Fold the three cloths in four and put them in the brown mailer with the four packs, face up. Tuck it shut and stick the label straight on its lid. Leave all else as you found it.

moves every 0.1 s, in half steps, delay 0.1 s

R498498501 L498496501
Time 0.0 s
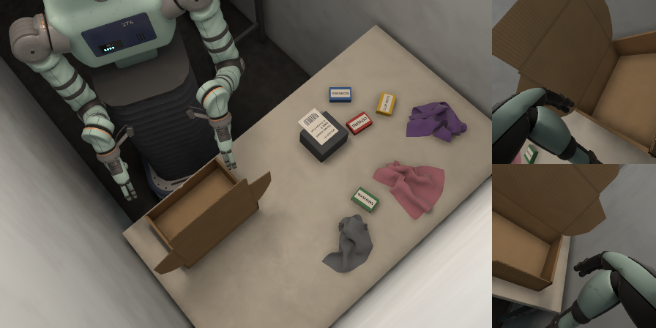C569 R378855368500600500529500404081t513490603i518589604m503590605e341861434 L451857390500600500470500595081t513510603i518411604m503410605e453861467

Re492500494
Re484500488
hold
hold
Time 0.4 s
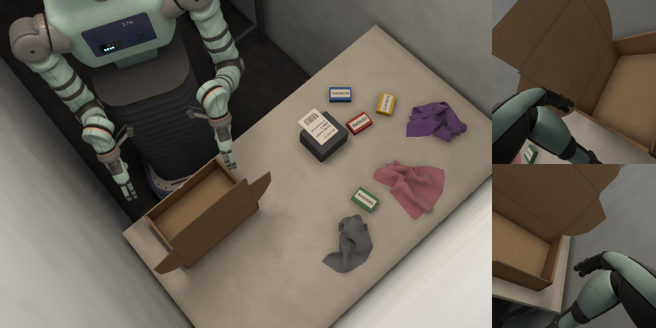C569 R378855368500600500529500404081t513490603i518589604m503590605e339861432 L451857390500600500470500595081t513510603i518411604m503410605e453861467

hold
R500496503 L500498503 B500501501
B498507505
B495517513
B493528521
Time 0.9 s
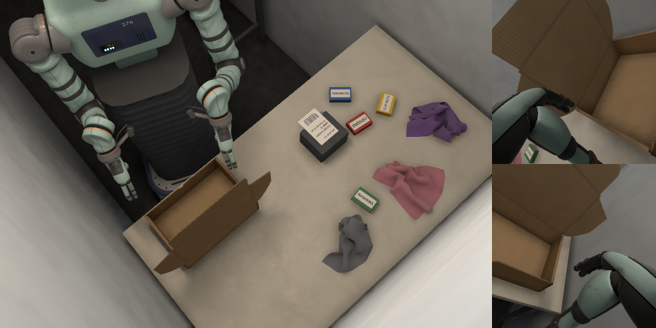C569 R379855368500600500530500405081t513490603i518589604m503590605e340861432 L452857391500600500470500595081t513510603i518411604m503410605e454861468

B490538529
B487546535
B485553540
B483558544
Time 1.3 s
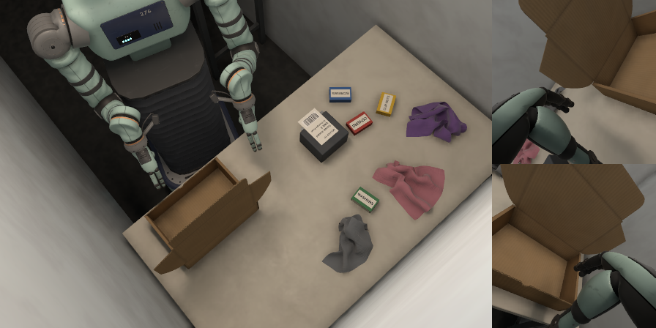C569 R403855378500600500538500408081t513490603i518589604m503590605e358861439 L473857406500600500462500592081t513510603i518411604m503410605e469861484

B482562547
B482563548
B482562548
B482560546
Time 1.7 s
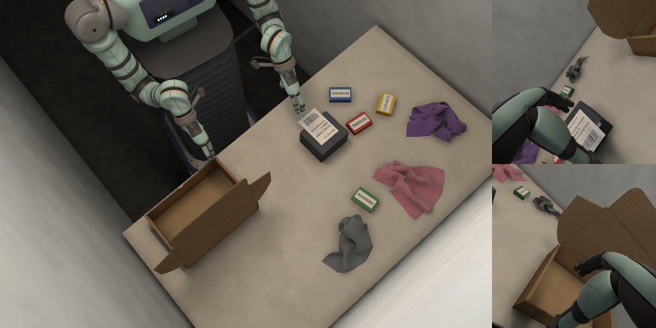C569 R439855399500600500551500414081t513490603i518589604m503590605e386861452 L505857437500600500449500586081t513510603i518411604m503410605e489861512

B484556543
B486550539
B488543533
B491534526
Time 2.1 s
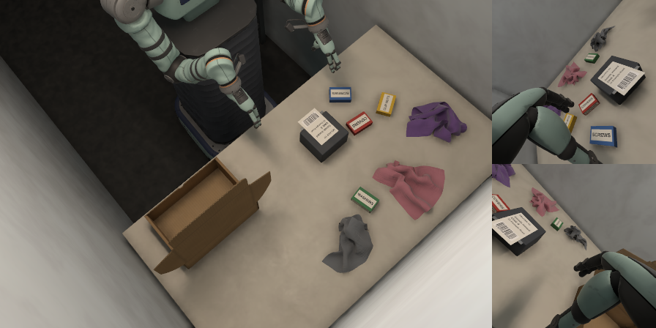C569 R468855421499600500560500420081t513490603i518589604m503590605e410861468 L529857466499600500439500580081t513510603i518411604m503410605e505861542

B494524518
B496513510
hold
hold
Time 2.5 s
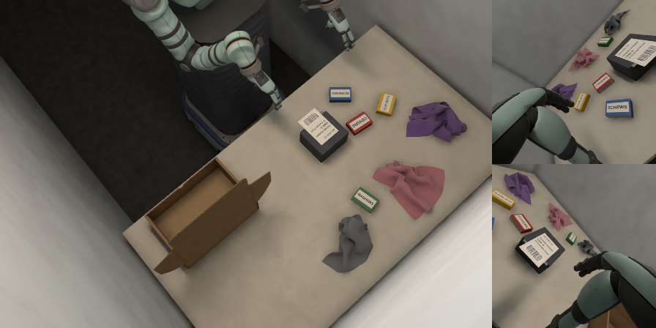C569 R484855436499600500566500425081t513490603i518589604m503590605e420861477 L541857485499600500434500575081t513510603i518411604m503410605e511861555

hold
hold
hold
hold
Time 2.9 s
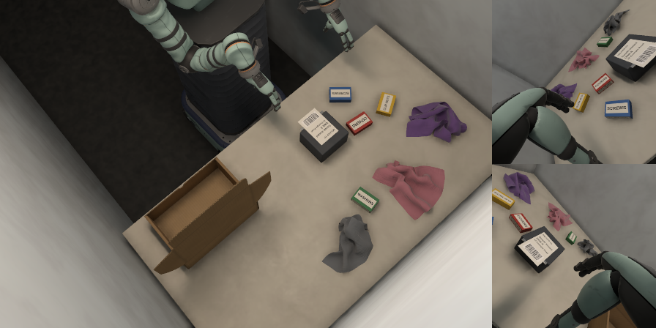C569 R483855434500600500566500425081t513490603i518589604m503590605e421861477 L540857484500600500434500575081t513510603i518411604m503410605e511861556

hold
hold
hold
R497502500e494504487 L497500500e515500508
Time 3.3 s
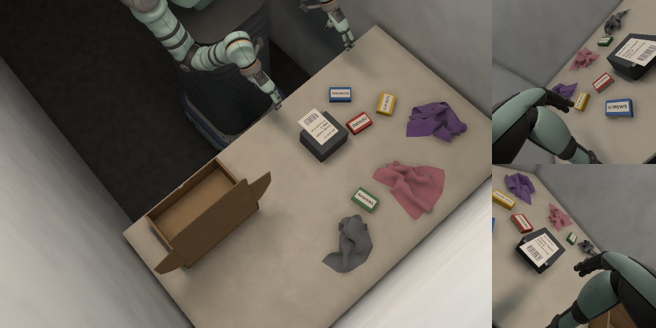C569 R483855435500600500566500425081t513490603i518589604m503590605e421861477 L541857485500600500434500575081t513510603i518411604m503410605e511861556

R498514501e479516458 L498514501e529510515
R498532501e469530434 L498532501e521530508
R500544500e466536426 L500546500e506546500
R499548498e467532423 L500548500e502550499
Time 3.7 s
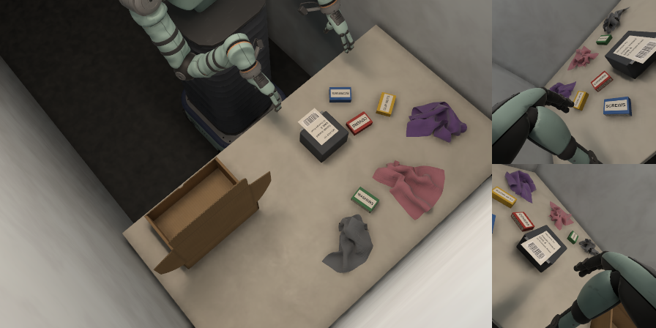C569 R483859435500600500566500425081t513490603i518589604m503590605e416865469 L540861485500600500434500575081t513510603i518411604m503410605e515864558

R497544500e469526423 L497544500e500548497
R496532501e489530451 L497532503e499546490
R497516503e510530484 L497514503e500536484
R500500503
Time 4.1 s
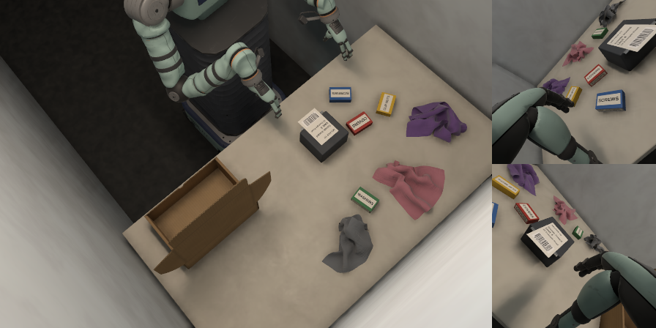C569 R483870435499600500566500425081t513490603i518589604m503590605e410872454 L540871485500600500434500575081t513510603i518411604m503410605e514875557

hold
hold
hold
hold
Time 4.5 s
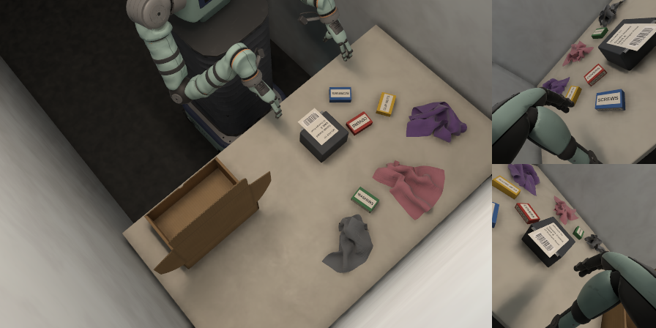C569 R483870435500600500566500425081t513490603i518589604m503590605e412874454 L540872485500600500434500575081t513510603i518411604m503410605e514877556

B503500500
B515501498
B531503496
B542504495
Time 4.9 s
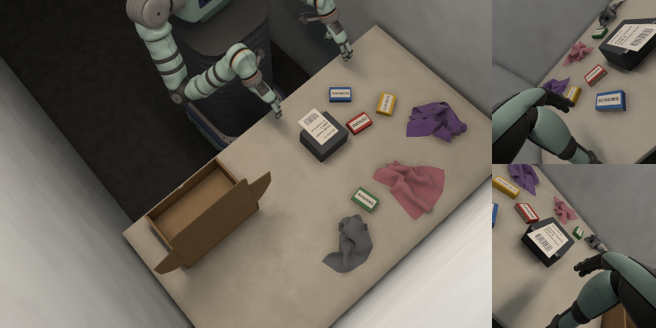C569 R484869434500600500566500425081t513490603i518589604m503590605e413874452 L541871484500600500434501575081t513510603i518411604m503410605e516877554

B545504494
B539503495
B526502497
hold
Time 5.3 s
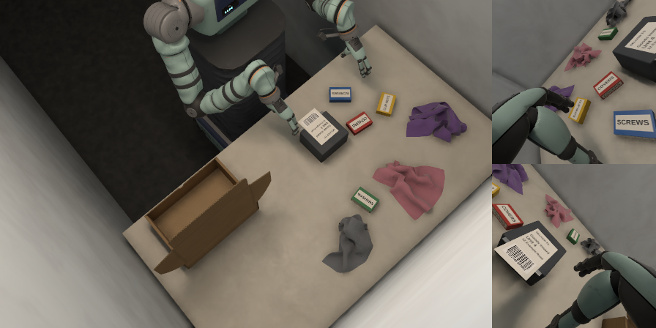C569 R498871418499600501565501424081t513490603i518589604m503590605e425874440 L556873467499600501435499576081t513510603i518411604m503410605e530877540

hold
hold
hold
hold
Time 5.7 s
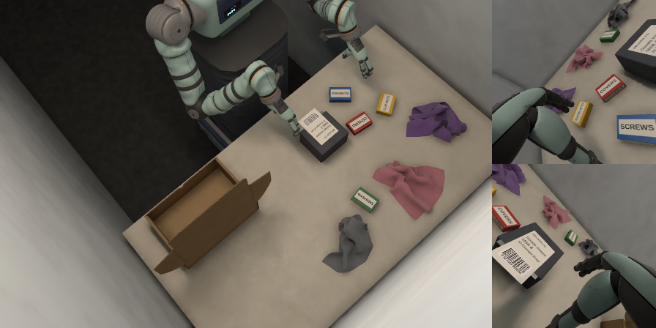C569 R497869419500600500565499424081t513490603i518589604m503590605e426874439 L555871468500600499435501576081t513510603i518411604m503410605e531877539

hold
hold
hold
hold
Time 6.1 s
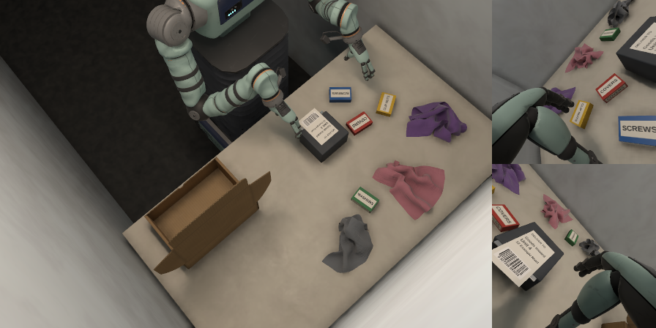C569 R499870417499600500565501424081t513490603i518589604m503590605e427874438 L557872466500600500435499576081t513510603i518411604m503410605e532877538

hold
L496502498500506500500t500497501i500503501m500504500
L493506495500512500500t500495501i500505501m500505500
L488510495500520500500m500505500
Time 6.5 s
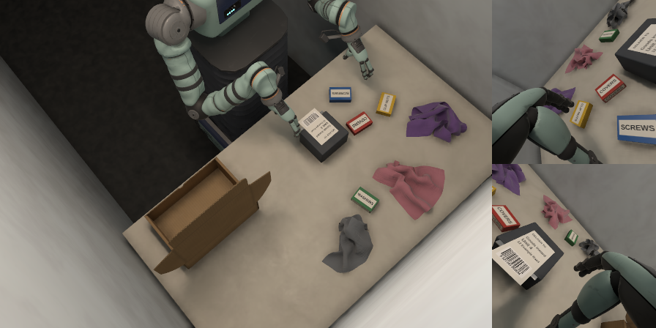C569 R498870418500600500565500424081t513490603i518589604m503590605e427874439 L556872466500600500437500577081t513510603i518411604m503411605e532877539

L483512496500524500500t500495500i500504500m500505500
L483512496500526500500t500492501i500504501m500502500
L482512495500528500500t500498500i500502500m500502500
L481512493498528501500
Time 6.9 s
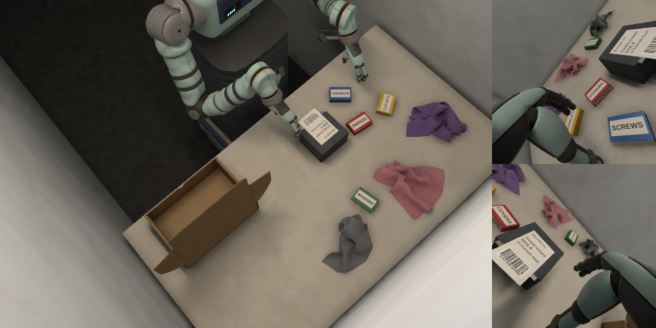C569 R498870418500600500565500424081t513490603i518589604m503590605e427874439 L553875465500600500451500587073t513503605i518418605m504417605e535876543

L483514493498526501500
L483514493500526500500
L483512493500526500500
L483512493500526500500
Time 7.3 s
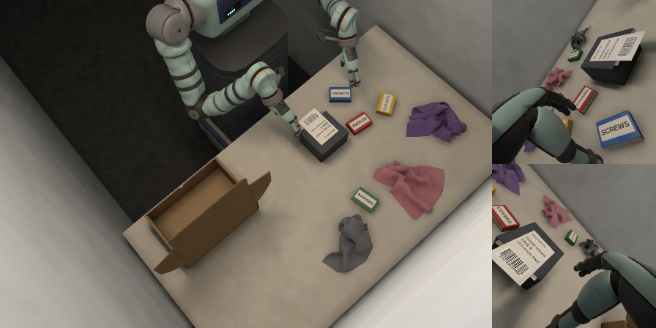C569 R498870418500600500565500424081t513490603i518589604m503590605e427874439 L550878463500600500467500594072t513502605i518419605m504418605e537875546

L485514495498528501500
L486516496498530501500
L486518496500530500500
L485528495500524500500
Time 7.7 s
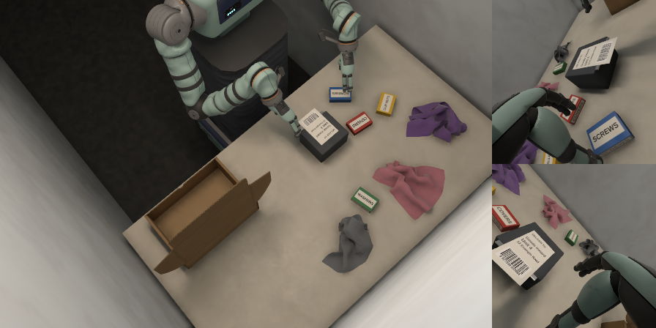C569 R498870418500600500565500424081t513490603i518589604m503590605e427874439 L546882462500600500491500600072t513503604i518419605m504418605e539874548

L483538493500516500500
L488548495
L493554498
L497546503
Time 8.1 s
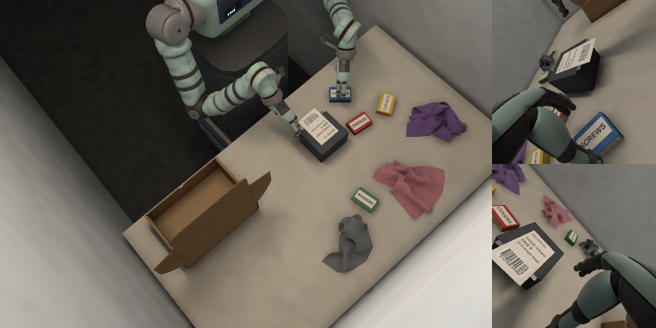C569 R498870418500600500565500424081t513490603i518589604m503590605e427874439 L543891460500600500504500600072t513503604i518419605m504418605e538875550

L497532503e480508507
L498516501
hold
hold
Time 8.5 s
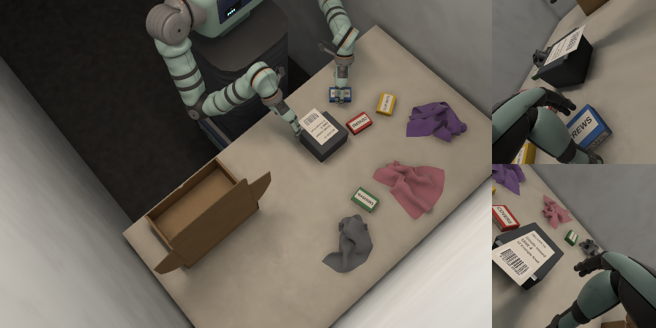C569 R498870418500600500565500424081t513490603i518589604m503590605e426874439 L543899460500600500504500600072t513503604i518419605m504418605e534877552

hold
hold
hold
L498494501
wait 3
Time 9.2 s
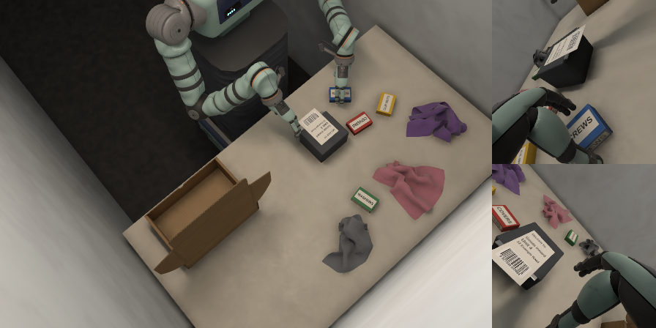C569 R498870418500600500565500424081t513490603i518589604m503590605e426874439 L543899460500600500503500600072t513503604i518419605m504418605e534877552

L498500501t500494500i500505500m500506500
L498504501t500489500i500511500m500511500
L498506501t500488500i500512500m500512500
L498506501t500489500i500511500m500512500
L498504501t500489500i500497500m500512500
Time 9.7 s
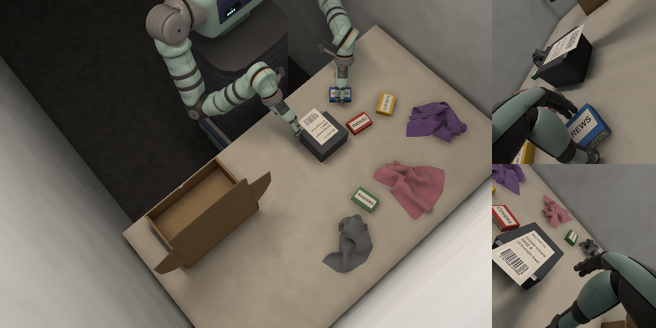C569 R498870418500600500565500424081t513490603i518589604m503590605e426874439 L543900460500600500503500600057t513496605i518426605m504425605e533877552

Lt499500500i500500499m500499500
Lt500496500i500503500m500499500
Lt500491499i500508500m500501499
Lt501492499i500506500
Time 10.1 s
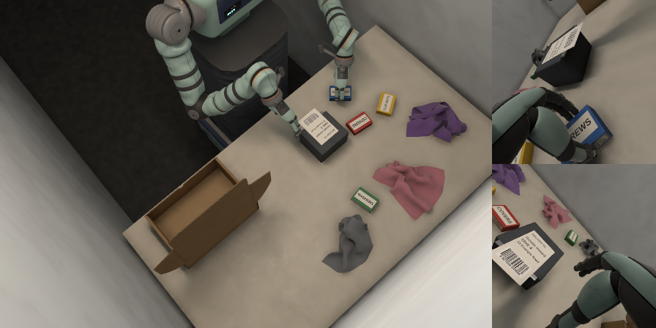C569 R498870418500600500565500424081t513490603i518589604m503590605e426874439 L543901460500600500503500600047t513490605i518431605m503430605e533877552

Lt501490499i500507499m500505499
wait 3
L498480504
L501462507
L506444510
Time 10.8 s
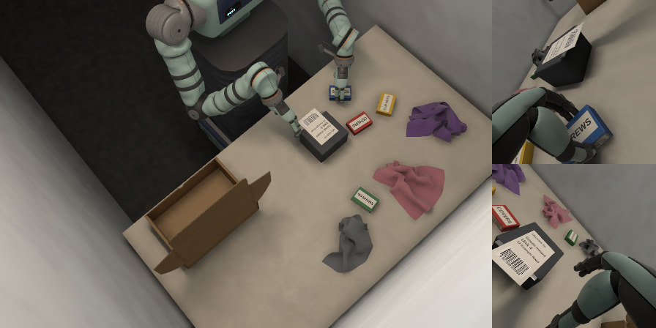C569 R498870418500600500565500424081t513490603i518589604m503590605e426874439 L543899461500600500503500600046t513490605i518432605m503431605e534877552

L510430515
L517430522
L524438527500496500500e529484506
L525452529500482500500e515492508
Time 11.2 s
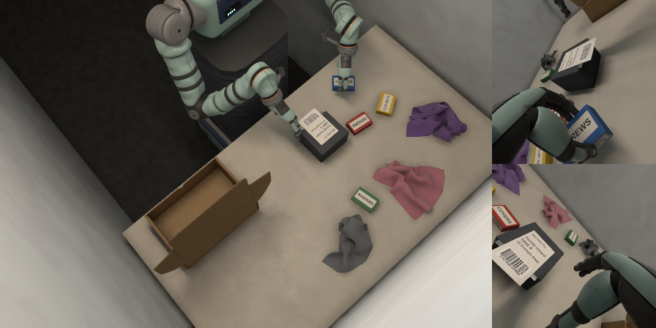C569 R498870418500600500565500424081t513490603i518589604m503590605e426874439 L546886464500600500503500600046t513490605i518432605m503431605e540873552

L524464527500468500500
L521470524500466500500
L520474523500470500500
L521478524500472500500
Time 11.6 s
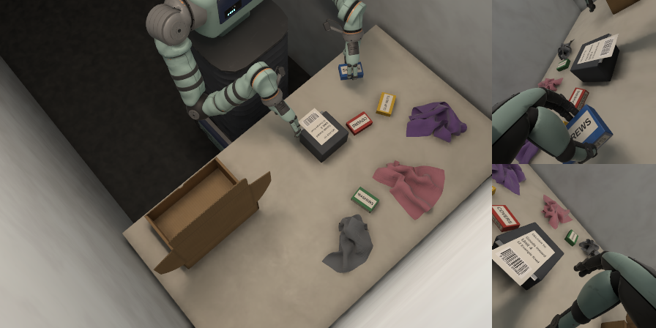C569 R498870418500600500565500424081t513490603i518589604m503590605e427874439 L551878470500600500484500599046t513490605i518432605m503431605e542872555

L524478527502472499500
L525478529502472499500
L525478529500472500500e499500508
L525478529500472500500
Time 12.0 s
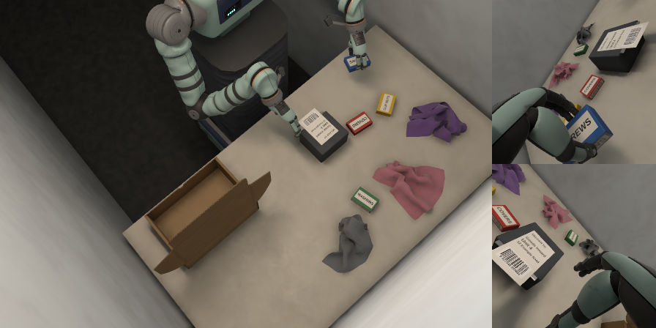C569 R498870418500600500565500424081t513490603i518589604m503590605e427874439 L557874475500600500463500593046t513490605i518432605m503431605e544871557

L525476529502474499500
L525476529502474499500
L524478527499474498500
L521482524500478497500
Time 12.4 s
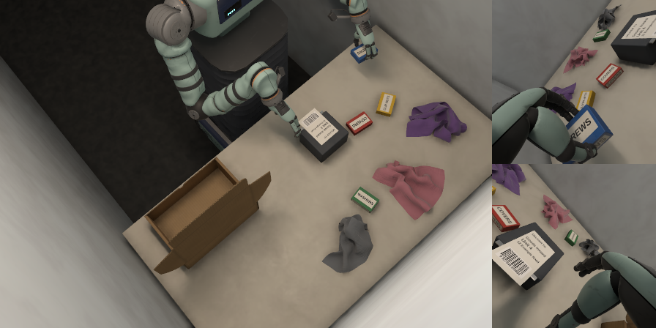C569 R498870418500600500565500424081t513490603i518589604m503590605e426874439 L562869481500600500445500584046t513490605i518432605m503431605e544871559

L517488522500484500500
L515492517500490500500
hold
L506498510
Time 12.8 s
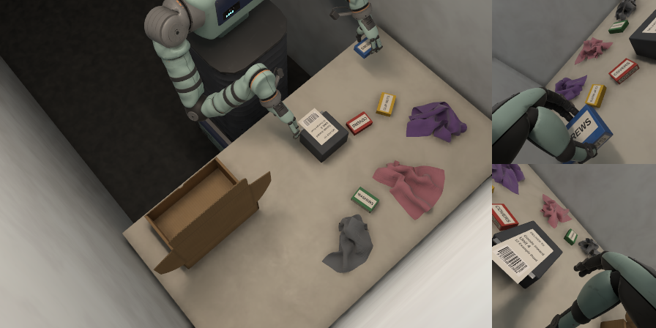C569 R497870417500600501565500424081t513490603i518589604m503590605e427874439 L565867484500600499435501576046t513490605i518432605m503431605e545870560

hold
R507496508t500502501i500498501m500497500
R519494513t500505501i500495501m500495500
R536494519498502501500m500495500e522488486
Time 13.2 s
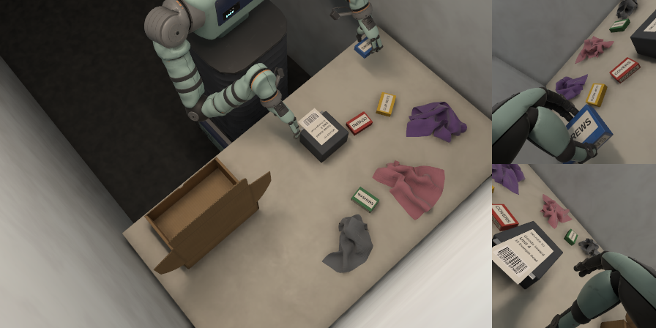C569 R497870417500600500565500424081t513490603i518589604m503590605e427874439 L565867484500600500435500576046t513490605i518432605m503431605e545870560

R558494526498504501500t500505500i500495500m500495500e533476468
R573492529500506500500t500505501i500498501m500499500e545466460
R577492530500506500500t500512501i500494501m500497500e549460459
R579492532499506498500t500501500i500499500m500499500e551454461
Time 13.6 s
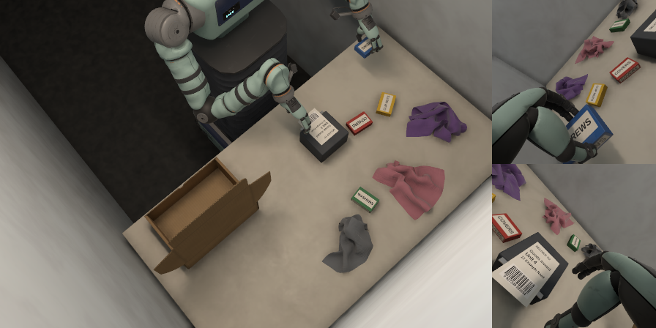C569 R509870421499600500562501422074t513496604i518583606m503583605e436869434 L565867484500600500435500576046t513490605i518432605m503431605e545870560

R579492532499506498500t500498499e553450464
R579492532500506500500e556446467
R579494532500506500500t500497500e557440468
R579496532499506498500e558436475
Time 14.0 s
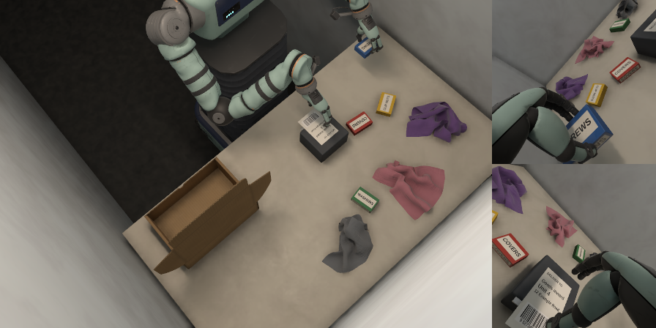C569 R525869426499600500559501419071t513498604i518581606m503582605e449859428 L565867484500600500435500576046t513490605i518432605m503431605e545870560

R579500529499508498500e557440489
R580502528500508497500e558452508
R581508525e553460520
R577520520500500500500e548466524
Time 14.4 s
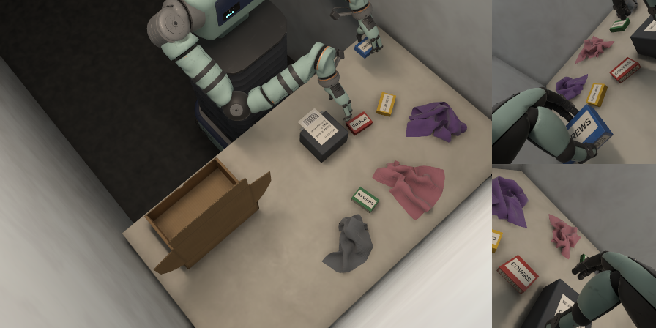C569 R542870430499600500554500416073t513497605i518582606m503582605e463846427 L565867484500600500435500576046t513490605i518432605m503431605e545870560

R566536514e538474522
R553550509e526484520
R541562504
R530570503
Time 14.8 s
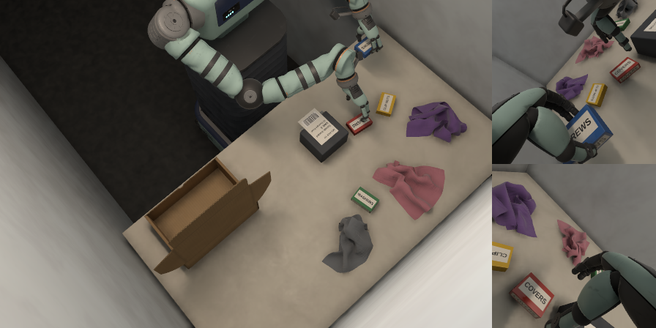C569 R555878432499600500554501416073t513497605i518582606m503582605e472840433 L565867484501600500435500576046t513490605i518432605m503431605e545870560

R518574508e508500512
R509572508e507494505
R505558506e505492503
R504540507e505494503
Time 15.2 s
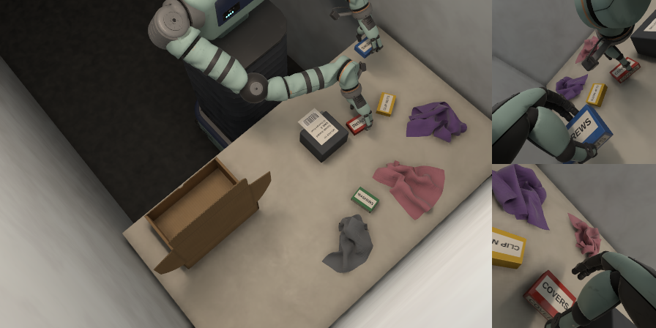C569 R559895431499600500554500416073t513497605i518582606m503582605e475840437 L565867484500600500435500576046t513490605i518432605m503431605e545870560

R504518507e503496500
R502504506
hold
hold
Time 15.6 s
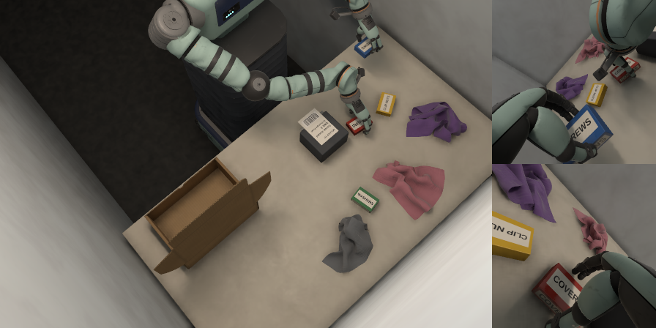C569 R559901431500600500554500416073t513497605i518582606m503582605e476839438 L565867484500600500435500576046t513490605i518432605m503431605e545870560

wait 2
R505496509
R506494513
R508494515
hold
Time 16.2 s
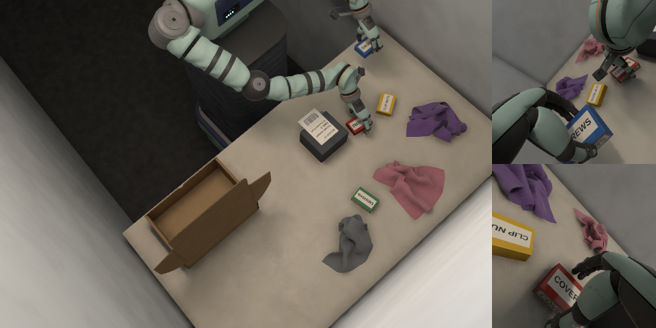C569 R559900432500600500554500416073t513497605i518582606m503582605e476839438 L565867484500600500435500576046t513490605i518432605m503431605e545870560

hold
Le496504490
Le479516476
Le458530455
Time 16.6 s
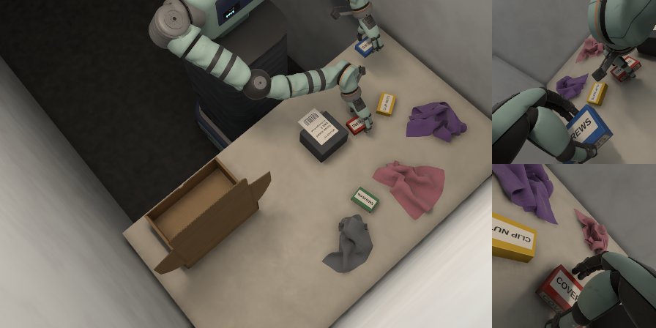C569 R560900433499600500554500416073t513497605i518582606m503582605e476838438 L566867485500600500435500576046t513490605i518432605m503431605e545870560

Le445534444
Le441530442
Le444522445
hold
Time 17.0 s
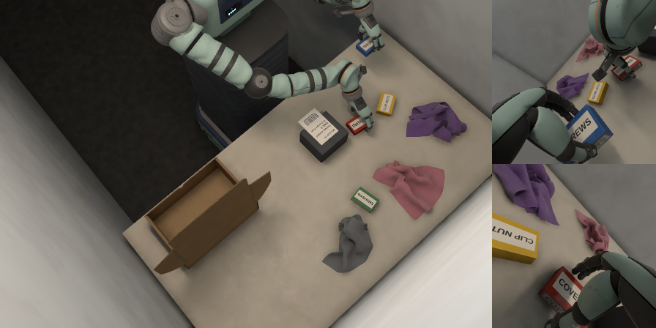C569 R560901433499600500554500416073t513497605i518582606m503582605e476839438 L566867485500600499435500576046t513490605i518432605m503431605e534877549

Le489502488
hold
hold
hold
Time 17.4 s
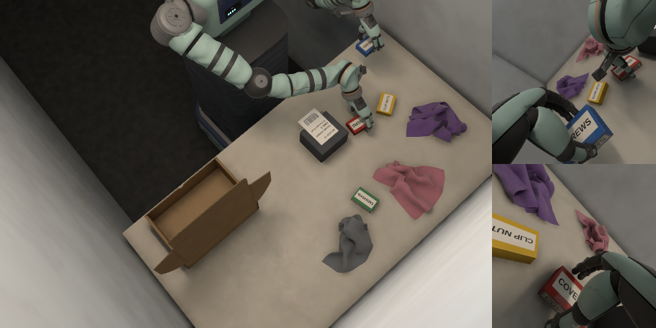C569 R560900433499600500554500416073t513497605i518582606m503582605e476839438 L566867485500600500435500576046t513490605i518432605m503431605e529878545

R493498495t500502500i500498500m500497500
R492502491t500507500i500493500m500492500e499494493
R492502491t500511500i500489500m500488500e501490492
R492500491t500510500i500489500m500488500e501492492
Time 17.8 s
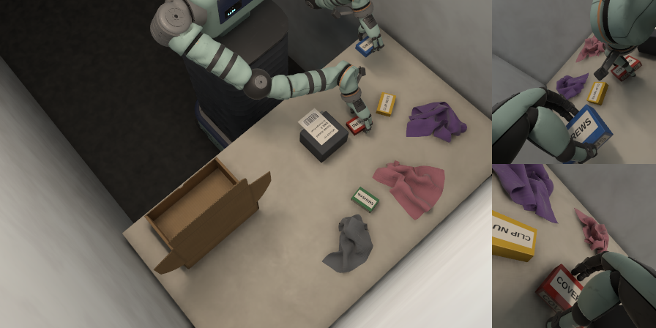C569 R559901432499600500554500416064t513501605i518577606m504577605e476838437 L566867485500600500435500576046t513490605i518432605m503431605e529878545

Rt500510500i500490500m500488500
Rt500510500i500489500m500489500
Rt500499500i500500499m500500499
Rt500504499i500500499m500501499
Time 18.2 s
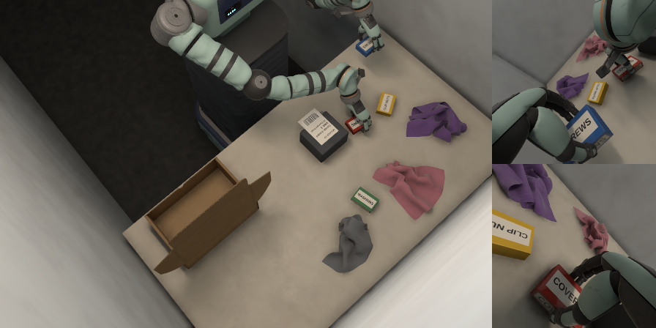C569 R559902431499600500554500416046t513508605i518566606m503566606e475837436 L566867485500600500435500576046t513490605i518432605m503431605e529878545

Rt500509499i500498499m500500499
Rt500510499i500496500m500498500
Rt500510500i500493500m500495500
Ri500492500m500494500
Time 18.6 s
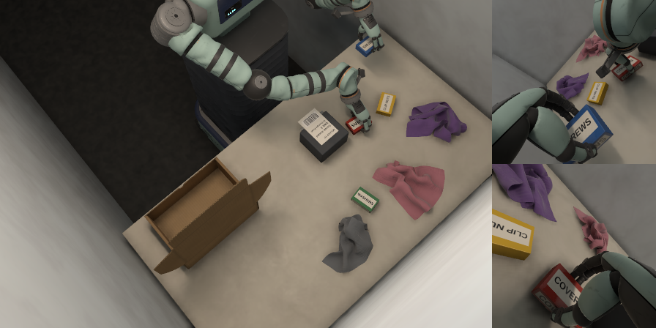C569 R559902431499600500554500416046t513510604i518568605m503568605e475837436 L566867485500600500435500576046t513490605i518432605m503431605e529878545

Rt500509499m500494499
hold
hold
hold
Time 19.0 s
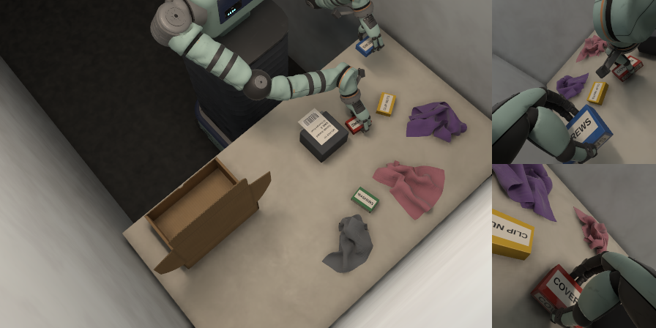C569 R559902431499600500554500416045t513509605i518566606m503566605e475837436 L566867485500600500435500576046t513490605i518432605m503431605e529878545

hold
R493496498
R490496495
R492496494
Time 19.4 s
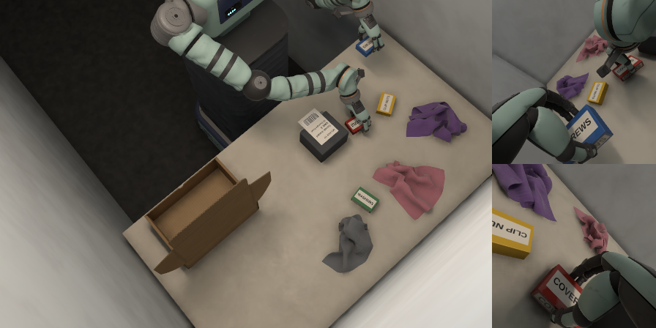C569 R558902431499600500554500416045t513508604i518566606m503566605e475837435 L566867485500600500435500576046t513490605i518432605m503431605e529878545

hold
hold
hold
R497480503t501511499i499495499
R496462501
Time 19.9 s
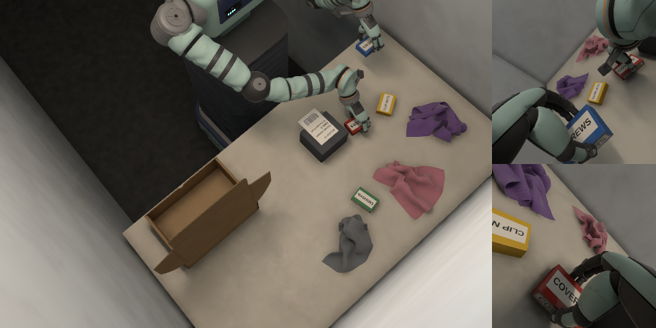C569 R558902430499600500554500416045t513508604i518566606m503566605e474837434 L566867485500600500435500576046t513490605i518432605m503431605e529878545

R497442500
R497428500
R493422498e497468473
R487424498e495468470
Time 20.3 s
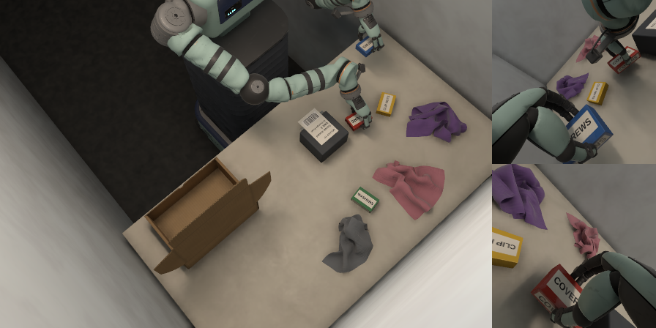C569 R558890430500600500554500416045t513509604i517567605m503566605e474834430 L566867485500600500435500576046t513490605i518432605m503431605e529878545

R473428494e485476465
R460436490e474482459
R446450487
R434464483
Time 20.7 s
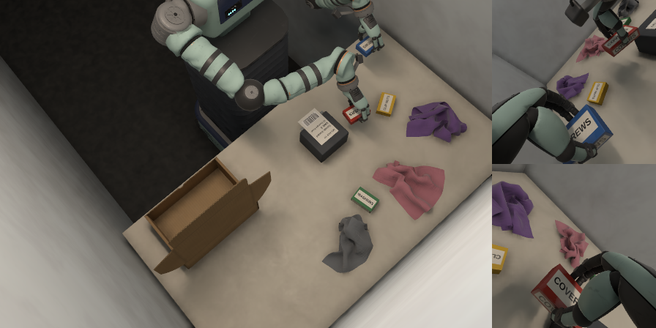C569 R553875429500600500554500416045t513509604i517567605m503566605e470828422 L566867485500600500435500576046t513490605i518432605m503431605e529878545

R429474477 Lt499490499i499506500m501504500
R428482476
R427488474501492502500
R428490473500482500500
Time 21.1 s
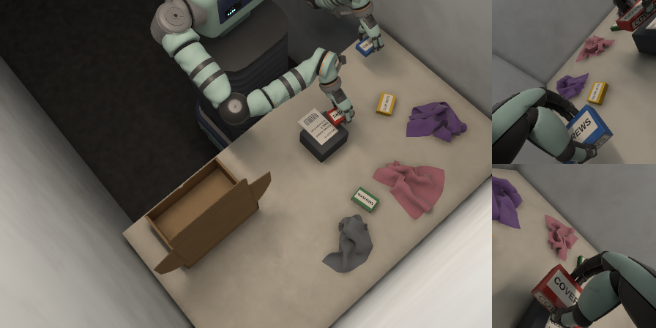C569 R539869424500600500554500416045t513509604i517567605m503566605e458828411 L566867485500600500435500576046t513490605i517432605m504431606e529878545

R427494471500480500500
R425496470501480502500
R428498470501478502500
R428498470501480502500
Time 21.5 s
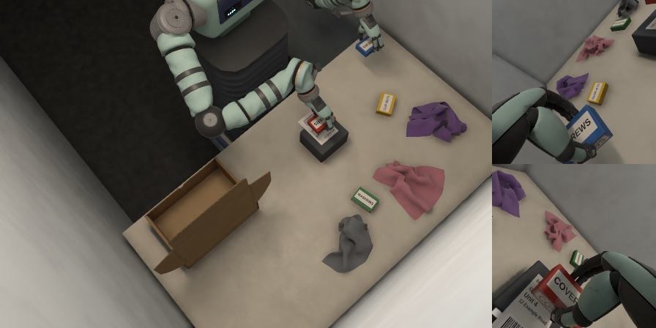C569 R523868418501600500565499424045t513509604i517567605m503566605e440828402 L566867485500600500435500576046t512490604i517432605m504431606e529878545

R428498470500480500500
R432498472500480500500 Lt501490499m500504499
R445498477501484502500
R461498483501490502500
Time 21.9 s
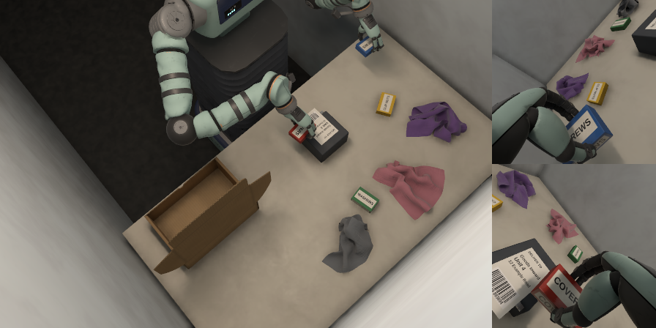C569 R508868411501600500577499436045t513509604i517567605m503566605e420827397 L566867485500600500435500576046t512490604i517432605m504431606e529878545

R479498492
hold
Rt499510499
R500498503
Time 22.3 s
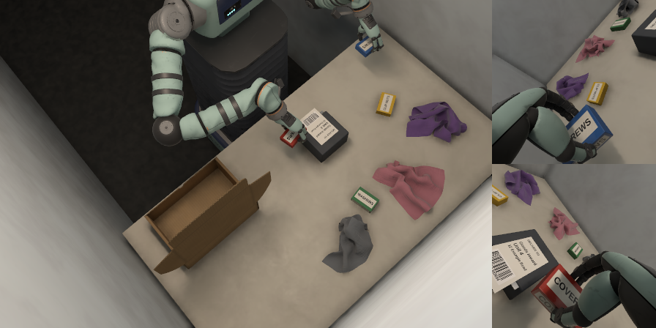C569 R503868409500600501579500439045t513509604i517567605m503566605e413826397 L566867485500600500435500576046t513490605i517432605m504431606e529878545

hold
Re499538511
R500496503e500580530
Re504600544
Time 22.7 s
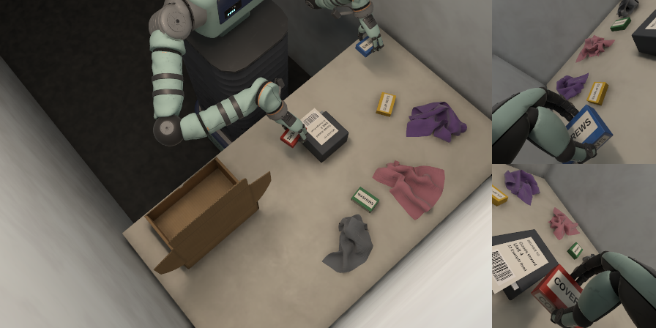C569 R503868409500600501579500439045t512509604i517567605m503566605e413829398 L566867485500600500435500576046t513490605i517432605m504431606e529878545

Re511604555
R498498501497500500500e520604565 Lt502490499
Re529600576
Re540592585
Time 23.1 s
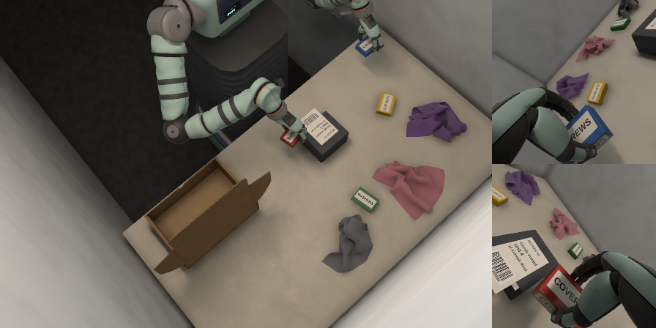C569 R503868409500600501580500439045t512509604i517567605m503566605e416851409 L566867485500600500435500576046t513490605i517432605m504431606e529878545

Re548582594
Re556568600
Re562554600
Re548532572
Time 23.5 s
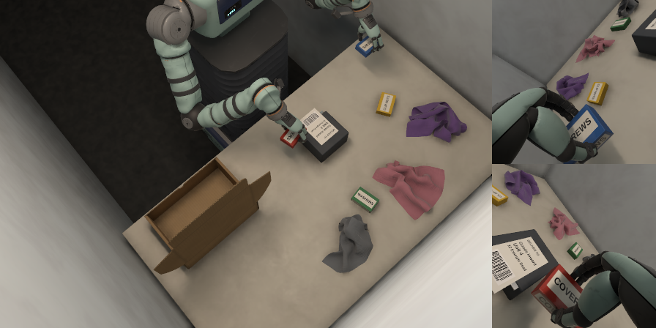C569 R503868408500600501579500439045t512509604i517567605m503566605e426869429 L566867485500600500435500576046t514490605i517432605m504431605e529878545

hold
R500496503
hold
Rt501511499 Lt499490499m499504499
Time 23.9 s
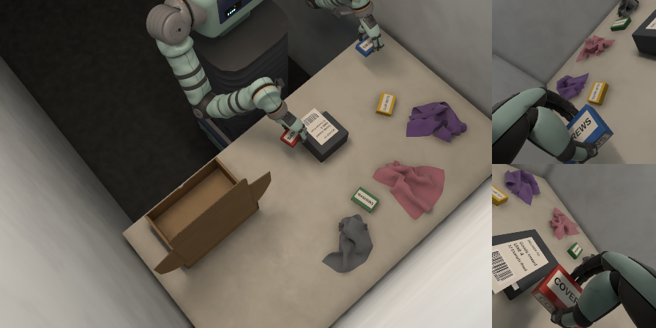C569 R503868409500600500579500439045t512509604i517567605m503566605e431873439 L566867485500600500435500576046t514490605i517432605m504431605e529878545

L498496501 B500499499
B501492495
B501480487
R493498495502500499500 B501466479
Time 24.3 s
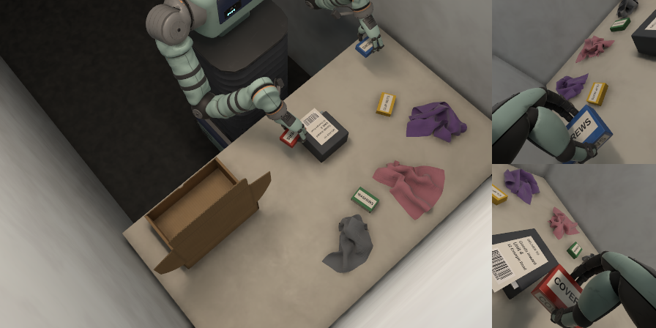C569 R502868408500600500579500439045t513509604i517567605m503566605e430873438 L566867484500600499435500576045t513490605i517432605m503432605e528878544

B502455472
B502446467
B502441463
B502439462
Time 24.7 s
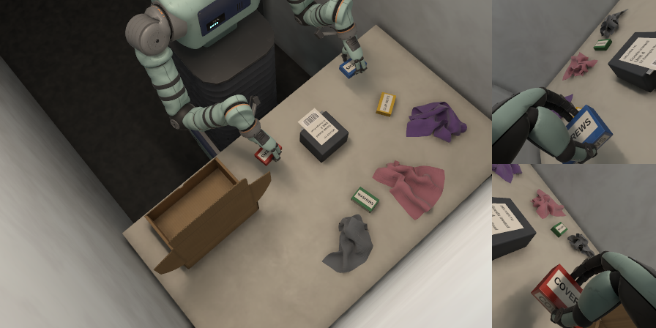C569 R478868391500600500574500433045t513509604i517567605m503566605e409873427 L548867462500600500441500581045t513490605i517432605m503431605e516878524

B502441463
B501446466
B501454470
B501464477
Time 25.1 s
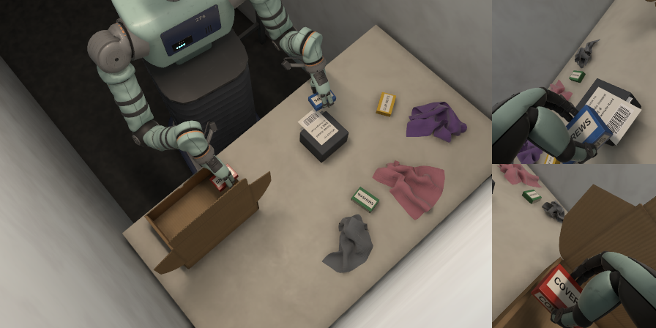C569 R444868372501600500566500425045t513509604i517567605m503566605e380873416 L521867434500600500451500587045t513490605i517432605m503431605e497878501

B501476485
B501489494
hold
hold
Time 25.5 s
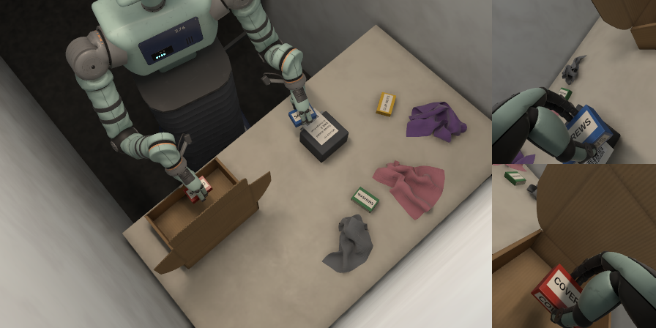C569 R428868365501600500562500422045t513509604i517567605m503566605e367873412 L508867423501600500455500589045t513490605i517432605m503431605e488878492

hold
hold
hold
hold
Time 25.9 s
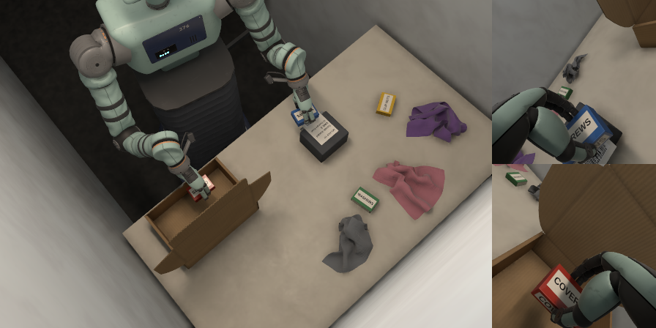C569 R430868366500600500562500422045t513509604i517567605m503566605e367873412 L510867424500600500455500589045t513490605i517432605m503431605e488878491

hold
Lt499490499i501506499
hold
hold
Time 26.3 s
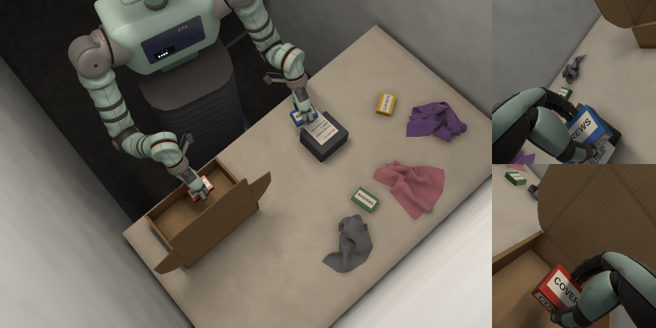C569 R429868366500600500562500422045t513509604i517567605m503566605e367873412 L509867424500600500455500589045t513490605i517432605m503431605e488878491

R507500499
R519504497e497490481
R532508493500498500500e493484468
R540510491e505482472
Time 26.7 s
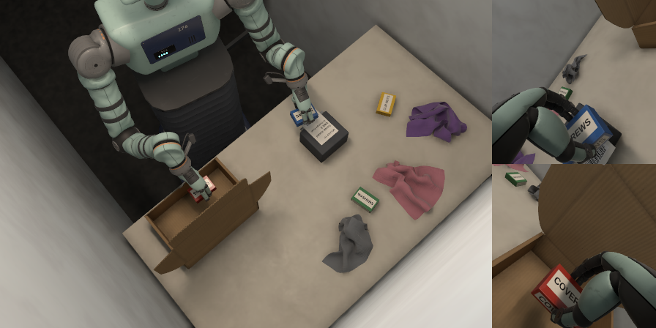C569 R432869365500600500562500422045t513509604i517567605m503566605e367872411 L509867424500600500455500589045t512490604i518432605m503431605e488878491

R545512490500498500500e515484481
R546512492e514482477
R544518493499498498500e510484478
R540522491499498498500
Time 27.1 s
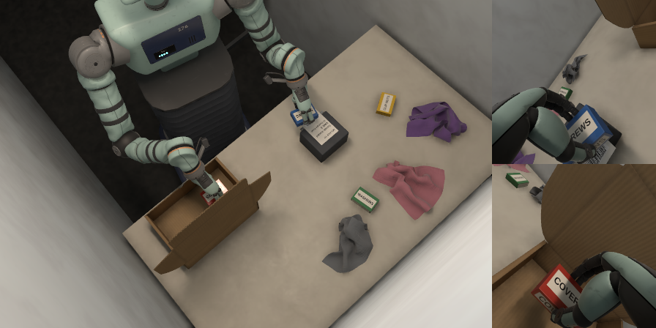C569 R441872363499600500563501423045t513509604i517567605m503566605e370868405 L509867424500600500455500589045t512490604i518432605m503431605e488878492

R532530493
R521538497
R513544499
R504546499
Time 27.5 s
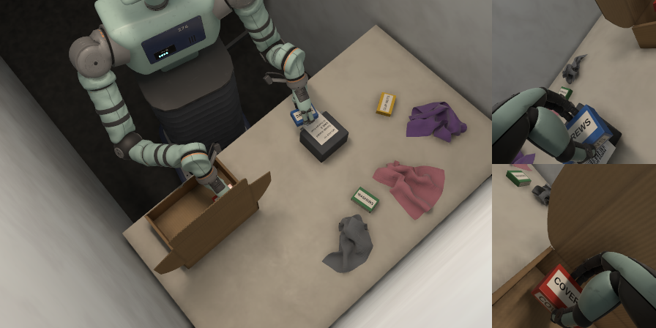C569 R449880361500600500564500423045t513509604i517567605m503566605e371867404 L509867424500600500455500589045t512490604i518432605m503431605e488878491

R500548500
R498548501
R498548501
R498548501
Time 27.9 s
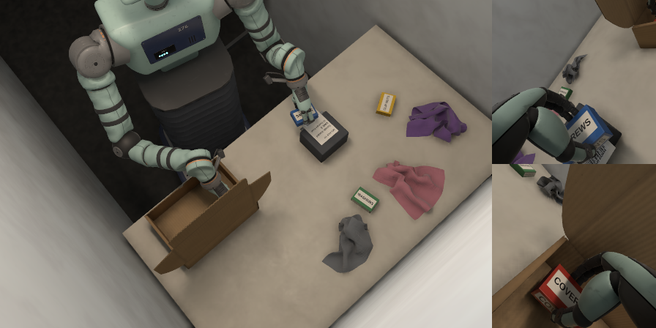C569 R450891361500600500564500423045t513509604i517567605m503566605e369868405 L509867424500600500455500589045t512490604i518432605m503431605e488878491

R498538501
R497526503 Lt501490499m501504499
R497512503
hold
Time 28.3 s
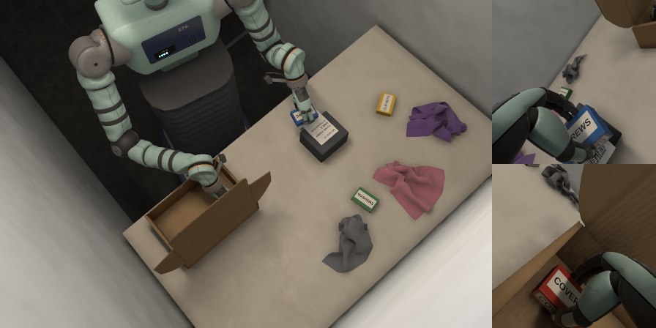C569 R450900361500600500564500423045t513509604i517567605m503566605e367870407 L509867424500600500455500589045t512490604i518432605m503431605e488878491

hold
R498498501t500508500i501496500m500496499
Rt500503500i500498500m500499500
R498498501t500499500i500501500m500501500
Rt500499500
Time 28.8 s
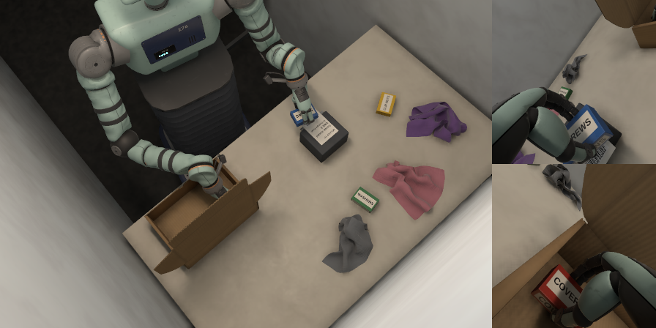C569 R450901361500600500564500423046t513508604i518567605m503567605e367870407 L509867424500600500455500589045t513490605i518432605m504431605e488878491

Rt500499500i500502500m500502500
Rt500498500i500503500m500503500
Rt500495500i500506500m500506500
Rt500496500i500506500m500506500
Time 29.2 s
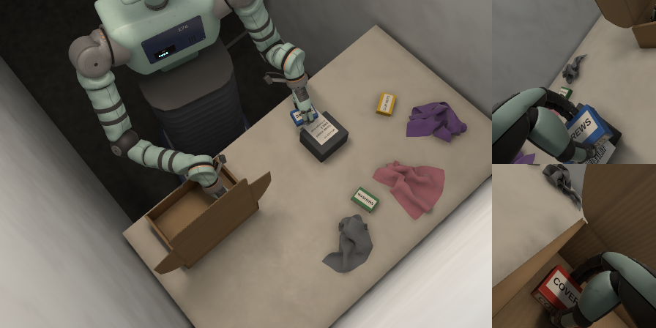C569 R450901361500600500564500423050t512506604i517569605m503569605e367870407 L509867424500600500455500589045t513490605i518432605m504431605e488878491

Rt500498500 Lt502490499i499506500
hold
R498494501
R498482501
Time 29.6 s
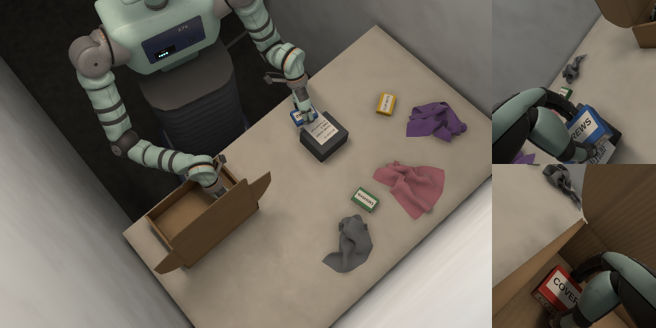C569 R450901361500600500564500423059t512503604i517575605m503575605e367870407 L509867424500600500455500589046t514490605i518432605m504431605e488878491

R498466501
R498448501
R498436501
R492430499e510488484
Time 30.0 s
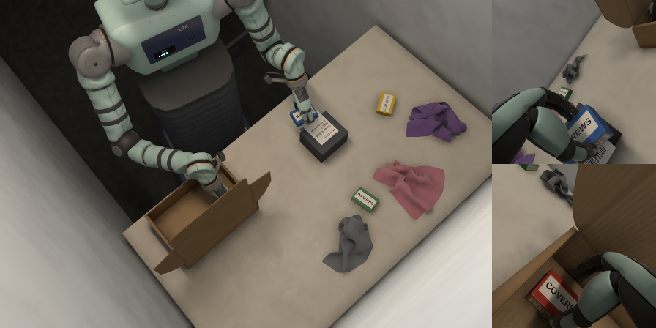C569 R450894361500600500564500423059t512503604i517575605m503575605e368869406 L509867424500600500455500589046t514490605i517432605m504431605e488878491

R483430496
R474434491
R465440488
R456448486 Lt499490499m500503500
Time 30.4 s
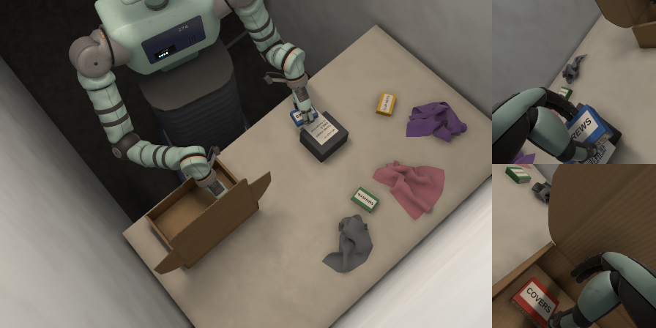C569 R447880360500600500564500423059t512503604i517575605m503575605e369867403 L509867424500600500455500589046t514490605i517432605m504431605e488878491

R449458481
R442468476
R439476473500498500500
R438484472
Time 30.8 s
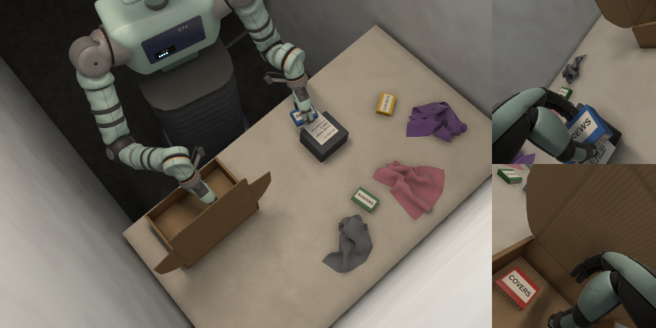C569 R438871356500600500564500423059t512503604i517575605m503575605e365866401 L509867424500600500455500589046t513490605i517432605m504431605e488878491

R437490470
R438494469501498502500
R440494471
R450496477
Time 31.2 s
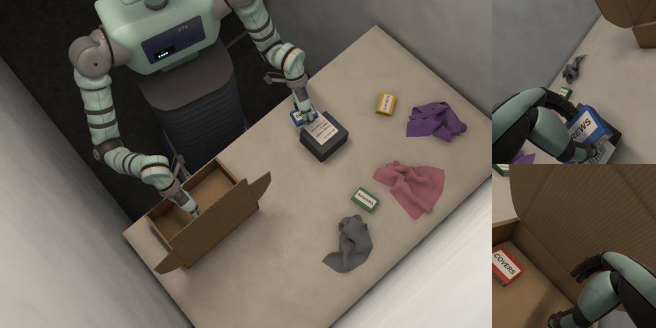C569 R423869349500600500565500424059t512503604i517575605m503575605e355865399 L509867424500600500455500589046t513490605i517432605m504431606e488878491

R466496485
R482496492498500501500
R494496500
hold
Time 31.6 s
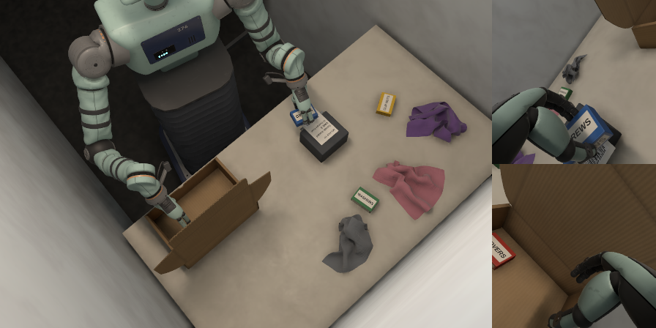C569 R415868345500600500566500425059t512503604i517575605m503575605e350864399 L509867424500600500455500589046t513490605i517432605m504431606e488878491

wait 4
R500498503
hold
hold
hold
L490496495500506500500
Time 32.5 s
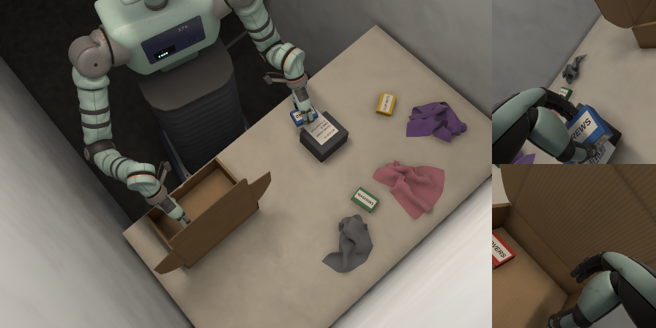C569 R415868345500600500566500425059t512503604i517575605m503575605e350864399 L509867424500600500455500589046t513490605i517432605m504431606e488878491

L479496489500512500500
L470496484500520500500
L462496478500526500500
L459496475500526500500e517492493
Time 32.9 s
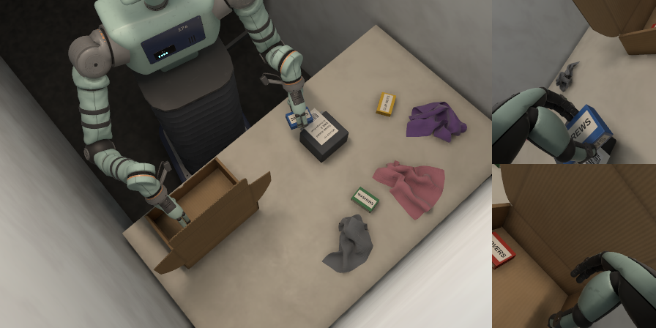C569 R415868345500600500566500425059t512503604i517575605m503575605e350864399 L504867421500600500466500594046t513490605i517432605m504431606e488878490

L459496475500526500500e531488496
L459496475498528501500e523490490
L459498475498528501500
L459498475500528500500
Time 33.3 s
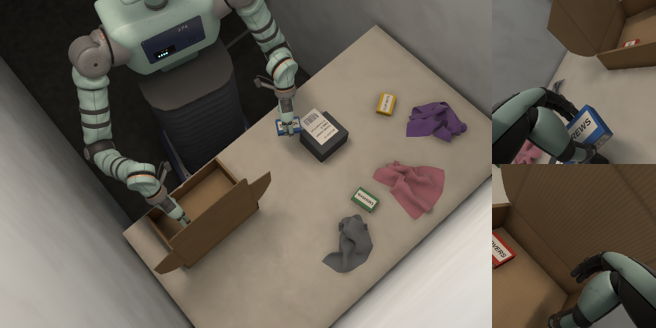C569 R415868345500600500566500425059t512503604i517575605m503575605e350864399 L495867415500600500486500599046t513490605i517432605m504431606e492876488

L459496475500528500500
L459496475498526501500
L459496475498526501500
L460496476500528500500e493496471
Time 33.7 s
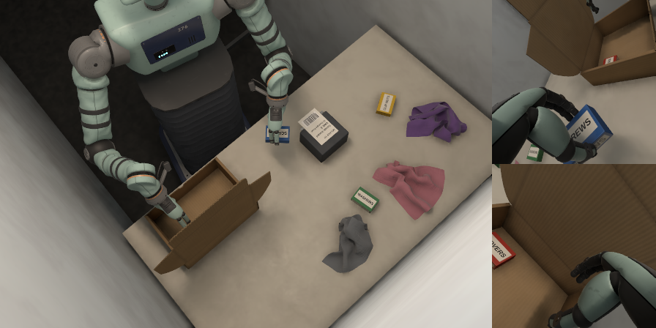C569 R415868345500600500566500425059t512503604i517575605m503575605e350864399 L486867409500600500506500600046t513490605i517432605m504431606e493875483

L462496475500528500500e490496471
L462498475500526500500
L460498476498528501500
L459498478498530501500t501490499m499504499e509488474
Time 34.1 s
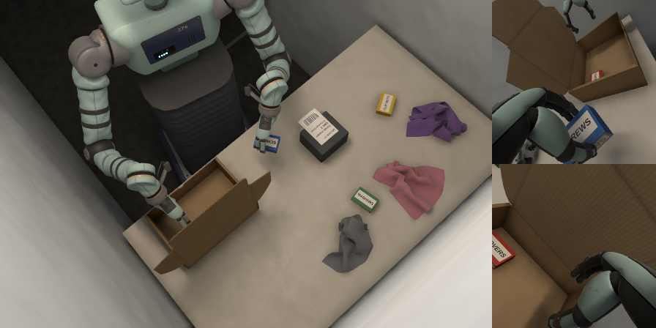C569 R415868345500600500566500425059t512503604i517575605m503575605e350864399 L478867403501600500527500596046t513490605i517432605m504431606e491874477

L456498475500530500500e519482473
L455498470500528500500
L451500469498526501500
L447502467498522501500e499484466
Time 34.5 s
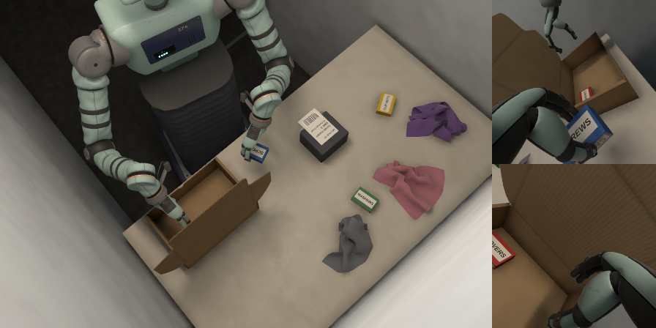C569 R415868345500600500566500425059t512503604i517575605m503575605e350863399 L468868396500600500548500588046t513490605i517432605m503431605e493870471

L445502468500518500500e506480465
L447502467500516500500e508476464
L447504467498516501500e502476463
L448506468498516501500e505474463
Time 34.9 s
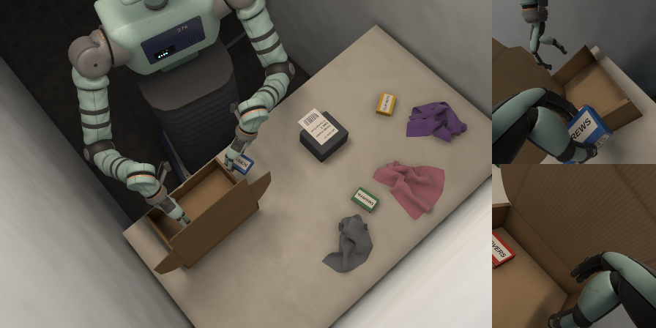C569 R415868345500600500566500425059t512503604i517575605m503575605e349864399 L456869388501600501560499580046t513490605i517432605m503431605e493866463

L448506468498516501500e499474463
L448508468498518501500e498470462
L448510468498520501500e501466459
L451516469498520501500e502464460
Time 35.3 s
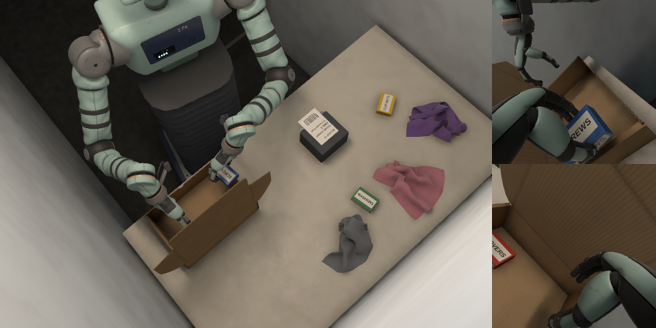C569 R415868345500600500566500425059t512503604i517575605m503575605e349864399 L444872381500600500570499571046t513490605i517432605m503431605e493860454

L454524472498516501500e498468464
L466536479e496482480
L481548490498502501500e499494493
L492554497e497506505
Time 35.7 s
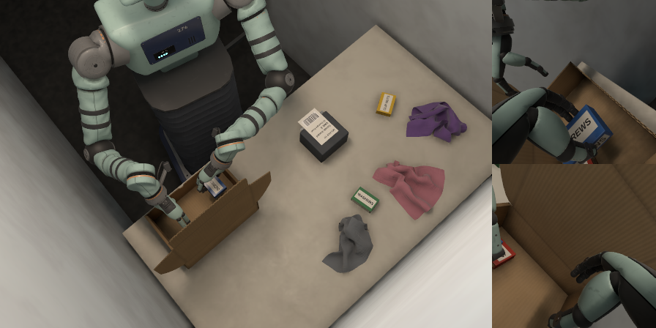C569 R414868345500600500566500425059t512503604i517575605m503575605e349864399 L436879374500600500577500564046t513490605i517432605m503431605e493854447

L498558501e499508508
L503560503e504506507
L503558503t499490499
L501546502
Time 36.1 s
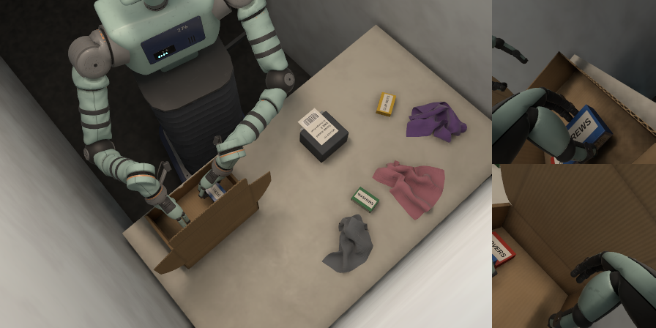C569 R415868345500600500566500425059t512503604i517575605m503575605e349864399 L435893374500600500577500564046t513490605i517432605m503431605e493855449

L500532503
L501516504
hold
L500496503
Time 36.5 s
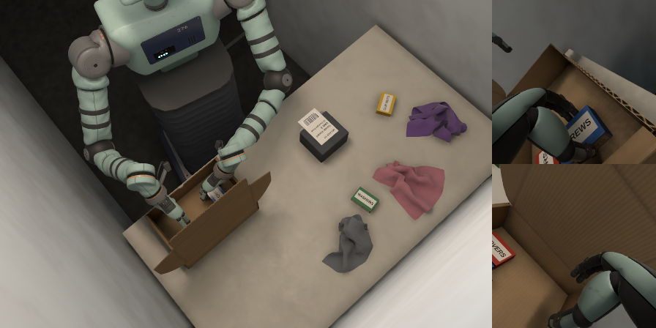C569 R414868345500600500566500425059t512503604i517575605m503575605e349864399 L435900374500600500577500564046t512490604i517432605m503431605e492857450

hold
Lt500493500i500505500m501503500
Lt500498500i500502500m500501500
L501498502t500501500i500499500m500499500
Lt500501500i500498500
Lt500501500i500498500m500498500
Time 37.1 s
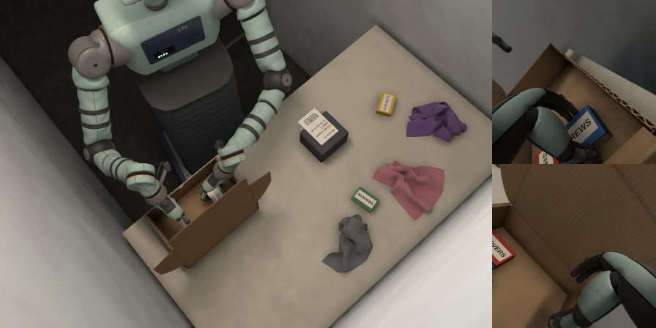C569 R414868345500600500566500425059t512503604i517575605m503575605e349864399 L435900374500600500577500564047t512491605i517431605m503431605e492857450

Lt500502500i500497500m500497500
Lt500506500i500495500m500495500
Lt500505500
Lt500503500
hold
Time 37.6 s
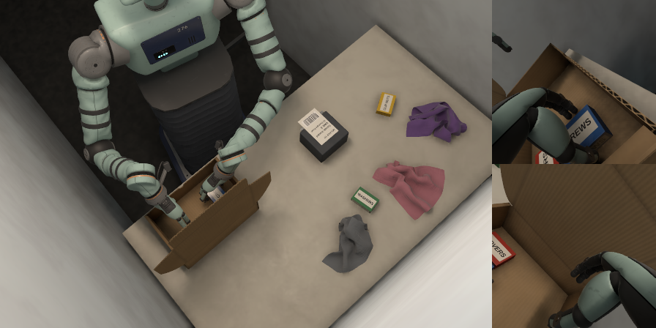C569 R415868345500600500566500425059t512503604i517575605m503575605e349864399 L435900374500600500577500564059t512496605i517425606m503425605e492857450

hold
hold
hold
L501498504
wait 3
L500476503
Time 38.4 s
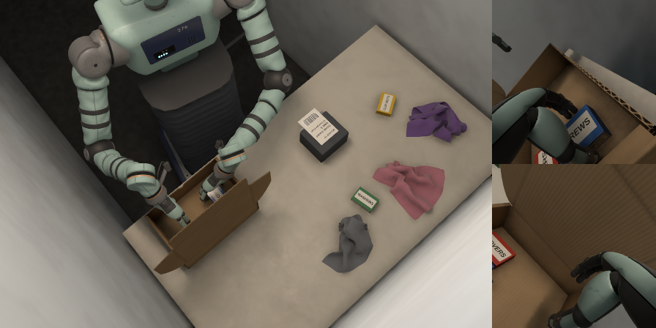C569 R415868345500600500566500425059t512503604i517575605m503575605e349864399 L435900374500600500577500564059t512496605i517425606m503425605e492858450

L500454503
L503432503
L504416505
L514412509
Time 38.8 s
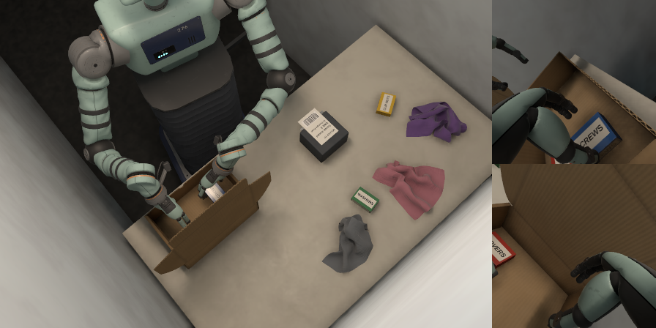C569 R415868345500600500566500425059t512503604i517575605m503575605e349864399 L435889374500600499577501564059t512496605i517425606m503425605e494855449

L527416516
L545428524
L559446531
L564464534502496499500
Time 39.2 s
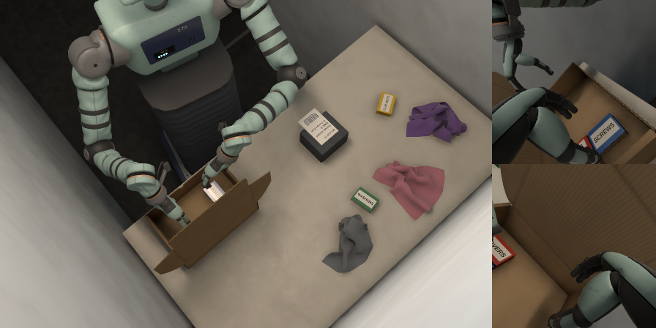C569 R414868345500600500566500425059t512503604i517575605m503575605e349864399 L443873378500600499577501564059t512496605i517425606m503425605e503848448

L562480531502490499500
L547488523501480502500
L532494515501472502500e517508525
L528496513500468500500
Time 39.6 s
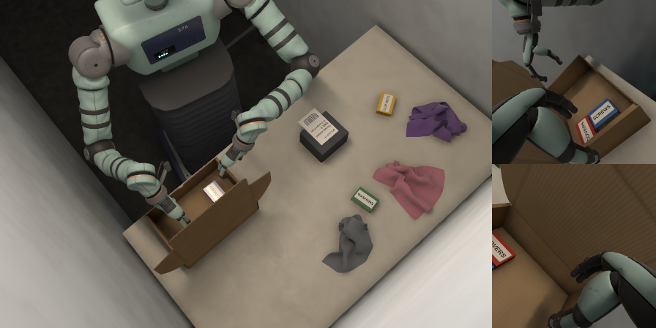C569 R415868345500600500566500425059t512503604i517575605m503575605e349864399 L454869384500600500569500573059t512496605i517425606m503425605e513845455

L529496515500468500500
L531494518500468500500
L534496518502468499500
L533496516502468499500
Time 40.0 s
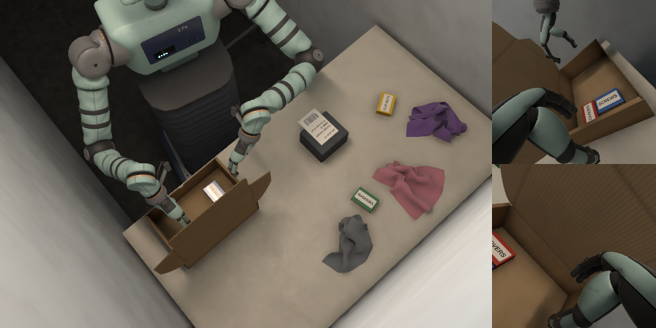C569 R415868345500600500566500425059t512503604i517575605m503575605e349864399 L461868387500600500549500587059t512496605i517425606m503425605e517847460

L533496516500468500500
L534496518500468500500
L537496518500468500500
L540496518500468500500
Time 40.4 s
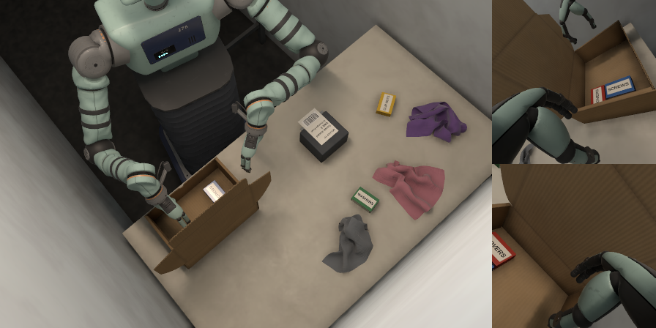C569 R415868345500600500566500425059t512503604i517575605m503575605e349864399 L469868390500600500526500597059t512496605i517425606m503425605e520847466

L540496521500468500500
L541498520500468497500e510504523
L541498520502468499500
L541496520500468500500
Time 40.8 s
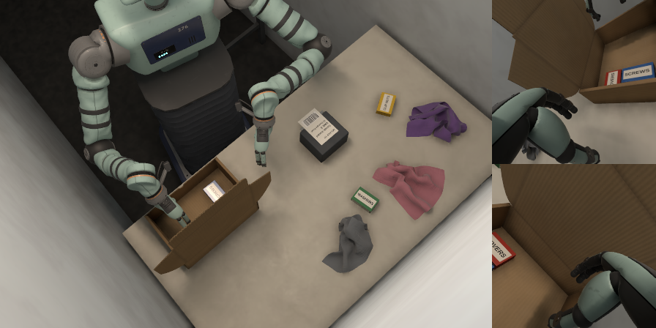C569 R415868345500600500566500425059t512503604i517575605m503575605e349864399 L478868394500600500502500600059t512496605i517425606m503425605e523847471

L541498520500468500500
L541498520502468499500
L541498520502468499500
L541498520500468500500
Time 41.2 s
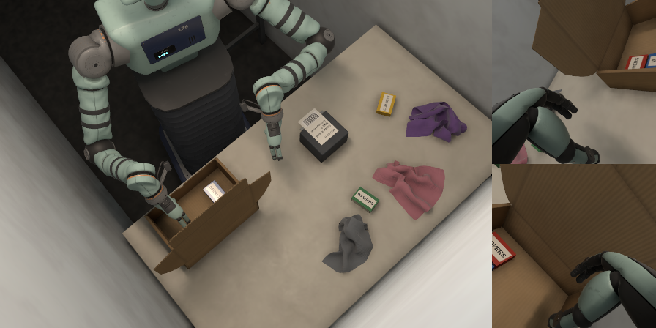C569 R415868345500600500566500425059t512503604i517575605m503575605e349864399 L488868398500600500477500597059t512496605i517425606m503425605e526846476

L541496520500468500500
L541496520500468497500
L541498520502468499500
L541498520500468500500
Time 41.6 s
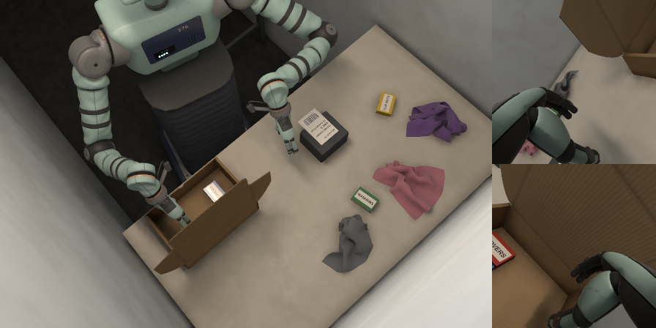C569 R415868345500600500566500425059t512503604i517575605m503575605e350864399 L497868402500600500454500589059t512496605i517425606m503425605e528845481

L538496519500470500500
L532496515502476499500
L523498511502482499500
L511498506499490498500
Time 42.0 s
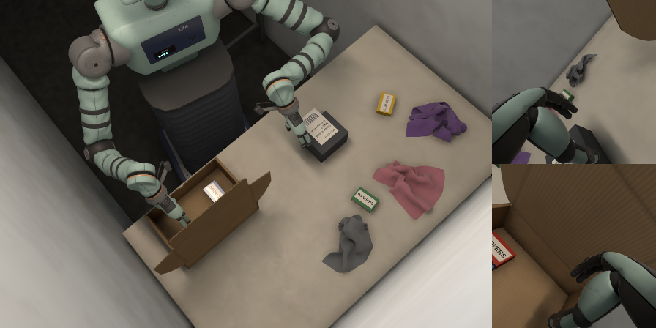C569 R415868345500600500566500425059t512503604i517575605m503575605e350864399 L504868405499600501438499579059t512496605i517425606m503425605e530844484

hold
hold
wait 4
L496496501
hold
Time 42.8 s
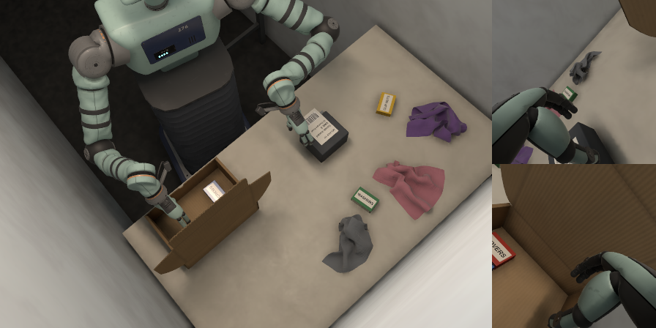C569 R415868345500600500566500425059t512503604i517575605m503575605e350864399 L506868406500600500435500576059t512496605i517425606m503425605e530844484

L498498501
hold
Le485524498
L498496501e459558496
Le439578495
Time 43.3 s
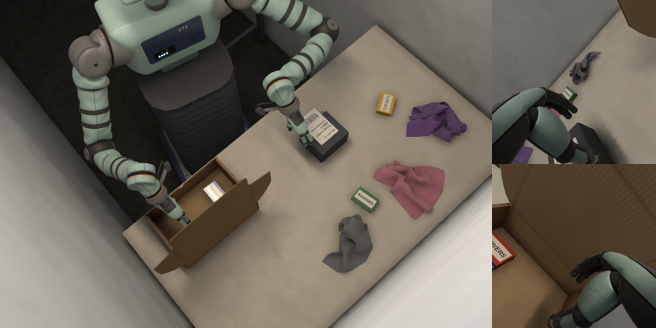C569 R415868345500600500566500425059t512503604i517575605m503575605e350864399 L506868405500600500435500576059t512496605i517425606m503425605e529846484

Le427580493
Le418574489
Le413566483
Le411556480
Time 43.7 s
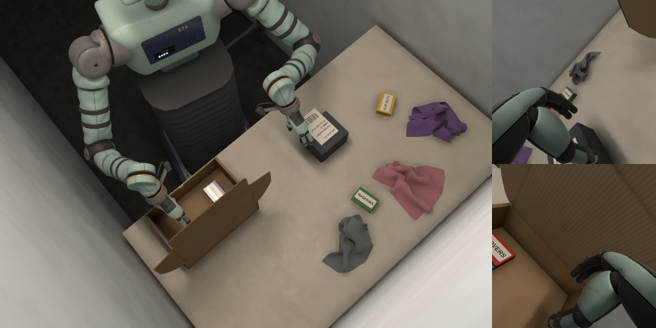C569 R415868345500600500566500425059t512503604i517575605m503575605e350864399 L506868405499600500435500576059t512496605i517425606m503425605e514863483

Le434536483
hold
L500498503
hold
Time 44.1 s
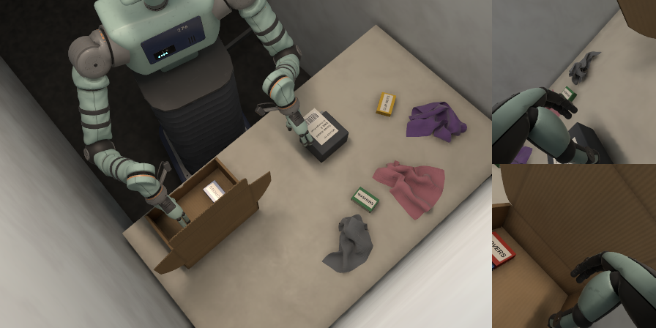C569 R415868345500600500566500425059t512503604i517575605m503575605e350864399 L506868405500600500435500576059t512496605i517425606m503425605e500871480

hold
hold
L498496501
hold
Le495506491
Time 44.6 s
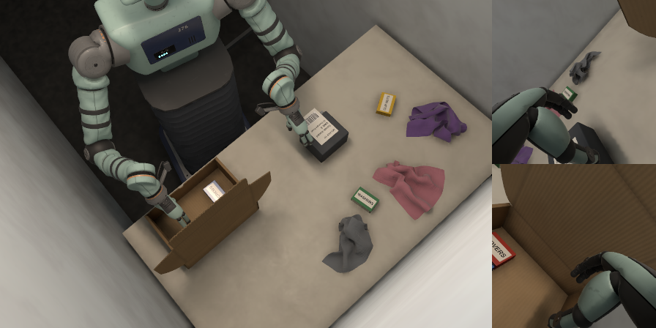C569 R415868345500600500566500425059t512503604i517575605m503575605e350864399 L506868405500600500435500576059t512496605i517425606m503425605e500871480

hold
Re503508492 L498496501e492512485
R501494502 Le493514483
Le491516481
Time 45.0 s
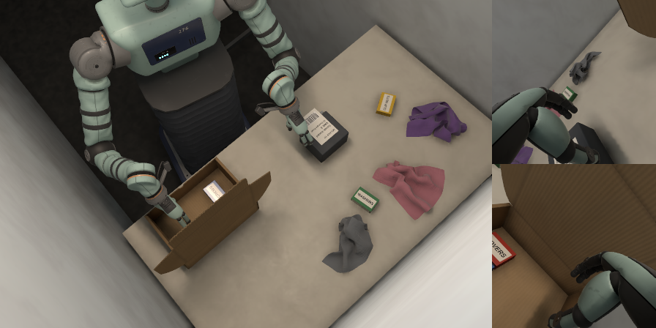C569 R415869345500600500566500425059t512503604i517575605m503575605e350865398 L506868405500600500435500576059t512496605i517425606m503425605e499872479

Re501508489 Le490516480
Re501510489 Le487516479
Re504512489 Le486518478
Re504512489 Le483520475
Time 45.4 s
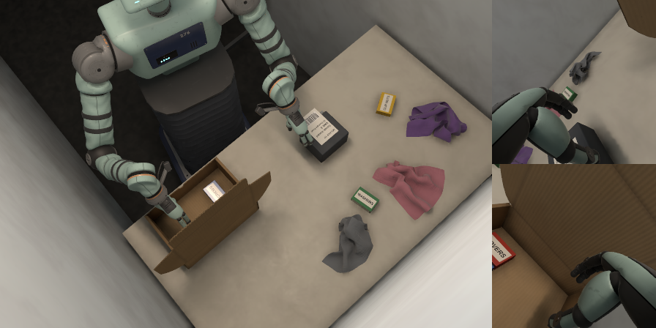C569 R415868345500600500566500425059t512503604i517575605m503575605e350867396 L506868405500600500435500576059t512496605i517425606m503425605e497877475

Re502512487 Le478520472
Re502510487 Le474520470
R498496501e502510487 Le447522461
Re502510487 Le425522454
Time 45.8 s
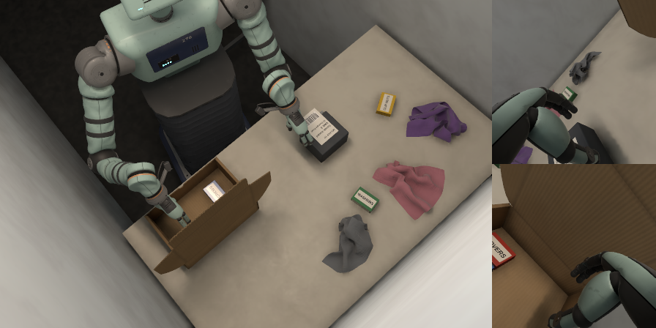C569 R415868345500600500566500425059t512503604i517575605m503575605e351870393 L506868405500600500435500576059t512496605i517425606m503425605e491881469

Re502510487 Le429514456
Re502508487 Le446508463
Le459504469
Le472504474
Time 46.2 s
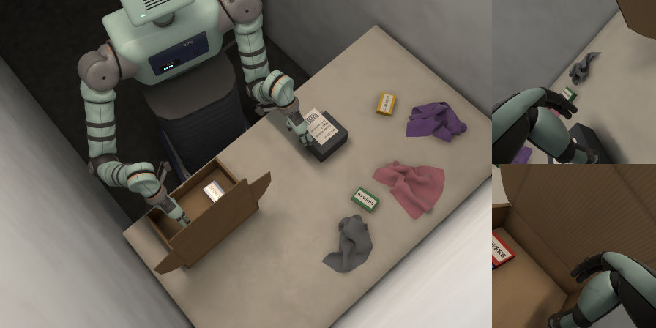C569 R415868345500600500566500425059t512503604i517575605m503575605e351872390 L505868405500600500435500576059t512496605i517425606m503425605e476885460

Le481502482
R500498503 L500498503
Le492500491
hold
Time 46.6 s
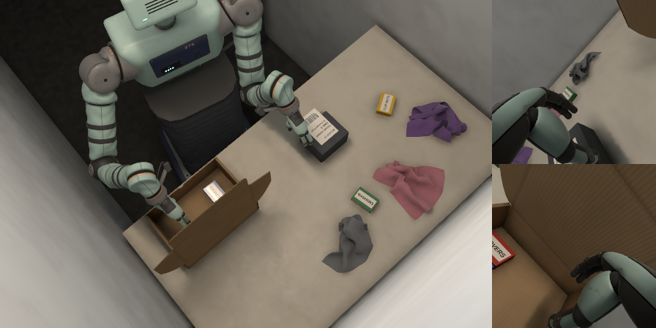C569 R415868345500600500566500425059t512503604i517575605m503575605e351873388 L506868405500600500435500576059t512496605i517425606m503425605e471886456

hold
hold
hold
R509496513500496500500t500499500i500502500m500502500
R521496524500492500500t500494500i500507500m500507500
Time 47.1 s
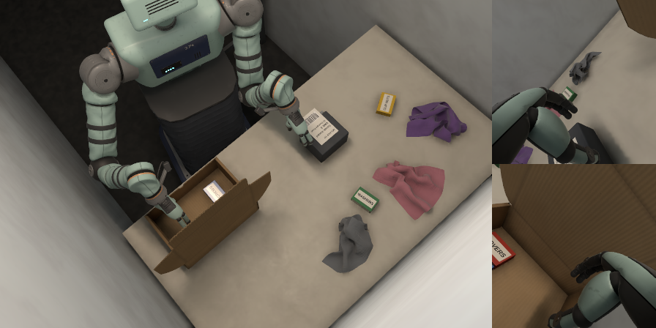C569 R415868345500600500566500425059t512503604i517575605m503575605e351873388 L505868405500600500435500576059t512496605i517425606m503425605e469886455

R533496538500486500500
R541496547500484500500
R545494551500482500500e527506500
R545494551500482500500e531506502
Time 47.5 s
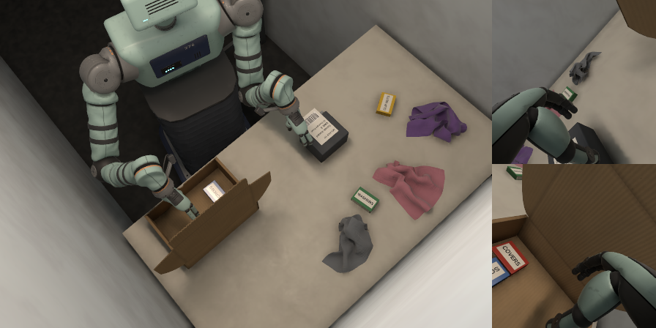C569 R421868352500600500572500431071t512498604i518581605m503581605e353873387 L505868405500600500435500576059t512496605i517425606m503425605e470886455

R545494551502482499500e530504500
R545494551502482499500e530502500
R544494550500482500500e531500499
R542494548500482500500e533500501
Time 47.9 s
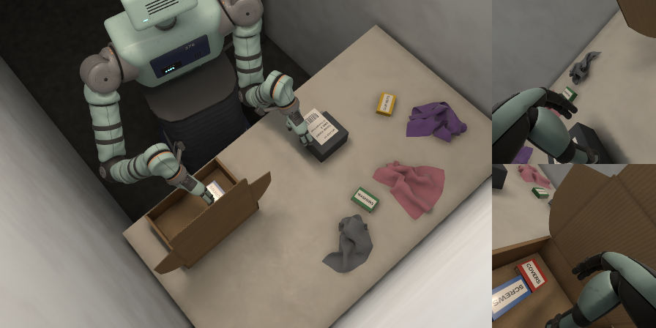C569 R431868363500600500581500441072t512497604i518582605m503582605e360873387 L506868405500600500435500576059t512496605i517425606m503425605e469886455

R536496541502486499500
R526496530500490497500
R512496516499494498500
R502496506500498500500
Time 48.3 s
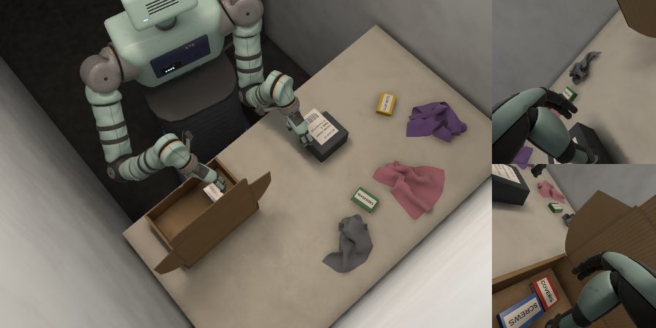C569 R439867371500600500587500450072t512497604i518582605m503582605e366873388 L506868405500600500435500576059t512496605i517425606m503425605e470886455

hold
hold
B500503502
B498512508
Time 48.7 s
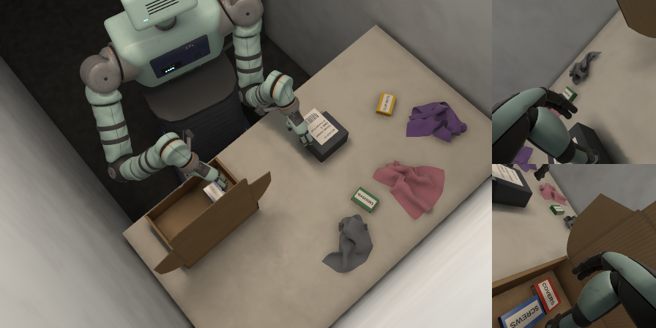C569 R440867371500600500587500451072t512497604i518582605m503582605e366873387 L506868405500600500435500576059t512496605i517425606m503425605e470886455

B496526517
B495538525
B493548532
B491556537
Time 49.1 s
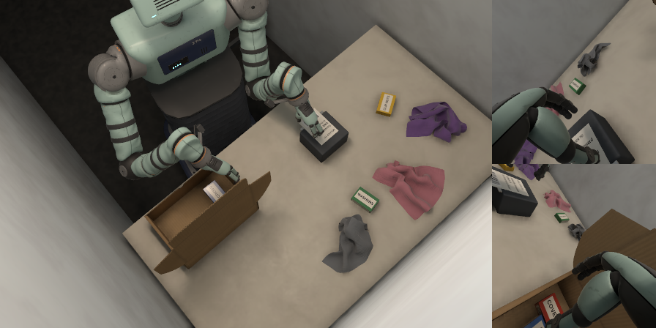C569 R452867378501600500590499455072t512497604i518582605m503582605e380873391 L517868415501600500431500573059t512496605i517425606m503425605e479886464

B491560539
L497496503500500500500 B491560539
B491558538
B492552535
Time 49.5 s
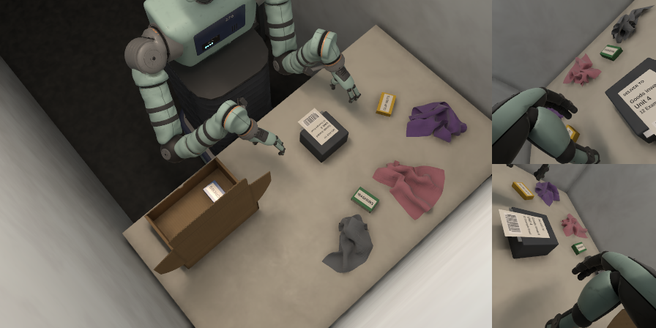C569 R486867400500600500594500466072t512497604i518582605m503582605e411873404 L546868445500600500423500564059t512496605i517425606m503425605e502886487

B493544529
B495532522
B497519513
B501508505
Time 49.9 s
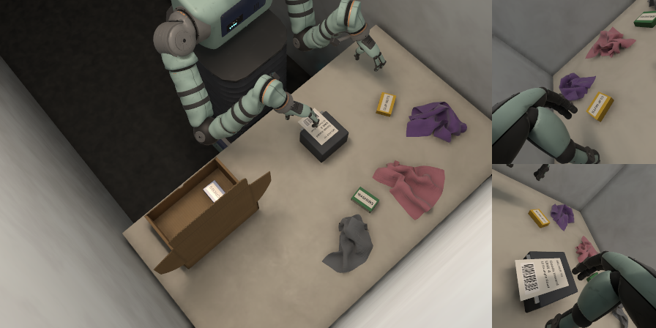C569 R510867420500600500597500475072t512497604i518582605m503582605e434873416 L566868470499600500418500557059t512496605i517425606m503425605e517886508

B512503500
B527505499
B538509500
B541511500
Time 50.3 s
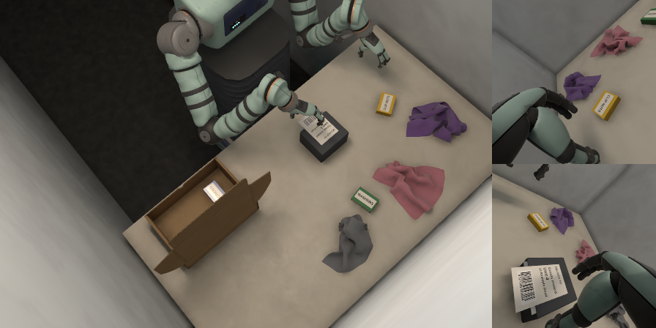C569 R514866418501600500597499476072t512497604i518582605m503582605e441873414 L569867468501600500417501556059t512496605i517425606m503425605e524886506

B535509500
B522505500
hold
hold
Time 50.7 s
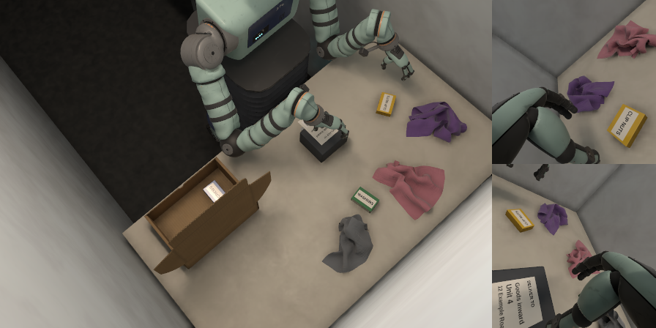C569 R531868408499600501597501476072t512497604i518582605m503582605e453873405 L586870458499600501417499556059t512496605i517425606m503425605e535886497

hold
hold
hold
hold
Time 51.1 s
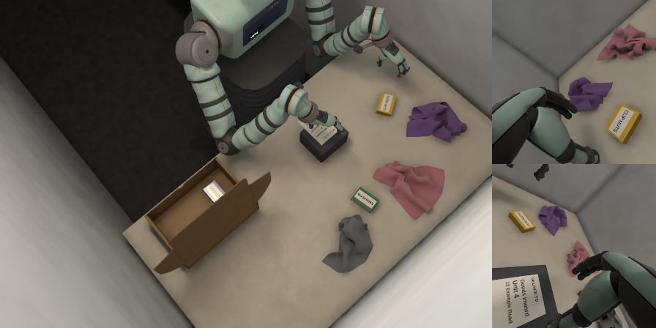C569 R527866410501600500597499476072t512497604i518582605m503582605e453873406 L582868460500600500417500556059t512496605i517425606m503425605e535886498

L498496501
hold
hold
hold
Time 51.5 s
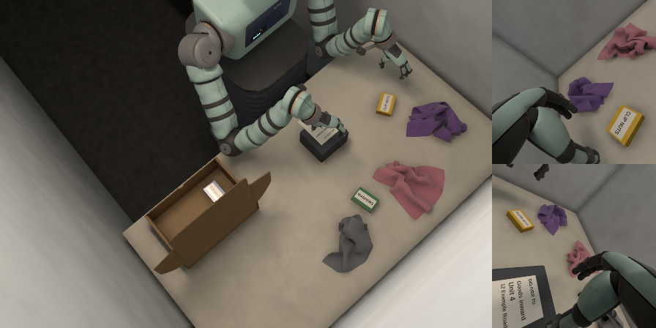C569 R528867409500600500597500476072t512497604i518582605m503582605e453873406 L583868459500600500417500556059t512496605i517425606m503425605e535886497

R505500493497494500500t500502500i500499500 L502502499500498500500t500506500i500494500m500494500
R511504485494488500500t500506501i500496501m500498500 L502506496500496500500
R514508477493482498500t500502500i500498500 L499508493500494500500e521508521
R518510469490478498500t500503500i500498500 L498510491500494500500e525508526
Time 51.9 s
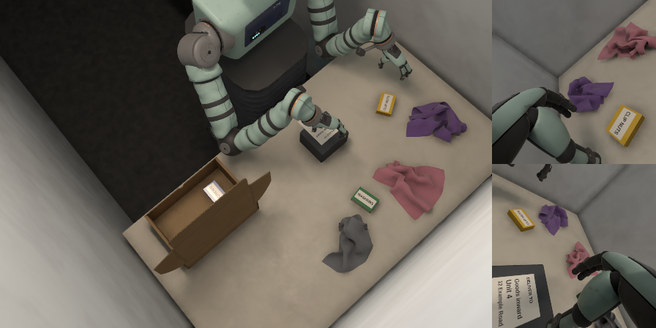C569 R529868407500600498598499480070t512499605i517581605m503581605e453874406 L583869459500600501416500555067t512501605i517421606m503421605e536886499

R519510467487476498500t500506500i500497500m500498500 L498512491500494500500e525508526
R519510467486476496500t500501500i501500500m500499500 L499514490498492501500
R521510466489476496500t500498500i500501500 L499516490498492501500
R521510466487476498500 L499514490499494498500
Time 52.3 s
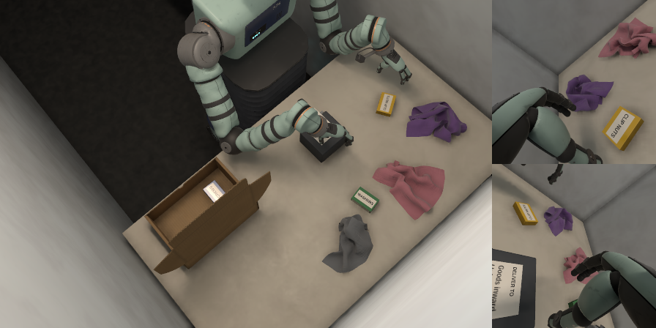C569 R534871400503599490600497498062t513504605i518578606m503579605e454875407 L583872456500600501414499550071t512502605i517419606m503419605e541888504

R519510467487474498500 L499512490499494498500
R518510466489474496500 L498514491500492500500e520502517
R519510464489476496500 L498514491500492500500
R519512467487476498500 L499514490498494501500
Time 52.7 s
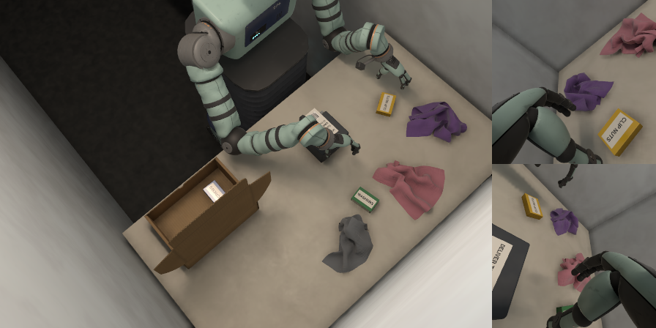C569 R539874391507598483598496518066t512501605i518579606m503579605e456873406 L583876454500600500411500545071t512502605i517419606m503419605e544889507

R519512467487476498500e516492500 L499512490498494501500
R518510466487476498500e518490500 L499512490500492500500
R518510466487474498500 L499512490500492500500
R519510467486474496500 L499512490499492498500
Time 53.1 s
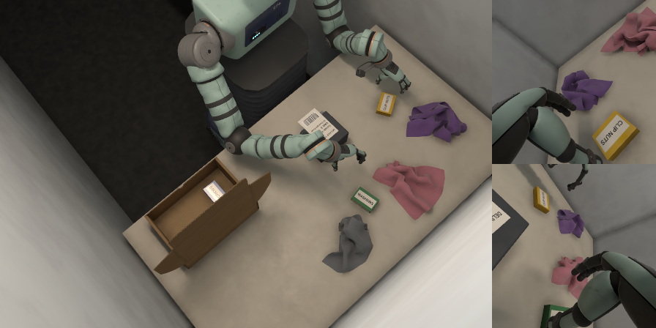C569 R543877383513596477593497536066t512500605i518579606m503579605e459871406 L583880451500600500409500540071t512502605i517419606m503419605e546889509

R519510464486476496500 L499514490499494498500
R518510466489478496500 L499514490498494501500
R514506474490480498500 L498510491498494501500
R510504484493486498500 L498504494500496500500
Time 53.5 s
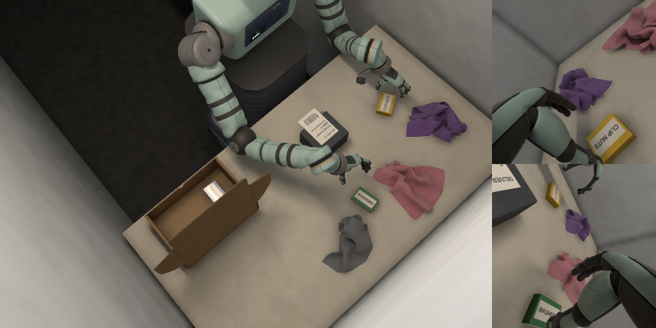C569 R548880375520594471585498553066t512500605i518579606m503579605e462867404 L583883448500600500406500535071t512502605i517419606m503419605e547889510

R505500493496494498500
hold
hold
L500498503
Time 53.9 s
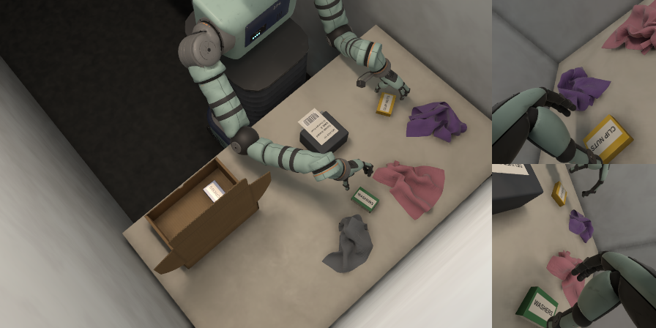C569 R550881372522593470581500558066t512500605i518579606m503579605e464865403 L583884447500600500406500534071t512502605i517419606m503419605e546889510

R500498500500498500500
R505504496500494500500 L498504501
R509510489500492500500 L498512501
R515516481498486501500 L500520503
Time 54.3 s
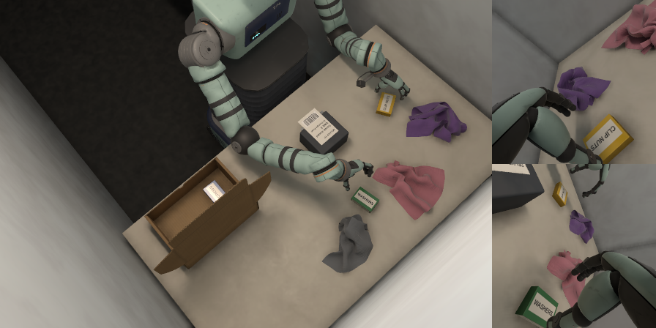C569 R550882372523593470580500560066t512500605i518579606m503579605e465865403 L583885447500600500406500534071t512502605i517419606m503419605e547889510

R520524477498480501500 L500526503
R520528477500478500500 L500530503e518502527
R520528477500480500500 L500530503e520502525
R517530483498484501500 L500528503e516502524
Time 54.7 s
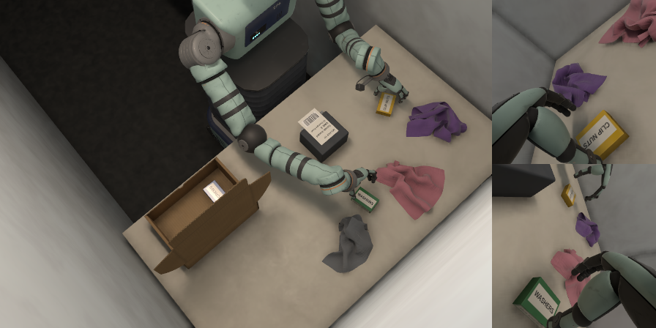C569 R555887367526593474571500570066t512500605i518579606m503579605e471858402 L583891447500600500406500534071t512502605i517419606m503419605e549890515

R509536489498490501500 L498528504e513502521
R503538495 L500528503e513500521
R499540498 L498528501e512500519
R497532503 L498522501
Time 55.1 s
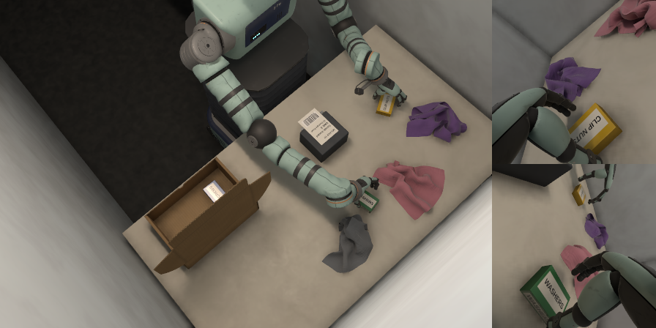C569 R558896364528593476565500576066t512500605i518579606m503579605e478851402 L583898448500600500406500534071t512502605i517419606m503419605e552890520

R497522503 L498514501
R497510503 L500506503
hold
hold
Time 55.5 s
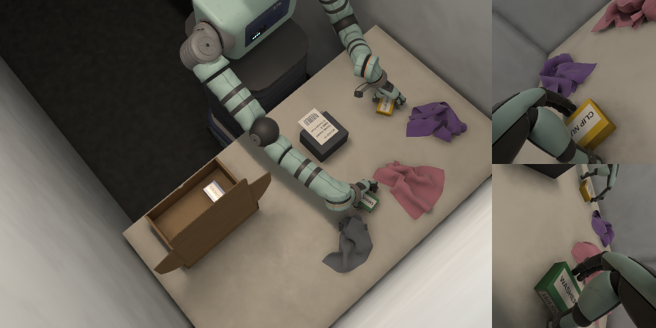C569 R558902363528593476565500576066t512500605i518579606m503579605e480850403 L584902448500600500406500534071t512502605i517419606m503419605e553890523

hold
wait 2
R495494504
hold
hold
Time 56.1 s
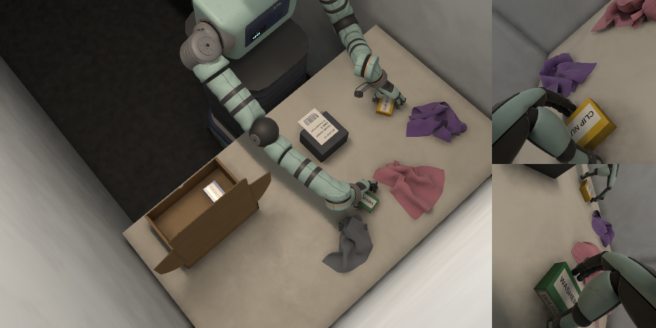C569 R558902363528593476565501576066t512500605i518579606m503579605e479851403 L584902448500600500406500534071t512502605i517419606m503419605e553890523

hold
Rt500504500i500496500m500494500 Lt500495500i500505500m500505500
Rt500510500i500490500m500489500 Lt500490500i500510500m500511500
Rt500511500i500489500m500488500 Lt500489500i500511500m500512500
Rt500510500i500490500m500488500 Lt500490500i500511500m500512500
Rt500510500i500490500m500496500 Lt500490500i500511500m500511500
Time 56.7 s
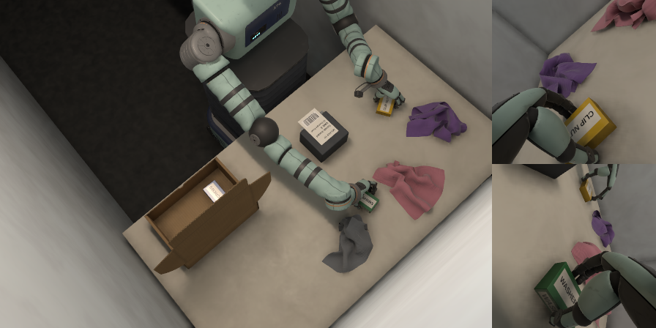C569 R558902363528593476565501576050t512508605i517571606m503570605e479851403 L584902448500600500406500534054t512494605i517428606m503428605e553890523

Rt500501500i500500499m500500499 Lt500499500i500503500m500501500
Rt500506499i500499499m500499499 Lt500497500i500500499
Rt501509499i500498499 Lt501491499i500501499m501500499
Ri500496500 Lt501490499i500503499m501502499
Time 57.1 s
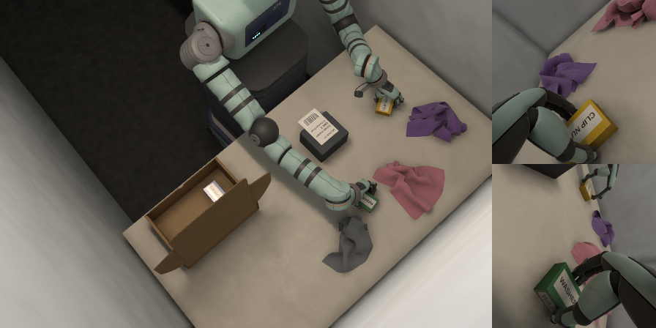C569 R558902363528593476565501576047t512509605i518568605m503569605e479851403 L584902448500600500406500534048t512493605i517433606m503432606e553890523

Rt500510499i500493500m500494499 L498496501t501490499i500506500m500505499
Lt500491499i500508500m500506499
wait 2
Lt500490499i500506499
hold
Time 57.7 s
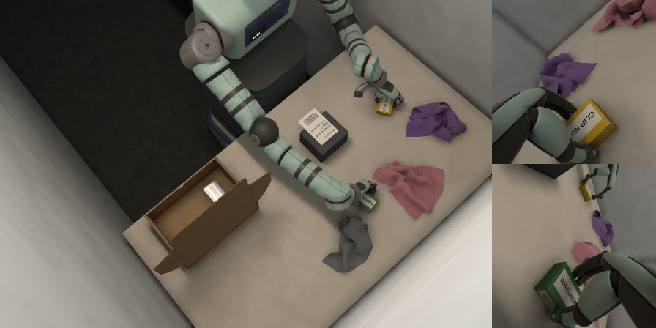C569 R558902363528593476565500576046t513510605i518567605m503568605e479851403 L583902448500600500406500534045t513491604i518433605m503433605e553891523

hold
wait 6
R495478507 L498488501
R494460508 L498478501
R489440509 L498470501
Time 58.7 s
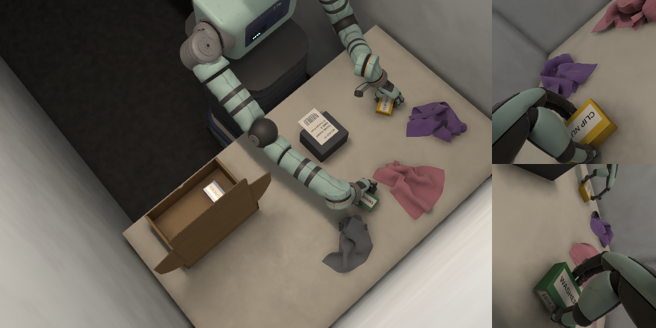C569 R557899364528593476565501576046t513510605i518567605m503568605e478852403 L584901448500600500406500534045t513491604i518433605m503433605e552891523

R486426515 L498464501
R484430525500504500500 L498460501
R481440530500510500500 L498460501
R481452533502518499500 L498460501e496494474
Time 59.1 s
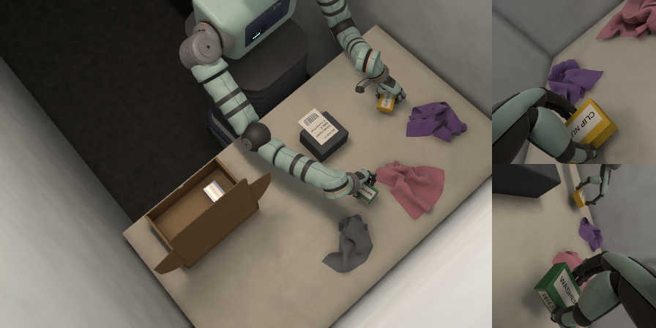C569 R555885367527593474567501574046t513510605i518567605m503568605e473856402 L584894448500600500406500534045t513491604i518433605m503433605e550890518

R482460534502524499500 L497460503e497492476
R481464536500526500500 L498466504500502500500e498494480
R478464538500528500500 L498472501500506500500e501496486
R476468542502528499500 L498478501500510500500
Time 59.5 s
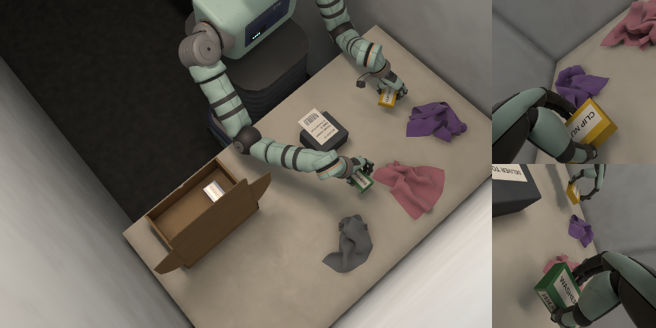C569 R550877374522593470579501561046t513510605i518567605m503568605e466863403 L583887448500600500406500535045t513491604i518433605m503433605e549889513

R475468544502528499500 L497482503500512500500
R475472544502528499500 L497482503499514498500
R475476544500528500500e486520512 L497482503499514498500
R475478538500528500500 L500482503500512500500
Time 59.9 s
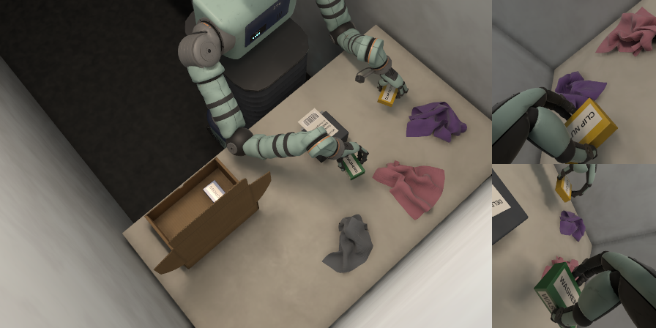C569 R545871384516593466591500542046t513510605i518567605m503568605e460868404 L583883448500600500410500544045t513491604i518433605m503433605e550889512

R478482533500526500500 L500482503500512500500
R481486530500526500500 L497482503500514500500
R480490528501528502500 L497482503500514500500
R480490528501528502500 L497482503500512500500e516494500
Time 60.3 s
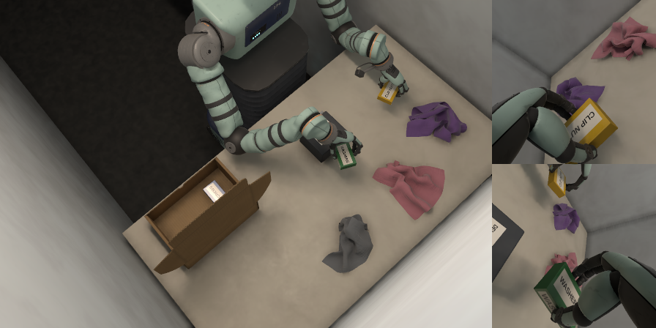C569 R540868390509592463598500522046t513510605i518567605m503568605e458872406 L583880448500600500415500553045t513491604i518433605m503433605e551888512

R480490528500528500500 L497482503500512500500e521492503
R480494528500528500500 L497482503500514500500e522492504
R478494527500528500500 L497482503500514500500e522492504
R478494527500528500500 L497482503500512500500e521492503
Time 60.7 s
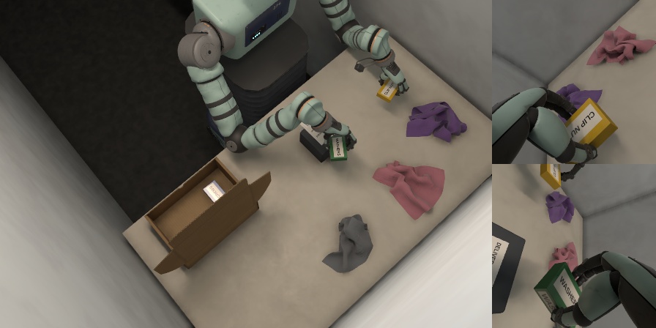C569 R535867396500592462600500500046t513509605i518567605m503568605e458874408 L583877449500600500421500561045t513491604i518433605m503433605e554887512

R477496528500528500500 L498482501500512500500e520490504
R477496528501528502500 L497482503500514500500e521490506
R478494527501528502500 L498482504500514500500e524490506
R478496527500528500500e521516532 L498482504498512501500
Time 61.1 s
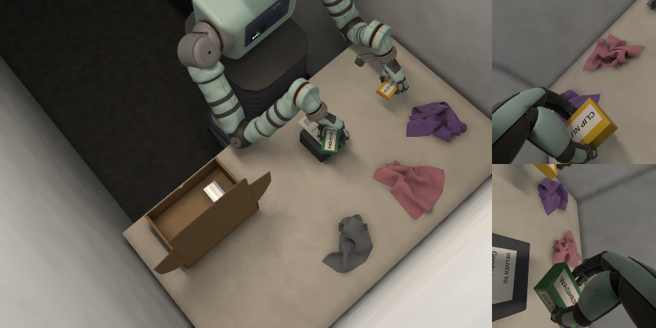C569 R530867402492593463598500479046t513509605i518567605m503568605e460877413 L582874449500600500427500569045t513491604i518433605m503433605e558885513

R478496527500526500500e516512531 L497480503498512501500
R482494522500522500500e519512534 L496484501500510500500
R488494516500516500500e518512535 L496488501500508500500
R492496509e511506522 L498492501
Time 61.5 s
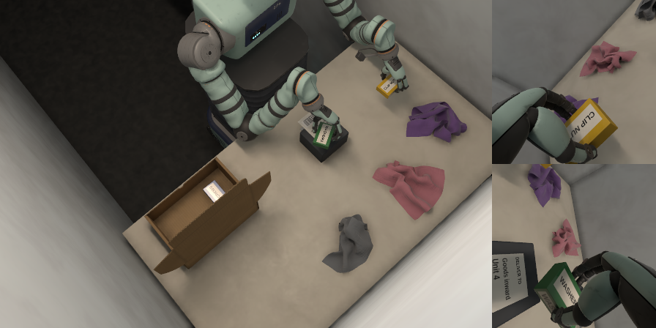C569 R526867407486593465592499462046t513509605i518567605m503568605e464881421 L582871449500600500433500575045t513491604i518433605m503433605e560884513

R495496504498502501500e504500505
hold
hold
R498496501
hold
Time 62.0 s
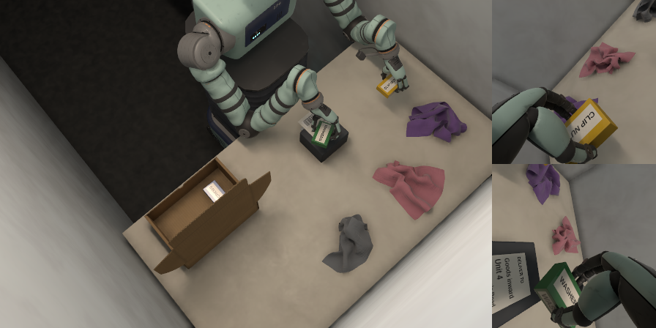C569 R526867407485592465591500460046t513509605i518567605m503568605e466882425 L582871449499600499434500575045t513491604i518433605m503433605e560883513

B496498500
B485494499
B471488498
L485488508500500497500 B463485497
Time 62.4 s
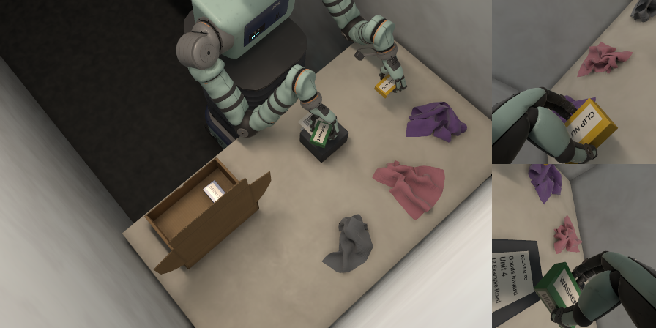C569 R523868409484592465591501459046t513509605i518567605m503568605e463882426 L580872450499600500434499575045t513491604i518433605m503433605e558884514

B463485497
B472489498
B487494499
B499492495
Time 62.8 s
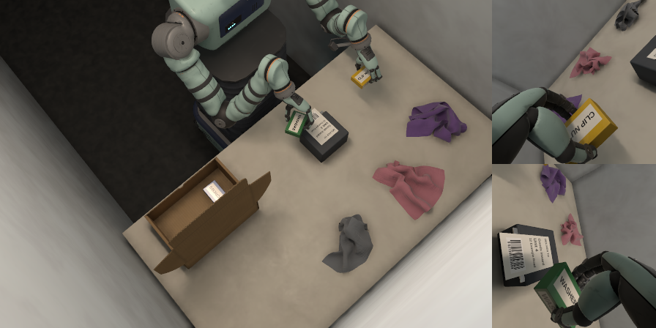C569 R505866417485592465591499459046t513509605i518567605m503568605e448882433 L562869458501600499435501576045t513491604i518433605m503433605e543883520

B503481487
B503468478
B502456470
B501446463
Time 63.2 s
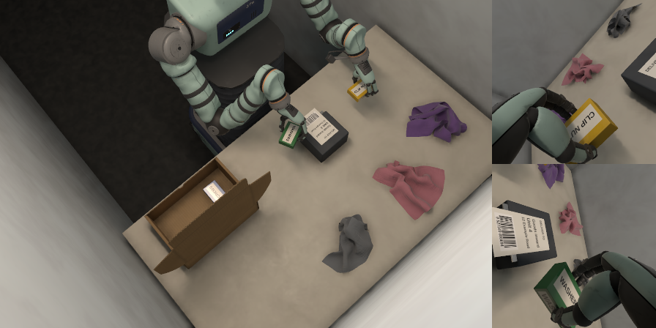C569 R497867406482592466589501454046t513509605i518567605m503568605e439882427 L556872444499600500439499579045t513491604i518433605m503433605e538883511

B501441460
B502440459
B502442460
B502447463
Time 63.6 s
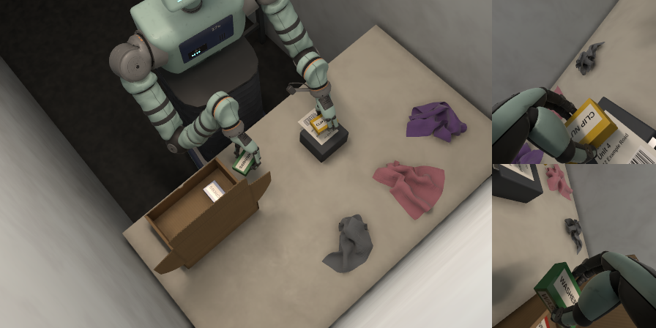C569 R461867384479592468583500444046t513509605i518567605m503568605e409882414 L524870415500600500449500586045t513491604i518433605m503433605e517883485

Rt499510499m501495499 B501456469
B501467477
B501480486
hold
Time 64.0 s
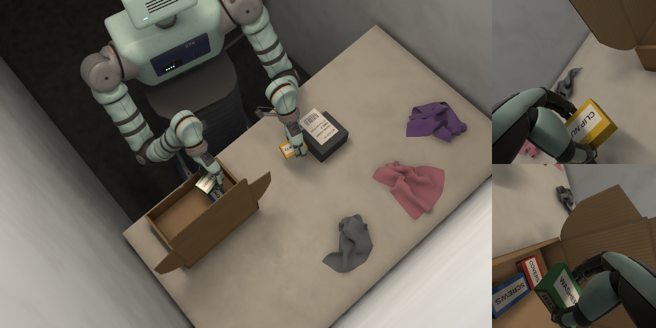C569 R435867372477593470578499437046t512509604i518567605m504568605e385882405 L501870397501600500456500590045t513491604i518433605m503433605e499884466

hold
hold
hold
hold
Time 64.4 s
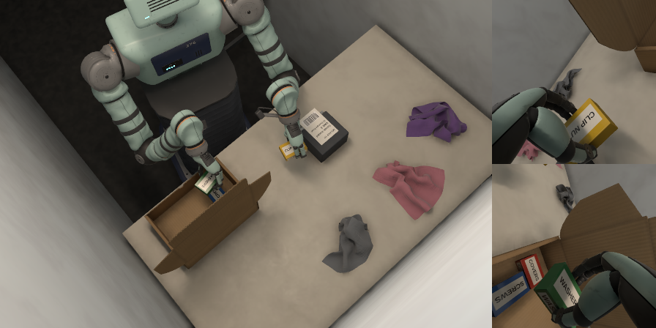C569 R437867372476592470578500437046t512509604i518567605m504568605e383882404 L502871397500600500456500590045t513491604i518433605m503433605e497883464

hold
hold
hold
R509500498500504500500
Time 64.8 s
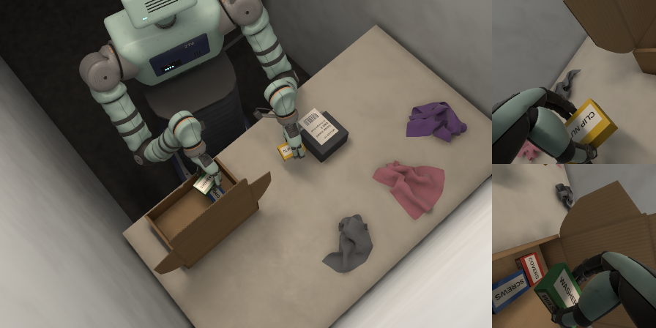C569 R436867372476592470577500437046t512509604i518567605m504568605e383882404 L501871397500600500457500590045t513491604i518433605m503433605e497883464

R516506491500506500500t501510499i499495499
R522514483500510500500
R528518478502512499500e487472458 Lt501489499
R531520478502514499500e491470460
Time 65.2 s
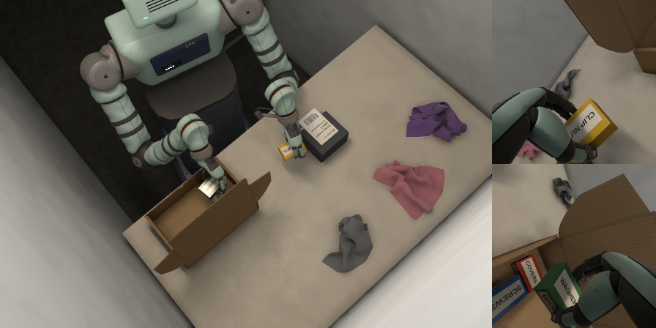C569 R440870369474592472573500432046t512509604i517567605m504568605e382880401 L501871397500600500457500590045t513491604i518433605m503433605e497883464

R531522478500516497500
R530526479500514497500
R527530482502512499500
R516534488
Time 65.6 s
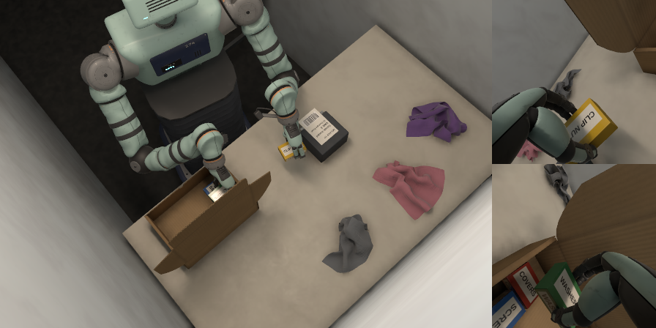C569 R446875364472593475566500425046t512509604i517567605m504568605e382874394 L501871397500600500457500590045t513491604i518433605m503433605e497883464

R509540495
R503544500
R498544501
R498544501e478500493
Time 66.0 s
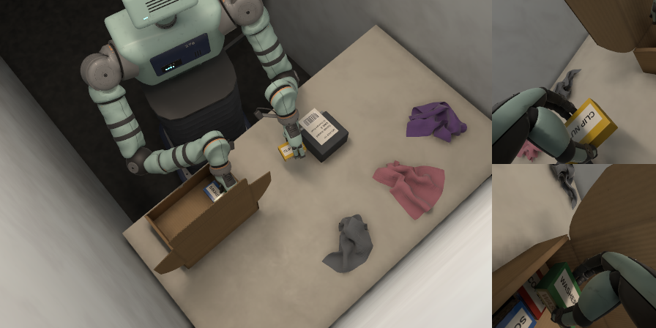C569 R449886362471593477564501423046t512509604i517567605m504568605e380874393 L501871397500600500457500590045t513491604i518433605m503433605e497883464

R498544501e481500493
R498536501e486502496
R497524503
R497510503
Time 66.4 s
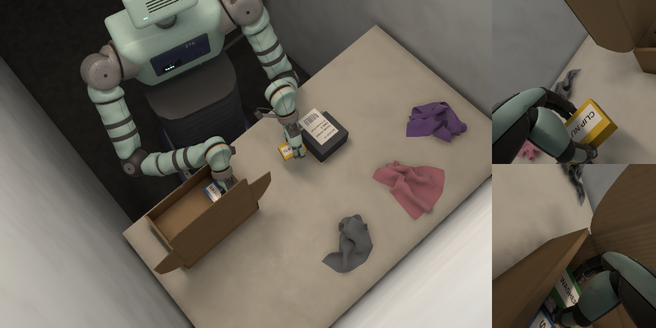C569 R449895362471593477564500423046t512509604i517567605m504568605e376875392 L501871397500600500457500590045t513491604i518433605m503433605e497884464

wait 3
Rt501505500i500497500m500498500
Rt501500500i500500501m500499500
Rt500499500i500501500m500501500
Rt500498500i500502500m500502500
Rt500498500i500502500m500503500
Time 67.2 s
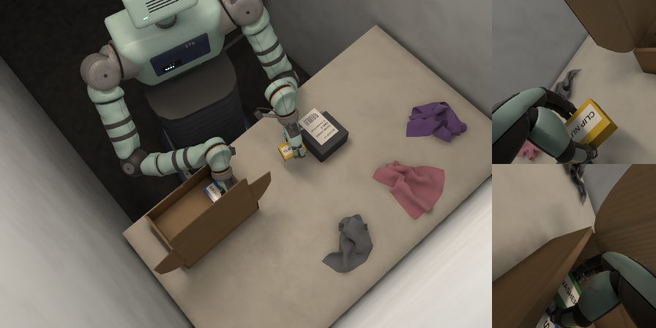C569 R449896362472593477564500423049t513508604i517569605m504569605e375875392 L501871397500600500457500590045t513491604i518433605m503433605e497884464

Rt500497500i500503500m500503500
Rt500496500i500505500m500505500
Rt500497500
hold
hold
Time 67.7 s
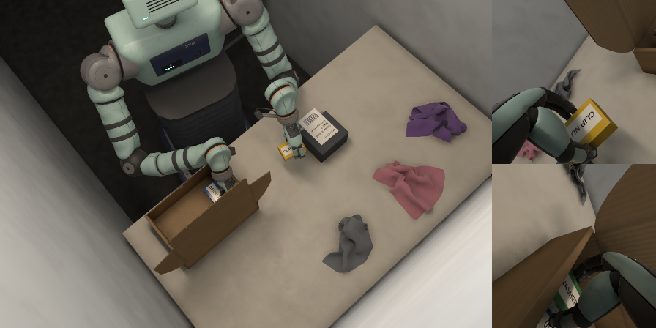C569 R449896362472593477564500423058t512504604i517574605m504574605e375875392 L501871397500600500457500590045t513491604i518433605m503433605e497884464

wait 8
R500498500
hold
R498498501
hold
hold
R498482501
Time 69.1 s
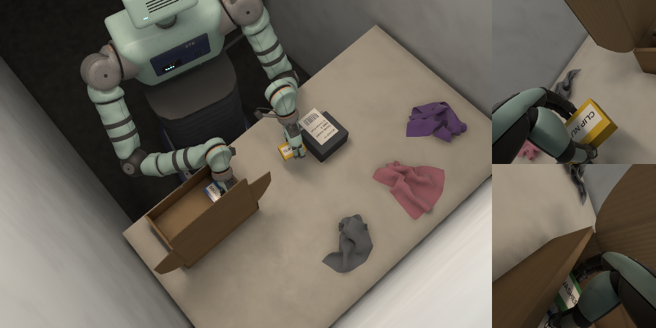C569 R449896362472593477564500423058t512504604i517574605m504575605e375875392 L501871397500600500457500590045t513491604i518433605m503433605e497884464

R498464501
R498446501
R494432500
R483428496e514490495
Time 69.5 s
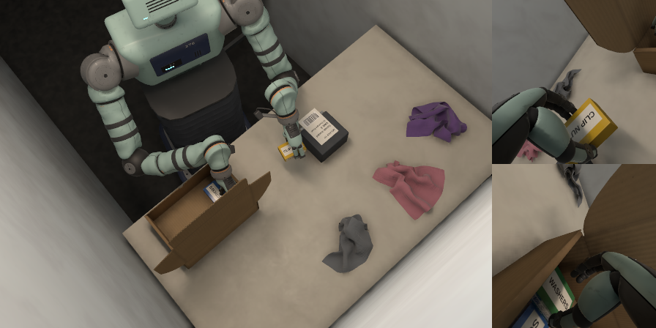C569 R449890362472593477564500423058t512504604i517574605m504575605e377874392 L501871397500600500457500590045t513491604i518433605m503433605e497884464

R474432491e508490493
R460440485e498494494
R452450481e486498493
R447462480503498497500
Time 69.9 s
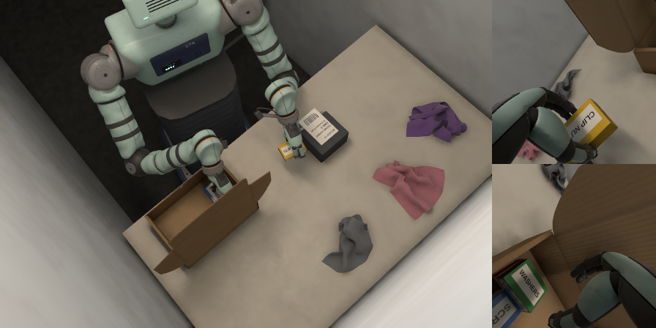C569 R444875360472593477564500424058t512504604i517574605m504575605e378873392 L501871397500600500457500590045t513491604i518433605m503433605e497883464

R449474478508496493500
R450482477511494488500
R452486479515492484500
R449490478517490483500
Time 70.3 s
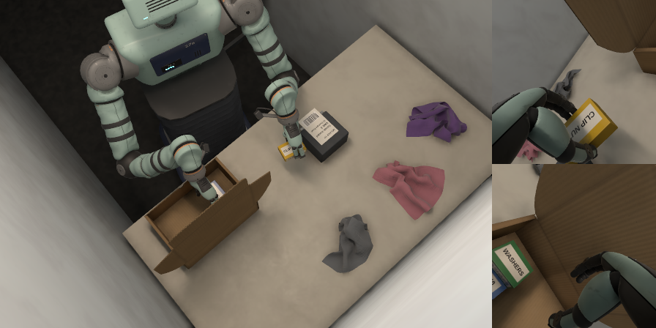C569 R433870354478596481567501426058t512504604i517574605m504575605e371873390 L501871397500600500457500590045t513491604i518433605m503433605e497883464

R446492475517490483500
R445494474517492483500
R449494476515492484500
R459494480512492487500
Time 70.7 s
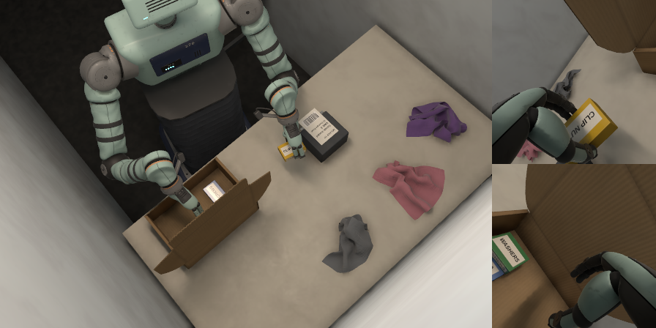C569 R422869349492599493572501431058t512504604i517574605m504575605e359874390 L501871397500600500457500590045t513491604i518433605m503433605e497883464

R470496487511494491500
R485496495
hold
hold
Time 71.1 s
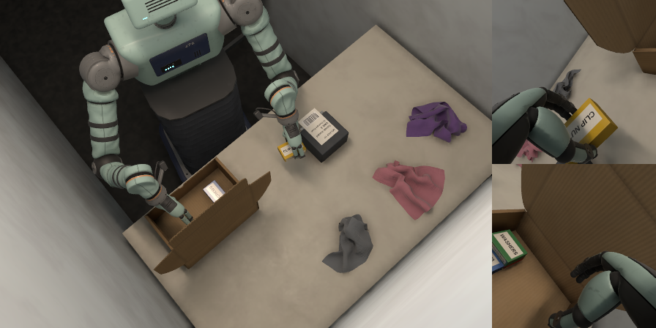C569 R416868346500600500575500434058t512504604i517574605m504575605e353874390 L501871397500600500457500590045t513491604i518433605m503433605e497883464

hold
hold
L491496502500506500500
L484494500500512500500
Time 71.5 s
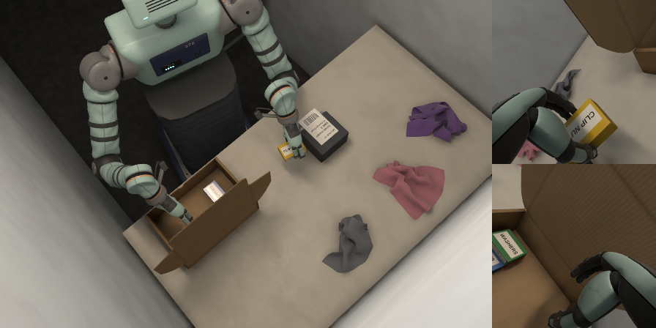C569 R416868346500600500575500434058t512504604i517574605m504575605e353873390 L501871397500600500457500590045t513491604i518433605m503433605e497883464

L477494501500520500500
L472494501500526500500
L467494499500526500500t500490500e518492503
L467494499500526500500e532486506
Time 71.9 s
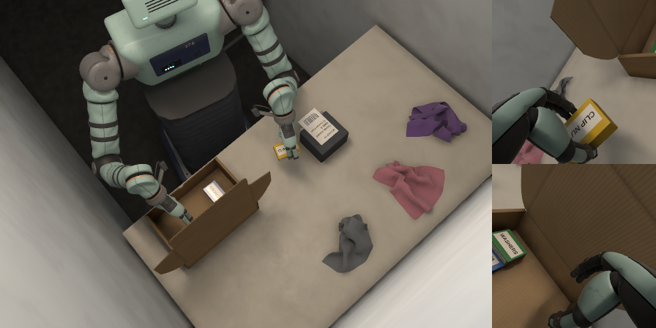C569 R416868346500600500575500434058t512504604i517574605m504575605e353873390 L497870396500600500470500595045t513491604i518433605m503433605e498883464

L469492501498528501500e537484505
L469492501498528501500e532484503
L467494499500528500500e517490498
L467494499500528500500
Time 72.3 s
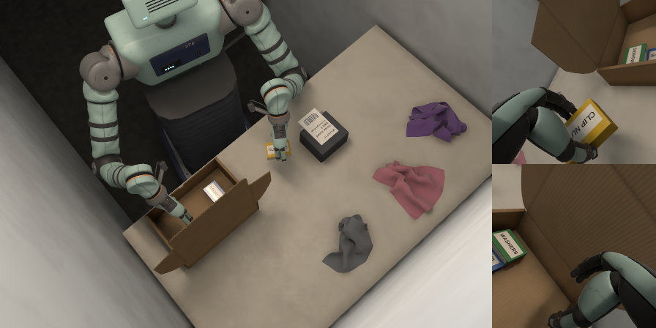C569 R416868346500600500575500434058t512504604i517574605m504575605e353874390 L490870396500600500490500599046t513491605i518433605m503433605e505880465

L467494499500526503500
L467494499500526503500
L467494499500528500500
L469494498500528500500
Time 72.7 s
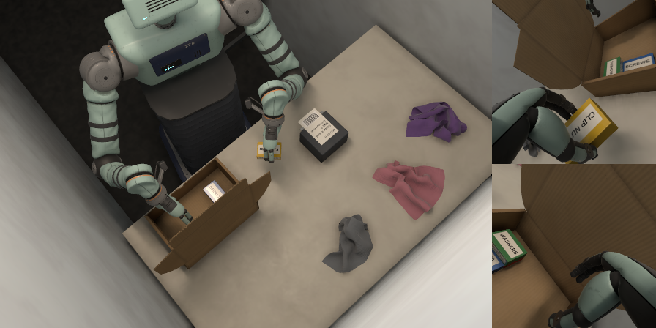C569 R416868346500600500575500434058t512504604i517574605m504575605e353873390 L482869395500600500510500599046t513491605i518433605m503433605e505879464

L468496497500526500500e481502485
L468496494500526500500
L468496494500528500500
L468496494498528501500
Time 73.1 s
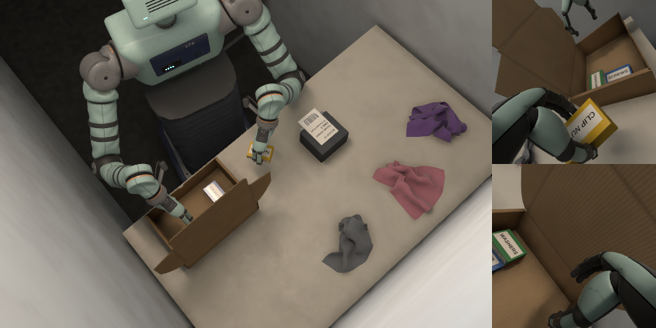C569 R416868346500600500575500434058t512504604i517574605m504575605e353873390 L475869394500600500531500595046t513491605i518433605m503433605e502879460

L465498491498526501500
L457498487500524500500e473498476
L449498481500522500500e472494471
L441500475500520500500e488484471
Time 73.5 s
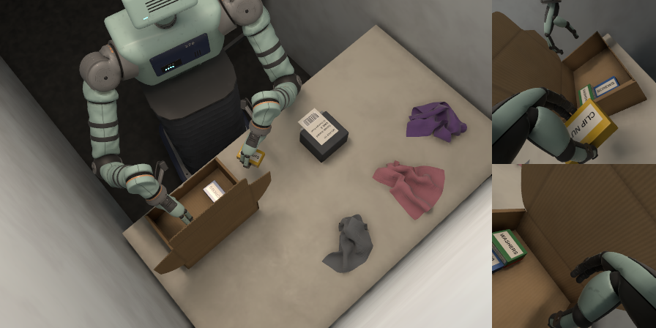C569 R416868346500600500575500434058t512504604i517574605m504575605e353873390 L467869391500600500549500587046t513491605i518433605m503433605e498878456

L438502472500520500500e500476470
L441504469498520501500e493478468
L443506468498518501500e492478467
L444506467498518501500e496470466
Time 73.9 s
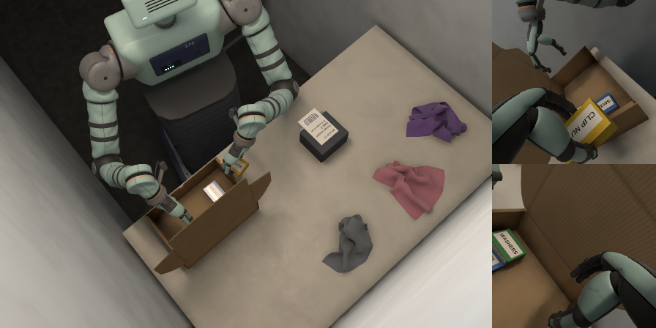C569 R416868346500600500575500434058t512504604i517574605m504575605e353873390 L454870385500600500563500578046t513491605i518433605m503433605e496874449

L445508468498522501500e501466467
L447512470498522501500e499464469
R500498503 L451520471498516501500e497470473
L458530473498508501500e497476479
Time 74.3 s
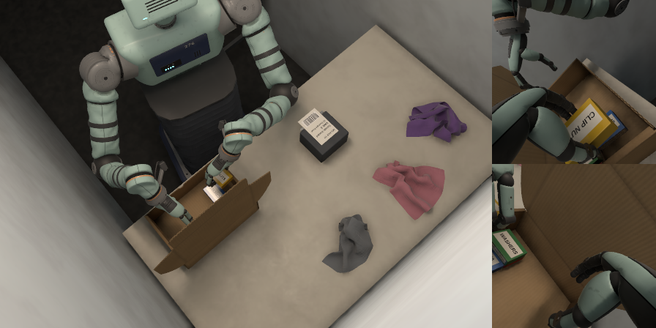C569 R416868346500600500575500434058t512504604i517574605m504575605e353873390 L442873377500600500574500567046t513491605i518433605m503433605e496867442

L474546486e502494496
L493558498t499489499i500505500
L503564503
L503562503
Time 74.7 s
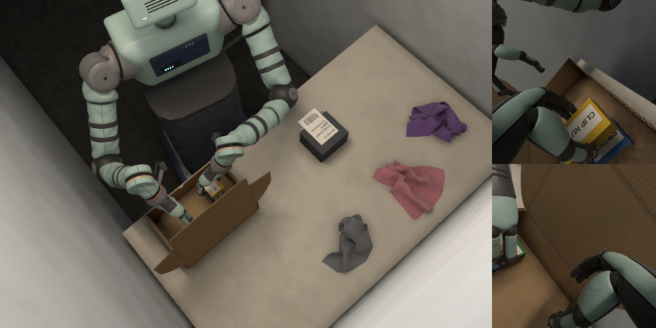C569 R415868346500600500575500434058t512504604i517574605m504575605e353874390 L436884373500600500576500564046t513491605i518433605m503433605e496866441

L500552503
L500536503500500500500
L501516502
L501502502
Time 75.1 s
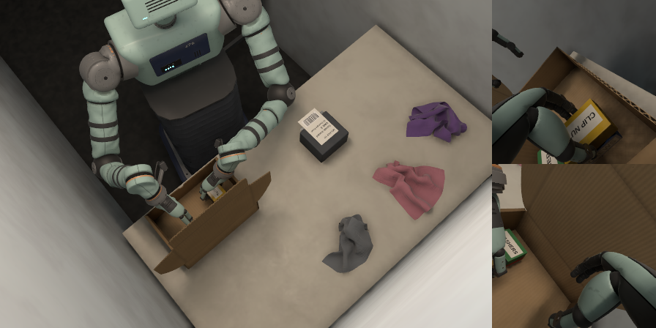C569 R415868346500600500575500434058t512504604i517574605m504575605e353874390 L436895373500600500577500564045t512491605i518433605m503433605e494871445

Lt501490499
hold
Lt501492499i500504499m500504499
Lt500497500i500501500m500501500
Lt500501500i500499500m500499500
Li500498500m500498500
Lt500502500i500498500m500498500
Lt500502500i500497500m500498500
Lt500505500i500494500m500494500
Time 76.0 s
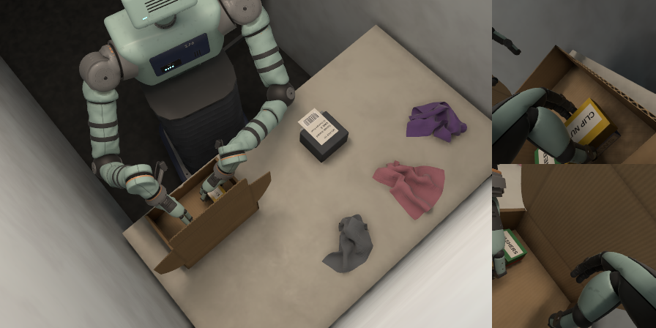C569 R415868346500600500575500434058t512504604i517574605m504575605e353874390 L436896373500600500576500564049t512493605i518431605m503431605e494871445

Lt500503500
hold
hold
Lt501500500
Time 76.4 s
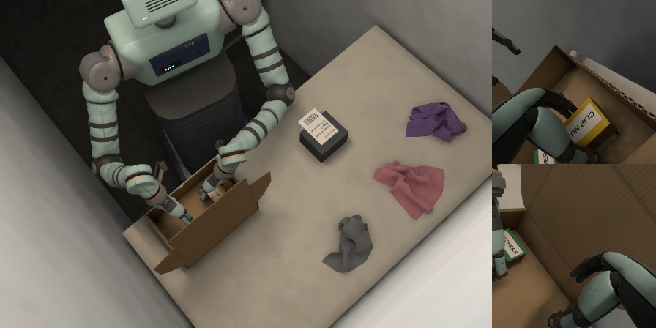C569 R415868346500600500575500434058t512504604i517574605m504575605e353874390 L436896373500600500576500564059t513496605i518425605m503425605e494871445

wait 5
R502496506 L500478503
R507496508 L501456504
R509496511 L504434505
R512496514 L507418505
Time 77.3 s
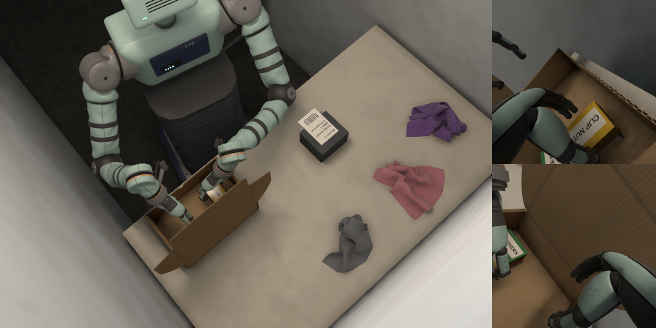C569 R416868346500600500575500434058t512504604i517574605m504575605e353874390 L436893373500600500577500564059t513496605i518425605m503425605e495869444

R513496515499502498500 L519416513
R513496515499504498500 L534424523e534468494
R513498515500504500500 L553440530e543480510
R513498515500504500500 L566458530
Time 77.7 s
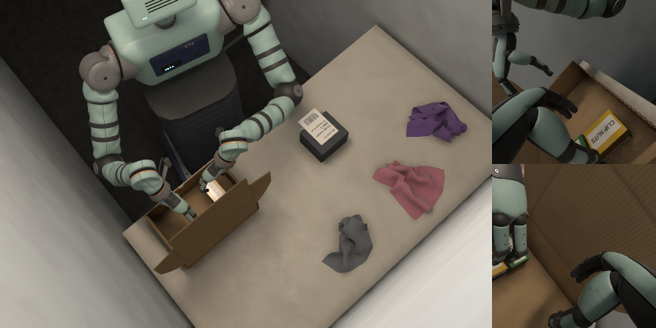C569 R419868349500600499574499433058t512504604i517574605m504575605e354874390 L440875375500600500576500565059t513496605i518425605m503425605e501861440

R513496515500504500500 L561476524500490500500
R513496515500504500500e515504502 L547488517500480500500
R512498514500504500500 L539494514502474499500
R512498514 L536496511502470499500
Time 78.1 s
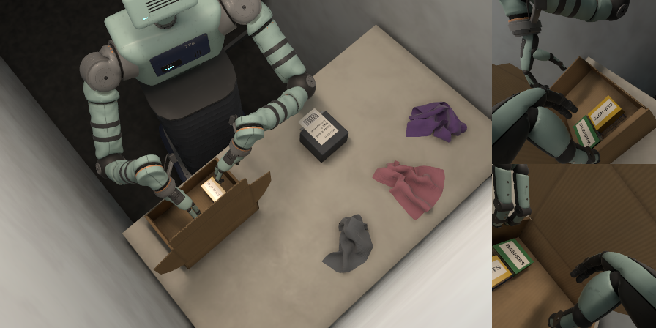C569 R421869351500600500572500431058t512504604i517574605m504575605e356875391 L452869380500600499571501570059t513496605i518425605m503425605e510859446

R510496515500502500500 L536498511500468500500
R510496515500504500500 L539498511500470500500
R512498514 L542498514500470500500
R512498514500502500500 L544498514500470500500e518504527
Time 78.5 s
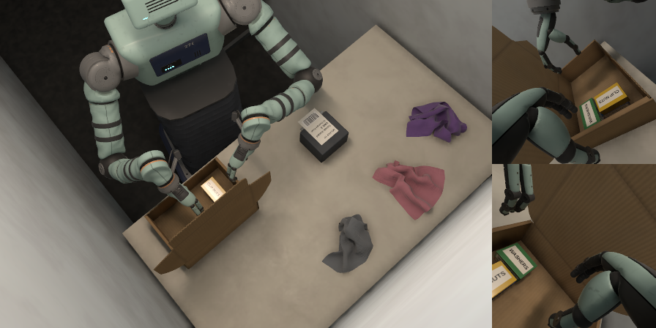C569 R424869354500600500570500429058t512504604i517574605m504575605e358875391 L461869382500600500553500585059t513496605i518425605m503425605e516859451

R512498514500502500500 L546498513500470500500e517506525
R512498514500504500500 L546500513500470500500
R510498515 L546500513500470500500
R510496515500502500500 L547500512502470499500
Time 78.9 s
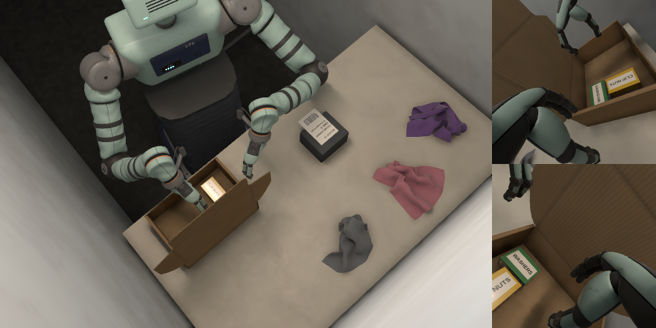C569 R427869357500600500569500427058t512504604i517574605m504575605e360875391 L471870385500600500532501595059t513496605i518425605m503425605e521860457

R512498514502504499500 L547500512502470499500
R512498514 L546500513500470500500
R510498515500502500500 L546500513499470498500
R510496515 L546500513499470498500
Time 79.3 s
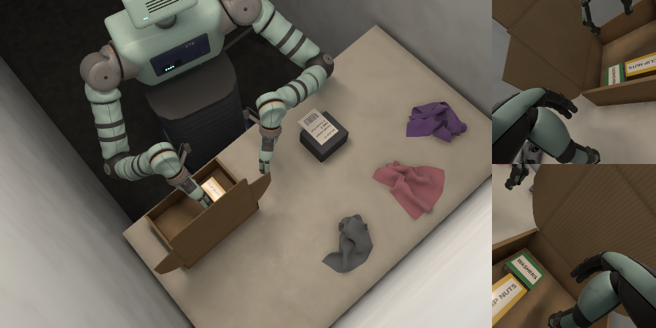C569 R430869359500600500567500426058t512504604i517574605m504575605e362875391 L482870387500600500510500600059t513496605i518425605m503425605e525859463

R509496511500502500500 L536498511500476500500e506502516
R507498508500504500500 L525498507500482500500
L511498504
L503498503
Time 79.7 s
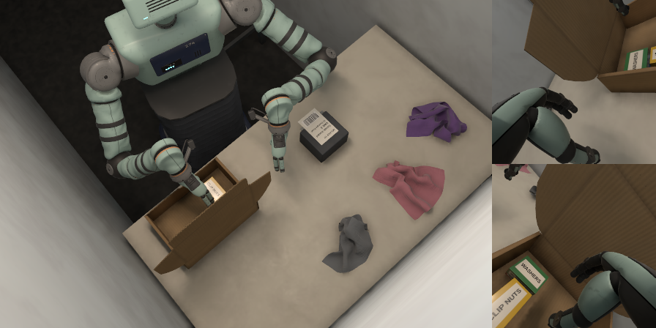C569 R432869361500600500566500424058t512504604i517574605m504575605e364875391 L490871389500600499491501600059t513496605i518425605m503425605e528858467

L498498501502500499500
hold
hold
hold
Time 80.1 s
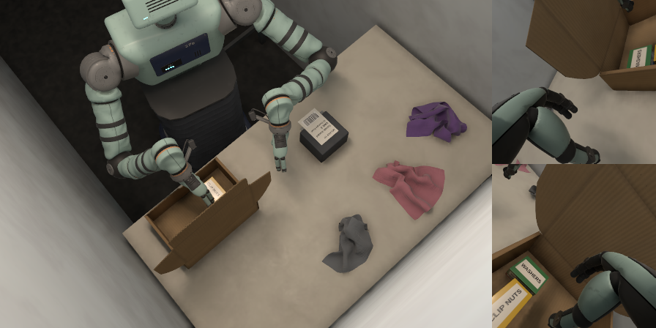C569 R432869361500600500565500424058t512504604i517574605m504575605e364875391 L491871389500600500490500599059t513496605i518425605m503425605e528858467

hold
L497496503
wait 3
Le486520496
Le458552492
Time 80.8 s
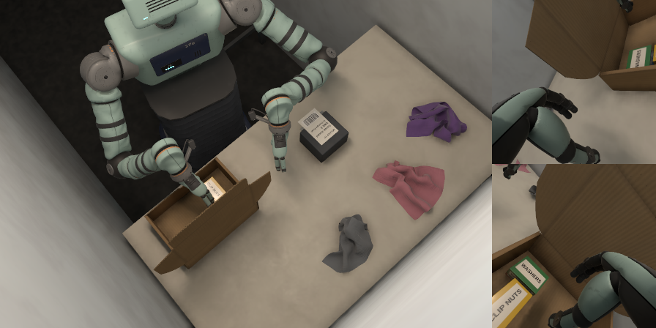C569 R432869361500600500565500424058t512504604i517574605m504575605e364875391 L490871389500600500490500600059t513496605i518425605m503425605e528858467

Le436572487
Le423572482
Le415566479
Le408558477
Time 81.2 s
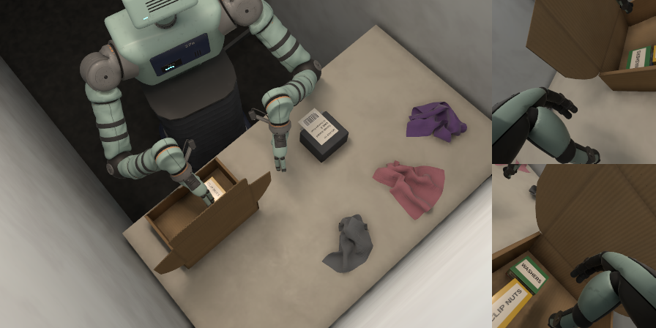C569 R432869361500600500565500424058t512504604i517574605m504575605e364875391 L490871389500600500490500600059t513496605i518425605m503425605e516871464

Le401550475
Le402538474
Le437518483
hold
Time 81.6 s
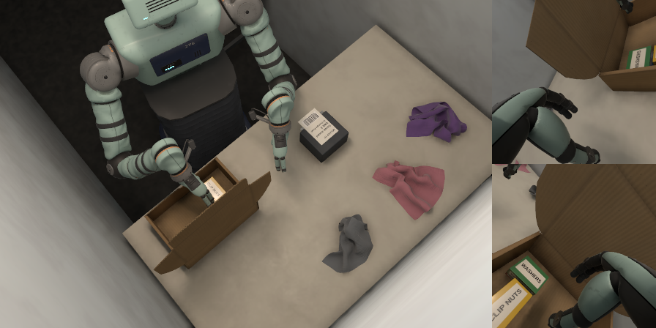C569 R432869361500600500565500424058t512504604i517574605m504575605e364875391 L490871389499600500490500600059t513496605i518425605m503425605e495882459

hold
hold
hold
B499502501
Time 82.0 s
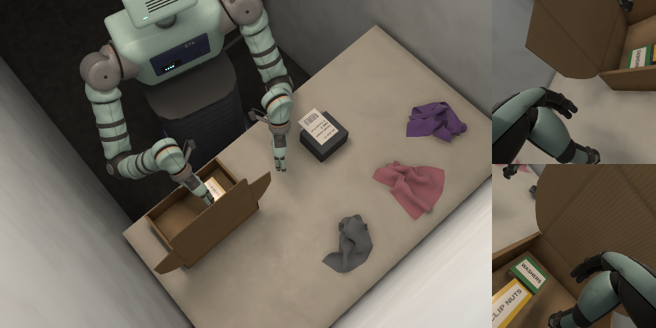C569 R432869361500600500565500424058t512504604i517574605m504575605e364875391 L490871389500600500490500600059t513496605i518425605m503425605e492883459

B497510506
B494522515
B491534524
B487545530
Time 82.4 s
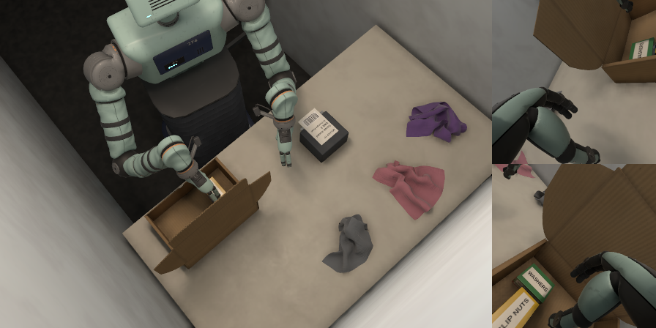C569 R439870366501600501568500426058t512504604i517574605m504575605e369875394 L497871395501600501487499599059t513496605i518425605m503425605e497883464

B484553535
B483557539
B482559541
B483558540
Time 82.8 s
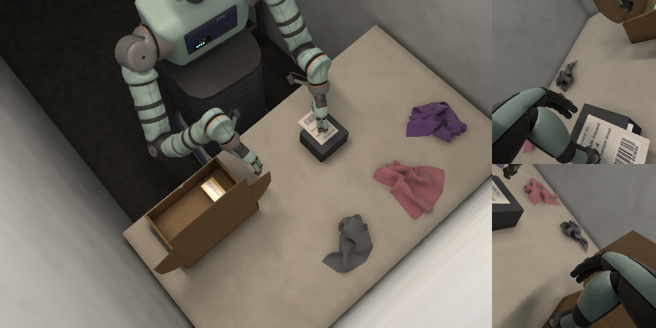C569 R472869388500600500575500434058t512504604i517574605m504575605e396875406 L526871424500600500476500597059t513496605i518425605m503425605e515883489

B484553537
B486546532
B489537525
B493525517
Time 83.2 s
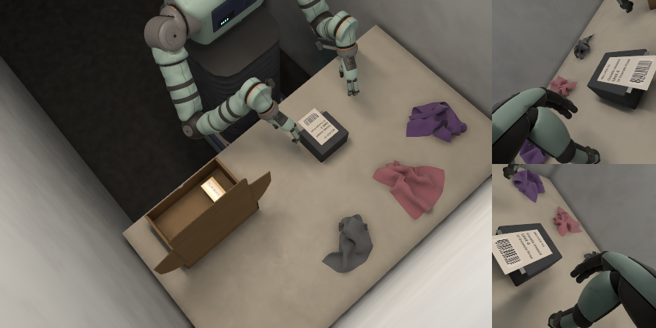C569 R497869410500600500581500442058t512504604i517574605m504575605e423875422 L547871451500600500467500594059t513496605i518425605m503425605e532883518

B497512508
B503502508
B512498520
B522497537
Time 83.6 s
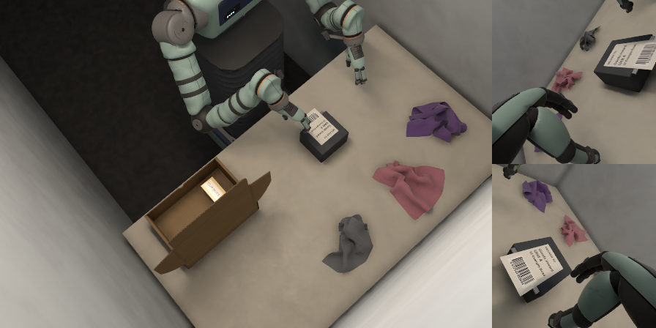C569 R505869417500600500584500445058t512504604i517574605m504575605e431875427 L553871460500600500463500593059t513496605i518425605m503425605e536882527

B530497551
B536498560
B538498563
B536498561
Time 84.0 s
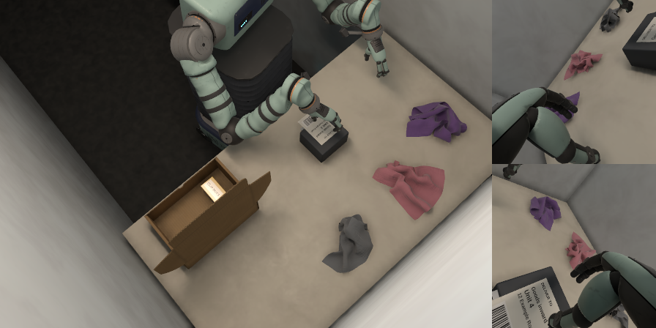C569 R532870417500600500592500460058t512504604i517574605m504575605e454875416 L573871467500600500448500585059t513496605i518425605m503425605e543883530

B531498553
B523498540
B513499522
hold
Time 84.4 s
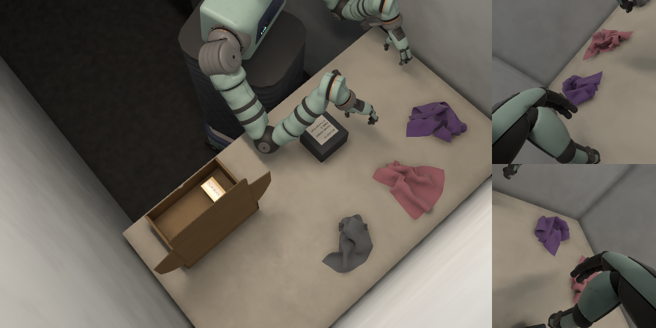C569 R555870420500600500596500474058t512504604i517574605m504575605e480875408 L589871476500600500436500577059t513496605i518425605m503425605e550883535

hold
hold
hold
hold
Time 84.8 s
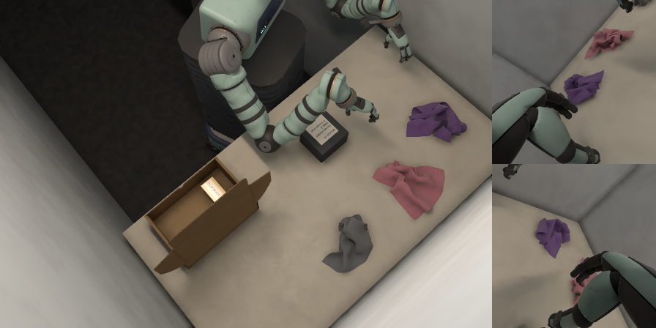C569 R555869421500600500597500474058t512504604i517574605m504575605e482875408 L588870477500600500436500577059t513496605i518425605m503425605e551883536

hold
hold
hold
R510500502t500503500i500498500m500498500
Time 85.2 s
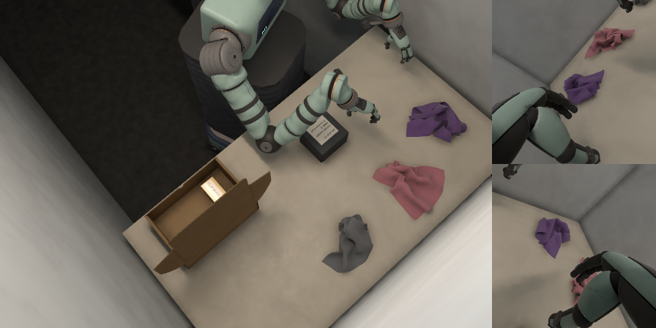C569 R556869421500600500597500474058t512504604i517574605m504575605e482875408 L588871477500600500436500577059t513496605i518425605m503425605e551883536

R525506502500498500500t500506500i500495500m500495500
R541512501500494500500
R554516501499494498500t500505500i500495500m500495500
R558518499499494498500t500505500i501495500m500495500
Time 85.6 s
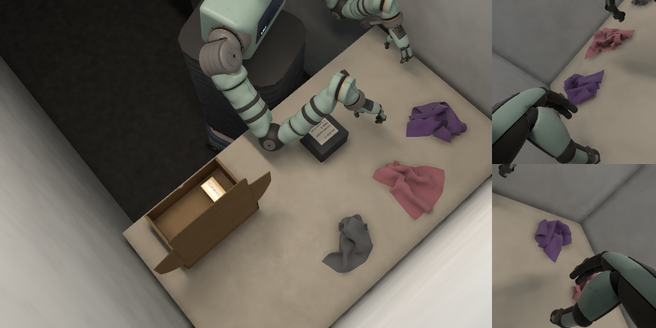C569 R563872421499600500597501477049t513509604i517570605m504570605e485875409 L588871477500600500436500577059t513496605i518425605m503425605e551883536

R557518501500494500500t500501500i501499500m500498500
R557516501499494498500t500507500i500496500m500498500
R558516502500494497500t500501500i500498500m500498500
R558518502500494497500t500506500i500496500
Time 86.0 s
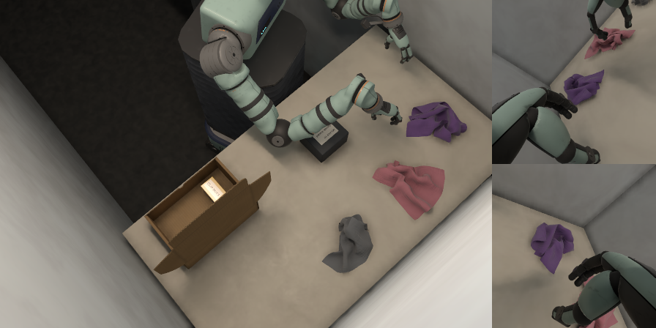C569 R576877421499600500598501481041t513513605i518566605m504567605e491872411 L588871477500600500436500577059t513496605i518425605m503425605e551883536

R557518501499494498500t501513498i500490499m500494499
R558518499499494498500t500499500i500501500m500499500
R557520501500492497500t500496500i500503500
R554522501500492497500
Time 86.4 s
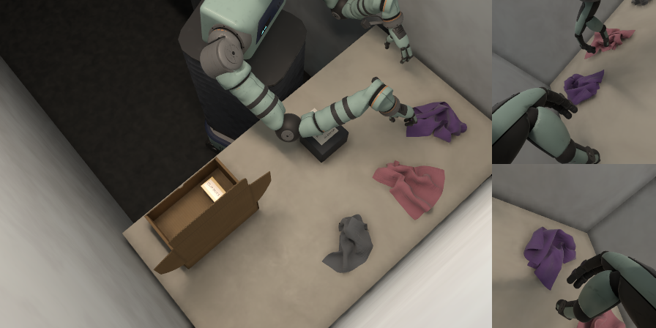C569 R589882421499600500599501486031t513519604i518562605m504563605e498867413 L588871477500600500436500577059t513496605i518425605m503425605e551883536

R554524501500492497500
R552528502499494498500m500501500
R548532500
R534540499500498497500
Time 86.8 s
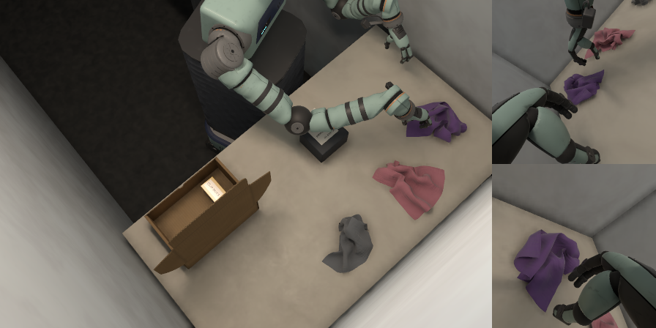C569 R601888421499600500600501491039t513514604i518565605m504565605e506861416 L588871477500600500436500577059t513496605i518425605m503425605e551883536

R518546500
R506542500
R498532501
R497516503
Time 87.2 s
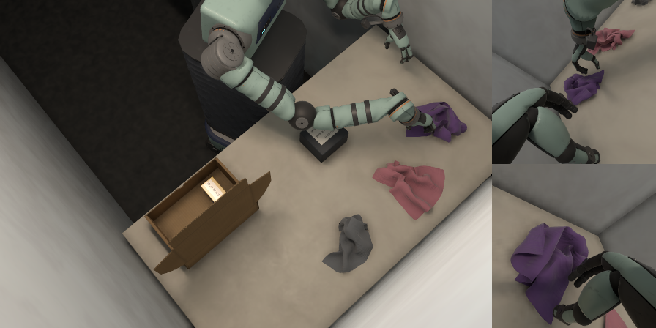C569 R605897421500600500600500491039t513514604i518565605m504565605e508860420 L588871477500600500436500577059t513496605i518425605m503425605e551883536

hold
hold
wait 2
R498502501
R498506501
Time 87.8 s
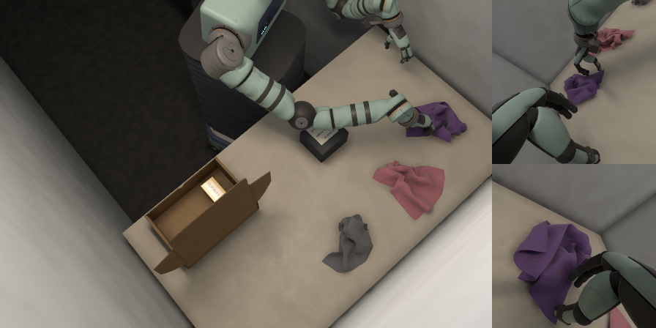C569 R605900421500600500600500491039t513514604i518565605m504565605e508861420 L588871477500600500436500577059t513496605i518425605m503425605e551883536

R497508503
R497508503
R497504503
hold
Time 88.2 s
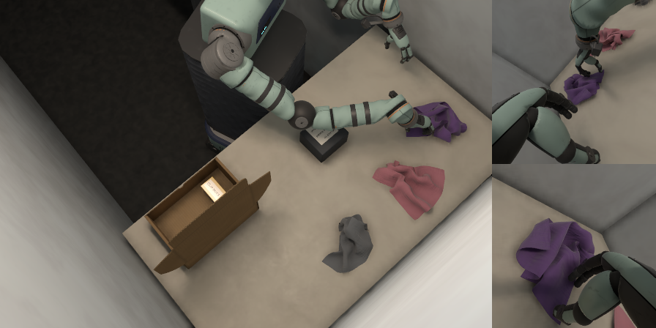C569 R605902421500600500600500491039t513514604i518565605m504565605e508861421 L588871477500600500436500577059t513496605i518425605m503425605e551883536

R497496500
hold
hold
R497500500
R497502500
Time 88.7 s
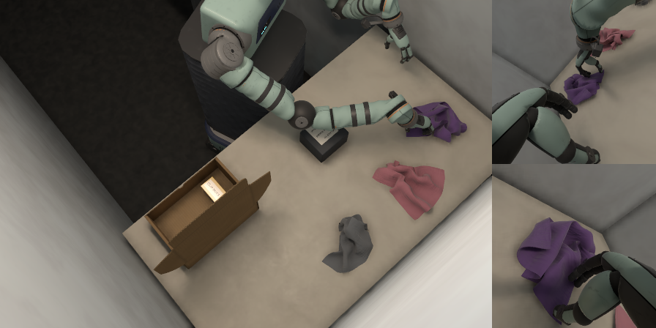C569 R605902421500600500600500491039t513514604i518565605m504565605e508861421 L588871477500600500436500577059t513496605i518425605m503425605e551883536

R497502503
R497502503
R497502500
R497502500
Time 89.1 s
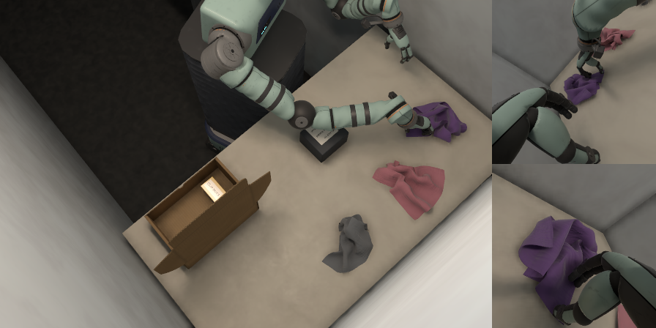C569 R605904421500600500600500491039t513514604i518565605m504565605e508862421 L588871477500600500436500577059t513496605i518425605m503425605e551883536

hold
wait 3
Rt500505500i500495500m500495500
R497500500
Rt500505500i500495500m500495500
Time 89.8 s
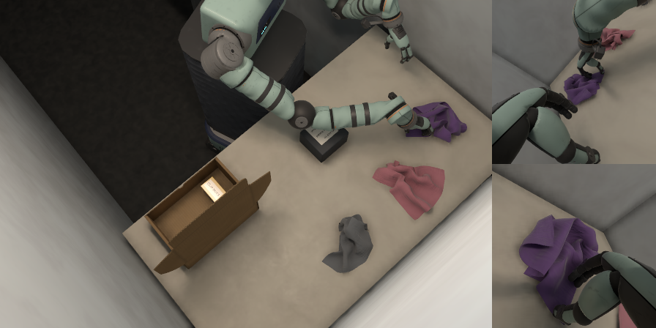C569 R605904421500600500600500491038t513514604i518564605m504564605e508862421 L588871477500600500436500577059t513496605i518425605m503425605e551883536

Rt500504500i500495500m500495500
R498500501t500504500i500495500m500495500
R498502501t500504500i500495500m500495500
Rt500504500i500495500m500495500
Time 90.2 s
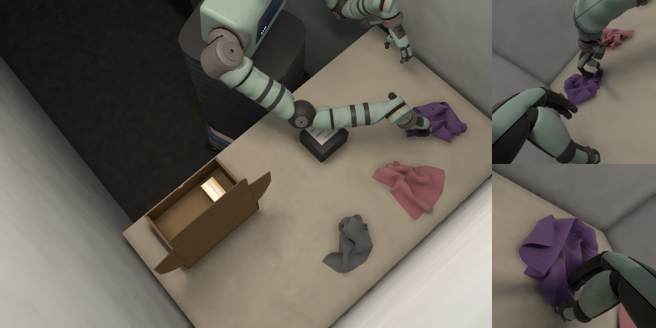C569 R605904421500600500600500491026t513519604i518558605m504558605e508861421 L588871477500600500436500577059t513496605i518425605m503425605e551883536

Rt500504500i500495500m500495500
Rt500504500i500495500m500495500
R497500500t500505500i500495500m500495500
Rt500505500i500495500m500495500
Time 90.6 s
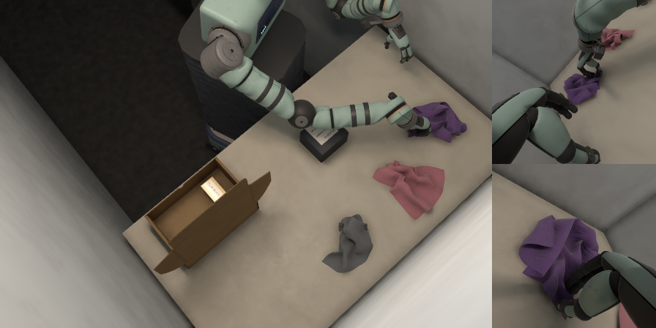C569 R605904421500600500600500491017t512522605i518552605m504552605e508861421 L588871477500600500436500577059t513496605i518425605m503425605e551883536

R497502500t500505500i500494500m500495500
Rt500505500i500494500m500495500
Rt500505500i500494500m500495500
Rt500505500i500494499m500495500
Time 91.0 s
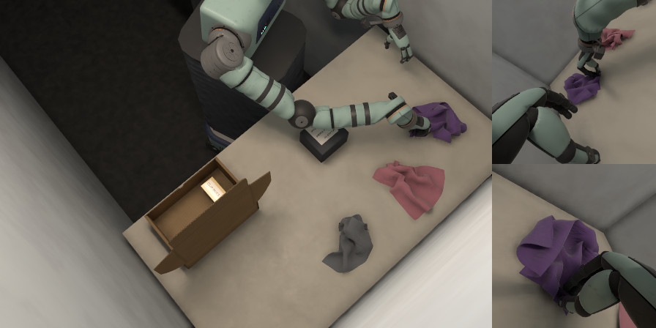C569 R605904421501600500600499491006t512527605i518546606m504546605e508861421 L588871477500600500436500577059t513496605i518425605m503425605e551883536

Rt500506500i500493498m500495500
Rt500507500m500495500
Rt501508498m500497499
Rt502520493i498488495m500493496
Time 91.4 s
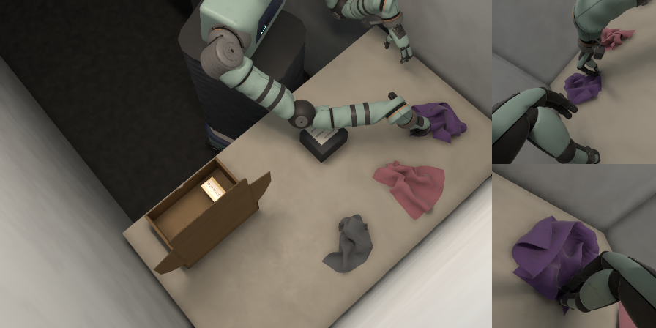C569 R605904421501600500600499491000t512529606i519542605m504542606e508861421 L588871477500600500436500577059t513496605i518425605m503425605e551883536

Rt504530486i496481490m501489494
R497502500t504532484i497479489m501489494
hold
hold
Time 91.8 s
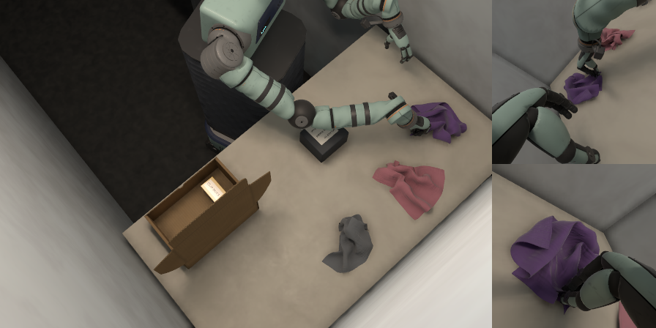C569 R605904421500600500600500491000t512532605i518541605m503539605e508861421 L588871477500600500436500577059t513496605i518425605m503425605e551883536

R497504500
Ri497480489
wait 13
R497492500
R497486500
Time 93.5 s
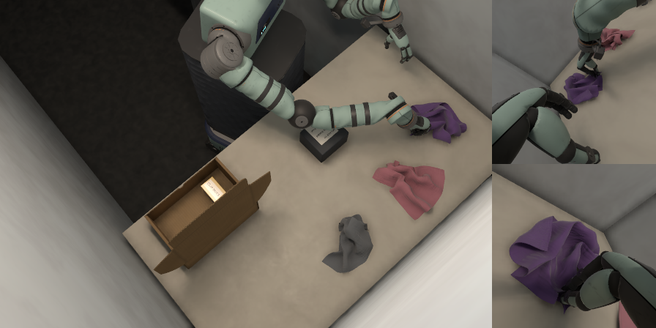C569 R605904421500600500600500491000t512532605i518541605m504540605e508861421 L588871477500600500436500577059t513496605i518425605m503425605e551883536

R493478498
R487470498500502500500
R480472496500508500500e490502485
R475480496500514500500e485508483
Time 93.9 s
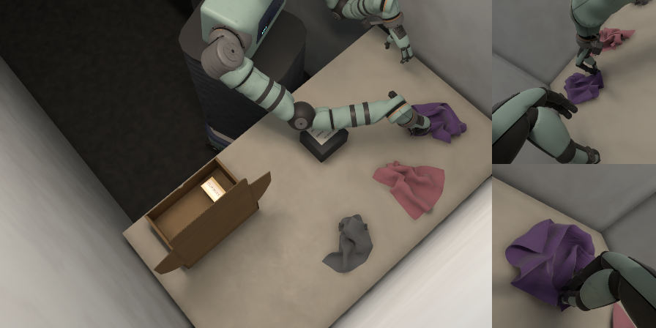C569 R604900421500600500600500491000t512532605i518540605m504540606e507862420 L589871477500600500436500577059t513496605i518425605m503425605e551883536

R471486491500518500500
R469488490500520500500
R467488489500520500500
R465490491500520500500
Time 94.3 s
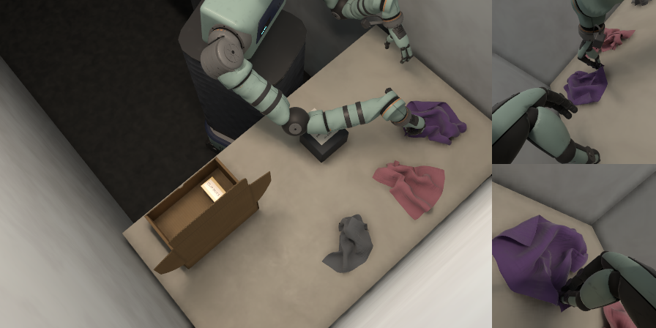C569 R599897419501600500598499478000t512532605i518540605m504540606e503865417 L588871477500600500436500577059t513496605i518425605m503425605e551883536

R465490491501520502500
R468490491501518502500
R474492491498514501500
R482494495498510501500
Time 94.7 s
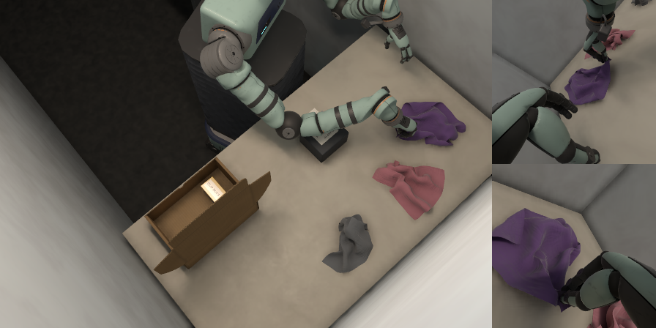C569 R592896417500600501594500465000t512532605i518540605m504540606e498870416 L588871477500600500436500577059t513496605i518425605m503425605e551883536

R490496498500506500500
hold
hold
L503502492500506500500e516492512
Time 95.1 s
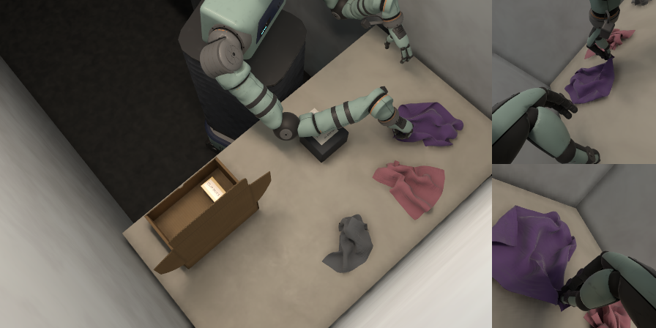C569 R589895415500600500591500459000t512532605i518540605m504539605e497871416 L588871477500600500436500577059t513496605i518425605m503425605e551883536

L510510481501512502500e528484520
R498496501 L517516471503518500500e526484512
L521520463503524500500
L523522456501526502500
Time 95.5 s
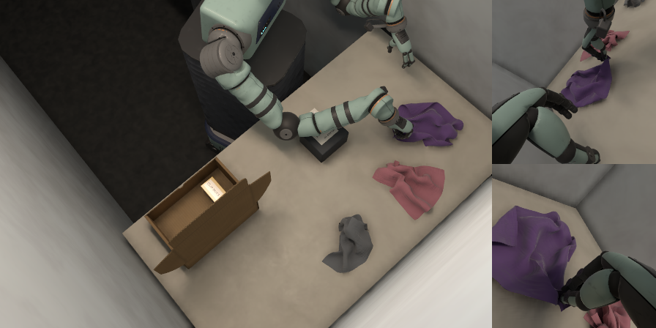C569 R589895415500600500591500459000t512532605i518540605m504539605e497871416 L591873473500600502443498582059t513496605i518425605m503425605e555880538

L523524456501526502500
L521524457500526500500
L521524457500526500500
L521524460503528500500
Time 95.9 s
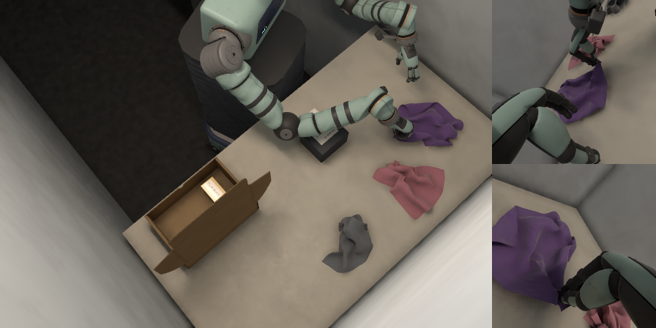C569 R589895415500600500591500459000t512532605i518540605m504539605e497871416 L596879463499600504460496592059t513496605i518425605m503425605e559876535

L519522464503528500500
L516520470500526500500
L513522472500524500500
L512528471501518502500
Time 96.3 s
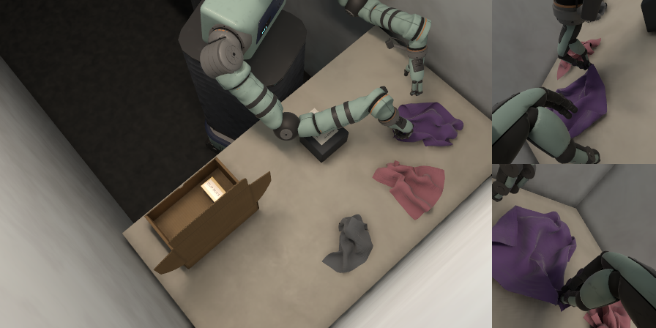C569 R589895415500600500591500459000t512532605i518540605m504539605e497871416 L601885455499600506480494598059t513496605i518425605m503425605e562872530

L513534472500512500500e514476485
L511544479e509488495
L505550490
L500544497
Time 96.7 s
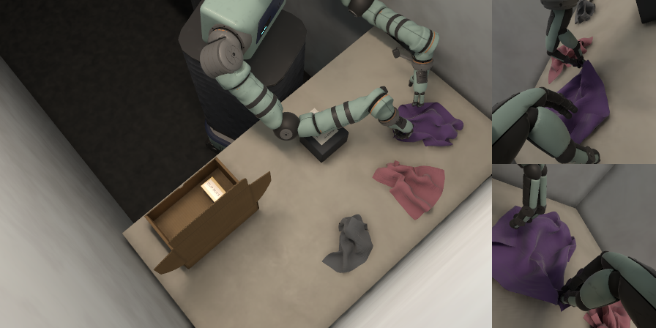C569 R589895415500600500591500459000t512532605i518540605m504539605e497871416 L604894449499600507490493599059t513496605i518425605m503425605e564868527

L498530501
L498514501
L498502501
hold
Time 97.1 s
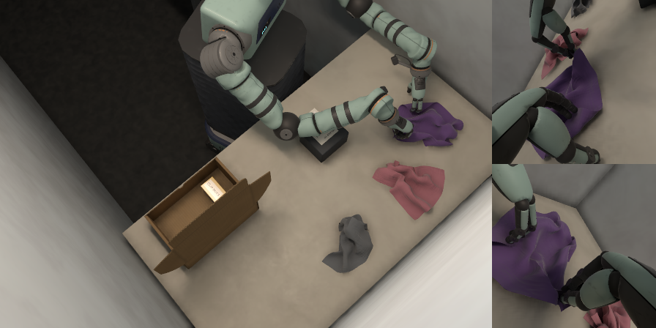C569 R589895415500600500591500459000t512532605i518540605m504539605e497871416 L605901449499600507489493599059t513496605i518425605m503425605e562870527

hold
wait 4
L497494503
hold
L498496501
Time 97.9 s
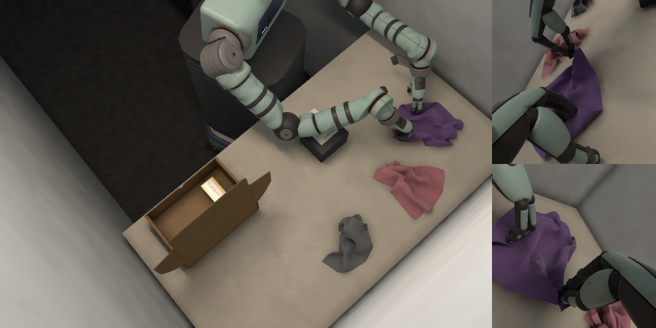C569 R589895415500600500591500459000t512532605i518540605m504539605e497871416 L604901449499600506489494599059t513496605i518425605m503425605e562870527

hold
L498498501
hold
L498498501
L498500501
hold
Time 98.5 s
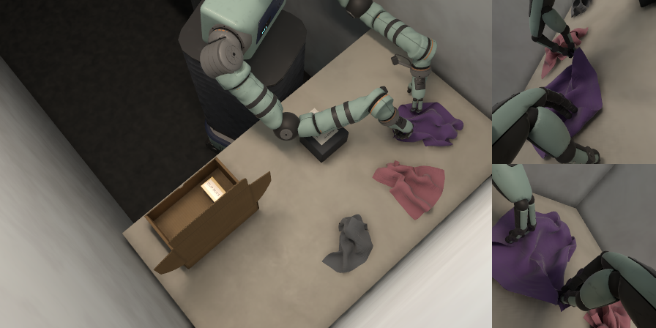C569 R589895415500600500591500459000t512532605i518540605m504539605e497871416 L605902449499600507489493599059t513496605i518425605m503425605e562870527

hold
L497498503
hold
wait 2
L497496500e495500488
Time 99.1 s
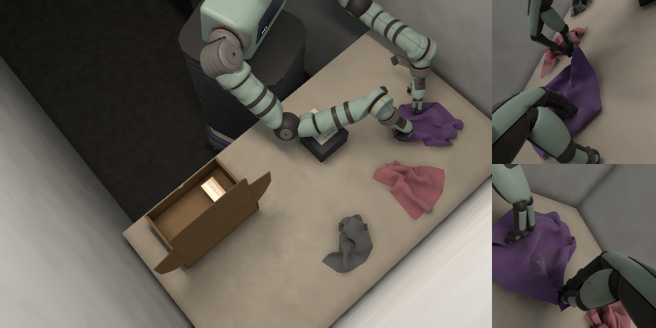C569 R589895415500600500591500459000t512532605i518540605m504539605e497871416 L605902449499600507489493599059t513496605i518425605m503425605e562870527

Le482506476
Le471508467
Le468508464
hold
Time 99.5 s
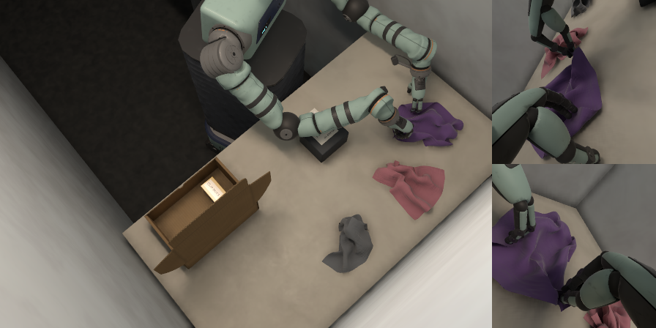C569 R589895415500600500591500459000t512532605i518540605m504539605e497871416 L605902449499600506489494599059t513496605i518425605m503425605e558872523

hold
R498496501 Le498496491
hold
hold
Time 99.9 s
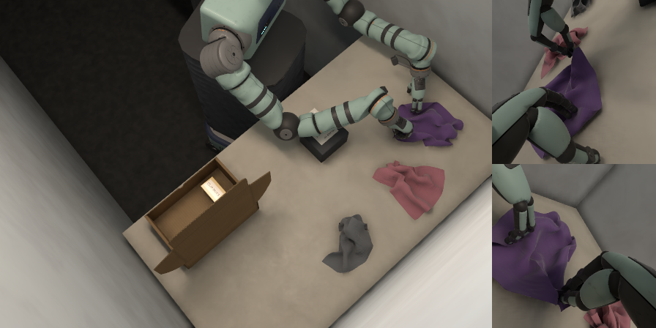C569 R589895415500600500591500459000t512532605i518540605m504539605e497871416 L605902449499600506489494599059t513496605i518425605m503425605e555873520

L498500501
L498504501e511496506
L498504501e514496509
L498504501e512496508
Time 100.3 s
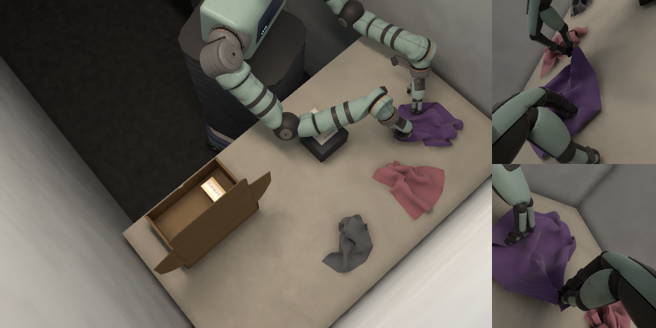C569 R589895415500600500591500459000t512532605i518540605m504539605e496871416 L605903449499600507489493599059t513496605i518425605m503425605e556872521

hold
L497498503
hold
hold
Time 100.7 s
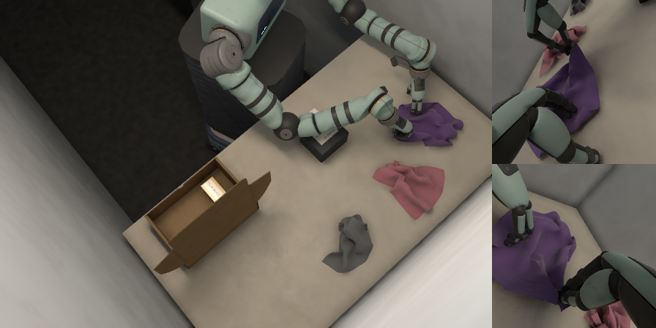C569 R589895415500600500591500459000t512532605i518540605m504539605e497871416 L605904449499600506489494599059t513496605i518425605m503425605e557873522

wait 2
L497498505500498500500
L495498510500496500500e506502510
L495498515501494502500e509504519
L495498518501490502500e506508522
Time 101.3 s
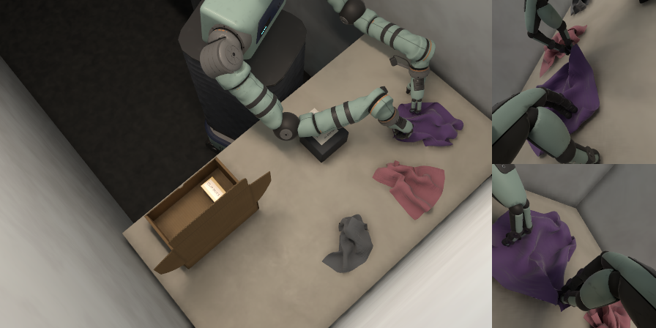C569 R589895415500600500591500459000t512532605i518540605m504539605e497871416 L604904450499600506488494599059t513496605i518425605m503425605e557873524

L493498519500490500500m500501500e501508523
L493498519500490500500e501508523
L492498521500490500500e501506523
L492498521500490500500e503508521
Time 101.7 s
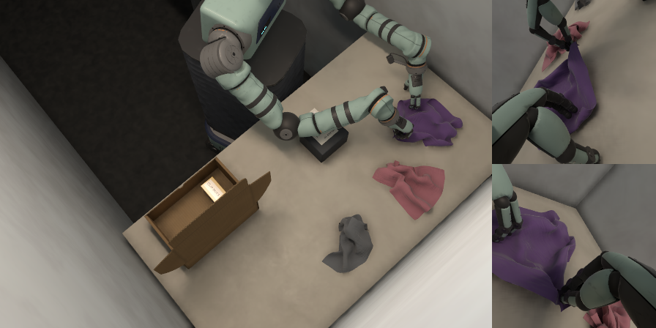C569 R589895415500600500591500459000t512532605i518540605m504539605e497871416 L603904453499600506481494598059t513496605i518425605m503425605e557876529

L493498519501490502500
L493498519501490502500
L493498519500490500500
L493498519500490500500
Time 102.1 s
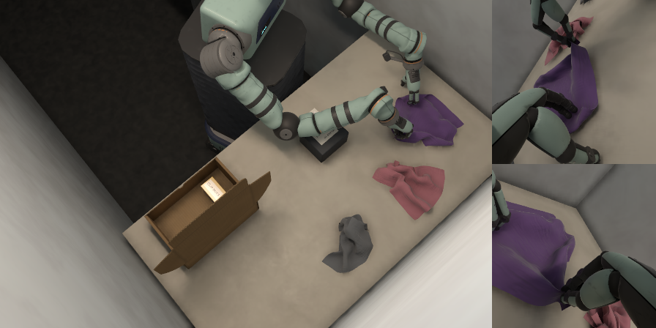C569 R589895415500600500591500459000t512532605i518540605m504539605e497871416 L602904457498600506473493596059t513496605i518425605m503425605e557878534

L493498519501490502500
L493498519503490500500
L492498518502490499500
L492498518500490500500
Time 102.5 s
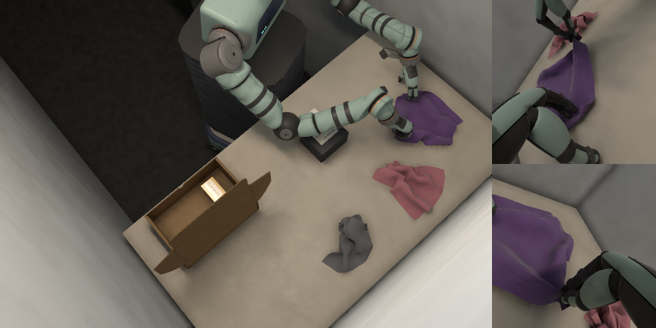C569 R589895415500600500591500459000t512532605i518540605m504539605e497871416 L601904462497600507466493594059t513496605i518425605m504425605e554881537

L493498519500490500500m500502501
L493498519501490502500
L495498515501492502500
L495498510500494500500
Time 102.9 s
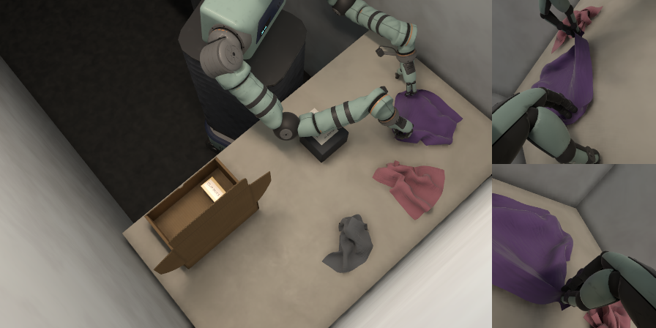C569 R589895415500600500591500459000t512532605i518540605m504539605e497871416 L599903465497600506459493591059t513496605i518425605m504425606e552883540

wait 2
L498498501
hold
Lm499501499
R496498498
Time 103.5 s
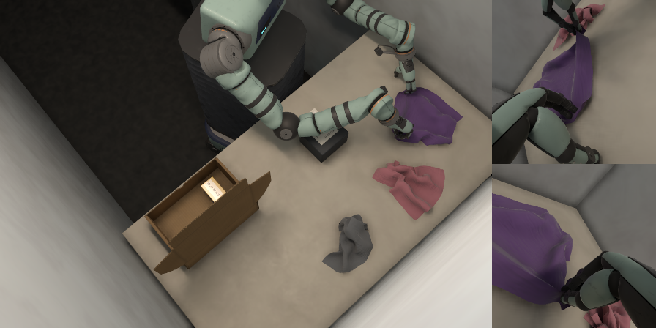C569 R589895415500600500591500459000t512532605i518540605m504539605e497871416 L599903467497600506456493590058t513496605i518425605m504426606e551884541

R495498494 Lm500500499
R494498490
R492498485 Lm500499500
R492498485
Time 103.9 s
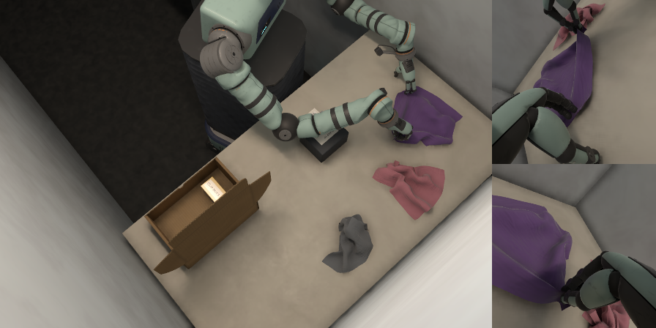C569 R589896414500600500591500459000t512532605i518540605m504539605e496871416 L599904467497600506456493590058t513496605i518425605m503426605e551884541

R492498485
R492500485
R491500487
R491498487
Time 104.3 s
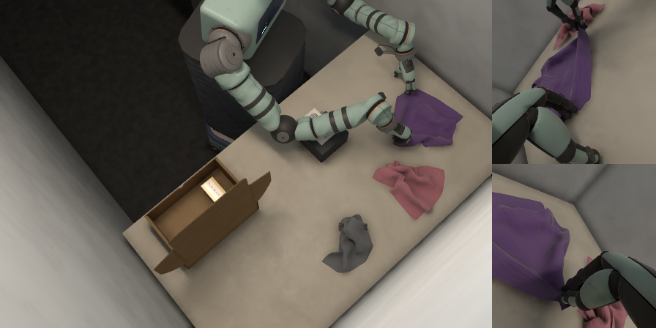C569 R587896410500600500591500459000t512532605i518540605m504539605e494871414 L599904467497600506456493590059t513496605i518425605m503425605e551884541

R492498485
R495500488
R496498493
hold
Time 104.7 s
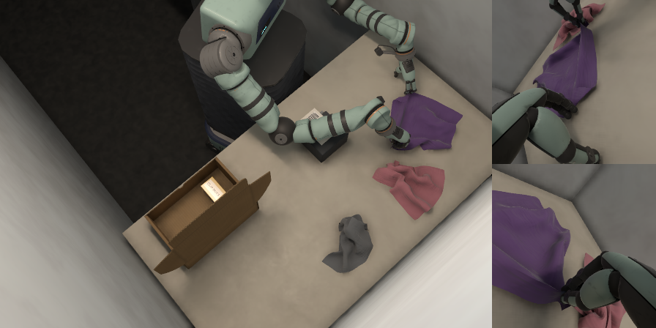C569 R586897407500600500591500459000t512532605i518540605m504539605e493871412 L599904467497600506456493590059t513496605i518425605m503425605e551884541

R497496500
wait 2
R500486506499500498500 L497492500
R502472511498500494500 L497486500
R506458519495500491500 L496480501
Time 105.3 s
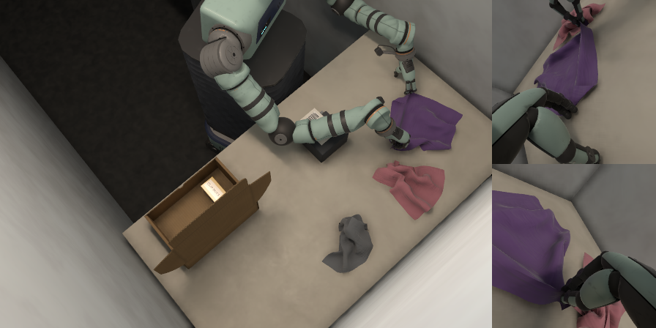C569 R586896407501600500591499459000t512532605i518540605m504539605e493871412 L599903467497600506456493590059t513496605i518425605m503425605e551884541

R509448522495500488500 L494476500
R510442523495500488500 L493474498
R510442523494500487500 L492474497
R510442523494500487500 L492478497499500498500
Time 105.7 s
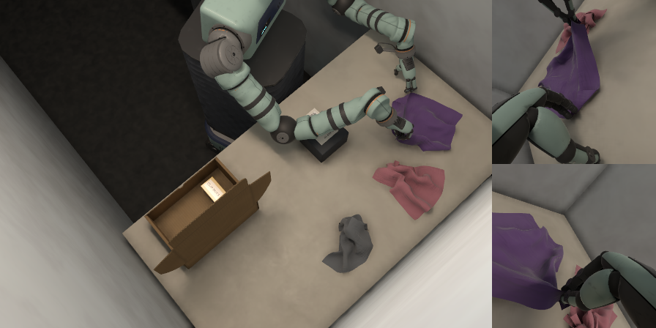C569 R589885412508600496591491460000t512532605i518540605m504539605e495871413 L598899466497600506456493590059t513496605i518425605m503425605e552883540

R508442525494500487500 L493482498496500498500
R507442523495500488500e516486500 L492484499492498497500
R507442520495500488500 L492486499490498495500
R506440519494500487500 L492486499490498495500
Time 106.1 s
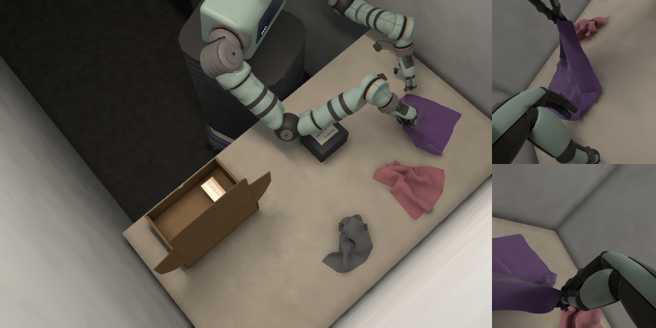C569 R591873416518598492590480460000t512532605i518540605m504539605e498869414 L597895465498600503456497590059t513496605i518425605m503425605e552883540

R503440519494500484500 L492486499490498495500
R502440517493500483500 L492486499490498495500
R502440517493500483500 L492486499492498494500
R502440517493500483500 L492484499492498494500
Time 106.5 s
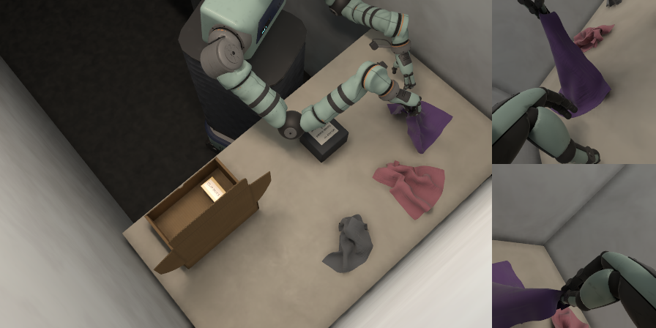C569 R593860420529595487587468461000t512532605i518540605m504539605e501867415 L595893465502600496454505589059t513496605i518425605m503425605e550885541

R500440516493500483500 L490484498490500495500
R500440516493500483500 L490486498490500495500
R499440514491500484500e510482494 L492486499490498495500
R499440514491500484500 L490484498490498495500
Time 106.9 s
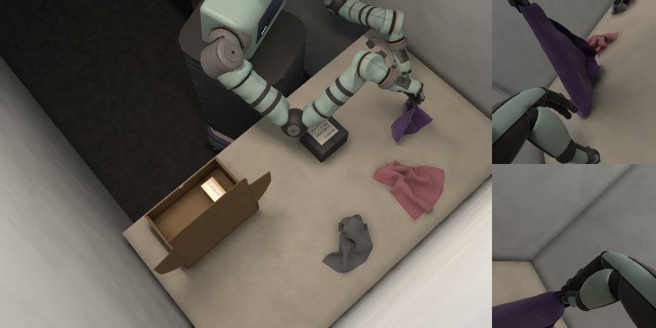C569 R594848423541589482582455463000t512532605i518540605m504539605e503864416 L594890464506599489454513588059t513496605i518425605m503425605e548887543

R499440514493500483500 L489484499490498495500e499502514
R499440514493500483500 L489486499490498495500
R499442514493500483500 L492486499490498495500
R499452514494500484500 L493488498492500497500
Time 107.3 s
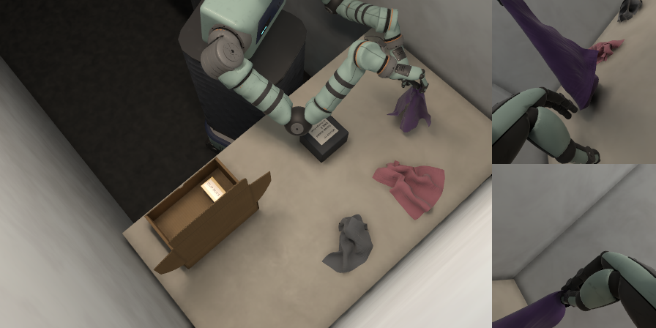C569 R595835426552582476575443467000t512532605i518540605m504539605e506860415 L592887464510598482453521586059t513496605i518425605m503425605e546888545

R498466510496500490500 L493490498495500497500
R498482504498500494500
hold
R497496500
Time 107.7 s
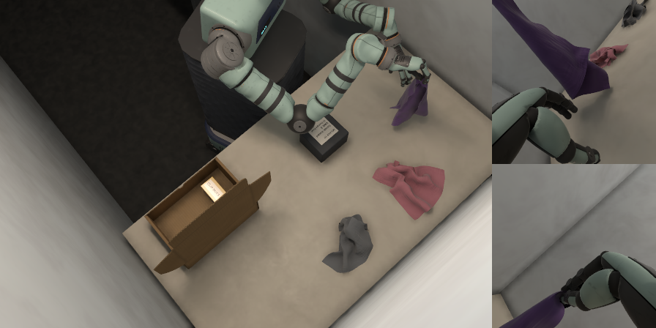C569 R595827428558577474570436469000t512532605i518540605m504539605e508858416 L591886463513597478453526585059t513496605i518425605m503425605e545889546

hold
hold
hold
hold
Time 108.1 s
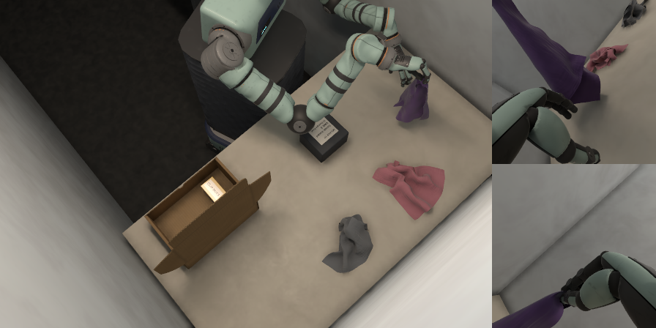C569 R595827428559577474570436469000t512532605i518540605m504539605e507858416 L591886463513597478453526585059t513496605i518425605m503425605e545889546

hold
hold
hold
hold
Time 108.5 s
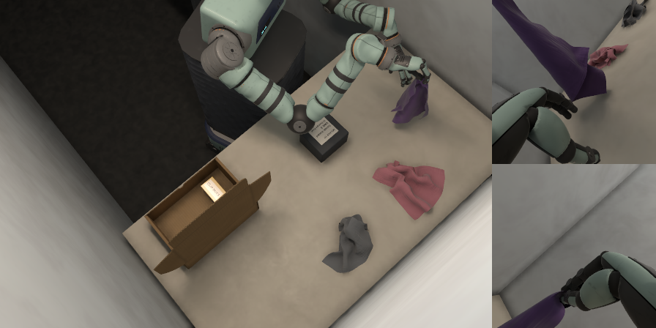C569 R595827428559577474570436469000t512532605i518540605m504539605e507858416 L591886463513597478453526585059t513496605i518425605m503425605e545889546

hold
hold
hold
hold
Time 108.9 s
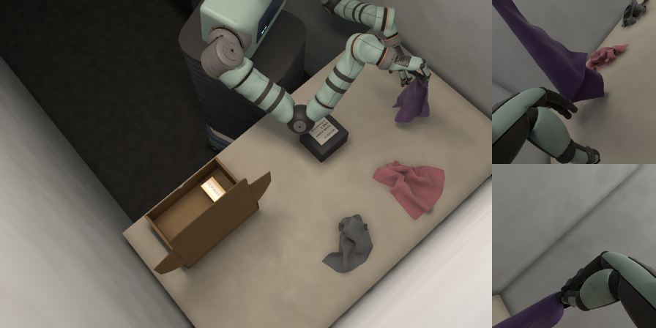C569 R595827428559577474570436469000t512532605i518540605m504539605e507858416 L591886463513597478453526585059t513496605i518425605m503425605e545889546

hold
hold
hold
hold
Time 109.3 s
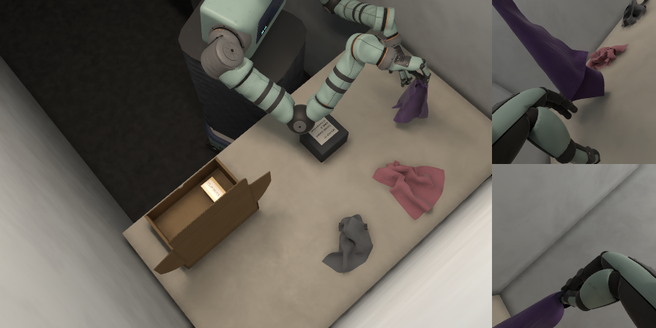C569 R595827428559577474570436469000t512532605i518540605m504539605e507858416 L591886463513597478453526585059t513496605i518425605m503425605e545889546

hold
hold
hold
hold
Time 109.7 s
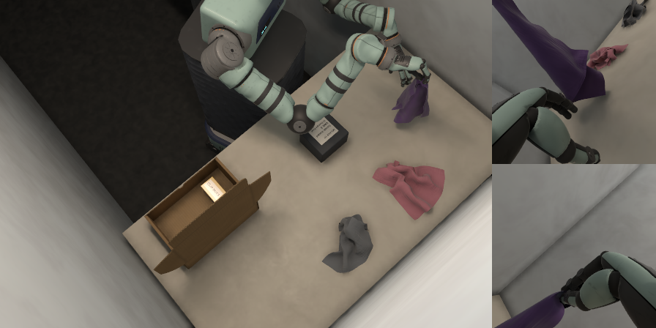C569 R595827428559577474570436469000t512532605i518540605m504539605e507858416 L591886463513597478453526585059t513496605i518425605m503425605e545889546

hold
hold
hold
hold
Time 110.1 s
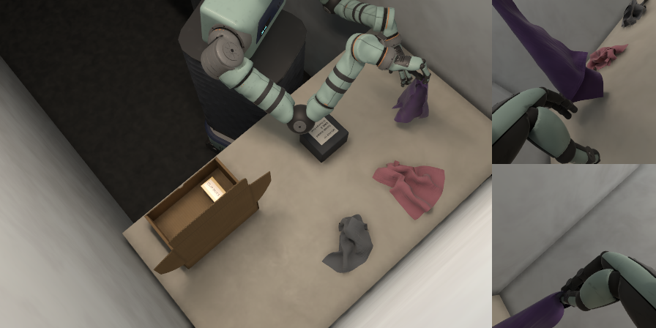C569 R595827428559577474570436469000t512532605i518540605m504539605e507858416 L591886463513597478453526585059t513496605i518425605m503425605e545889546

hold
hold
hold
hold
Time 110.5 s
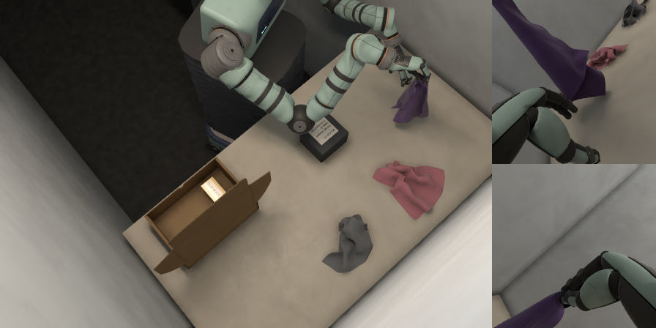C569 R595827428559577474570436469000t512532605i518540605m504539605e507858416 L591886463513597478453526585059t513496605i518425605m503425605e545889546

hold
hold
hold
hold
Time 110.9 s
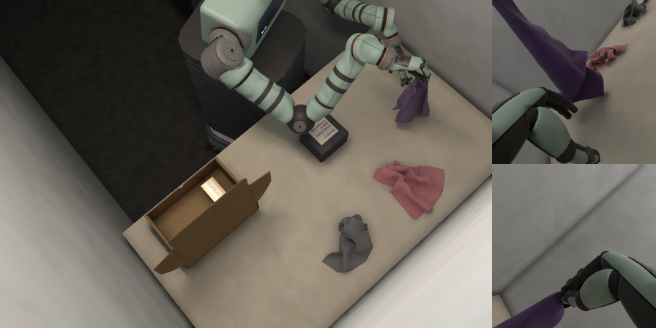C569 R595827428559577474570436469000t512532605i518540605m504539605e507858416 L591886463513597478453526585059t513496605i518425605m503425605e545889546

hold
hold
hold
hold
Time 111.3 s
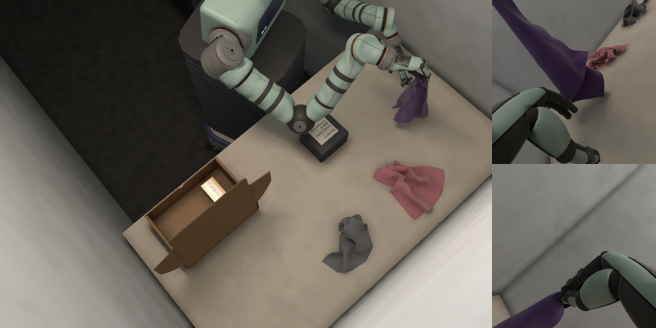C569 R595827428559577474570436469000t512532605i518540605m504539605e507858416 L591886463513597478453526585059t513496605i518425605m503425605e545889546

hold
hold
hold
hold
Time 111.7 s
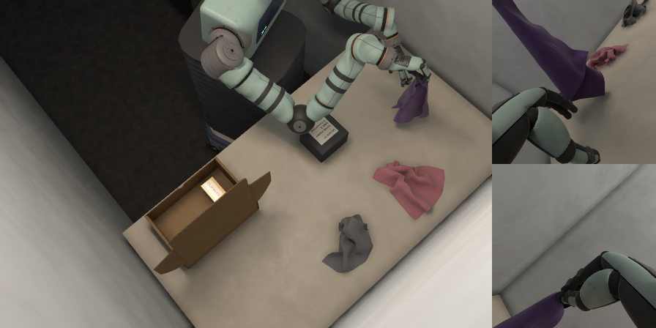C569 R595827428559577474570436469000t512532605i518540605m504539605e507858416 L591886463513597478453526585059t513496605i518425605m503425605e545889546

hold
hold
hold
hold
L493494498502502496500t500501500i500499500m500499500
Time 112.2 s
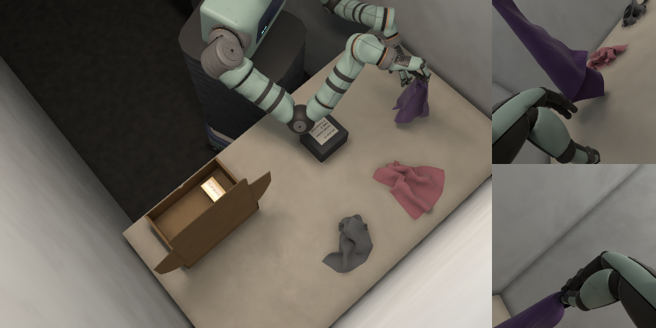C569 R595827428559577474570436469000t512532605i518540605m504539605e507858416 L591886463513597478453526585059t513496605i518425605m503425605e545889546

L486490496506506492500t500504500i500496500m500496500
L479486492509510486500
L477484489513512481500
L474484488514514480500t500502500
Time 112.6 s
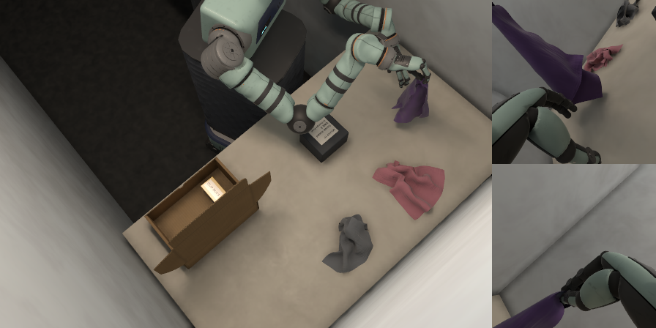C569 R595827428559577474570436469000t512532605i518540605m504539605e507858416 L589885462518597481458525588064t513499605i518422605m503422605e545888545

L474484488515514481500
L474482488515512481500
L475484490514512480500
L474484488513514481500
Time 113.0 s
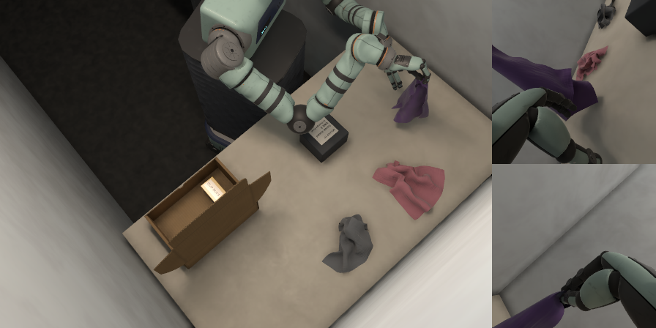C569 R595827428559577474570436469000t512532605i518540605m504539605e507858416 L584882460531595490471520594067t513501605i518421605m503421605e547887543

L474484486513514481500
L477484486514514480500
L477484486514514480500
L477486483510514481500
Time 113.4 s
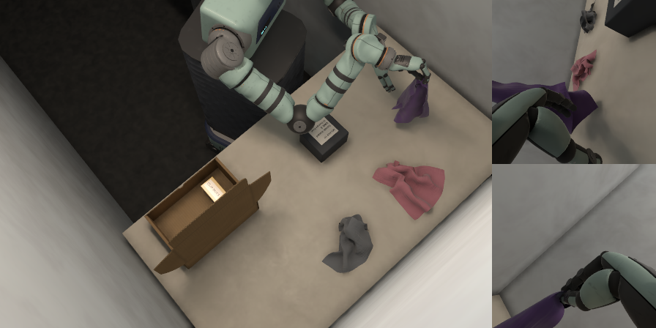C569 R595827428559577474570436469000t512532605i518540605m504539605e507858416 L580878457544590495483513598067t513501605i518421605m503421605e549885540

L478486482507512481500
L478486482504512478500
L478486482503514476500
L481486482503514476500
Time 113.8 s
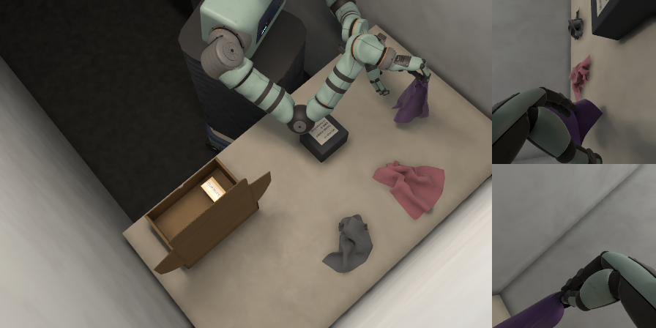C569 R595827428559577474570436469000t512532605i518540605m504539605e507858416 L576876453558582496495509599067t513501605i518421605m503421605e551883537

L483488480503514476500
L481488479500514476500
L481488479500514476500
L483488478501514477500
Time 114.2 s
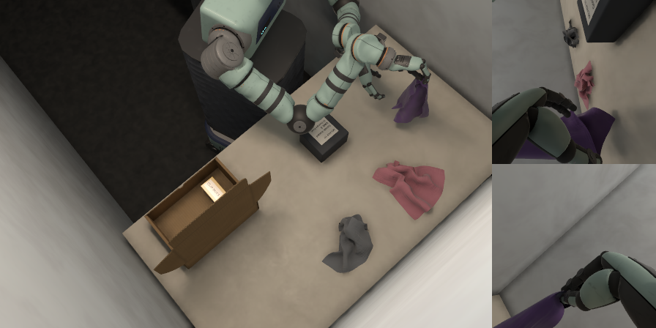C569 R595827428559577474570436469000t512532605i518540605m504539605e507858416 L572873448571570490507507600067t513501605i518421605m503421605e554881536

L483488478501514477500
L483488478503514476500
L484488479503512476500
L487490482501510480500
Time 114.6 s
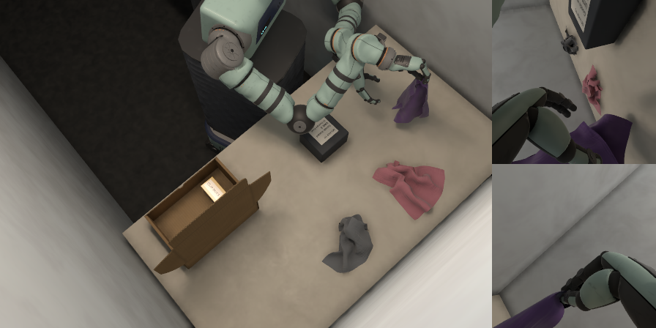C569 R595827428559577474570436469000t512532605i518540605m504539605e507858416 L569871443581556483518503598067t513501605i518421605m503421605e557878534

L489492488499508487500
L493494495500504494500
L497496500
hold
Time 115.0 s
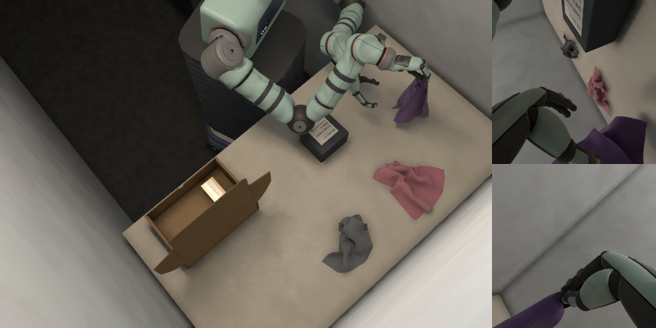C569 R595827428559577474570436469000t512532605i518540605m504539605e507858416 L567869440586547479524500597067t513501605i518421605m503421605e558876533

hold
L505498496
L511498491503498500500
L517500485506496500500
L521502481506494500500
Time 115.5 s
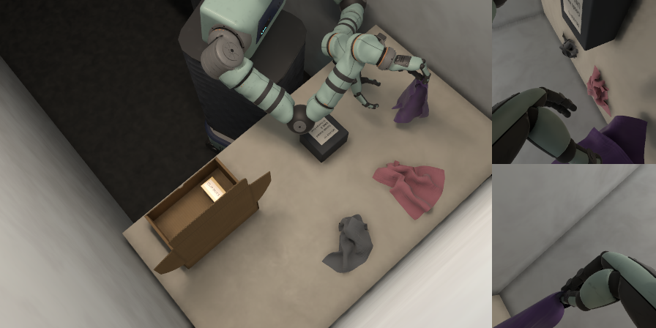C569 R595827428559577474570436469000t512532605i518540605m504539605e507858416 L569869438586548480523499597067t513501605i518421605m503421605e559876532

L523502480506494500500
L524502482506494500500
L525502483507494502500
L525504483507494502500
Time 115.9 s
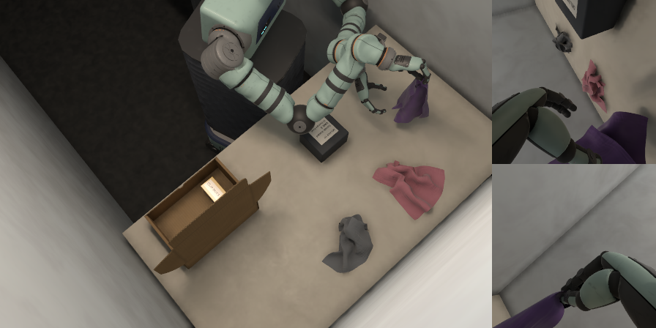C569 R595827428559577474570436469000t512532605i518540605m504539605e507858416 L574871434586549486519495598067t513501605i518421605m503421605e559873528

L525506486
L526508490
L527510495e518484505
L526512499
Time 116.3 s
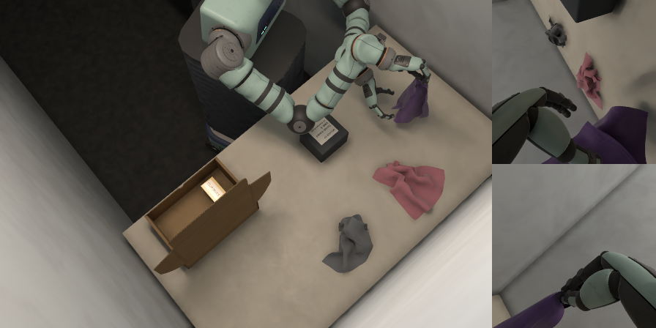C569 R595827428559577474570436469000t512532605i518540605m504539605e507858416 L580873431586550490516491598067t513501605i518421605m503421605e561871525

L520510498
L513506499
L506500500
hold
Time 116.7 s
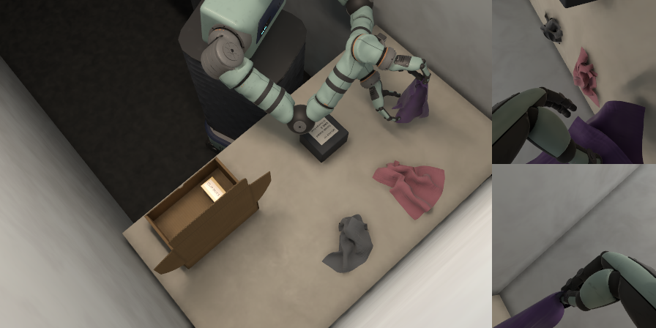C569 R595827428559577474570436469000t512532605i518540605m504539605e507858416 L585875430586550490516492598067t513501605i518421605m503421605e563869526

hold
hold
L500498500504492499500
L503500497507486496500
L502500496507484496500
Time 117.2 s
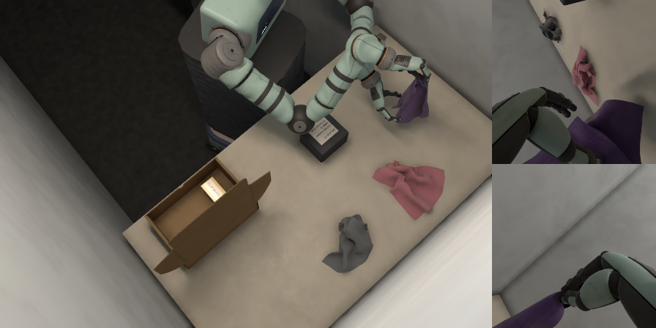C569 R595827428559577474570436469000t512532605i518540605m504539605e507858416 L586876430586550493514490599067t513501605i518421605m503421605e562869525

L503500497509484498500
L503500497509484498500
L500500497509486498500
L499498498
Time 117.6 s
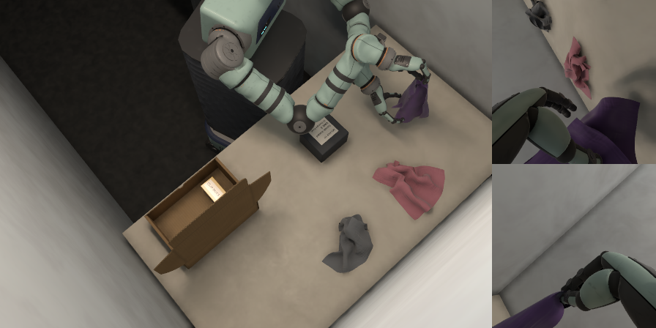C569 R595827428559577474570436469000t512532605i518540605m504539605e507858416 L587876430588548507501484599067t513501605i518421605m503421605e559869519

L498496501502498499500
hold
hold
L498498501t500498500i500503500m501503501
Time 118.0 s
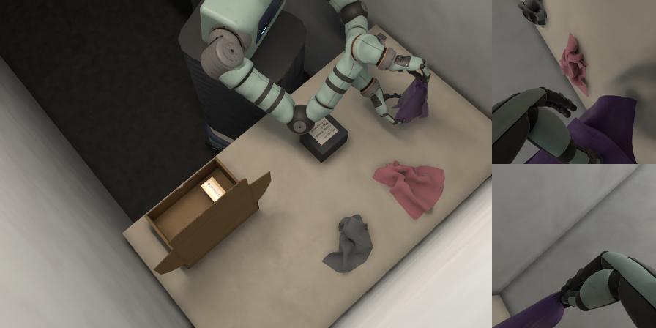C569 R595827428559577474570436469000t512532605i518540605m504539605e507858416 L587876430588547511498481598067t513501605i518421605m503421605e557868517

Lt500496500i500505500m501506501
Lt500496500i500505500m500505500
Lt500496500i500505500m500505500
Lt500496500i500505500m500505500
Lt500496500i500505500m500505500
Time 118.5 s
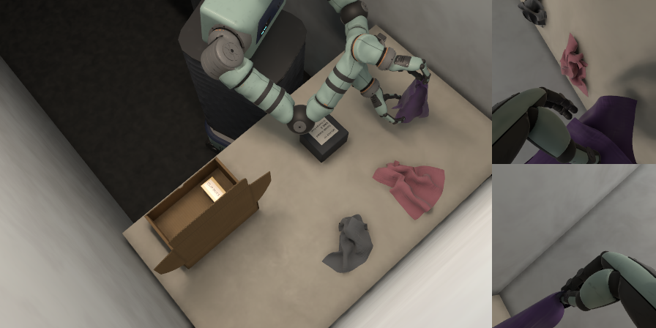C569 R595827428559577474570436469000t512532605i518540605m504539605e507858416 L587877429588547511498481598058t513497605i518426605m503427605e557868517

Lt500496500i500505500m500505500
Lt500496500i500505500m500505500
Lt500496500i500505500m500505500
Lt500496500i500505500m500505500
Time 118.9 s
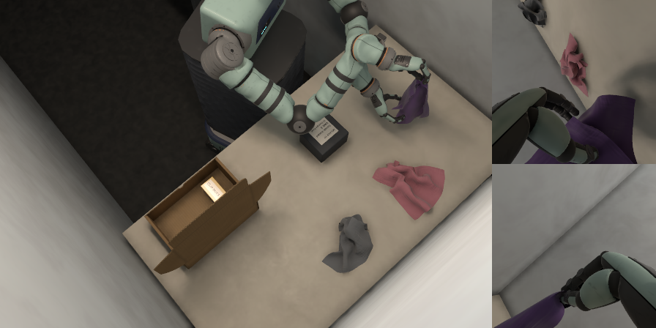C569 R595827428559577474570436469000t512532605i518540605m504539605e507858416 L587877429588547511498481598047t513493605i518433605m504433605e557868517

Lt500496500i500505500m500505500
Lt500496500i500505500m500505500
Lt500496500i500505500m500505500
Lt500495500i500505500m500505500
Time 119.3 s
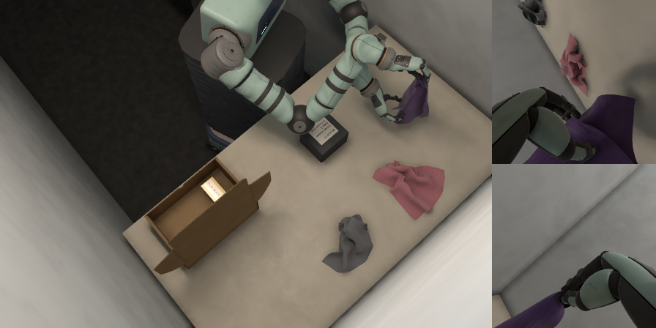C569 R595827428559577474570436469000t512532605i518540605m504539605e507858416 L587877429588547511498481598037t513488605i518439605m504439605e557868517

Lt500495500i500505500m500505500
Lt500495500i500505500m500505500
Lt500495500i500505500m500505500
Lt500495500i500505500m500505500
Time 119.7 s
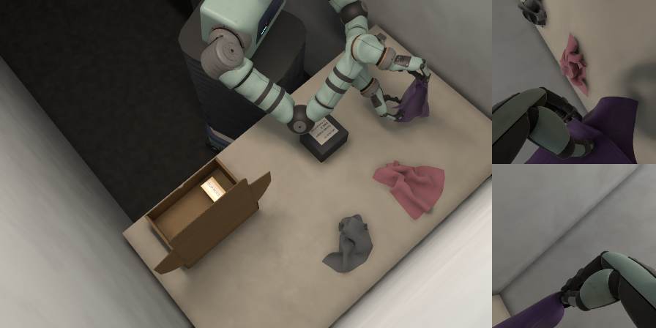C569 R595827428559577474570436469000t512532605i518540605m504539605e507858416 L587877429588547511498481598025t513483605i518445605m504445605e557868517

Lt500494500i500505500m500506500
Lt500494500i500505500m500506500
Lt500494500i500506500m500506500
Lt500494500i500506500m500506500
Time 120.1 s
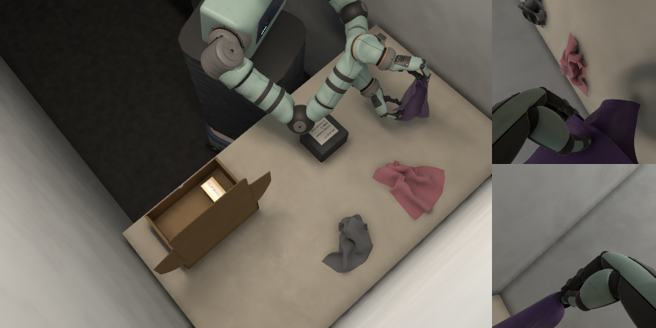C569 R595827428559577474570436469000t512532605i518540605m504539605e507858416 L587877429588547511498481598013t513476605i518450606m504452606e557868517

Lt500494500i500506500m500506500
Lt500494500i500506499m500506500
Lt499494499i500506498m500505499
Lt499494499i500505498
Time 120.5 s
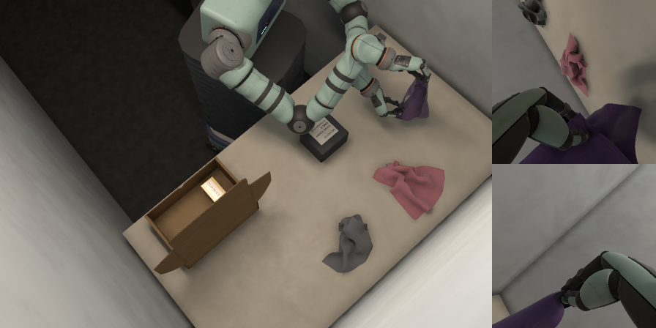C569 R595827428559577474570436469000t512532605i518540605m504539605e507858416 L587877429588547511498481598000t513470605i518457606m504459606e557868517

Lt500493500
Lt500495500i499501500
Lt501487495i498506498m500506497
Lt503476489i497514493m501510495
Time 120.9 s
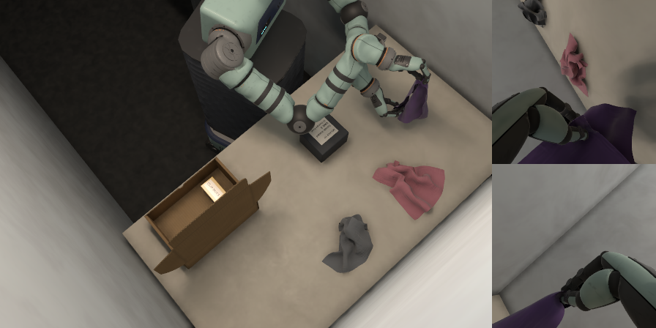C569 R595827428559577474570436469000t512532605i518540605m504539605e507858416 L587877429588547511498481598000t513468606i518459605m503459606e557868517

Lt504469483i497520489m502512493
Lt504471485
Li497518490m502510494
hold
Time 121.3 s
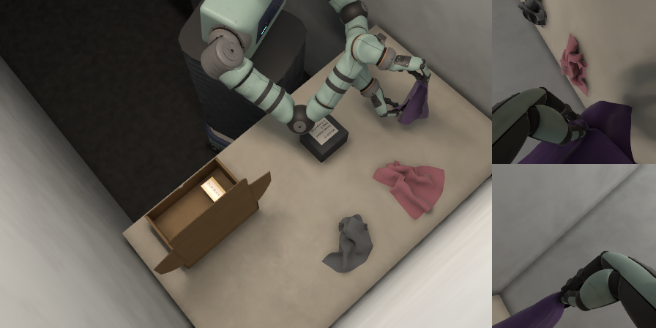C569 R595827428559577474570436469000t512532605i518540605m504539605e507858416 L587877429588547511498481598000t513464604i519460605m503462605e557868517

hold
hold
hold
hold
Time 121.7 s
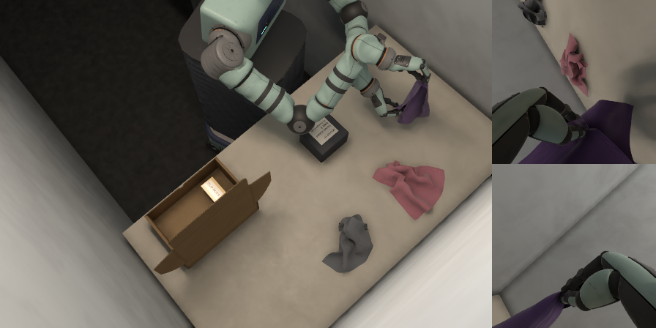C569 R595827428559577474570436469000t512532605i518540605m504539605e507858416 L587877429588547511498481598000t512464604i518460605m503462605e557868517

hold
hold
hold
hold
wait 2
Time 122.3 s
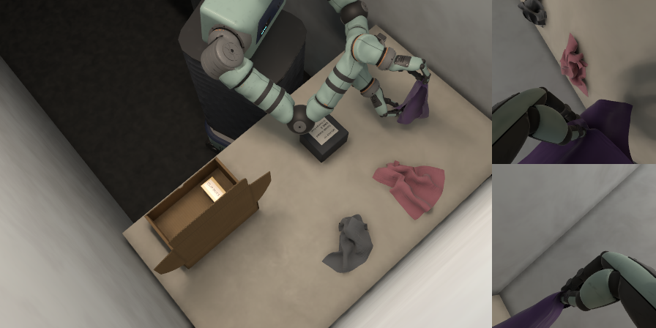C569 R595827428559577474570436469000t512532605i518540605m504539605e507858416 L587877429588547511498481598000t512464604i518460605m503462605e557868517

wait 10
R497490503e499488496 L498490501e493498498
R497474503e496472495 L498474501e473496497
R494456502e492454499 L497456503499500498500e458484495
R494446502e490444501 L495448504e454474496
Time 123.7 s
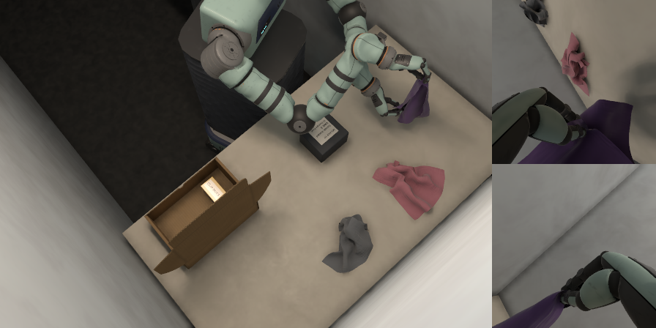C569 R595826428559577474570436469000t512532605i518540605m504539605e507856415 L587875429588547511498481598000t512464604i518460605m503462605e555868516

R497446503e491442502 L495448504e457468493
R500454503e490448501 L498454501e458466492
R503466500e486454499 L500466500e462466493
R502484499e485466498 L500484500e465474496
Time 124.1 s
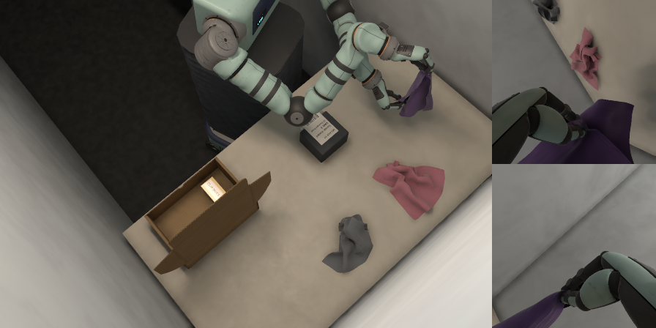C569 R595815428559576474570436469000t512532605i518540605m504539605e505844416 L587864430588547510498482598000t512464604i518460605m503462605e545862515

R500498500 Le475492496
L498500501500500500500
hold
hold
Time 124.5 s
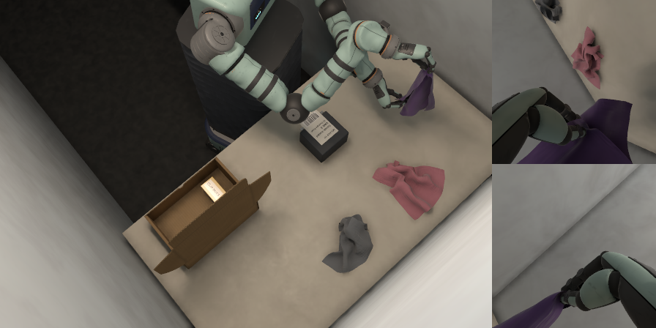C569 R595813428559577474570436469000t512532605i518540605m504539605e503840416 L587862430588547511498482598000t512464604i518460605m503462605e539860515

L498494501500500500500
L497494503
B499499501
B493491504
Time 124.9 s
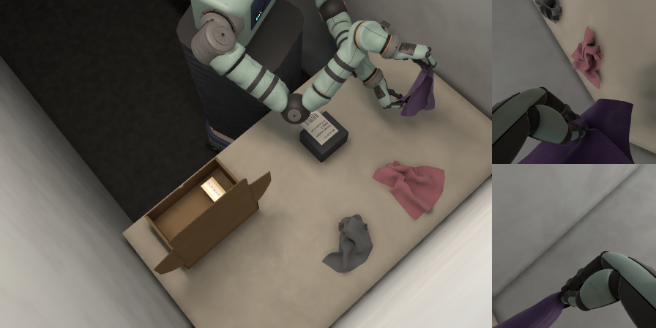C569 R595812428559577474570436469000t512532605i518540605m504539605e503840416 L587862429588547511498482598000t512464604i518460605m503462605e539860515

B485480509
B478472513
B478472514
B484479510
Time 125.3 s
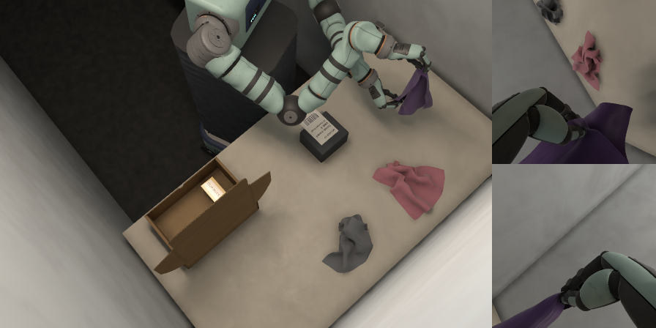C569 R590813428559577475571436471000t512532605i518540605m504539605e497840413 L582862429587547513496482598000t512464604i518460605m503462605e530860513

hold
hold
hold
hold
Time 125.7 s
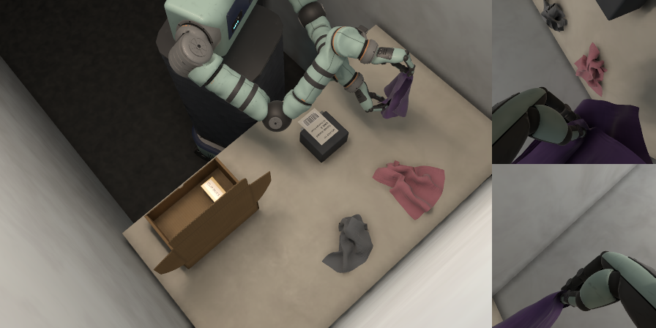C569 R582812426560576477571436471000t512532605i518540605m504539605e493839411 L575861428587547515494481598000t512464604i518460605m503462605e524860512

hold
hold
hold
hold
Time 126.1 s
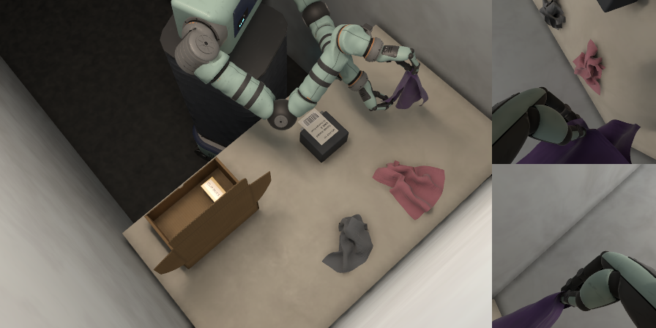C569 R584812427560577476571436472000t512532605i518540605m504539605e493840411 L576861428587547514494482598000t512464604i518460605m503462605e524860512

hold
hold
hold
hold
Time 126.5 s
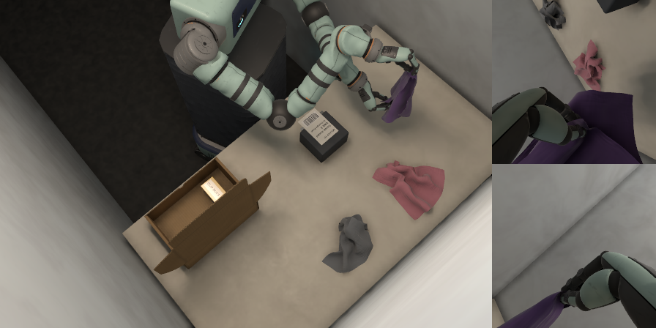C569 R584812427560577476571436472000t512532605i518540605m504539605e493840411 L576862428587547514494482598000t512464604i518460605m503462605e524860511

hold
hold
hold
hold
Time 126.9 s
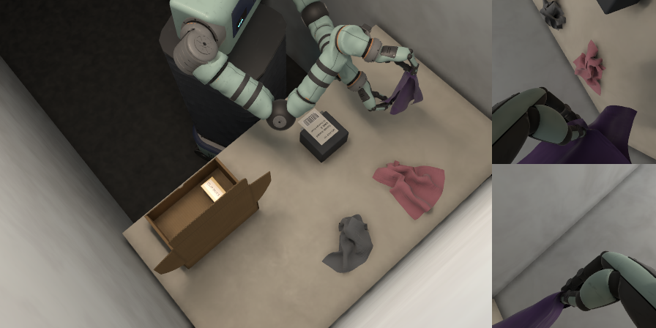C569 R584812427560577476571436472000t512532605i518540605m504539605e493840411 L576862428587547514494482598000t512464604i518460605m503462605e524860511

hold
hold
hold
hold
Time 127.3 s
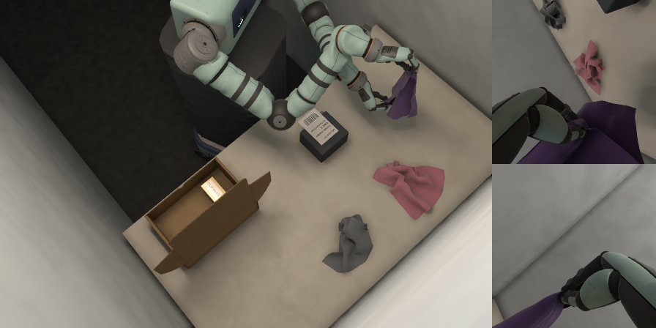C569 R584812427560577476571436472000t512532605i518540605m504539605e493840411 L576862428587547514494482598000t512464604i518460605m503462605e524860511

hold
hold
hold
hold
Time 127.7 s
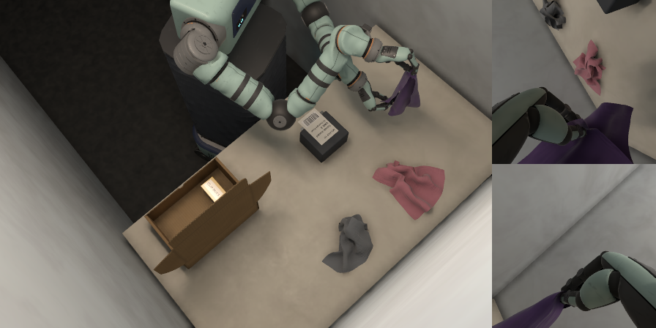C569 R584812427560577476571436472000t512532605i518540605m504539605e493840411 L576862428587547514494482598000t512464604i518460605m503462605e524860511

hold
hold
hold
hold
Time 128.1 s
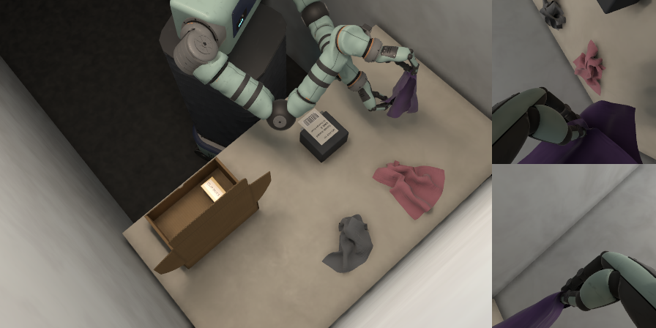C569 R584812427560577476571436472000t512532605i518540605m504539605e493840411 L576862428587547514494482598000t512464604i518460605m503462605e524860511

hold
hold
hold
hold
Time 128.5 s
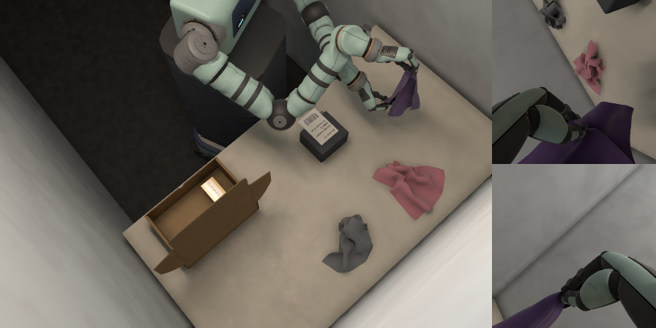C569 R584812427560577476571436472000t512532605i518540605m504539605e493840411 L576862428587547514494482598000t512464604i518460605m503462605e524860511

hold
hold
hold
hold
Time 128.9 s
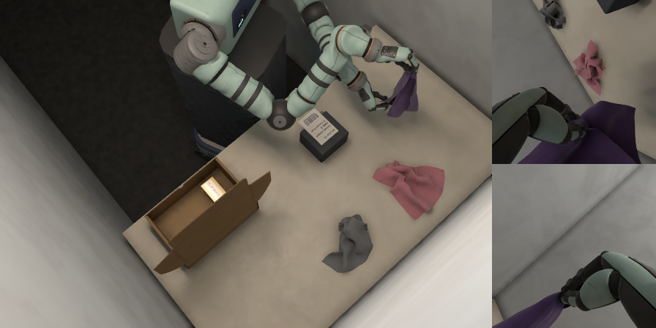C569 R584812427560577476571436472000t512532605i518540605m504539605e493840411 L576862428587547514494482598000t512464604i518460605m503462605e524860511

hold
hold
R496500501 L504498507504504499500
R492504499500498500500 L509500513509508495500e526494517
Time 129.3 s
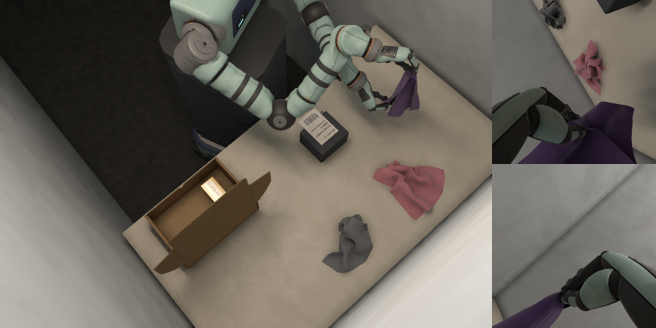C569 R584812427560577476571436472000t512532605i518540605m504539605e493840411 L576862428587547514494482598000t512464604i518460605m503462605e524860511

R486510499501496502500 L516500521515512492500e544490528
R485512498500496503500 L524502527519516491500e553484536
R485512498500498503500 L525504529520518493500e556480539
R482512497500498503500 L525500529520518493500e553476539
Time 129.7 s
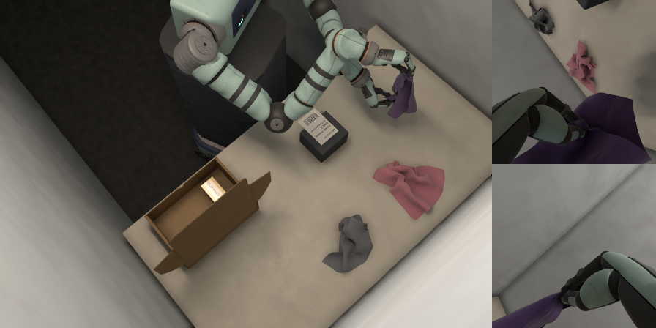C569 R582815426559577478572437473000t512532605i518540605m504539605e490842410 L580862432590541511501471596000t512464604i518460605m503462605e532858517

R480514499500496503500 L524500530520518490500e543480537
R480512499503496503500 L522498528520518490500
R480512499 L521498527520516493500
R480510499500502503500 L520496525520516493500
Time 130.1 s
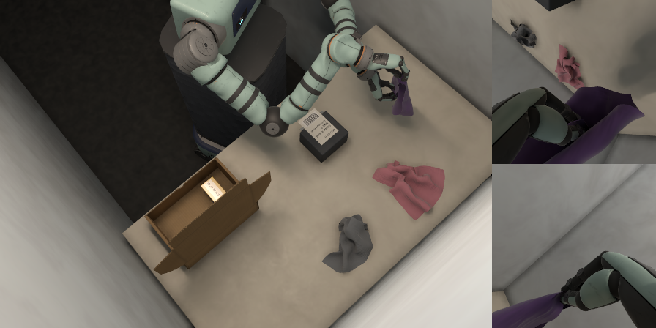C569 R578818426558579480574438474000t512532605i518540605m504539605e487845408 L585863438594533504512456589000t512464604i518460605m503462605e541854525

R480510502 L518494524520518490500
R481510503501502502500 L520490525520518490500
R479510503501502502500 L518486524520518490500
R479510503500502503500 L514484522522518491500
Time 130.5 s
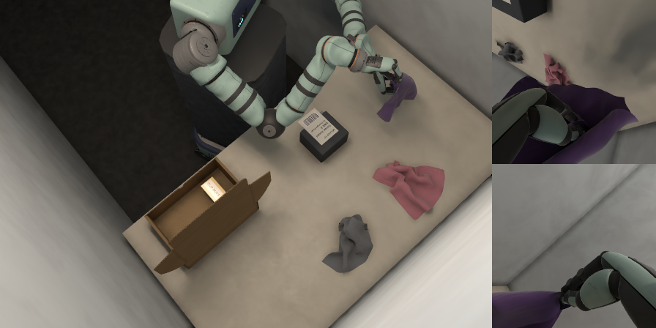C569 R574821425557580479575439473000t512532605i518540605m504539605e484848408 L590862443596527496519442579000t512464604i518460605m503462605e547851532

R479510503500502503500 L513482521522516491500
R480510502501502502500 L513482521519516491500
R483508502501502502500 L509486516515514492500
R489504502 L506488513512510495500
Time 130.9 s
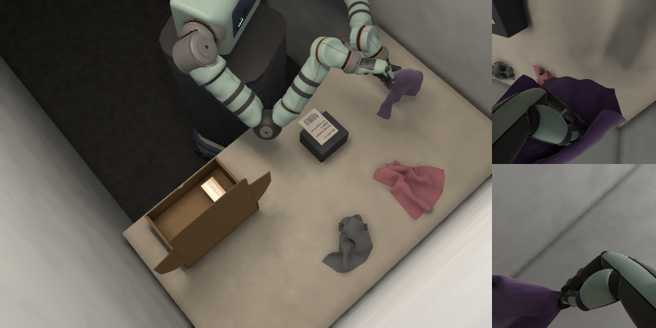C569 R570824426555581479575441472000t512532605i518540605m504539605e482851409 L593859447597521487524429566000t512464604i518460605m503462606e551846536

R493500501
hold
hold
hold
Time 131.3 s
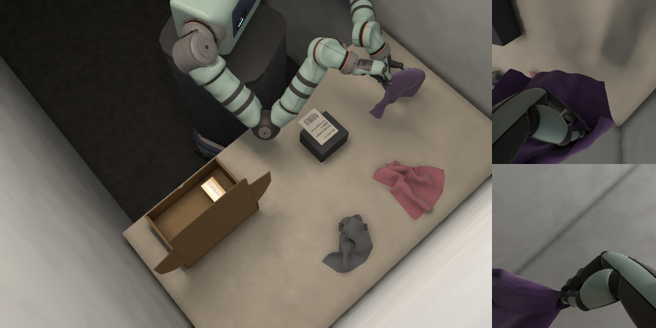C569 R568825426555581479576441471000t512532605i518540605m504539605e481852409 L594858449597520484526425561000t512464604i518460605m503462606e553844538

hold
hold
hold
Le493510495
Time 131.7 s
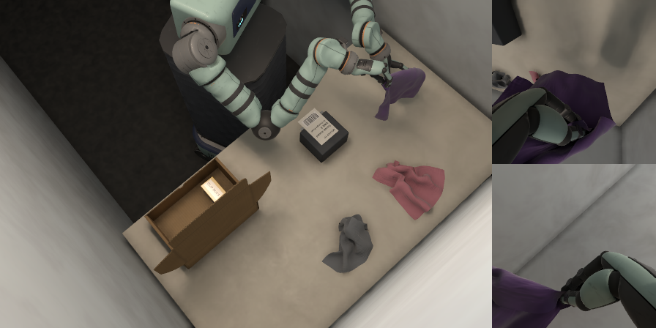C569 R568825426555581479576441471000t512532605i518540605m504539605e481852409 L594858448597520484526425561000t512464604i518460605m503462606e553844538

Le479528489
Le469540482
Le470534484
L498496501502500499500
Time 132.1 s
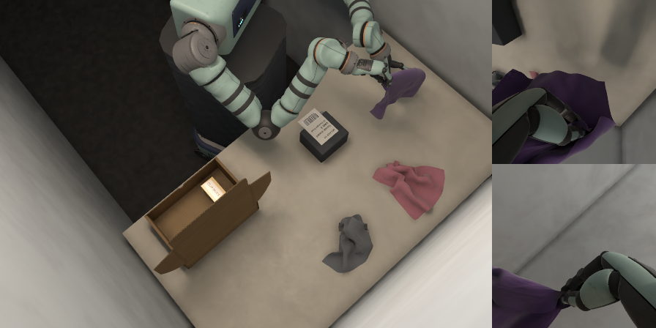C569 R568825426555581479576441471000t512532605i518540605m504539605e481852409 L594858448597521484526425561000t512464604i518460605m503462606e549850536

hold
hold
hold
hold
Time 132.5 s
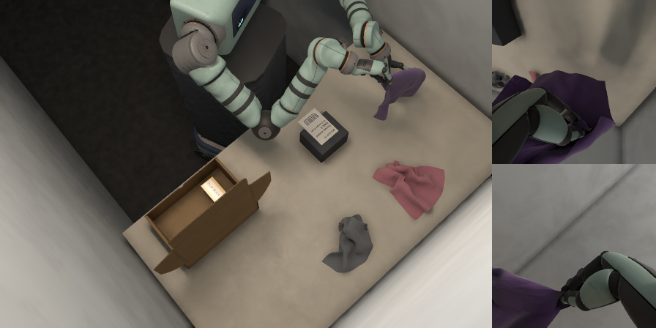C569 R568825426555581479576441471000t512532605i518540605m504539605e481852409 L595857448597520484526425561000t512464604i518460605m503462606e547852535

hold
hold
hold
hold
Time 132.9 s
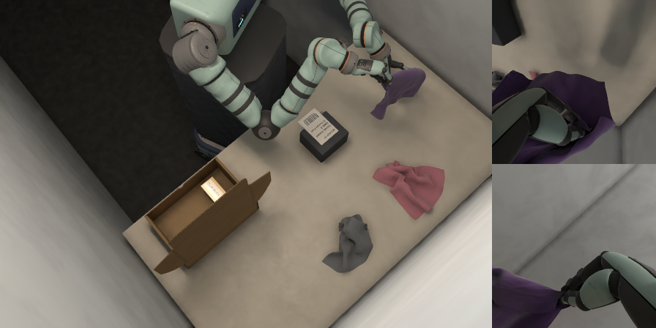C569 R568825426555581479576441471000t512532605i518540605m504539605e481852409 L595857448597520484526425561000t512464604i518460605m503462606e547852535

hold
hold
hold
hold
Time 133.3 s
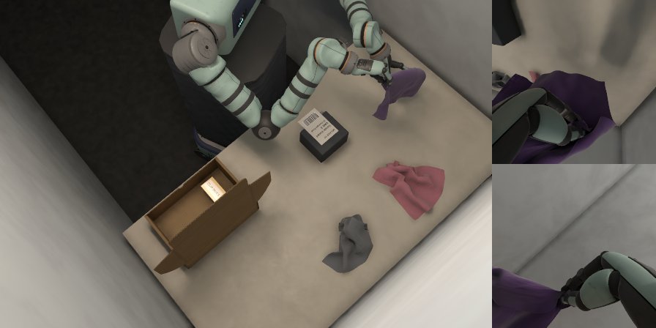C569 R568825426555581479576441471000t512532605i518540605m504539605e481852409 L595857448597520484526425561000t512464604i518460605m503462606e547852535

Le482518489
Le455540473
Le437550462
Le431544455
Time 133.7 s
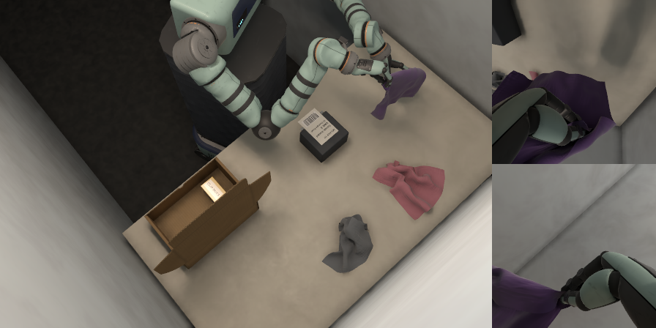C569 R568825426555581479576441471000t512532605i518540605m504539605e481852409 L595857448597520484526425561000t512464604i518460605m503462606e542856532

Le428536452
Le428526449
Le451514463
hold
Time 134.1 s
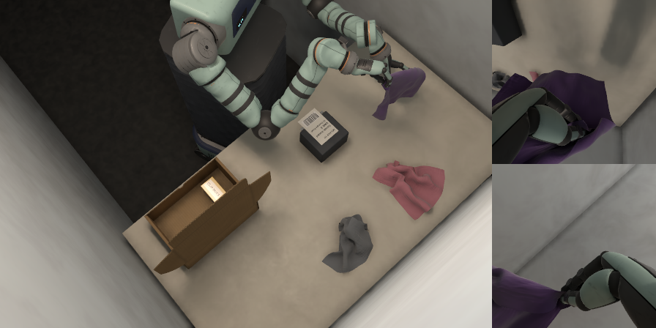C569 R568825425555581479576441471000t512532605i518540605m504539605e481852409 L595857448596521484526425561000t512464604i518460605m503462606e527864522

hold
hold
hold
hold
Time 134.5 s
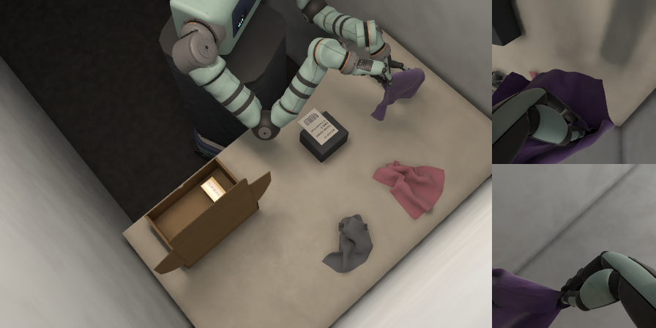C569 R568825425555581479576441471000t512532605i518540605m504539605e481852409 L595857448597520484526425561000t512464604i518460605m503462606e525865520

R493500504500502500500 L495494507503504497500
R490506506 L494488511509508495500e516498515
R487510509501504502500 L493484517515512492500e530492525
R482512510501504504500 L494480521519516491500e538490531
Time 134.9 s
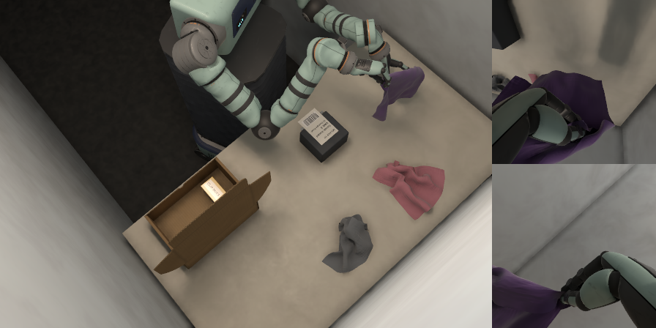C569 R568826426555581479576441471000t512532605i518540605m504539605e480853410 L594857449597519482526423559000t512464604i518460605m503462606e526865522

R481514512501504504500 L493480522520518493500e541486531
R481514512501504502500 L493480522520518493500e542484532
R481514512501504502500 L493478522520518490500e539482532
R480514510501506504500 L492478521520518490500e530486525
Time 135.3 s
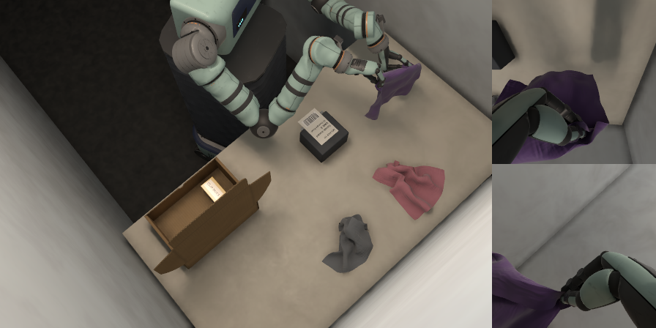C569 R564830428552582478576443467000t512532605i518540605m504539605e479857413 L593853454595516472527413542000t511464604i518460605m503461606e534862529

R481514509501506504500 L492478521520518490500e519488515
R482514510501504504500 L494478521522518491500
R481514512501504504500 L494478521520518493500
R480516510503506503500 L492478521519516491500
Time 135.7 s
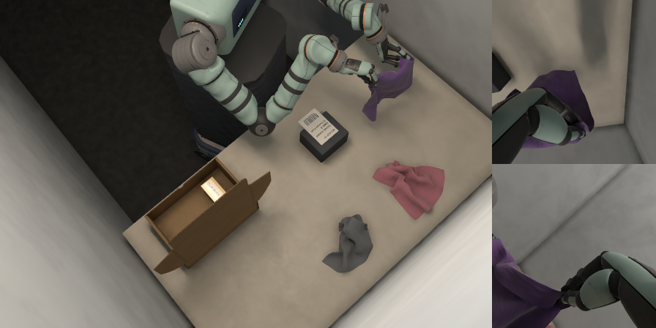C569 R560833430549584477576446464000t512532605i518540605m504539605e477860416 L591849458591515462525406523000t511464604i517461604m503461606e539860533

R481514509501506502500e490508501 L492478521520516490500
R481514512500504503500e492502494 L492478521520518490500
R481514509501504504500e492504497 L494480521520518490500
R481514509503504503500e492506499 L493480519519516491500
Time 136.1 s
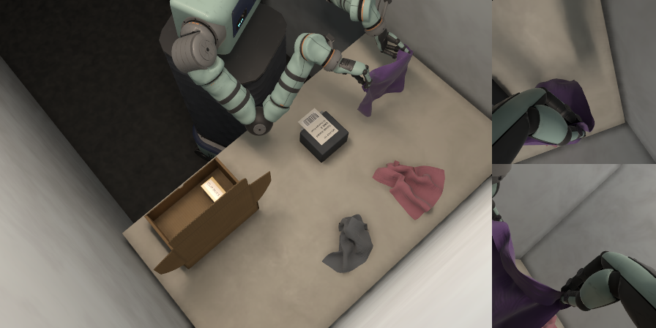C569 R556837432546585476576448461000t512532605i518540605m504539605e475862417 L590845462586515452520402506000t511464604i517461604m503461606e541858536

R484510509501504502500e494506502 L493482517516514494500
R490506506500502503500 L495486512512510495500
R494502502 L497490505507504496500
R496500501
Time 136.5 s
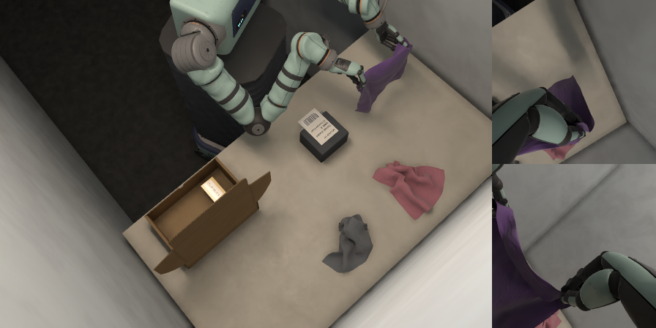C569 R553840434544586475576450459000t512532605i518540605m504539605e473864418 L589842465582517445515401492000t511464604i517461604m503461606e543857538

hold
hold
hold
hold
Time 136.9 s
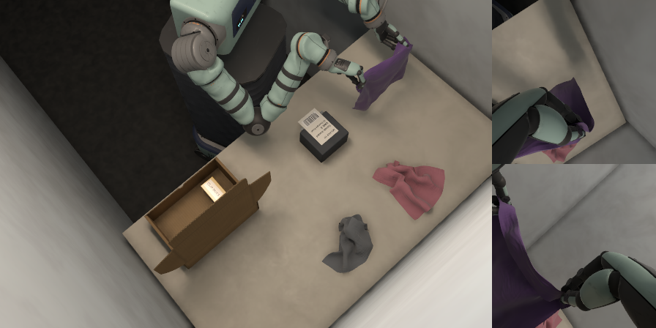C569 R553841434544587475576450459000t512532605i518540605m504539605e473864418 L589841465582517445514401490000t511464604i517461604m503461606e544856538

hold
hold
hold
L497498500
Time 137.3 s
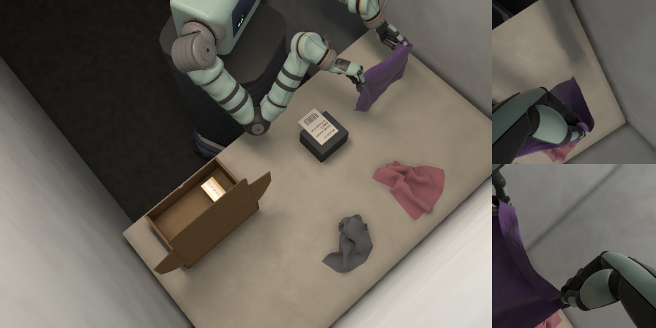C569 R553841434544587475576450459000t512532605i518540605m504539605e473864418 L589841465582517445514401491000t511464604i517461604m503461606e544856538

hold
hold
hold
hold
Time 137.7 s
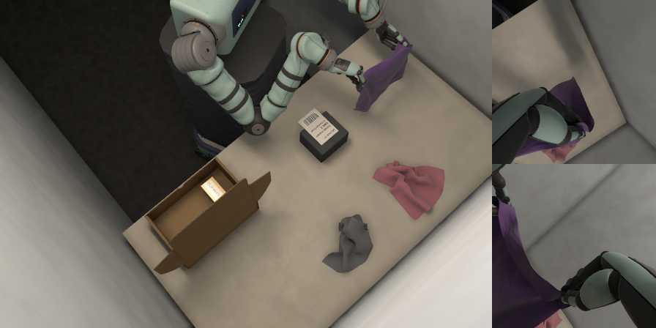C569 R553841434544587475576450459000t512532605i518540605m504539605e473864418 L589841465582517445514401491000t511464604i517461604m503461606e544856538

hold
hold
hold
hold
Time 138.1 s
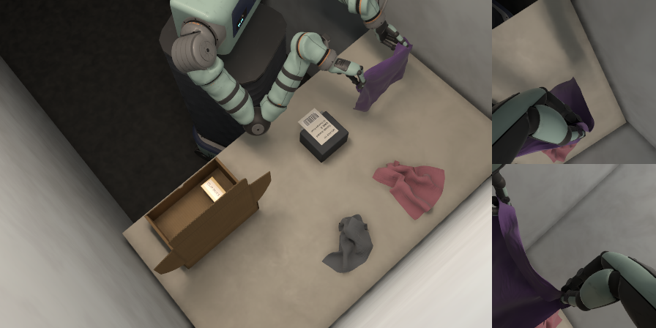C569 R553841434544587475576450459000t512532605i518540605m504539605e473864418 L589841465582517445514401491000t511464604i517461604m503461606e544856538

hold
hold
hold
hold
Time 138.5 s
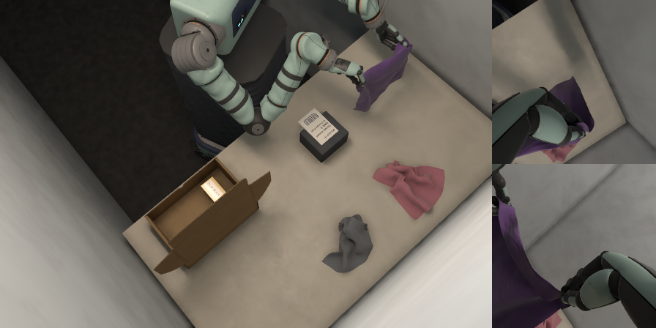C569 R553841434544587475576450459000t512532605i518540605m504539605e473864418 L589841465582517445514401491000t511464604i517461604m503461606e544856538

hold
hold
hold
hold
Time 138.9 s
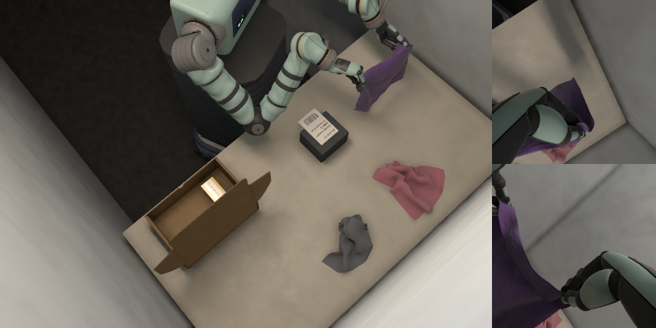C569 R553841434544587475576450459000t512532605i518540605m504539605e473864418 L589841465582517445514401491000t511464604i517461604m503461606e544856538

hold
hold
hold
hold
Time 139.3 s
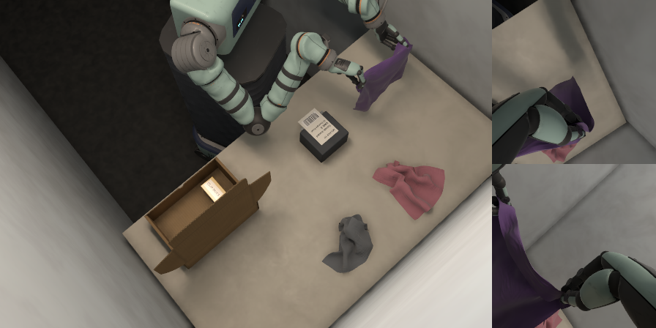C569 R553841434544587475576450459000t512532605i518540605m504539605e473864418 L589841465582517445514401491000t511464604i517461604m503461606e544856538

hold
hold
hold
R497504500501502502500 L497504503
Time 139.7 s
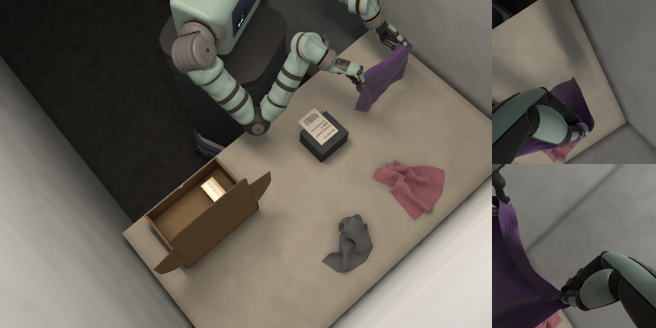C569 R553841434544587475576450459000t512532605i518540605m504539605e473864418 L589841465582517445514401491000t511464604i517461604m503461606e544856538

R496512501503504503500 L497512505501502502500
R496520501504504505500e493502495 L498520507503502503500
R496526501505504506500e493502492 L501526507503500503500
R499530496504502507500 L504528502503500503500
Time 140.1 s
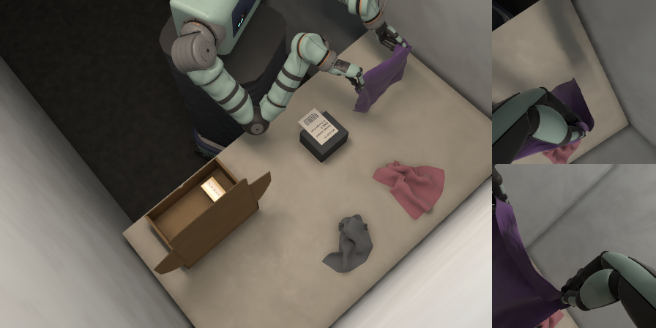C569 R552844434541588476576452456000t512532605i518540605m504539605e472865419 L588844466581519445515402490000t511464604i517461604m503461606e543857540

R503528492504502507500 L507528496
R508526488 L511526491501500502500
R509526486501502502500 L512526489
R511524485 L512524487
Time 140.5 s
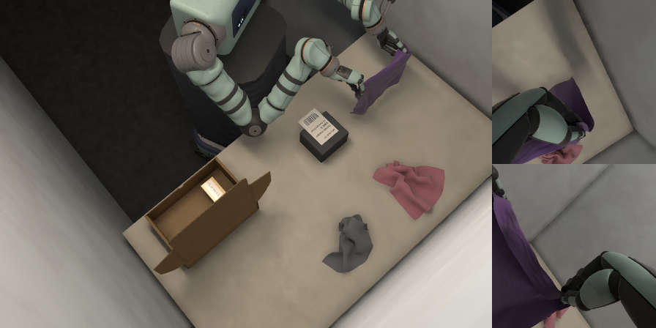C569 R553851432537590478577457453000t512532605i518540605m504539605e470865417 L591851465581521445517402488000t511464604i517461604m503461606e543858542

R511522485 L511522485
R511522482 L512522484
R513522481 L512520484
R514520482e496488474 L514520482
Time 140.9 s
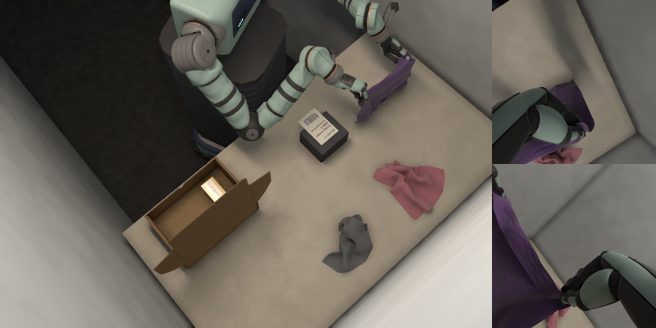C569 R556857428536591478577458453000t512532605i518540605m504539605e468865414 L594857462581521445517402488000t511464604i517461604m503461606e543858541

R514520482 L514520482
R515520481 L514520482
R514520482 L514520482
R514518482 L514518482
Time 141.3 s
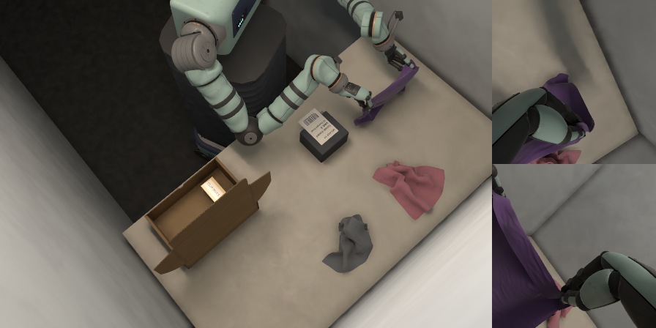C569 R559862425536591478577458453000t512532605i518540605m504539605e467863409 L597862458581521445517402488000t511464604i517461604m503461606e544857540

R515518481501500502500 L514516482500500503500e500494482
R515518481504500505500 L513518481502500506500e500492476
R517518480507502508500 L515518481505500506500
R517516480505502509500 L515516481505500506500
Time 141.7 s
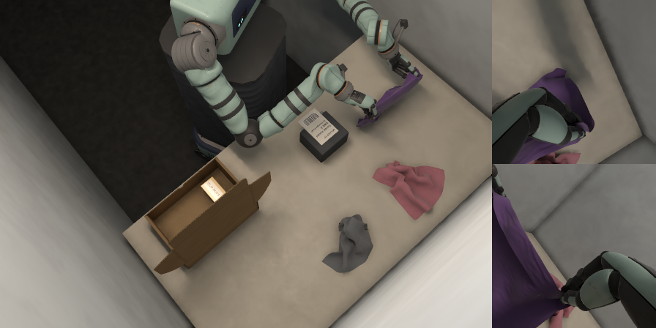C569 R563867420535591479578460452000t512532605i518540605m504539605e467861407 L601867453581523446519403487000t511464604i517461604m503461606e544855536

R517516480505502509500 L515516481504502507500i498517491
R517516480507502508500 L515516481504502507500
R517516480507502508500 L515514481504500507500
R517516480505502509500 L515514481507500508500
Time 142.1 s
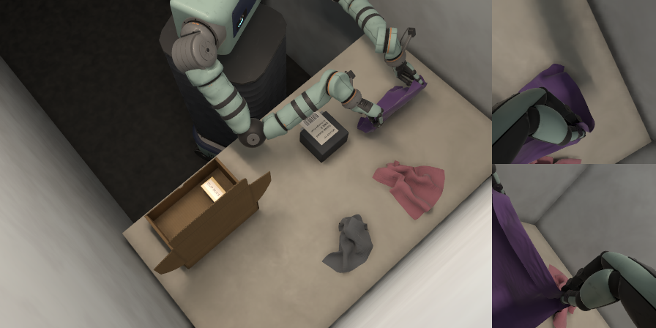C569 R568872415528594483580467449000t512532605i518540605m504539605e470859406 L605872449579529446524404484000t511465604i518461604m503461606e546852530

R517516480505502509500 L517514480507500508500
R517516480504502507500 L515514481504500507500
R517514480504502507500 L515514481504500507500
R517514480505502509500e520480496 L515514481505500506500
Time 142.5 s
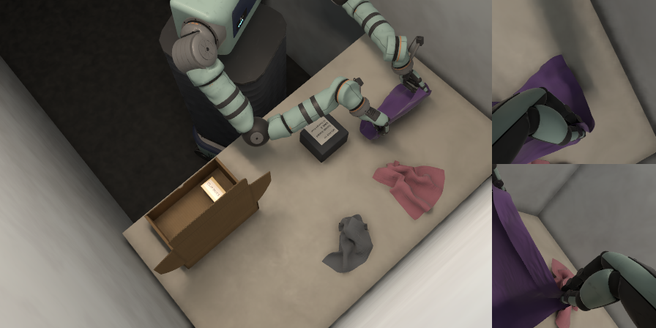C569 R572876410521597486581475447000t512532605i518540605m504539605e474856406 L609876444577536447530407480000t511465604i518461604m503461606e547846523

R517514483507502508500e520480496 L515514481505500506500
R512510484504502505500 L514510485502500506500
R509506489503500503500 L508506491501500504500
R505502496
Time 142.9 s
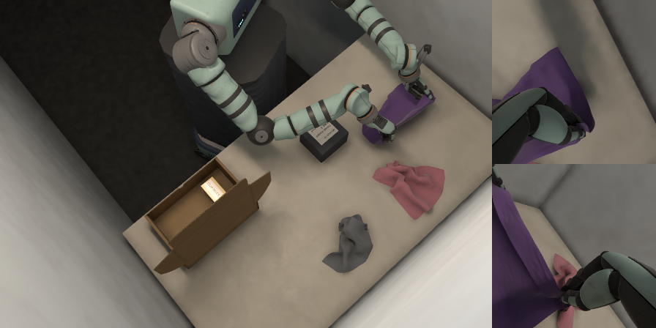C569 R575880406516598490581481445000t512532605i518540605m504539605e477853406 L613880439575541449534409477000t511465604i518461604m503461606e547840515

hold
R497496503 L497496503
hold
hold
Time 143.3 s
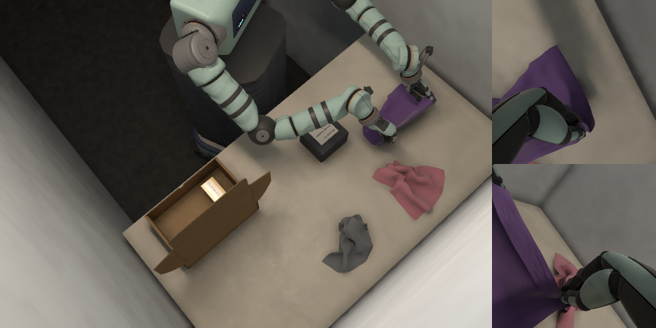C569 R576881406515598490581482445000t512532605i518540605m504539605e478853406 L614881439575542449535409477000t511465604i518461604m503461606e547838513

hold
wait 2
L495496504
hold
hold
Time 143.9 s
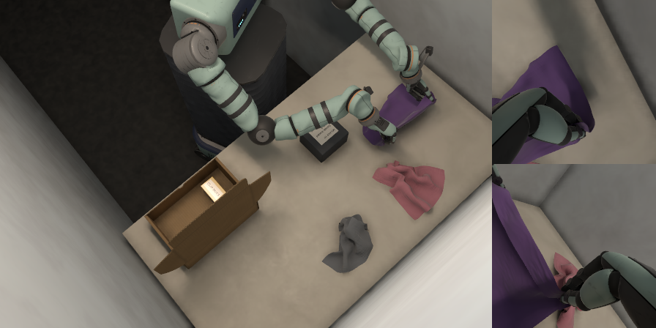C569 R576881405515598490581482445000t512532605i518540605m504539605e478853406 L614881439575542449535409477000t511465604i518461604m503461606e547838513

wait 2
R494500505501502502500 L494498508503500503500
R492502509501502504500 L491500514504500505500
R489506515502502506500 L486504518507500508500
R485508519502504506500 L482506522506500510500
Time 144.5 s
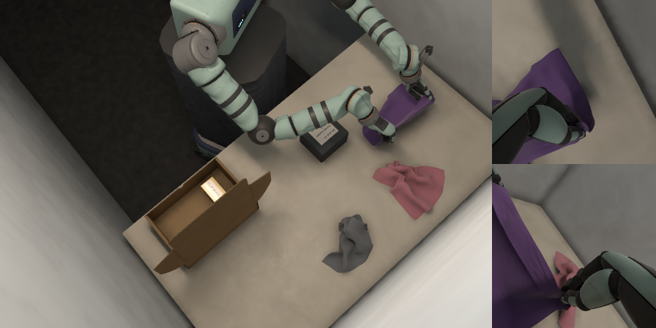C569 R575881406514599491581484444000t512532605i518540605m504539605e478853406 L613881440574544450537410475000t511465604i518461604m503461606e547839514

R483510520504504505500 L480506523506500510500
R483510520504504505500 L481508524509500511500
R483510520502504506500 L481508524509500511500
R485512519504504507500 L482510522506500510500
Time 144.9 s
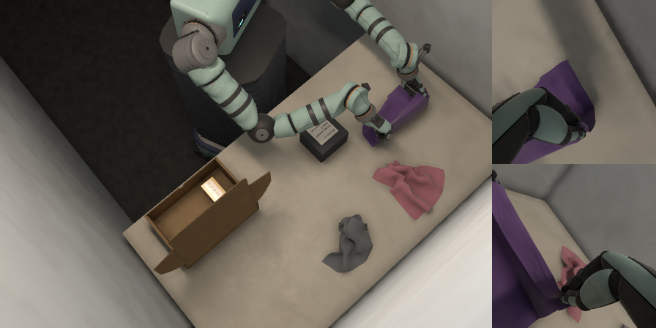C569 R572884410509599493580488441000t512532605i518541605m504539605e477856409 L609884445570553452543415470000t511465604i518461604m503461606e547841516

R486512518504504505500 L483512523505500509500
R485514519504504505500 L483512523505500506500
R485514519502502506500 L482512522505500506500
R485514519502502506500 L482512519504500507500
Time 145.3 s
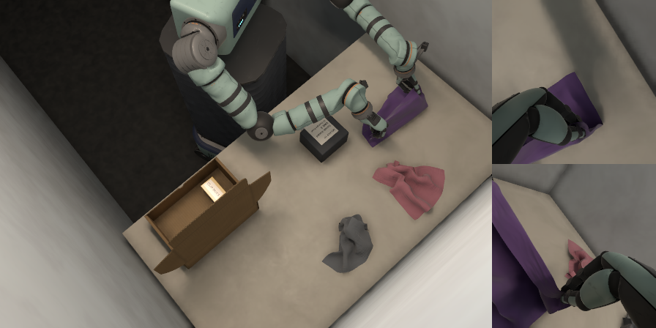C569 R569888414505600496579493439000t512532605i518541605m504539606e476858412 L605887450567559455549419467000t511465604i518461604m503461606e546845519

R486514518503502503500 L483514520504500507500
R486514518503502503500 L483514520505500506500
R486516518504502505500 L483514520504500505500
R486514518 L483514520504500505500
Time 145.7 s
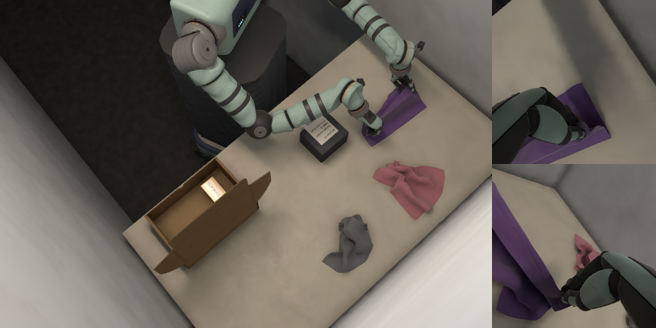C569 R566892418502600498578497437000t512532605i518541605m504539606e475861414 L602891454564564457553423464000t511465604i518461604m503461606e545848522

R488510513503502503500e498502501 L488510516502500506500
R491506511 L491506511
R494502505 L494502505501500502500
hold
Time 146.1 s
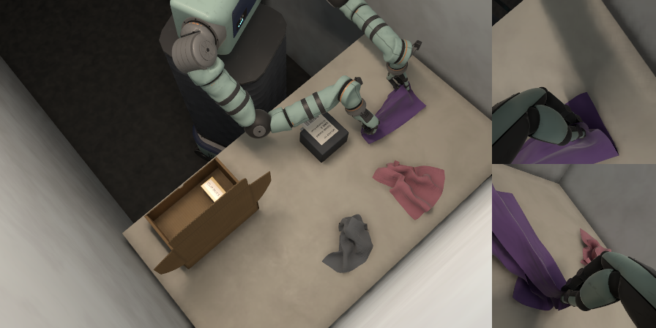C569 R564894421500600500577500436000t512532605i518541605m504539606e474862415 L599894457562567458555425463000t511465604i518461604m503461605e544850524

hold
hold
hold
R500484500 L500484500497500497500
R500468497497498497500 L502470499496500493500
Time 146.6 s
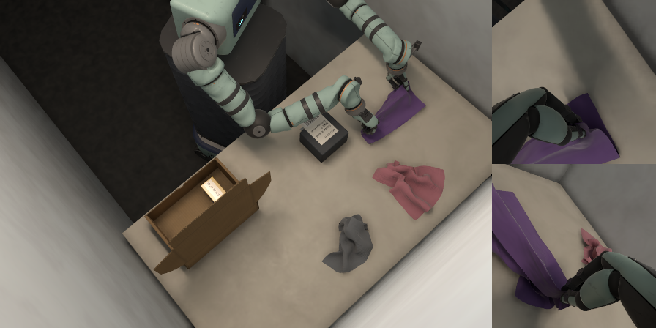C569 R563895421500600500577500436000t512532605i518541605m504539606e474862415 L599894457561567458555426462000t511465604i518461604m503461605e544850524

R500452497496496495500 L502456496494500490500
R500442497495496494500 L502444493491500487500
R500436497495498494500 L502438493490500485500
R497434500496498495500 L499438496490500485500
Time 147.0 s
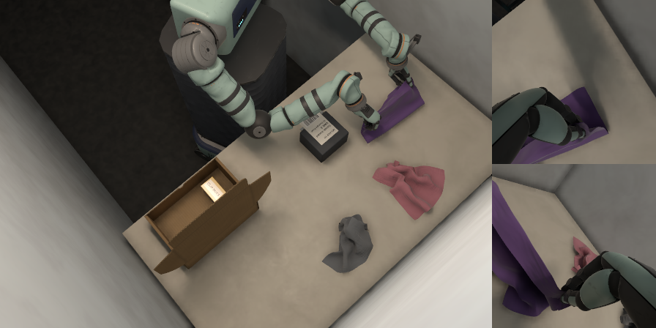C569 R564884420503600497579495438000t512532605i518541605m504539606e475861414 L600884456567559455549419467000t511465604i518461604m503461606e545851526

R493436504496496495500e509488495 L496440498491500487500
R490438506496496495500e509490495 L493440504491500487500e499504508
R488438511497498497500e511494504 L488438508491500487500e498508510
R486438512497498497500 L488440511491500487500
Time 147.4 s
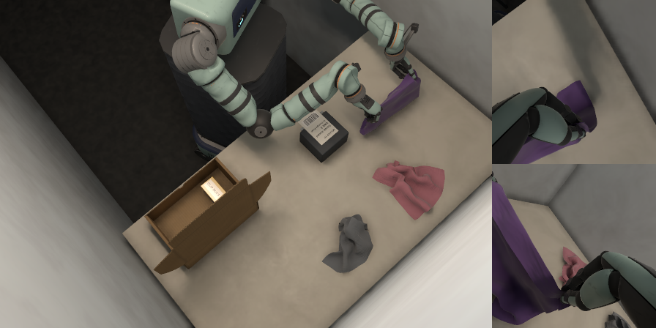C569 R563871421507600494580491441000t512532605i518541605m504539606e476859414 L600871455572548451540412473000t511465604i518461604m503461606e546851529

R485438516497498497500 L486440512491500487500
R482440516499498498500e515488502 L485442513492500488500
R482440516499496498500e517482493 L483442515492500488500
R482440516e517480493 L482442516492500488500
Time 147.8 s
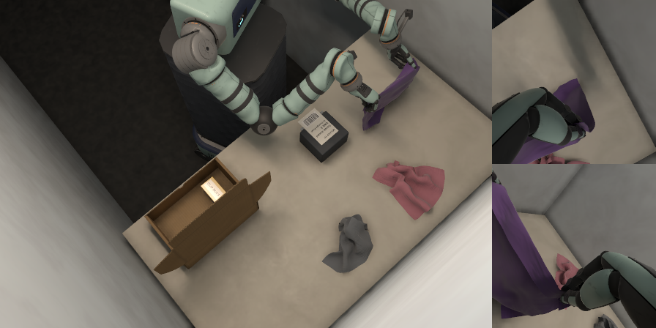C569 R560858424509599493581489442000t512532605i518541605m504539606e479858416 L597858458576538448531407479000t511465604i518461604m503461606e546852532

R482440519499498498500e520480498 L482442516492500488500
R482442519497498497500e520480498 L483442515494500490500
R483452515499498498500e517480495 L486454512495500491500
R488466511e513482491 L488466508495500494500
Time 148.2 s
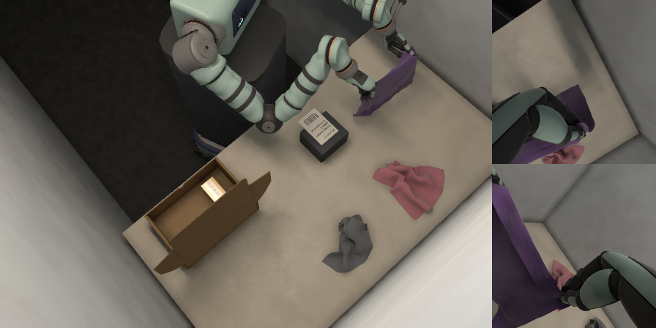C569 R556846428511599492582486444000t512532605i518540605m504539606e483854415 L594846461579529446523404484000t511464604i518461604m503461606e546852534

R494480505 L493480504
hold
hold
hold
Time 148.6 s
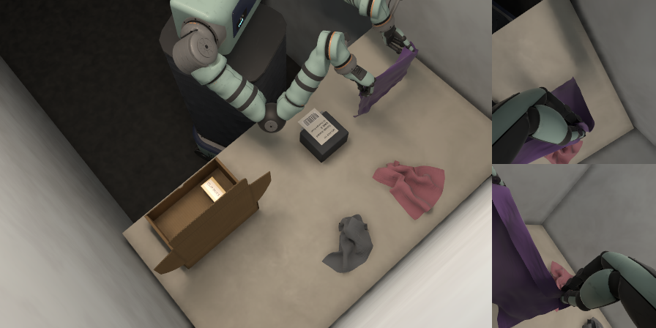C569 R555842428511599493582487444000t512532605i518540605m504539606e485852415 L593843462580526446522404485000t511464604i518461604m503461606e547852534

hold
hold
hold
R496498501 L499496498
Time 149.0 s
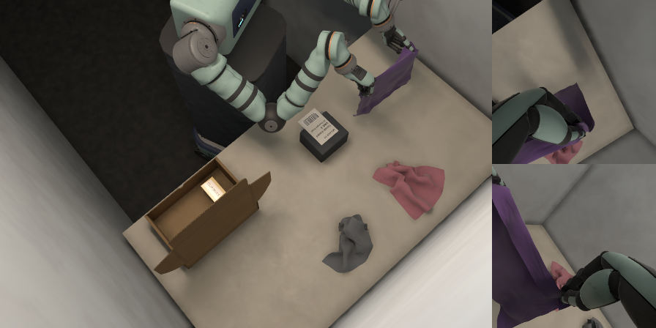C569 R555843428511599493582487444000t512532605i518540605m504539606e485852415 L593843462580526446522403485000t511464604i518461604m503461606e547852534

hold
hold
hold
R497496503
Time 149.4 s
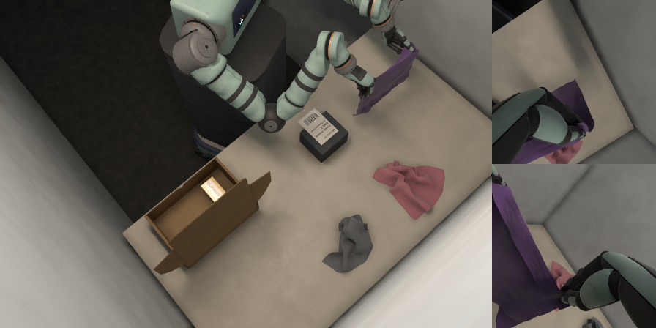C569 R555843428511599493582487444000t512532605i518540605m504539606e485852415 L593843462580526446522404485000t511464604i518461604m503461606e547852534

hold
B499500500
R497496500499500498500
hold
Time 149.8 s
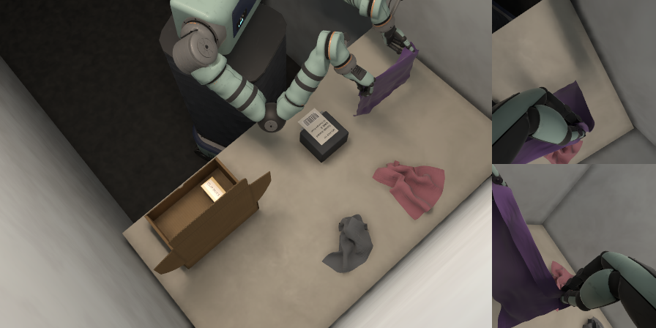C569 R555843429511599492582487444000t512532605i518540605m504539606e485852415 L593843462580526446522404485000t511464604i518461604m503461606e546852534

B499500500
B498501500
B498501500
B497501500
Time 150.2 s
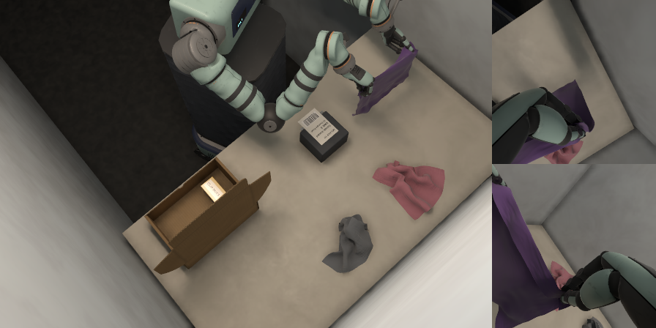C569 R555843429511599492582486444000t512532605i518540605m504539606e485852415 L592843462580526446522404485000t511464604i518461604m503461606e546852535

B496501500
B495501500
B494502500
B494502500
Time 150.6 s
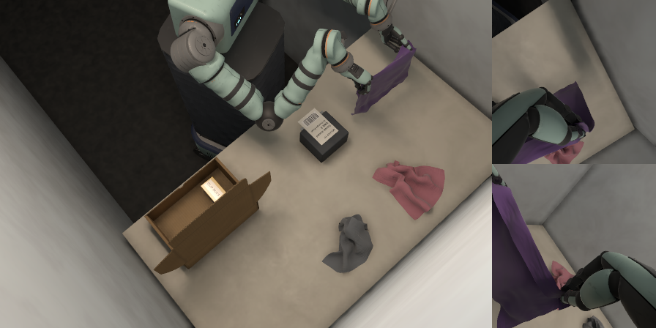C569 R553843430512599492582486444000t512532605i518540605m504539606e483852416 L591843463580526446522404485000t511464604i518461604m503461606e545852536

B493502500
L498498501 B492502500
B492503500
L496496501 B492503500
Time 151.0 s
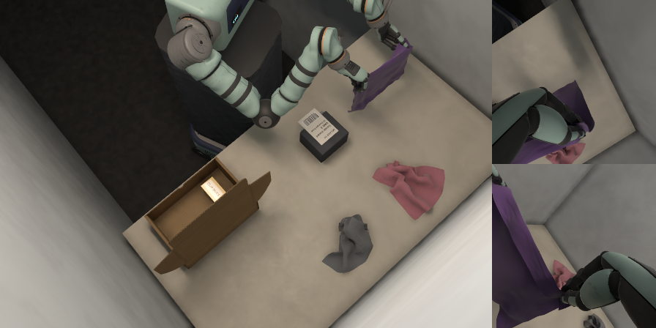C569 R551843433511599492582486444000t512532605i518540605m504539606e481852419 L589843466580526446522404485000t511464604i518461604m503461606e543852538

B491503500
B490503500
B490503500
B490503500
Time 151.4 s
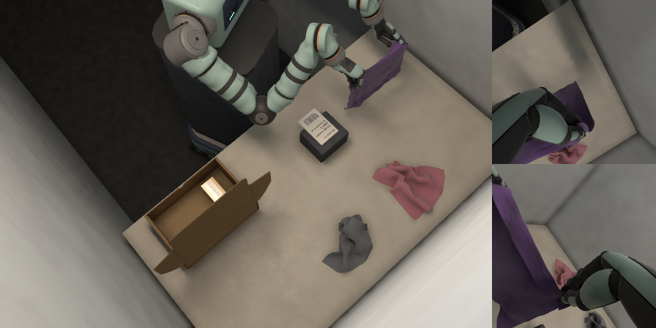C569 R548843436511599492582486444000t512532605i518540605m504539606e478852422 L586843469580526446522404485000t511464604i518461604m503461606e540852541

B490503500
B490503500
B490503500
B490503500
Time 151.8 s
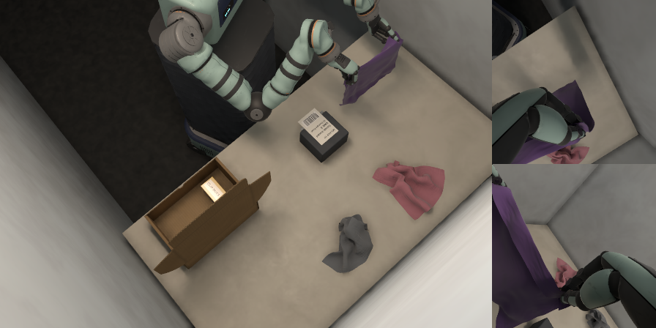C569 R545843439512599492582486444000t512532605i518540605m504539606e475852425 L582843472580526446522404485000t511464604i518461604m503461606e536852544

B490503500
B491503500
B491503500
B491503500
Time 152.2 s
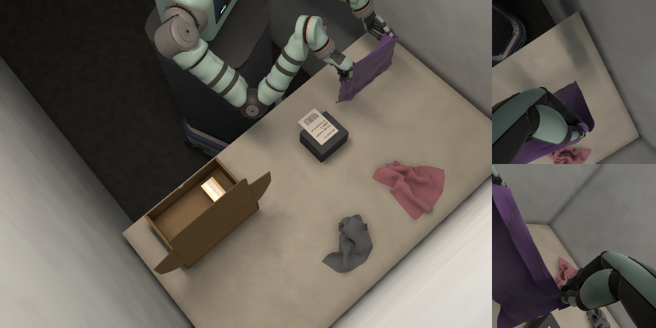C569 R541842442512599492582486444000t512532605i518540605m504539606e472852428 L579843475580526446522403485000t511464604i518461604m503461606e533852547

B491503500
B492503500
B493502500
B494502500
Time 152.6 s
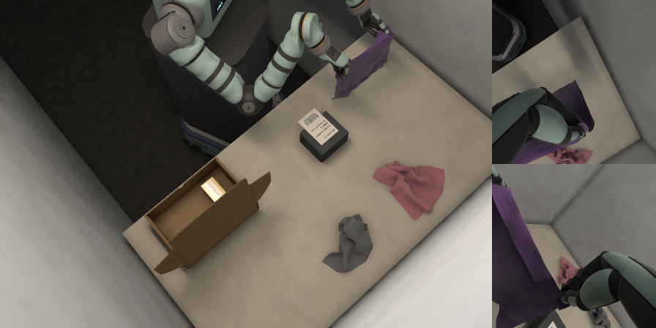C569 R539842445512599492582486444000t512532605i518540605m504539606e469852431 L576843478580526446522403485000t511464604i518461604m503461606e530852550

B494502500
B494502500
B495501500
B497501500
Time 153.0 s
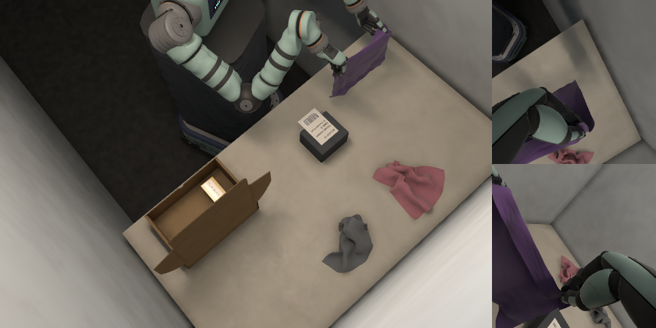C569 R537843447511599492582486444000t512532605i518540605m504539606e467852433 L575843480580526446522404485000t511464604i518461604m503461606e528852552

B498501500
B498501500
hold
hold
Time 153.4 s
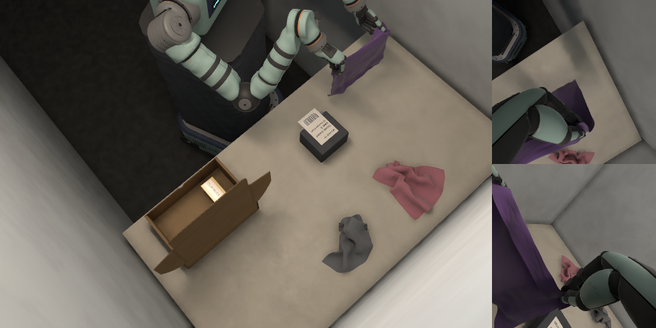C569 R536843448511599492582486444000t512532605i518540605m504539606e466852434 L574843481580526446522404485000t511464604i518461604m503461606e528852553

hold
hold
hold
hold
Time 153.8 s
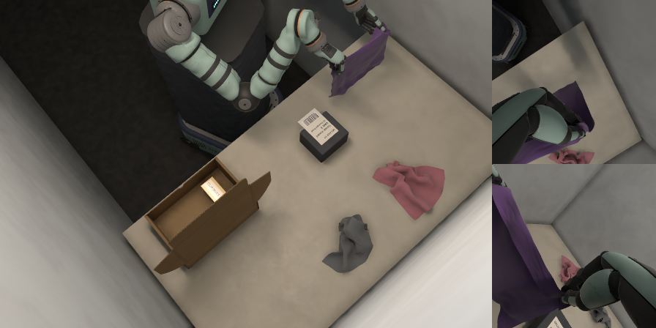C569 R536843448512599492582486444000t512532605i518540605m504539606e466852434 L574843481580526446522404485000t511464604i518461604m503461606e527852553

hold
hold
hold
hold
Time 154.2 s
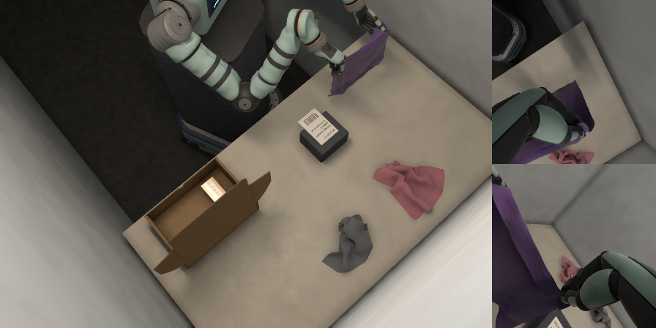C569 R536843448512599492582486444000t512532605i518540605m504539606e466852434 L574843481580526446522404485000t511464604i518461604m503461606e527852553

hold
hold
hold
hold
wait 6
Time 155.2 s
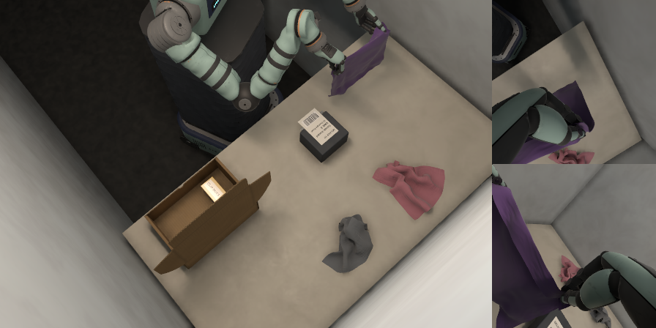C569 R536843448512599492582486444000t512532605i518540605m504539606e466852434 L574843481580526446522404485000t511464604i518461604m503461606e527852553

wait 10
R497498500 L498498501
R499506498 L499506498
R502518496 L500518497501500502500
R505532493 L505532493
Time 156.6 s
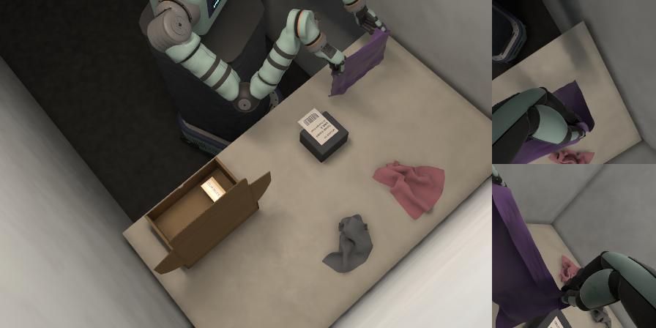C569 R536843448512599492582486444000t512532605i518540605m504539606e465852433 L574843481580526446522403485000t511464604i518461604m503461606e527852554

R506540489 L508540491503500503500
R511542485 L509542486503500503500
R514540482 L512540484503500503500
R516538478 L517538480503500503500
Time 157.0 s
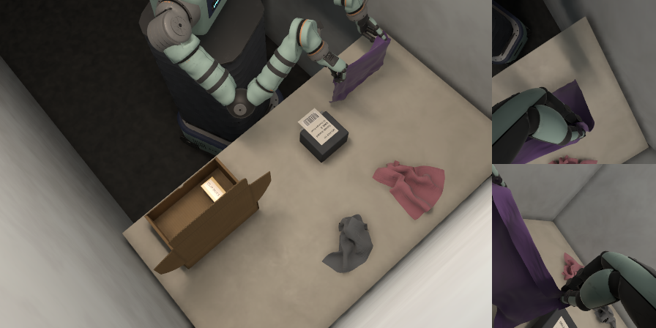C569 R538852445511599492582486444000t512532605i518540605m504539606e462853428 L576852478579529446524404484000t511464604i518461604m503461606e527853554

R517536477 L517536477503500503500
R519534476 L519534476503500503500
R519530476 L520530477501500504500
R515524481 L515524481501500504500
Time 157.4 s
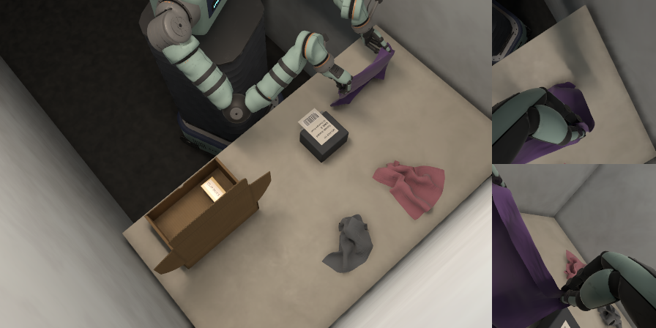C569 R543861440511599492582486444000t512532605i518540605m504539606e459852424 L580862473579532447526405482000t511464604i518461604m503461606e527852552

R509516486e498490486 L509516489
R505506493e499492490 L503506495
hold
hold
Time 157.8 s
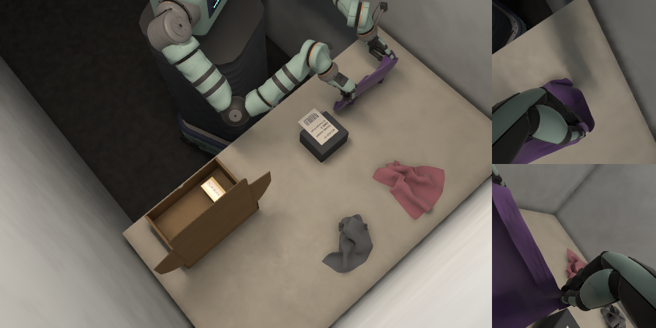C569 R546866436511599492582486444000t512532605i518540605m504539606e458850422 L583866470578534447528406481000t511464604i518461604m503461606e528850549

hold
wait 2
R498498501
R500498503 L500498503
hold
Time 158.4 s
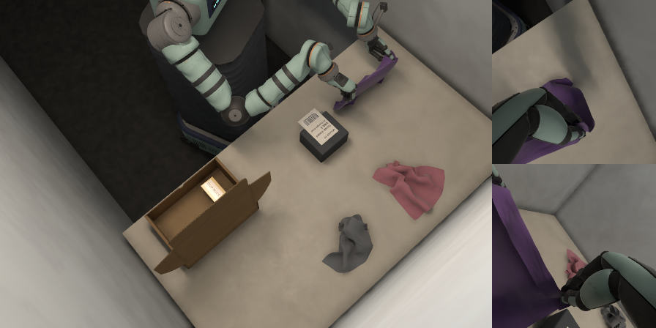C569 R546866437512599492582486444000t512532605i518540605m504539606e458850422 L583866470578534447528406481000t511464604i518461604m503461606e528850549

L498496501
hold
hold
hold
B504499500
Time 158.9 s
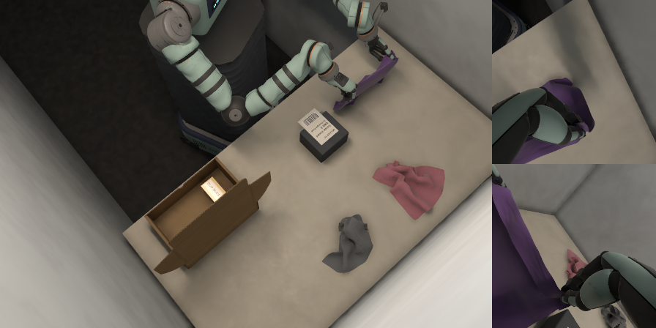C569 R546866437512599492582486444000t512532605i518540605m504539606e458850422 L583866470578534447528406481000t511464604i518461604m503461606e528850549

B515496500
B529492500
B540489500
B545487500
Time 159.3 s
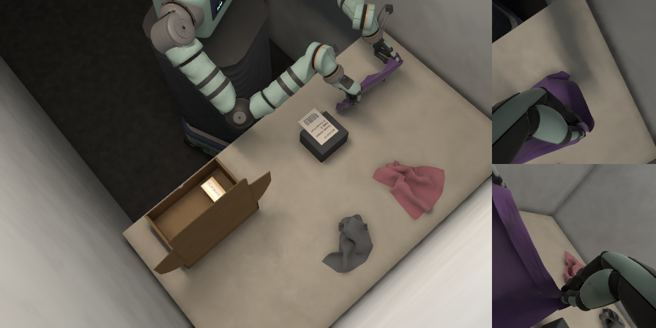C569 R551865432512599491582485444000t512532605i518540605m504539606e463850417 L589865465578533447528406482000t511464604i518461604m503461606e533850545

B544488500
B535491500
B522494500
hold
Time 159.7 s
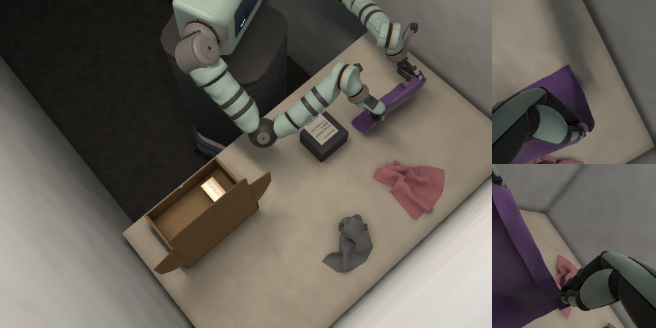C569 R567867417511599493582487444000t512532605i518540605m504539606e477851404 L604867450578535448529406481000t511464604i518461604m503461606e546850532

hold
hold
hold
hold
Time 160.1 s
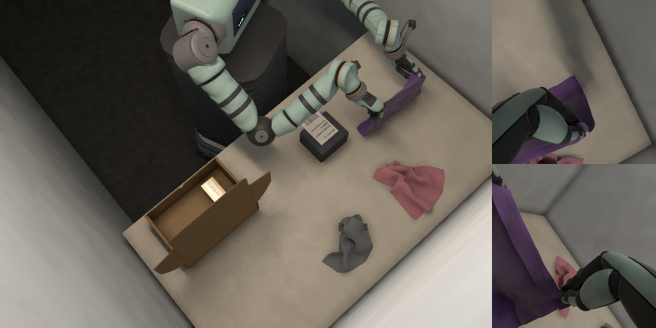C569 R565865419512599492582485444000t512532605i518540605m504539606e478851403 L602865452578533447528406482000t511464604i518461604m503461606e548851531

hold
hold
hold
hold
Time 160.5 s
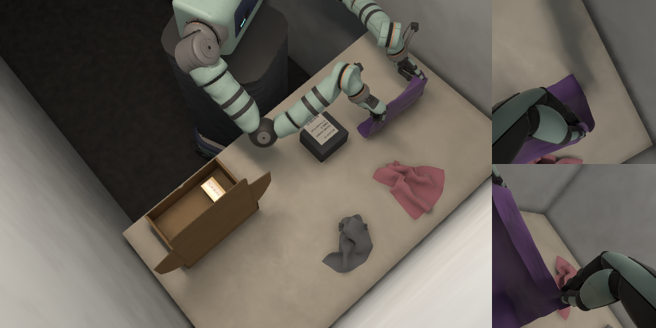C569 R566866418511599492582486444000t512532605i518540605m504539606e478850403 L604866451578534447528406481000t511464604i518461604m503461606e548850530

hold
hold
hold
hold
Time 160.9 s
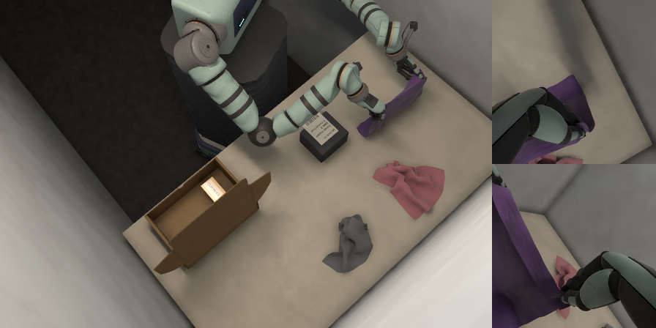C569 R566866418512599492582486444000t512532605i518540605m504539606e478850403 L604866451578534447528406481000t511464604i518461604m503461606e548850530

hold
hold
hold
hold
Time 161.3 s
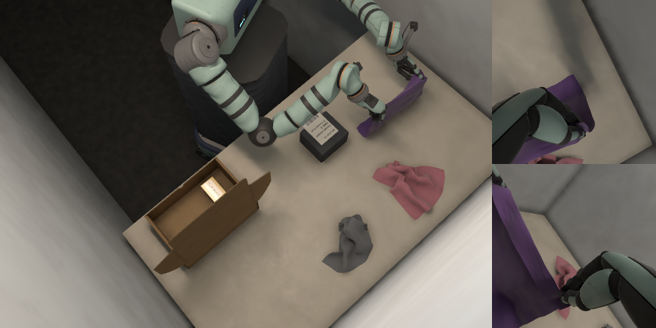C569 R566866418512599492582486444000t512532605i518540605m504539606e478850403 L604866451578534447528406481000t511464604i518461604m503461606e548850530

hold
R503504495 L503504495
R509512489 L509512489501500502500
R514520482499500498500 L514520482503500503500
R519528476 L517526477504500505500
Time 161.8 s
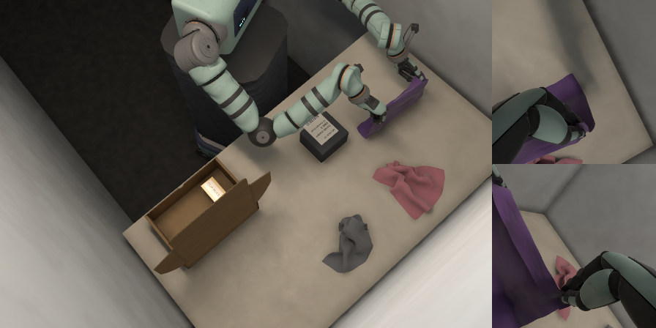C569 R567867417511599492582486444000t512532605i518540605m504539606e478850403 L605868450578535448529406481000t511464604i518461604m503461606e548849529

R520532474500500497500 L520528474502500506500
R520530474499500496500 L520528474501500504500
R520528474 L520528474503500503500
R520528477 L520528477504500505500
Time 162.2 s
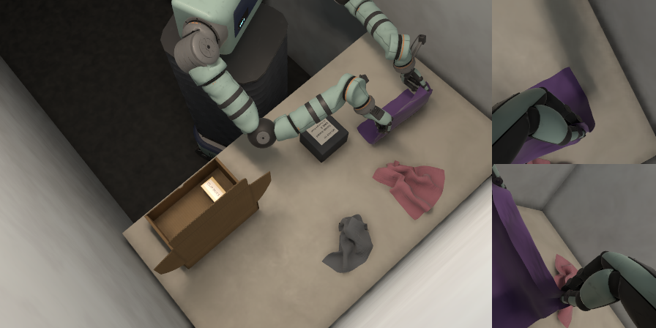C569 R572875411513599491582484444000t512532605i518540605m504539606e478849402 L610875444577539449532408479000t511464604i518461604m503461606e548845522

R515522481499498498500 L515522481
R509514486497500497500 L511514488501502502500
R503506495 L503504497
L498498501
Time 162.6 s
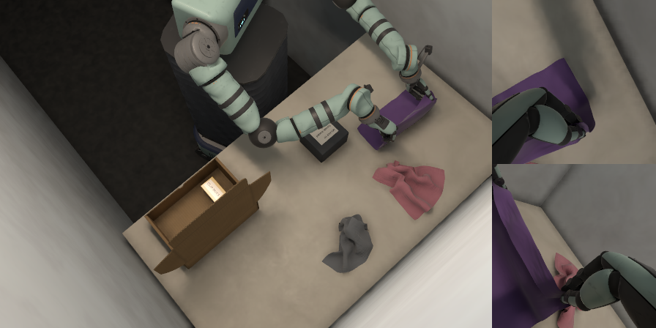C569 R576880406514599490582483445000t512532605i518540605m504539605e479849402 L614881439575542449534409476000t511465604i518461604m503461606e548839514

hold
hold
hold
hold
R495500510501500502500 L492500509501500504500
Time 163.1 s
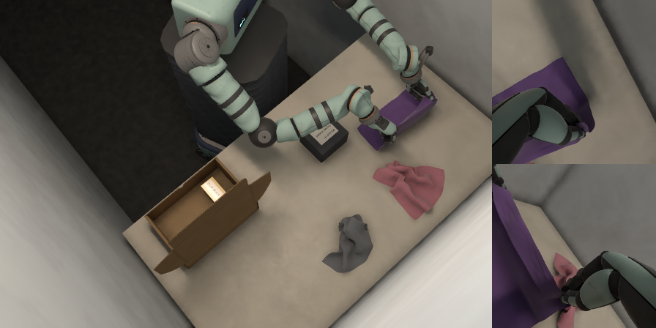C569 R576881406515598490581482445000t512532605i518540605m504539605e479849402 L614881439575542449534409476000t511465604i518461604m503461606e548839514

R487504519503502503500 L486504518505500509500
R481510530504504505500 L483508526508500512500
R478514535504506505500 L481512530509502513500
R475518535502506506500e498514515 L480518531509502513500
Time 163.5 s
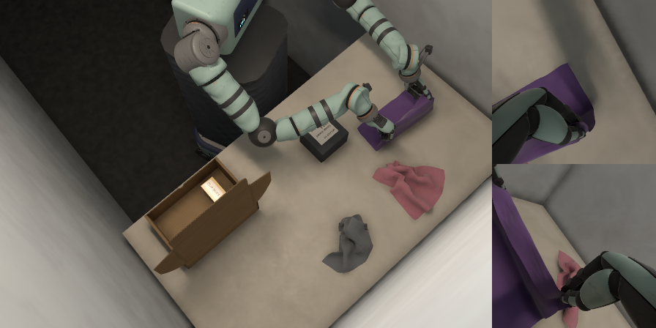C569 R574882410512599492581485443000t512532605i518540605m504539606e478851403 L612883442573548450539412473000t511465604i518461604m503461606e548840516

R475522535504506507500e499514517 L480520531509502513500
R478526533505508506500e499518520 L481522530509504513500
R480528531505508506500 L481526527509504513500
R480530528505508506500 L483526526509504513500
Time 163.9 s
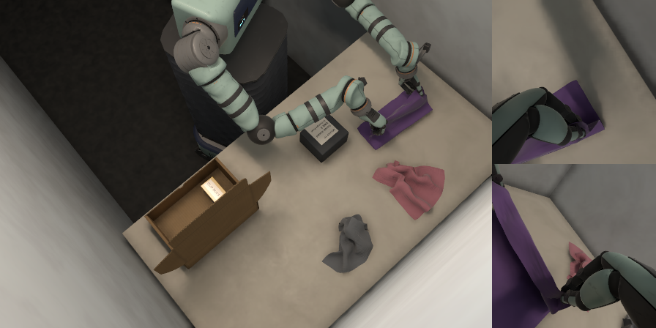C569 R569888417508600494578490438000t512532605i518541605m504539606e477855407 L608888449566558452547418467000t511465604i518461604m503461606e548843519

R481532524505508506500 L484528525508504512500
R484536522505506506500 L486530520509504511500
R486538518505506506500 L488532516509502511500
R489532512504504505500 L489526512507502508500
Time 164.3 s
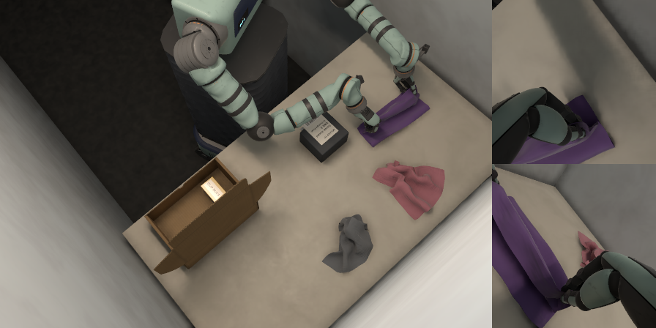C569 R566895422504600498575496434000t512532605i518541605m504539606e476859412 L605895453560566454553425461000t511465604i518461604m503461605e547845520

R492522507503504503500 L492518509504502505500
R494510505 L497506505503500503500
R498500504501500502500 L498498504
R498498501 L497496503
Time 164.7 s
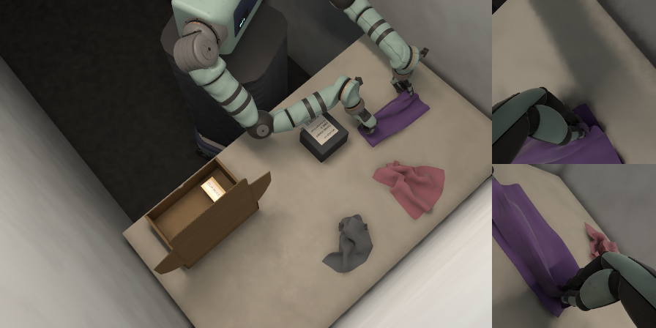C569 R564901424500600500573500432000t513532605i518541605m504539606e476861414 L603901455556571457556429457000t511465604i518461604m503461605e546845519

hold
hold
hold
R502490496499498498500 L502486496497500497500
R505480490497498497500 L506476489493500492500
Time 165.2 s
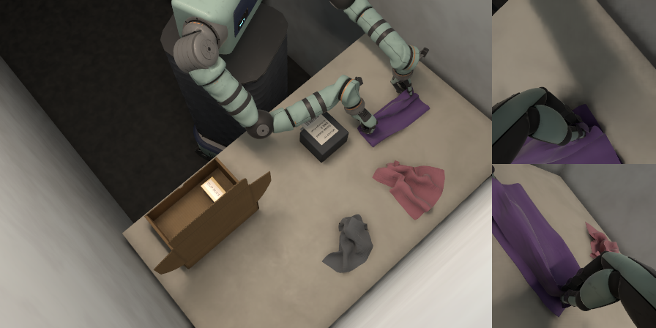C569 R564901425500600501573501432000t513532605i518541605m504539606e476861414 L603901455556571457556430457000t511465604i518461604m503461605e546845519

R511470485496496495500 L513468481490498485500
R514464480496496495500e511478479 L514460474487496482500
R516462475496496495500 L517458471486496481500
R517462474495494494500 L517462471484498479500
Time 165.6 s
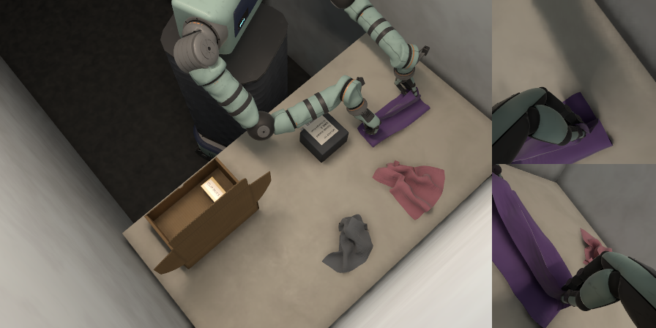C569 R566896421502600498575497434000t512532605i518541605m504539606e477858411 L606894451563562453550422463000t511465604i518461604m503461606e547845519

R519466470493494492500 L517468471483498478500
R519470470493494492500 L519472470483496478500
R520472469493494492500 L519476470484496476500
R523476469492494491500 L517480471484496476500
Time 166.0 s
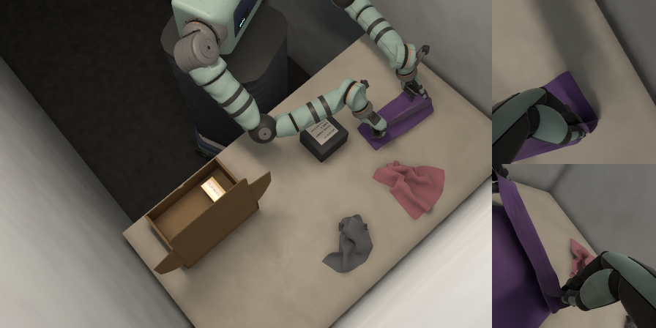C569 R571889414507600494578491438000t512532605i518541605m504539606e478854407 L611887444573545448537411474000t511464604i518461604m503461606e547844519

R523484466493496492500 L519486473483498475500
R523490466496498493500 L519492473483500475500
R519496473 L516494478486500481500
R513496481497500497500 L511496485491500487500
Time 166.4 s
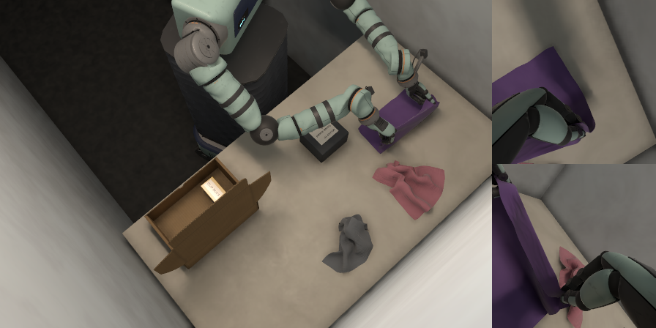C569 R576886408512599490579484441000t512532605i518540605m504539605e480850404 L616884438580528446523404484000t511464604i518461604m503461606e546843517

R508496491 L505498493
hold
R497496503 L497496503499500498500
hold
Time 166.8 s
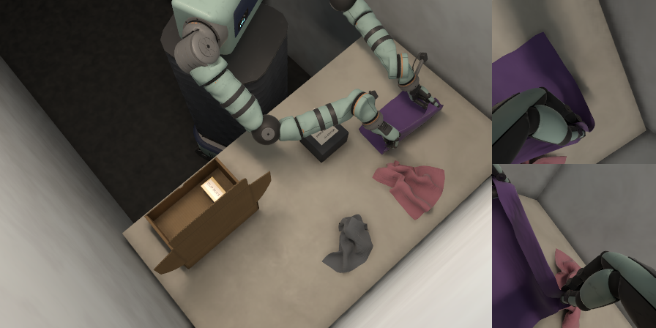C569 R579886404514598489579482441000t512532605i518540605m504539605e481849404 L618884434581518445515402490000t511464604i518461604m503461606e546842515

hold
hold
hold
R494498508 L494496508502500506500
R489500515501502502500 L488496516506502510500
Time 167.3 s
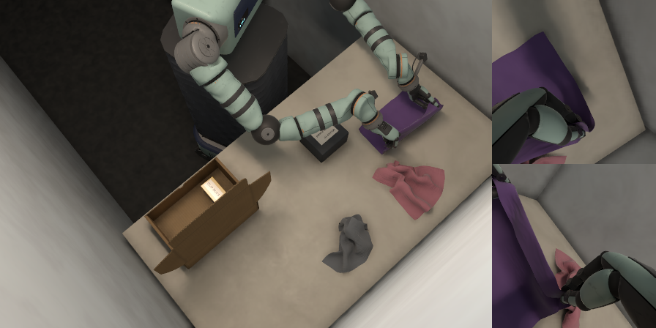C569 R579886404514598489579482441000t512532605i518540605m504539605e481849404 L618884435581518445515402490000t511464604i518461604m503461606e546842515

R484502522504504505500 L483496523510502515500
R481504527505504506500 L481498527514502519500
R480506528504504505500e499508508 L481500530514500522500
R478510527504504505500e499508508 L480504528514500522500
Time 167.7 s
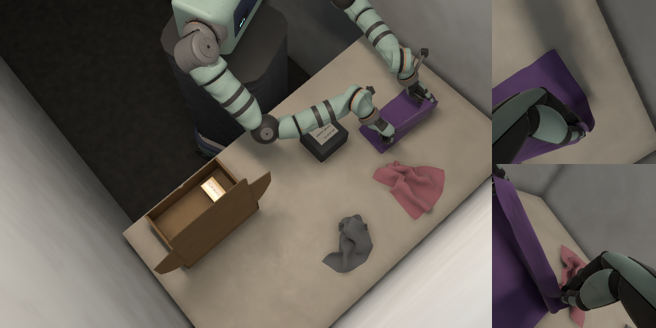C569 R575888409511599492578486438000t512532605i518541605m504539605e480851406 L615885440577533446527406481000t511464604i518461604m503461606e547843518

R480514526505506506500 L480510528516502521500
R483516526505506506500 L480512528516504521500
R483518523504506507500 L478516530514504522500
R482520522504506507500 L478520530516504521500
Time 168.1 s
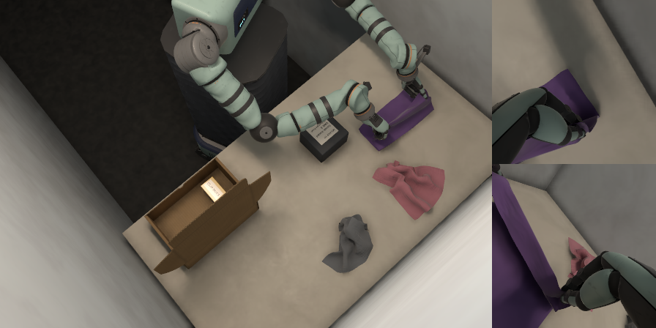C569 R571892414506600495575492435000t512532605i518541605m504539606e479854408 L610888446570551449541414470000t511465604i518461604m503461606e548843519

R484522522504506505500 L481524527513502518500
R487522519505506503500 L481526527512502516500
R486526518504506505500 L480528526512502514500
R488526516504504505500 L483528523511502512500
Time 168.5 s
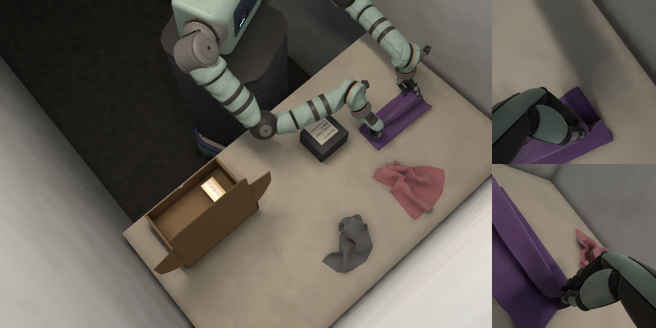C569 R568897419502600498573497431000t513532605i518541605m504539606e479857412 L606895452561564454551423461000t511465604i518461604m503461606e547844519

R489520512503504503500 L486522518506502510500
R492514509503504503500 L489516515505502509500
hold
hold
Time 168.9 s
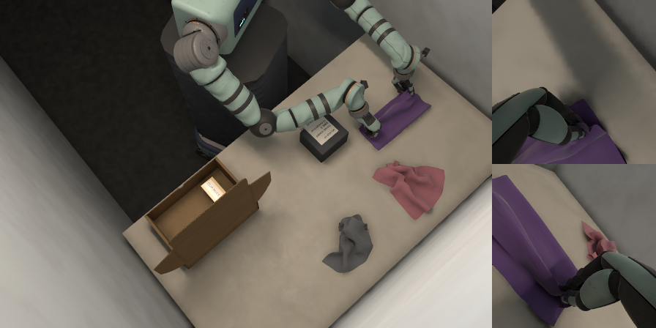C569 R566902421500600500571500429000t513532605i518541605m504539606e478859414 L604900455555571456556429457000t511465604i518461604m503461606e547844518

hold
R497502503500502500500 L494498505502500499500
R492504507499504498500 L489500512
R491502508499504498500 L488500513
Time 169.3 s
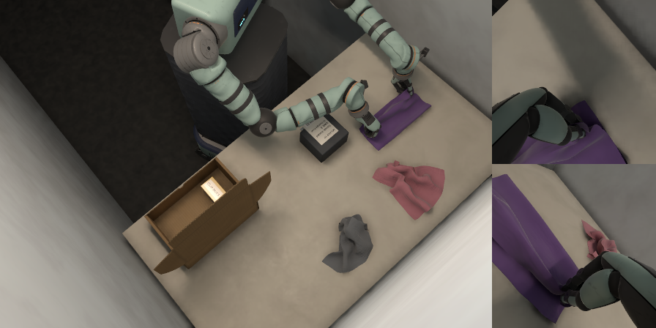C569 R566902422500600500570500428000t513532605i518541605m504539606e478859415 L603901456556571457556429456000t511465604i518461604m503461606e546845519

R492500507 L489498512
R495500504500502500500 L492498507
hold
hold
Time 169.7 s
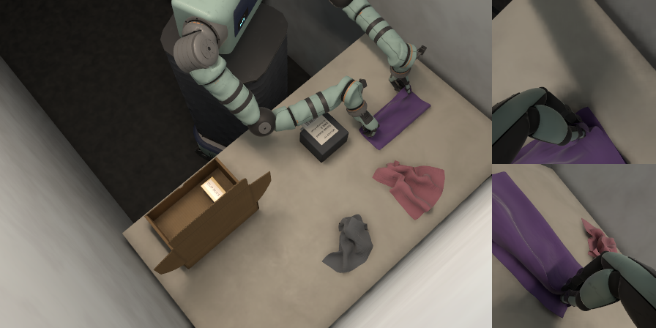C569 R565903423500600500568500427000t513532605i518541605m504539606e477860416 L602901458556571457556429456000t511465604i518461604m503461606e546848522

hold
R495496504t504530485i497480489 L497494503
R492496507t502519491i498490495m500498497 Lt504481491i499509495m501504496
R492498507t501498498i500509500m499516501 L495494504t502498498i500495500m500491500
R494498508t500482500i501522500m500521500 Lt502510500i501485501m500487500
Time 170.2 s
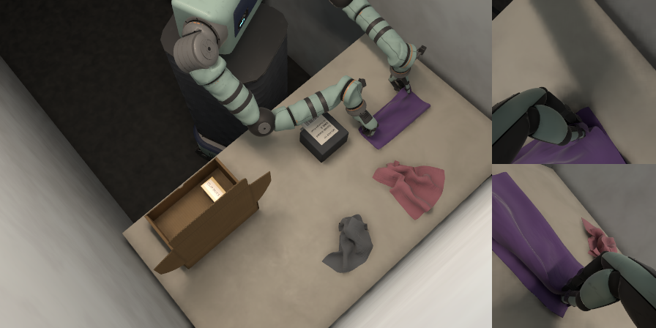C569 R564903423500600500568500427000t511532605i516542605m504541605e477861416 L601901458556571457556429456000t511464604i516460604m503461605e546848522

R494496508t502479500m500523500 L495496504t502514501i501486501
R494496505i501519500m500514499e502498496 L495494504t502515501i501487500m501487500
R494496505t500492500i500508500 Lt500507500i500494500m500493500
R494496505t500498500m500502500 L497494503t500501500i500499500m500497500
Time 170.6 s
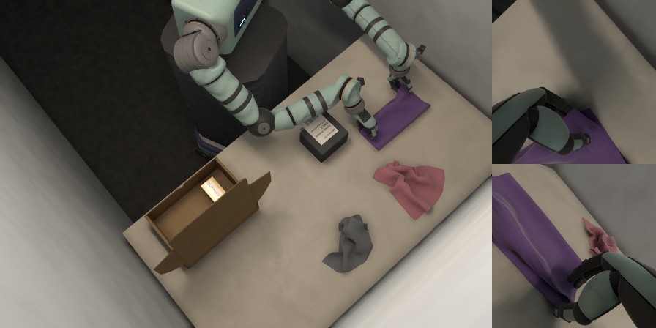C569 R563903425500600500568500427038t513514604i518564605m503564605e476861416 L601900458556571457556429456019t513477604i518445605m504446605e546849523

R495496504
Rt500501500 L497496503
hold
hold
R498484501 L494496505
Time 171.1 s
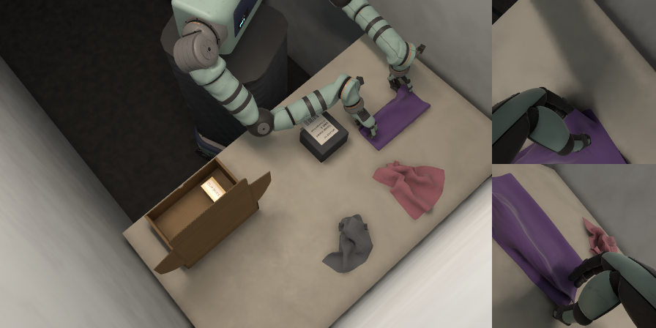C569 R563903425500600500568500427040t513513605i518565605m503565605e476862416 L601900458556571457556429456019t513477604i518445605m503445605e546849524

R498470501500498500500 L489496512
R500456503500496500500 L482496519
R501448504500492500500 L477496523
R501452507500484500500 L479494524
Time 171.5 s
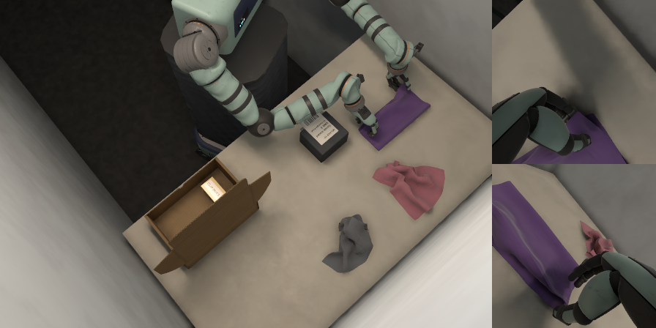C569 R563898425500600500569500428039t513513605i518565605m503565605e477861416 L599900461556571457556429456019t513476604i518445605m503445605e545852527

R501458510500478500500 L479492524
R504462510500476500500e507480478 L479486521499498498500
R505464509500476500500 L482480519
R505470509500476500500 L488476513499500498500
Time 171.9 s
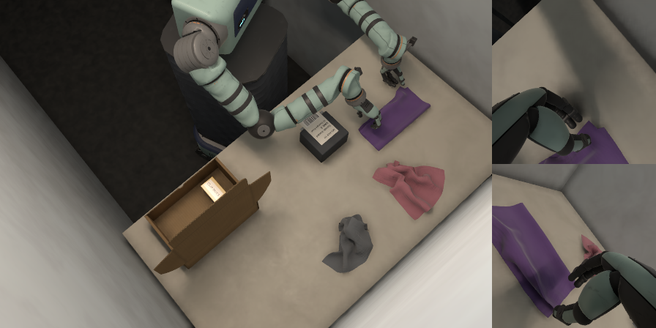C569 R564888427500600500579500439039t513513605i518565605m503565605e477859412 L594899466556570456555429457019t513476604i518445605m503445605e544856533

R505478509500474500500 L491470508e497506505
R505480509500474500500 L494468505499500498500
R505482509500476500500 L497466503497500497500
R507482508502476499500 L497466500
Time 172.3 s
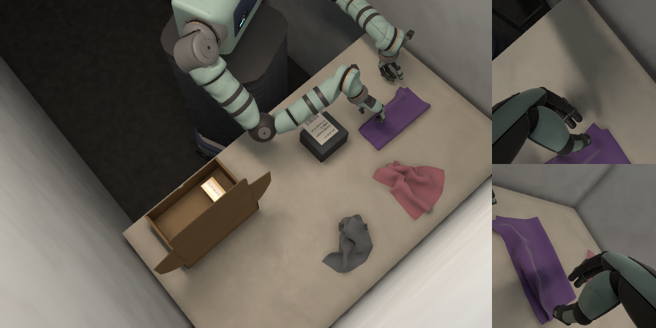C569 R566884429500600500590500456039t513513605i518565605m503565605e478855408 L593893468557569456555428458019t513476604i518445605m503445605e543858536

R507482508502474499500 L497466500499500498500
R508482509501474502500 L497466500499500498500
R508482509500476500500 L497468500499500498500
R507484508500482500500 L497474500499500498500
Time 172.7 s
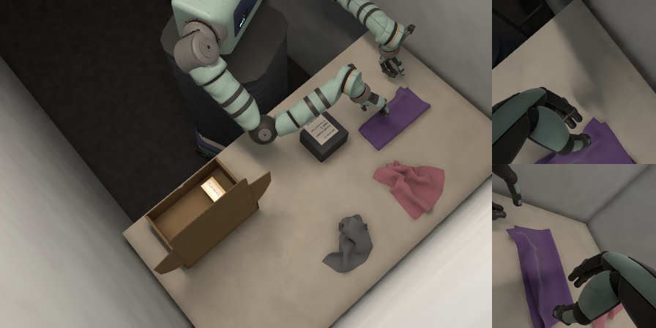C569 R568880431500600500596500474039t513513605i518565605m503565605e479852406 L592886467558568455553426459019t513476604i518445605m503445605e544857536

R502488506500486500500 L497478500
hold
L498494501
hold
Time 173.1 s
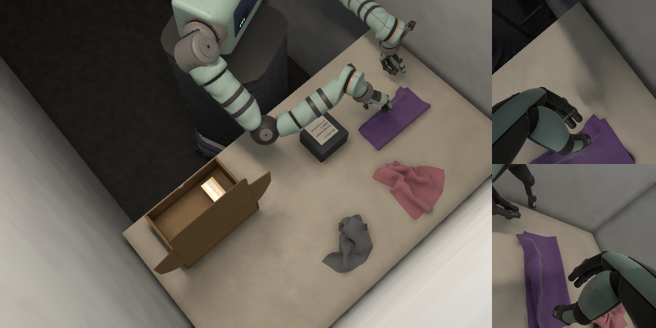C569 R569878432500600500599500484039t513513605i518565605m503565605e480850404 L592882467559567454553426459019t513476604i518445605m503445605e545856536

hold
R503496503500494500500 L500490500500498497500
R505494503500486500500 L503480497
R510494505500480500500 L506472495497496497500
R512494508500476500500 L509466495497494497500
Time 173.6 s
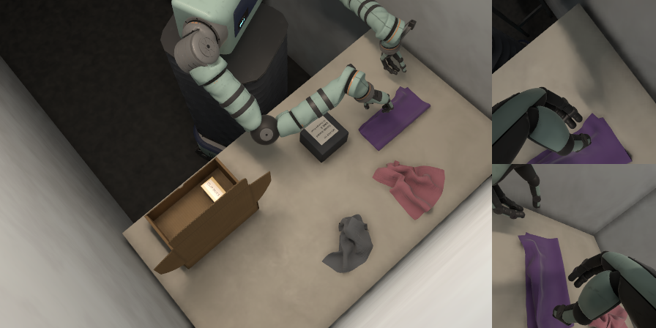C569 R570878432500600500599500489039t513513605i518565605m503565605e480850404 L593880467560566455552425460019t513476604i518445605m503445605e546855536

R514494507500474500500 L510462494497494497500
R514492507502472499500 L510460494496494495500
R514492507502472499500 L510462494498494494500
R512494505499472498500 L510462494499494496500e505484482
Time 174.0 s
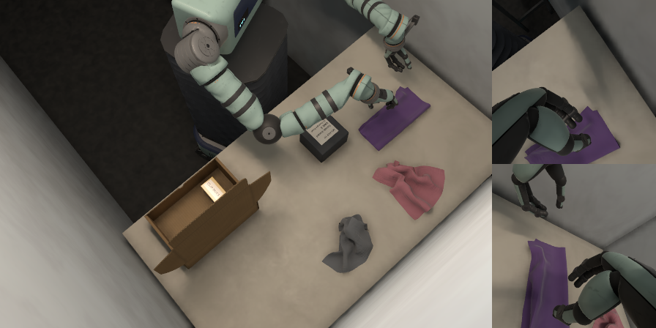C569 R573877434500600500600500509039t513513605i518565605m503565605e483847404 L596873466563564456552423464019t513476604i518445605m503445605e548852534

R514494507499474498500 L510462494497494497500
R514494507500474500500 L510462494497494497500
R514494507500472500500 L512462495499494496500
R517494507500472500500 L510460494498494494500
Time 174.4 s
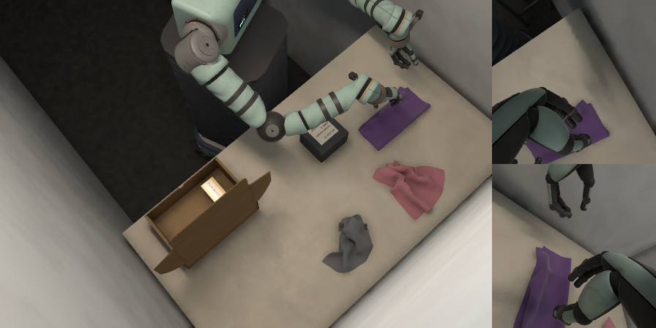C569 R576877435500600500596500529039t513513605i518565605m503565605e486844404 L599865464567561458552421467019t513476604i518445605m503445605e550848531

R517496504500474500500 L509462495496494495500
R515496502502474499500 L509462495497496497500
R511496504502478499500 L507468496499496496500
R508496503500486500500 L505476496
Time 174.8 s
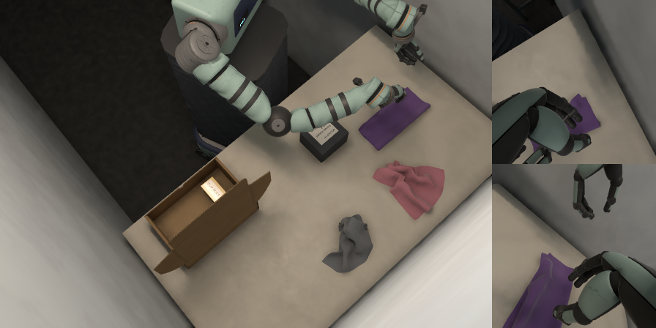C569 R581877436500600500587500549039t513513605i518565605m503565605e490840407 L602858462570558460551419471019t513476604i518445605m503445605e552843528

R503496503500492500500 L502486499499498498500
hold
R497496500499500498500 L496496501
hold
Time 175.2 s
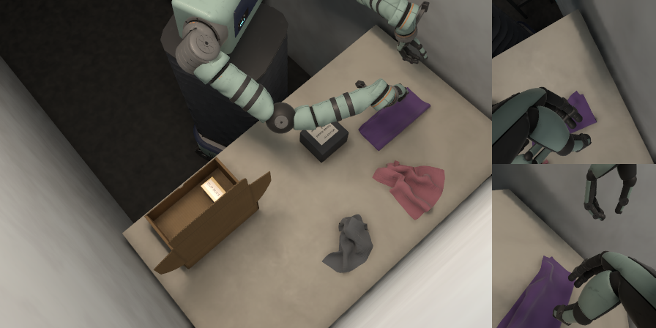C569 R582876436500600501584500555039t513513605i518565605m503565605e492839408 L603855462572557461550418472019t513476604i518445605m503445605e553842528

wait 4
R497498500
hold
R497496500
hold
hold
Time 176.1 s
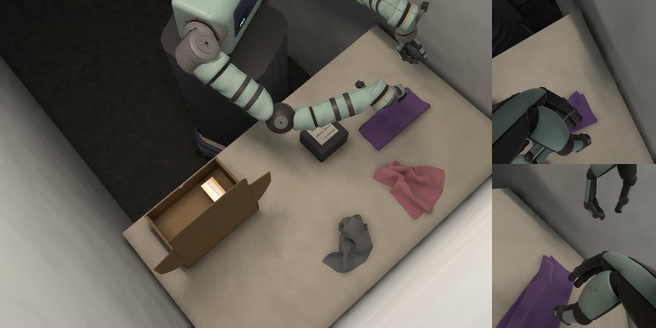C569 R582876436500600500584500555039t513513605i518565605m503565605e492839408 L603855462572557461550418472019t513476604i518445605m503445605e553842528

R498502501 L498502501
R498518501e506520500 L498518501e522500516
R497538500501500502500e506540495 L498536501e539504529
R497550500e506552492 L501548502501500502500e542510530
R500546500e506552492 L500548500e538508525
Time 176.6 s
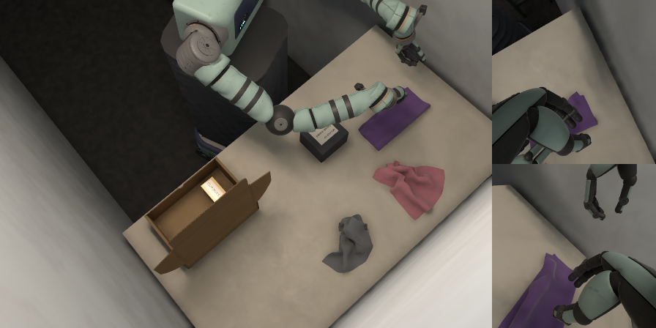C569 R582882436500600501584500555039t513513605i518565605m503565605e492844408 L602860462572557461550418472019t513476604i518445605m503445605e556843531

R498538501e506548489 L498540501e535508522
R496526501e508542485 L497526503e536502519
R496512501499500498500e508534482 L494510502e534490518
R501518507500500503500e503504513 L500504503
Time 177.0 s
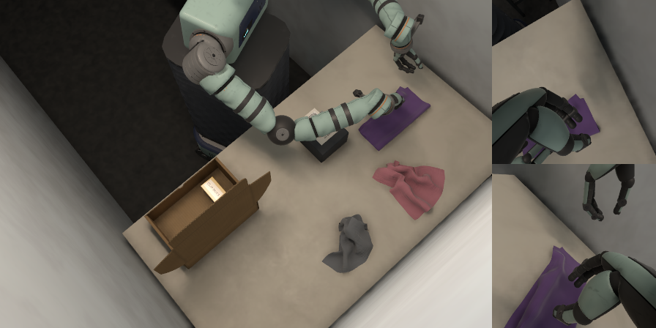C569 R582887435501600500584499555039t513513605i518565605m503565605e493852404 L602868461572557461550418472019t513476604i518445605m503445605e563844536

R501544504502500506500
hold
hold
hold
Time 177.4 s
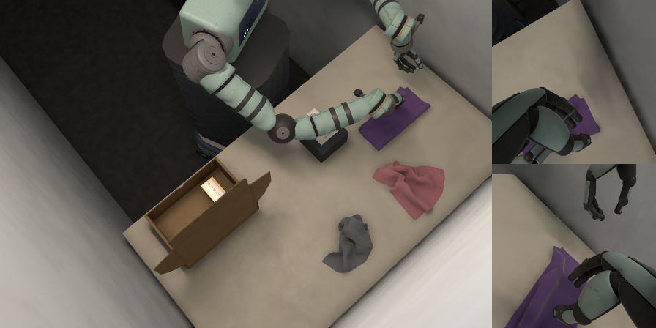C569 R582890436499600501584500555039t513513605i518565605m503565605e493853406 L603869462572558461550418472019t513476604i518445605m503445605e563845535

R508510501499494498500
R520522501499488498500
R524528503499488498500
R523530501499488498500
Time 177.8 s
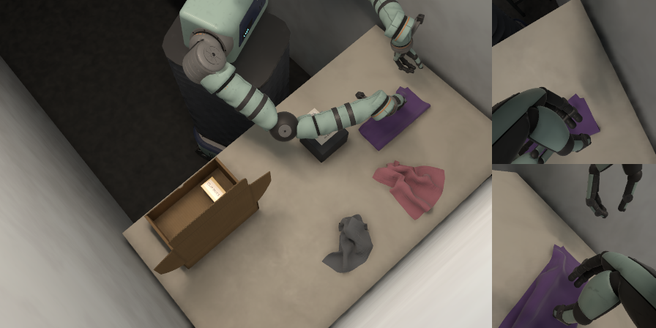C569 R584893436500600500581500559039t513513605i518565605m503565605e495852408 L602869462572558461550418472019t513476604i518445605m503445605e563845535

R516532500
R506532500
R500518500
R497504500
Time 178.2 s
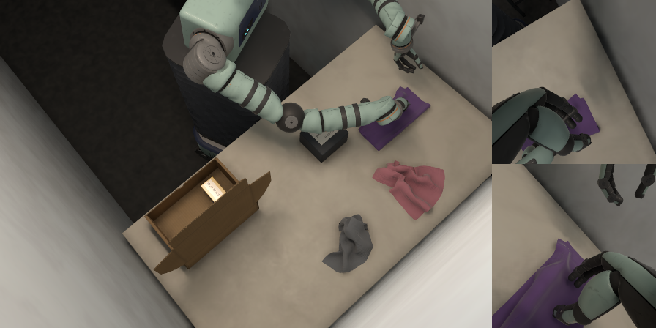C569 R588901436500600500578500563039t513513605i518565605m503565605e499851415 L603869461572558461550418472019t513476604i518445605m503445605e563845535

hold
hold
hold
hold
Le494512490
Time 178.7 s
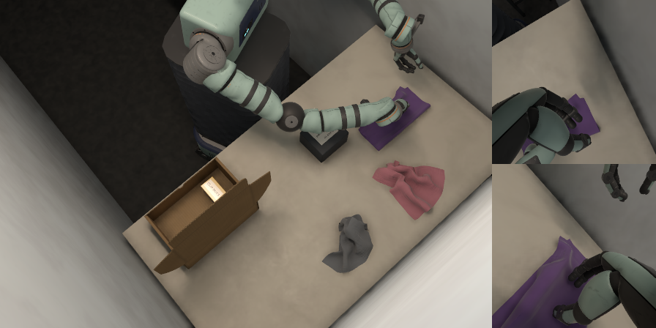C569 R588902436500600500578500563039t513513605i518565605m503565605e499852415 L603869461572558461550418472019t513476604i518445605m503445605e563845535

Le480534477
Le467550465
Le460552458
Le456546453
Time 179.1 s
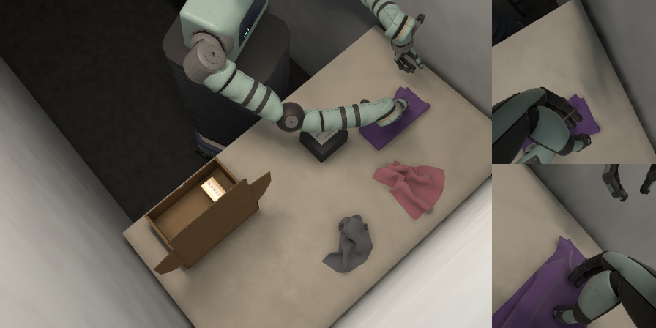C569 R589902436500600500578500563039t513513605i518565605m503565605e499852415 L603869462571558461550418472019t513476604i518445605m503445605e559851532

Le461534459
hold
hold
hold
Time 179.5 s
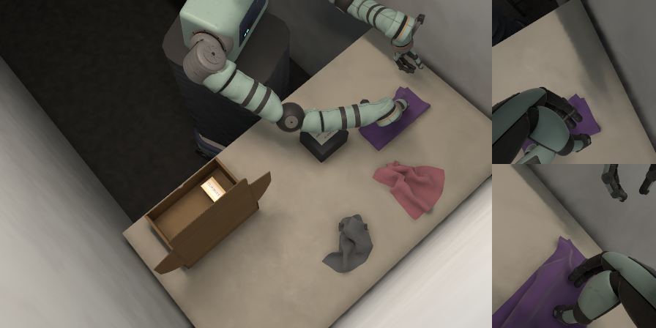C569 R588901435500600500578500563039t513513605i518565605m503565605e499852415 L603869462571558461551418472019t513476604i518445605m503445605e552859525

hold
R498498501
R498500501
R496502501
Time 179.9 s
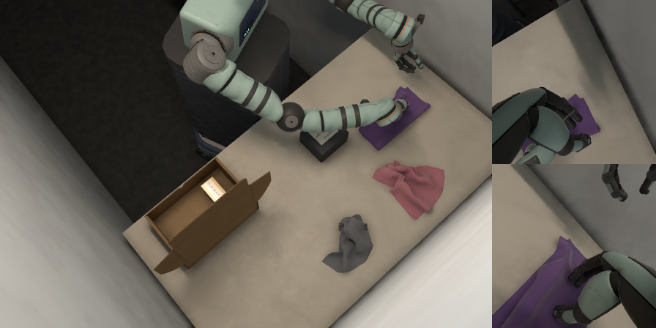C569 R589902436500600500578500563039t513513605i518565605m503565605e499852415 L603869462572558461550418472019t513476604i518445605m503445605e552859525

hold
R496500501
R498500501
R498500501
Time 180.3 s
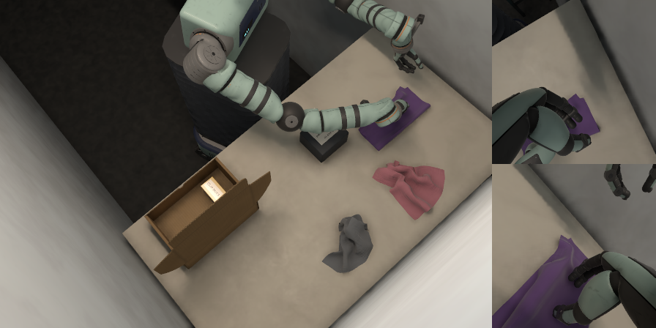C569 R588903436500600500578500563039t513513605i518565605m503565605e499852415 L603869461572558461550418472019t513476604i518445605m503445605e552858525

R496500501
R496500501
hold
hold
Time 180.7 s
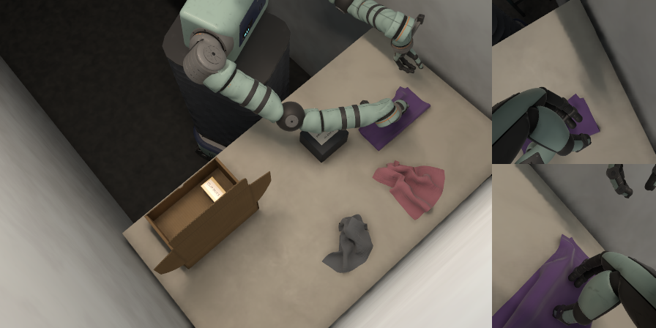C569 R589904436500600500578500563039t513513605i518565605m503565605e499852416 L603869461572558461550418472019t513476604i518445605m503445605e552858525

hold
Rt500501500
Rt500505500i500495500m500495500
hold
Rt500505500i500495500m500495500
Rt500504500i500495500m500495500
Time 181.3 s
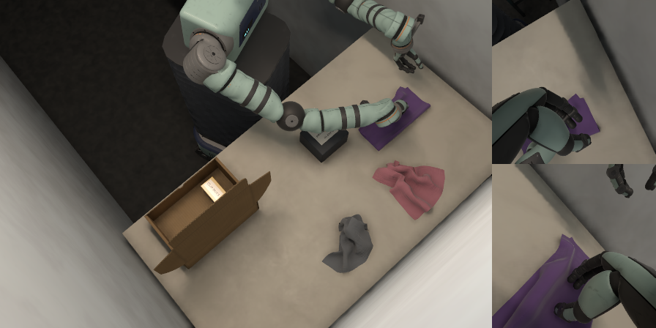C569 R589904436500600500578500563031t513517605i518561605m503561605e499852416 L603869461572558461550418472019t513476604i518445605m503445605e552858525

Rt500504500i500495500m500495500
Rt500504500i500495500m500495500
Rt500505500i500495500m500495500
Rt500505500i500495500m500495500
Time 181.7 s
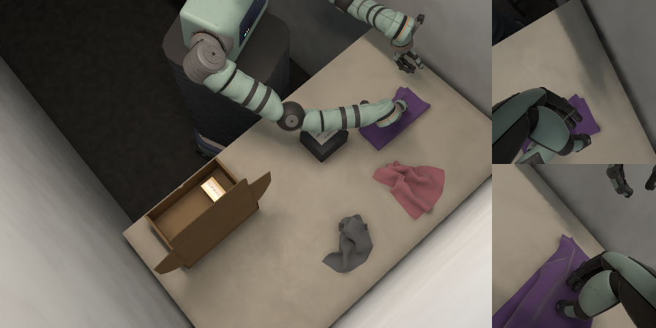C569 R589904436500600500578500563021t513522605i518556605m503555605e499852416 L603869461572558461550418472019t513476604i518445605m503445605e552858525

Rt500505500i500495500m500495500
Rt500505500i500495500m500495500
Rt500505500i500495500m500495500
Rt500505500i500495500m500495500
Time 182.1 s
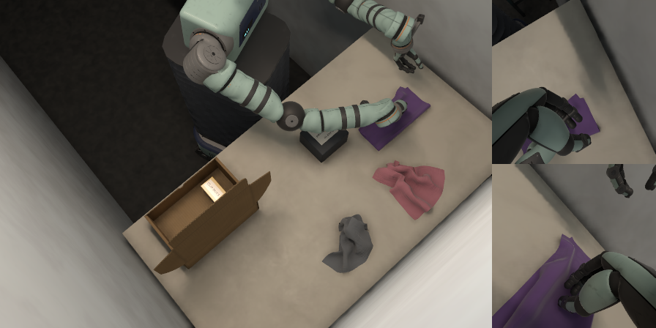C569 R589904436500600500578500563010t513527605i518550605m503549605e499852416 L603869461572558461550418472019t513476604i518445605m503445605e552858525

Rt500505500i500494500m500495500
Rt500505500i500494500m500495500
R497498500t500505500
R497500500t500504499i500496499m500498499
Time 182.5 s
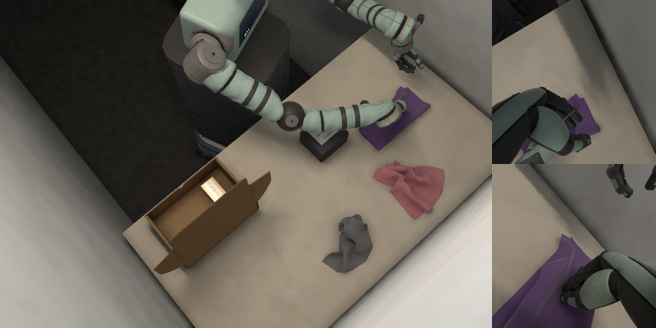C569 R589904436500600500578500563000t513533605i518544606m503543606e499852416 L603869461572558461550418472019t513476604i518445605m503445605e552858525

R496502501t501513495i499490496m500495498
R496502501t502523489i498483492m501492496
Rt504527486i498480490m501490495
hold
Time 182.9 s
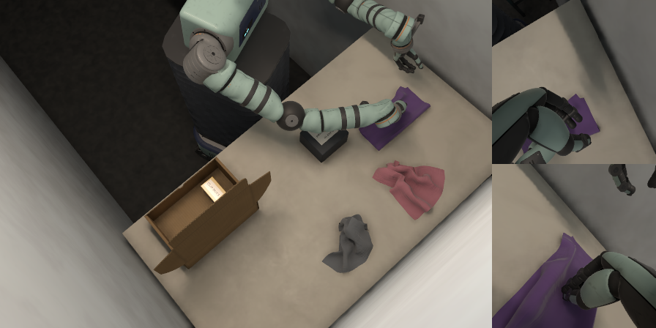C569 R589904436500600500578500563000t512538603i518541605m504540604e499852416 L603869462572558461550418472019t513476604i518445605m503445605e552858525

R497500500t505524487i498482490
Ri498483491
hold
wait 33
R496492501
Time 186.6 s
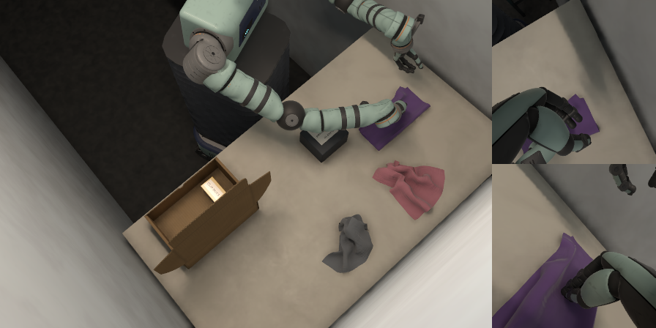C569 R589905436500600500578500563000t511540603i518538604m503540604e499852416 L603869462572558461550418472019t513476604i518445605m503445605e552858525

R496486501
R497484500501498502500
R497484500
R497488503
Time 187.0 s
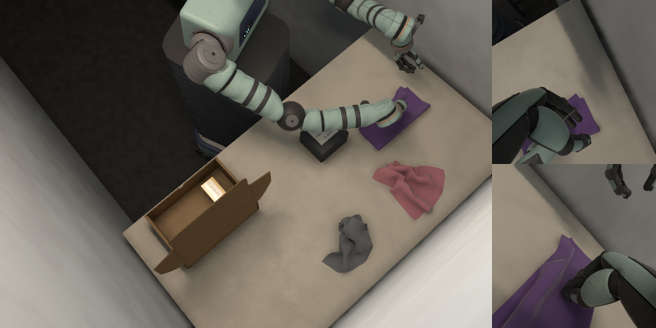C569 R589903435500600500577500563000t511540603i518538604m503540604e499852416 L603869461572558461550418472019t513476604i518445605m503445605e552858525

R497492503t503511496i499493497m501497498
Rt502506498i500497499m500499500
Rt501501499i501500500m499501500
Rt500498500i501502501m499501501
hold
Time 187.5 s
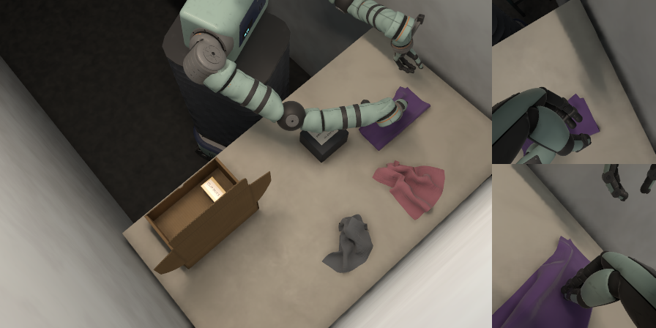C569 R589902436500600500577500563000t511538604i519540605m503541605e500851416 L603869461572558461550418472019t513476604i518445605m503445605e552858525

R496496501t500500499
R494496502
Ri500499500
Rt500502499m500500499
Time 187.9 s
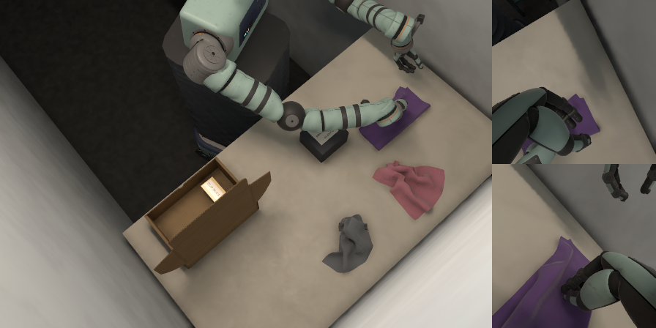C569 R588902436500600500577500563000t511537603i519542605m503542606e499851416 L603869461572558461550418472019t513476604i518445605m503445605e552858525

Ri500498499
Rm500499499
Rt501500500i500501500m500501500
Rt500490501i501510502m499510501
Rt500478502i501521502m499521502
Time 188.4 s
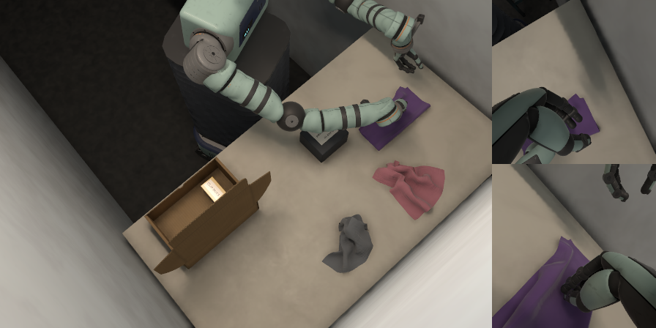C569 R588902436500600500577500563000t511537603i519542605m503542605e499852415 L603869461572558461550418472019t513476604i518445605m503445605e552858525

R498498501t500476501i500522500m500519500
Rm501512499
R497498500499502498500t501492500i498509499m501508499
Rm501505500
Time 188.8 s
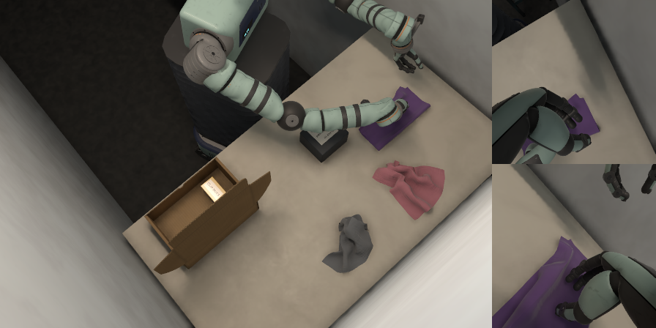C569 R589902436500600500577500563035t511515604i520563606m502562606e500851416 L603869461572558461550418472019t513476604i518445605m503445605e552858525

Ri498501500m501503500
Rt501500500
R498498501
hold
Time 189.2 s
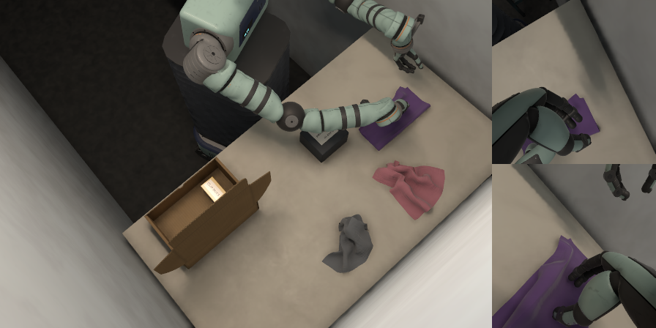C569 R589902436500600500578500563042t512512604i518566606m503566606e499852415 L603869461572558461550418472019t513476604i518445605m503445605e552858525

R497496500
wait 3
R496498501
R497502503
R498504501
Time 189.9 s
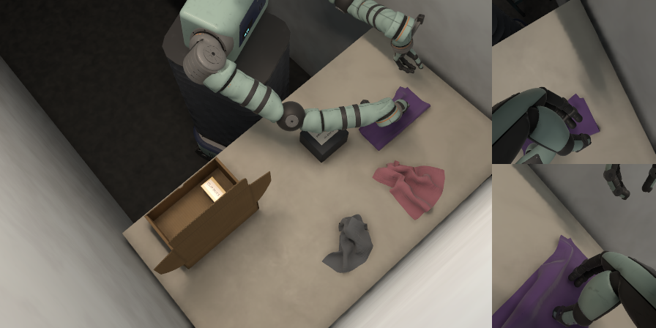C569 R589903436500600500578500563042t512512604i517566606m504566605e499852416 L603869461572558461550418472019t513476604i518445605m503445605e552858525

R497504500
R496504501
R496504501
R496504501
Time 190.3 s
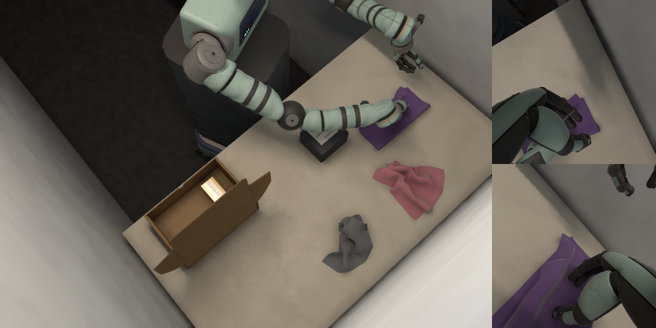C569 R589904436500600500578500563041t512512604i517566606m504566605e499852416 L603869461572558461550418472019t513476604i518445605m503445605e552858525

R497506500i500500499
Ri501501499m500501500
hold
R496504501
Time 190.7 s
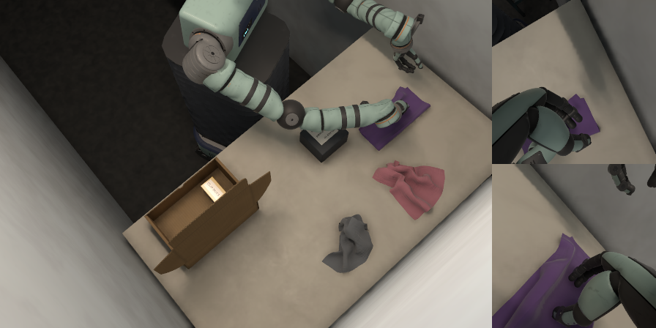C569 R589904436501600500578499563041t512512604i517566605m504566605e500852417 L602869462572558461550418472019t513476604i518445605m503445605e552858525

hold
R496502498
Ri500500501m500502501
Rt500501501
hold
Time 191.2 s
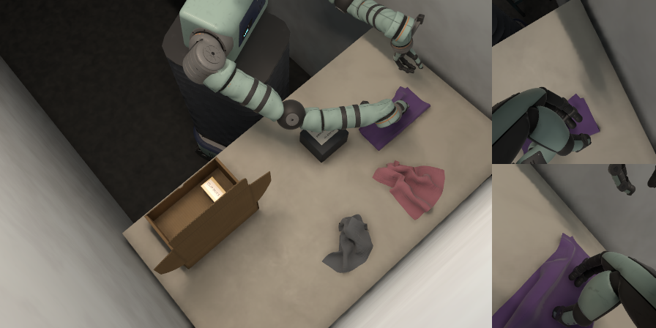C569 R589904436500600500578500563042t513512604i518567605m504566605e500852417 L603869462572558461550418472019t513476604i518445605m503445605e552858525

hold
R496504501
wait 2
Rt500503500i500497500m500498500
Rt500505500i500495500m500495500
Rt500506500i500494500m500495500
Ri500494500m500495500
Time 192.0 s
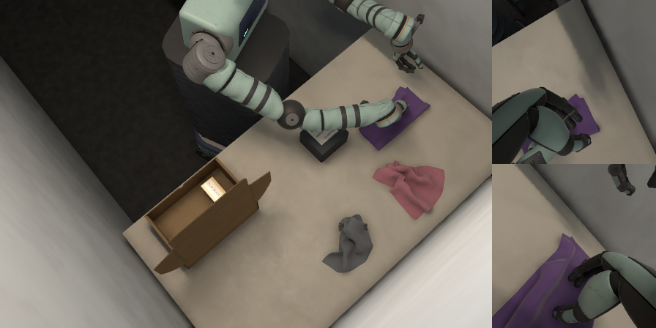C569 R589904436500600500578500563038t512513605i518564606m504564605e500852417 L602869462572558461550418472019t513476604i518445605m503445605e552858525

Rt500507500i500494500m500495500
Ri500494500m500495500
Rt501507499i500493500m500495500
Rt501508499i500493500m500495500
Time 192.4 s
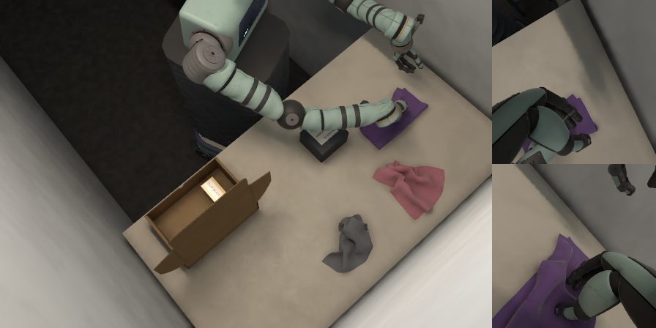C569 R589904436500600500578500563028t512518605i518557606m504558605e500852417 L602869462572558461550418472019t513476604i518445605m503445605e552858525

Ri500493500m500495500
Rt500505500i500493500m500495500
Rt500504500i500493499m500495500
Rt500504500i500493499m500495500
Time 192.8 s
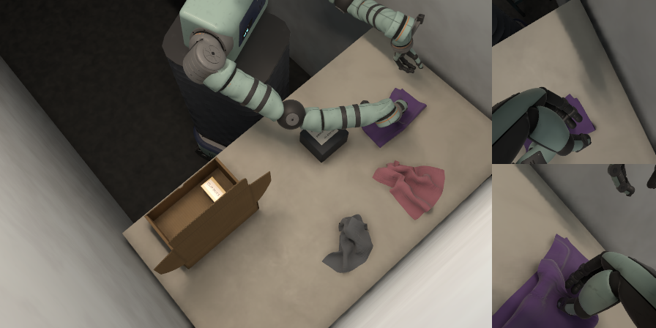C569 R589904436501600500578499563014t513525605i518550606m504552605e500852417 L603869462572558461550418472019t513476604i518445605m503445605e552858525

Rt500505500i500493500m500495500
R496502498t500506500m500495500
Rt500506500i500494499m500494500
Rt500504499i500493498m500494499
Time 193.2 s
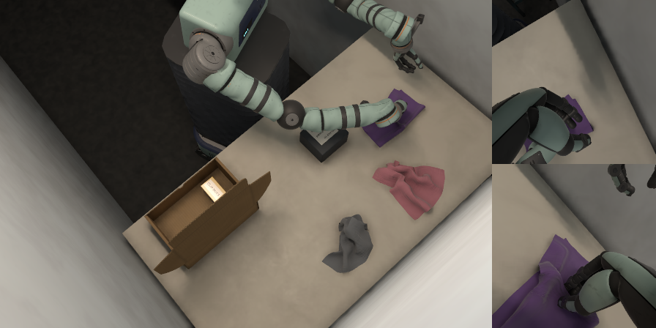C569 R589904436500600500578500563007t513527605i518545606m504547606e500852417 L602869462572558461550418472019t513476604i518445605m503445605e552858525

Rt500503499m500493499
Rm500493499
Ri499497499
Rt501516496i498491497m500497498
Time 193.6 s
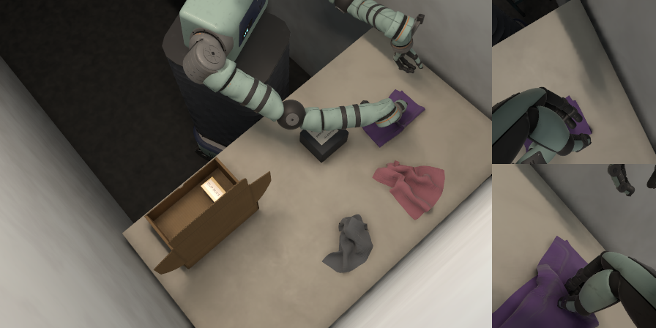C569 R589904436500600500578500563003t512525605i519540605m504541606e500852417 L603869462572558461550418472019t513476604i518445605m503445605e552858525

R494506500t503526491i497485493m500495496
Rt504533485i496481489m501492494
R496504498t504532485
hold
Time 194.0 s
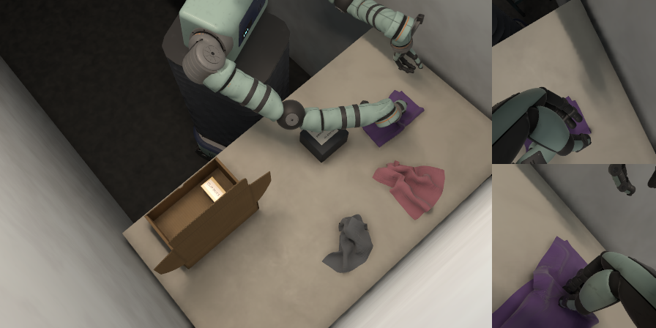C569 R589904436500600500578500563000t512528605i518539605m502540604e500852417 L602869462572558461550418472019t513476604i518445605m503445605e552858525

hold
Rt505533485
hold
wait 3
R496504501
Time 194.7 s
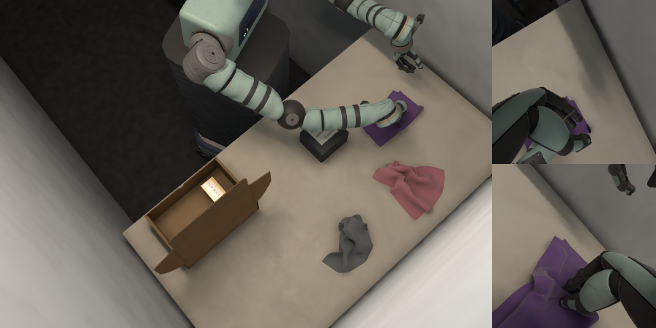C569 R589904436500600500578500563000t511528605i518539604m502541604e500852417 L602869462572558461550418472019t513476604i518445605m503445605e552858525

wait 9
R496490501
R496480501
R496464501
R496450501
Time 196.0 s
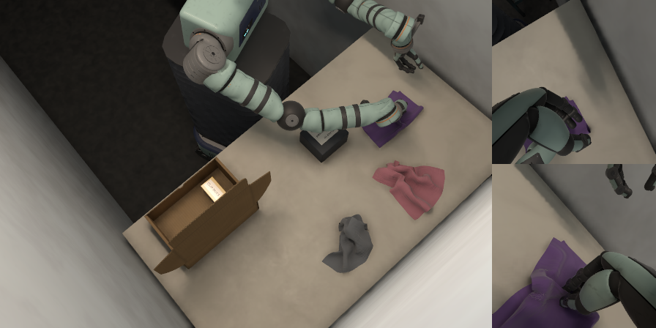C569 R589903436500600500578500563000t511528605i518539604m502540604e499852416 L603869461572558461550418472019t513476604i518445605m503445605e552858525

R493444501
R494444500
R496444501
R493444501
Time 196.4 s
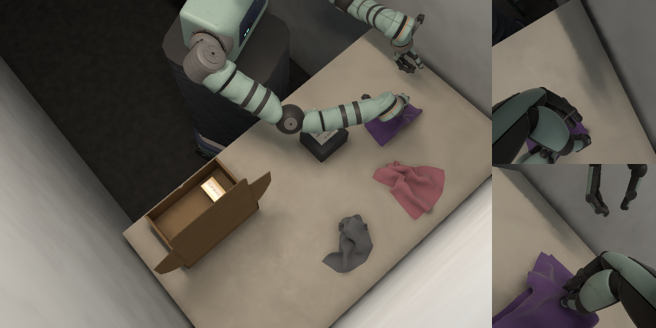C569 R588892436500600500578500563000t511528605i518539604m502541604e499849412 L603869462572558461550418472019t513476604i518445605m503445605e552858525

R493444501502502499500
R493444501502504499500
R493446501
R493448501501502502500
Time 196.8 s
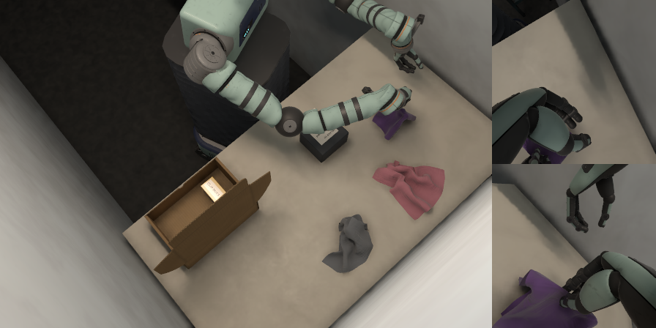C569 R587880436501600500579499561000t511528605i518539604m502541604e499846408 L603869461572558461550418472019t513476604i518445605m503445605e552858525

R493456501
R494468502500502500500
R496482501
R497492500
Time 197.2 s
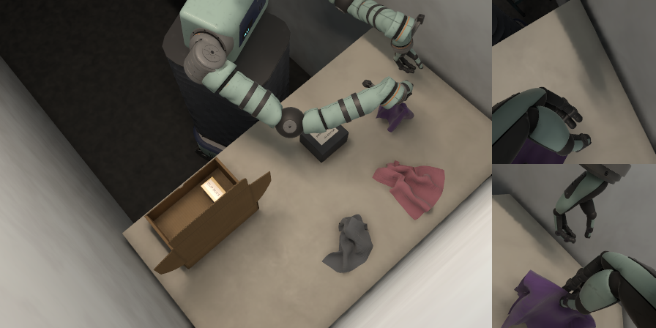C569 R586872436500600501580499561000t511528605i518539604m502541604e499842406 L603869461572558461550418472019t513476604i518445605m503445605e552858525

hold
hold
hold
hold
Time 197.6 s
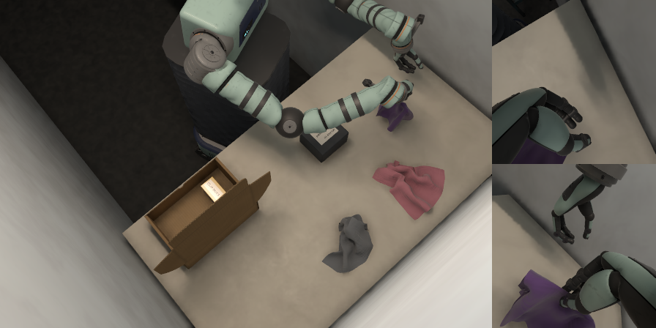C569 R586871436500600500580499560000t511528605i518539604m502541604e499842406 L603869461572558461550418472019t513476604i518445605m503445605e552858525

hold
hold
hold
hold
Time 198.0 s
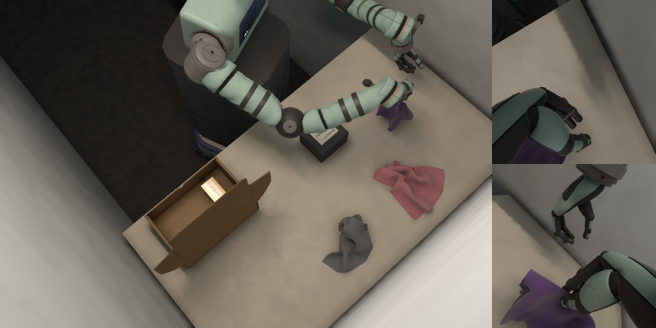C569 R586871436500600500580499560000t511528605i518539604m502541604e499842406 L603869461572558461550418472019t513476604i518445605m503445605e552858525

hold
hold
hold
hold
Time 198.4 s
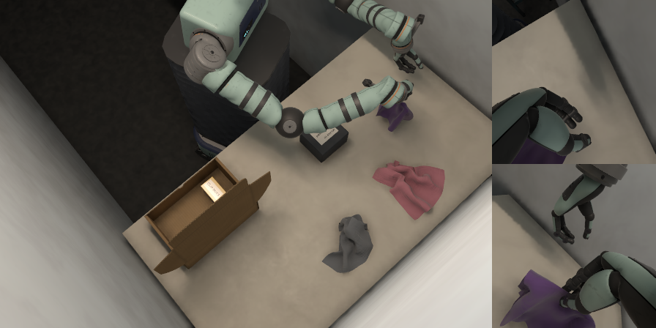C569 R586871436500600500580499560000t511528605i518539604m502541604e499842406 L603869461572558461550418472019t513476604i518445605m503445605e552858525

hold
hold
hold
R496494501
R493488501500504500500
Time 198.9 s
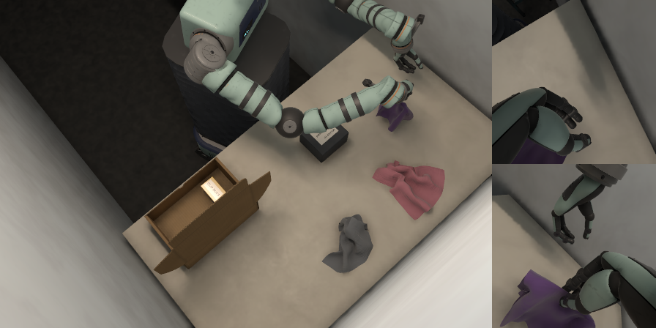C569 R586871436500600500580499560000t511528605i518539604m502541604e499842406 L603869461572558461550418472019t513476604i518445605m503445605e552858525

R490482504500510500500
R486472505500518500500
R480464504500522500500
R477460504498524501500
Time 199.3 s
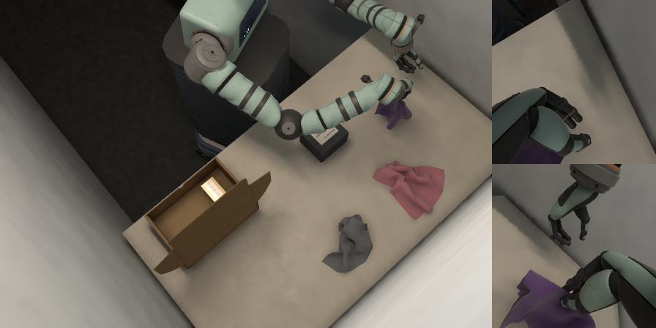C569 R585867436500600500584499554000t511528605i518539604m502541604e498842404 L603869461572558461550418472019t513476604i518445605m503445605e552859525

R480460504498524501500
R480460504500524500500
R480462504501522502500
R483470505501518502500
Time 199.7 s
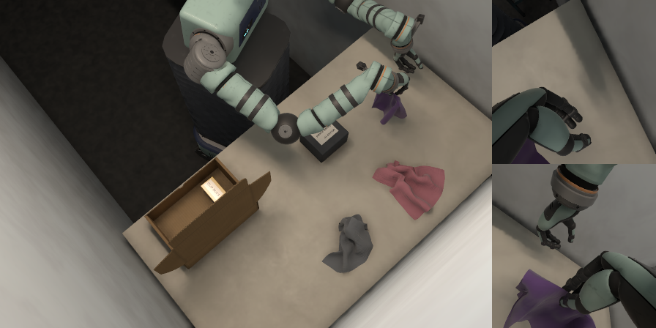C569 R581859437500600500593500537000t511528605i518539604m502541604e496839399 L603869461572558461550418472019t513476604i518445605m503445605e552858525

R489478502500512500500
R494486502500506500500
R496492501
hold
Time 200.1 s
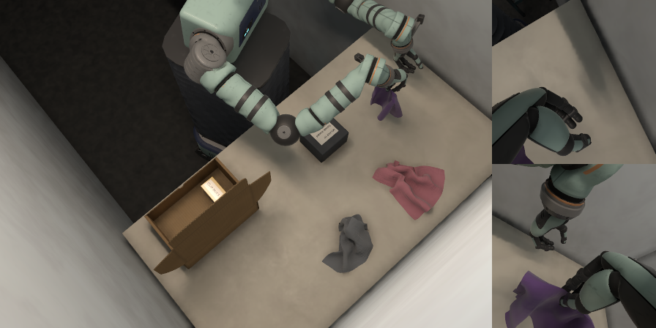C569 R578855437500600500596500528000t511529605i518539604m502541604e495836398 L603869461572558461550418472019t513476604i518445605m503445605e552858525

hold
hold
hold
B500500499
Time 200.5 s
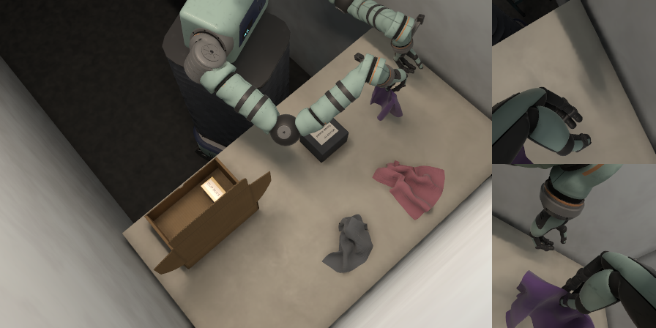C569 R578854437500600500596500528000t511529605i518539604m502541604e495836398 L603869461572558461550418472019t513476604i518445605m503445605e552858525

B499500492
B496499480
B494499467
L493494501 B492498456
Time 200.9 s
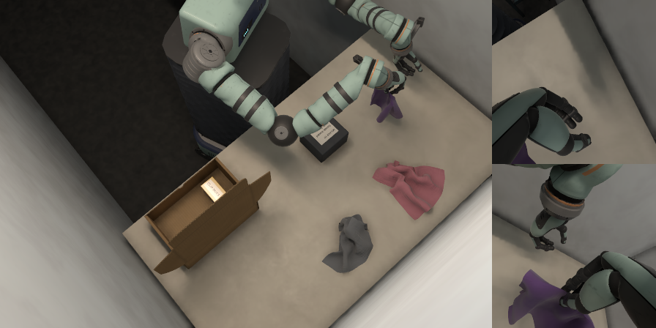C569 R576855434499600500597500525000t511529605i518539604m502541604e492836397 L601869458570558459550418470019t513476604i518445605m503445605e551859522

B490498446
B488498438
B487498432
B487498427
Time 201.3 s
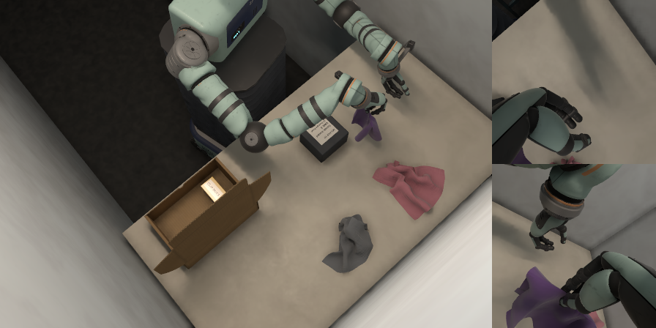C569 R559854416500600500600500509000t511529605i518539605m502541605e470836393 L587869436563558448544418463019t513476604i518445605m503445605e549859507

R500498503 B487498425
B486498425
B487498428
Rm503490495 B488498432
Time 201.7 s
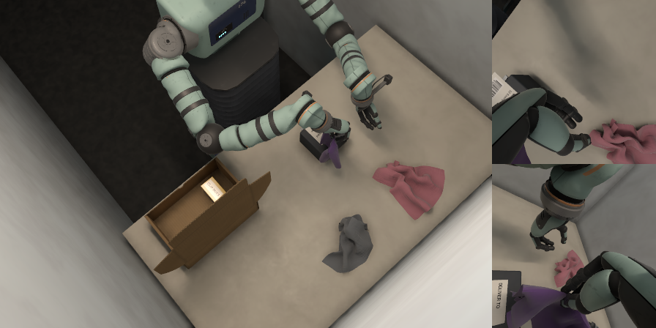C569 R531855397500600501599500487000t509529605i518538604m502541605e439836394 L563869409550558435535418454019t513476604i518445605m503445605e542859488

Ri497484491 B489498438
B490498447
B492498457
B494499469
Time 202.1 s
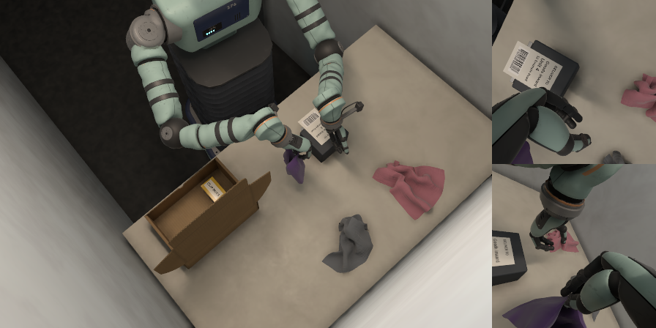C569 R504855386500600500595500468000t507530605i518536603m501542605e414836400 L538869392537558427525418448019t513476604i518445605m503445605e532859473

B497499481
hold
hold
hold
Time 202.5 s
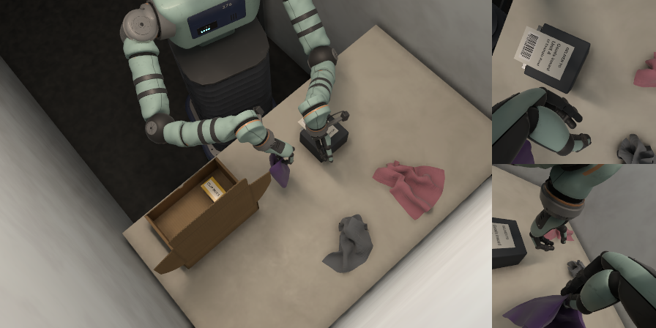C569 R494854383500600500593500462000t507530605i517536603m501542605e405836403 L528869387532558425522418447019t513476604i518445605m503445605e528858468

hold
hold
hold
hold
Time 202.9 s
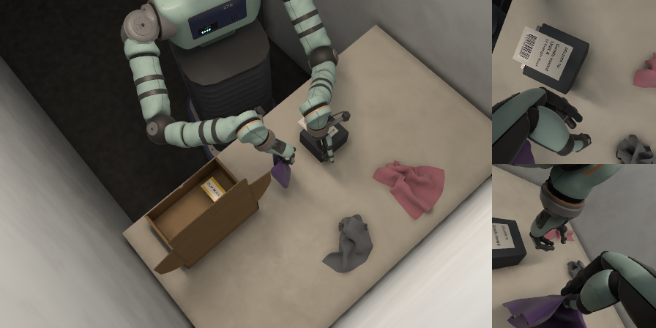C569 R495855383500600500593500462000t507530605i517536603m501542605e405836403 L529869387532558425522418447019t513476604i518445605m503445605e528859468

hold
hold
hold
hold
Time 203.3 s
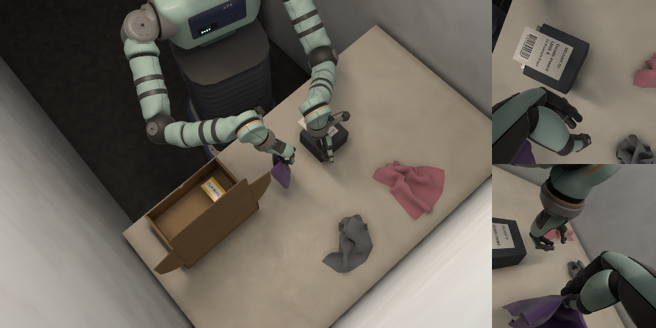C569 R495855383500600500593500462000t507530605i517536603m501542605e405836403 L529869387532558425522418447019t513476604i518445605m503445605e528859468

hold
hold
hold
hold
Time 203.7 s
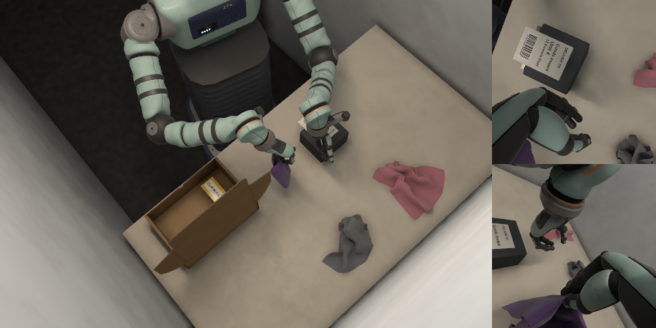C569 R495855383500600500593500462000t507530605i517536603m501542605e405836403 L529869387532558425522418447019t513476604i518445605m503445605e528859468

hold
hold
hold
hold
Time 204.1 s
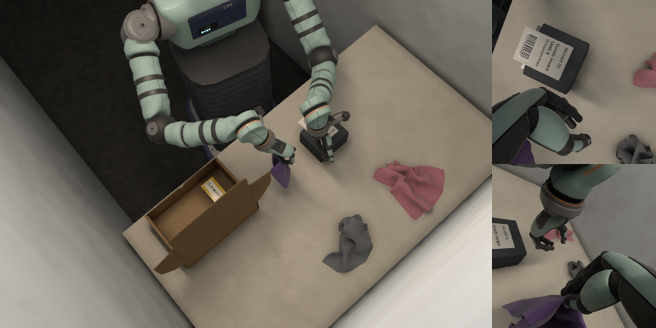C569 R495855383500600500593500462000t507530605i517536603m501542605e405836403 L529869387532558425522418447019t513476604i518445605m503445605e528859468

hold
hold
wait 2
R485496510501504502500
R470494521501508504500
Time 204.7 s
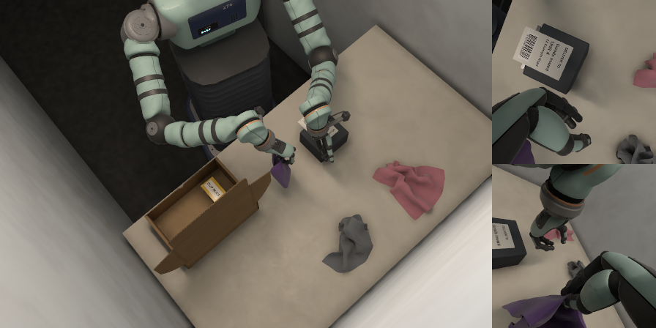C569 R494855383500600501592500462000t507530605i517536603m501542605e405836403 L529869387532558425522418447019t513476604i518445605m503445605e528859468

R453494531502512506500
R440492537504514507500
R431494531504514507500
R428494521505514509500
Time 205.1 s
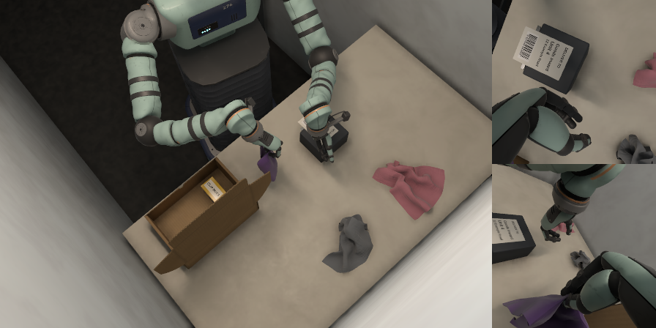C569 R485854389496600502589504455000t507530605i517536603m501542605e397836402 L529869387532558425522418447019t513476604i518445605m503445605e528859468

R426494509505514509500
R425496502505512509500
R425498494507512508500
R426496488507512508500e442492506
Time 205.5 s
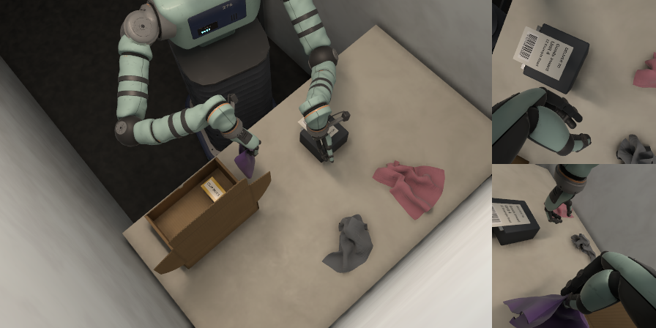C569 R467853391491599506583511445000t507530605i517536603m501542605e384832401 L529869387532558425522418447019t513476604i518445605m503445605e528859468

R426496485507510508500e444494509
R427496484504510507500
R426498483504510507500
R427498481505510506500
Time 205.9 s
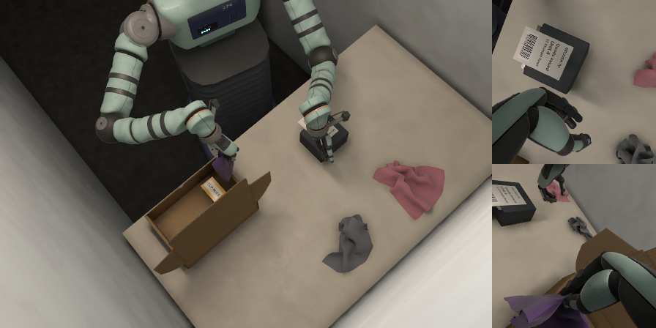C569 R451853387487599510578517439000t507530605i517536603m501542605e370830403 L529869387532558425522418447019t513476604i518445605m503445605e528859468

R429498483505510506500
R429498483504510507500
R429498480504508507500e455492521
R429498480505506506500e460494522
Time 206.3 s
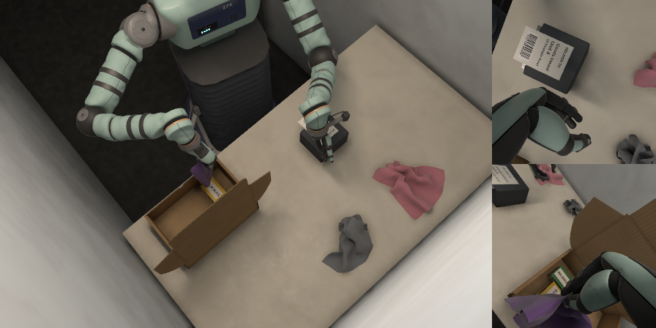C569 R435854383484598515572522434000t507530605i517536603m501542605e357826407 L529869387532558425522418447019t513476604i518445605m503445605e528859468

R429498480505506506500
R432498480505508506500
R444500485505506506500
R462498491502504506500
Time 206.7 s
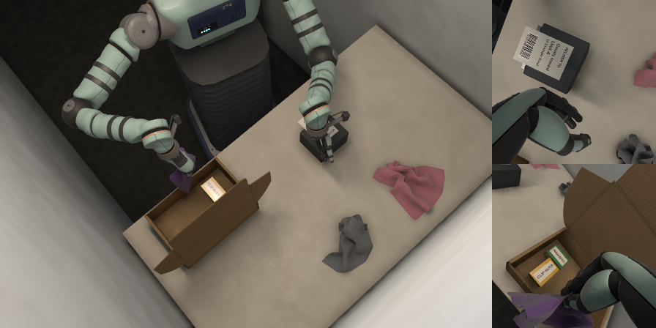C569 R421854379481596520568527432000t507530605i517536603m501542605e347824413 L529869387532558425522418447019t513476604i518445605m503445605e528858468

R480496496
hold
hold
hold
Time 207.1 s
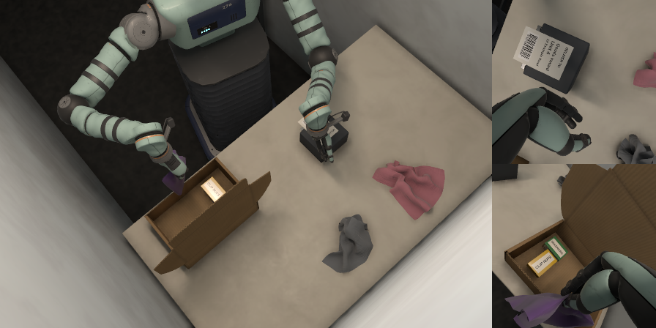C569 R415854377479596521566529431000t507530605i517536603m501542605e344822415 L529869387532558425522418447019t513476604i518445605m503445605e528858468

hold
hold
R503498503
hold
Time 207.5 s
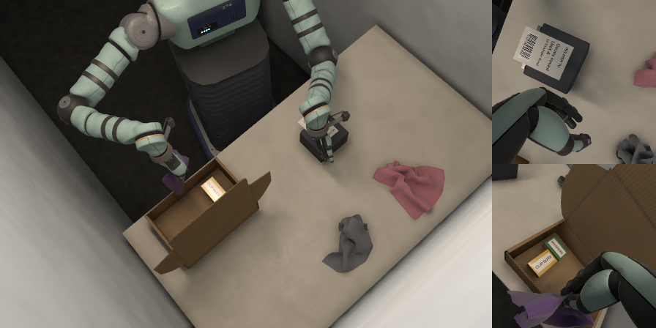C569 R415854377479596521566530431000t507530605i517536603m501542605e344822415 L529869387532558425522418447019t513476604i518445605m503445605e528858468

R503496503
R503496503
hold
hold
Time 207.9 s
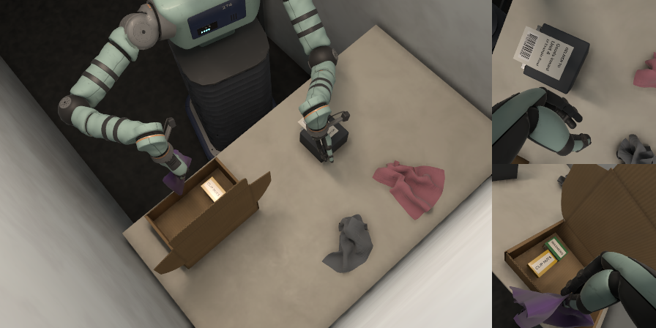C569 R416854377479596521566530431000t507530605i517536603m501542605e344822415 L529869387532558425522418447019t513476604i518445605m503445605e528858468

hold
hold
hold
R492500499500502500500
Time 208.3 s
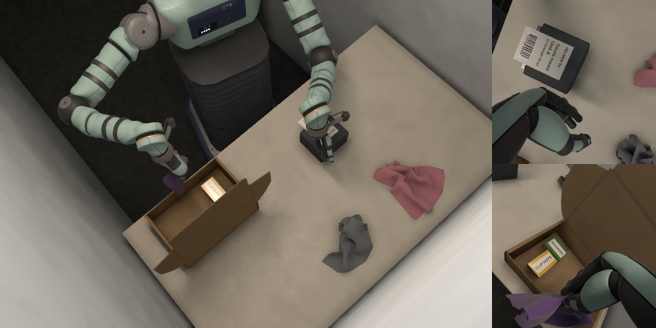C569 R416854377479596521566530431000t507530605i517536603m501542605e344822415 L529869387532558425522418447019t513476604i518445605m503445605e528858468

R478502496501504502500
R465506494503504503500
R457510490503504503500
R455516489503506503500
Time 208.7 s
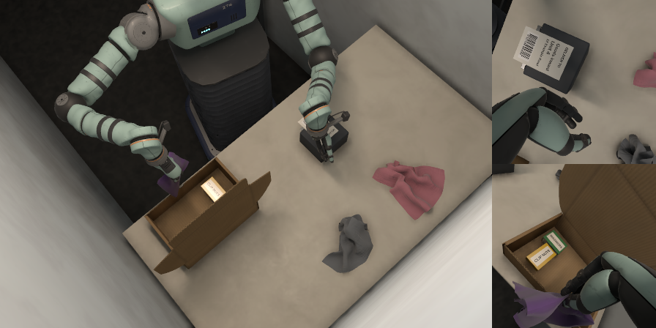C569 R410856375479595523564531430000t507530605i517536603m501542605e342822417 L529869387532558425522418447019t513476604i518445605m503445605e528858468

R460520490503506503500e489512512
R466528492503504503500
R473538494
R485544498
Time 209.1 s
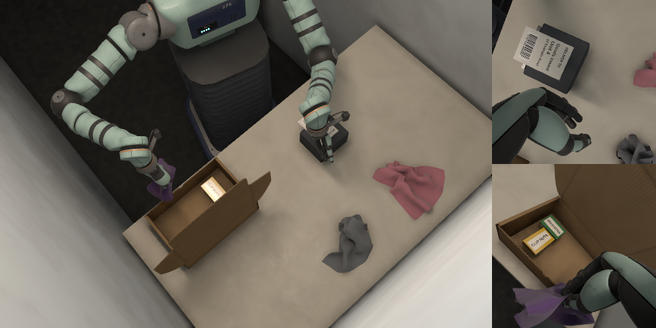C569 R401862373478594526561534429000t507530605i517536603m501542605e338823420 L529869387532558425522418447019t513476604i518445605m503445605e528858468

R495546497
R506542489
R515536481499500498500
R523528475496500498500
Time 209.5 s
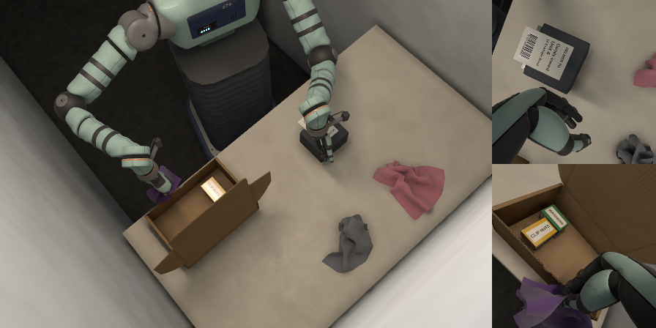C569 R400871371478594526561534429000t507530605i517536603m501542605e338829421 L529869387532558425522418447019t513476604i518445605m503445605e528858468

R529520469496500498500
R532514467496500498500
R533514468496500498500
R530516468495500497500
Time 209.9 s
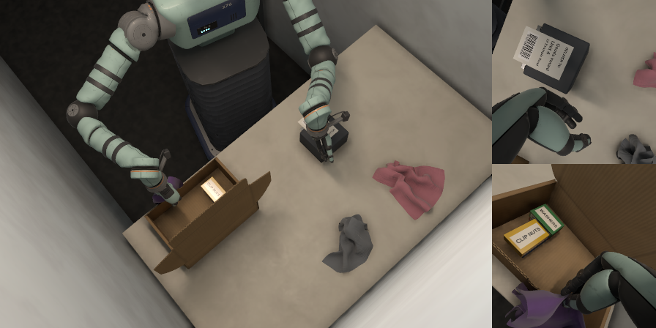C569 R407878363479595524562532428000t507530605i517536603m501542605e345835417 L529869387532558425522418447019t513476604i518445605m503445605e528858468

R529516469495500497500
R524512476495500497500
R518508484
R510504494
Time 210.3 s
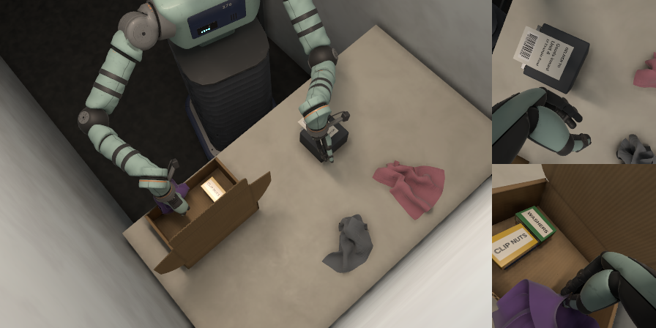C569 R413882356482596522563528427000t507530605i517536603m501542605e352840414 L529869387532558425522418447019t513476604i518445605m503445605e528858468

hold
R500496503499500498500
hold
hold
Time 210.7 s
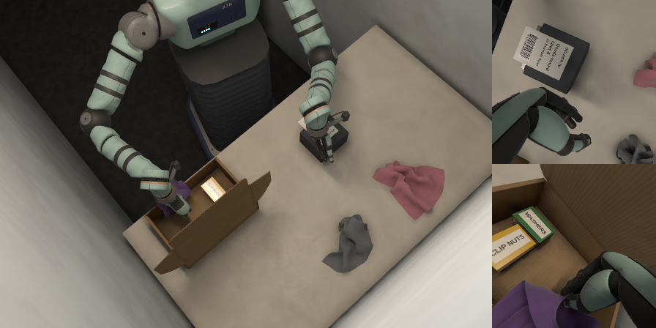C569 R413882355482596521563527427000t507530605i517536603m501542605e353840413 L529869387532558425522418447019t513476604i518445605m503445605e528858468

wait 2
R506500498
R511506491497500500500
R515514484496500498500
R517520480496500498500
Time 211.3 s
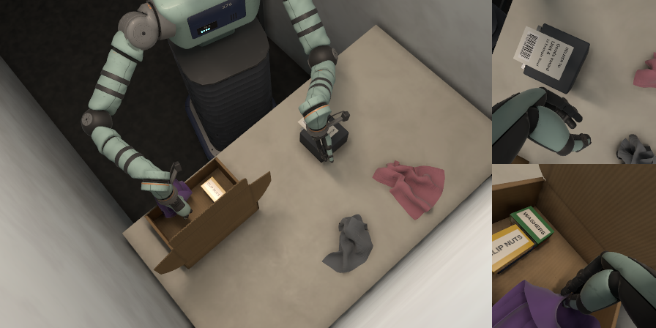C569 R414883354483596520563527427000t507530605i517536603m501542605e355841413 L529869387532558425522418447019t513476604i518445605m503445605e528858468

R520522480496500498500
R518524481496500498500
R517526483496500498500
R518526484496500495500
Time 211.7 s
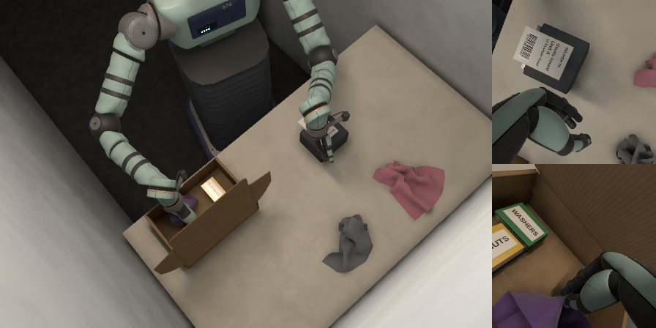C569 R418889349484597518563524426000t507530605i517536603m501542605e360845412 L529869387532558425522418447019t513476604i518445605m503445605e528858468

R520524483496500495500
R520524483495500497500
R520524483495500497500
R518522481495500497500
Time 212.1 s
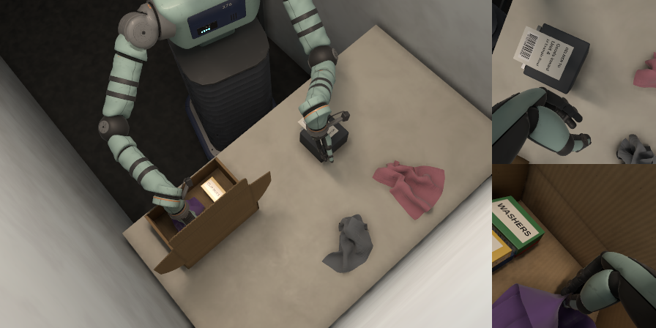C569 R422895345487598516564521426000t507530605i517536603m501542605e366848411 L529869387532558425522418447019t513476604i518445605m503445605e528858468

R515516484
R511510491496500498500
R506504498
hold
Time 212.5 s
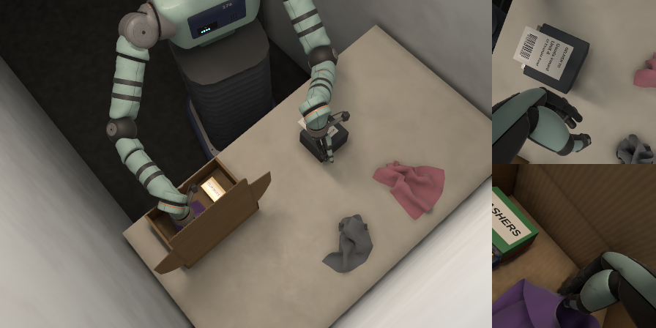C569 R426900341488598513564518426000t507530605i517536603m501542605e371850410 L529869387532558425522418447019t513476604i518445605m503445605e528858468

hold
hold
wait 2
R498494504t507519492i499495497m502497497
R498494507499500498500t505496500i501515503m501514501
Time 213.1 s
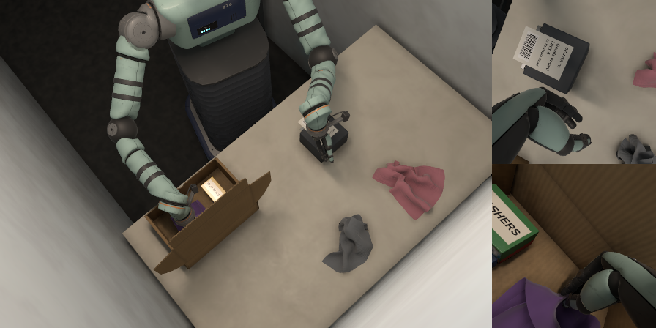C569 R426900340489599513564517425000t507530605i517536603m501542605e371850410 L529869387532558425522418447019t513476604i518445605m503445605e528858468

Rt505482500i501531503m501521501
R498494504499500498500t506477500i500530501m501521500
R497496505i500520499m501513499
R498496507499500498500t501491500m501509499
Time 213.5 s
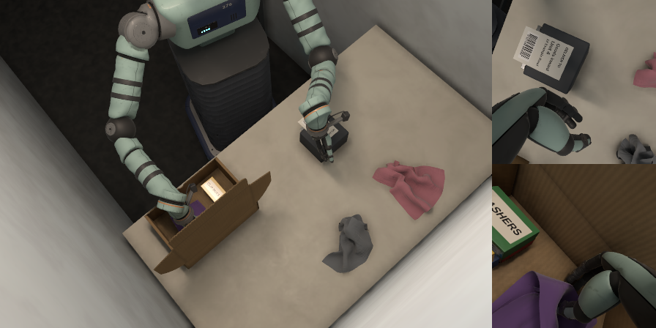C569 R425900341490599512565516425037t513514605i518564606m503562606e370850411 L529869387532558425522418447019t513476604i518445605m503445605e528858468

R498496507t500498500
R497494505499500498500
R498494504
hold
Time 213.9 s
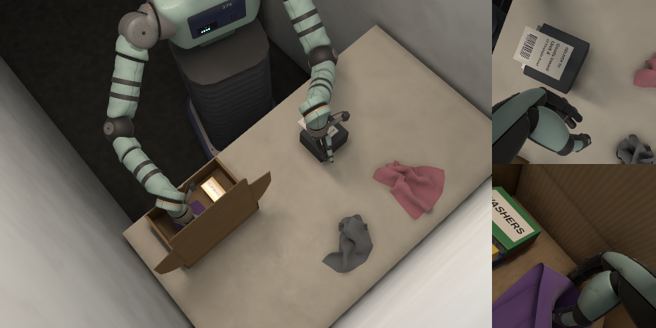C569 R425900342491599511565514425047t513510604i518569605m503569605e368851412 L529869387532558425522418447019t513476604i518445605m503445605e528858468

hold
hold
hold
hold
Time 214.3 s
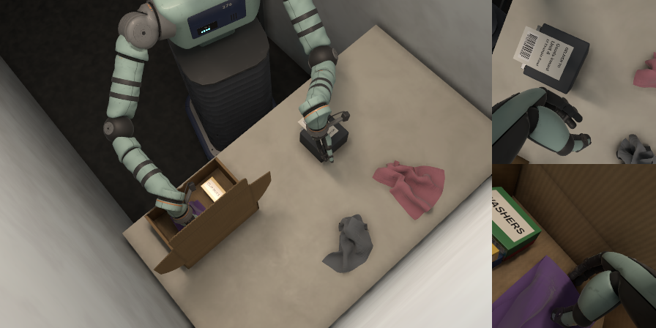C569 R425900342491599511565514425047t513510604i518569605m503569605e368851412 L529869387532558425522418447019t513476604i518445605m503445605e528858468

hold
hold
hold
R500486503499500498500t500502500i500499500 L501494507501494502500
R500476506t500509500i500495500m500498500 L502490509503484503500
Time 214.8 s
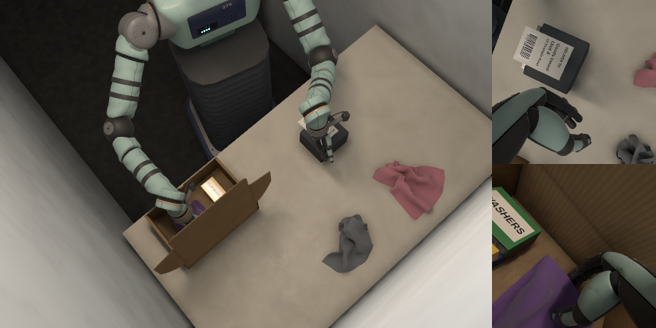C569 R425900342491599511565514425047t513510604i518569605m503569605e368851412 L529869387532558425522418447019t513476604i518445605m503445605e528858468

R498464507496500498500t500503500i500498500 L501486510503476503500
R500456506496500498500t500505500i500497500m500498500 L502486511504470505500e502484487
R498452507496500498500t500513498i500491499m500494499 L503484513505468506500e518474487
R501452510495500497500t500499500i500499500m500498500 L505484514505468506500e525468489
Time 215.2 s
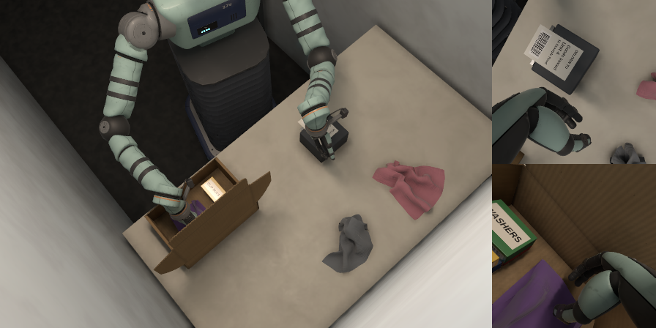C569 R424894342492599509565512425040t513515604i518566605m503567605e365849412 L529867388541560431531420449019t513476604i518445605m503445605e528856466

R501452513495500494500 L506482513505466506500e526462490
R502454517495500494500 L505484514505466506500e526458490
R502454520495500494500 L503484513505468506500e526456493
R503456521493500495500 L503486513505468506500e525454492
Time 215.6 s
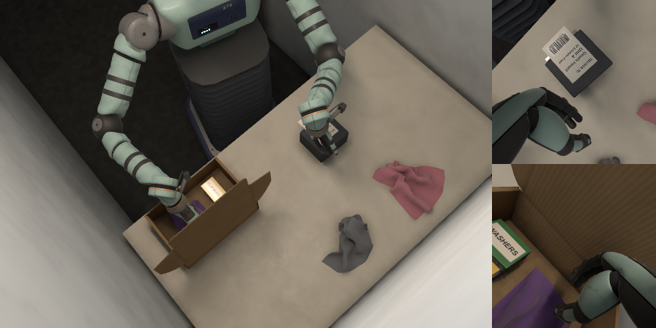C569 R425884344496600505565506424037t513515604i518564605m503565605e360846412 L531864391555565448548424456019t513476604i518445605m503445605e534848464

R507458523493500495500 L503486513504466507500e520456493
R513462526495502494500 L505488512504466507500e517456493
R515464529495504494500 L504486510505470509500e513458494
R515466532493508495500e494504505 L505488512505470514500
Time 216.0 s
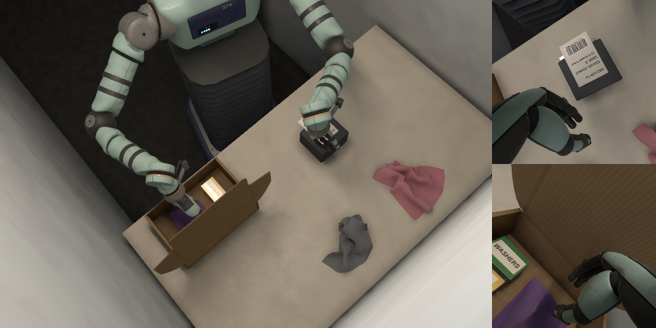C569 R426875349500600500565500424038t513514604i518565605m503565605e355844413 L532862394564569465561428468019t513476604i518445605m503445605e539838463

R516468534493510495500e495504504 L503488513505472517500
R520472535493510495500 L503490513503472519500
R520474535493510495500 L505490512503472519500
R520474535495510494500 L504492510503474519500
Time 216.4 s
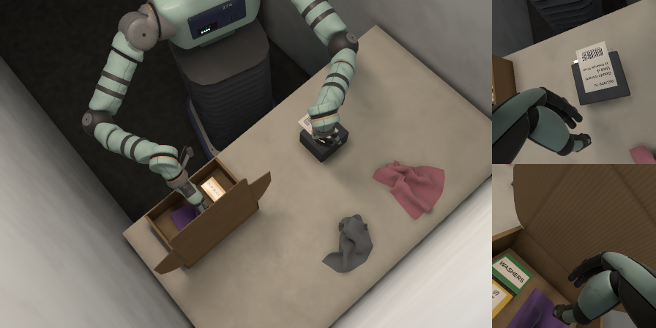C569 R430869355503600494559493420038t513514604i518565605m503565605e353844415 L532861396561577482575437481019t513476604i518445605m503445605e542833463

R520474535496508495500 L504494510504474520500
R522474534495508497500 L502494511503474519500
R517478528495508497500 L502496509502478514500
R513484521497506497500 L501496507502484511500
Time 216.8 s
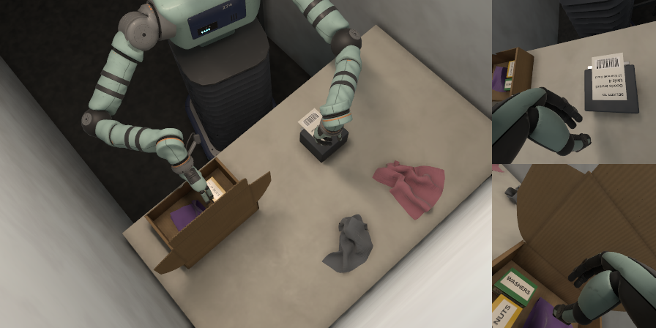C569 R434864362506599490554488417038t513514604i518565605m503565605e353844414 L533860398552585495585447493019t513476604i518445605m503445605e544831464

R506490513 L501496507502492506500
hold
hold
hold
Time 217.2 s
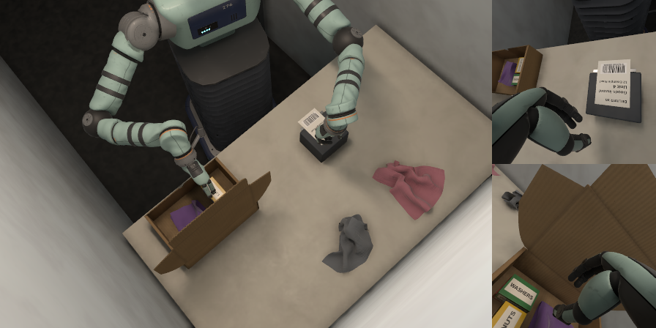C569 R436862365507599488551486415038t513514604i518565605m503565605e354844414 L533860399547588501588453501019t513476604i518445605m503445605e545831464

hold
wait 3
R508496506 L501496504498494504500t500505500i500495500m500495500
R515496511497502500500 L502496506497486508500t500510500i500490500m500490500
R522496518496504498500 L505496509496480511500
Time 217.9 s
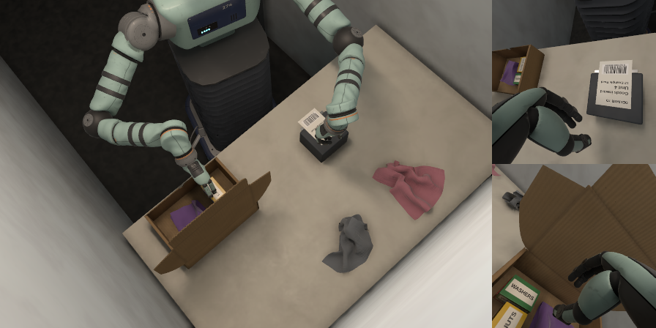C569 R437862366507599488551486415038t513514604i518565605m503565605e354844414 L533860399545589502589455504023t513478605i518443605m503442605e545831465

R528494523496504498500 L504496510496476514500
R530494525496504498500 L504496510495474515500
R528496523495504497500 L504496510495474515500
R530494525495504497500 L504494510495472515500
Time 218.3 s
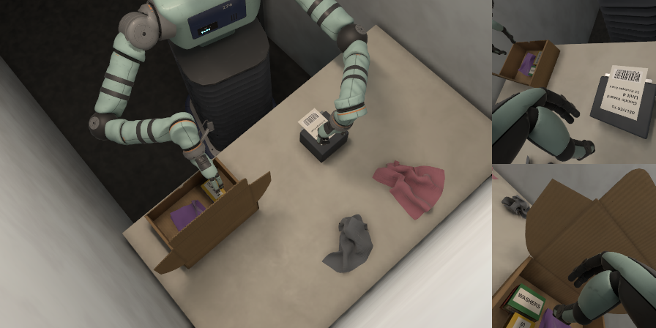C569 R443861370508598484547482414038t513514604i518565605m503565605e358845413 L533860401535593506591465522038t513486604i518435605m503435605e548833468

R530494525496506498500 L504496510495472515500
R530496525496506498500 L502496511495474515500
R528496523496504498500 L502496511495474518500
R528496523496504498500 L504498510493474517500e509526522
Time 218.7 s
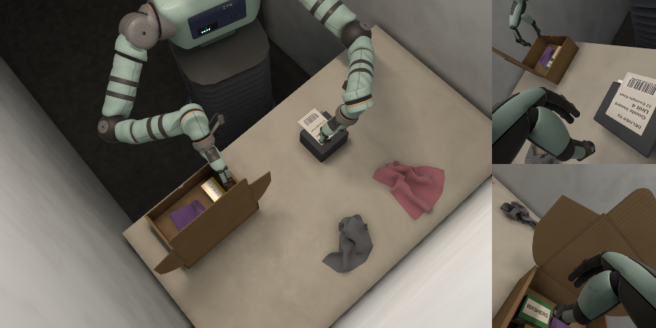C569 R450861374509598480544478413038t513514604i518565605m503565605e364848411 L533860403522597508588477542039t513486604i518435605m503435605e552836473

R530496525496504498500 L501498510492474515500
R530494525496504498500 L501498510489474515500
R528494523495504497500 L502496509488474513500
R528496523495504497500 L502496509486474512500
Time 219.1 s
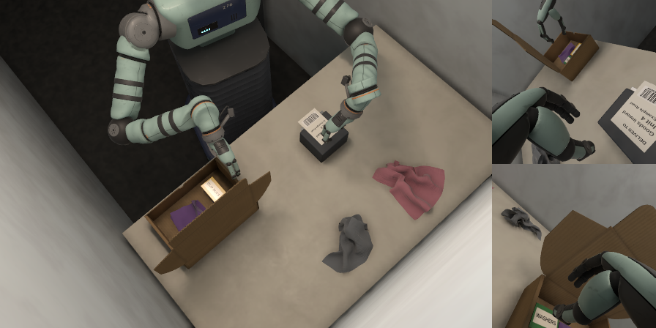C569 R456861379510597477540475412038t513514604i518565605m503565605e371850410 L533860404509599505579490560039t513486604i518435605m503435605e555842480

R528496523496506498500 L499498508486476512500
R530494522496506498500 L499498508485476513500
R528496520495506497500 L499498508485474513500
R528496520495506497500 L501498510488474513500
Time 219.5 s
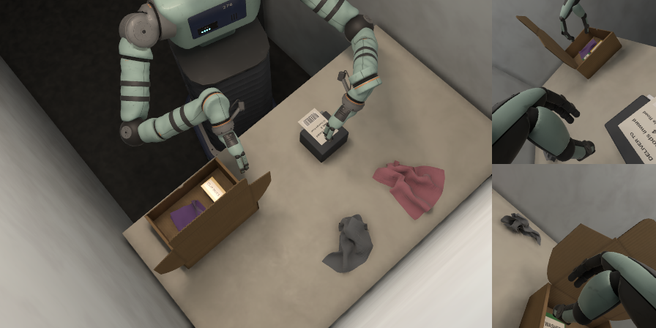C569 R463860383510596473536471411038t513514604i518565605m503565605e380853410 L533860405499600495566504575039t513486604i518435605m503435605e557848487

R530496522495506497500 L501498510488476513500
R530494519495506497500 L499500508486476512500e491540529
R531496518495506497500 L498500510486474512500
R530496516495504497500 L498500510486474515500
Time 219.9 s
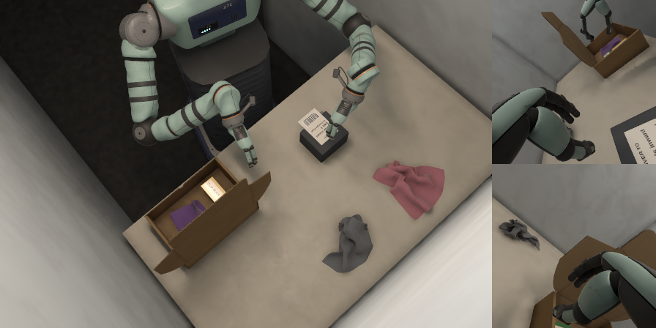C569 R470860387511594469531467411038t513514604i518565605m503565605e389857411 L534860407492598484550518585039t513486604i518435605m503435605e556855495

R532496515496502498500 L498498510485476513500
R533496513496502498500 L498498510486476512500
R532496509494502500500e533492501 L498500510488474513500
R531496505494502500500e530488498 L497502508488474513500
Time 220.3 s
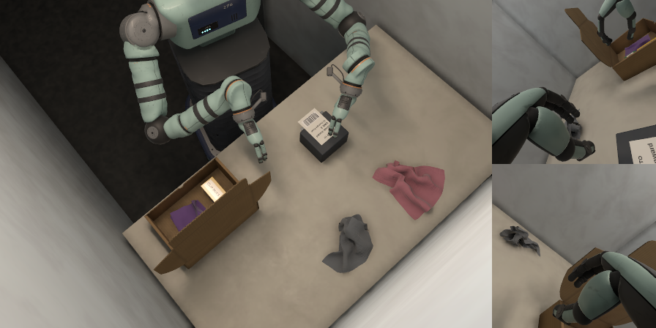C569 R477860390511593465529463412038t513514604i518565605m503565605e398858412 L534860408486595472530531590039t513486604i518435605m503435605e554863502

R533496501495504497500e530488498 L498500507486474512500
R533498498495504497500 L497500508486476512500
R531498496496502498500 L498500510486476512500
R524498497496502498500 L498500507489480509500
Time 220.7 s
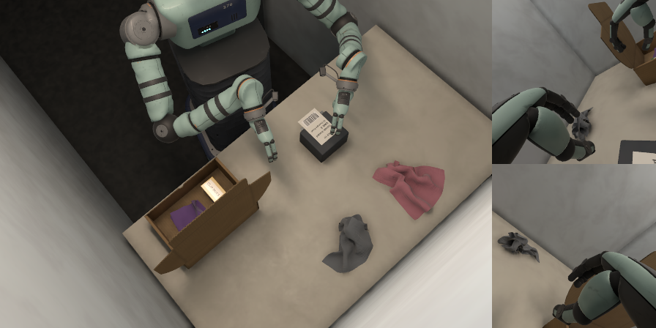C569 R485860389511591461526460412038t513514604i518565605m503565605e405856412 L533861409483590459508542590039t513486604i518435605m503435605e549871508

R517496498496502498500 L497498505492486507500
R507496499 L495496504495492504500
hold
hold
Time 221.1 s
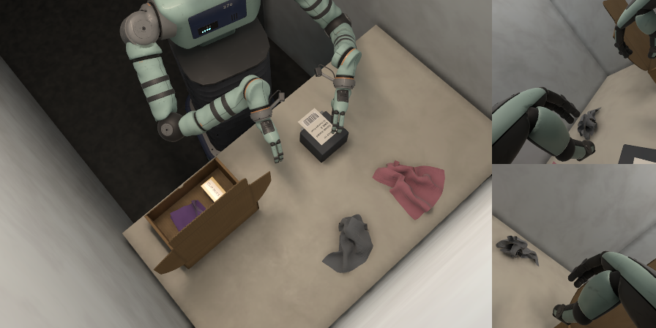C569 R489860389511591459525458413038t513514604i518565605m503565605e409855413 L533861410483587453498547588039t513486604i518435605m503435605e544876511

hold
L498498501
hold
R494498500
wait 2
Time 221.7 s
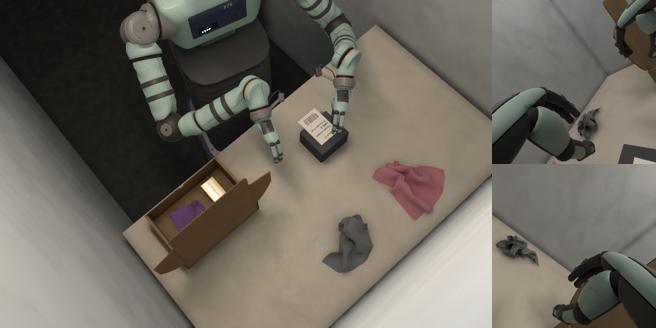C569 R488860388511591459525458413038t513514604i518565605m503565605e408855413 L533861410483587453498547588039t513486604i518435605m503435605e544876511

hold
Le480512486
Le452528473
L497496500e434532465
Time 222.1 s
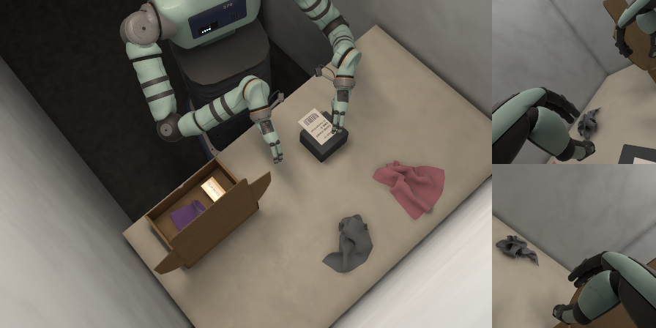C569 R488860388511591459525458413038t513514604i518565605m503565605e408855413 L533861410483587453498547588039t513486604i518435605m503435605e542877510

Le427528460
R497496503 Le425524457
Le439516464
hold
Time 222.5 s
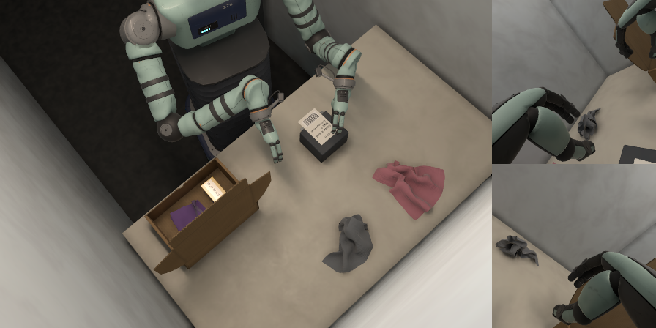C569 R488860388511591459525458413038t513514604i518565605m503565605e408855413 L533861410483587453498547588039t513486604i518435605m503435605e527883502

hold
hold
B501500503
B504501513
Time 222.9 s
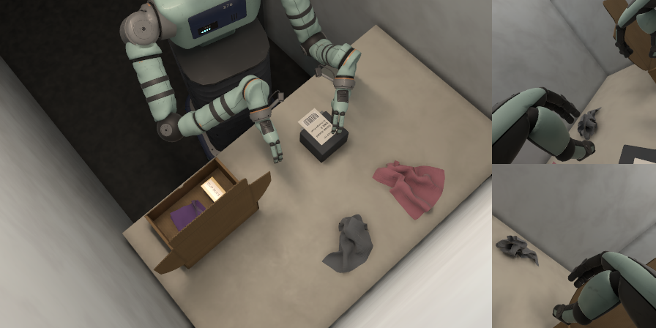C569 R488860389511591459525458413038t513514604i518565605m503565605e408855413 L533861410484587453498547588039t513486604i518435605m503435605e523884500

B508503528
B512505541
B516507553
B519508562
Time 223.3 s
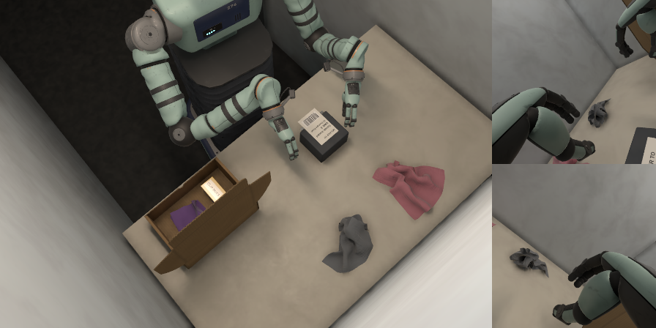C569 R503860391515591460533458416038t513514604i518565605m503565605e418855408 L546861417488587452490547588039t513486604i518435605m503435605e527884504

B520508568
B521509571
B521509571
B520508568
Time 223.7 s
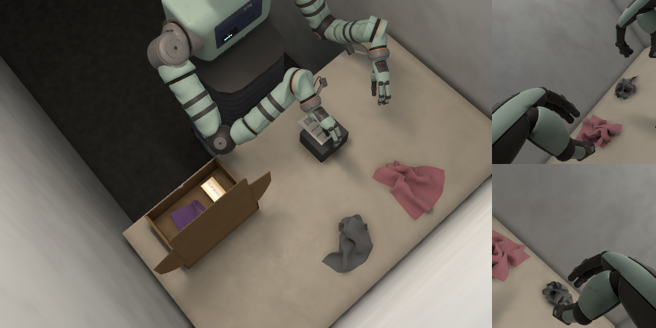C569 R535860401523591465550458425038t513514604i518565605m503565605e447855400 L571861435498587451471547584039t513486604i518435605m503435605e534884516

B518507562
B516507553
B512505541
B508503528
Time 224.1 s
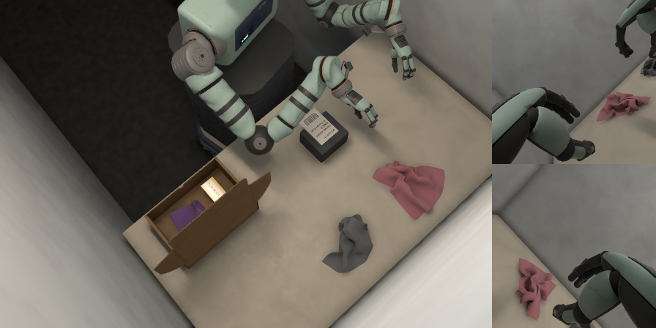C569 R560860415529591469563458435038t513514604i518565605m503565605e475855399 L590861455507587451457547577039t513486604i518435605m503435605e538884529

B504501514
hold
hold
hold
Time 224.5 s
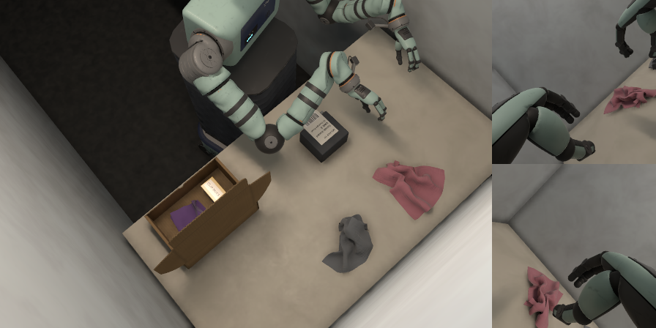C569 R564860418530591470565458437038t513514604i518565605m503565605e483855399 L592861459509587451454547575039t513486604i518435605m503435605e539884532

hold
hold
hold
hold
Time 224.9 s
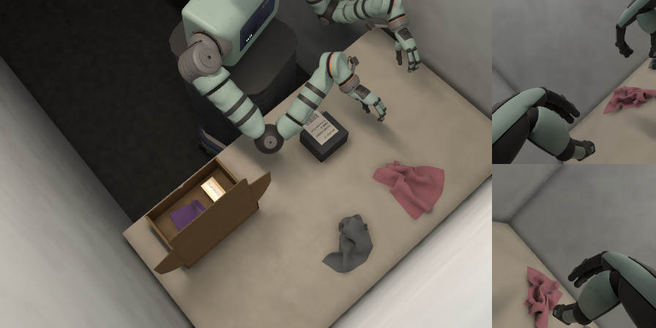C569 R564860418530591470565458437038t513514604i518565605m503565605e483855399 L593861459509587451454547575039t513486604i518435605m503435605e539884532

R498504486503500503500t500501500i500499500m500499500
R502514472505498506500
R504522456509498508500t500508499i500495500m500497500
R504530444511498509500t500502500i500498500m500498500
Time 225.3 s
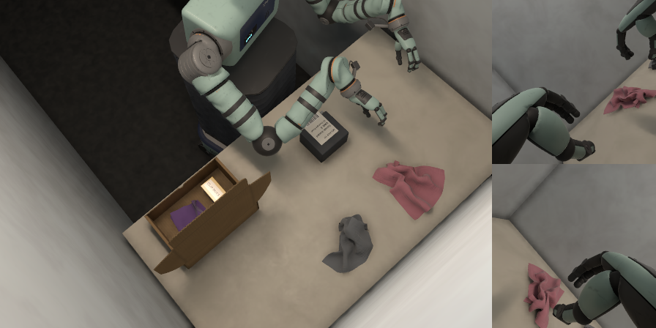C569 R565862414527592473567462437037t513515604i518564605m503564605e481854397 L592861459509587451454547575039t513486604i518435605m503435605e539884532

R505532439512496511500t500505500i500497500m500498500
R505534439511496512500t501513497i499491498m500494499
R506536444511496512500t500502500i500498500m500499500e483480475
R508540445513496512500t499496500i500502500e487482479
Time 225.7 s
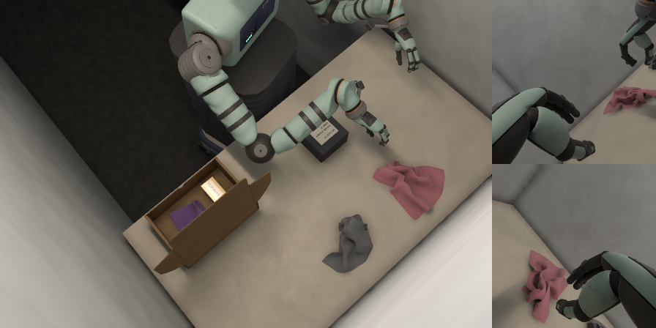C569 R566871401519596481572473436022t514524603i517557604m503560605e476851390 L592861459509587451454547575039t513486604i518435605m503435605e539884532

R509542450513498512500i500505501e492490488
R509546452511500512500e499494496
R511550458511500512500
R511554464511500512500
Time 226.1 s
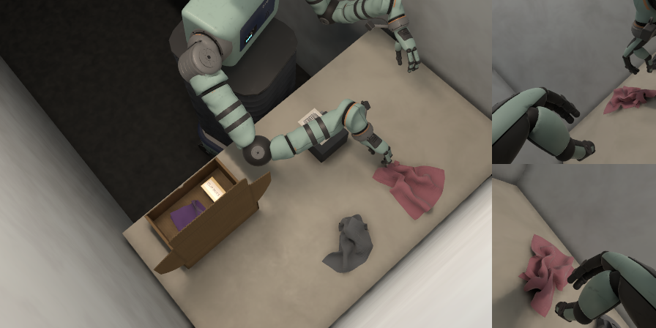C569 R568881390510599491574486434031t512518604i517561605m503561605e475848387 L592861459509587451454547575039t513486604i518435605m503435605e539884532

R510558469511500512500
R509556471509500511500
R508546479507500505500
R505532488503500503500
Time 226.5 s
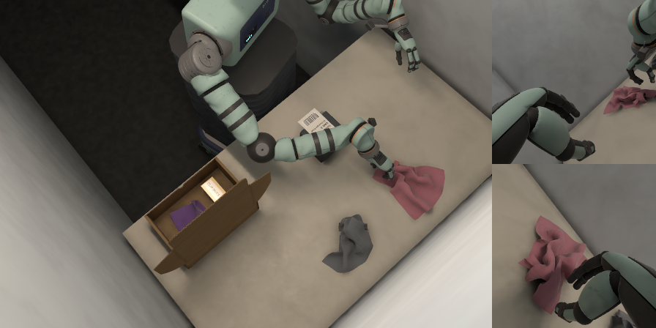C569 R571895383501600499575498434031t512518604i517561605m503561605e478849390 L592861459509587451454547575039t513486604i518435605m503435605e539884532

R502516496501500502500
hold
hold
hold
hold
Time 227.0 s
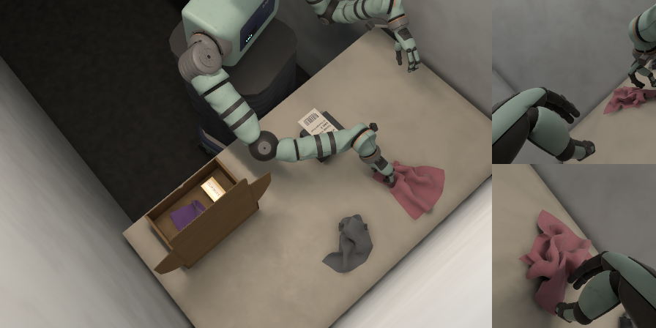C569 R572898382500600500575500434031t512518604i517561605m503561605e479850391 L592861459509587451454547575039t513486604i518435605m503435605e539884532

hold
R498496501
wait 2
R500506500
R502516499
R502520499
R500518500
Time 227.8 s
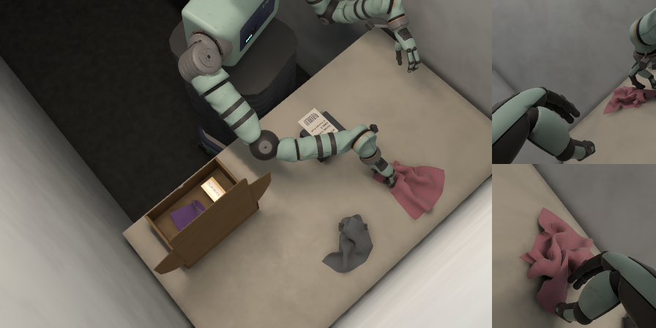C569 R572901382500600500575500434031t512518604i517561605m503561605e480850392 L592861459509587451454547575039t513486604i518435605m503435605e539884532

R499510498
hold
hold
hold
R498498501501500502500
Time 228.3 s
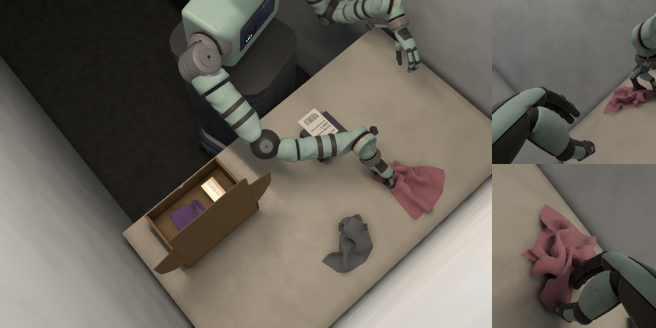C569 R573903381500600500575500434031t512518604i517561605m503561605e480851393 L592861459509587451454547575039t513486604i518435605m503435605e539884532

R498500501
hold
R497500503
R496500501
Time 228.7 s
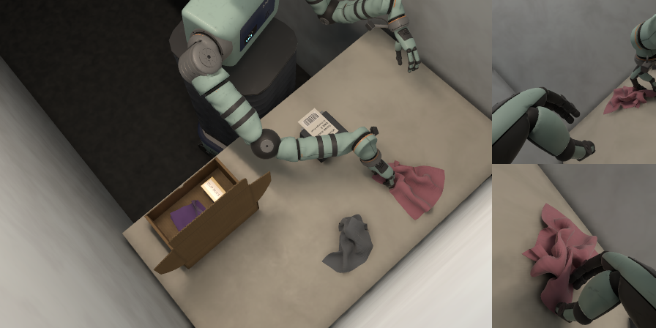C569 R573904382500600500575501434031t512518604i517561605m503561605e480851394 L592861459509587451454547575039t513486604i518435605m503435605e539884532

R497502500
R498502501
R498502501
R498504501
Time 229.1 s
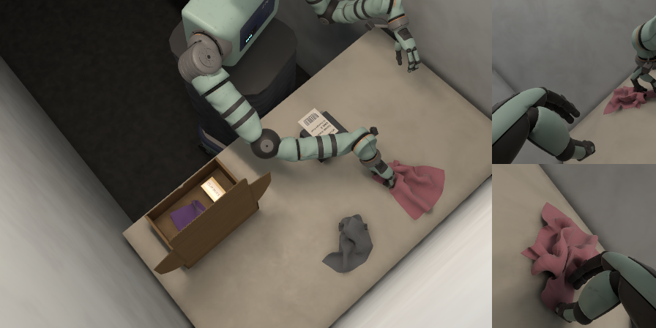C569 R573904382500600500575500434031t512518604i517561605m503561605e480851394 L592861459509587451454547575039t513486604i518435605m503435605e539884532

hold
R497502503500500500500t500500501i501501501
hold
hold
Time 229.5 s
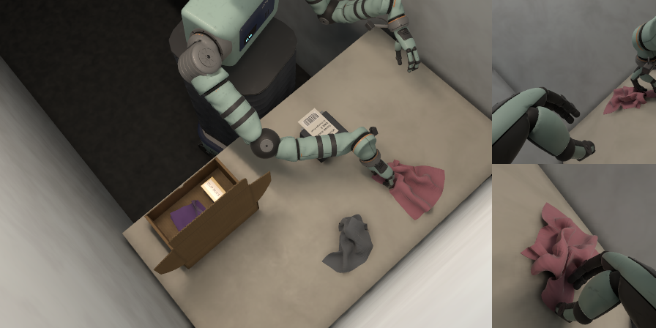C569 R573904382500600500575500434031t512518604i517561605m503561605e480852394 L592861459509587451454547575039t513486604i518435605m503435605e539884532

hold
R497504500
Rt500506500i500494500m500495500
hold
Rt500506500i500493500m500495500
Rt500505500i500493500m500495500
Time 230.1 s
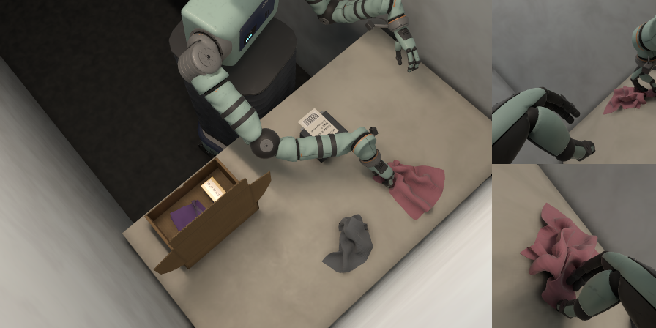C569 R573904382500600500575500434024t512521605i518558606m503558605e480852394 L592861459509587451454547575039t513486604i518435605m503435605e539884532

Rt500505500i500493500m500495500
Rt500505499i500493499m500495500
Rt500506499i500493499m500495500
Rt500505500i500494500m500495500
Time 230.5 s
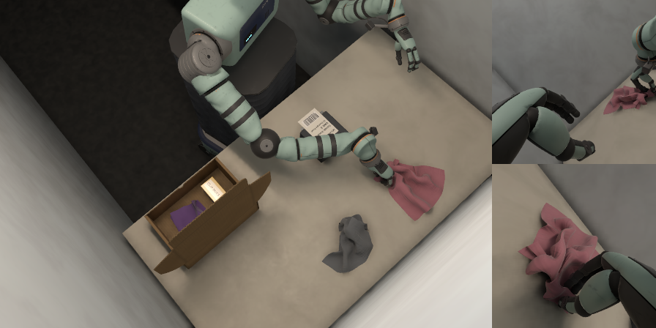C569 R573904381500600500575500434011t512527604i518549605m504551605e480852394 L592861459509587451454547575039t513486604i518435605m503435605e539884532

Rm500495500
Rt500504500i500495500m500495500
R497506503t500505500i500494499m500495500
Rt500506500i500494498m500495500
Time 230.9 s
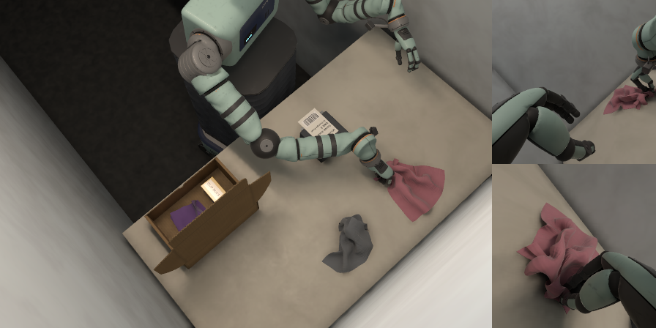C569 R573904382500600500575500434002t512531605i518544606m503546605e480852394 L592861459509587451454547575039t513486604i518435605m503435605e539884532

R497504500t501502500m500495500
Rt501501499i499498499m500494499
Rt501509498i499496499m500498499
R496504501t502521493i498490496m500496497
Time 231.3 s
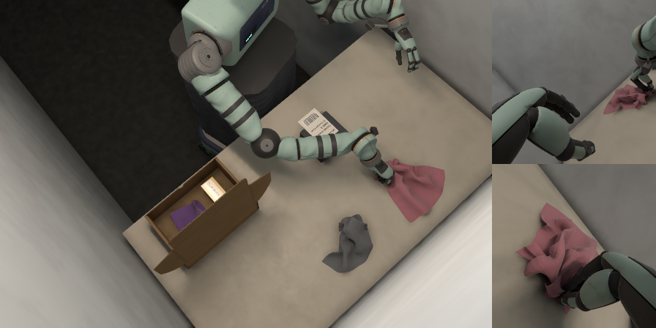C569 R573904382500600500575500434000t512530606i518542605m503542606e481851394 L592861459509587451454547575039t513486604i518435605m503435605e539884532

Rt504530487i498483492m501493495
Rt504532484i498480490m501490495
hold
hold
Rt505531484
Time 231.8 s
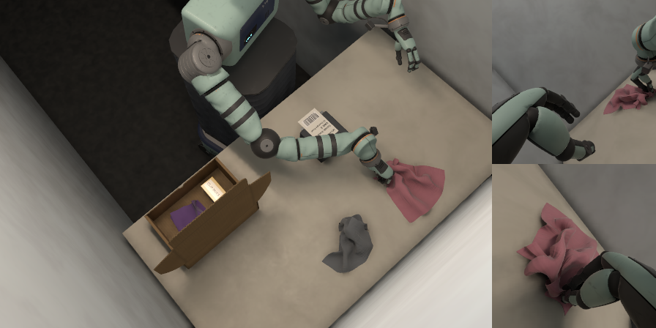C569 R573904382500600500575500434000t512534605i517543606m503542605e480852394 L592861459509587451454547575039t513486604i518435605m503435605e539884532

hold
hold
hold
R497504500
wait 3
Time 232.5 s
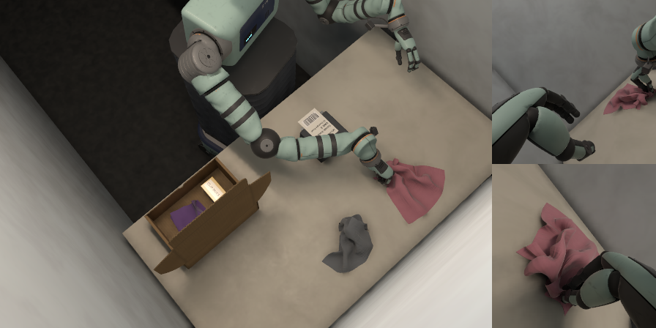C569 R573904382500600500575500434000t512534605i517543606m502541605e481852394 L592861459509587451454547575039t513486604i518435605m503435605e539884532

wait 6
Re501512510
Re499530523
Re501542534
Re500542540
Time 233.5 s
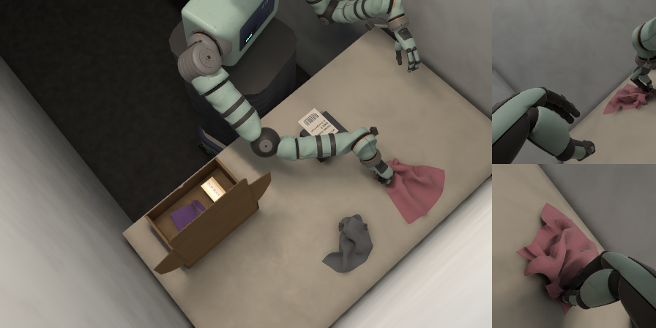C569 R573904382500600500575500434000t512534605i517543606m502541605e480854396 L592861459509587451454547575039t513486604i518435605m503435605e539884532

Re503538543
Re506534546
Re506526537
hold
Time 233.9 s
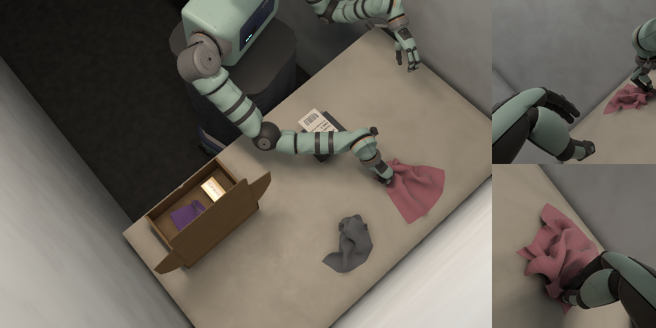C569 R573904382500600501575500434000t512534605i517543606m502541605e481863405 L592861459509587451454547575039t513486604i518435605m503435605e539884532

hold
R496490501496500495500 L495498497500502500500
R495474504493500492500 L491500492500504500500
R494450505489500488500m502491494 L486500491498506501500
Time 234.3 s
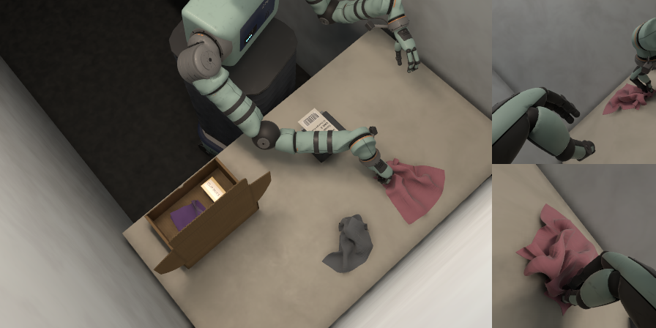C569 R573903382502600498575497434000t512534605i517543606m502541605e480865406 L592861459509587451455547576039t513486604i518435605m503435605e539884532

R492436507485500483500 L482498489498510501500e509496511
R489430509484500485500 L479500489498510501500e515494517
R489432512485500486500m503492495 L482502489500510503500e512494514
R488432513487500485500 L484502488500510503500e507496505
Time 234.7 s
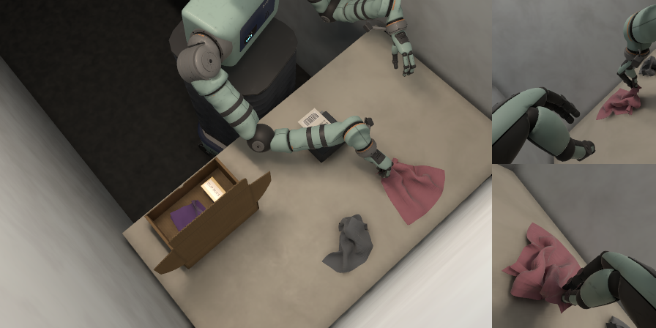C569 R571890383513598488574483435000t512534605i517543606m502541605e476868406 L588862456504587450459547578039t513486604i518435605m503435605e540884534

R485434513485500483500 L482502486498510501500
R482434513485500483500i498479489m500491495 L481500487498510501500
R482434513487500485500 L481500487498510501500
R482436516487500485500 L481502487498508501500
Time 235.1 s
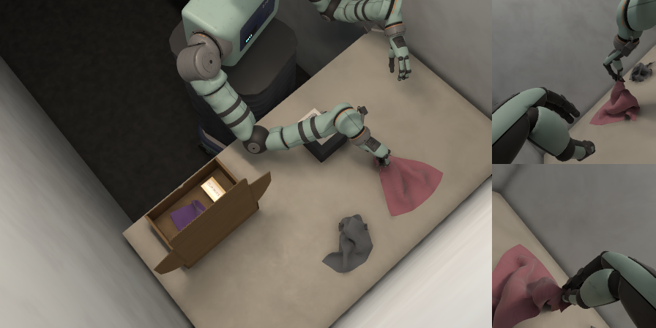C569 R569875385525594478571467438000t512534605i518543606m504542605e473870405 L585863453499586450465547581039t513486604i518435605m503435605e541883535

R483434517487500485500 L482502486500508503500
R482434516487500485500 L482500486501510502500
R483436515488500486500e499498496 L484500488500510500500
R483436515489502488500e503494495 L482502489498510501500
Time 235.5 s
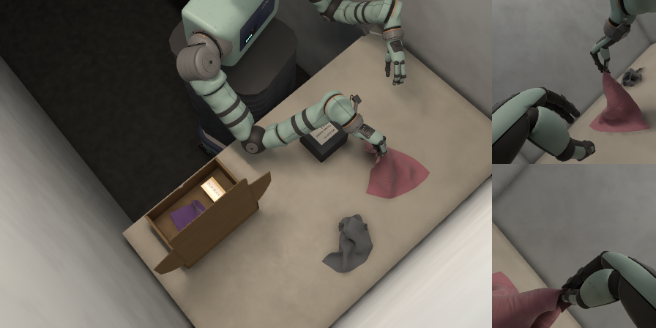C569 R566861389535588469567453442000t512534605i518543606m504542605e471871406 L581864450495586450470546583039t513486604i518435605m503435605e541883534

R485434516489502488500 L481502487498510501500
R485434516489500488500 L481500487498510501500
R485434516489500488500 L482500486500510503500
R485434516489500488500 L482502486500510503500
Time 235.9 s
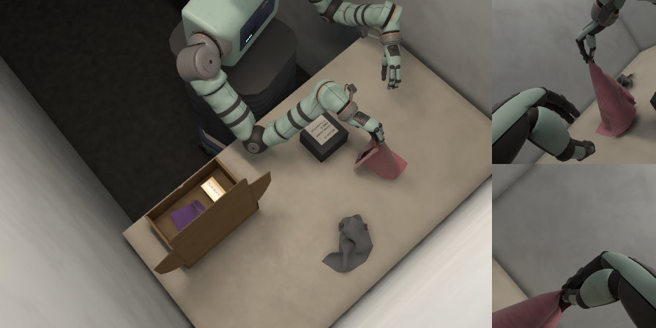C569 R563847392543582462561443446000t512534605i518543606m504541605e472870406 L577864447490586450476547585039t513486604i518435605m503435605e541883533

R483434515489500488500e512486492 L481502487498508501500
R486434515489500488500 L481500487498508501500
R486436515489500488500 L482500489498510501500
R488448513492500491500 L486500491500508500500
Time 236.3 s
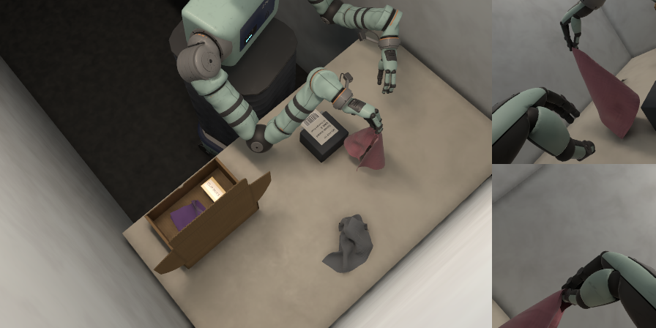C569 R560833394550574456556433451000t512534605i518543606m504541605e475868405 L574865444485585450481547586039t513486604i518435605m503435605e541883531

R492462509495500494500 L489500494500506500500e498500489
R495480504
R496492501499500498500
hold
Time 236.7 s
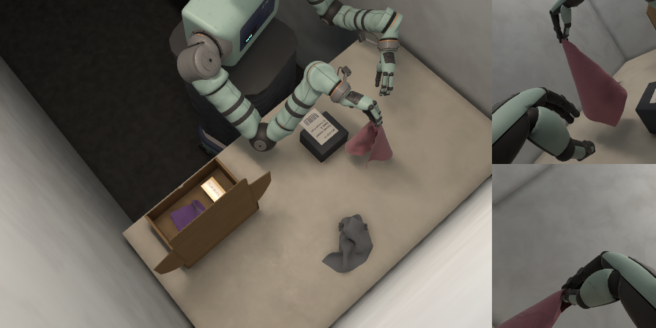C569 R559826396553571453553430453000t512534605i518543606m504541605e478866406 L572866443483585451484547587039t513486604i518435605m503435605e541883530

L497496500
hold
hold
hold
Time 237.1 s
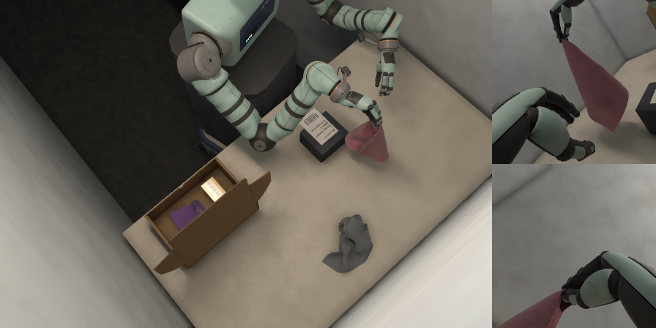C569 R559826396553571453553429453000t512534605i518543606m504541605e478866405 L572866443483585450484547587039t513486604i518435605m503435605e541883530

hold
hold
L499498498
hold
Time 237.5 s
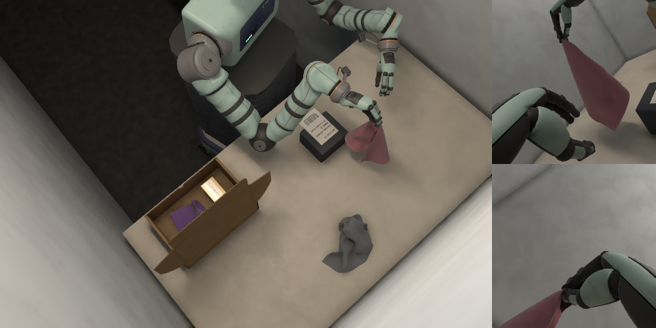C569 R559826396553571453553429453000t512534605i518543606m504541605e478866405 L572866443483585450484547587039t513486604i518435605m503435605e541883530

L497496500
hold
hold
hold
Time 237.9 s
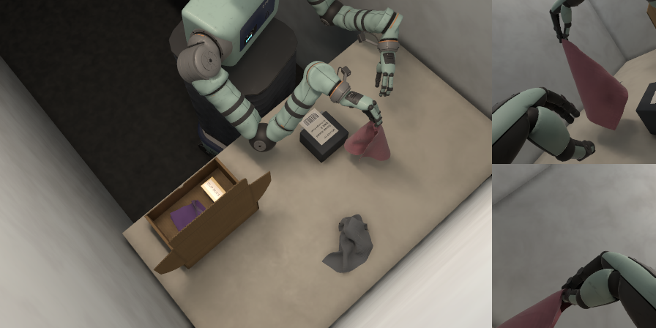C569 R559826396553571453553429453000t512534605i518543606m504541605e478866405 L572866442483585450484547587039t513486604i518435605m503435605e541883530

hold
hold
hold
hold
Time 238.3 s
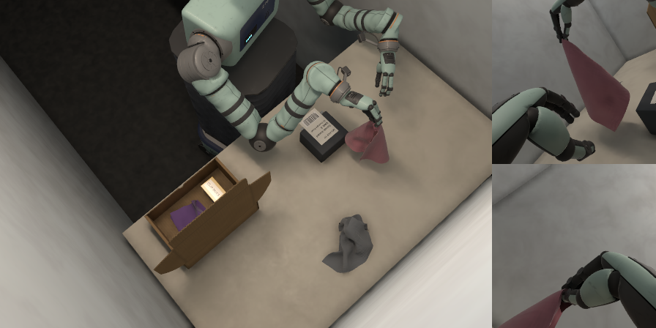C569 R559826396553571453553429453000t512534605i518543606m504541605e478866405 L572866442483585450484547587039t513486604i518435605m503435605e541883530

hold
hold
hold
hold
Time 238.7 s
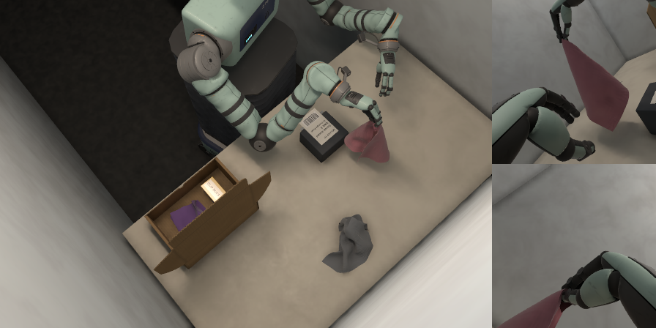C569 R559826396553571453553429453000t512534605i518543606m504541605e478866405 L572866442483585450484547587039t513486604i518435605m503435605e541883530

hold
hold
hold
hold
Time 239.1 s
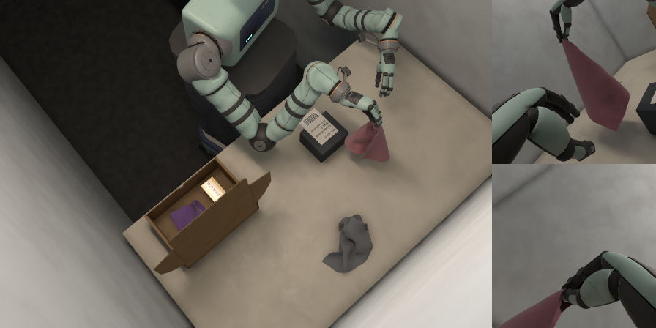C569 R559826396553571453553429453000t512534605i518543606m504541605e478866405 L572866442483585450484547587039t513486604i518435605m503435605e541883530

hold
hold
hold
hold
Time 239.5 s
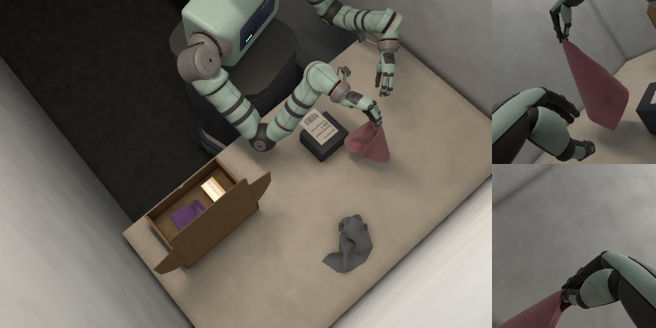C569 R559826396553571453553429453000t512534605i518543606m504541605e478866405 L572866442483585450484547587039t513486604i518435605m503435605e541883530

hold
hold
hold
hold
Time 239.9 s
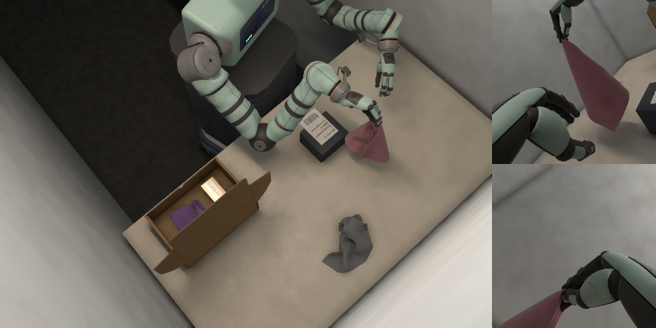C569 R559826396553571453553429453000t512534605i518543606m504541605e478866405 L572866442483585450484547587039t513486604i518435605m503435605e541883530

hold
hold
hold
hold
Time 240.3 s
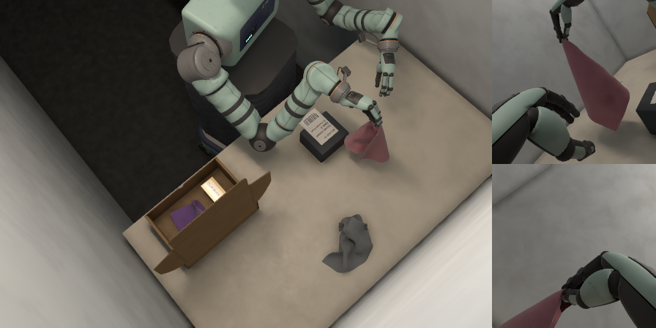C569 R559826396553571453553429453000t512534605i518543606m504541605e478866405 L572866442483585450484547587039t513486604i518435605m503435605e541883530

hold
hold
hold
hold
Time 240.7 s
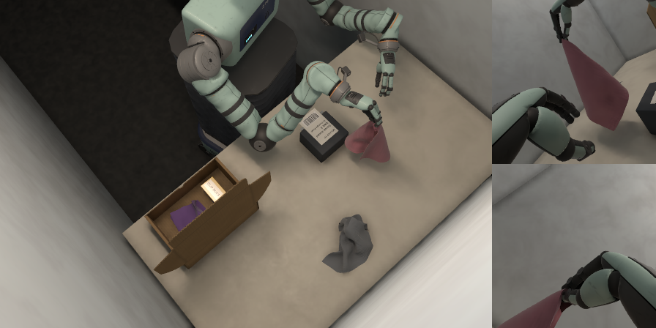C569 R559826396553571453553429453000t512534605i518543606m504541605e478866405 L572866442483585450484547587039t513486604i518435605m503435605e541883530

hold
hold
hold
hold
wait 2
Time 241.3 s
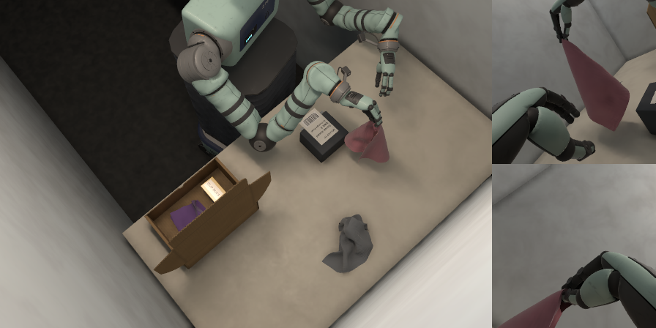C569 R559826396553571453553429453000t512534605i518543606m504541605e478866405 L572866442483585450484547587039t513486604i518435605m503435605e541883530

hold
hold
hold
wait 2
R513492518497492505500
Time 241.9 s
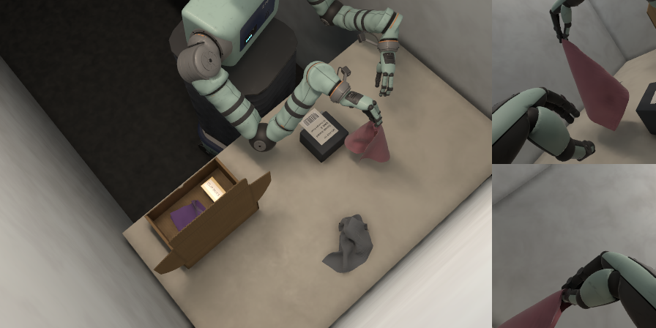C569 R559826396553571453553429453000t512534605i518543606m504541605e478866405 L572866442483585450484547587039t513486604i518435605m503435605e541883530

R528486534495482512500e524476497
R534484542496480514500e530470498
R533484540496480514500
R533484540496478514500
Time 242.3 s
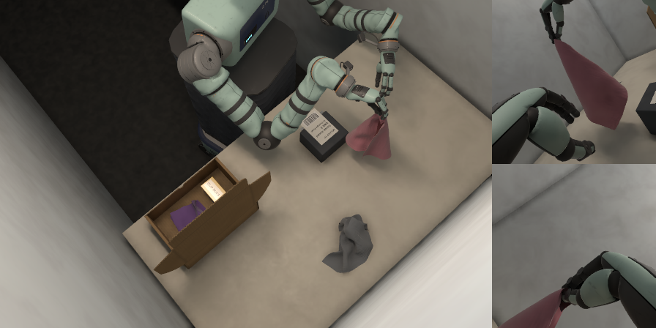C569 R564825402552574457563433461000t512534605i518543606m504541605e482862406 L572866442483585450484547587039t513486604i518435605m503435605e541883530

R530486537496480514500e524464494
R517490522499488508500e514472488
R504494507e503490492
R498498501500498500500e500500497
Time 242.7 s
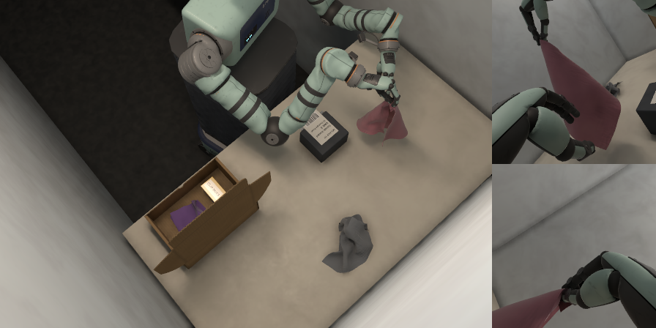C569 R571823409550578461573438471000t512534605i518543606m504542605e488855405 L572866442483585450484547587039t513486604i518435605m503435605e541883530

hold
hold
R496496501
hold
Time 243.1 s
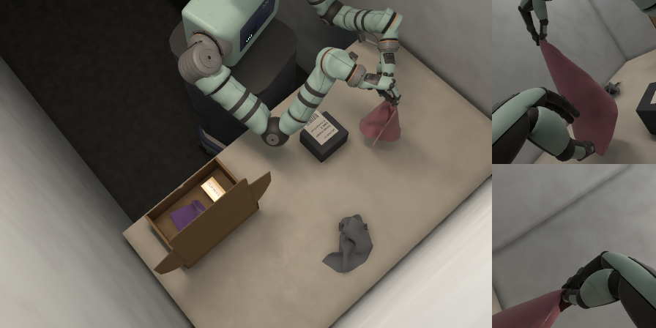C569 R571823409550578462574438472000t512534605i518543606m504542605e488856405 L572866442483585450484547587039t513486604i518435605m503435605e541883530

B495499501
B482497503
L494494502500500500500 B469495504
B464495505
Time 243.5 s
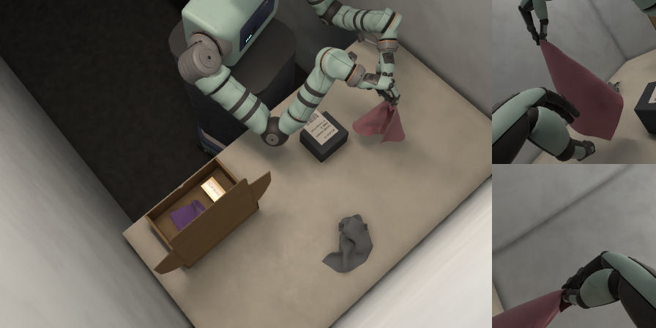C569 R570824410550578462574439472000t512534605i518543606m504542605e485856407 L571867443483585451483547587039t513486604i518435605m503435605e538883532

B470496504
B485498502
hold
hold
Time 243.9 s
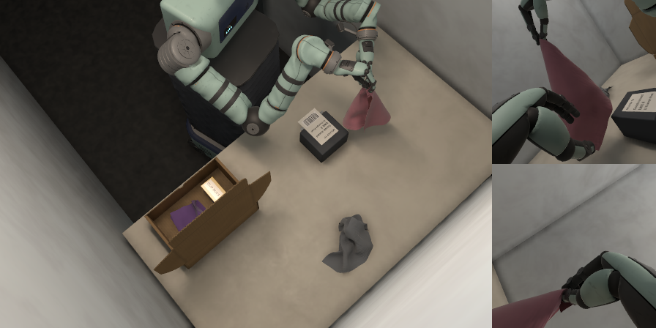C569 R555821420552577462573437473000t512534605i518543606m504542605e475856413 L556864453485585450483548586039t513486604i518435605m503435605e527883538

hold
hold
hold
hold
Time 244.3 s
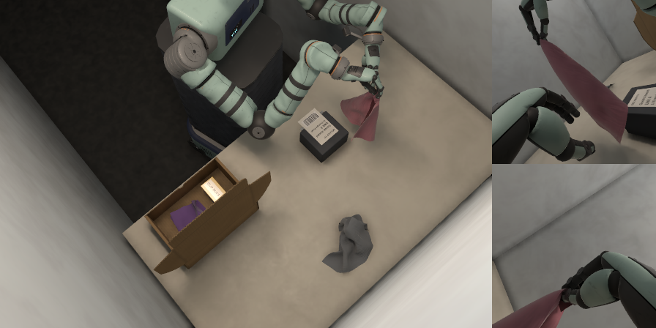C569 R561824417550578463574439472000t512534605i518543606m504542605e476856412 L561867450483585451482547587039t513486604i518435605m503435605e528883538

hold
hold
L502500499
hold
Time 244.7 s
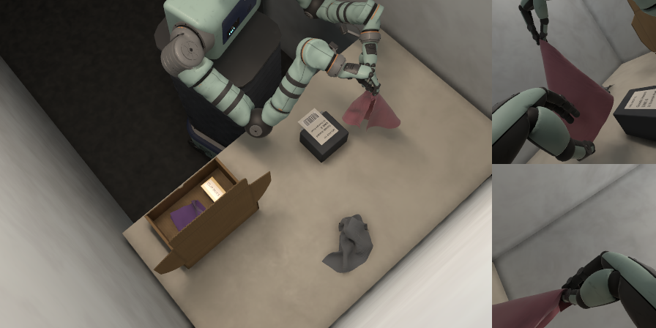C569 R559823418551578463574438473000t512534605i518543606m504542605e476856412 L560866451484585450483547587039t513486604i518435605m503435605e527883538

hold
hold
hold
hold
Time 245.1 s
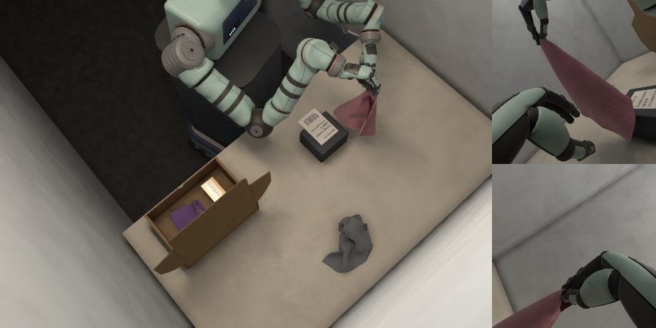C569 R559822418551578463574438473000t512534605i518543606m504542605e476856412 L559866451484585450483547586039t513486604i518435605m503435605e527883538

hold
hold
L497496500
R497496503498498501500 L500496500
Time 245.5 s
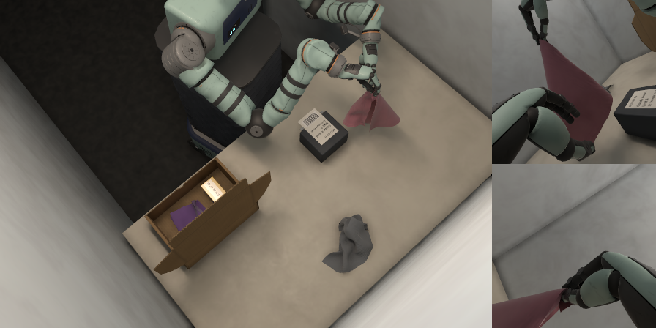C569 R559823418551578463574438473000t512534605i518543606m504542605e476856412 L560866451484585450483547587039t513486604i518435605m503435605e527883538

R498498504494494502500 L504496502502500499500
R497498505491488505500 L510494505503498497500
R497496508488482508500 L515494505505496496500
R496496511484478509500 L520494504505496496500
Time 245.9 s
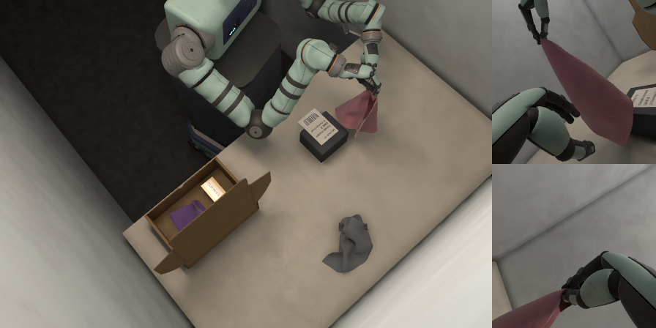C569 R559823419551577462577439479000t512534605i518543606m504542605e475855411 L561865451485586451483546587039t513486604i518435605m503435605e529882538

R496496511484478509500 L521492506505498496500
R496496511484478509500 L519492507506498498500
R499498511482478510500 L519492507507496496500
R499498511482476510500 L521492506506496495500
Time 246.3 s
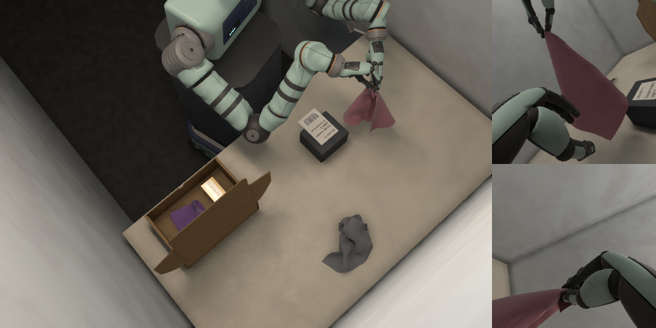C569 R559822421552576461582443499000t512535605i518543606m504542605e473852406 L566865452488588454482543588039t513486604i518435605m503435605e532880538

R496498511484476509500 L521492506505496496500
R496496511484478509500 L521494506505496496500
R496496511485478510500 L519494507506496495500
R498498510485480510500 L518492505505498496500
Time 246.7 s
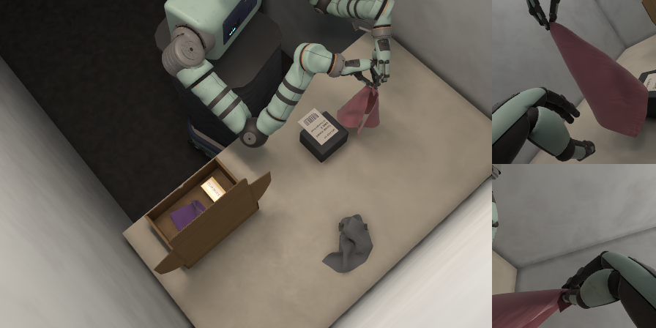C569 R559823423553575460585451521000t512535605i518542606m504542605e472848402 L571864454492590458480540590039t513486604i518435605m503435605e536877539

R498498510488484508500 L514492504503498497500
R497496505491488505500 L508494503503498497500
hold
hold
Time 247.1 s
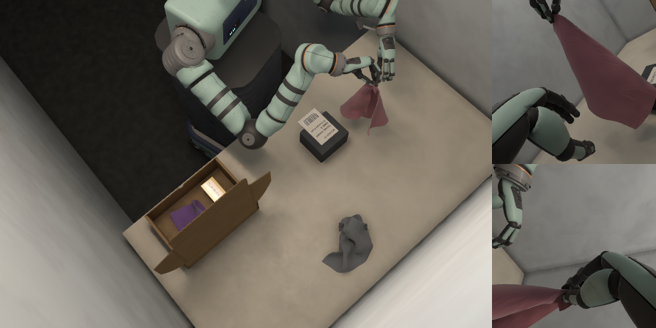C569 R559823425554574459584459536000t512535605i518542605m504542605e471845399 L575863455494592461480538590039t513486604i518435605m503435605e538876539

hold
hold
hold
hold
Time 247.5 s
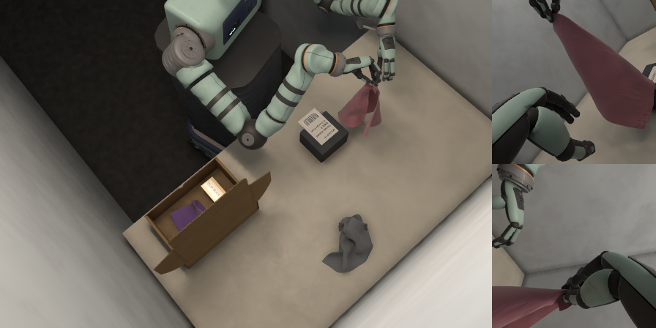C569 R559823425554574460584459536000t512535605i518542605m504542605e471845399 L575863455495592461480538590039t513486604i518435605m503435605e538875539

hold
hold
hold
hold
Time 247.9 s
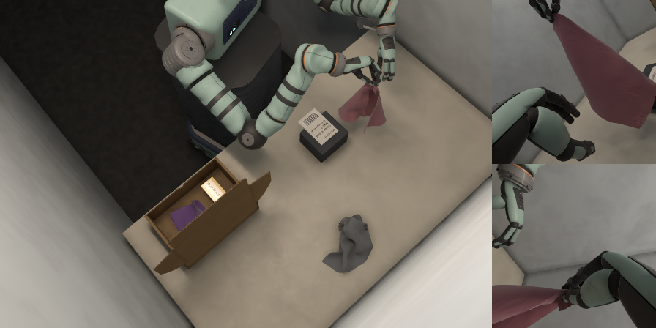C569 R559823425554574460584459536000t512535605i518542605m504542605e471845399 L575863455495592461480538590039t513486604i518435605m503435605e538875539

hold
hold
hold
hold
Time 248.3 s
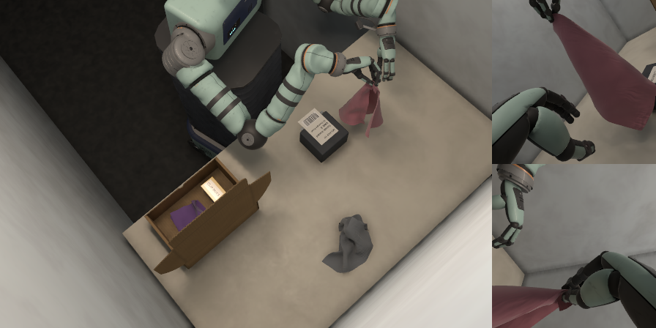C569 R559823425554574460584459536000t512535605i518542605m504542605e471845399 L575863455495592461480538590039t513486604i518435605m503435605e538875539

hold
hold
hold
hold
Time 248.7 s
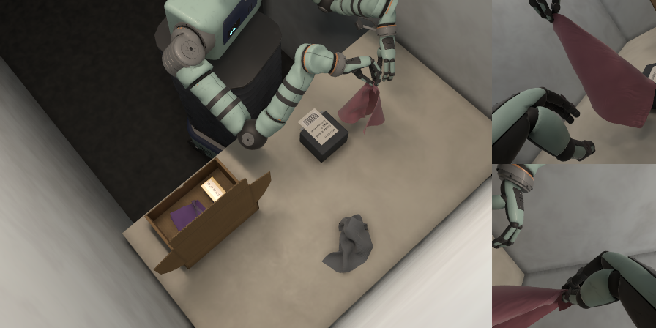C569 R559823425554574460584459536000t512535605i518542605m504542605e471845399 L575863455495592461480538590039t513486604i518435605m503435605e538875539

hold
hold
hold
hold
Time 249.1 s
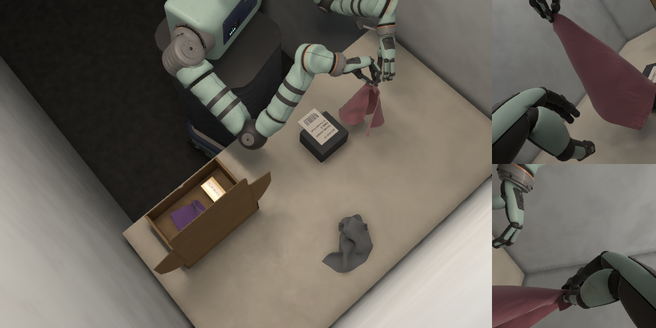C569 R559823425554574460584459536000t512535605i518542605m504542605e471845399 L575863455495592461480538590039t513486604i518435605m503435605e538875539

hold
hold
hold
hold
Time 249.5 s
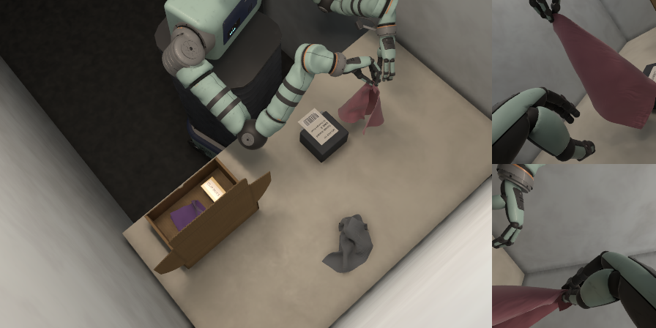C569 R559823425554574460584459536000t512535605i518542605m504542605e471845399 L575863455495592461480538590039t513486604i518435605m503435605e538875539

hold
hold
hold
hold
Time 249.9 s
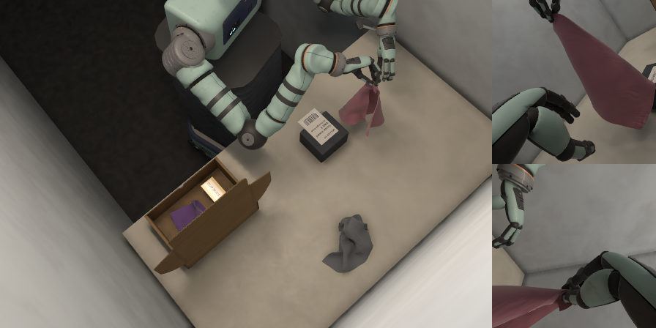C569 R559823425554574460584459536000t512535605i518542605m504542605e471845399 L575863455495592461480538590039t513486604i518435605m503435605e538875539

hold
hold
hold
hold
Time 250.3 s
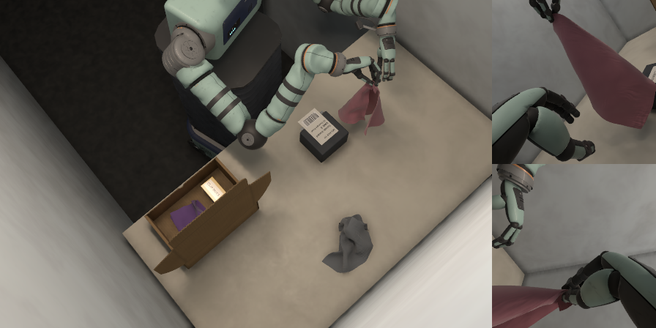C569 R559823425554574460584459536000t512535605i518542605m504542605e471845399 L575863455495592461480538590039t513486604i518435605m503435605e538875539

R497498505496494501500 L503496497501502502500e502496487
R497498508493490504500 L508496493504504502500
R496496511488484508500 L512494489505506503500
R496496514484480509500 L518494487505508503500
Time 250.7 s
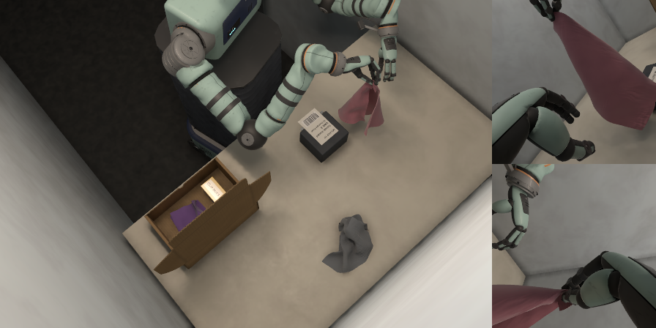C569 R559823426554574460583461540000t512535605i518542605m504542605e471844398 L576863454493592462481536591039t513486604i518435605m503435605e539874537

R495496515482478510500 L519494486507508502500
R495498515482476510500 L518492484508508503500
R495496515484476509500 L518492484508508503500
R495496515484478509500 L518492487507508502500
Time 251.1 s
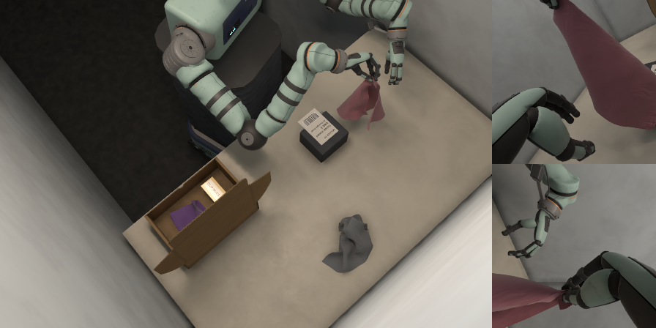C569 R558823429556572459577474558000t511535605i518542605m504542605e471840396 L580862451488594468486531594039t513486604i518435605m503435605e545868533

R495496515482478510500 L518492487505508503500
R496496517482478510500 L518492484507508505500
R496498517482478510500 L518492484508508503500
R495496515485478510500 L518492487505506503500
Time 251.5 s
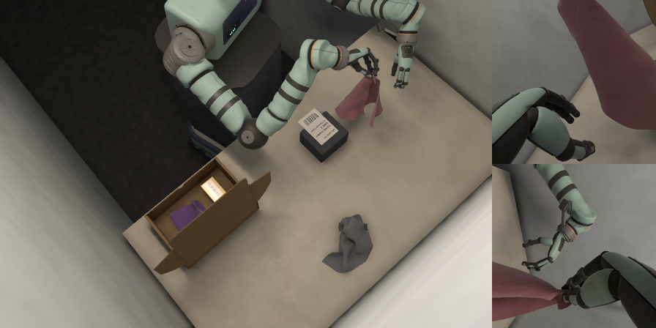C569 R558823432557571459567488573000t511535605i518542605m504542605e472835395 L584862447483595474491525596039t513486604i518435605m503435605e550861529

R495496512488482508500 L513494491504506502500
R495496510491486505500 L508494493504504502500
L503494497503502500500
R497496503498498501500 L499494498
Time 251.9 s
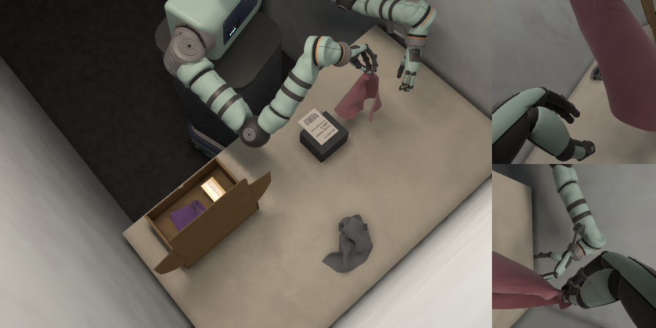C569 R558823435559571460557499582000t511535605i518542605m504542605e474831395 L588861445480596479495521598039t513486604i518435605m503435605e552855525

L497496500
hold
hold
hold
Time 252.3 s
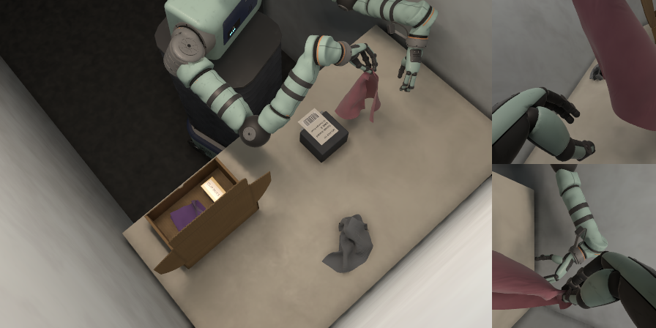C569 R558823435558571460556500583000t511535605i518542605m504542605e474831395 L588861445480596479496521598039t513486604i518435605m503435605e553855524

hold
hold
hold
hold
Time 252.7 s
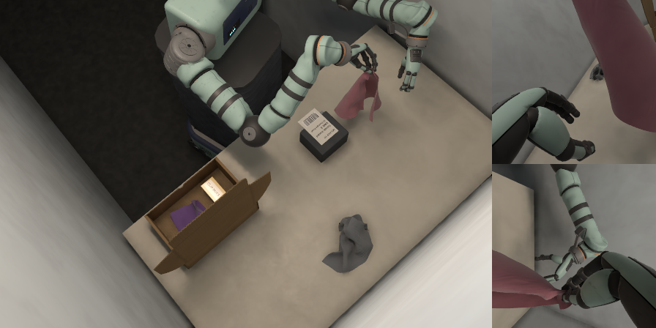C569 R558823435558571460556500583000t511535605i518542605m504542605e474831395 L588861445480596479495521598039t513486604i518435605m503435605e553855524

hold
hold
hold
hold
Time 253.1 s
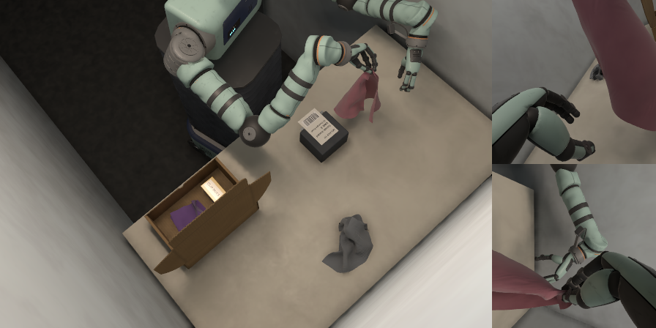C569 R558823435558571460556500583000t511535605i518542605m504542605e474831395 L588861445480596479495521598039t513486604i518435605m503435605e553855524

hold
hold
hold
hold
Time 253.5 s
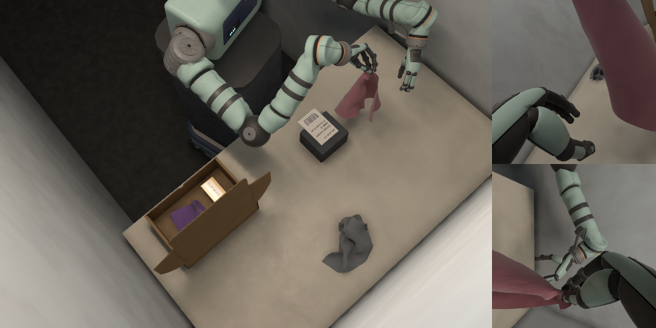C569 R558823435558571460556500583000t511535605i518542605m504542605e474831395 L588861445480596479495521598039t513486604i518435605m503435605e553855524

hold
hold
hold
hold
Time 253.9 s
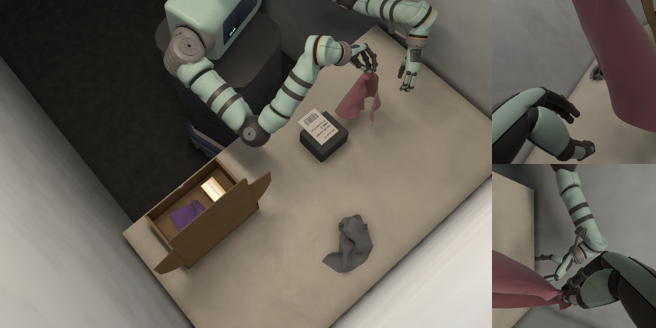C569 R558823435558571460556500583000t511535605i518542605m504542605e474831395 L588861445480596479495521598039t513486604i518435605m503435605e553855524

hold
hold
hold
hold
hold
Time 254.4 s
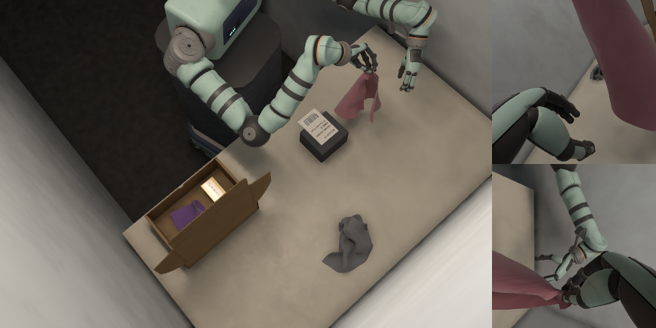C569 R558823435558571460556500583000t511535605i518542605m504542605e474831395 L588861445480596479495521598039t513486604i518435605m503435605e553855524

hold
hold
R496498501497494500500
R494498502494486500500
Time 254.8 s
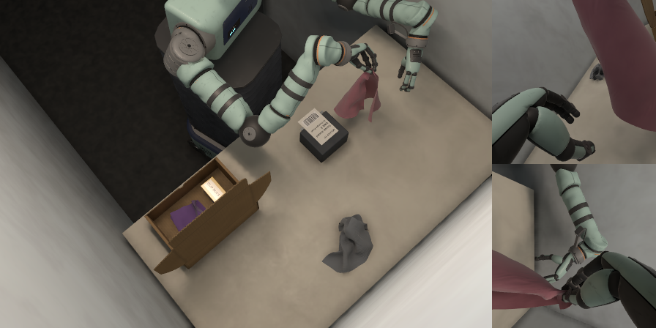C569 R558823435559571460556500583000t511535605i518542605m504542605e474831395 L588861445480596479495521598039t513486604i518435605m503435605e553855524

R494498502494480500500
R493496504493474501500
R493496504491472502500
R493498504491472502500
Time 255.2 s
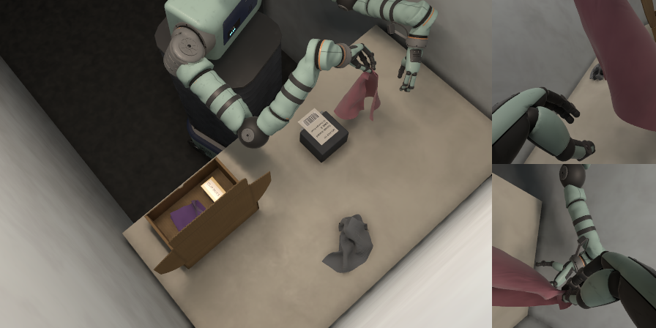C569 R557823436564569467541505591000t511535605i518542605m504542605e473831394 L588861445480596479495521598039t513486604i518435605m503435605e553855524

R491498502491472502500
R491498502491472502500
R493496504492472499500
R493496504492472499500
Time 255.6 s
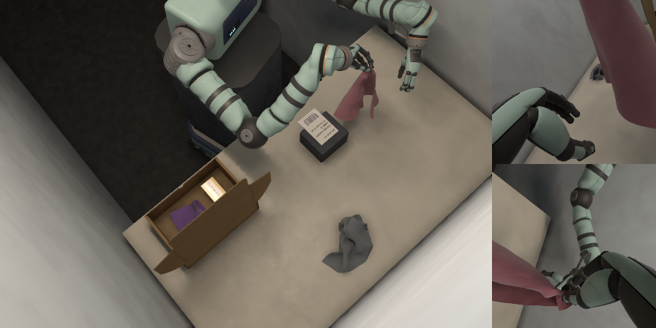C569 R556823437569568477521512597000t511535605i518542605m504542605e472830394 L588861445480596479495521598039t513486604i518435605m503435605e553855524

R493498504491472502500
R493498504491472502500
R493496504491472502500
R493496504491472502500
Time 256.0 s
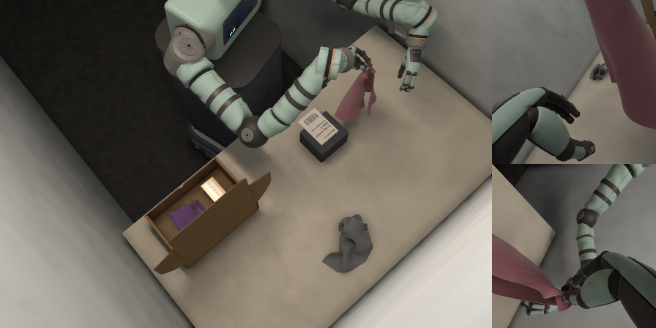C569 R555823438573568488499518598000t511535605i518541605m504542605e473829394 L588861445480596479495521598039t513486604i518435605m503435605e553855524

R493498504490472501500
R493498504490472501500
R493498504492472499500
R493498504493472498500
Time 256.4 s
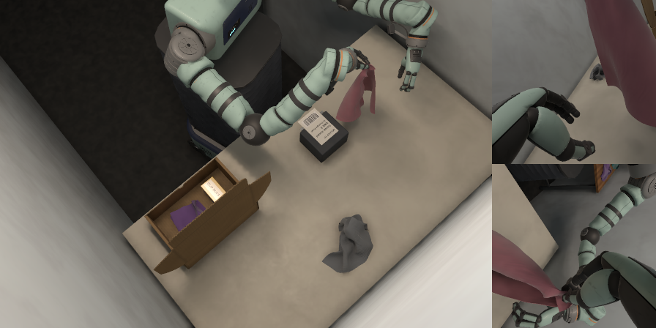C569 R554823439573568499478525594000t511535605i518541605m504542605e474827395 L588861445480596479495521598039t513486604i518435605m503435605e553855524

R493498504492472497500
R492498507492472494500
R492498507492472494500
R493498504492472494500
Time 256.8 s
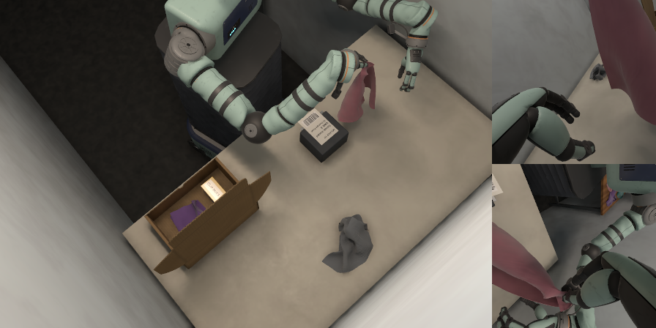C569 R553823440575566510462530587000t510535605i518541605m503542605e476826396 L588861445480596479495521598039t513486604i518435605m503435605e553855524

R491498502492472494500
R491498505492472494500
R491498505492472494500
R493498504493472492500
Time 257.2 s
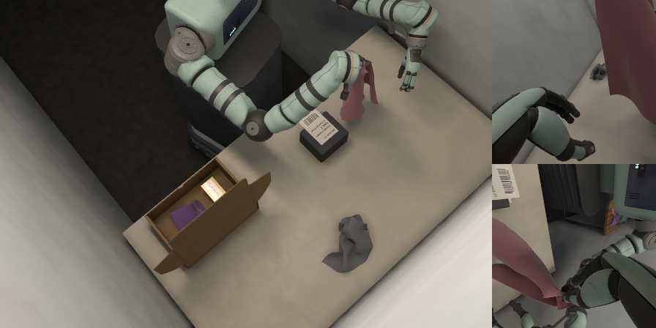C569 R551823441574563524444538573000t510535605i518541605m503543605e477825397 L588861445480596479495521598039t513486604i518435605m503435605e553855524

R493498504493472492500
R491498505492472494500
R492498507492472494500
R494498505492472494500
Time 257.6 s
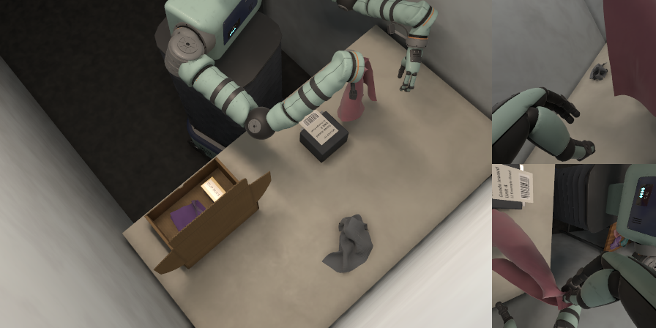C569 R550823442571561536432545557000t510535605i518541605m503543605e478824398 L588861445480596479495521598039t513486604i518435605m503435605e553855524

R491498505492472494500
R491498505492474494500
R493498504495478494500
R494498502496484495500
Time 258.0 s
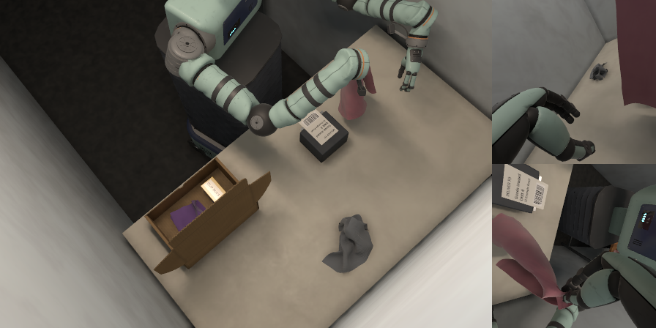C569 R549823444565560547424551540000t510535605i518540605m503543605e480821399 L588861445480596479495521598039t513486604i518435605m503435605e553855524

hold
hold
R498496501500500500500
hold
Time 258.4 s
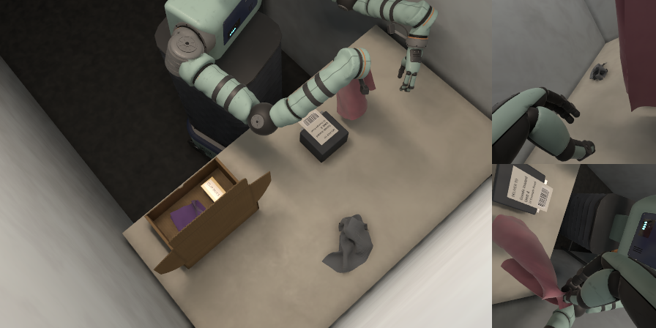C569 R549824444563560549423553535000t510535605i518540605m503543605e480821400 L588861445480596479495521598039t513486604i518435605m503435605e553855524

hold
R496498501
hold
hold
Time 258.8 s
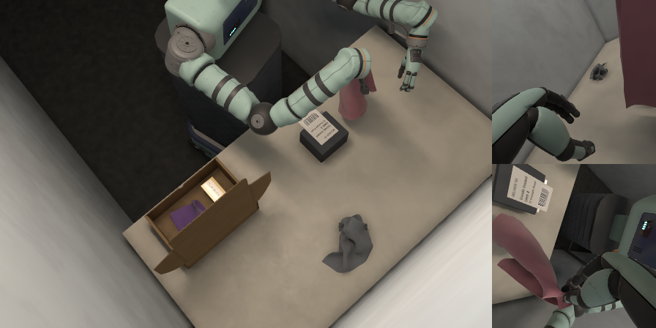C569 R549824444563560549423553535000t510535605i518540605m503543605e481821400 L588861445480596479495521598039t513486604i518435605m503435605e553855524

hold
hold
hold
hold
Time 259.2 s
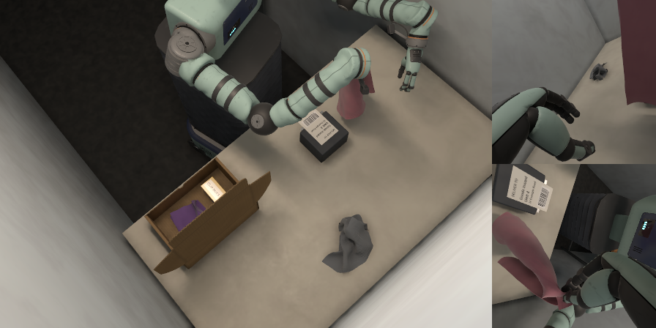C569 R549824444563560549423553535000t510535605i518540605m503543605e480821400 L588861445480596479495521598039t513486604i518435605m503435605e553855524

R496498501
hold
hold
hold
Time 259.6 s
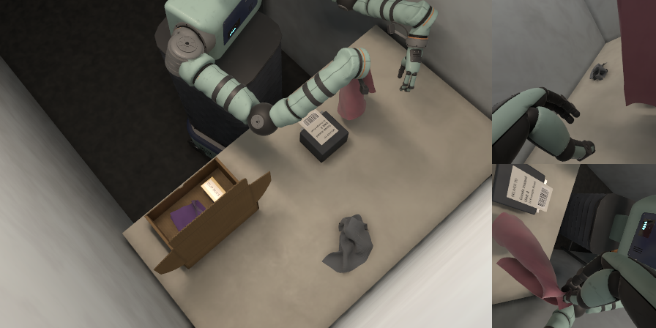C569 R549824444563560549423553535000t510535605i518540605m503543605e480821400 L588861445480596479495521598039t513486604i518435605m503435605e553855524

hold
hold
hold
hold
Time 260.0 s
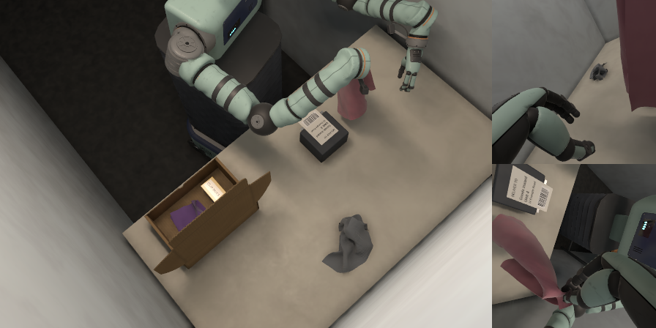C569 R549824444563560549423553535000t510535605i518540605m503543605e480821400 L588861445480596479495521598039t513486604i518435605m503435605e553855524

hold
hold
hold
hold
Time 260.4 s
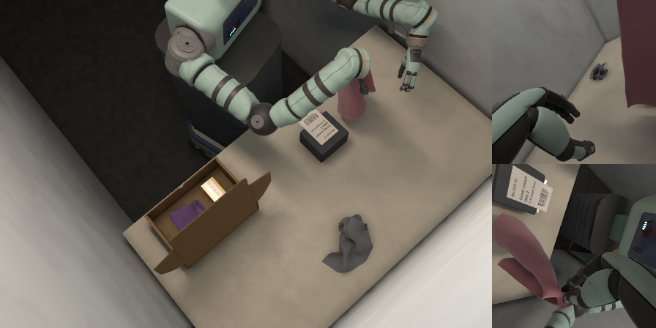C569 R549824444563560549423553535000t510535605i518540605m503543605e480821400 L588861445480596479495521598039t513486604i518435605m503435605e553855524

hold
hold
hold
hold
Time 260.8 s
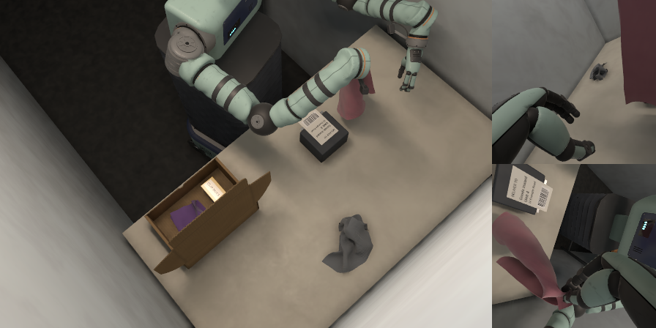C569 R549824444563560549423553535000t510535605i518540605m503543605e480821400 L588861445480596479495521598039t513486604i518435605m503435605e553855524

hold
hold
hold
hold
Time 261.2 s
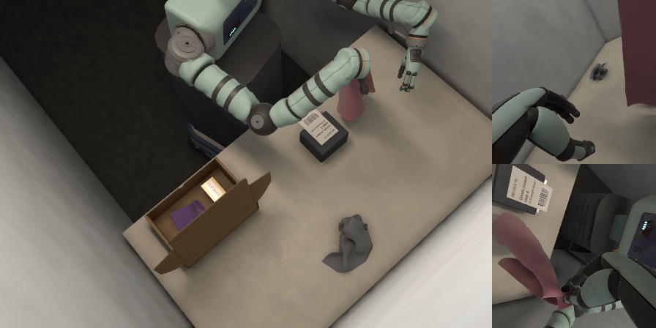C569 R549824444563560549423553535000t510535605i518540605m503543605e480821400 L588861445480596479495521598039t513486604i518435605m503435605e553855524

hold
hold
hold
hold
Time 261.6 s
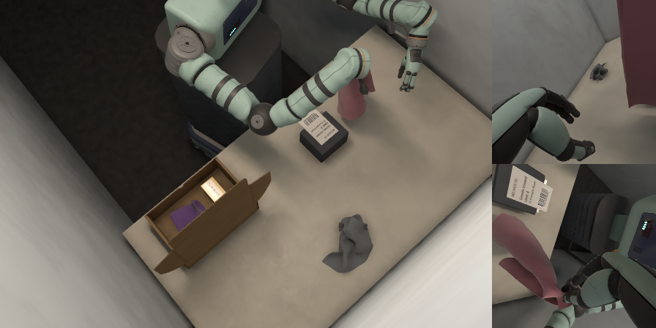C569 R549824444563560549423553535000t510535605i518540605m503543605e480821400 L588861445480596479495521598039t513486604i518435605m503435605e553855524

hold
hold
hold
L494498500503502503500
L492498497505506509500
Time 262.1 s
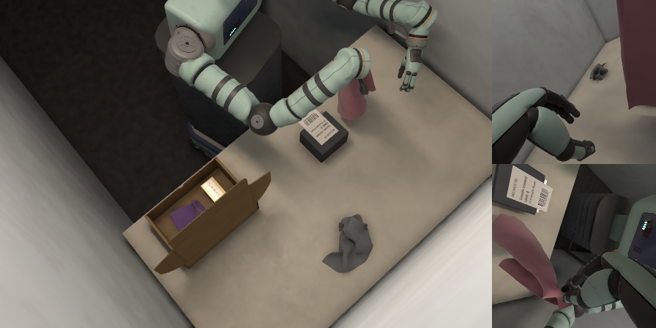C569 R549824444563560549423553535000t510535605i518540605m503543605e480821400 L588861445480596479495521598039t513486604i518435605m503435605e553855524

L489500494508510515500
L485500492509512516500
L484500490510514518500
L484500490513514518500
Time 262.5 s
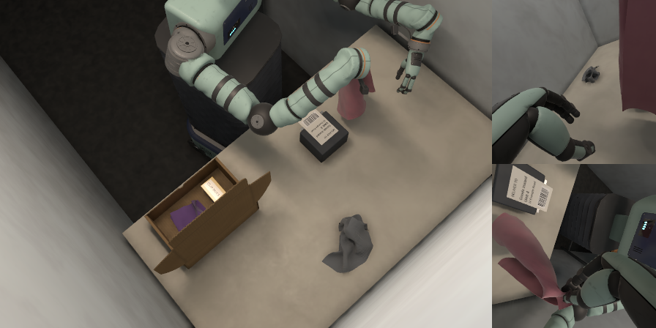C569 R549824444563560549423553535000t510535605i518540605m503543605e480821400 L586862444470594486500515599039t513486604i518435605m503435605e554851521

L484502490513514518500
L485502492512514519500
L485500492512514519500
L483500493512514516500
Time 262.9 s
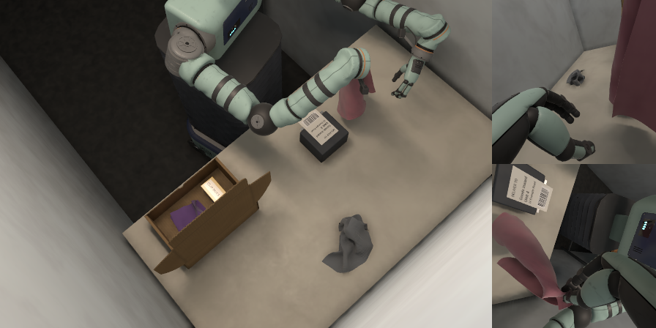C569 R549824444563560549423553535000t510535605i518540605m503543605e480821400 L583863442455589499510507599039t513486604i518435605m503435605e555842514

L479502494510512515500
L475502496509510513500
L467500499505506509500
L463500503
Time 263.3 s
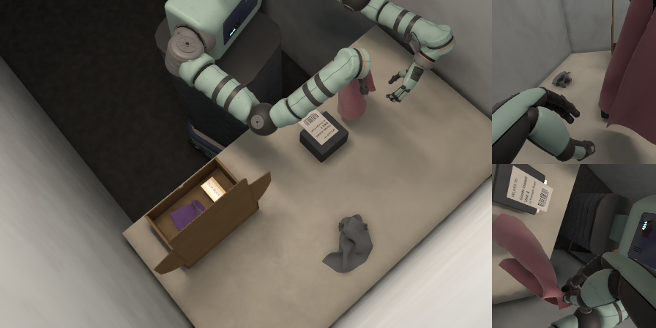C569 R549824444563560549423553535000t510535605i518540605m503543605e480821400 L580864440445583509518501598039t513486604i518435605m503435605e554829505

L474500507
hold
hold
hold
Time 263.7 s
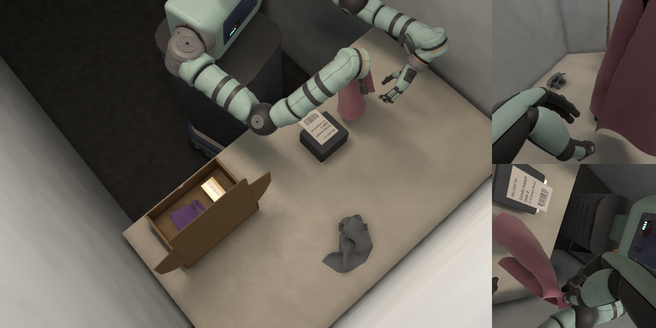C569 R548824444563560549423553535000t510535605i518540605m503543605e480821400 L574864440444582511520500598039t513486604i518435605m503435605e553837507

hold
hold
L494496505
hold
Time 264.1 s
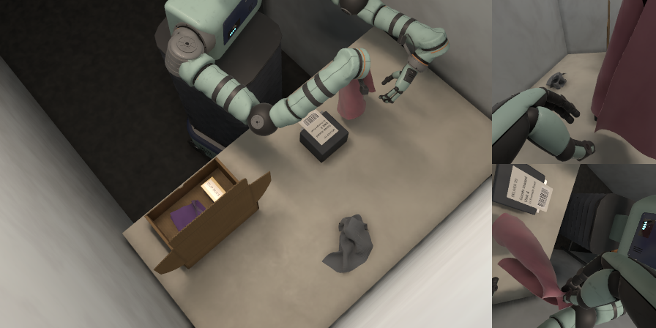C569 R548824444563560549423553535000t510535605i518540605m503543605e480821400 L574864440444582511520500598039t513486604i518435605m503435605e553837507

hold
hold
hold
hold
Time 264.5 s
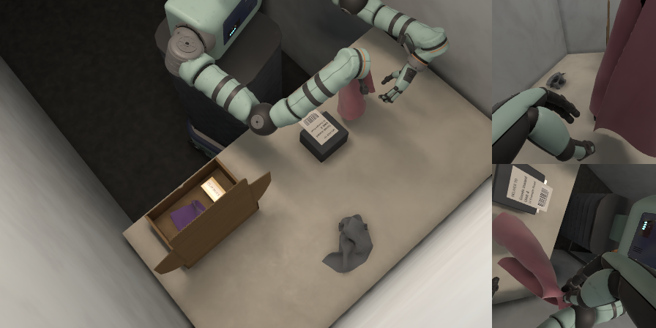C569 R548824444563560549423553535000t510535605i518540605m503543605e480821400 L574864440444582511520500598039t513486604i518435605m503435605e553838508

hold
hold
hold
hold
hold
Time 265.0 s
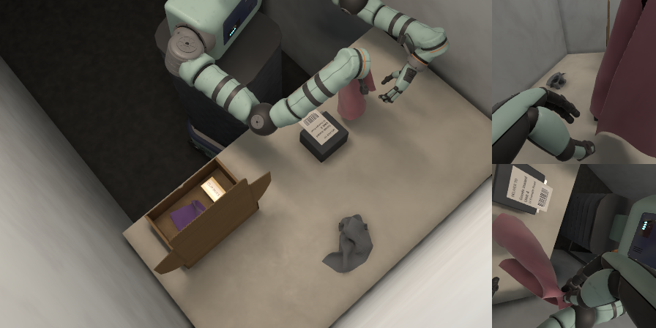C569 R548824444563560549423553535000t510535605i518540605m503543605e480821400 L574864440444582511520500598039t513486604i518435605m503435605e553838508

hold
hold
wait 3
L483498507
L468498512
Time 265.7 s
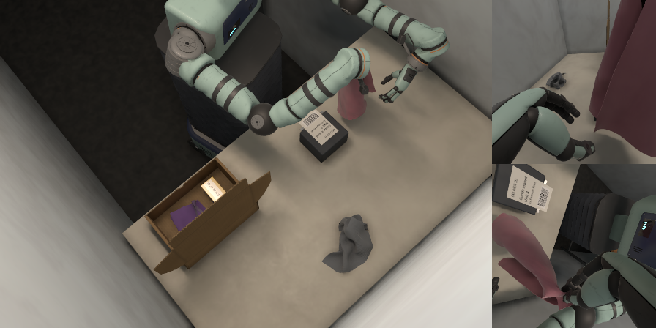C569 R548824444563560549423553535000t510535605i518540605m503543605e480821400 L574864440444582511520500598039t513486604i518435605m503435605e553838508

L465498515
L467500513e489536512
L465500512
L467500511500500500500
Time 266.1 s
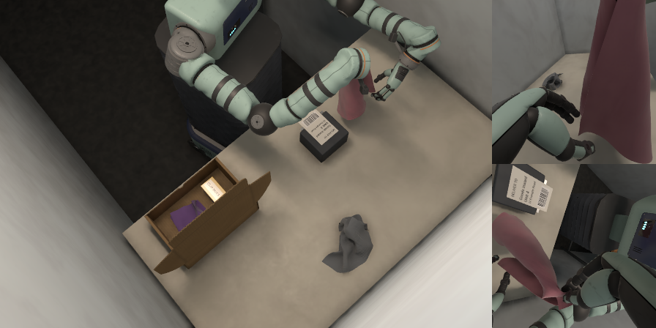C569 R548824444563560549423553535000t510535605i518540605m503543605e480821400 L568865443444582511519500598039t513486604i518435605m503435605e551848512

L480500507
hold
hold
hold
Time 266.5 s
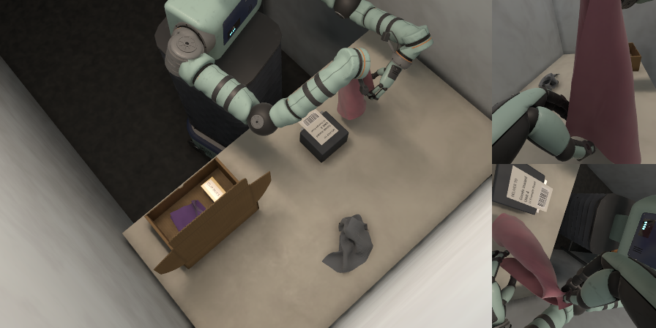C569 R548824444563560549423553535000t510535605i518540605m503543605e480821400 L564865444444582511519500598039t513486604i518435605m503435605e550852515

hold
L498496501
L500496500
hold
hold
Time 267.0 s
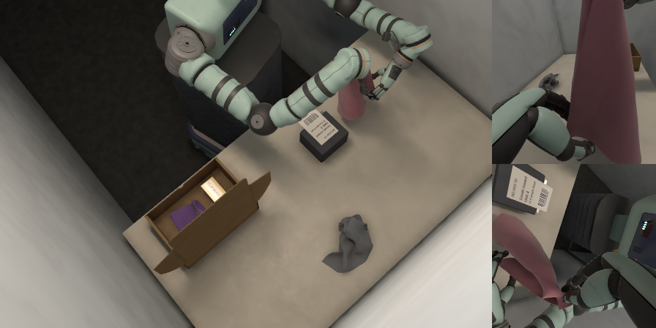C569 R548824444563560549423553535000t510535605i518540605m503543605e480821400 L564865444444582511519500598039t513486604i518435605m503435605e550852515

hold
Lt500494500i500505500m500505500
hold
Li500505500m500505500
Lt500496500i500505500m500505500
Lt500496500i500505500m500505500
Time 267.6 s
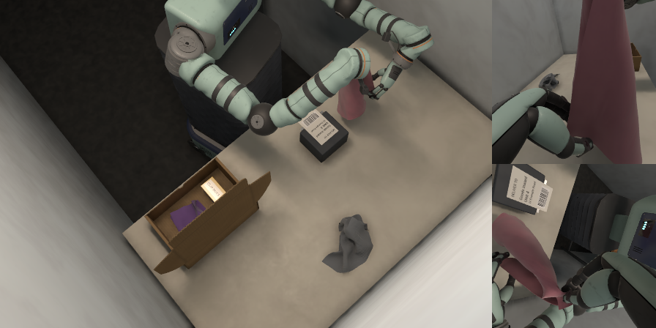C569 R548824444563560549423553535000t510535605i518540605m503543605e480821400 L564865444444582511519500598029t513481604i518440605m503439605e550852515

Lt500496500i500505500m500505500
Lt500496500i500505500m500505500
Lt500496500i500505500m500505500
Lt500496500i500505500m500505500
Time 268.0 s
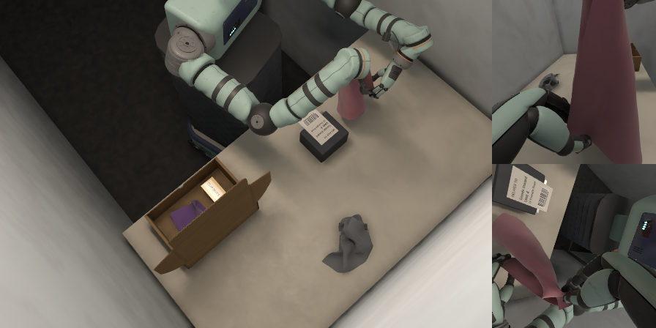C569 R548824444563560549423553535000t510535605i518540605m503543605e480821400 L564865444444582511519500598020t513478605i518445605m503445605e550852515

Lt500495500i500506500m500505500
Lt500495500i500506500m500505500
Lt500495500i500506500m500505500
Lt500495500i500506500m500505500
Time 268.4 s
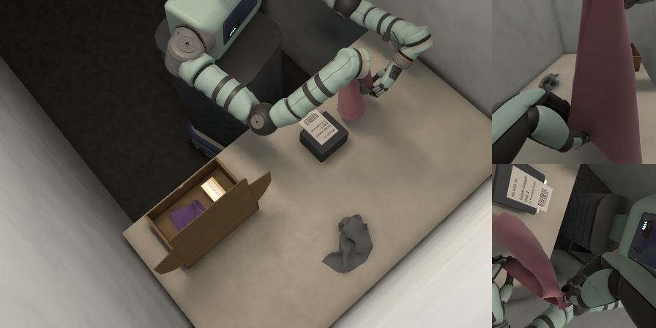C569 R548824444563560549423553535000t510535605i518540605m503543605e480821400 L564865444444582511519500598008t513472605i518452606m503451605e550852515

Lt500495500m500505500
Lt500495500i500507498m500505500
Lt500494500m500506500
Lt500493499m500506499
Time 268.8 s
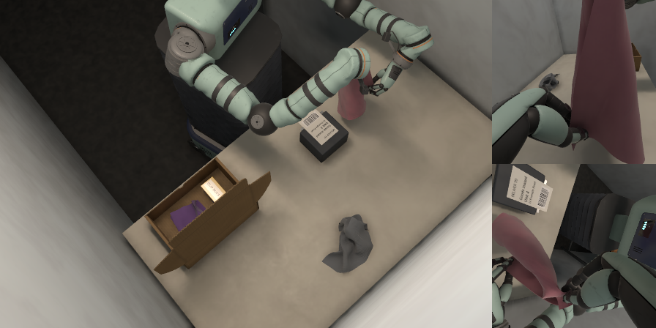C569 R548824444563560549423553535000t510535605i518540605m503543605e480821400 L564865444444582511519500598000t513468605i518456606m503456606e550852515

Lt501486495i499508497m500506497
Lt502475489i497516493m501509494
Lt503466483i496521489m502512493
Lm502512493
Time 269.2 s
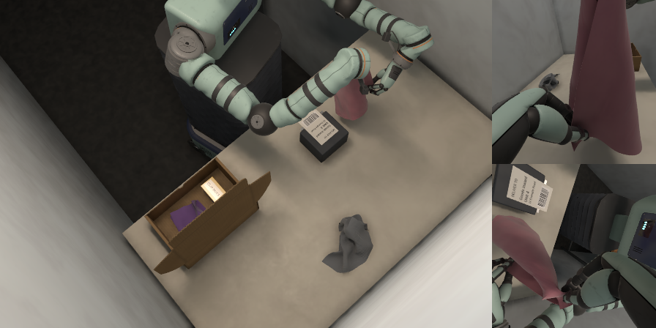C569 R548824444563560549423553535000t510535605i518540605m503543605e480821400 L564865444444582511519500598000t513469606i519459605m503458606e550852515

hold
hold
Lm502510494
hold
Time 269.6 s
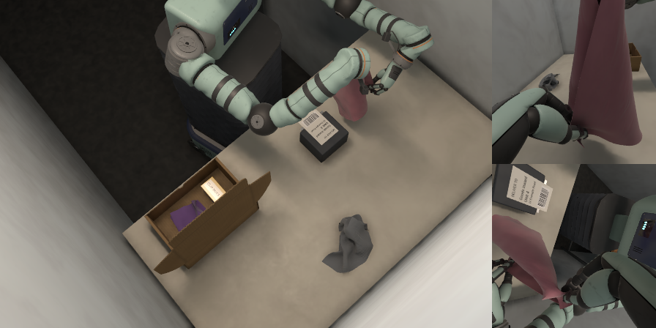C569 R548824444563560549423553535000t510535605i518540605m503543605e480821400 L564865444444582511519500598000t513467605i519460605m502460605e550852515

hold
hold
hold
hold
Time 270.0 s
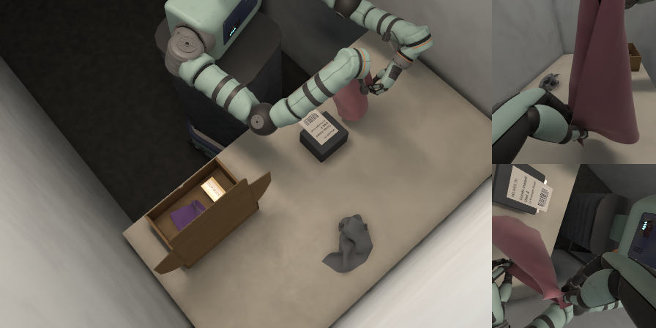C569 R548824444563560549423553535000t510535605i518540605m503543605e480821400 L564865444444582511519500598000t513467605i519460605m504460606e550852515

hold
hold
hold
hold
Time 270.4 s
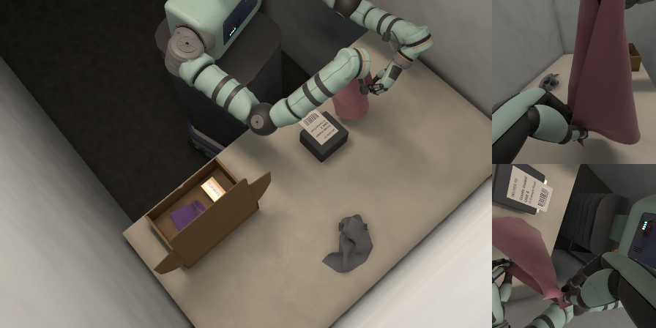C569 R548824444563560549423553535000t510535605i518540605m503543605e480821400 L564865444444582511519500598000t513467605i519460605m504460606e550852515

hold
hold
hold
hold
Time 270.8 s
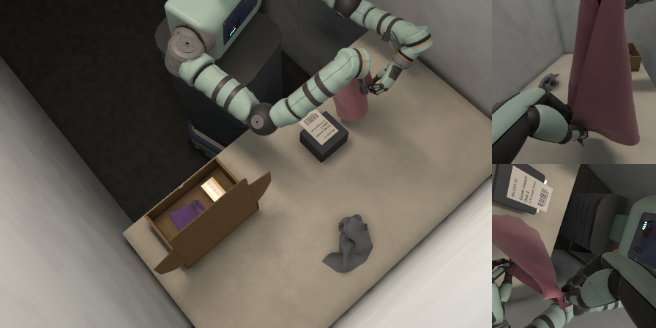C569 R548824444563560549423553535000t510535605i518540605m503543605e480821400 L564865444444582511519500598000t513467605i519460605m504460606e550852515

hold
hold
hold
hold
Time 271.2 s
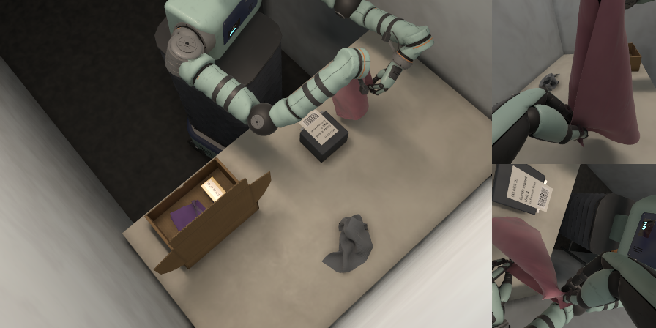C569 R548824444563560549423553535000t510535605i518540605m503543605e480821400 L564865444444582511519500598000t513467605i519460605m504460606e550852515

hold
hold
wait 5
Le494498487
Re505506506 Le484502476
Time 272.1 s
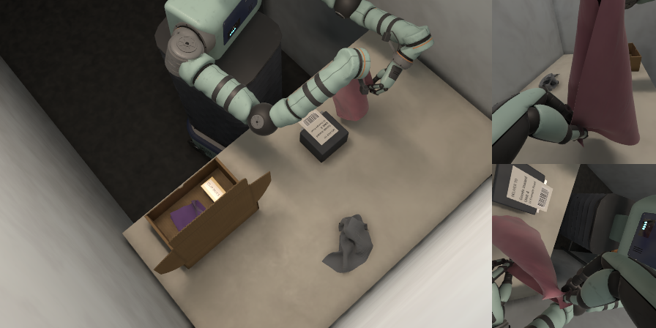C569 R548824444563560549423553535000t510535605i518540605m503543605e480821400 L564865444444582511519500598000t513467605i519460605m504460606e550852515

L496496501e479504470
Le479502468
hold
hold
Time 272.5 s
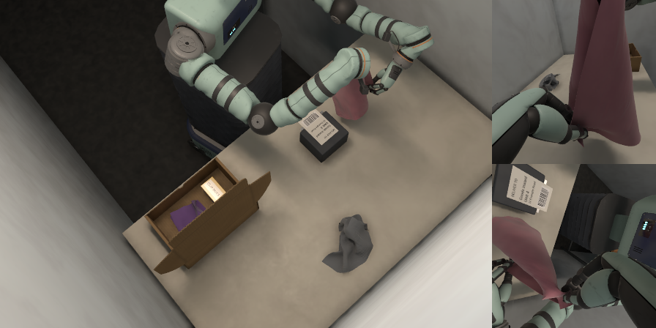C569 R548824444563560549423553535000t510535605i518540605m503543605e481822400 L564865444444582511519500598000t513467605i519460605m504460606e546853510

hold
hold
hold
hold
hold
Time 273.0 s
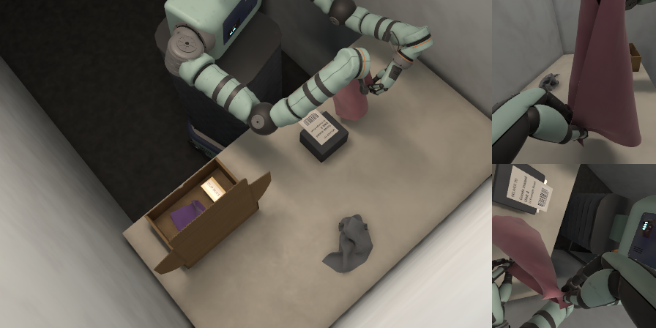C569 R549824444563560549423553535000t510535605i518540605m503543605e481822400 L564865444444582511520500598000t513467605i519460605m504460606e545853509

R500498500503504500500 L505494506502498496500
R503498497504510502500 L514490509503494492500
R508500493506518500500 L521486511502488487500e513496515
R509500492507524502500 L526482514501484483500
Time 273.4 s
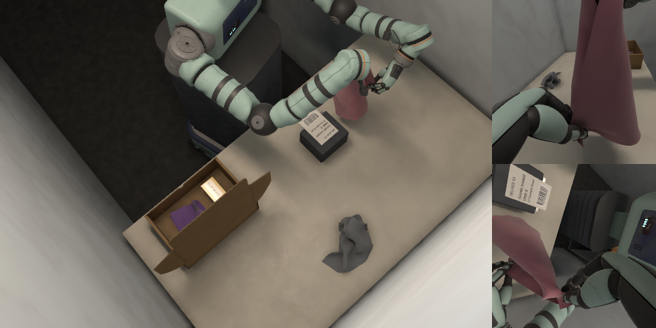C569 R549824443565559548424552539000t510535605i518540605m503543605e481822400 L566864445446584511517498598000t513467605i519460605m504460606e546853510

R509500492508524503500 L531482518503484482500
R509500492510524502500 L530482516503484482500
R509502492510526502500 L529480515504484480500
R509502492510526502500 L529480515504484480500
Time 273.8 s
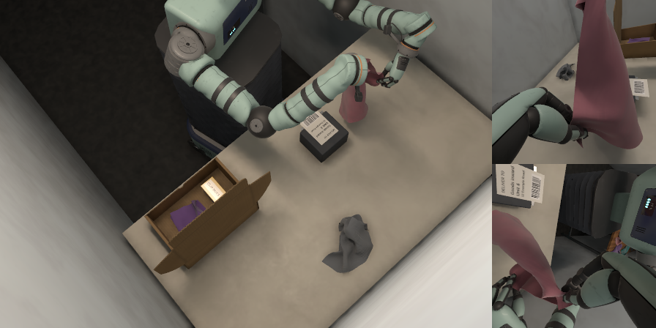C569 R552825441571558539431547555000t510535605i518541605m503543606e479826400 L573861447457590506505495600000t513467605i519460605m504460605e549853514

R511502491510524502500 L529482515503484482500
R512504492508524501500 L528482513503484482500
R510504494508526501500 L526480512503484482500
R509504492510526502500 L525480513504484483500
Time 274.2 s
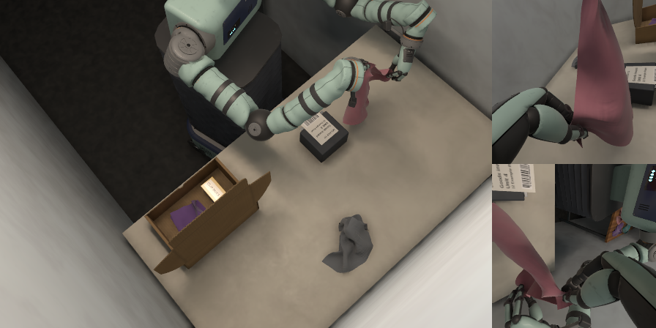C569 R555826439577557529443542571000t510535605i518541605m503543606e478830399 L580858450469595504492493599000t513467605i519460605m504460605e551852517

R509506492508524503500 L523480511505484482500
R510506494508524503500 L522480510504484480500e502498499
R510508494510526502500 L521480511503484482500e500500497
R511510491510526502500 L521482511503484482500
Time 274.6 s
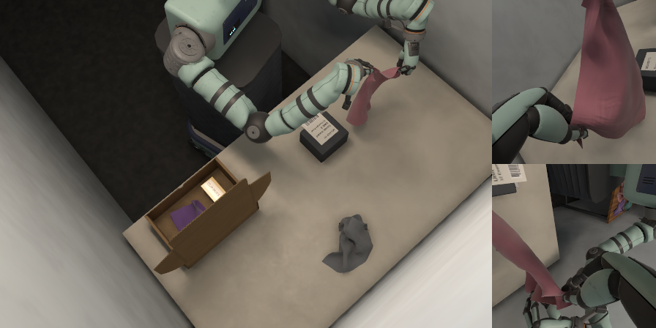C569 R558828437580557518457535583000t510535605i518541605m503543606e477833399 L587855452482598504479492597000t513467605i519460605m504461605e552851518

R511508491510524502500 L521480508504484480500
R510510494510524502500 L519480510504482480500i496519489
R510512494510526502500 L518480508503482482500
R510512494508526501500 L517482507503484482500
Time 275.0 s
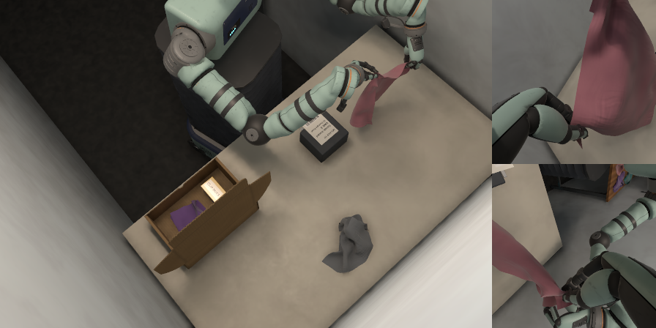C569 R561830434581558508471529591000t511535605i518541605m503543606e475837399 L592851454494600505467493594000t513467605i519460605m504461605e553851519

R510512494508524501500 L515482505504484480500
R512512492508524503500 L515482505504484480500
R511514491508524503500 L514482504503484482500
R511516491510524502500e499522511 L512482505503484482500
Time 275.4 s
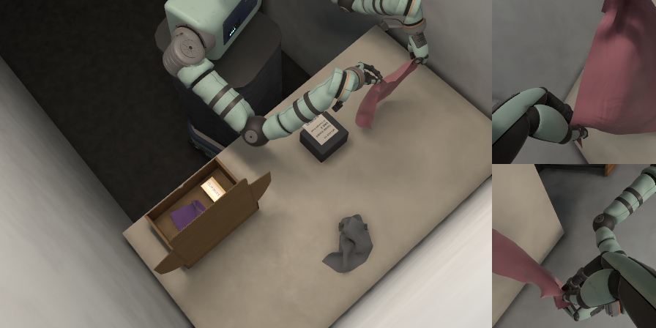C569 R564834432580559495491521597000t511535605i518541605m503543606e474841400 L597848455509599508453497588000t513466605i518460605m504461605e553850519

R512516492510526502500 L511482504503484482500
R510516494510526502500 L510484502504484480500
R510516494508524501500 L510484502504484480500
R512516492507524502500 L508484501503484482500
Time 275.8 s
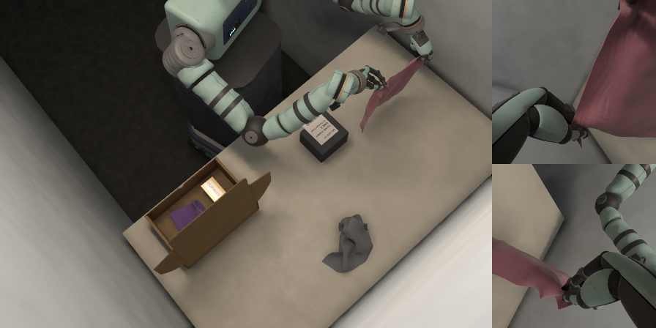C569 R567838430577562484509514599000t511536605i518542605m503543606e474845402 L601845456521597512442502582000t513466605i518460605m504461605e554850519

R509514492507520502500 L507486502502488485500
R505508496506514500500 L504490502502492490500
R502502499503508500500 L501492502500496494500
R498498501
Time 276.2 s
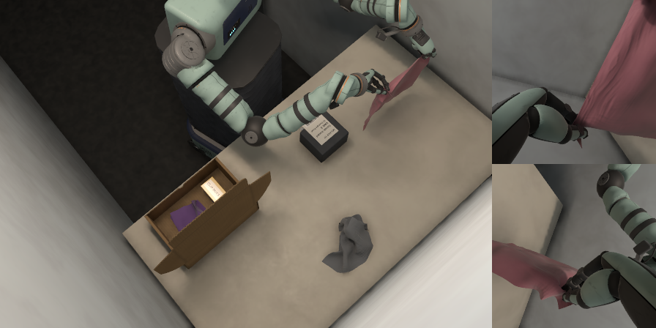C569 R569842428573564476523509597000t511536605i518542605m503543606e473848403 L603842456530594516436508576000t513466605i518460605m504461605e554849519

hold
hold
hold
hold
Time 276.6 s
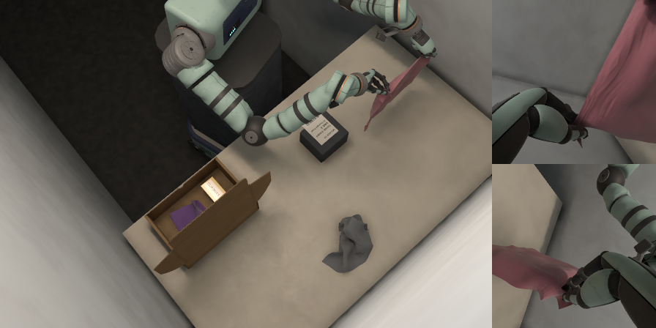C569 R569842428573564476525509597000t511536605i518542605m503543606e473848403 L603842456531594517435508576000t513466605i518460605m504461605e554849519

hold
hold
hold
hold
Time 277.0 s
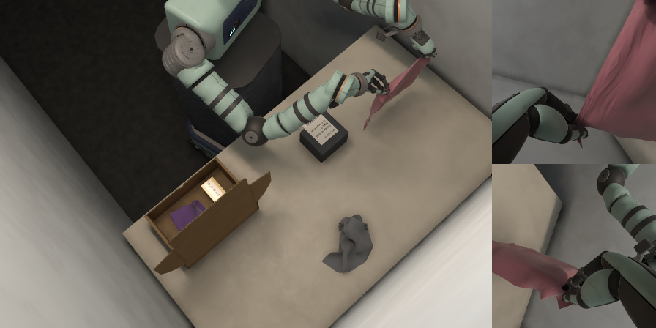C569 R569842428573564476525509597000t511536605i518542605m503543606e473848403 L603842456531594517435508576000t513466605i518460605m504461605e554849519

hold
hold
hold
hold
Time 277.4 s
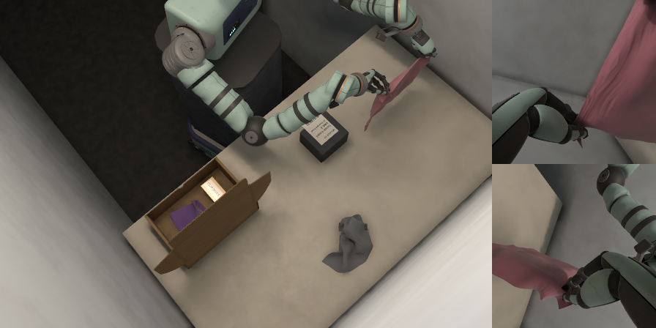C569 R569842428573564476525509597000t511536605i518542605m503543606e473848403 L603842456531594517435508576000t513466605i518460605m504461605e554849519

hold
hold
hold
hold
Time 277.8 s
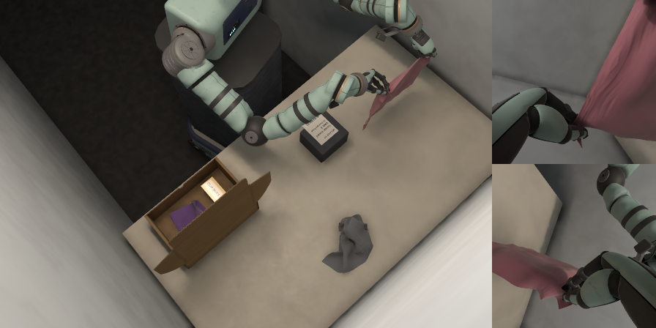C569 R569842428573564476525509597000t511536605i518542605m503543606e473848403 L603842456531594517435508576000t513466605i518460605m504461605e554849519

hold
hold
hold
R505498490 L505498493497498500500
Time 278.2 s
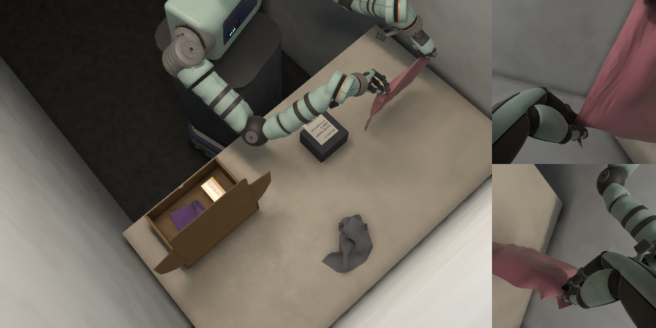C569 R569842428573564476525509597000t511536605i518542605m503543606e473848403 L603842456531594517435508576000t513466605i518460605m504461605e554849519

R513500481 L515500484496498498500
R523502472499500498500 L526502475492500497500
R529504464 L530504468488502495500
R528510462499500496500 L532510467486500493500
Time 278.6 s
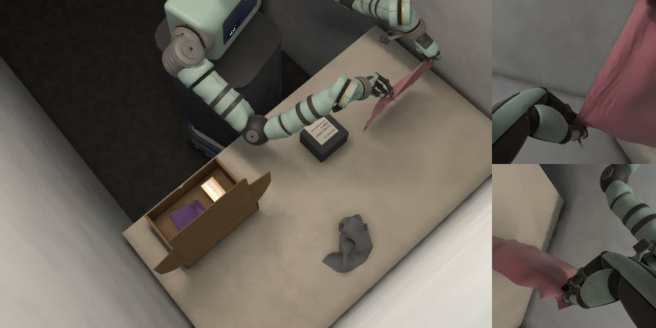C569 R573843424573563476524509597000t511536604i518542605m503543606e475846403 L607843453532594514435511575000t513466605i518460605m504461605e555847519

R523518466499502496500 L529516472488500495500
R511530482500506500500 L514528485493502501500
R497540500500508503500 L498540501500502506500
R486542515501508504500 L489544515502500509500
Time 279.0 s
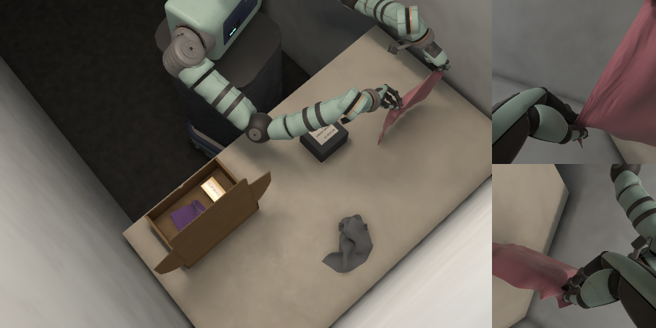C569 R578848417574563474526509596000t511536604i518542605m503543606e476846405 L613848446533594507436518574000t513466605i518460605m504461605e555846518

R480542523501508504500 L483542523504500510500
R476540527501506504500 L477540528502502509500
R473536527502504506500e485534513 L475538530504500507500
R471532531502504506500 L472532532504500507500
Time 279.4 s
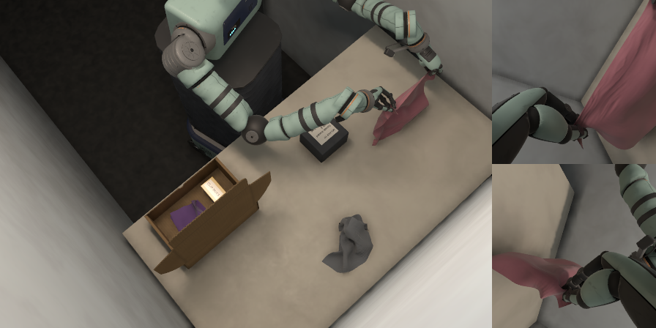C569 R575858421570565471531509595000t511536604i518542605m503543606e472853406 L609858450527596508435512575000t513466605i518460605m504461605e553853522

R469528535502504506500 L469528535502500509500
R466524538502506506500 L468522539504500510500
R465516539502506506500 L466516540505500509500
R463510540501506507500 L465510542504500507500
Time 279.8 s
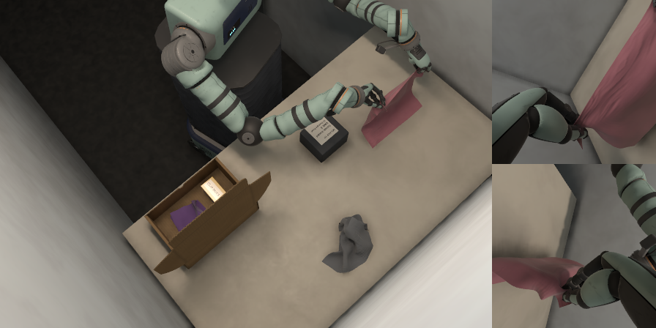C569 R569865428566568470534508594000t511536604i518542605m503543606e468860408 L603865457522597511435506575000t513466605i518460605m504461605e550860527

R465506539502506506500 L466504540504500507500
R470502532501504504500 L472502535504500507500
R477500523500504503500 L480500526502500506500
R486500512 L489498515
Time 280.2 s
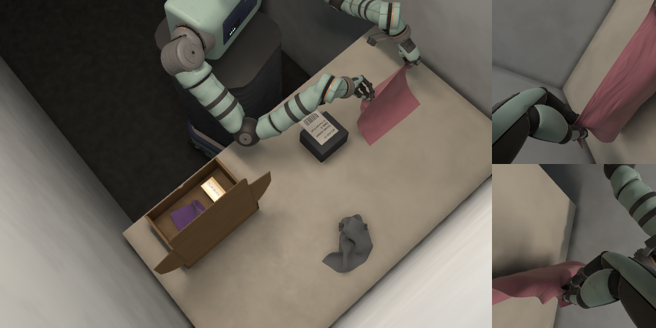C569 R562867436563571468537509592000t511536604i518542605m503543606e466864409 L596867466517598513435501576000t513466605i518460605m504461605e547865532

hold
hold
hold
hold
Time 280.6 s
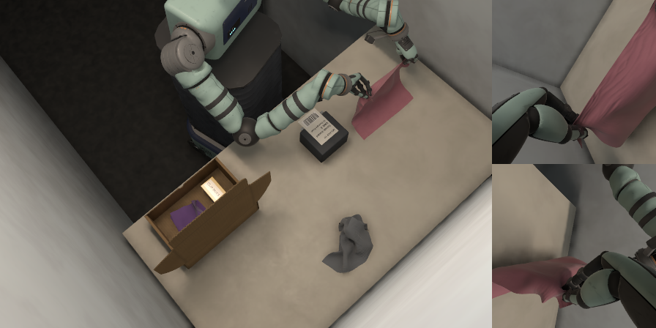C569 R561867438562572468538509592000t511536604i518542605m503543606e465864410 L595867467516598513435500576000t513466605i518460605m504461605e547866533

hold
hold
hold
hold
L498496501e491506484
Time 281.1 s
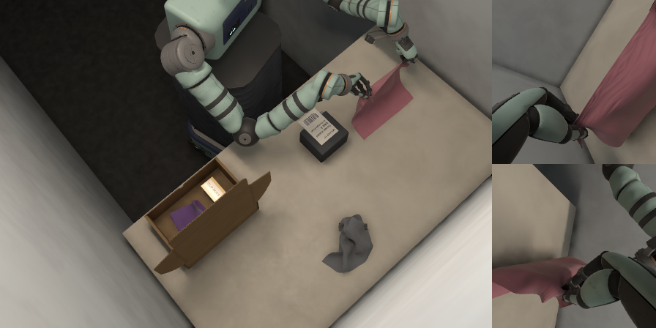C569 R560867438562572468538509592000t511536604i518542605m503543606e465864410 L595867467516598513435500576000t513466605i518460605m504461605e547866533

Le479514470
Le479512473
hold
hold
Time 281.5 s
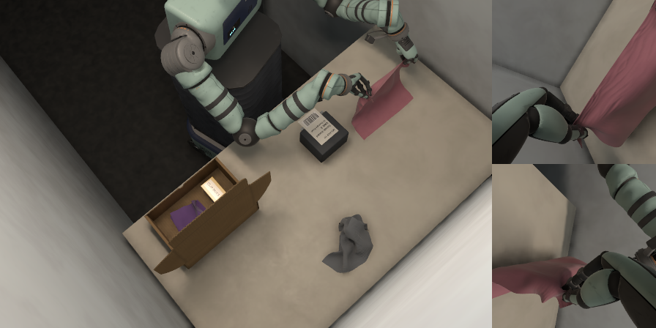C569 R560867438562572468538509592000t511536604i518542605m503543606e465864410 L595867467515598513435500576000t513466605i518460605m504461605e543868528

hold
R497496500
hold
R491498505501502502500 L494496508501500502500
R485498513501504504500 L485498516
R477500523502506506500 L477498525501500502500
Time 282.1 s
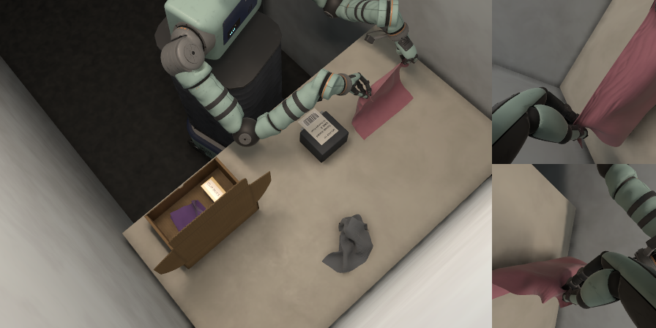C569 R560867439561572468538509592000t511536604i518542605m503544606e465864410 L595867468515598514435499576000t513466605i518460605m504461605e543869528

R472500532505506509500 L474500534503500503500
R469504535504506510500e499512514 L471504536502500506500
R468508533504508510500 L468508536502500506500
R471514534506510510500 L469514535504500505500
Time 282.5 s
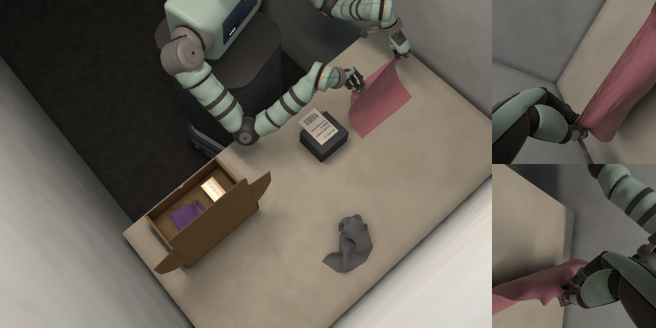C569 R555868445556576467542509590000t511536605i518542605m503544606e465866412 L589868474513598515435497576000t513466605i518460605m504461605e539873530

R471520531508510515500 L472520532505500506500
R473524529509512516500 L474524531505500506500
R474526528508512515500 L475526530505500506500
R476528527508510515500 L477528528505500506500
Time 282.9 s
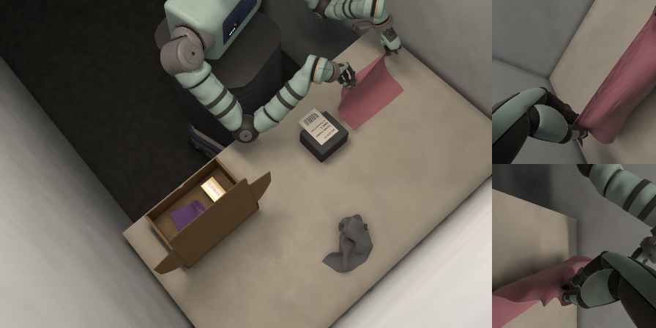C569 R549872451547582467547509588000t511536604i518542605m503544606e464869415 L584872480510598518435493576000t513466605i519460605m504461605e534878534

R477528525508510515500 L477528528505500506500
R479524521508510512500 L480524523504500505500
R483516515505508509500e498504501 L485518516503500503500
R490510506502504506500e500496494 L491508511503500503500
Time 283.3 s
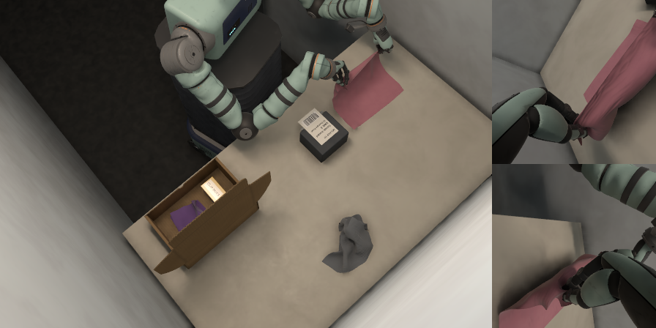C569 R544880457535588469554508584000t511536604i518542605m503544606e463872418 L579880486506598521435488575000t513466605i519459605m504461605e529882538

hold
R497498500 L498498501
hold
L498496501
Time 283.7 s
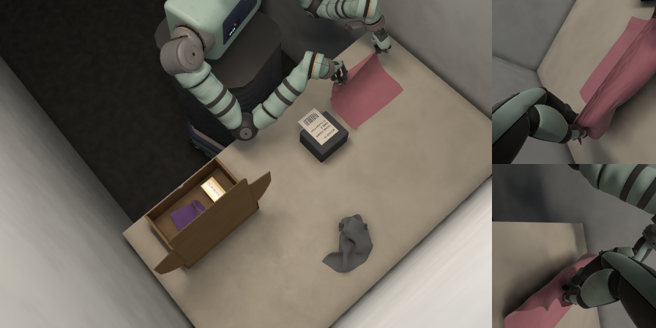C569 R543881458532590470555508583000t511536604i518542605m503544606e463871417 L578881488504597522436486575000t513466605i519459605m504462605e528883539

hold
R491502502501502502500 L494500502
R488508505501506504500 L489508502
R499510496505508509500 L499510490501500504500
R513508481509512513500 L514506477505498509500
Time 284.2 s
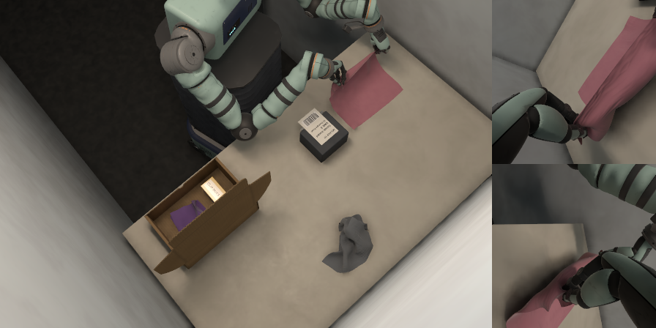C569 R542882459530590470556509582000t511536604i518542605m503544606e463872418 L577882488504597522436486575000t513466605i519459605m504462605e527883539

R520504469510512515500 L523504466508498509500
R525502462510510515500 L526504463508500509500
R526506463509510513500 L525506465508500509500
R525508465511510512500 L525508468509500511500
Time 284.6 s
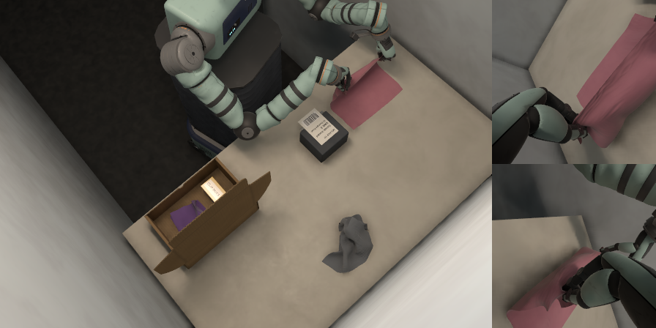C569 R546884454518595475562509578000t511536604i518542605m503544606e466869417 L581885481497596527436477574000t513465605i519459605m504462605e531879533

R523512466509510513500e515474481 L523512469509500513500
R523516466508508512500e518472481 L523516469509500513500
R522520467508508512500e516480494 L522520470509498511500
R520522469508510512500 L522522470509498511500
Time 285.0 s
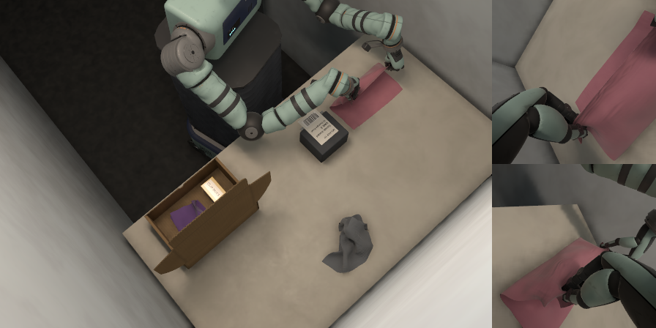C569 R551887447509598480565510575000t511536604i518542605m503544606e469864414 L586887475489594533439467572000t513465605i519459605m504462605e537873526

R519524470508510512500 L520524474508498512500
R517528471508508512500e517482501 L518528478505498509500
R516530475506508510500e519476497 L518530478504500507500
R516532475505510509500e518480500 L517530480505498509500
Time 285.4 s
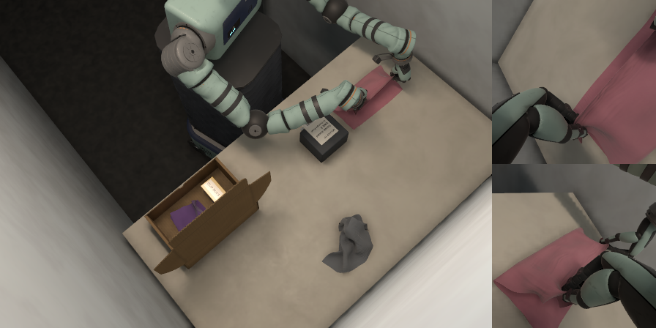C569 R556893441498599486569511571000t511536604i518542605m503544606e473861415 L590893469480590540441457568000t513465605i519459605m504462604e542866520

R513526478504508507500 L512524484504498507500
R508518485504506507500 L509518489503500503500
R503508492 L506508495501500502500
hold
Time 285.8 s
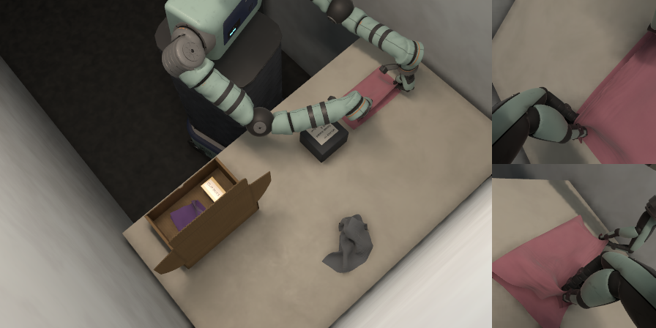C569 R559900436490599491573514567000t511536604i518542605m503544606e476858416 L594901464474586543444450566000t513465605i519459605m504462604e545860516

hold
R492504494506502492500 L501494502
R491510489512504484500 L503496500499500498500
R492506491509504486500 L503496500
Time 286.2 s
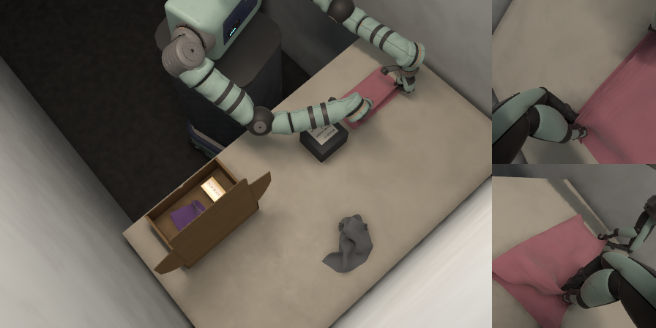C569 R559902436492599493573511567000t511536604i518542605m503544606e475859415 L594901464474586543444450566000t514465605i519459605m504462604e545859515

Rm501488493
R496498498500500500500
hold
hold
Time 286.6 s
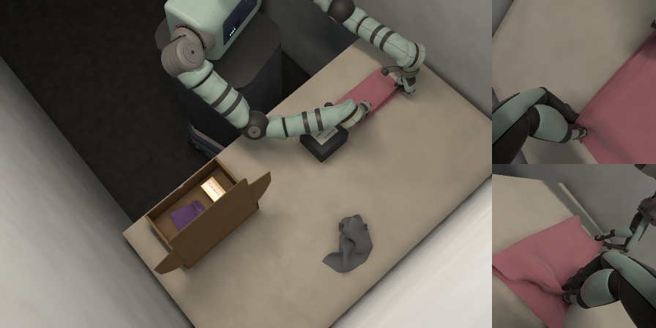C569 R559903435498600497575503566000t511536604i518542605m502544606e472862414 L595901463474586543444450566000t513465605i519459605m504463604e545859515

hold
R493498495t505527486i498482491m502490494 L500494503t503471485i496518490m500507496
R492498494t504513494i499494497m501499497 L501494502t501483492i498509496m500499499
R492498494t502490500i500514501m501511500 L503494503t500501498i500494500m499487501
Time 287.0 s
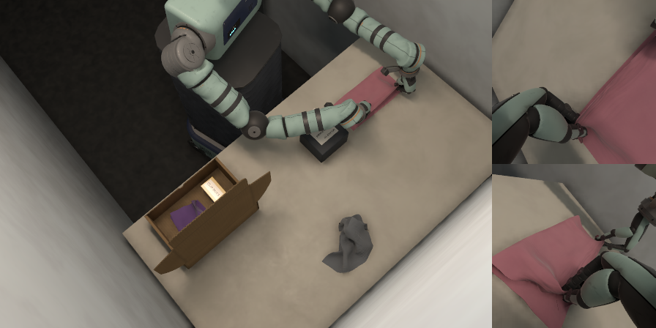C569 R559903435498600497575503566000t510536604i518542605m502544606e472862414 L595901463474586543444450566000t514465605i519459605m505462604e545859515

R491498492500502500500t502479500i500520500m501518499 L503492503t499512500i499488500m499484501
R491496492t503474500i499519499m501516499 L503492503t499515500i499485500m499486501
R493496495t501482500i500515499m501513499 L500494500t499514500i499488499m500489500
R495496497502500499500t500492500i500507499m500506500 L500494500t500506500i499495500m500495500
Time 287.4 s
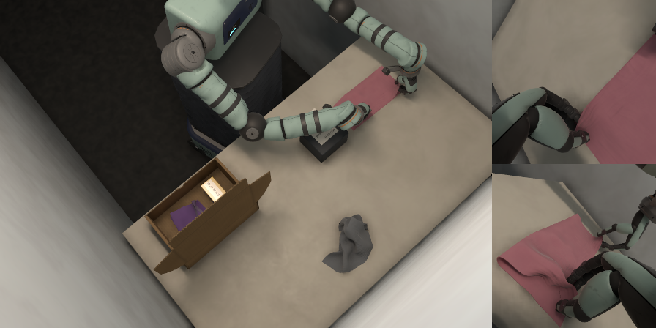C569 R558903434498600497575503566032t513517604i517562606m503562605e470863413 L595901463474586543444450566015t513475605i518446605m503447605e546858515

R493496495t500499500i500502500 L500494500t500501500i500499500
R493496495 L500494500502498499500
R495496497500502500500 Li500501500
L497494500
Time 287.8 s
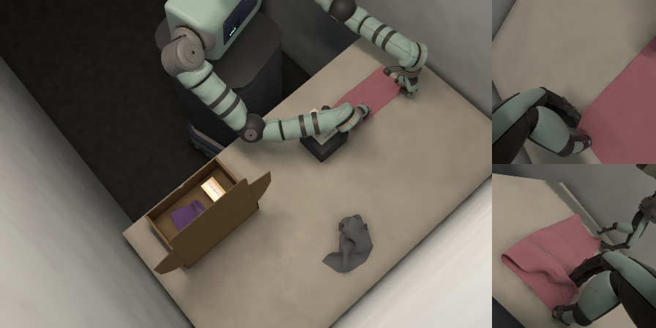C569 R557903433498600498575503566040t513513604i518566605m503566605e469863412 L596900463474586544443450565022t513478604i518443605m503443605e546857514

R496498501
hold
hold
hold
R497488500502500499500t500499500i500501500m500501500 L503486497496502498500t500506500i500494500m500494500
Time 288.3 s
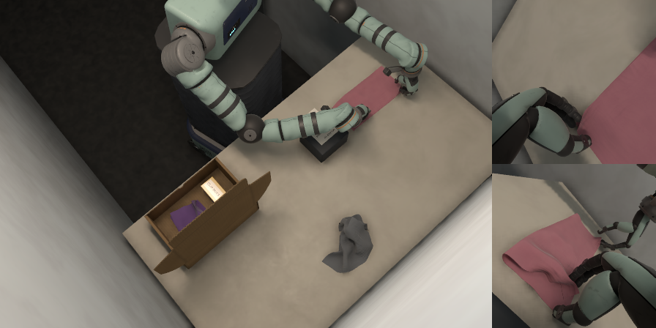C569 R556903432498600498576503565040t513513604i517566605m503566605e469863412 L596900463474586544443450565021t513478604i518444605m503443605e546857514

R497476500 L508472491495502497500t500507500i500492500m500493500
R498466501502500499500 L508458491491502492500
R501460504503500497500 L506450495485504489500
R502458511 L504444499482506486500
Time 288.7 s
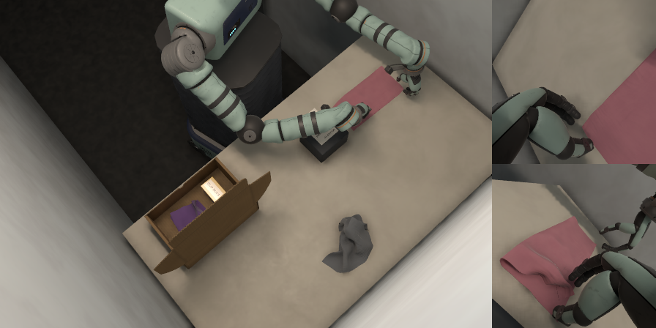C569 R556899432499600499576501565041t513513604i518566605m503566605e469862411 L598895461477589540442455568034t513484604i518437605m503437605e547856514

R505458517502500499500 L502442499481506485500t500501500
R506462522 L500442500480506483500
R508466527500502500500 L500444503480506483500
R509472532 L500450503478506484500
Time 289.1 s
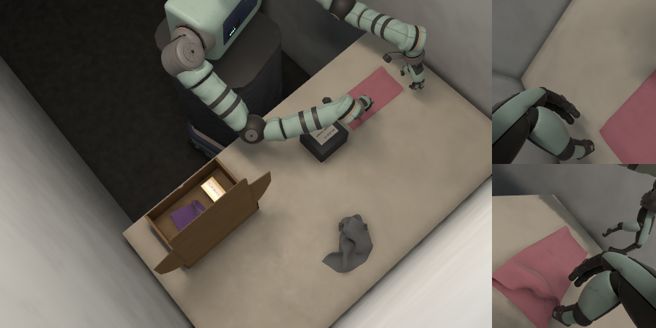C569 R558891436500600500576500565042t513513604i518566605m503567605e471860410 L599883460490596527441472576036t513485604i518436605m503437605e547860519

R512480535500502500500 L498454501477506486500
R515488535 L497456503480506486500
R516496536e520488517 L497454503480506486500
R517500538502502499500e521484511 L497454500478504484500
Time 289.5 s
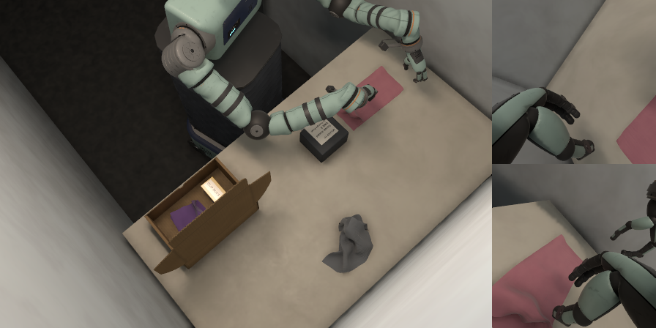C569 R561887443500600500577500564042t513513604i518566605m503567605e475858413 L600873460503599511443492582036t513485604i518436605m503437605e546863524

R516504536e519488515 L497456500478504484500
R511502528 L498466501482504489500
R507500520 L498472501488504492500
R502500511500502500500
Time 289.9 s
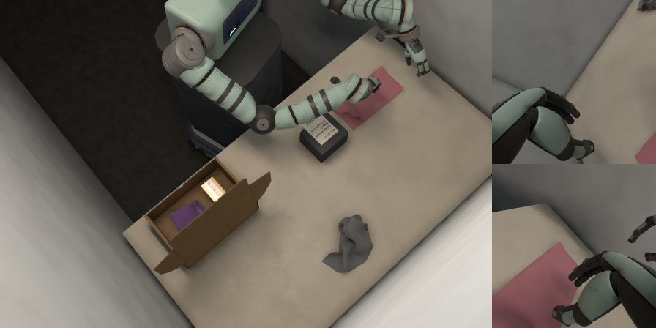C569 R565888450500600501578500563042t513513604i518566605m503567605e478855416 L600865459513599496446511583036t513485604i518436605m503437605e546865528

L497494500
L497496500500500500500
hold
hold
R497496500
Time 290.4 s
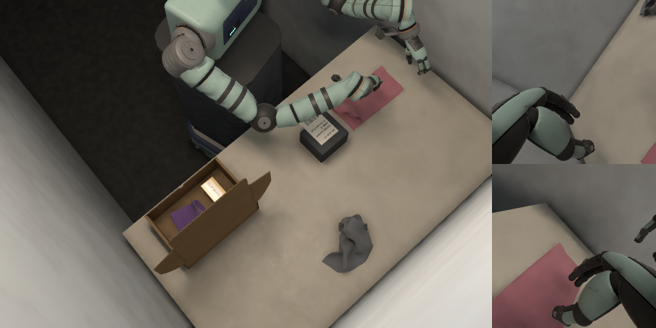C569 R565888452500600501578500563042t513513604i518566605m503567605e479855417 L601863459515599493447514583036t513485604i518436605m503437605e546866528

hold
R499496498
hold
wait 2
R504514510
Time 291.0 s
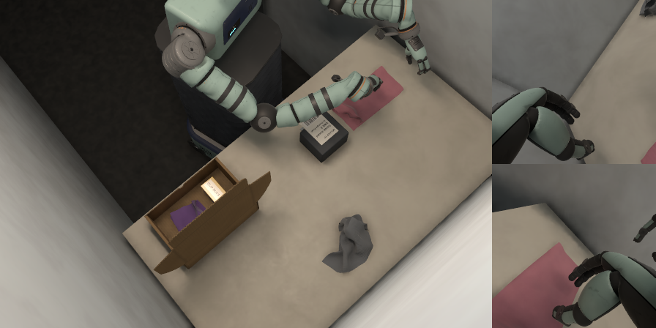C569 R566888452500600501578500563042t513513604i518566605m503567605e479855417 L601863459515599493447514583036t513485604i518436605m503437605e546866528

R509532519499502498500
R509540519
R508542515499502498500
R502544509
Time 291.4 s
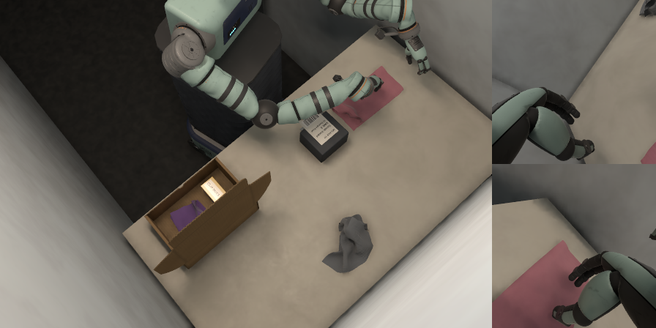C569 R568896455500600500579500562042t513512604i518566605m503567605e480857421 L601863459515599493447514583036t513485604i518436605m503437605e546866528

R497540503
R497524500
hold
hold
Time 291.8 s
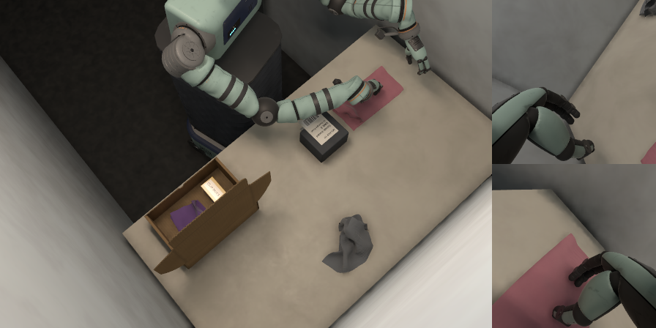C569 R568903456500600500579500561042t513512604i518566605m503567605e480859424 L601863459515599493447514583036t513485604i518436605m503437605e546866528

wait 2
R497500500
R497502500
R497502500
R497502500
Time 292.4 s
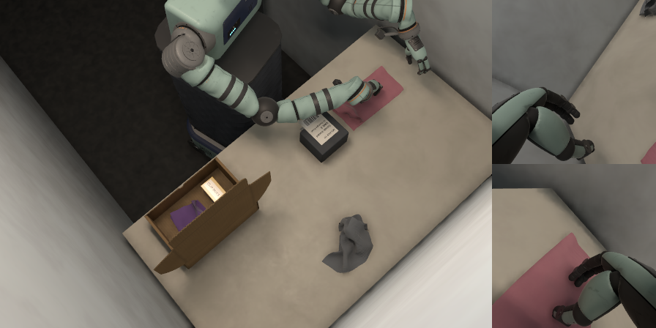C569 R568904456500600500579500561042t513512604i518566605m503567605e480859424 L601863459515599493447514583036t513485604i518436605m503437605e546866528

R496502501
R496504501
R497506500
hold
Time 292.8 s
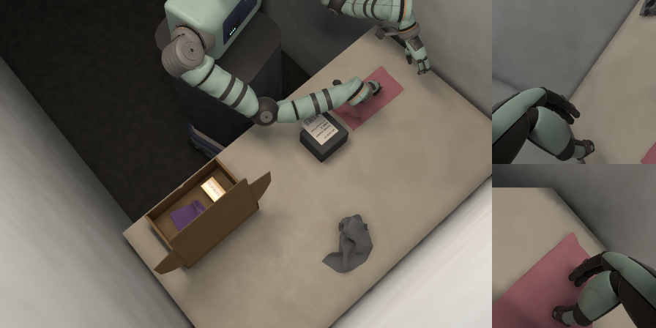C569 R568904456501600500579499561042t513512604i517566605m503566605e480860424 L600863459515599493447514583036t513485604i518436605m503437605e546866528

hold
R497504500i501500500
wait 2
Rt500505500i500495500m500495500
hold
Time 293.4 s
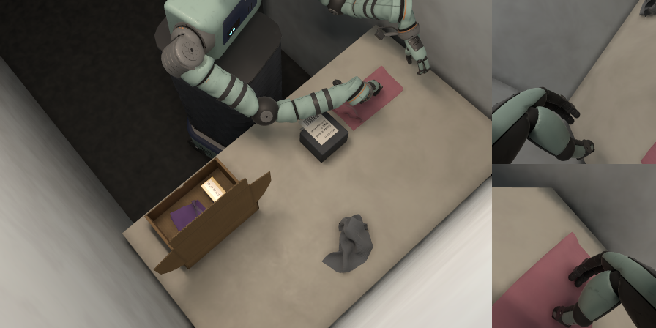C569 R569904456501600500579499561042t513512604i518566605m503566605e480859425 L600863459515599493447514583036t513485604i518436605m503437605e546866528

R496502498
Rt500504500i500495500m500496500
Rt500504500m500496500
R497504500i500495500m500496500
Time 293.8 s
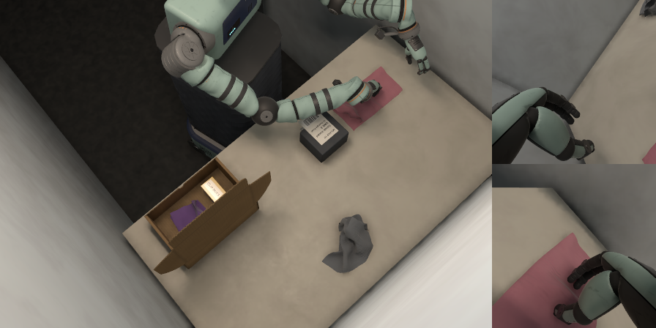C569 R568904456501600500579499561034t512515604i518561605m503561605e480859424 L600863459515599493447514583036t513485604i518436605m503437605e546866528

Rt500504500i500495500m500496500
R496502498t500504500m500496500
Rt500504500i500495500m500496500
Rt500504500i500495500m500496500
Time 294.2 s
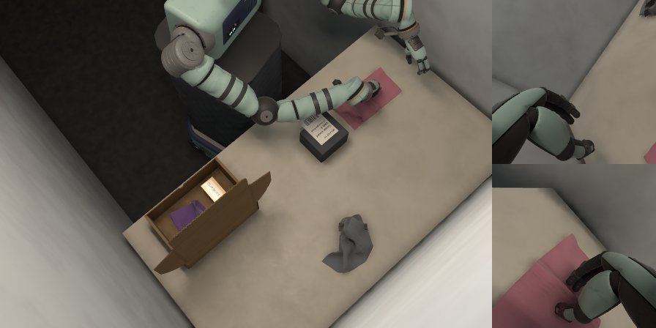C569 R568904456501600500579499561027t512518604i518557605m503557605e480859424 L600863459515599493447514583036t513485604i518436605m503437605e546866528

Rt500504500i500495500m500496500
Rt500504500i500495500m500496500
Rt501505500i500495500m500496500
Rt501505500i500495500m500496500
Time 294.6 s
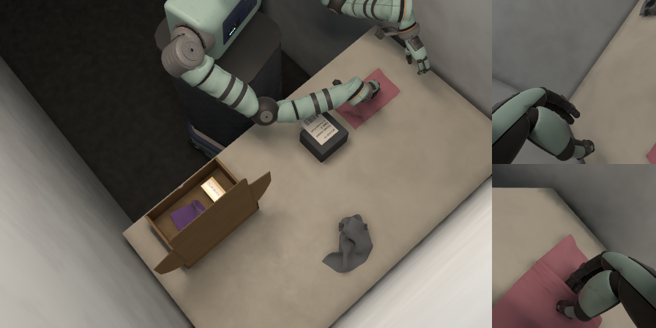C569 R568904456501600500579499561017t512521604i518551605m503551605e480859424 L600863459515599493447514583036t513485604i518436605m503437605e546866528

Rt500505500i500495500m500495500
Rt500505500i500495500m500495500
Rt500505500i500495500m500495500
Rt500506500i500494499m500495500
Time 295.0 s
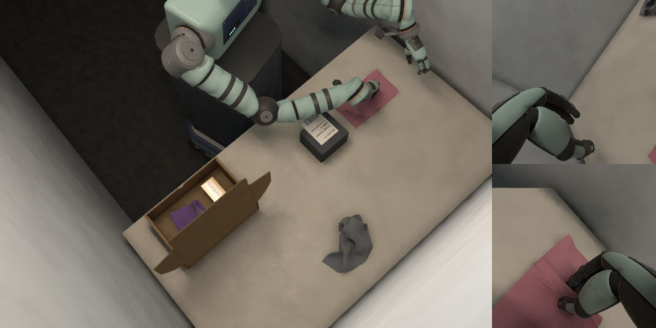C569 R568904456501600500579499561008t512526605i518546606m503546605e480859424 L600863459515599493447514583036t513485604i518436605m503437605e546866528

Rt500507500i500493498m500495500
Rt500502499m500495500
Rt501509498i499494498m500498499
R499502498t502521493i498487495m501494497
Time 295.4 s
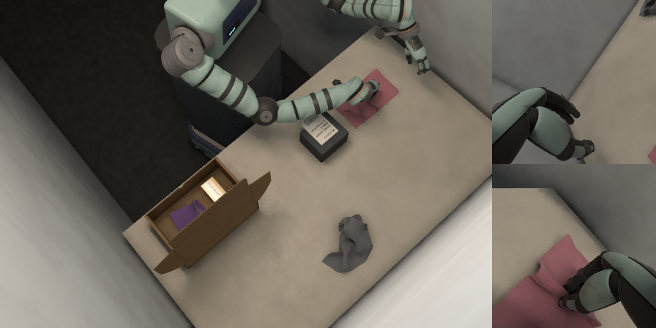C569 R568904456501600500579500561002t512527605i518542605m503541606e480859424 L600863459515599493447514583036t513485604i518436605m503437605e546866528

Rt504531487i497481491m501492495
Rt504532485i497480489m501491494
R497502500
hold
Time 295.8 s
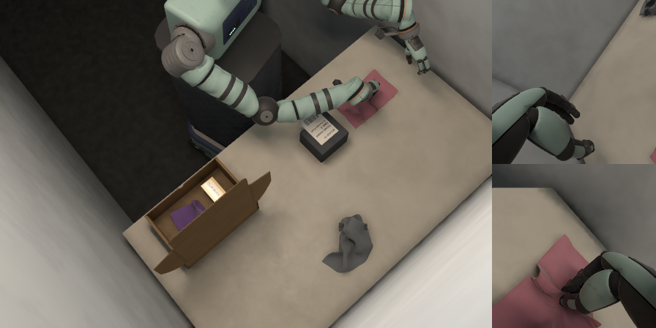C569 R568904456500600500579500561000t512529605i518539605m504540605e480859424 L600863459515599493447514583036t513485604i518436605m503437605e546866528

Rt505531485
hold
R497502500
R497504500m502491496
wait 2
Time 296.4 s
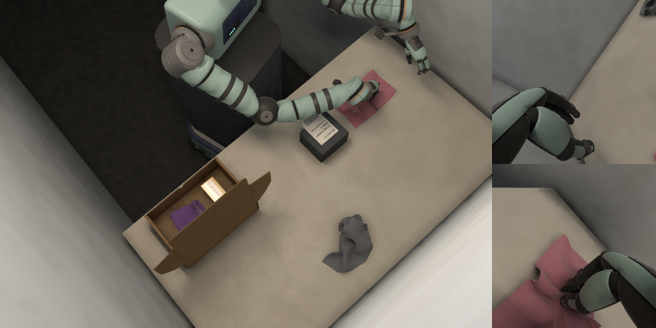C569 R568904456501600500579500561000t511530605i518539604m503540605e480859425 L600863459515599493447514583036t513485604i518436605m503437605e546866528

R497502500m500490494
hold
hold
R496504498
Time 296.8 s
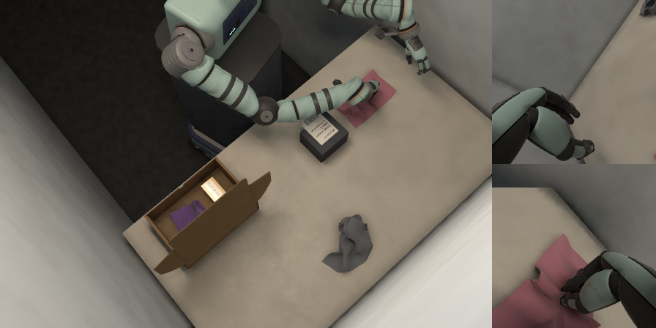C569 R568904456501600500579500561000t511530605i518539604m503540605e480859424 L600863459515599493447514583036t513485604i518436605m503437605e546866528

hold
R497502500
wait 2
R497488500
R496478498
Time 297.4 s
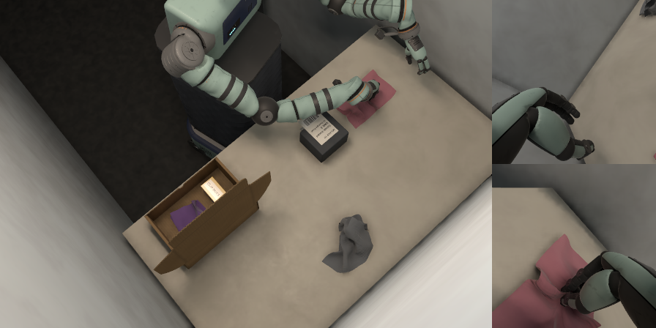C569 R568904456500600500579500561000t511530605i518539604m502540605e480859425 L600863459515599493447514583036t513485604i518436605m503437605e546866528

R497462500500502500500
R497450500
R497444500501500502500
R496442498
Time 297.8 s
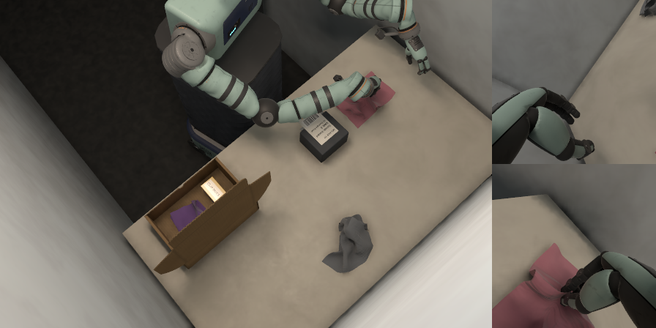C569 R568896456500600500579500561000t511530605i518539604m502540605e480858422 L601863459515599493447514583036t513485604i518436605m503437605e546866528

R496444498
R496444498500502500500
R494444500500504500500
R496444498
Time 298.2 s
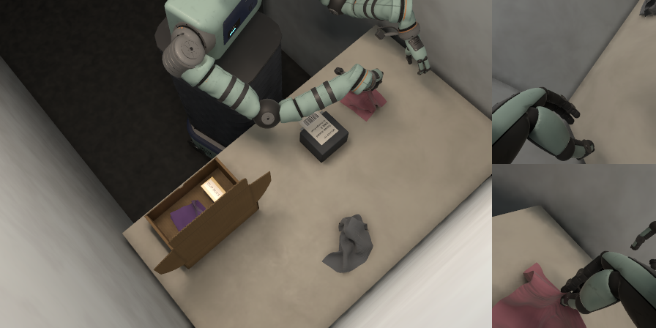C569 R568884455500600500580500560000t511530605i518539604m502540605e482853419 L601863459515599493447514583036t513485604i518436605m503437605e546866528

R496446498500502500500
R496448498500502500500e508468485
R496456498500502500500e508468482
R496468498500502500500e507474486
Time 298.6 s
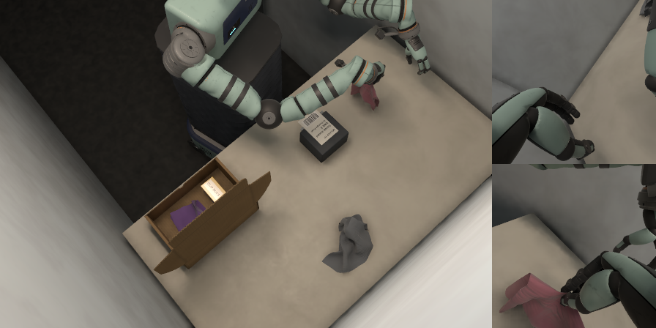C569 R568873455500600500581500559000t511530605i518539604m502540605e483848416 L601863459515599493447514583036t513485604i518436605m503437605e546866528

R496482498
hold
hold
hold
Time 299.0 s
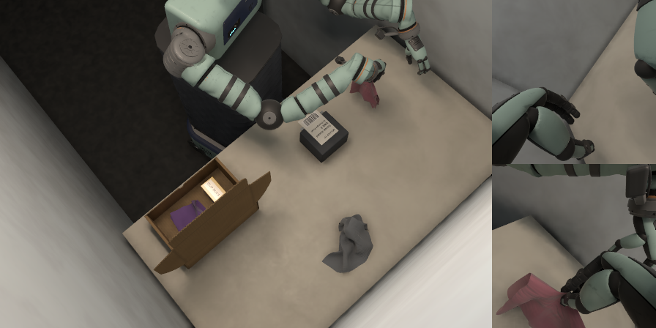C569 R568870455500600500581500558000t511530605i518539604m502540605e484844414 L601863459515599493447514583036t513485604i518436605m503437605e546866528

hold
hold
R498498501
hold
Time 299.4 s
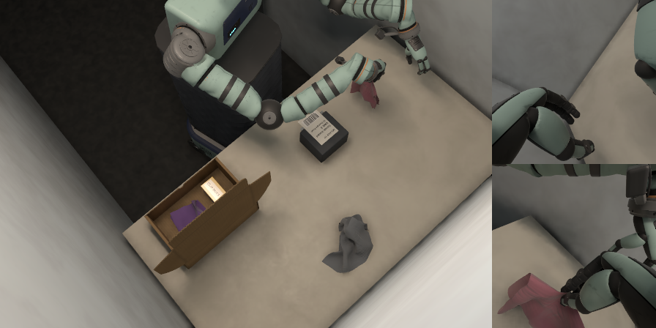C569 R568870455500600500581500558000t511530605i518539604m502540605e484844414 L601863459515599493447514583036t513485604i518436605m503437605e546866528

hold
hold
hold
hold
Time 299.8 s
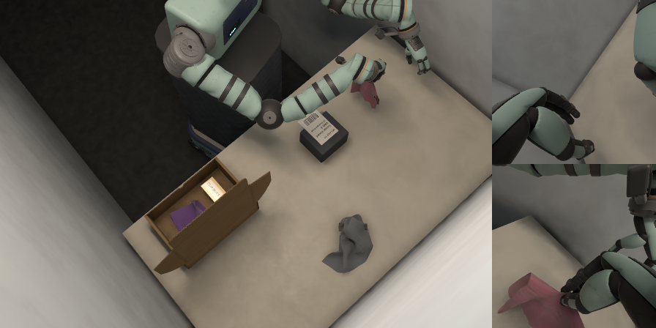C569 R568870455500600500581500558000t511530605i518539604m502540605e484844414 L601863459515599493447514583036t513485604i518436605m503437605e546866528

hold
hold
hold
R492488499500506500500
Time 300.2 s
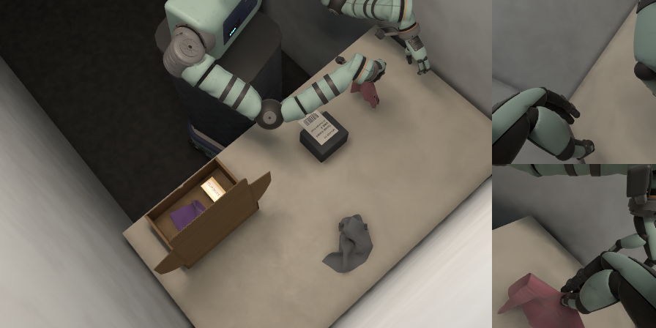C569 R568870455500600500581500558000t511530605i518539604m502540605e484844414 L601863459515599493447514583036t513485604i518436605m503437605e546866528

R487478501500512500500
R483468499500518500500
R480460499500524500500
R479456500500526500500
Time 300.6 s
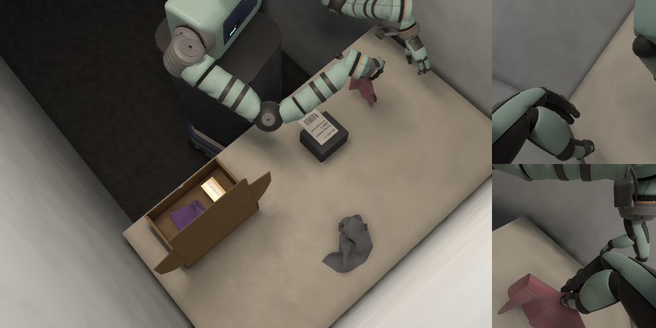C569 R565866455500600500587500549000t511530605i518539604m502540605e483843412 L601863459515599493447514583036t513485604i518436605m503437605e546866528

R477456499500526500500
R477458499500526500500
R479458500500524500500
R482464500500520500500m502491495
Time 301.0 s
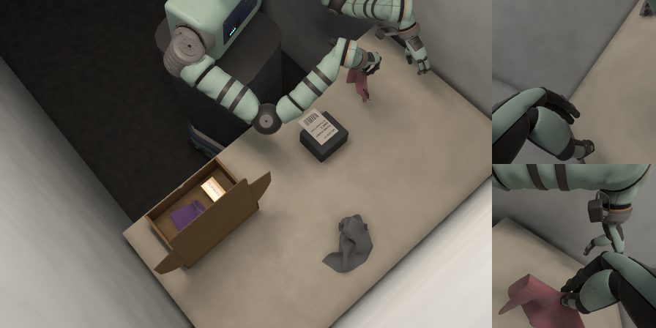C569 R561857455500600500595500531000t511530605i518539604m502540605e482839408 L601863459515599493447514583036t513485604i518436605m503437605e546866528

R486474499500516500500
hold
R496494501
hold
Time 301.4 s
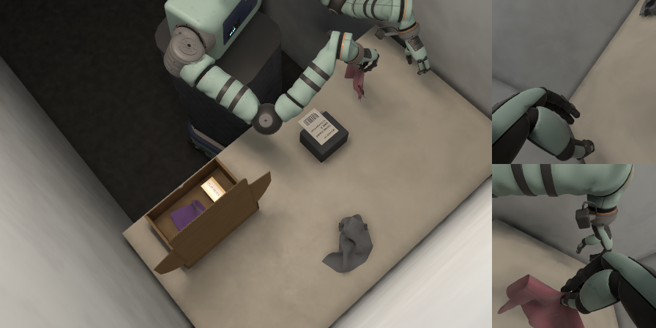C569 R559853455500600500598500522000t511530605i518539604m503540605e482836406 L601863459515599493447514583036t513485604i518436605m503437605e546866528

hold
hold
hold
B500500497
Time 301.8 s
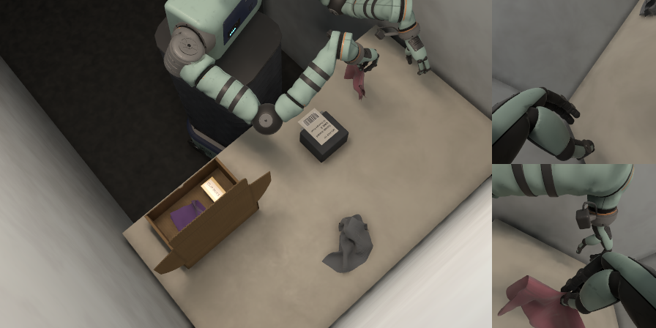C569 R559852455500600500598500522000t511530605i518539604m503540605e482836406 L601863459515599493447514583036t513485604i518436605m503437605e546866528

B501499488
B502498475
B503498463
B504497451
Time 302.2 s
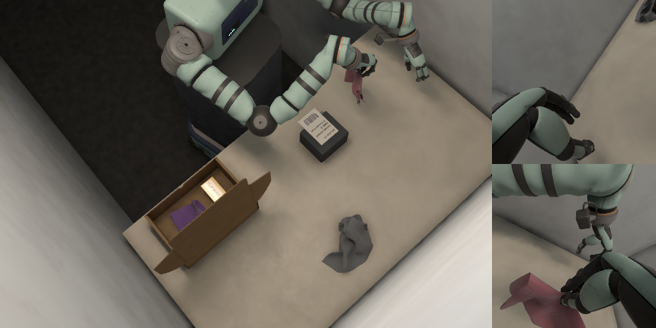C569 R556852448500600500599500517000t511530605i518539604m503540605e479836404 L598863450514599492451514586036t513485604i518436605m503437605e547866524

B505496442
B505496435
B505495429
B505495426
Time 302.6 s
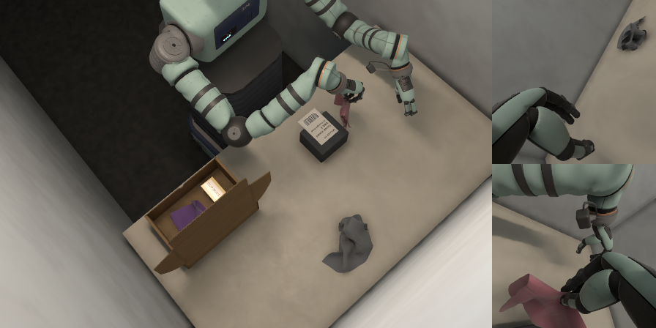C569 R546853429500600500600500501000t511530605i518539604m503540605e461836398 L588863424513599490465514593036t513485604i518436605m503437605e549866504

B506495425
B506495427
B505495431
B504496438
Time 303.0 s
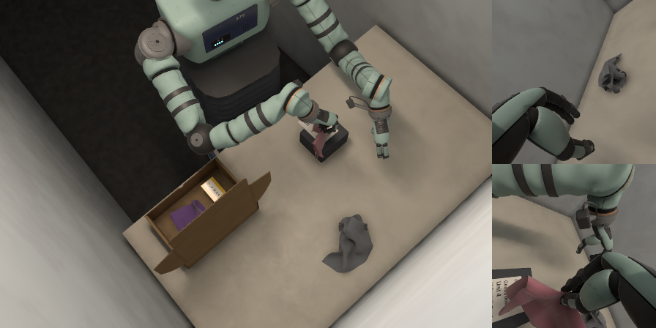C569 R523853402500600500597500476000t511530605i518539604m503540605e436836393 L562863387510599487490514599036t513485604i518436605m503437605e546866477

B504497447
B504497457
B503498468
B501499481
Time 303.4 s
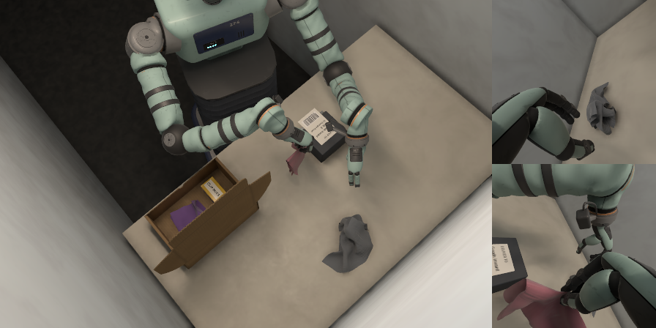C569 R507852389500600500592500461000t512530605i518539605m503540605e418836394 L543863369508599486505514599036t513485604i518436605m503437605e539866458

hold
L500496506
hold
hold
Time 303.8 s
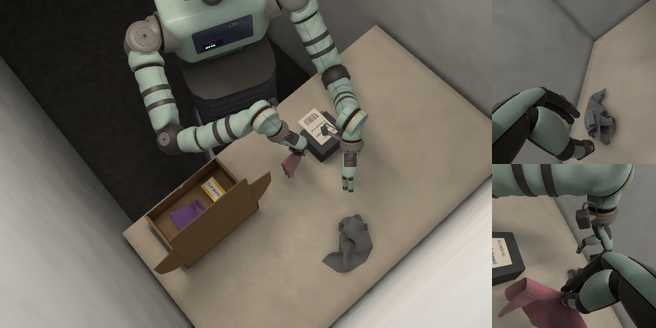C569 R504852388500600500591500459000t512530605i518539605m503540605e414836395 L540863367508599486507514599036t513485604i518436605m503437605e538866455

hold
hold
hold
hold
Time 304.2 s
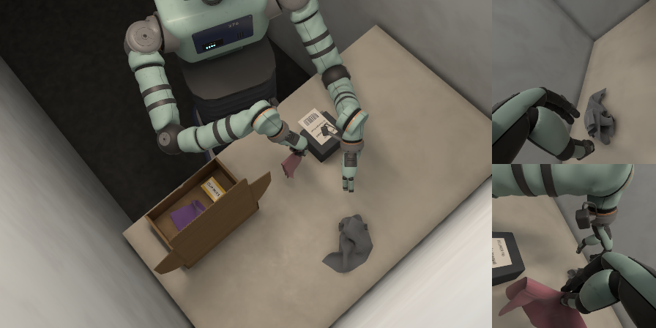C569 R504853388500600500591500460000t512530605i518539605m503540605e414836395 L540863366508599486507514599036t513485604i518436605m503437605e538866455

hold
hold
hold
hold
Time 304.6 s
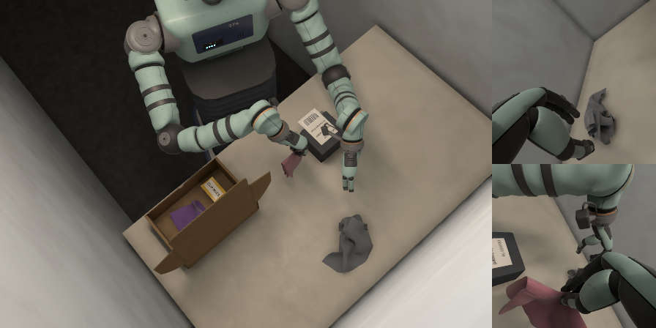C569 R504852388500600500591500460000t512530605i518539605m503540605e414836395 L540863367508599486507514599036t513485604i518436605m503437605e538866455

hold
hold
hold
R483496507501502502500
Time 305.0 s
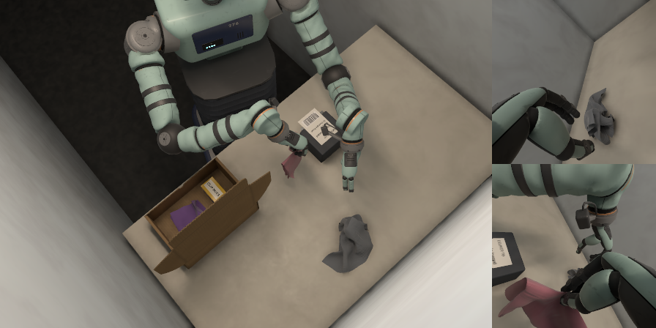C569 R504853388500600500591500460000t512530605i518539605m503540605e414836395 L540863367508599486507514599036t513485604i518436605m503437605e538866455

R465496515503506503500
R446498521501508504500
R432498525502510506500
R426496525504510507500
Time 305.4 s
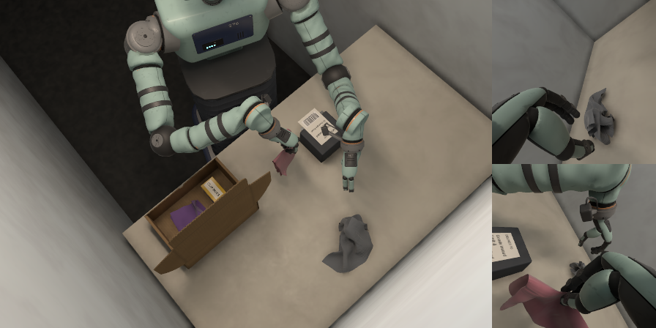C569 R496853391498600501589503455000t512530605i518539605m503540605e409835393 L540863367508599486507514599036t513485604i518436605m503437605e538866455

R425496518504510507500
R424496511504510507500
R423498504505510506500e438494496
R424498495505510506500e436494500
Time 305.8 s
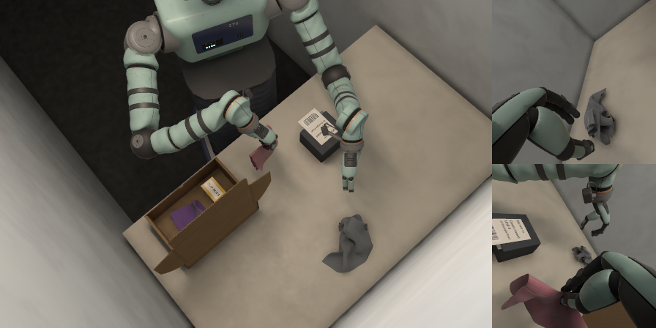C569 R479852394494600504586507449000t512530605i518539605m503540605e396833391 L540863367508599486507514599036t513485604i518436605m503437605e538866455

R424498490505510509500e436490503
R423496485505510509500e436488506
R425496481505510506500
R426496480505510506500
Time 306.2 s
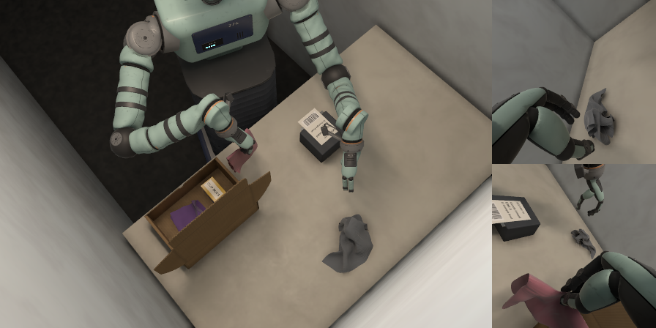C569 R463853391489599508581513443000t512530605i518539605m503540605e381831392 L540863367508599486507514599036t513485604i518436605m503437605e538866455

R426496480504510507500
R428498478504510507500
R428498478504510507500e442496522
R428498478502508506500
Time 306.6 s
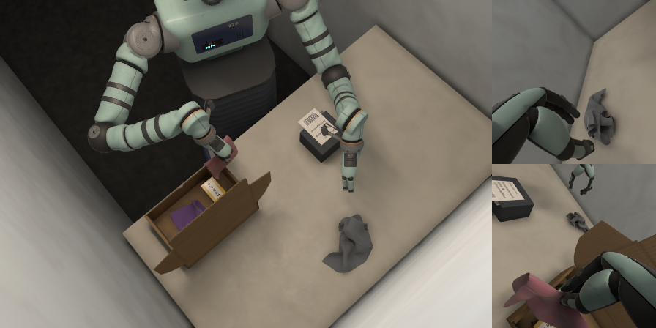C569 R447853386486598512576519437000t512530605i518539605m503540605e366828395 L540863367508599486507514599036t513485604i518436605m503437605e538866455

R428500478504508505500
R428500478505508506500
R428500478505506506500
R428500478505506506500
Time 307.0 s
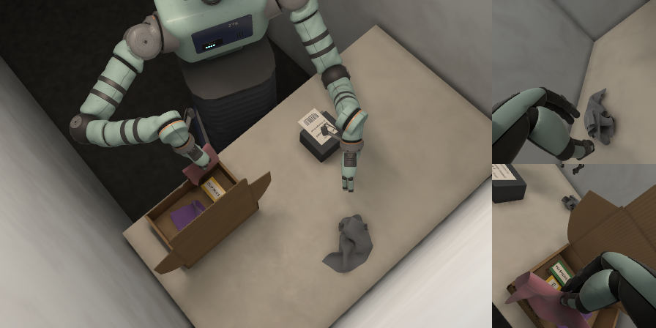C569 R430853381483597516571523434000t512530605i518539605m503540605e353826402 L540863367508599486507514599036t513485604i518436605m503437605e538866455

R432500480504508507500e461492529
R444500485502508506500
R461500489504504505500
R480500496503502503500
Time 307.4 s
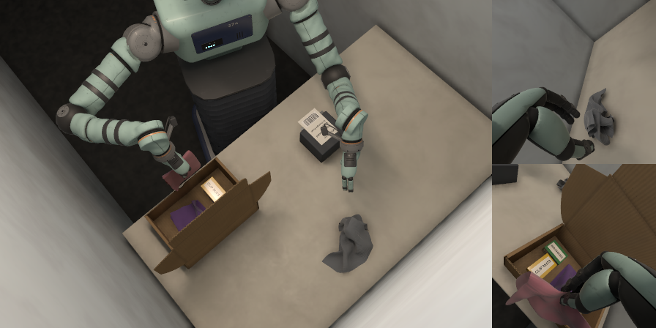C569 R417854377481596520567528431000t512530605i518539605m503540605e343824409 L540863367508599486507514599036t513485604i518436605m503437605e538866455

R494498500
hold
hold
hold
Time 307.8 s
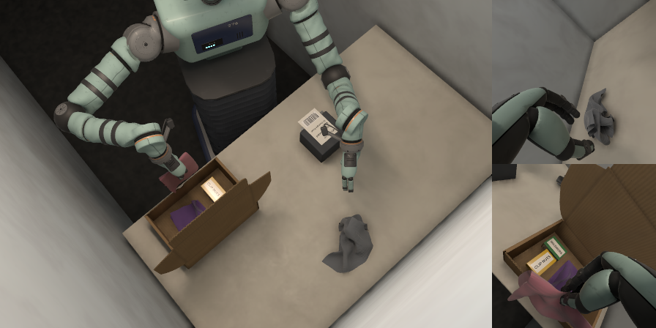C569 R415854376480596521566529431000t512530605i518539605m503540605e341823410 L540863366508599486507514599036t513485604i518436605m503437605e538866455

hold
R503496503
hold
hold
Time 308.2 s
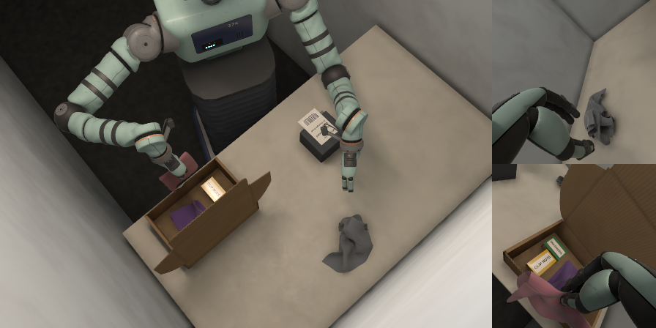C569 R415854376480596521566529431000t512530605i518539605m503540605e342823410 L540863366508599486507514599036t513485604i518436605m503437605e538866455

hold
hold
hold
hold
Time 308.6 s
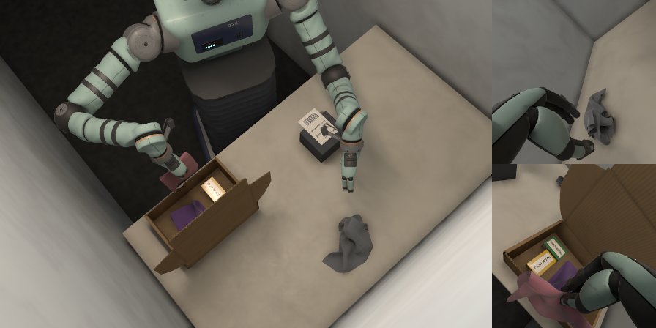C569 R415854376480596521566529431000t512530605i518539605m503540605e342823410 L540863366508599486507514599036t513485604i518436605m503437605e538866455

hold
hold
hold
hold
hold
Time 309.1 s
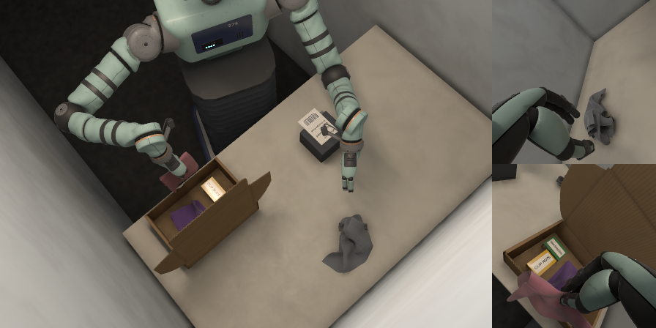C569 R415854376480596521566529431000t512530605i518539605m503540605e342823410 L540863366508599486507514599036t513485604i518436605m503437605e538866455

R492500499
R480504496501502502500
R469506492503504503500
R460508490503504503500
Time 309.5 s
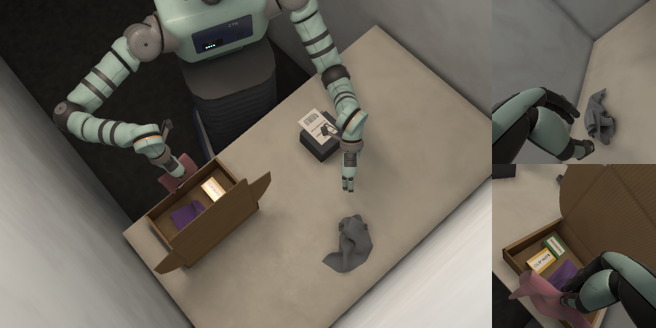C569 R413855376480595522566530431000t512530605i518539605m503540605e340823411 L540863366508599486507514599036t513485604i518436605m503437605e538866455

R457514487503504503500
R457518487502504506500
R465526491501504504500e491518514
R473534494501502502500e491526514
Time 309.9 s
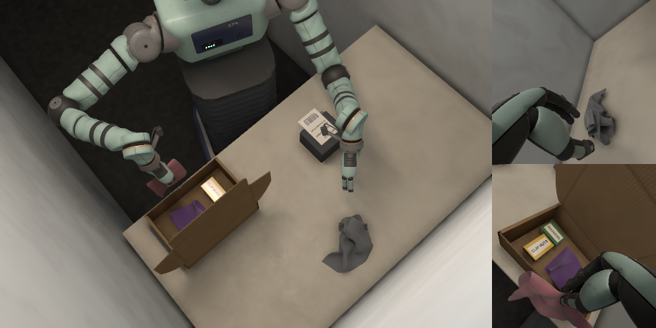C569 R404858373478594525563533430000t512530605i518539605m503540605e336822415 L540863367508599486507514599036t513485604i518436605m503437605e538866455

R483540496i496481489
R490542495
R501540492
R511538485
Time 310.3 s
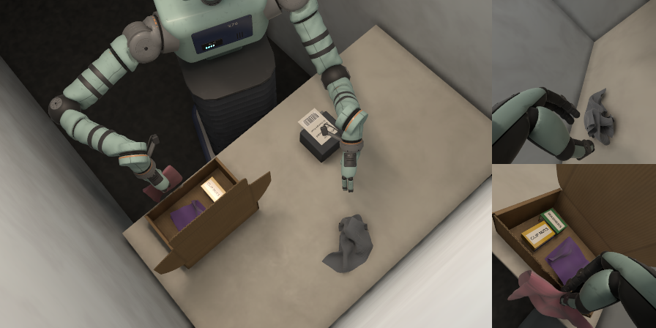C569 R399867371478594526562534430000t512530605i518539605m503540605e335828418 L540863366508599486507514599036t513485604i518436605m503437605e538866455

R520530477497500500500
R526522472496500498500
R530516471496500498500
R532514469496500498500
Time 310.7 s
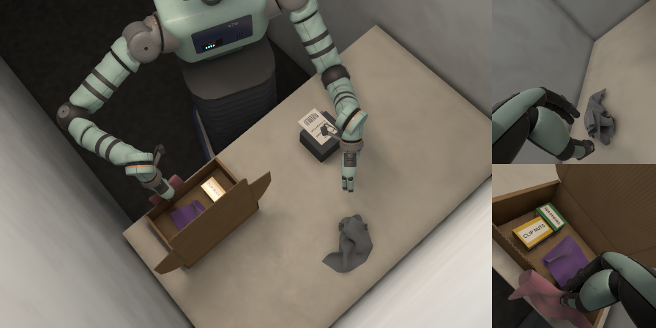C569 R403875366478594525562533429000t512530605i518539605m503540605e339835415 L540863366508599486507514599036t513485604i518436605m503437605e538866455

R530514468495500497500
R530514468
R530516471496500495500
R529520472496500495500
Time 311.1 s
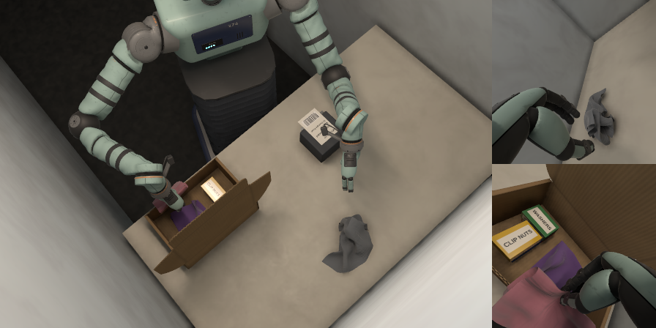C569 R409878359480595523563531429000t512530605i518539605m503540605e346840410 L540863366508599486507514599036t513485604i518436605m503437605e538866455

R527522471495500497500e538532488
R526524472495500497500
R526526475495502497500
R526528475493500495500
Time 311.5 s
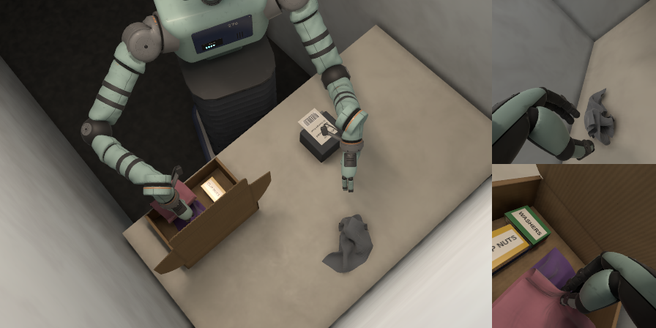C569 R416885351482596520564527428000t512530605i518539605m503540605e354846407 L540863366508599486507514599036t513485604i518436605m503437605e538866455

R524528476493500495500
R524530476495500497500
R524530476495500497500
R524526476493500495500
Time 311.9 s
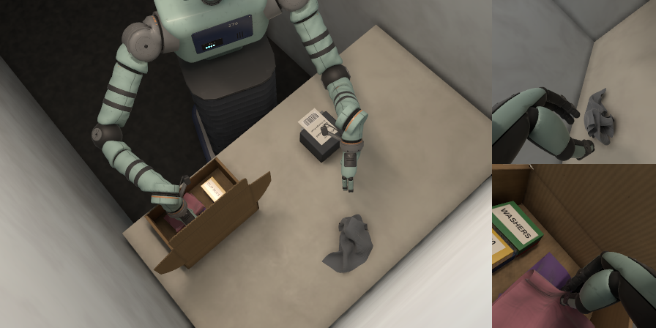C569 R421892345485597517564522427000t512530605i518539605m503540605e361851406 L540863366508599486507514599036t513485604i518436605m503437605e538866455

R518520481493500495500
R514514488495500497500
R508506493
hold
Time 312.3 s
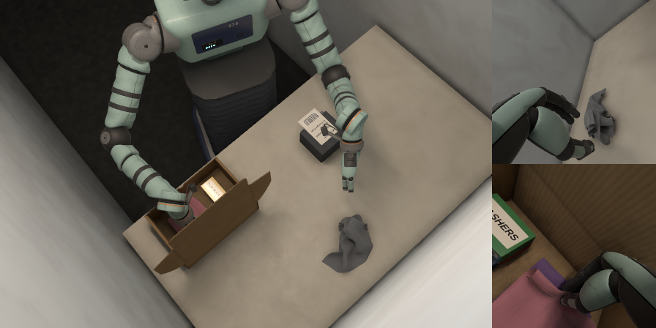C569 R426897340488598513565518426000t512530605i518539605m503540605e366854405 L540863366508599486507514599036t513485604i518436605m503437605e538866455

R500496503
hold
hold
R500496503499500498500i496482490
R498494504t503519492i498492496m501500498
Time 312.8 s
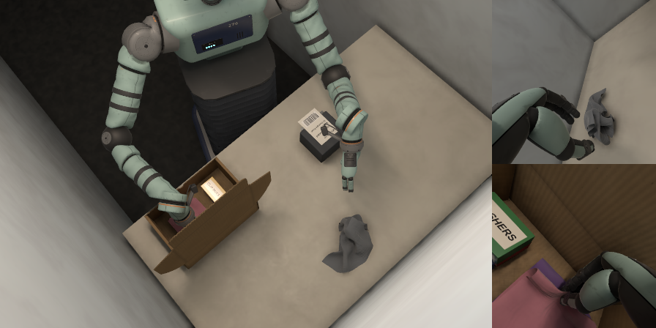C569 R426898340488598513565517426000t512530605i518539605m503540605e366854405 L540863367508599486507514599036t513485604i518436605m503437605e538866455

R497494503497500497500t501497499i500512502m500512501
R497496503t501481500i501524502m500529502
R498496504499502498500t502477500i500526500m500525500
R498494504497502500500i500517499m500515499
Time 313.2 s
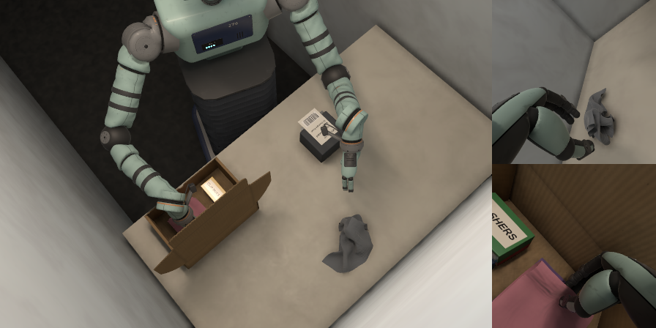C569 R426897340490599512565515426021t512522605i518554607m503558607e365854406 L540863367508599486507514599036t513485604i518436605m503437605e538866455

R498494504496500498500t500492500i500511499m500507499
R498496504t500498500i500505500m500503500
R498496504499500498500i500503500m500502500
R498496504497500497500
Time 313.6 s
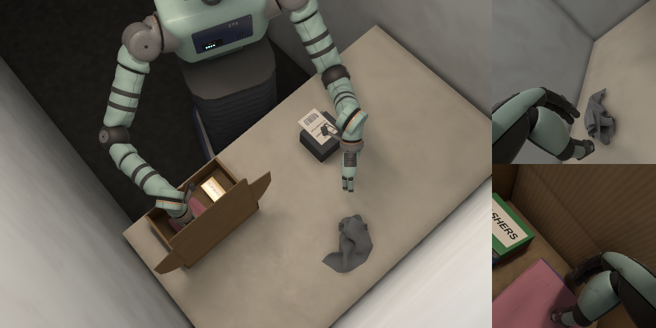C569 R425897340491599510565513425047t513509605i518569606m503569606e363855407 L540863367508599486507514599036t513485604i518436605m503437605e538866455

hold
hold
hold
R500480503t500501500m500499500 L499500498500502497500t500495500i500504500m500505500
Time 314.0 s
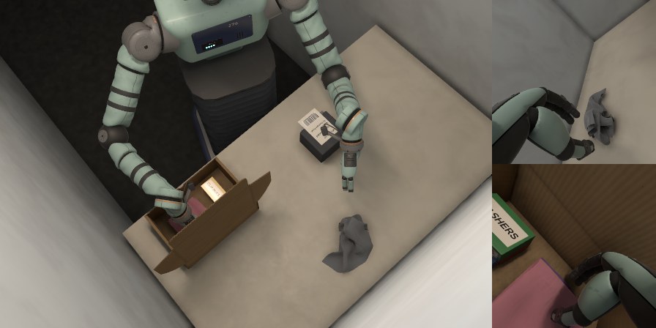C569 R425897340492599509565512425047t513510605i518569605m503569605e363855407 L540863366508599486507514599036t513485604i518436605m503437605e538866455

R497460505t500509499i500495499m500497499 L496504495500506494500
R496442511497500497500t500503500i500498500m500498500 L495506491499510490500i500504500
R499428517495500494500t500506500i500496500m500497500 L494508490499514487500t500497500m500501500
R501424526492500494500t501514498i500491499m500494499 L492510488499514487500t501490498i500506499m500502499
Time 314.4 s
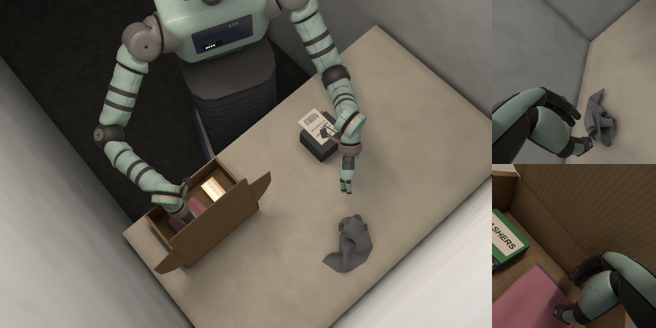C569 R425888342494600507566509425040t513514604i518566605m503567605e360852407 L539865364513598485513513598027t513480604i518440605m503441605e538865454

R505426533491500492500t500502500i500498500m500499500 L492510488499514487500t500499500i500501500m500501500
R514434541489504491500t500496500i500502500 L494510487498514486500t500502500m500500501
R523442547489508491500e485498508 L494510487498514486500m500499501
R529450554489512491500 L494512487499514487500
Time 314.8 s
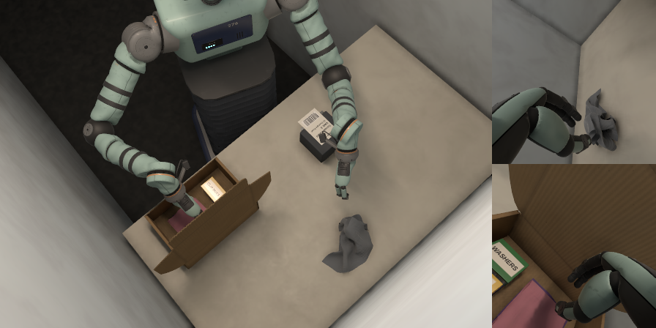C569 R427873349500600499564499423035t513517604i518564605m503565605e354848408 L538868361521596483525511596024t513478604i518442605m503442605e538864454

R535454557489516491500 L494514487499514487500
R539460559489518491500 L494514487499514487500
R542464559489516491500 L495516488499514487500
R546470558489516494500 L495514488498514486500
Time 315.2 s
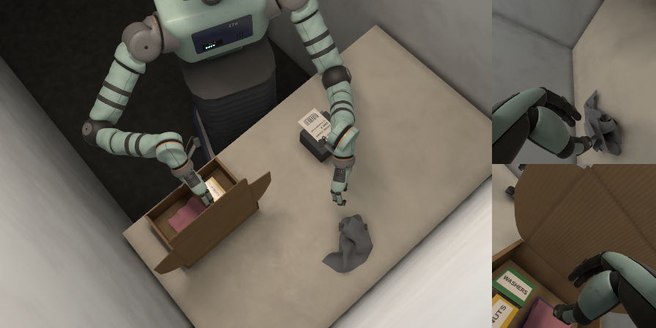C569 R435864361506599490554488417039t513514604i518565605m503565605e353848409 L537872357529594480536508593026t513480604i518442605m503441606e538863453

R550478557489514494500 L494514490497514487500
R556482555489512494500 L496516490495514488500
R559488555490512495500 L496520490494514487500
R560494553490512495500 L496520490494514487500
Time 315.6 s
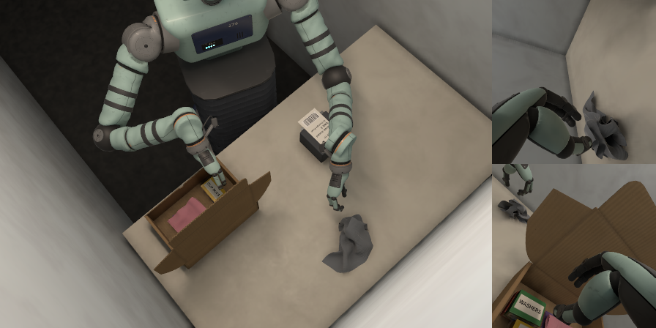C569 R446860372509598480544478413039t513514604i518565605m503565605e361850405 L536876354536590475547506588026t513480604i518442605m503441606e538863452

R562496552490512495500 L496520490495514488500
R564496548490512495500 L496520490495514488500
R564498545489512494500 L496520490495514488500
R565498541489512494500 L498520491495514488500
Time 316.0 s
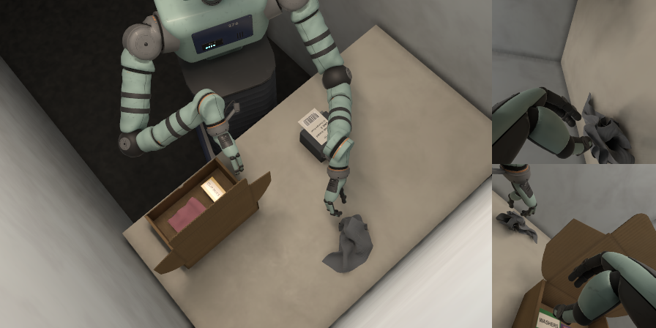C569 R460859383511595472535470411039t513514604i518565605m503565605e379855402 L535881351541585467557504582026t513480604i518442605m503441606e538864453

R569496536489512496500 L496520490494514487500
R573496529490512498500 L496522490494514487500
R573498519490512498500 L496520490495514488500
R559498512492510497500 L496516493496512490500
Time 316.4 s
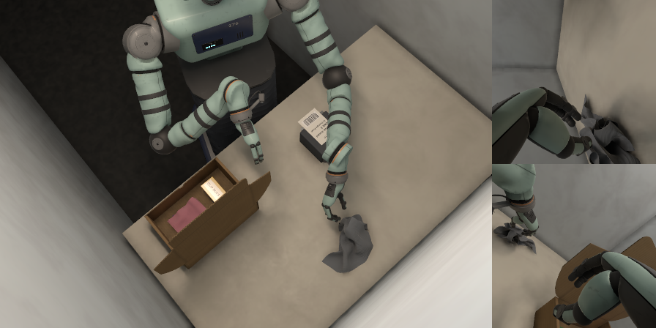C569 R476859389510593464525462411039t513514604i518565605m503565605e401863406 L535886348545579459565502576026t513480604i518442605m503441606e539864454

R541498507492506497500 L496510495496508493500
R520498504
Re502490493
hold
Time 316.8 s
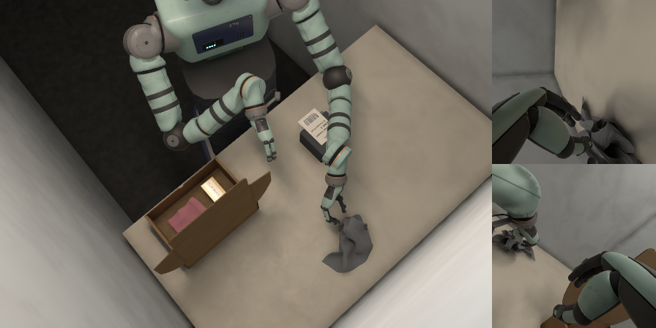C569 R484860390509591459521458412039t513514604i518565605m503565605e411863408 L535888347547576456569500572026t513480604i518442605m503441606e539864454

hold
L498498501
hold
R496496501
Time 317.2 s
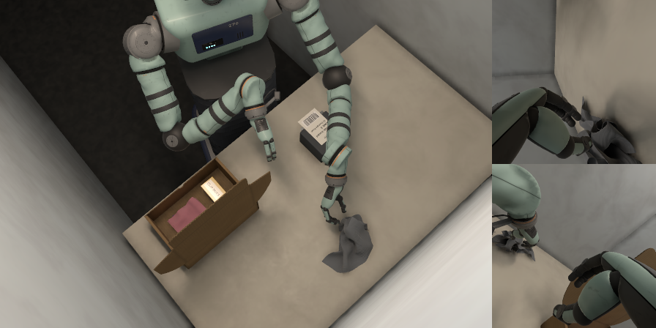C569 R484860390510591459521458412039t513514604i518565605m503565605e411863408 L535888347547576456569500572026t513480604i518442605m503441606e539864454

R496496501500502500500
hold
hold
L496502501500502500500
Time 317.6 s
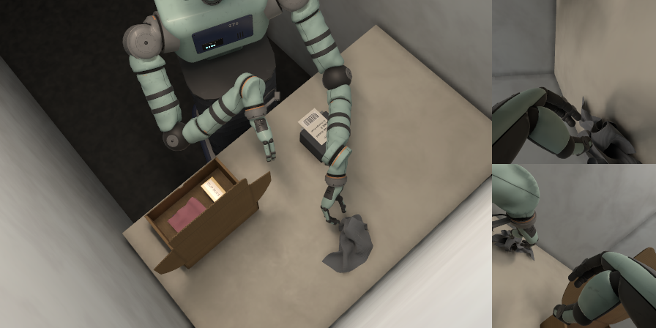C569 R484859390509591459521458412039t513514604i518565605m503565605e411863408 L535888347547576456569500572026t513480604i518442605m503441606e539864454

L492508497500504500500
L489516494500504500500
L486520493500504500500
L488522492500506500500
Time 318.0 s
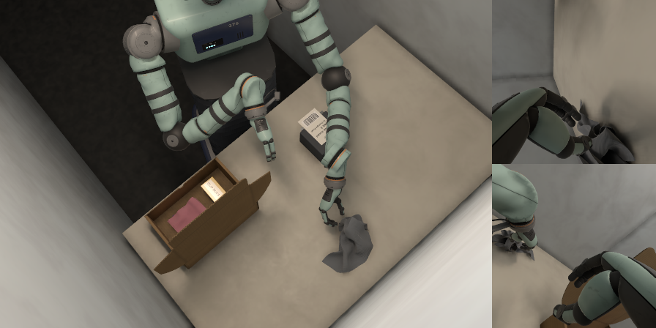C569 R484859390509591459521458412039t513514604i518565605m503565605e411863408 L533892346545577454571500571026t513480604i518442605m503441606e538864453

L494524490500506500500
L499524487
L504522486
L508522488
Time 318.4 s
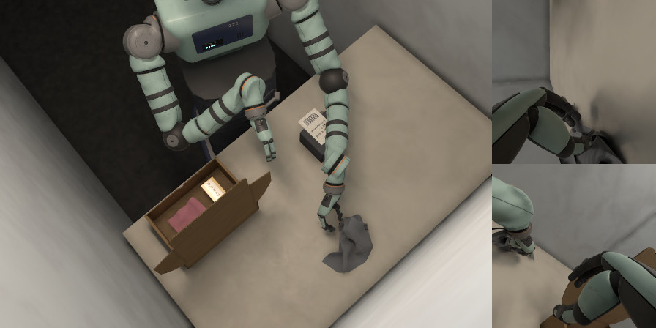C569 R484859390509591459521458412039t513514604i518565605m503565605e411863408 L533898342544577453573500569026t513480604i518442605m503441606e536863451

L509520489
L509514492
L506510495
hold
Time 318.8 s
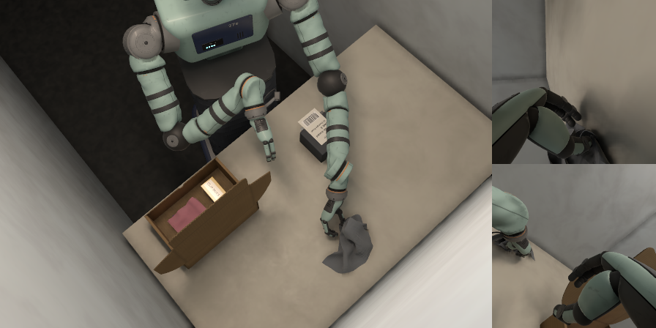C569 R484859390509591459521458412039t513514604i518565605m503565605e411863408 L535903340544577453573500569026t513480604i518442605m503441606e534861448

hold
hold
hold
hold
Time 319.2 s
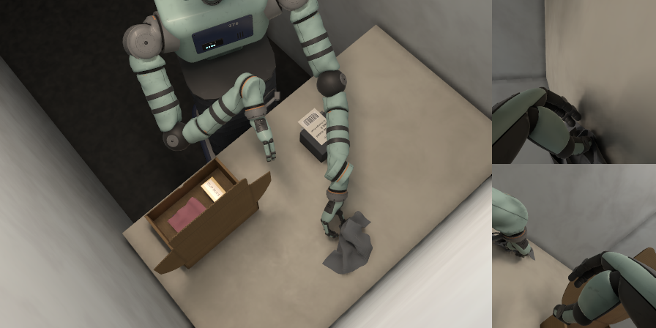C569 R484859390509591459521458412039t513514604i518565605m503565605e411863408 L535903340544577453573500569026t513480604i518442605m503441606e533860447

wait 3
L500496503t500498500i500502500m500503499
L502496506t500496500i500504500m500506499
L502496506t500496500m500505500
L502496506t500496500i500504500m500504500
L502496506t500497500i500504500m500504500
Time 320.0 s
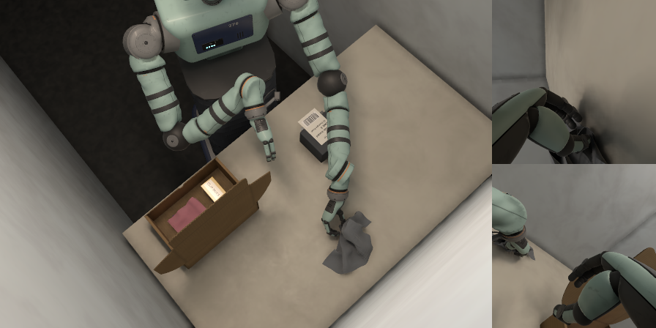C569 R484859390509591459521458412039t513514604i518565605m503565605e411863408 L536903340544577453573500569018t513477604i518445605m503446605e534861448

L502496506t500497500i500504500m500505500
L502496506t500497500i500504500
L502496509t500496500i500504500m500505500
L502496509i500504500m500505500
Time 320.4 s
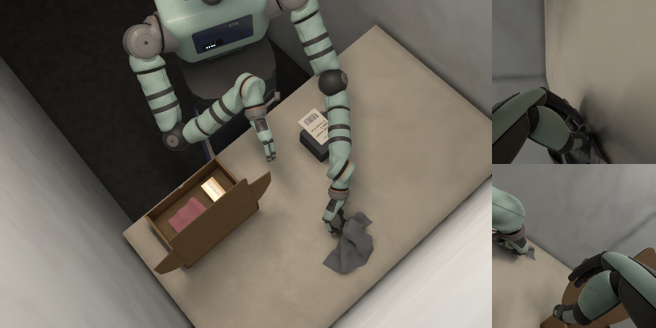C569 R484859390509591459521458412039t513514604i518565605m503565605e411863408 L537903341544577453573500569010t513473604i518450605m503451605e535861448

L502496506t500496500i500505500m500505500
Lt500496500i500505500m500505500
Lt500496500i500505500m500505500
Lt500496500i500505500m500505500
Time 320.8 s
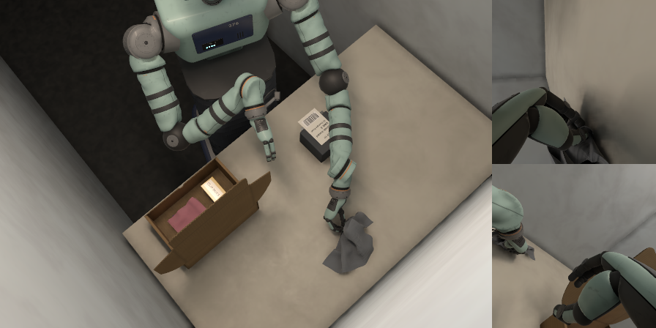C569 R484859390509591459521458412039t513514604i518565605m503565605e411863408 L537903342544577453573500569000t513469604i518455605m503457605e535862449

Lt500496500i500506499m500505500
Lt500494500i500506498
Lt500495499i500503499m500502499
Lt501485495i499510496m501507496
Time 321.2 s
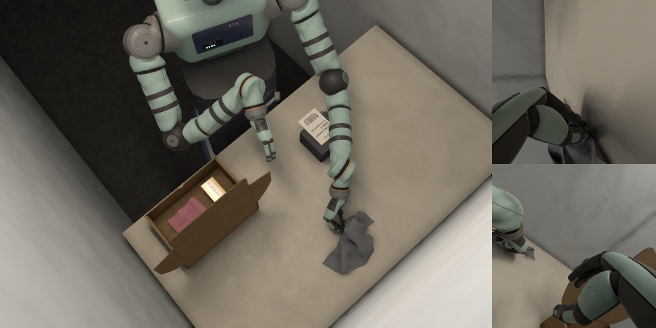C569 R484859390509591459521458412039t513514604i518565605m503565605e411863408 L537903341544577453573500569000t513469606i518458605m503459607e535862449

Lt502475489i498516492m501511494
Lt503469484i496521489m502513492
hold
hold
hold
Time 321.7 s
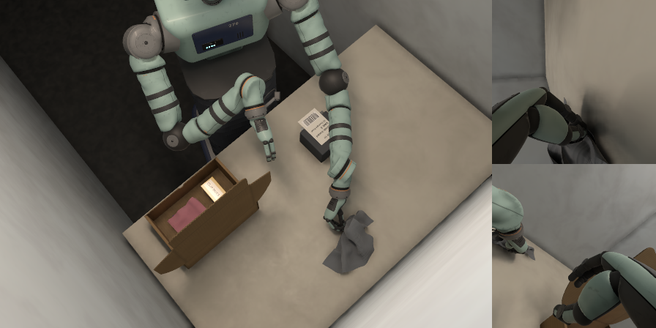C569 R484859390509591459521458412039t513514604i518565605m503565605e411863408 L537903341544577453573500569000t513465605i518460605m503459606e535862449

Lm502510494
L498494504
L497486508
L492476512503500500500
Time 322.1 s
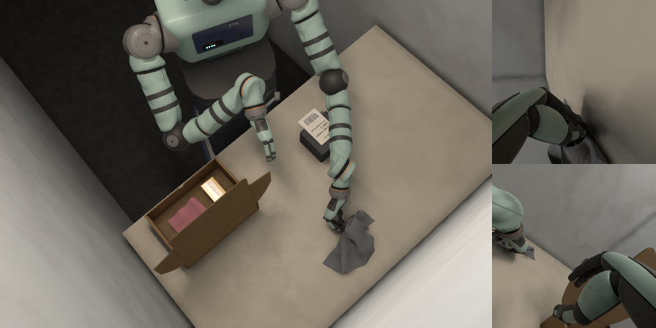C569 R484859390509591459521458412039t513514604i518565605m503565605e411863408 L537903342544577453573500569000t513465604i518460605m503461606e536862449

L490464516504500502500
L490458522503500503500
L493460528504500505500
L494462532505500506500
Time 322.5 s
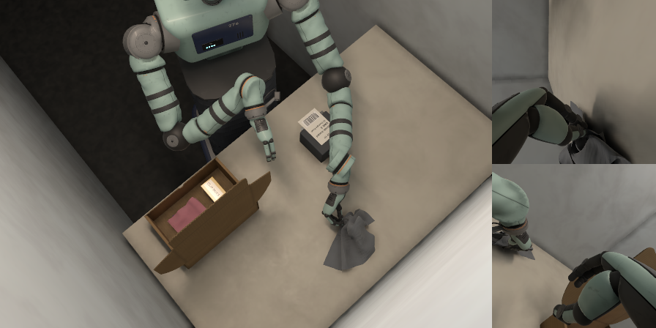C569 R484859390509591459521458412039t513514604i518565605m503565605e411863408 L536897345543578455573500569000t513465604i518460605m503461606e538863452

L495464534505500506500
L496466535507500505500
L498468537507500505500
L499470535505500506500
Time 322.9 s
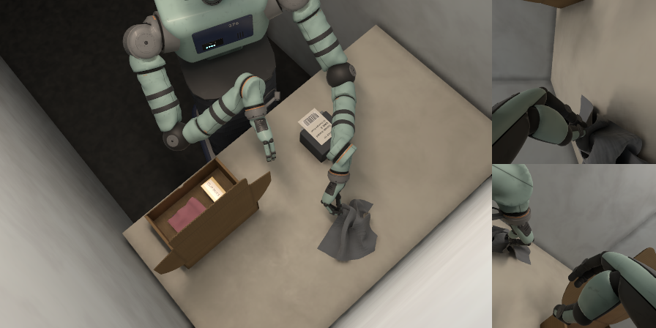C569 R484859390509591459521458412039t513514604i518565605m503565605e411863408 L535889352540582458573499568000t513465604i518460605m503461606e542864456

L498476528505500506500
L499482520
L498490510
hold
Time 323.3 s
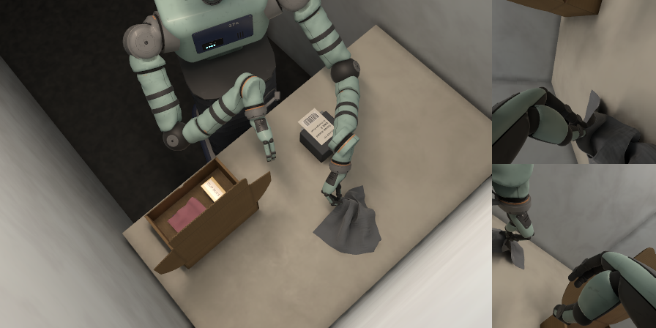C569 R484859390509591459521458412039t513514604i518565605m503565605e411863408 L535885358537584461573500568000t513465604i518460605m503461606e546864459

hold
hold
hold
L497496500501500502500
hold
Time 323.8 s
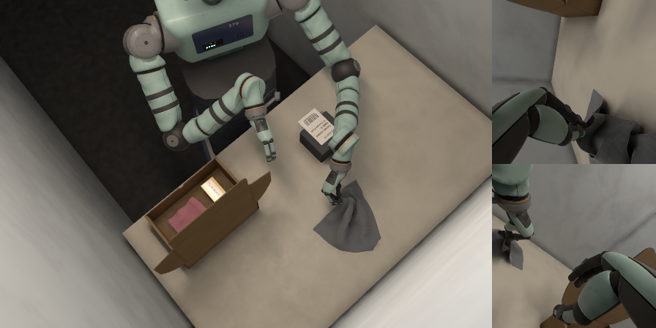C569 R484859390509591459521458412039t513514604i518565605m503565605e411863408 L535885358537584461573500568000t513465604i518460605m503461606e546864460

hold
L505498512497502503500
L513500523497504505500
L522504534495504510500e512518535
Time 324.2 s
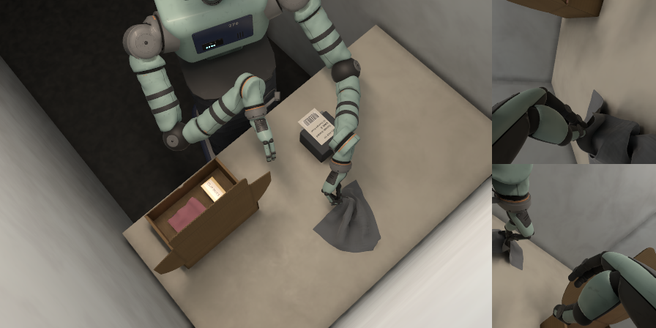C569 R484859390509591459521458412039t513514604i518565605m503565605e411863408 L535885359536585461573501568000t513465604i518460605m503461606e546865460

L527508540492506512500
L530508543491506514500
L531508544492506515500
L531506544493506514500
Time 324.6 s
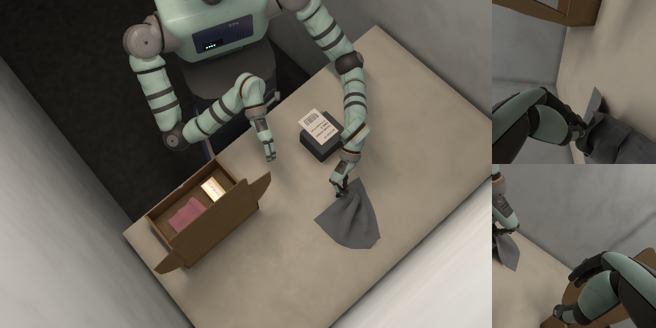C569 R484859390509591459521458412039t513514604i518565605m503565605e411863408 L541887367527585455576511565000t513465604i518461605m503461606e550869470

L531504544493506514500
L533504543492506512500
L531504542492506512500
L531504542493506514500
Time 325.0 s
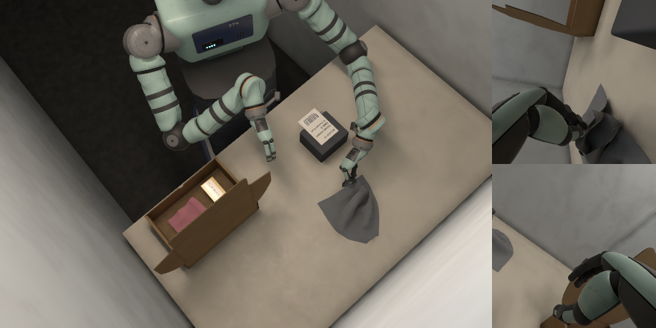C569 R484859390509591459521458412039t513514604i518565605m503565605e411863408 L547888375517585450577521561000t513465604i518461605m503461606e554871481

L531502542493504514500
L525500534494504511500
L517500525497504508500
L508498512
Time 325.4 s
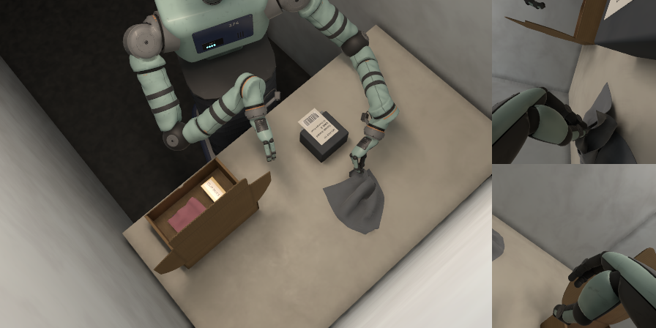C569 R484859390509591459521458412039t513514604i518565605m503565605e411863408 L554890385506583444576532556000t513465604i518461605m503461606e556872490

hold
hold
L497496503
hold
hold
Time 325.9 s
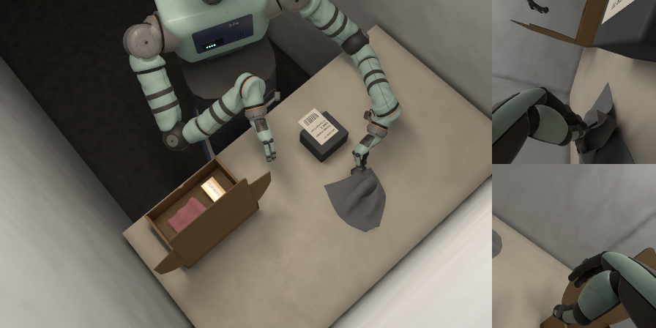C569 R484859390509591459521458412039t513514604i518565605m503565605e411863408 L555890386504583444576534555000t513465604i518461605m503461606e557872491

hold
L496498498
L492498497 B500501502
L486496493500502500500 B500501505
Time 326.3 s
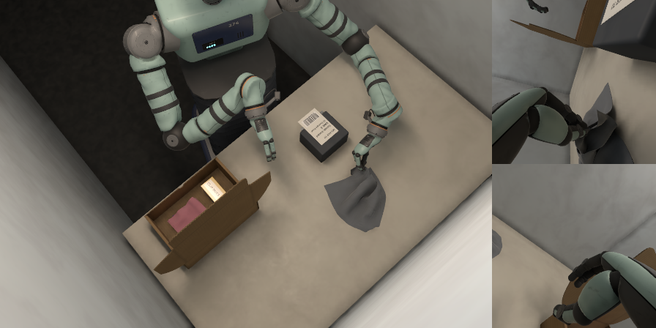C569 R484859390509591459521458412039t513514604i518565605m503565605e411863408 L555890386504583444576534555000t513465604i518461605m503461606e557872491

L481496487500504500500 B500502508
L474496483500504500500 B500503511
L470496481498506501500 B501504513
L466496477498506501500 B501504516
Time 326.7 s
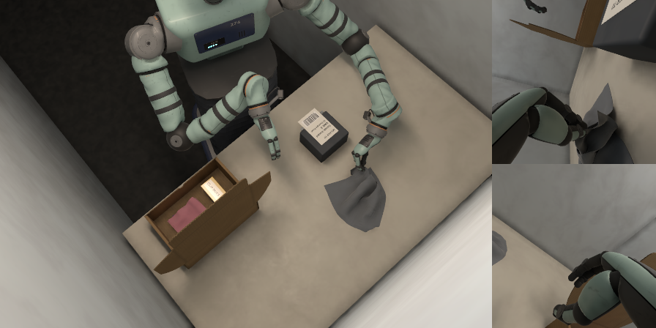C569 R488859391510591459523458412039t513514604i518565605m503565605e414863408 L555890386504583444576534555000t513465604i518461605m503461606e557872491

R497498500 L461498471500506500500 B500505518
L455496470500508500500 B500505519
L452494470500510500500 B501506520
L452496467499508498500e480502459 B501506522
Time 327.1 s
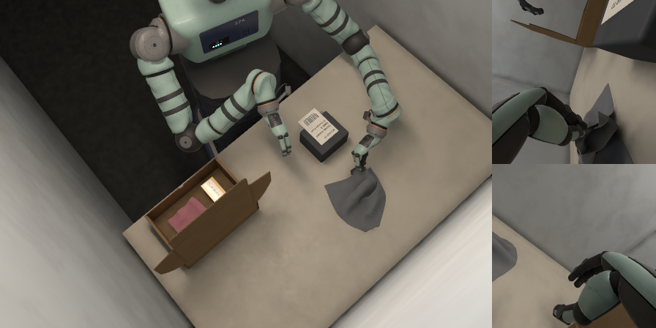C569 R496859394513591460528458414039t513514604i518565605m503565605e421863407 L555890386503583444576534555000t513465604i518461605m503461606e557872491

L451498466500508500500e477504459 B501506522
L451496466500510500500 B501506523
L451496466500510500500 B500506523
L451496466500508500500 B500506522
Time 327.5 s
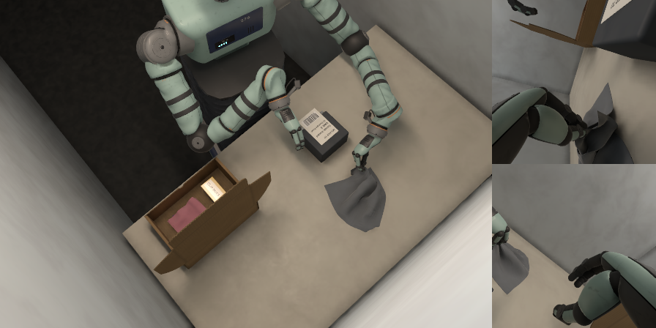C569 R506860399515591461534458416039t513514604i518565605m503565605e430863406 L555890386503583444576534555000t513465604i518461605m503461606e557872491

L452494470500508500500 B501506520
L456494472500508500500 B501506519
L459498472500506500500 B500505518
L465496475499506498500 B500504517
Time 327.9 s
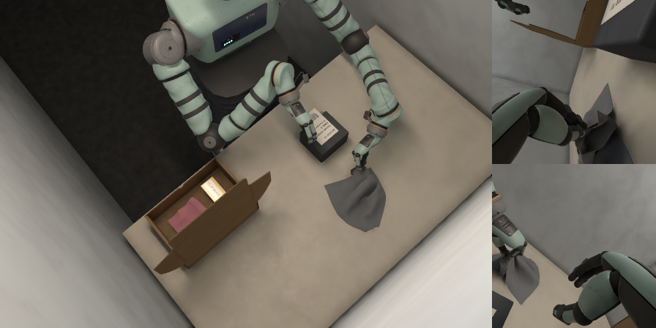C569 R514860403518591462539458418039t513514604i518565605m503565605e439863406 L555890386503583444576534555000t513465604i518461605m503461606e557871491

L469496480500506500500 B500504514
L474494483500504500500 B501503511
L481496487 B501502509
L485498492500502500500 B500502506
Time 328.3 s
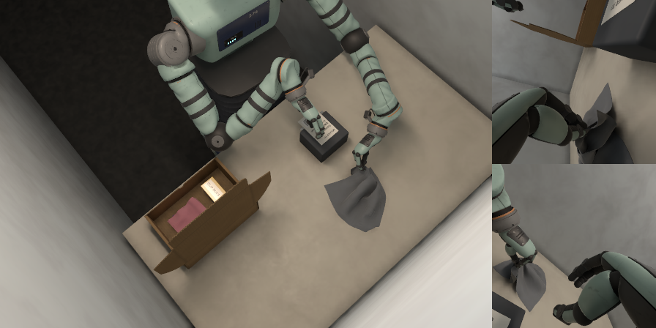C569 R519859407519591463542458420039t513514604i518565605m503565605e444863406 L556890386504583444576534556000t513465604i518461605m503461606e556871491

L490496495
hold
L497496503
hold
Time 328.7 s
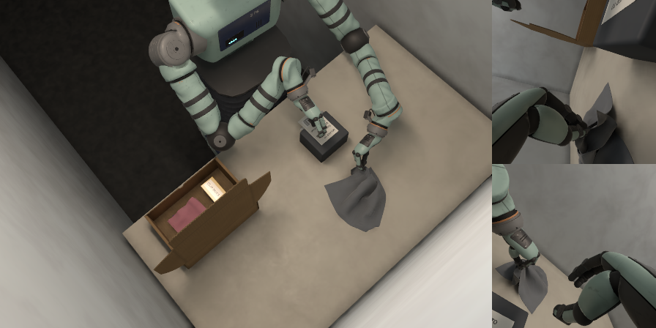C569 R520859407520591463543458420039t513514604i518565605m503565605e446863406 L555890386504583444576534556000t513465604i518461605m503461606e556870491

hold
hold
hold
R499502487503502500500
R500510470507506502500
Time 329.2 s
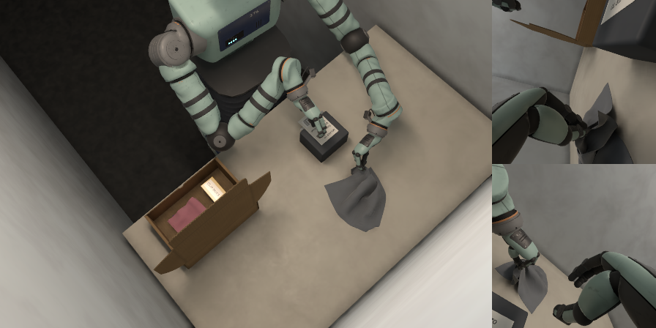C569 R521860407520591463543458420039t513514604i518565605m503565605e446863406 L555890386504583444576534556000t513465604i518461605m503461606e556870491

R500516452510510505500
R502522442514512507500e489480475
R504526438515514505500e490476474
R507530438515514505500e491476478
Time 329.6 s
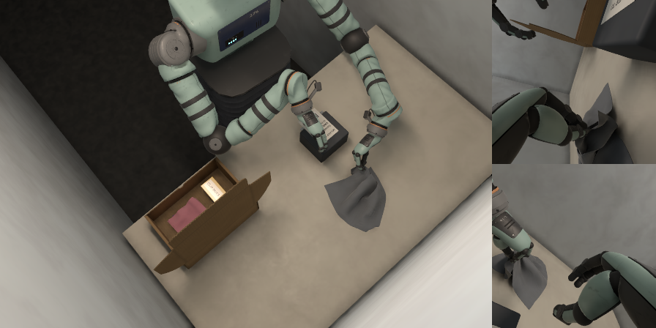C569 R521865396513594470537467413039t513514604i518565605m503565605e444860402 L555890386504583444576534556000t513465604i518461605m503461606e556871491

R509536444514510507500e494476481
R513542451512506505500e495478483
R515548457514504504500e499482487
R518552460514502504500e503484492
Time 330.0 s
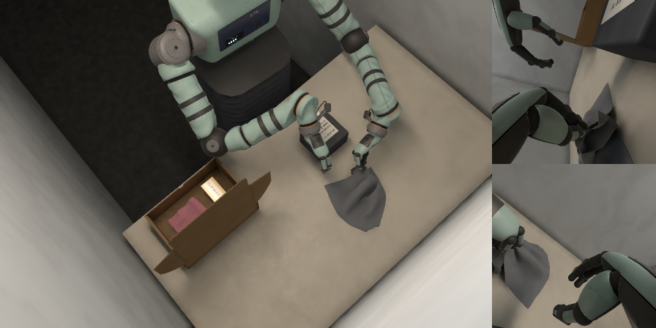C569 R524874384507598480532479408039t513514604i518565605m503565605e442856398 L555890386504583444576534556000t513465604i518461605m503461606e556870492

R521552463513502502500e509486495
R519552467513500502500
R516542475510500502500
R512528484507500502500
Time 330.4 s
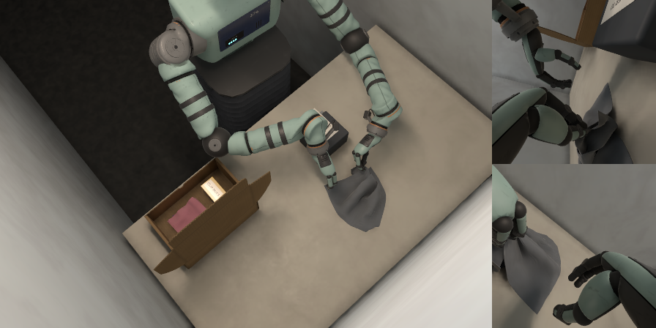C569 R528886376504599490531489406039t513514604i518565605m503565605e444853397 L555890386504583444576534556000t513465604i518461605m503461606e556871492

R505514493
hold
hold
hold
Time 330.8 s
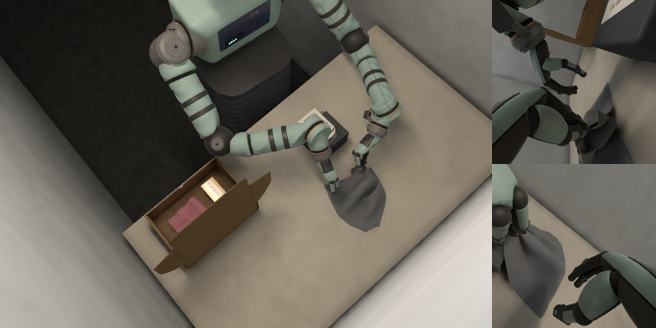C569 R530889374503600492531491405039t513514604i518565605m503565605e446852398 L555890386504583444576534556000t513465604i518461605m503461606e556871492

R502514496504500502500t500501500i500498500m500498500
R508532491507502502500t500504500m500499500
R509538489508502503500t500501500m500498500
R508538491508502503500t500504500i500498500
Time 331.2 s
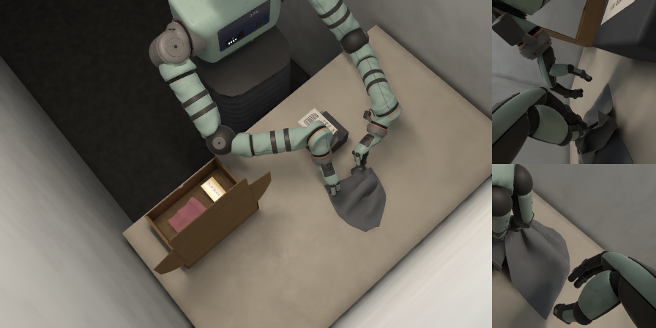C569 R531895373501600495531495405036t513516604i518564605m503564605e447853399 L555890386504583444576534556000t513465604i518461605m503461606e556871492

R503538492507502502500t500499500i500500501
R502534496
R500520497
Ri500500499
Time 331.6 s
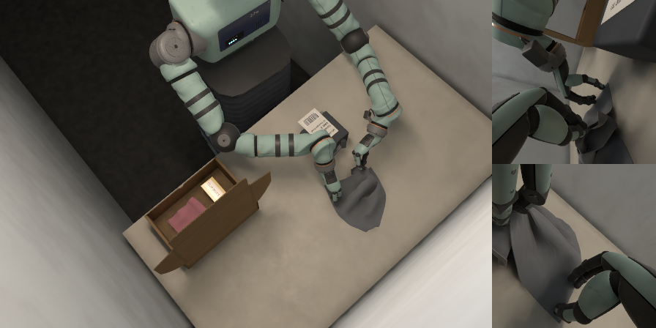C569 R532903371500600500530500405035t513516604i518564606m503563605e450853401 L555890386504583444576534556000t513465604i518461605m503461606e556871492

hold
R497496503
hold
R497498503
R498500501
R498502501
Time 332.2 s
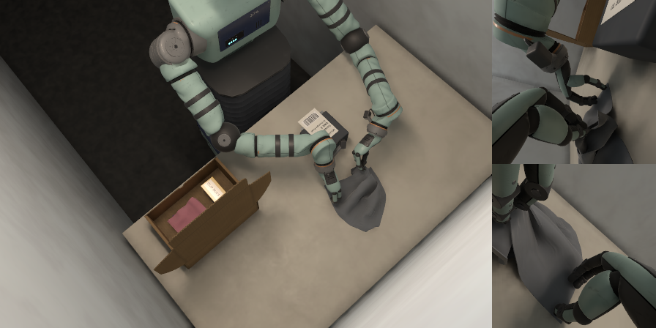C569 R532903371500600499530500405035t513515604i518564605m503563605e450854402 L555890386504583444576534556000t513465604i518461605m503461606e556871492

R498502501
R497502503
R497502503
R496504501
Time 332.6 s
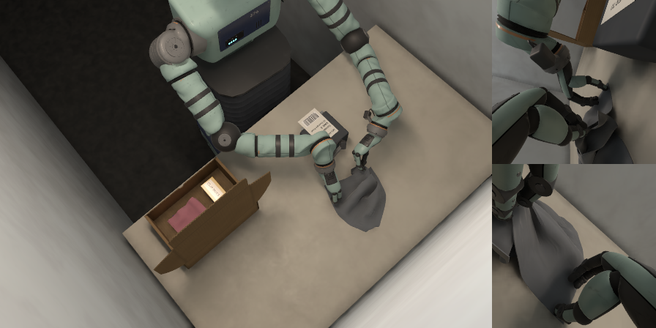C569 R532904371500600499530499405035t513516604i518564605m503563605e450854402 L555890386504583444576534556000t513465604i518461605m503461606e556871492

hold
R497502500
hold
Rt499499501m500501501
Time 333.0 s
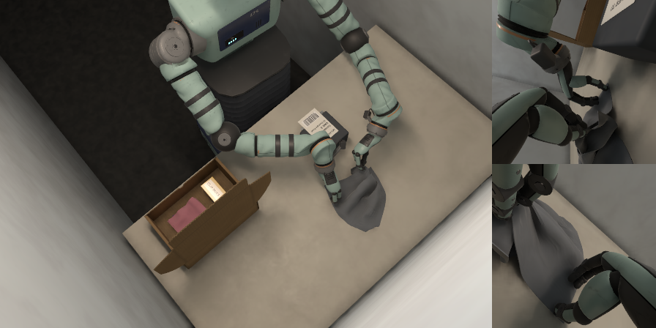C569 R532904371500600499530499405035t513516604i518564605m503563605e450854402 L555890386504583444576534556000t513465604i518461605m503461606e556870492

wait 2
Rt500505500i500496500m500495500
hold
Rt500506500m500495500
R498502501t500505500i500496501m500495500
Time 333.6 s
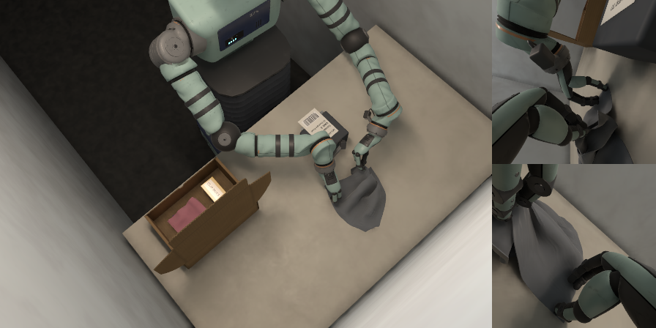C569 R532904371500600500530500405031t513517605i518561605m503560605e451854402 L555890386504583444576534556000t513465604i518461605m503461606e556870491

R497500500500500500500t500505500m500495500
Rt500506500i500496500m500495500
R496502501i500494500m500495500
R497502503t500505500i500494500m500495500
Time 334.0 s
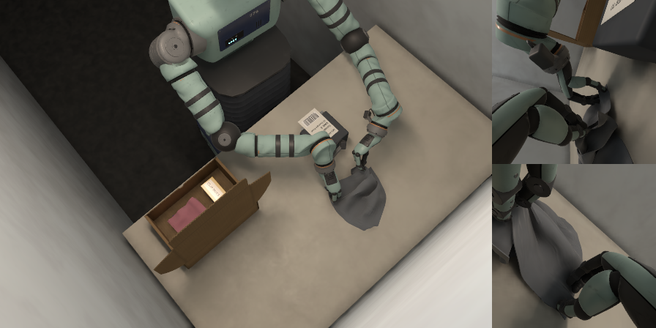C569 R532904371500600500530500405021t513522605i518557606m503554605e451854402 L555890386504583444576534556000t513465604i518461605m503461606e556871491

Rt500506500i500494500m500495500
Rt500506500i500494500m500495500
Rt500506500i500494500m500495500
Rt500506500i500494500m500494500
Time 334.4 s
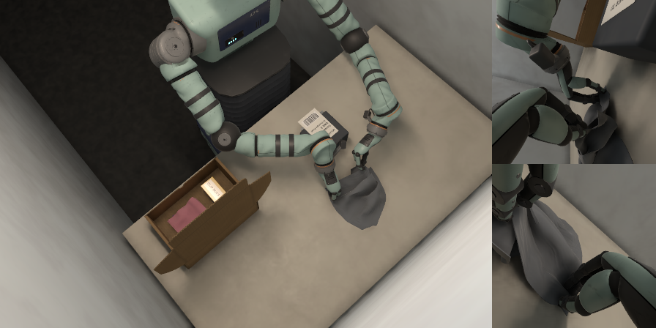C569 R532904371500600500530500405009t512528605i518550606m503548605e451854402 L555890386504583444576534556000t513465604i518461605m503461606e556870492

R497504500t500506500i500493500m500494500
Rt501507500i500493499m500494500
Rt501505499i500493498m500494499
R497504500t502515495i499490496m501495497
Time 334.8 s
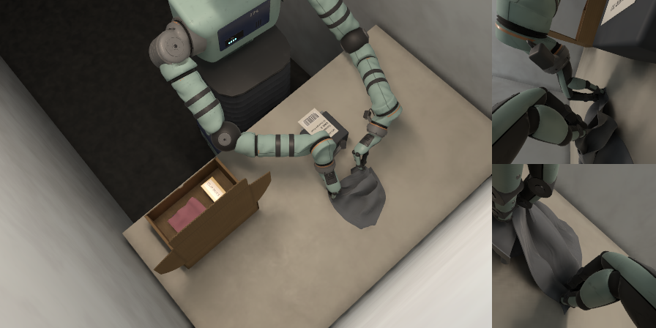C569 R533904371500600500530500405000t512531606i518544606m503542606e451854402 L555890386504583444576534556000t513465604i518461605m503461606e556870491

Rt503526489i498484493m501491495
Rt504534483i497480489m501489493
R496502501
hold
R497504500
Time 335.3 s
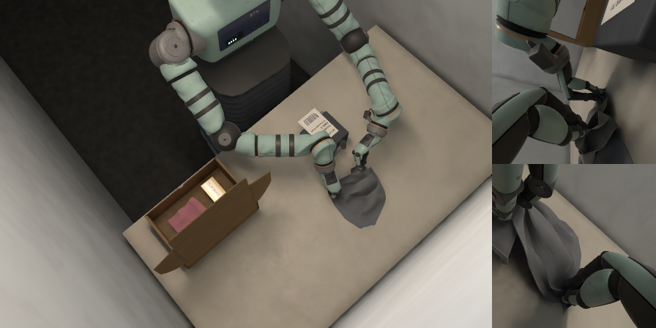C569 R533904371500600500530500405000t512533605i518542605m503541606e451854402 L555890386504583444576534556000t513465604i518461605m503461606e556870491

hold
hold
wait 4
R496502501
hold
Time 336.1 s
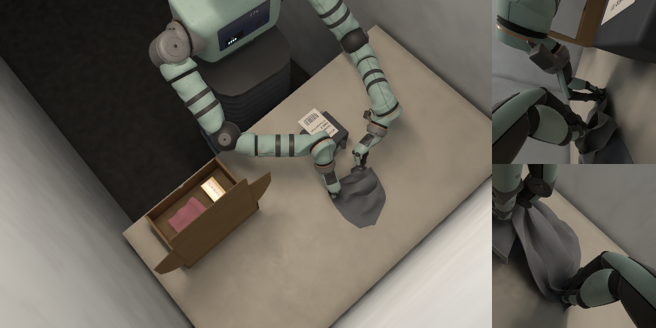C569 R532904371500600500530500405000t512533605i518542605m504541606e451854402 L555890386504583444576534556000t513465604i518461605m503461606e556870491

R497504500
hold
hold
hold
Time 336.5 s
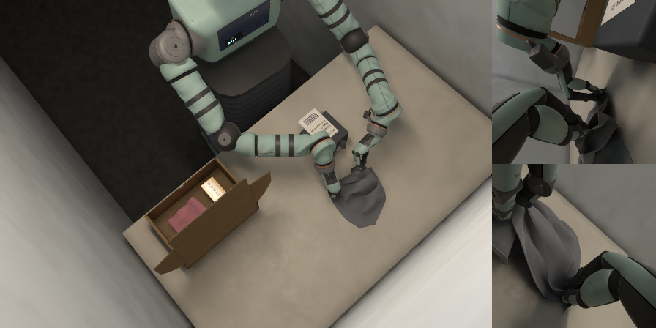C569 R533904371500600500530500405000t512533605i518542605m504541606e451854402 L555890386504583444576534556000t513465604i518461605m503461606e556870491

hold
R498496501500494500500 L501492502498502501500
R500486503500486500500 L507486502497504503500
R505474503500480500500 L511480504497508505500
R505464503500474500500 L512474505497510505500
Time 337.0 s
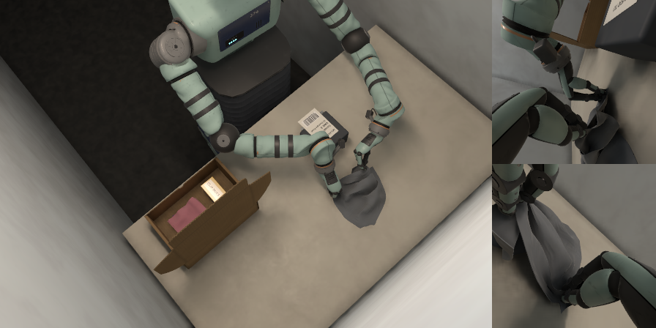C569 R533903372500600500537500407000t512533605i518542605m504541606e450854401 L557889386501582443577536553000t513465604i518461605m503461606e557870491

R505458503502472499500 L515472505495510507500
R507458505502472499500 L515472505497510505500
R508460503500476500500 L515472505498514504500
R507462502499480498500 L514472504500518500500
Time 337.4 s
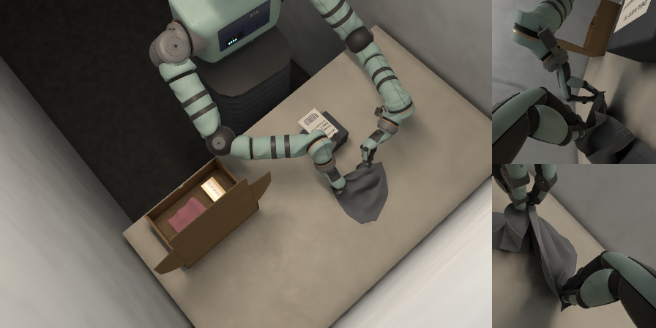C569 R535895372500600500555500416000t512533605i518542605m504541606e447850398 L560883387493581442579540546000t512465604i518461604m503461606e559867490

R505464503497486497500 L511474504503522495500
R505466503497492497500 L510476502505524490500
R505466503497494497500 L508476503506526489500
R504466505497492497500 L510474505506526489500
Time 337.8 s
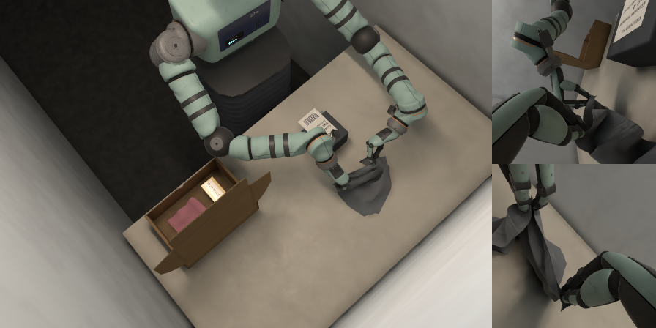C569 R537888372501600499562498422000t512533605i518542605m504541606e446847396 L563879387487582444586537534000t511464604i518462604m503461606e563859484

R505466503497492497500 L510474505506526489500
R505466503496494495500 L508474503505526488500i497516491
R505466503496494495500e502482493 L508472503505524488500
R504466505497492497500 L508472503506524489500
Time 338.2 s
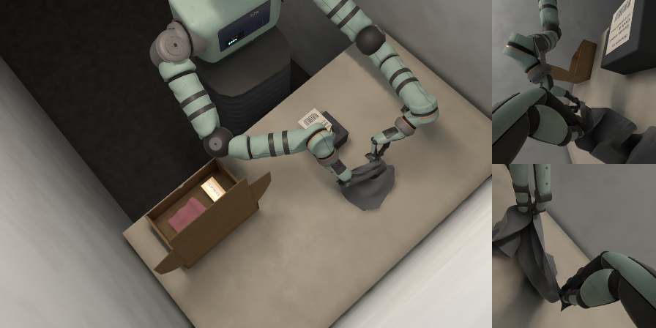C569 R539881373504600496567494426000t512533605i518541605m504541606e446845394 L565873388483586451595527515000t511464604i518463604m503461606e565848477

R503468503497494497500 L507474505507524486500
R501470502496496498500 L504476505504522483500
R501474502496496498500 L501480504501520480500
R503478503497498497500 L501482504499518477500
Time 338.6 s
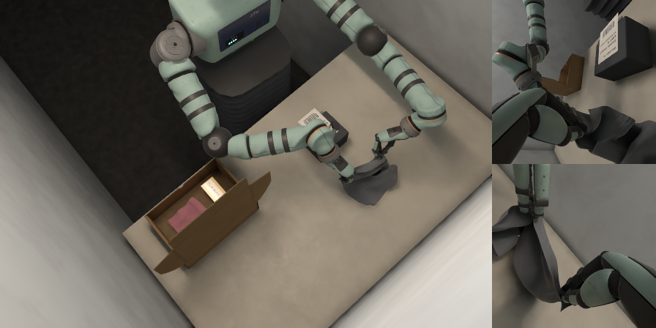C569 R540874373506600493570491429000t512533605i518541605m504541606e446842393 L567869389485589457599516499000t510464604i518463604m503460606e563836469

R503480503497498497500 L501482504500516476500
R500480503497498497500 L498482504500516476500
R500480503497498497500 L498484504499516477500
R500480503497498497500 L498484504499516477500m502512493
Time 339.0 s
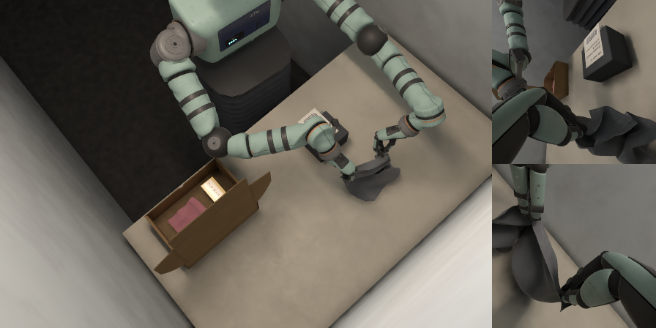C569 R541870373509599492570488430000t512533605i518541605m504541606e446840392 L568866389495591458599499486000t510464604i517464603m503460606e562832466

R501480502497498497500 L498482504500518476500
R501480502497498497500 L500482506500518476500
R498480501497498497500 L498484504499516477500
R498480501497500497500 L498484504499516477500
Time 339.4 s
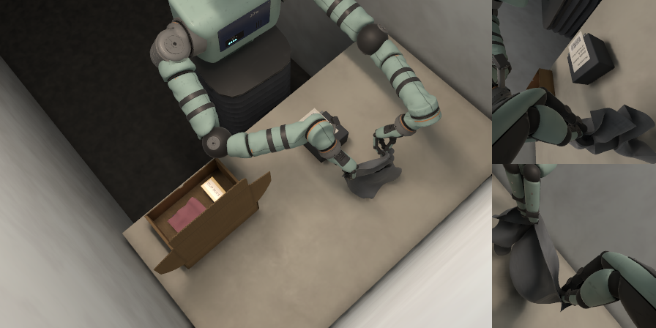C569 R542867373511599490571485432000t512533605i518541605m504541606e446839392 L569863389506590458595481473000t510464604i517464603m502460606e562829465

R500478503497500497500 L498484504499518477500
R500478503497498497500 L498482504499518477500
R500480500497498497500 L498482504500516476500
R500480500497498497500 L498484504500516476500
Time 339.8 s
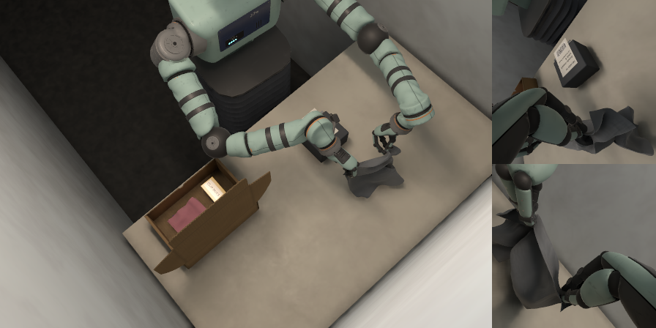C569 R542863373513598488571483432000t512533605i518541605m504541606e446838391 L570860389515588455587467463000t509463604i517464603m502460606e562828465

R500480503497498497500 L498484504499516477500
R500480503497498497500 L500482506496516477500
R500480503497498497500 L500482506493514477500
R500478503497498497500 L500484506489510478500
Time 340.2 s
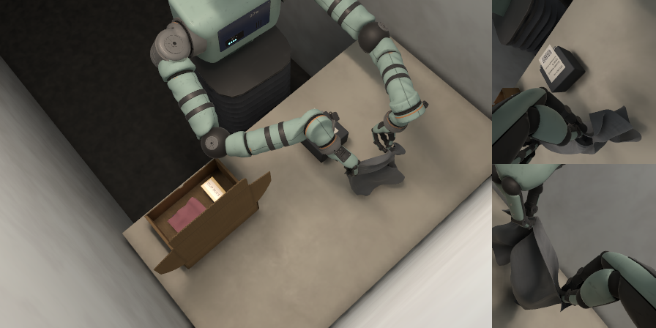C569 R543860373515598487572480433000t512533605i518541605m504541606e446837391 L570857389525584452574452454000t509463603i517464603m502460606e563828466

R498478501497500497500 L500484506484508479500
R498480501497500497500 L498482504483510478500
R498480501496498495500 L500484506483510478500
R498480501 L498484504483508480500
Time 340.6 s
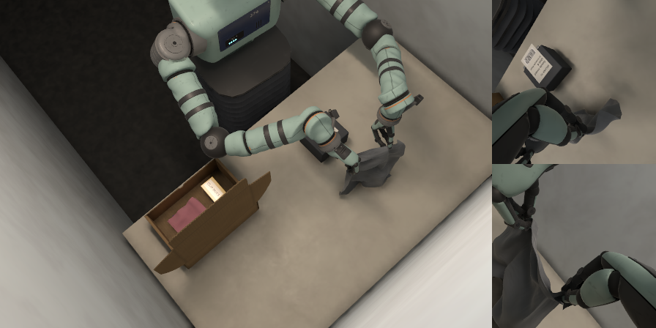C569 R543855373518597484572477435000t512533605i518541605m504541606e446836390 L571853389535571440559433455000t509463603i517464603m502459607e566831470

R497480503497500497500 L498482504483508480500
R497478503496500495500 L500484506483508478500
R498478501 L498484504483508478500
R498480501497498497500 L500482503484508479500
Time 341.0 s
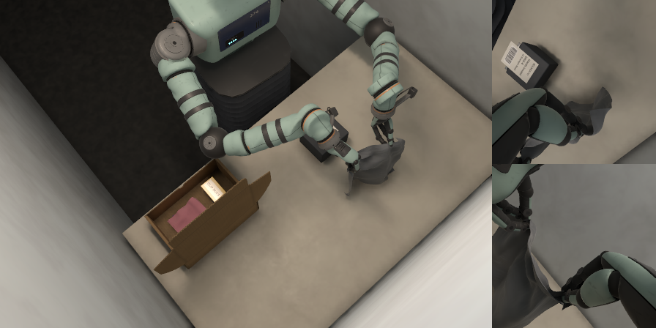C569 R543851373520596482572473436000t512533605i518541605m504541606e445835390 L572850390542556429545419462000t509462603i517464603m502459607e569835474

R498480501497498497500 L500482503484508479500
R498478501497498497500 L498484504483508478500
R497478503496498495500 L498484504481510479500
R497478503e496488495 L501484504481510479500
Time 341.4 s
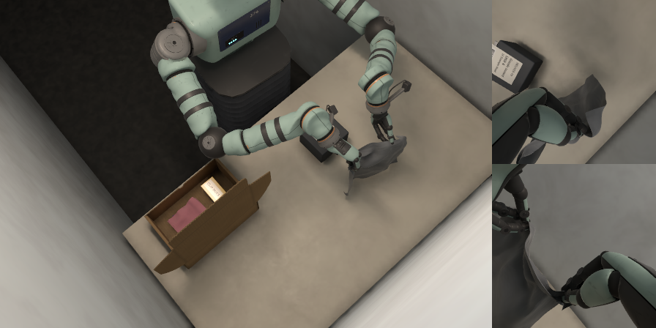C569 R543847373523595481572470437000t512533605i518541605m504541606e445833389 L572846390545540420528409471000t509462603i517464603m502459607e570839478

R498480501497500497500i497481490 L501482504483508478500
R497480500497500497500 L500482503484508479500
R497482500497498497500 L498488504487506485500
R498486501 L498490504489504488500
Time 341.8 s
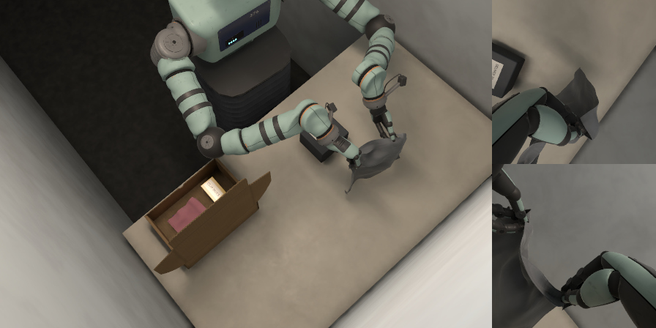C569 R543843372525594479571467438000t512533605i518541605m504541606e444831388 L572843390544522413512403481000t509462603i517464603m502459607e572843482

R497492503499500498500 L498492501
R497496503
hold
hold
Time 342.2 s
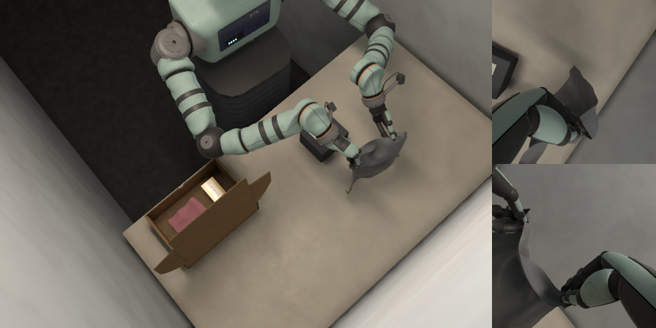C569 R543842372526594478571466439000t512533605i518541605m504541606e444831388 L573842390544518412508402484000t509462603i517464603m502459607e572844484

hold
hold
Lt507476487
hold
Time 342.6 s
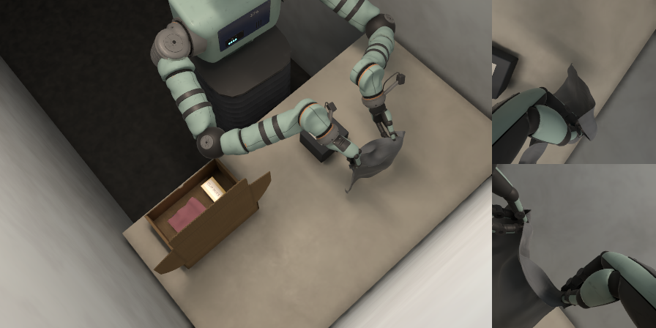C569 R543842372526594478571466439000t512533605i518541605m504541606e444831388 L573842390544518412508402484000t509462603i517464603m502459607e572844484

hold
hold
hold
hold
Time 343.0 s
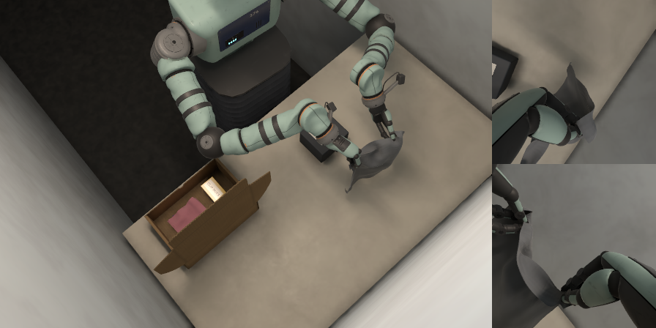C569 R543842372526594478571466439000t512533605i518541605m504541606e444831388 L573842390544518412508402484000t509462603i517464603m502458607e572844484

hold
hold
hold
hold
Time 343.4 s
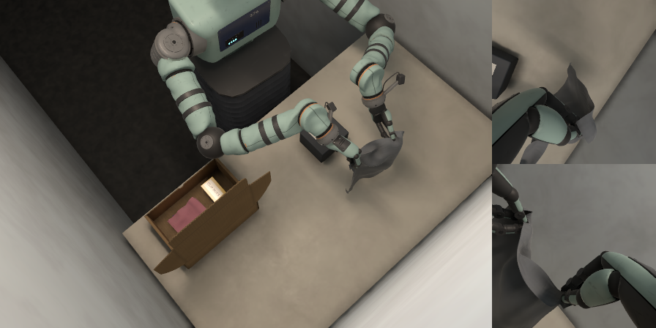C569 R543842372526594478571466439000t512533605i518541605m504541606e444831388 L573842390544518412508402484000t509462603i517464603m502458607e572844484

hold
hold
hold
hold
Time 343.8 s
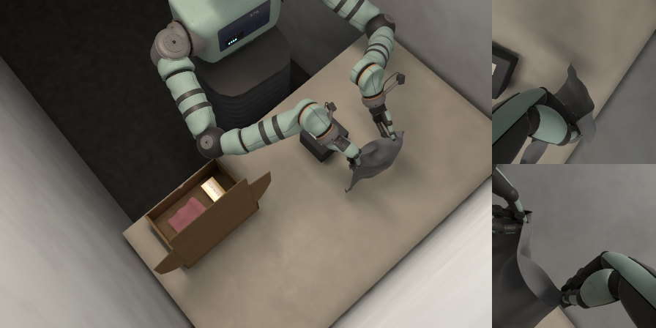C569 R543842372526594478571466439000t512533605i518541605m504541606e444831388 L573842390544518412508402484000t509462603i517464603m502458607e572844484

hold
hold
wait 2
L497496503499500498500e488518492
Le463546482
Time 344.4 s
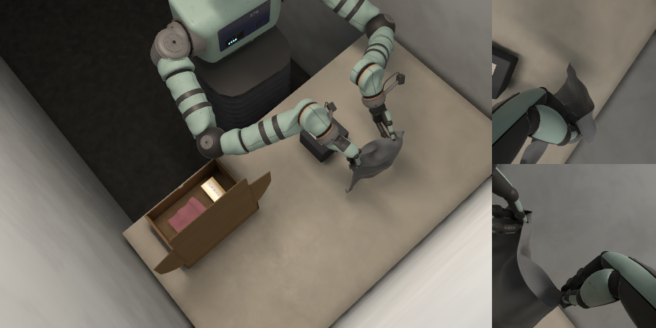C569 R543842372526594478571466439000t512533605i518541605m504541606e444831388 L573842390544518412508402484000t509462603i517464603m502458607e572844484

Le440562471
L497496500e427562466
Le422556462
Le416546462
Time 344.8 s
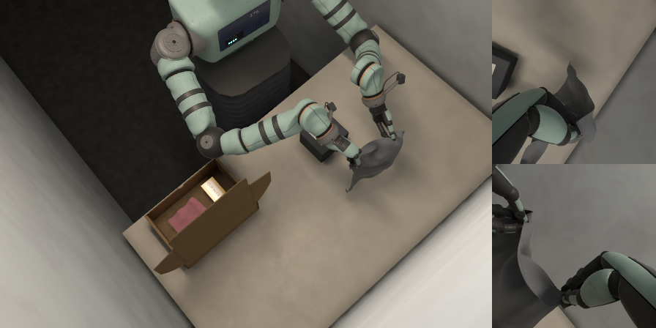C569 R543842372526594478571466439000t512533605i518541605m504541606e444831388 L573842390543517412508402485000t509462603i517464603m502458607e561856479

Le414536463
L497498503e427522468
Le460510482
hold
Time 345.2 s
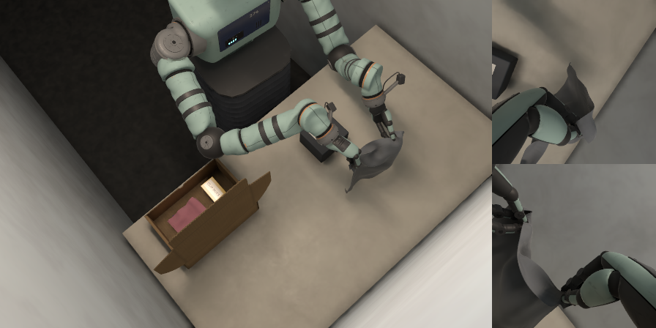C569 R543842372526594478571466439000t512533605i518541605m504541606e444831388 L572842390543517412508402485000t509462603i517464603m502458607e544864471

hold
L500496503500500500500
hold
hold
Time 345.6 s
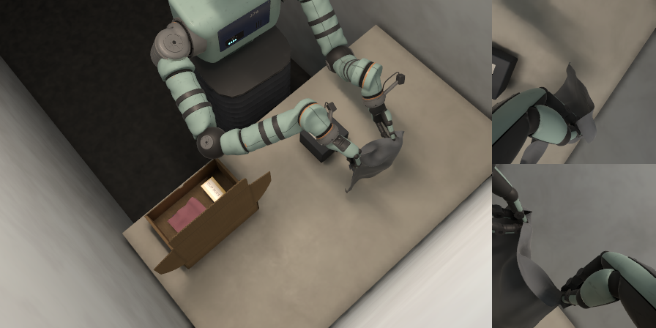C569 R543842372526594478571466439000t512533605i518541605m504541606e444831388 L573842390544517412508402484000t509462603i517464603m502458607e542864471

hold
B497500508
B491498522
L497496505 B484497538
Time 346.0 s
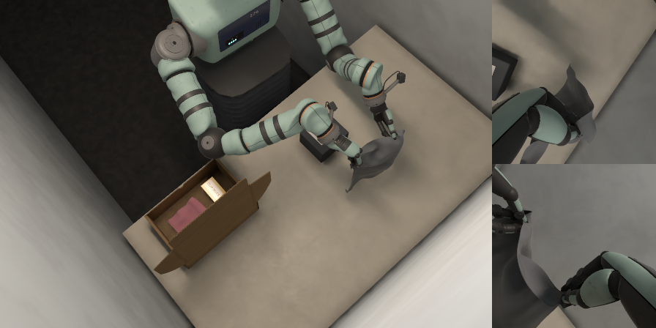C569 R545843374526594479573466440000t512533605i518541605m504541606e445831388 L574842392545518413508402484000t509462603i517464603m502458607e542864472

B478496552
B475495561
B473494566
B472494566
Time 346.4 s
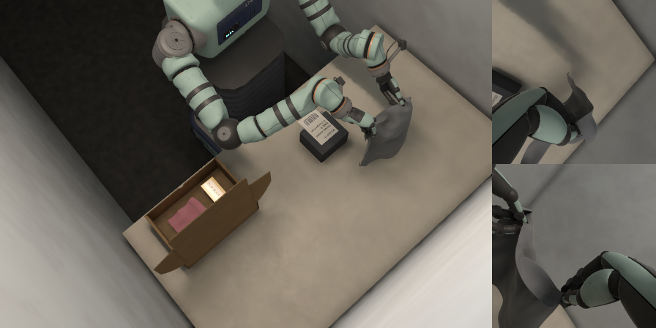C569 R557842399529594483581466453000t511533605i518541605m504541606e455831394 L583842421559517421510401486000t509462603i517464603m502458607e539864491

B474494562
B479495553
B484497540
B490499525
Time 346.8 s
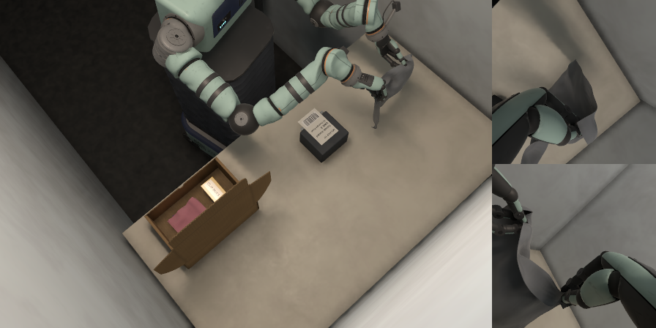C569 R566842426532594488588466468000t511533605i518540605m504541606e467831404 L587842453572517433513401488000t509461603i517465603m502458607e531864515

hold
hold
hold
hold
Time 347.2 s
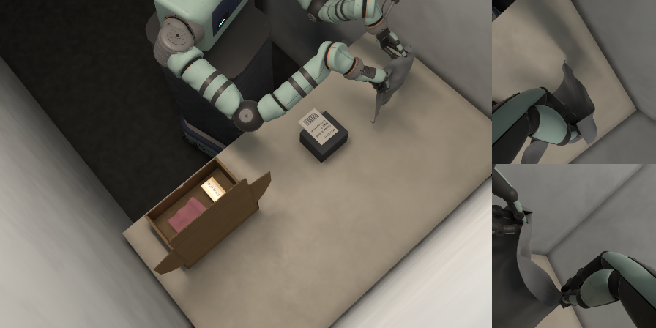C569 R568843430532594489589466470000t511533605i518540605m504541606e470831407 L588842457574518435513402488000t509461603i517465603m502458607e529864520

hold
hold
hold
hold
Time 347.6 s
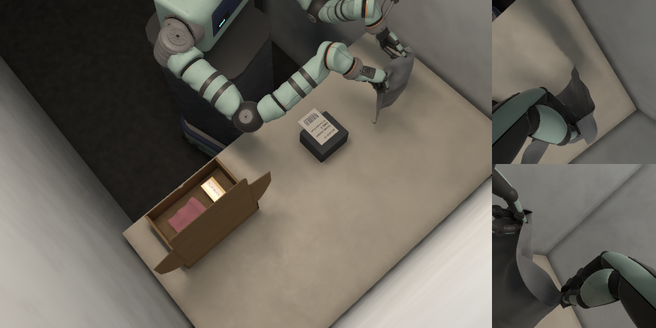C569 R567842430532594489589466470000t511533605i518540605m504541606e469831407 L588842457574517435513402489000t509461603i517465603m502458607e529864520

hold
hold
hold
hold
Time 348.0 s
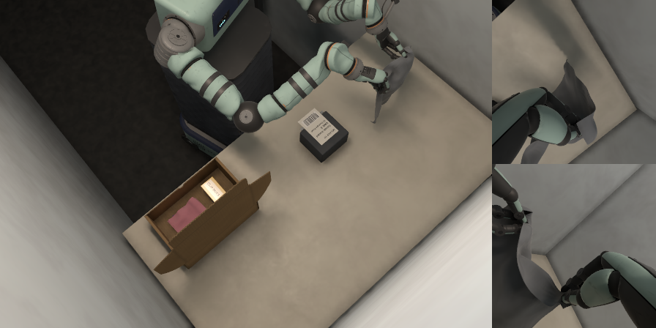C569 R567842430532594489589466470000t511533605i518540605m504541606e469831407 L588842457574517435513402488000t509461603i517465603m502458607e529864520

hold
hold
hold
hold
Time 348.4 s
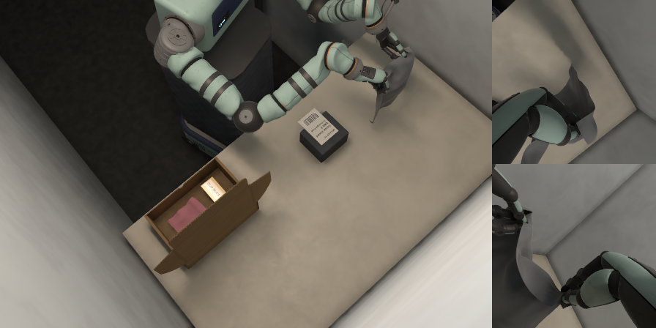C569 R567842430532594489589466470000t511533605i518540605m504541606e469831407 L588842457574517435513402489000t509461603i517465603m502458607e529864520

hold
hold
hold
hold
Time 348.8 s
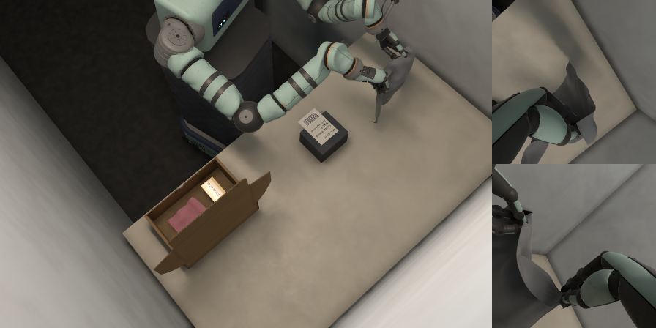C569 R567842430532594489589466470000t511533605i518540605m504541606e469831407 L588842457574517435513402488000t509461603i517465603m502458607e529864520

hold
hold
hold
hold
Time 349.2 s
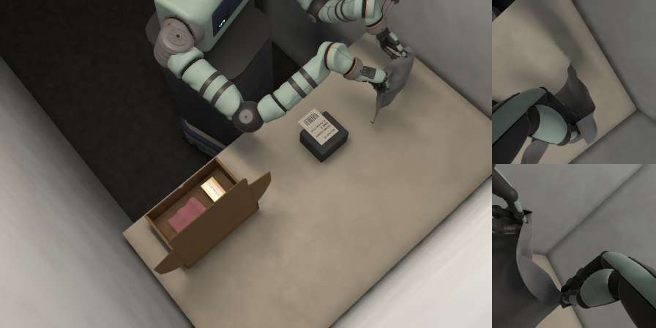C569 R567842430532594489589466470000t511533605i518540605m504541606e469831407 L588842457574517435513402488000t509461603i517465603m502458607e529864520

hold
hold
hold
hold
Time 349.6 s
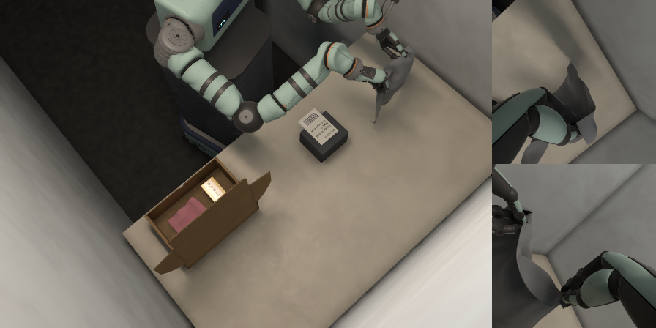C569 R567842430532594489589466470000t511533605i518540605m504541606e469831407 L588842457574517435513402488000t509461603i517465603m502458607e529864520

hold
hold
hold
hold
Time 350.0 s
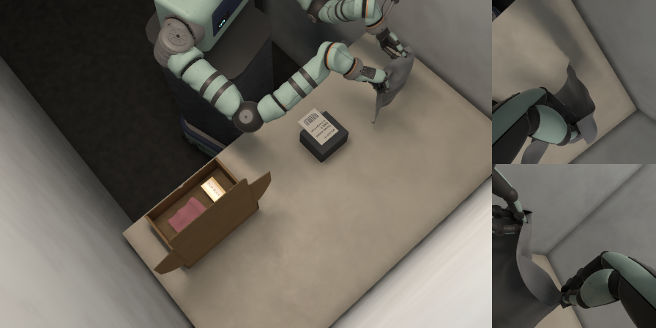C569 R567842430532594489589466470000t511533605i518540605m504541606e469831407 L588842457574517435513402488000t509461603i517465603m502458607e529864520

hold
hold
hold
hold
hold
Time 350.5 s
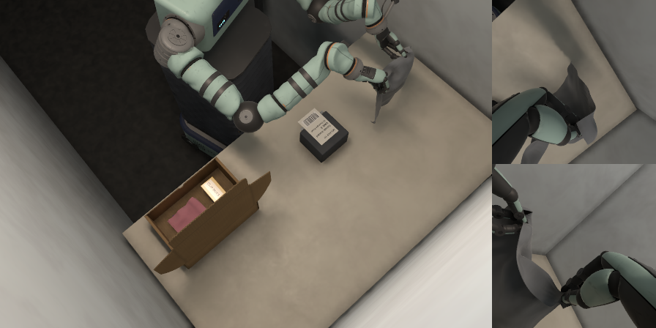C569 R567842430532594489589466470000t511533605i518540605m504541606e469831407 L588842457574517435513402488000t509461603i517465603m502458607e529864520

hold
hold
hold
R488496508501502502500 L492496509499502498500
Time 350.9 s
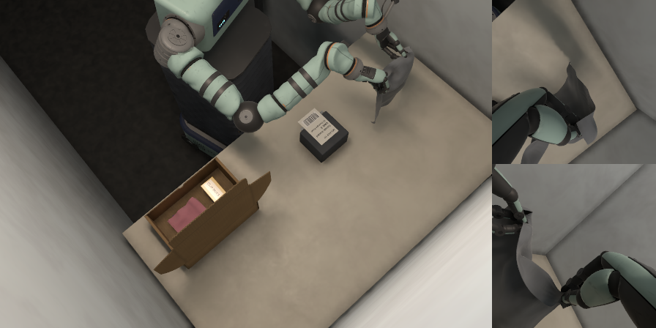C569 R567842430532594489589466470000t511533605i518540605m504541606e469831407 L588842457574517435513402488000t509461603i517465603m502458607e529864520

R479494516501506504500 L485496516497506497500e507510523
R470494526502510506500 L479498524496508495500e512516540
R462492536505512509500 L475498532495510497500e514518552
R459492536504514510500 L472498535495512497500e514518555
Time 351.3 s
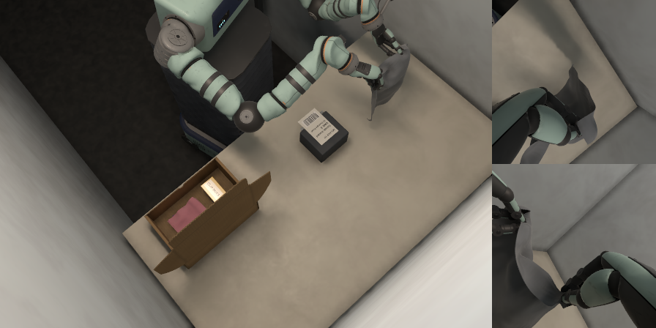C569 R562842434528595490589470465000t511533605i518540605m504541606e470831407 L584842461571514431510401490000t509461603i517465603m502458607e530867525

R458492534504514510500 L472498532495512494500
R458494534505514512500 L472500532495512494500
R458494534505514512500 L472498532495512497500
R458494534504514510500 L472498532495512497500
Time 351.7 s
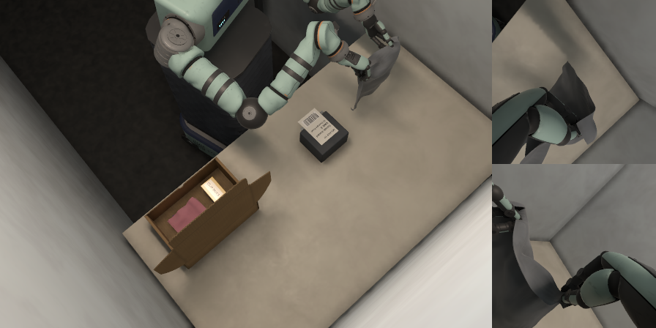C569 R553841441520598491586478455000t511533605i518541605m504541606e472831409 L578843468565509425506400494000t509461603i517464603m502458607e530871535

R460494533504512510500 L473498529495512494500
R467494529505510509500 L479498524496510495500
R476494521504508507500 L485498519497506497500
R487496509 L489498509499504498500
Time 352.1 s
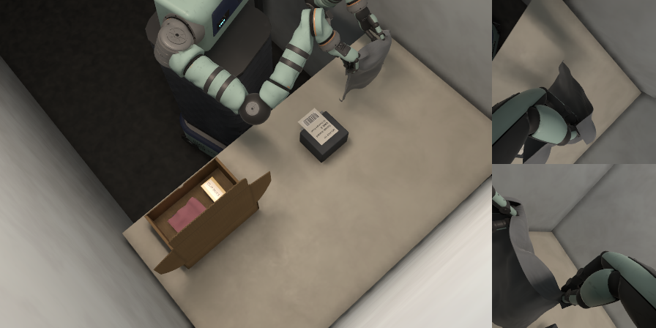C569 R546841448513599492583485447000t511533605i518541605m504541606e474829412 L573843474559504420502400497000t509461603i517464603m502458607e528876542

hold
hold
hold
hold
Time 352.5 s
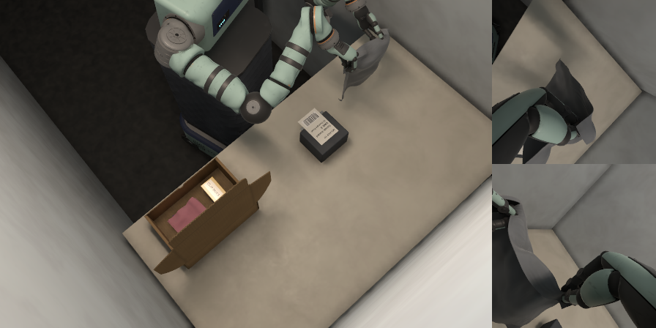C569 R545841449512599492583486446000t511533605i518541605m504541606e475828412 L573843474558503419502400497000t509461603i517464603m502458607e528876544

hold
hold
hold
hold
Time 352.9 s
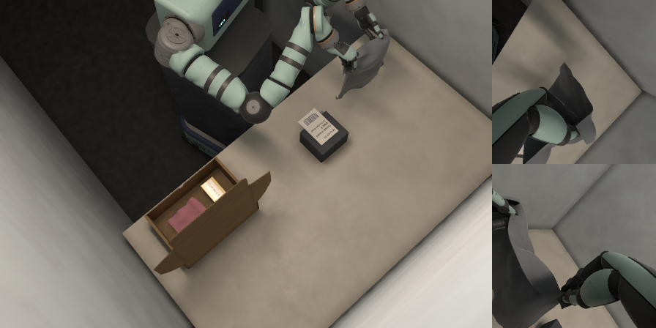C569 R545840449512599492583486446000t511533605i518541605m504541606e475828412 L573843474558503419502400497000t509461603i517464603m502458607e528876544

hold
hold
hold
hold
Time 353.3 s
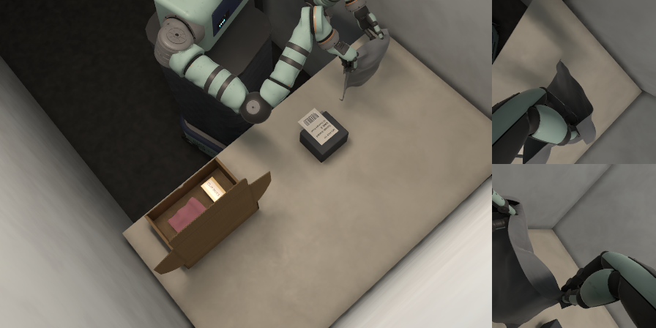C569 R545841449512599492583486446000t511533605i518541605m504541606e475828412 L573843474558503419502400497000t509461603i517464603m502458607e528876544

hold
hold
hold
hold
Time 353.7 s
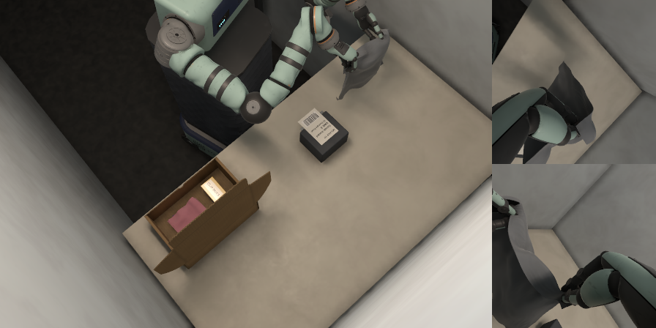C569 R545841449512599492583486446000t511533605i518541605m504541606e475828412 L573843474558503419502400497000t509461603i517464603m502458607e528876544

hold
hold
hold
hold
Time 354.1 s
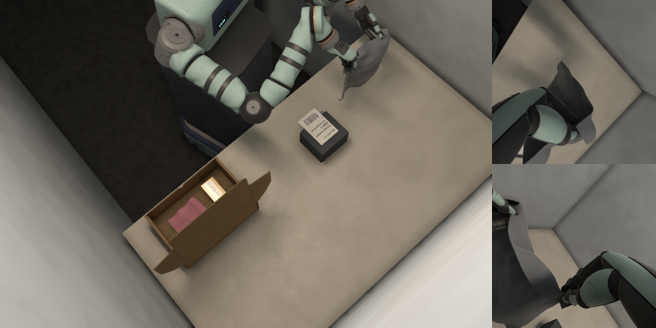C569 R545841449512599492583486446000t511533605i518541605m504541606e475828412 L573843474558503419502400497000t509461603i517464603m502458607e528876544

hold
hold
hold
hold
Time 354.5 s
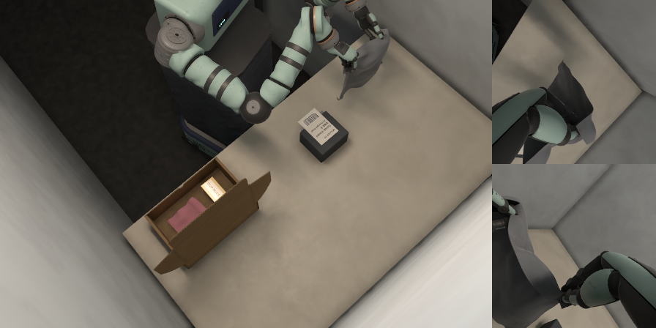C569 R545841449512599492583486446000t511533605i518541605m504541606e475828412 L573843474558503419502400497000t509461603i517464603m502458607e528876544

hold
hold
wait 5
R497506500500502500500 L497504500e493504495
R497516500499504498500 L500514500501498502500e487508498
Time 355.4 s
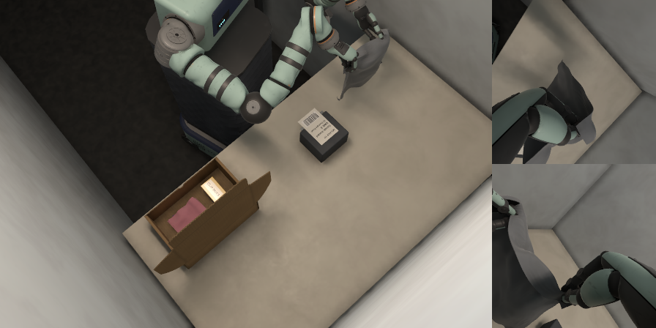C569 R545841449512599492583486446000t511533605i518541605m504541606e475828412 L573843474558503419502400497000t509461603i517464603m502458607e528876544

R496526498497504497500 L500526500503496503500
R496534498499506496500 L502532499505496503500
R500538494499506496500 L505534496505496503500
R505536490497506497500 L508534491503498503500
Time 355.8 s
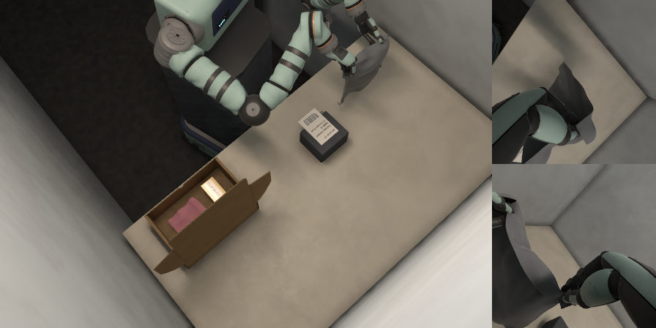C569 R545848448513599491580484443000t512533605i518541605m504541606e474832412 L574850474560507421504400494000t509461603i517464603m502458607e525878545

R508534485496504495500 L512532487501498502500
R511530482496504495500 L515528484e493504498
R514526480496504495500 L515526481e498502494
R517522477498502494500 L517522477e503498495
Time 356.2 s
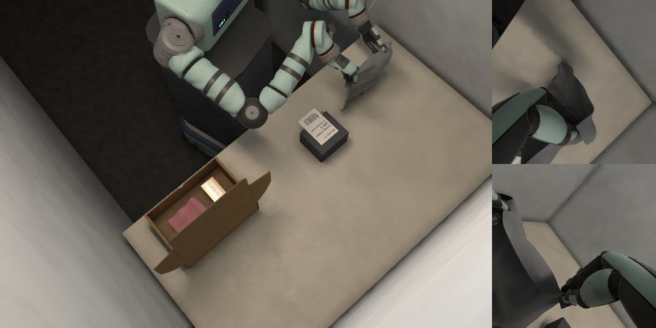C569 R548856444516598487578480440000t512533605i518541605m504541606e472837412 L577857471561508421505400493000t509461603i517464603m502458607e523880546

R519522476498502494500 L520520477e506494492
R517520474496502495500 L521518476e506492492
R519518473495502494500 L520518474e509492489
R522514473495502494500 L522514473e509490486
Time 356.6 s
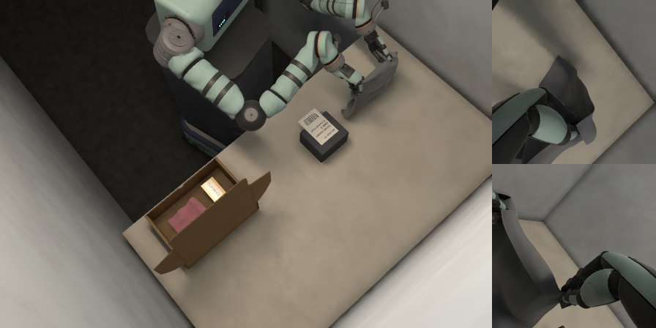C569 R552861439519597485576476440000t512533605i518541605m504541606e471838411 L582862465561508421505400493000t509461603i517464603m502458607e524879545

R522514473495502494500 L522512473
R522512473496504493500 L522512473
R520512472496504493500 L523512472
R523510472495502494500 L524510473
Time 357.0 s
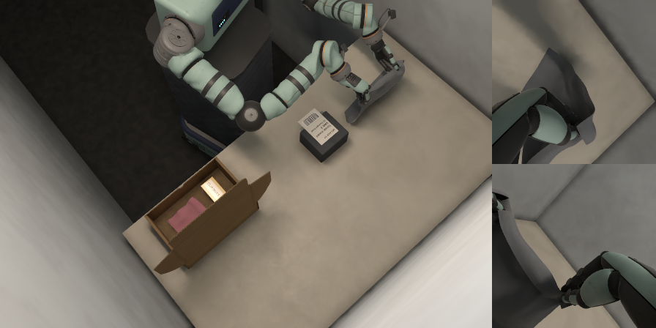C569 R558865432523595481573470439000t512533605i518541605m504541606e470839411 L588866459561508421505400493000t509461603i517464603m502458607e526877542

R523510472495502494500 L523508472
R523508472496502493500 L523508472
R522506470496500493500 L523506472e512482474
R522504470495500494500 L523504472e512480471
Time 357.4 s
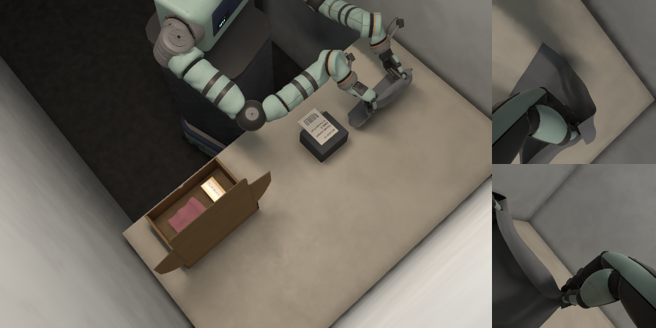C569 R564867425527594477571465439000t512533605i518541605m504541606e471839411 L594869452561508421505400493000t509461603i517464603m502458607e529873538

R523504472493500492500 L525504470e514476474
R523502472493500492500 L523502472e516474475
R517500477495500494500 L518500478e513478478
R511498485 L512498484
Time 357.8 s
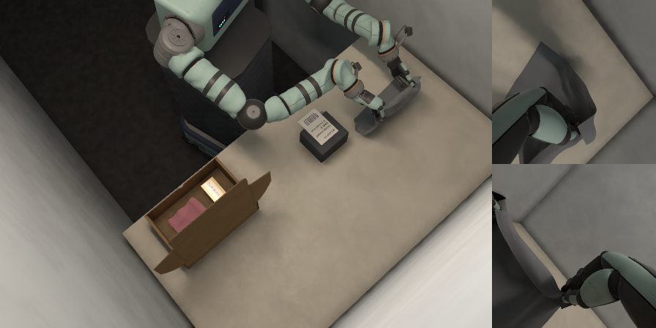C569 R569869419530592474570460441000t512533605i518541605m504541606e471837412 L599870446561508421505400493000t509461603i517464603m502458607e532869533

R505498493
hold
hold
L498496501
hold
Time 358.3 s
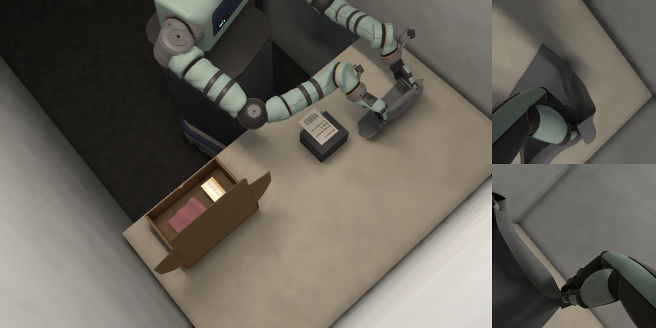C569 R571869417532591473569458441000t512533605i518541605m504541606e472837412 L601870444561508421505400493000t509461603i517464603m502458607e533867531

hold
R498496501499500498500
R500502497 L500502497
R505510493499500498500 L505508493
R509518489499500496500 L511512488
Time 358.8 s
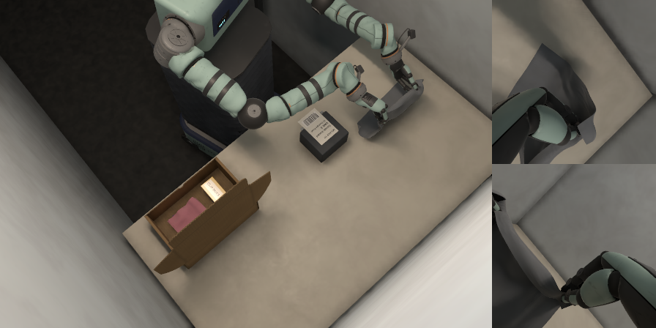C569 R571870417532590472569457441000t512533605i518541605m504541606e472837412 L601871444561508421505400493000t509461603i517464603m502458607e533867530

R512524487498500494500 L515516484
R512526484496502495500 L514518482501502502500
R512526484497502497500 L512520484
R511528485497500497500 L511520485
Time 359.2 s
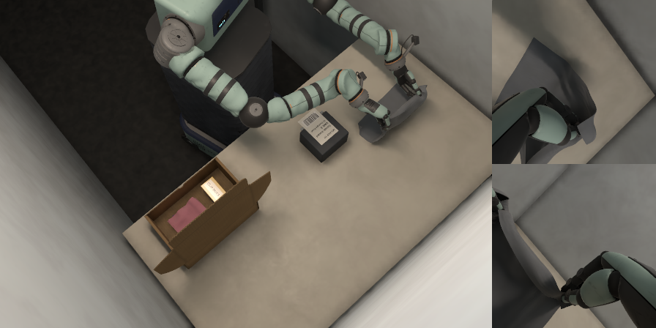C569 R574875414534589470567454442000t512533605i518541605m504541606e473839414 L604875440561509421506400493000t509461603i517464603m502458607e534864528

R509528486497500497500 L511518485501500502500
R509528489500502497500e513502521 L511518485504500502500
R509530492 L508520488505500503500e514470482
R503530495501502502500 L500518497508500506500e512478489
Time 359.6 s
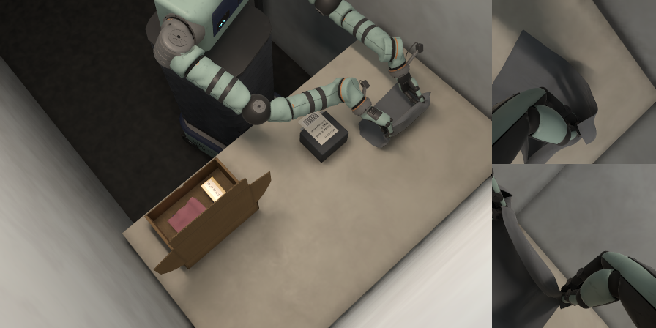C569 R577882411536588469566453442000t512533605i518541605m504541606e475841418 L608880437560511421507401492000t509461603i517464603m502458607e535860524

R495528504504504505500 L492516509509500508500e505490493
R488518513505504506500 L483508517511500509500
R482508519507502508500 L476504524514500509500
R479506521508502509500 L471502528514500509500
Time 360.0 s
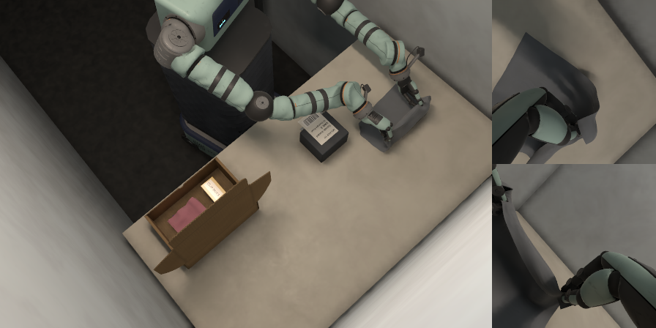C569 R577889411533590471566456439000t512533605i518541605m504541606e476842421 L607885437560519422512402485000t509461603i517464603m502458607e537858524

R480506520509502511500 L474502528513500512500
R482506519511502512500 L476504527513500512500
R482508519513502512500 L474510525516500512500
R482510519513502512500 L476510524518500514500
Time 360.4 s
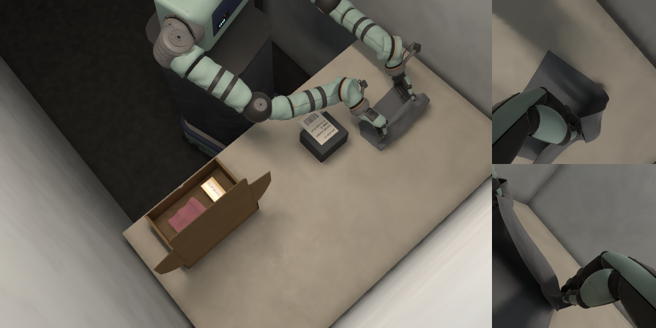C569 R573891415525594476568466435000t512533605i518541605m504541606e475844420 L601887444557532425520405475000t509461603i517464603m502458607e536861526

R482510519512502514500 L476510524518500514500
R482510519511502512500 L476512524516500512500
R483510517511500512500 L477514523516500512500
R485510516512502511500 L479516521516500512500
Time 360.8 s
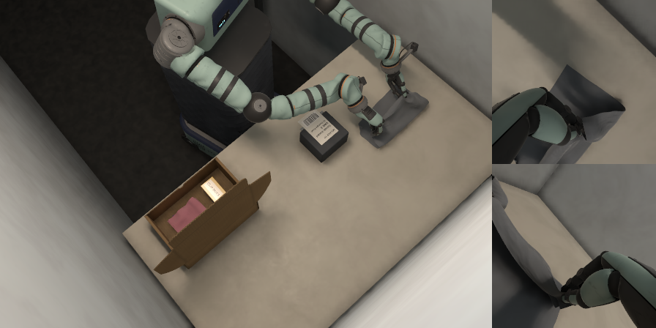C569 R570894420516598485570478432000t512533605i518541605m504541606e475845421 L596891449554547430529412463000t509461603i517464603m502458607e535862527

R485512513511502509500 L480518520516500512500
R488510511508502509500 L483514517515500511500
R490506506505502506500 L489508512511500506500
R493500504 L492502507505500503500
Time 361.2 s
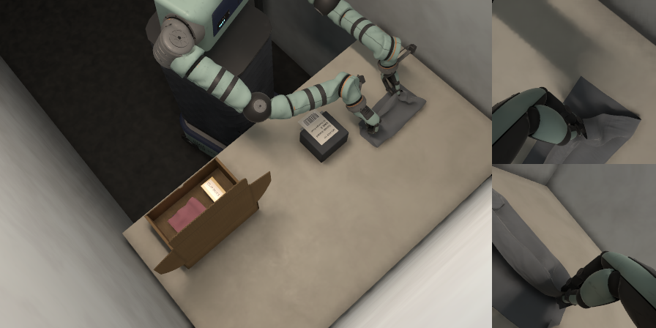C569 R567897423508599493570489430000t512533605i518541605m504541606e475846422 L592895453549560436537420453000t509461603i517465603m502458607e535862526

hold
hold
hold
hold
R497502503503500503500 L494502502501498502500
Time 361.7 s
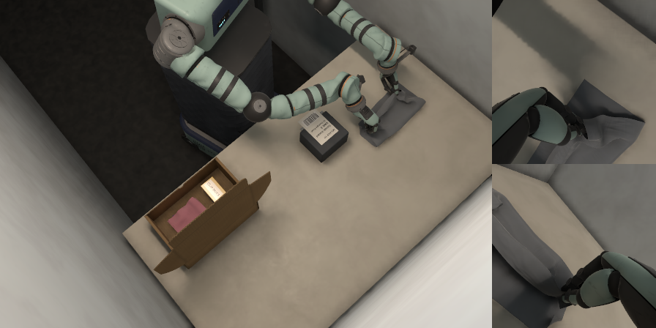C569 R566898423507600493570490429000t512534605i518541605m504541606e475846422 L592896454548562438538421451000t509461603i517465603m502458607e535862525

R497508500505500506500 L491508508504496505500
R497510500505500506500 L489510509505496503500
R497510500505500506500 L489510509505498503500
R497510500505500506500 L488510508504498505500
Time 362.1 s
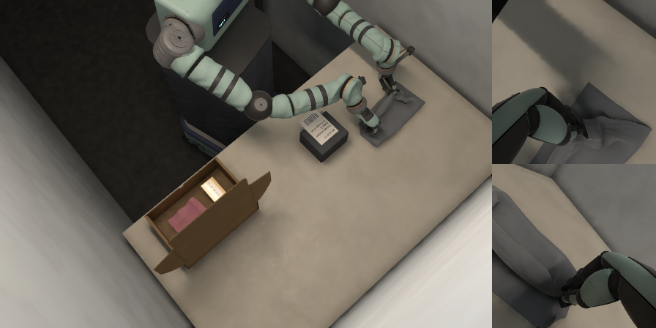C569 R566900423503600497570496429000t512534605i518541605m504541606e476846423 L590898456548565440540424450000t509461603i517465603m502458607e534862525

R497508500505500503500 L490508506504496505500
R496504501504500502500 L494504505
R497500500
hold
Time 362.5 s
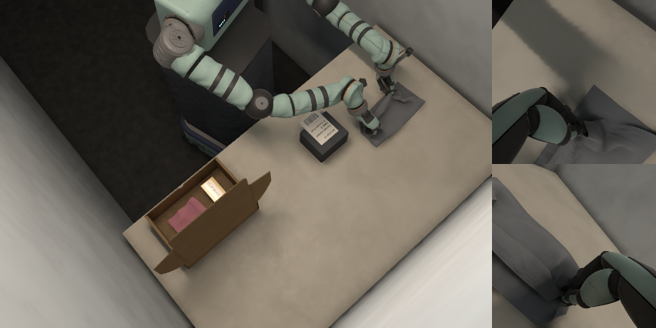C569 R566902423500600500570500429000t512534605i518541605m504541606e476846424 L589901457547567443543426449000t509461603i517465603m502458607e533863525

hold
hold
hold
L497496503
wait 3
R494496502t505531484 Lt506477488
R493496504t503520491i498491495m500497497 Lt505485493i499507496m502508494
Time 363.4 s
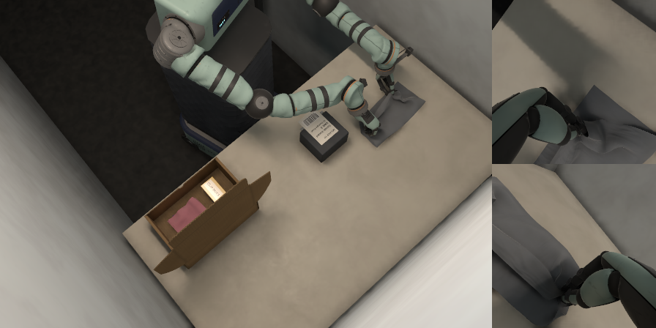C569 R566903423500600500570500429000t512534605i518541605m504541606e476846425 L589901457547567443543426449000t510461603i517465603m502458607e533863525

R493498504t501498498i500511501m499512499 Lt504501499i500493501m501495499
R493498504t501482500i500520501m499521500e504496499 L497496503t503512501i501484502m501489499
R493498504t502478500i501521500 Lt503515502i501484502m501489499
R494496505i500517499m500513500 Lt505518503i501481502m502493497
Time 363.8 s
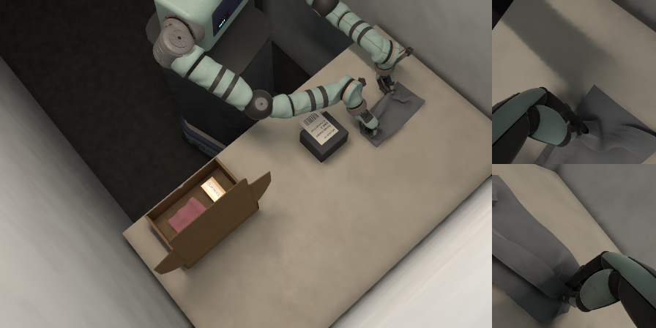C569 R565903424500600500570500429007t512531604i518549606m504551605e476846424 L589901457547567443543426449000t509461601i517462603m502451607e533863525

R494496505t500491499i500508499m500507499 Lt503510502i500491501m501498499
R493496504 L496496501t501502501i500498501
R493496504
R493496504
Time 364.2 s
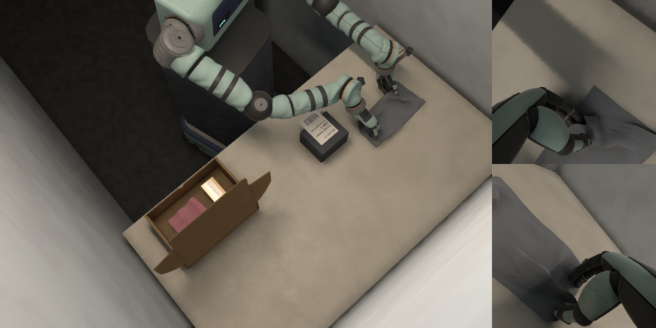C569 R564903425500600500570500429039t513514604i518565605m503565605e475846423 L589901457547567443543426449019t513477605i518445605m504446605e533863525

R493498504
R494498505 L497496503
R494496505
R494496505
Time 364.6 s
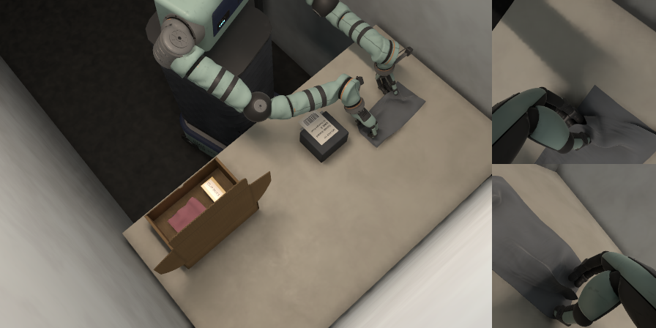C569 R564903426500600500570500429040t513513604i518565605m503566605e475847422 L589901457547567443543426449016t513475605i518446606m504446605e533864526

R493496504498500501500
R493496504
hold
hold
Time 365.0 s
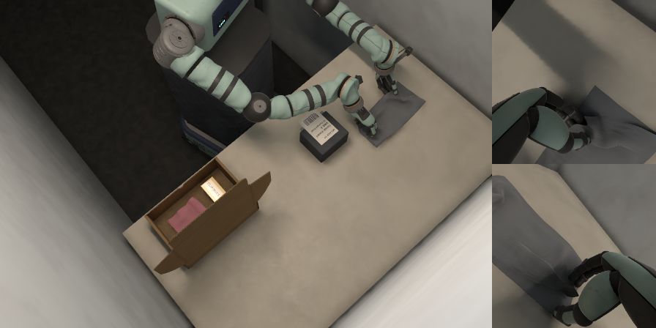C569 R563903426500600500570500429040t513513604i518565605m503566605e474847422 L589901457547567443543426449016t513475605i518446606m504446605e533864526

hold
hold
hold
R497496503
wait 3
R494496505 L501498502502502499500
R489496509502500499500 L508498503
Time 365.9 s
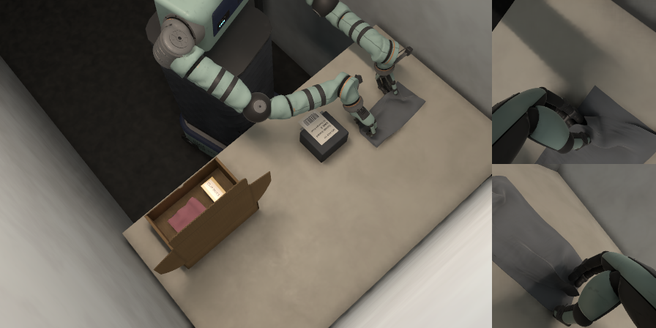C569 R562903427500600500570500429040t513513604i518565605m503566605e474847422 L589901457547567443543426449016t513475605i518446606m504446605e533864526

R484498512 L514498507
R482498513 L516498510499500498500
R482496513 L518498514
R483496515 L516498518
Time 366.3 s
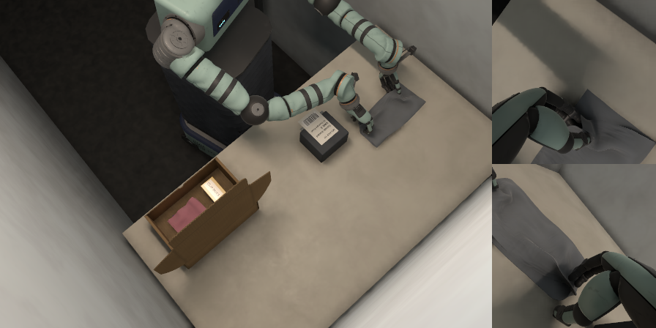C569 R560903429500600500570500429040t513513604i518565605m503566605e473849421 L593901459547567443542426448016t513475605i518446606m504447605e535862526

R483498515 L513496521
R483498515 L510496523
R483496515 L506496524
R485494513 L504496526
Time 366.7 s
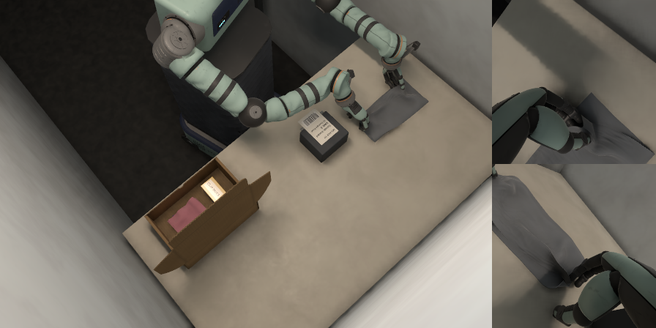C569 R557903432500600500570500429040t513513604i518565605m503566605e471851420 L596901462547567443542426448016t513475605i518446606m504447605e536862529

R486492512 L500496524
R489488512 L494494524
R492486509 L490492525
R495484507 L487488522
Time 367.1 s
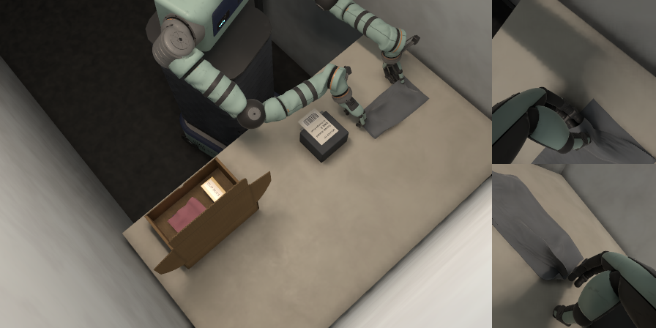C569 R554901435500600500570500429040t513513604i518565605m503566605e470852419 L596901468547567442542425448016t513475605i518446606m504447605e536865533

R497480505500498500500e505488496 L483484517499500498500
R497476505500494500500 L485482513497500497500e488514508
R498474504500492500500 L485480510496500495500
R498472501500490500500 L484478509496500495500
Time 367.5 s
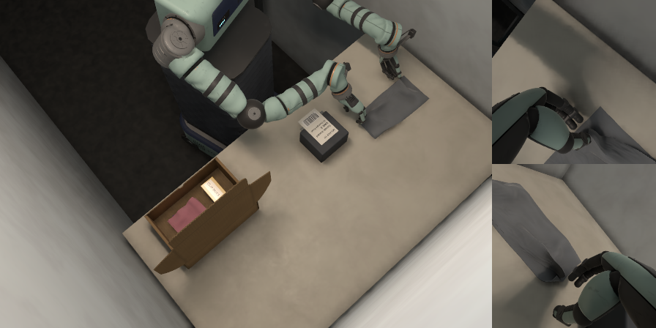C569 R554897436500600500572500431040t513513604i518565605m503566605e470850418 L593898472548565442541424449016t513475605i518446606m504447605e534868537

R500472500500490500500 L487474506493500495500
R503472500500490500500 L488474505493500495500
R503472503500490500500 L487476506493500495500
R500474503500490500500 L486476505495500494500
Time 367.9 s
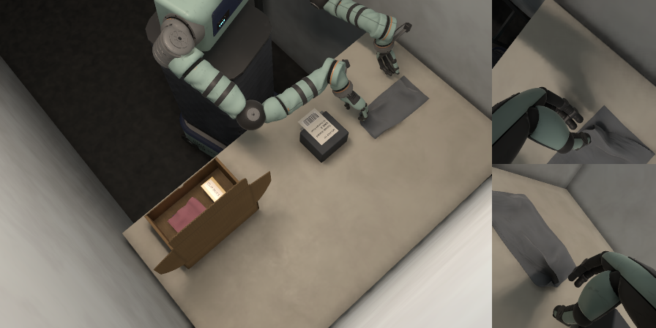C569 R555892436500600500577500437040t513513604i518565605m503566605e470847416 L591893473551560439538420453016t513475605i518446606m504447605e532871539

R500478500500492500500 L489480502496500495500
R500484500500494500500 L493484501
R498490501 L496490501
hold
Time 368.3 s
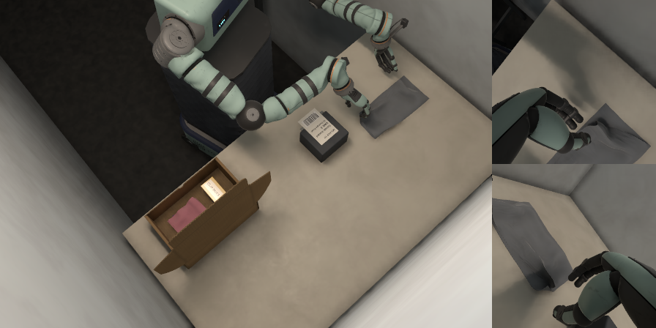C569 R555888437500600500581500441040t513513604i518565605m503566605e470845415 L589890474552558437536418455016t513475605i518446606m504447605e531872541

hold
R498494504500494500500t500499500i500501500m500501500 L490490504495500497500t499501500i500499500m500498500
R501492510500486500500 L483482507492500494500
R503488516502480499500 L477476510489500491500
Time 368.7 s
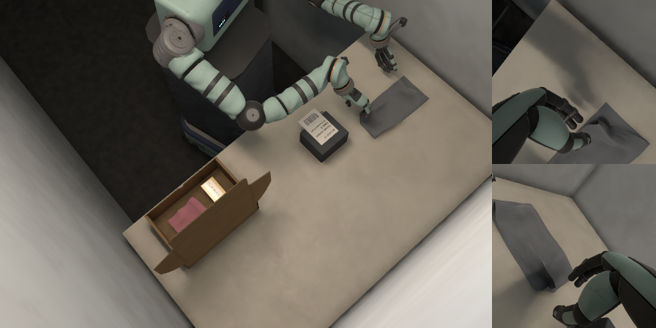C569 R556888437500600500583500444041t513513604i518566605m503566605e470845414 L588889474553555436535417457017t513475605i518446606m504446605e531873542

R504486520502474499500 L470472511486500491500
R503486521500472500500 L467470511485500489500
R503486521500472500500 L468468512484500488500e475522520
R504484520500472500500 L468470512484500488500
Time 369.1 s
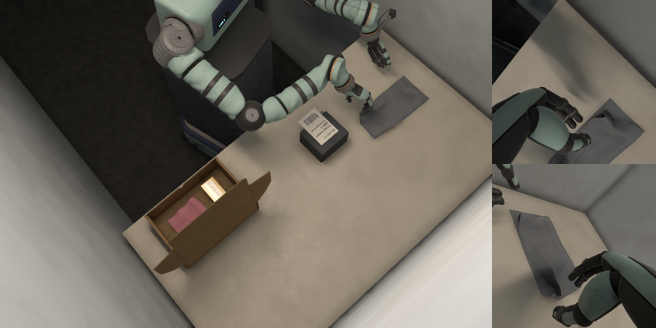C569 R557886442500600500592500461041t512512604i518566605m503567605e470844414 L582883477557544431528410466018t512476605i518446606m504445605e527877547

R504484520502472499500 L467470511487500488500
R504486520502472499500 L468470512487500488500
R504486520500472500500 L470470511485500489500
R504486520500472500500 L470468511485500489500
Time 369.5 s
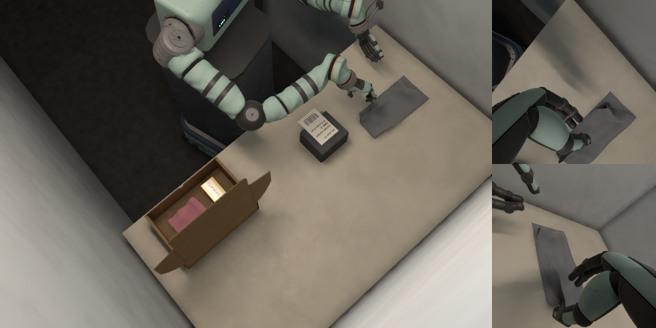C569 R558883446500600500598500482041t512512604i518566605m503567605e470842413 L575876479561531427519405476018t512476605i518445606m504445605e521882552

R504486520502472499500 L470470511485500489500
R502488517502476499500 L474476510488500489500
R501490513500484500500 L481482506491500492500e484510506
R500494506500492500500 L489488502
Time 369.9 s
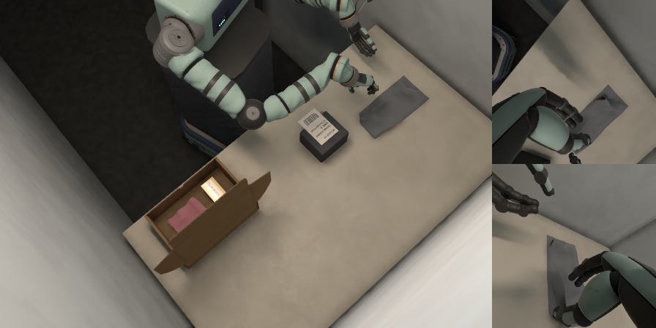C569 R560881450500600501600500501041t512512604i518566605m503567605e471841413 L570871481563518425512402486018t512476605i518445606m504445605e517885557

hold
hold
hold
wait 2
B504500500
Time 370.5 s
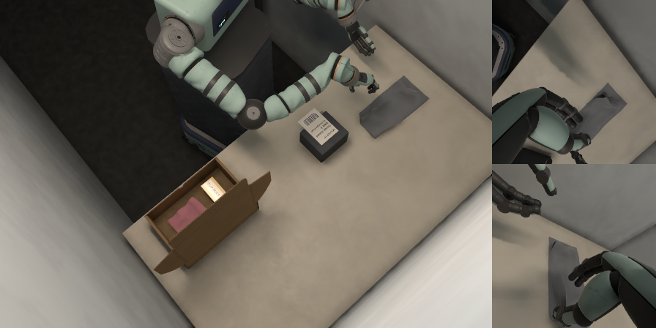C569 R560881450500600501600500503041t512512604i518566605m503567605e471841413 L569870481563517424511401487018t512476605i518445606m504445605e515886557

B516499499
B530498498
B540498497
B544498497
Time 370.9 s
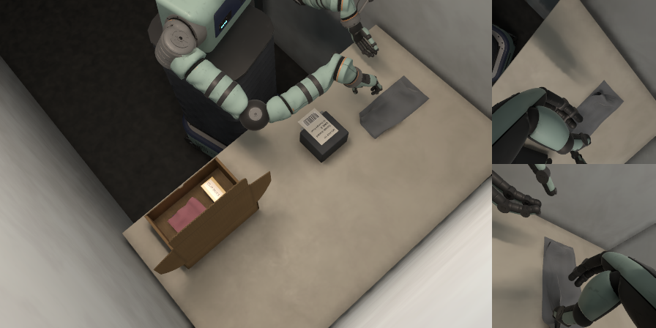C569 R564880447501600500600499503041t512512604i518566605m503567605e477841409 L573869478563516424511401488018t512476605i518445606m504445605e521885552

B539498498
B527498498
B512499499
hold
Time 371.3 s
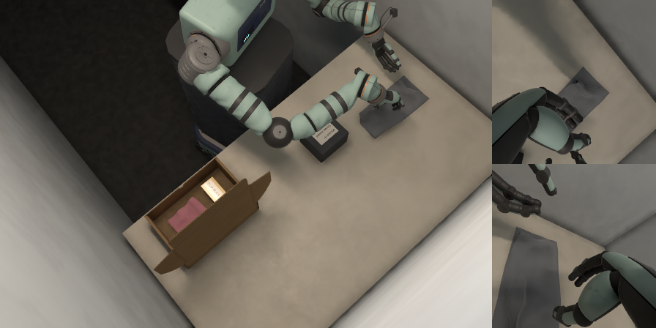C569 R579882434499600501600501502041t512512604i518566605m503567605e488841399 L589871464562518424512402487018t512476605i518445606m504445605e534886542

hold
hold
hold
hold
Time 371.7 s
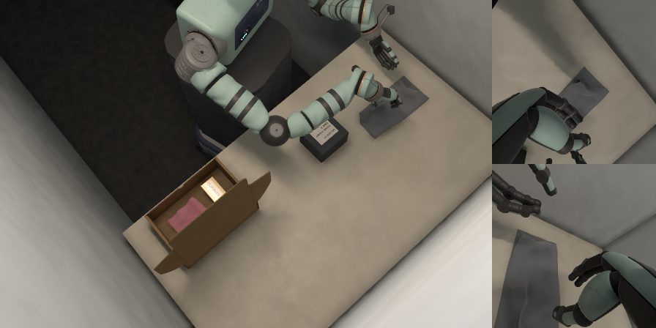C569 R577880435500600500600500502041t512512604i518566605m503567605e489841398 L586869466562516423511401488018t512476605i518445606m504445605e534886542

hold
hold
hold
hold
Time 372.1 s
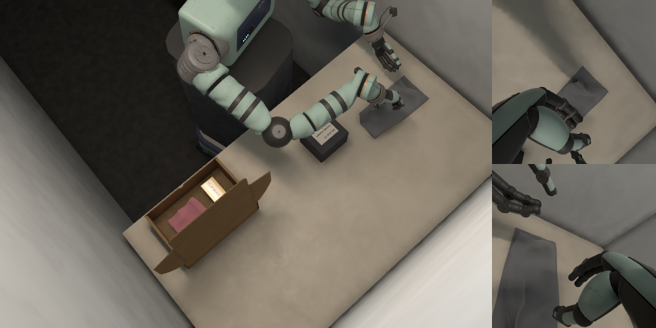C569 R578881434500600501600500502041t512512604i518566605m503567605e489841398 L588870465562517424511401487018t512476605i518445606m504445605e534886542

R503502503500494500500
R505506506500488500500
R509510511500480500500
R510514515500474500500
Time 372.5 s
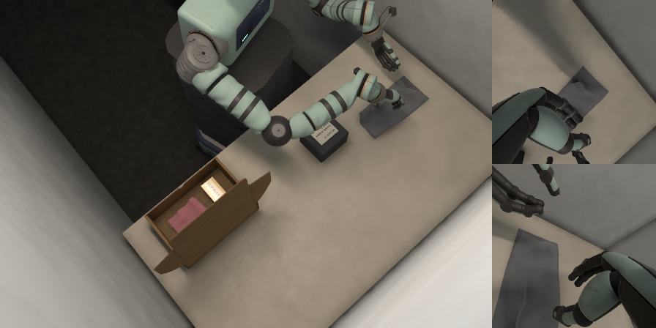C569 R578882435500600501600500506041t512512604i518566605m503567605e489841399 L587870465562517424511401487018t512476605i518445606m504445605e534886542

R512516516499472498500
R512516516499472498500
R510516515500472500500
R509516513502472499500
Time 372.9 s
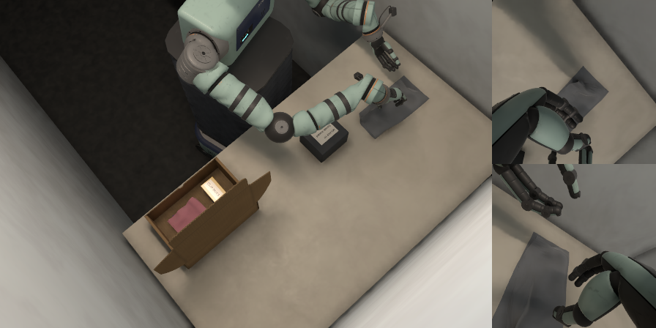C569 R581885438500600500597500524041t512512604i518566605m503567605e492842403 L587870465562517424511401487018t512476605i518445606m504445605e534886542

R509514513502472499500
R509516513500472500500
R512524516499474498500
R516532521499474498500
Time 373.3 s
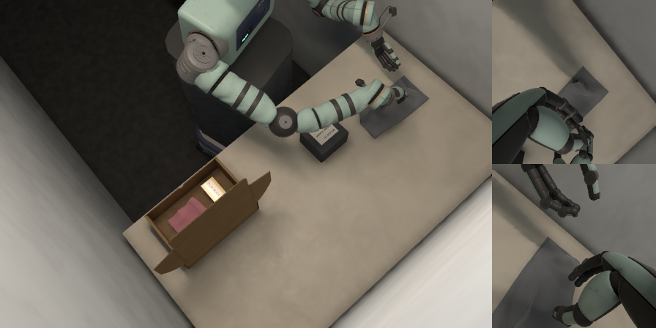C569 R584890441500600500588500547041t512512604i518566605m503567605e494843408 L587870465562517424511401487018t512476605i518445606m504445605e534886542

R513538518500478500500
R508540515500482500500
R502534509499488498500
R497524503
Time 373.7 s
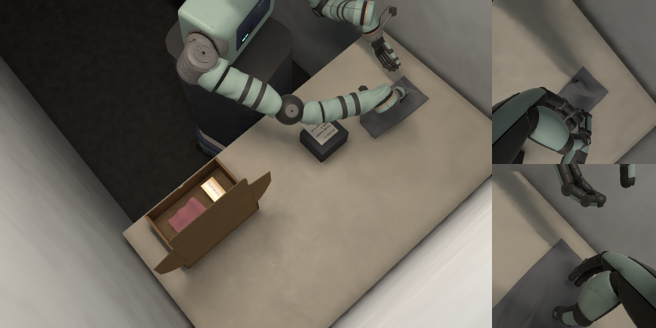C569 R588899445500600501579500561041t512512604i518566605m503567605e499845419 L587870465562517424511401487018t512476605i518445606m504445605e534886542

R496510501
hold
hold
hold
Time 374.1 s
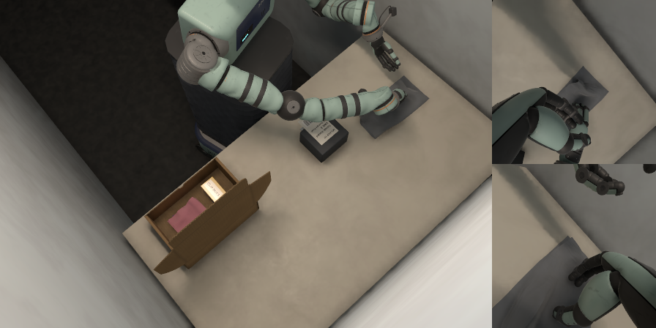C569 R588903446500600500578500563041t512512604i518566605m503567605e500846422 L587870465562517424511401487018t512476605i518445606m504445605e534886542

hold
R496496498
hold
R496496498
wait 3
R496498501
R496500501
R496502498
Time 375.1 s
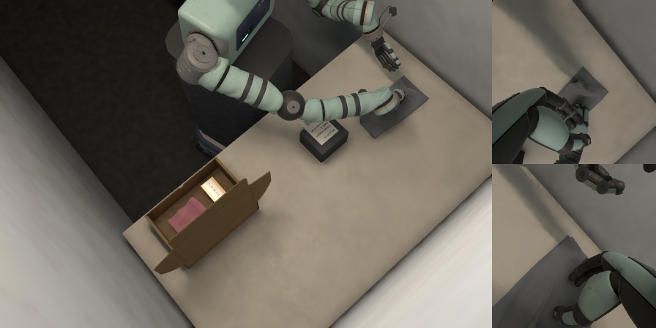C569 R588903446500600500578500562041t512512604i518566605m503567605e500846422 L587870465562517424511401487018t512476605i518445606m504445605e534886542

R496502498
R496500501
R496500501
R496502501
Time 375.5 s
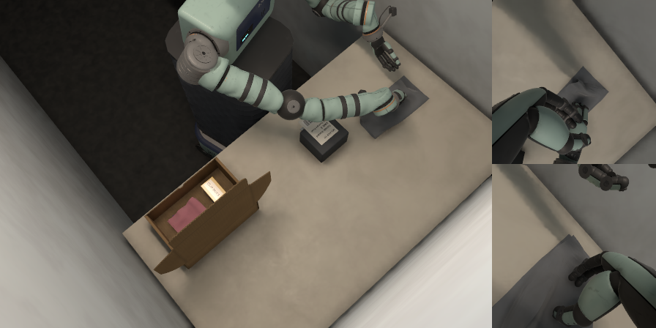C569 R588904445500600500578500563041t512512604i518566605m503567605e500846422 L587870465562517424511401487018t512476605i518445606m504445605e534886542

R497502500
R496502498
Rt500500501m500500501
hold
hold
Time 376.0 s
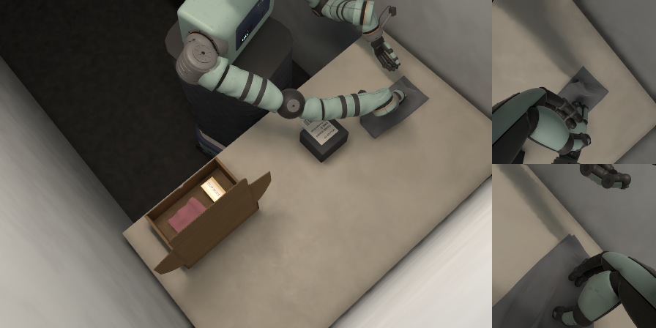C569 R588904446500600500578500563041t512512604i518566605m503566605e500846423 L587870465562517424511401487018t512476605i518445606m504445605e534885542

hold
Rt500503500i500497500m500497500
Rt500505500i500495500m500495500
hold
R496502498i500496500m500495500
Rt500505500i500496500m500495500
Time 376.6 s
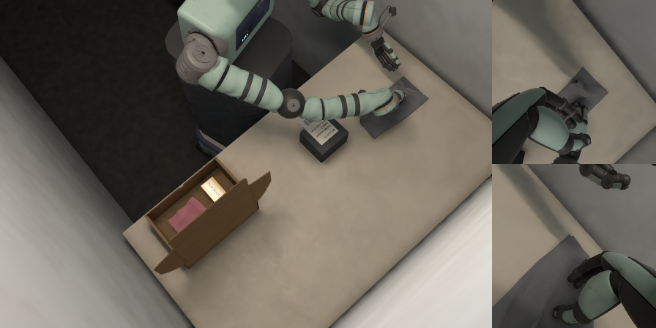C569 R588904445500600500578500563036t512514605i518562605m503562605e500846423 L587870465562517424511401487018t512476605i518445606m504445605e534885542

Rt500505499i500496500m500495500
R497500500t500506499i500496500m500495500
Rt500506500i500496500m500495500
Ri500496500m500495500
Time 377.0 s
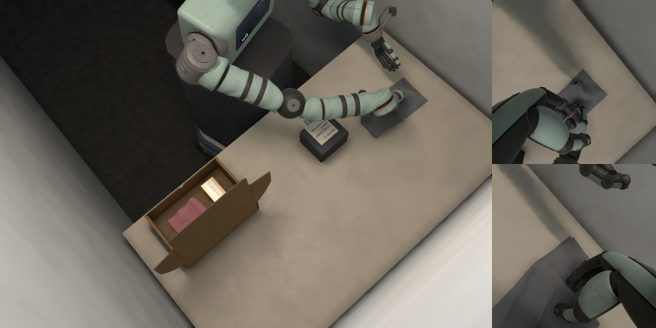C569 R588904445500600500578500563027t512518604i518558605m503557605e500846423 L587870465562517424511401487018t512476605i518445606m504445605e534885542

R494502500t500504500i500496500m500495500
Rt500505500i500496500m500495500
R496502498t501506500i500496500m500495500
Ri500496500m500495500
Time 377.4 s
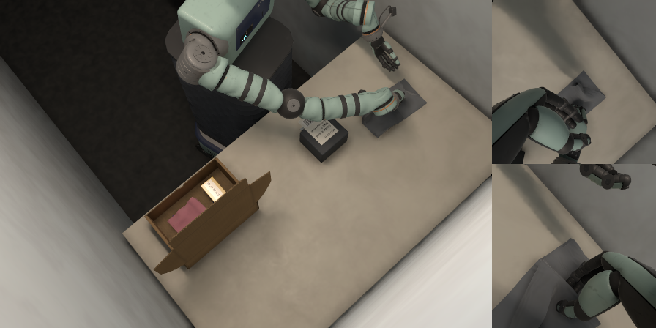C569 R588904446500600500578500563018t512521605i518553605m503551605e500846423 L587870465562517424511401487018t512476605i518445606m504445605e534885542

Rt501506500i500496500m500495500
Rt500506500i500496500m500495500
Rt500506500i500496500m500495500
Rt500507500i500495500m500494500
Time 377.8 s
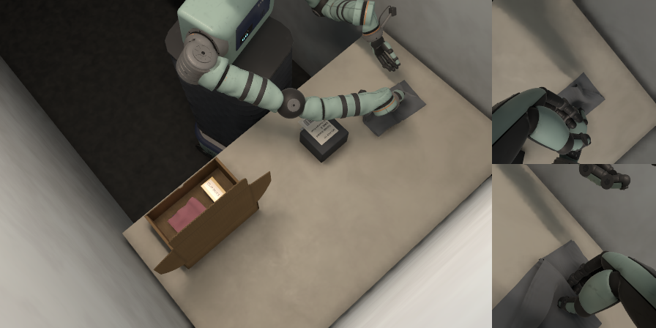C569 R588904446500600500578500563009t512526605i518548605m503545605e500846423 L587870465562517424511401487018t512476605i518445606m504445605e534885542

Rt500502499i500495500m500494499
Ri500495500
Ri500494499m500498499
Ri500494498
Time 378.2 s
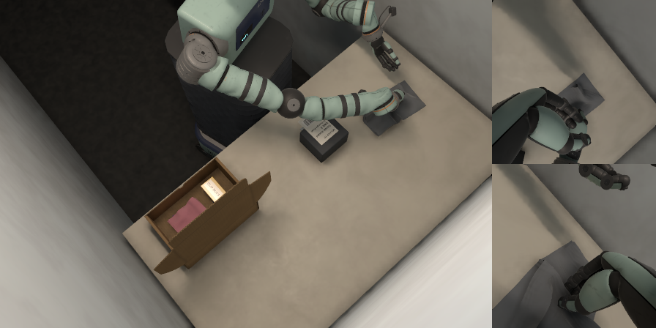C569 R588904446500600500578500563004t512526605i518544606m503541606e500846423 L587870465562517424511401487018t512476605i518445606m504445605e534885542

Rt501511498i499495498m501497499
Rt502522493i498490495m501493497
Rt504531487i498484492m501490495
R494504500t504530486i499483491m501490494
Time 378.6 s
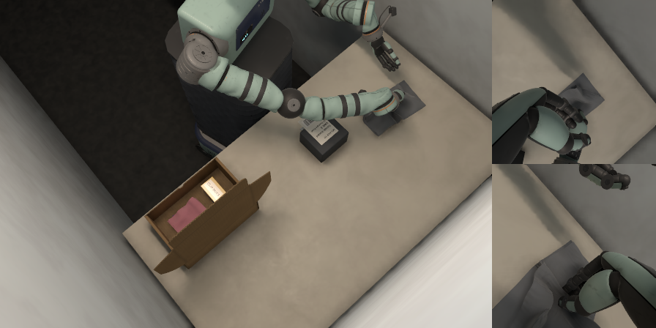C569 R588904446500600500578500563000t512528605i517541605m503540605e500846423 L587870465562517424511401487018t512476605i518445606m504445605e534885542

hold
R496504498
Ri498482491
Rm501491495
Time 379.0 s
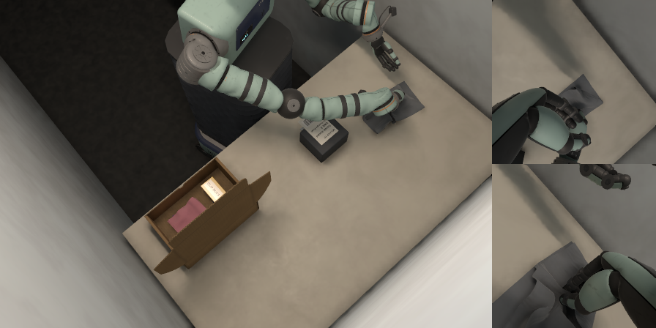C569 R588904446500600500578500563000t513530604i517541605m504539605e500846423 L587870465562517424511401487018t512476605i518445606m504445605e534885542

hold
Rt503529486m501491495
Ri497482490m501491495
Rt503530486
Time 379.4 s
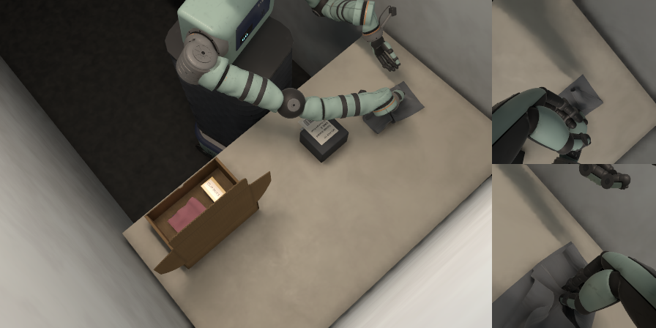C569 R588904446500600500578500563000t513530605i518540605m503538605e500846423 L587870465562517424511401487018t512476605i518445606m504445605e534885542

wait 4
R494502500
hold
hold
hold
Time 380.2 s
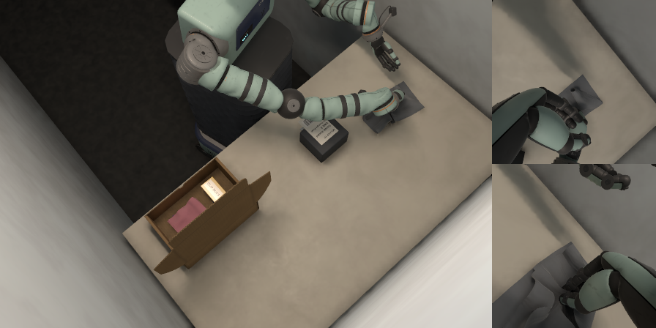C569 R588904446500600500578500563000t514530605i518541605m504538605e500846423 L587870465562517424511401487018t512476605i518445606m504445605e534885542

R496490498
R496482498
R496468498
R496456498
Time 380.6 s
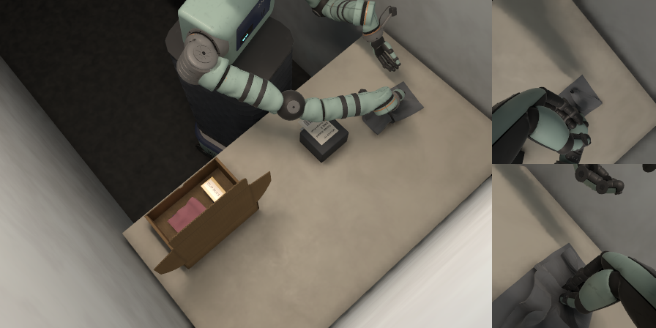C569 R588902445500600500578500562000t514530605i518541605m504538605e500846422 L588870465562517424511401487018t512476605i518445606m504445605e534886542

R495450497
R493450498
R493450495
R495452494501502502500
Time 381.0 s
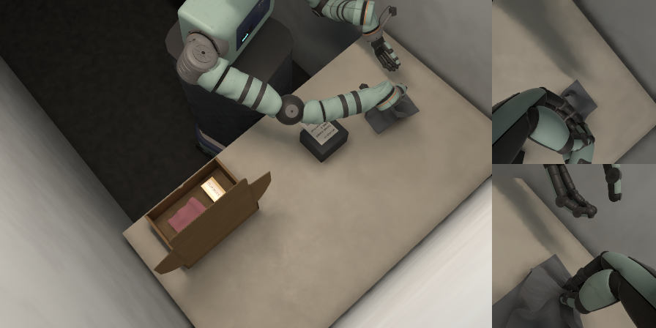C569 R587892445500600500578500562000t514530605i518541605m504538605e499843417 L587870465562517423511401487018t512476605i518445606m504445605e534886542

R492452494
R491452492500504500500
R491452492
R489452491500502500500
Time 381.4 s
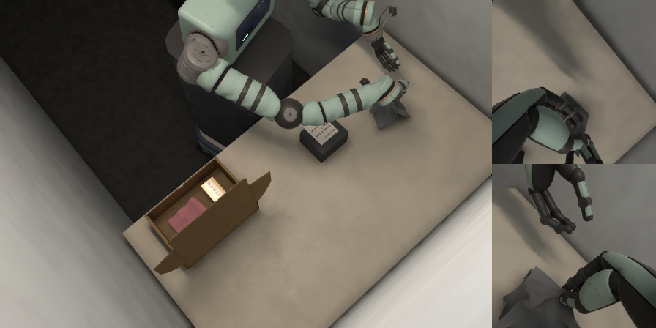C569 R586882443500600500580500561000t514530605i518541605m504538605e498840412 L587870465562517423511401487018t512476605i518445606m504445605e534886542

R489452491500504500500
R491454492
R492464494500502500500
R493472495
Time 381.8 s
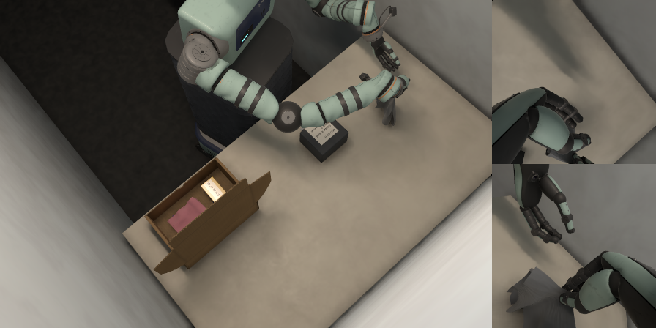C569 R585874442500600500581500559000t514530605i518541605m504538605e497836408 L587870465562517424511401487018t512476605i518445606m504445605e534886542

hold
hold
R497496500
hold
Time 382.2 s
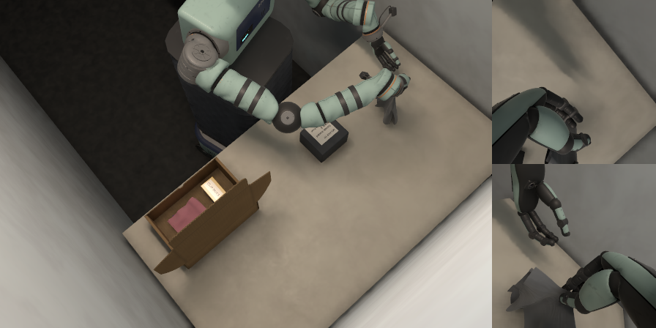C569 R585870441500600500581500559000t514530605i518541605m504538605e497835407 L587870465562517424511401487018t512476605i518445606m504445605e534886542

hold
hold
hold
hold
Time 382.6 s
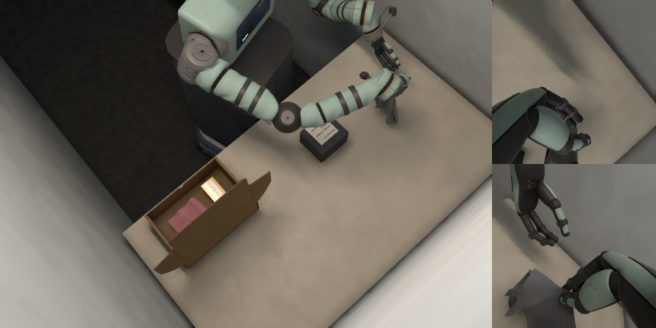C569 R585870441500600500581500559000t514530605i518541605m504538605e497834407 L587870465562517424511401487018t512476605i518445606m504445605e534886542

hold
hold
hold
hold
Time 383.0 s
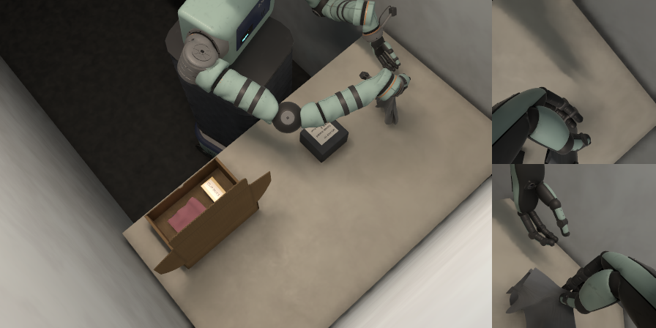C569 R585870441500600500581500559000t514530605i518541605m504538605e497834407 L587870465562517424511401487018t512476605i518445606m504445605e534886542

hold
R489486499500506500500
R477474499502512499500
R468460497502518499500e480482462
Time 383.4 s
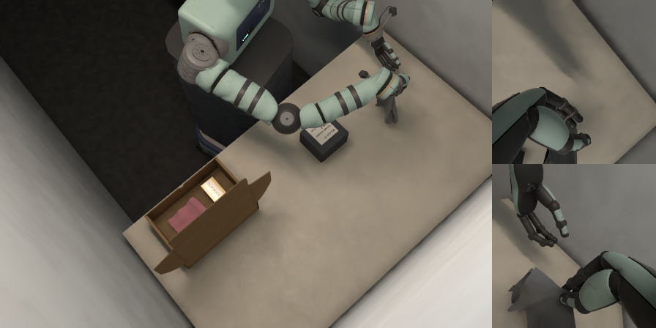C569 R583869441500600500583500556000t514531605i518541605m504538605e496834405 L587870465562517424511401487018t512476605i518445606m504445605e534886542

R459452496500522500500
R452452503500522500500
R448456508501522502500
R445462514501522502500
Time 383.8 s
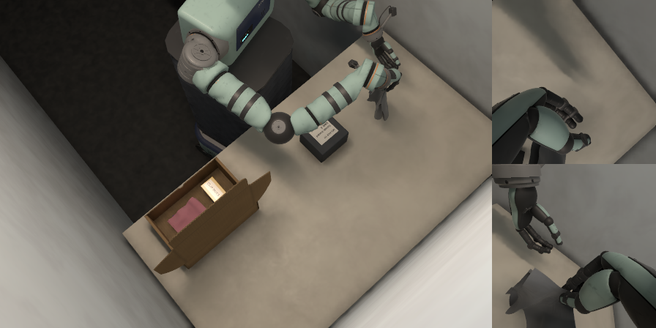C569 R574859441501600500591499542000t514531605i518541605m504538605e491830396 L587870465562517423511401487018t512476605i518445606m504445605e534885542

R443468521501522502500
R442474525501520502500
R445478525498520501500
R453484520498516501500
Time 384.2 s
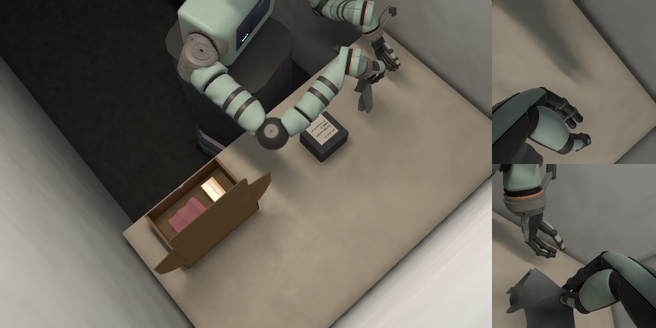C569 R563853445501600500596499527000t514531605i518541605m504538605e486825390 L587870465562517423511401487018t512476605i518445606m504445605e534885542

R466488516501510502500
R481492509501506502500
hold
hold
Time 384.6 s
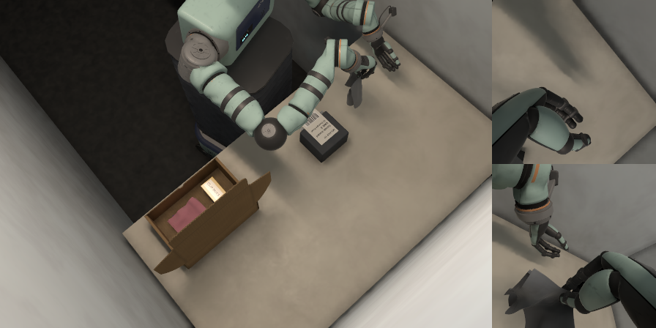C569 R557851448501600500598499519000t514531605i518541605m504538605e485821388 L587870465562517424511401487018t512476605i518445606m504445605e534885542

hold
hold
hold
hold
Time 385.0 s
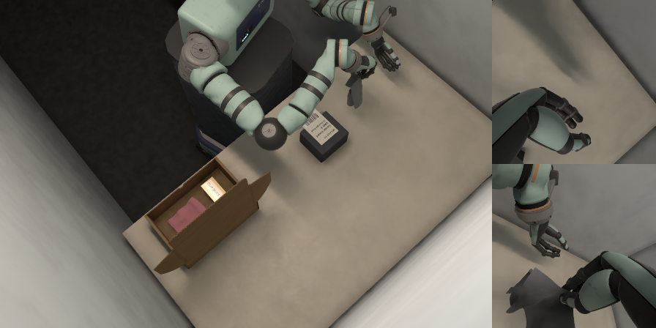C569 R557852448500600500598500520000t514531605i518541605m504538605e485821388 L587870465562517424511401487018t512476605i518445606m504445605e534885542

R498498501
hold
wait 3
B500500497
B498499488
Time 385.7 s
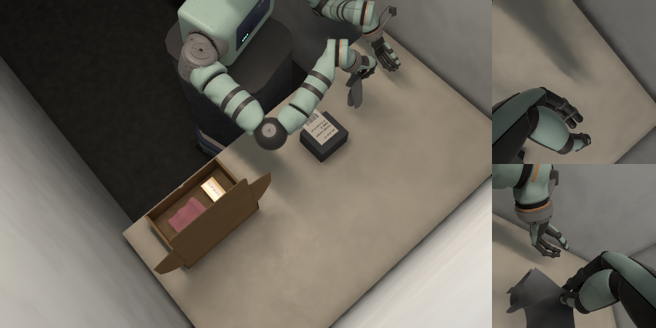C569 R557852448500600500598500520000t514531605i518541605m504538605e485821388 L587870465562517423511401487018t512476605i518445606m504445605e534885542

B496497475
B495496462
B494495450
B492494440
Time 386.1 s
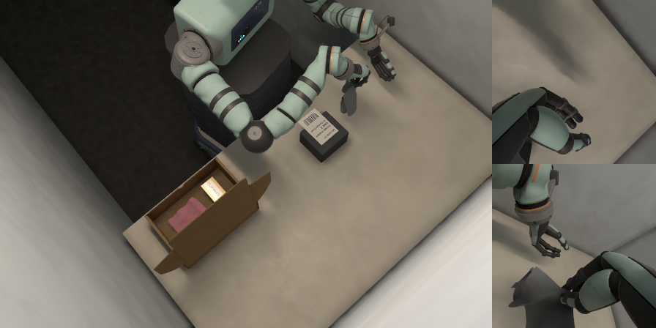C569 R550852439500600500599500511000t514531605i518541605m504538605e475821386 L581870454555517418510401486018t512476605i518445606m504445605e535885536

B491493433
B490493429
B490493426
B490493426
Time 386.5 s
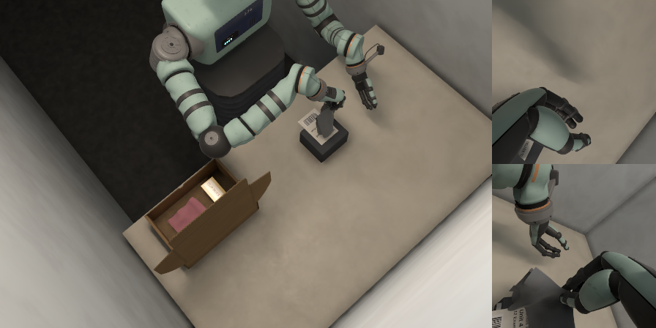C569 R529852420500600500599500490000t514531605i518541605m504538605e447821385 L563870428537517409507401484018t512476605i518445606m504445605e536885519

B490493429
B491493435
B492494442
B494495451
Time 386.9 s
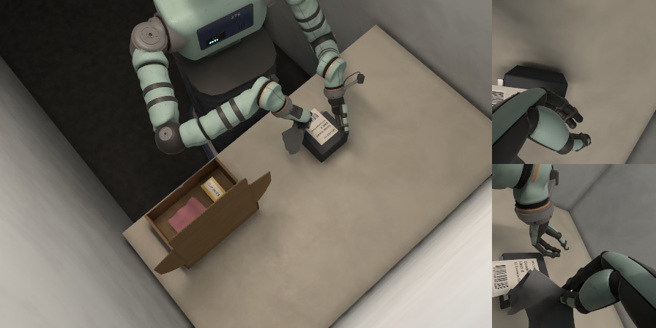C569 R505852407500600500595500469000t514531605i518541605m504538605e417821389 L540870407517517403503401483018t512476605i518445606m504445605e532885501

B495496463
B497497475
B498499489
hold
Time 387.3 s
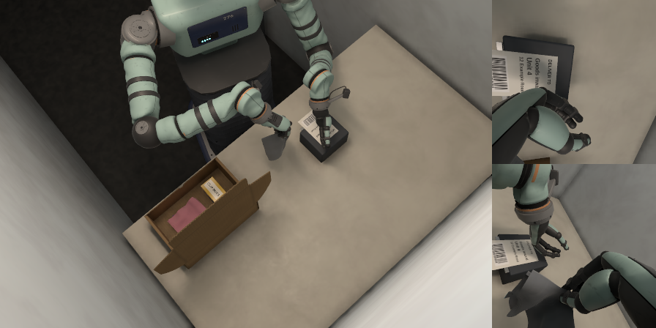C569 R492852402501600500592500460000t514531605i518541605m504538605e401821394 L527870398507517402502401483018t512476605i518445606m504445605e528885492

hold
hold
hold
hold
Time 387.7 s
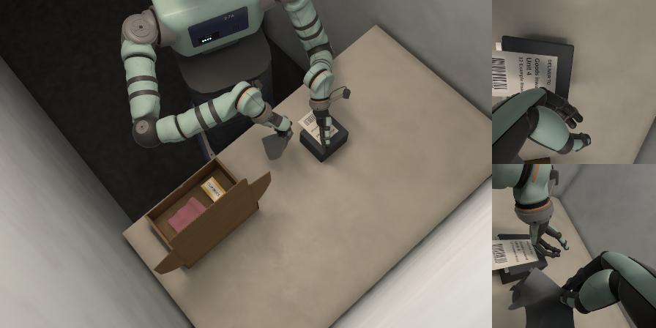C569 R493852402500600500592500460000t514531605i518541605m504538605e400821394 L528870399507517402502401483018t512476605i518445606m504445605e528885492

hold
hold
hold
hold
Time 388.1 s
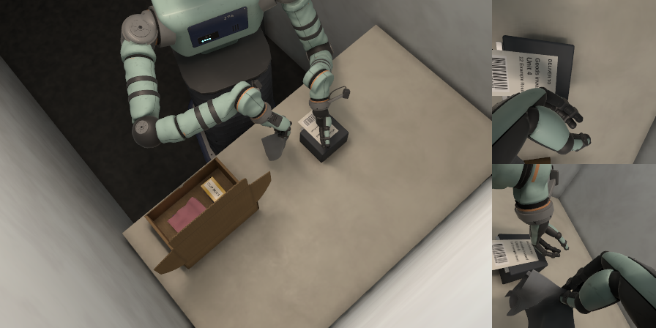C569 R493852402500600500592500460000t514531605i518541605m504538605e400821394 L528870399507517402502401483018t512476605i518445606m504445605e528885492

hold
hold
hold
hold
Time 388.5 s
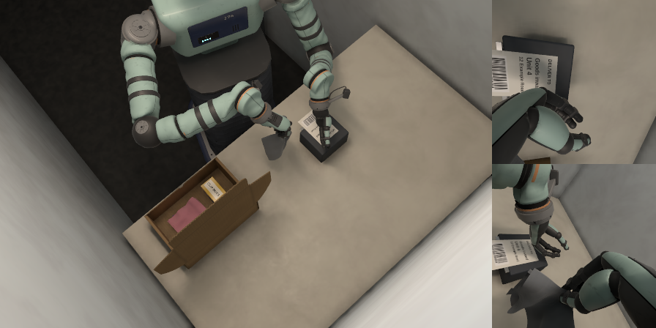C569 R493852402500600500592500460000t514531605i518541605m504538605e400821394 L528870399507517402502401483018t512476605i518445606m504445605e528885492

hold
R486496493501502502500
R470496484502506506500
R453496474502508509500
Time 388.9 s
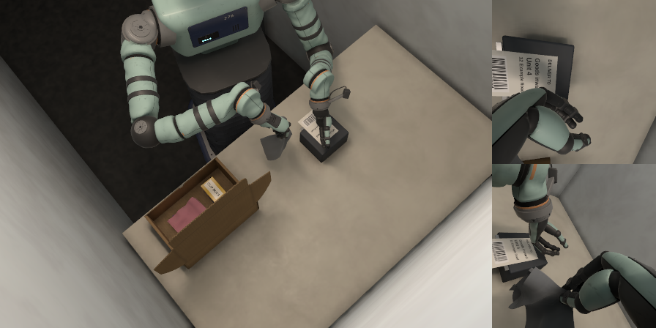C569 R491852401499600501591501459000t514531605i518541605m504538605e399821394 L528870399507517402502401483018t512476605i518445606m504445605e528885492

R443496468504510510500
R434496467505510509500
R432498472504508507500
R432498472504510507500
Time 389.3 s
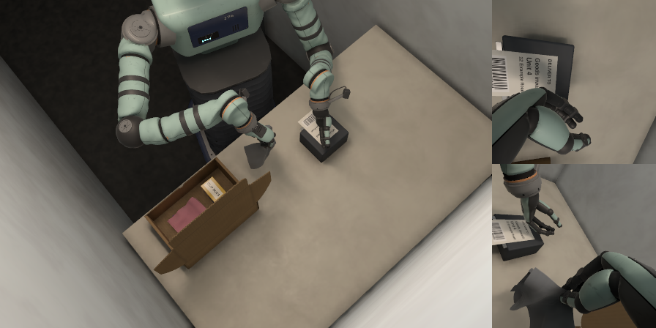C569 R478851394493600504588508453000t514531605i518541605m504538605e390818394 L528870399507517402502401483018t512476605i518445606m504445605e528885492

R432496474504510507500
R434496476504510507500
R431496476504510507500
R431498476504508505500
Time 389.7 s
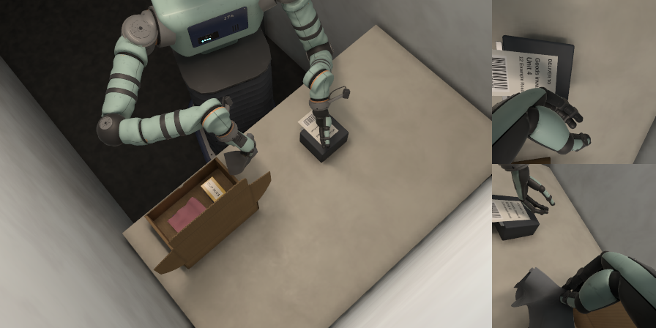C569 R463851388489599508583514447000t514531605i518541605m504538605e377816395 L528870399507517402502401483018t512476605i518445606m504445605e528885492

R431498476504508505500
R431498476504510507500e448498517
R434496476504510507500
R434498476504508507500
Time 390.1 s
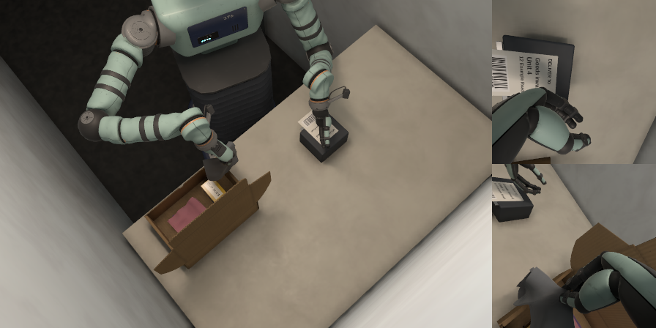C569 R450851383486598511580518442000t514531605i518541605m504538605e364814398 L528870399507517402502401483018t512476605i518445606m504445605e528885492

R434498476502508506500
R432500477502508506500
R432500477505506506500
R432502477505506506500
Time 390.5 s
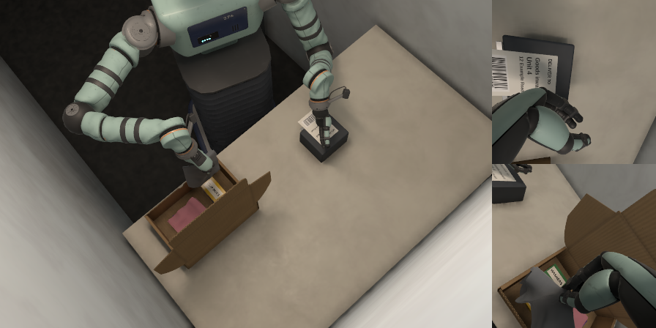C569 R433852377482597515575523438000t514531605i518541605m504538605e353813403 L528870399507517402502401483018t512476605i518445606m504445605e528885492

R434502476504508507500
R432506477504508507500
R432508477505508506500
R433510479505508506500
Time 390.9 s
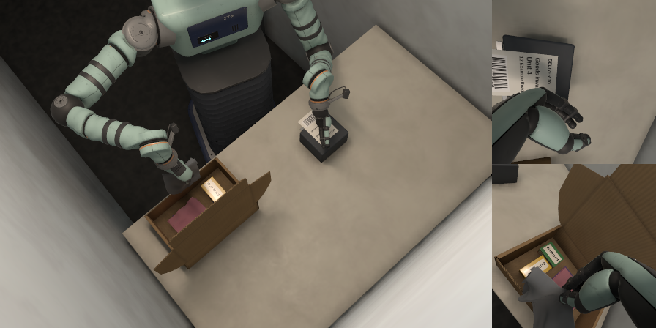C569 R418854371479596520570529435000t514531605i518541605m504538605e345811409 L528870399507517402502401483018t512476605i518445606m504445605e528885492

R436512479505506506500
R449510484504506505500
R465508491
R482502495500502503500
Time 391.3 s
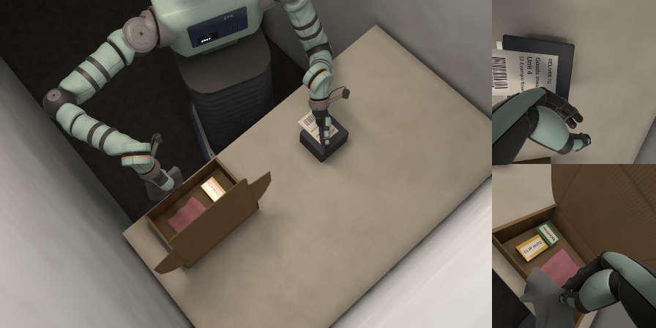C569 R406856367477594524566533433000t514531605i518541605m504538605e339810413 L528870399507517402502401483018t512476605i518445606m504445605e528885492

hold
hold
hold
hold
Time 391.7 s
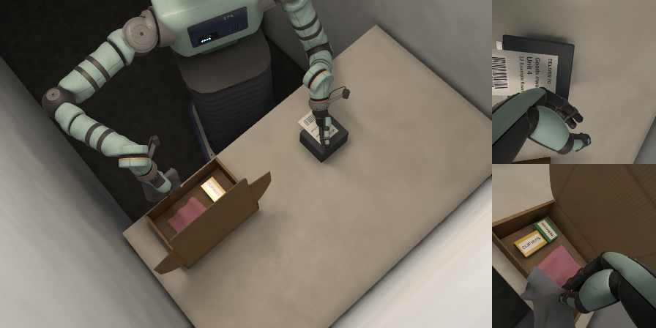C569 R403857366476594525565534432000t514531605i518541605m504538605e339810414 L528870399507517402502401483018t512476605i518445606m504445605e528885492

hold
R503498503
R504498505
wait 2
R500496503
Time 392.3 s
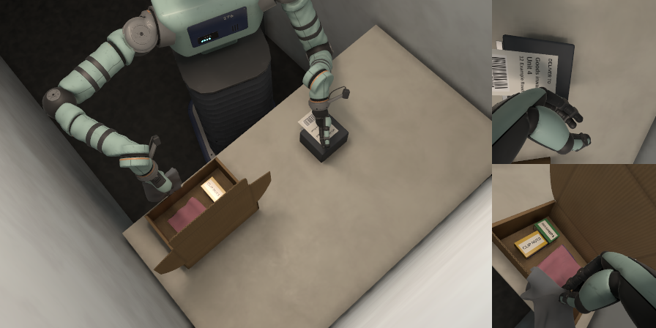C569 R404857366476594525565534432000t514531605i518541605m504538605e339810414 L528870399507517402502401483018t512476605i518445606m504445605e528885492

R498496504
R494496508500502500500
R488496516500504500500
R482504522500506500500
R477512523500508500500
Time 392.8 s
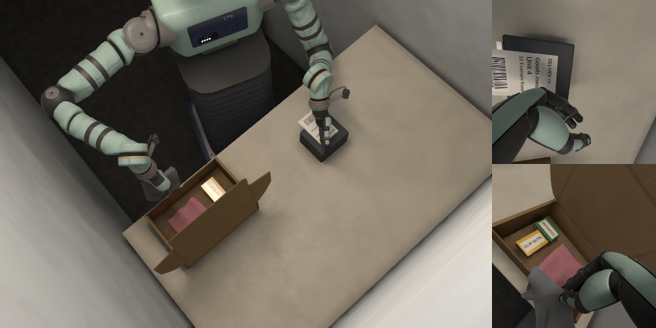C569 R402857368477594525564534431000t514531605i518541605m504538605e337809416 L528870399507517402502401483018t512476605i518445606m504445605e528885492

R483524517
R492534509
R500538503
R505538496
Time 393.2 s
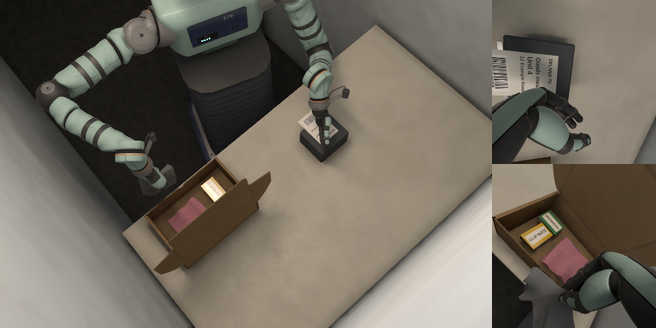C569 R399863371478594526562534429000t514531605i518541605m504538605e334809419 L528870399507517402502401483018t512476605i518445606m504445605e528885492

R512534489
R518530484499500498500
R521522479496500498500
R523516475496500498500
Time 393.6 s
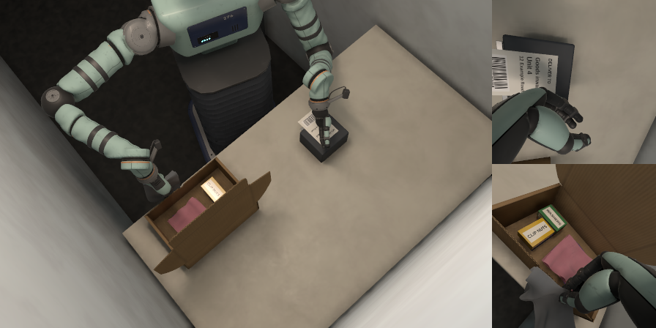C569 R401871369478594526562534429000t514531605i518541605m504538605e336814416 L528870399507517402502401483018t512476605i518445606m504445605e528885492

R527512473
R527512473497500497500
R527514473496500498500
R527514473496500498500
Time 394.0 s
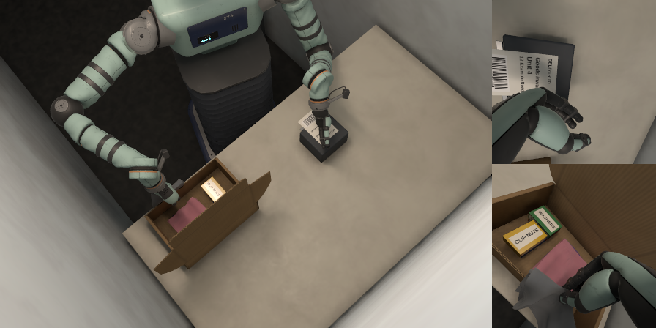C569 R406875362480595524563532429000t514531605i518541605m504538605e341819411 L528870399507517402502401483018t512476605i518445606m504445605e528885492

R527512473496500498500
R524514473495500497500
R524516473495500497500
R524518476496500495500
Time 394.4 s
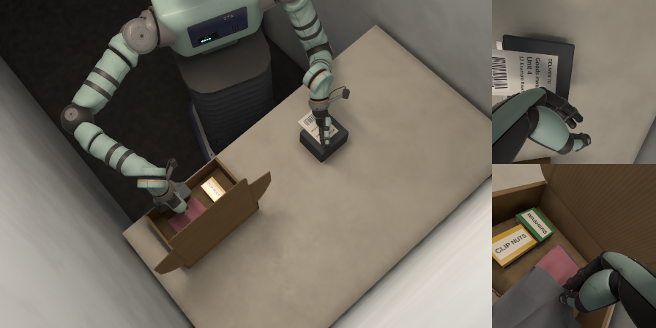C569 R412879356481596522563529428000t514531605i518541605m504538605e347824407 L528870399507517402502401483018t512476605i518445606m504445605e528885492

R524520476495500497500
R524520476495500497500
R523522477495500497500
R521524479495500497500
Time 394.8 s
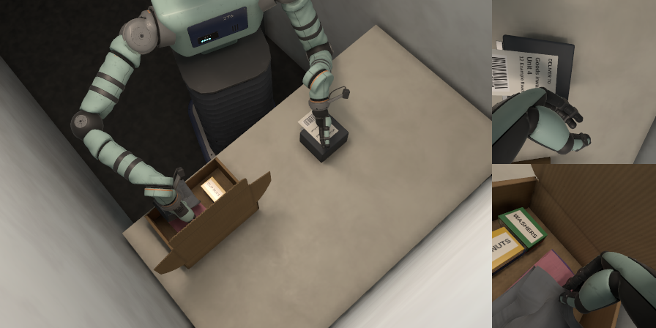C569 R417884349483597519564526427000t514531605i518541605m504538605e353829405 L528870399507517402502401483018t512476605i518445606m504445605e528885492

R521524479495500497500
R521524479495500497500
R521524479495500497500
R520522480493500495500
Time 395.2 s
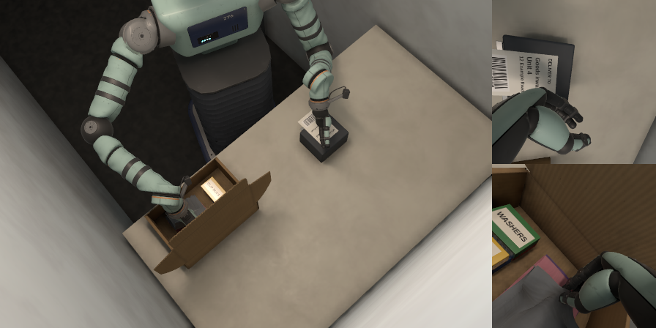C569 R422890344486598516564522427000t514531605i518541605m504538605e359834403 L528870399507517402502401483018t512476605i518445606m504445605e528885492

R518516484
R512512489497500497500
R506504495
R500498500497502500500
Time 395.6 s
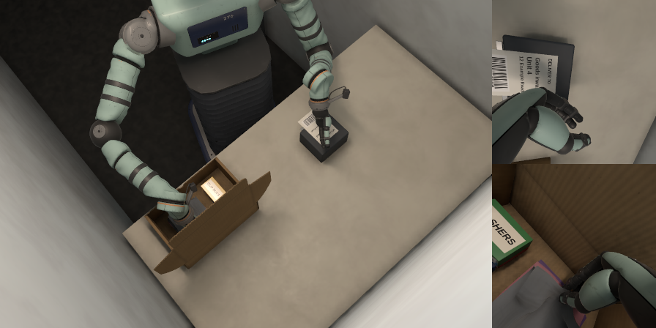C569 R426895340488598514565518426000t514531605i518541605m504538605e364837402 L528870399507517402502401483018t512476605i518445606m504445605e528885492

hold
R500496503
R501496502499500498500t502528486i497481490
R500494503496500495500t501517493i498491496m500500498
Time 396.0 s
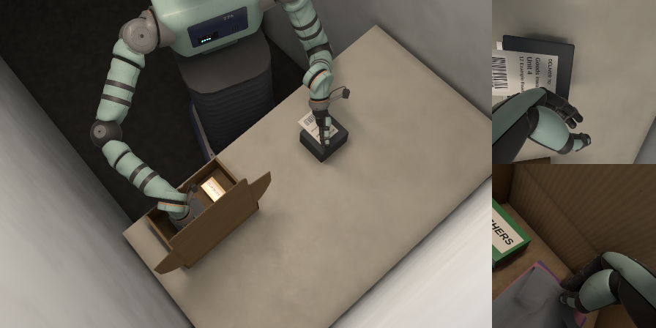C569 R426895340488598513565517426000t514531605i518541605m504538605e364838402 L528870399507517402502401483018t512476605i518445606m504445605e528885492

R497494505493500492500t499495500i500511501m499514501
R497494505495500494500t499480500i500522501m500527502
Rt499476500i501526499m500530501
Rt499482500i500519499m501518499
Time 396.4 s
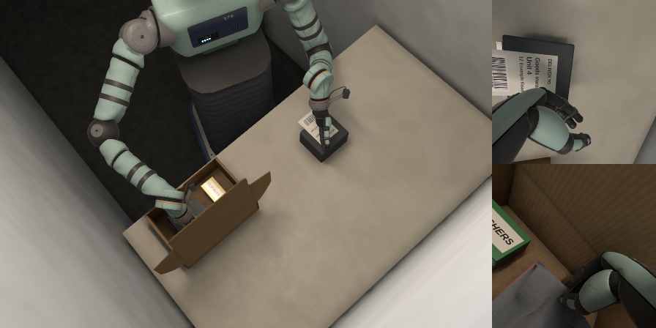C569 R426895340492599509565512425011t513527604i517550606m503550606e361838403 L528870399507517402502401483018t512476605i518445606m504445605e528885492

Rt500492500m500508499
Rt500498500i500503500m500502499
hold
hold
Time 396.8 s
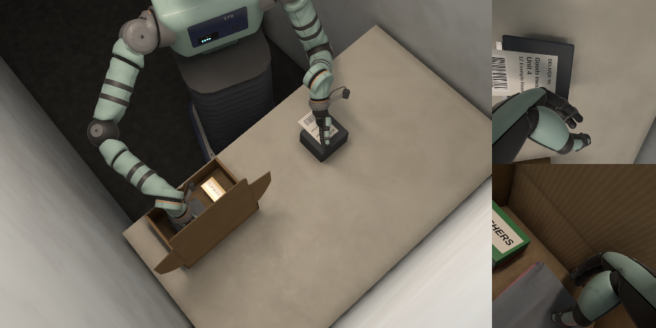C569 R426895340493599509565512425047t513509605i518569605m503569605e361838403 L528870399507517402502401483018t512476605i518445606m504445605e528885492

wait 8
R501486504
R498474507
R495460510
R495450512498498501500
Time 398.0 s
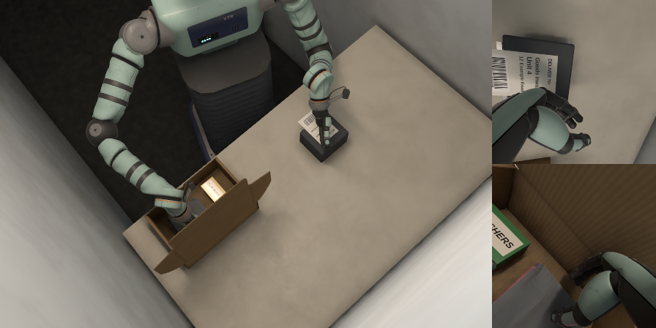C569 R426892340493599509565512425047t513509605i518569605m503569605e360837403 L528870399507517402502401483018t512476605i518445606m504445605e528885492

R495448515
R496448520499500498500
R494448521497500497500
R494452521
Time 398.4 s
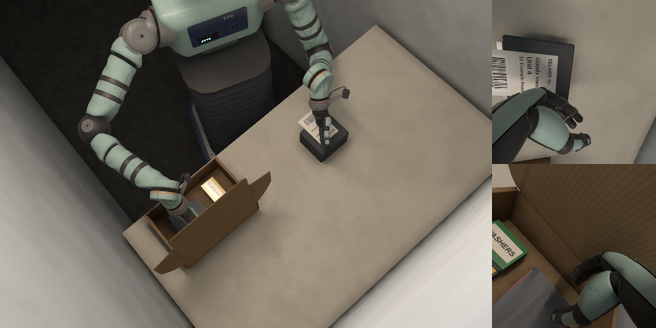C569 R425882343493599508566511425047t513509605i518569605m503569605e356831404 L528870399507517402502401483018t512476605i518445606m504445605e528885492

R497460518499500498500
R499470514499500498500
R499482508
hold
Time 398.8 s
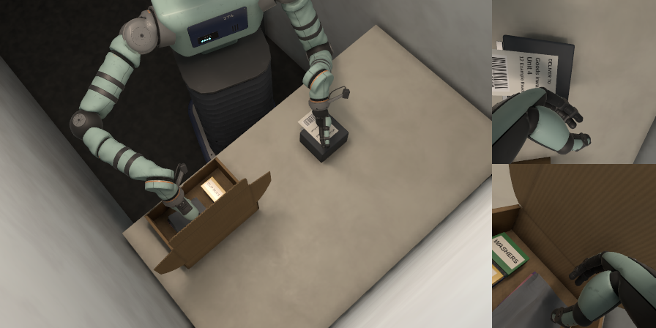C569 R424874346494600506566509425047t513509605i518569605m503569605e352827405 L528870399507517402502401483018t512476605i518445606m504445605e528885492

hold
hold
R498492501497500497500 L493492492500506503500t500493500i500507500m500505500
R499484498496500495500 L488486481501512504500
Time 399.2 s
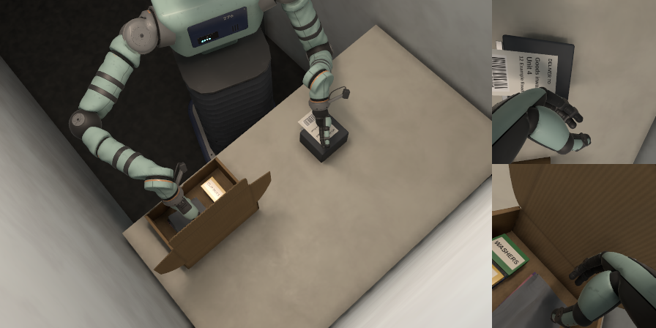C569 R424873347494600506566508425047t513509605i518569605m503569605e352827405 L527870398506517402502401483018t512476605i518446606m504445605e528885492

R496476495492500494500 L481480469501518504500t500493500i500507500m500505500
R495472494489500491500 L474478459501524507500i500504499m500505499
R496470493489500491500 L472476456499526508500t501494498i499505498m500502499
R498470494489500491500 L472474456499526508500t500499499i500501499m500503500e503476452
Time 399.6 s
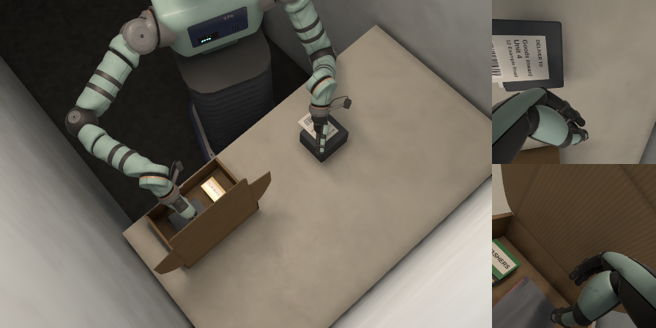C569 R423869345499600501566501425047t513509605i518569605m503569605e349826407 L523867392493518402503402482005t513469605i518453606m504451605e531882484

R498470494489500491500 L471476459501528507500i500499500e497476452
R496470493488500489500 L470480460501528507500
R496470490488500489500 L467482462502526509500
R496470490488500489500 L464484465502524509500
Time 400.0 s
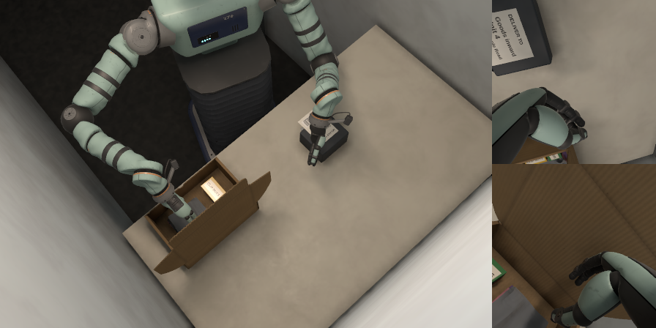C569 R423863343507600493566490425047t513509605i518569605m503569605e346825408 L516862382472518406505402480001t513467604i518454605m504453605e531876474

R498470489488500489500 L460486466502522509500
R499470487487500488500 L457490466504522507500e481476458
R500470484485502486500 L454492469505522509500e477478459
R500472484485500486500 L452494473505522509500e478476463
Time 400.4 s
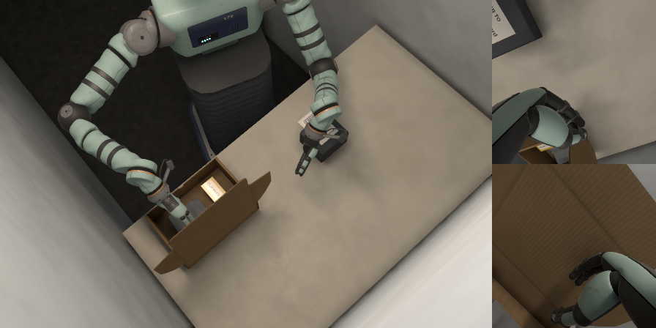C569 R423856339516597482564476427047t513509605i518569605m503569605e344825410 L505860372453518414508403475002t513468604i518454605m504453605e529871465

R501474486484500488500 L451496474505522509500e482476465
R502476485484500488500 L453496474502520509500e492470467
R504480483485500486500 L453496474501512504500e495472473
R505480485485500486500 L455494476e494474476
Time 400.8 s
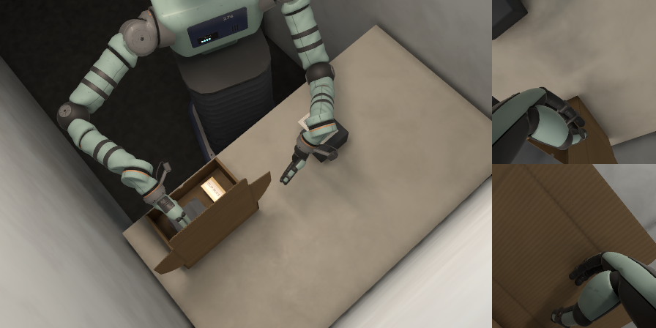C569 R423851334526592471561461431047t513509605i518569605m503569605e342826411 L494860366439517423510405471002t513468604i518454605m504453605e526865458

R504486489487500488500 L462496481e498478480
R503490492488500492500 L472496487e495484486
R503494497493500495500 L486496496e495492491
hold
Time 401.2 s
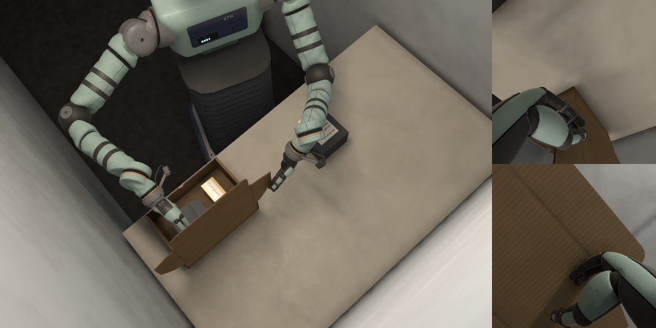C569 R424849331533587463557451435047t513509605i518569605m503569605e342829412 L486859362439518423509405471002t513468604i518454605m504454605e525861454

hold
R503496503
R503496503 L501498502
hold
Rm500501501 L500496506
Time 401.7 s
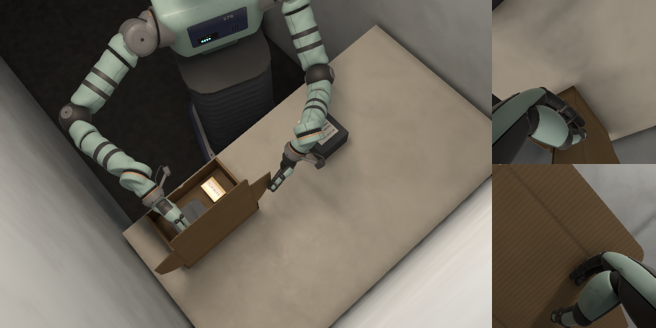C569 R424849331533587463557450435047t513509605i518569605m503568605e342829412 L486860361439518423509405471002t513468604i518454605m504454605e525861453

L499496511
L499496520
L496496525
L493498528499498498500
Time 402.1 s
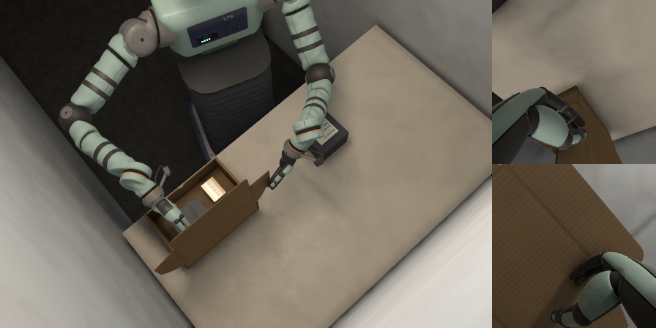C569 R424849331533587463557450435047t513509605i518569605m503569606e342829412 L485859363439518423509405471001t513468604i518454605m504454605e526862455

L490498528497494497500m499500500
Rm500501499 L487498525497492497500
L483496523497492497500m499499500
L479496521497492497500
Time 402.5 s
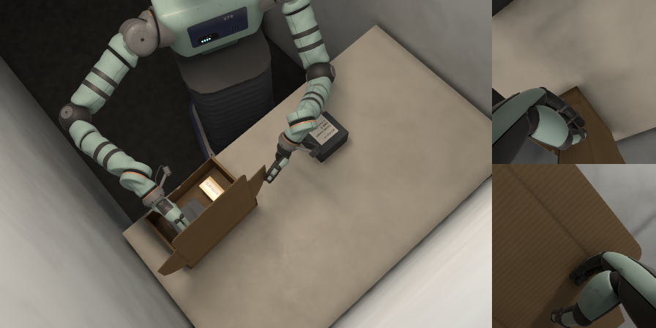C569 R424849331533587463557450435047t513509605i518569605m503569605e342829412 L482860369443517420509404473001t513468604i518454605m503454605e526865458

Rm500501500 L476496518497492497500
L475496517497492497500
L476496516497490497500
L475498514497490497500e496502498
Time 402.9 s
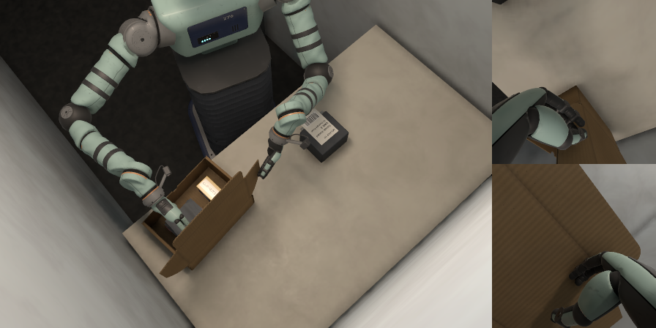C569 R424849331533587463557450435047t513509605i518569605m503569605e342829412 L478859372449517416508403476002t513468604i518454605m503454605e525868459

L474498510497492497500m501499500e500494494
L474496507499492496500m501499501e498492491
L473496505499492496500e494490490
L471498504497492497500e495490488
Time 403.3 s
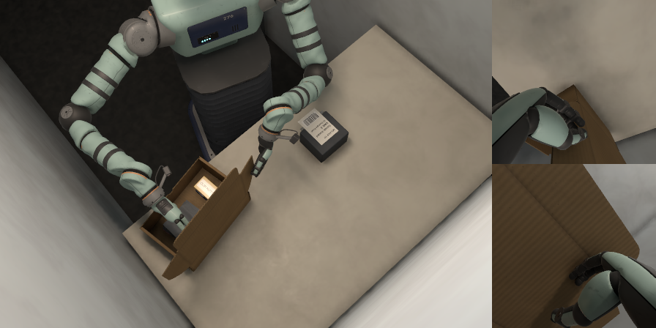C569 R424849331533587463557450435047t513509605i518569605m503569605e342829412 L472860374455518412506403477002t513468604i518454605m504453605e524867459

L472496501497490497500e494488487
Rm500501501 L472496498497490497500e491488484
L472496495499492496500e490486482
L475498493499492496500e488484481
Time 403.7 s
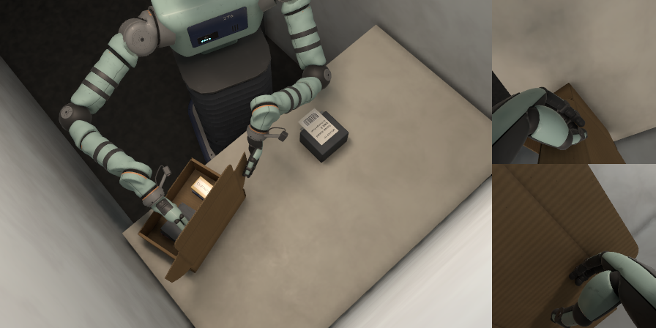C569 R424849331533587463557450435047t513509605i518569605m503569605e342830412 L466859373462517409505402480002t512468604i518454605m504453606e523865456

L476496491497490497500m499501499e488482481
L481496493497492497500e490482482
L485496495497494497500e494482484
L490498498499496498500e496486490
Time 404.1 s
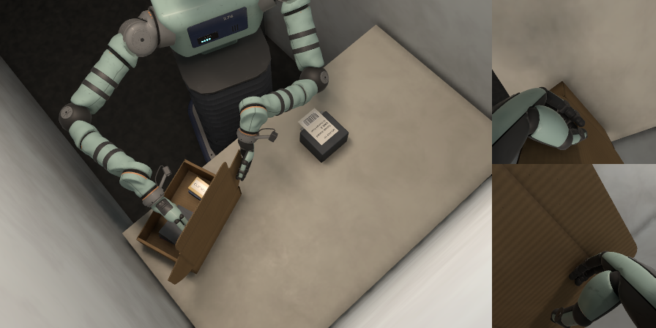C569 R424849331533587463557450435047t513509605i518568605m503569606e342830412 L461859371468517407503402481002t512468604i518454605m503454605e521861452

Rm500500499 L497496500500498500500
Ri500501500
hold
hold
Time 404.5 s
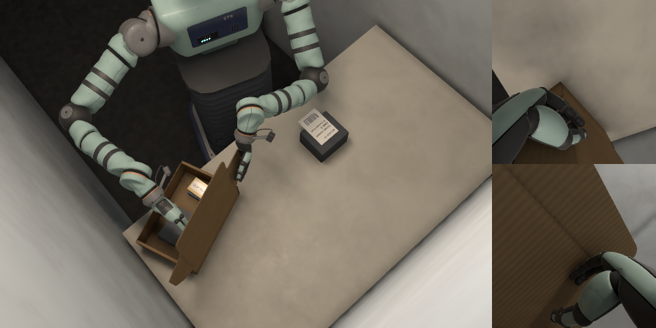C569 R424849331533587463557450435047t513509605i518568605m503569605e342829412 L461859370469517407502402481002t512468604i518454605m503454605e520859451

R496500514501498502500t500501500i500499500 L508496506
R488504526505496506500t500508500i500495500m500498500 L518496511501504502500
R480508541508494509500t501518497i500488498m500494499 L530496516501506504500
R477512552511492512500t502528493i500482496m500490498 L540494521502508506500
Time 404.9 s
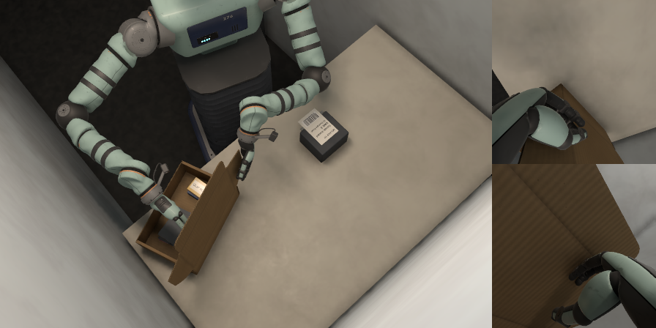C569 R422850334531589466560454435042t513513605i518566605m503568605e341828413 L463859372467518407503402480002t512468604i518454605m503454605e522860452

R475516557511492512500t500498500i500502500m500500501 L544494520502508506500
R477518555512492511500t499488502m500502501 L544496517502508506500
R479518555513490512500m500503501 L545494511501508504500
R481520557512488514500 L546496510501508504500e531504520
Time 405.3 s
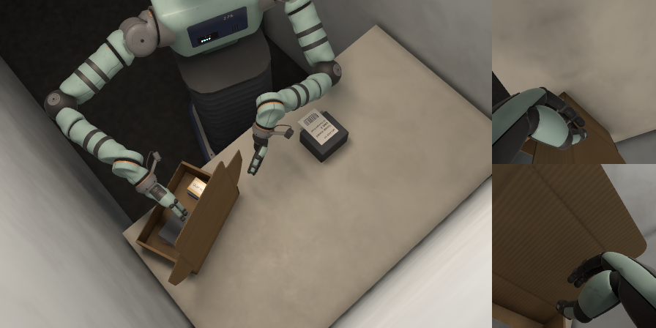C569 R417854345526593474566463435030t513521604i518561605m503565605e334822419 L471859375462517409506402479002t512468604i518454605m503454605e531861456

R482522558510486515500 L548496509501510504500e528504520
R484522557510484515500 L548494509503510503500e528500520
R485522556512484514500 L548494506503510503500
R485524556512486514500 L548496506501510504500
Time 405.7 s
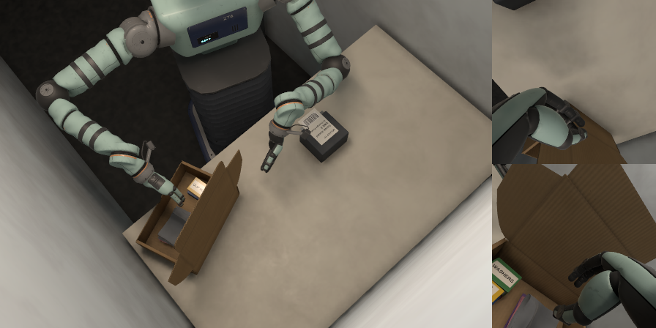C569 R412860357518597483576475440039t512513604i518565605m503565605e329817424 L481858377455518413507403477002t512468604i518454605m503454605e538861461

R487526554512484514500 L549498505501508504500
R488526553510484515500 L548498503502508506500
R485530550509488513500 L547498499504508505500
R485534550508492509500 L548496497503508503500
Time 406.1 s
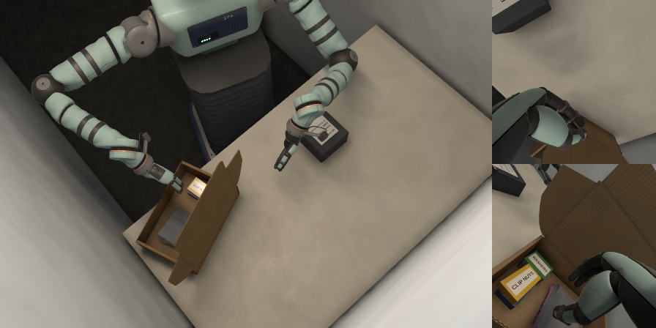C569 R408867370508599494585490448040t512513604i518565605m503565605e327813427 L492858377447517417509404474002t512468604i518454605m503454605e544860466

R484540546505494509500 L547496493503508503500
R486542539505494509500 L547498490502506506500
R490536531504496507500 L537500491501504504500
R493526522504496505500 L527498495501504502500
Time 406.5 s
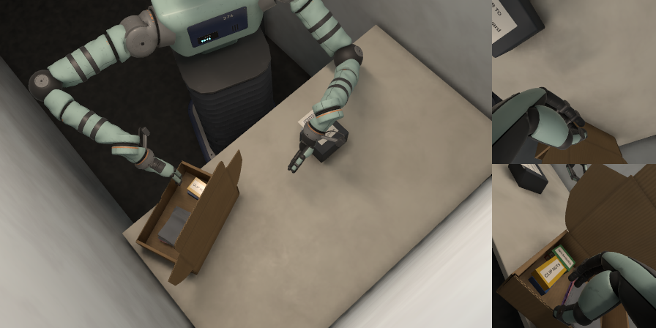C569 R405876379502600498588497452040t512513604i518565605m503565605e325812430 L502858375442517420511405472002t512468604i518454605m503454605e548857467

R496510514503498503500 L514498498
hold
hold
L501496504
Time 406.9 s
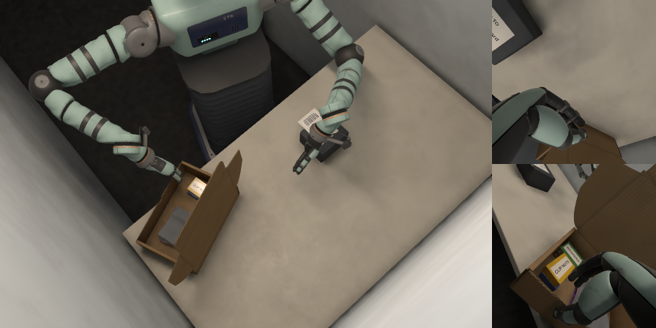C569 R404879382500600500588500453040t512513604i518565605m503565605e325813430 L505859374441518421511405471002t512468604i518454605m503454605e549856467

R501500502
R501510502
R500520503
R500524503
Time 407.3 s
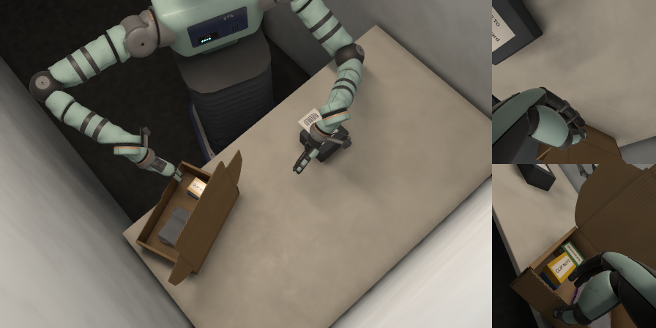C569 R404881381500600500588500453040t512513604i518565605m503565605e325814430 L505859374441518421510405471002t512468604i518454605m503454605e549856467

R500526503
R500526503
R501524502
R501512502
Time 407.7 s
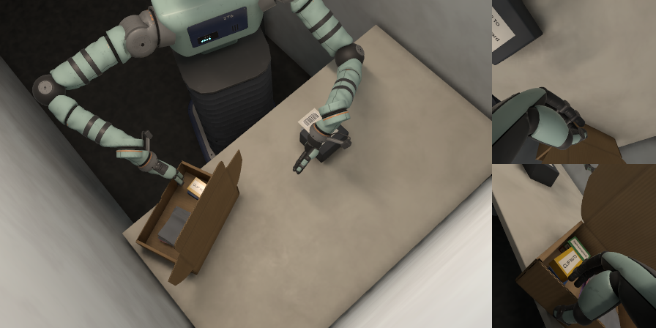C569 R404887381500600500588500453040t512513604i518565605m503565605e325818430 L505859374441518421510405471002t512468604i518454605m503454605e549856467

R500502503501498502500
hold
hold
Rt500504500i500498500m500497500
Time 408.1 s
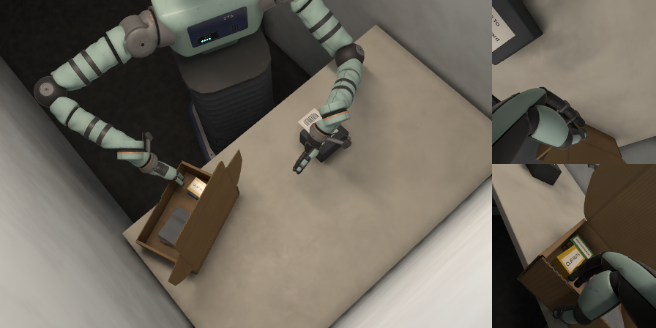C569 R404889381500600501589500454040t512513604i518565605m503565605e326820429 L505859374441518421510405471002t512468604i518454605m503454605e549856467

Rt500506500i500496500m500495500
Ri500496500
Rt500505500i500496500m500495500
Rt500504500i500496500m500495500
Rt500504500i500496500m500495500
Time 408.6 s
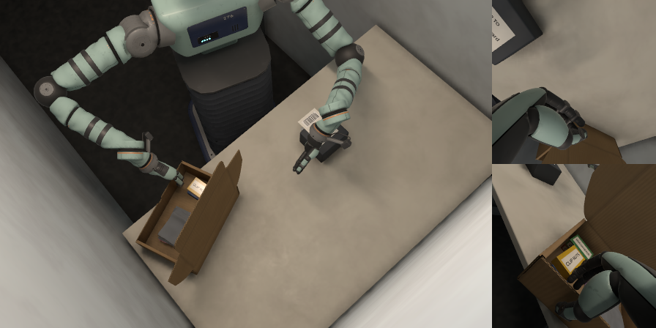C569 R404889381500600500589500454029t512519604i518561605m503560605e326820429 L505859374441518421510405471002t512468604i518454605m503454605e549856467

Rt500504500i500496500m500495500
Rt500504500i500496500m500495500
Rt500504500i500496500m500495500
Rt500504500i500496500m500495500
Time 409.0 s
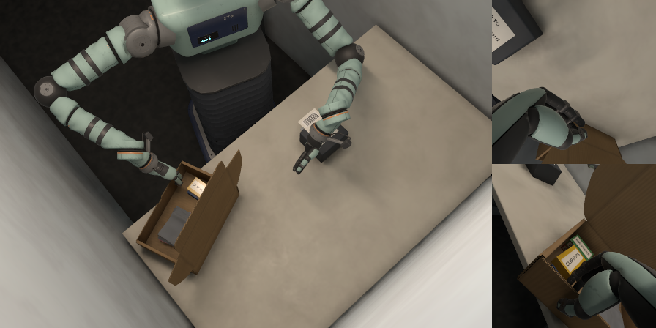C569 R404889381500600500589500454019t513523605i518556605m503554605e326820429 L505859374441518421510405471002t512468604i518454605m503454605e549856467

Rt500505500i500496500m500495500
Rt500505500i500496500m500495500
Rt500505500i500496500m500495500
Rt500505500i500496500m500495500
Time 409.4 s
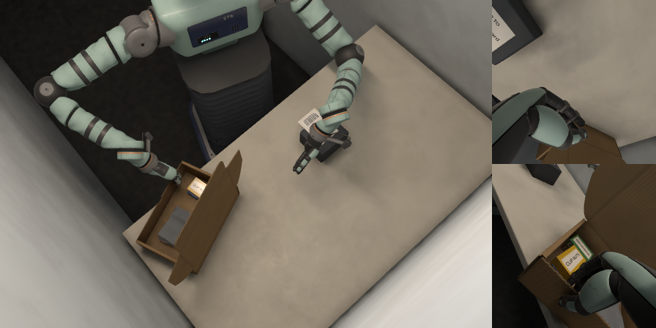C569 R404889381500600500589500454009t513529605i518551605m503548605e326820429 L505859374441518421510405471002t512468604i518454605m503454605e549856467

Rt500505500i500496500m500495500
Rt500505500i500495500m500499500
Rt500500499i500495500m500500499
Rt500500499i500495500
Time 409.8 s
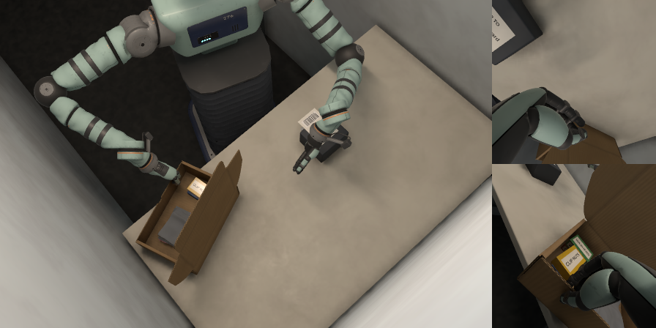C569 R404889381500600500589500454001t513532605i518547605m503545606e326820429 L505859374441518421510405471002t512468604i518454605m503454605e549856467

Rt501508497i500497498m500495498
Rt501515496i499494497m500493498
Rt502519493i499491495m501492497
hold
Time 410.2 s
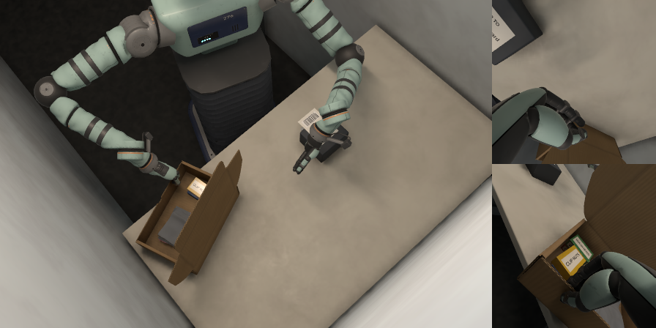C569 R404889381500600501589501454000t513533605i518545605m503544606e326820429 L505859374441518421510405471002t512468604i518454605m503454605e549856467

R501496502
hold
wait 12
R507496505500504500500
R511496506499506498500
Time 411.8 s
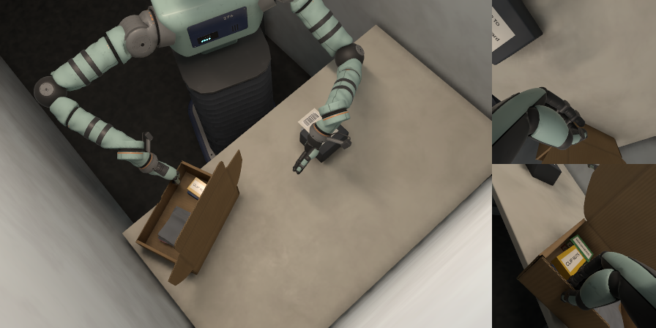C569 R404889381500600500589500454000t513534605i517545605m504545606e326820429 L505859374441518421510405471002t512468604i518454605m503454605e549856467

R515496508500506500500
R519496510500508500500
R522496513500510500500
R522496513500510500500
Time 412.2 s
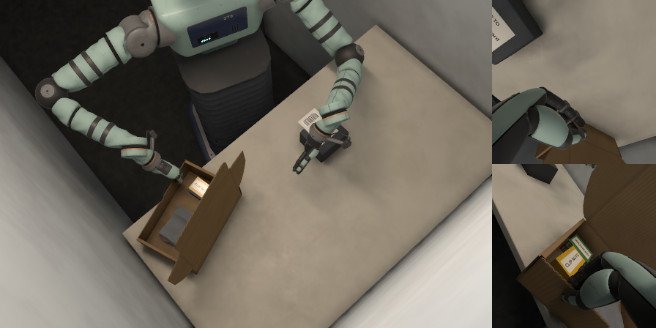C569 R407889382500600500586500449000t513534605i517544605m504545606e326821428 L505859374441518421510405471002t512468604i518454605m503454605e549856467

R522496510498510501500
R522496510498510501500
R522496510500510500500
R523496511499508498500
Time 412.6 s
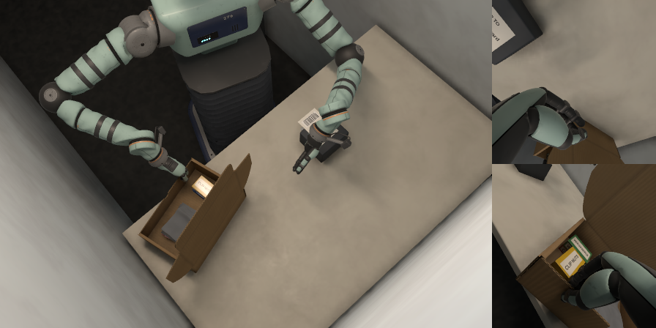C569 R411889384499600500582500443000t513534605i517544605m504545606e328825427 L505859374441518421510405471002t512468604i518454605m503454605e549856467

R522496510499508498500
R522496510500510500500
R524496509500510500500
R524496509500508500500
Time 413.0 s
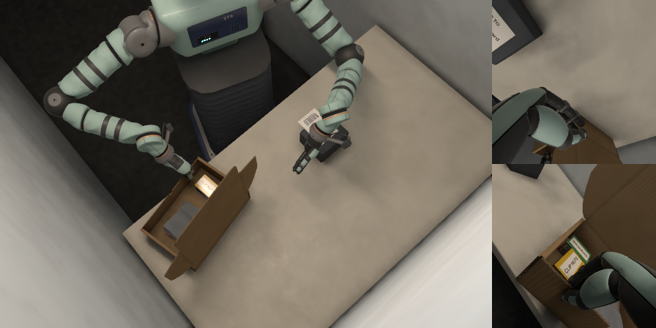C569 R416889386500600500578500437000t513534605i517544605m504545606e329830425 L505859374441518421510405471002t512468604i518454605m503454605e549856467

R522496510500508500500
R522496510500510500500
R522496510500508500500
R522496507500508500500
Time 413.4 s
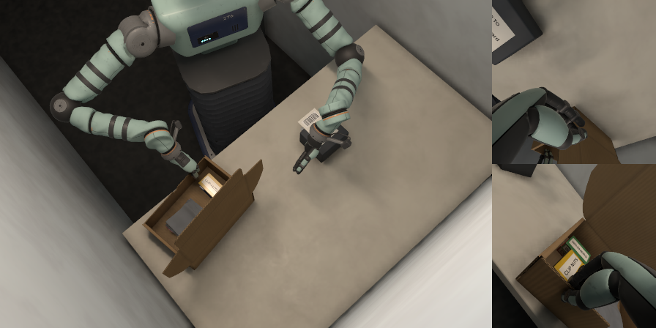C569 R421889387500600500573500432000t513534605i517544605m504545606e333834423 L505859374441518421510405471002t512468604i518454605m503454605e549856467

R522496507500508500500
R521496508500508500500
R521496508500508500500
R524494509499508498500
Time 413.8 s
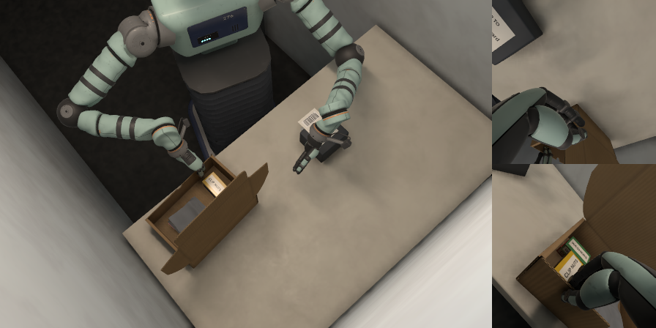C569 R425889389500600500569500428000t513534605i517544605m504545606e336839421 L505859374441518421510405471002t512468604i518454605m503454605e549856467

R524494509499508498500
R521496508500508500500
R517496507500508500500
R512496505m500492495
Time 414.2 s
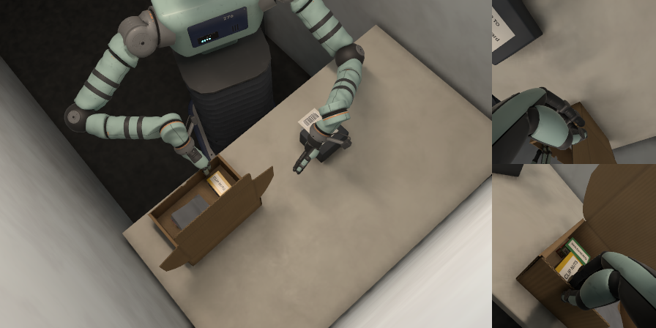C569 R430889390500600500565500424000t513534605i517545605m504545606e341843418 L505859374441518421510405471002t512468604i518454605m503454605e549856467

R507496505500502500500
hold
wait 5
R498494501
hold
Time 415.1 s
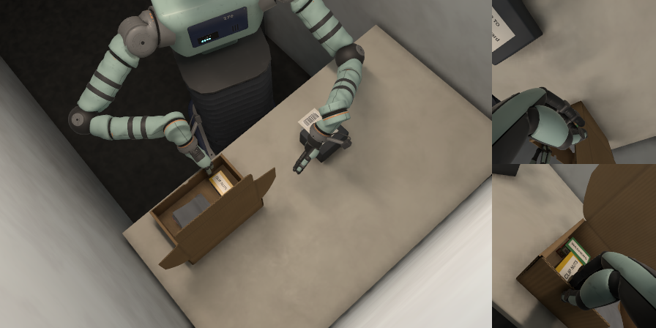C569 R431889390500600500563500422000t513534605i517545605m504545605e342844417 L505859374441518421510405471002t512468604i518454605m503454605e549856467

hold
R500496503
hold
R500498503
R500500503
R500502503
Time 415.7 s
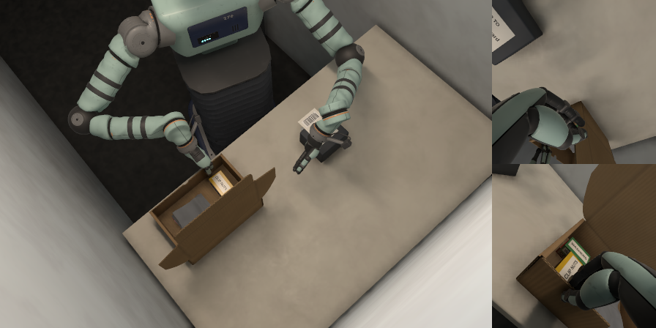C569 R431889390500600500563500422000t513534605i517545605m504545605e342844418 L505859374441518421510405471002t512468604i518454605m503454605e549856467

R500504503
R500506503
hold
R500504503
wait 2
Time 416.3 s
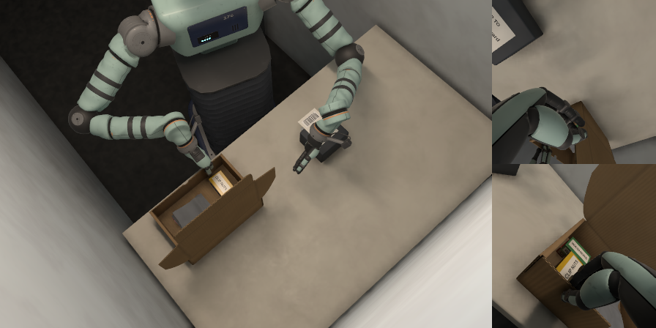C569 R431889390500600499563499422000t513534604i517545605m504545605e342845418 L505859375441518421511405471002t512468604i518454605m503454605e549856467

L495498497
L489498494500502500500
L481500490501504502500
R500502503 L477502489
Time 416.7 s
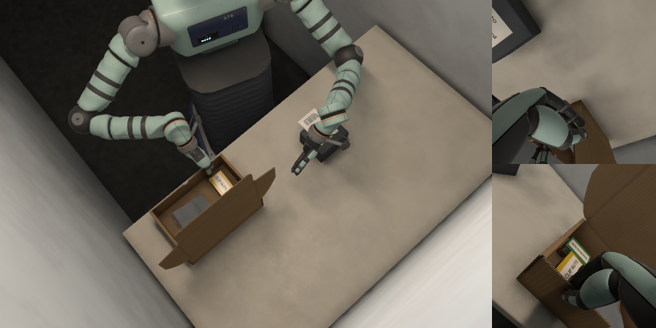C569 R431889390500600499563499422000t513534604i517544605m504545605e342845418 L503859373440518422510405471002t512468604i518454605m503454605e548856466

L475500487500504500500
L477500486500504500500
L475500487501504502500
L475500487500504503500e476504481
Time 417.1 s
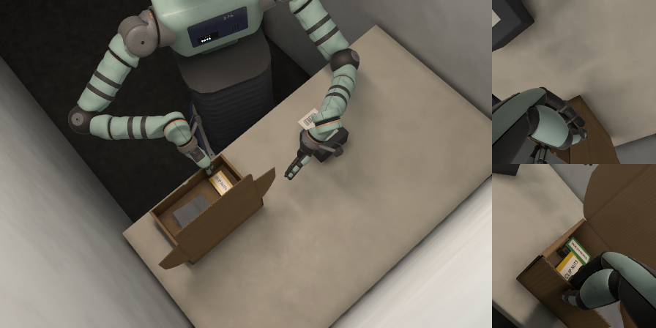C569 R431889390500600499563499422000t513534604i517544605m504545605e342845418 L498860370438518423510405470002t512468604i518454605m503454605e545856462

L475500487
Rm500492497 L474500488
L473498494
L476498503499496498500
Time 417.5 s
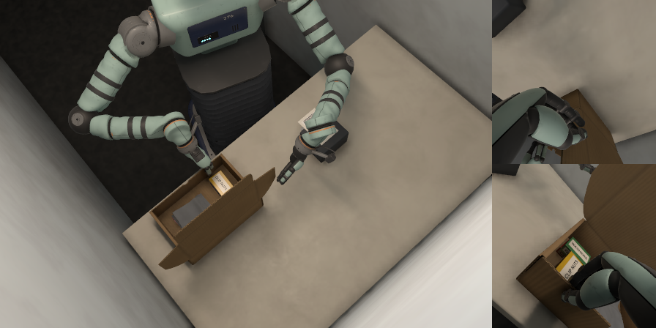C569 R431889390500600499563499422000t513534604i517545605m504545605e342845418 L492860367437517425511405470002t512468604i518454605m503454605e540856459

L478496514497492497500
L480496523496492495500
L481498527496492495500
L480498526496490495500
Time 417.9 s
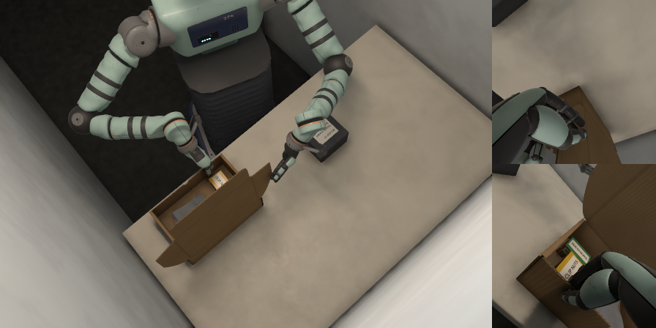C569 R431889390500600499563499422000t513534604i517545605m503545606e342845418 L487860370441517421509404472001t512468604i518454605m503454605e539858460

L477496523497490497500
L476496521499490496500m501499501
L479496516499492496500
L484498512499496498500
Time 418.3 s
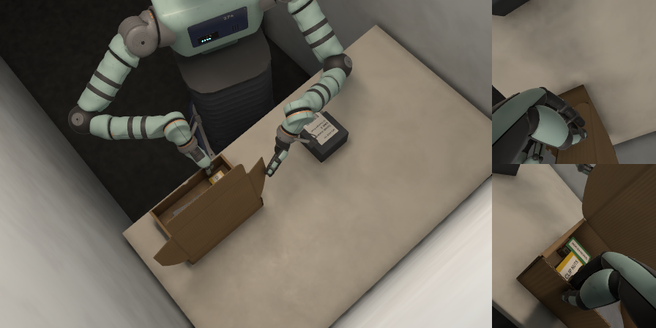C569 R431889390500600499563499422000t512534604i517544605m503545606e342845418 L483860374448517416508404475002t512468604i518454605m504453605e539860461

L491496508
hold
L500496503500500500500
Lm499501499
L497498503
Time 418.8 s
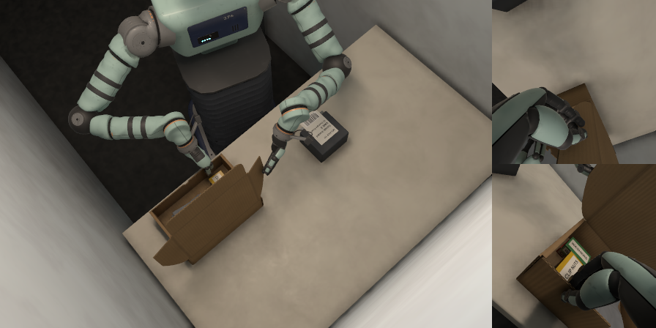C569 R431889390500600499563499422000t512534604i517544605m503545606e342845418 L482860375449517415508403476002t512468604i518454605m504453606e539861461

L493498504499498498500
L488498508499496498500m499501500
L481498509500494497500
L474498510499494496500
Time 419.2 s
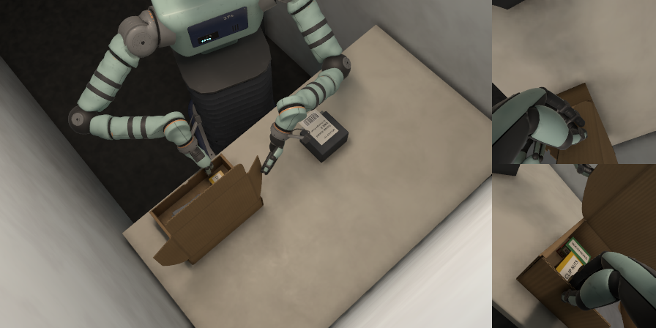C569 R431889390500600499563499422000t512534604i517544605m503545606e342845418 L480861376451517414507403476002t513468604i518454605m503454605e538861461

L473498508497494497500e478508493
L471498507497492497500
L471498504499490496500
L470498502499490496500
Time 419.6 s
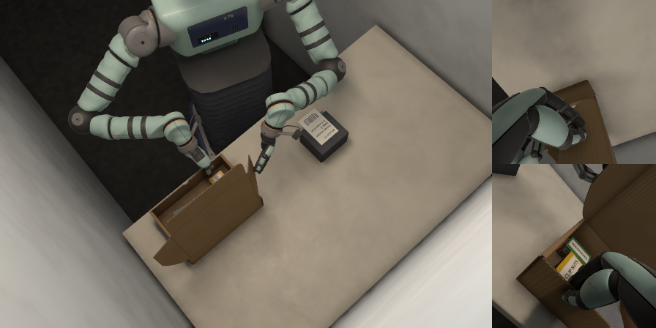C569 R431889390500600499563499422000t512534604i517544605m503545606e342845418 L474861377457517411506403478001t512468604i518454605m503454605e535862460

L469498498499492496500m500499500
L470498497496492495500
L471496494496492495500
L474496491499492496500
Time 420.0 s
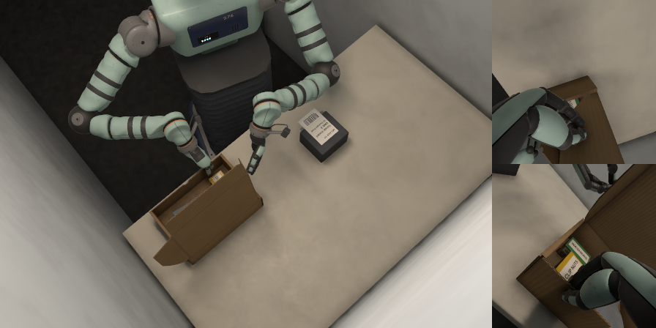C569 R431889390500600499563499422000t512534604i517544605m503545606e342845418 L469861376464517408504402480001t512468604i518454605m503454605e530862457

L474498488499490496500
L475498487499490496500m500498501
L482498489499492496500
L488498492
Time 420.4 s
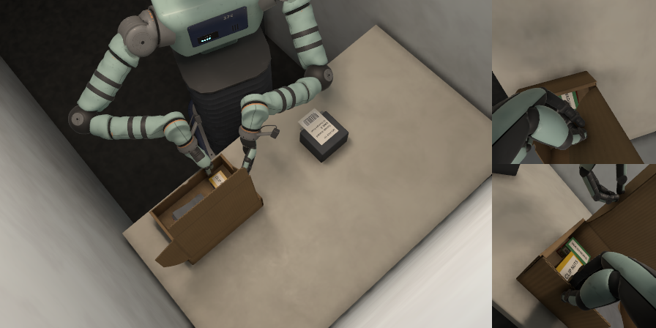C569 R431889390500600499563499422000t512534604i517544605m503545606e342845418 L463861373471518406502402481001t512468604i518454605m503455604e524861453

L495496497499498498500m500497502
L497496500
Lt500498500i500501500m500499501
Lt500500501i500500501
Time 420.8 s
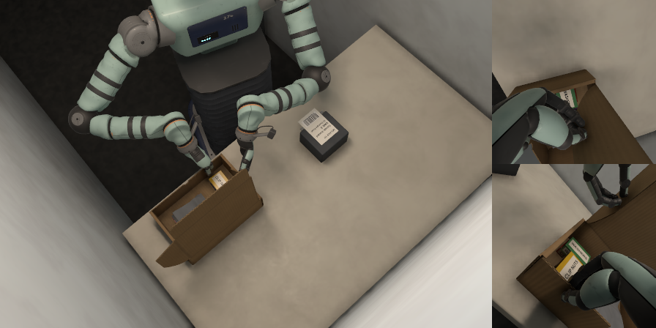C569 R431889390500600499563499422000t512534604i517544605m503545606e342845418 L462861372472517406501402482001t513468604i518454605m504454605e522860452

L501498502
L511498509t500501500e504508507
L520498517
L524496519m500498501
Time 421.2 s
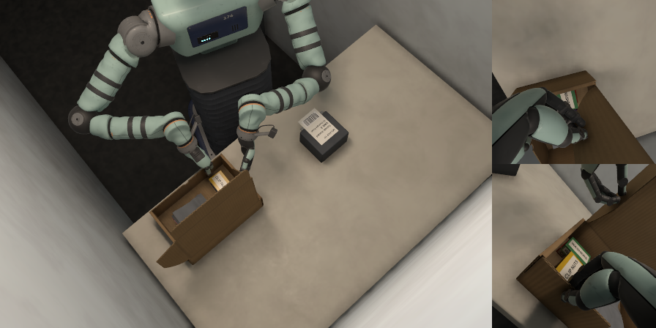C569 R431889390500600499563499422000t513534604i517544605m503545606e342845418 L464861374472517406501402482001t513468605i518453606m504454605e522861453

L526496517i500500499
L524496519
L523498517
L513498512
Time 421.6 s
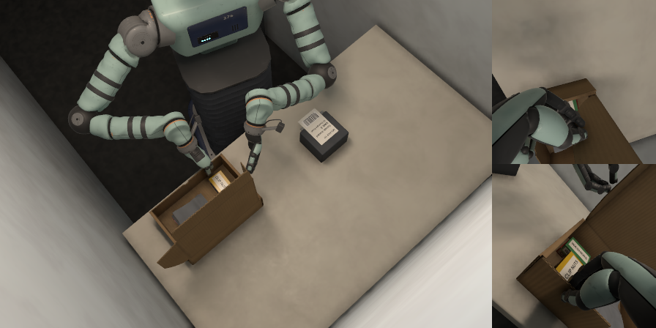C569 R431889390500600499563499422000t512534604i517544605m503545606e342845418 L469861377472517406501402482002t513468604i518454605m504453606e527862456

hold
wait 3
Lm499500499
L502498499
hold
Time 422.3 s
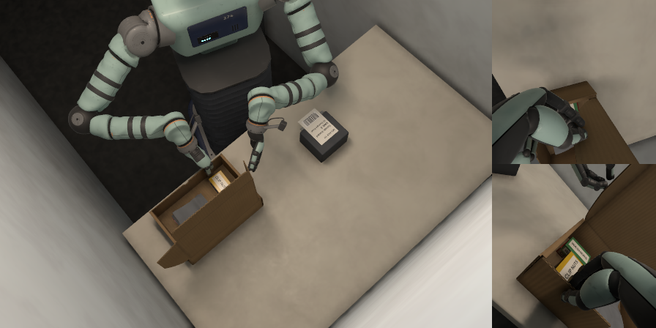C569 R431889390500600499563499422000t512534604i517544605m503545606e342845418 L470861378472517406501402482002t513468604i518454605m503453606e529863457

L501498502
hold
hold
L496498498501502502500
L491498492501504502500m501501501
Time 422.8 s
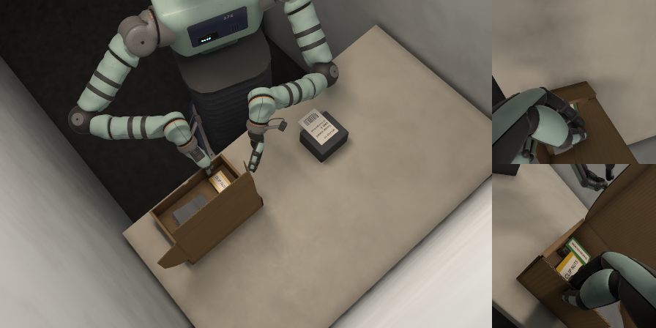C569 R431889390500600499563499422000t512534604i517544605m503545606e342845418 L470861378472517406501402482002t513468604i518454605m503453605e529863457

Rt503516494 L487496488500506503500
L482496486501506504500m501500501
L480496483501502502500
L478496482500496500500e473496484
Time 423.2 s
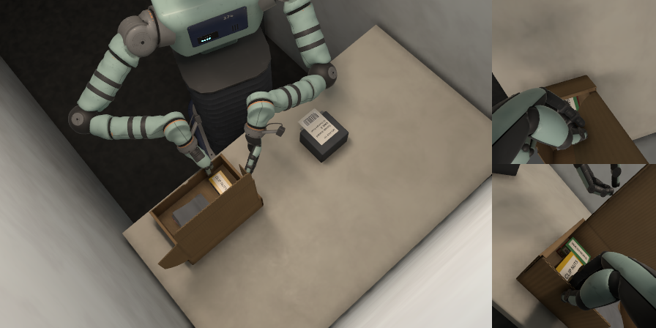C569 R431889390500600499563499422000t513534605i517544605m503545606e342845418 L467861375468518407503402480001t513468604i518454605m504454605e527861455

L480496480497494497500e470496484
L483496480499492496500
L484496479499490496500
L484496479499490496500e481478479
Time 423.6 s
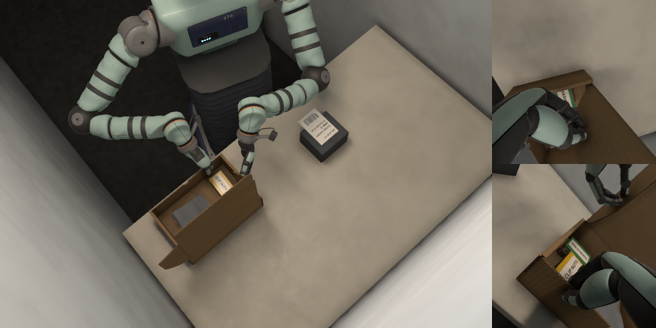C569 R431889390500600499563499422000t513534605i517544605m503545606e342845418 L463861371472518406501402481001t513468604i518454605m504454605e521860451

L487496477498490494500e487472477
L490496477498490494500e486470478
L494496476499492496500e487472479
R500504503 L497496476499492496500e488472481
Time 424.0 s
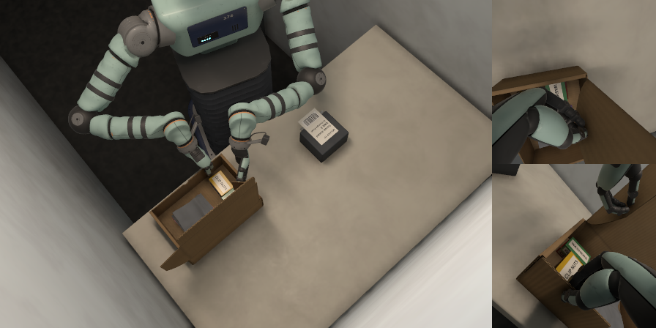C569 R431889390500600499563499422000t513534605i517544605m503545606e342845418 L460860365481517403499402483001t514467604i518454605m504454606e518855447

L498496480500494497500t499501501e493474483
L500496484500496497500e497478487
Lt498502501e499488493
L502496499
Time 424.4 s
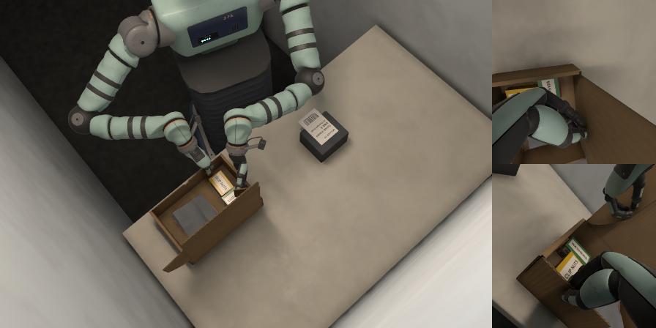C569 R431889390500600499563499422000t513534605i517544605m503545606e342845418 L460860361486518403497402483001t513467605i518454605m504454606e516849443

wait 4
Lt500502500
hold
hold
L501498510500502503500
L504498520500504503500e521498506
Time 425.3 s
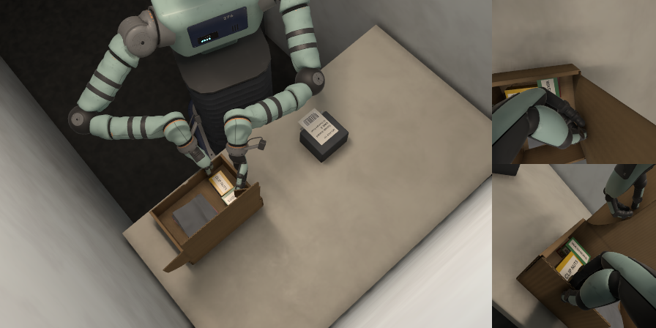C569 R431889390500600499563499422000t513534605i517544605m503545606e342845418 L460860361485518403497402483002t512468604i518454605m504454606e516849443

L505498530501508504500e532500509
L507498539501510504500
L512500540501506504500t501501500
L514500541503504503500t501500500
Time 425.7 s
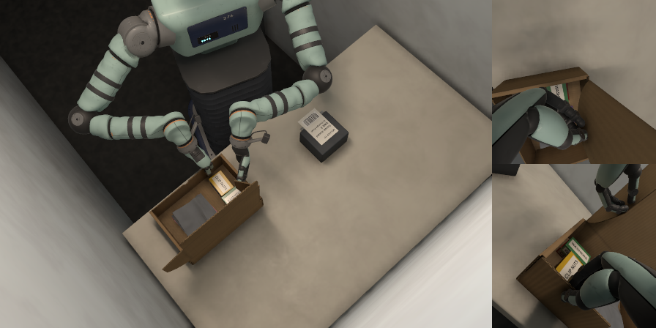C569 R431889390500600499563499422000t513534605i517544605m503545606e342845418 L461860368480517404499402482003t512469605i518454605m504454606e522850445

L517500538504502502500
L517500538504500499500
R501502502 L516500539507500496500t500499500
L514502541509498495500
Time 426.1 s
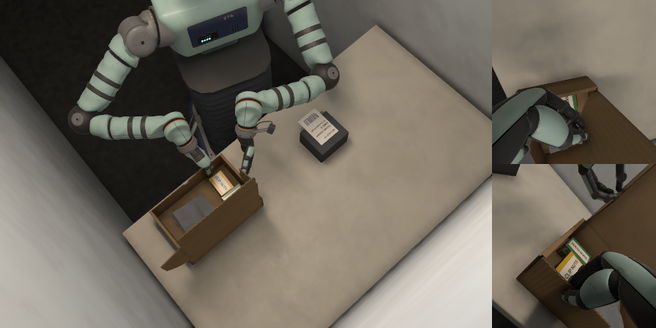C569 R431889390500600499563499422000t513534605i517544605m503545606e342845418 L465861376478520404499402480003t513469605i518454605m504454606e528852449

L512502540510498494500
L507502539512498495500
Rt501516493 L507502532510496496500
L504502523507498496500e498502501
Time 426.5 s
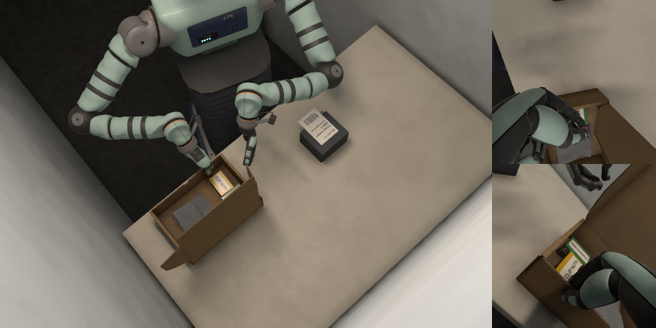C569 R431889390500600499563499422000t513534605i517544605m503544606e342845417 L467862384481528406496404472002t513468605i518454605m504454606e531852450

L503500513
R500504503
L500498503
hold
hold
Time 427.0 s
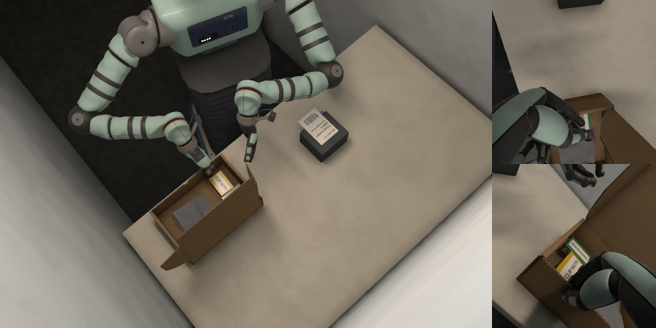C569 R431889390500600499563499422000t512534604i517544605m503544606e342845418 L467863387482531407495405470002t513468605i518454605m504454606e531852450

hold
L505498493497498500500
L508496485
L513496478493498501500
L515496471490496501500
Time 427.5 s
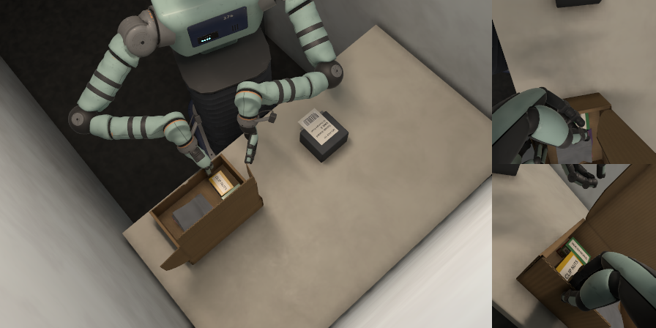C569 R431889390500600499563499422000t512534604i517544605m503544606e342845418 L468863385483530406495405471002t513468605i518454605m504454606e531852450

L512496468489494502500
L506494468489494502500
L493494471493494501500
L480496475497492500500
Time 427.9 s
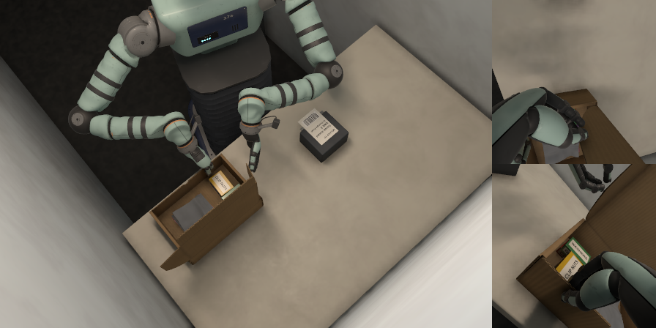C569 R431889390500600499563499422000t512534604i517544605m503544606e342845418 L470862378486522404497402478002t513468605i518454605m504454606e531852450

L472498477499490498500m499500500
L470496478500488500500
L473494478500488500500
L478494474498490501500
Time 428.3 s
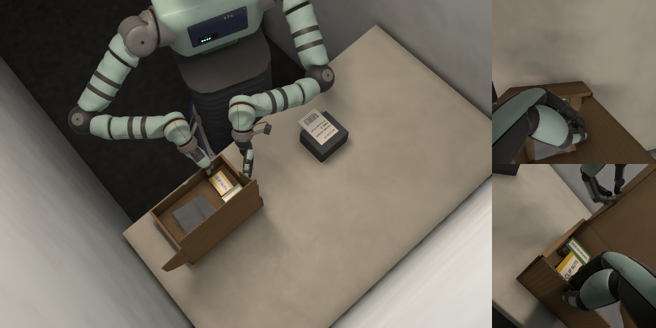C569 R431889390500600499563499422000t512534604i517544605m503544606e342845418 L466862372492521403498402479002t513468605i518454605m503453606e523850446

L482496471498490501500m500500499
L485496468500490500500
L491496465500490500500
L495496464500492500500
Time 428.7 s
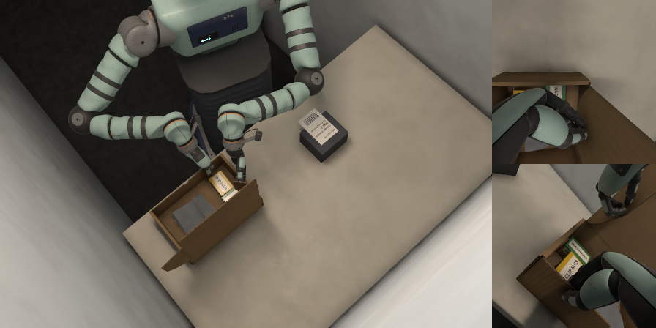C569 R431889390500600499563499422000t512534604i517544605m503544606e342845418 L461862365501521402500402479002t513468605i518454605m503454605e515847442

L501498465500492500500
L502498466498492501500m500500501
L503498473498492501500t498500500
L503498482500494500500t498501500
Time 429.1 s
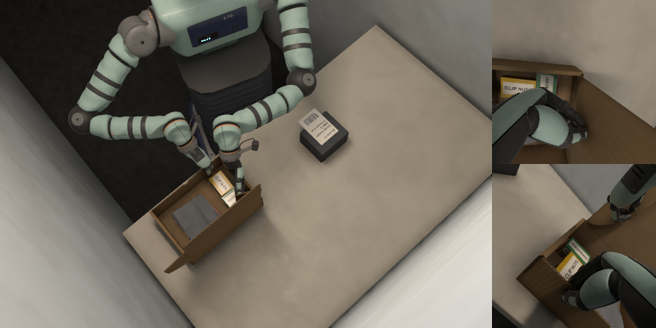C569 R431889390500600499563499422000t512534604i517544605m503544606e342845418 L461861357507521402502402479001t514467604i518454605m503453605e509843439

L504498489
hold
hold
Lt501500500
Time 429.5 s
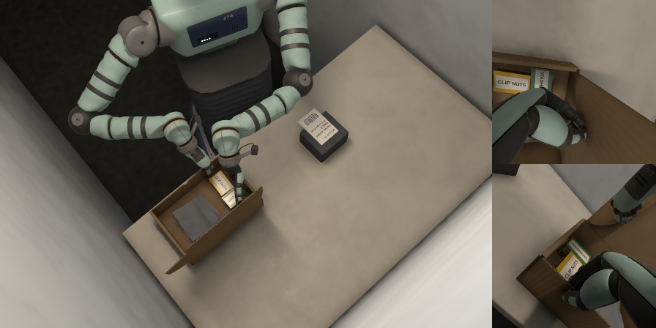C569 R431889390500600499563499422000t512534604i517544605m503544606e342845418 L461862354510521403502402479002t512468604i518454605m503453606e507842439

hold
Li500500501
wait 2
Rt502512496i500494497m500494497 L501498510500502500500t500497500i500503500m500504500
Rt501504499i500498499m500498499 L500496518500504500500t500495500i500504500m500505500
Rt500499500i500501500m500501500 L500496527500506500500
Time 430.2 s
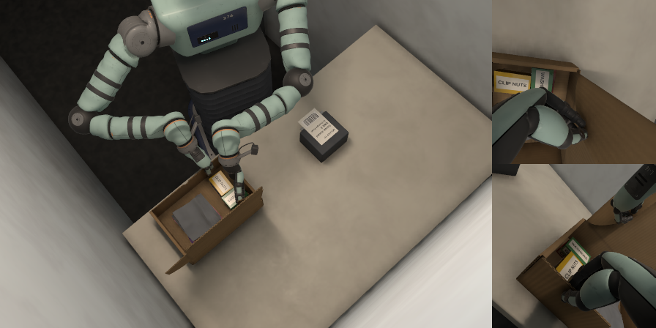C569 R431889390500600499563499422000t512534604i517544605m503544606e342845418 L461862355509521403502402479001t513468604i518455606m503454606e508842439

R500502503t500499500i500501500m500501500 L501496534500508500500t501492497i499507497m501503498e519522513
Rt500498500i500502500m500502500 L502496538500510500500t502486494i499511495m501505497
Rt500498500i500502500m500502500 L506496540500510500500t502481492i499512495m501506497
Rt500494499i500506500m500507499 L510498539500510500500t505472486i498517491m501509496e540506510
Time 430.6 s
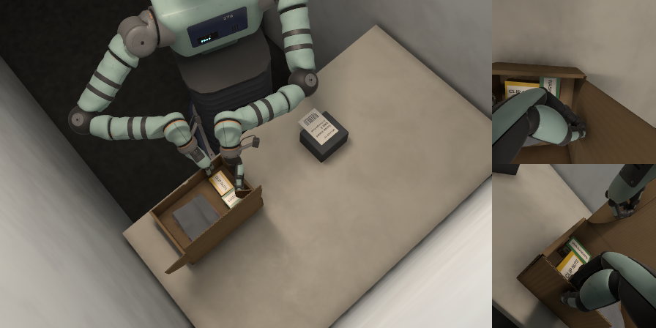C569 R431890390500600500563500422002t512532605i517546605m503546606e342845418 L461861361504521402501402479000t512465604i518460605m504459605e512846441

Rt500490500i500512501m501512500 L515498538500510500500t504479490i497511494m500506497e548492506
R501496502t500485500i500516501m501514500 L520496535500510500500t502487495i497505498m499505498e546496510
Rt500486500i500514500m500513500 L523498533500512500500t502489495m498505497
R501496502i500508500 L526498530500510500500t505479489i498513493m501509495
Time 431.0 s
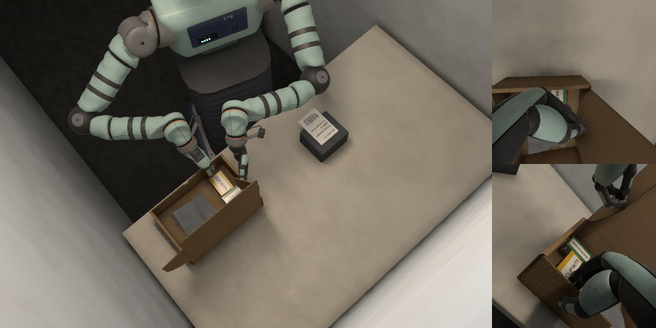C569 R431890390500600500563500422022t512523605i517557606m503557606e342845418 L463861369496521402499402479000t511460603i518462604m504458605e521847443

L526498530500508500500t504488495i499508496m501505497
Rm500502500 L521498532503508500500t504486494i499509496m500506497
L512500535506506500500t503487494i499508496
R500496503 L499500535509504498500t501501500i500499501m500501500
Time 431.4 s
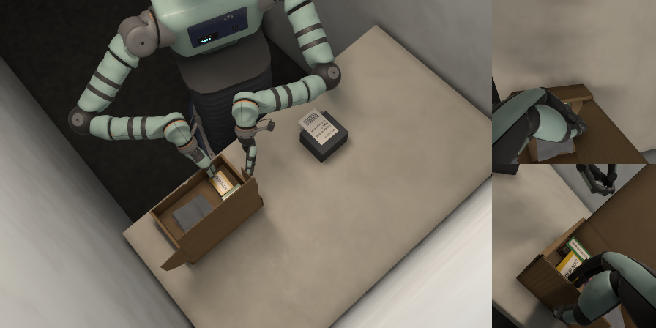C569 R431890390500600500563500422039t512514604i518565605m503565605e342845418 L468862375490521403498402479000t511459603i518462604m504458605e530848447

L492500536511500498500t502503500i502497501m501500500
L486498536513498499500t502503500i504497501m501500500
L485498534511500498500t501501500
L488500529510500499500t501500500m499501500
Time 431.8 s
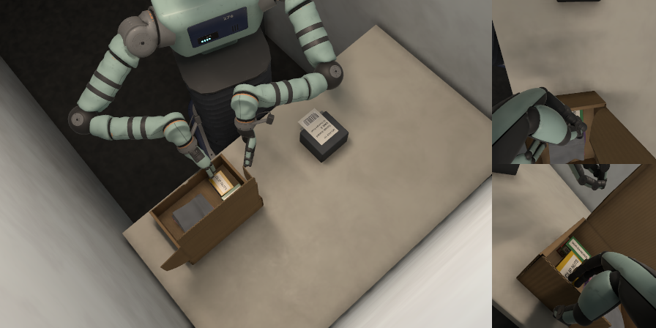C569 R431890390500600500563500422040t512513604i518565606m503566605e342845418 L467862383488529405497404471000t510461603i518462604m503457606e530848447

R503496503 L492500521507500499500
L496498511
Lt500501499i501497501
Lt500501499
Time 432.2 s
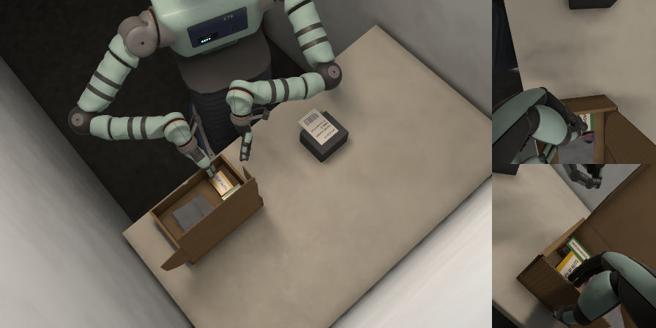C569 R431889390500600500563500422040t512513604i518565606m503566605e342845418 L465863388489534407496406466000t510461602i519462604m502457606e529846446

Lt500501500i502497501
Lt500499500
Lt500499500m501501499
hold
L501496504
R501498502
L503498503
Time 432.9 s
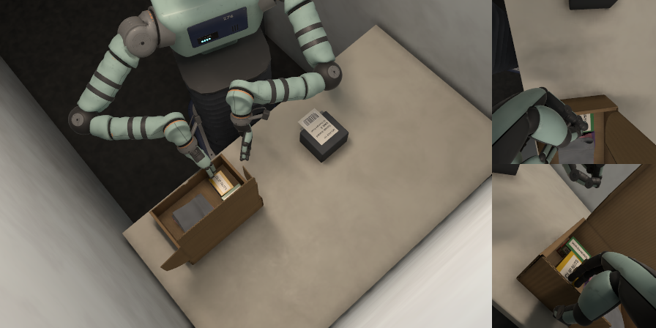C569 R431890390500600500563500422040t512513604i518565606m503566605e342845418 L465863388488534407495406466000t510461602i520462604m503457606e529846446

L503498503
hold
R500488503 L500496503t500501500
R498474501 L497498505503498500500
R497456497 L494498508
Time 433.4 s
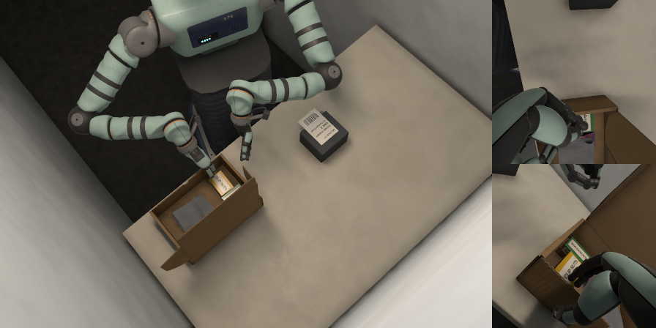C569 R431889390500600500563500422040t512513604i518565606m503566605e342844417 L465863388489534407496406466000t510461602i520462604m503457606e529846446

R495440488 L492500509504500502500
R490436480 L489500509506500500500
R485440468497500500500 L488500508504500499500
R480444459495502497500 L488500508504502499500e486502496
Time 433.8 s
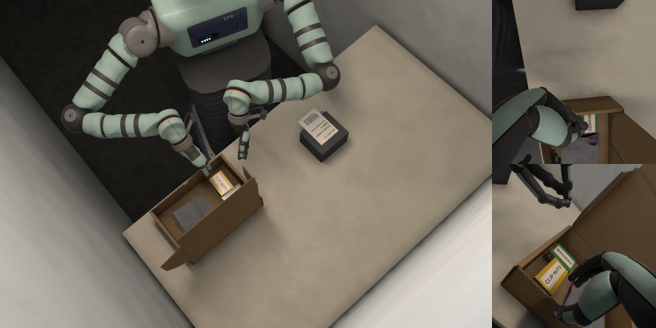C569 R429876386500600499563499422040t512513604i518565606m503566605e341836415 L462864389489537408496407463000t510462602i520462604m503457606e528845445

R477448453493504495500 L488500508507502499500e486502496
R476452452492504494500 L487500506507500499500
R475456450492504494500 L488500505506500500500
R476458449493504495500 L488502505
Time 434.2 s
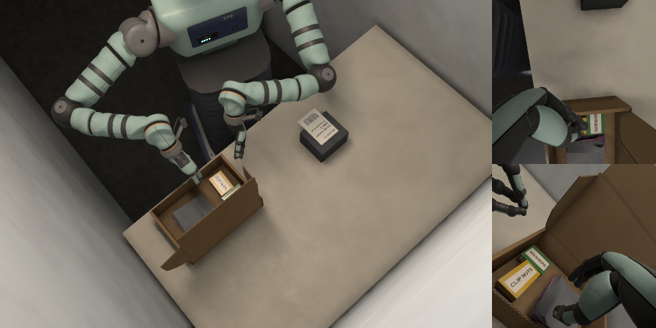C569 R424866375504600494561493421040t512513604i518565606m503566605e337828416 L459864390489542410495409458000t510462602i520461604m503457606e525845444

R478458448493504495500 L488502505504502499500
R478458448490502495500 L487502503506502500500
R478460448490502495500 L486500505506500500500
R479460446492504497500 L484500503504500499500
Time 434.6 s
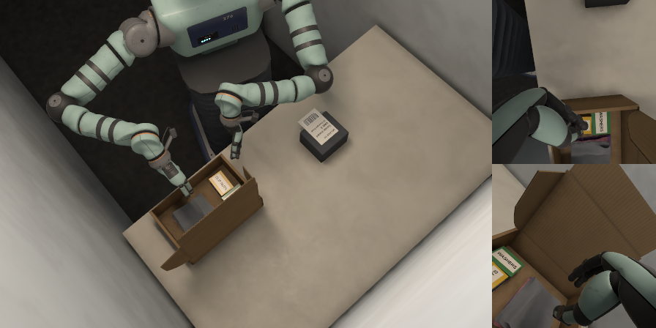C569 R419857363508599489559486420040t512513604i518565606m503566605e335823418 L456866390488545412495411455000t510462602i520461604m503457606e522844443

R481460445493504498500 L483502502504502499500
R484460445493506501500 L482502500506502500500i500498501
R485460444493506504500 L482504500506500500500
R485462444492506507500 L479504500506500500500t499500500
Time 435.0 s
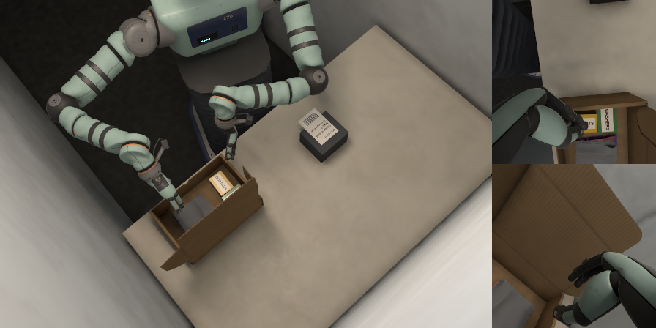C569 R414849350508598484556482419040t512513604i518565606m503566605e336821416 L452867390488549414494413452000t510462602i520461605m503457606e519843441

R485462444492504507500 L477502499504502499500
R487462442492504507500 L477504499506502498500
R487464442492506507500 L477504499507500499500
R489466443492506507500 L476504497506500500500
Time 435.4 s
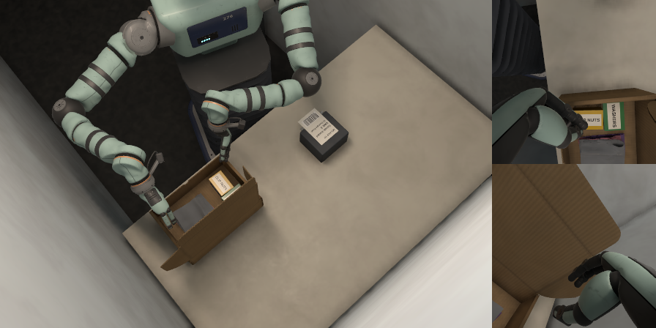C569 R411841336503598479554481418040t512513604i518565606m503566605e341820411 L447869389488553416492415447000t510462602i520460605m503457606e513842440

R491466441492506507500 L473506497506502500500
R494468439492506507500 L470508497506502500500
R497474436492506507500 L468508494504500499500
R501484435 L462512493e455506500
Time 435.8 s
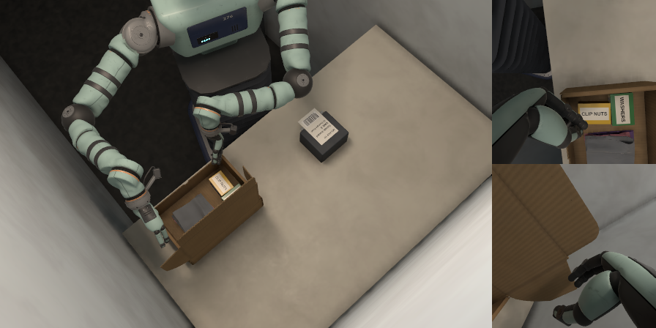C569 R409835322497597475551480416040t512513604i518565606m503566605e349819405 L441871388488557419492418444000t510462602i520460605m503457606e507841439

R510494435 L458516495e453504501
R515502444 L461516495e462490496
R514504458 L466512495e471478494
R511504477 L480506499e482482495
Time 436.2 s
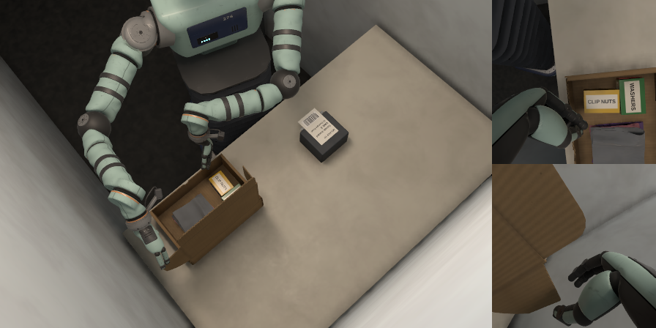C569 R410835308496597475551480416040t512513604i518565606m503566605e362819399 L432875386488558419491418443000t510462602i520460605m503457606e497841438

R506500492 Li499500500e493490498
hold
R502494506498500501500 L500498503
R501496504 L500498503
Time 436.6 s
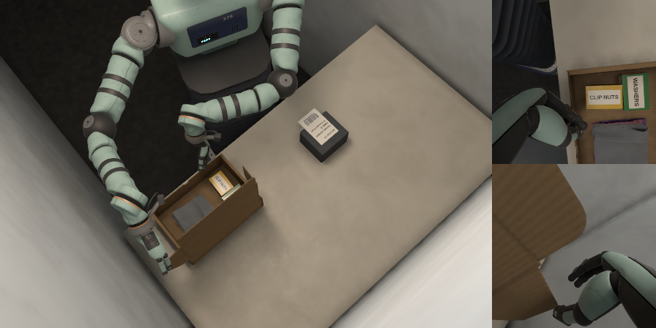C569 R411836306496596474551480416040t512513604i518565606m503566605e366819398 L430876385488557419492418443000t510462602i519460605m503457606e495838437

hold
Lt501500500
R501500504 L503498503t501500500
R501504504 L501500502t500501500e500494497
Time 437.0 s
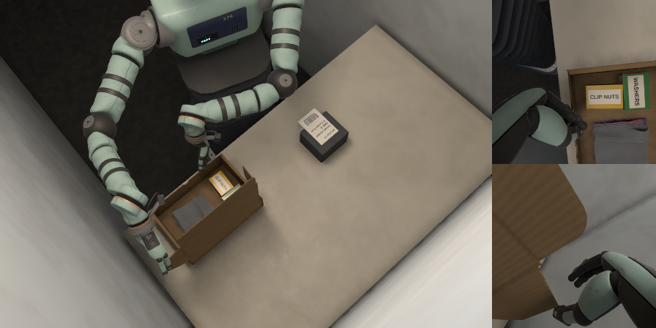C569 R411836306495596474551480416040t512513604i518565606m503566605e366819398 L430876385488557419492418443000t510462602i519460605m503457606e495838437

R503512503 L500502503500502500500t499500500e500488494
R503520503 L500506503t499500500e500490497
R501524502 L498506501t500499500e499492498
R501524502499500498500 L498506501t501500500e496492498
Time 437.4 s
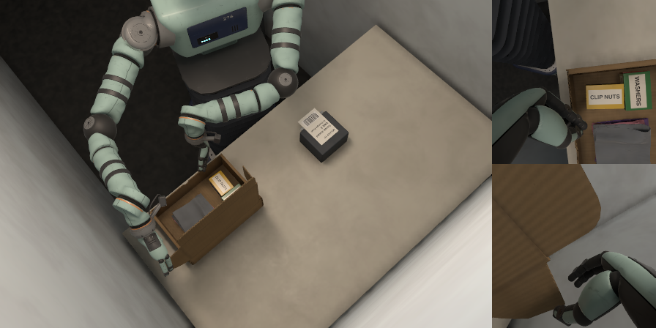C569 R411840306495596474551480416040t512513604i518565606m503566605e366820398 L429878385487557419491418443000t510462602i519460605m503457606e496836437

R503524503 L498508501t501500500e497492497
R503524503 L498508501t500501500m500501500e496492498
R501520502 L501506502e499492498
R501514502 L501502502e499490498
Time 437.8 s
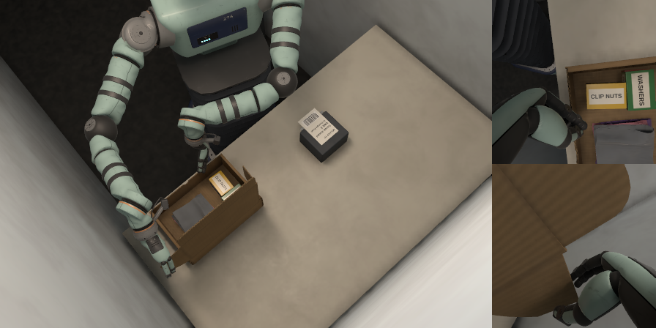C569 R412846305496596473551479416040t512513604i518565606m503566605e365824398 L429880385487557419491418443000t510462602i519460605m503457606e495834436

R503508503 L500500503e499494498
R501500504 L500498503m500501499e497498500
hold
hold
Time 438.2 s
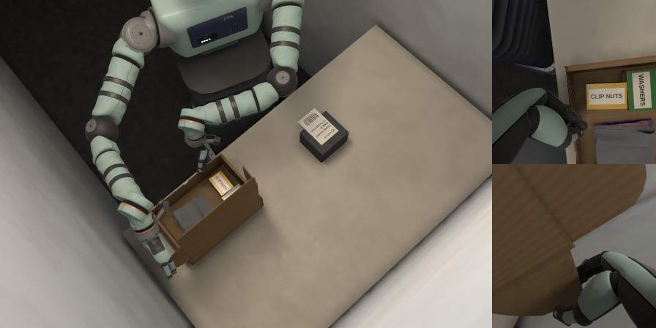C569 R412848305496596473551479416040t512513604i518565606m503566605e365825398 L428881385487557419491418443000t510462602i519460605m502457606e495833436

hold
Lt500499500
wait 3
L501498504
L501500504
L503502503
L501504502
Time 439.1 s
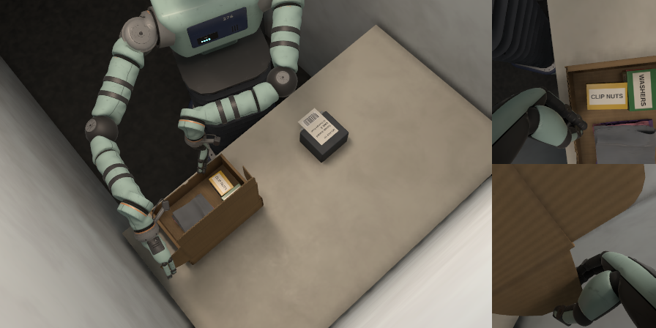C569 R412848305496596473551479416040t512513604i518565606m503566605e365825398 L428881385487557419491418443000t510462602i519460605m502457606e495833436

L501504502
L501502504
L501502504
L501504502
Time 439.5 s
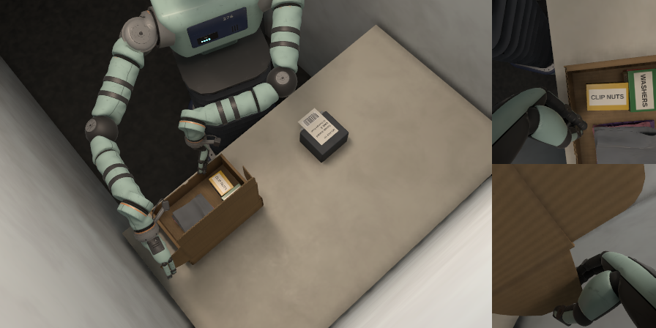C569 R411848305496596473551479416040t512513604i518565606m503566605e365825398 L428882385487557419491418443000t510462602i519460605m502457606e495834436

hold
R503496503 L503502500t500500499
R501496502500502500500
hold
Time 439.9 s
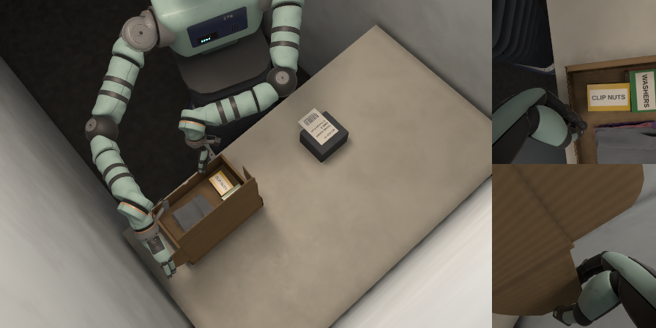C569 R412848305496596473551479416040t512513604i518565606m503566605e365825398 L428883385487557419491418443000t510462602i519460605m503459605e495834436

hold
Lm500498501
hold
Rt500505500i500495500m500495500 L503502500
Lt501500500
Rt500505500i500495500m500495500 L503504500m499498501
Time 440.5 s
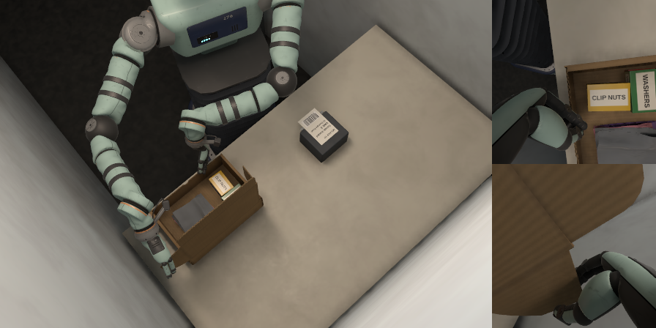C569 R411848305496596473550479416038t512514604i518564606m503565605e365825398 L428883385487558419491418443000t510463602i519460605m503460605e495834436

Rt500504500i500494500m500495500 Lm499497501
Rt500504500i500494500m500495500
Ri500494500m500495500
Rt500504500i500494500m500495500 L503502500
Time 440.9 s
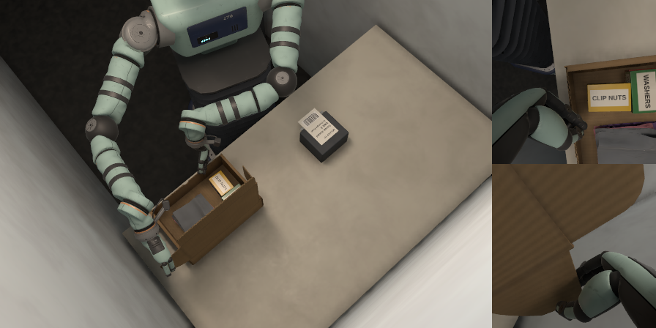C569 R412848305496596473550479416024t512520604i517556606m503557605e365825398 L428883385487558419491418443000t511464602i519460605m502460604e495834436

Rt500504500i500494500m500495500 L503504500
Rt500504500i500494500m500495500
Rt500504500i500494500m500495500 Lt500500499m499496502
Rt500504500i500494500m500495500
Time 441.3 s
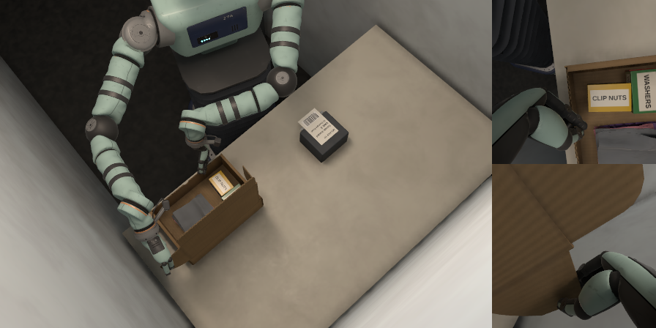C569 R411848305496596473550479416014t513524604i517549606m503551605e365825398 L428884385487557419491418443000t511464602i519460605m503461604e495835436

Rt500504500i500493500m500495500 L503504500t501500499
Rt500505500m500495500
Rt500505500m500494500 Lm499495503
Rt500505500
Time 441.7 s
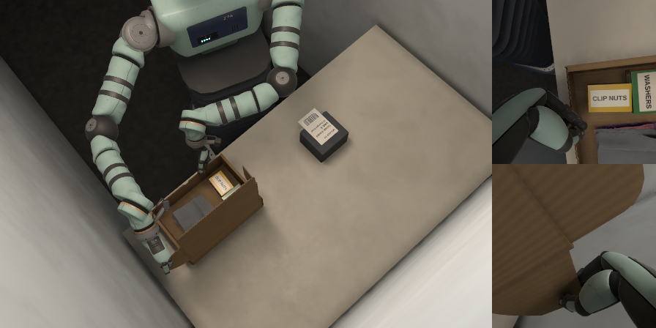C569 R411848305496596473550479416003t513528605i518542605m503545606e365825398 L428884385487557419491418443000t511465601i519460605m503462604e495835436

Rt501505499i500496499m500499499
Rt501512495i499491496m501498497 L502504499i500501500
Rt502518492i499487494m501495496
Rt502518492 Lm498494503
Ri499487494
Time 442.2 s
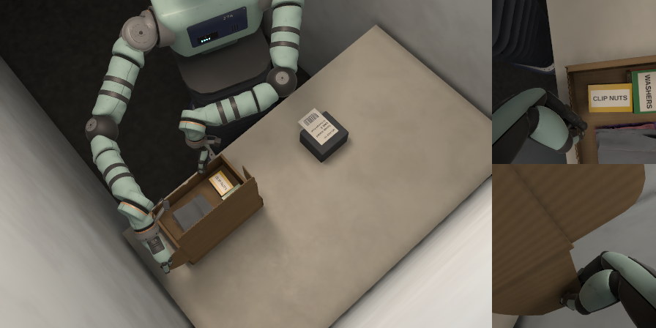C569 R412848305496596473550479416000t512531604i516540605m504544605e366825398 L428884385487557419491418443000t511465601i519460605m503463604e495835436

Lt500499499m498493503
L502504499
hold
R503496503
Lt501499500
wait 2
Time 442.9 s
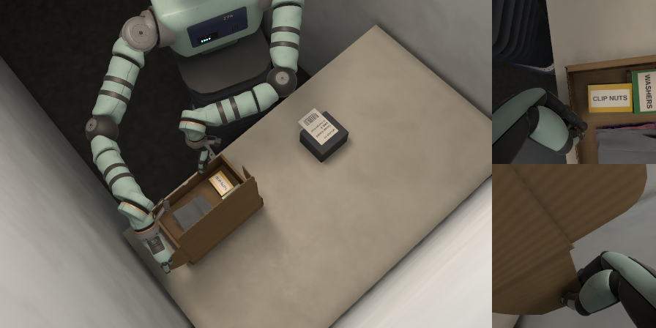C569 R412848305496596473550479416000t513531604i518540605m504544605e365825398 L428884385487557419491418443000t511466601i519461605m503463603e495835436

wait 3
Rt504518493
hold
hold
R500496503500504500500 Lt501499499
R498496507502508499500
R497496508502514499500
R495496510502518499500 Lm498492504
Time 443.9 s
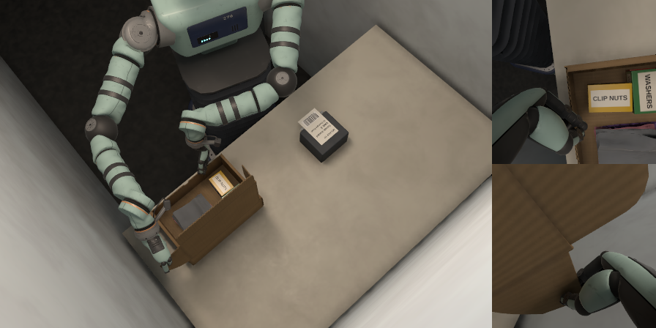C569 R411848306495597474546479414000t513531604i518540605m504544605e365825398 L428884385487557419491418443000t512466600i519461605m503463603e495835436

R495496510503520497500
R495496512503520497500
R495496512503520497500
R496494511505520496500 L503504500
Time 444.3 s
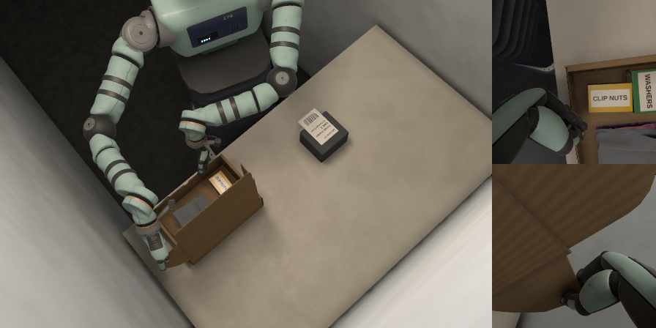C569 R410848308493597477532480407000t512531604i518539605m504544605e364825399 L428884385487557419491418443000t512466600i519461605m503463603e495835436

R498494513503520495500
R499494514503520495500
R496494514503522495500
R498494515503520495500
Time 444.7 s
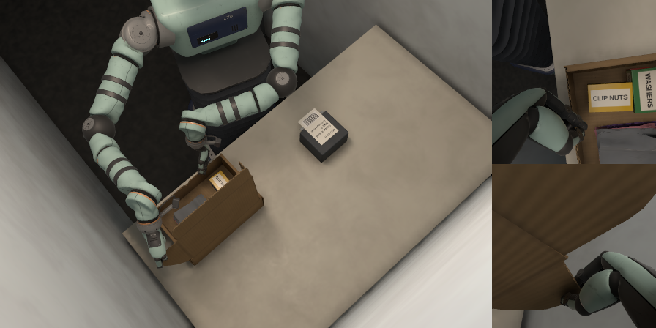C569 R409848310494598481517482403000t512530604i518539604m504545605e363825399 L428884385487557419491418443000t512466600i519461605m503464603e495835436

R498494515503520495500
R500494516503520495500t506518493i498490495m500493497 Lt501499500
R502494517503520495500
R502496517503520495500
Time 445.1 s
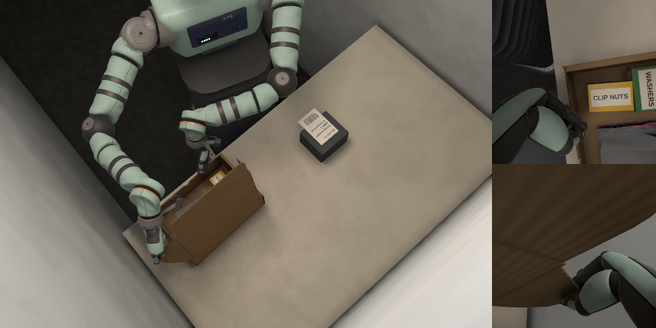C569 R408848313496599484501484401000t511530604i518538604m504545605e363824399 L428884385487557419491418443000t512466600i519461605m503464603e495835436

R503496519502520496500 Lm497491504
R503496519502520496500
R502496517502516496500
R503496513503512497500t507518493i497489495 L503504500
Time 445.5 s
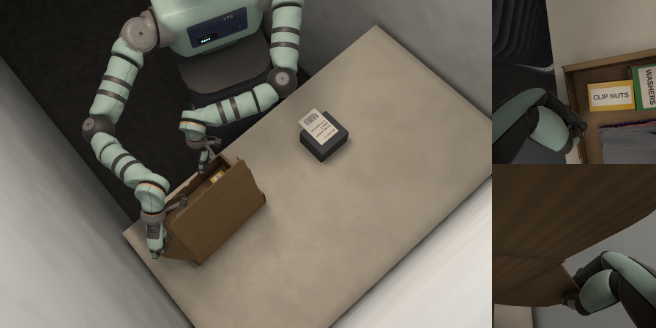C569 R408847316497599485486485402000t512531604i519539604m504545605e363825399 L428885385487557419491418443000t512466601i519461605m503463603e495835436

R502496509502506499500
hold
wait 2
R504496505t503510497i499494498m500497499
R505498506500498500500t500501500i500501500m500500501
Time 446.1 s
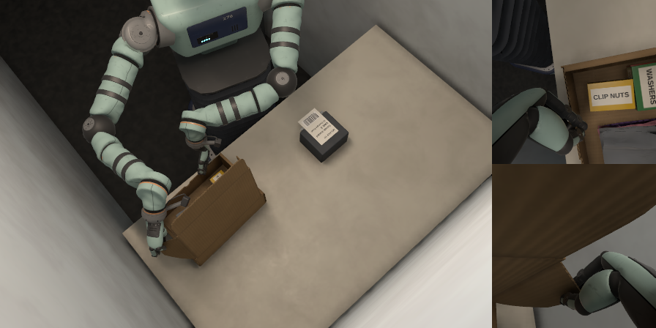C569 R408847317497599486481485403000t512530604i517539604m504544605e363825399 L428885385487557419491418443000t512466601i519461605m503464603e495835436

R507498508498496501500t500499500m500501500
Rt501499500i500501501m500502500
R504498507497498500500t501498500i500502501m500502499
R505500509t501497499i500503500m500503499
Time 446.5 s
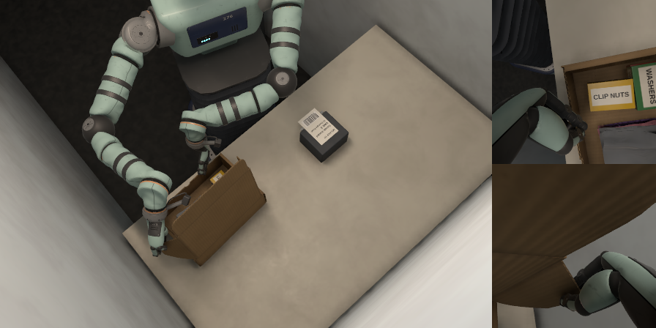C569 R409848317497599485483485403003t512529604i517541605m504546606e363825399 L428885385487557419491418443000t512466601i519461605m503464603e495835436

R505500506498498501500t500492500i500514500m500508499
R505498506498496501500t500487500i500519499m500510499 L501502502
R505498506t500483501i500523497m500515499
R502500506t500484500i500519498m500519498 L501504502
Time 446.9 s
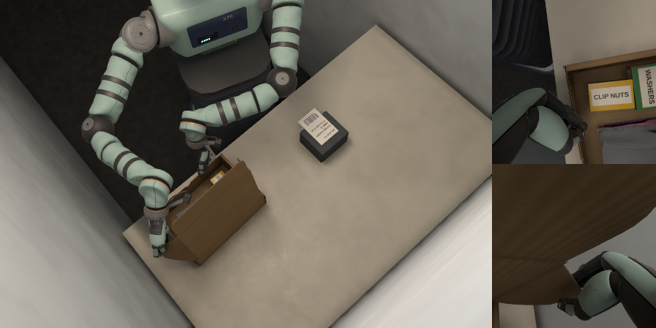C569 R409848318497598483485483403020t512522604i517554606m504556605e362826400 L428885385487557419491418443000t512466601i519461605m503463603e495835436

R502500506499498498500t500490500i500510500m500520497
R504498505497498500500t500496500m500515498
R504498505498498501500 Lt501500499
R504500505498498501500m499502500
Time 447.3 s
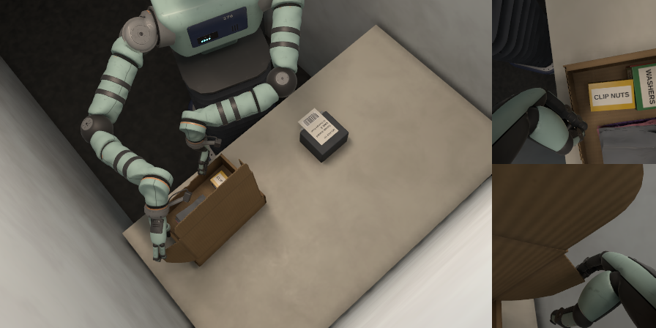C569 R410848319498598482486482403055t512507605i517571605m504578603e361826400 L428885385487557419491418443000t512466601i519461605m503464603e495835437

R504500505m500494502
R505500506497498500500m500491503
Rm500491502 L501504502
R502498506498498501500m500491501
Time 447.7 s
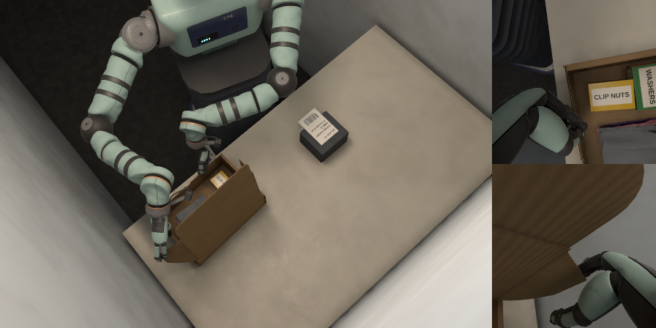C569 R411849319497598480487480403054t512507605i517571605m504577604e361827400 L428885385487557419491418443000t512467600i519461605m503464602e495835437

Rm500492500
R503498503
Rm500495500 L503502500
hold
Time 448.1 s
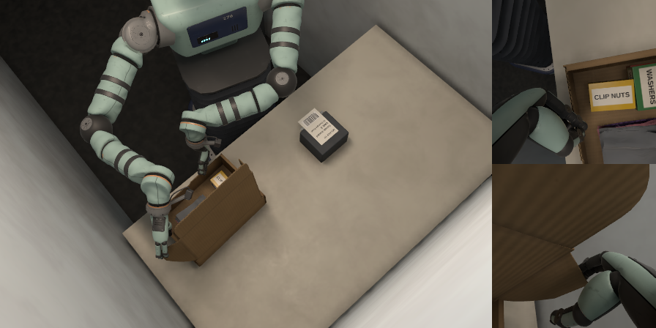C569 R411849320497598480488479403051t512507605i517571605m504571606e360827401 L428885385487557419491418443000t512467600i519461605m503465602e495835437

hold
R499498508497496500500
R498502513494492500500m500497499 L503504500i500501500
R493504517492488499500
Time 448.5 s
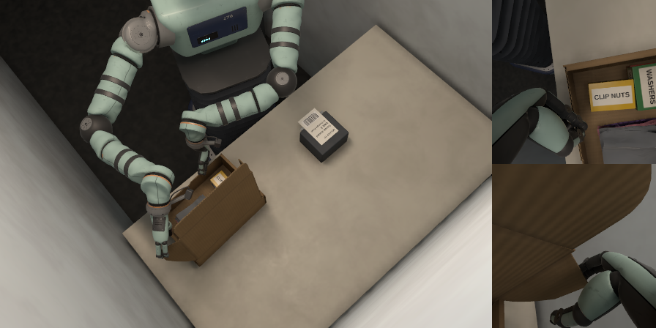C569 R411849320497598479490479403051t512508605i517571605m504570606e360827401 L428885385487557419491418443000t512467600i519461605m503464602e495835437

R492508521492484499500
R490508522492482499500
R492508521489482499500
R495510518489484499500m500497499
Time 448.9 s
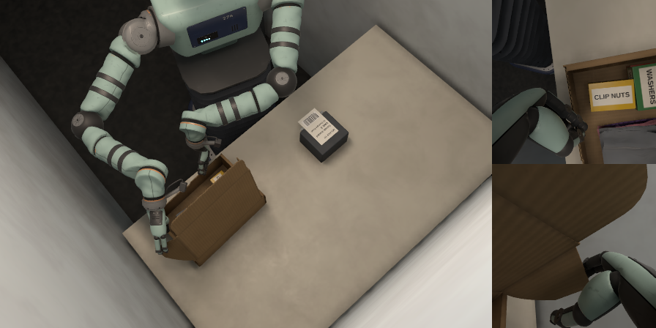C569 R409851323500596472500472404051t512508605i517571605m503570605e352828405 L428885385487557419491418443000t512467600i519462604m503465602e495836437

R496508517490484498500
R498508515490482498500
R499508514490482498500
R502508514489484499500i501498501 L503502500
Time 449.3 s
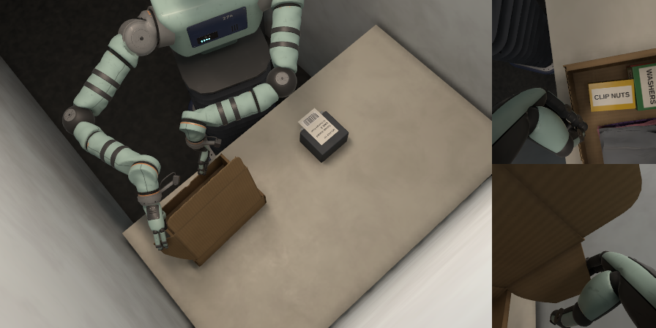C569 R408853326505594465511465407051t512508605i517572605m503570605e345830410 L428885385487557419491418443000t512467600i519462604m503465602e495836437

R502508514489484499500
R503508513487482498500i502496501m500500501
R505506512487482498500m500502501
R505506512489484496500i502496500m500503501
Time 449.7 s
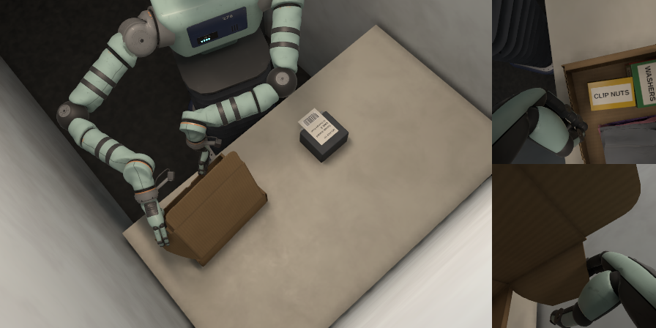C569 R407855328512590458523456413050t512508605i517573605m503568605e340831415 L429885385487557419491418443000t512467600i519462604m503464602e495835437

R504506510488484495500i501496500m500502500
R505506509486482496500
R508508509486482496500i501496500
R508508509486484496500i502496500
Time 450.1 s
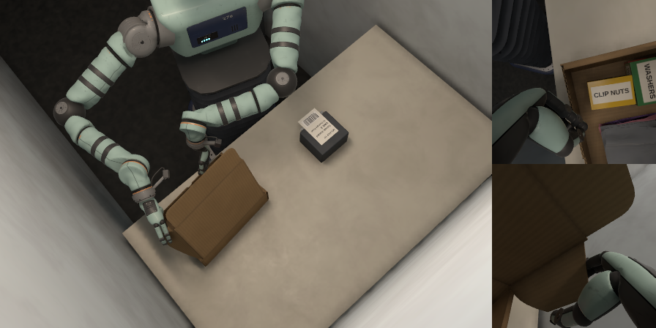C569 R408857329520585452531448420051t512508605i517571605m503571605e336832418 L429885385487557419491418443000t512467600i519462604m503464602e495835437

R507508508486484496500
R505508506489488496500 L500504500
R507508508492490497500i502495501
R505506506494494500500i502494501
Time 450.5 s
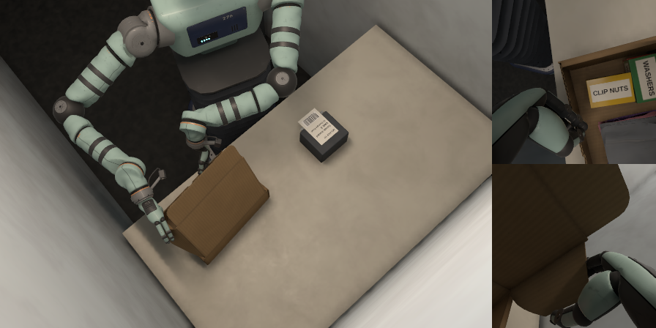C569 R409858330528581448537441428051t512508605i517572605m503571605e335835421 L428885385487557419491418443000t512467600i519461604m503465602e495836437

R505506506
Ri503491501
hold
Ri503490501
R505504506502500499500i503489501
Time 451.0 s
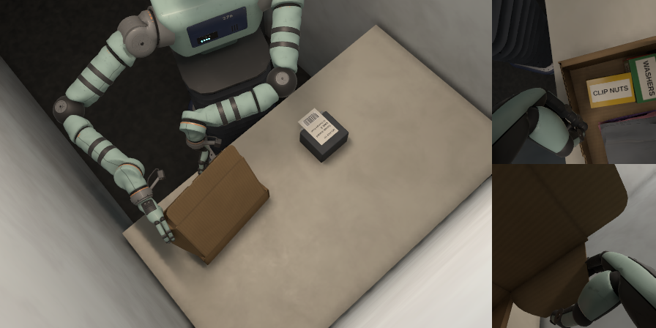C569 R409858330531579447537439430052t512508605i517574605m503571605e334835421 L428885385487557419491418443000t512467600i519462604m503465602e495836437

R507502505506504495500
R508500501511506491500i503489501e506498492
R508498501514508488500i502490501
R507496499515510487500
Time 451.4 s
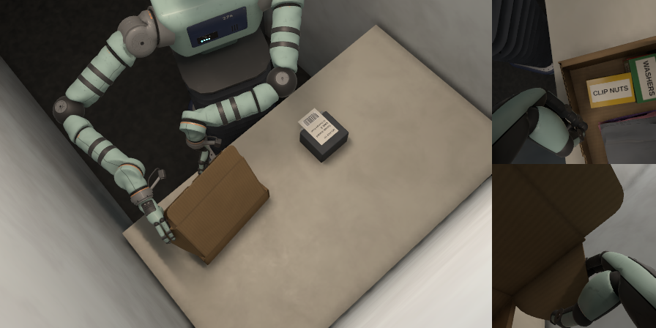C569 R410858330535581452531442425050t512508605i519569606m503571605e335834420 L428885385487557419491418443000t512467600i519462604m503465602e495836437

R507494496517512485500
R507494496519512486500
R507494496519510486500i500499499
R507492496518510484500i500500499
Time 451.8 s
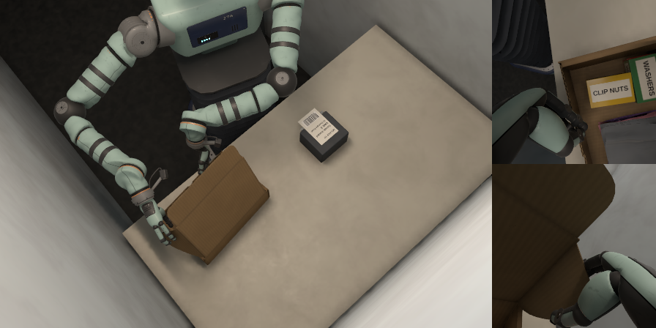C569 R411856329540583460518450415048t512508605i520564606m503571605e336833419 L428885385487557419491418443000t512467600i519462604m503465602e495836437

R506492495518512484500i500501499
R505492496520512483500i500501500
R506492498520512483500i499501500 Lm497489506
R507492499518512484500i499501500
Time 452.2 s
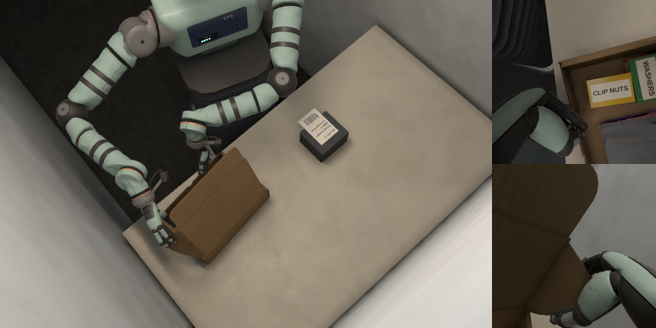C569 R412856329547582468507460409049t512508605i520568606m503571605e338833417 L428885385487557419491418443000t512467600i519462604m503465602e495836437

R506492498518512484500
R506494498520510483500i498500499
R507494499518510484500
R507494499518512484500
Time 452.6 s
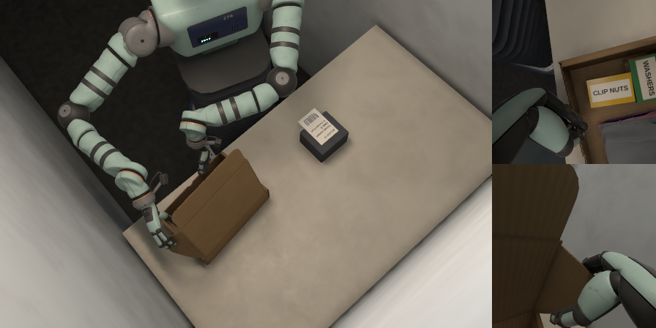C569 R414854328556580476493476403050t512508605i518570605m503571605e340832415 L428885385487557419491418443000t512467600i519461604m503464602e495836436

R507494499518512484500i499500500
R507494499518510484500
R508494501518510484500i500501501m500498500
R506496500515508487500
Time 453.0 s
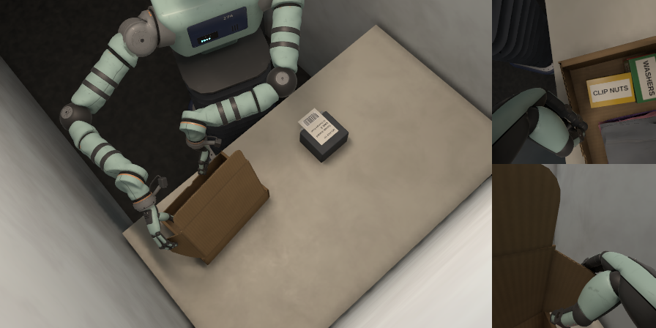C569 R416853328563575482483491402051t512508605i517570605m503572605e342832413 L428885385487557419491418443000t512467600i519461604m503465602e495836436

R504496502511506491500m500497500
hold
Rm500496500
hold
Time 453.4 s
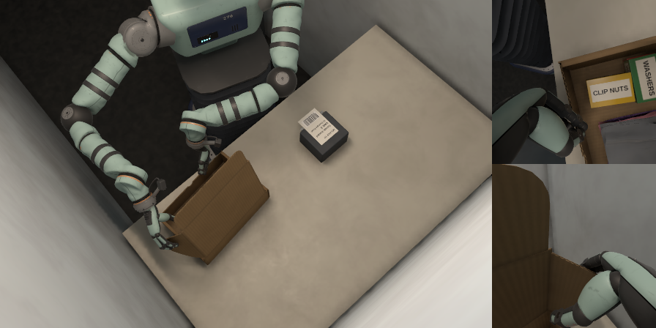C569 R416853328567572484479498402052t512508605i517571606m503572605e342832412 L428885385487557419491418443000t512467600i519461604m503465602e495836436

hold
Rm500496500
hold
R503500503502500499500
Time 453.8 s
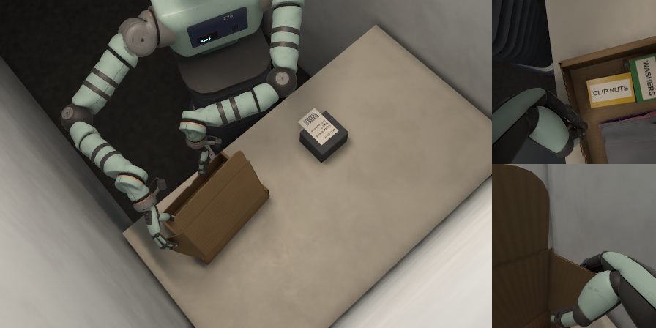C569 R416853328567573484479498402051t512508605i517571606m503571605e343832412 L428885385487557419491418443000t512467600i519461604m503465602e495836436

R500500506502498496500
R496500511500494494500
R496502514500494494500
R498502513500494494500m500496499
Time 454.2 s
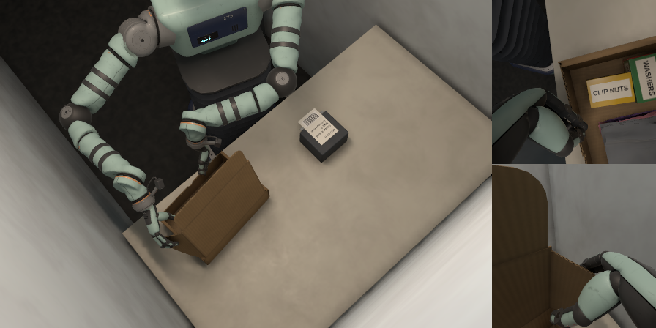C569 R416853329570571486481499402051t512508605i517571606m503571606e341832413 L428885385487557419491418443000t512467600i519461604m503465602e495836436

R499502511500494494500
R499502511500494494500
R501500513500494494500
R503502513501492492500
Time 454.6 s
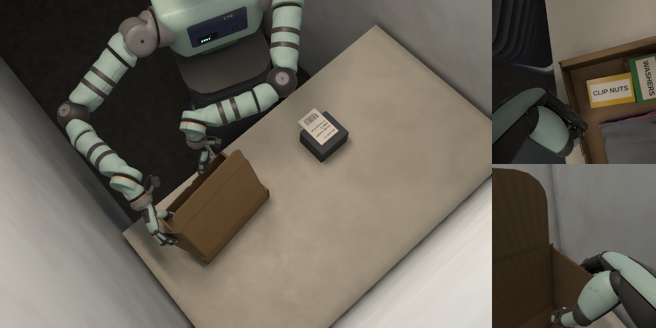C569 R416854331573567489485500401051t512508605i517571606m503571605e339833415 L428885385487557419491418443000t512467600i519461604m503465602e495836436

R505502512501492492500
R505502512499492493500
R506504510499492493500i501498499
R509504511499494493500i501497499
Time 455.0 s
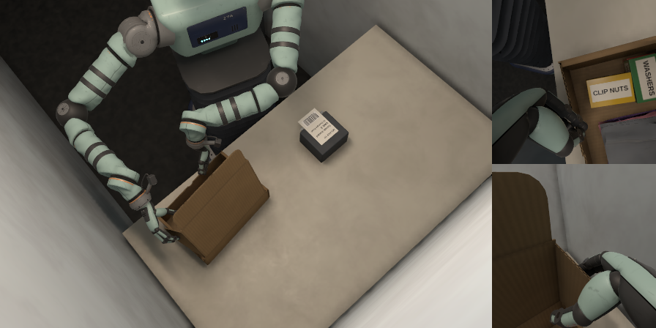C569 R416855333577563493491500400051t512508605i517573606m503570605e338834417 L428885385487557419491418443000t512467600i519461604m503465602e495836436

R509504511500494494500m500498500
R511504509500492494500i500496500m500499501
R512504508500492494500
R512506508502494493500i500495501m500501501e504504499
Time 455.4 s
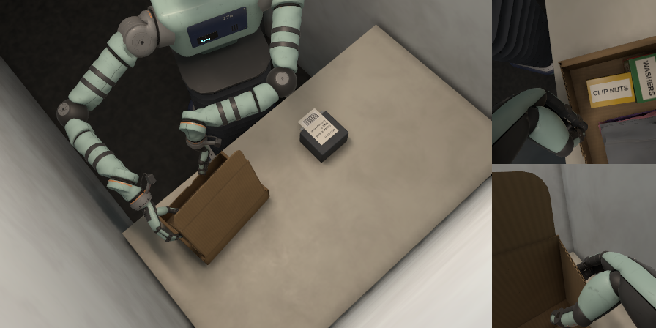C569 R418856335580559497496500400051t512508605i518573605m503568605e338835418 L428885385487557419491418443000t512467600i519461604m503465602e495836436

R514506509502494493500i500494501m500502500
R514504509500494494500
R512504508499494496500i500492500
R512504508500494497500m500501500
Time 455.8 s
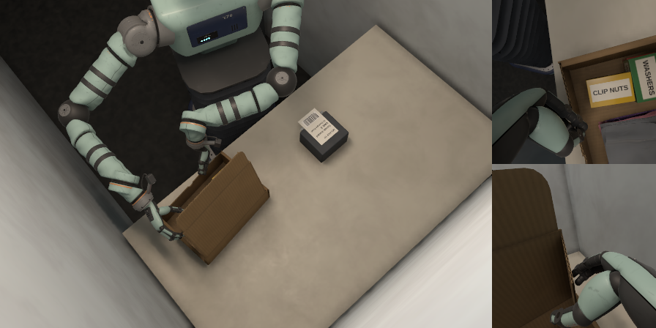C569 R419857336583556500499500400052t512508605i518574605m503570606e338836418 L428885385487557419491418443000t512467600i519462604m503465602e495835437

R512504508502494496500i500492500
R512504508500494494500
R511504506500494494500
R510502505i500496500
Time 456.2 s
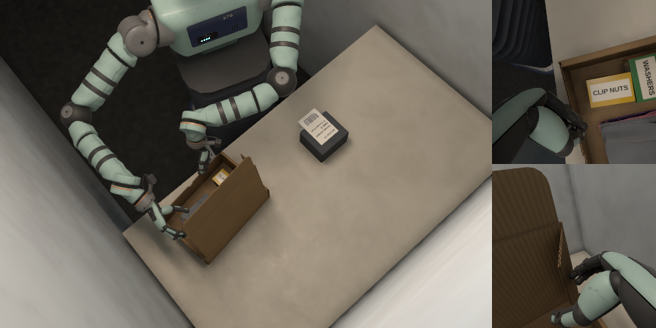C569 R422858337585552503504500400050t512508605i518569605m503570606e339839418 L428885385487557419491418443000t512467600i519462604m503465602e495835437

R508498503499498498500
Ri500498500
hold
Ri500499500
R505498503
R510498505i500500499
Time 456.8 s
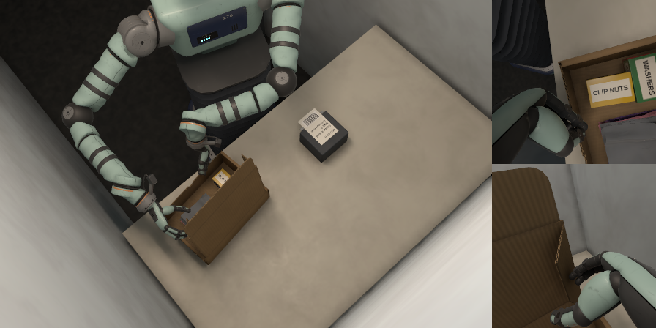C569 R422858338586551504505500400049t512508605i518568606m503571606e339840418 L428885385487557419491418443000t512467600i519462604m503465602e495835437

R512500505500500500500
R515500505
R515498505
R512498505502502499500i500499501
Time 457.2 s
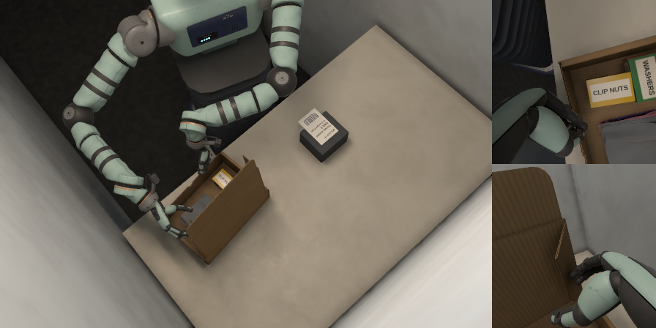C569 R424858338586551504505500400050t512508605i517570605m503571606e340840418 L428885385487557419491418443000t512467600i519462604m503465602e495835437

R512500505
R514500504
R514500504
R514500504500500500500i501499500
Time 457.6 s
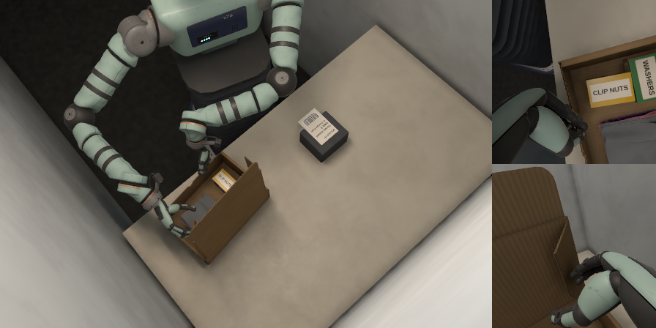C569 R427859339586550503503501400050t512508605i517570605m503571606e341841417 L428885385487557419491418443000t512467600i519462604m503465602e495835437

R514498504500502500500
R515498502
R514498501500502500500
R513498502500504500500
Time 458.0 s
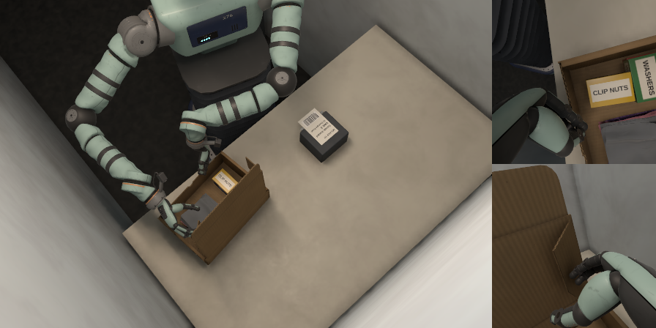C569 R429859339586550502502501400051t512508605i518571605m503571606e342841416 L428885385487557419491418443000t512467600i519462604m503465602e495835437

R513500502500504500500
R514500501500504500500i500499500
R516498500
R513498499500502500500
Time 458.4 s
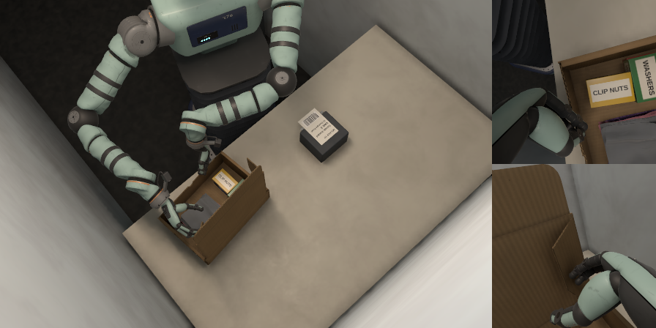C569 R432859339586550500499501400050t512508605i518570605m503571606e343843416 L428885385487557419491418443000t512467600i519462604m503465602e495835437

R513498499500504500500
R514498501
R514498501500504500500
R513498499e508502493
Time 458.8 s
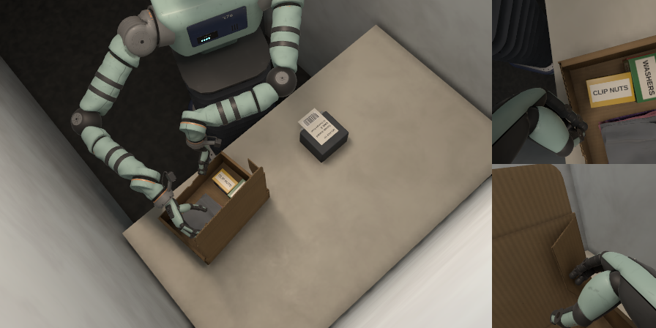C569 R434859338586550498497501400050t512508605i518570605m503571606e345844415 L428885385487557419491418443000t512467600i519462604m503465602e495835437

R513498499500502500500
R511498498500504500500
Ri500501500
R504498502
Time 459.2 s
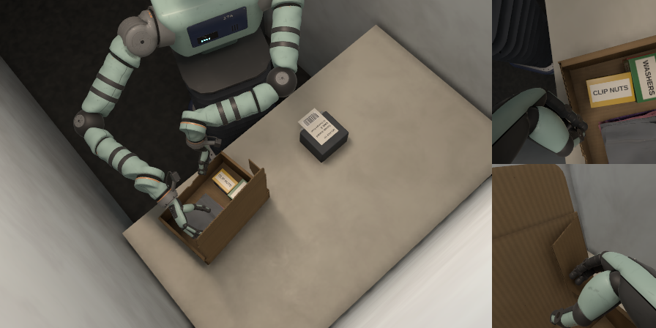C569 R437859337586550495494501400050t512508605i518570605m503571606e347845414 L428885385487557419491418443000t512467600i519462604m503465602e495836437

hold
hold
R503498500
R507498499
R511498498
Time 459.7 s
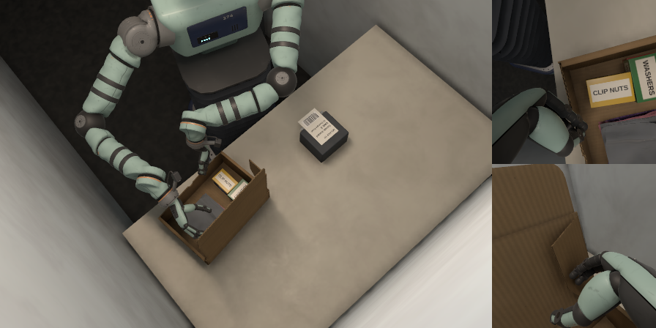C569 R437859337586550495494501400050t512508605i518570605m503571606e347846414 L428885385487557419491418443000t512467600i519462604m503465602e495836437

R513498497
R513498497498500501500
R513498497
R511496498
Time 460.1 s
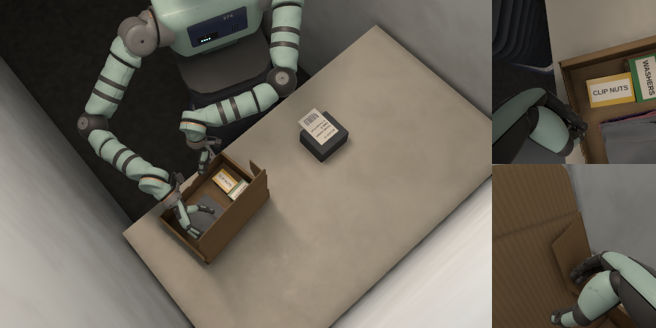C569 R439859336586550494493500400051t512508605i518571605m503571606e349846413 L428885385487557419491418443000t512467600i519462604m503465602e495836437

R509496498
hold
hold
R501498504
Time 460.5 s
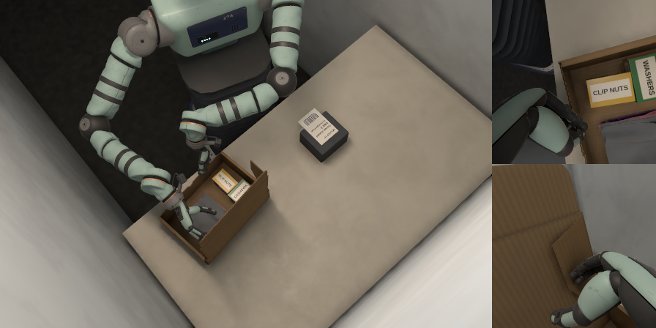C569 R440859336586551494493500400050t512508605i517570605m503571606e351847412 L428885385487557419491418443000t512467600i519462604m503465602e495836437

R492494509
R482492516498502501500
R470486526498504501500
R462482533500506503500
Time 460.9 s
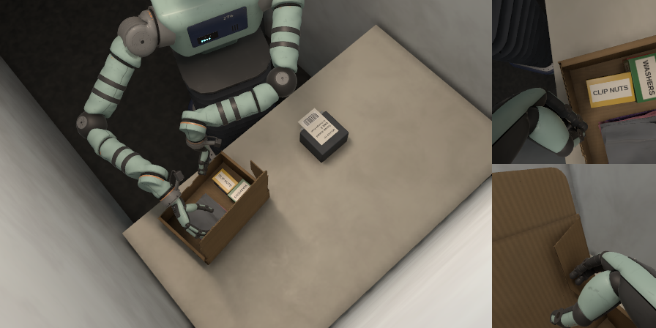C569 R438859337586551493493500400050t512508605i518570605m503571606e348846414 L428885385487557419491418443000t512467600i519462604m503465602e495836437

R465474533500504506500
R472470532498500507500
R481470524494494511500
R489474515489486518500
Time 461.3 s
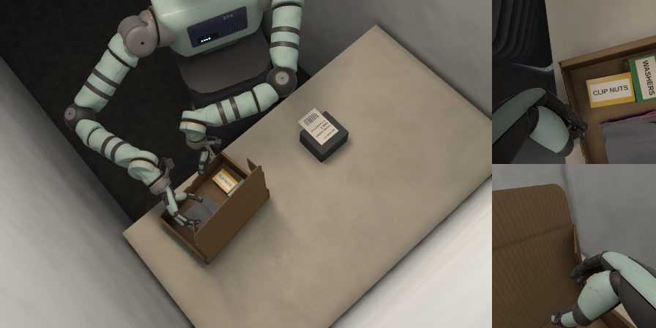C569 R430853345583554491490498400051t512508605i518571605m503571606e340843419 L428885385487557419491418443000t512467600i519462604m503465602e495836437

R495474512489484521500 Lm497490505
R495474512487484519500
R496472514486482520500
R496468514486482520500
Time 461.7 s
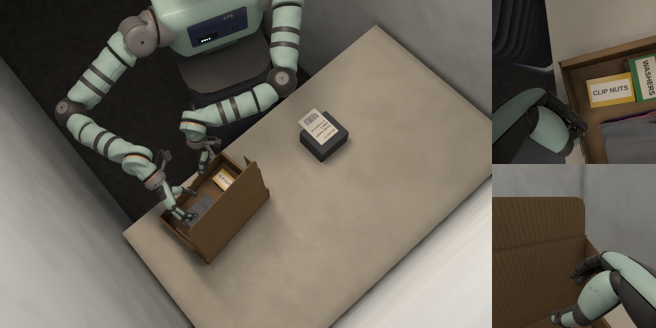C569 R428848348575565494503488401051t512508605i518571605m503571606e337834418 L428885385487557419491418443000t512467600i519462604m503465602e495836437

R496468514487484519500
R499466514487484519500
R502466511487484519500
R502466509489484521500
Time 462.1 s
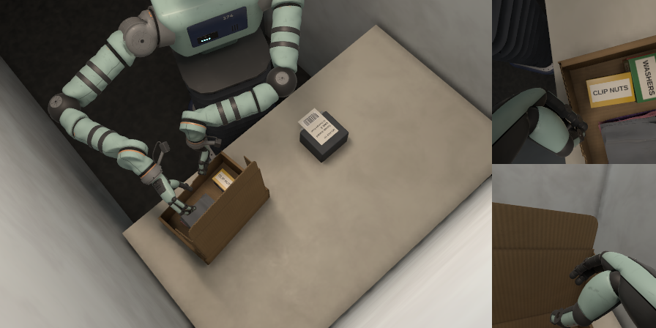C569 R427842350565576496518479404051t512508605i518571605m503571606e335826418 L428885385487557419491418443000t512467600i519462604m503465602e495836437

R502466509489484521500
R505464509486484520500
R507462508486484520500
R508460506487484519500
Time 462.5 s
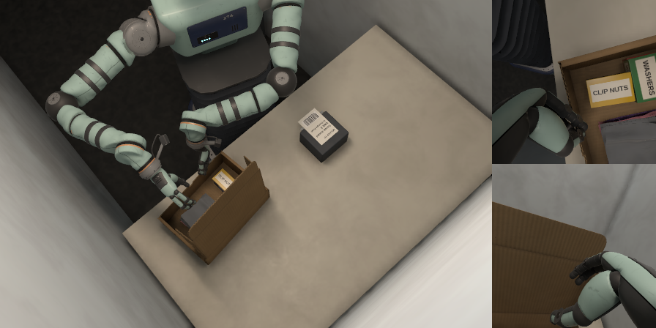C569 R428835352553585495533474409051t512508605i518571605m503571606e336820416 L428885385487557419491418443000t512467600i519462604m503465602e495836437

R511458504487484519500
R513456502487484519500
R514456498487484519500
R517454498487484519500
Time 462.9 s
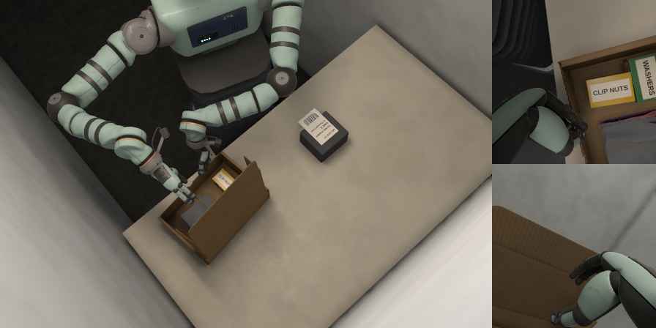C569 R429826352541591492548472417051t512508605i518571605m503571606e340815413 L428885385487557419491418443000t512467600i519462604m503465602e495836437

R519454497486484520500
R519454497486484520500
R519456497487484519500
R517458498487484519500
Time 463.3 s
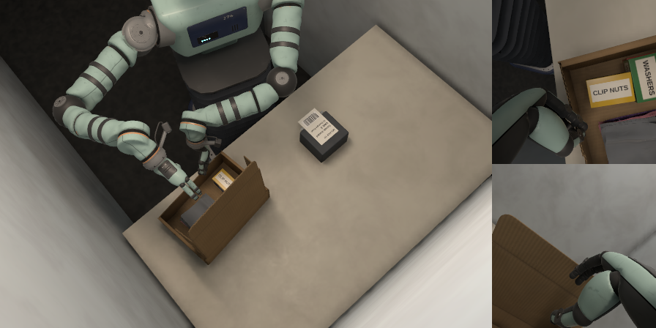C569 R433817351528595488562472427051t512508605i518571605m503571606e346811408 L428885385487557419491418443000t512467600i519462604m503465602e495836437

R514464498489488515500
R513474499492492509500
R506486500497496505500
R501494502
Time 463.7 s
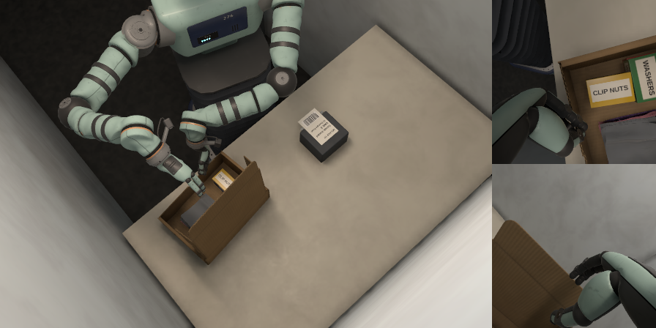C569 R435811350519597483571474434051t512508605i518571605m503571606e352808404 L428885385487557419491418443000t512467600i519462604m503465602e495836437

hold
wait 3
R500498500
R502500499
hold
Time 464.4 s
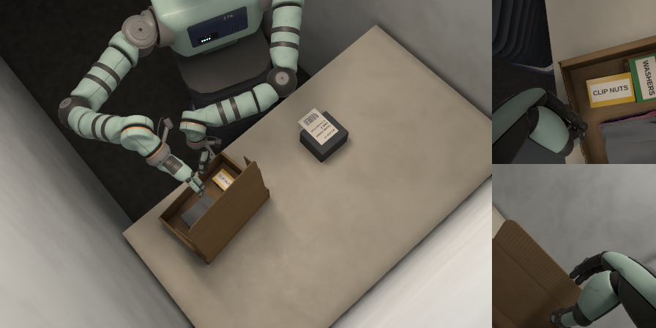C569 R435811350519597483571475434051t512508605i518571605m503571606e353807404 L428885385487557419491418443000t512467600i519462604m503465602e495836437

hold
hold
R506498498
R512498489501500502500
R520498483503500503500
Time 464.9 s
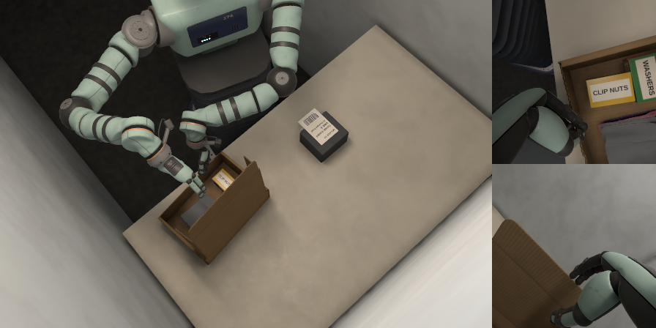C569 R436811349519597483571475434051t512508605i518571605m503571606e353807404 L428885385487557419491418443000t512467600i519462604m503465602e495836437

R525500480502500506500
R528502478502500506500
R527502476504500505500
R526504478504500505500
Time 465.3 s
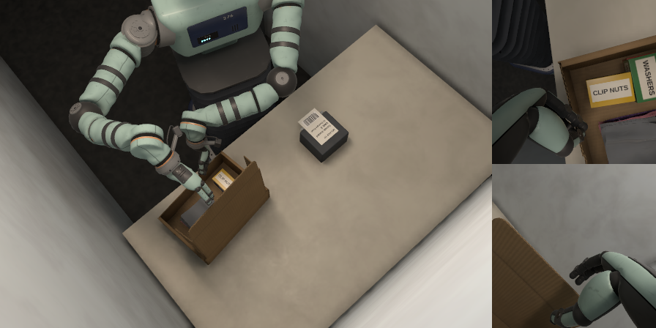C569 R441812344515598486572479434051t512508605i518571605m503571606e361807400 L428885385487557419491418443000t512467600i519462604m503465602e495836437

R525508480502500506500
R521518484502500506500
R518522487504500505500
R512526489504500505500
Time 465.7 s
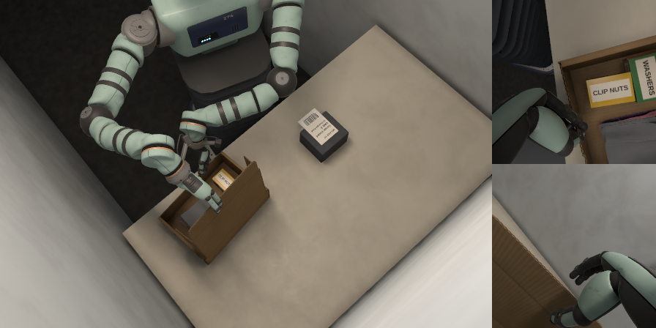C569 R446815340511599489573484433051t512508605i518571605m503571606e368807397 L428885385487557419491418443000t512467600i519462604m503465602e495836437

R510530494504500505500
R507532496
R504530499
R503524500
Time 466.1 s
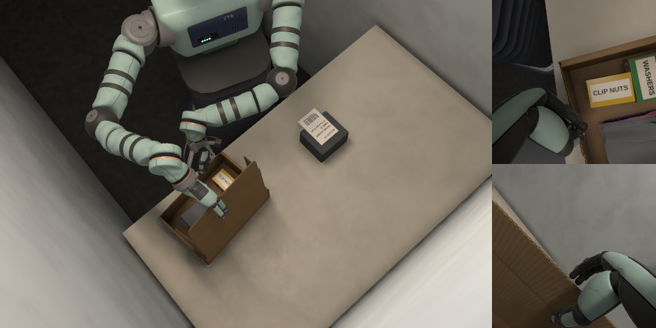C569 R448822338509599492573488433051t512508605i518571605m503571606e371809396 L428885385487557419491418443000t512467600i519462604m503465602e495836437

R503516500
R501508502
hold
hold
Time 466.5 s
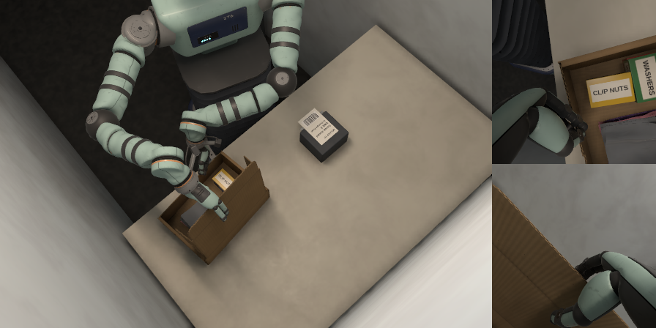C569 R448826338509599492573488433051t512508605i518571605m503571606e371812396 L428885385487557419491418443000t512467600i519462604m503465602e495836437

hold
Rt500504500i500495500m500495500
hold
Rt500504500i500495500m500495500
Rt500504500i500495500m500494500
Rt500504500i500495500m500494500
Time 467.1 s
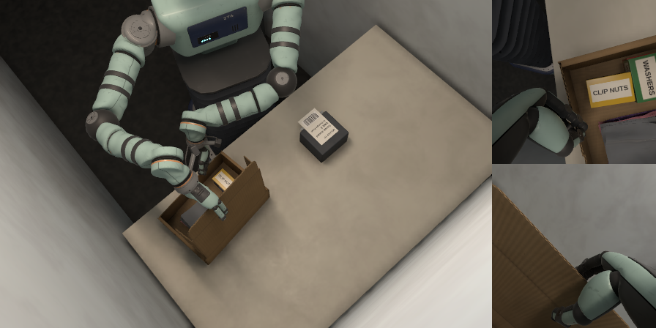C569 R448826338509599492573488433043t513511605i518566605m503566606e371812396 L428885385487557419491418443000t512467600i519462604m503465602e495836437

Rt500504500i500495500m500494500
Rt500504500i500495500m500494500
Rt500505500i500495500m500494500
Rt500505500i500495500m500494500
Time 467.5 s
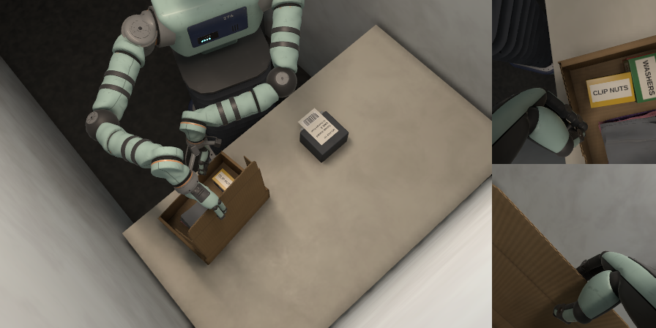C569 R448826338509599492573488433032t513515605i518560605m503559606e371812396 L428885385487557419491418443000t512467600i519462604m503465602e495836437

Rt500505500i500495500m500494500
Rt500506500i500495500m500494500
Rt500506500i500494500m500494500
Rt500506500i500494500m500494500
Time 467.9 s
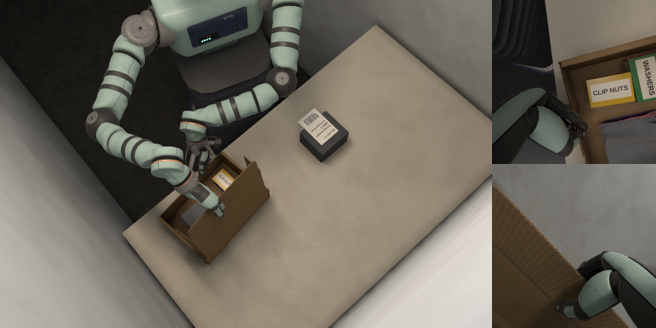C569 R448826338509599492573488433020t513521605i518554605m503552606e371812396 L428885385487557419491418443000t512467600i519462604m503465602e495836437

Rt500506500i500494500m500494500
Rt500506500i500494500m500494500
Rt500506500i500494500
Rt500506499i500494499m500497499
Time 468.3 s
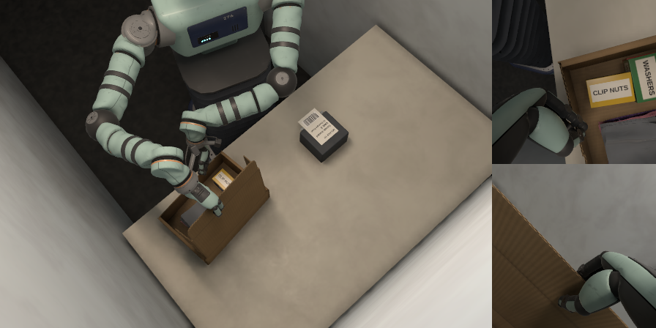C569 R448826338509599492573488433006t513528605i518547606m503545606e371812396 L428885385487557419491418443000t512467600i519462604m503465602e495836437

Rt500503499i500497499
Rt500508497i499495498m500496498
Rt501515494i499492496m501493496
Rt502520492i499489495m501492496
hold
R501496502t502518493m500492496
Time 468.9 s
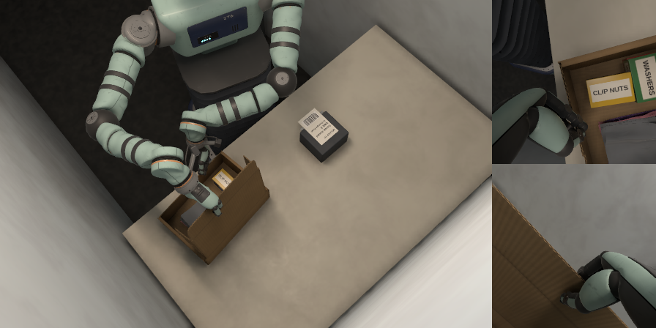C569 R448826338509599492573488433000t513532604i518542605m504543606e371812396 L428885385487557419491418443000t512467600i519462604m503465602e495836437

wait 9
R500496503499500498500
R501494504496500495500
R500496506493500492500
R497496505491500489500
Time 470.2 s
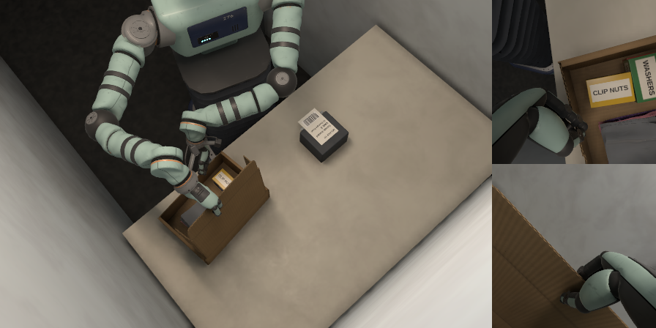C569 R448826338511599490573486433000t513532604i518542605m503542606e370812396 L428885385487557419491418443000t512467600i519462604m503465602e495836437

R497498505489500488500 Li500499500
R497496505487500488500
R497496505487500488500
R497498505488500486500
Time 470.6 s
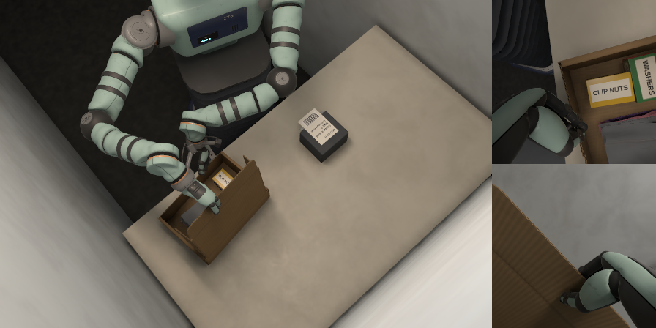C569 R447826339519597482571474435000t513532604i518542605m503543606e365816398 L429885385487557419491418443000t512468600i519462604m503464602e495835437

R497498505488500486500
R497498505488500486500 L501502502
R497498505489500488500
R497498505489500488500
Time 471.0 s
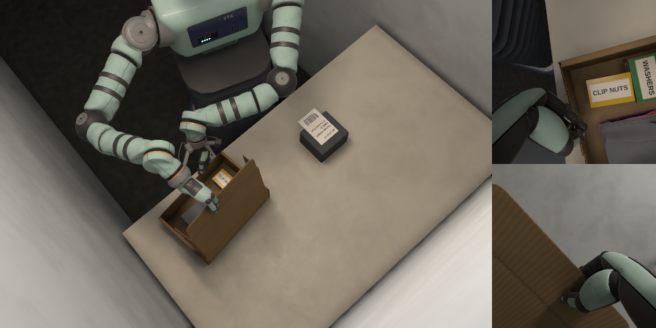C569 R447826339528592473568461438000t513532604i518543605m503543606e359820400 L429885385487557419491418443000t512467600i519462604m503464602e495835437

R498498507488500486500
R497498505488500486500
R497500505488500486500
R497500505488500486500
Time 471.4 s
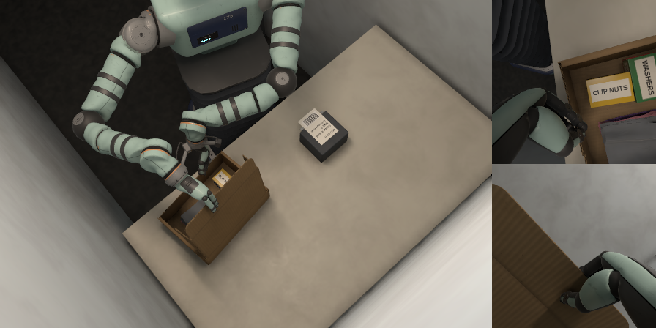C569 R446826340537586466564450441000t513532604i518543605m503543606e355825403 L429885385487557419491418443000t512467600i519462604m503464602e495835436

R497500505488500486500
R498500507487500488500 Lt500499500
R500500506485500486500
R498502504487500485500
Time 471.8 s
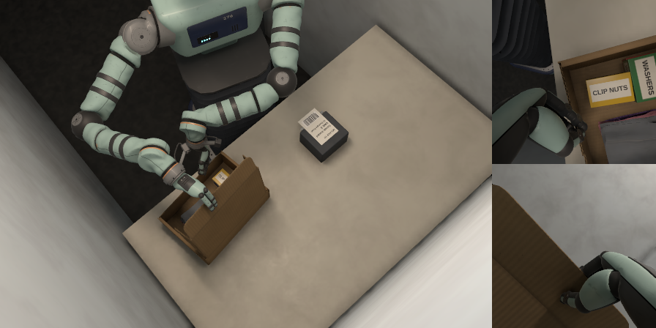C569 R445826340544579458558439446000t513532604i518543605m503542606e352830405 L429885385487557419491418443000t512467600i519462604m503464602e495835436

R497502505487500485500 Li501498501
R497502505487500485500
R498504504487500485500
R498504504485500486500
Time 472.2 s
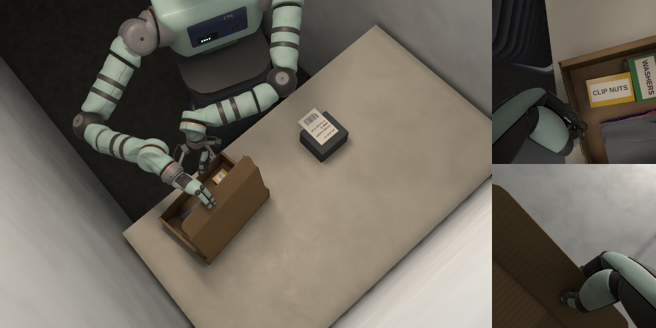C569 R445826341552570452551429452000t513531604i518542605m504542606e350837408 L429885385487557419491418443000t512467600i519461604m503464602e495835436

R500504506485500486500 L501504502
R500504506487500485500
R500504503487500485500
R500504503485500486500
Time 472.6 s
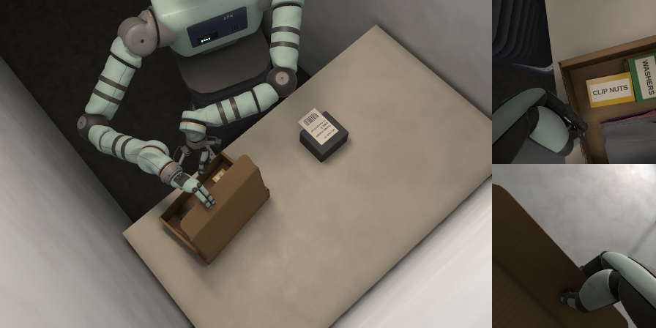C569 R444827342558560446544420459000t513531604i518542605m504542606e350846412 L429885385487557419491418443000t512467600i519461604m503464602e495835437

R500504503487500488500
R500502503491500489500
R500502503493500492500 Li500499501
hold
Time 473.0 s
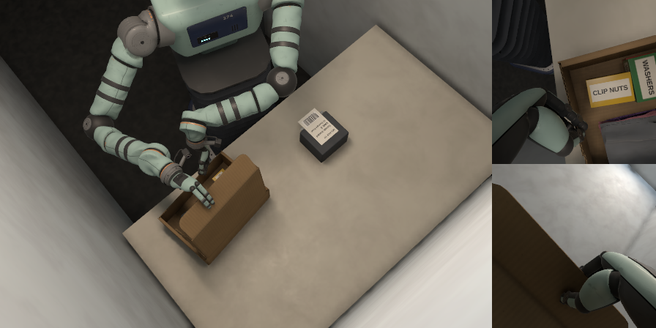C569 R443828342563551441537414465000t513531604i518542605m503542606e352853415 L429885385487557419491418443000t512467600i519461604m503464602e495835437

Li499500500m498491505
hold
Rm501491495
R504500499497500497500
R504502499496500495500 L501504502
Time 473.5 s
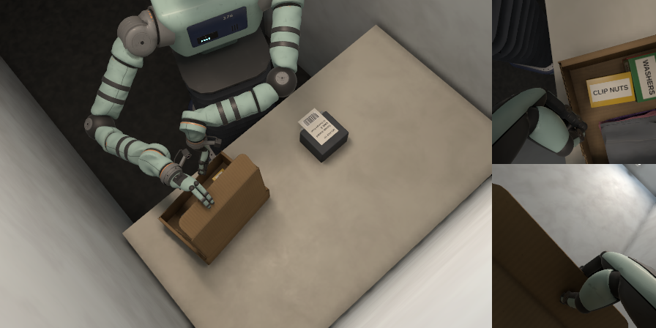C569 R443828342563550441536413466000t513531604i518542605m504542606e352854415 L428885385487557419491418443000t512467600i518461605m503464602e495836437

R506504500493498492500 Lm497491505
R506508500491498492500
R506510500489500491500t503519492m497491494
R506512498491500489500
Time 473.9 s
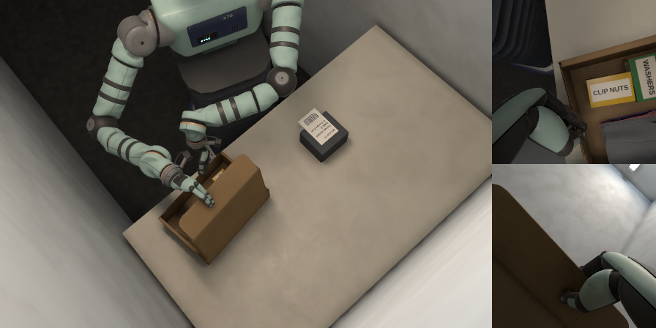C569 R443828342566545439533411470000t513532604i518543605m507542606e353857417 L428885385487557419491418443000t512468600i518461604m503465602e495836437

R506514498491500489500
R507516496491500489500t503517493
R509516495492500491500
R509516495493500492500
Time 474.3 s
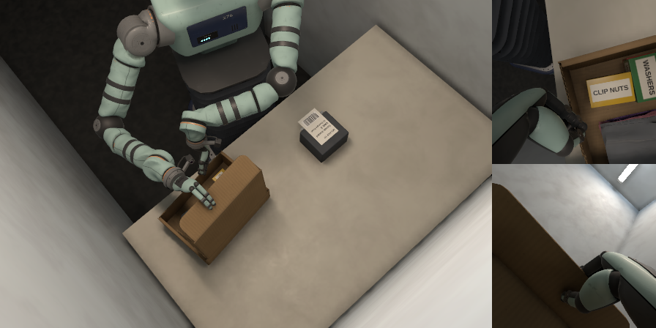C569 R444830342569536437526407476000t513534604i518544605m504544606e357863419 L428885385487557419491418444000t512468600i518461604m503465602e495836437

R509518495493500492500t503514494i498487494m500488493
R510518494493500492500
R510518494493500492500
R510518494495502494500i501488495m498488494
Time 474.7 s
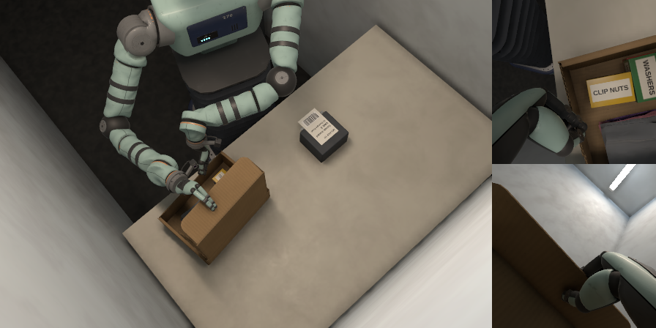C569 R445832341571527435520404482000t513534603i515544605m507544606e360866421 L428885385487557419491418444000t512468600i518461604m503465602e495836437

R509516495496502495500
R509516495496500495500
R508516493496500495500
R509516492496500495500i501487494m503490494
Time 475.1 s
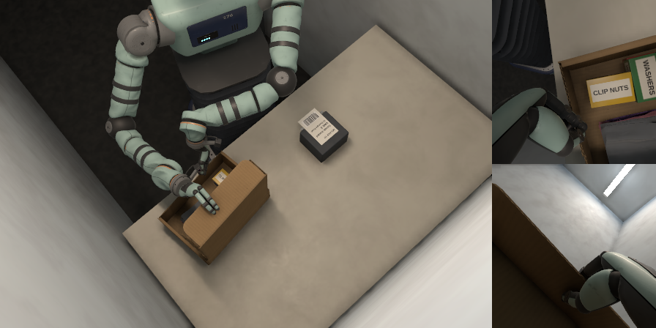C569 R446834340572521434516402486000t512534603i516544605m501544606e364869422 L428885385487557419491418444000t512468600i518461604m503465602e495836437

R509514492496500495500 Lm497490505
R508514493496500495500
R506512495i499489495m503490495
R506508498500500497500
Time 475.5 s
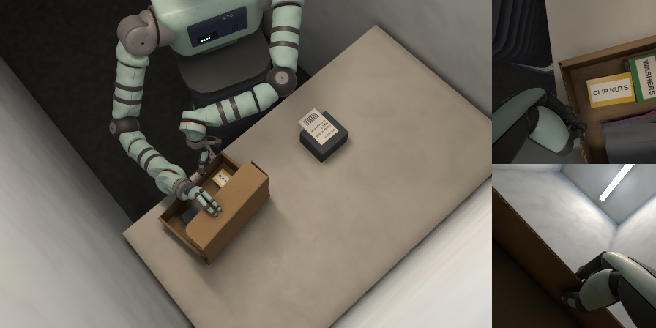C569 R448836339573516433512401490000t513533604i518543605m501543605e366871422 L428885385487557419491418443000t512468600i518461604m503465602e495836437

hold
R503504497501502502500
hold
hold
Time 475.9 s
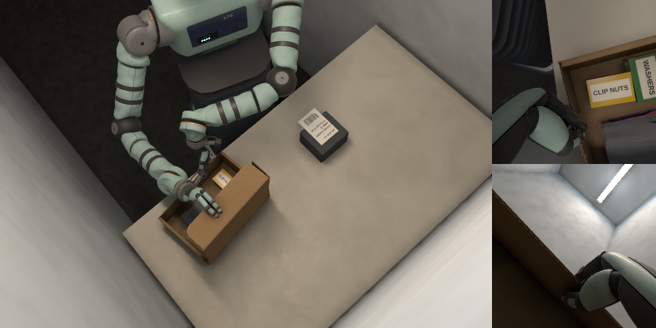C569 R448837338573514433510401491000t513533604i516543605m501543605e367871422 L428885385487557419491418443000t512468600i518461604m503465602e495836437

R498498501505500503500t501508498i500494498m502495498
R494494505508500506500t500501500i500499500m500499500
R492492507509500508500t500499500i500501500m500501500
R492490507508500509500t500499500i500501500m499502500
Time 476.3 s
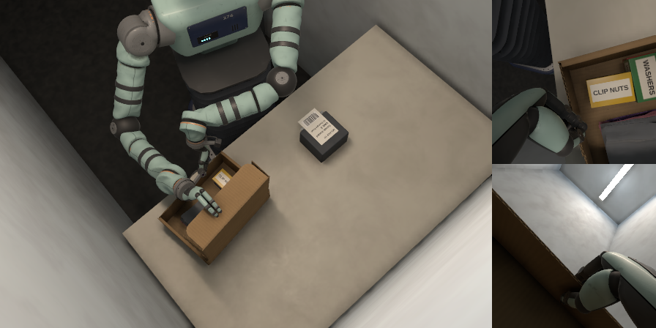C569 R447836339572517433513401489000t513532604i516544605m502544606e366871422 L428885385487557419491418443000t512468600i518461604m503465602e495836437

R492490507508500509500t500498499i500502499m500502499
R492490507509500508500t500497500i500502499m500502499
R494492505509500508500t500491500i500510500m499510499
R497492503508500509500t500486501i501515499m501517499
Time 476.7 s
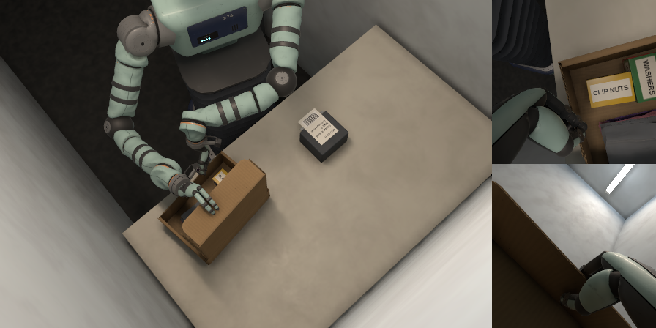C569 R446834340571524434518403483004t513531604i516547605m501547606e361868422 L428885385487557419491418443000t512468600i518461604m503465602e495836437

R498490504507500508500t500482501i501518500m502518500
R500490506507500508500t500482500i501517500m502515500
R498490504507500508500t500488500m502510501
R498490504507500508500t500494499m501506500
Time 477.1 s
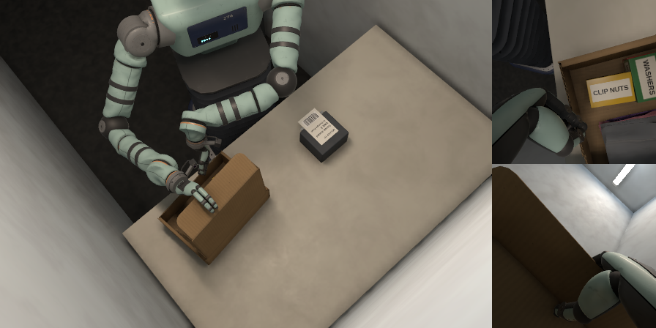C569 R445833341569533436524406477040t512513605i517566605m502566605e358865420 L428885385487557419491418443000t512468600i518461604m503465602e495836437

R500492503508500509500t500498500
R500492503508500509500
R500492503507500508500
R498492504507500508500
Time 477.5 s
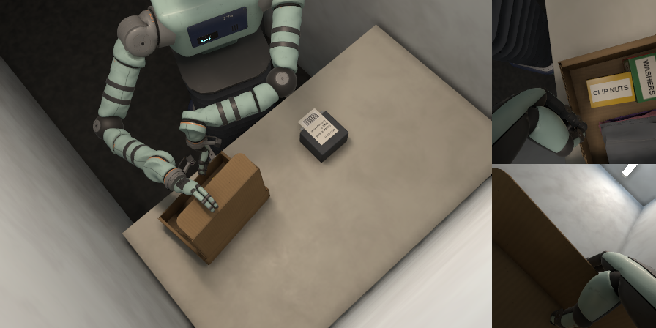C569 R444832341567541438530409472052t512507604i517571605m503572605e356861418 L428885385487557419491418443000t512468600i518461604m503465602e495836437

R498490504507500508500
R501490504507500508500
hold
hold
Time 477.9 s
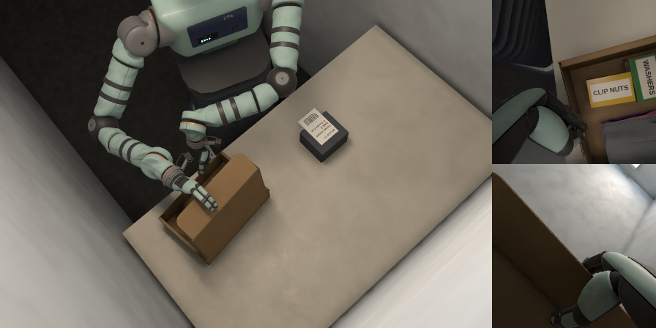C569 R444831342565547440534412468052t512507605i517571605m503572605e353857416 L428885385487557419491418443000t512468600i518461604m503465602e495836437

hold
R497492508503500503500 L501500502
R490486516504500505500 L503496503e499486496
R484478527505500506500 L502490506500498500500e500476494
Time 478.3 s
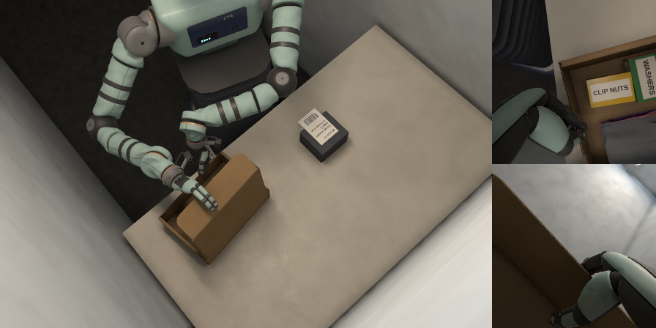C569 R443831342564550441536413466052t512507605i517571605m503572605e352856416 L428885385487557419491418443000t512468600i518461605m503465602e495836437

R481474536508498509500 L502484509500496500500i500501500e500476494
R481470538509498511500e459450502 L505480512500496500500
R485470537511500512500e465446499 L506478513500496500500t501495498i500504498m500499500
R494470529512500514500 L512478516500494500500t503485493i498511495m501506497
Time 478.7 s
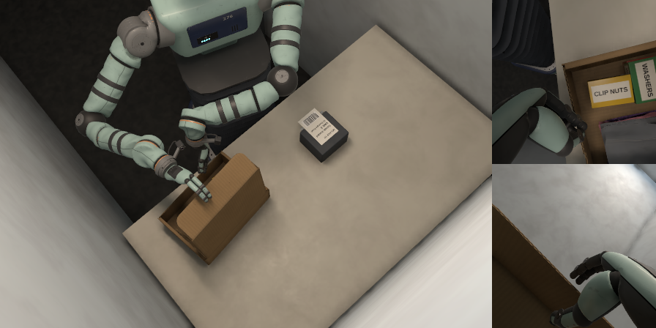C569 R439826349561557444541418461052t512507605i517571605m503572605e345848417 L429883386489557419493418443000t512467600i519460605m501456607e496831435

R504472520515500517500 L517480520500490500500t503483492i498512495m502507496
R512476511517498520500 L519484521499490498500t502493497i500506497m501503498
R517480504519498521500 L519488521497490500500t502502501i503501500m501499501
R521480500519500521500 L520488520497488500500t502513502i503496502m501497502
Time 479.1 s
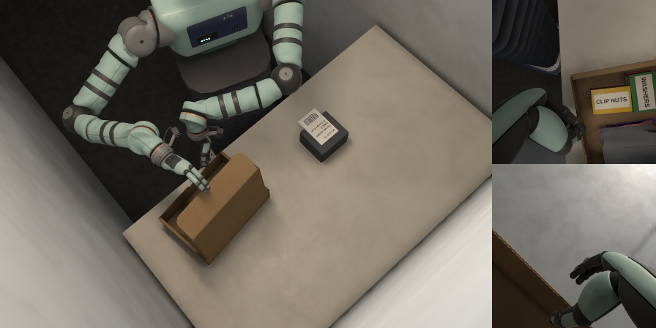C569 R439821353553569451551428453052t512507605i517571605m503572605e342835414 L432879390494557418496418443000t510464599i517462604m502459604e499827435

R524480497519500521500 L521488521497488500500
R526482496519500521500 L523490523497490500500m500499500
R529484496517500520500 L523492523497490500500t501506501
R529488496519500518500 L521494521497488500500t501502502i500498501
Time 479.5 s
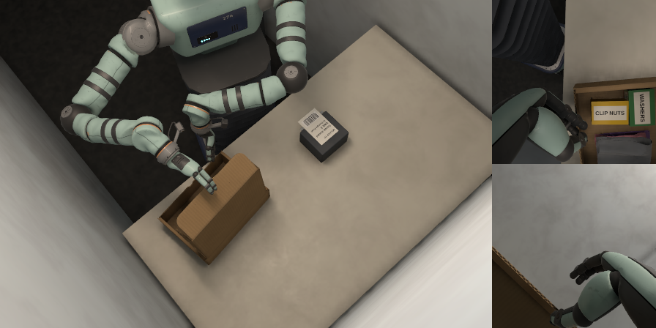C569 R443819352543582461560442445053t512507605i517571605m503572605e348822407 L436877393500555417500417445003t512474601i519460605m503457606e503825434

R526492496520500520500 L519496521497488500500t501500502i499498501m501500500
R527494495519500521500 L519496518500492500500t501498500i499502499m501502499
R529498496517500520500 L520498517500494500500t501487496i498510495m501506497
R530504498517500520500 L519502515500494500500t503477492i498516492m501509495
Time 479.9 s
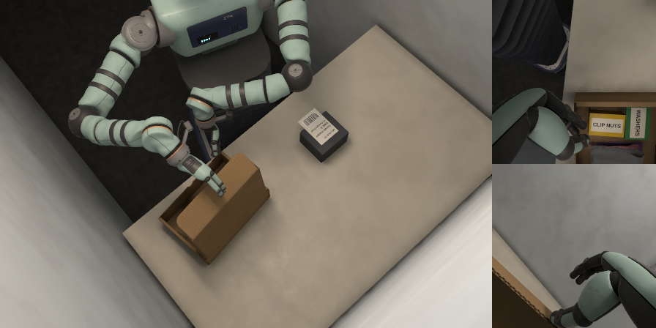C569 R449817351528593475568463437053t512507605i517571605m503572605e358815401 L441876398508553416505416447005t513476602i518459605m503458605e506823434

R528508499519500521500 L518506514500494500500t503478491i498512493m501508495
R527510497519500521500 L516508512500496500500t502488496i499506497m500502499
R524512497517500520500 L515506511500496500500t502498500i500502499m500499501
R520510498512500516500 L511504509500496500500t501507502i501497501m500496502
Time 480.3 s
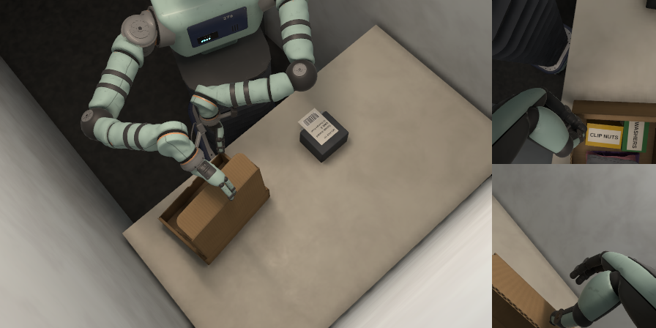C569 R454820350513599489573483433053t512507605i517571605m503572605e369810397 L445878400511553416507415447000t511468600i517464603m504463602e509823434

R517506501508500512500 L508504506500496500500t501507502i502497501
R508502503505502506500
Lt501498500i500502500m500501500
Lt502486496i499509496m500505498
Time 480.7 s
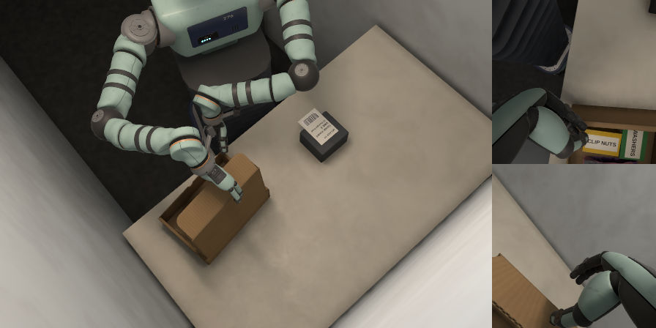C569 R457822350504600497573495432053t512507605i517571605m503572605e376807395 L447879401513553416508415447002t512474602i518460605m504460604e510824435

Lt503476491i498516492m500508496
L501498504i498512493
L501500507t502489496i498505497m500502499
L502504509t502498499i500501499m500499500
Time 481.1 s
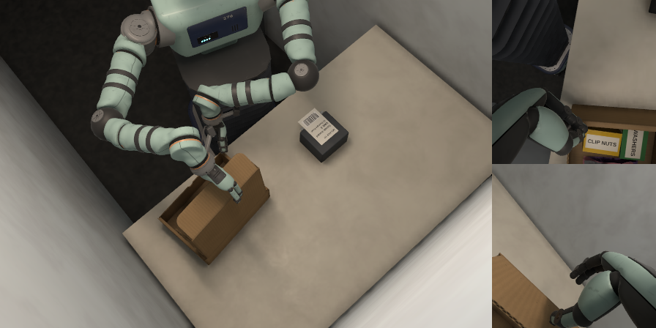C569 R457822350504600497573495432053t512507605i517571605m503572605e376807395 L447879401513553416508415447000t511466601i517464603m503463603e510824435

L502506511t501506501i502497501m500496501
L501506510t501507501i503498501m500497501
L501508507
L502508506t501499500i500502499m501501500
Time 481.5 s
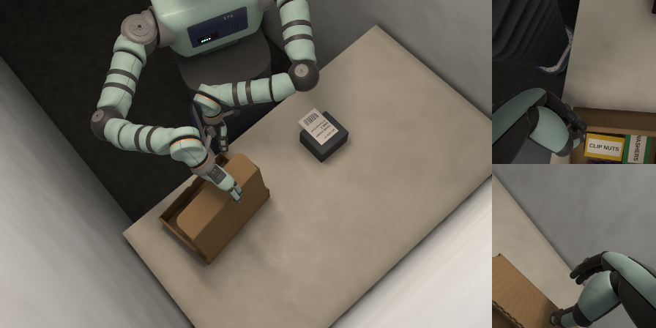C569 R457822350504600497573495432053t512507605i517571605m503572605e376807395 L447881403513553416508415447000t511470601i518460604m503460604e510824435

L501504504t502486496i499510496m501504498
Lt503477491i498515492m501508496
hold
Lt502490496i497505497m500503498
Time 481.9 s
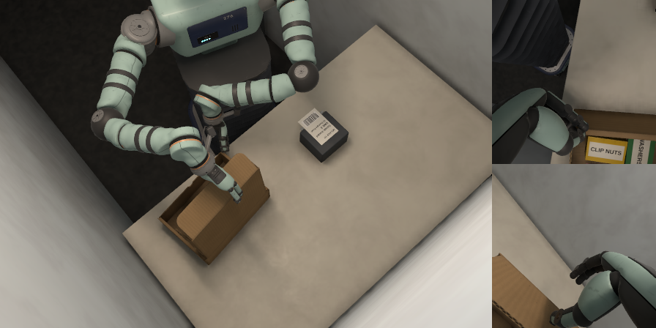C569 R457822350504600497573495432053t512507605i517571605m503572605e376807395 L447883403513553417508415447000t512466601i520464603m504462603e510826435

Lt502499500i500501500m499500500
L503498503t501508502i501496502m499498501
L503500503t500509502m500498501
L501502502
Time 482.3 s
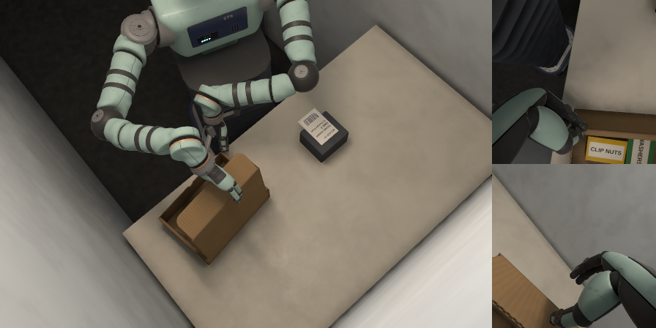C569 R457822350504600497573495432053t512507605i517571605m503572605e376807395 L447883403513553416508415447000t511466601i519461604m503461604e510826435

L500502503t501499500i500502499m500501500
Lt502486496i499509496m500504498
L501500504t504477491i498515492m501507496
L503500503t503480491i497512493m501506496
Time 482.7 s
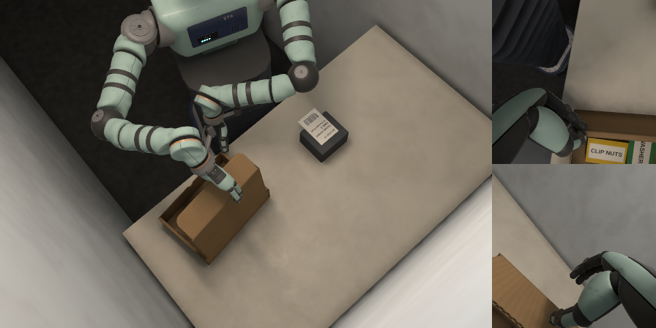C569 R457822350504600497573495432053t512507605i517571605m503572605e376807395 L447884403513553416508415447000t512469602i519463604m503461604e510826435

L501500502t502490496i497506497m500503498
Lt501499499i500502499m499501499
Lt501508502i501497502m499498501
Lt501508502i501497502m499497502
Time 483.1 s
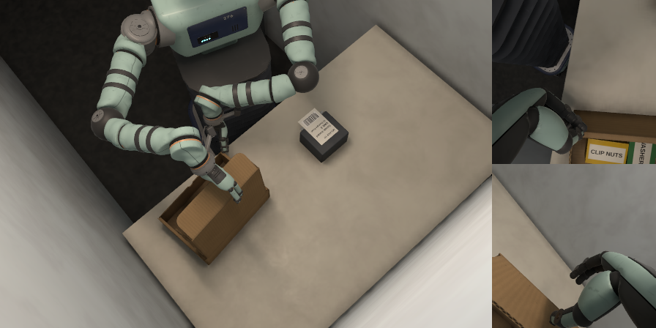C569 R457822350504600497573495432053t512507605i517571605m503572605e376807395 L447884403513553416508415447000t511465601i518462604m504462604e510827435

hold
Lt500504501m500497501
L500500503t501492497i499506497m500501499
Lt502481493i498512494m501504498
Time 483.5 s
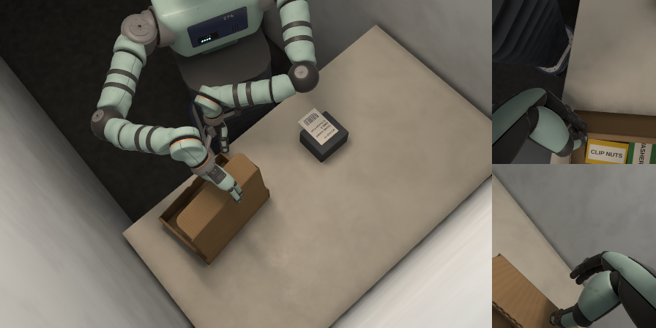C569 R457822350504600497573495432053t512507605i517571605m503572605e376807395 L447884403513553416508415447000t512472602i519460605m503461604e510827435

L501500502t503477490i498513492m500505497
L501500502t502487495i499507496m500502499
Lt502497499i501502499m500499501
L501500502t501506501i502497501m500496502
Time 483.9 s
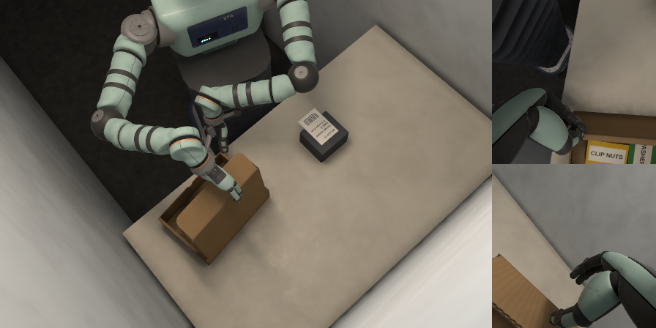C569 R457822350504600497573495432053t512507605i517571605m503572605e376807395 L447885403513553416508415447000t510466601i516463603m503463603e510827435

Lt501506501i503497501m500496502
L501500502t500505501
hold
Lt500492498i499506498m500498501
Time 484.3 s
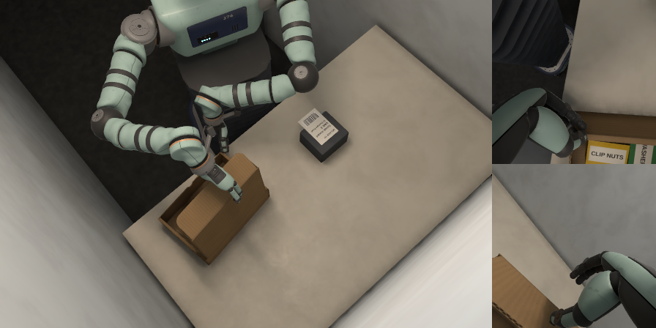C569 R457822350504600497573495432053t512507605i517571605m503572605e376807395 L447885404513553416508415447000t512472602i519459605m504464602e510827435

Lt502481493i498513494m500502499
Lt503478490i498516492m500503498
L501500502t502485493i499510494m500502499
R498500504 L501500502t501494498i501505498m500499501
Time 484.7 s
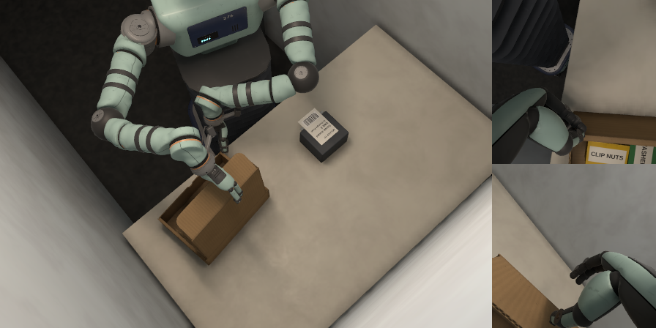C569 R457822350504600497573495432053t512507605i517571605m503572605e376807395 L447885403513553416508415447000t511466601i516463604m503464602e510827435

R495502507 L501500502t501503501i502499500m500496502
R495504507 L501502502t500507502i502497502m500495504
R497504508 Lm499494503
R497504508 Li500498501m499494504
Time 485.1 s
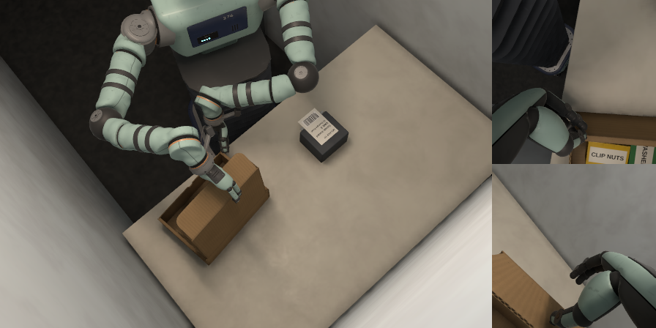C569 R456823351504600497573495432053t512507605i517571605m503572605e375808395 L447885404513553416508415447000t512471602i519460605m504465601e510828435

R497504508500498500500 Li499500500
R495504510 L501502502t500490497i498507497m499497503
R495506510 Lt501480492i498514493m500500501
R494504508 Lt501479490i498515492m500501500
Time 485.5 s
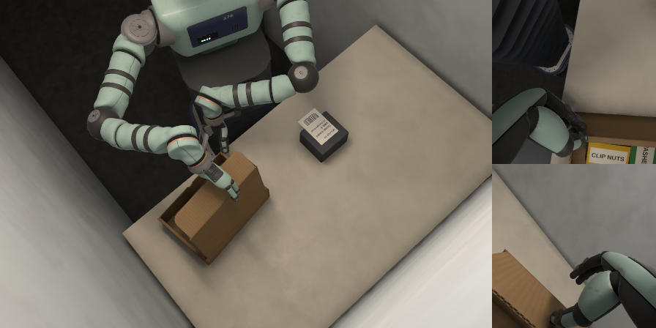C569 R455825352504600497574495433052t512507605i517571605m503572605e373809396 L447886404513553416508415447000t512471602i518462604m504466601e510828435

R494504508 Lt500489495i499507496m500497501
R494504508t501501500 L503502500t499498499i501502499m499495503
R494504508 Lt499506501i501496501m499492504
R495504510 Li500496502
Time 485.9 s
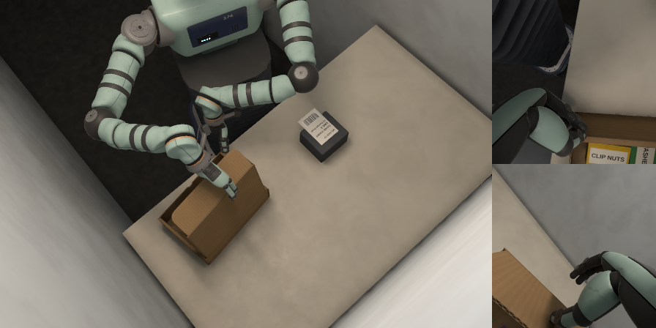C569 R453826353504600497574495433052t513507605i517571605m503572605e371809396 L447886404513553416508415447000t512469601i518463603m504467600e510828435

R497506508 Lm498492505
R495504507 Li500499500
R494504508 L501502502i500501499
R494504508
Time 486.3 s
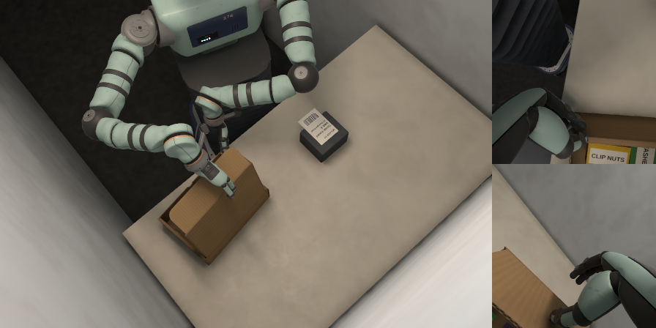C569 R452828355504600497574495433051t513508605i517571605m503572605e369810397 L447886404513553416508415447000t512473602i518460605m504467600e510828435

R494506508t499499499 Li500501500m499492505
R495506510
R497504508 L500502500
R495504507
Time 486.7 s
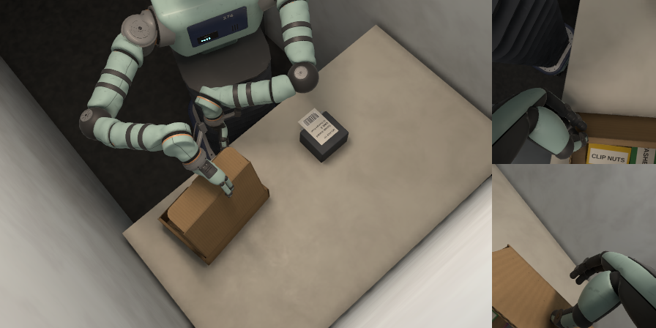C569 R450830356504600497574495433052t513507604i517571605m503572605e366811397 L447886404513553416508415447000t512474602i518460605m504467600e510828435

R495506507 L503502500t498500500
R494506508t500499501
R494506508
R495506507499500498500t500500501 Lt498499500
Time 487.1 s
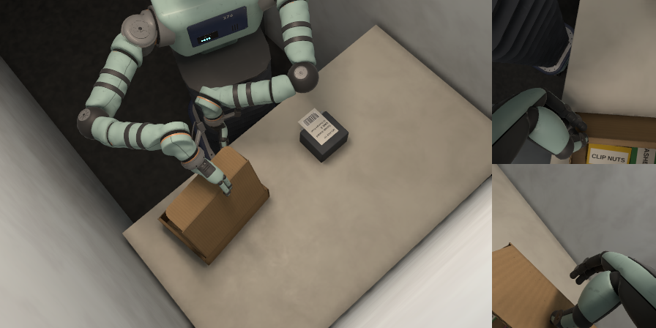C569 R449831358504600497574495433053t513507604i517571605m503572605e365812398 L447886404513553416508415448000t512474602i518461604m504468599e510828435

R495506507
R495506507
R495506507 Lm499492506
R495506507
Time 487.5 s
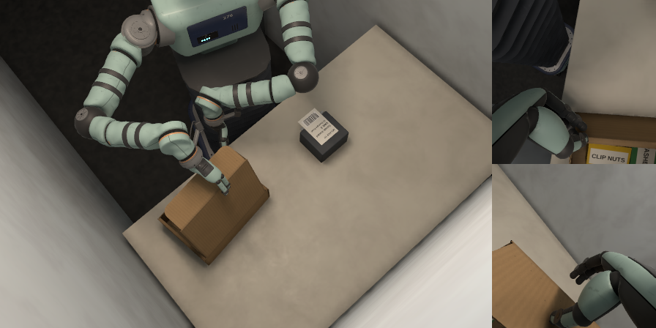C569 R448833359504600496574494433052t513507605i517571605m503572605e362813399 L447886404513553416508415448000t512474602i518461604m504468599e510828435

R495506507497500500500
R497508505
R497508505499500498500
R495508507t499501500
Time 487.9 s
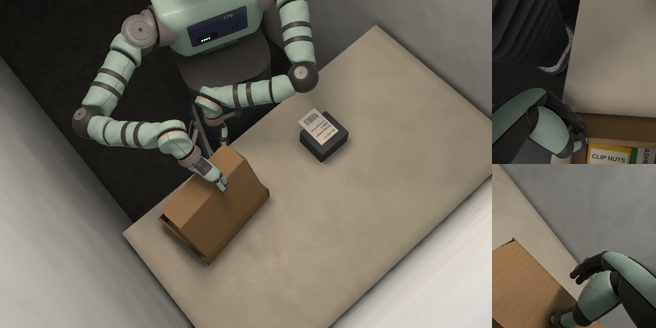C569 R446834360504600495574494433053t513507605i517571605m503572605e360813400 L447886404513553416508415448000t512474602i518461604m504468600e510828435

R495508507
R497508505
R497508505499500498500
R495508507
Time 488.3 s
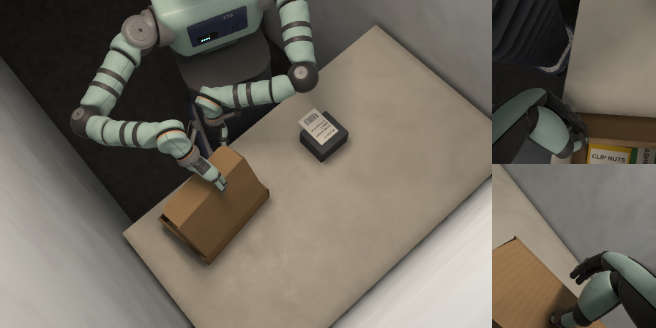C569 R445836361505600495574493433052t513507605i517571605m503572605e359814401 L447886404513553416508415447000t512474602i518461604m504468600e510828435

R495508507
R497508505
R497510505499500498500t500501499
R497510505
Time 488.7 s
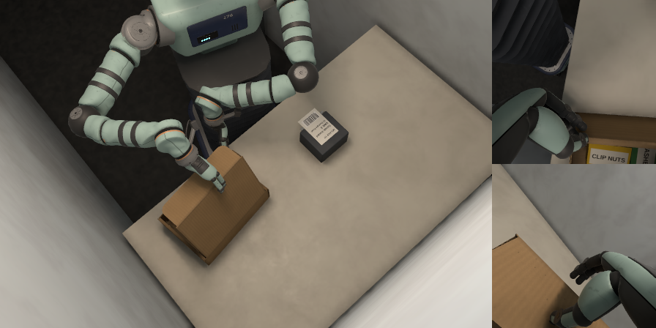C569 R444838362506600495574492433052t513507605i517571605m503572605e357815401 L447886404513553416508415447000t512474602i518461604m504468600e510828435

R495508507499500498500
R495508507499500498500
R497510505497500497500
R498508507
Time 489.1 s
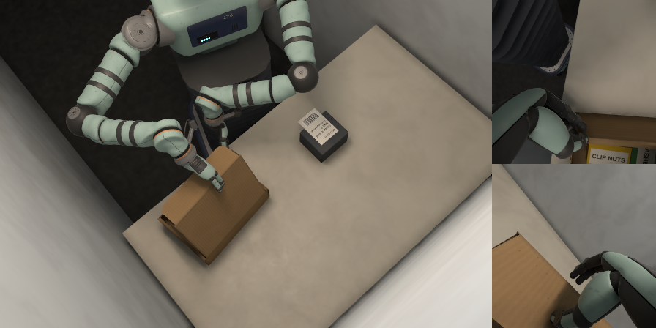C569 R443840363507600494573491433052t513507604i517571605m503572605e354816403 L447886404513553416508415448000t512474602i518461604m504468600e510828435

R498508507497500497500t500501501
R497510505497500497500t500501501
R495510507497500497500
R495508507497500497500
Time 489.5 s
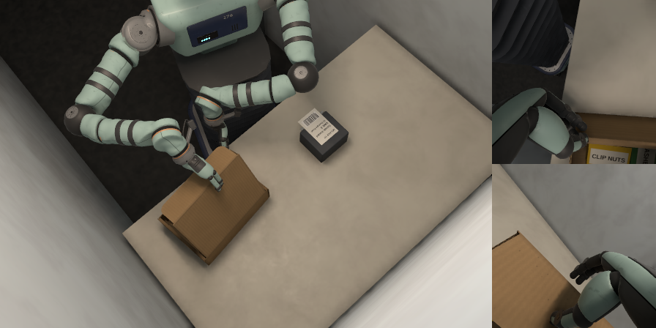C569 R442842364509599492573488433053t512506604i517571605m503572605e352818404 L447886404513553416508415447000t512474602i518461604m504468600e510828435

R497508505497500497500 L502502499
R497510505497500497500
R497510505497500497500t501502500
R497510505497500497500
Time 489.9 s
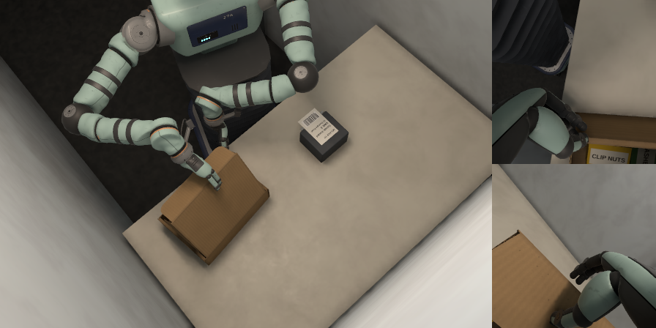C569 R440844365511599491573486433053t512506604i517571605m503572605e350819405 L447886404513553416508415448000t512474602i518461604m504468600e510828435

R497510505497500497500t501503500
R497510505497500497500
R497508505497500497500 Lt498498500
R497510505497500497500
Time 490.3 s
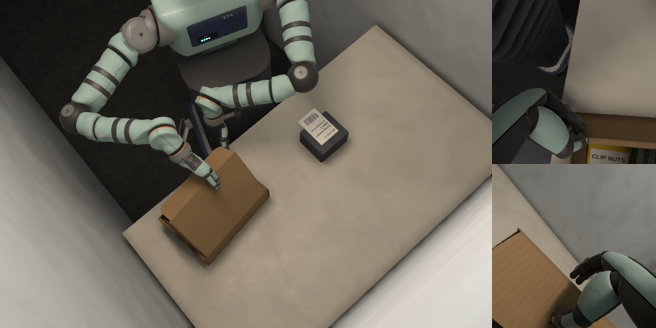C569 R439846366512599489573483433052t512507604i517571605m503572605e348820407 L447886404513553416508415448000t512474602i518461604m504468600e510828435

R497510505497500497500t502503501
hold
R501504502499500498500
hold
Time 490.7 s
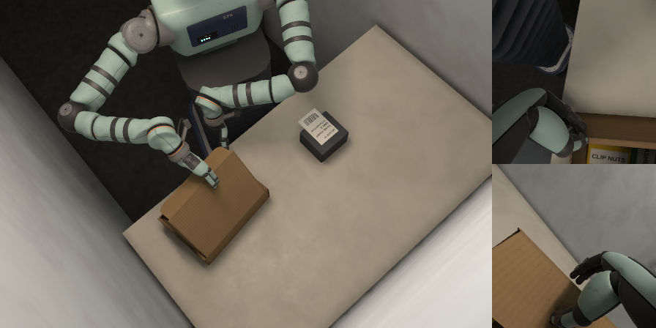C569 R438848367514598488572482434052t512507605i517571605m503572605e346821408 L447886404513553416508415448000t512474603i518461604m504468600e510828435

R503500500
Rt502503500
R501502502497500497500
R500506503496500495500
R498508504495500494500
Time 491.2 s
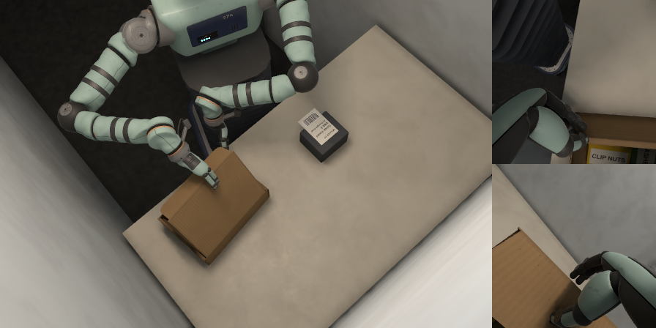C569 R438848367514598487572480434052t513507605i517571605m503572605e345822409 L447886404513553416508415448000t512474603i518461604m504468600e510828435

R497510505493500492500
R497510505493500492500t501503499
R497510505493500492500
R497512505493500492500
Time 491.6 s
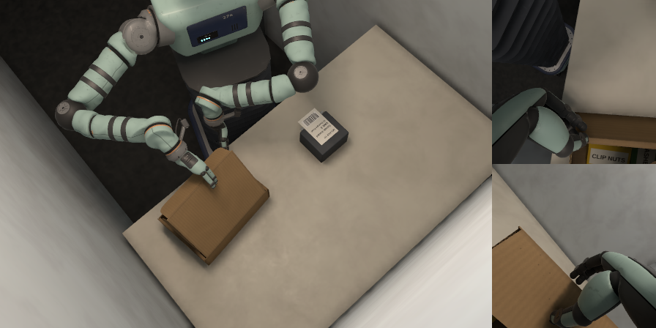C569 R437850368519597483571475435052t513507605i517571605m503572605e342823411 L447886404513553416508415448000t512474603i518461604m504468600e510828435

R497512505493500492500
R497510505493500492500
R497510505493500492500
R498512504493500492500t501501501
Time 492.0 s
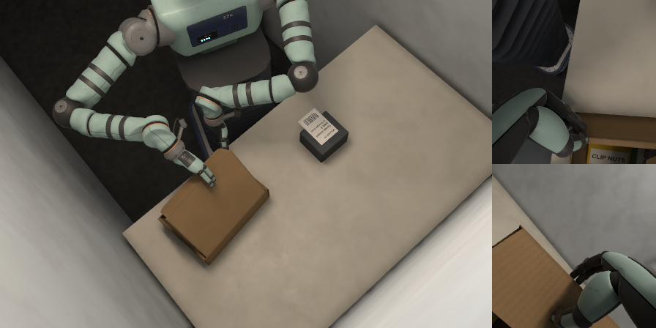C569 R436852369524595478570468436051t513508604i517571605m503572605e339826414 L447886404513553416508415448000t512474603i518461604m504468600e510828435

R500510506493500492500
R498510507493500492500
R497512505495500494500
R498510504495500494500
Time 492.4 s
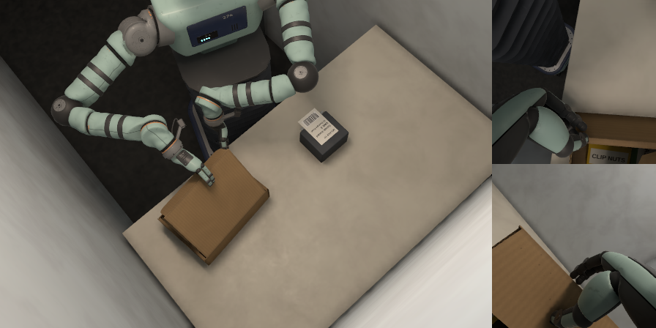C569 R435854370528592474568462438053t512506604i517571605m503572605e336828417 L447886404513553416508415448000t512474603i518461604m504468600e510828435

R498510504495500494500
R498512504495500494500
R498512504495500494500t502504500
R498510504495500494500
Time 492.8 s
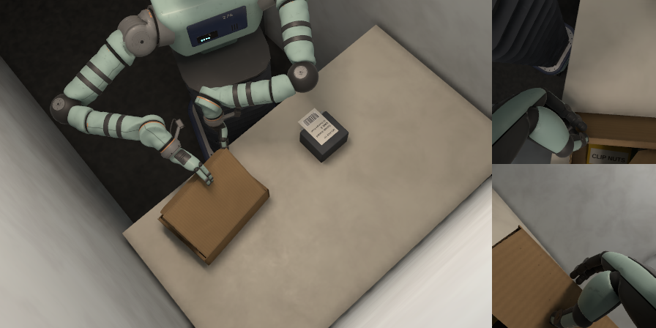C569 R434856371532590471567457439053t512506604i517571605m503572605e334831420 L447886404513553416508415448000t512474603i518461604m504468600e510828435

R498510504493500492500
R500510503493500492500t502503501
R500512503495500494500
R498512504495500494500
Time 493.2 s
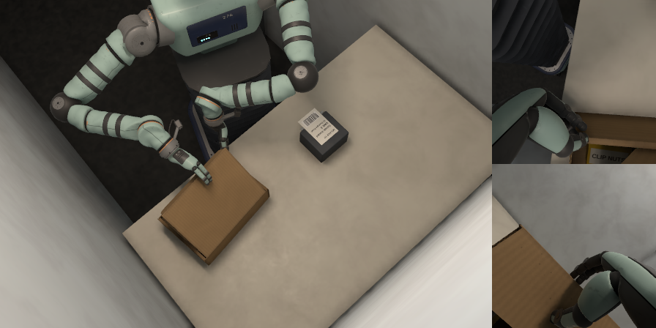C569 R433858372536588468565452441052t513507604i517571605m503572605e332834423 L447886404513553416508415448000t512474603i518461604m504468600e510828435

R498510504495500494500
R500510506495500494500
R500512503495500494500
R500512503495500494500t502503500
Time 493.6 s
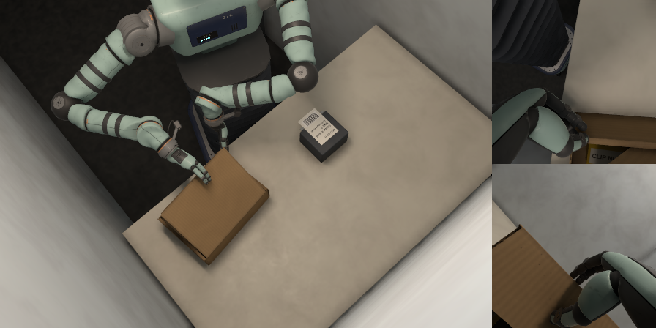C569 R432860373539585465563447443052t513507605i517571605m503572605e331838427 L447886404513553416508415448000t512474603i518461604m504468600e510828435

R498512504495500494500
R498510504495500494500 L503502500
R498510504495500494500
R501510504495500494500
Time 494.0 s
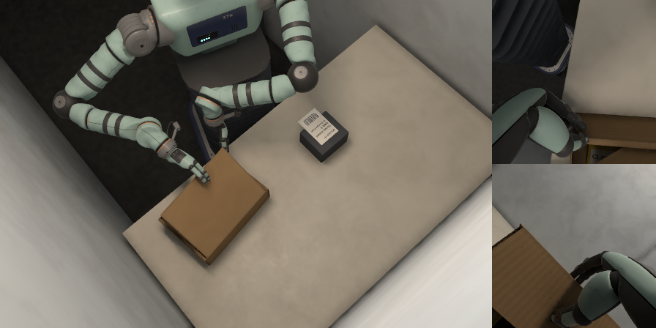C569 R431862374542583462562444445051t513508605i517571605m503572605e330842430 L447887404513553416508415447000t512474603i518461604m504468600e511829435

R501510504493502492500t502501499 Lm499492505
R498510504493502492500
R498510504495500494500
R500510503496500495500t502500500
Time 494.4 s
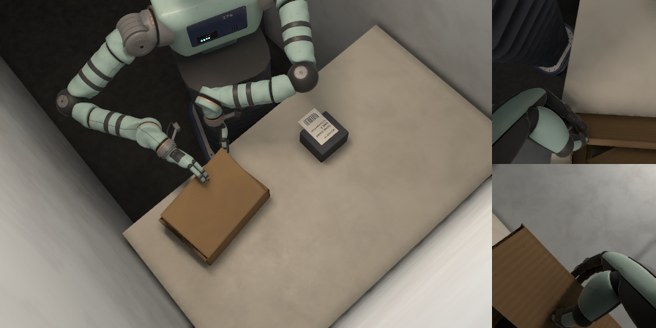C569 R430864375545579459559439447051t513508604i517571605m503572605e330848435 L447887404513553416508415447000t512474603i518461604m504468600e511829435

R500508503496500495500
L503504500
Rt502500501
L503502500
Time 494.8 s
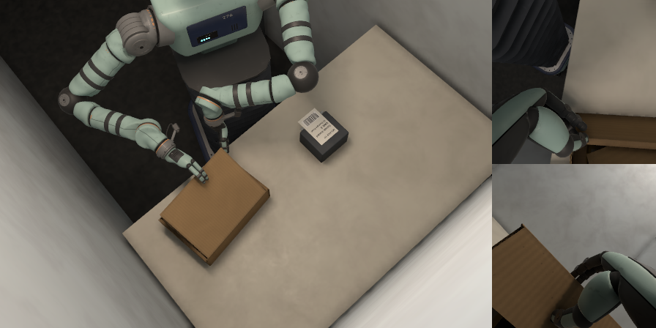C569 R430866375548576457557435449051t513508604i517571605m503572605e329851438 L447887404513553416508415448000t512474603i518461604m504468600e511829435

hold
hold
R504500499
R504502499
R504504499497500497500
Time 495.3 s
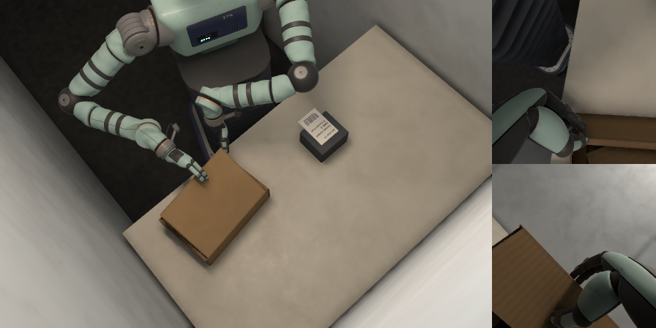C569 R430866375548576457557435449053t513506604i517571605m503572605e329851438 L447887404513553416508415448000t512474603i518461604m504468600e511829435

R504508499t501503500
R503510500499500496500 Lm499491505
R503510500498500494500
R503510500496500495500
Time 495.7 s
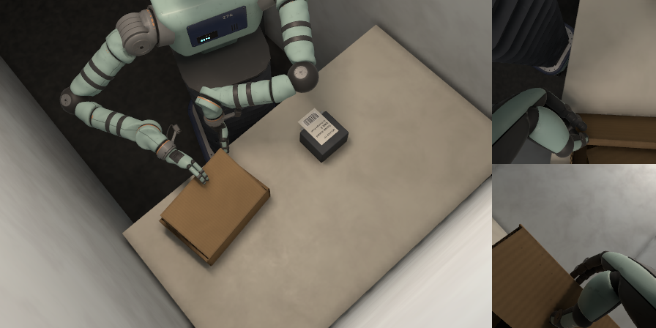C569 R430868375549575456556434450053t513506604i517571605m503572605e330853439 L447887404513553416508415448000t512474603i518461604m504468600e511829435

R503510500496500495500t502503501
R501510502
R501510502497500497500 L501502502
R501510502496500495500t502503500
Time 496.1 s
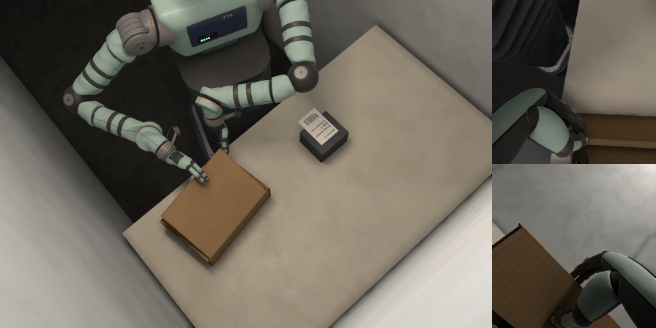C569 R429870375551573455554432451052t513507605i517571605m503572605e330857442 L447887404513553416509415448000t512474603i518461604m504468600e511829435

R501510502496500495500
R501508502
R501508502497500497500
R501510502496500495500
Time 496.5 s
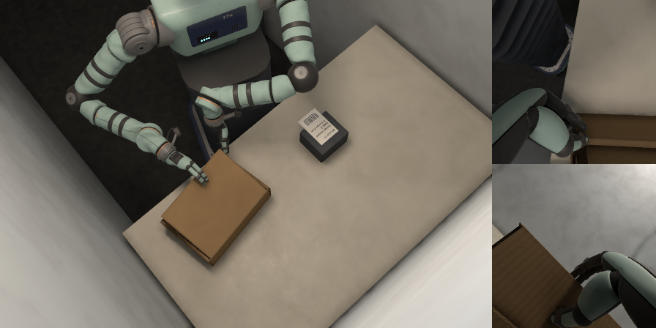C569 R429872376553571453553429453052t513508605i517571605m503572605e331860445 L447887404513553416509415448000t512474603i518461604m504468600e511829435

R503510503
R503508503497500497500
R501508502496500495500
R501508502
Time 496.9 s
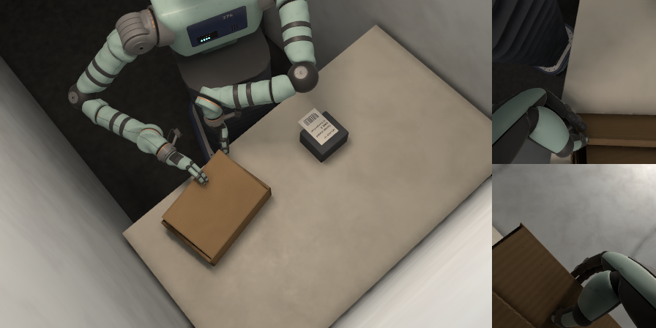C569 R429875376554569452551427454051t512508605i517571605m503572605e332863448 L447887404513553416509415448000t512474603i518461604m504468600e511829435

R501506502
R501504502499500498500t502501500
hold
hold
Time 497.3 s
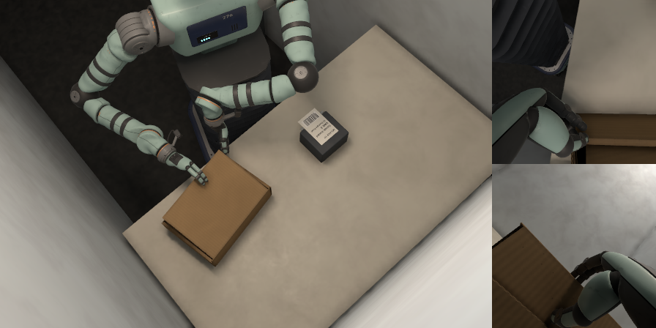C569 R428876376555567451550426455051t513508605i517571605m503572605e332864450 L447887404513553416509415448000t512474603i518461604m504468600e511829435

hold
hold
R503498500503500503500
R501498502507500508500t502500500
R501496502511500509500
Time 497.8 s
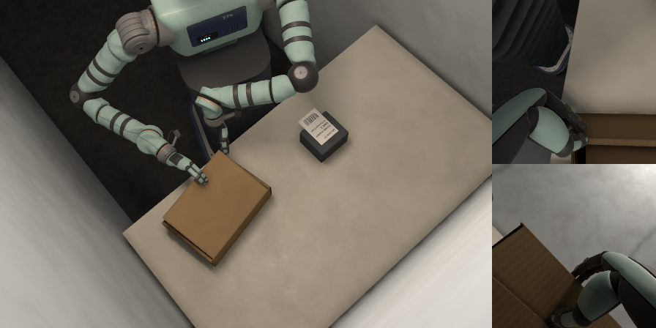C569 R428877376554569452552428454051t513508605i517571605m503572605e332864449 L447887404513553416509415448000t512474603i518461604m504468600e511829435

R501496502511500512500t501500500 L501502502
R500498503511500512500t499499500
R498498504511500512500t498499500
R500498506511500512500
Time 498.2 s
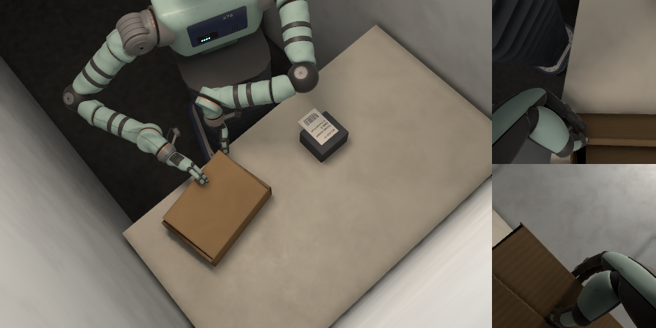C569 R428877377548577458557436449052t514508605i517571605m503572605e330857444 L447887404513553416509415448000t512474603i518461604m504468600e510829435

R498498504512500514500
R498500504512500514500
R500500503512500514500m501498500
R500502503512500514500i501498500
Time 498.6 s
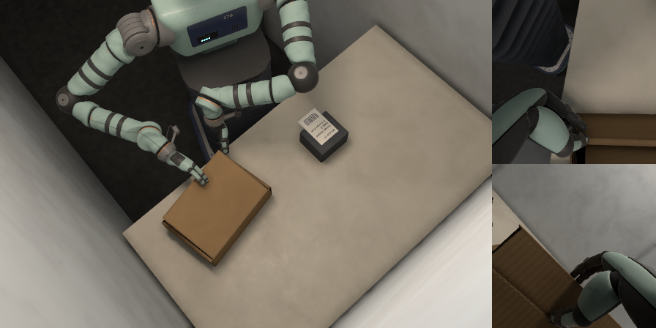C569 R427878378540585465563447444053t513507605i517573605m503573605e328849438 L447887404513553416509415448000t512474603i518461604m504468600e510829435

R498502504511500512500
R498502504511500512500
R500504503512500514500m500497501
R500504503512500514500e506466471
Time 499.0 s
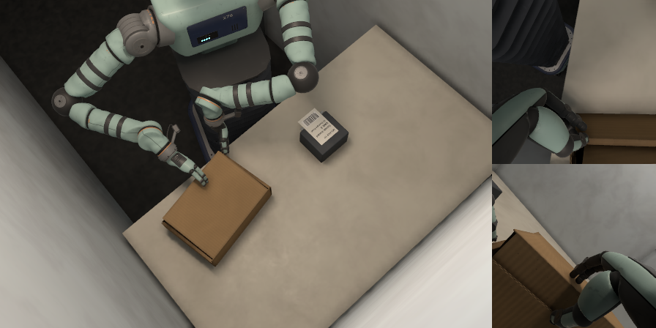C569 R426879378532591472567458439053t513507605i518572605m504572605e328843432 L447887404513553416509415448000t512474603i518461604m504468600e510829435

R498506501511500512500
R498508501509500511500m500498500
R500508503508500509500i499500500m500498499
R500508503509500511500
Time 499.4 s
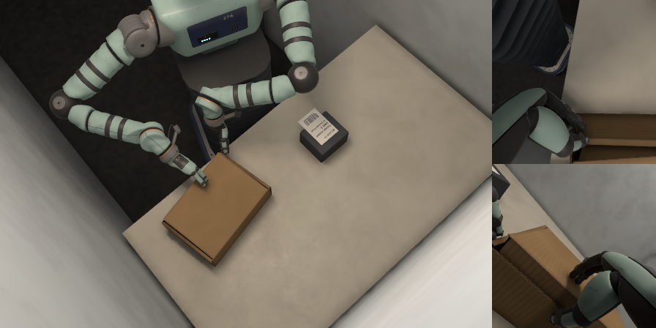C569 R426881378524595479571468437052t513507605i518571605m504572606e330837428 L447887404513553416509415448000t512474603i518461604m504468599e510829435

R500508503508500509500
R500508503505500506500
R500510503m499498500
R500508503
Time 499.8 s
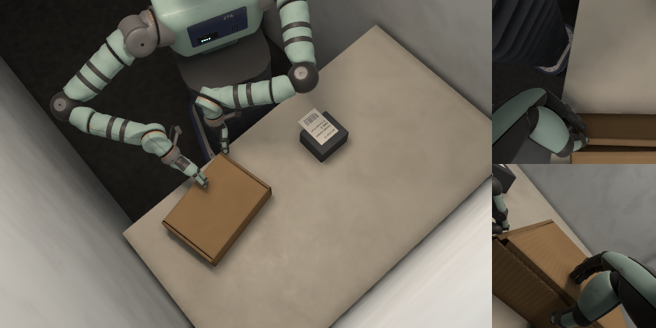C569 R425883379518597484572475435052t513507605i517571605m504571605e331836425 L447887404513553416509415448000t512474603i518461604m504468599e510829435

R500508503
R501508502
R501506502
R501504502
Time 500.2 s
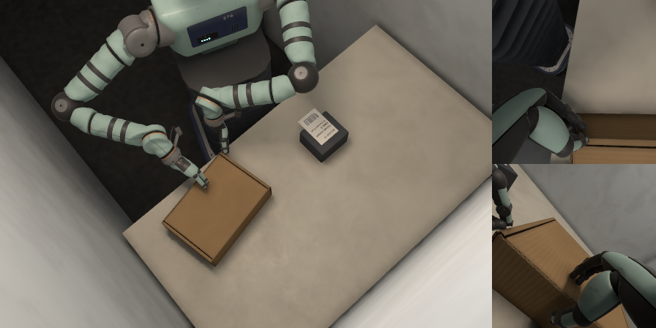C569 R425885379519597484572475435051t513507605i517571605m503571605e331837425 L447887404513553416508415448000t512474603i518461604m504468599e510829435

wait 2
Rm501500500
hold
R500500503
hold
R501500502
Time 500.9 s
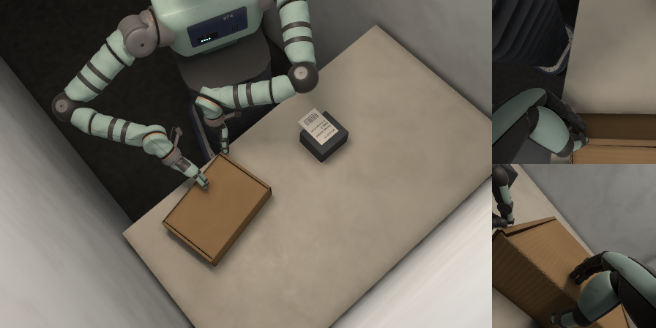C569 R425886379519597484572475435052t513507605i517571605m504571605e331838426 L447887404513553416508415448000t512474603i518461604m504468599e510829435

R501502502
R501504502
hold
R501498502500500500500
hold
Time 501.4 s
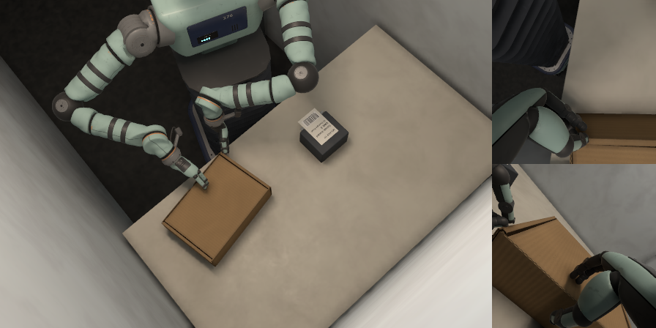C569 R425886379519597483572475435052t513507605i517571605m504572605e331838426 L447887404513553416509415448000t512474603i518461604m504468599e510829435

Rm500500501
R501498502
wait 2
R501494502
R501490502
R501482504
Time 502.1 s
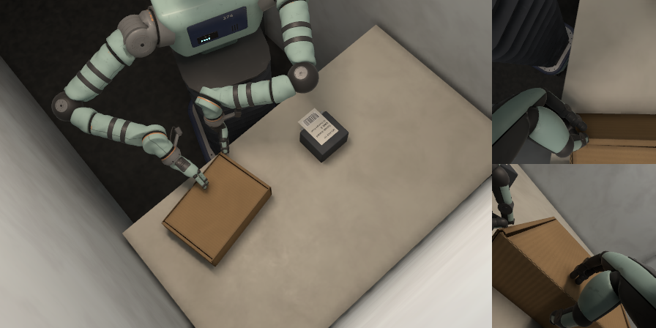C569 R425886379519597483572475435052t513507605i517571605m504572606e331838426 L447887404513553416509415448000t512474603i518461604m504469599e510829435

R498478507497500497500
R498478510495500494500
R498478513493502492500
R498478513492502491500
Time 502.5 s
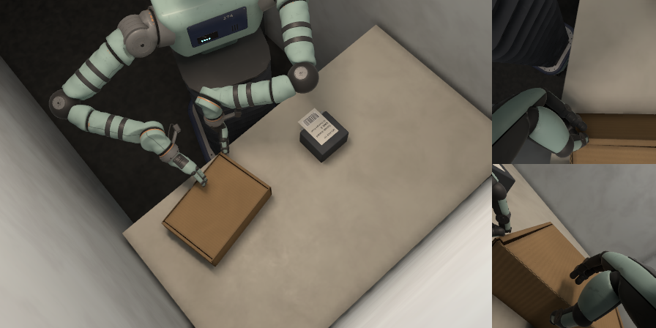C569 R425882380522596481571471436052t513507605i517571605m504572606e330836427 L447887404513553416508415448000t512474603i518461604m504468599e510829435

R499480511491502492500
R498484510492502494500
R498488507496500495500
hold
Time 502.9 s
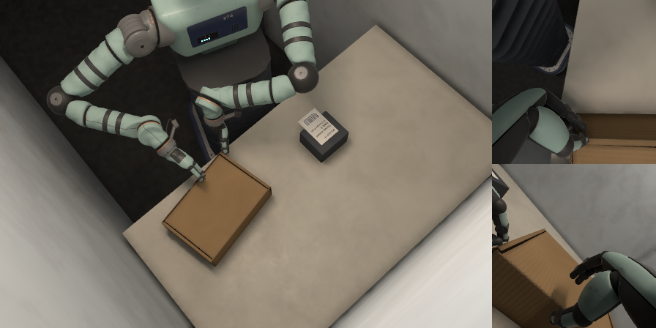C569 R424878382526593475568464437052t513507605i517571605m504572606e327837431 L447887404513553416509415448000t512474603i518461604m504468599e510829435

hold
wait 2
R503494503t500502500i500497500m500497499 L504488502502502499500
R504490502t500505500i500494500m500495499 L507470499502504499500
R507486502m500495500 L512452495500508500500
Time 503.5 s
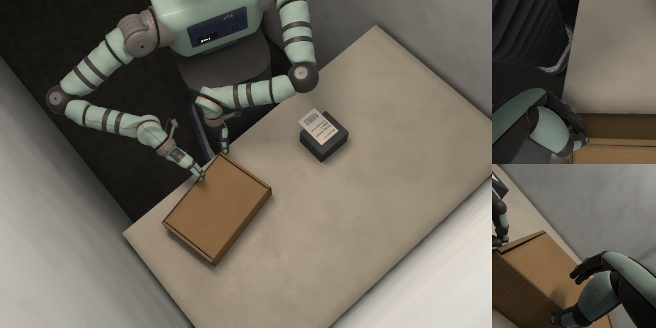C569 R424878382527593475568463437051t513507605i517571605m504571606e327837431 L447886404513553416508415447000t511473603i518461604m504466601e511828435

R510482505t500505500 L516440491500510500500t501490497i499506497m500501499
R514480507497500497500t500504500i500497500m500499500 L521440476500512500500t503480493i498513494m501506497
R518482505496500495500t500501500i501500500m500499500 L525450462502516499500t504477490i498514492m501507495
R520486504495498494500t500504500i500497500m500498500 L526456453502520499500t503487495i499508496m500504498
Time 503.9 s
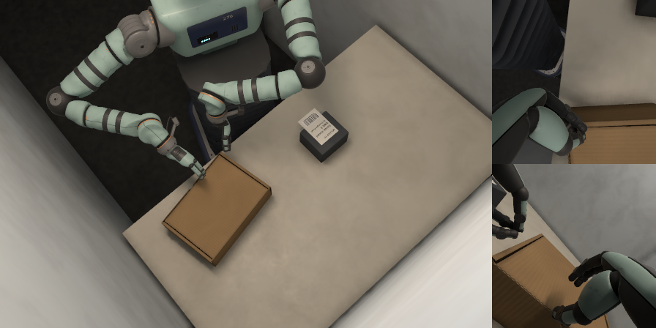C569 R426874382528593474568462437040t513513605i517565605m504566605e328836430 L450875400506554416504416446000t510468601i517464603m504461604e516821435

R522486504495498494500t500499500i500501500m500499500 L524460449500520500500t502497499i500502499m499502499
R526486509495498494500t500499500 L525464446500520500500t501506502i501495502m499500501
R534486515495498494500t500499500 L525466446503520500500t501507502m500499501
R544490523493498492500 L523472450503518500500i501497501m500499500
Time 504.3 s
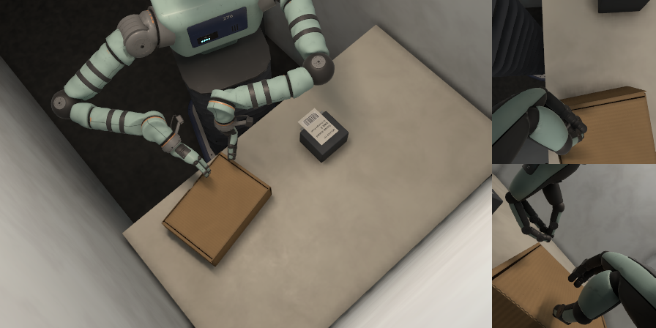C569 R431872383532590472567457439039t513514605i518565605m504565605e330841429 L455867389494555417495417445000t509467601i517463604m503460605e522819436

R552494529493498492500 L521476455500516500500
R557496535489500491500 L515482460499512498500t502491497i499506498m500503498
R559498536488500489500 L511488467499508498500t503481492i498513494m501507496
R558500539489500488500 L507492475498506501500t504477490i498515492m501508496
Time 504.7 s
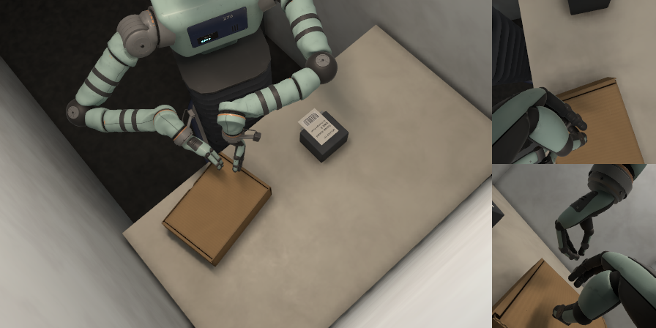C569 R442871388538586467565450443039t513513605i518565605m504565605e338854428 L459862378484557419488418445000t510471602i518461604m503460605e523818437

R557502540489502488500e557570516 L505496482498504501500t503484493i499511494m501505497
R558502542491502489500 L502498485t503494498i500505498m500503499
R560502541491502489500 L501498486500504500500t502502501i501498501m499500500
R558504539491500489500 L502498487t501507502i502495502m499499501
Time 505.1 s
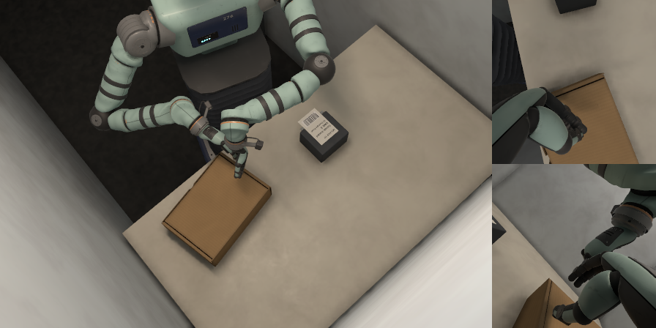C569 R455871396544580460559440446039t513513605i518565605m504565605e350870432 L460861372481556420487417445000t510466601i517464603m504460605e521819436

R557506540492500491500 L504500489498502501500
R555508542492502491500 L502500490497504500500m500499500
R554508543491502489500e553536533 L501500492499504498500t501497499i499501499m500501499
R554508543491500489500 L501500492500504500500t503486495i498508496m500505497
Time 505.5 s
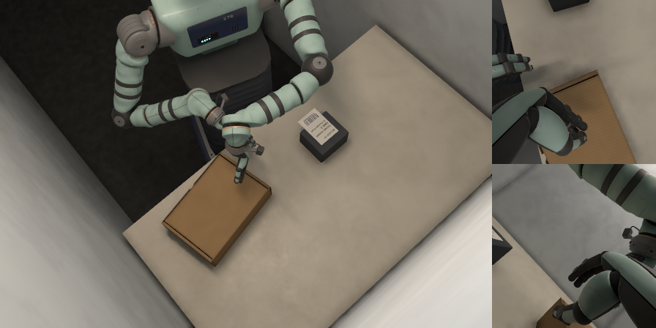C569 R466873403549575455555434449039t513513605i518565605m504565605e364882439 L460862369479556420486417445000t510471603i519461604m503460605e520820436

R554508543491502489500 L501500492t504477490i498514492m501508495
R554510543491504489500 L500498494t503482492i499510494m501506496
R554512546489504491500e550522539 L502498496t503492497i500504498m501502499
R552514547489504491500 L500498497t502502501i501498501m501499501
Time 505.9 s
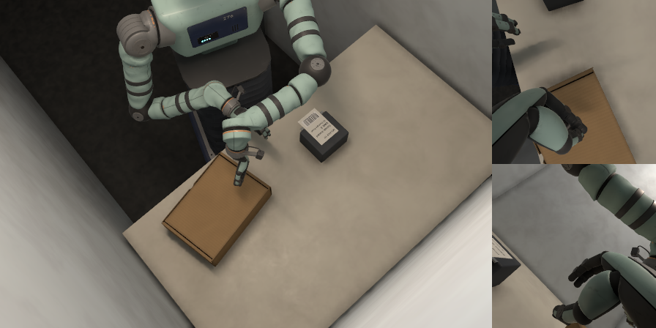C569 R480875413554566448547425454039t513513605i518565605m504565605e375889449 L460862367478556421484417446000t509465601i517465603m503462604e519821436

R551514546489504491500 L500498497500502500500t502507502i502495502m500498501
R551514546492504491500 L500498497
R551514546491506489500e546508534
R549516547489506491500e545504527 L498498501t501498499i499502499m500501499
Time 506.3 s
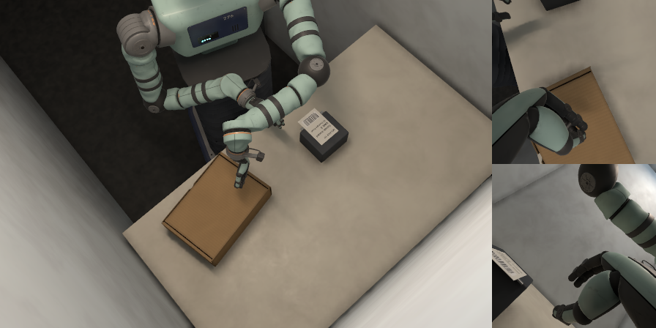C569 R492879423556558441540419458039t513513605i518565605m504565605e386893458 L460863366477557421484417446000t511470602i519460605m503459605e518821435

R549516547489504491500 L500500500t502486495i498509495m501505497
R548516546489504491500 L499500498t503477490i497515492m501508495
R547516544491504492500 L499498498500502500500t503480491
R539512538493504492500e541494504 Lt502490496i497507497m500503498
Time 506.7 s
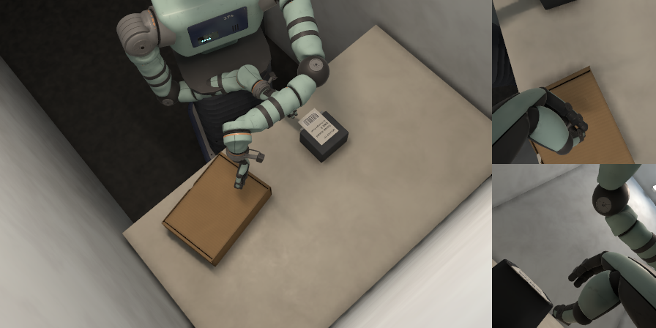C569 R503882433557549434532413463039t513513605i518565605m504565605e396893465 L460863365477556421484417446000t511465601i519463603m503462603e517821435

R527506527495502494500e532494488 Lt502500500i500502499m501501500
R513502515e516496488 Lt501508502i501496501m501498501
Lt500508502i500496501
L498498501i500497502
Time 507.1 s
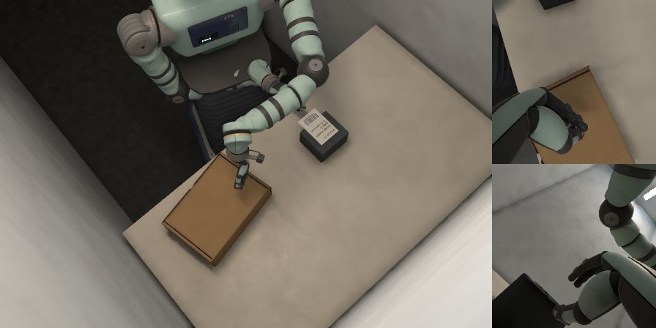C569 R509884438558544431528410466039t513513605i518565605m504565605e403892465 L460863365476557421483418446000t511466601i519462604m503461604e517822435

Lt501503501i500499501
Lt502492498i499506498m500503499
Lt503481493i498514493m500506497
R499500498 Lt503478491i497515492m501507496
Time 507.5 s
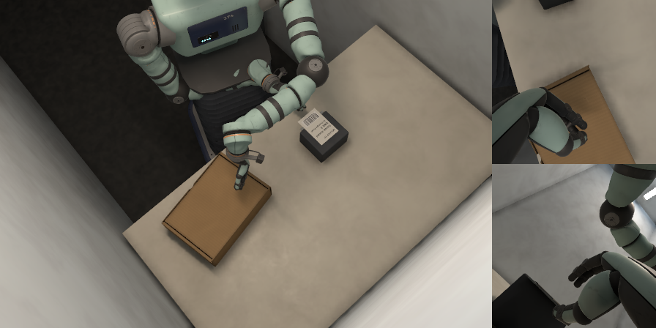C569 R509884438558544431528410466039t513513605i518565605m504565605e403892465 L460863365476557421483417446000t512470602i519460605m504460604e517822435

Lt503484493i499511494m501505497
Lt503494497i501506497m500502499
Lt501502500i502500500m498500500
L500496503t501507502i502497501m498498501
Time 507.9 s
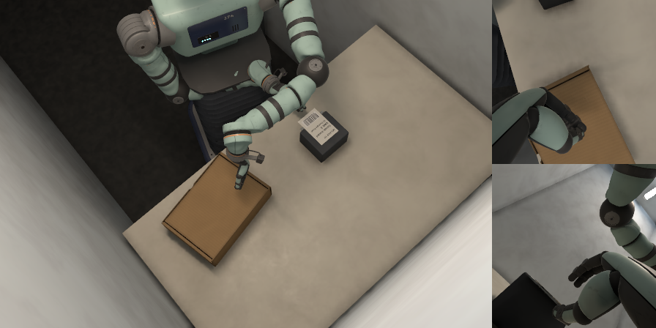C569 R509885438558544431528410466039t513513605i518565605m504565605e403892465 L460863365476557421483418446000t511465601i517462604m505461604e517822435

Lt500507502
R500498500
R503500497499500498500e505498488 Lt501493498i499506498m501503499
R508502493e511494479 Lt503481492i498513494m501506496
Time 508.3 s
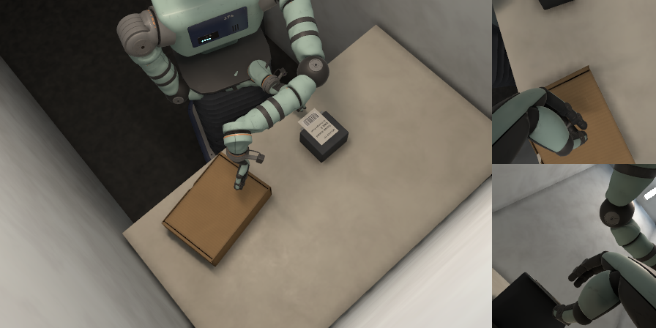C569 R509885438558544431528410466039t513513605i518565605m504565605e403892465 L460863365476556421483417446000t511472603i519459605m503459605e517822435

R512504489497500500500e514494477 Lt503477490i497515492m501508495
R514504488e516494478 Lt503485493i499511494m501505497
R512504487499500498500e516492478 Lt503494497i501506497m500502499
R512502487e516492478 Lt502502501i502500501m500499501
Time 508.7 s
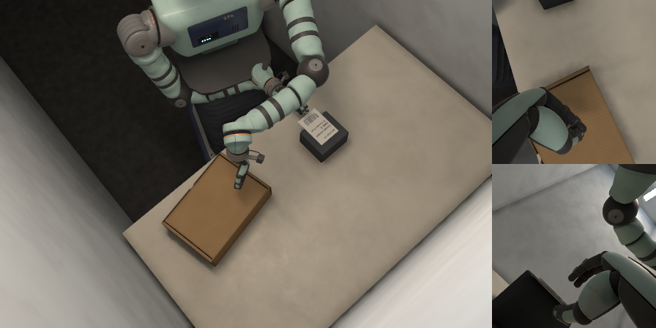C569 R511886435558543431528410468039t513513605i518565605m504565605e406891460 L460863365476557421483418446000t510465601i516463603m504462604e517822435

R514502488e516492478 Lt501507502i502497502m499498501
R512502489e514492480
R509500492e511492482
R505498496e508494488 Lt501493498i499506498m500503499
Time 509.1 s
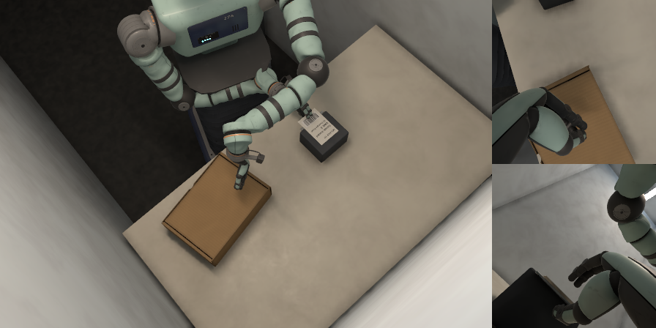C569 R514887433558542430527409468039t513513605i518565605m504565605e409889456 L460863365476557421483418446000t511469602i519460605m503460605e517822435

Re505498493 Lt503481493i499512494m501506497
Lt503478490i498513492m501507495
Lt502487495i500508496m500503498
Lt502497499i502502499m500500499
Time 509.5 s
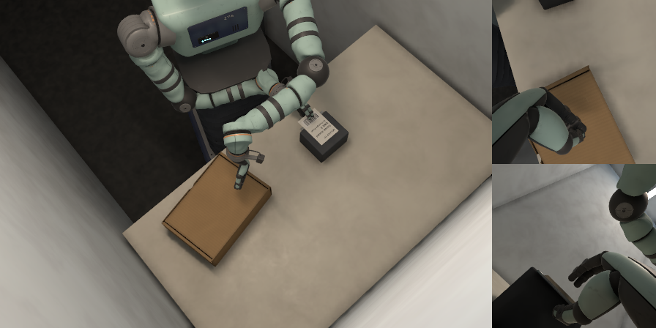C569 R515887432558542431527409468039t513513605i518565605m504565605e410889454 L460863365476557421483418446000t510467601i516463604m504462604e517822435

Rt500505500i500495500m500495500 Lt502506502i503497502m499498501
Lt502507501i504497501m500498501
Rt500505500m500495500 Li502498501
Rt500505500i500496500m500495500 Lt501499499i500502499m500501499
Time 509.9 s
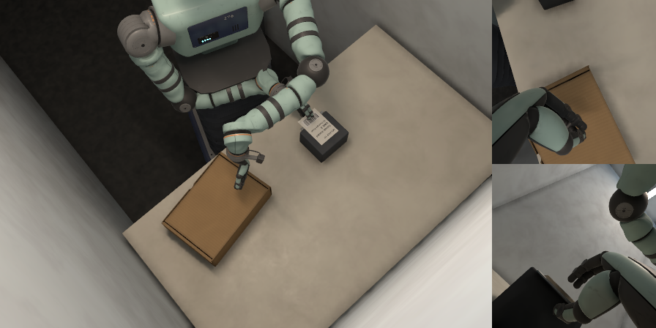C569 R515887432558542431527409468033t513516605i517562605m504562605e410889454 L460863365476556421483417446000t511470602i518460605m503460604e517822435

Rt500505500i500496500m500495500 Lt502486495i499510495m501505497
Rt500505500i500496500m500495500 Lt503477490i497516491m501508495
Rt500505500i500496500m500495500 Lt503480492i497512494m501506497
Rt500505500i500496500m500495500 Lt502490497i497505498m500503499
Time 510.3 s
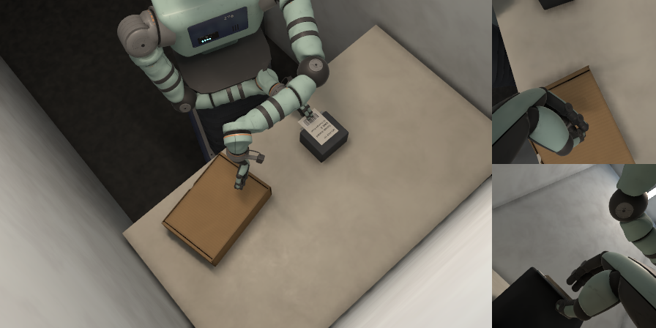C569 R515887432558542431527409468023t513522605i517557605m504556605e410889454 L460863365476557421483417446000t512466600i520464603m504462603e517822435

Rt500505500i500496500m500495500 Lt501499500i500501500m499501500
Rt500505500i500496500m500495500 Lt500507502i501497501m498498501
Rt500505500i500496500m500495500 Lt500508502m499498501
Rt500505500i500496500m500495500 Li500497501
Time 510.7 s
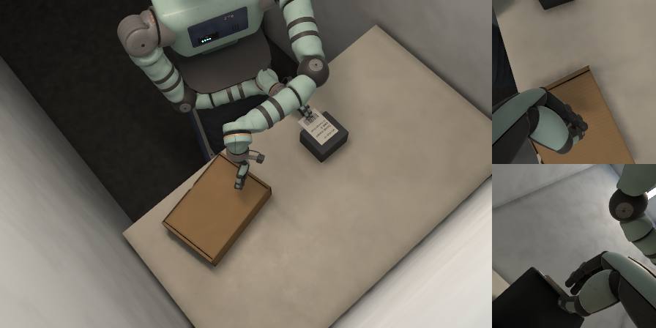C569 R515887432558542431527409468013t513527605i517553605m504551605e410889454 L460863365476557421483417446000t512465601i519462604m504461604e517822435

Rt500505500i500496500m500495500 Lt501499500i499502500m500501500
Rt499505500i500495500m500495500 Lt502487496i498509496m500504498
Rt499505500i500495500 Lt503477490i497516491m501508495
Rt500501499i500495500m500499499 Lt503480491
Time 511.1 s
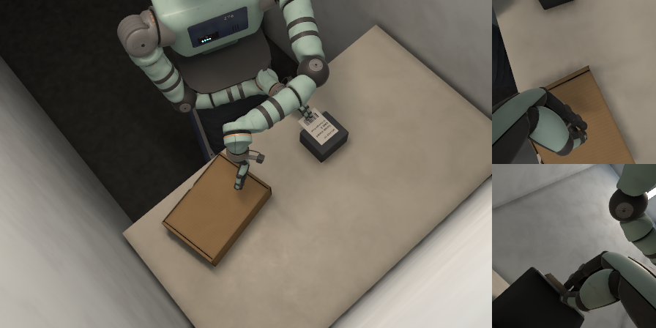C569 R515887432558542431527409468002t513532605i517549605m504545606e410889454 L460863365476557421483417446000t512470602i519460605m503460605e517822435

Rt500504499i500497500m500498499 Lt503489495i499507496m501503498
Rt501508497i500498498m500496498 Lt502499500i501501500m501500500
Rt501512496i500496498m500495498 Lt501508502i502496502m500498501
Rt501513495i500495497m500494497 Lt502508502
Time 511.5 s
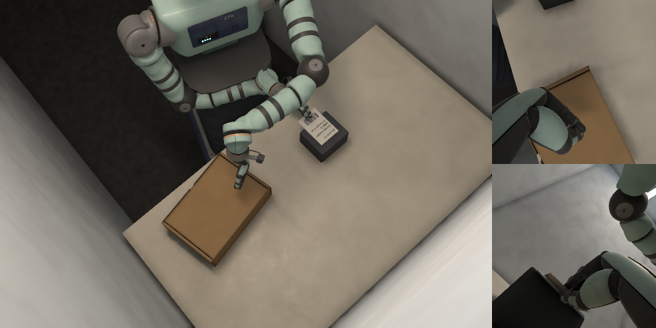C569 R515887432558542431527409468000t513533605i518545606m504545606e410889454 L460863365476557421483417446000t510466601i515461604m504461604e517822435

Rt501512496 Li501498501
Lt501499499i500502499m500501499
Lt502486495i499509496m500504498
Lt503476490i498515492m501507496
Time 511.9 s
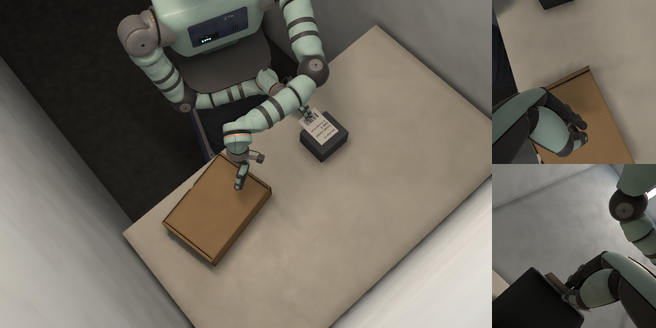C569 R515887431558542431527409468000t513535604i518544605m503544606e410889454 L460863365476557421483417446000t511472602i518459605m503459605e517822435

Lt503480492
R498496501 Lt502491497i498506497m501503499
R500494500503500503500e503496492 Lt502500500i501501499m500501500
R502490499504500505500e505494488 Lt501508502i501496502m499498501
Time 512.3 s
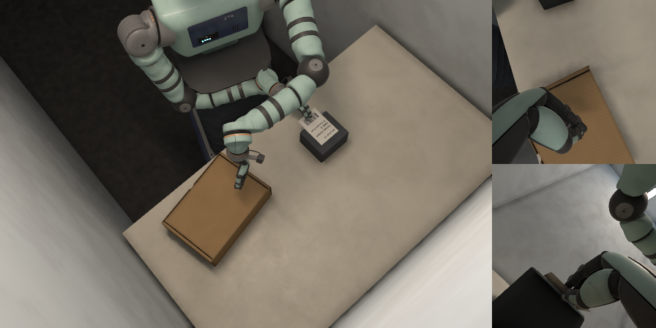C569 R515887432558542431527409468000t513535605i518544605m503544606e410889454 L460863365476557421483417446000t511464601i517463603m504461604e517822435

R503488497507502505500e506494489 Lt500508502i500496502m499498501
R502486496508502506500e506496489
R502486496508500506500e505496490 Lt501498499i499504498m500501499
R503486497507500505500e505496490 Lt502486495i498511495m501505497
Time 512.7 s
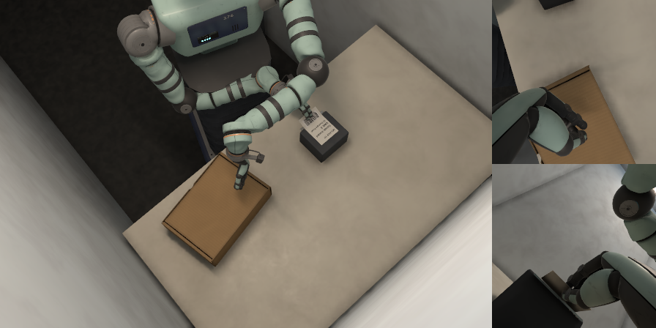C569 R515885431556548432530412463000t513536604i518544604m503544606e411887452 L460863365476556421483417446000t511471602i519459605m503459605e517822435

R503486497505500506500e506494489 Lt503477490i498516492m501508495
R503486497505500506500e506494489 Lt503483493i498511495m500506497
R503486497505500503500e506494489 Lt502493498i498504498m500502499
R503486497505500503500e506494489 Lt502503501i501500500m500499501
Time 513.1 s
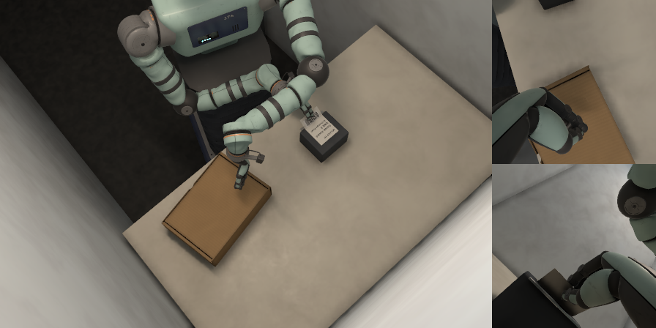C569 R516883430554553435534415459000t513536604i518545605m503544606e412886450 L460863365476556421483417446000t510464600i517463604m503461603e517822435

R503486497504500505500e508494488 Lt502508502i502496502m501497501
R503486497504500505500e508494488 Li501495502
R503486497505500503500e506494489 Lt501505501
R505486496504500502500e508492488 Lt501498500i500501500m500501500
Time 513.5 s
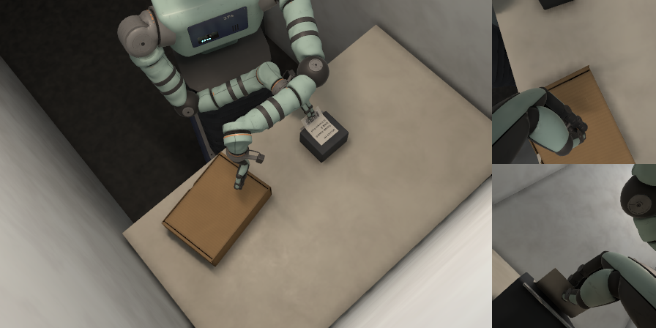C569 R517881429552557437537418456000t513536604i518545605m503544606e414885448 L460863365476557421483417446000t511469602i518462604m503460605e517822435

R503488497503500503500e508492488 Lt502486495i499509496m500505498
R503488497503500503500e506492489 Lt503477490i498515492m501508496
R503486497503500503500e506492489 Lt503481492i497511494
R502486499503500503500e508492488 Lt502493497i498504498m500503498
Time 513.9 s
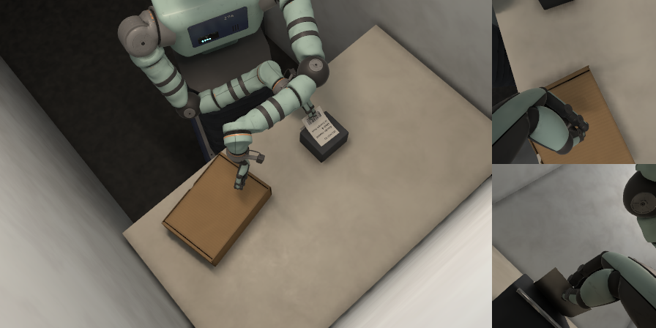C569 R518879428551560439539420454000t513536604i518545605m503544606e415884445 L460863365476557421483417446000t512465600i520464603m503461604e517822435

R502486499503500503500e508492488 Lt501502501i501500501m499500500
R503486497503500503500e508492488 Lt501508502i502496502m499498501
R503488497e508492488 Li500496502
R502490499503500500500e505492488
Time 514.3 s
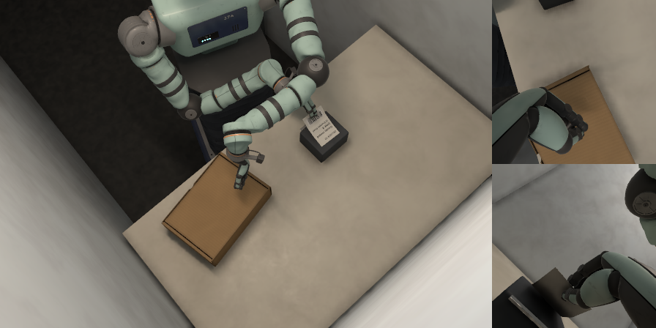C569 R518876428550563440541422452000t513536604i518545605m503544606e417882443 L460863365476556421483417446000t511466601i519462604m503460604e517822435

Ri499493498m501494497e503494492 Lt501500500i499502499m500501499
R498496501 Lt502488496i498508496m501504498
Lt503478491i498514493m501508496
Lt503481492i498510494m501506497
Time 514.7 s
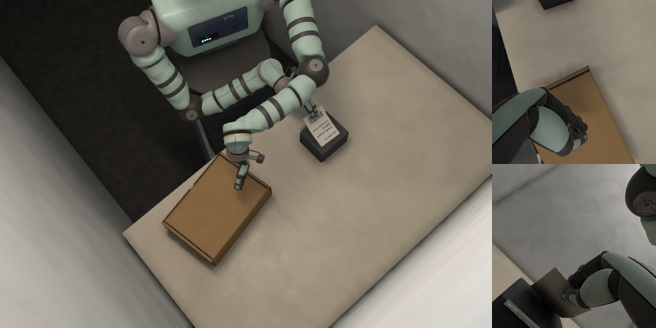C569 R519875427549564441541423451000t513536604i518545605m504544605e418881442 L460863365476556421483417446000t512470602i518463603m503460604e517822435

Lt502491497i500504498m501502499
R500494500 Lt502501500i502499500m501499500
R502490499e507490486 Lt501507502i501495502m500498501
R503486497e508488482
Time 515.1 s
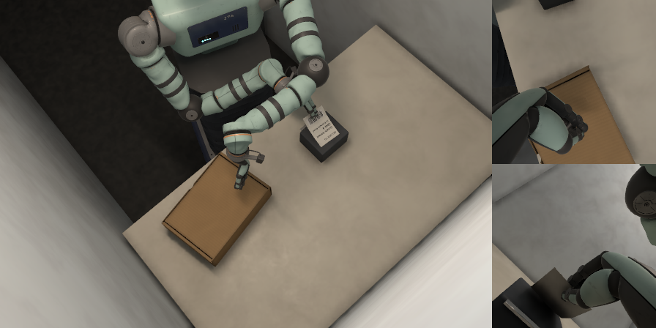C569 R519875427549564441541423451000t513536604i518545605m504543605e418881441 L460863365476557421483417446000t511466601i520464603m504461604e517822435

R503486497e508490488
R503488497501500502500e508492491 Lt501494498i499505498m500502499
R502486499e506492489 Lt503482493i498513494m500506497
R502486499e506492489 Lt504477490i498516491m501508495
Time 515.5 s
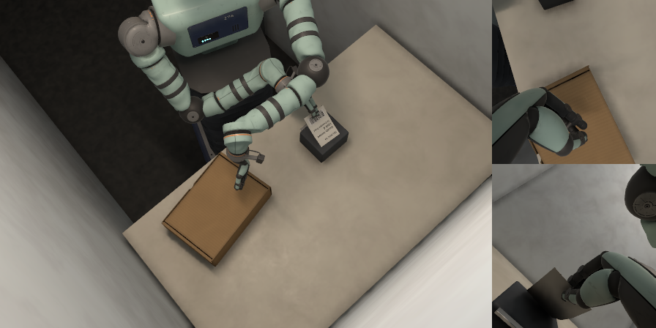C569 R520873426549564441541424450000t513536604i518545605m504543605e419879439 L460863365476557421483417446000t511471602i519460605m503460605e517822435

R502486499e505492490 Lt503484493i499512494m501506497
R500486500e505492490 Lt503493497i501506497m501502499
R500486500e505492490 Lt502502500i502500500m501499500
R500486500e503492492 Lt501508502i502497502m500498501
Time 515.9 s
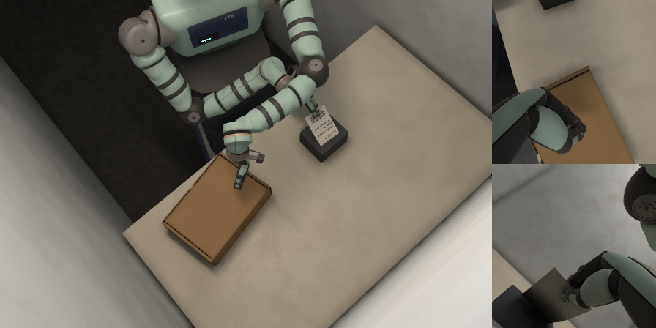C569 R520870425549565441541424450000t513536604i518545605m504543605e421877437 L460863365476556421483417446000t510465601i517462604m503461604e517822435

R498486501497500500500e503492492
R498486501e502494490
R498486501e503494492 Lt501493498i499505498m500502499
R498486501499500498500e503494492 Lt503482493i499511494m501506496
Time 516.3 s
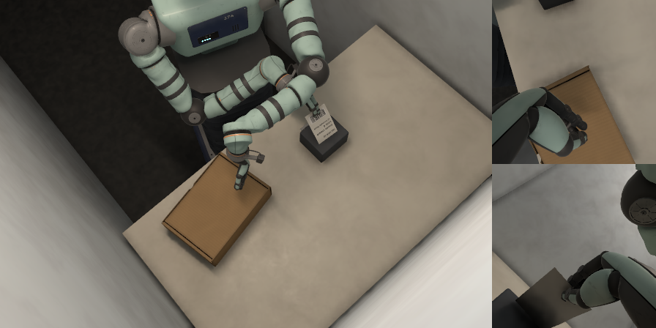C569 R520868425549564441541423451000t513536604i518545605m504543605e421876435 L460863365476557421483418446000t511472603i518460605m503460605e517822435

R497486503e502492490 Lt504477490i498514492m501508495
R497486503e503492492 Lt503486494i500509495m500504497
R497486503499500498500e503492492 Lt502495499i503503499m500501500
R497486503e503494492 Lt502505501i503498501m500498501
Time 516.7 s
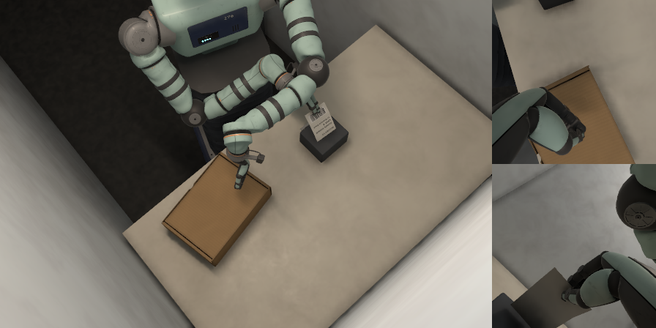C569 R520865425549563440541423452000t513536604i518545605m504543605e422875434 L460863365476556421483417446000t510466601i516462604m504462604e517821435

R498486501e503494492 Lt501506501i503497501m500498501
R498486501e503492492 Lt501506501
R497486503499500498500e503492492 Lt501500500i500501500m500501500
R498486504e502492490 Lt502488496i499509496m501504497
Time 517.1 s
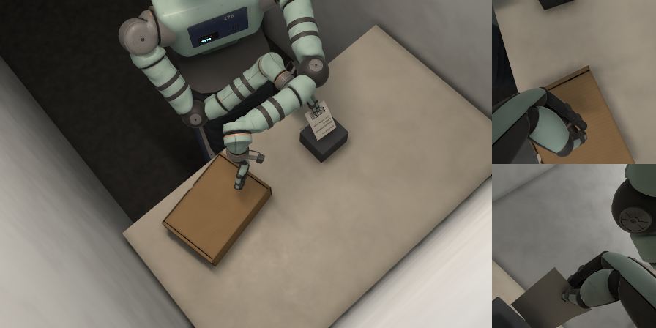C569 R520863425550563440540422452000t513536604i518545605m504543605e423873432 L460863365476557421483417446000t511470602i519460605m503460605e517822435

R498488504e504490489 Lt503478491i498515492m501507496
R497490503 Lt503480491i497513493
Lt502489496i497507497m500503499
Lt502498500i500502499m499501500
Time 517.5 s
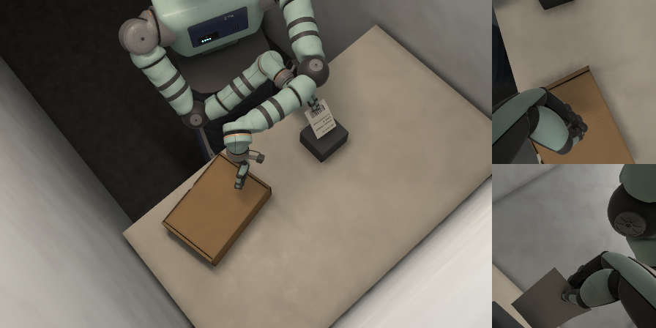C569 R519861426550562440540422452000t513536604i518545605m504543605e423872431 L460863365476556421483417446000t511465600i517463603m504462603e517822435

Lt501506502i501498501m499498501
R498498501 Lt501507502i502497501
R487496501 Lt501506501
R472494498501500502500
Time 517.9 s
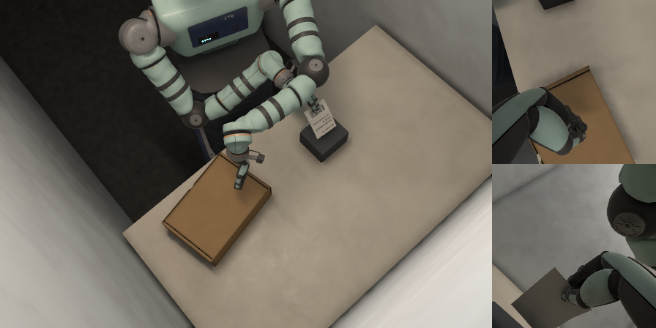C569 R519861426550562440540422452000t513536604i518545605m504543605e423872431 L460863365476557421483417446000t511469602i518461604m503460605e517822435

R455492497503500503500 Lt501493498i499503499m500502499
R439492495503500503500e456512486 Lt502482493i498510495m501506497
R435490490504500505500e450510483 Lt503477490i498513492m501507495
R436492487504500505500e449510484 Lt503487495i499509496m501504498
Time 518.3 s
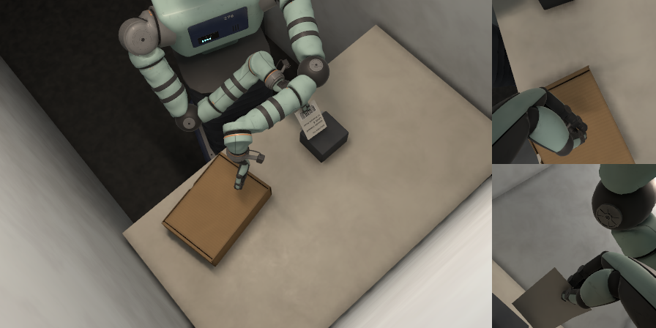C569 R510860425549564441541423451000t513536604i518545605m504543605e416874429 L460863365476556421483417446000t511468601i517462604m503461604e517822435

R436492482504500505500e446508484 Lt502496499i501503499m500501500
R439492476505500503500e444506485 Lt502505502i502498501m500498501
R441492475507502505500e446502487 Lt501507502i502497501
R442494474507502508500e446500487
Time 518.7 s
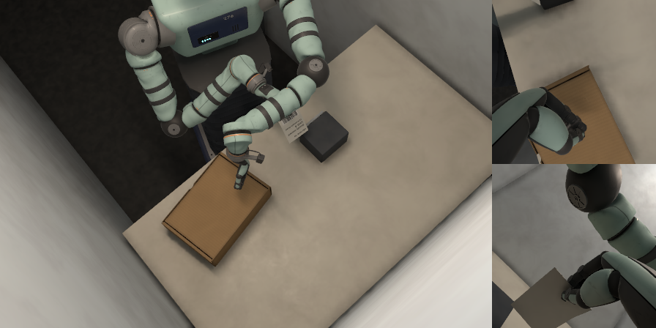C569 R496859420548568444544426449000t513536604i518545605m504543605e404876425 L460863365476556421483417446000t511467601i518461604m503461604e517822435

R442494471505500506500t501509497i499492497m500495498e444496485 Lt501500500i501500500m500501500
R442494471507500505500e440494483 Lt502487495i499507496m501504498
R444494470505502506500e441490485 Lt503477490i498513493m501507496
R444494467505502506500e440484483 Lt503481492i498510494
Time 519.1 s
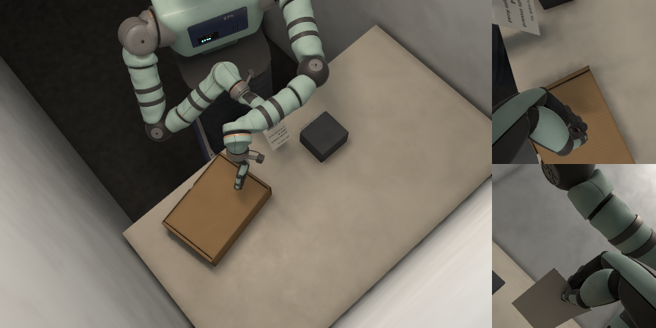C569 R483858414545573448547431445000t513535605i517544605m504543606e392876422 L460863365476557421483418446000t512470602i518463604m503461604e517822435

R446496465505500506500e436480482 Lt502491497i500504498m500502499
R447496464504500505500e433476484 Lt502501500i501499500m499499500
R449494463503500503500e429468486 Lt501507502i501496502m499498501
R449496463e421460487
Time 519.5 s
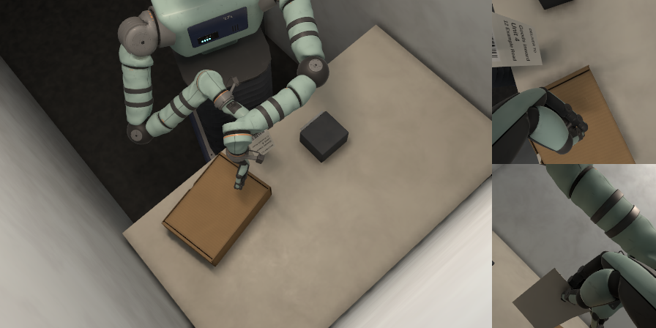C569 R472858407542576450550435442000t513535605i517544605m504543606e377872419 L460863365476557421483418446000t511466601i519463604m504461604e517822435

R449496463501498502500e421468501
R450496461501496502500e426488522 Lt501494498i499505498m500502499
R452496460e429484522 Lt502482493i498513494m501506497
R452498460500498500500 Lt503477490i497515492m501507496
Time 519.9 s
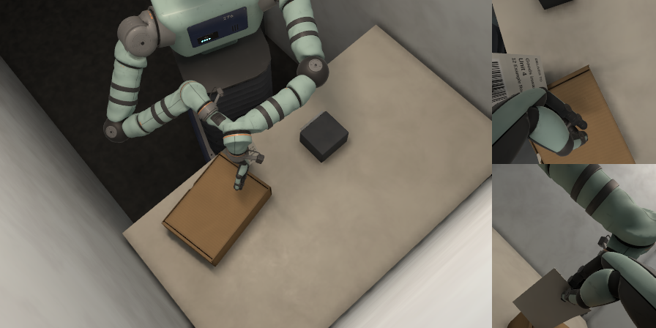C569 R459857397542578453552437442000t513535605i517544605m504543606e360865420 L460863365476557421483418446000t512471602i519460605m503460605e517822435

R453498459500496500500 Lt503484493i499512494
R453498456 Lt503493497i501507497m500502499
R453498456497498500500 Lt502502500i502501500m500499500
R456500456499496498500 Lt501508502i502497501m500497501
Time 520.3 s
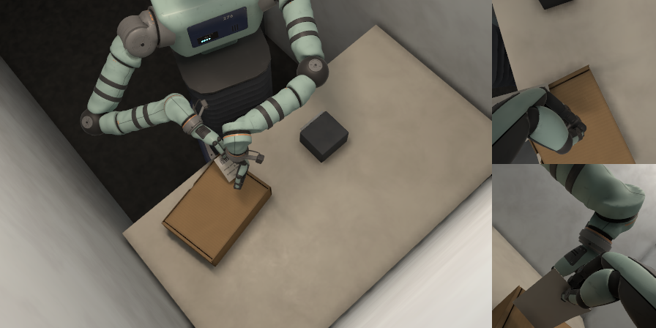C569 R448857387543578454553437443000t513535605i517544605m504543606e345856422 L460863365476557421483418446000t511465601i517462604m503462604e517822435

R458500452499494498500 Lm500498501
R461502449496492498500 Lt500505501
R468504451491490492500 Lt501493498i499503498m500503499
R476506455484488488500 Lt502482493i499510495m501506497
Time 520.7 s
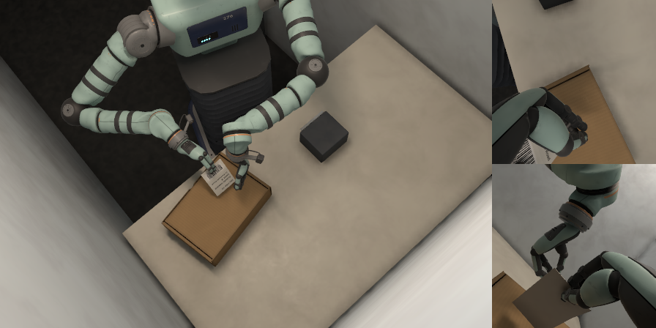C569 R439858376546576455555435447000t513535605i517544605m504543606e334845426 L460863365476557421483418446000t512472602i518461604m503459605e517822435

R486510459481486485500 Lt503477490i498513493m501508495
R496512466481486485500 Lt503486495i500507496m500504498
R502512466481486485500 Lt503494498i503501499m500501499
R505512469482486486500 Lt502504501i503496501m500498501
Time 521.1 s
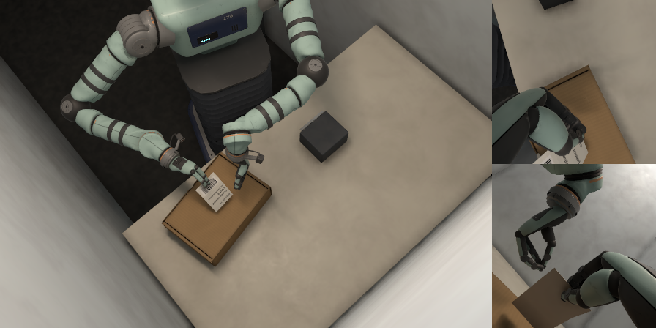C569 R435860367557566451553425459000t513535605i517544605m504543606e333850431 L460863365476557421483418446000t510468601i516464603m504462603e517822435

R504510475484488488500 Lt501506501i503496502m500497501
R504506483488492492500 Lm500498501
R502502493493496495500 Lt501500500i500501500m500501500
Lt502487496i498510495m501504497
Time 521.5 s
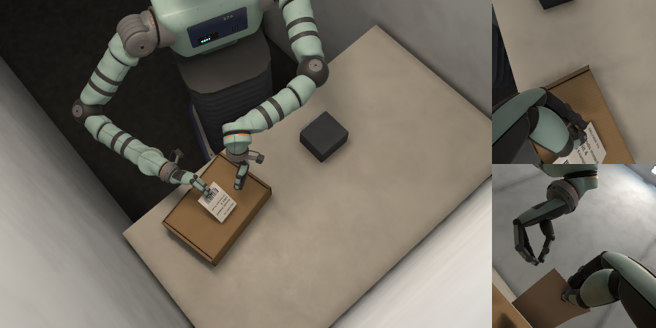C569 R436863360568554450548416475000t513535605i517544605m504543606e338859433 L460863365476557421483418446000t511472602i519458605m503459605e517822435

Lt504477491i497516491m501508495
hold
Lt502489495i498508496m500504498
Lt502498499i500502499m499501500
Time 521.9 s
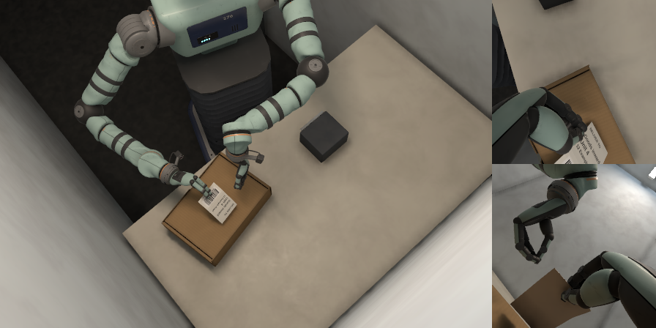C569 R436863359569553450547415476000t513535605i517544605m504543606e339860433 L460863365476557421483418446000t511465601i517463603m504461603e517822435

R503496503 Lt501506501i501497501m499498501
R504496505 Lt501508502i501497501m499498501
Lm500498501
Lt501500501i500501500m501500500
Lt502487496i499509496m501504498
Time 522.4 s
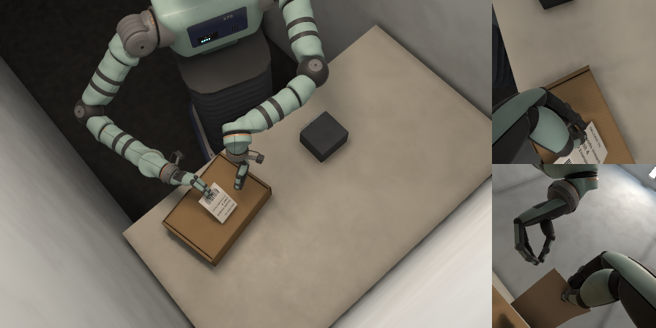C569 R437863360569553450547415476000t513535605i517544605m504543606e339860433 L460863365476557421483418446000t512472602i518459605m503459605e517822435

Lt503477490i498515492m501508495
Li498514493
R501500502 Lt502489495i498508496m500504498
R501506502501502502500 L500498500t501498500i500503499m499501500
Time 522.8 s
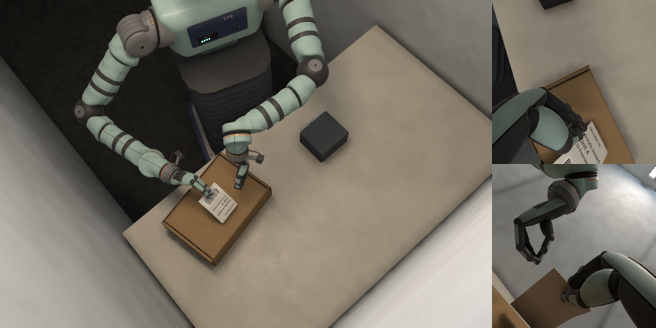C569 R437863360569553450547415476000t513535605i517544605m504543606e339860433 L460863365476557421483418446000t511465600i517462604m505462603e517822435

R501510502 L499498498t501506502i503499501m498498502
R500512503500502503500 L496498498t501507501i504498501m499497501
R497514505 L495498497i502498501
R495514507 L496500495500498500500t501500500i500501500m500500499
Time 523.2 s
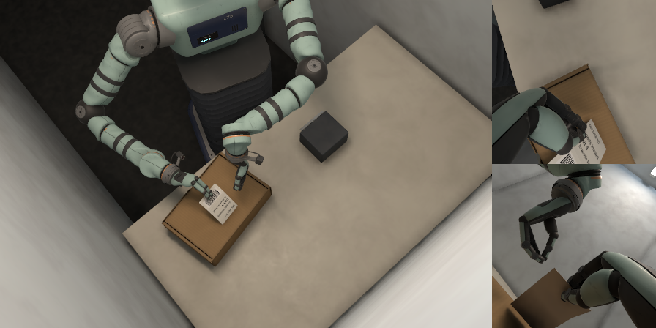C569 R436866359567554449548416475000t513535605i517544605m504543606e340862433 L459864364476557421483418446000t511469602i518460605m503460605e516822435

R494512508 L493500495t502488496i499509496m500505498
R492510509 L492502494t503478491i498516492m501508496
R492510509 L493502492500500500500t503480491m501507496
R492510509 L493504492502498499500t502489496i498507496m501503498
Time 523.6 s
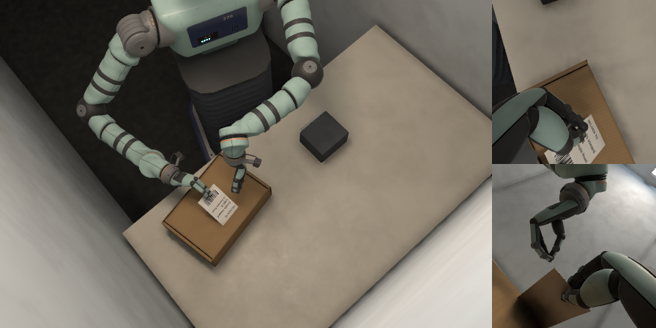C569 R435870361567554449548416475000t513535605i517544605m504543606e339863436 L457864362477557421484418446000t512466600i519463604m503462604e513822435

R494510508 L492506491t502498500i501503499m501500500
R495510507 L491508492t502507502i503497501m500498501
R497510508 L493508492501500502500t502508502i504497501m500498501
R497508508 L493508492
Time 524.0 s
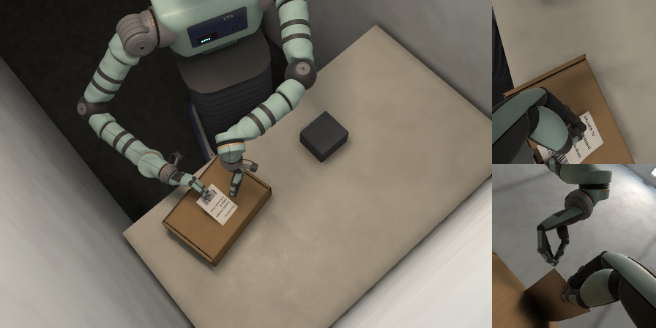C569 R433873362567554449548416475000t513535605i517544605m504543606e339865439 L455867359478558421484418445000t511466601i518461605m504460604e508823434

R497508505 L493508492500498500500
R497508505 L492508494t501493498i500503499m500502499
R497506505 L493508495t502482493i499509495m500506496
R498506504t500510496i500494497m500496498 L495510497502500499500t503477490i498512493m501508495
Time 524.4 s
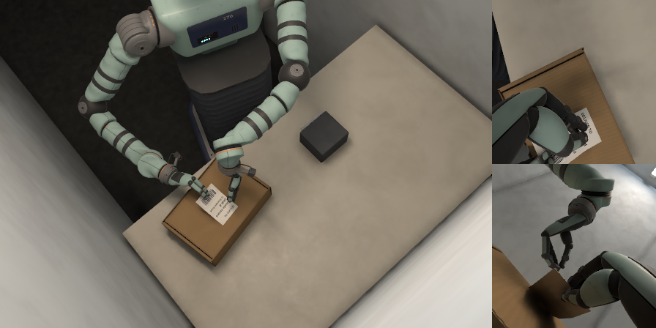C569 R432875363567554449548416475000t513535605i517544605m504543606e339866440 L454869357478558422484419444000t512472602i518462604m503459605e504824434

R500506503 L496510495t503487495i500508496m501504498
R500506503 L495510494500498500500t503496499i503503499m501500500
R500506506 L495510494t502505501i504498501m500498501
R500506506 L495512497t501507501i504497501m500498501
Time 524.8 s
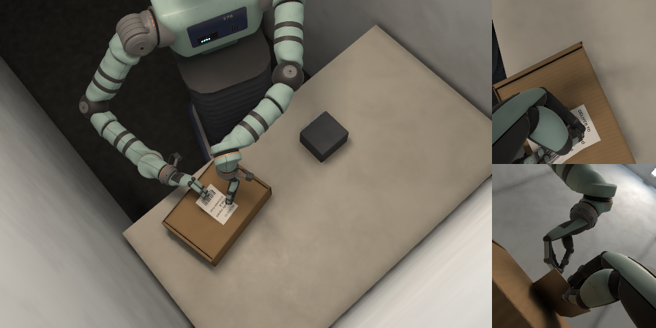C569 R432877363567554449548416475000t513535605i518544605m504543606e339867441 L452872355479559422484419443000t510467601i515461604m503461604e499825434

R500506503 L495510497500500500500
R500506503 L495510497t501500500i500501500m500501500
R500506503 L496510495t502487496i499509496m500504498
R500506503 L497510497502498499500t503477491i498516492m501507496e469494504
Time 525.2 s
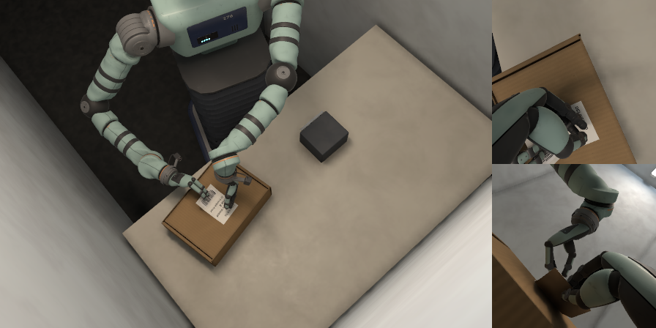C569 R431879363567554449548416475000t513535604i518544605m504543606e340869442 L451875354479559422484420443000t511472602i519459605m503460605e494826434

R500504503 L499506498m501506496e473490503
R501502502 L498502501500500500500t502490496i498507496m500503498e483494502
R501498502500500500500 Lt502498500i501503499m499501500
Lt502506502i503497501m499498501
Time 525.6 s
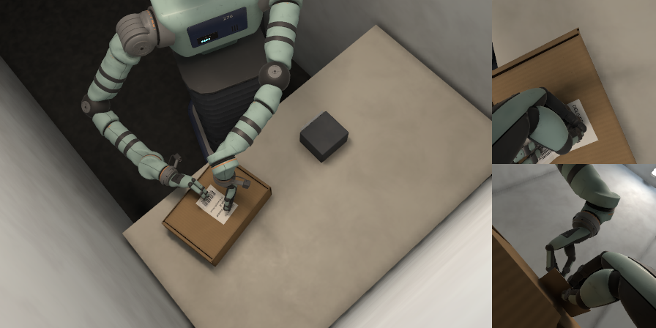C569 R431881363567554449548416475000t513535604i518544605m504543606e340869443 L450878352480560423484420442000t510465600i516462604m504461604e490824435

Lt502508502i504497501m500498501
Li501497501
Lt501501500i500501500m500501500
Lt502488496i498509497m501504498
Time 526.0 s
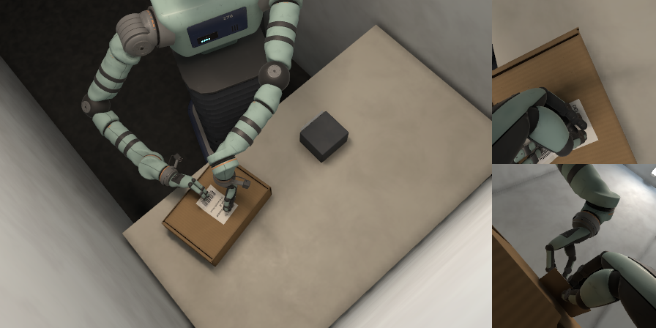C569 R431881363567554449548416475000t513535604i518544605m504543606e340869443 L450878352480560423484420442000t512471602i519459605m503459605e490824435

Lt503478491i497516492m501508496
Lt503480491i498514492m501507496
Lt502489496i499509496m500503498
Lt502498499i501503498m500500499
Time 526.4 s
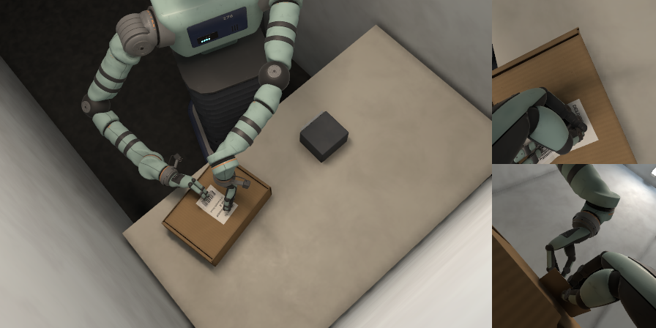C569 R431881363567554449548416475000t513535604i518544605m504543606e340869443 L450878352480560423484420442000t511465600i517463604m504462604e490824435

Lt501506502i503498501m499498501
Lt501507501i504498501m500497501
R503498503500502500500 L501500504m500498501
L501502504t501501500i500499500m501500500
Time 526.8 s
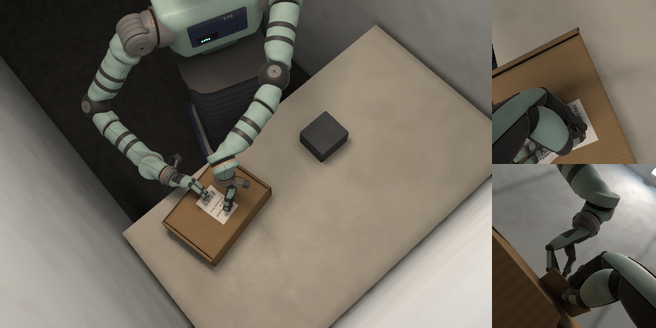C569 R431881363567554449548416475000t513535604i518544605m504543606e340869443 L450878352480560423484420442000t511469602i518461604m503460604e490824435

R501496504500502500500 L502504506t502488496i499508496m500504498
R500496503500504500500 L502506506t503478491i498515492m501508496e494498500
L501506504t503480491e490496501
R501498502 L501506504t502489496i498508496m500504498e490500501
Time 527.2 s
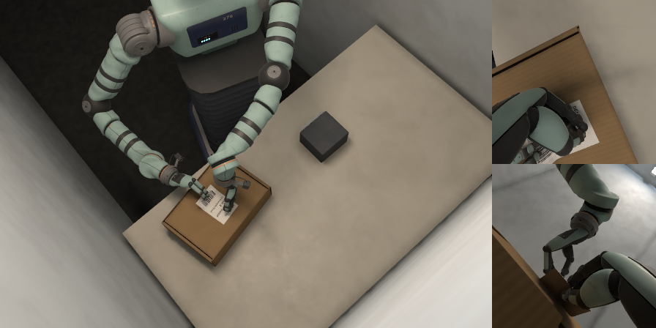C569 R431881364566554448548416474000t513535604i518544605m504543606e341870444 L450880353480560423484420442000t512466600i519463603m504462604e489825435

Lt501498499i501503499m498501499e493502501
Lt501506502i502498502m498498501
Lt501508502i503497501m499497501
hold
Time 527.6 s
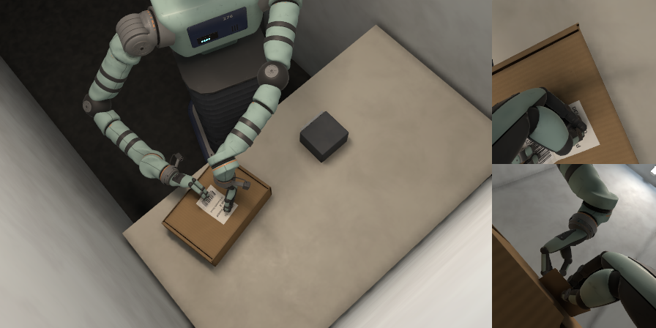C569 R431881363566554448548416473000t513535604i518544605m504543606e341871444 L450881352480560423484420442000t511467601i518461604m504461604e489824435

L503498503t501499500i500501500m500501500
Lt502486495i499507496m500505497
Lt503476490i498513492m501508495
L502498506t502482492i498511494m501506496
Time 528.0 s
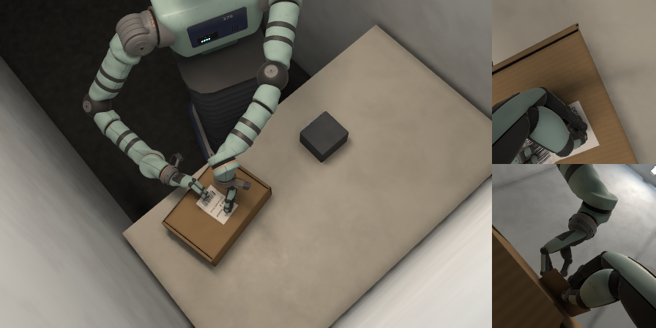C569 R431881363566554448548416473000t513535604i518544605m504543606e341871444 L450881352480560423484420442000t512469601i519462604m503461604e488824435

Lt502493498i498505498m500502499
L501498504t501502501i501500501m499499501
Lt500508502i502497501m499497501
L501498504m499498501
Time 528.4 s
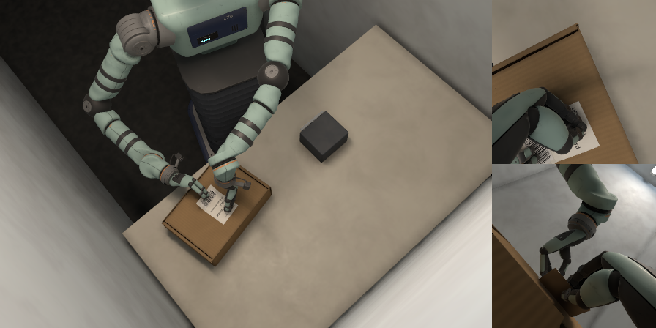C569 R431881363566554448548416473000t513535604i518544605m504543606e341871444 L450881352480560423484420442000t511465601i518461604m504461604e489825435

hold
Rm500495497 Lt501494498i499505498m500503499
L501498504t503482493i498512494m501506496
Lt504477490i498515492m501508495
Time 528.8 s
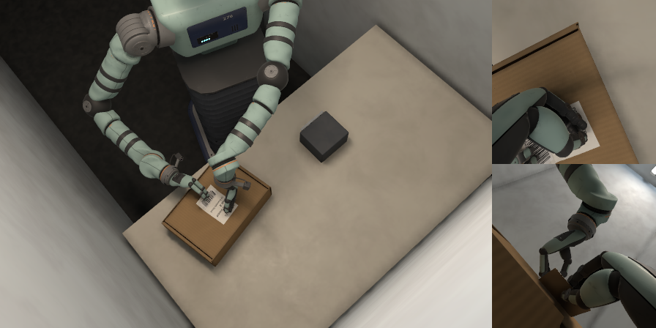C569 R431881364566554448548416473000t513535604i518544605m504543606e341871444 L450882352480560423484420442000t511471602i519460605m503459605e489825435

L501498504t503484493i499512494m501505497
Lt503493497i502507497m500502499
Lt502502501i502501500m499499501
Lt501508502i501497501m499498501
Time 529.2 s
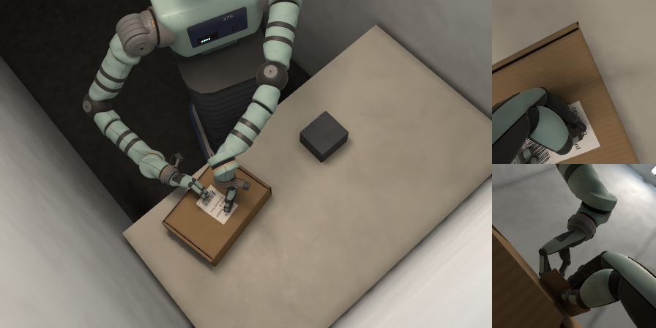C569 R431881364566554448548416473000t513535604i518544605m504543606e341871444 L449882352480560423484420442000t511465600i517462604m504461604e488825435

Lt500507502i499496502
hold
L504498505t501493498i499505498m500502499
L504500505t502482493i498513494m501506497
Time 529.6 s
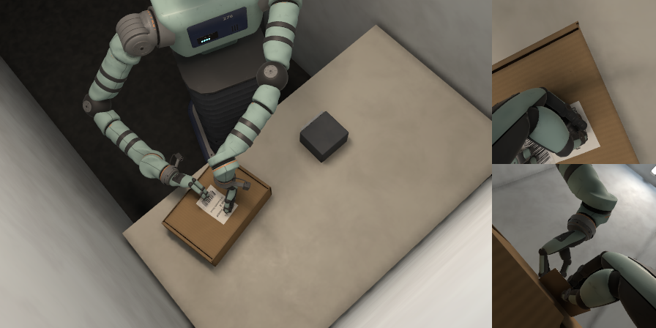C569 R431881364566554448548416473000t513535604i518544605m504543606e341871444 L450882352480560423484420442000t512472602i519458605m503459605e488825435

L501500504t503478490i498516491m501507495
L501500504t503484493i499512494m501505497
Lt502493497i502507497m500502499
L501498504t501501501i502501500m499499501
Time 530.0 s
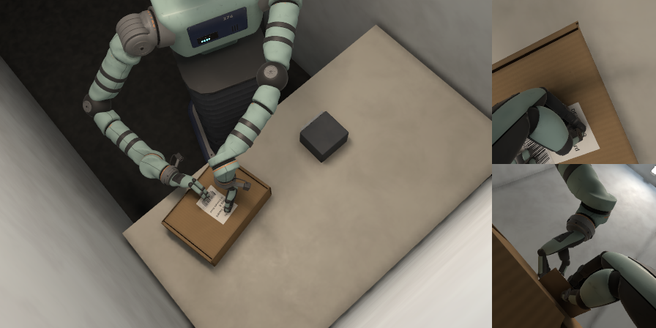C569 R431881363566554448548416473000t513535604i518544605m504543606e341871444 L450883352480560423484420442000t511466600i516462604m504462603e488825435

Lt500507502i501497502m499497502
L501498504
hold
L501500504t501494498i499504498m500500499
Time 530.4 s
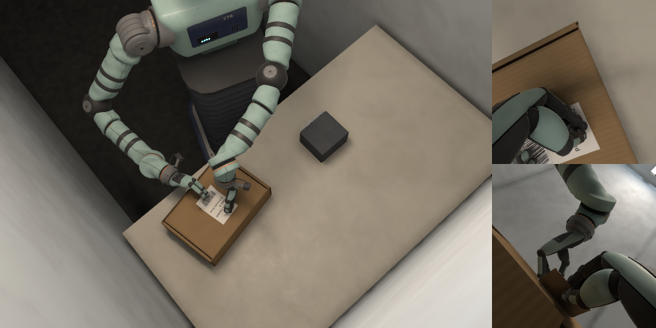C569 R431881363566554447548416473000t513535604i518544605m504543606e341870444 L450883352480560423484420442000t512470602i519460605m504461604e488825435

Lt503482493i498511494m500504497
Lt503477490i498514492m500505496
L501498504t502486495i499507496m500502499
Lt502495498i501501499m500499500
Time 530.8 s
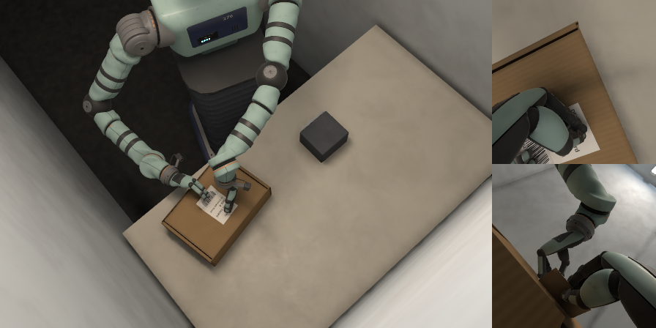C569 R431881363566554448548416473000t513535604i518544605m504543605e341871444 L450883352480560423484420442000t511468601i517464603m503463603e488826435

Lt502505501i502497501m500497502
Lt501506502i502497502m500496502
Rt501508497i499495498m500496498 Lt500505501
R501492504t500503499i500498499m500498499 Lt500499500i500501500m500498501
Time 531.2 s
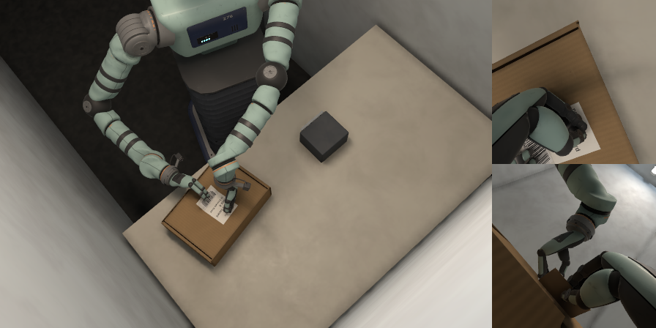C569 R431882363566554448548416473000t513535604i518544605m504543606e341871444 L449883353480560423484420442000t512470602i519460605m503462603e488826435

R501490504t500499500i500501500m500501500 Lt502487496i498509496m500501499
R497488505t500499500 Lt503478491i498514492m501505497
R492488509t500499500i500503500m500503500 Lt503481492i498512493m501504497
R491490511t500499499i500503500m500503500 Lt502492497i500506497m500501500
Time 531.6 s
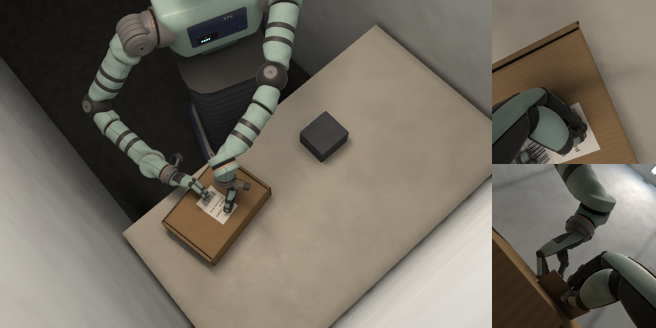C569 R431881364566554447548416473000t513532605i518545605m504544605e341870444 L450883353480560423485420442000t512467601i518462604m504463603e488826435

R489492512t499497499i500506500m500507500 Lt501501500i501501500m499498501
R489494512t499494499i500508501m500509500 Lt500507502i501497502m499496502
R489494512t499494499i500506501
R488494511t499496498 L503500503
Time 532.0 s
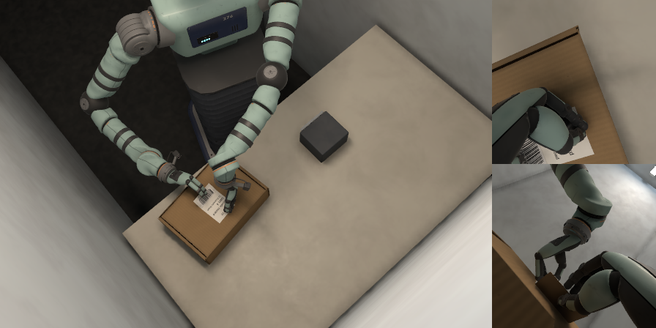C569 R429880365566554447548416473012t513526605i518550605m504550605e339869446 L450883353480560423485420442000t512468602i519461605m504462604e488825435

R488494511 Lt500498500i499501500m500498501
R491494511i500501500 Lt502486495i499508496m500501499
R491494511t499502499 L503498503t503477490i498514492m500504497
R491494511 Lt503481492i498511494
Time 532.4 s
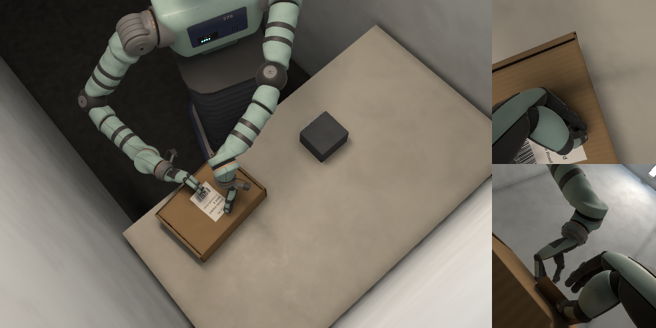C569 R427879367566554447548416474021t513521604i518554605m504554605e337869448 L450883353480560423485420442000t512470603i519462604m504463603e488826435

R494496508t499503500 Lt502491497i498504498m501500500
R497496505 L501498504t501501500i501500500m501497501
R500496503 Lt501507501i502497501m500496502
Rt500501501 Li500497501
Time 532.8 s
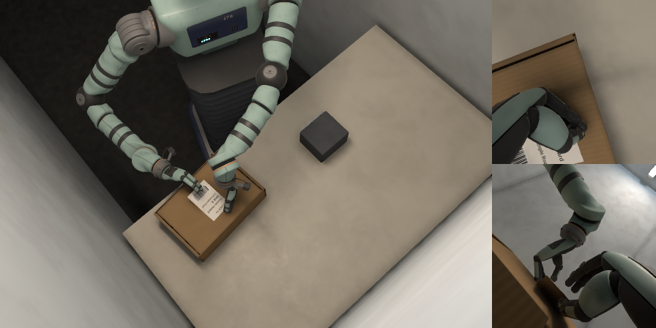C569 R425879368566554447548416473018t512524603i518554605m504554605e336868449 L449883353480560423485420442000t512466601i519462604m504463603e488826435

Rt500501501 Lt500505501m499496502
L503500503t500498499i499502499m500497501
L501502504t501487496i498510496m500501500
Lt503477490i498516492m500504498
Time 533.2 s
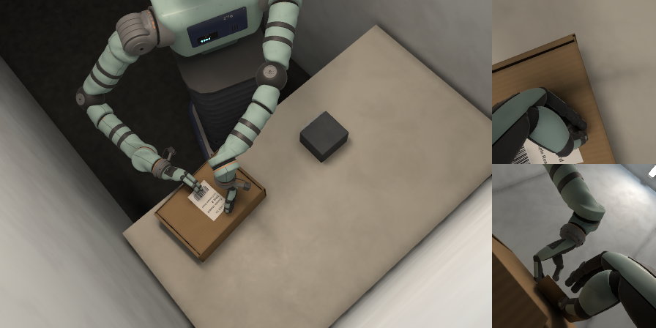C569 R425879368566554447548416473017t512525604i518554605m504554605e336868449 L450883353480560423484420442000t512471602i519460605m504463603e488826435

L503502503t502482492i498512493m500502498
L501502502498500501500t501492497i499506497m500499500
Rt501500500 Lt501501501i501500500m500496502
L501504502t500507502i501497502m500495503
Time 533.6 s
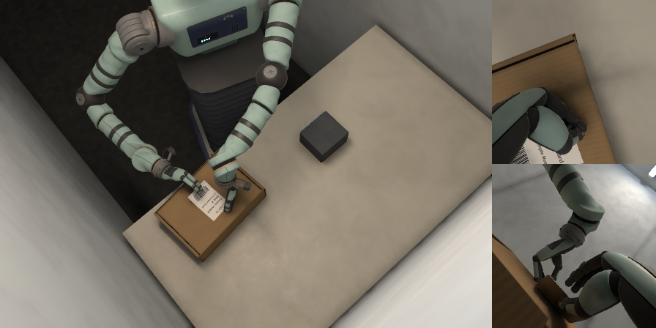C569 R425879368566554447548416473017t512525604i518554605m504554605e336868449 L450883353479560423485420442000t511466601i518462604m503464602e488826435

hold
L504504502
Rt501499500
Lt499498499i499501499m499495501
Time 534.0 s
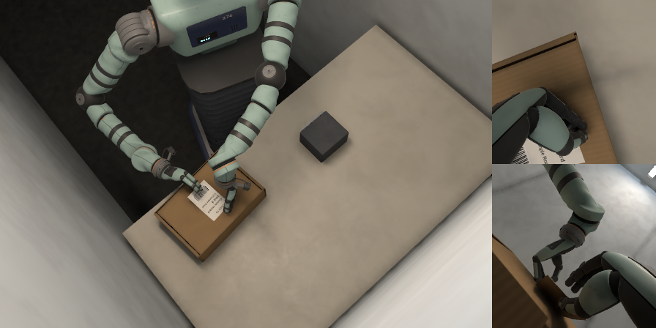C569 R425879368566554447548416473017t512525604i518554605m504554605e336868449 L449884353479560423485420441000t512471602i518461605m504465603e487826435

Lt500488495i499508496m500498500
Rt502500500 Lt501483493i498510494m500500499
Lt500492497i499503498m500496501
Lt499502501i499496501m499494503
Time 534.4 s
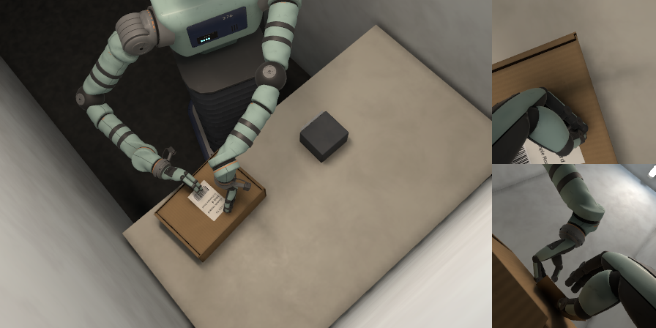C569 R425879368566554447548416473018t512524604i518554605m504554605e336868449 L449884353479561423485420441000t512469601i519465603m504466602e487826435

Lt499505501i500497501m499493503
R501498502501500502500 Lt499504501i500498501
R501498502504502505500t501501500
R501496502508502506500
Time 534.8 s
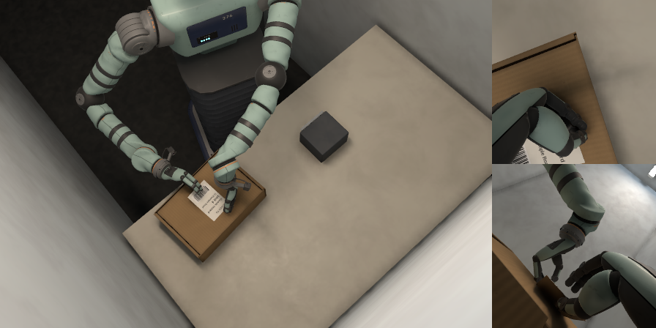C569 R425879368566554448548416473018t513524605i518554605m504554605e336868449 L449884353479561423485420441000t512471602i518460604m504465602e487826435

R500496503511504509500
R501498504512504511500 L504504502t499492498i499506498m500496502
R500498503512504511500 Lt500483494i498513494m500500499
R500496503511504509500t499500500 Lt501480492i498514493m500501499
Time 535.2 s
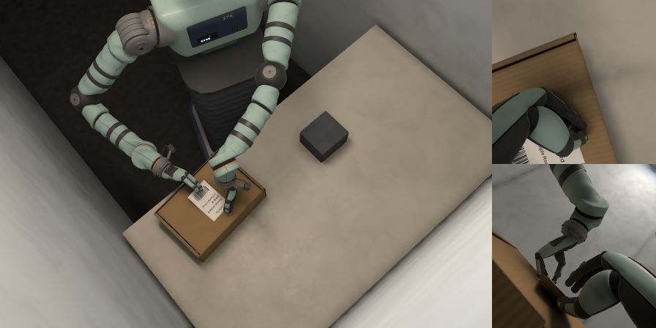C569 R425879369561562450552422466017t514525605i518554605m504554605e332863446 L449884353479561423485420441000t512471602i518461605m504466602e487826435

R498496504511504509500 Lt500490496i499507496m500498500
R500496506512504511500 Lt499499499i501501499m499495502
R497496505512504511500 Lt498506501i501497501m499493503
R495496507511502509500
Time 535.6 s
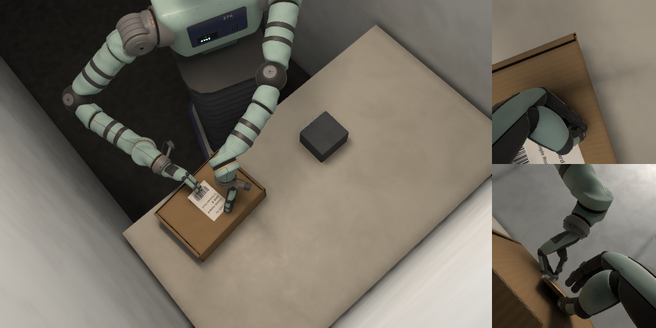C569 R424880369554571454556429457017t513525605i518554605m504554605e329855442 L450884353479561423485420441000t512468601i519463604m504466602e487826435

R497496505511502509500e489456478 Lt498504501m499493503
R498498504509504508500
R497498503508504506500 Li499501500
hold
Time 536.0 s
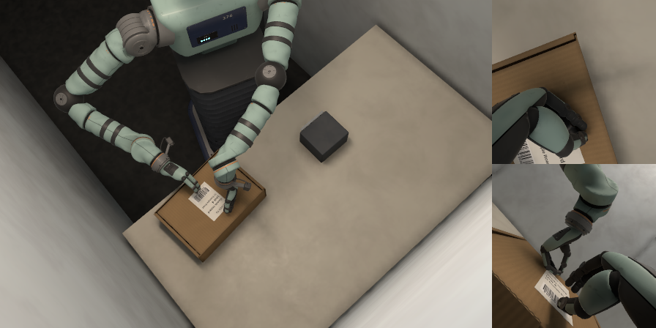C569 R423880370548577459560437451017t513525605i518554605m504554605e327847438 L450884353479561423485420441000t512472602i518460605m504466602e487826435

hold
Lt499500500
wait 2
Lm499494503
hold
R503496500 Lt498500500
hold
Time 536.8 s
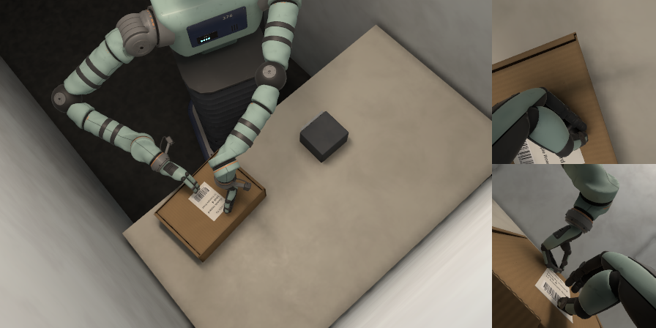C569 R423880371547579460560438449017t513525605i518554605m504554605e327845437 L450884353479561423485420441000t512473603i517461605m504466603e487826435

L503504500t498499500
hold
hold
R506498498504498505500
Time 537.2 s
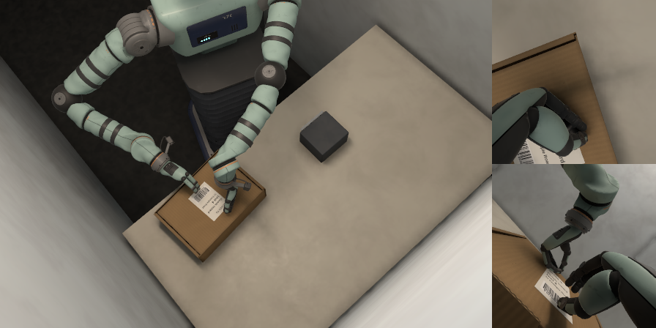C569 R423880370547579460560438449017t513525605i518554605m504554605e327845437 L450884353480561423485420441000t511472603i517461605m504466603e487826435

R508496493508498509500
R509492489512498514500
R509492486513496518500
R510492484514496519500
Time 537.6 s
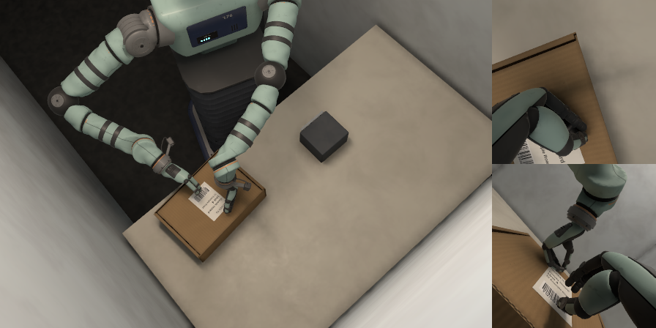C569 R424879369541585466565447446017t513525605i518554605m504554605e328838431 L450884353480561423485420441000t511472603i517461605m504466603e487826435

R511492482517496520500
R511492482517496520500
R511492482514498519500
R513494481514498519500
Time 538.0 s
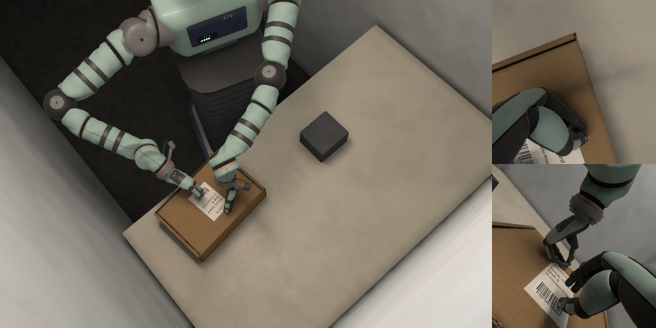C569 R426879365529593478573463443017t513525605i518554605m504554605e333822419 L450884353479561423485421441000t511472603i517461605m504466603e487826435

R514496482516496521500
R515498481516494521500e549450459
R515498481514496519500e546460465
R515498481513496521500e544470469
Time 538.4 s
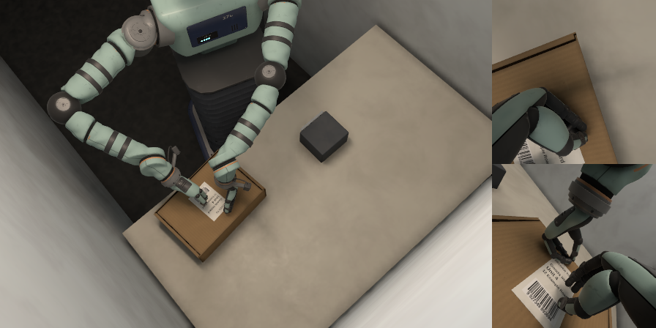C569 R428879361515598489579481442017t513525605i518554605m504554605e342811411 L450884353479561423485420441000t511472603i517461605m504465603e487826435

R517500483514496522500e546478470
R517500485516496521500e547484472
R515502487514496519500
R515506484512496516500
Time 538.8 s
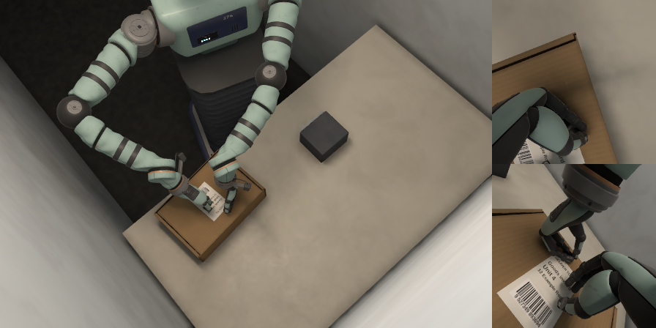C569 R430880357500600500583500444017t513525605i518554605m504554605e352806404 L450884353479561423485420441000t511472603i517461605m504466603e487826435

R515510484508498512500
R512510487505498509500
R509510492504498507500
hold
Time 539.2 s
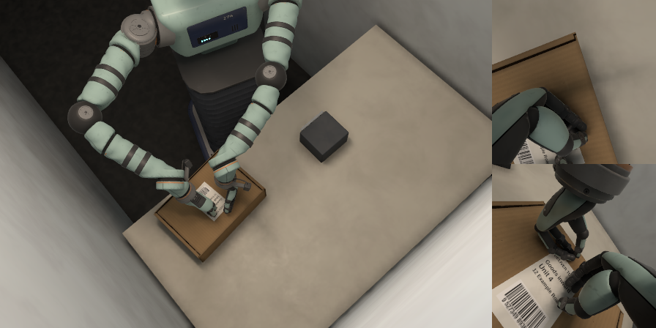C569 R433882354491599506584511446017t513525605i518554605m504554605e360807400 L450884353479561423485421441000t511472603i517461605m504466603e487826435

R501500502501500502500
hold
hold
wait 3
R500500500
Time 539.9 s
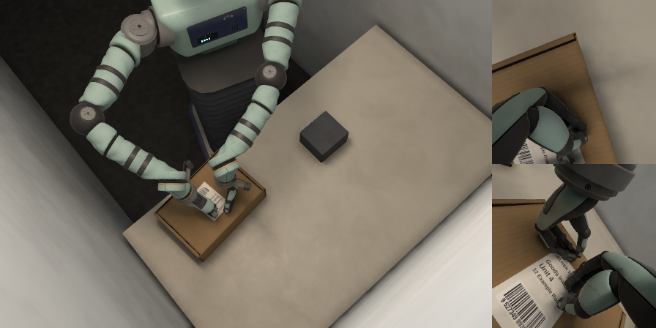C569 R433883354490599507584512446017t513525605i518554605m504554605e361808400 L450884353479561423485420441000t511472603i517461605m504466603e487826435

hold
hold
Ri499500500
hold
hold
R501502502i500501500
Rm499500500
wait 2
R501500502
hold
Ri501502501
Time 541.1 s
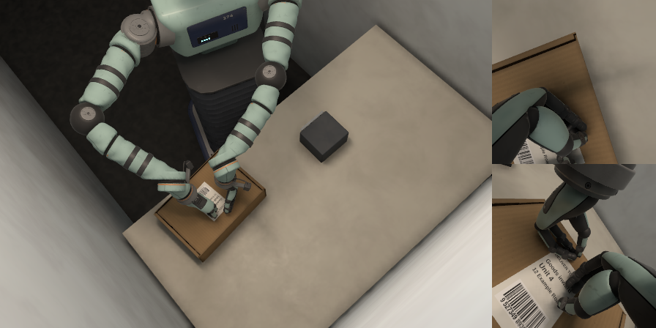C569 R433883354490599507584512446017t513525605i518554605m503554605e361808400 L450884353479561423485420441000t511472603i517461605m504466603e487826435

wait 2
R498500504
R495502507
R492502509
R491502511
R491504514
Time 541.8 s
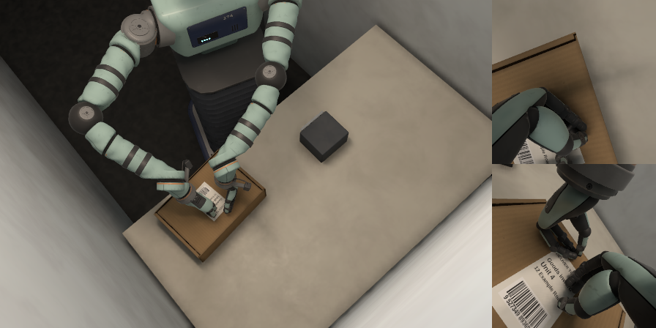C569 R432883355490599507584512446018t513525605i518556606m503554605e360807400 L450884353479561423485420441000t511472603i517461605m504466603e487826435

R489504515
R488504513i500498500
R488504513
R488504513i499497500
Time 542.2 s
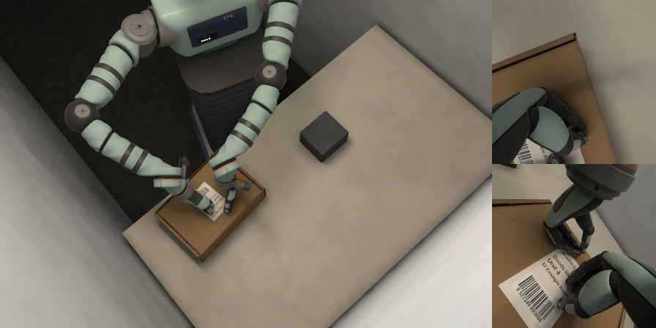C569 R429883357491599506584511446018t513525605i518556606m503554605e357807402 L450884353479561423485420441000t511472603i517461605m504466603e487826435

R488504513
R489504512i500498499
R491502514i500498499
R489502512
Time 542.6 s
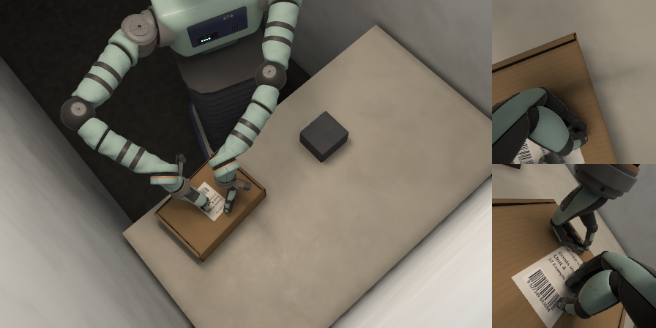C569 R427883359490599506584512446017t513524605i517554606m503554605e355806403 L450884353479561423485420441000t511472603i517461605m504466603e487826435

R489502512
R491502514m501500500
R491502514i500501500
R489502512
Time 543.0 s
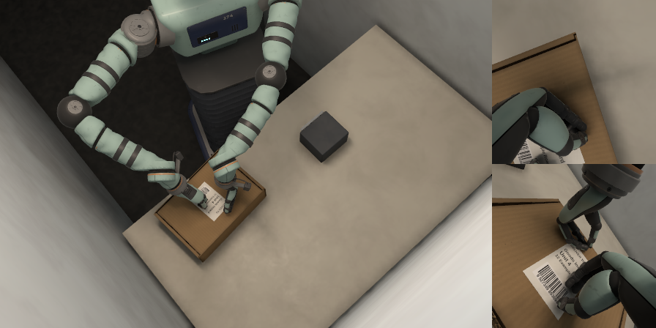C569 R425883362490599507584512446017t513524605i517553605m503554605e352806404 L450884353479561423485420441000t511472603i517461605m504466603e487826435

R489504512m500501500
R488504513i501501501
R488504513
R491504514
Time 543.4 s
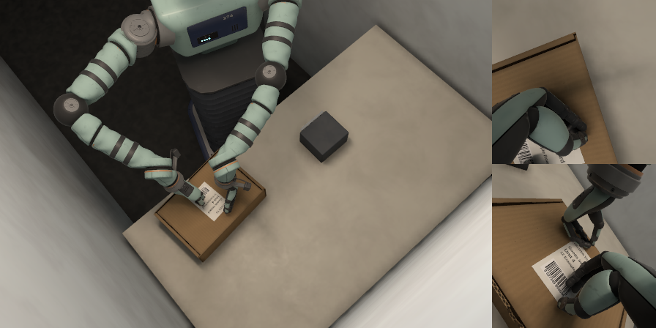C569 R422883364490599506584511446017t513524605i518554605m504554605e350805406 L450884353479561423485420441000t511472603i517461605m504466603e487826435

R493504517
R495504518
R497504518
R500504518
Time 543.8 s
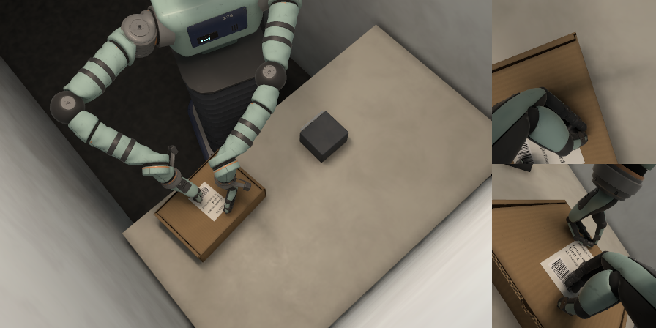C569 R421883367491599506584511446018t513524605i518554606m504555605e347805408 L450884353479561423485420441000t511472603i517461605m504466603e487826435

R505504517
R507504517i500501500
R509502516
R510502515
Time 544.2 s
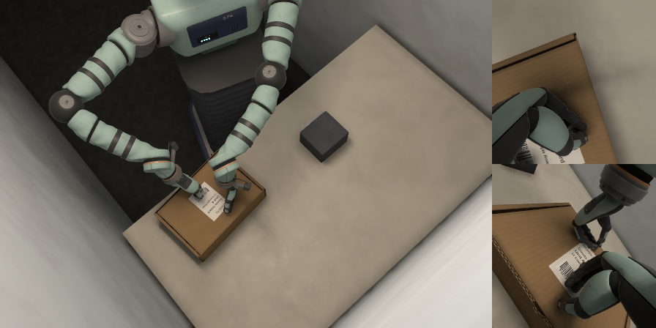C569 R421883370490599506584512446017t513524605i518553605m504555605e347804408 L450884353479561423485420441000t511472603i517461605m504466603e487826435

R512504514i500503501m500500501
R513502512
R516502512i500504501
R516504510
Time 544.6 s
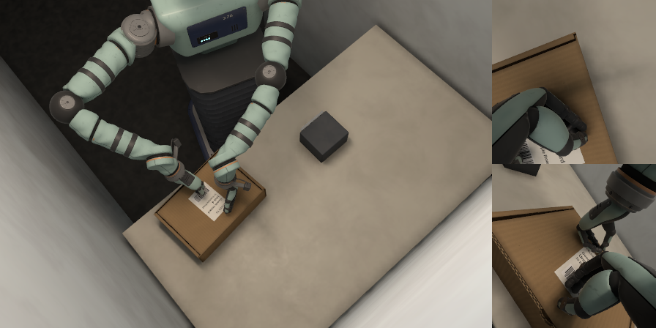C569 R423884373490599507583512446016t513524605i518552605m504553605e348804408 L450884353479561423485420441000t511472603i517461605m504466603e487826435

R517504507i500505501
R518502505m499502501
R517502501i500507502m499503501
R516504497
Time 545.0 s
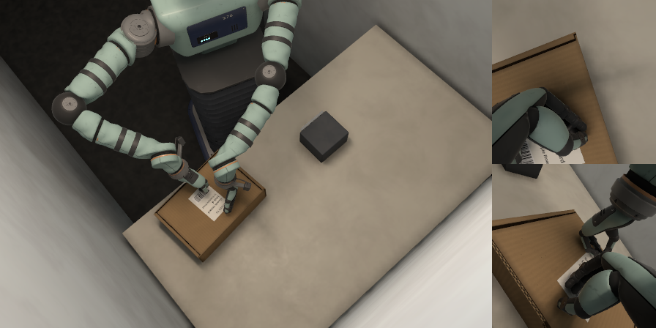C569 R426884374490599507584512446015t513524605i517552605m504552605e349805406 L450884353479561423485420441000t511472603i517461605m504466603e487826435

R515504492i501508502m500504501 L501506502
R515502490
R514502488i501510502m500505502
R511502491i501510502
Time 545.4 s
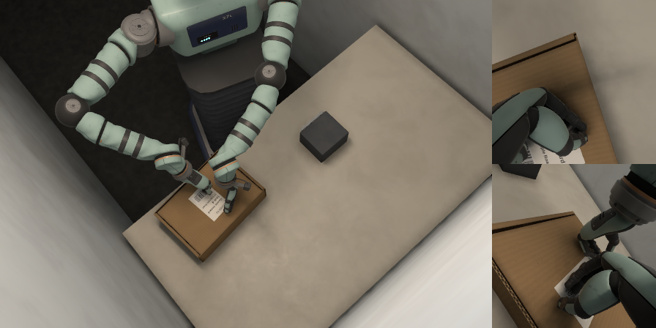C569 R429884372490599507584512446015t513524605i518551605m503553605e352805405 L450884353480560423485420441000t511472603i517461605m504466603e487826435

R508504493i501511502
R507504496m500505502
Ri500511502
hold
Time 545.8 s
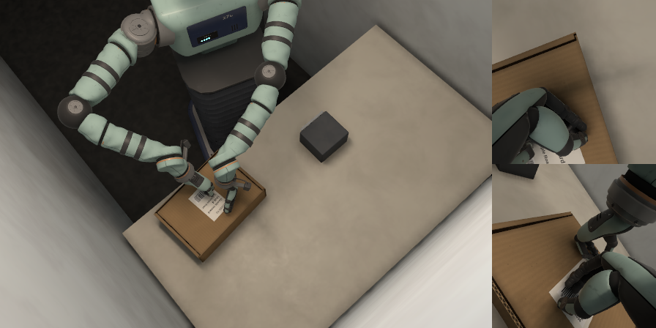C569 R430883371490599507584512446016t513525605i518553605m503553605e353806404 L450884353480561423485420441000t511472603i517461605m504466603e487826435

hold
R500494500i500511502 L503494503
R497484503m500505502 L505484506
R495476504m500502500 L507476508
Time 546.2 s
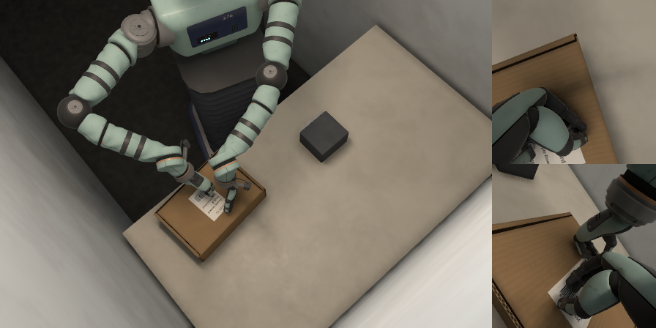C569 R430883371490599507584512447020t513525605i518557606m503556606e353805404 L450883353480561423485420441000t511472603i517461605m504465603e488826435

R495472507i500496499m500498499 L504470510t501490497i499507497m501501499
R495470510i500492499m500496499 L503470513t503480492i498513493m501506496e513480497
R494472508i500492499m500497499 L503472513t504477490i498515492m501507495
R497484503i500495499 L502482509t503487495i499508496m500504497
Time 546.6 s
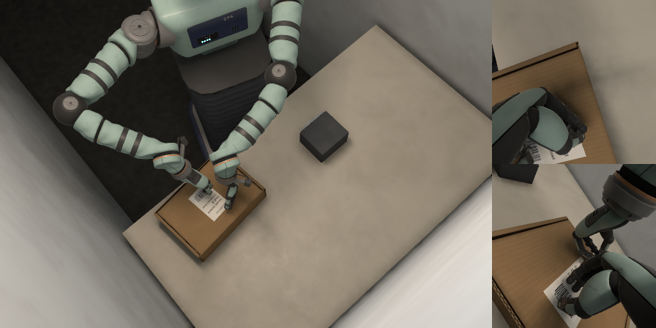C569 R429877371490599507584512446020t513524605i518558606m503555606e351802406 L451878354480560422485420442000t509466601i517465603m503461604e494822434

Lt502497499i500501499m501501499
R501498502 Lt501506502i501495502m501499501
Lt501507502
Rt500497500i500503500m500503500 L502496506i501497502m500499501
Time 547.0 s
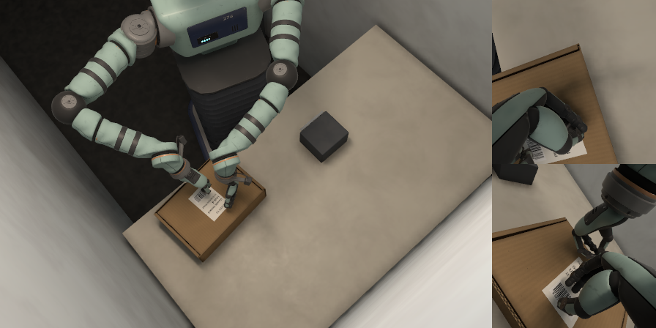C569 R428876371490599507584512446018t513524605i518554605m503554605e350802406 L451877354480560423485420442000t509466601i518463603m503460605e495821434

R495492504497502500500t500491500i500509500m500509500 L506490510t500512503i502488504m500488503
R491486505t500486500i500514500m500514500 L509486516t501526503i502470504m500472504
R486478505497504497500t500483500i500517500m500515500 L516480524t501536500i502455500m500457500
R480474504498506494500t500482500i500518500m500517500 L518474529498500501500t502529499i499464499
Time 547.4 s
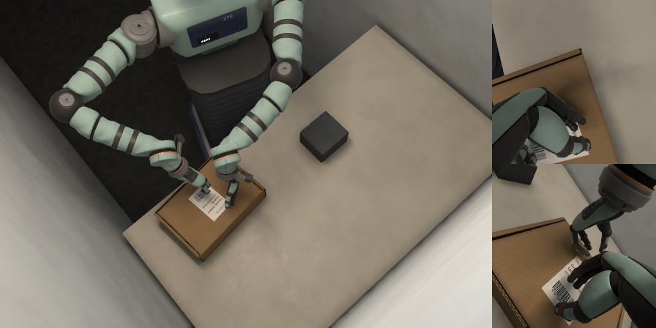C569 R427874372490599506583511445038t513515605i518565605m503565605e349801407 L452875356480560423485420442030t510486606i520444608m503441609e498820434

R478472506496506495500t500481500i500518500m500518500 L519472531t501519497i497477496
R477472507497504497500t500483499i500516499m500518500 L521472532500498500500t501508498i498488496m501489497
R477472507497504497500t500489498 L518472532500498500500i499493498
R477474504496506495500 L518472532498500501500
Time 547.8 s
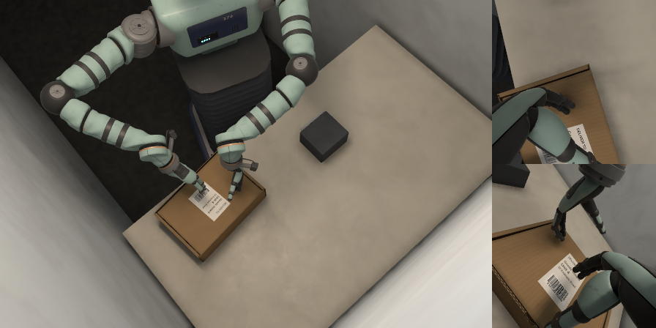C569 R422869372494600504581507442081t512493604i518587605m503586606e343798412 L456869363480559422485419443081t512510603i518413605m503412606e509816434

R478476506496506495500 L519474531498500501500t501500500m500499500
R477478507497504497500 L522476531t501500500
R477478507497504497500 L522478534
R477478507499504496500 L522480534500500500500
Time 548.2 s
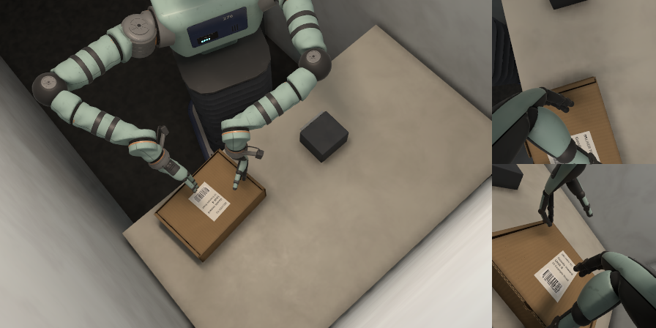C569 R416864373497600501579503439081t512490603i518588605m503590606e338796418 L460864369480558421486418444081t513510603i518410604m504410605e518811435

R478480509497504497500 L522480534497498500500
R478482506497504497500 L522482534e532478512
R478484506497504497500 L523482535
R478486509497506497500 L523484535500500500500
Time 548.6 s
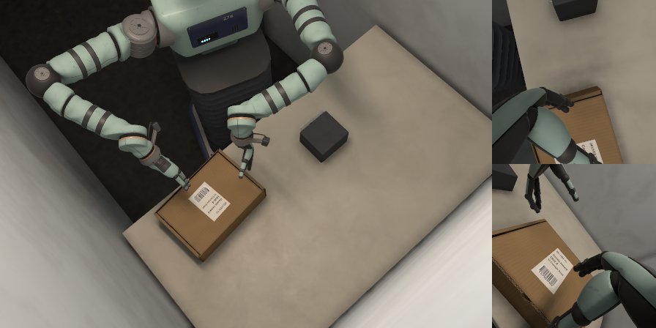C569 R411861374500600499577499436081t512490603i518588605m503590606e333795424 L465861377481557420486418445081t513510603i518410604m504410605e526807438

R478486509497506497500 L523484535498500501500
R478486509497504497500 L523486535
R478486509499504498500 L523486535
R478488506499504498500 L523488535500500500500
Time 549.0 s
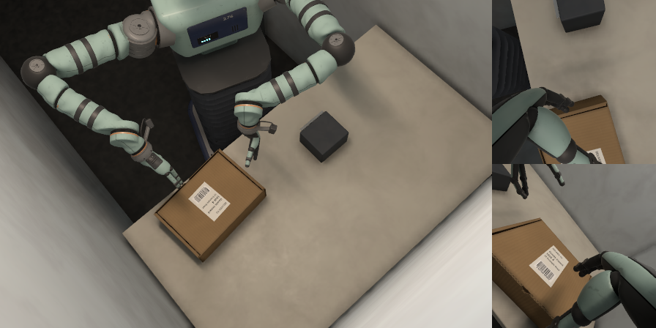C569 R406858375503600497574496433081t512490603i518588605m503590606e329794430 L470858384480556419487417446081t513510603i518410604m504410605e534803442

R478490506496504498500 L523488535497498500500
R478490509496504498500 L523488535
R478488509499504498500 L525488537
R478488509499506498500 L525488537500500500500
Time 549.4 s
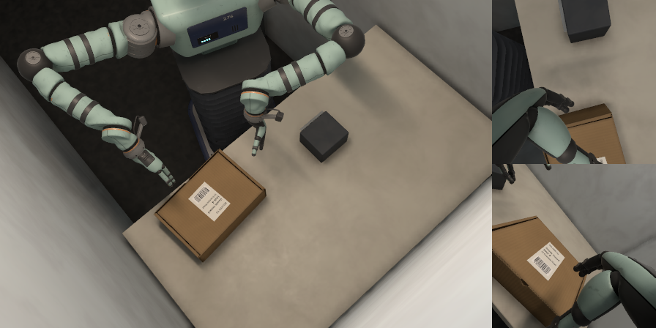C569 R401856376504600495572494431081t512490603i518588605m503590606e326793436 L475856391481555418488416447081t513510603i518410604m504410605e541801446

R480490507 L523490535498500501500
R480490507499504498500 L523490535
R478488509497504497500 L525488537
R478490509497504497500 L523488535
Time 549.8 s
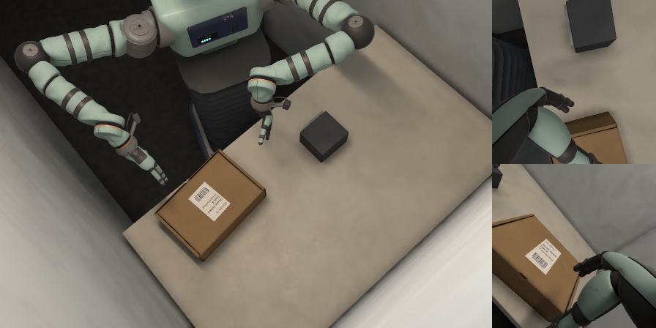C569 R396854377506600494569492429081t512490603i518588605m503590606e324793441 L480854399481554418488416448081t513510603i518410604m504410605e547799451

R483492507499504498500 L519490528499500498500
R488492505 L514492519
L508496512500498500500
hold
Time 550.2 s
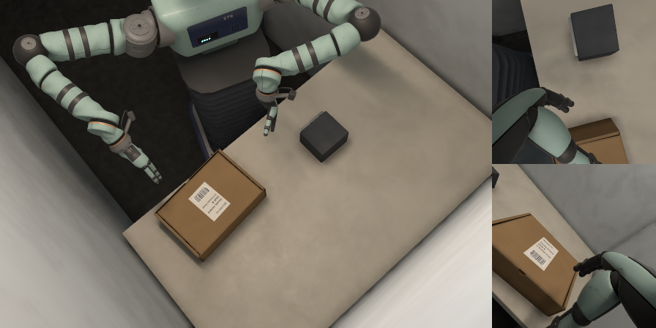C569 R393853378507600493568490427081t512490603i518588605m503590606e322792446 L484852404481553417488415448081t513510603i518410604m504410605e552797455

hold
hold
hold
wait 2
R501494504
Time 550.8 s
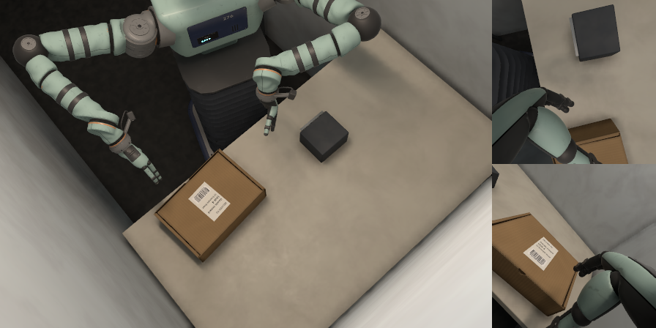C569 R393853378507600493568490427081t512490603i518588605m503590606e322792446 L484852404482553418488415448081t513510603i518410604m504410605e552796456

hold
hold
hold
hold
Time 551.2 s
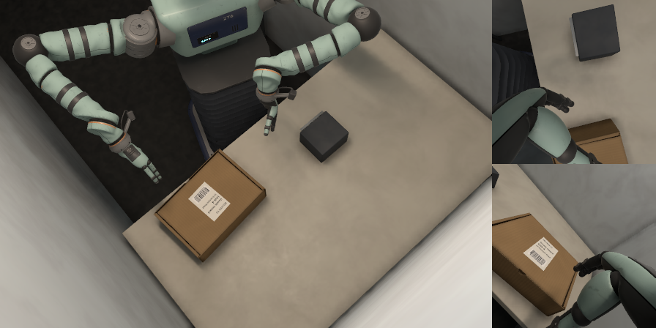C569 R393853378507600493568490427081t512490603i518588605m503590606e322792446 L484852404482553418488415448081t513510603i518410604m504410605e552796456

hold
hold
hold
hold
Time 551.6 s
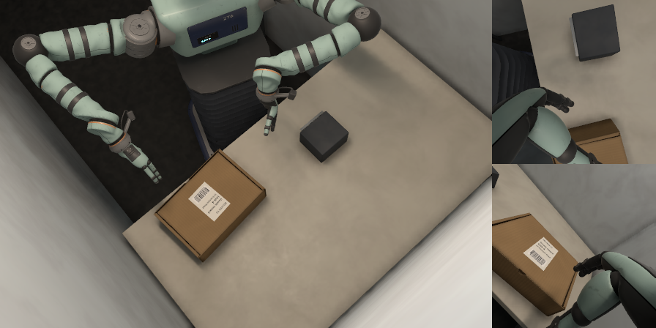C569 R393853378507600493568490427081t512490603i518588605m503590606e322792446 L484852404482553418488415448081t513510603i518410604m504410605e552796456

hold
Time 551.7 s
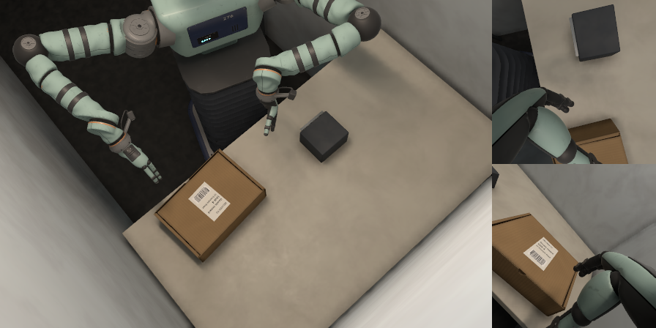C569 R393853378507600493568490427081t512490603i518588605m503590606e322792446 L484852404482553418488415448081t513510603i518410604m504410605e552796456

hold
hold
hold
hold
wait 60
done
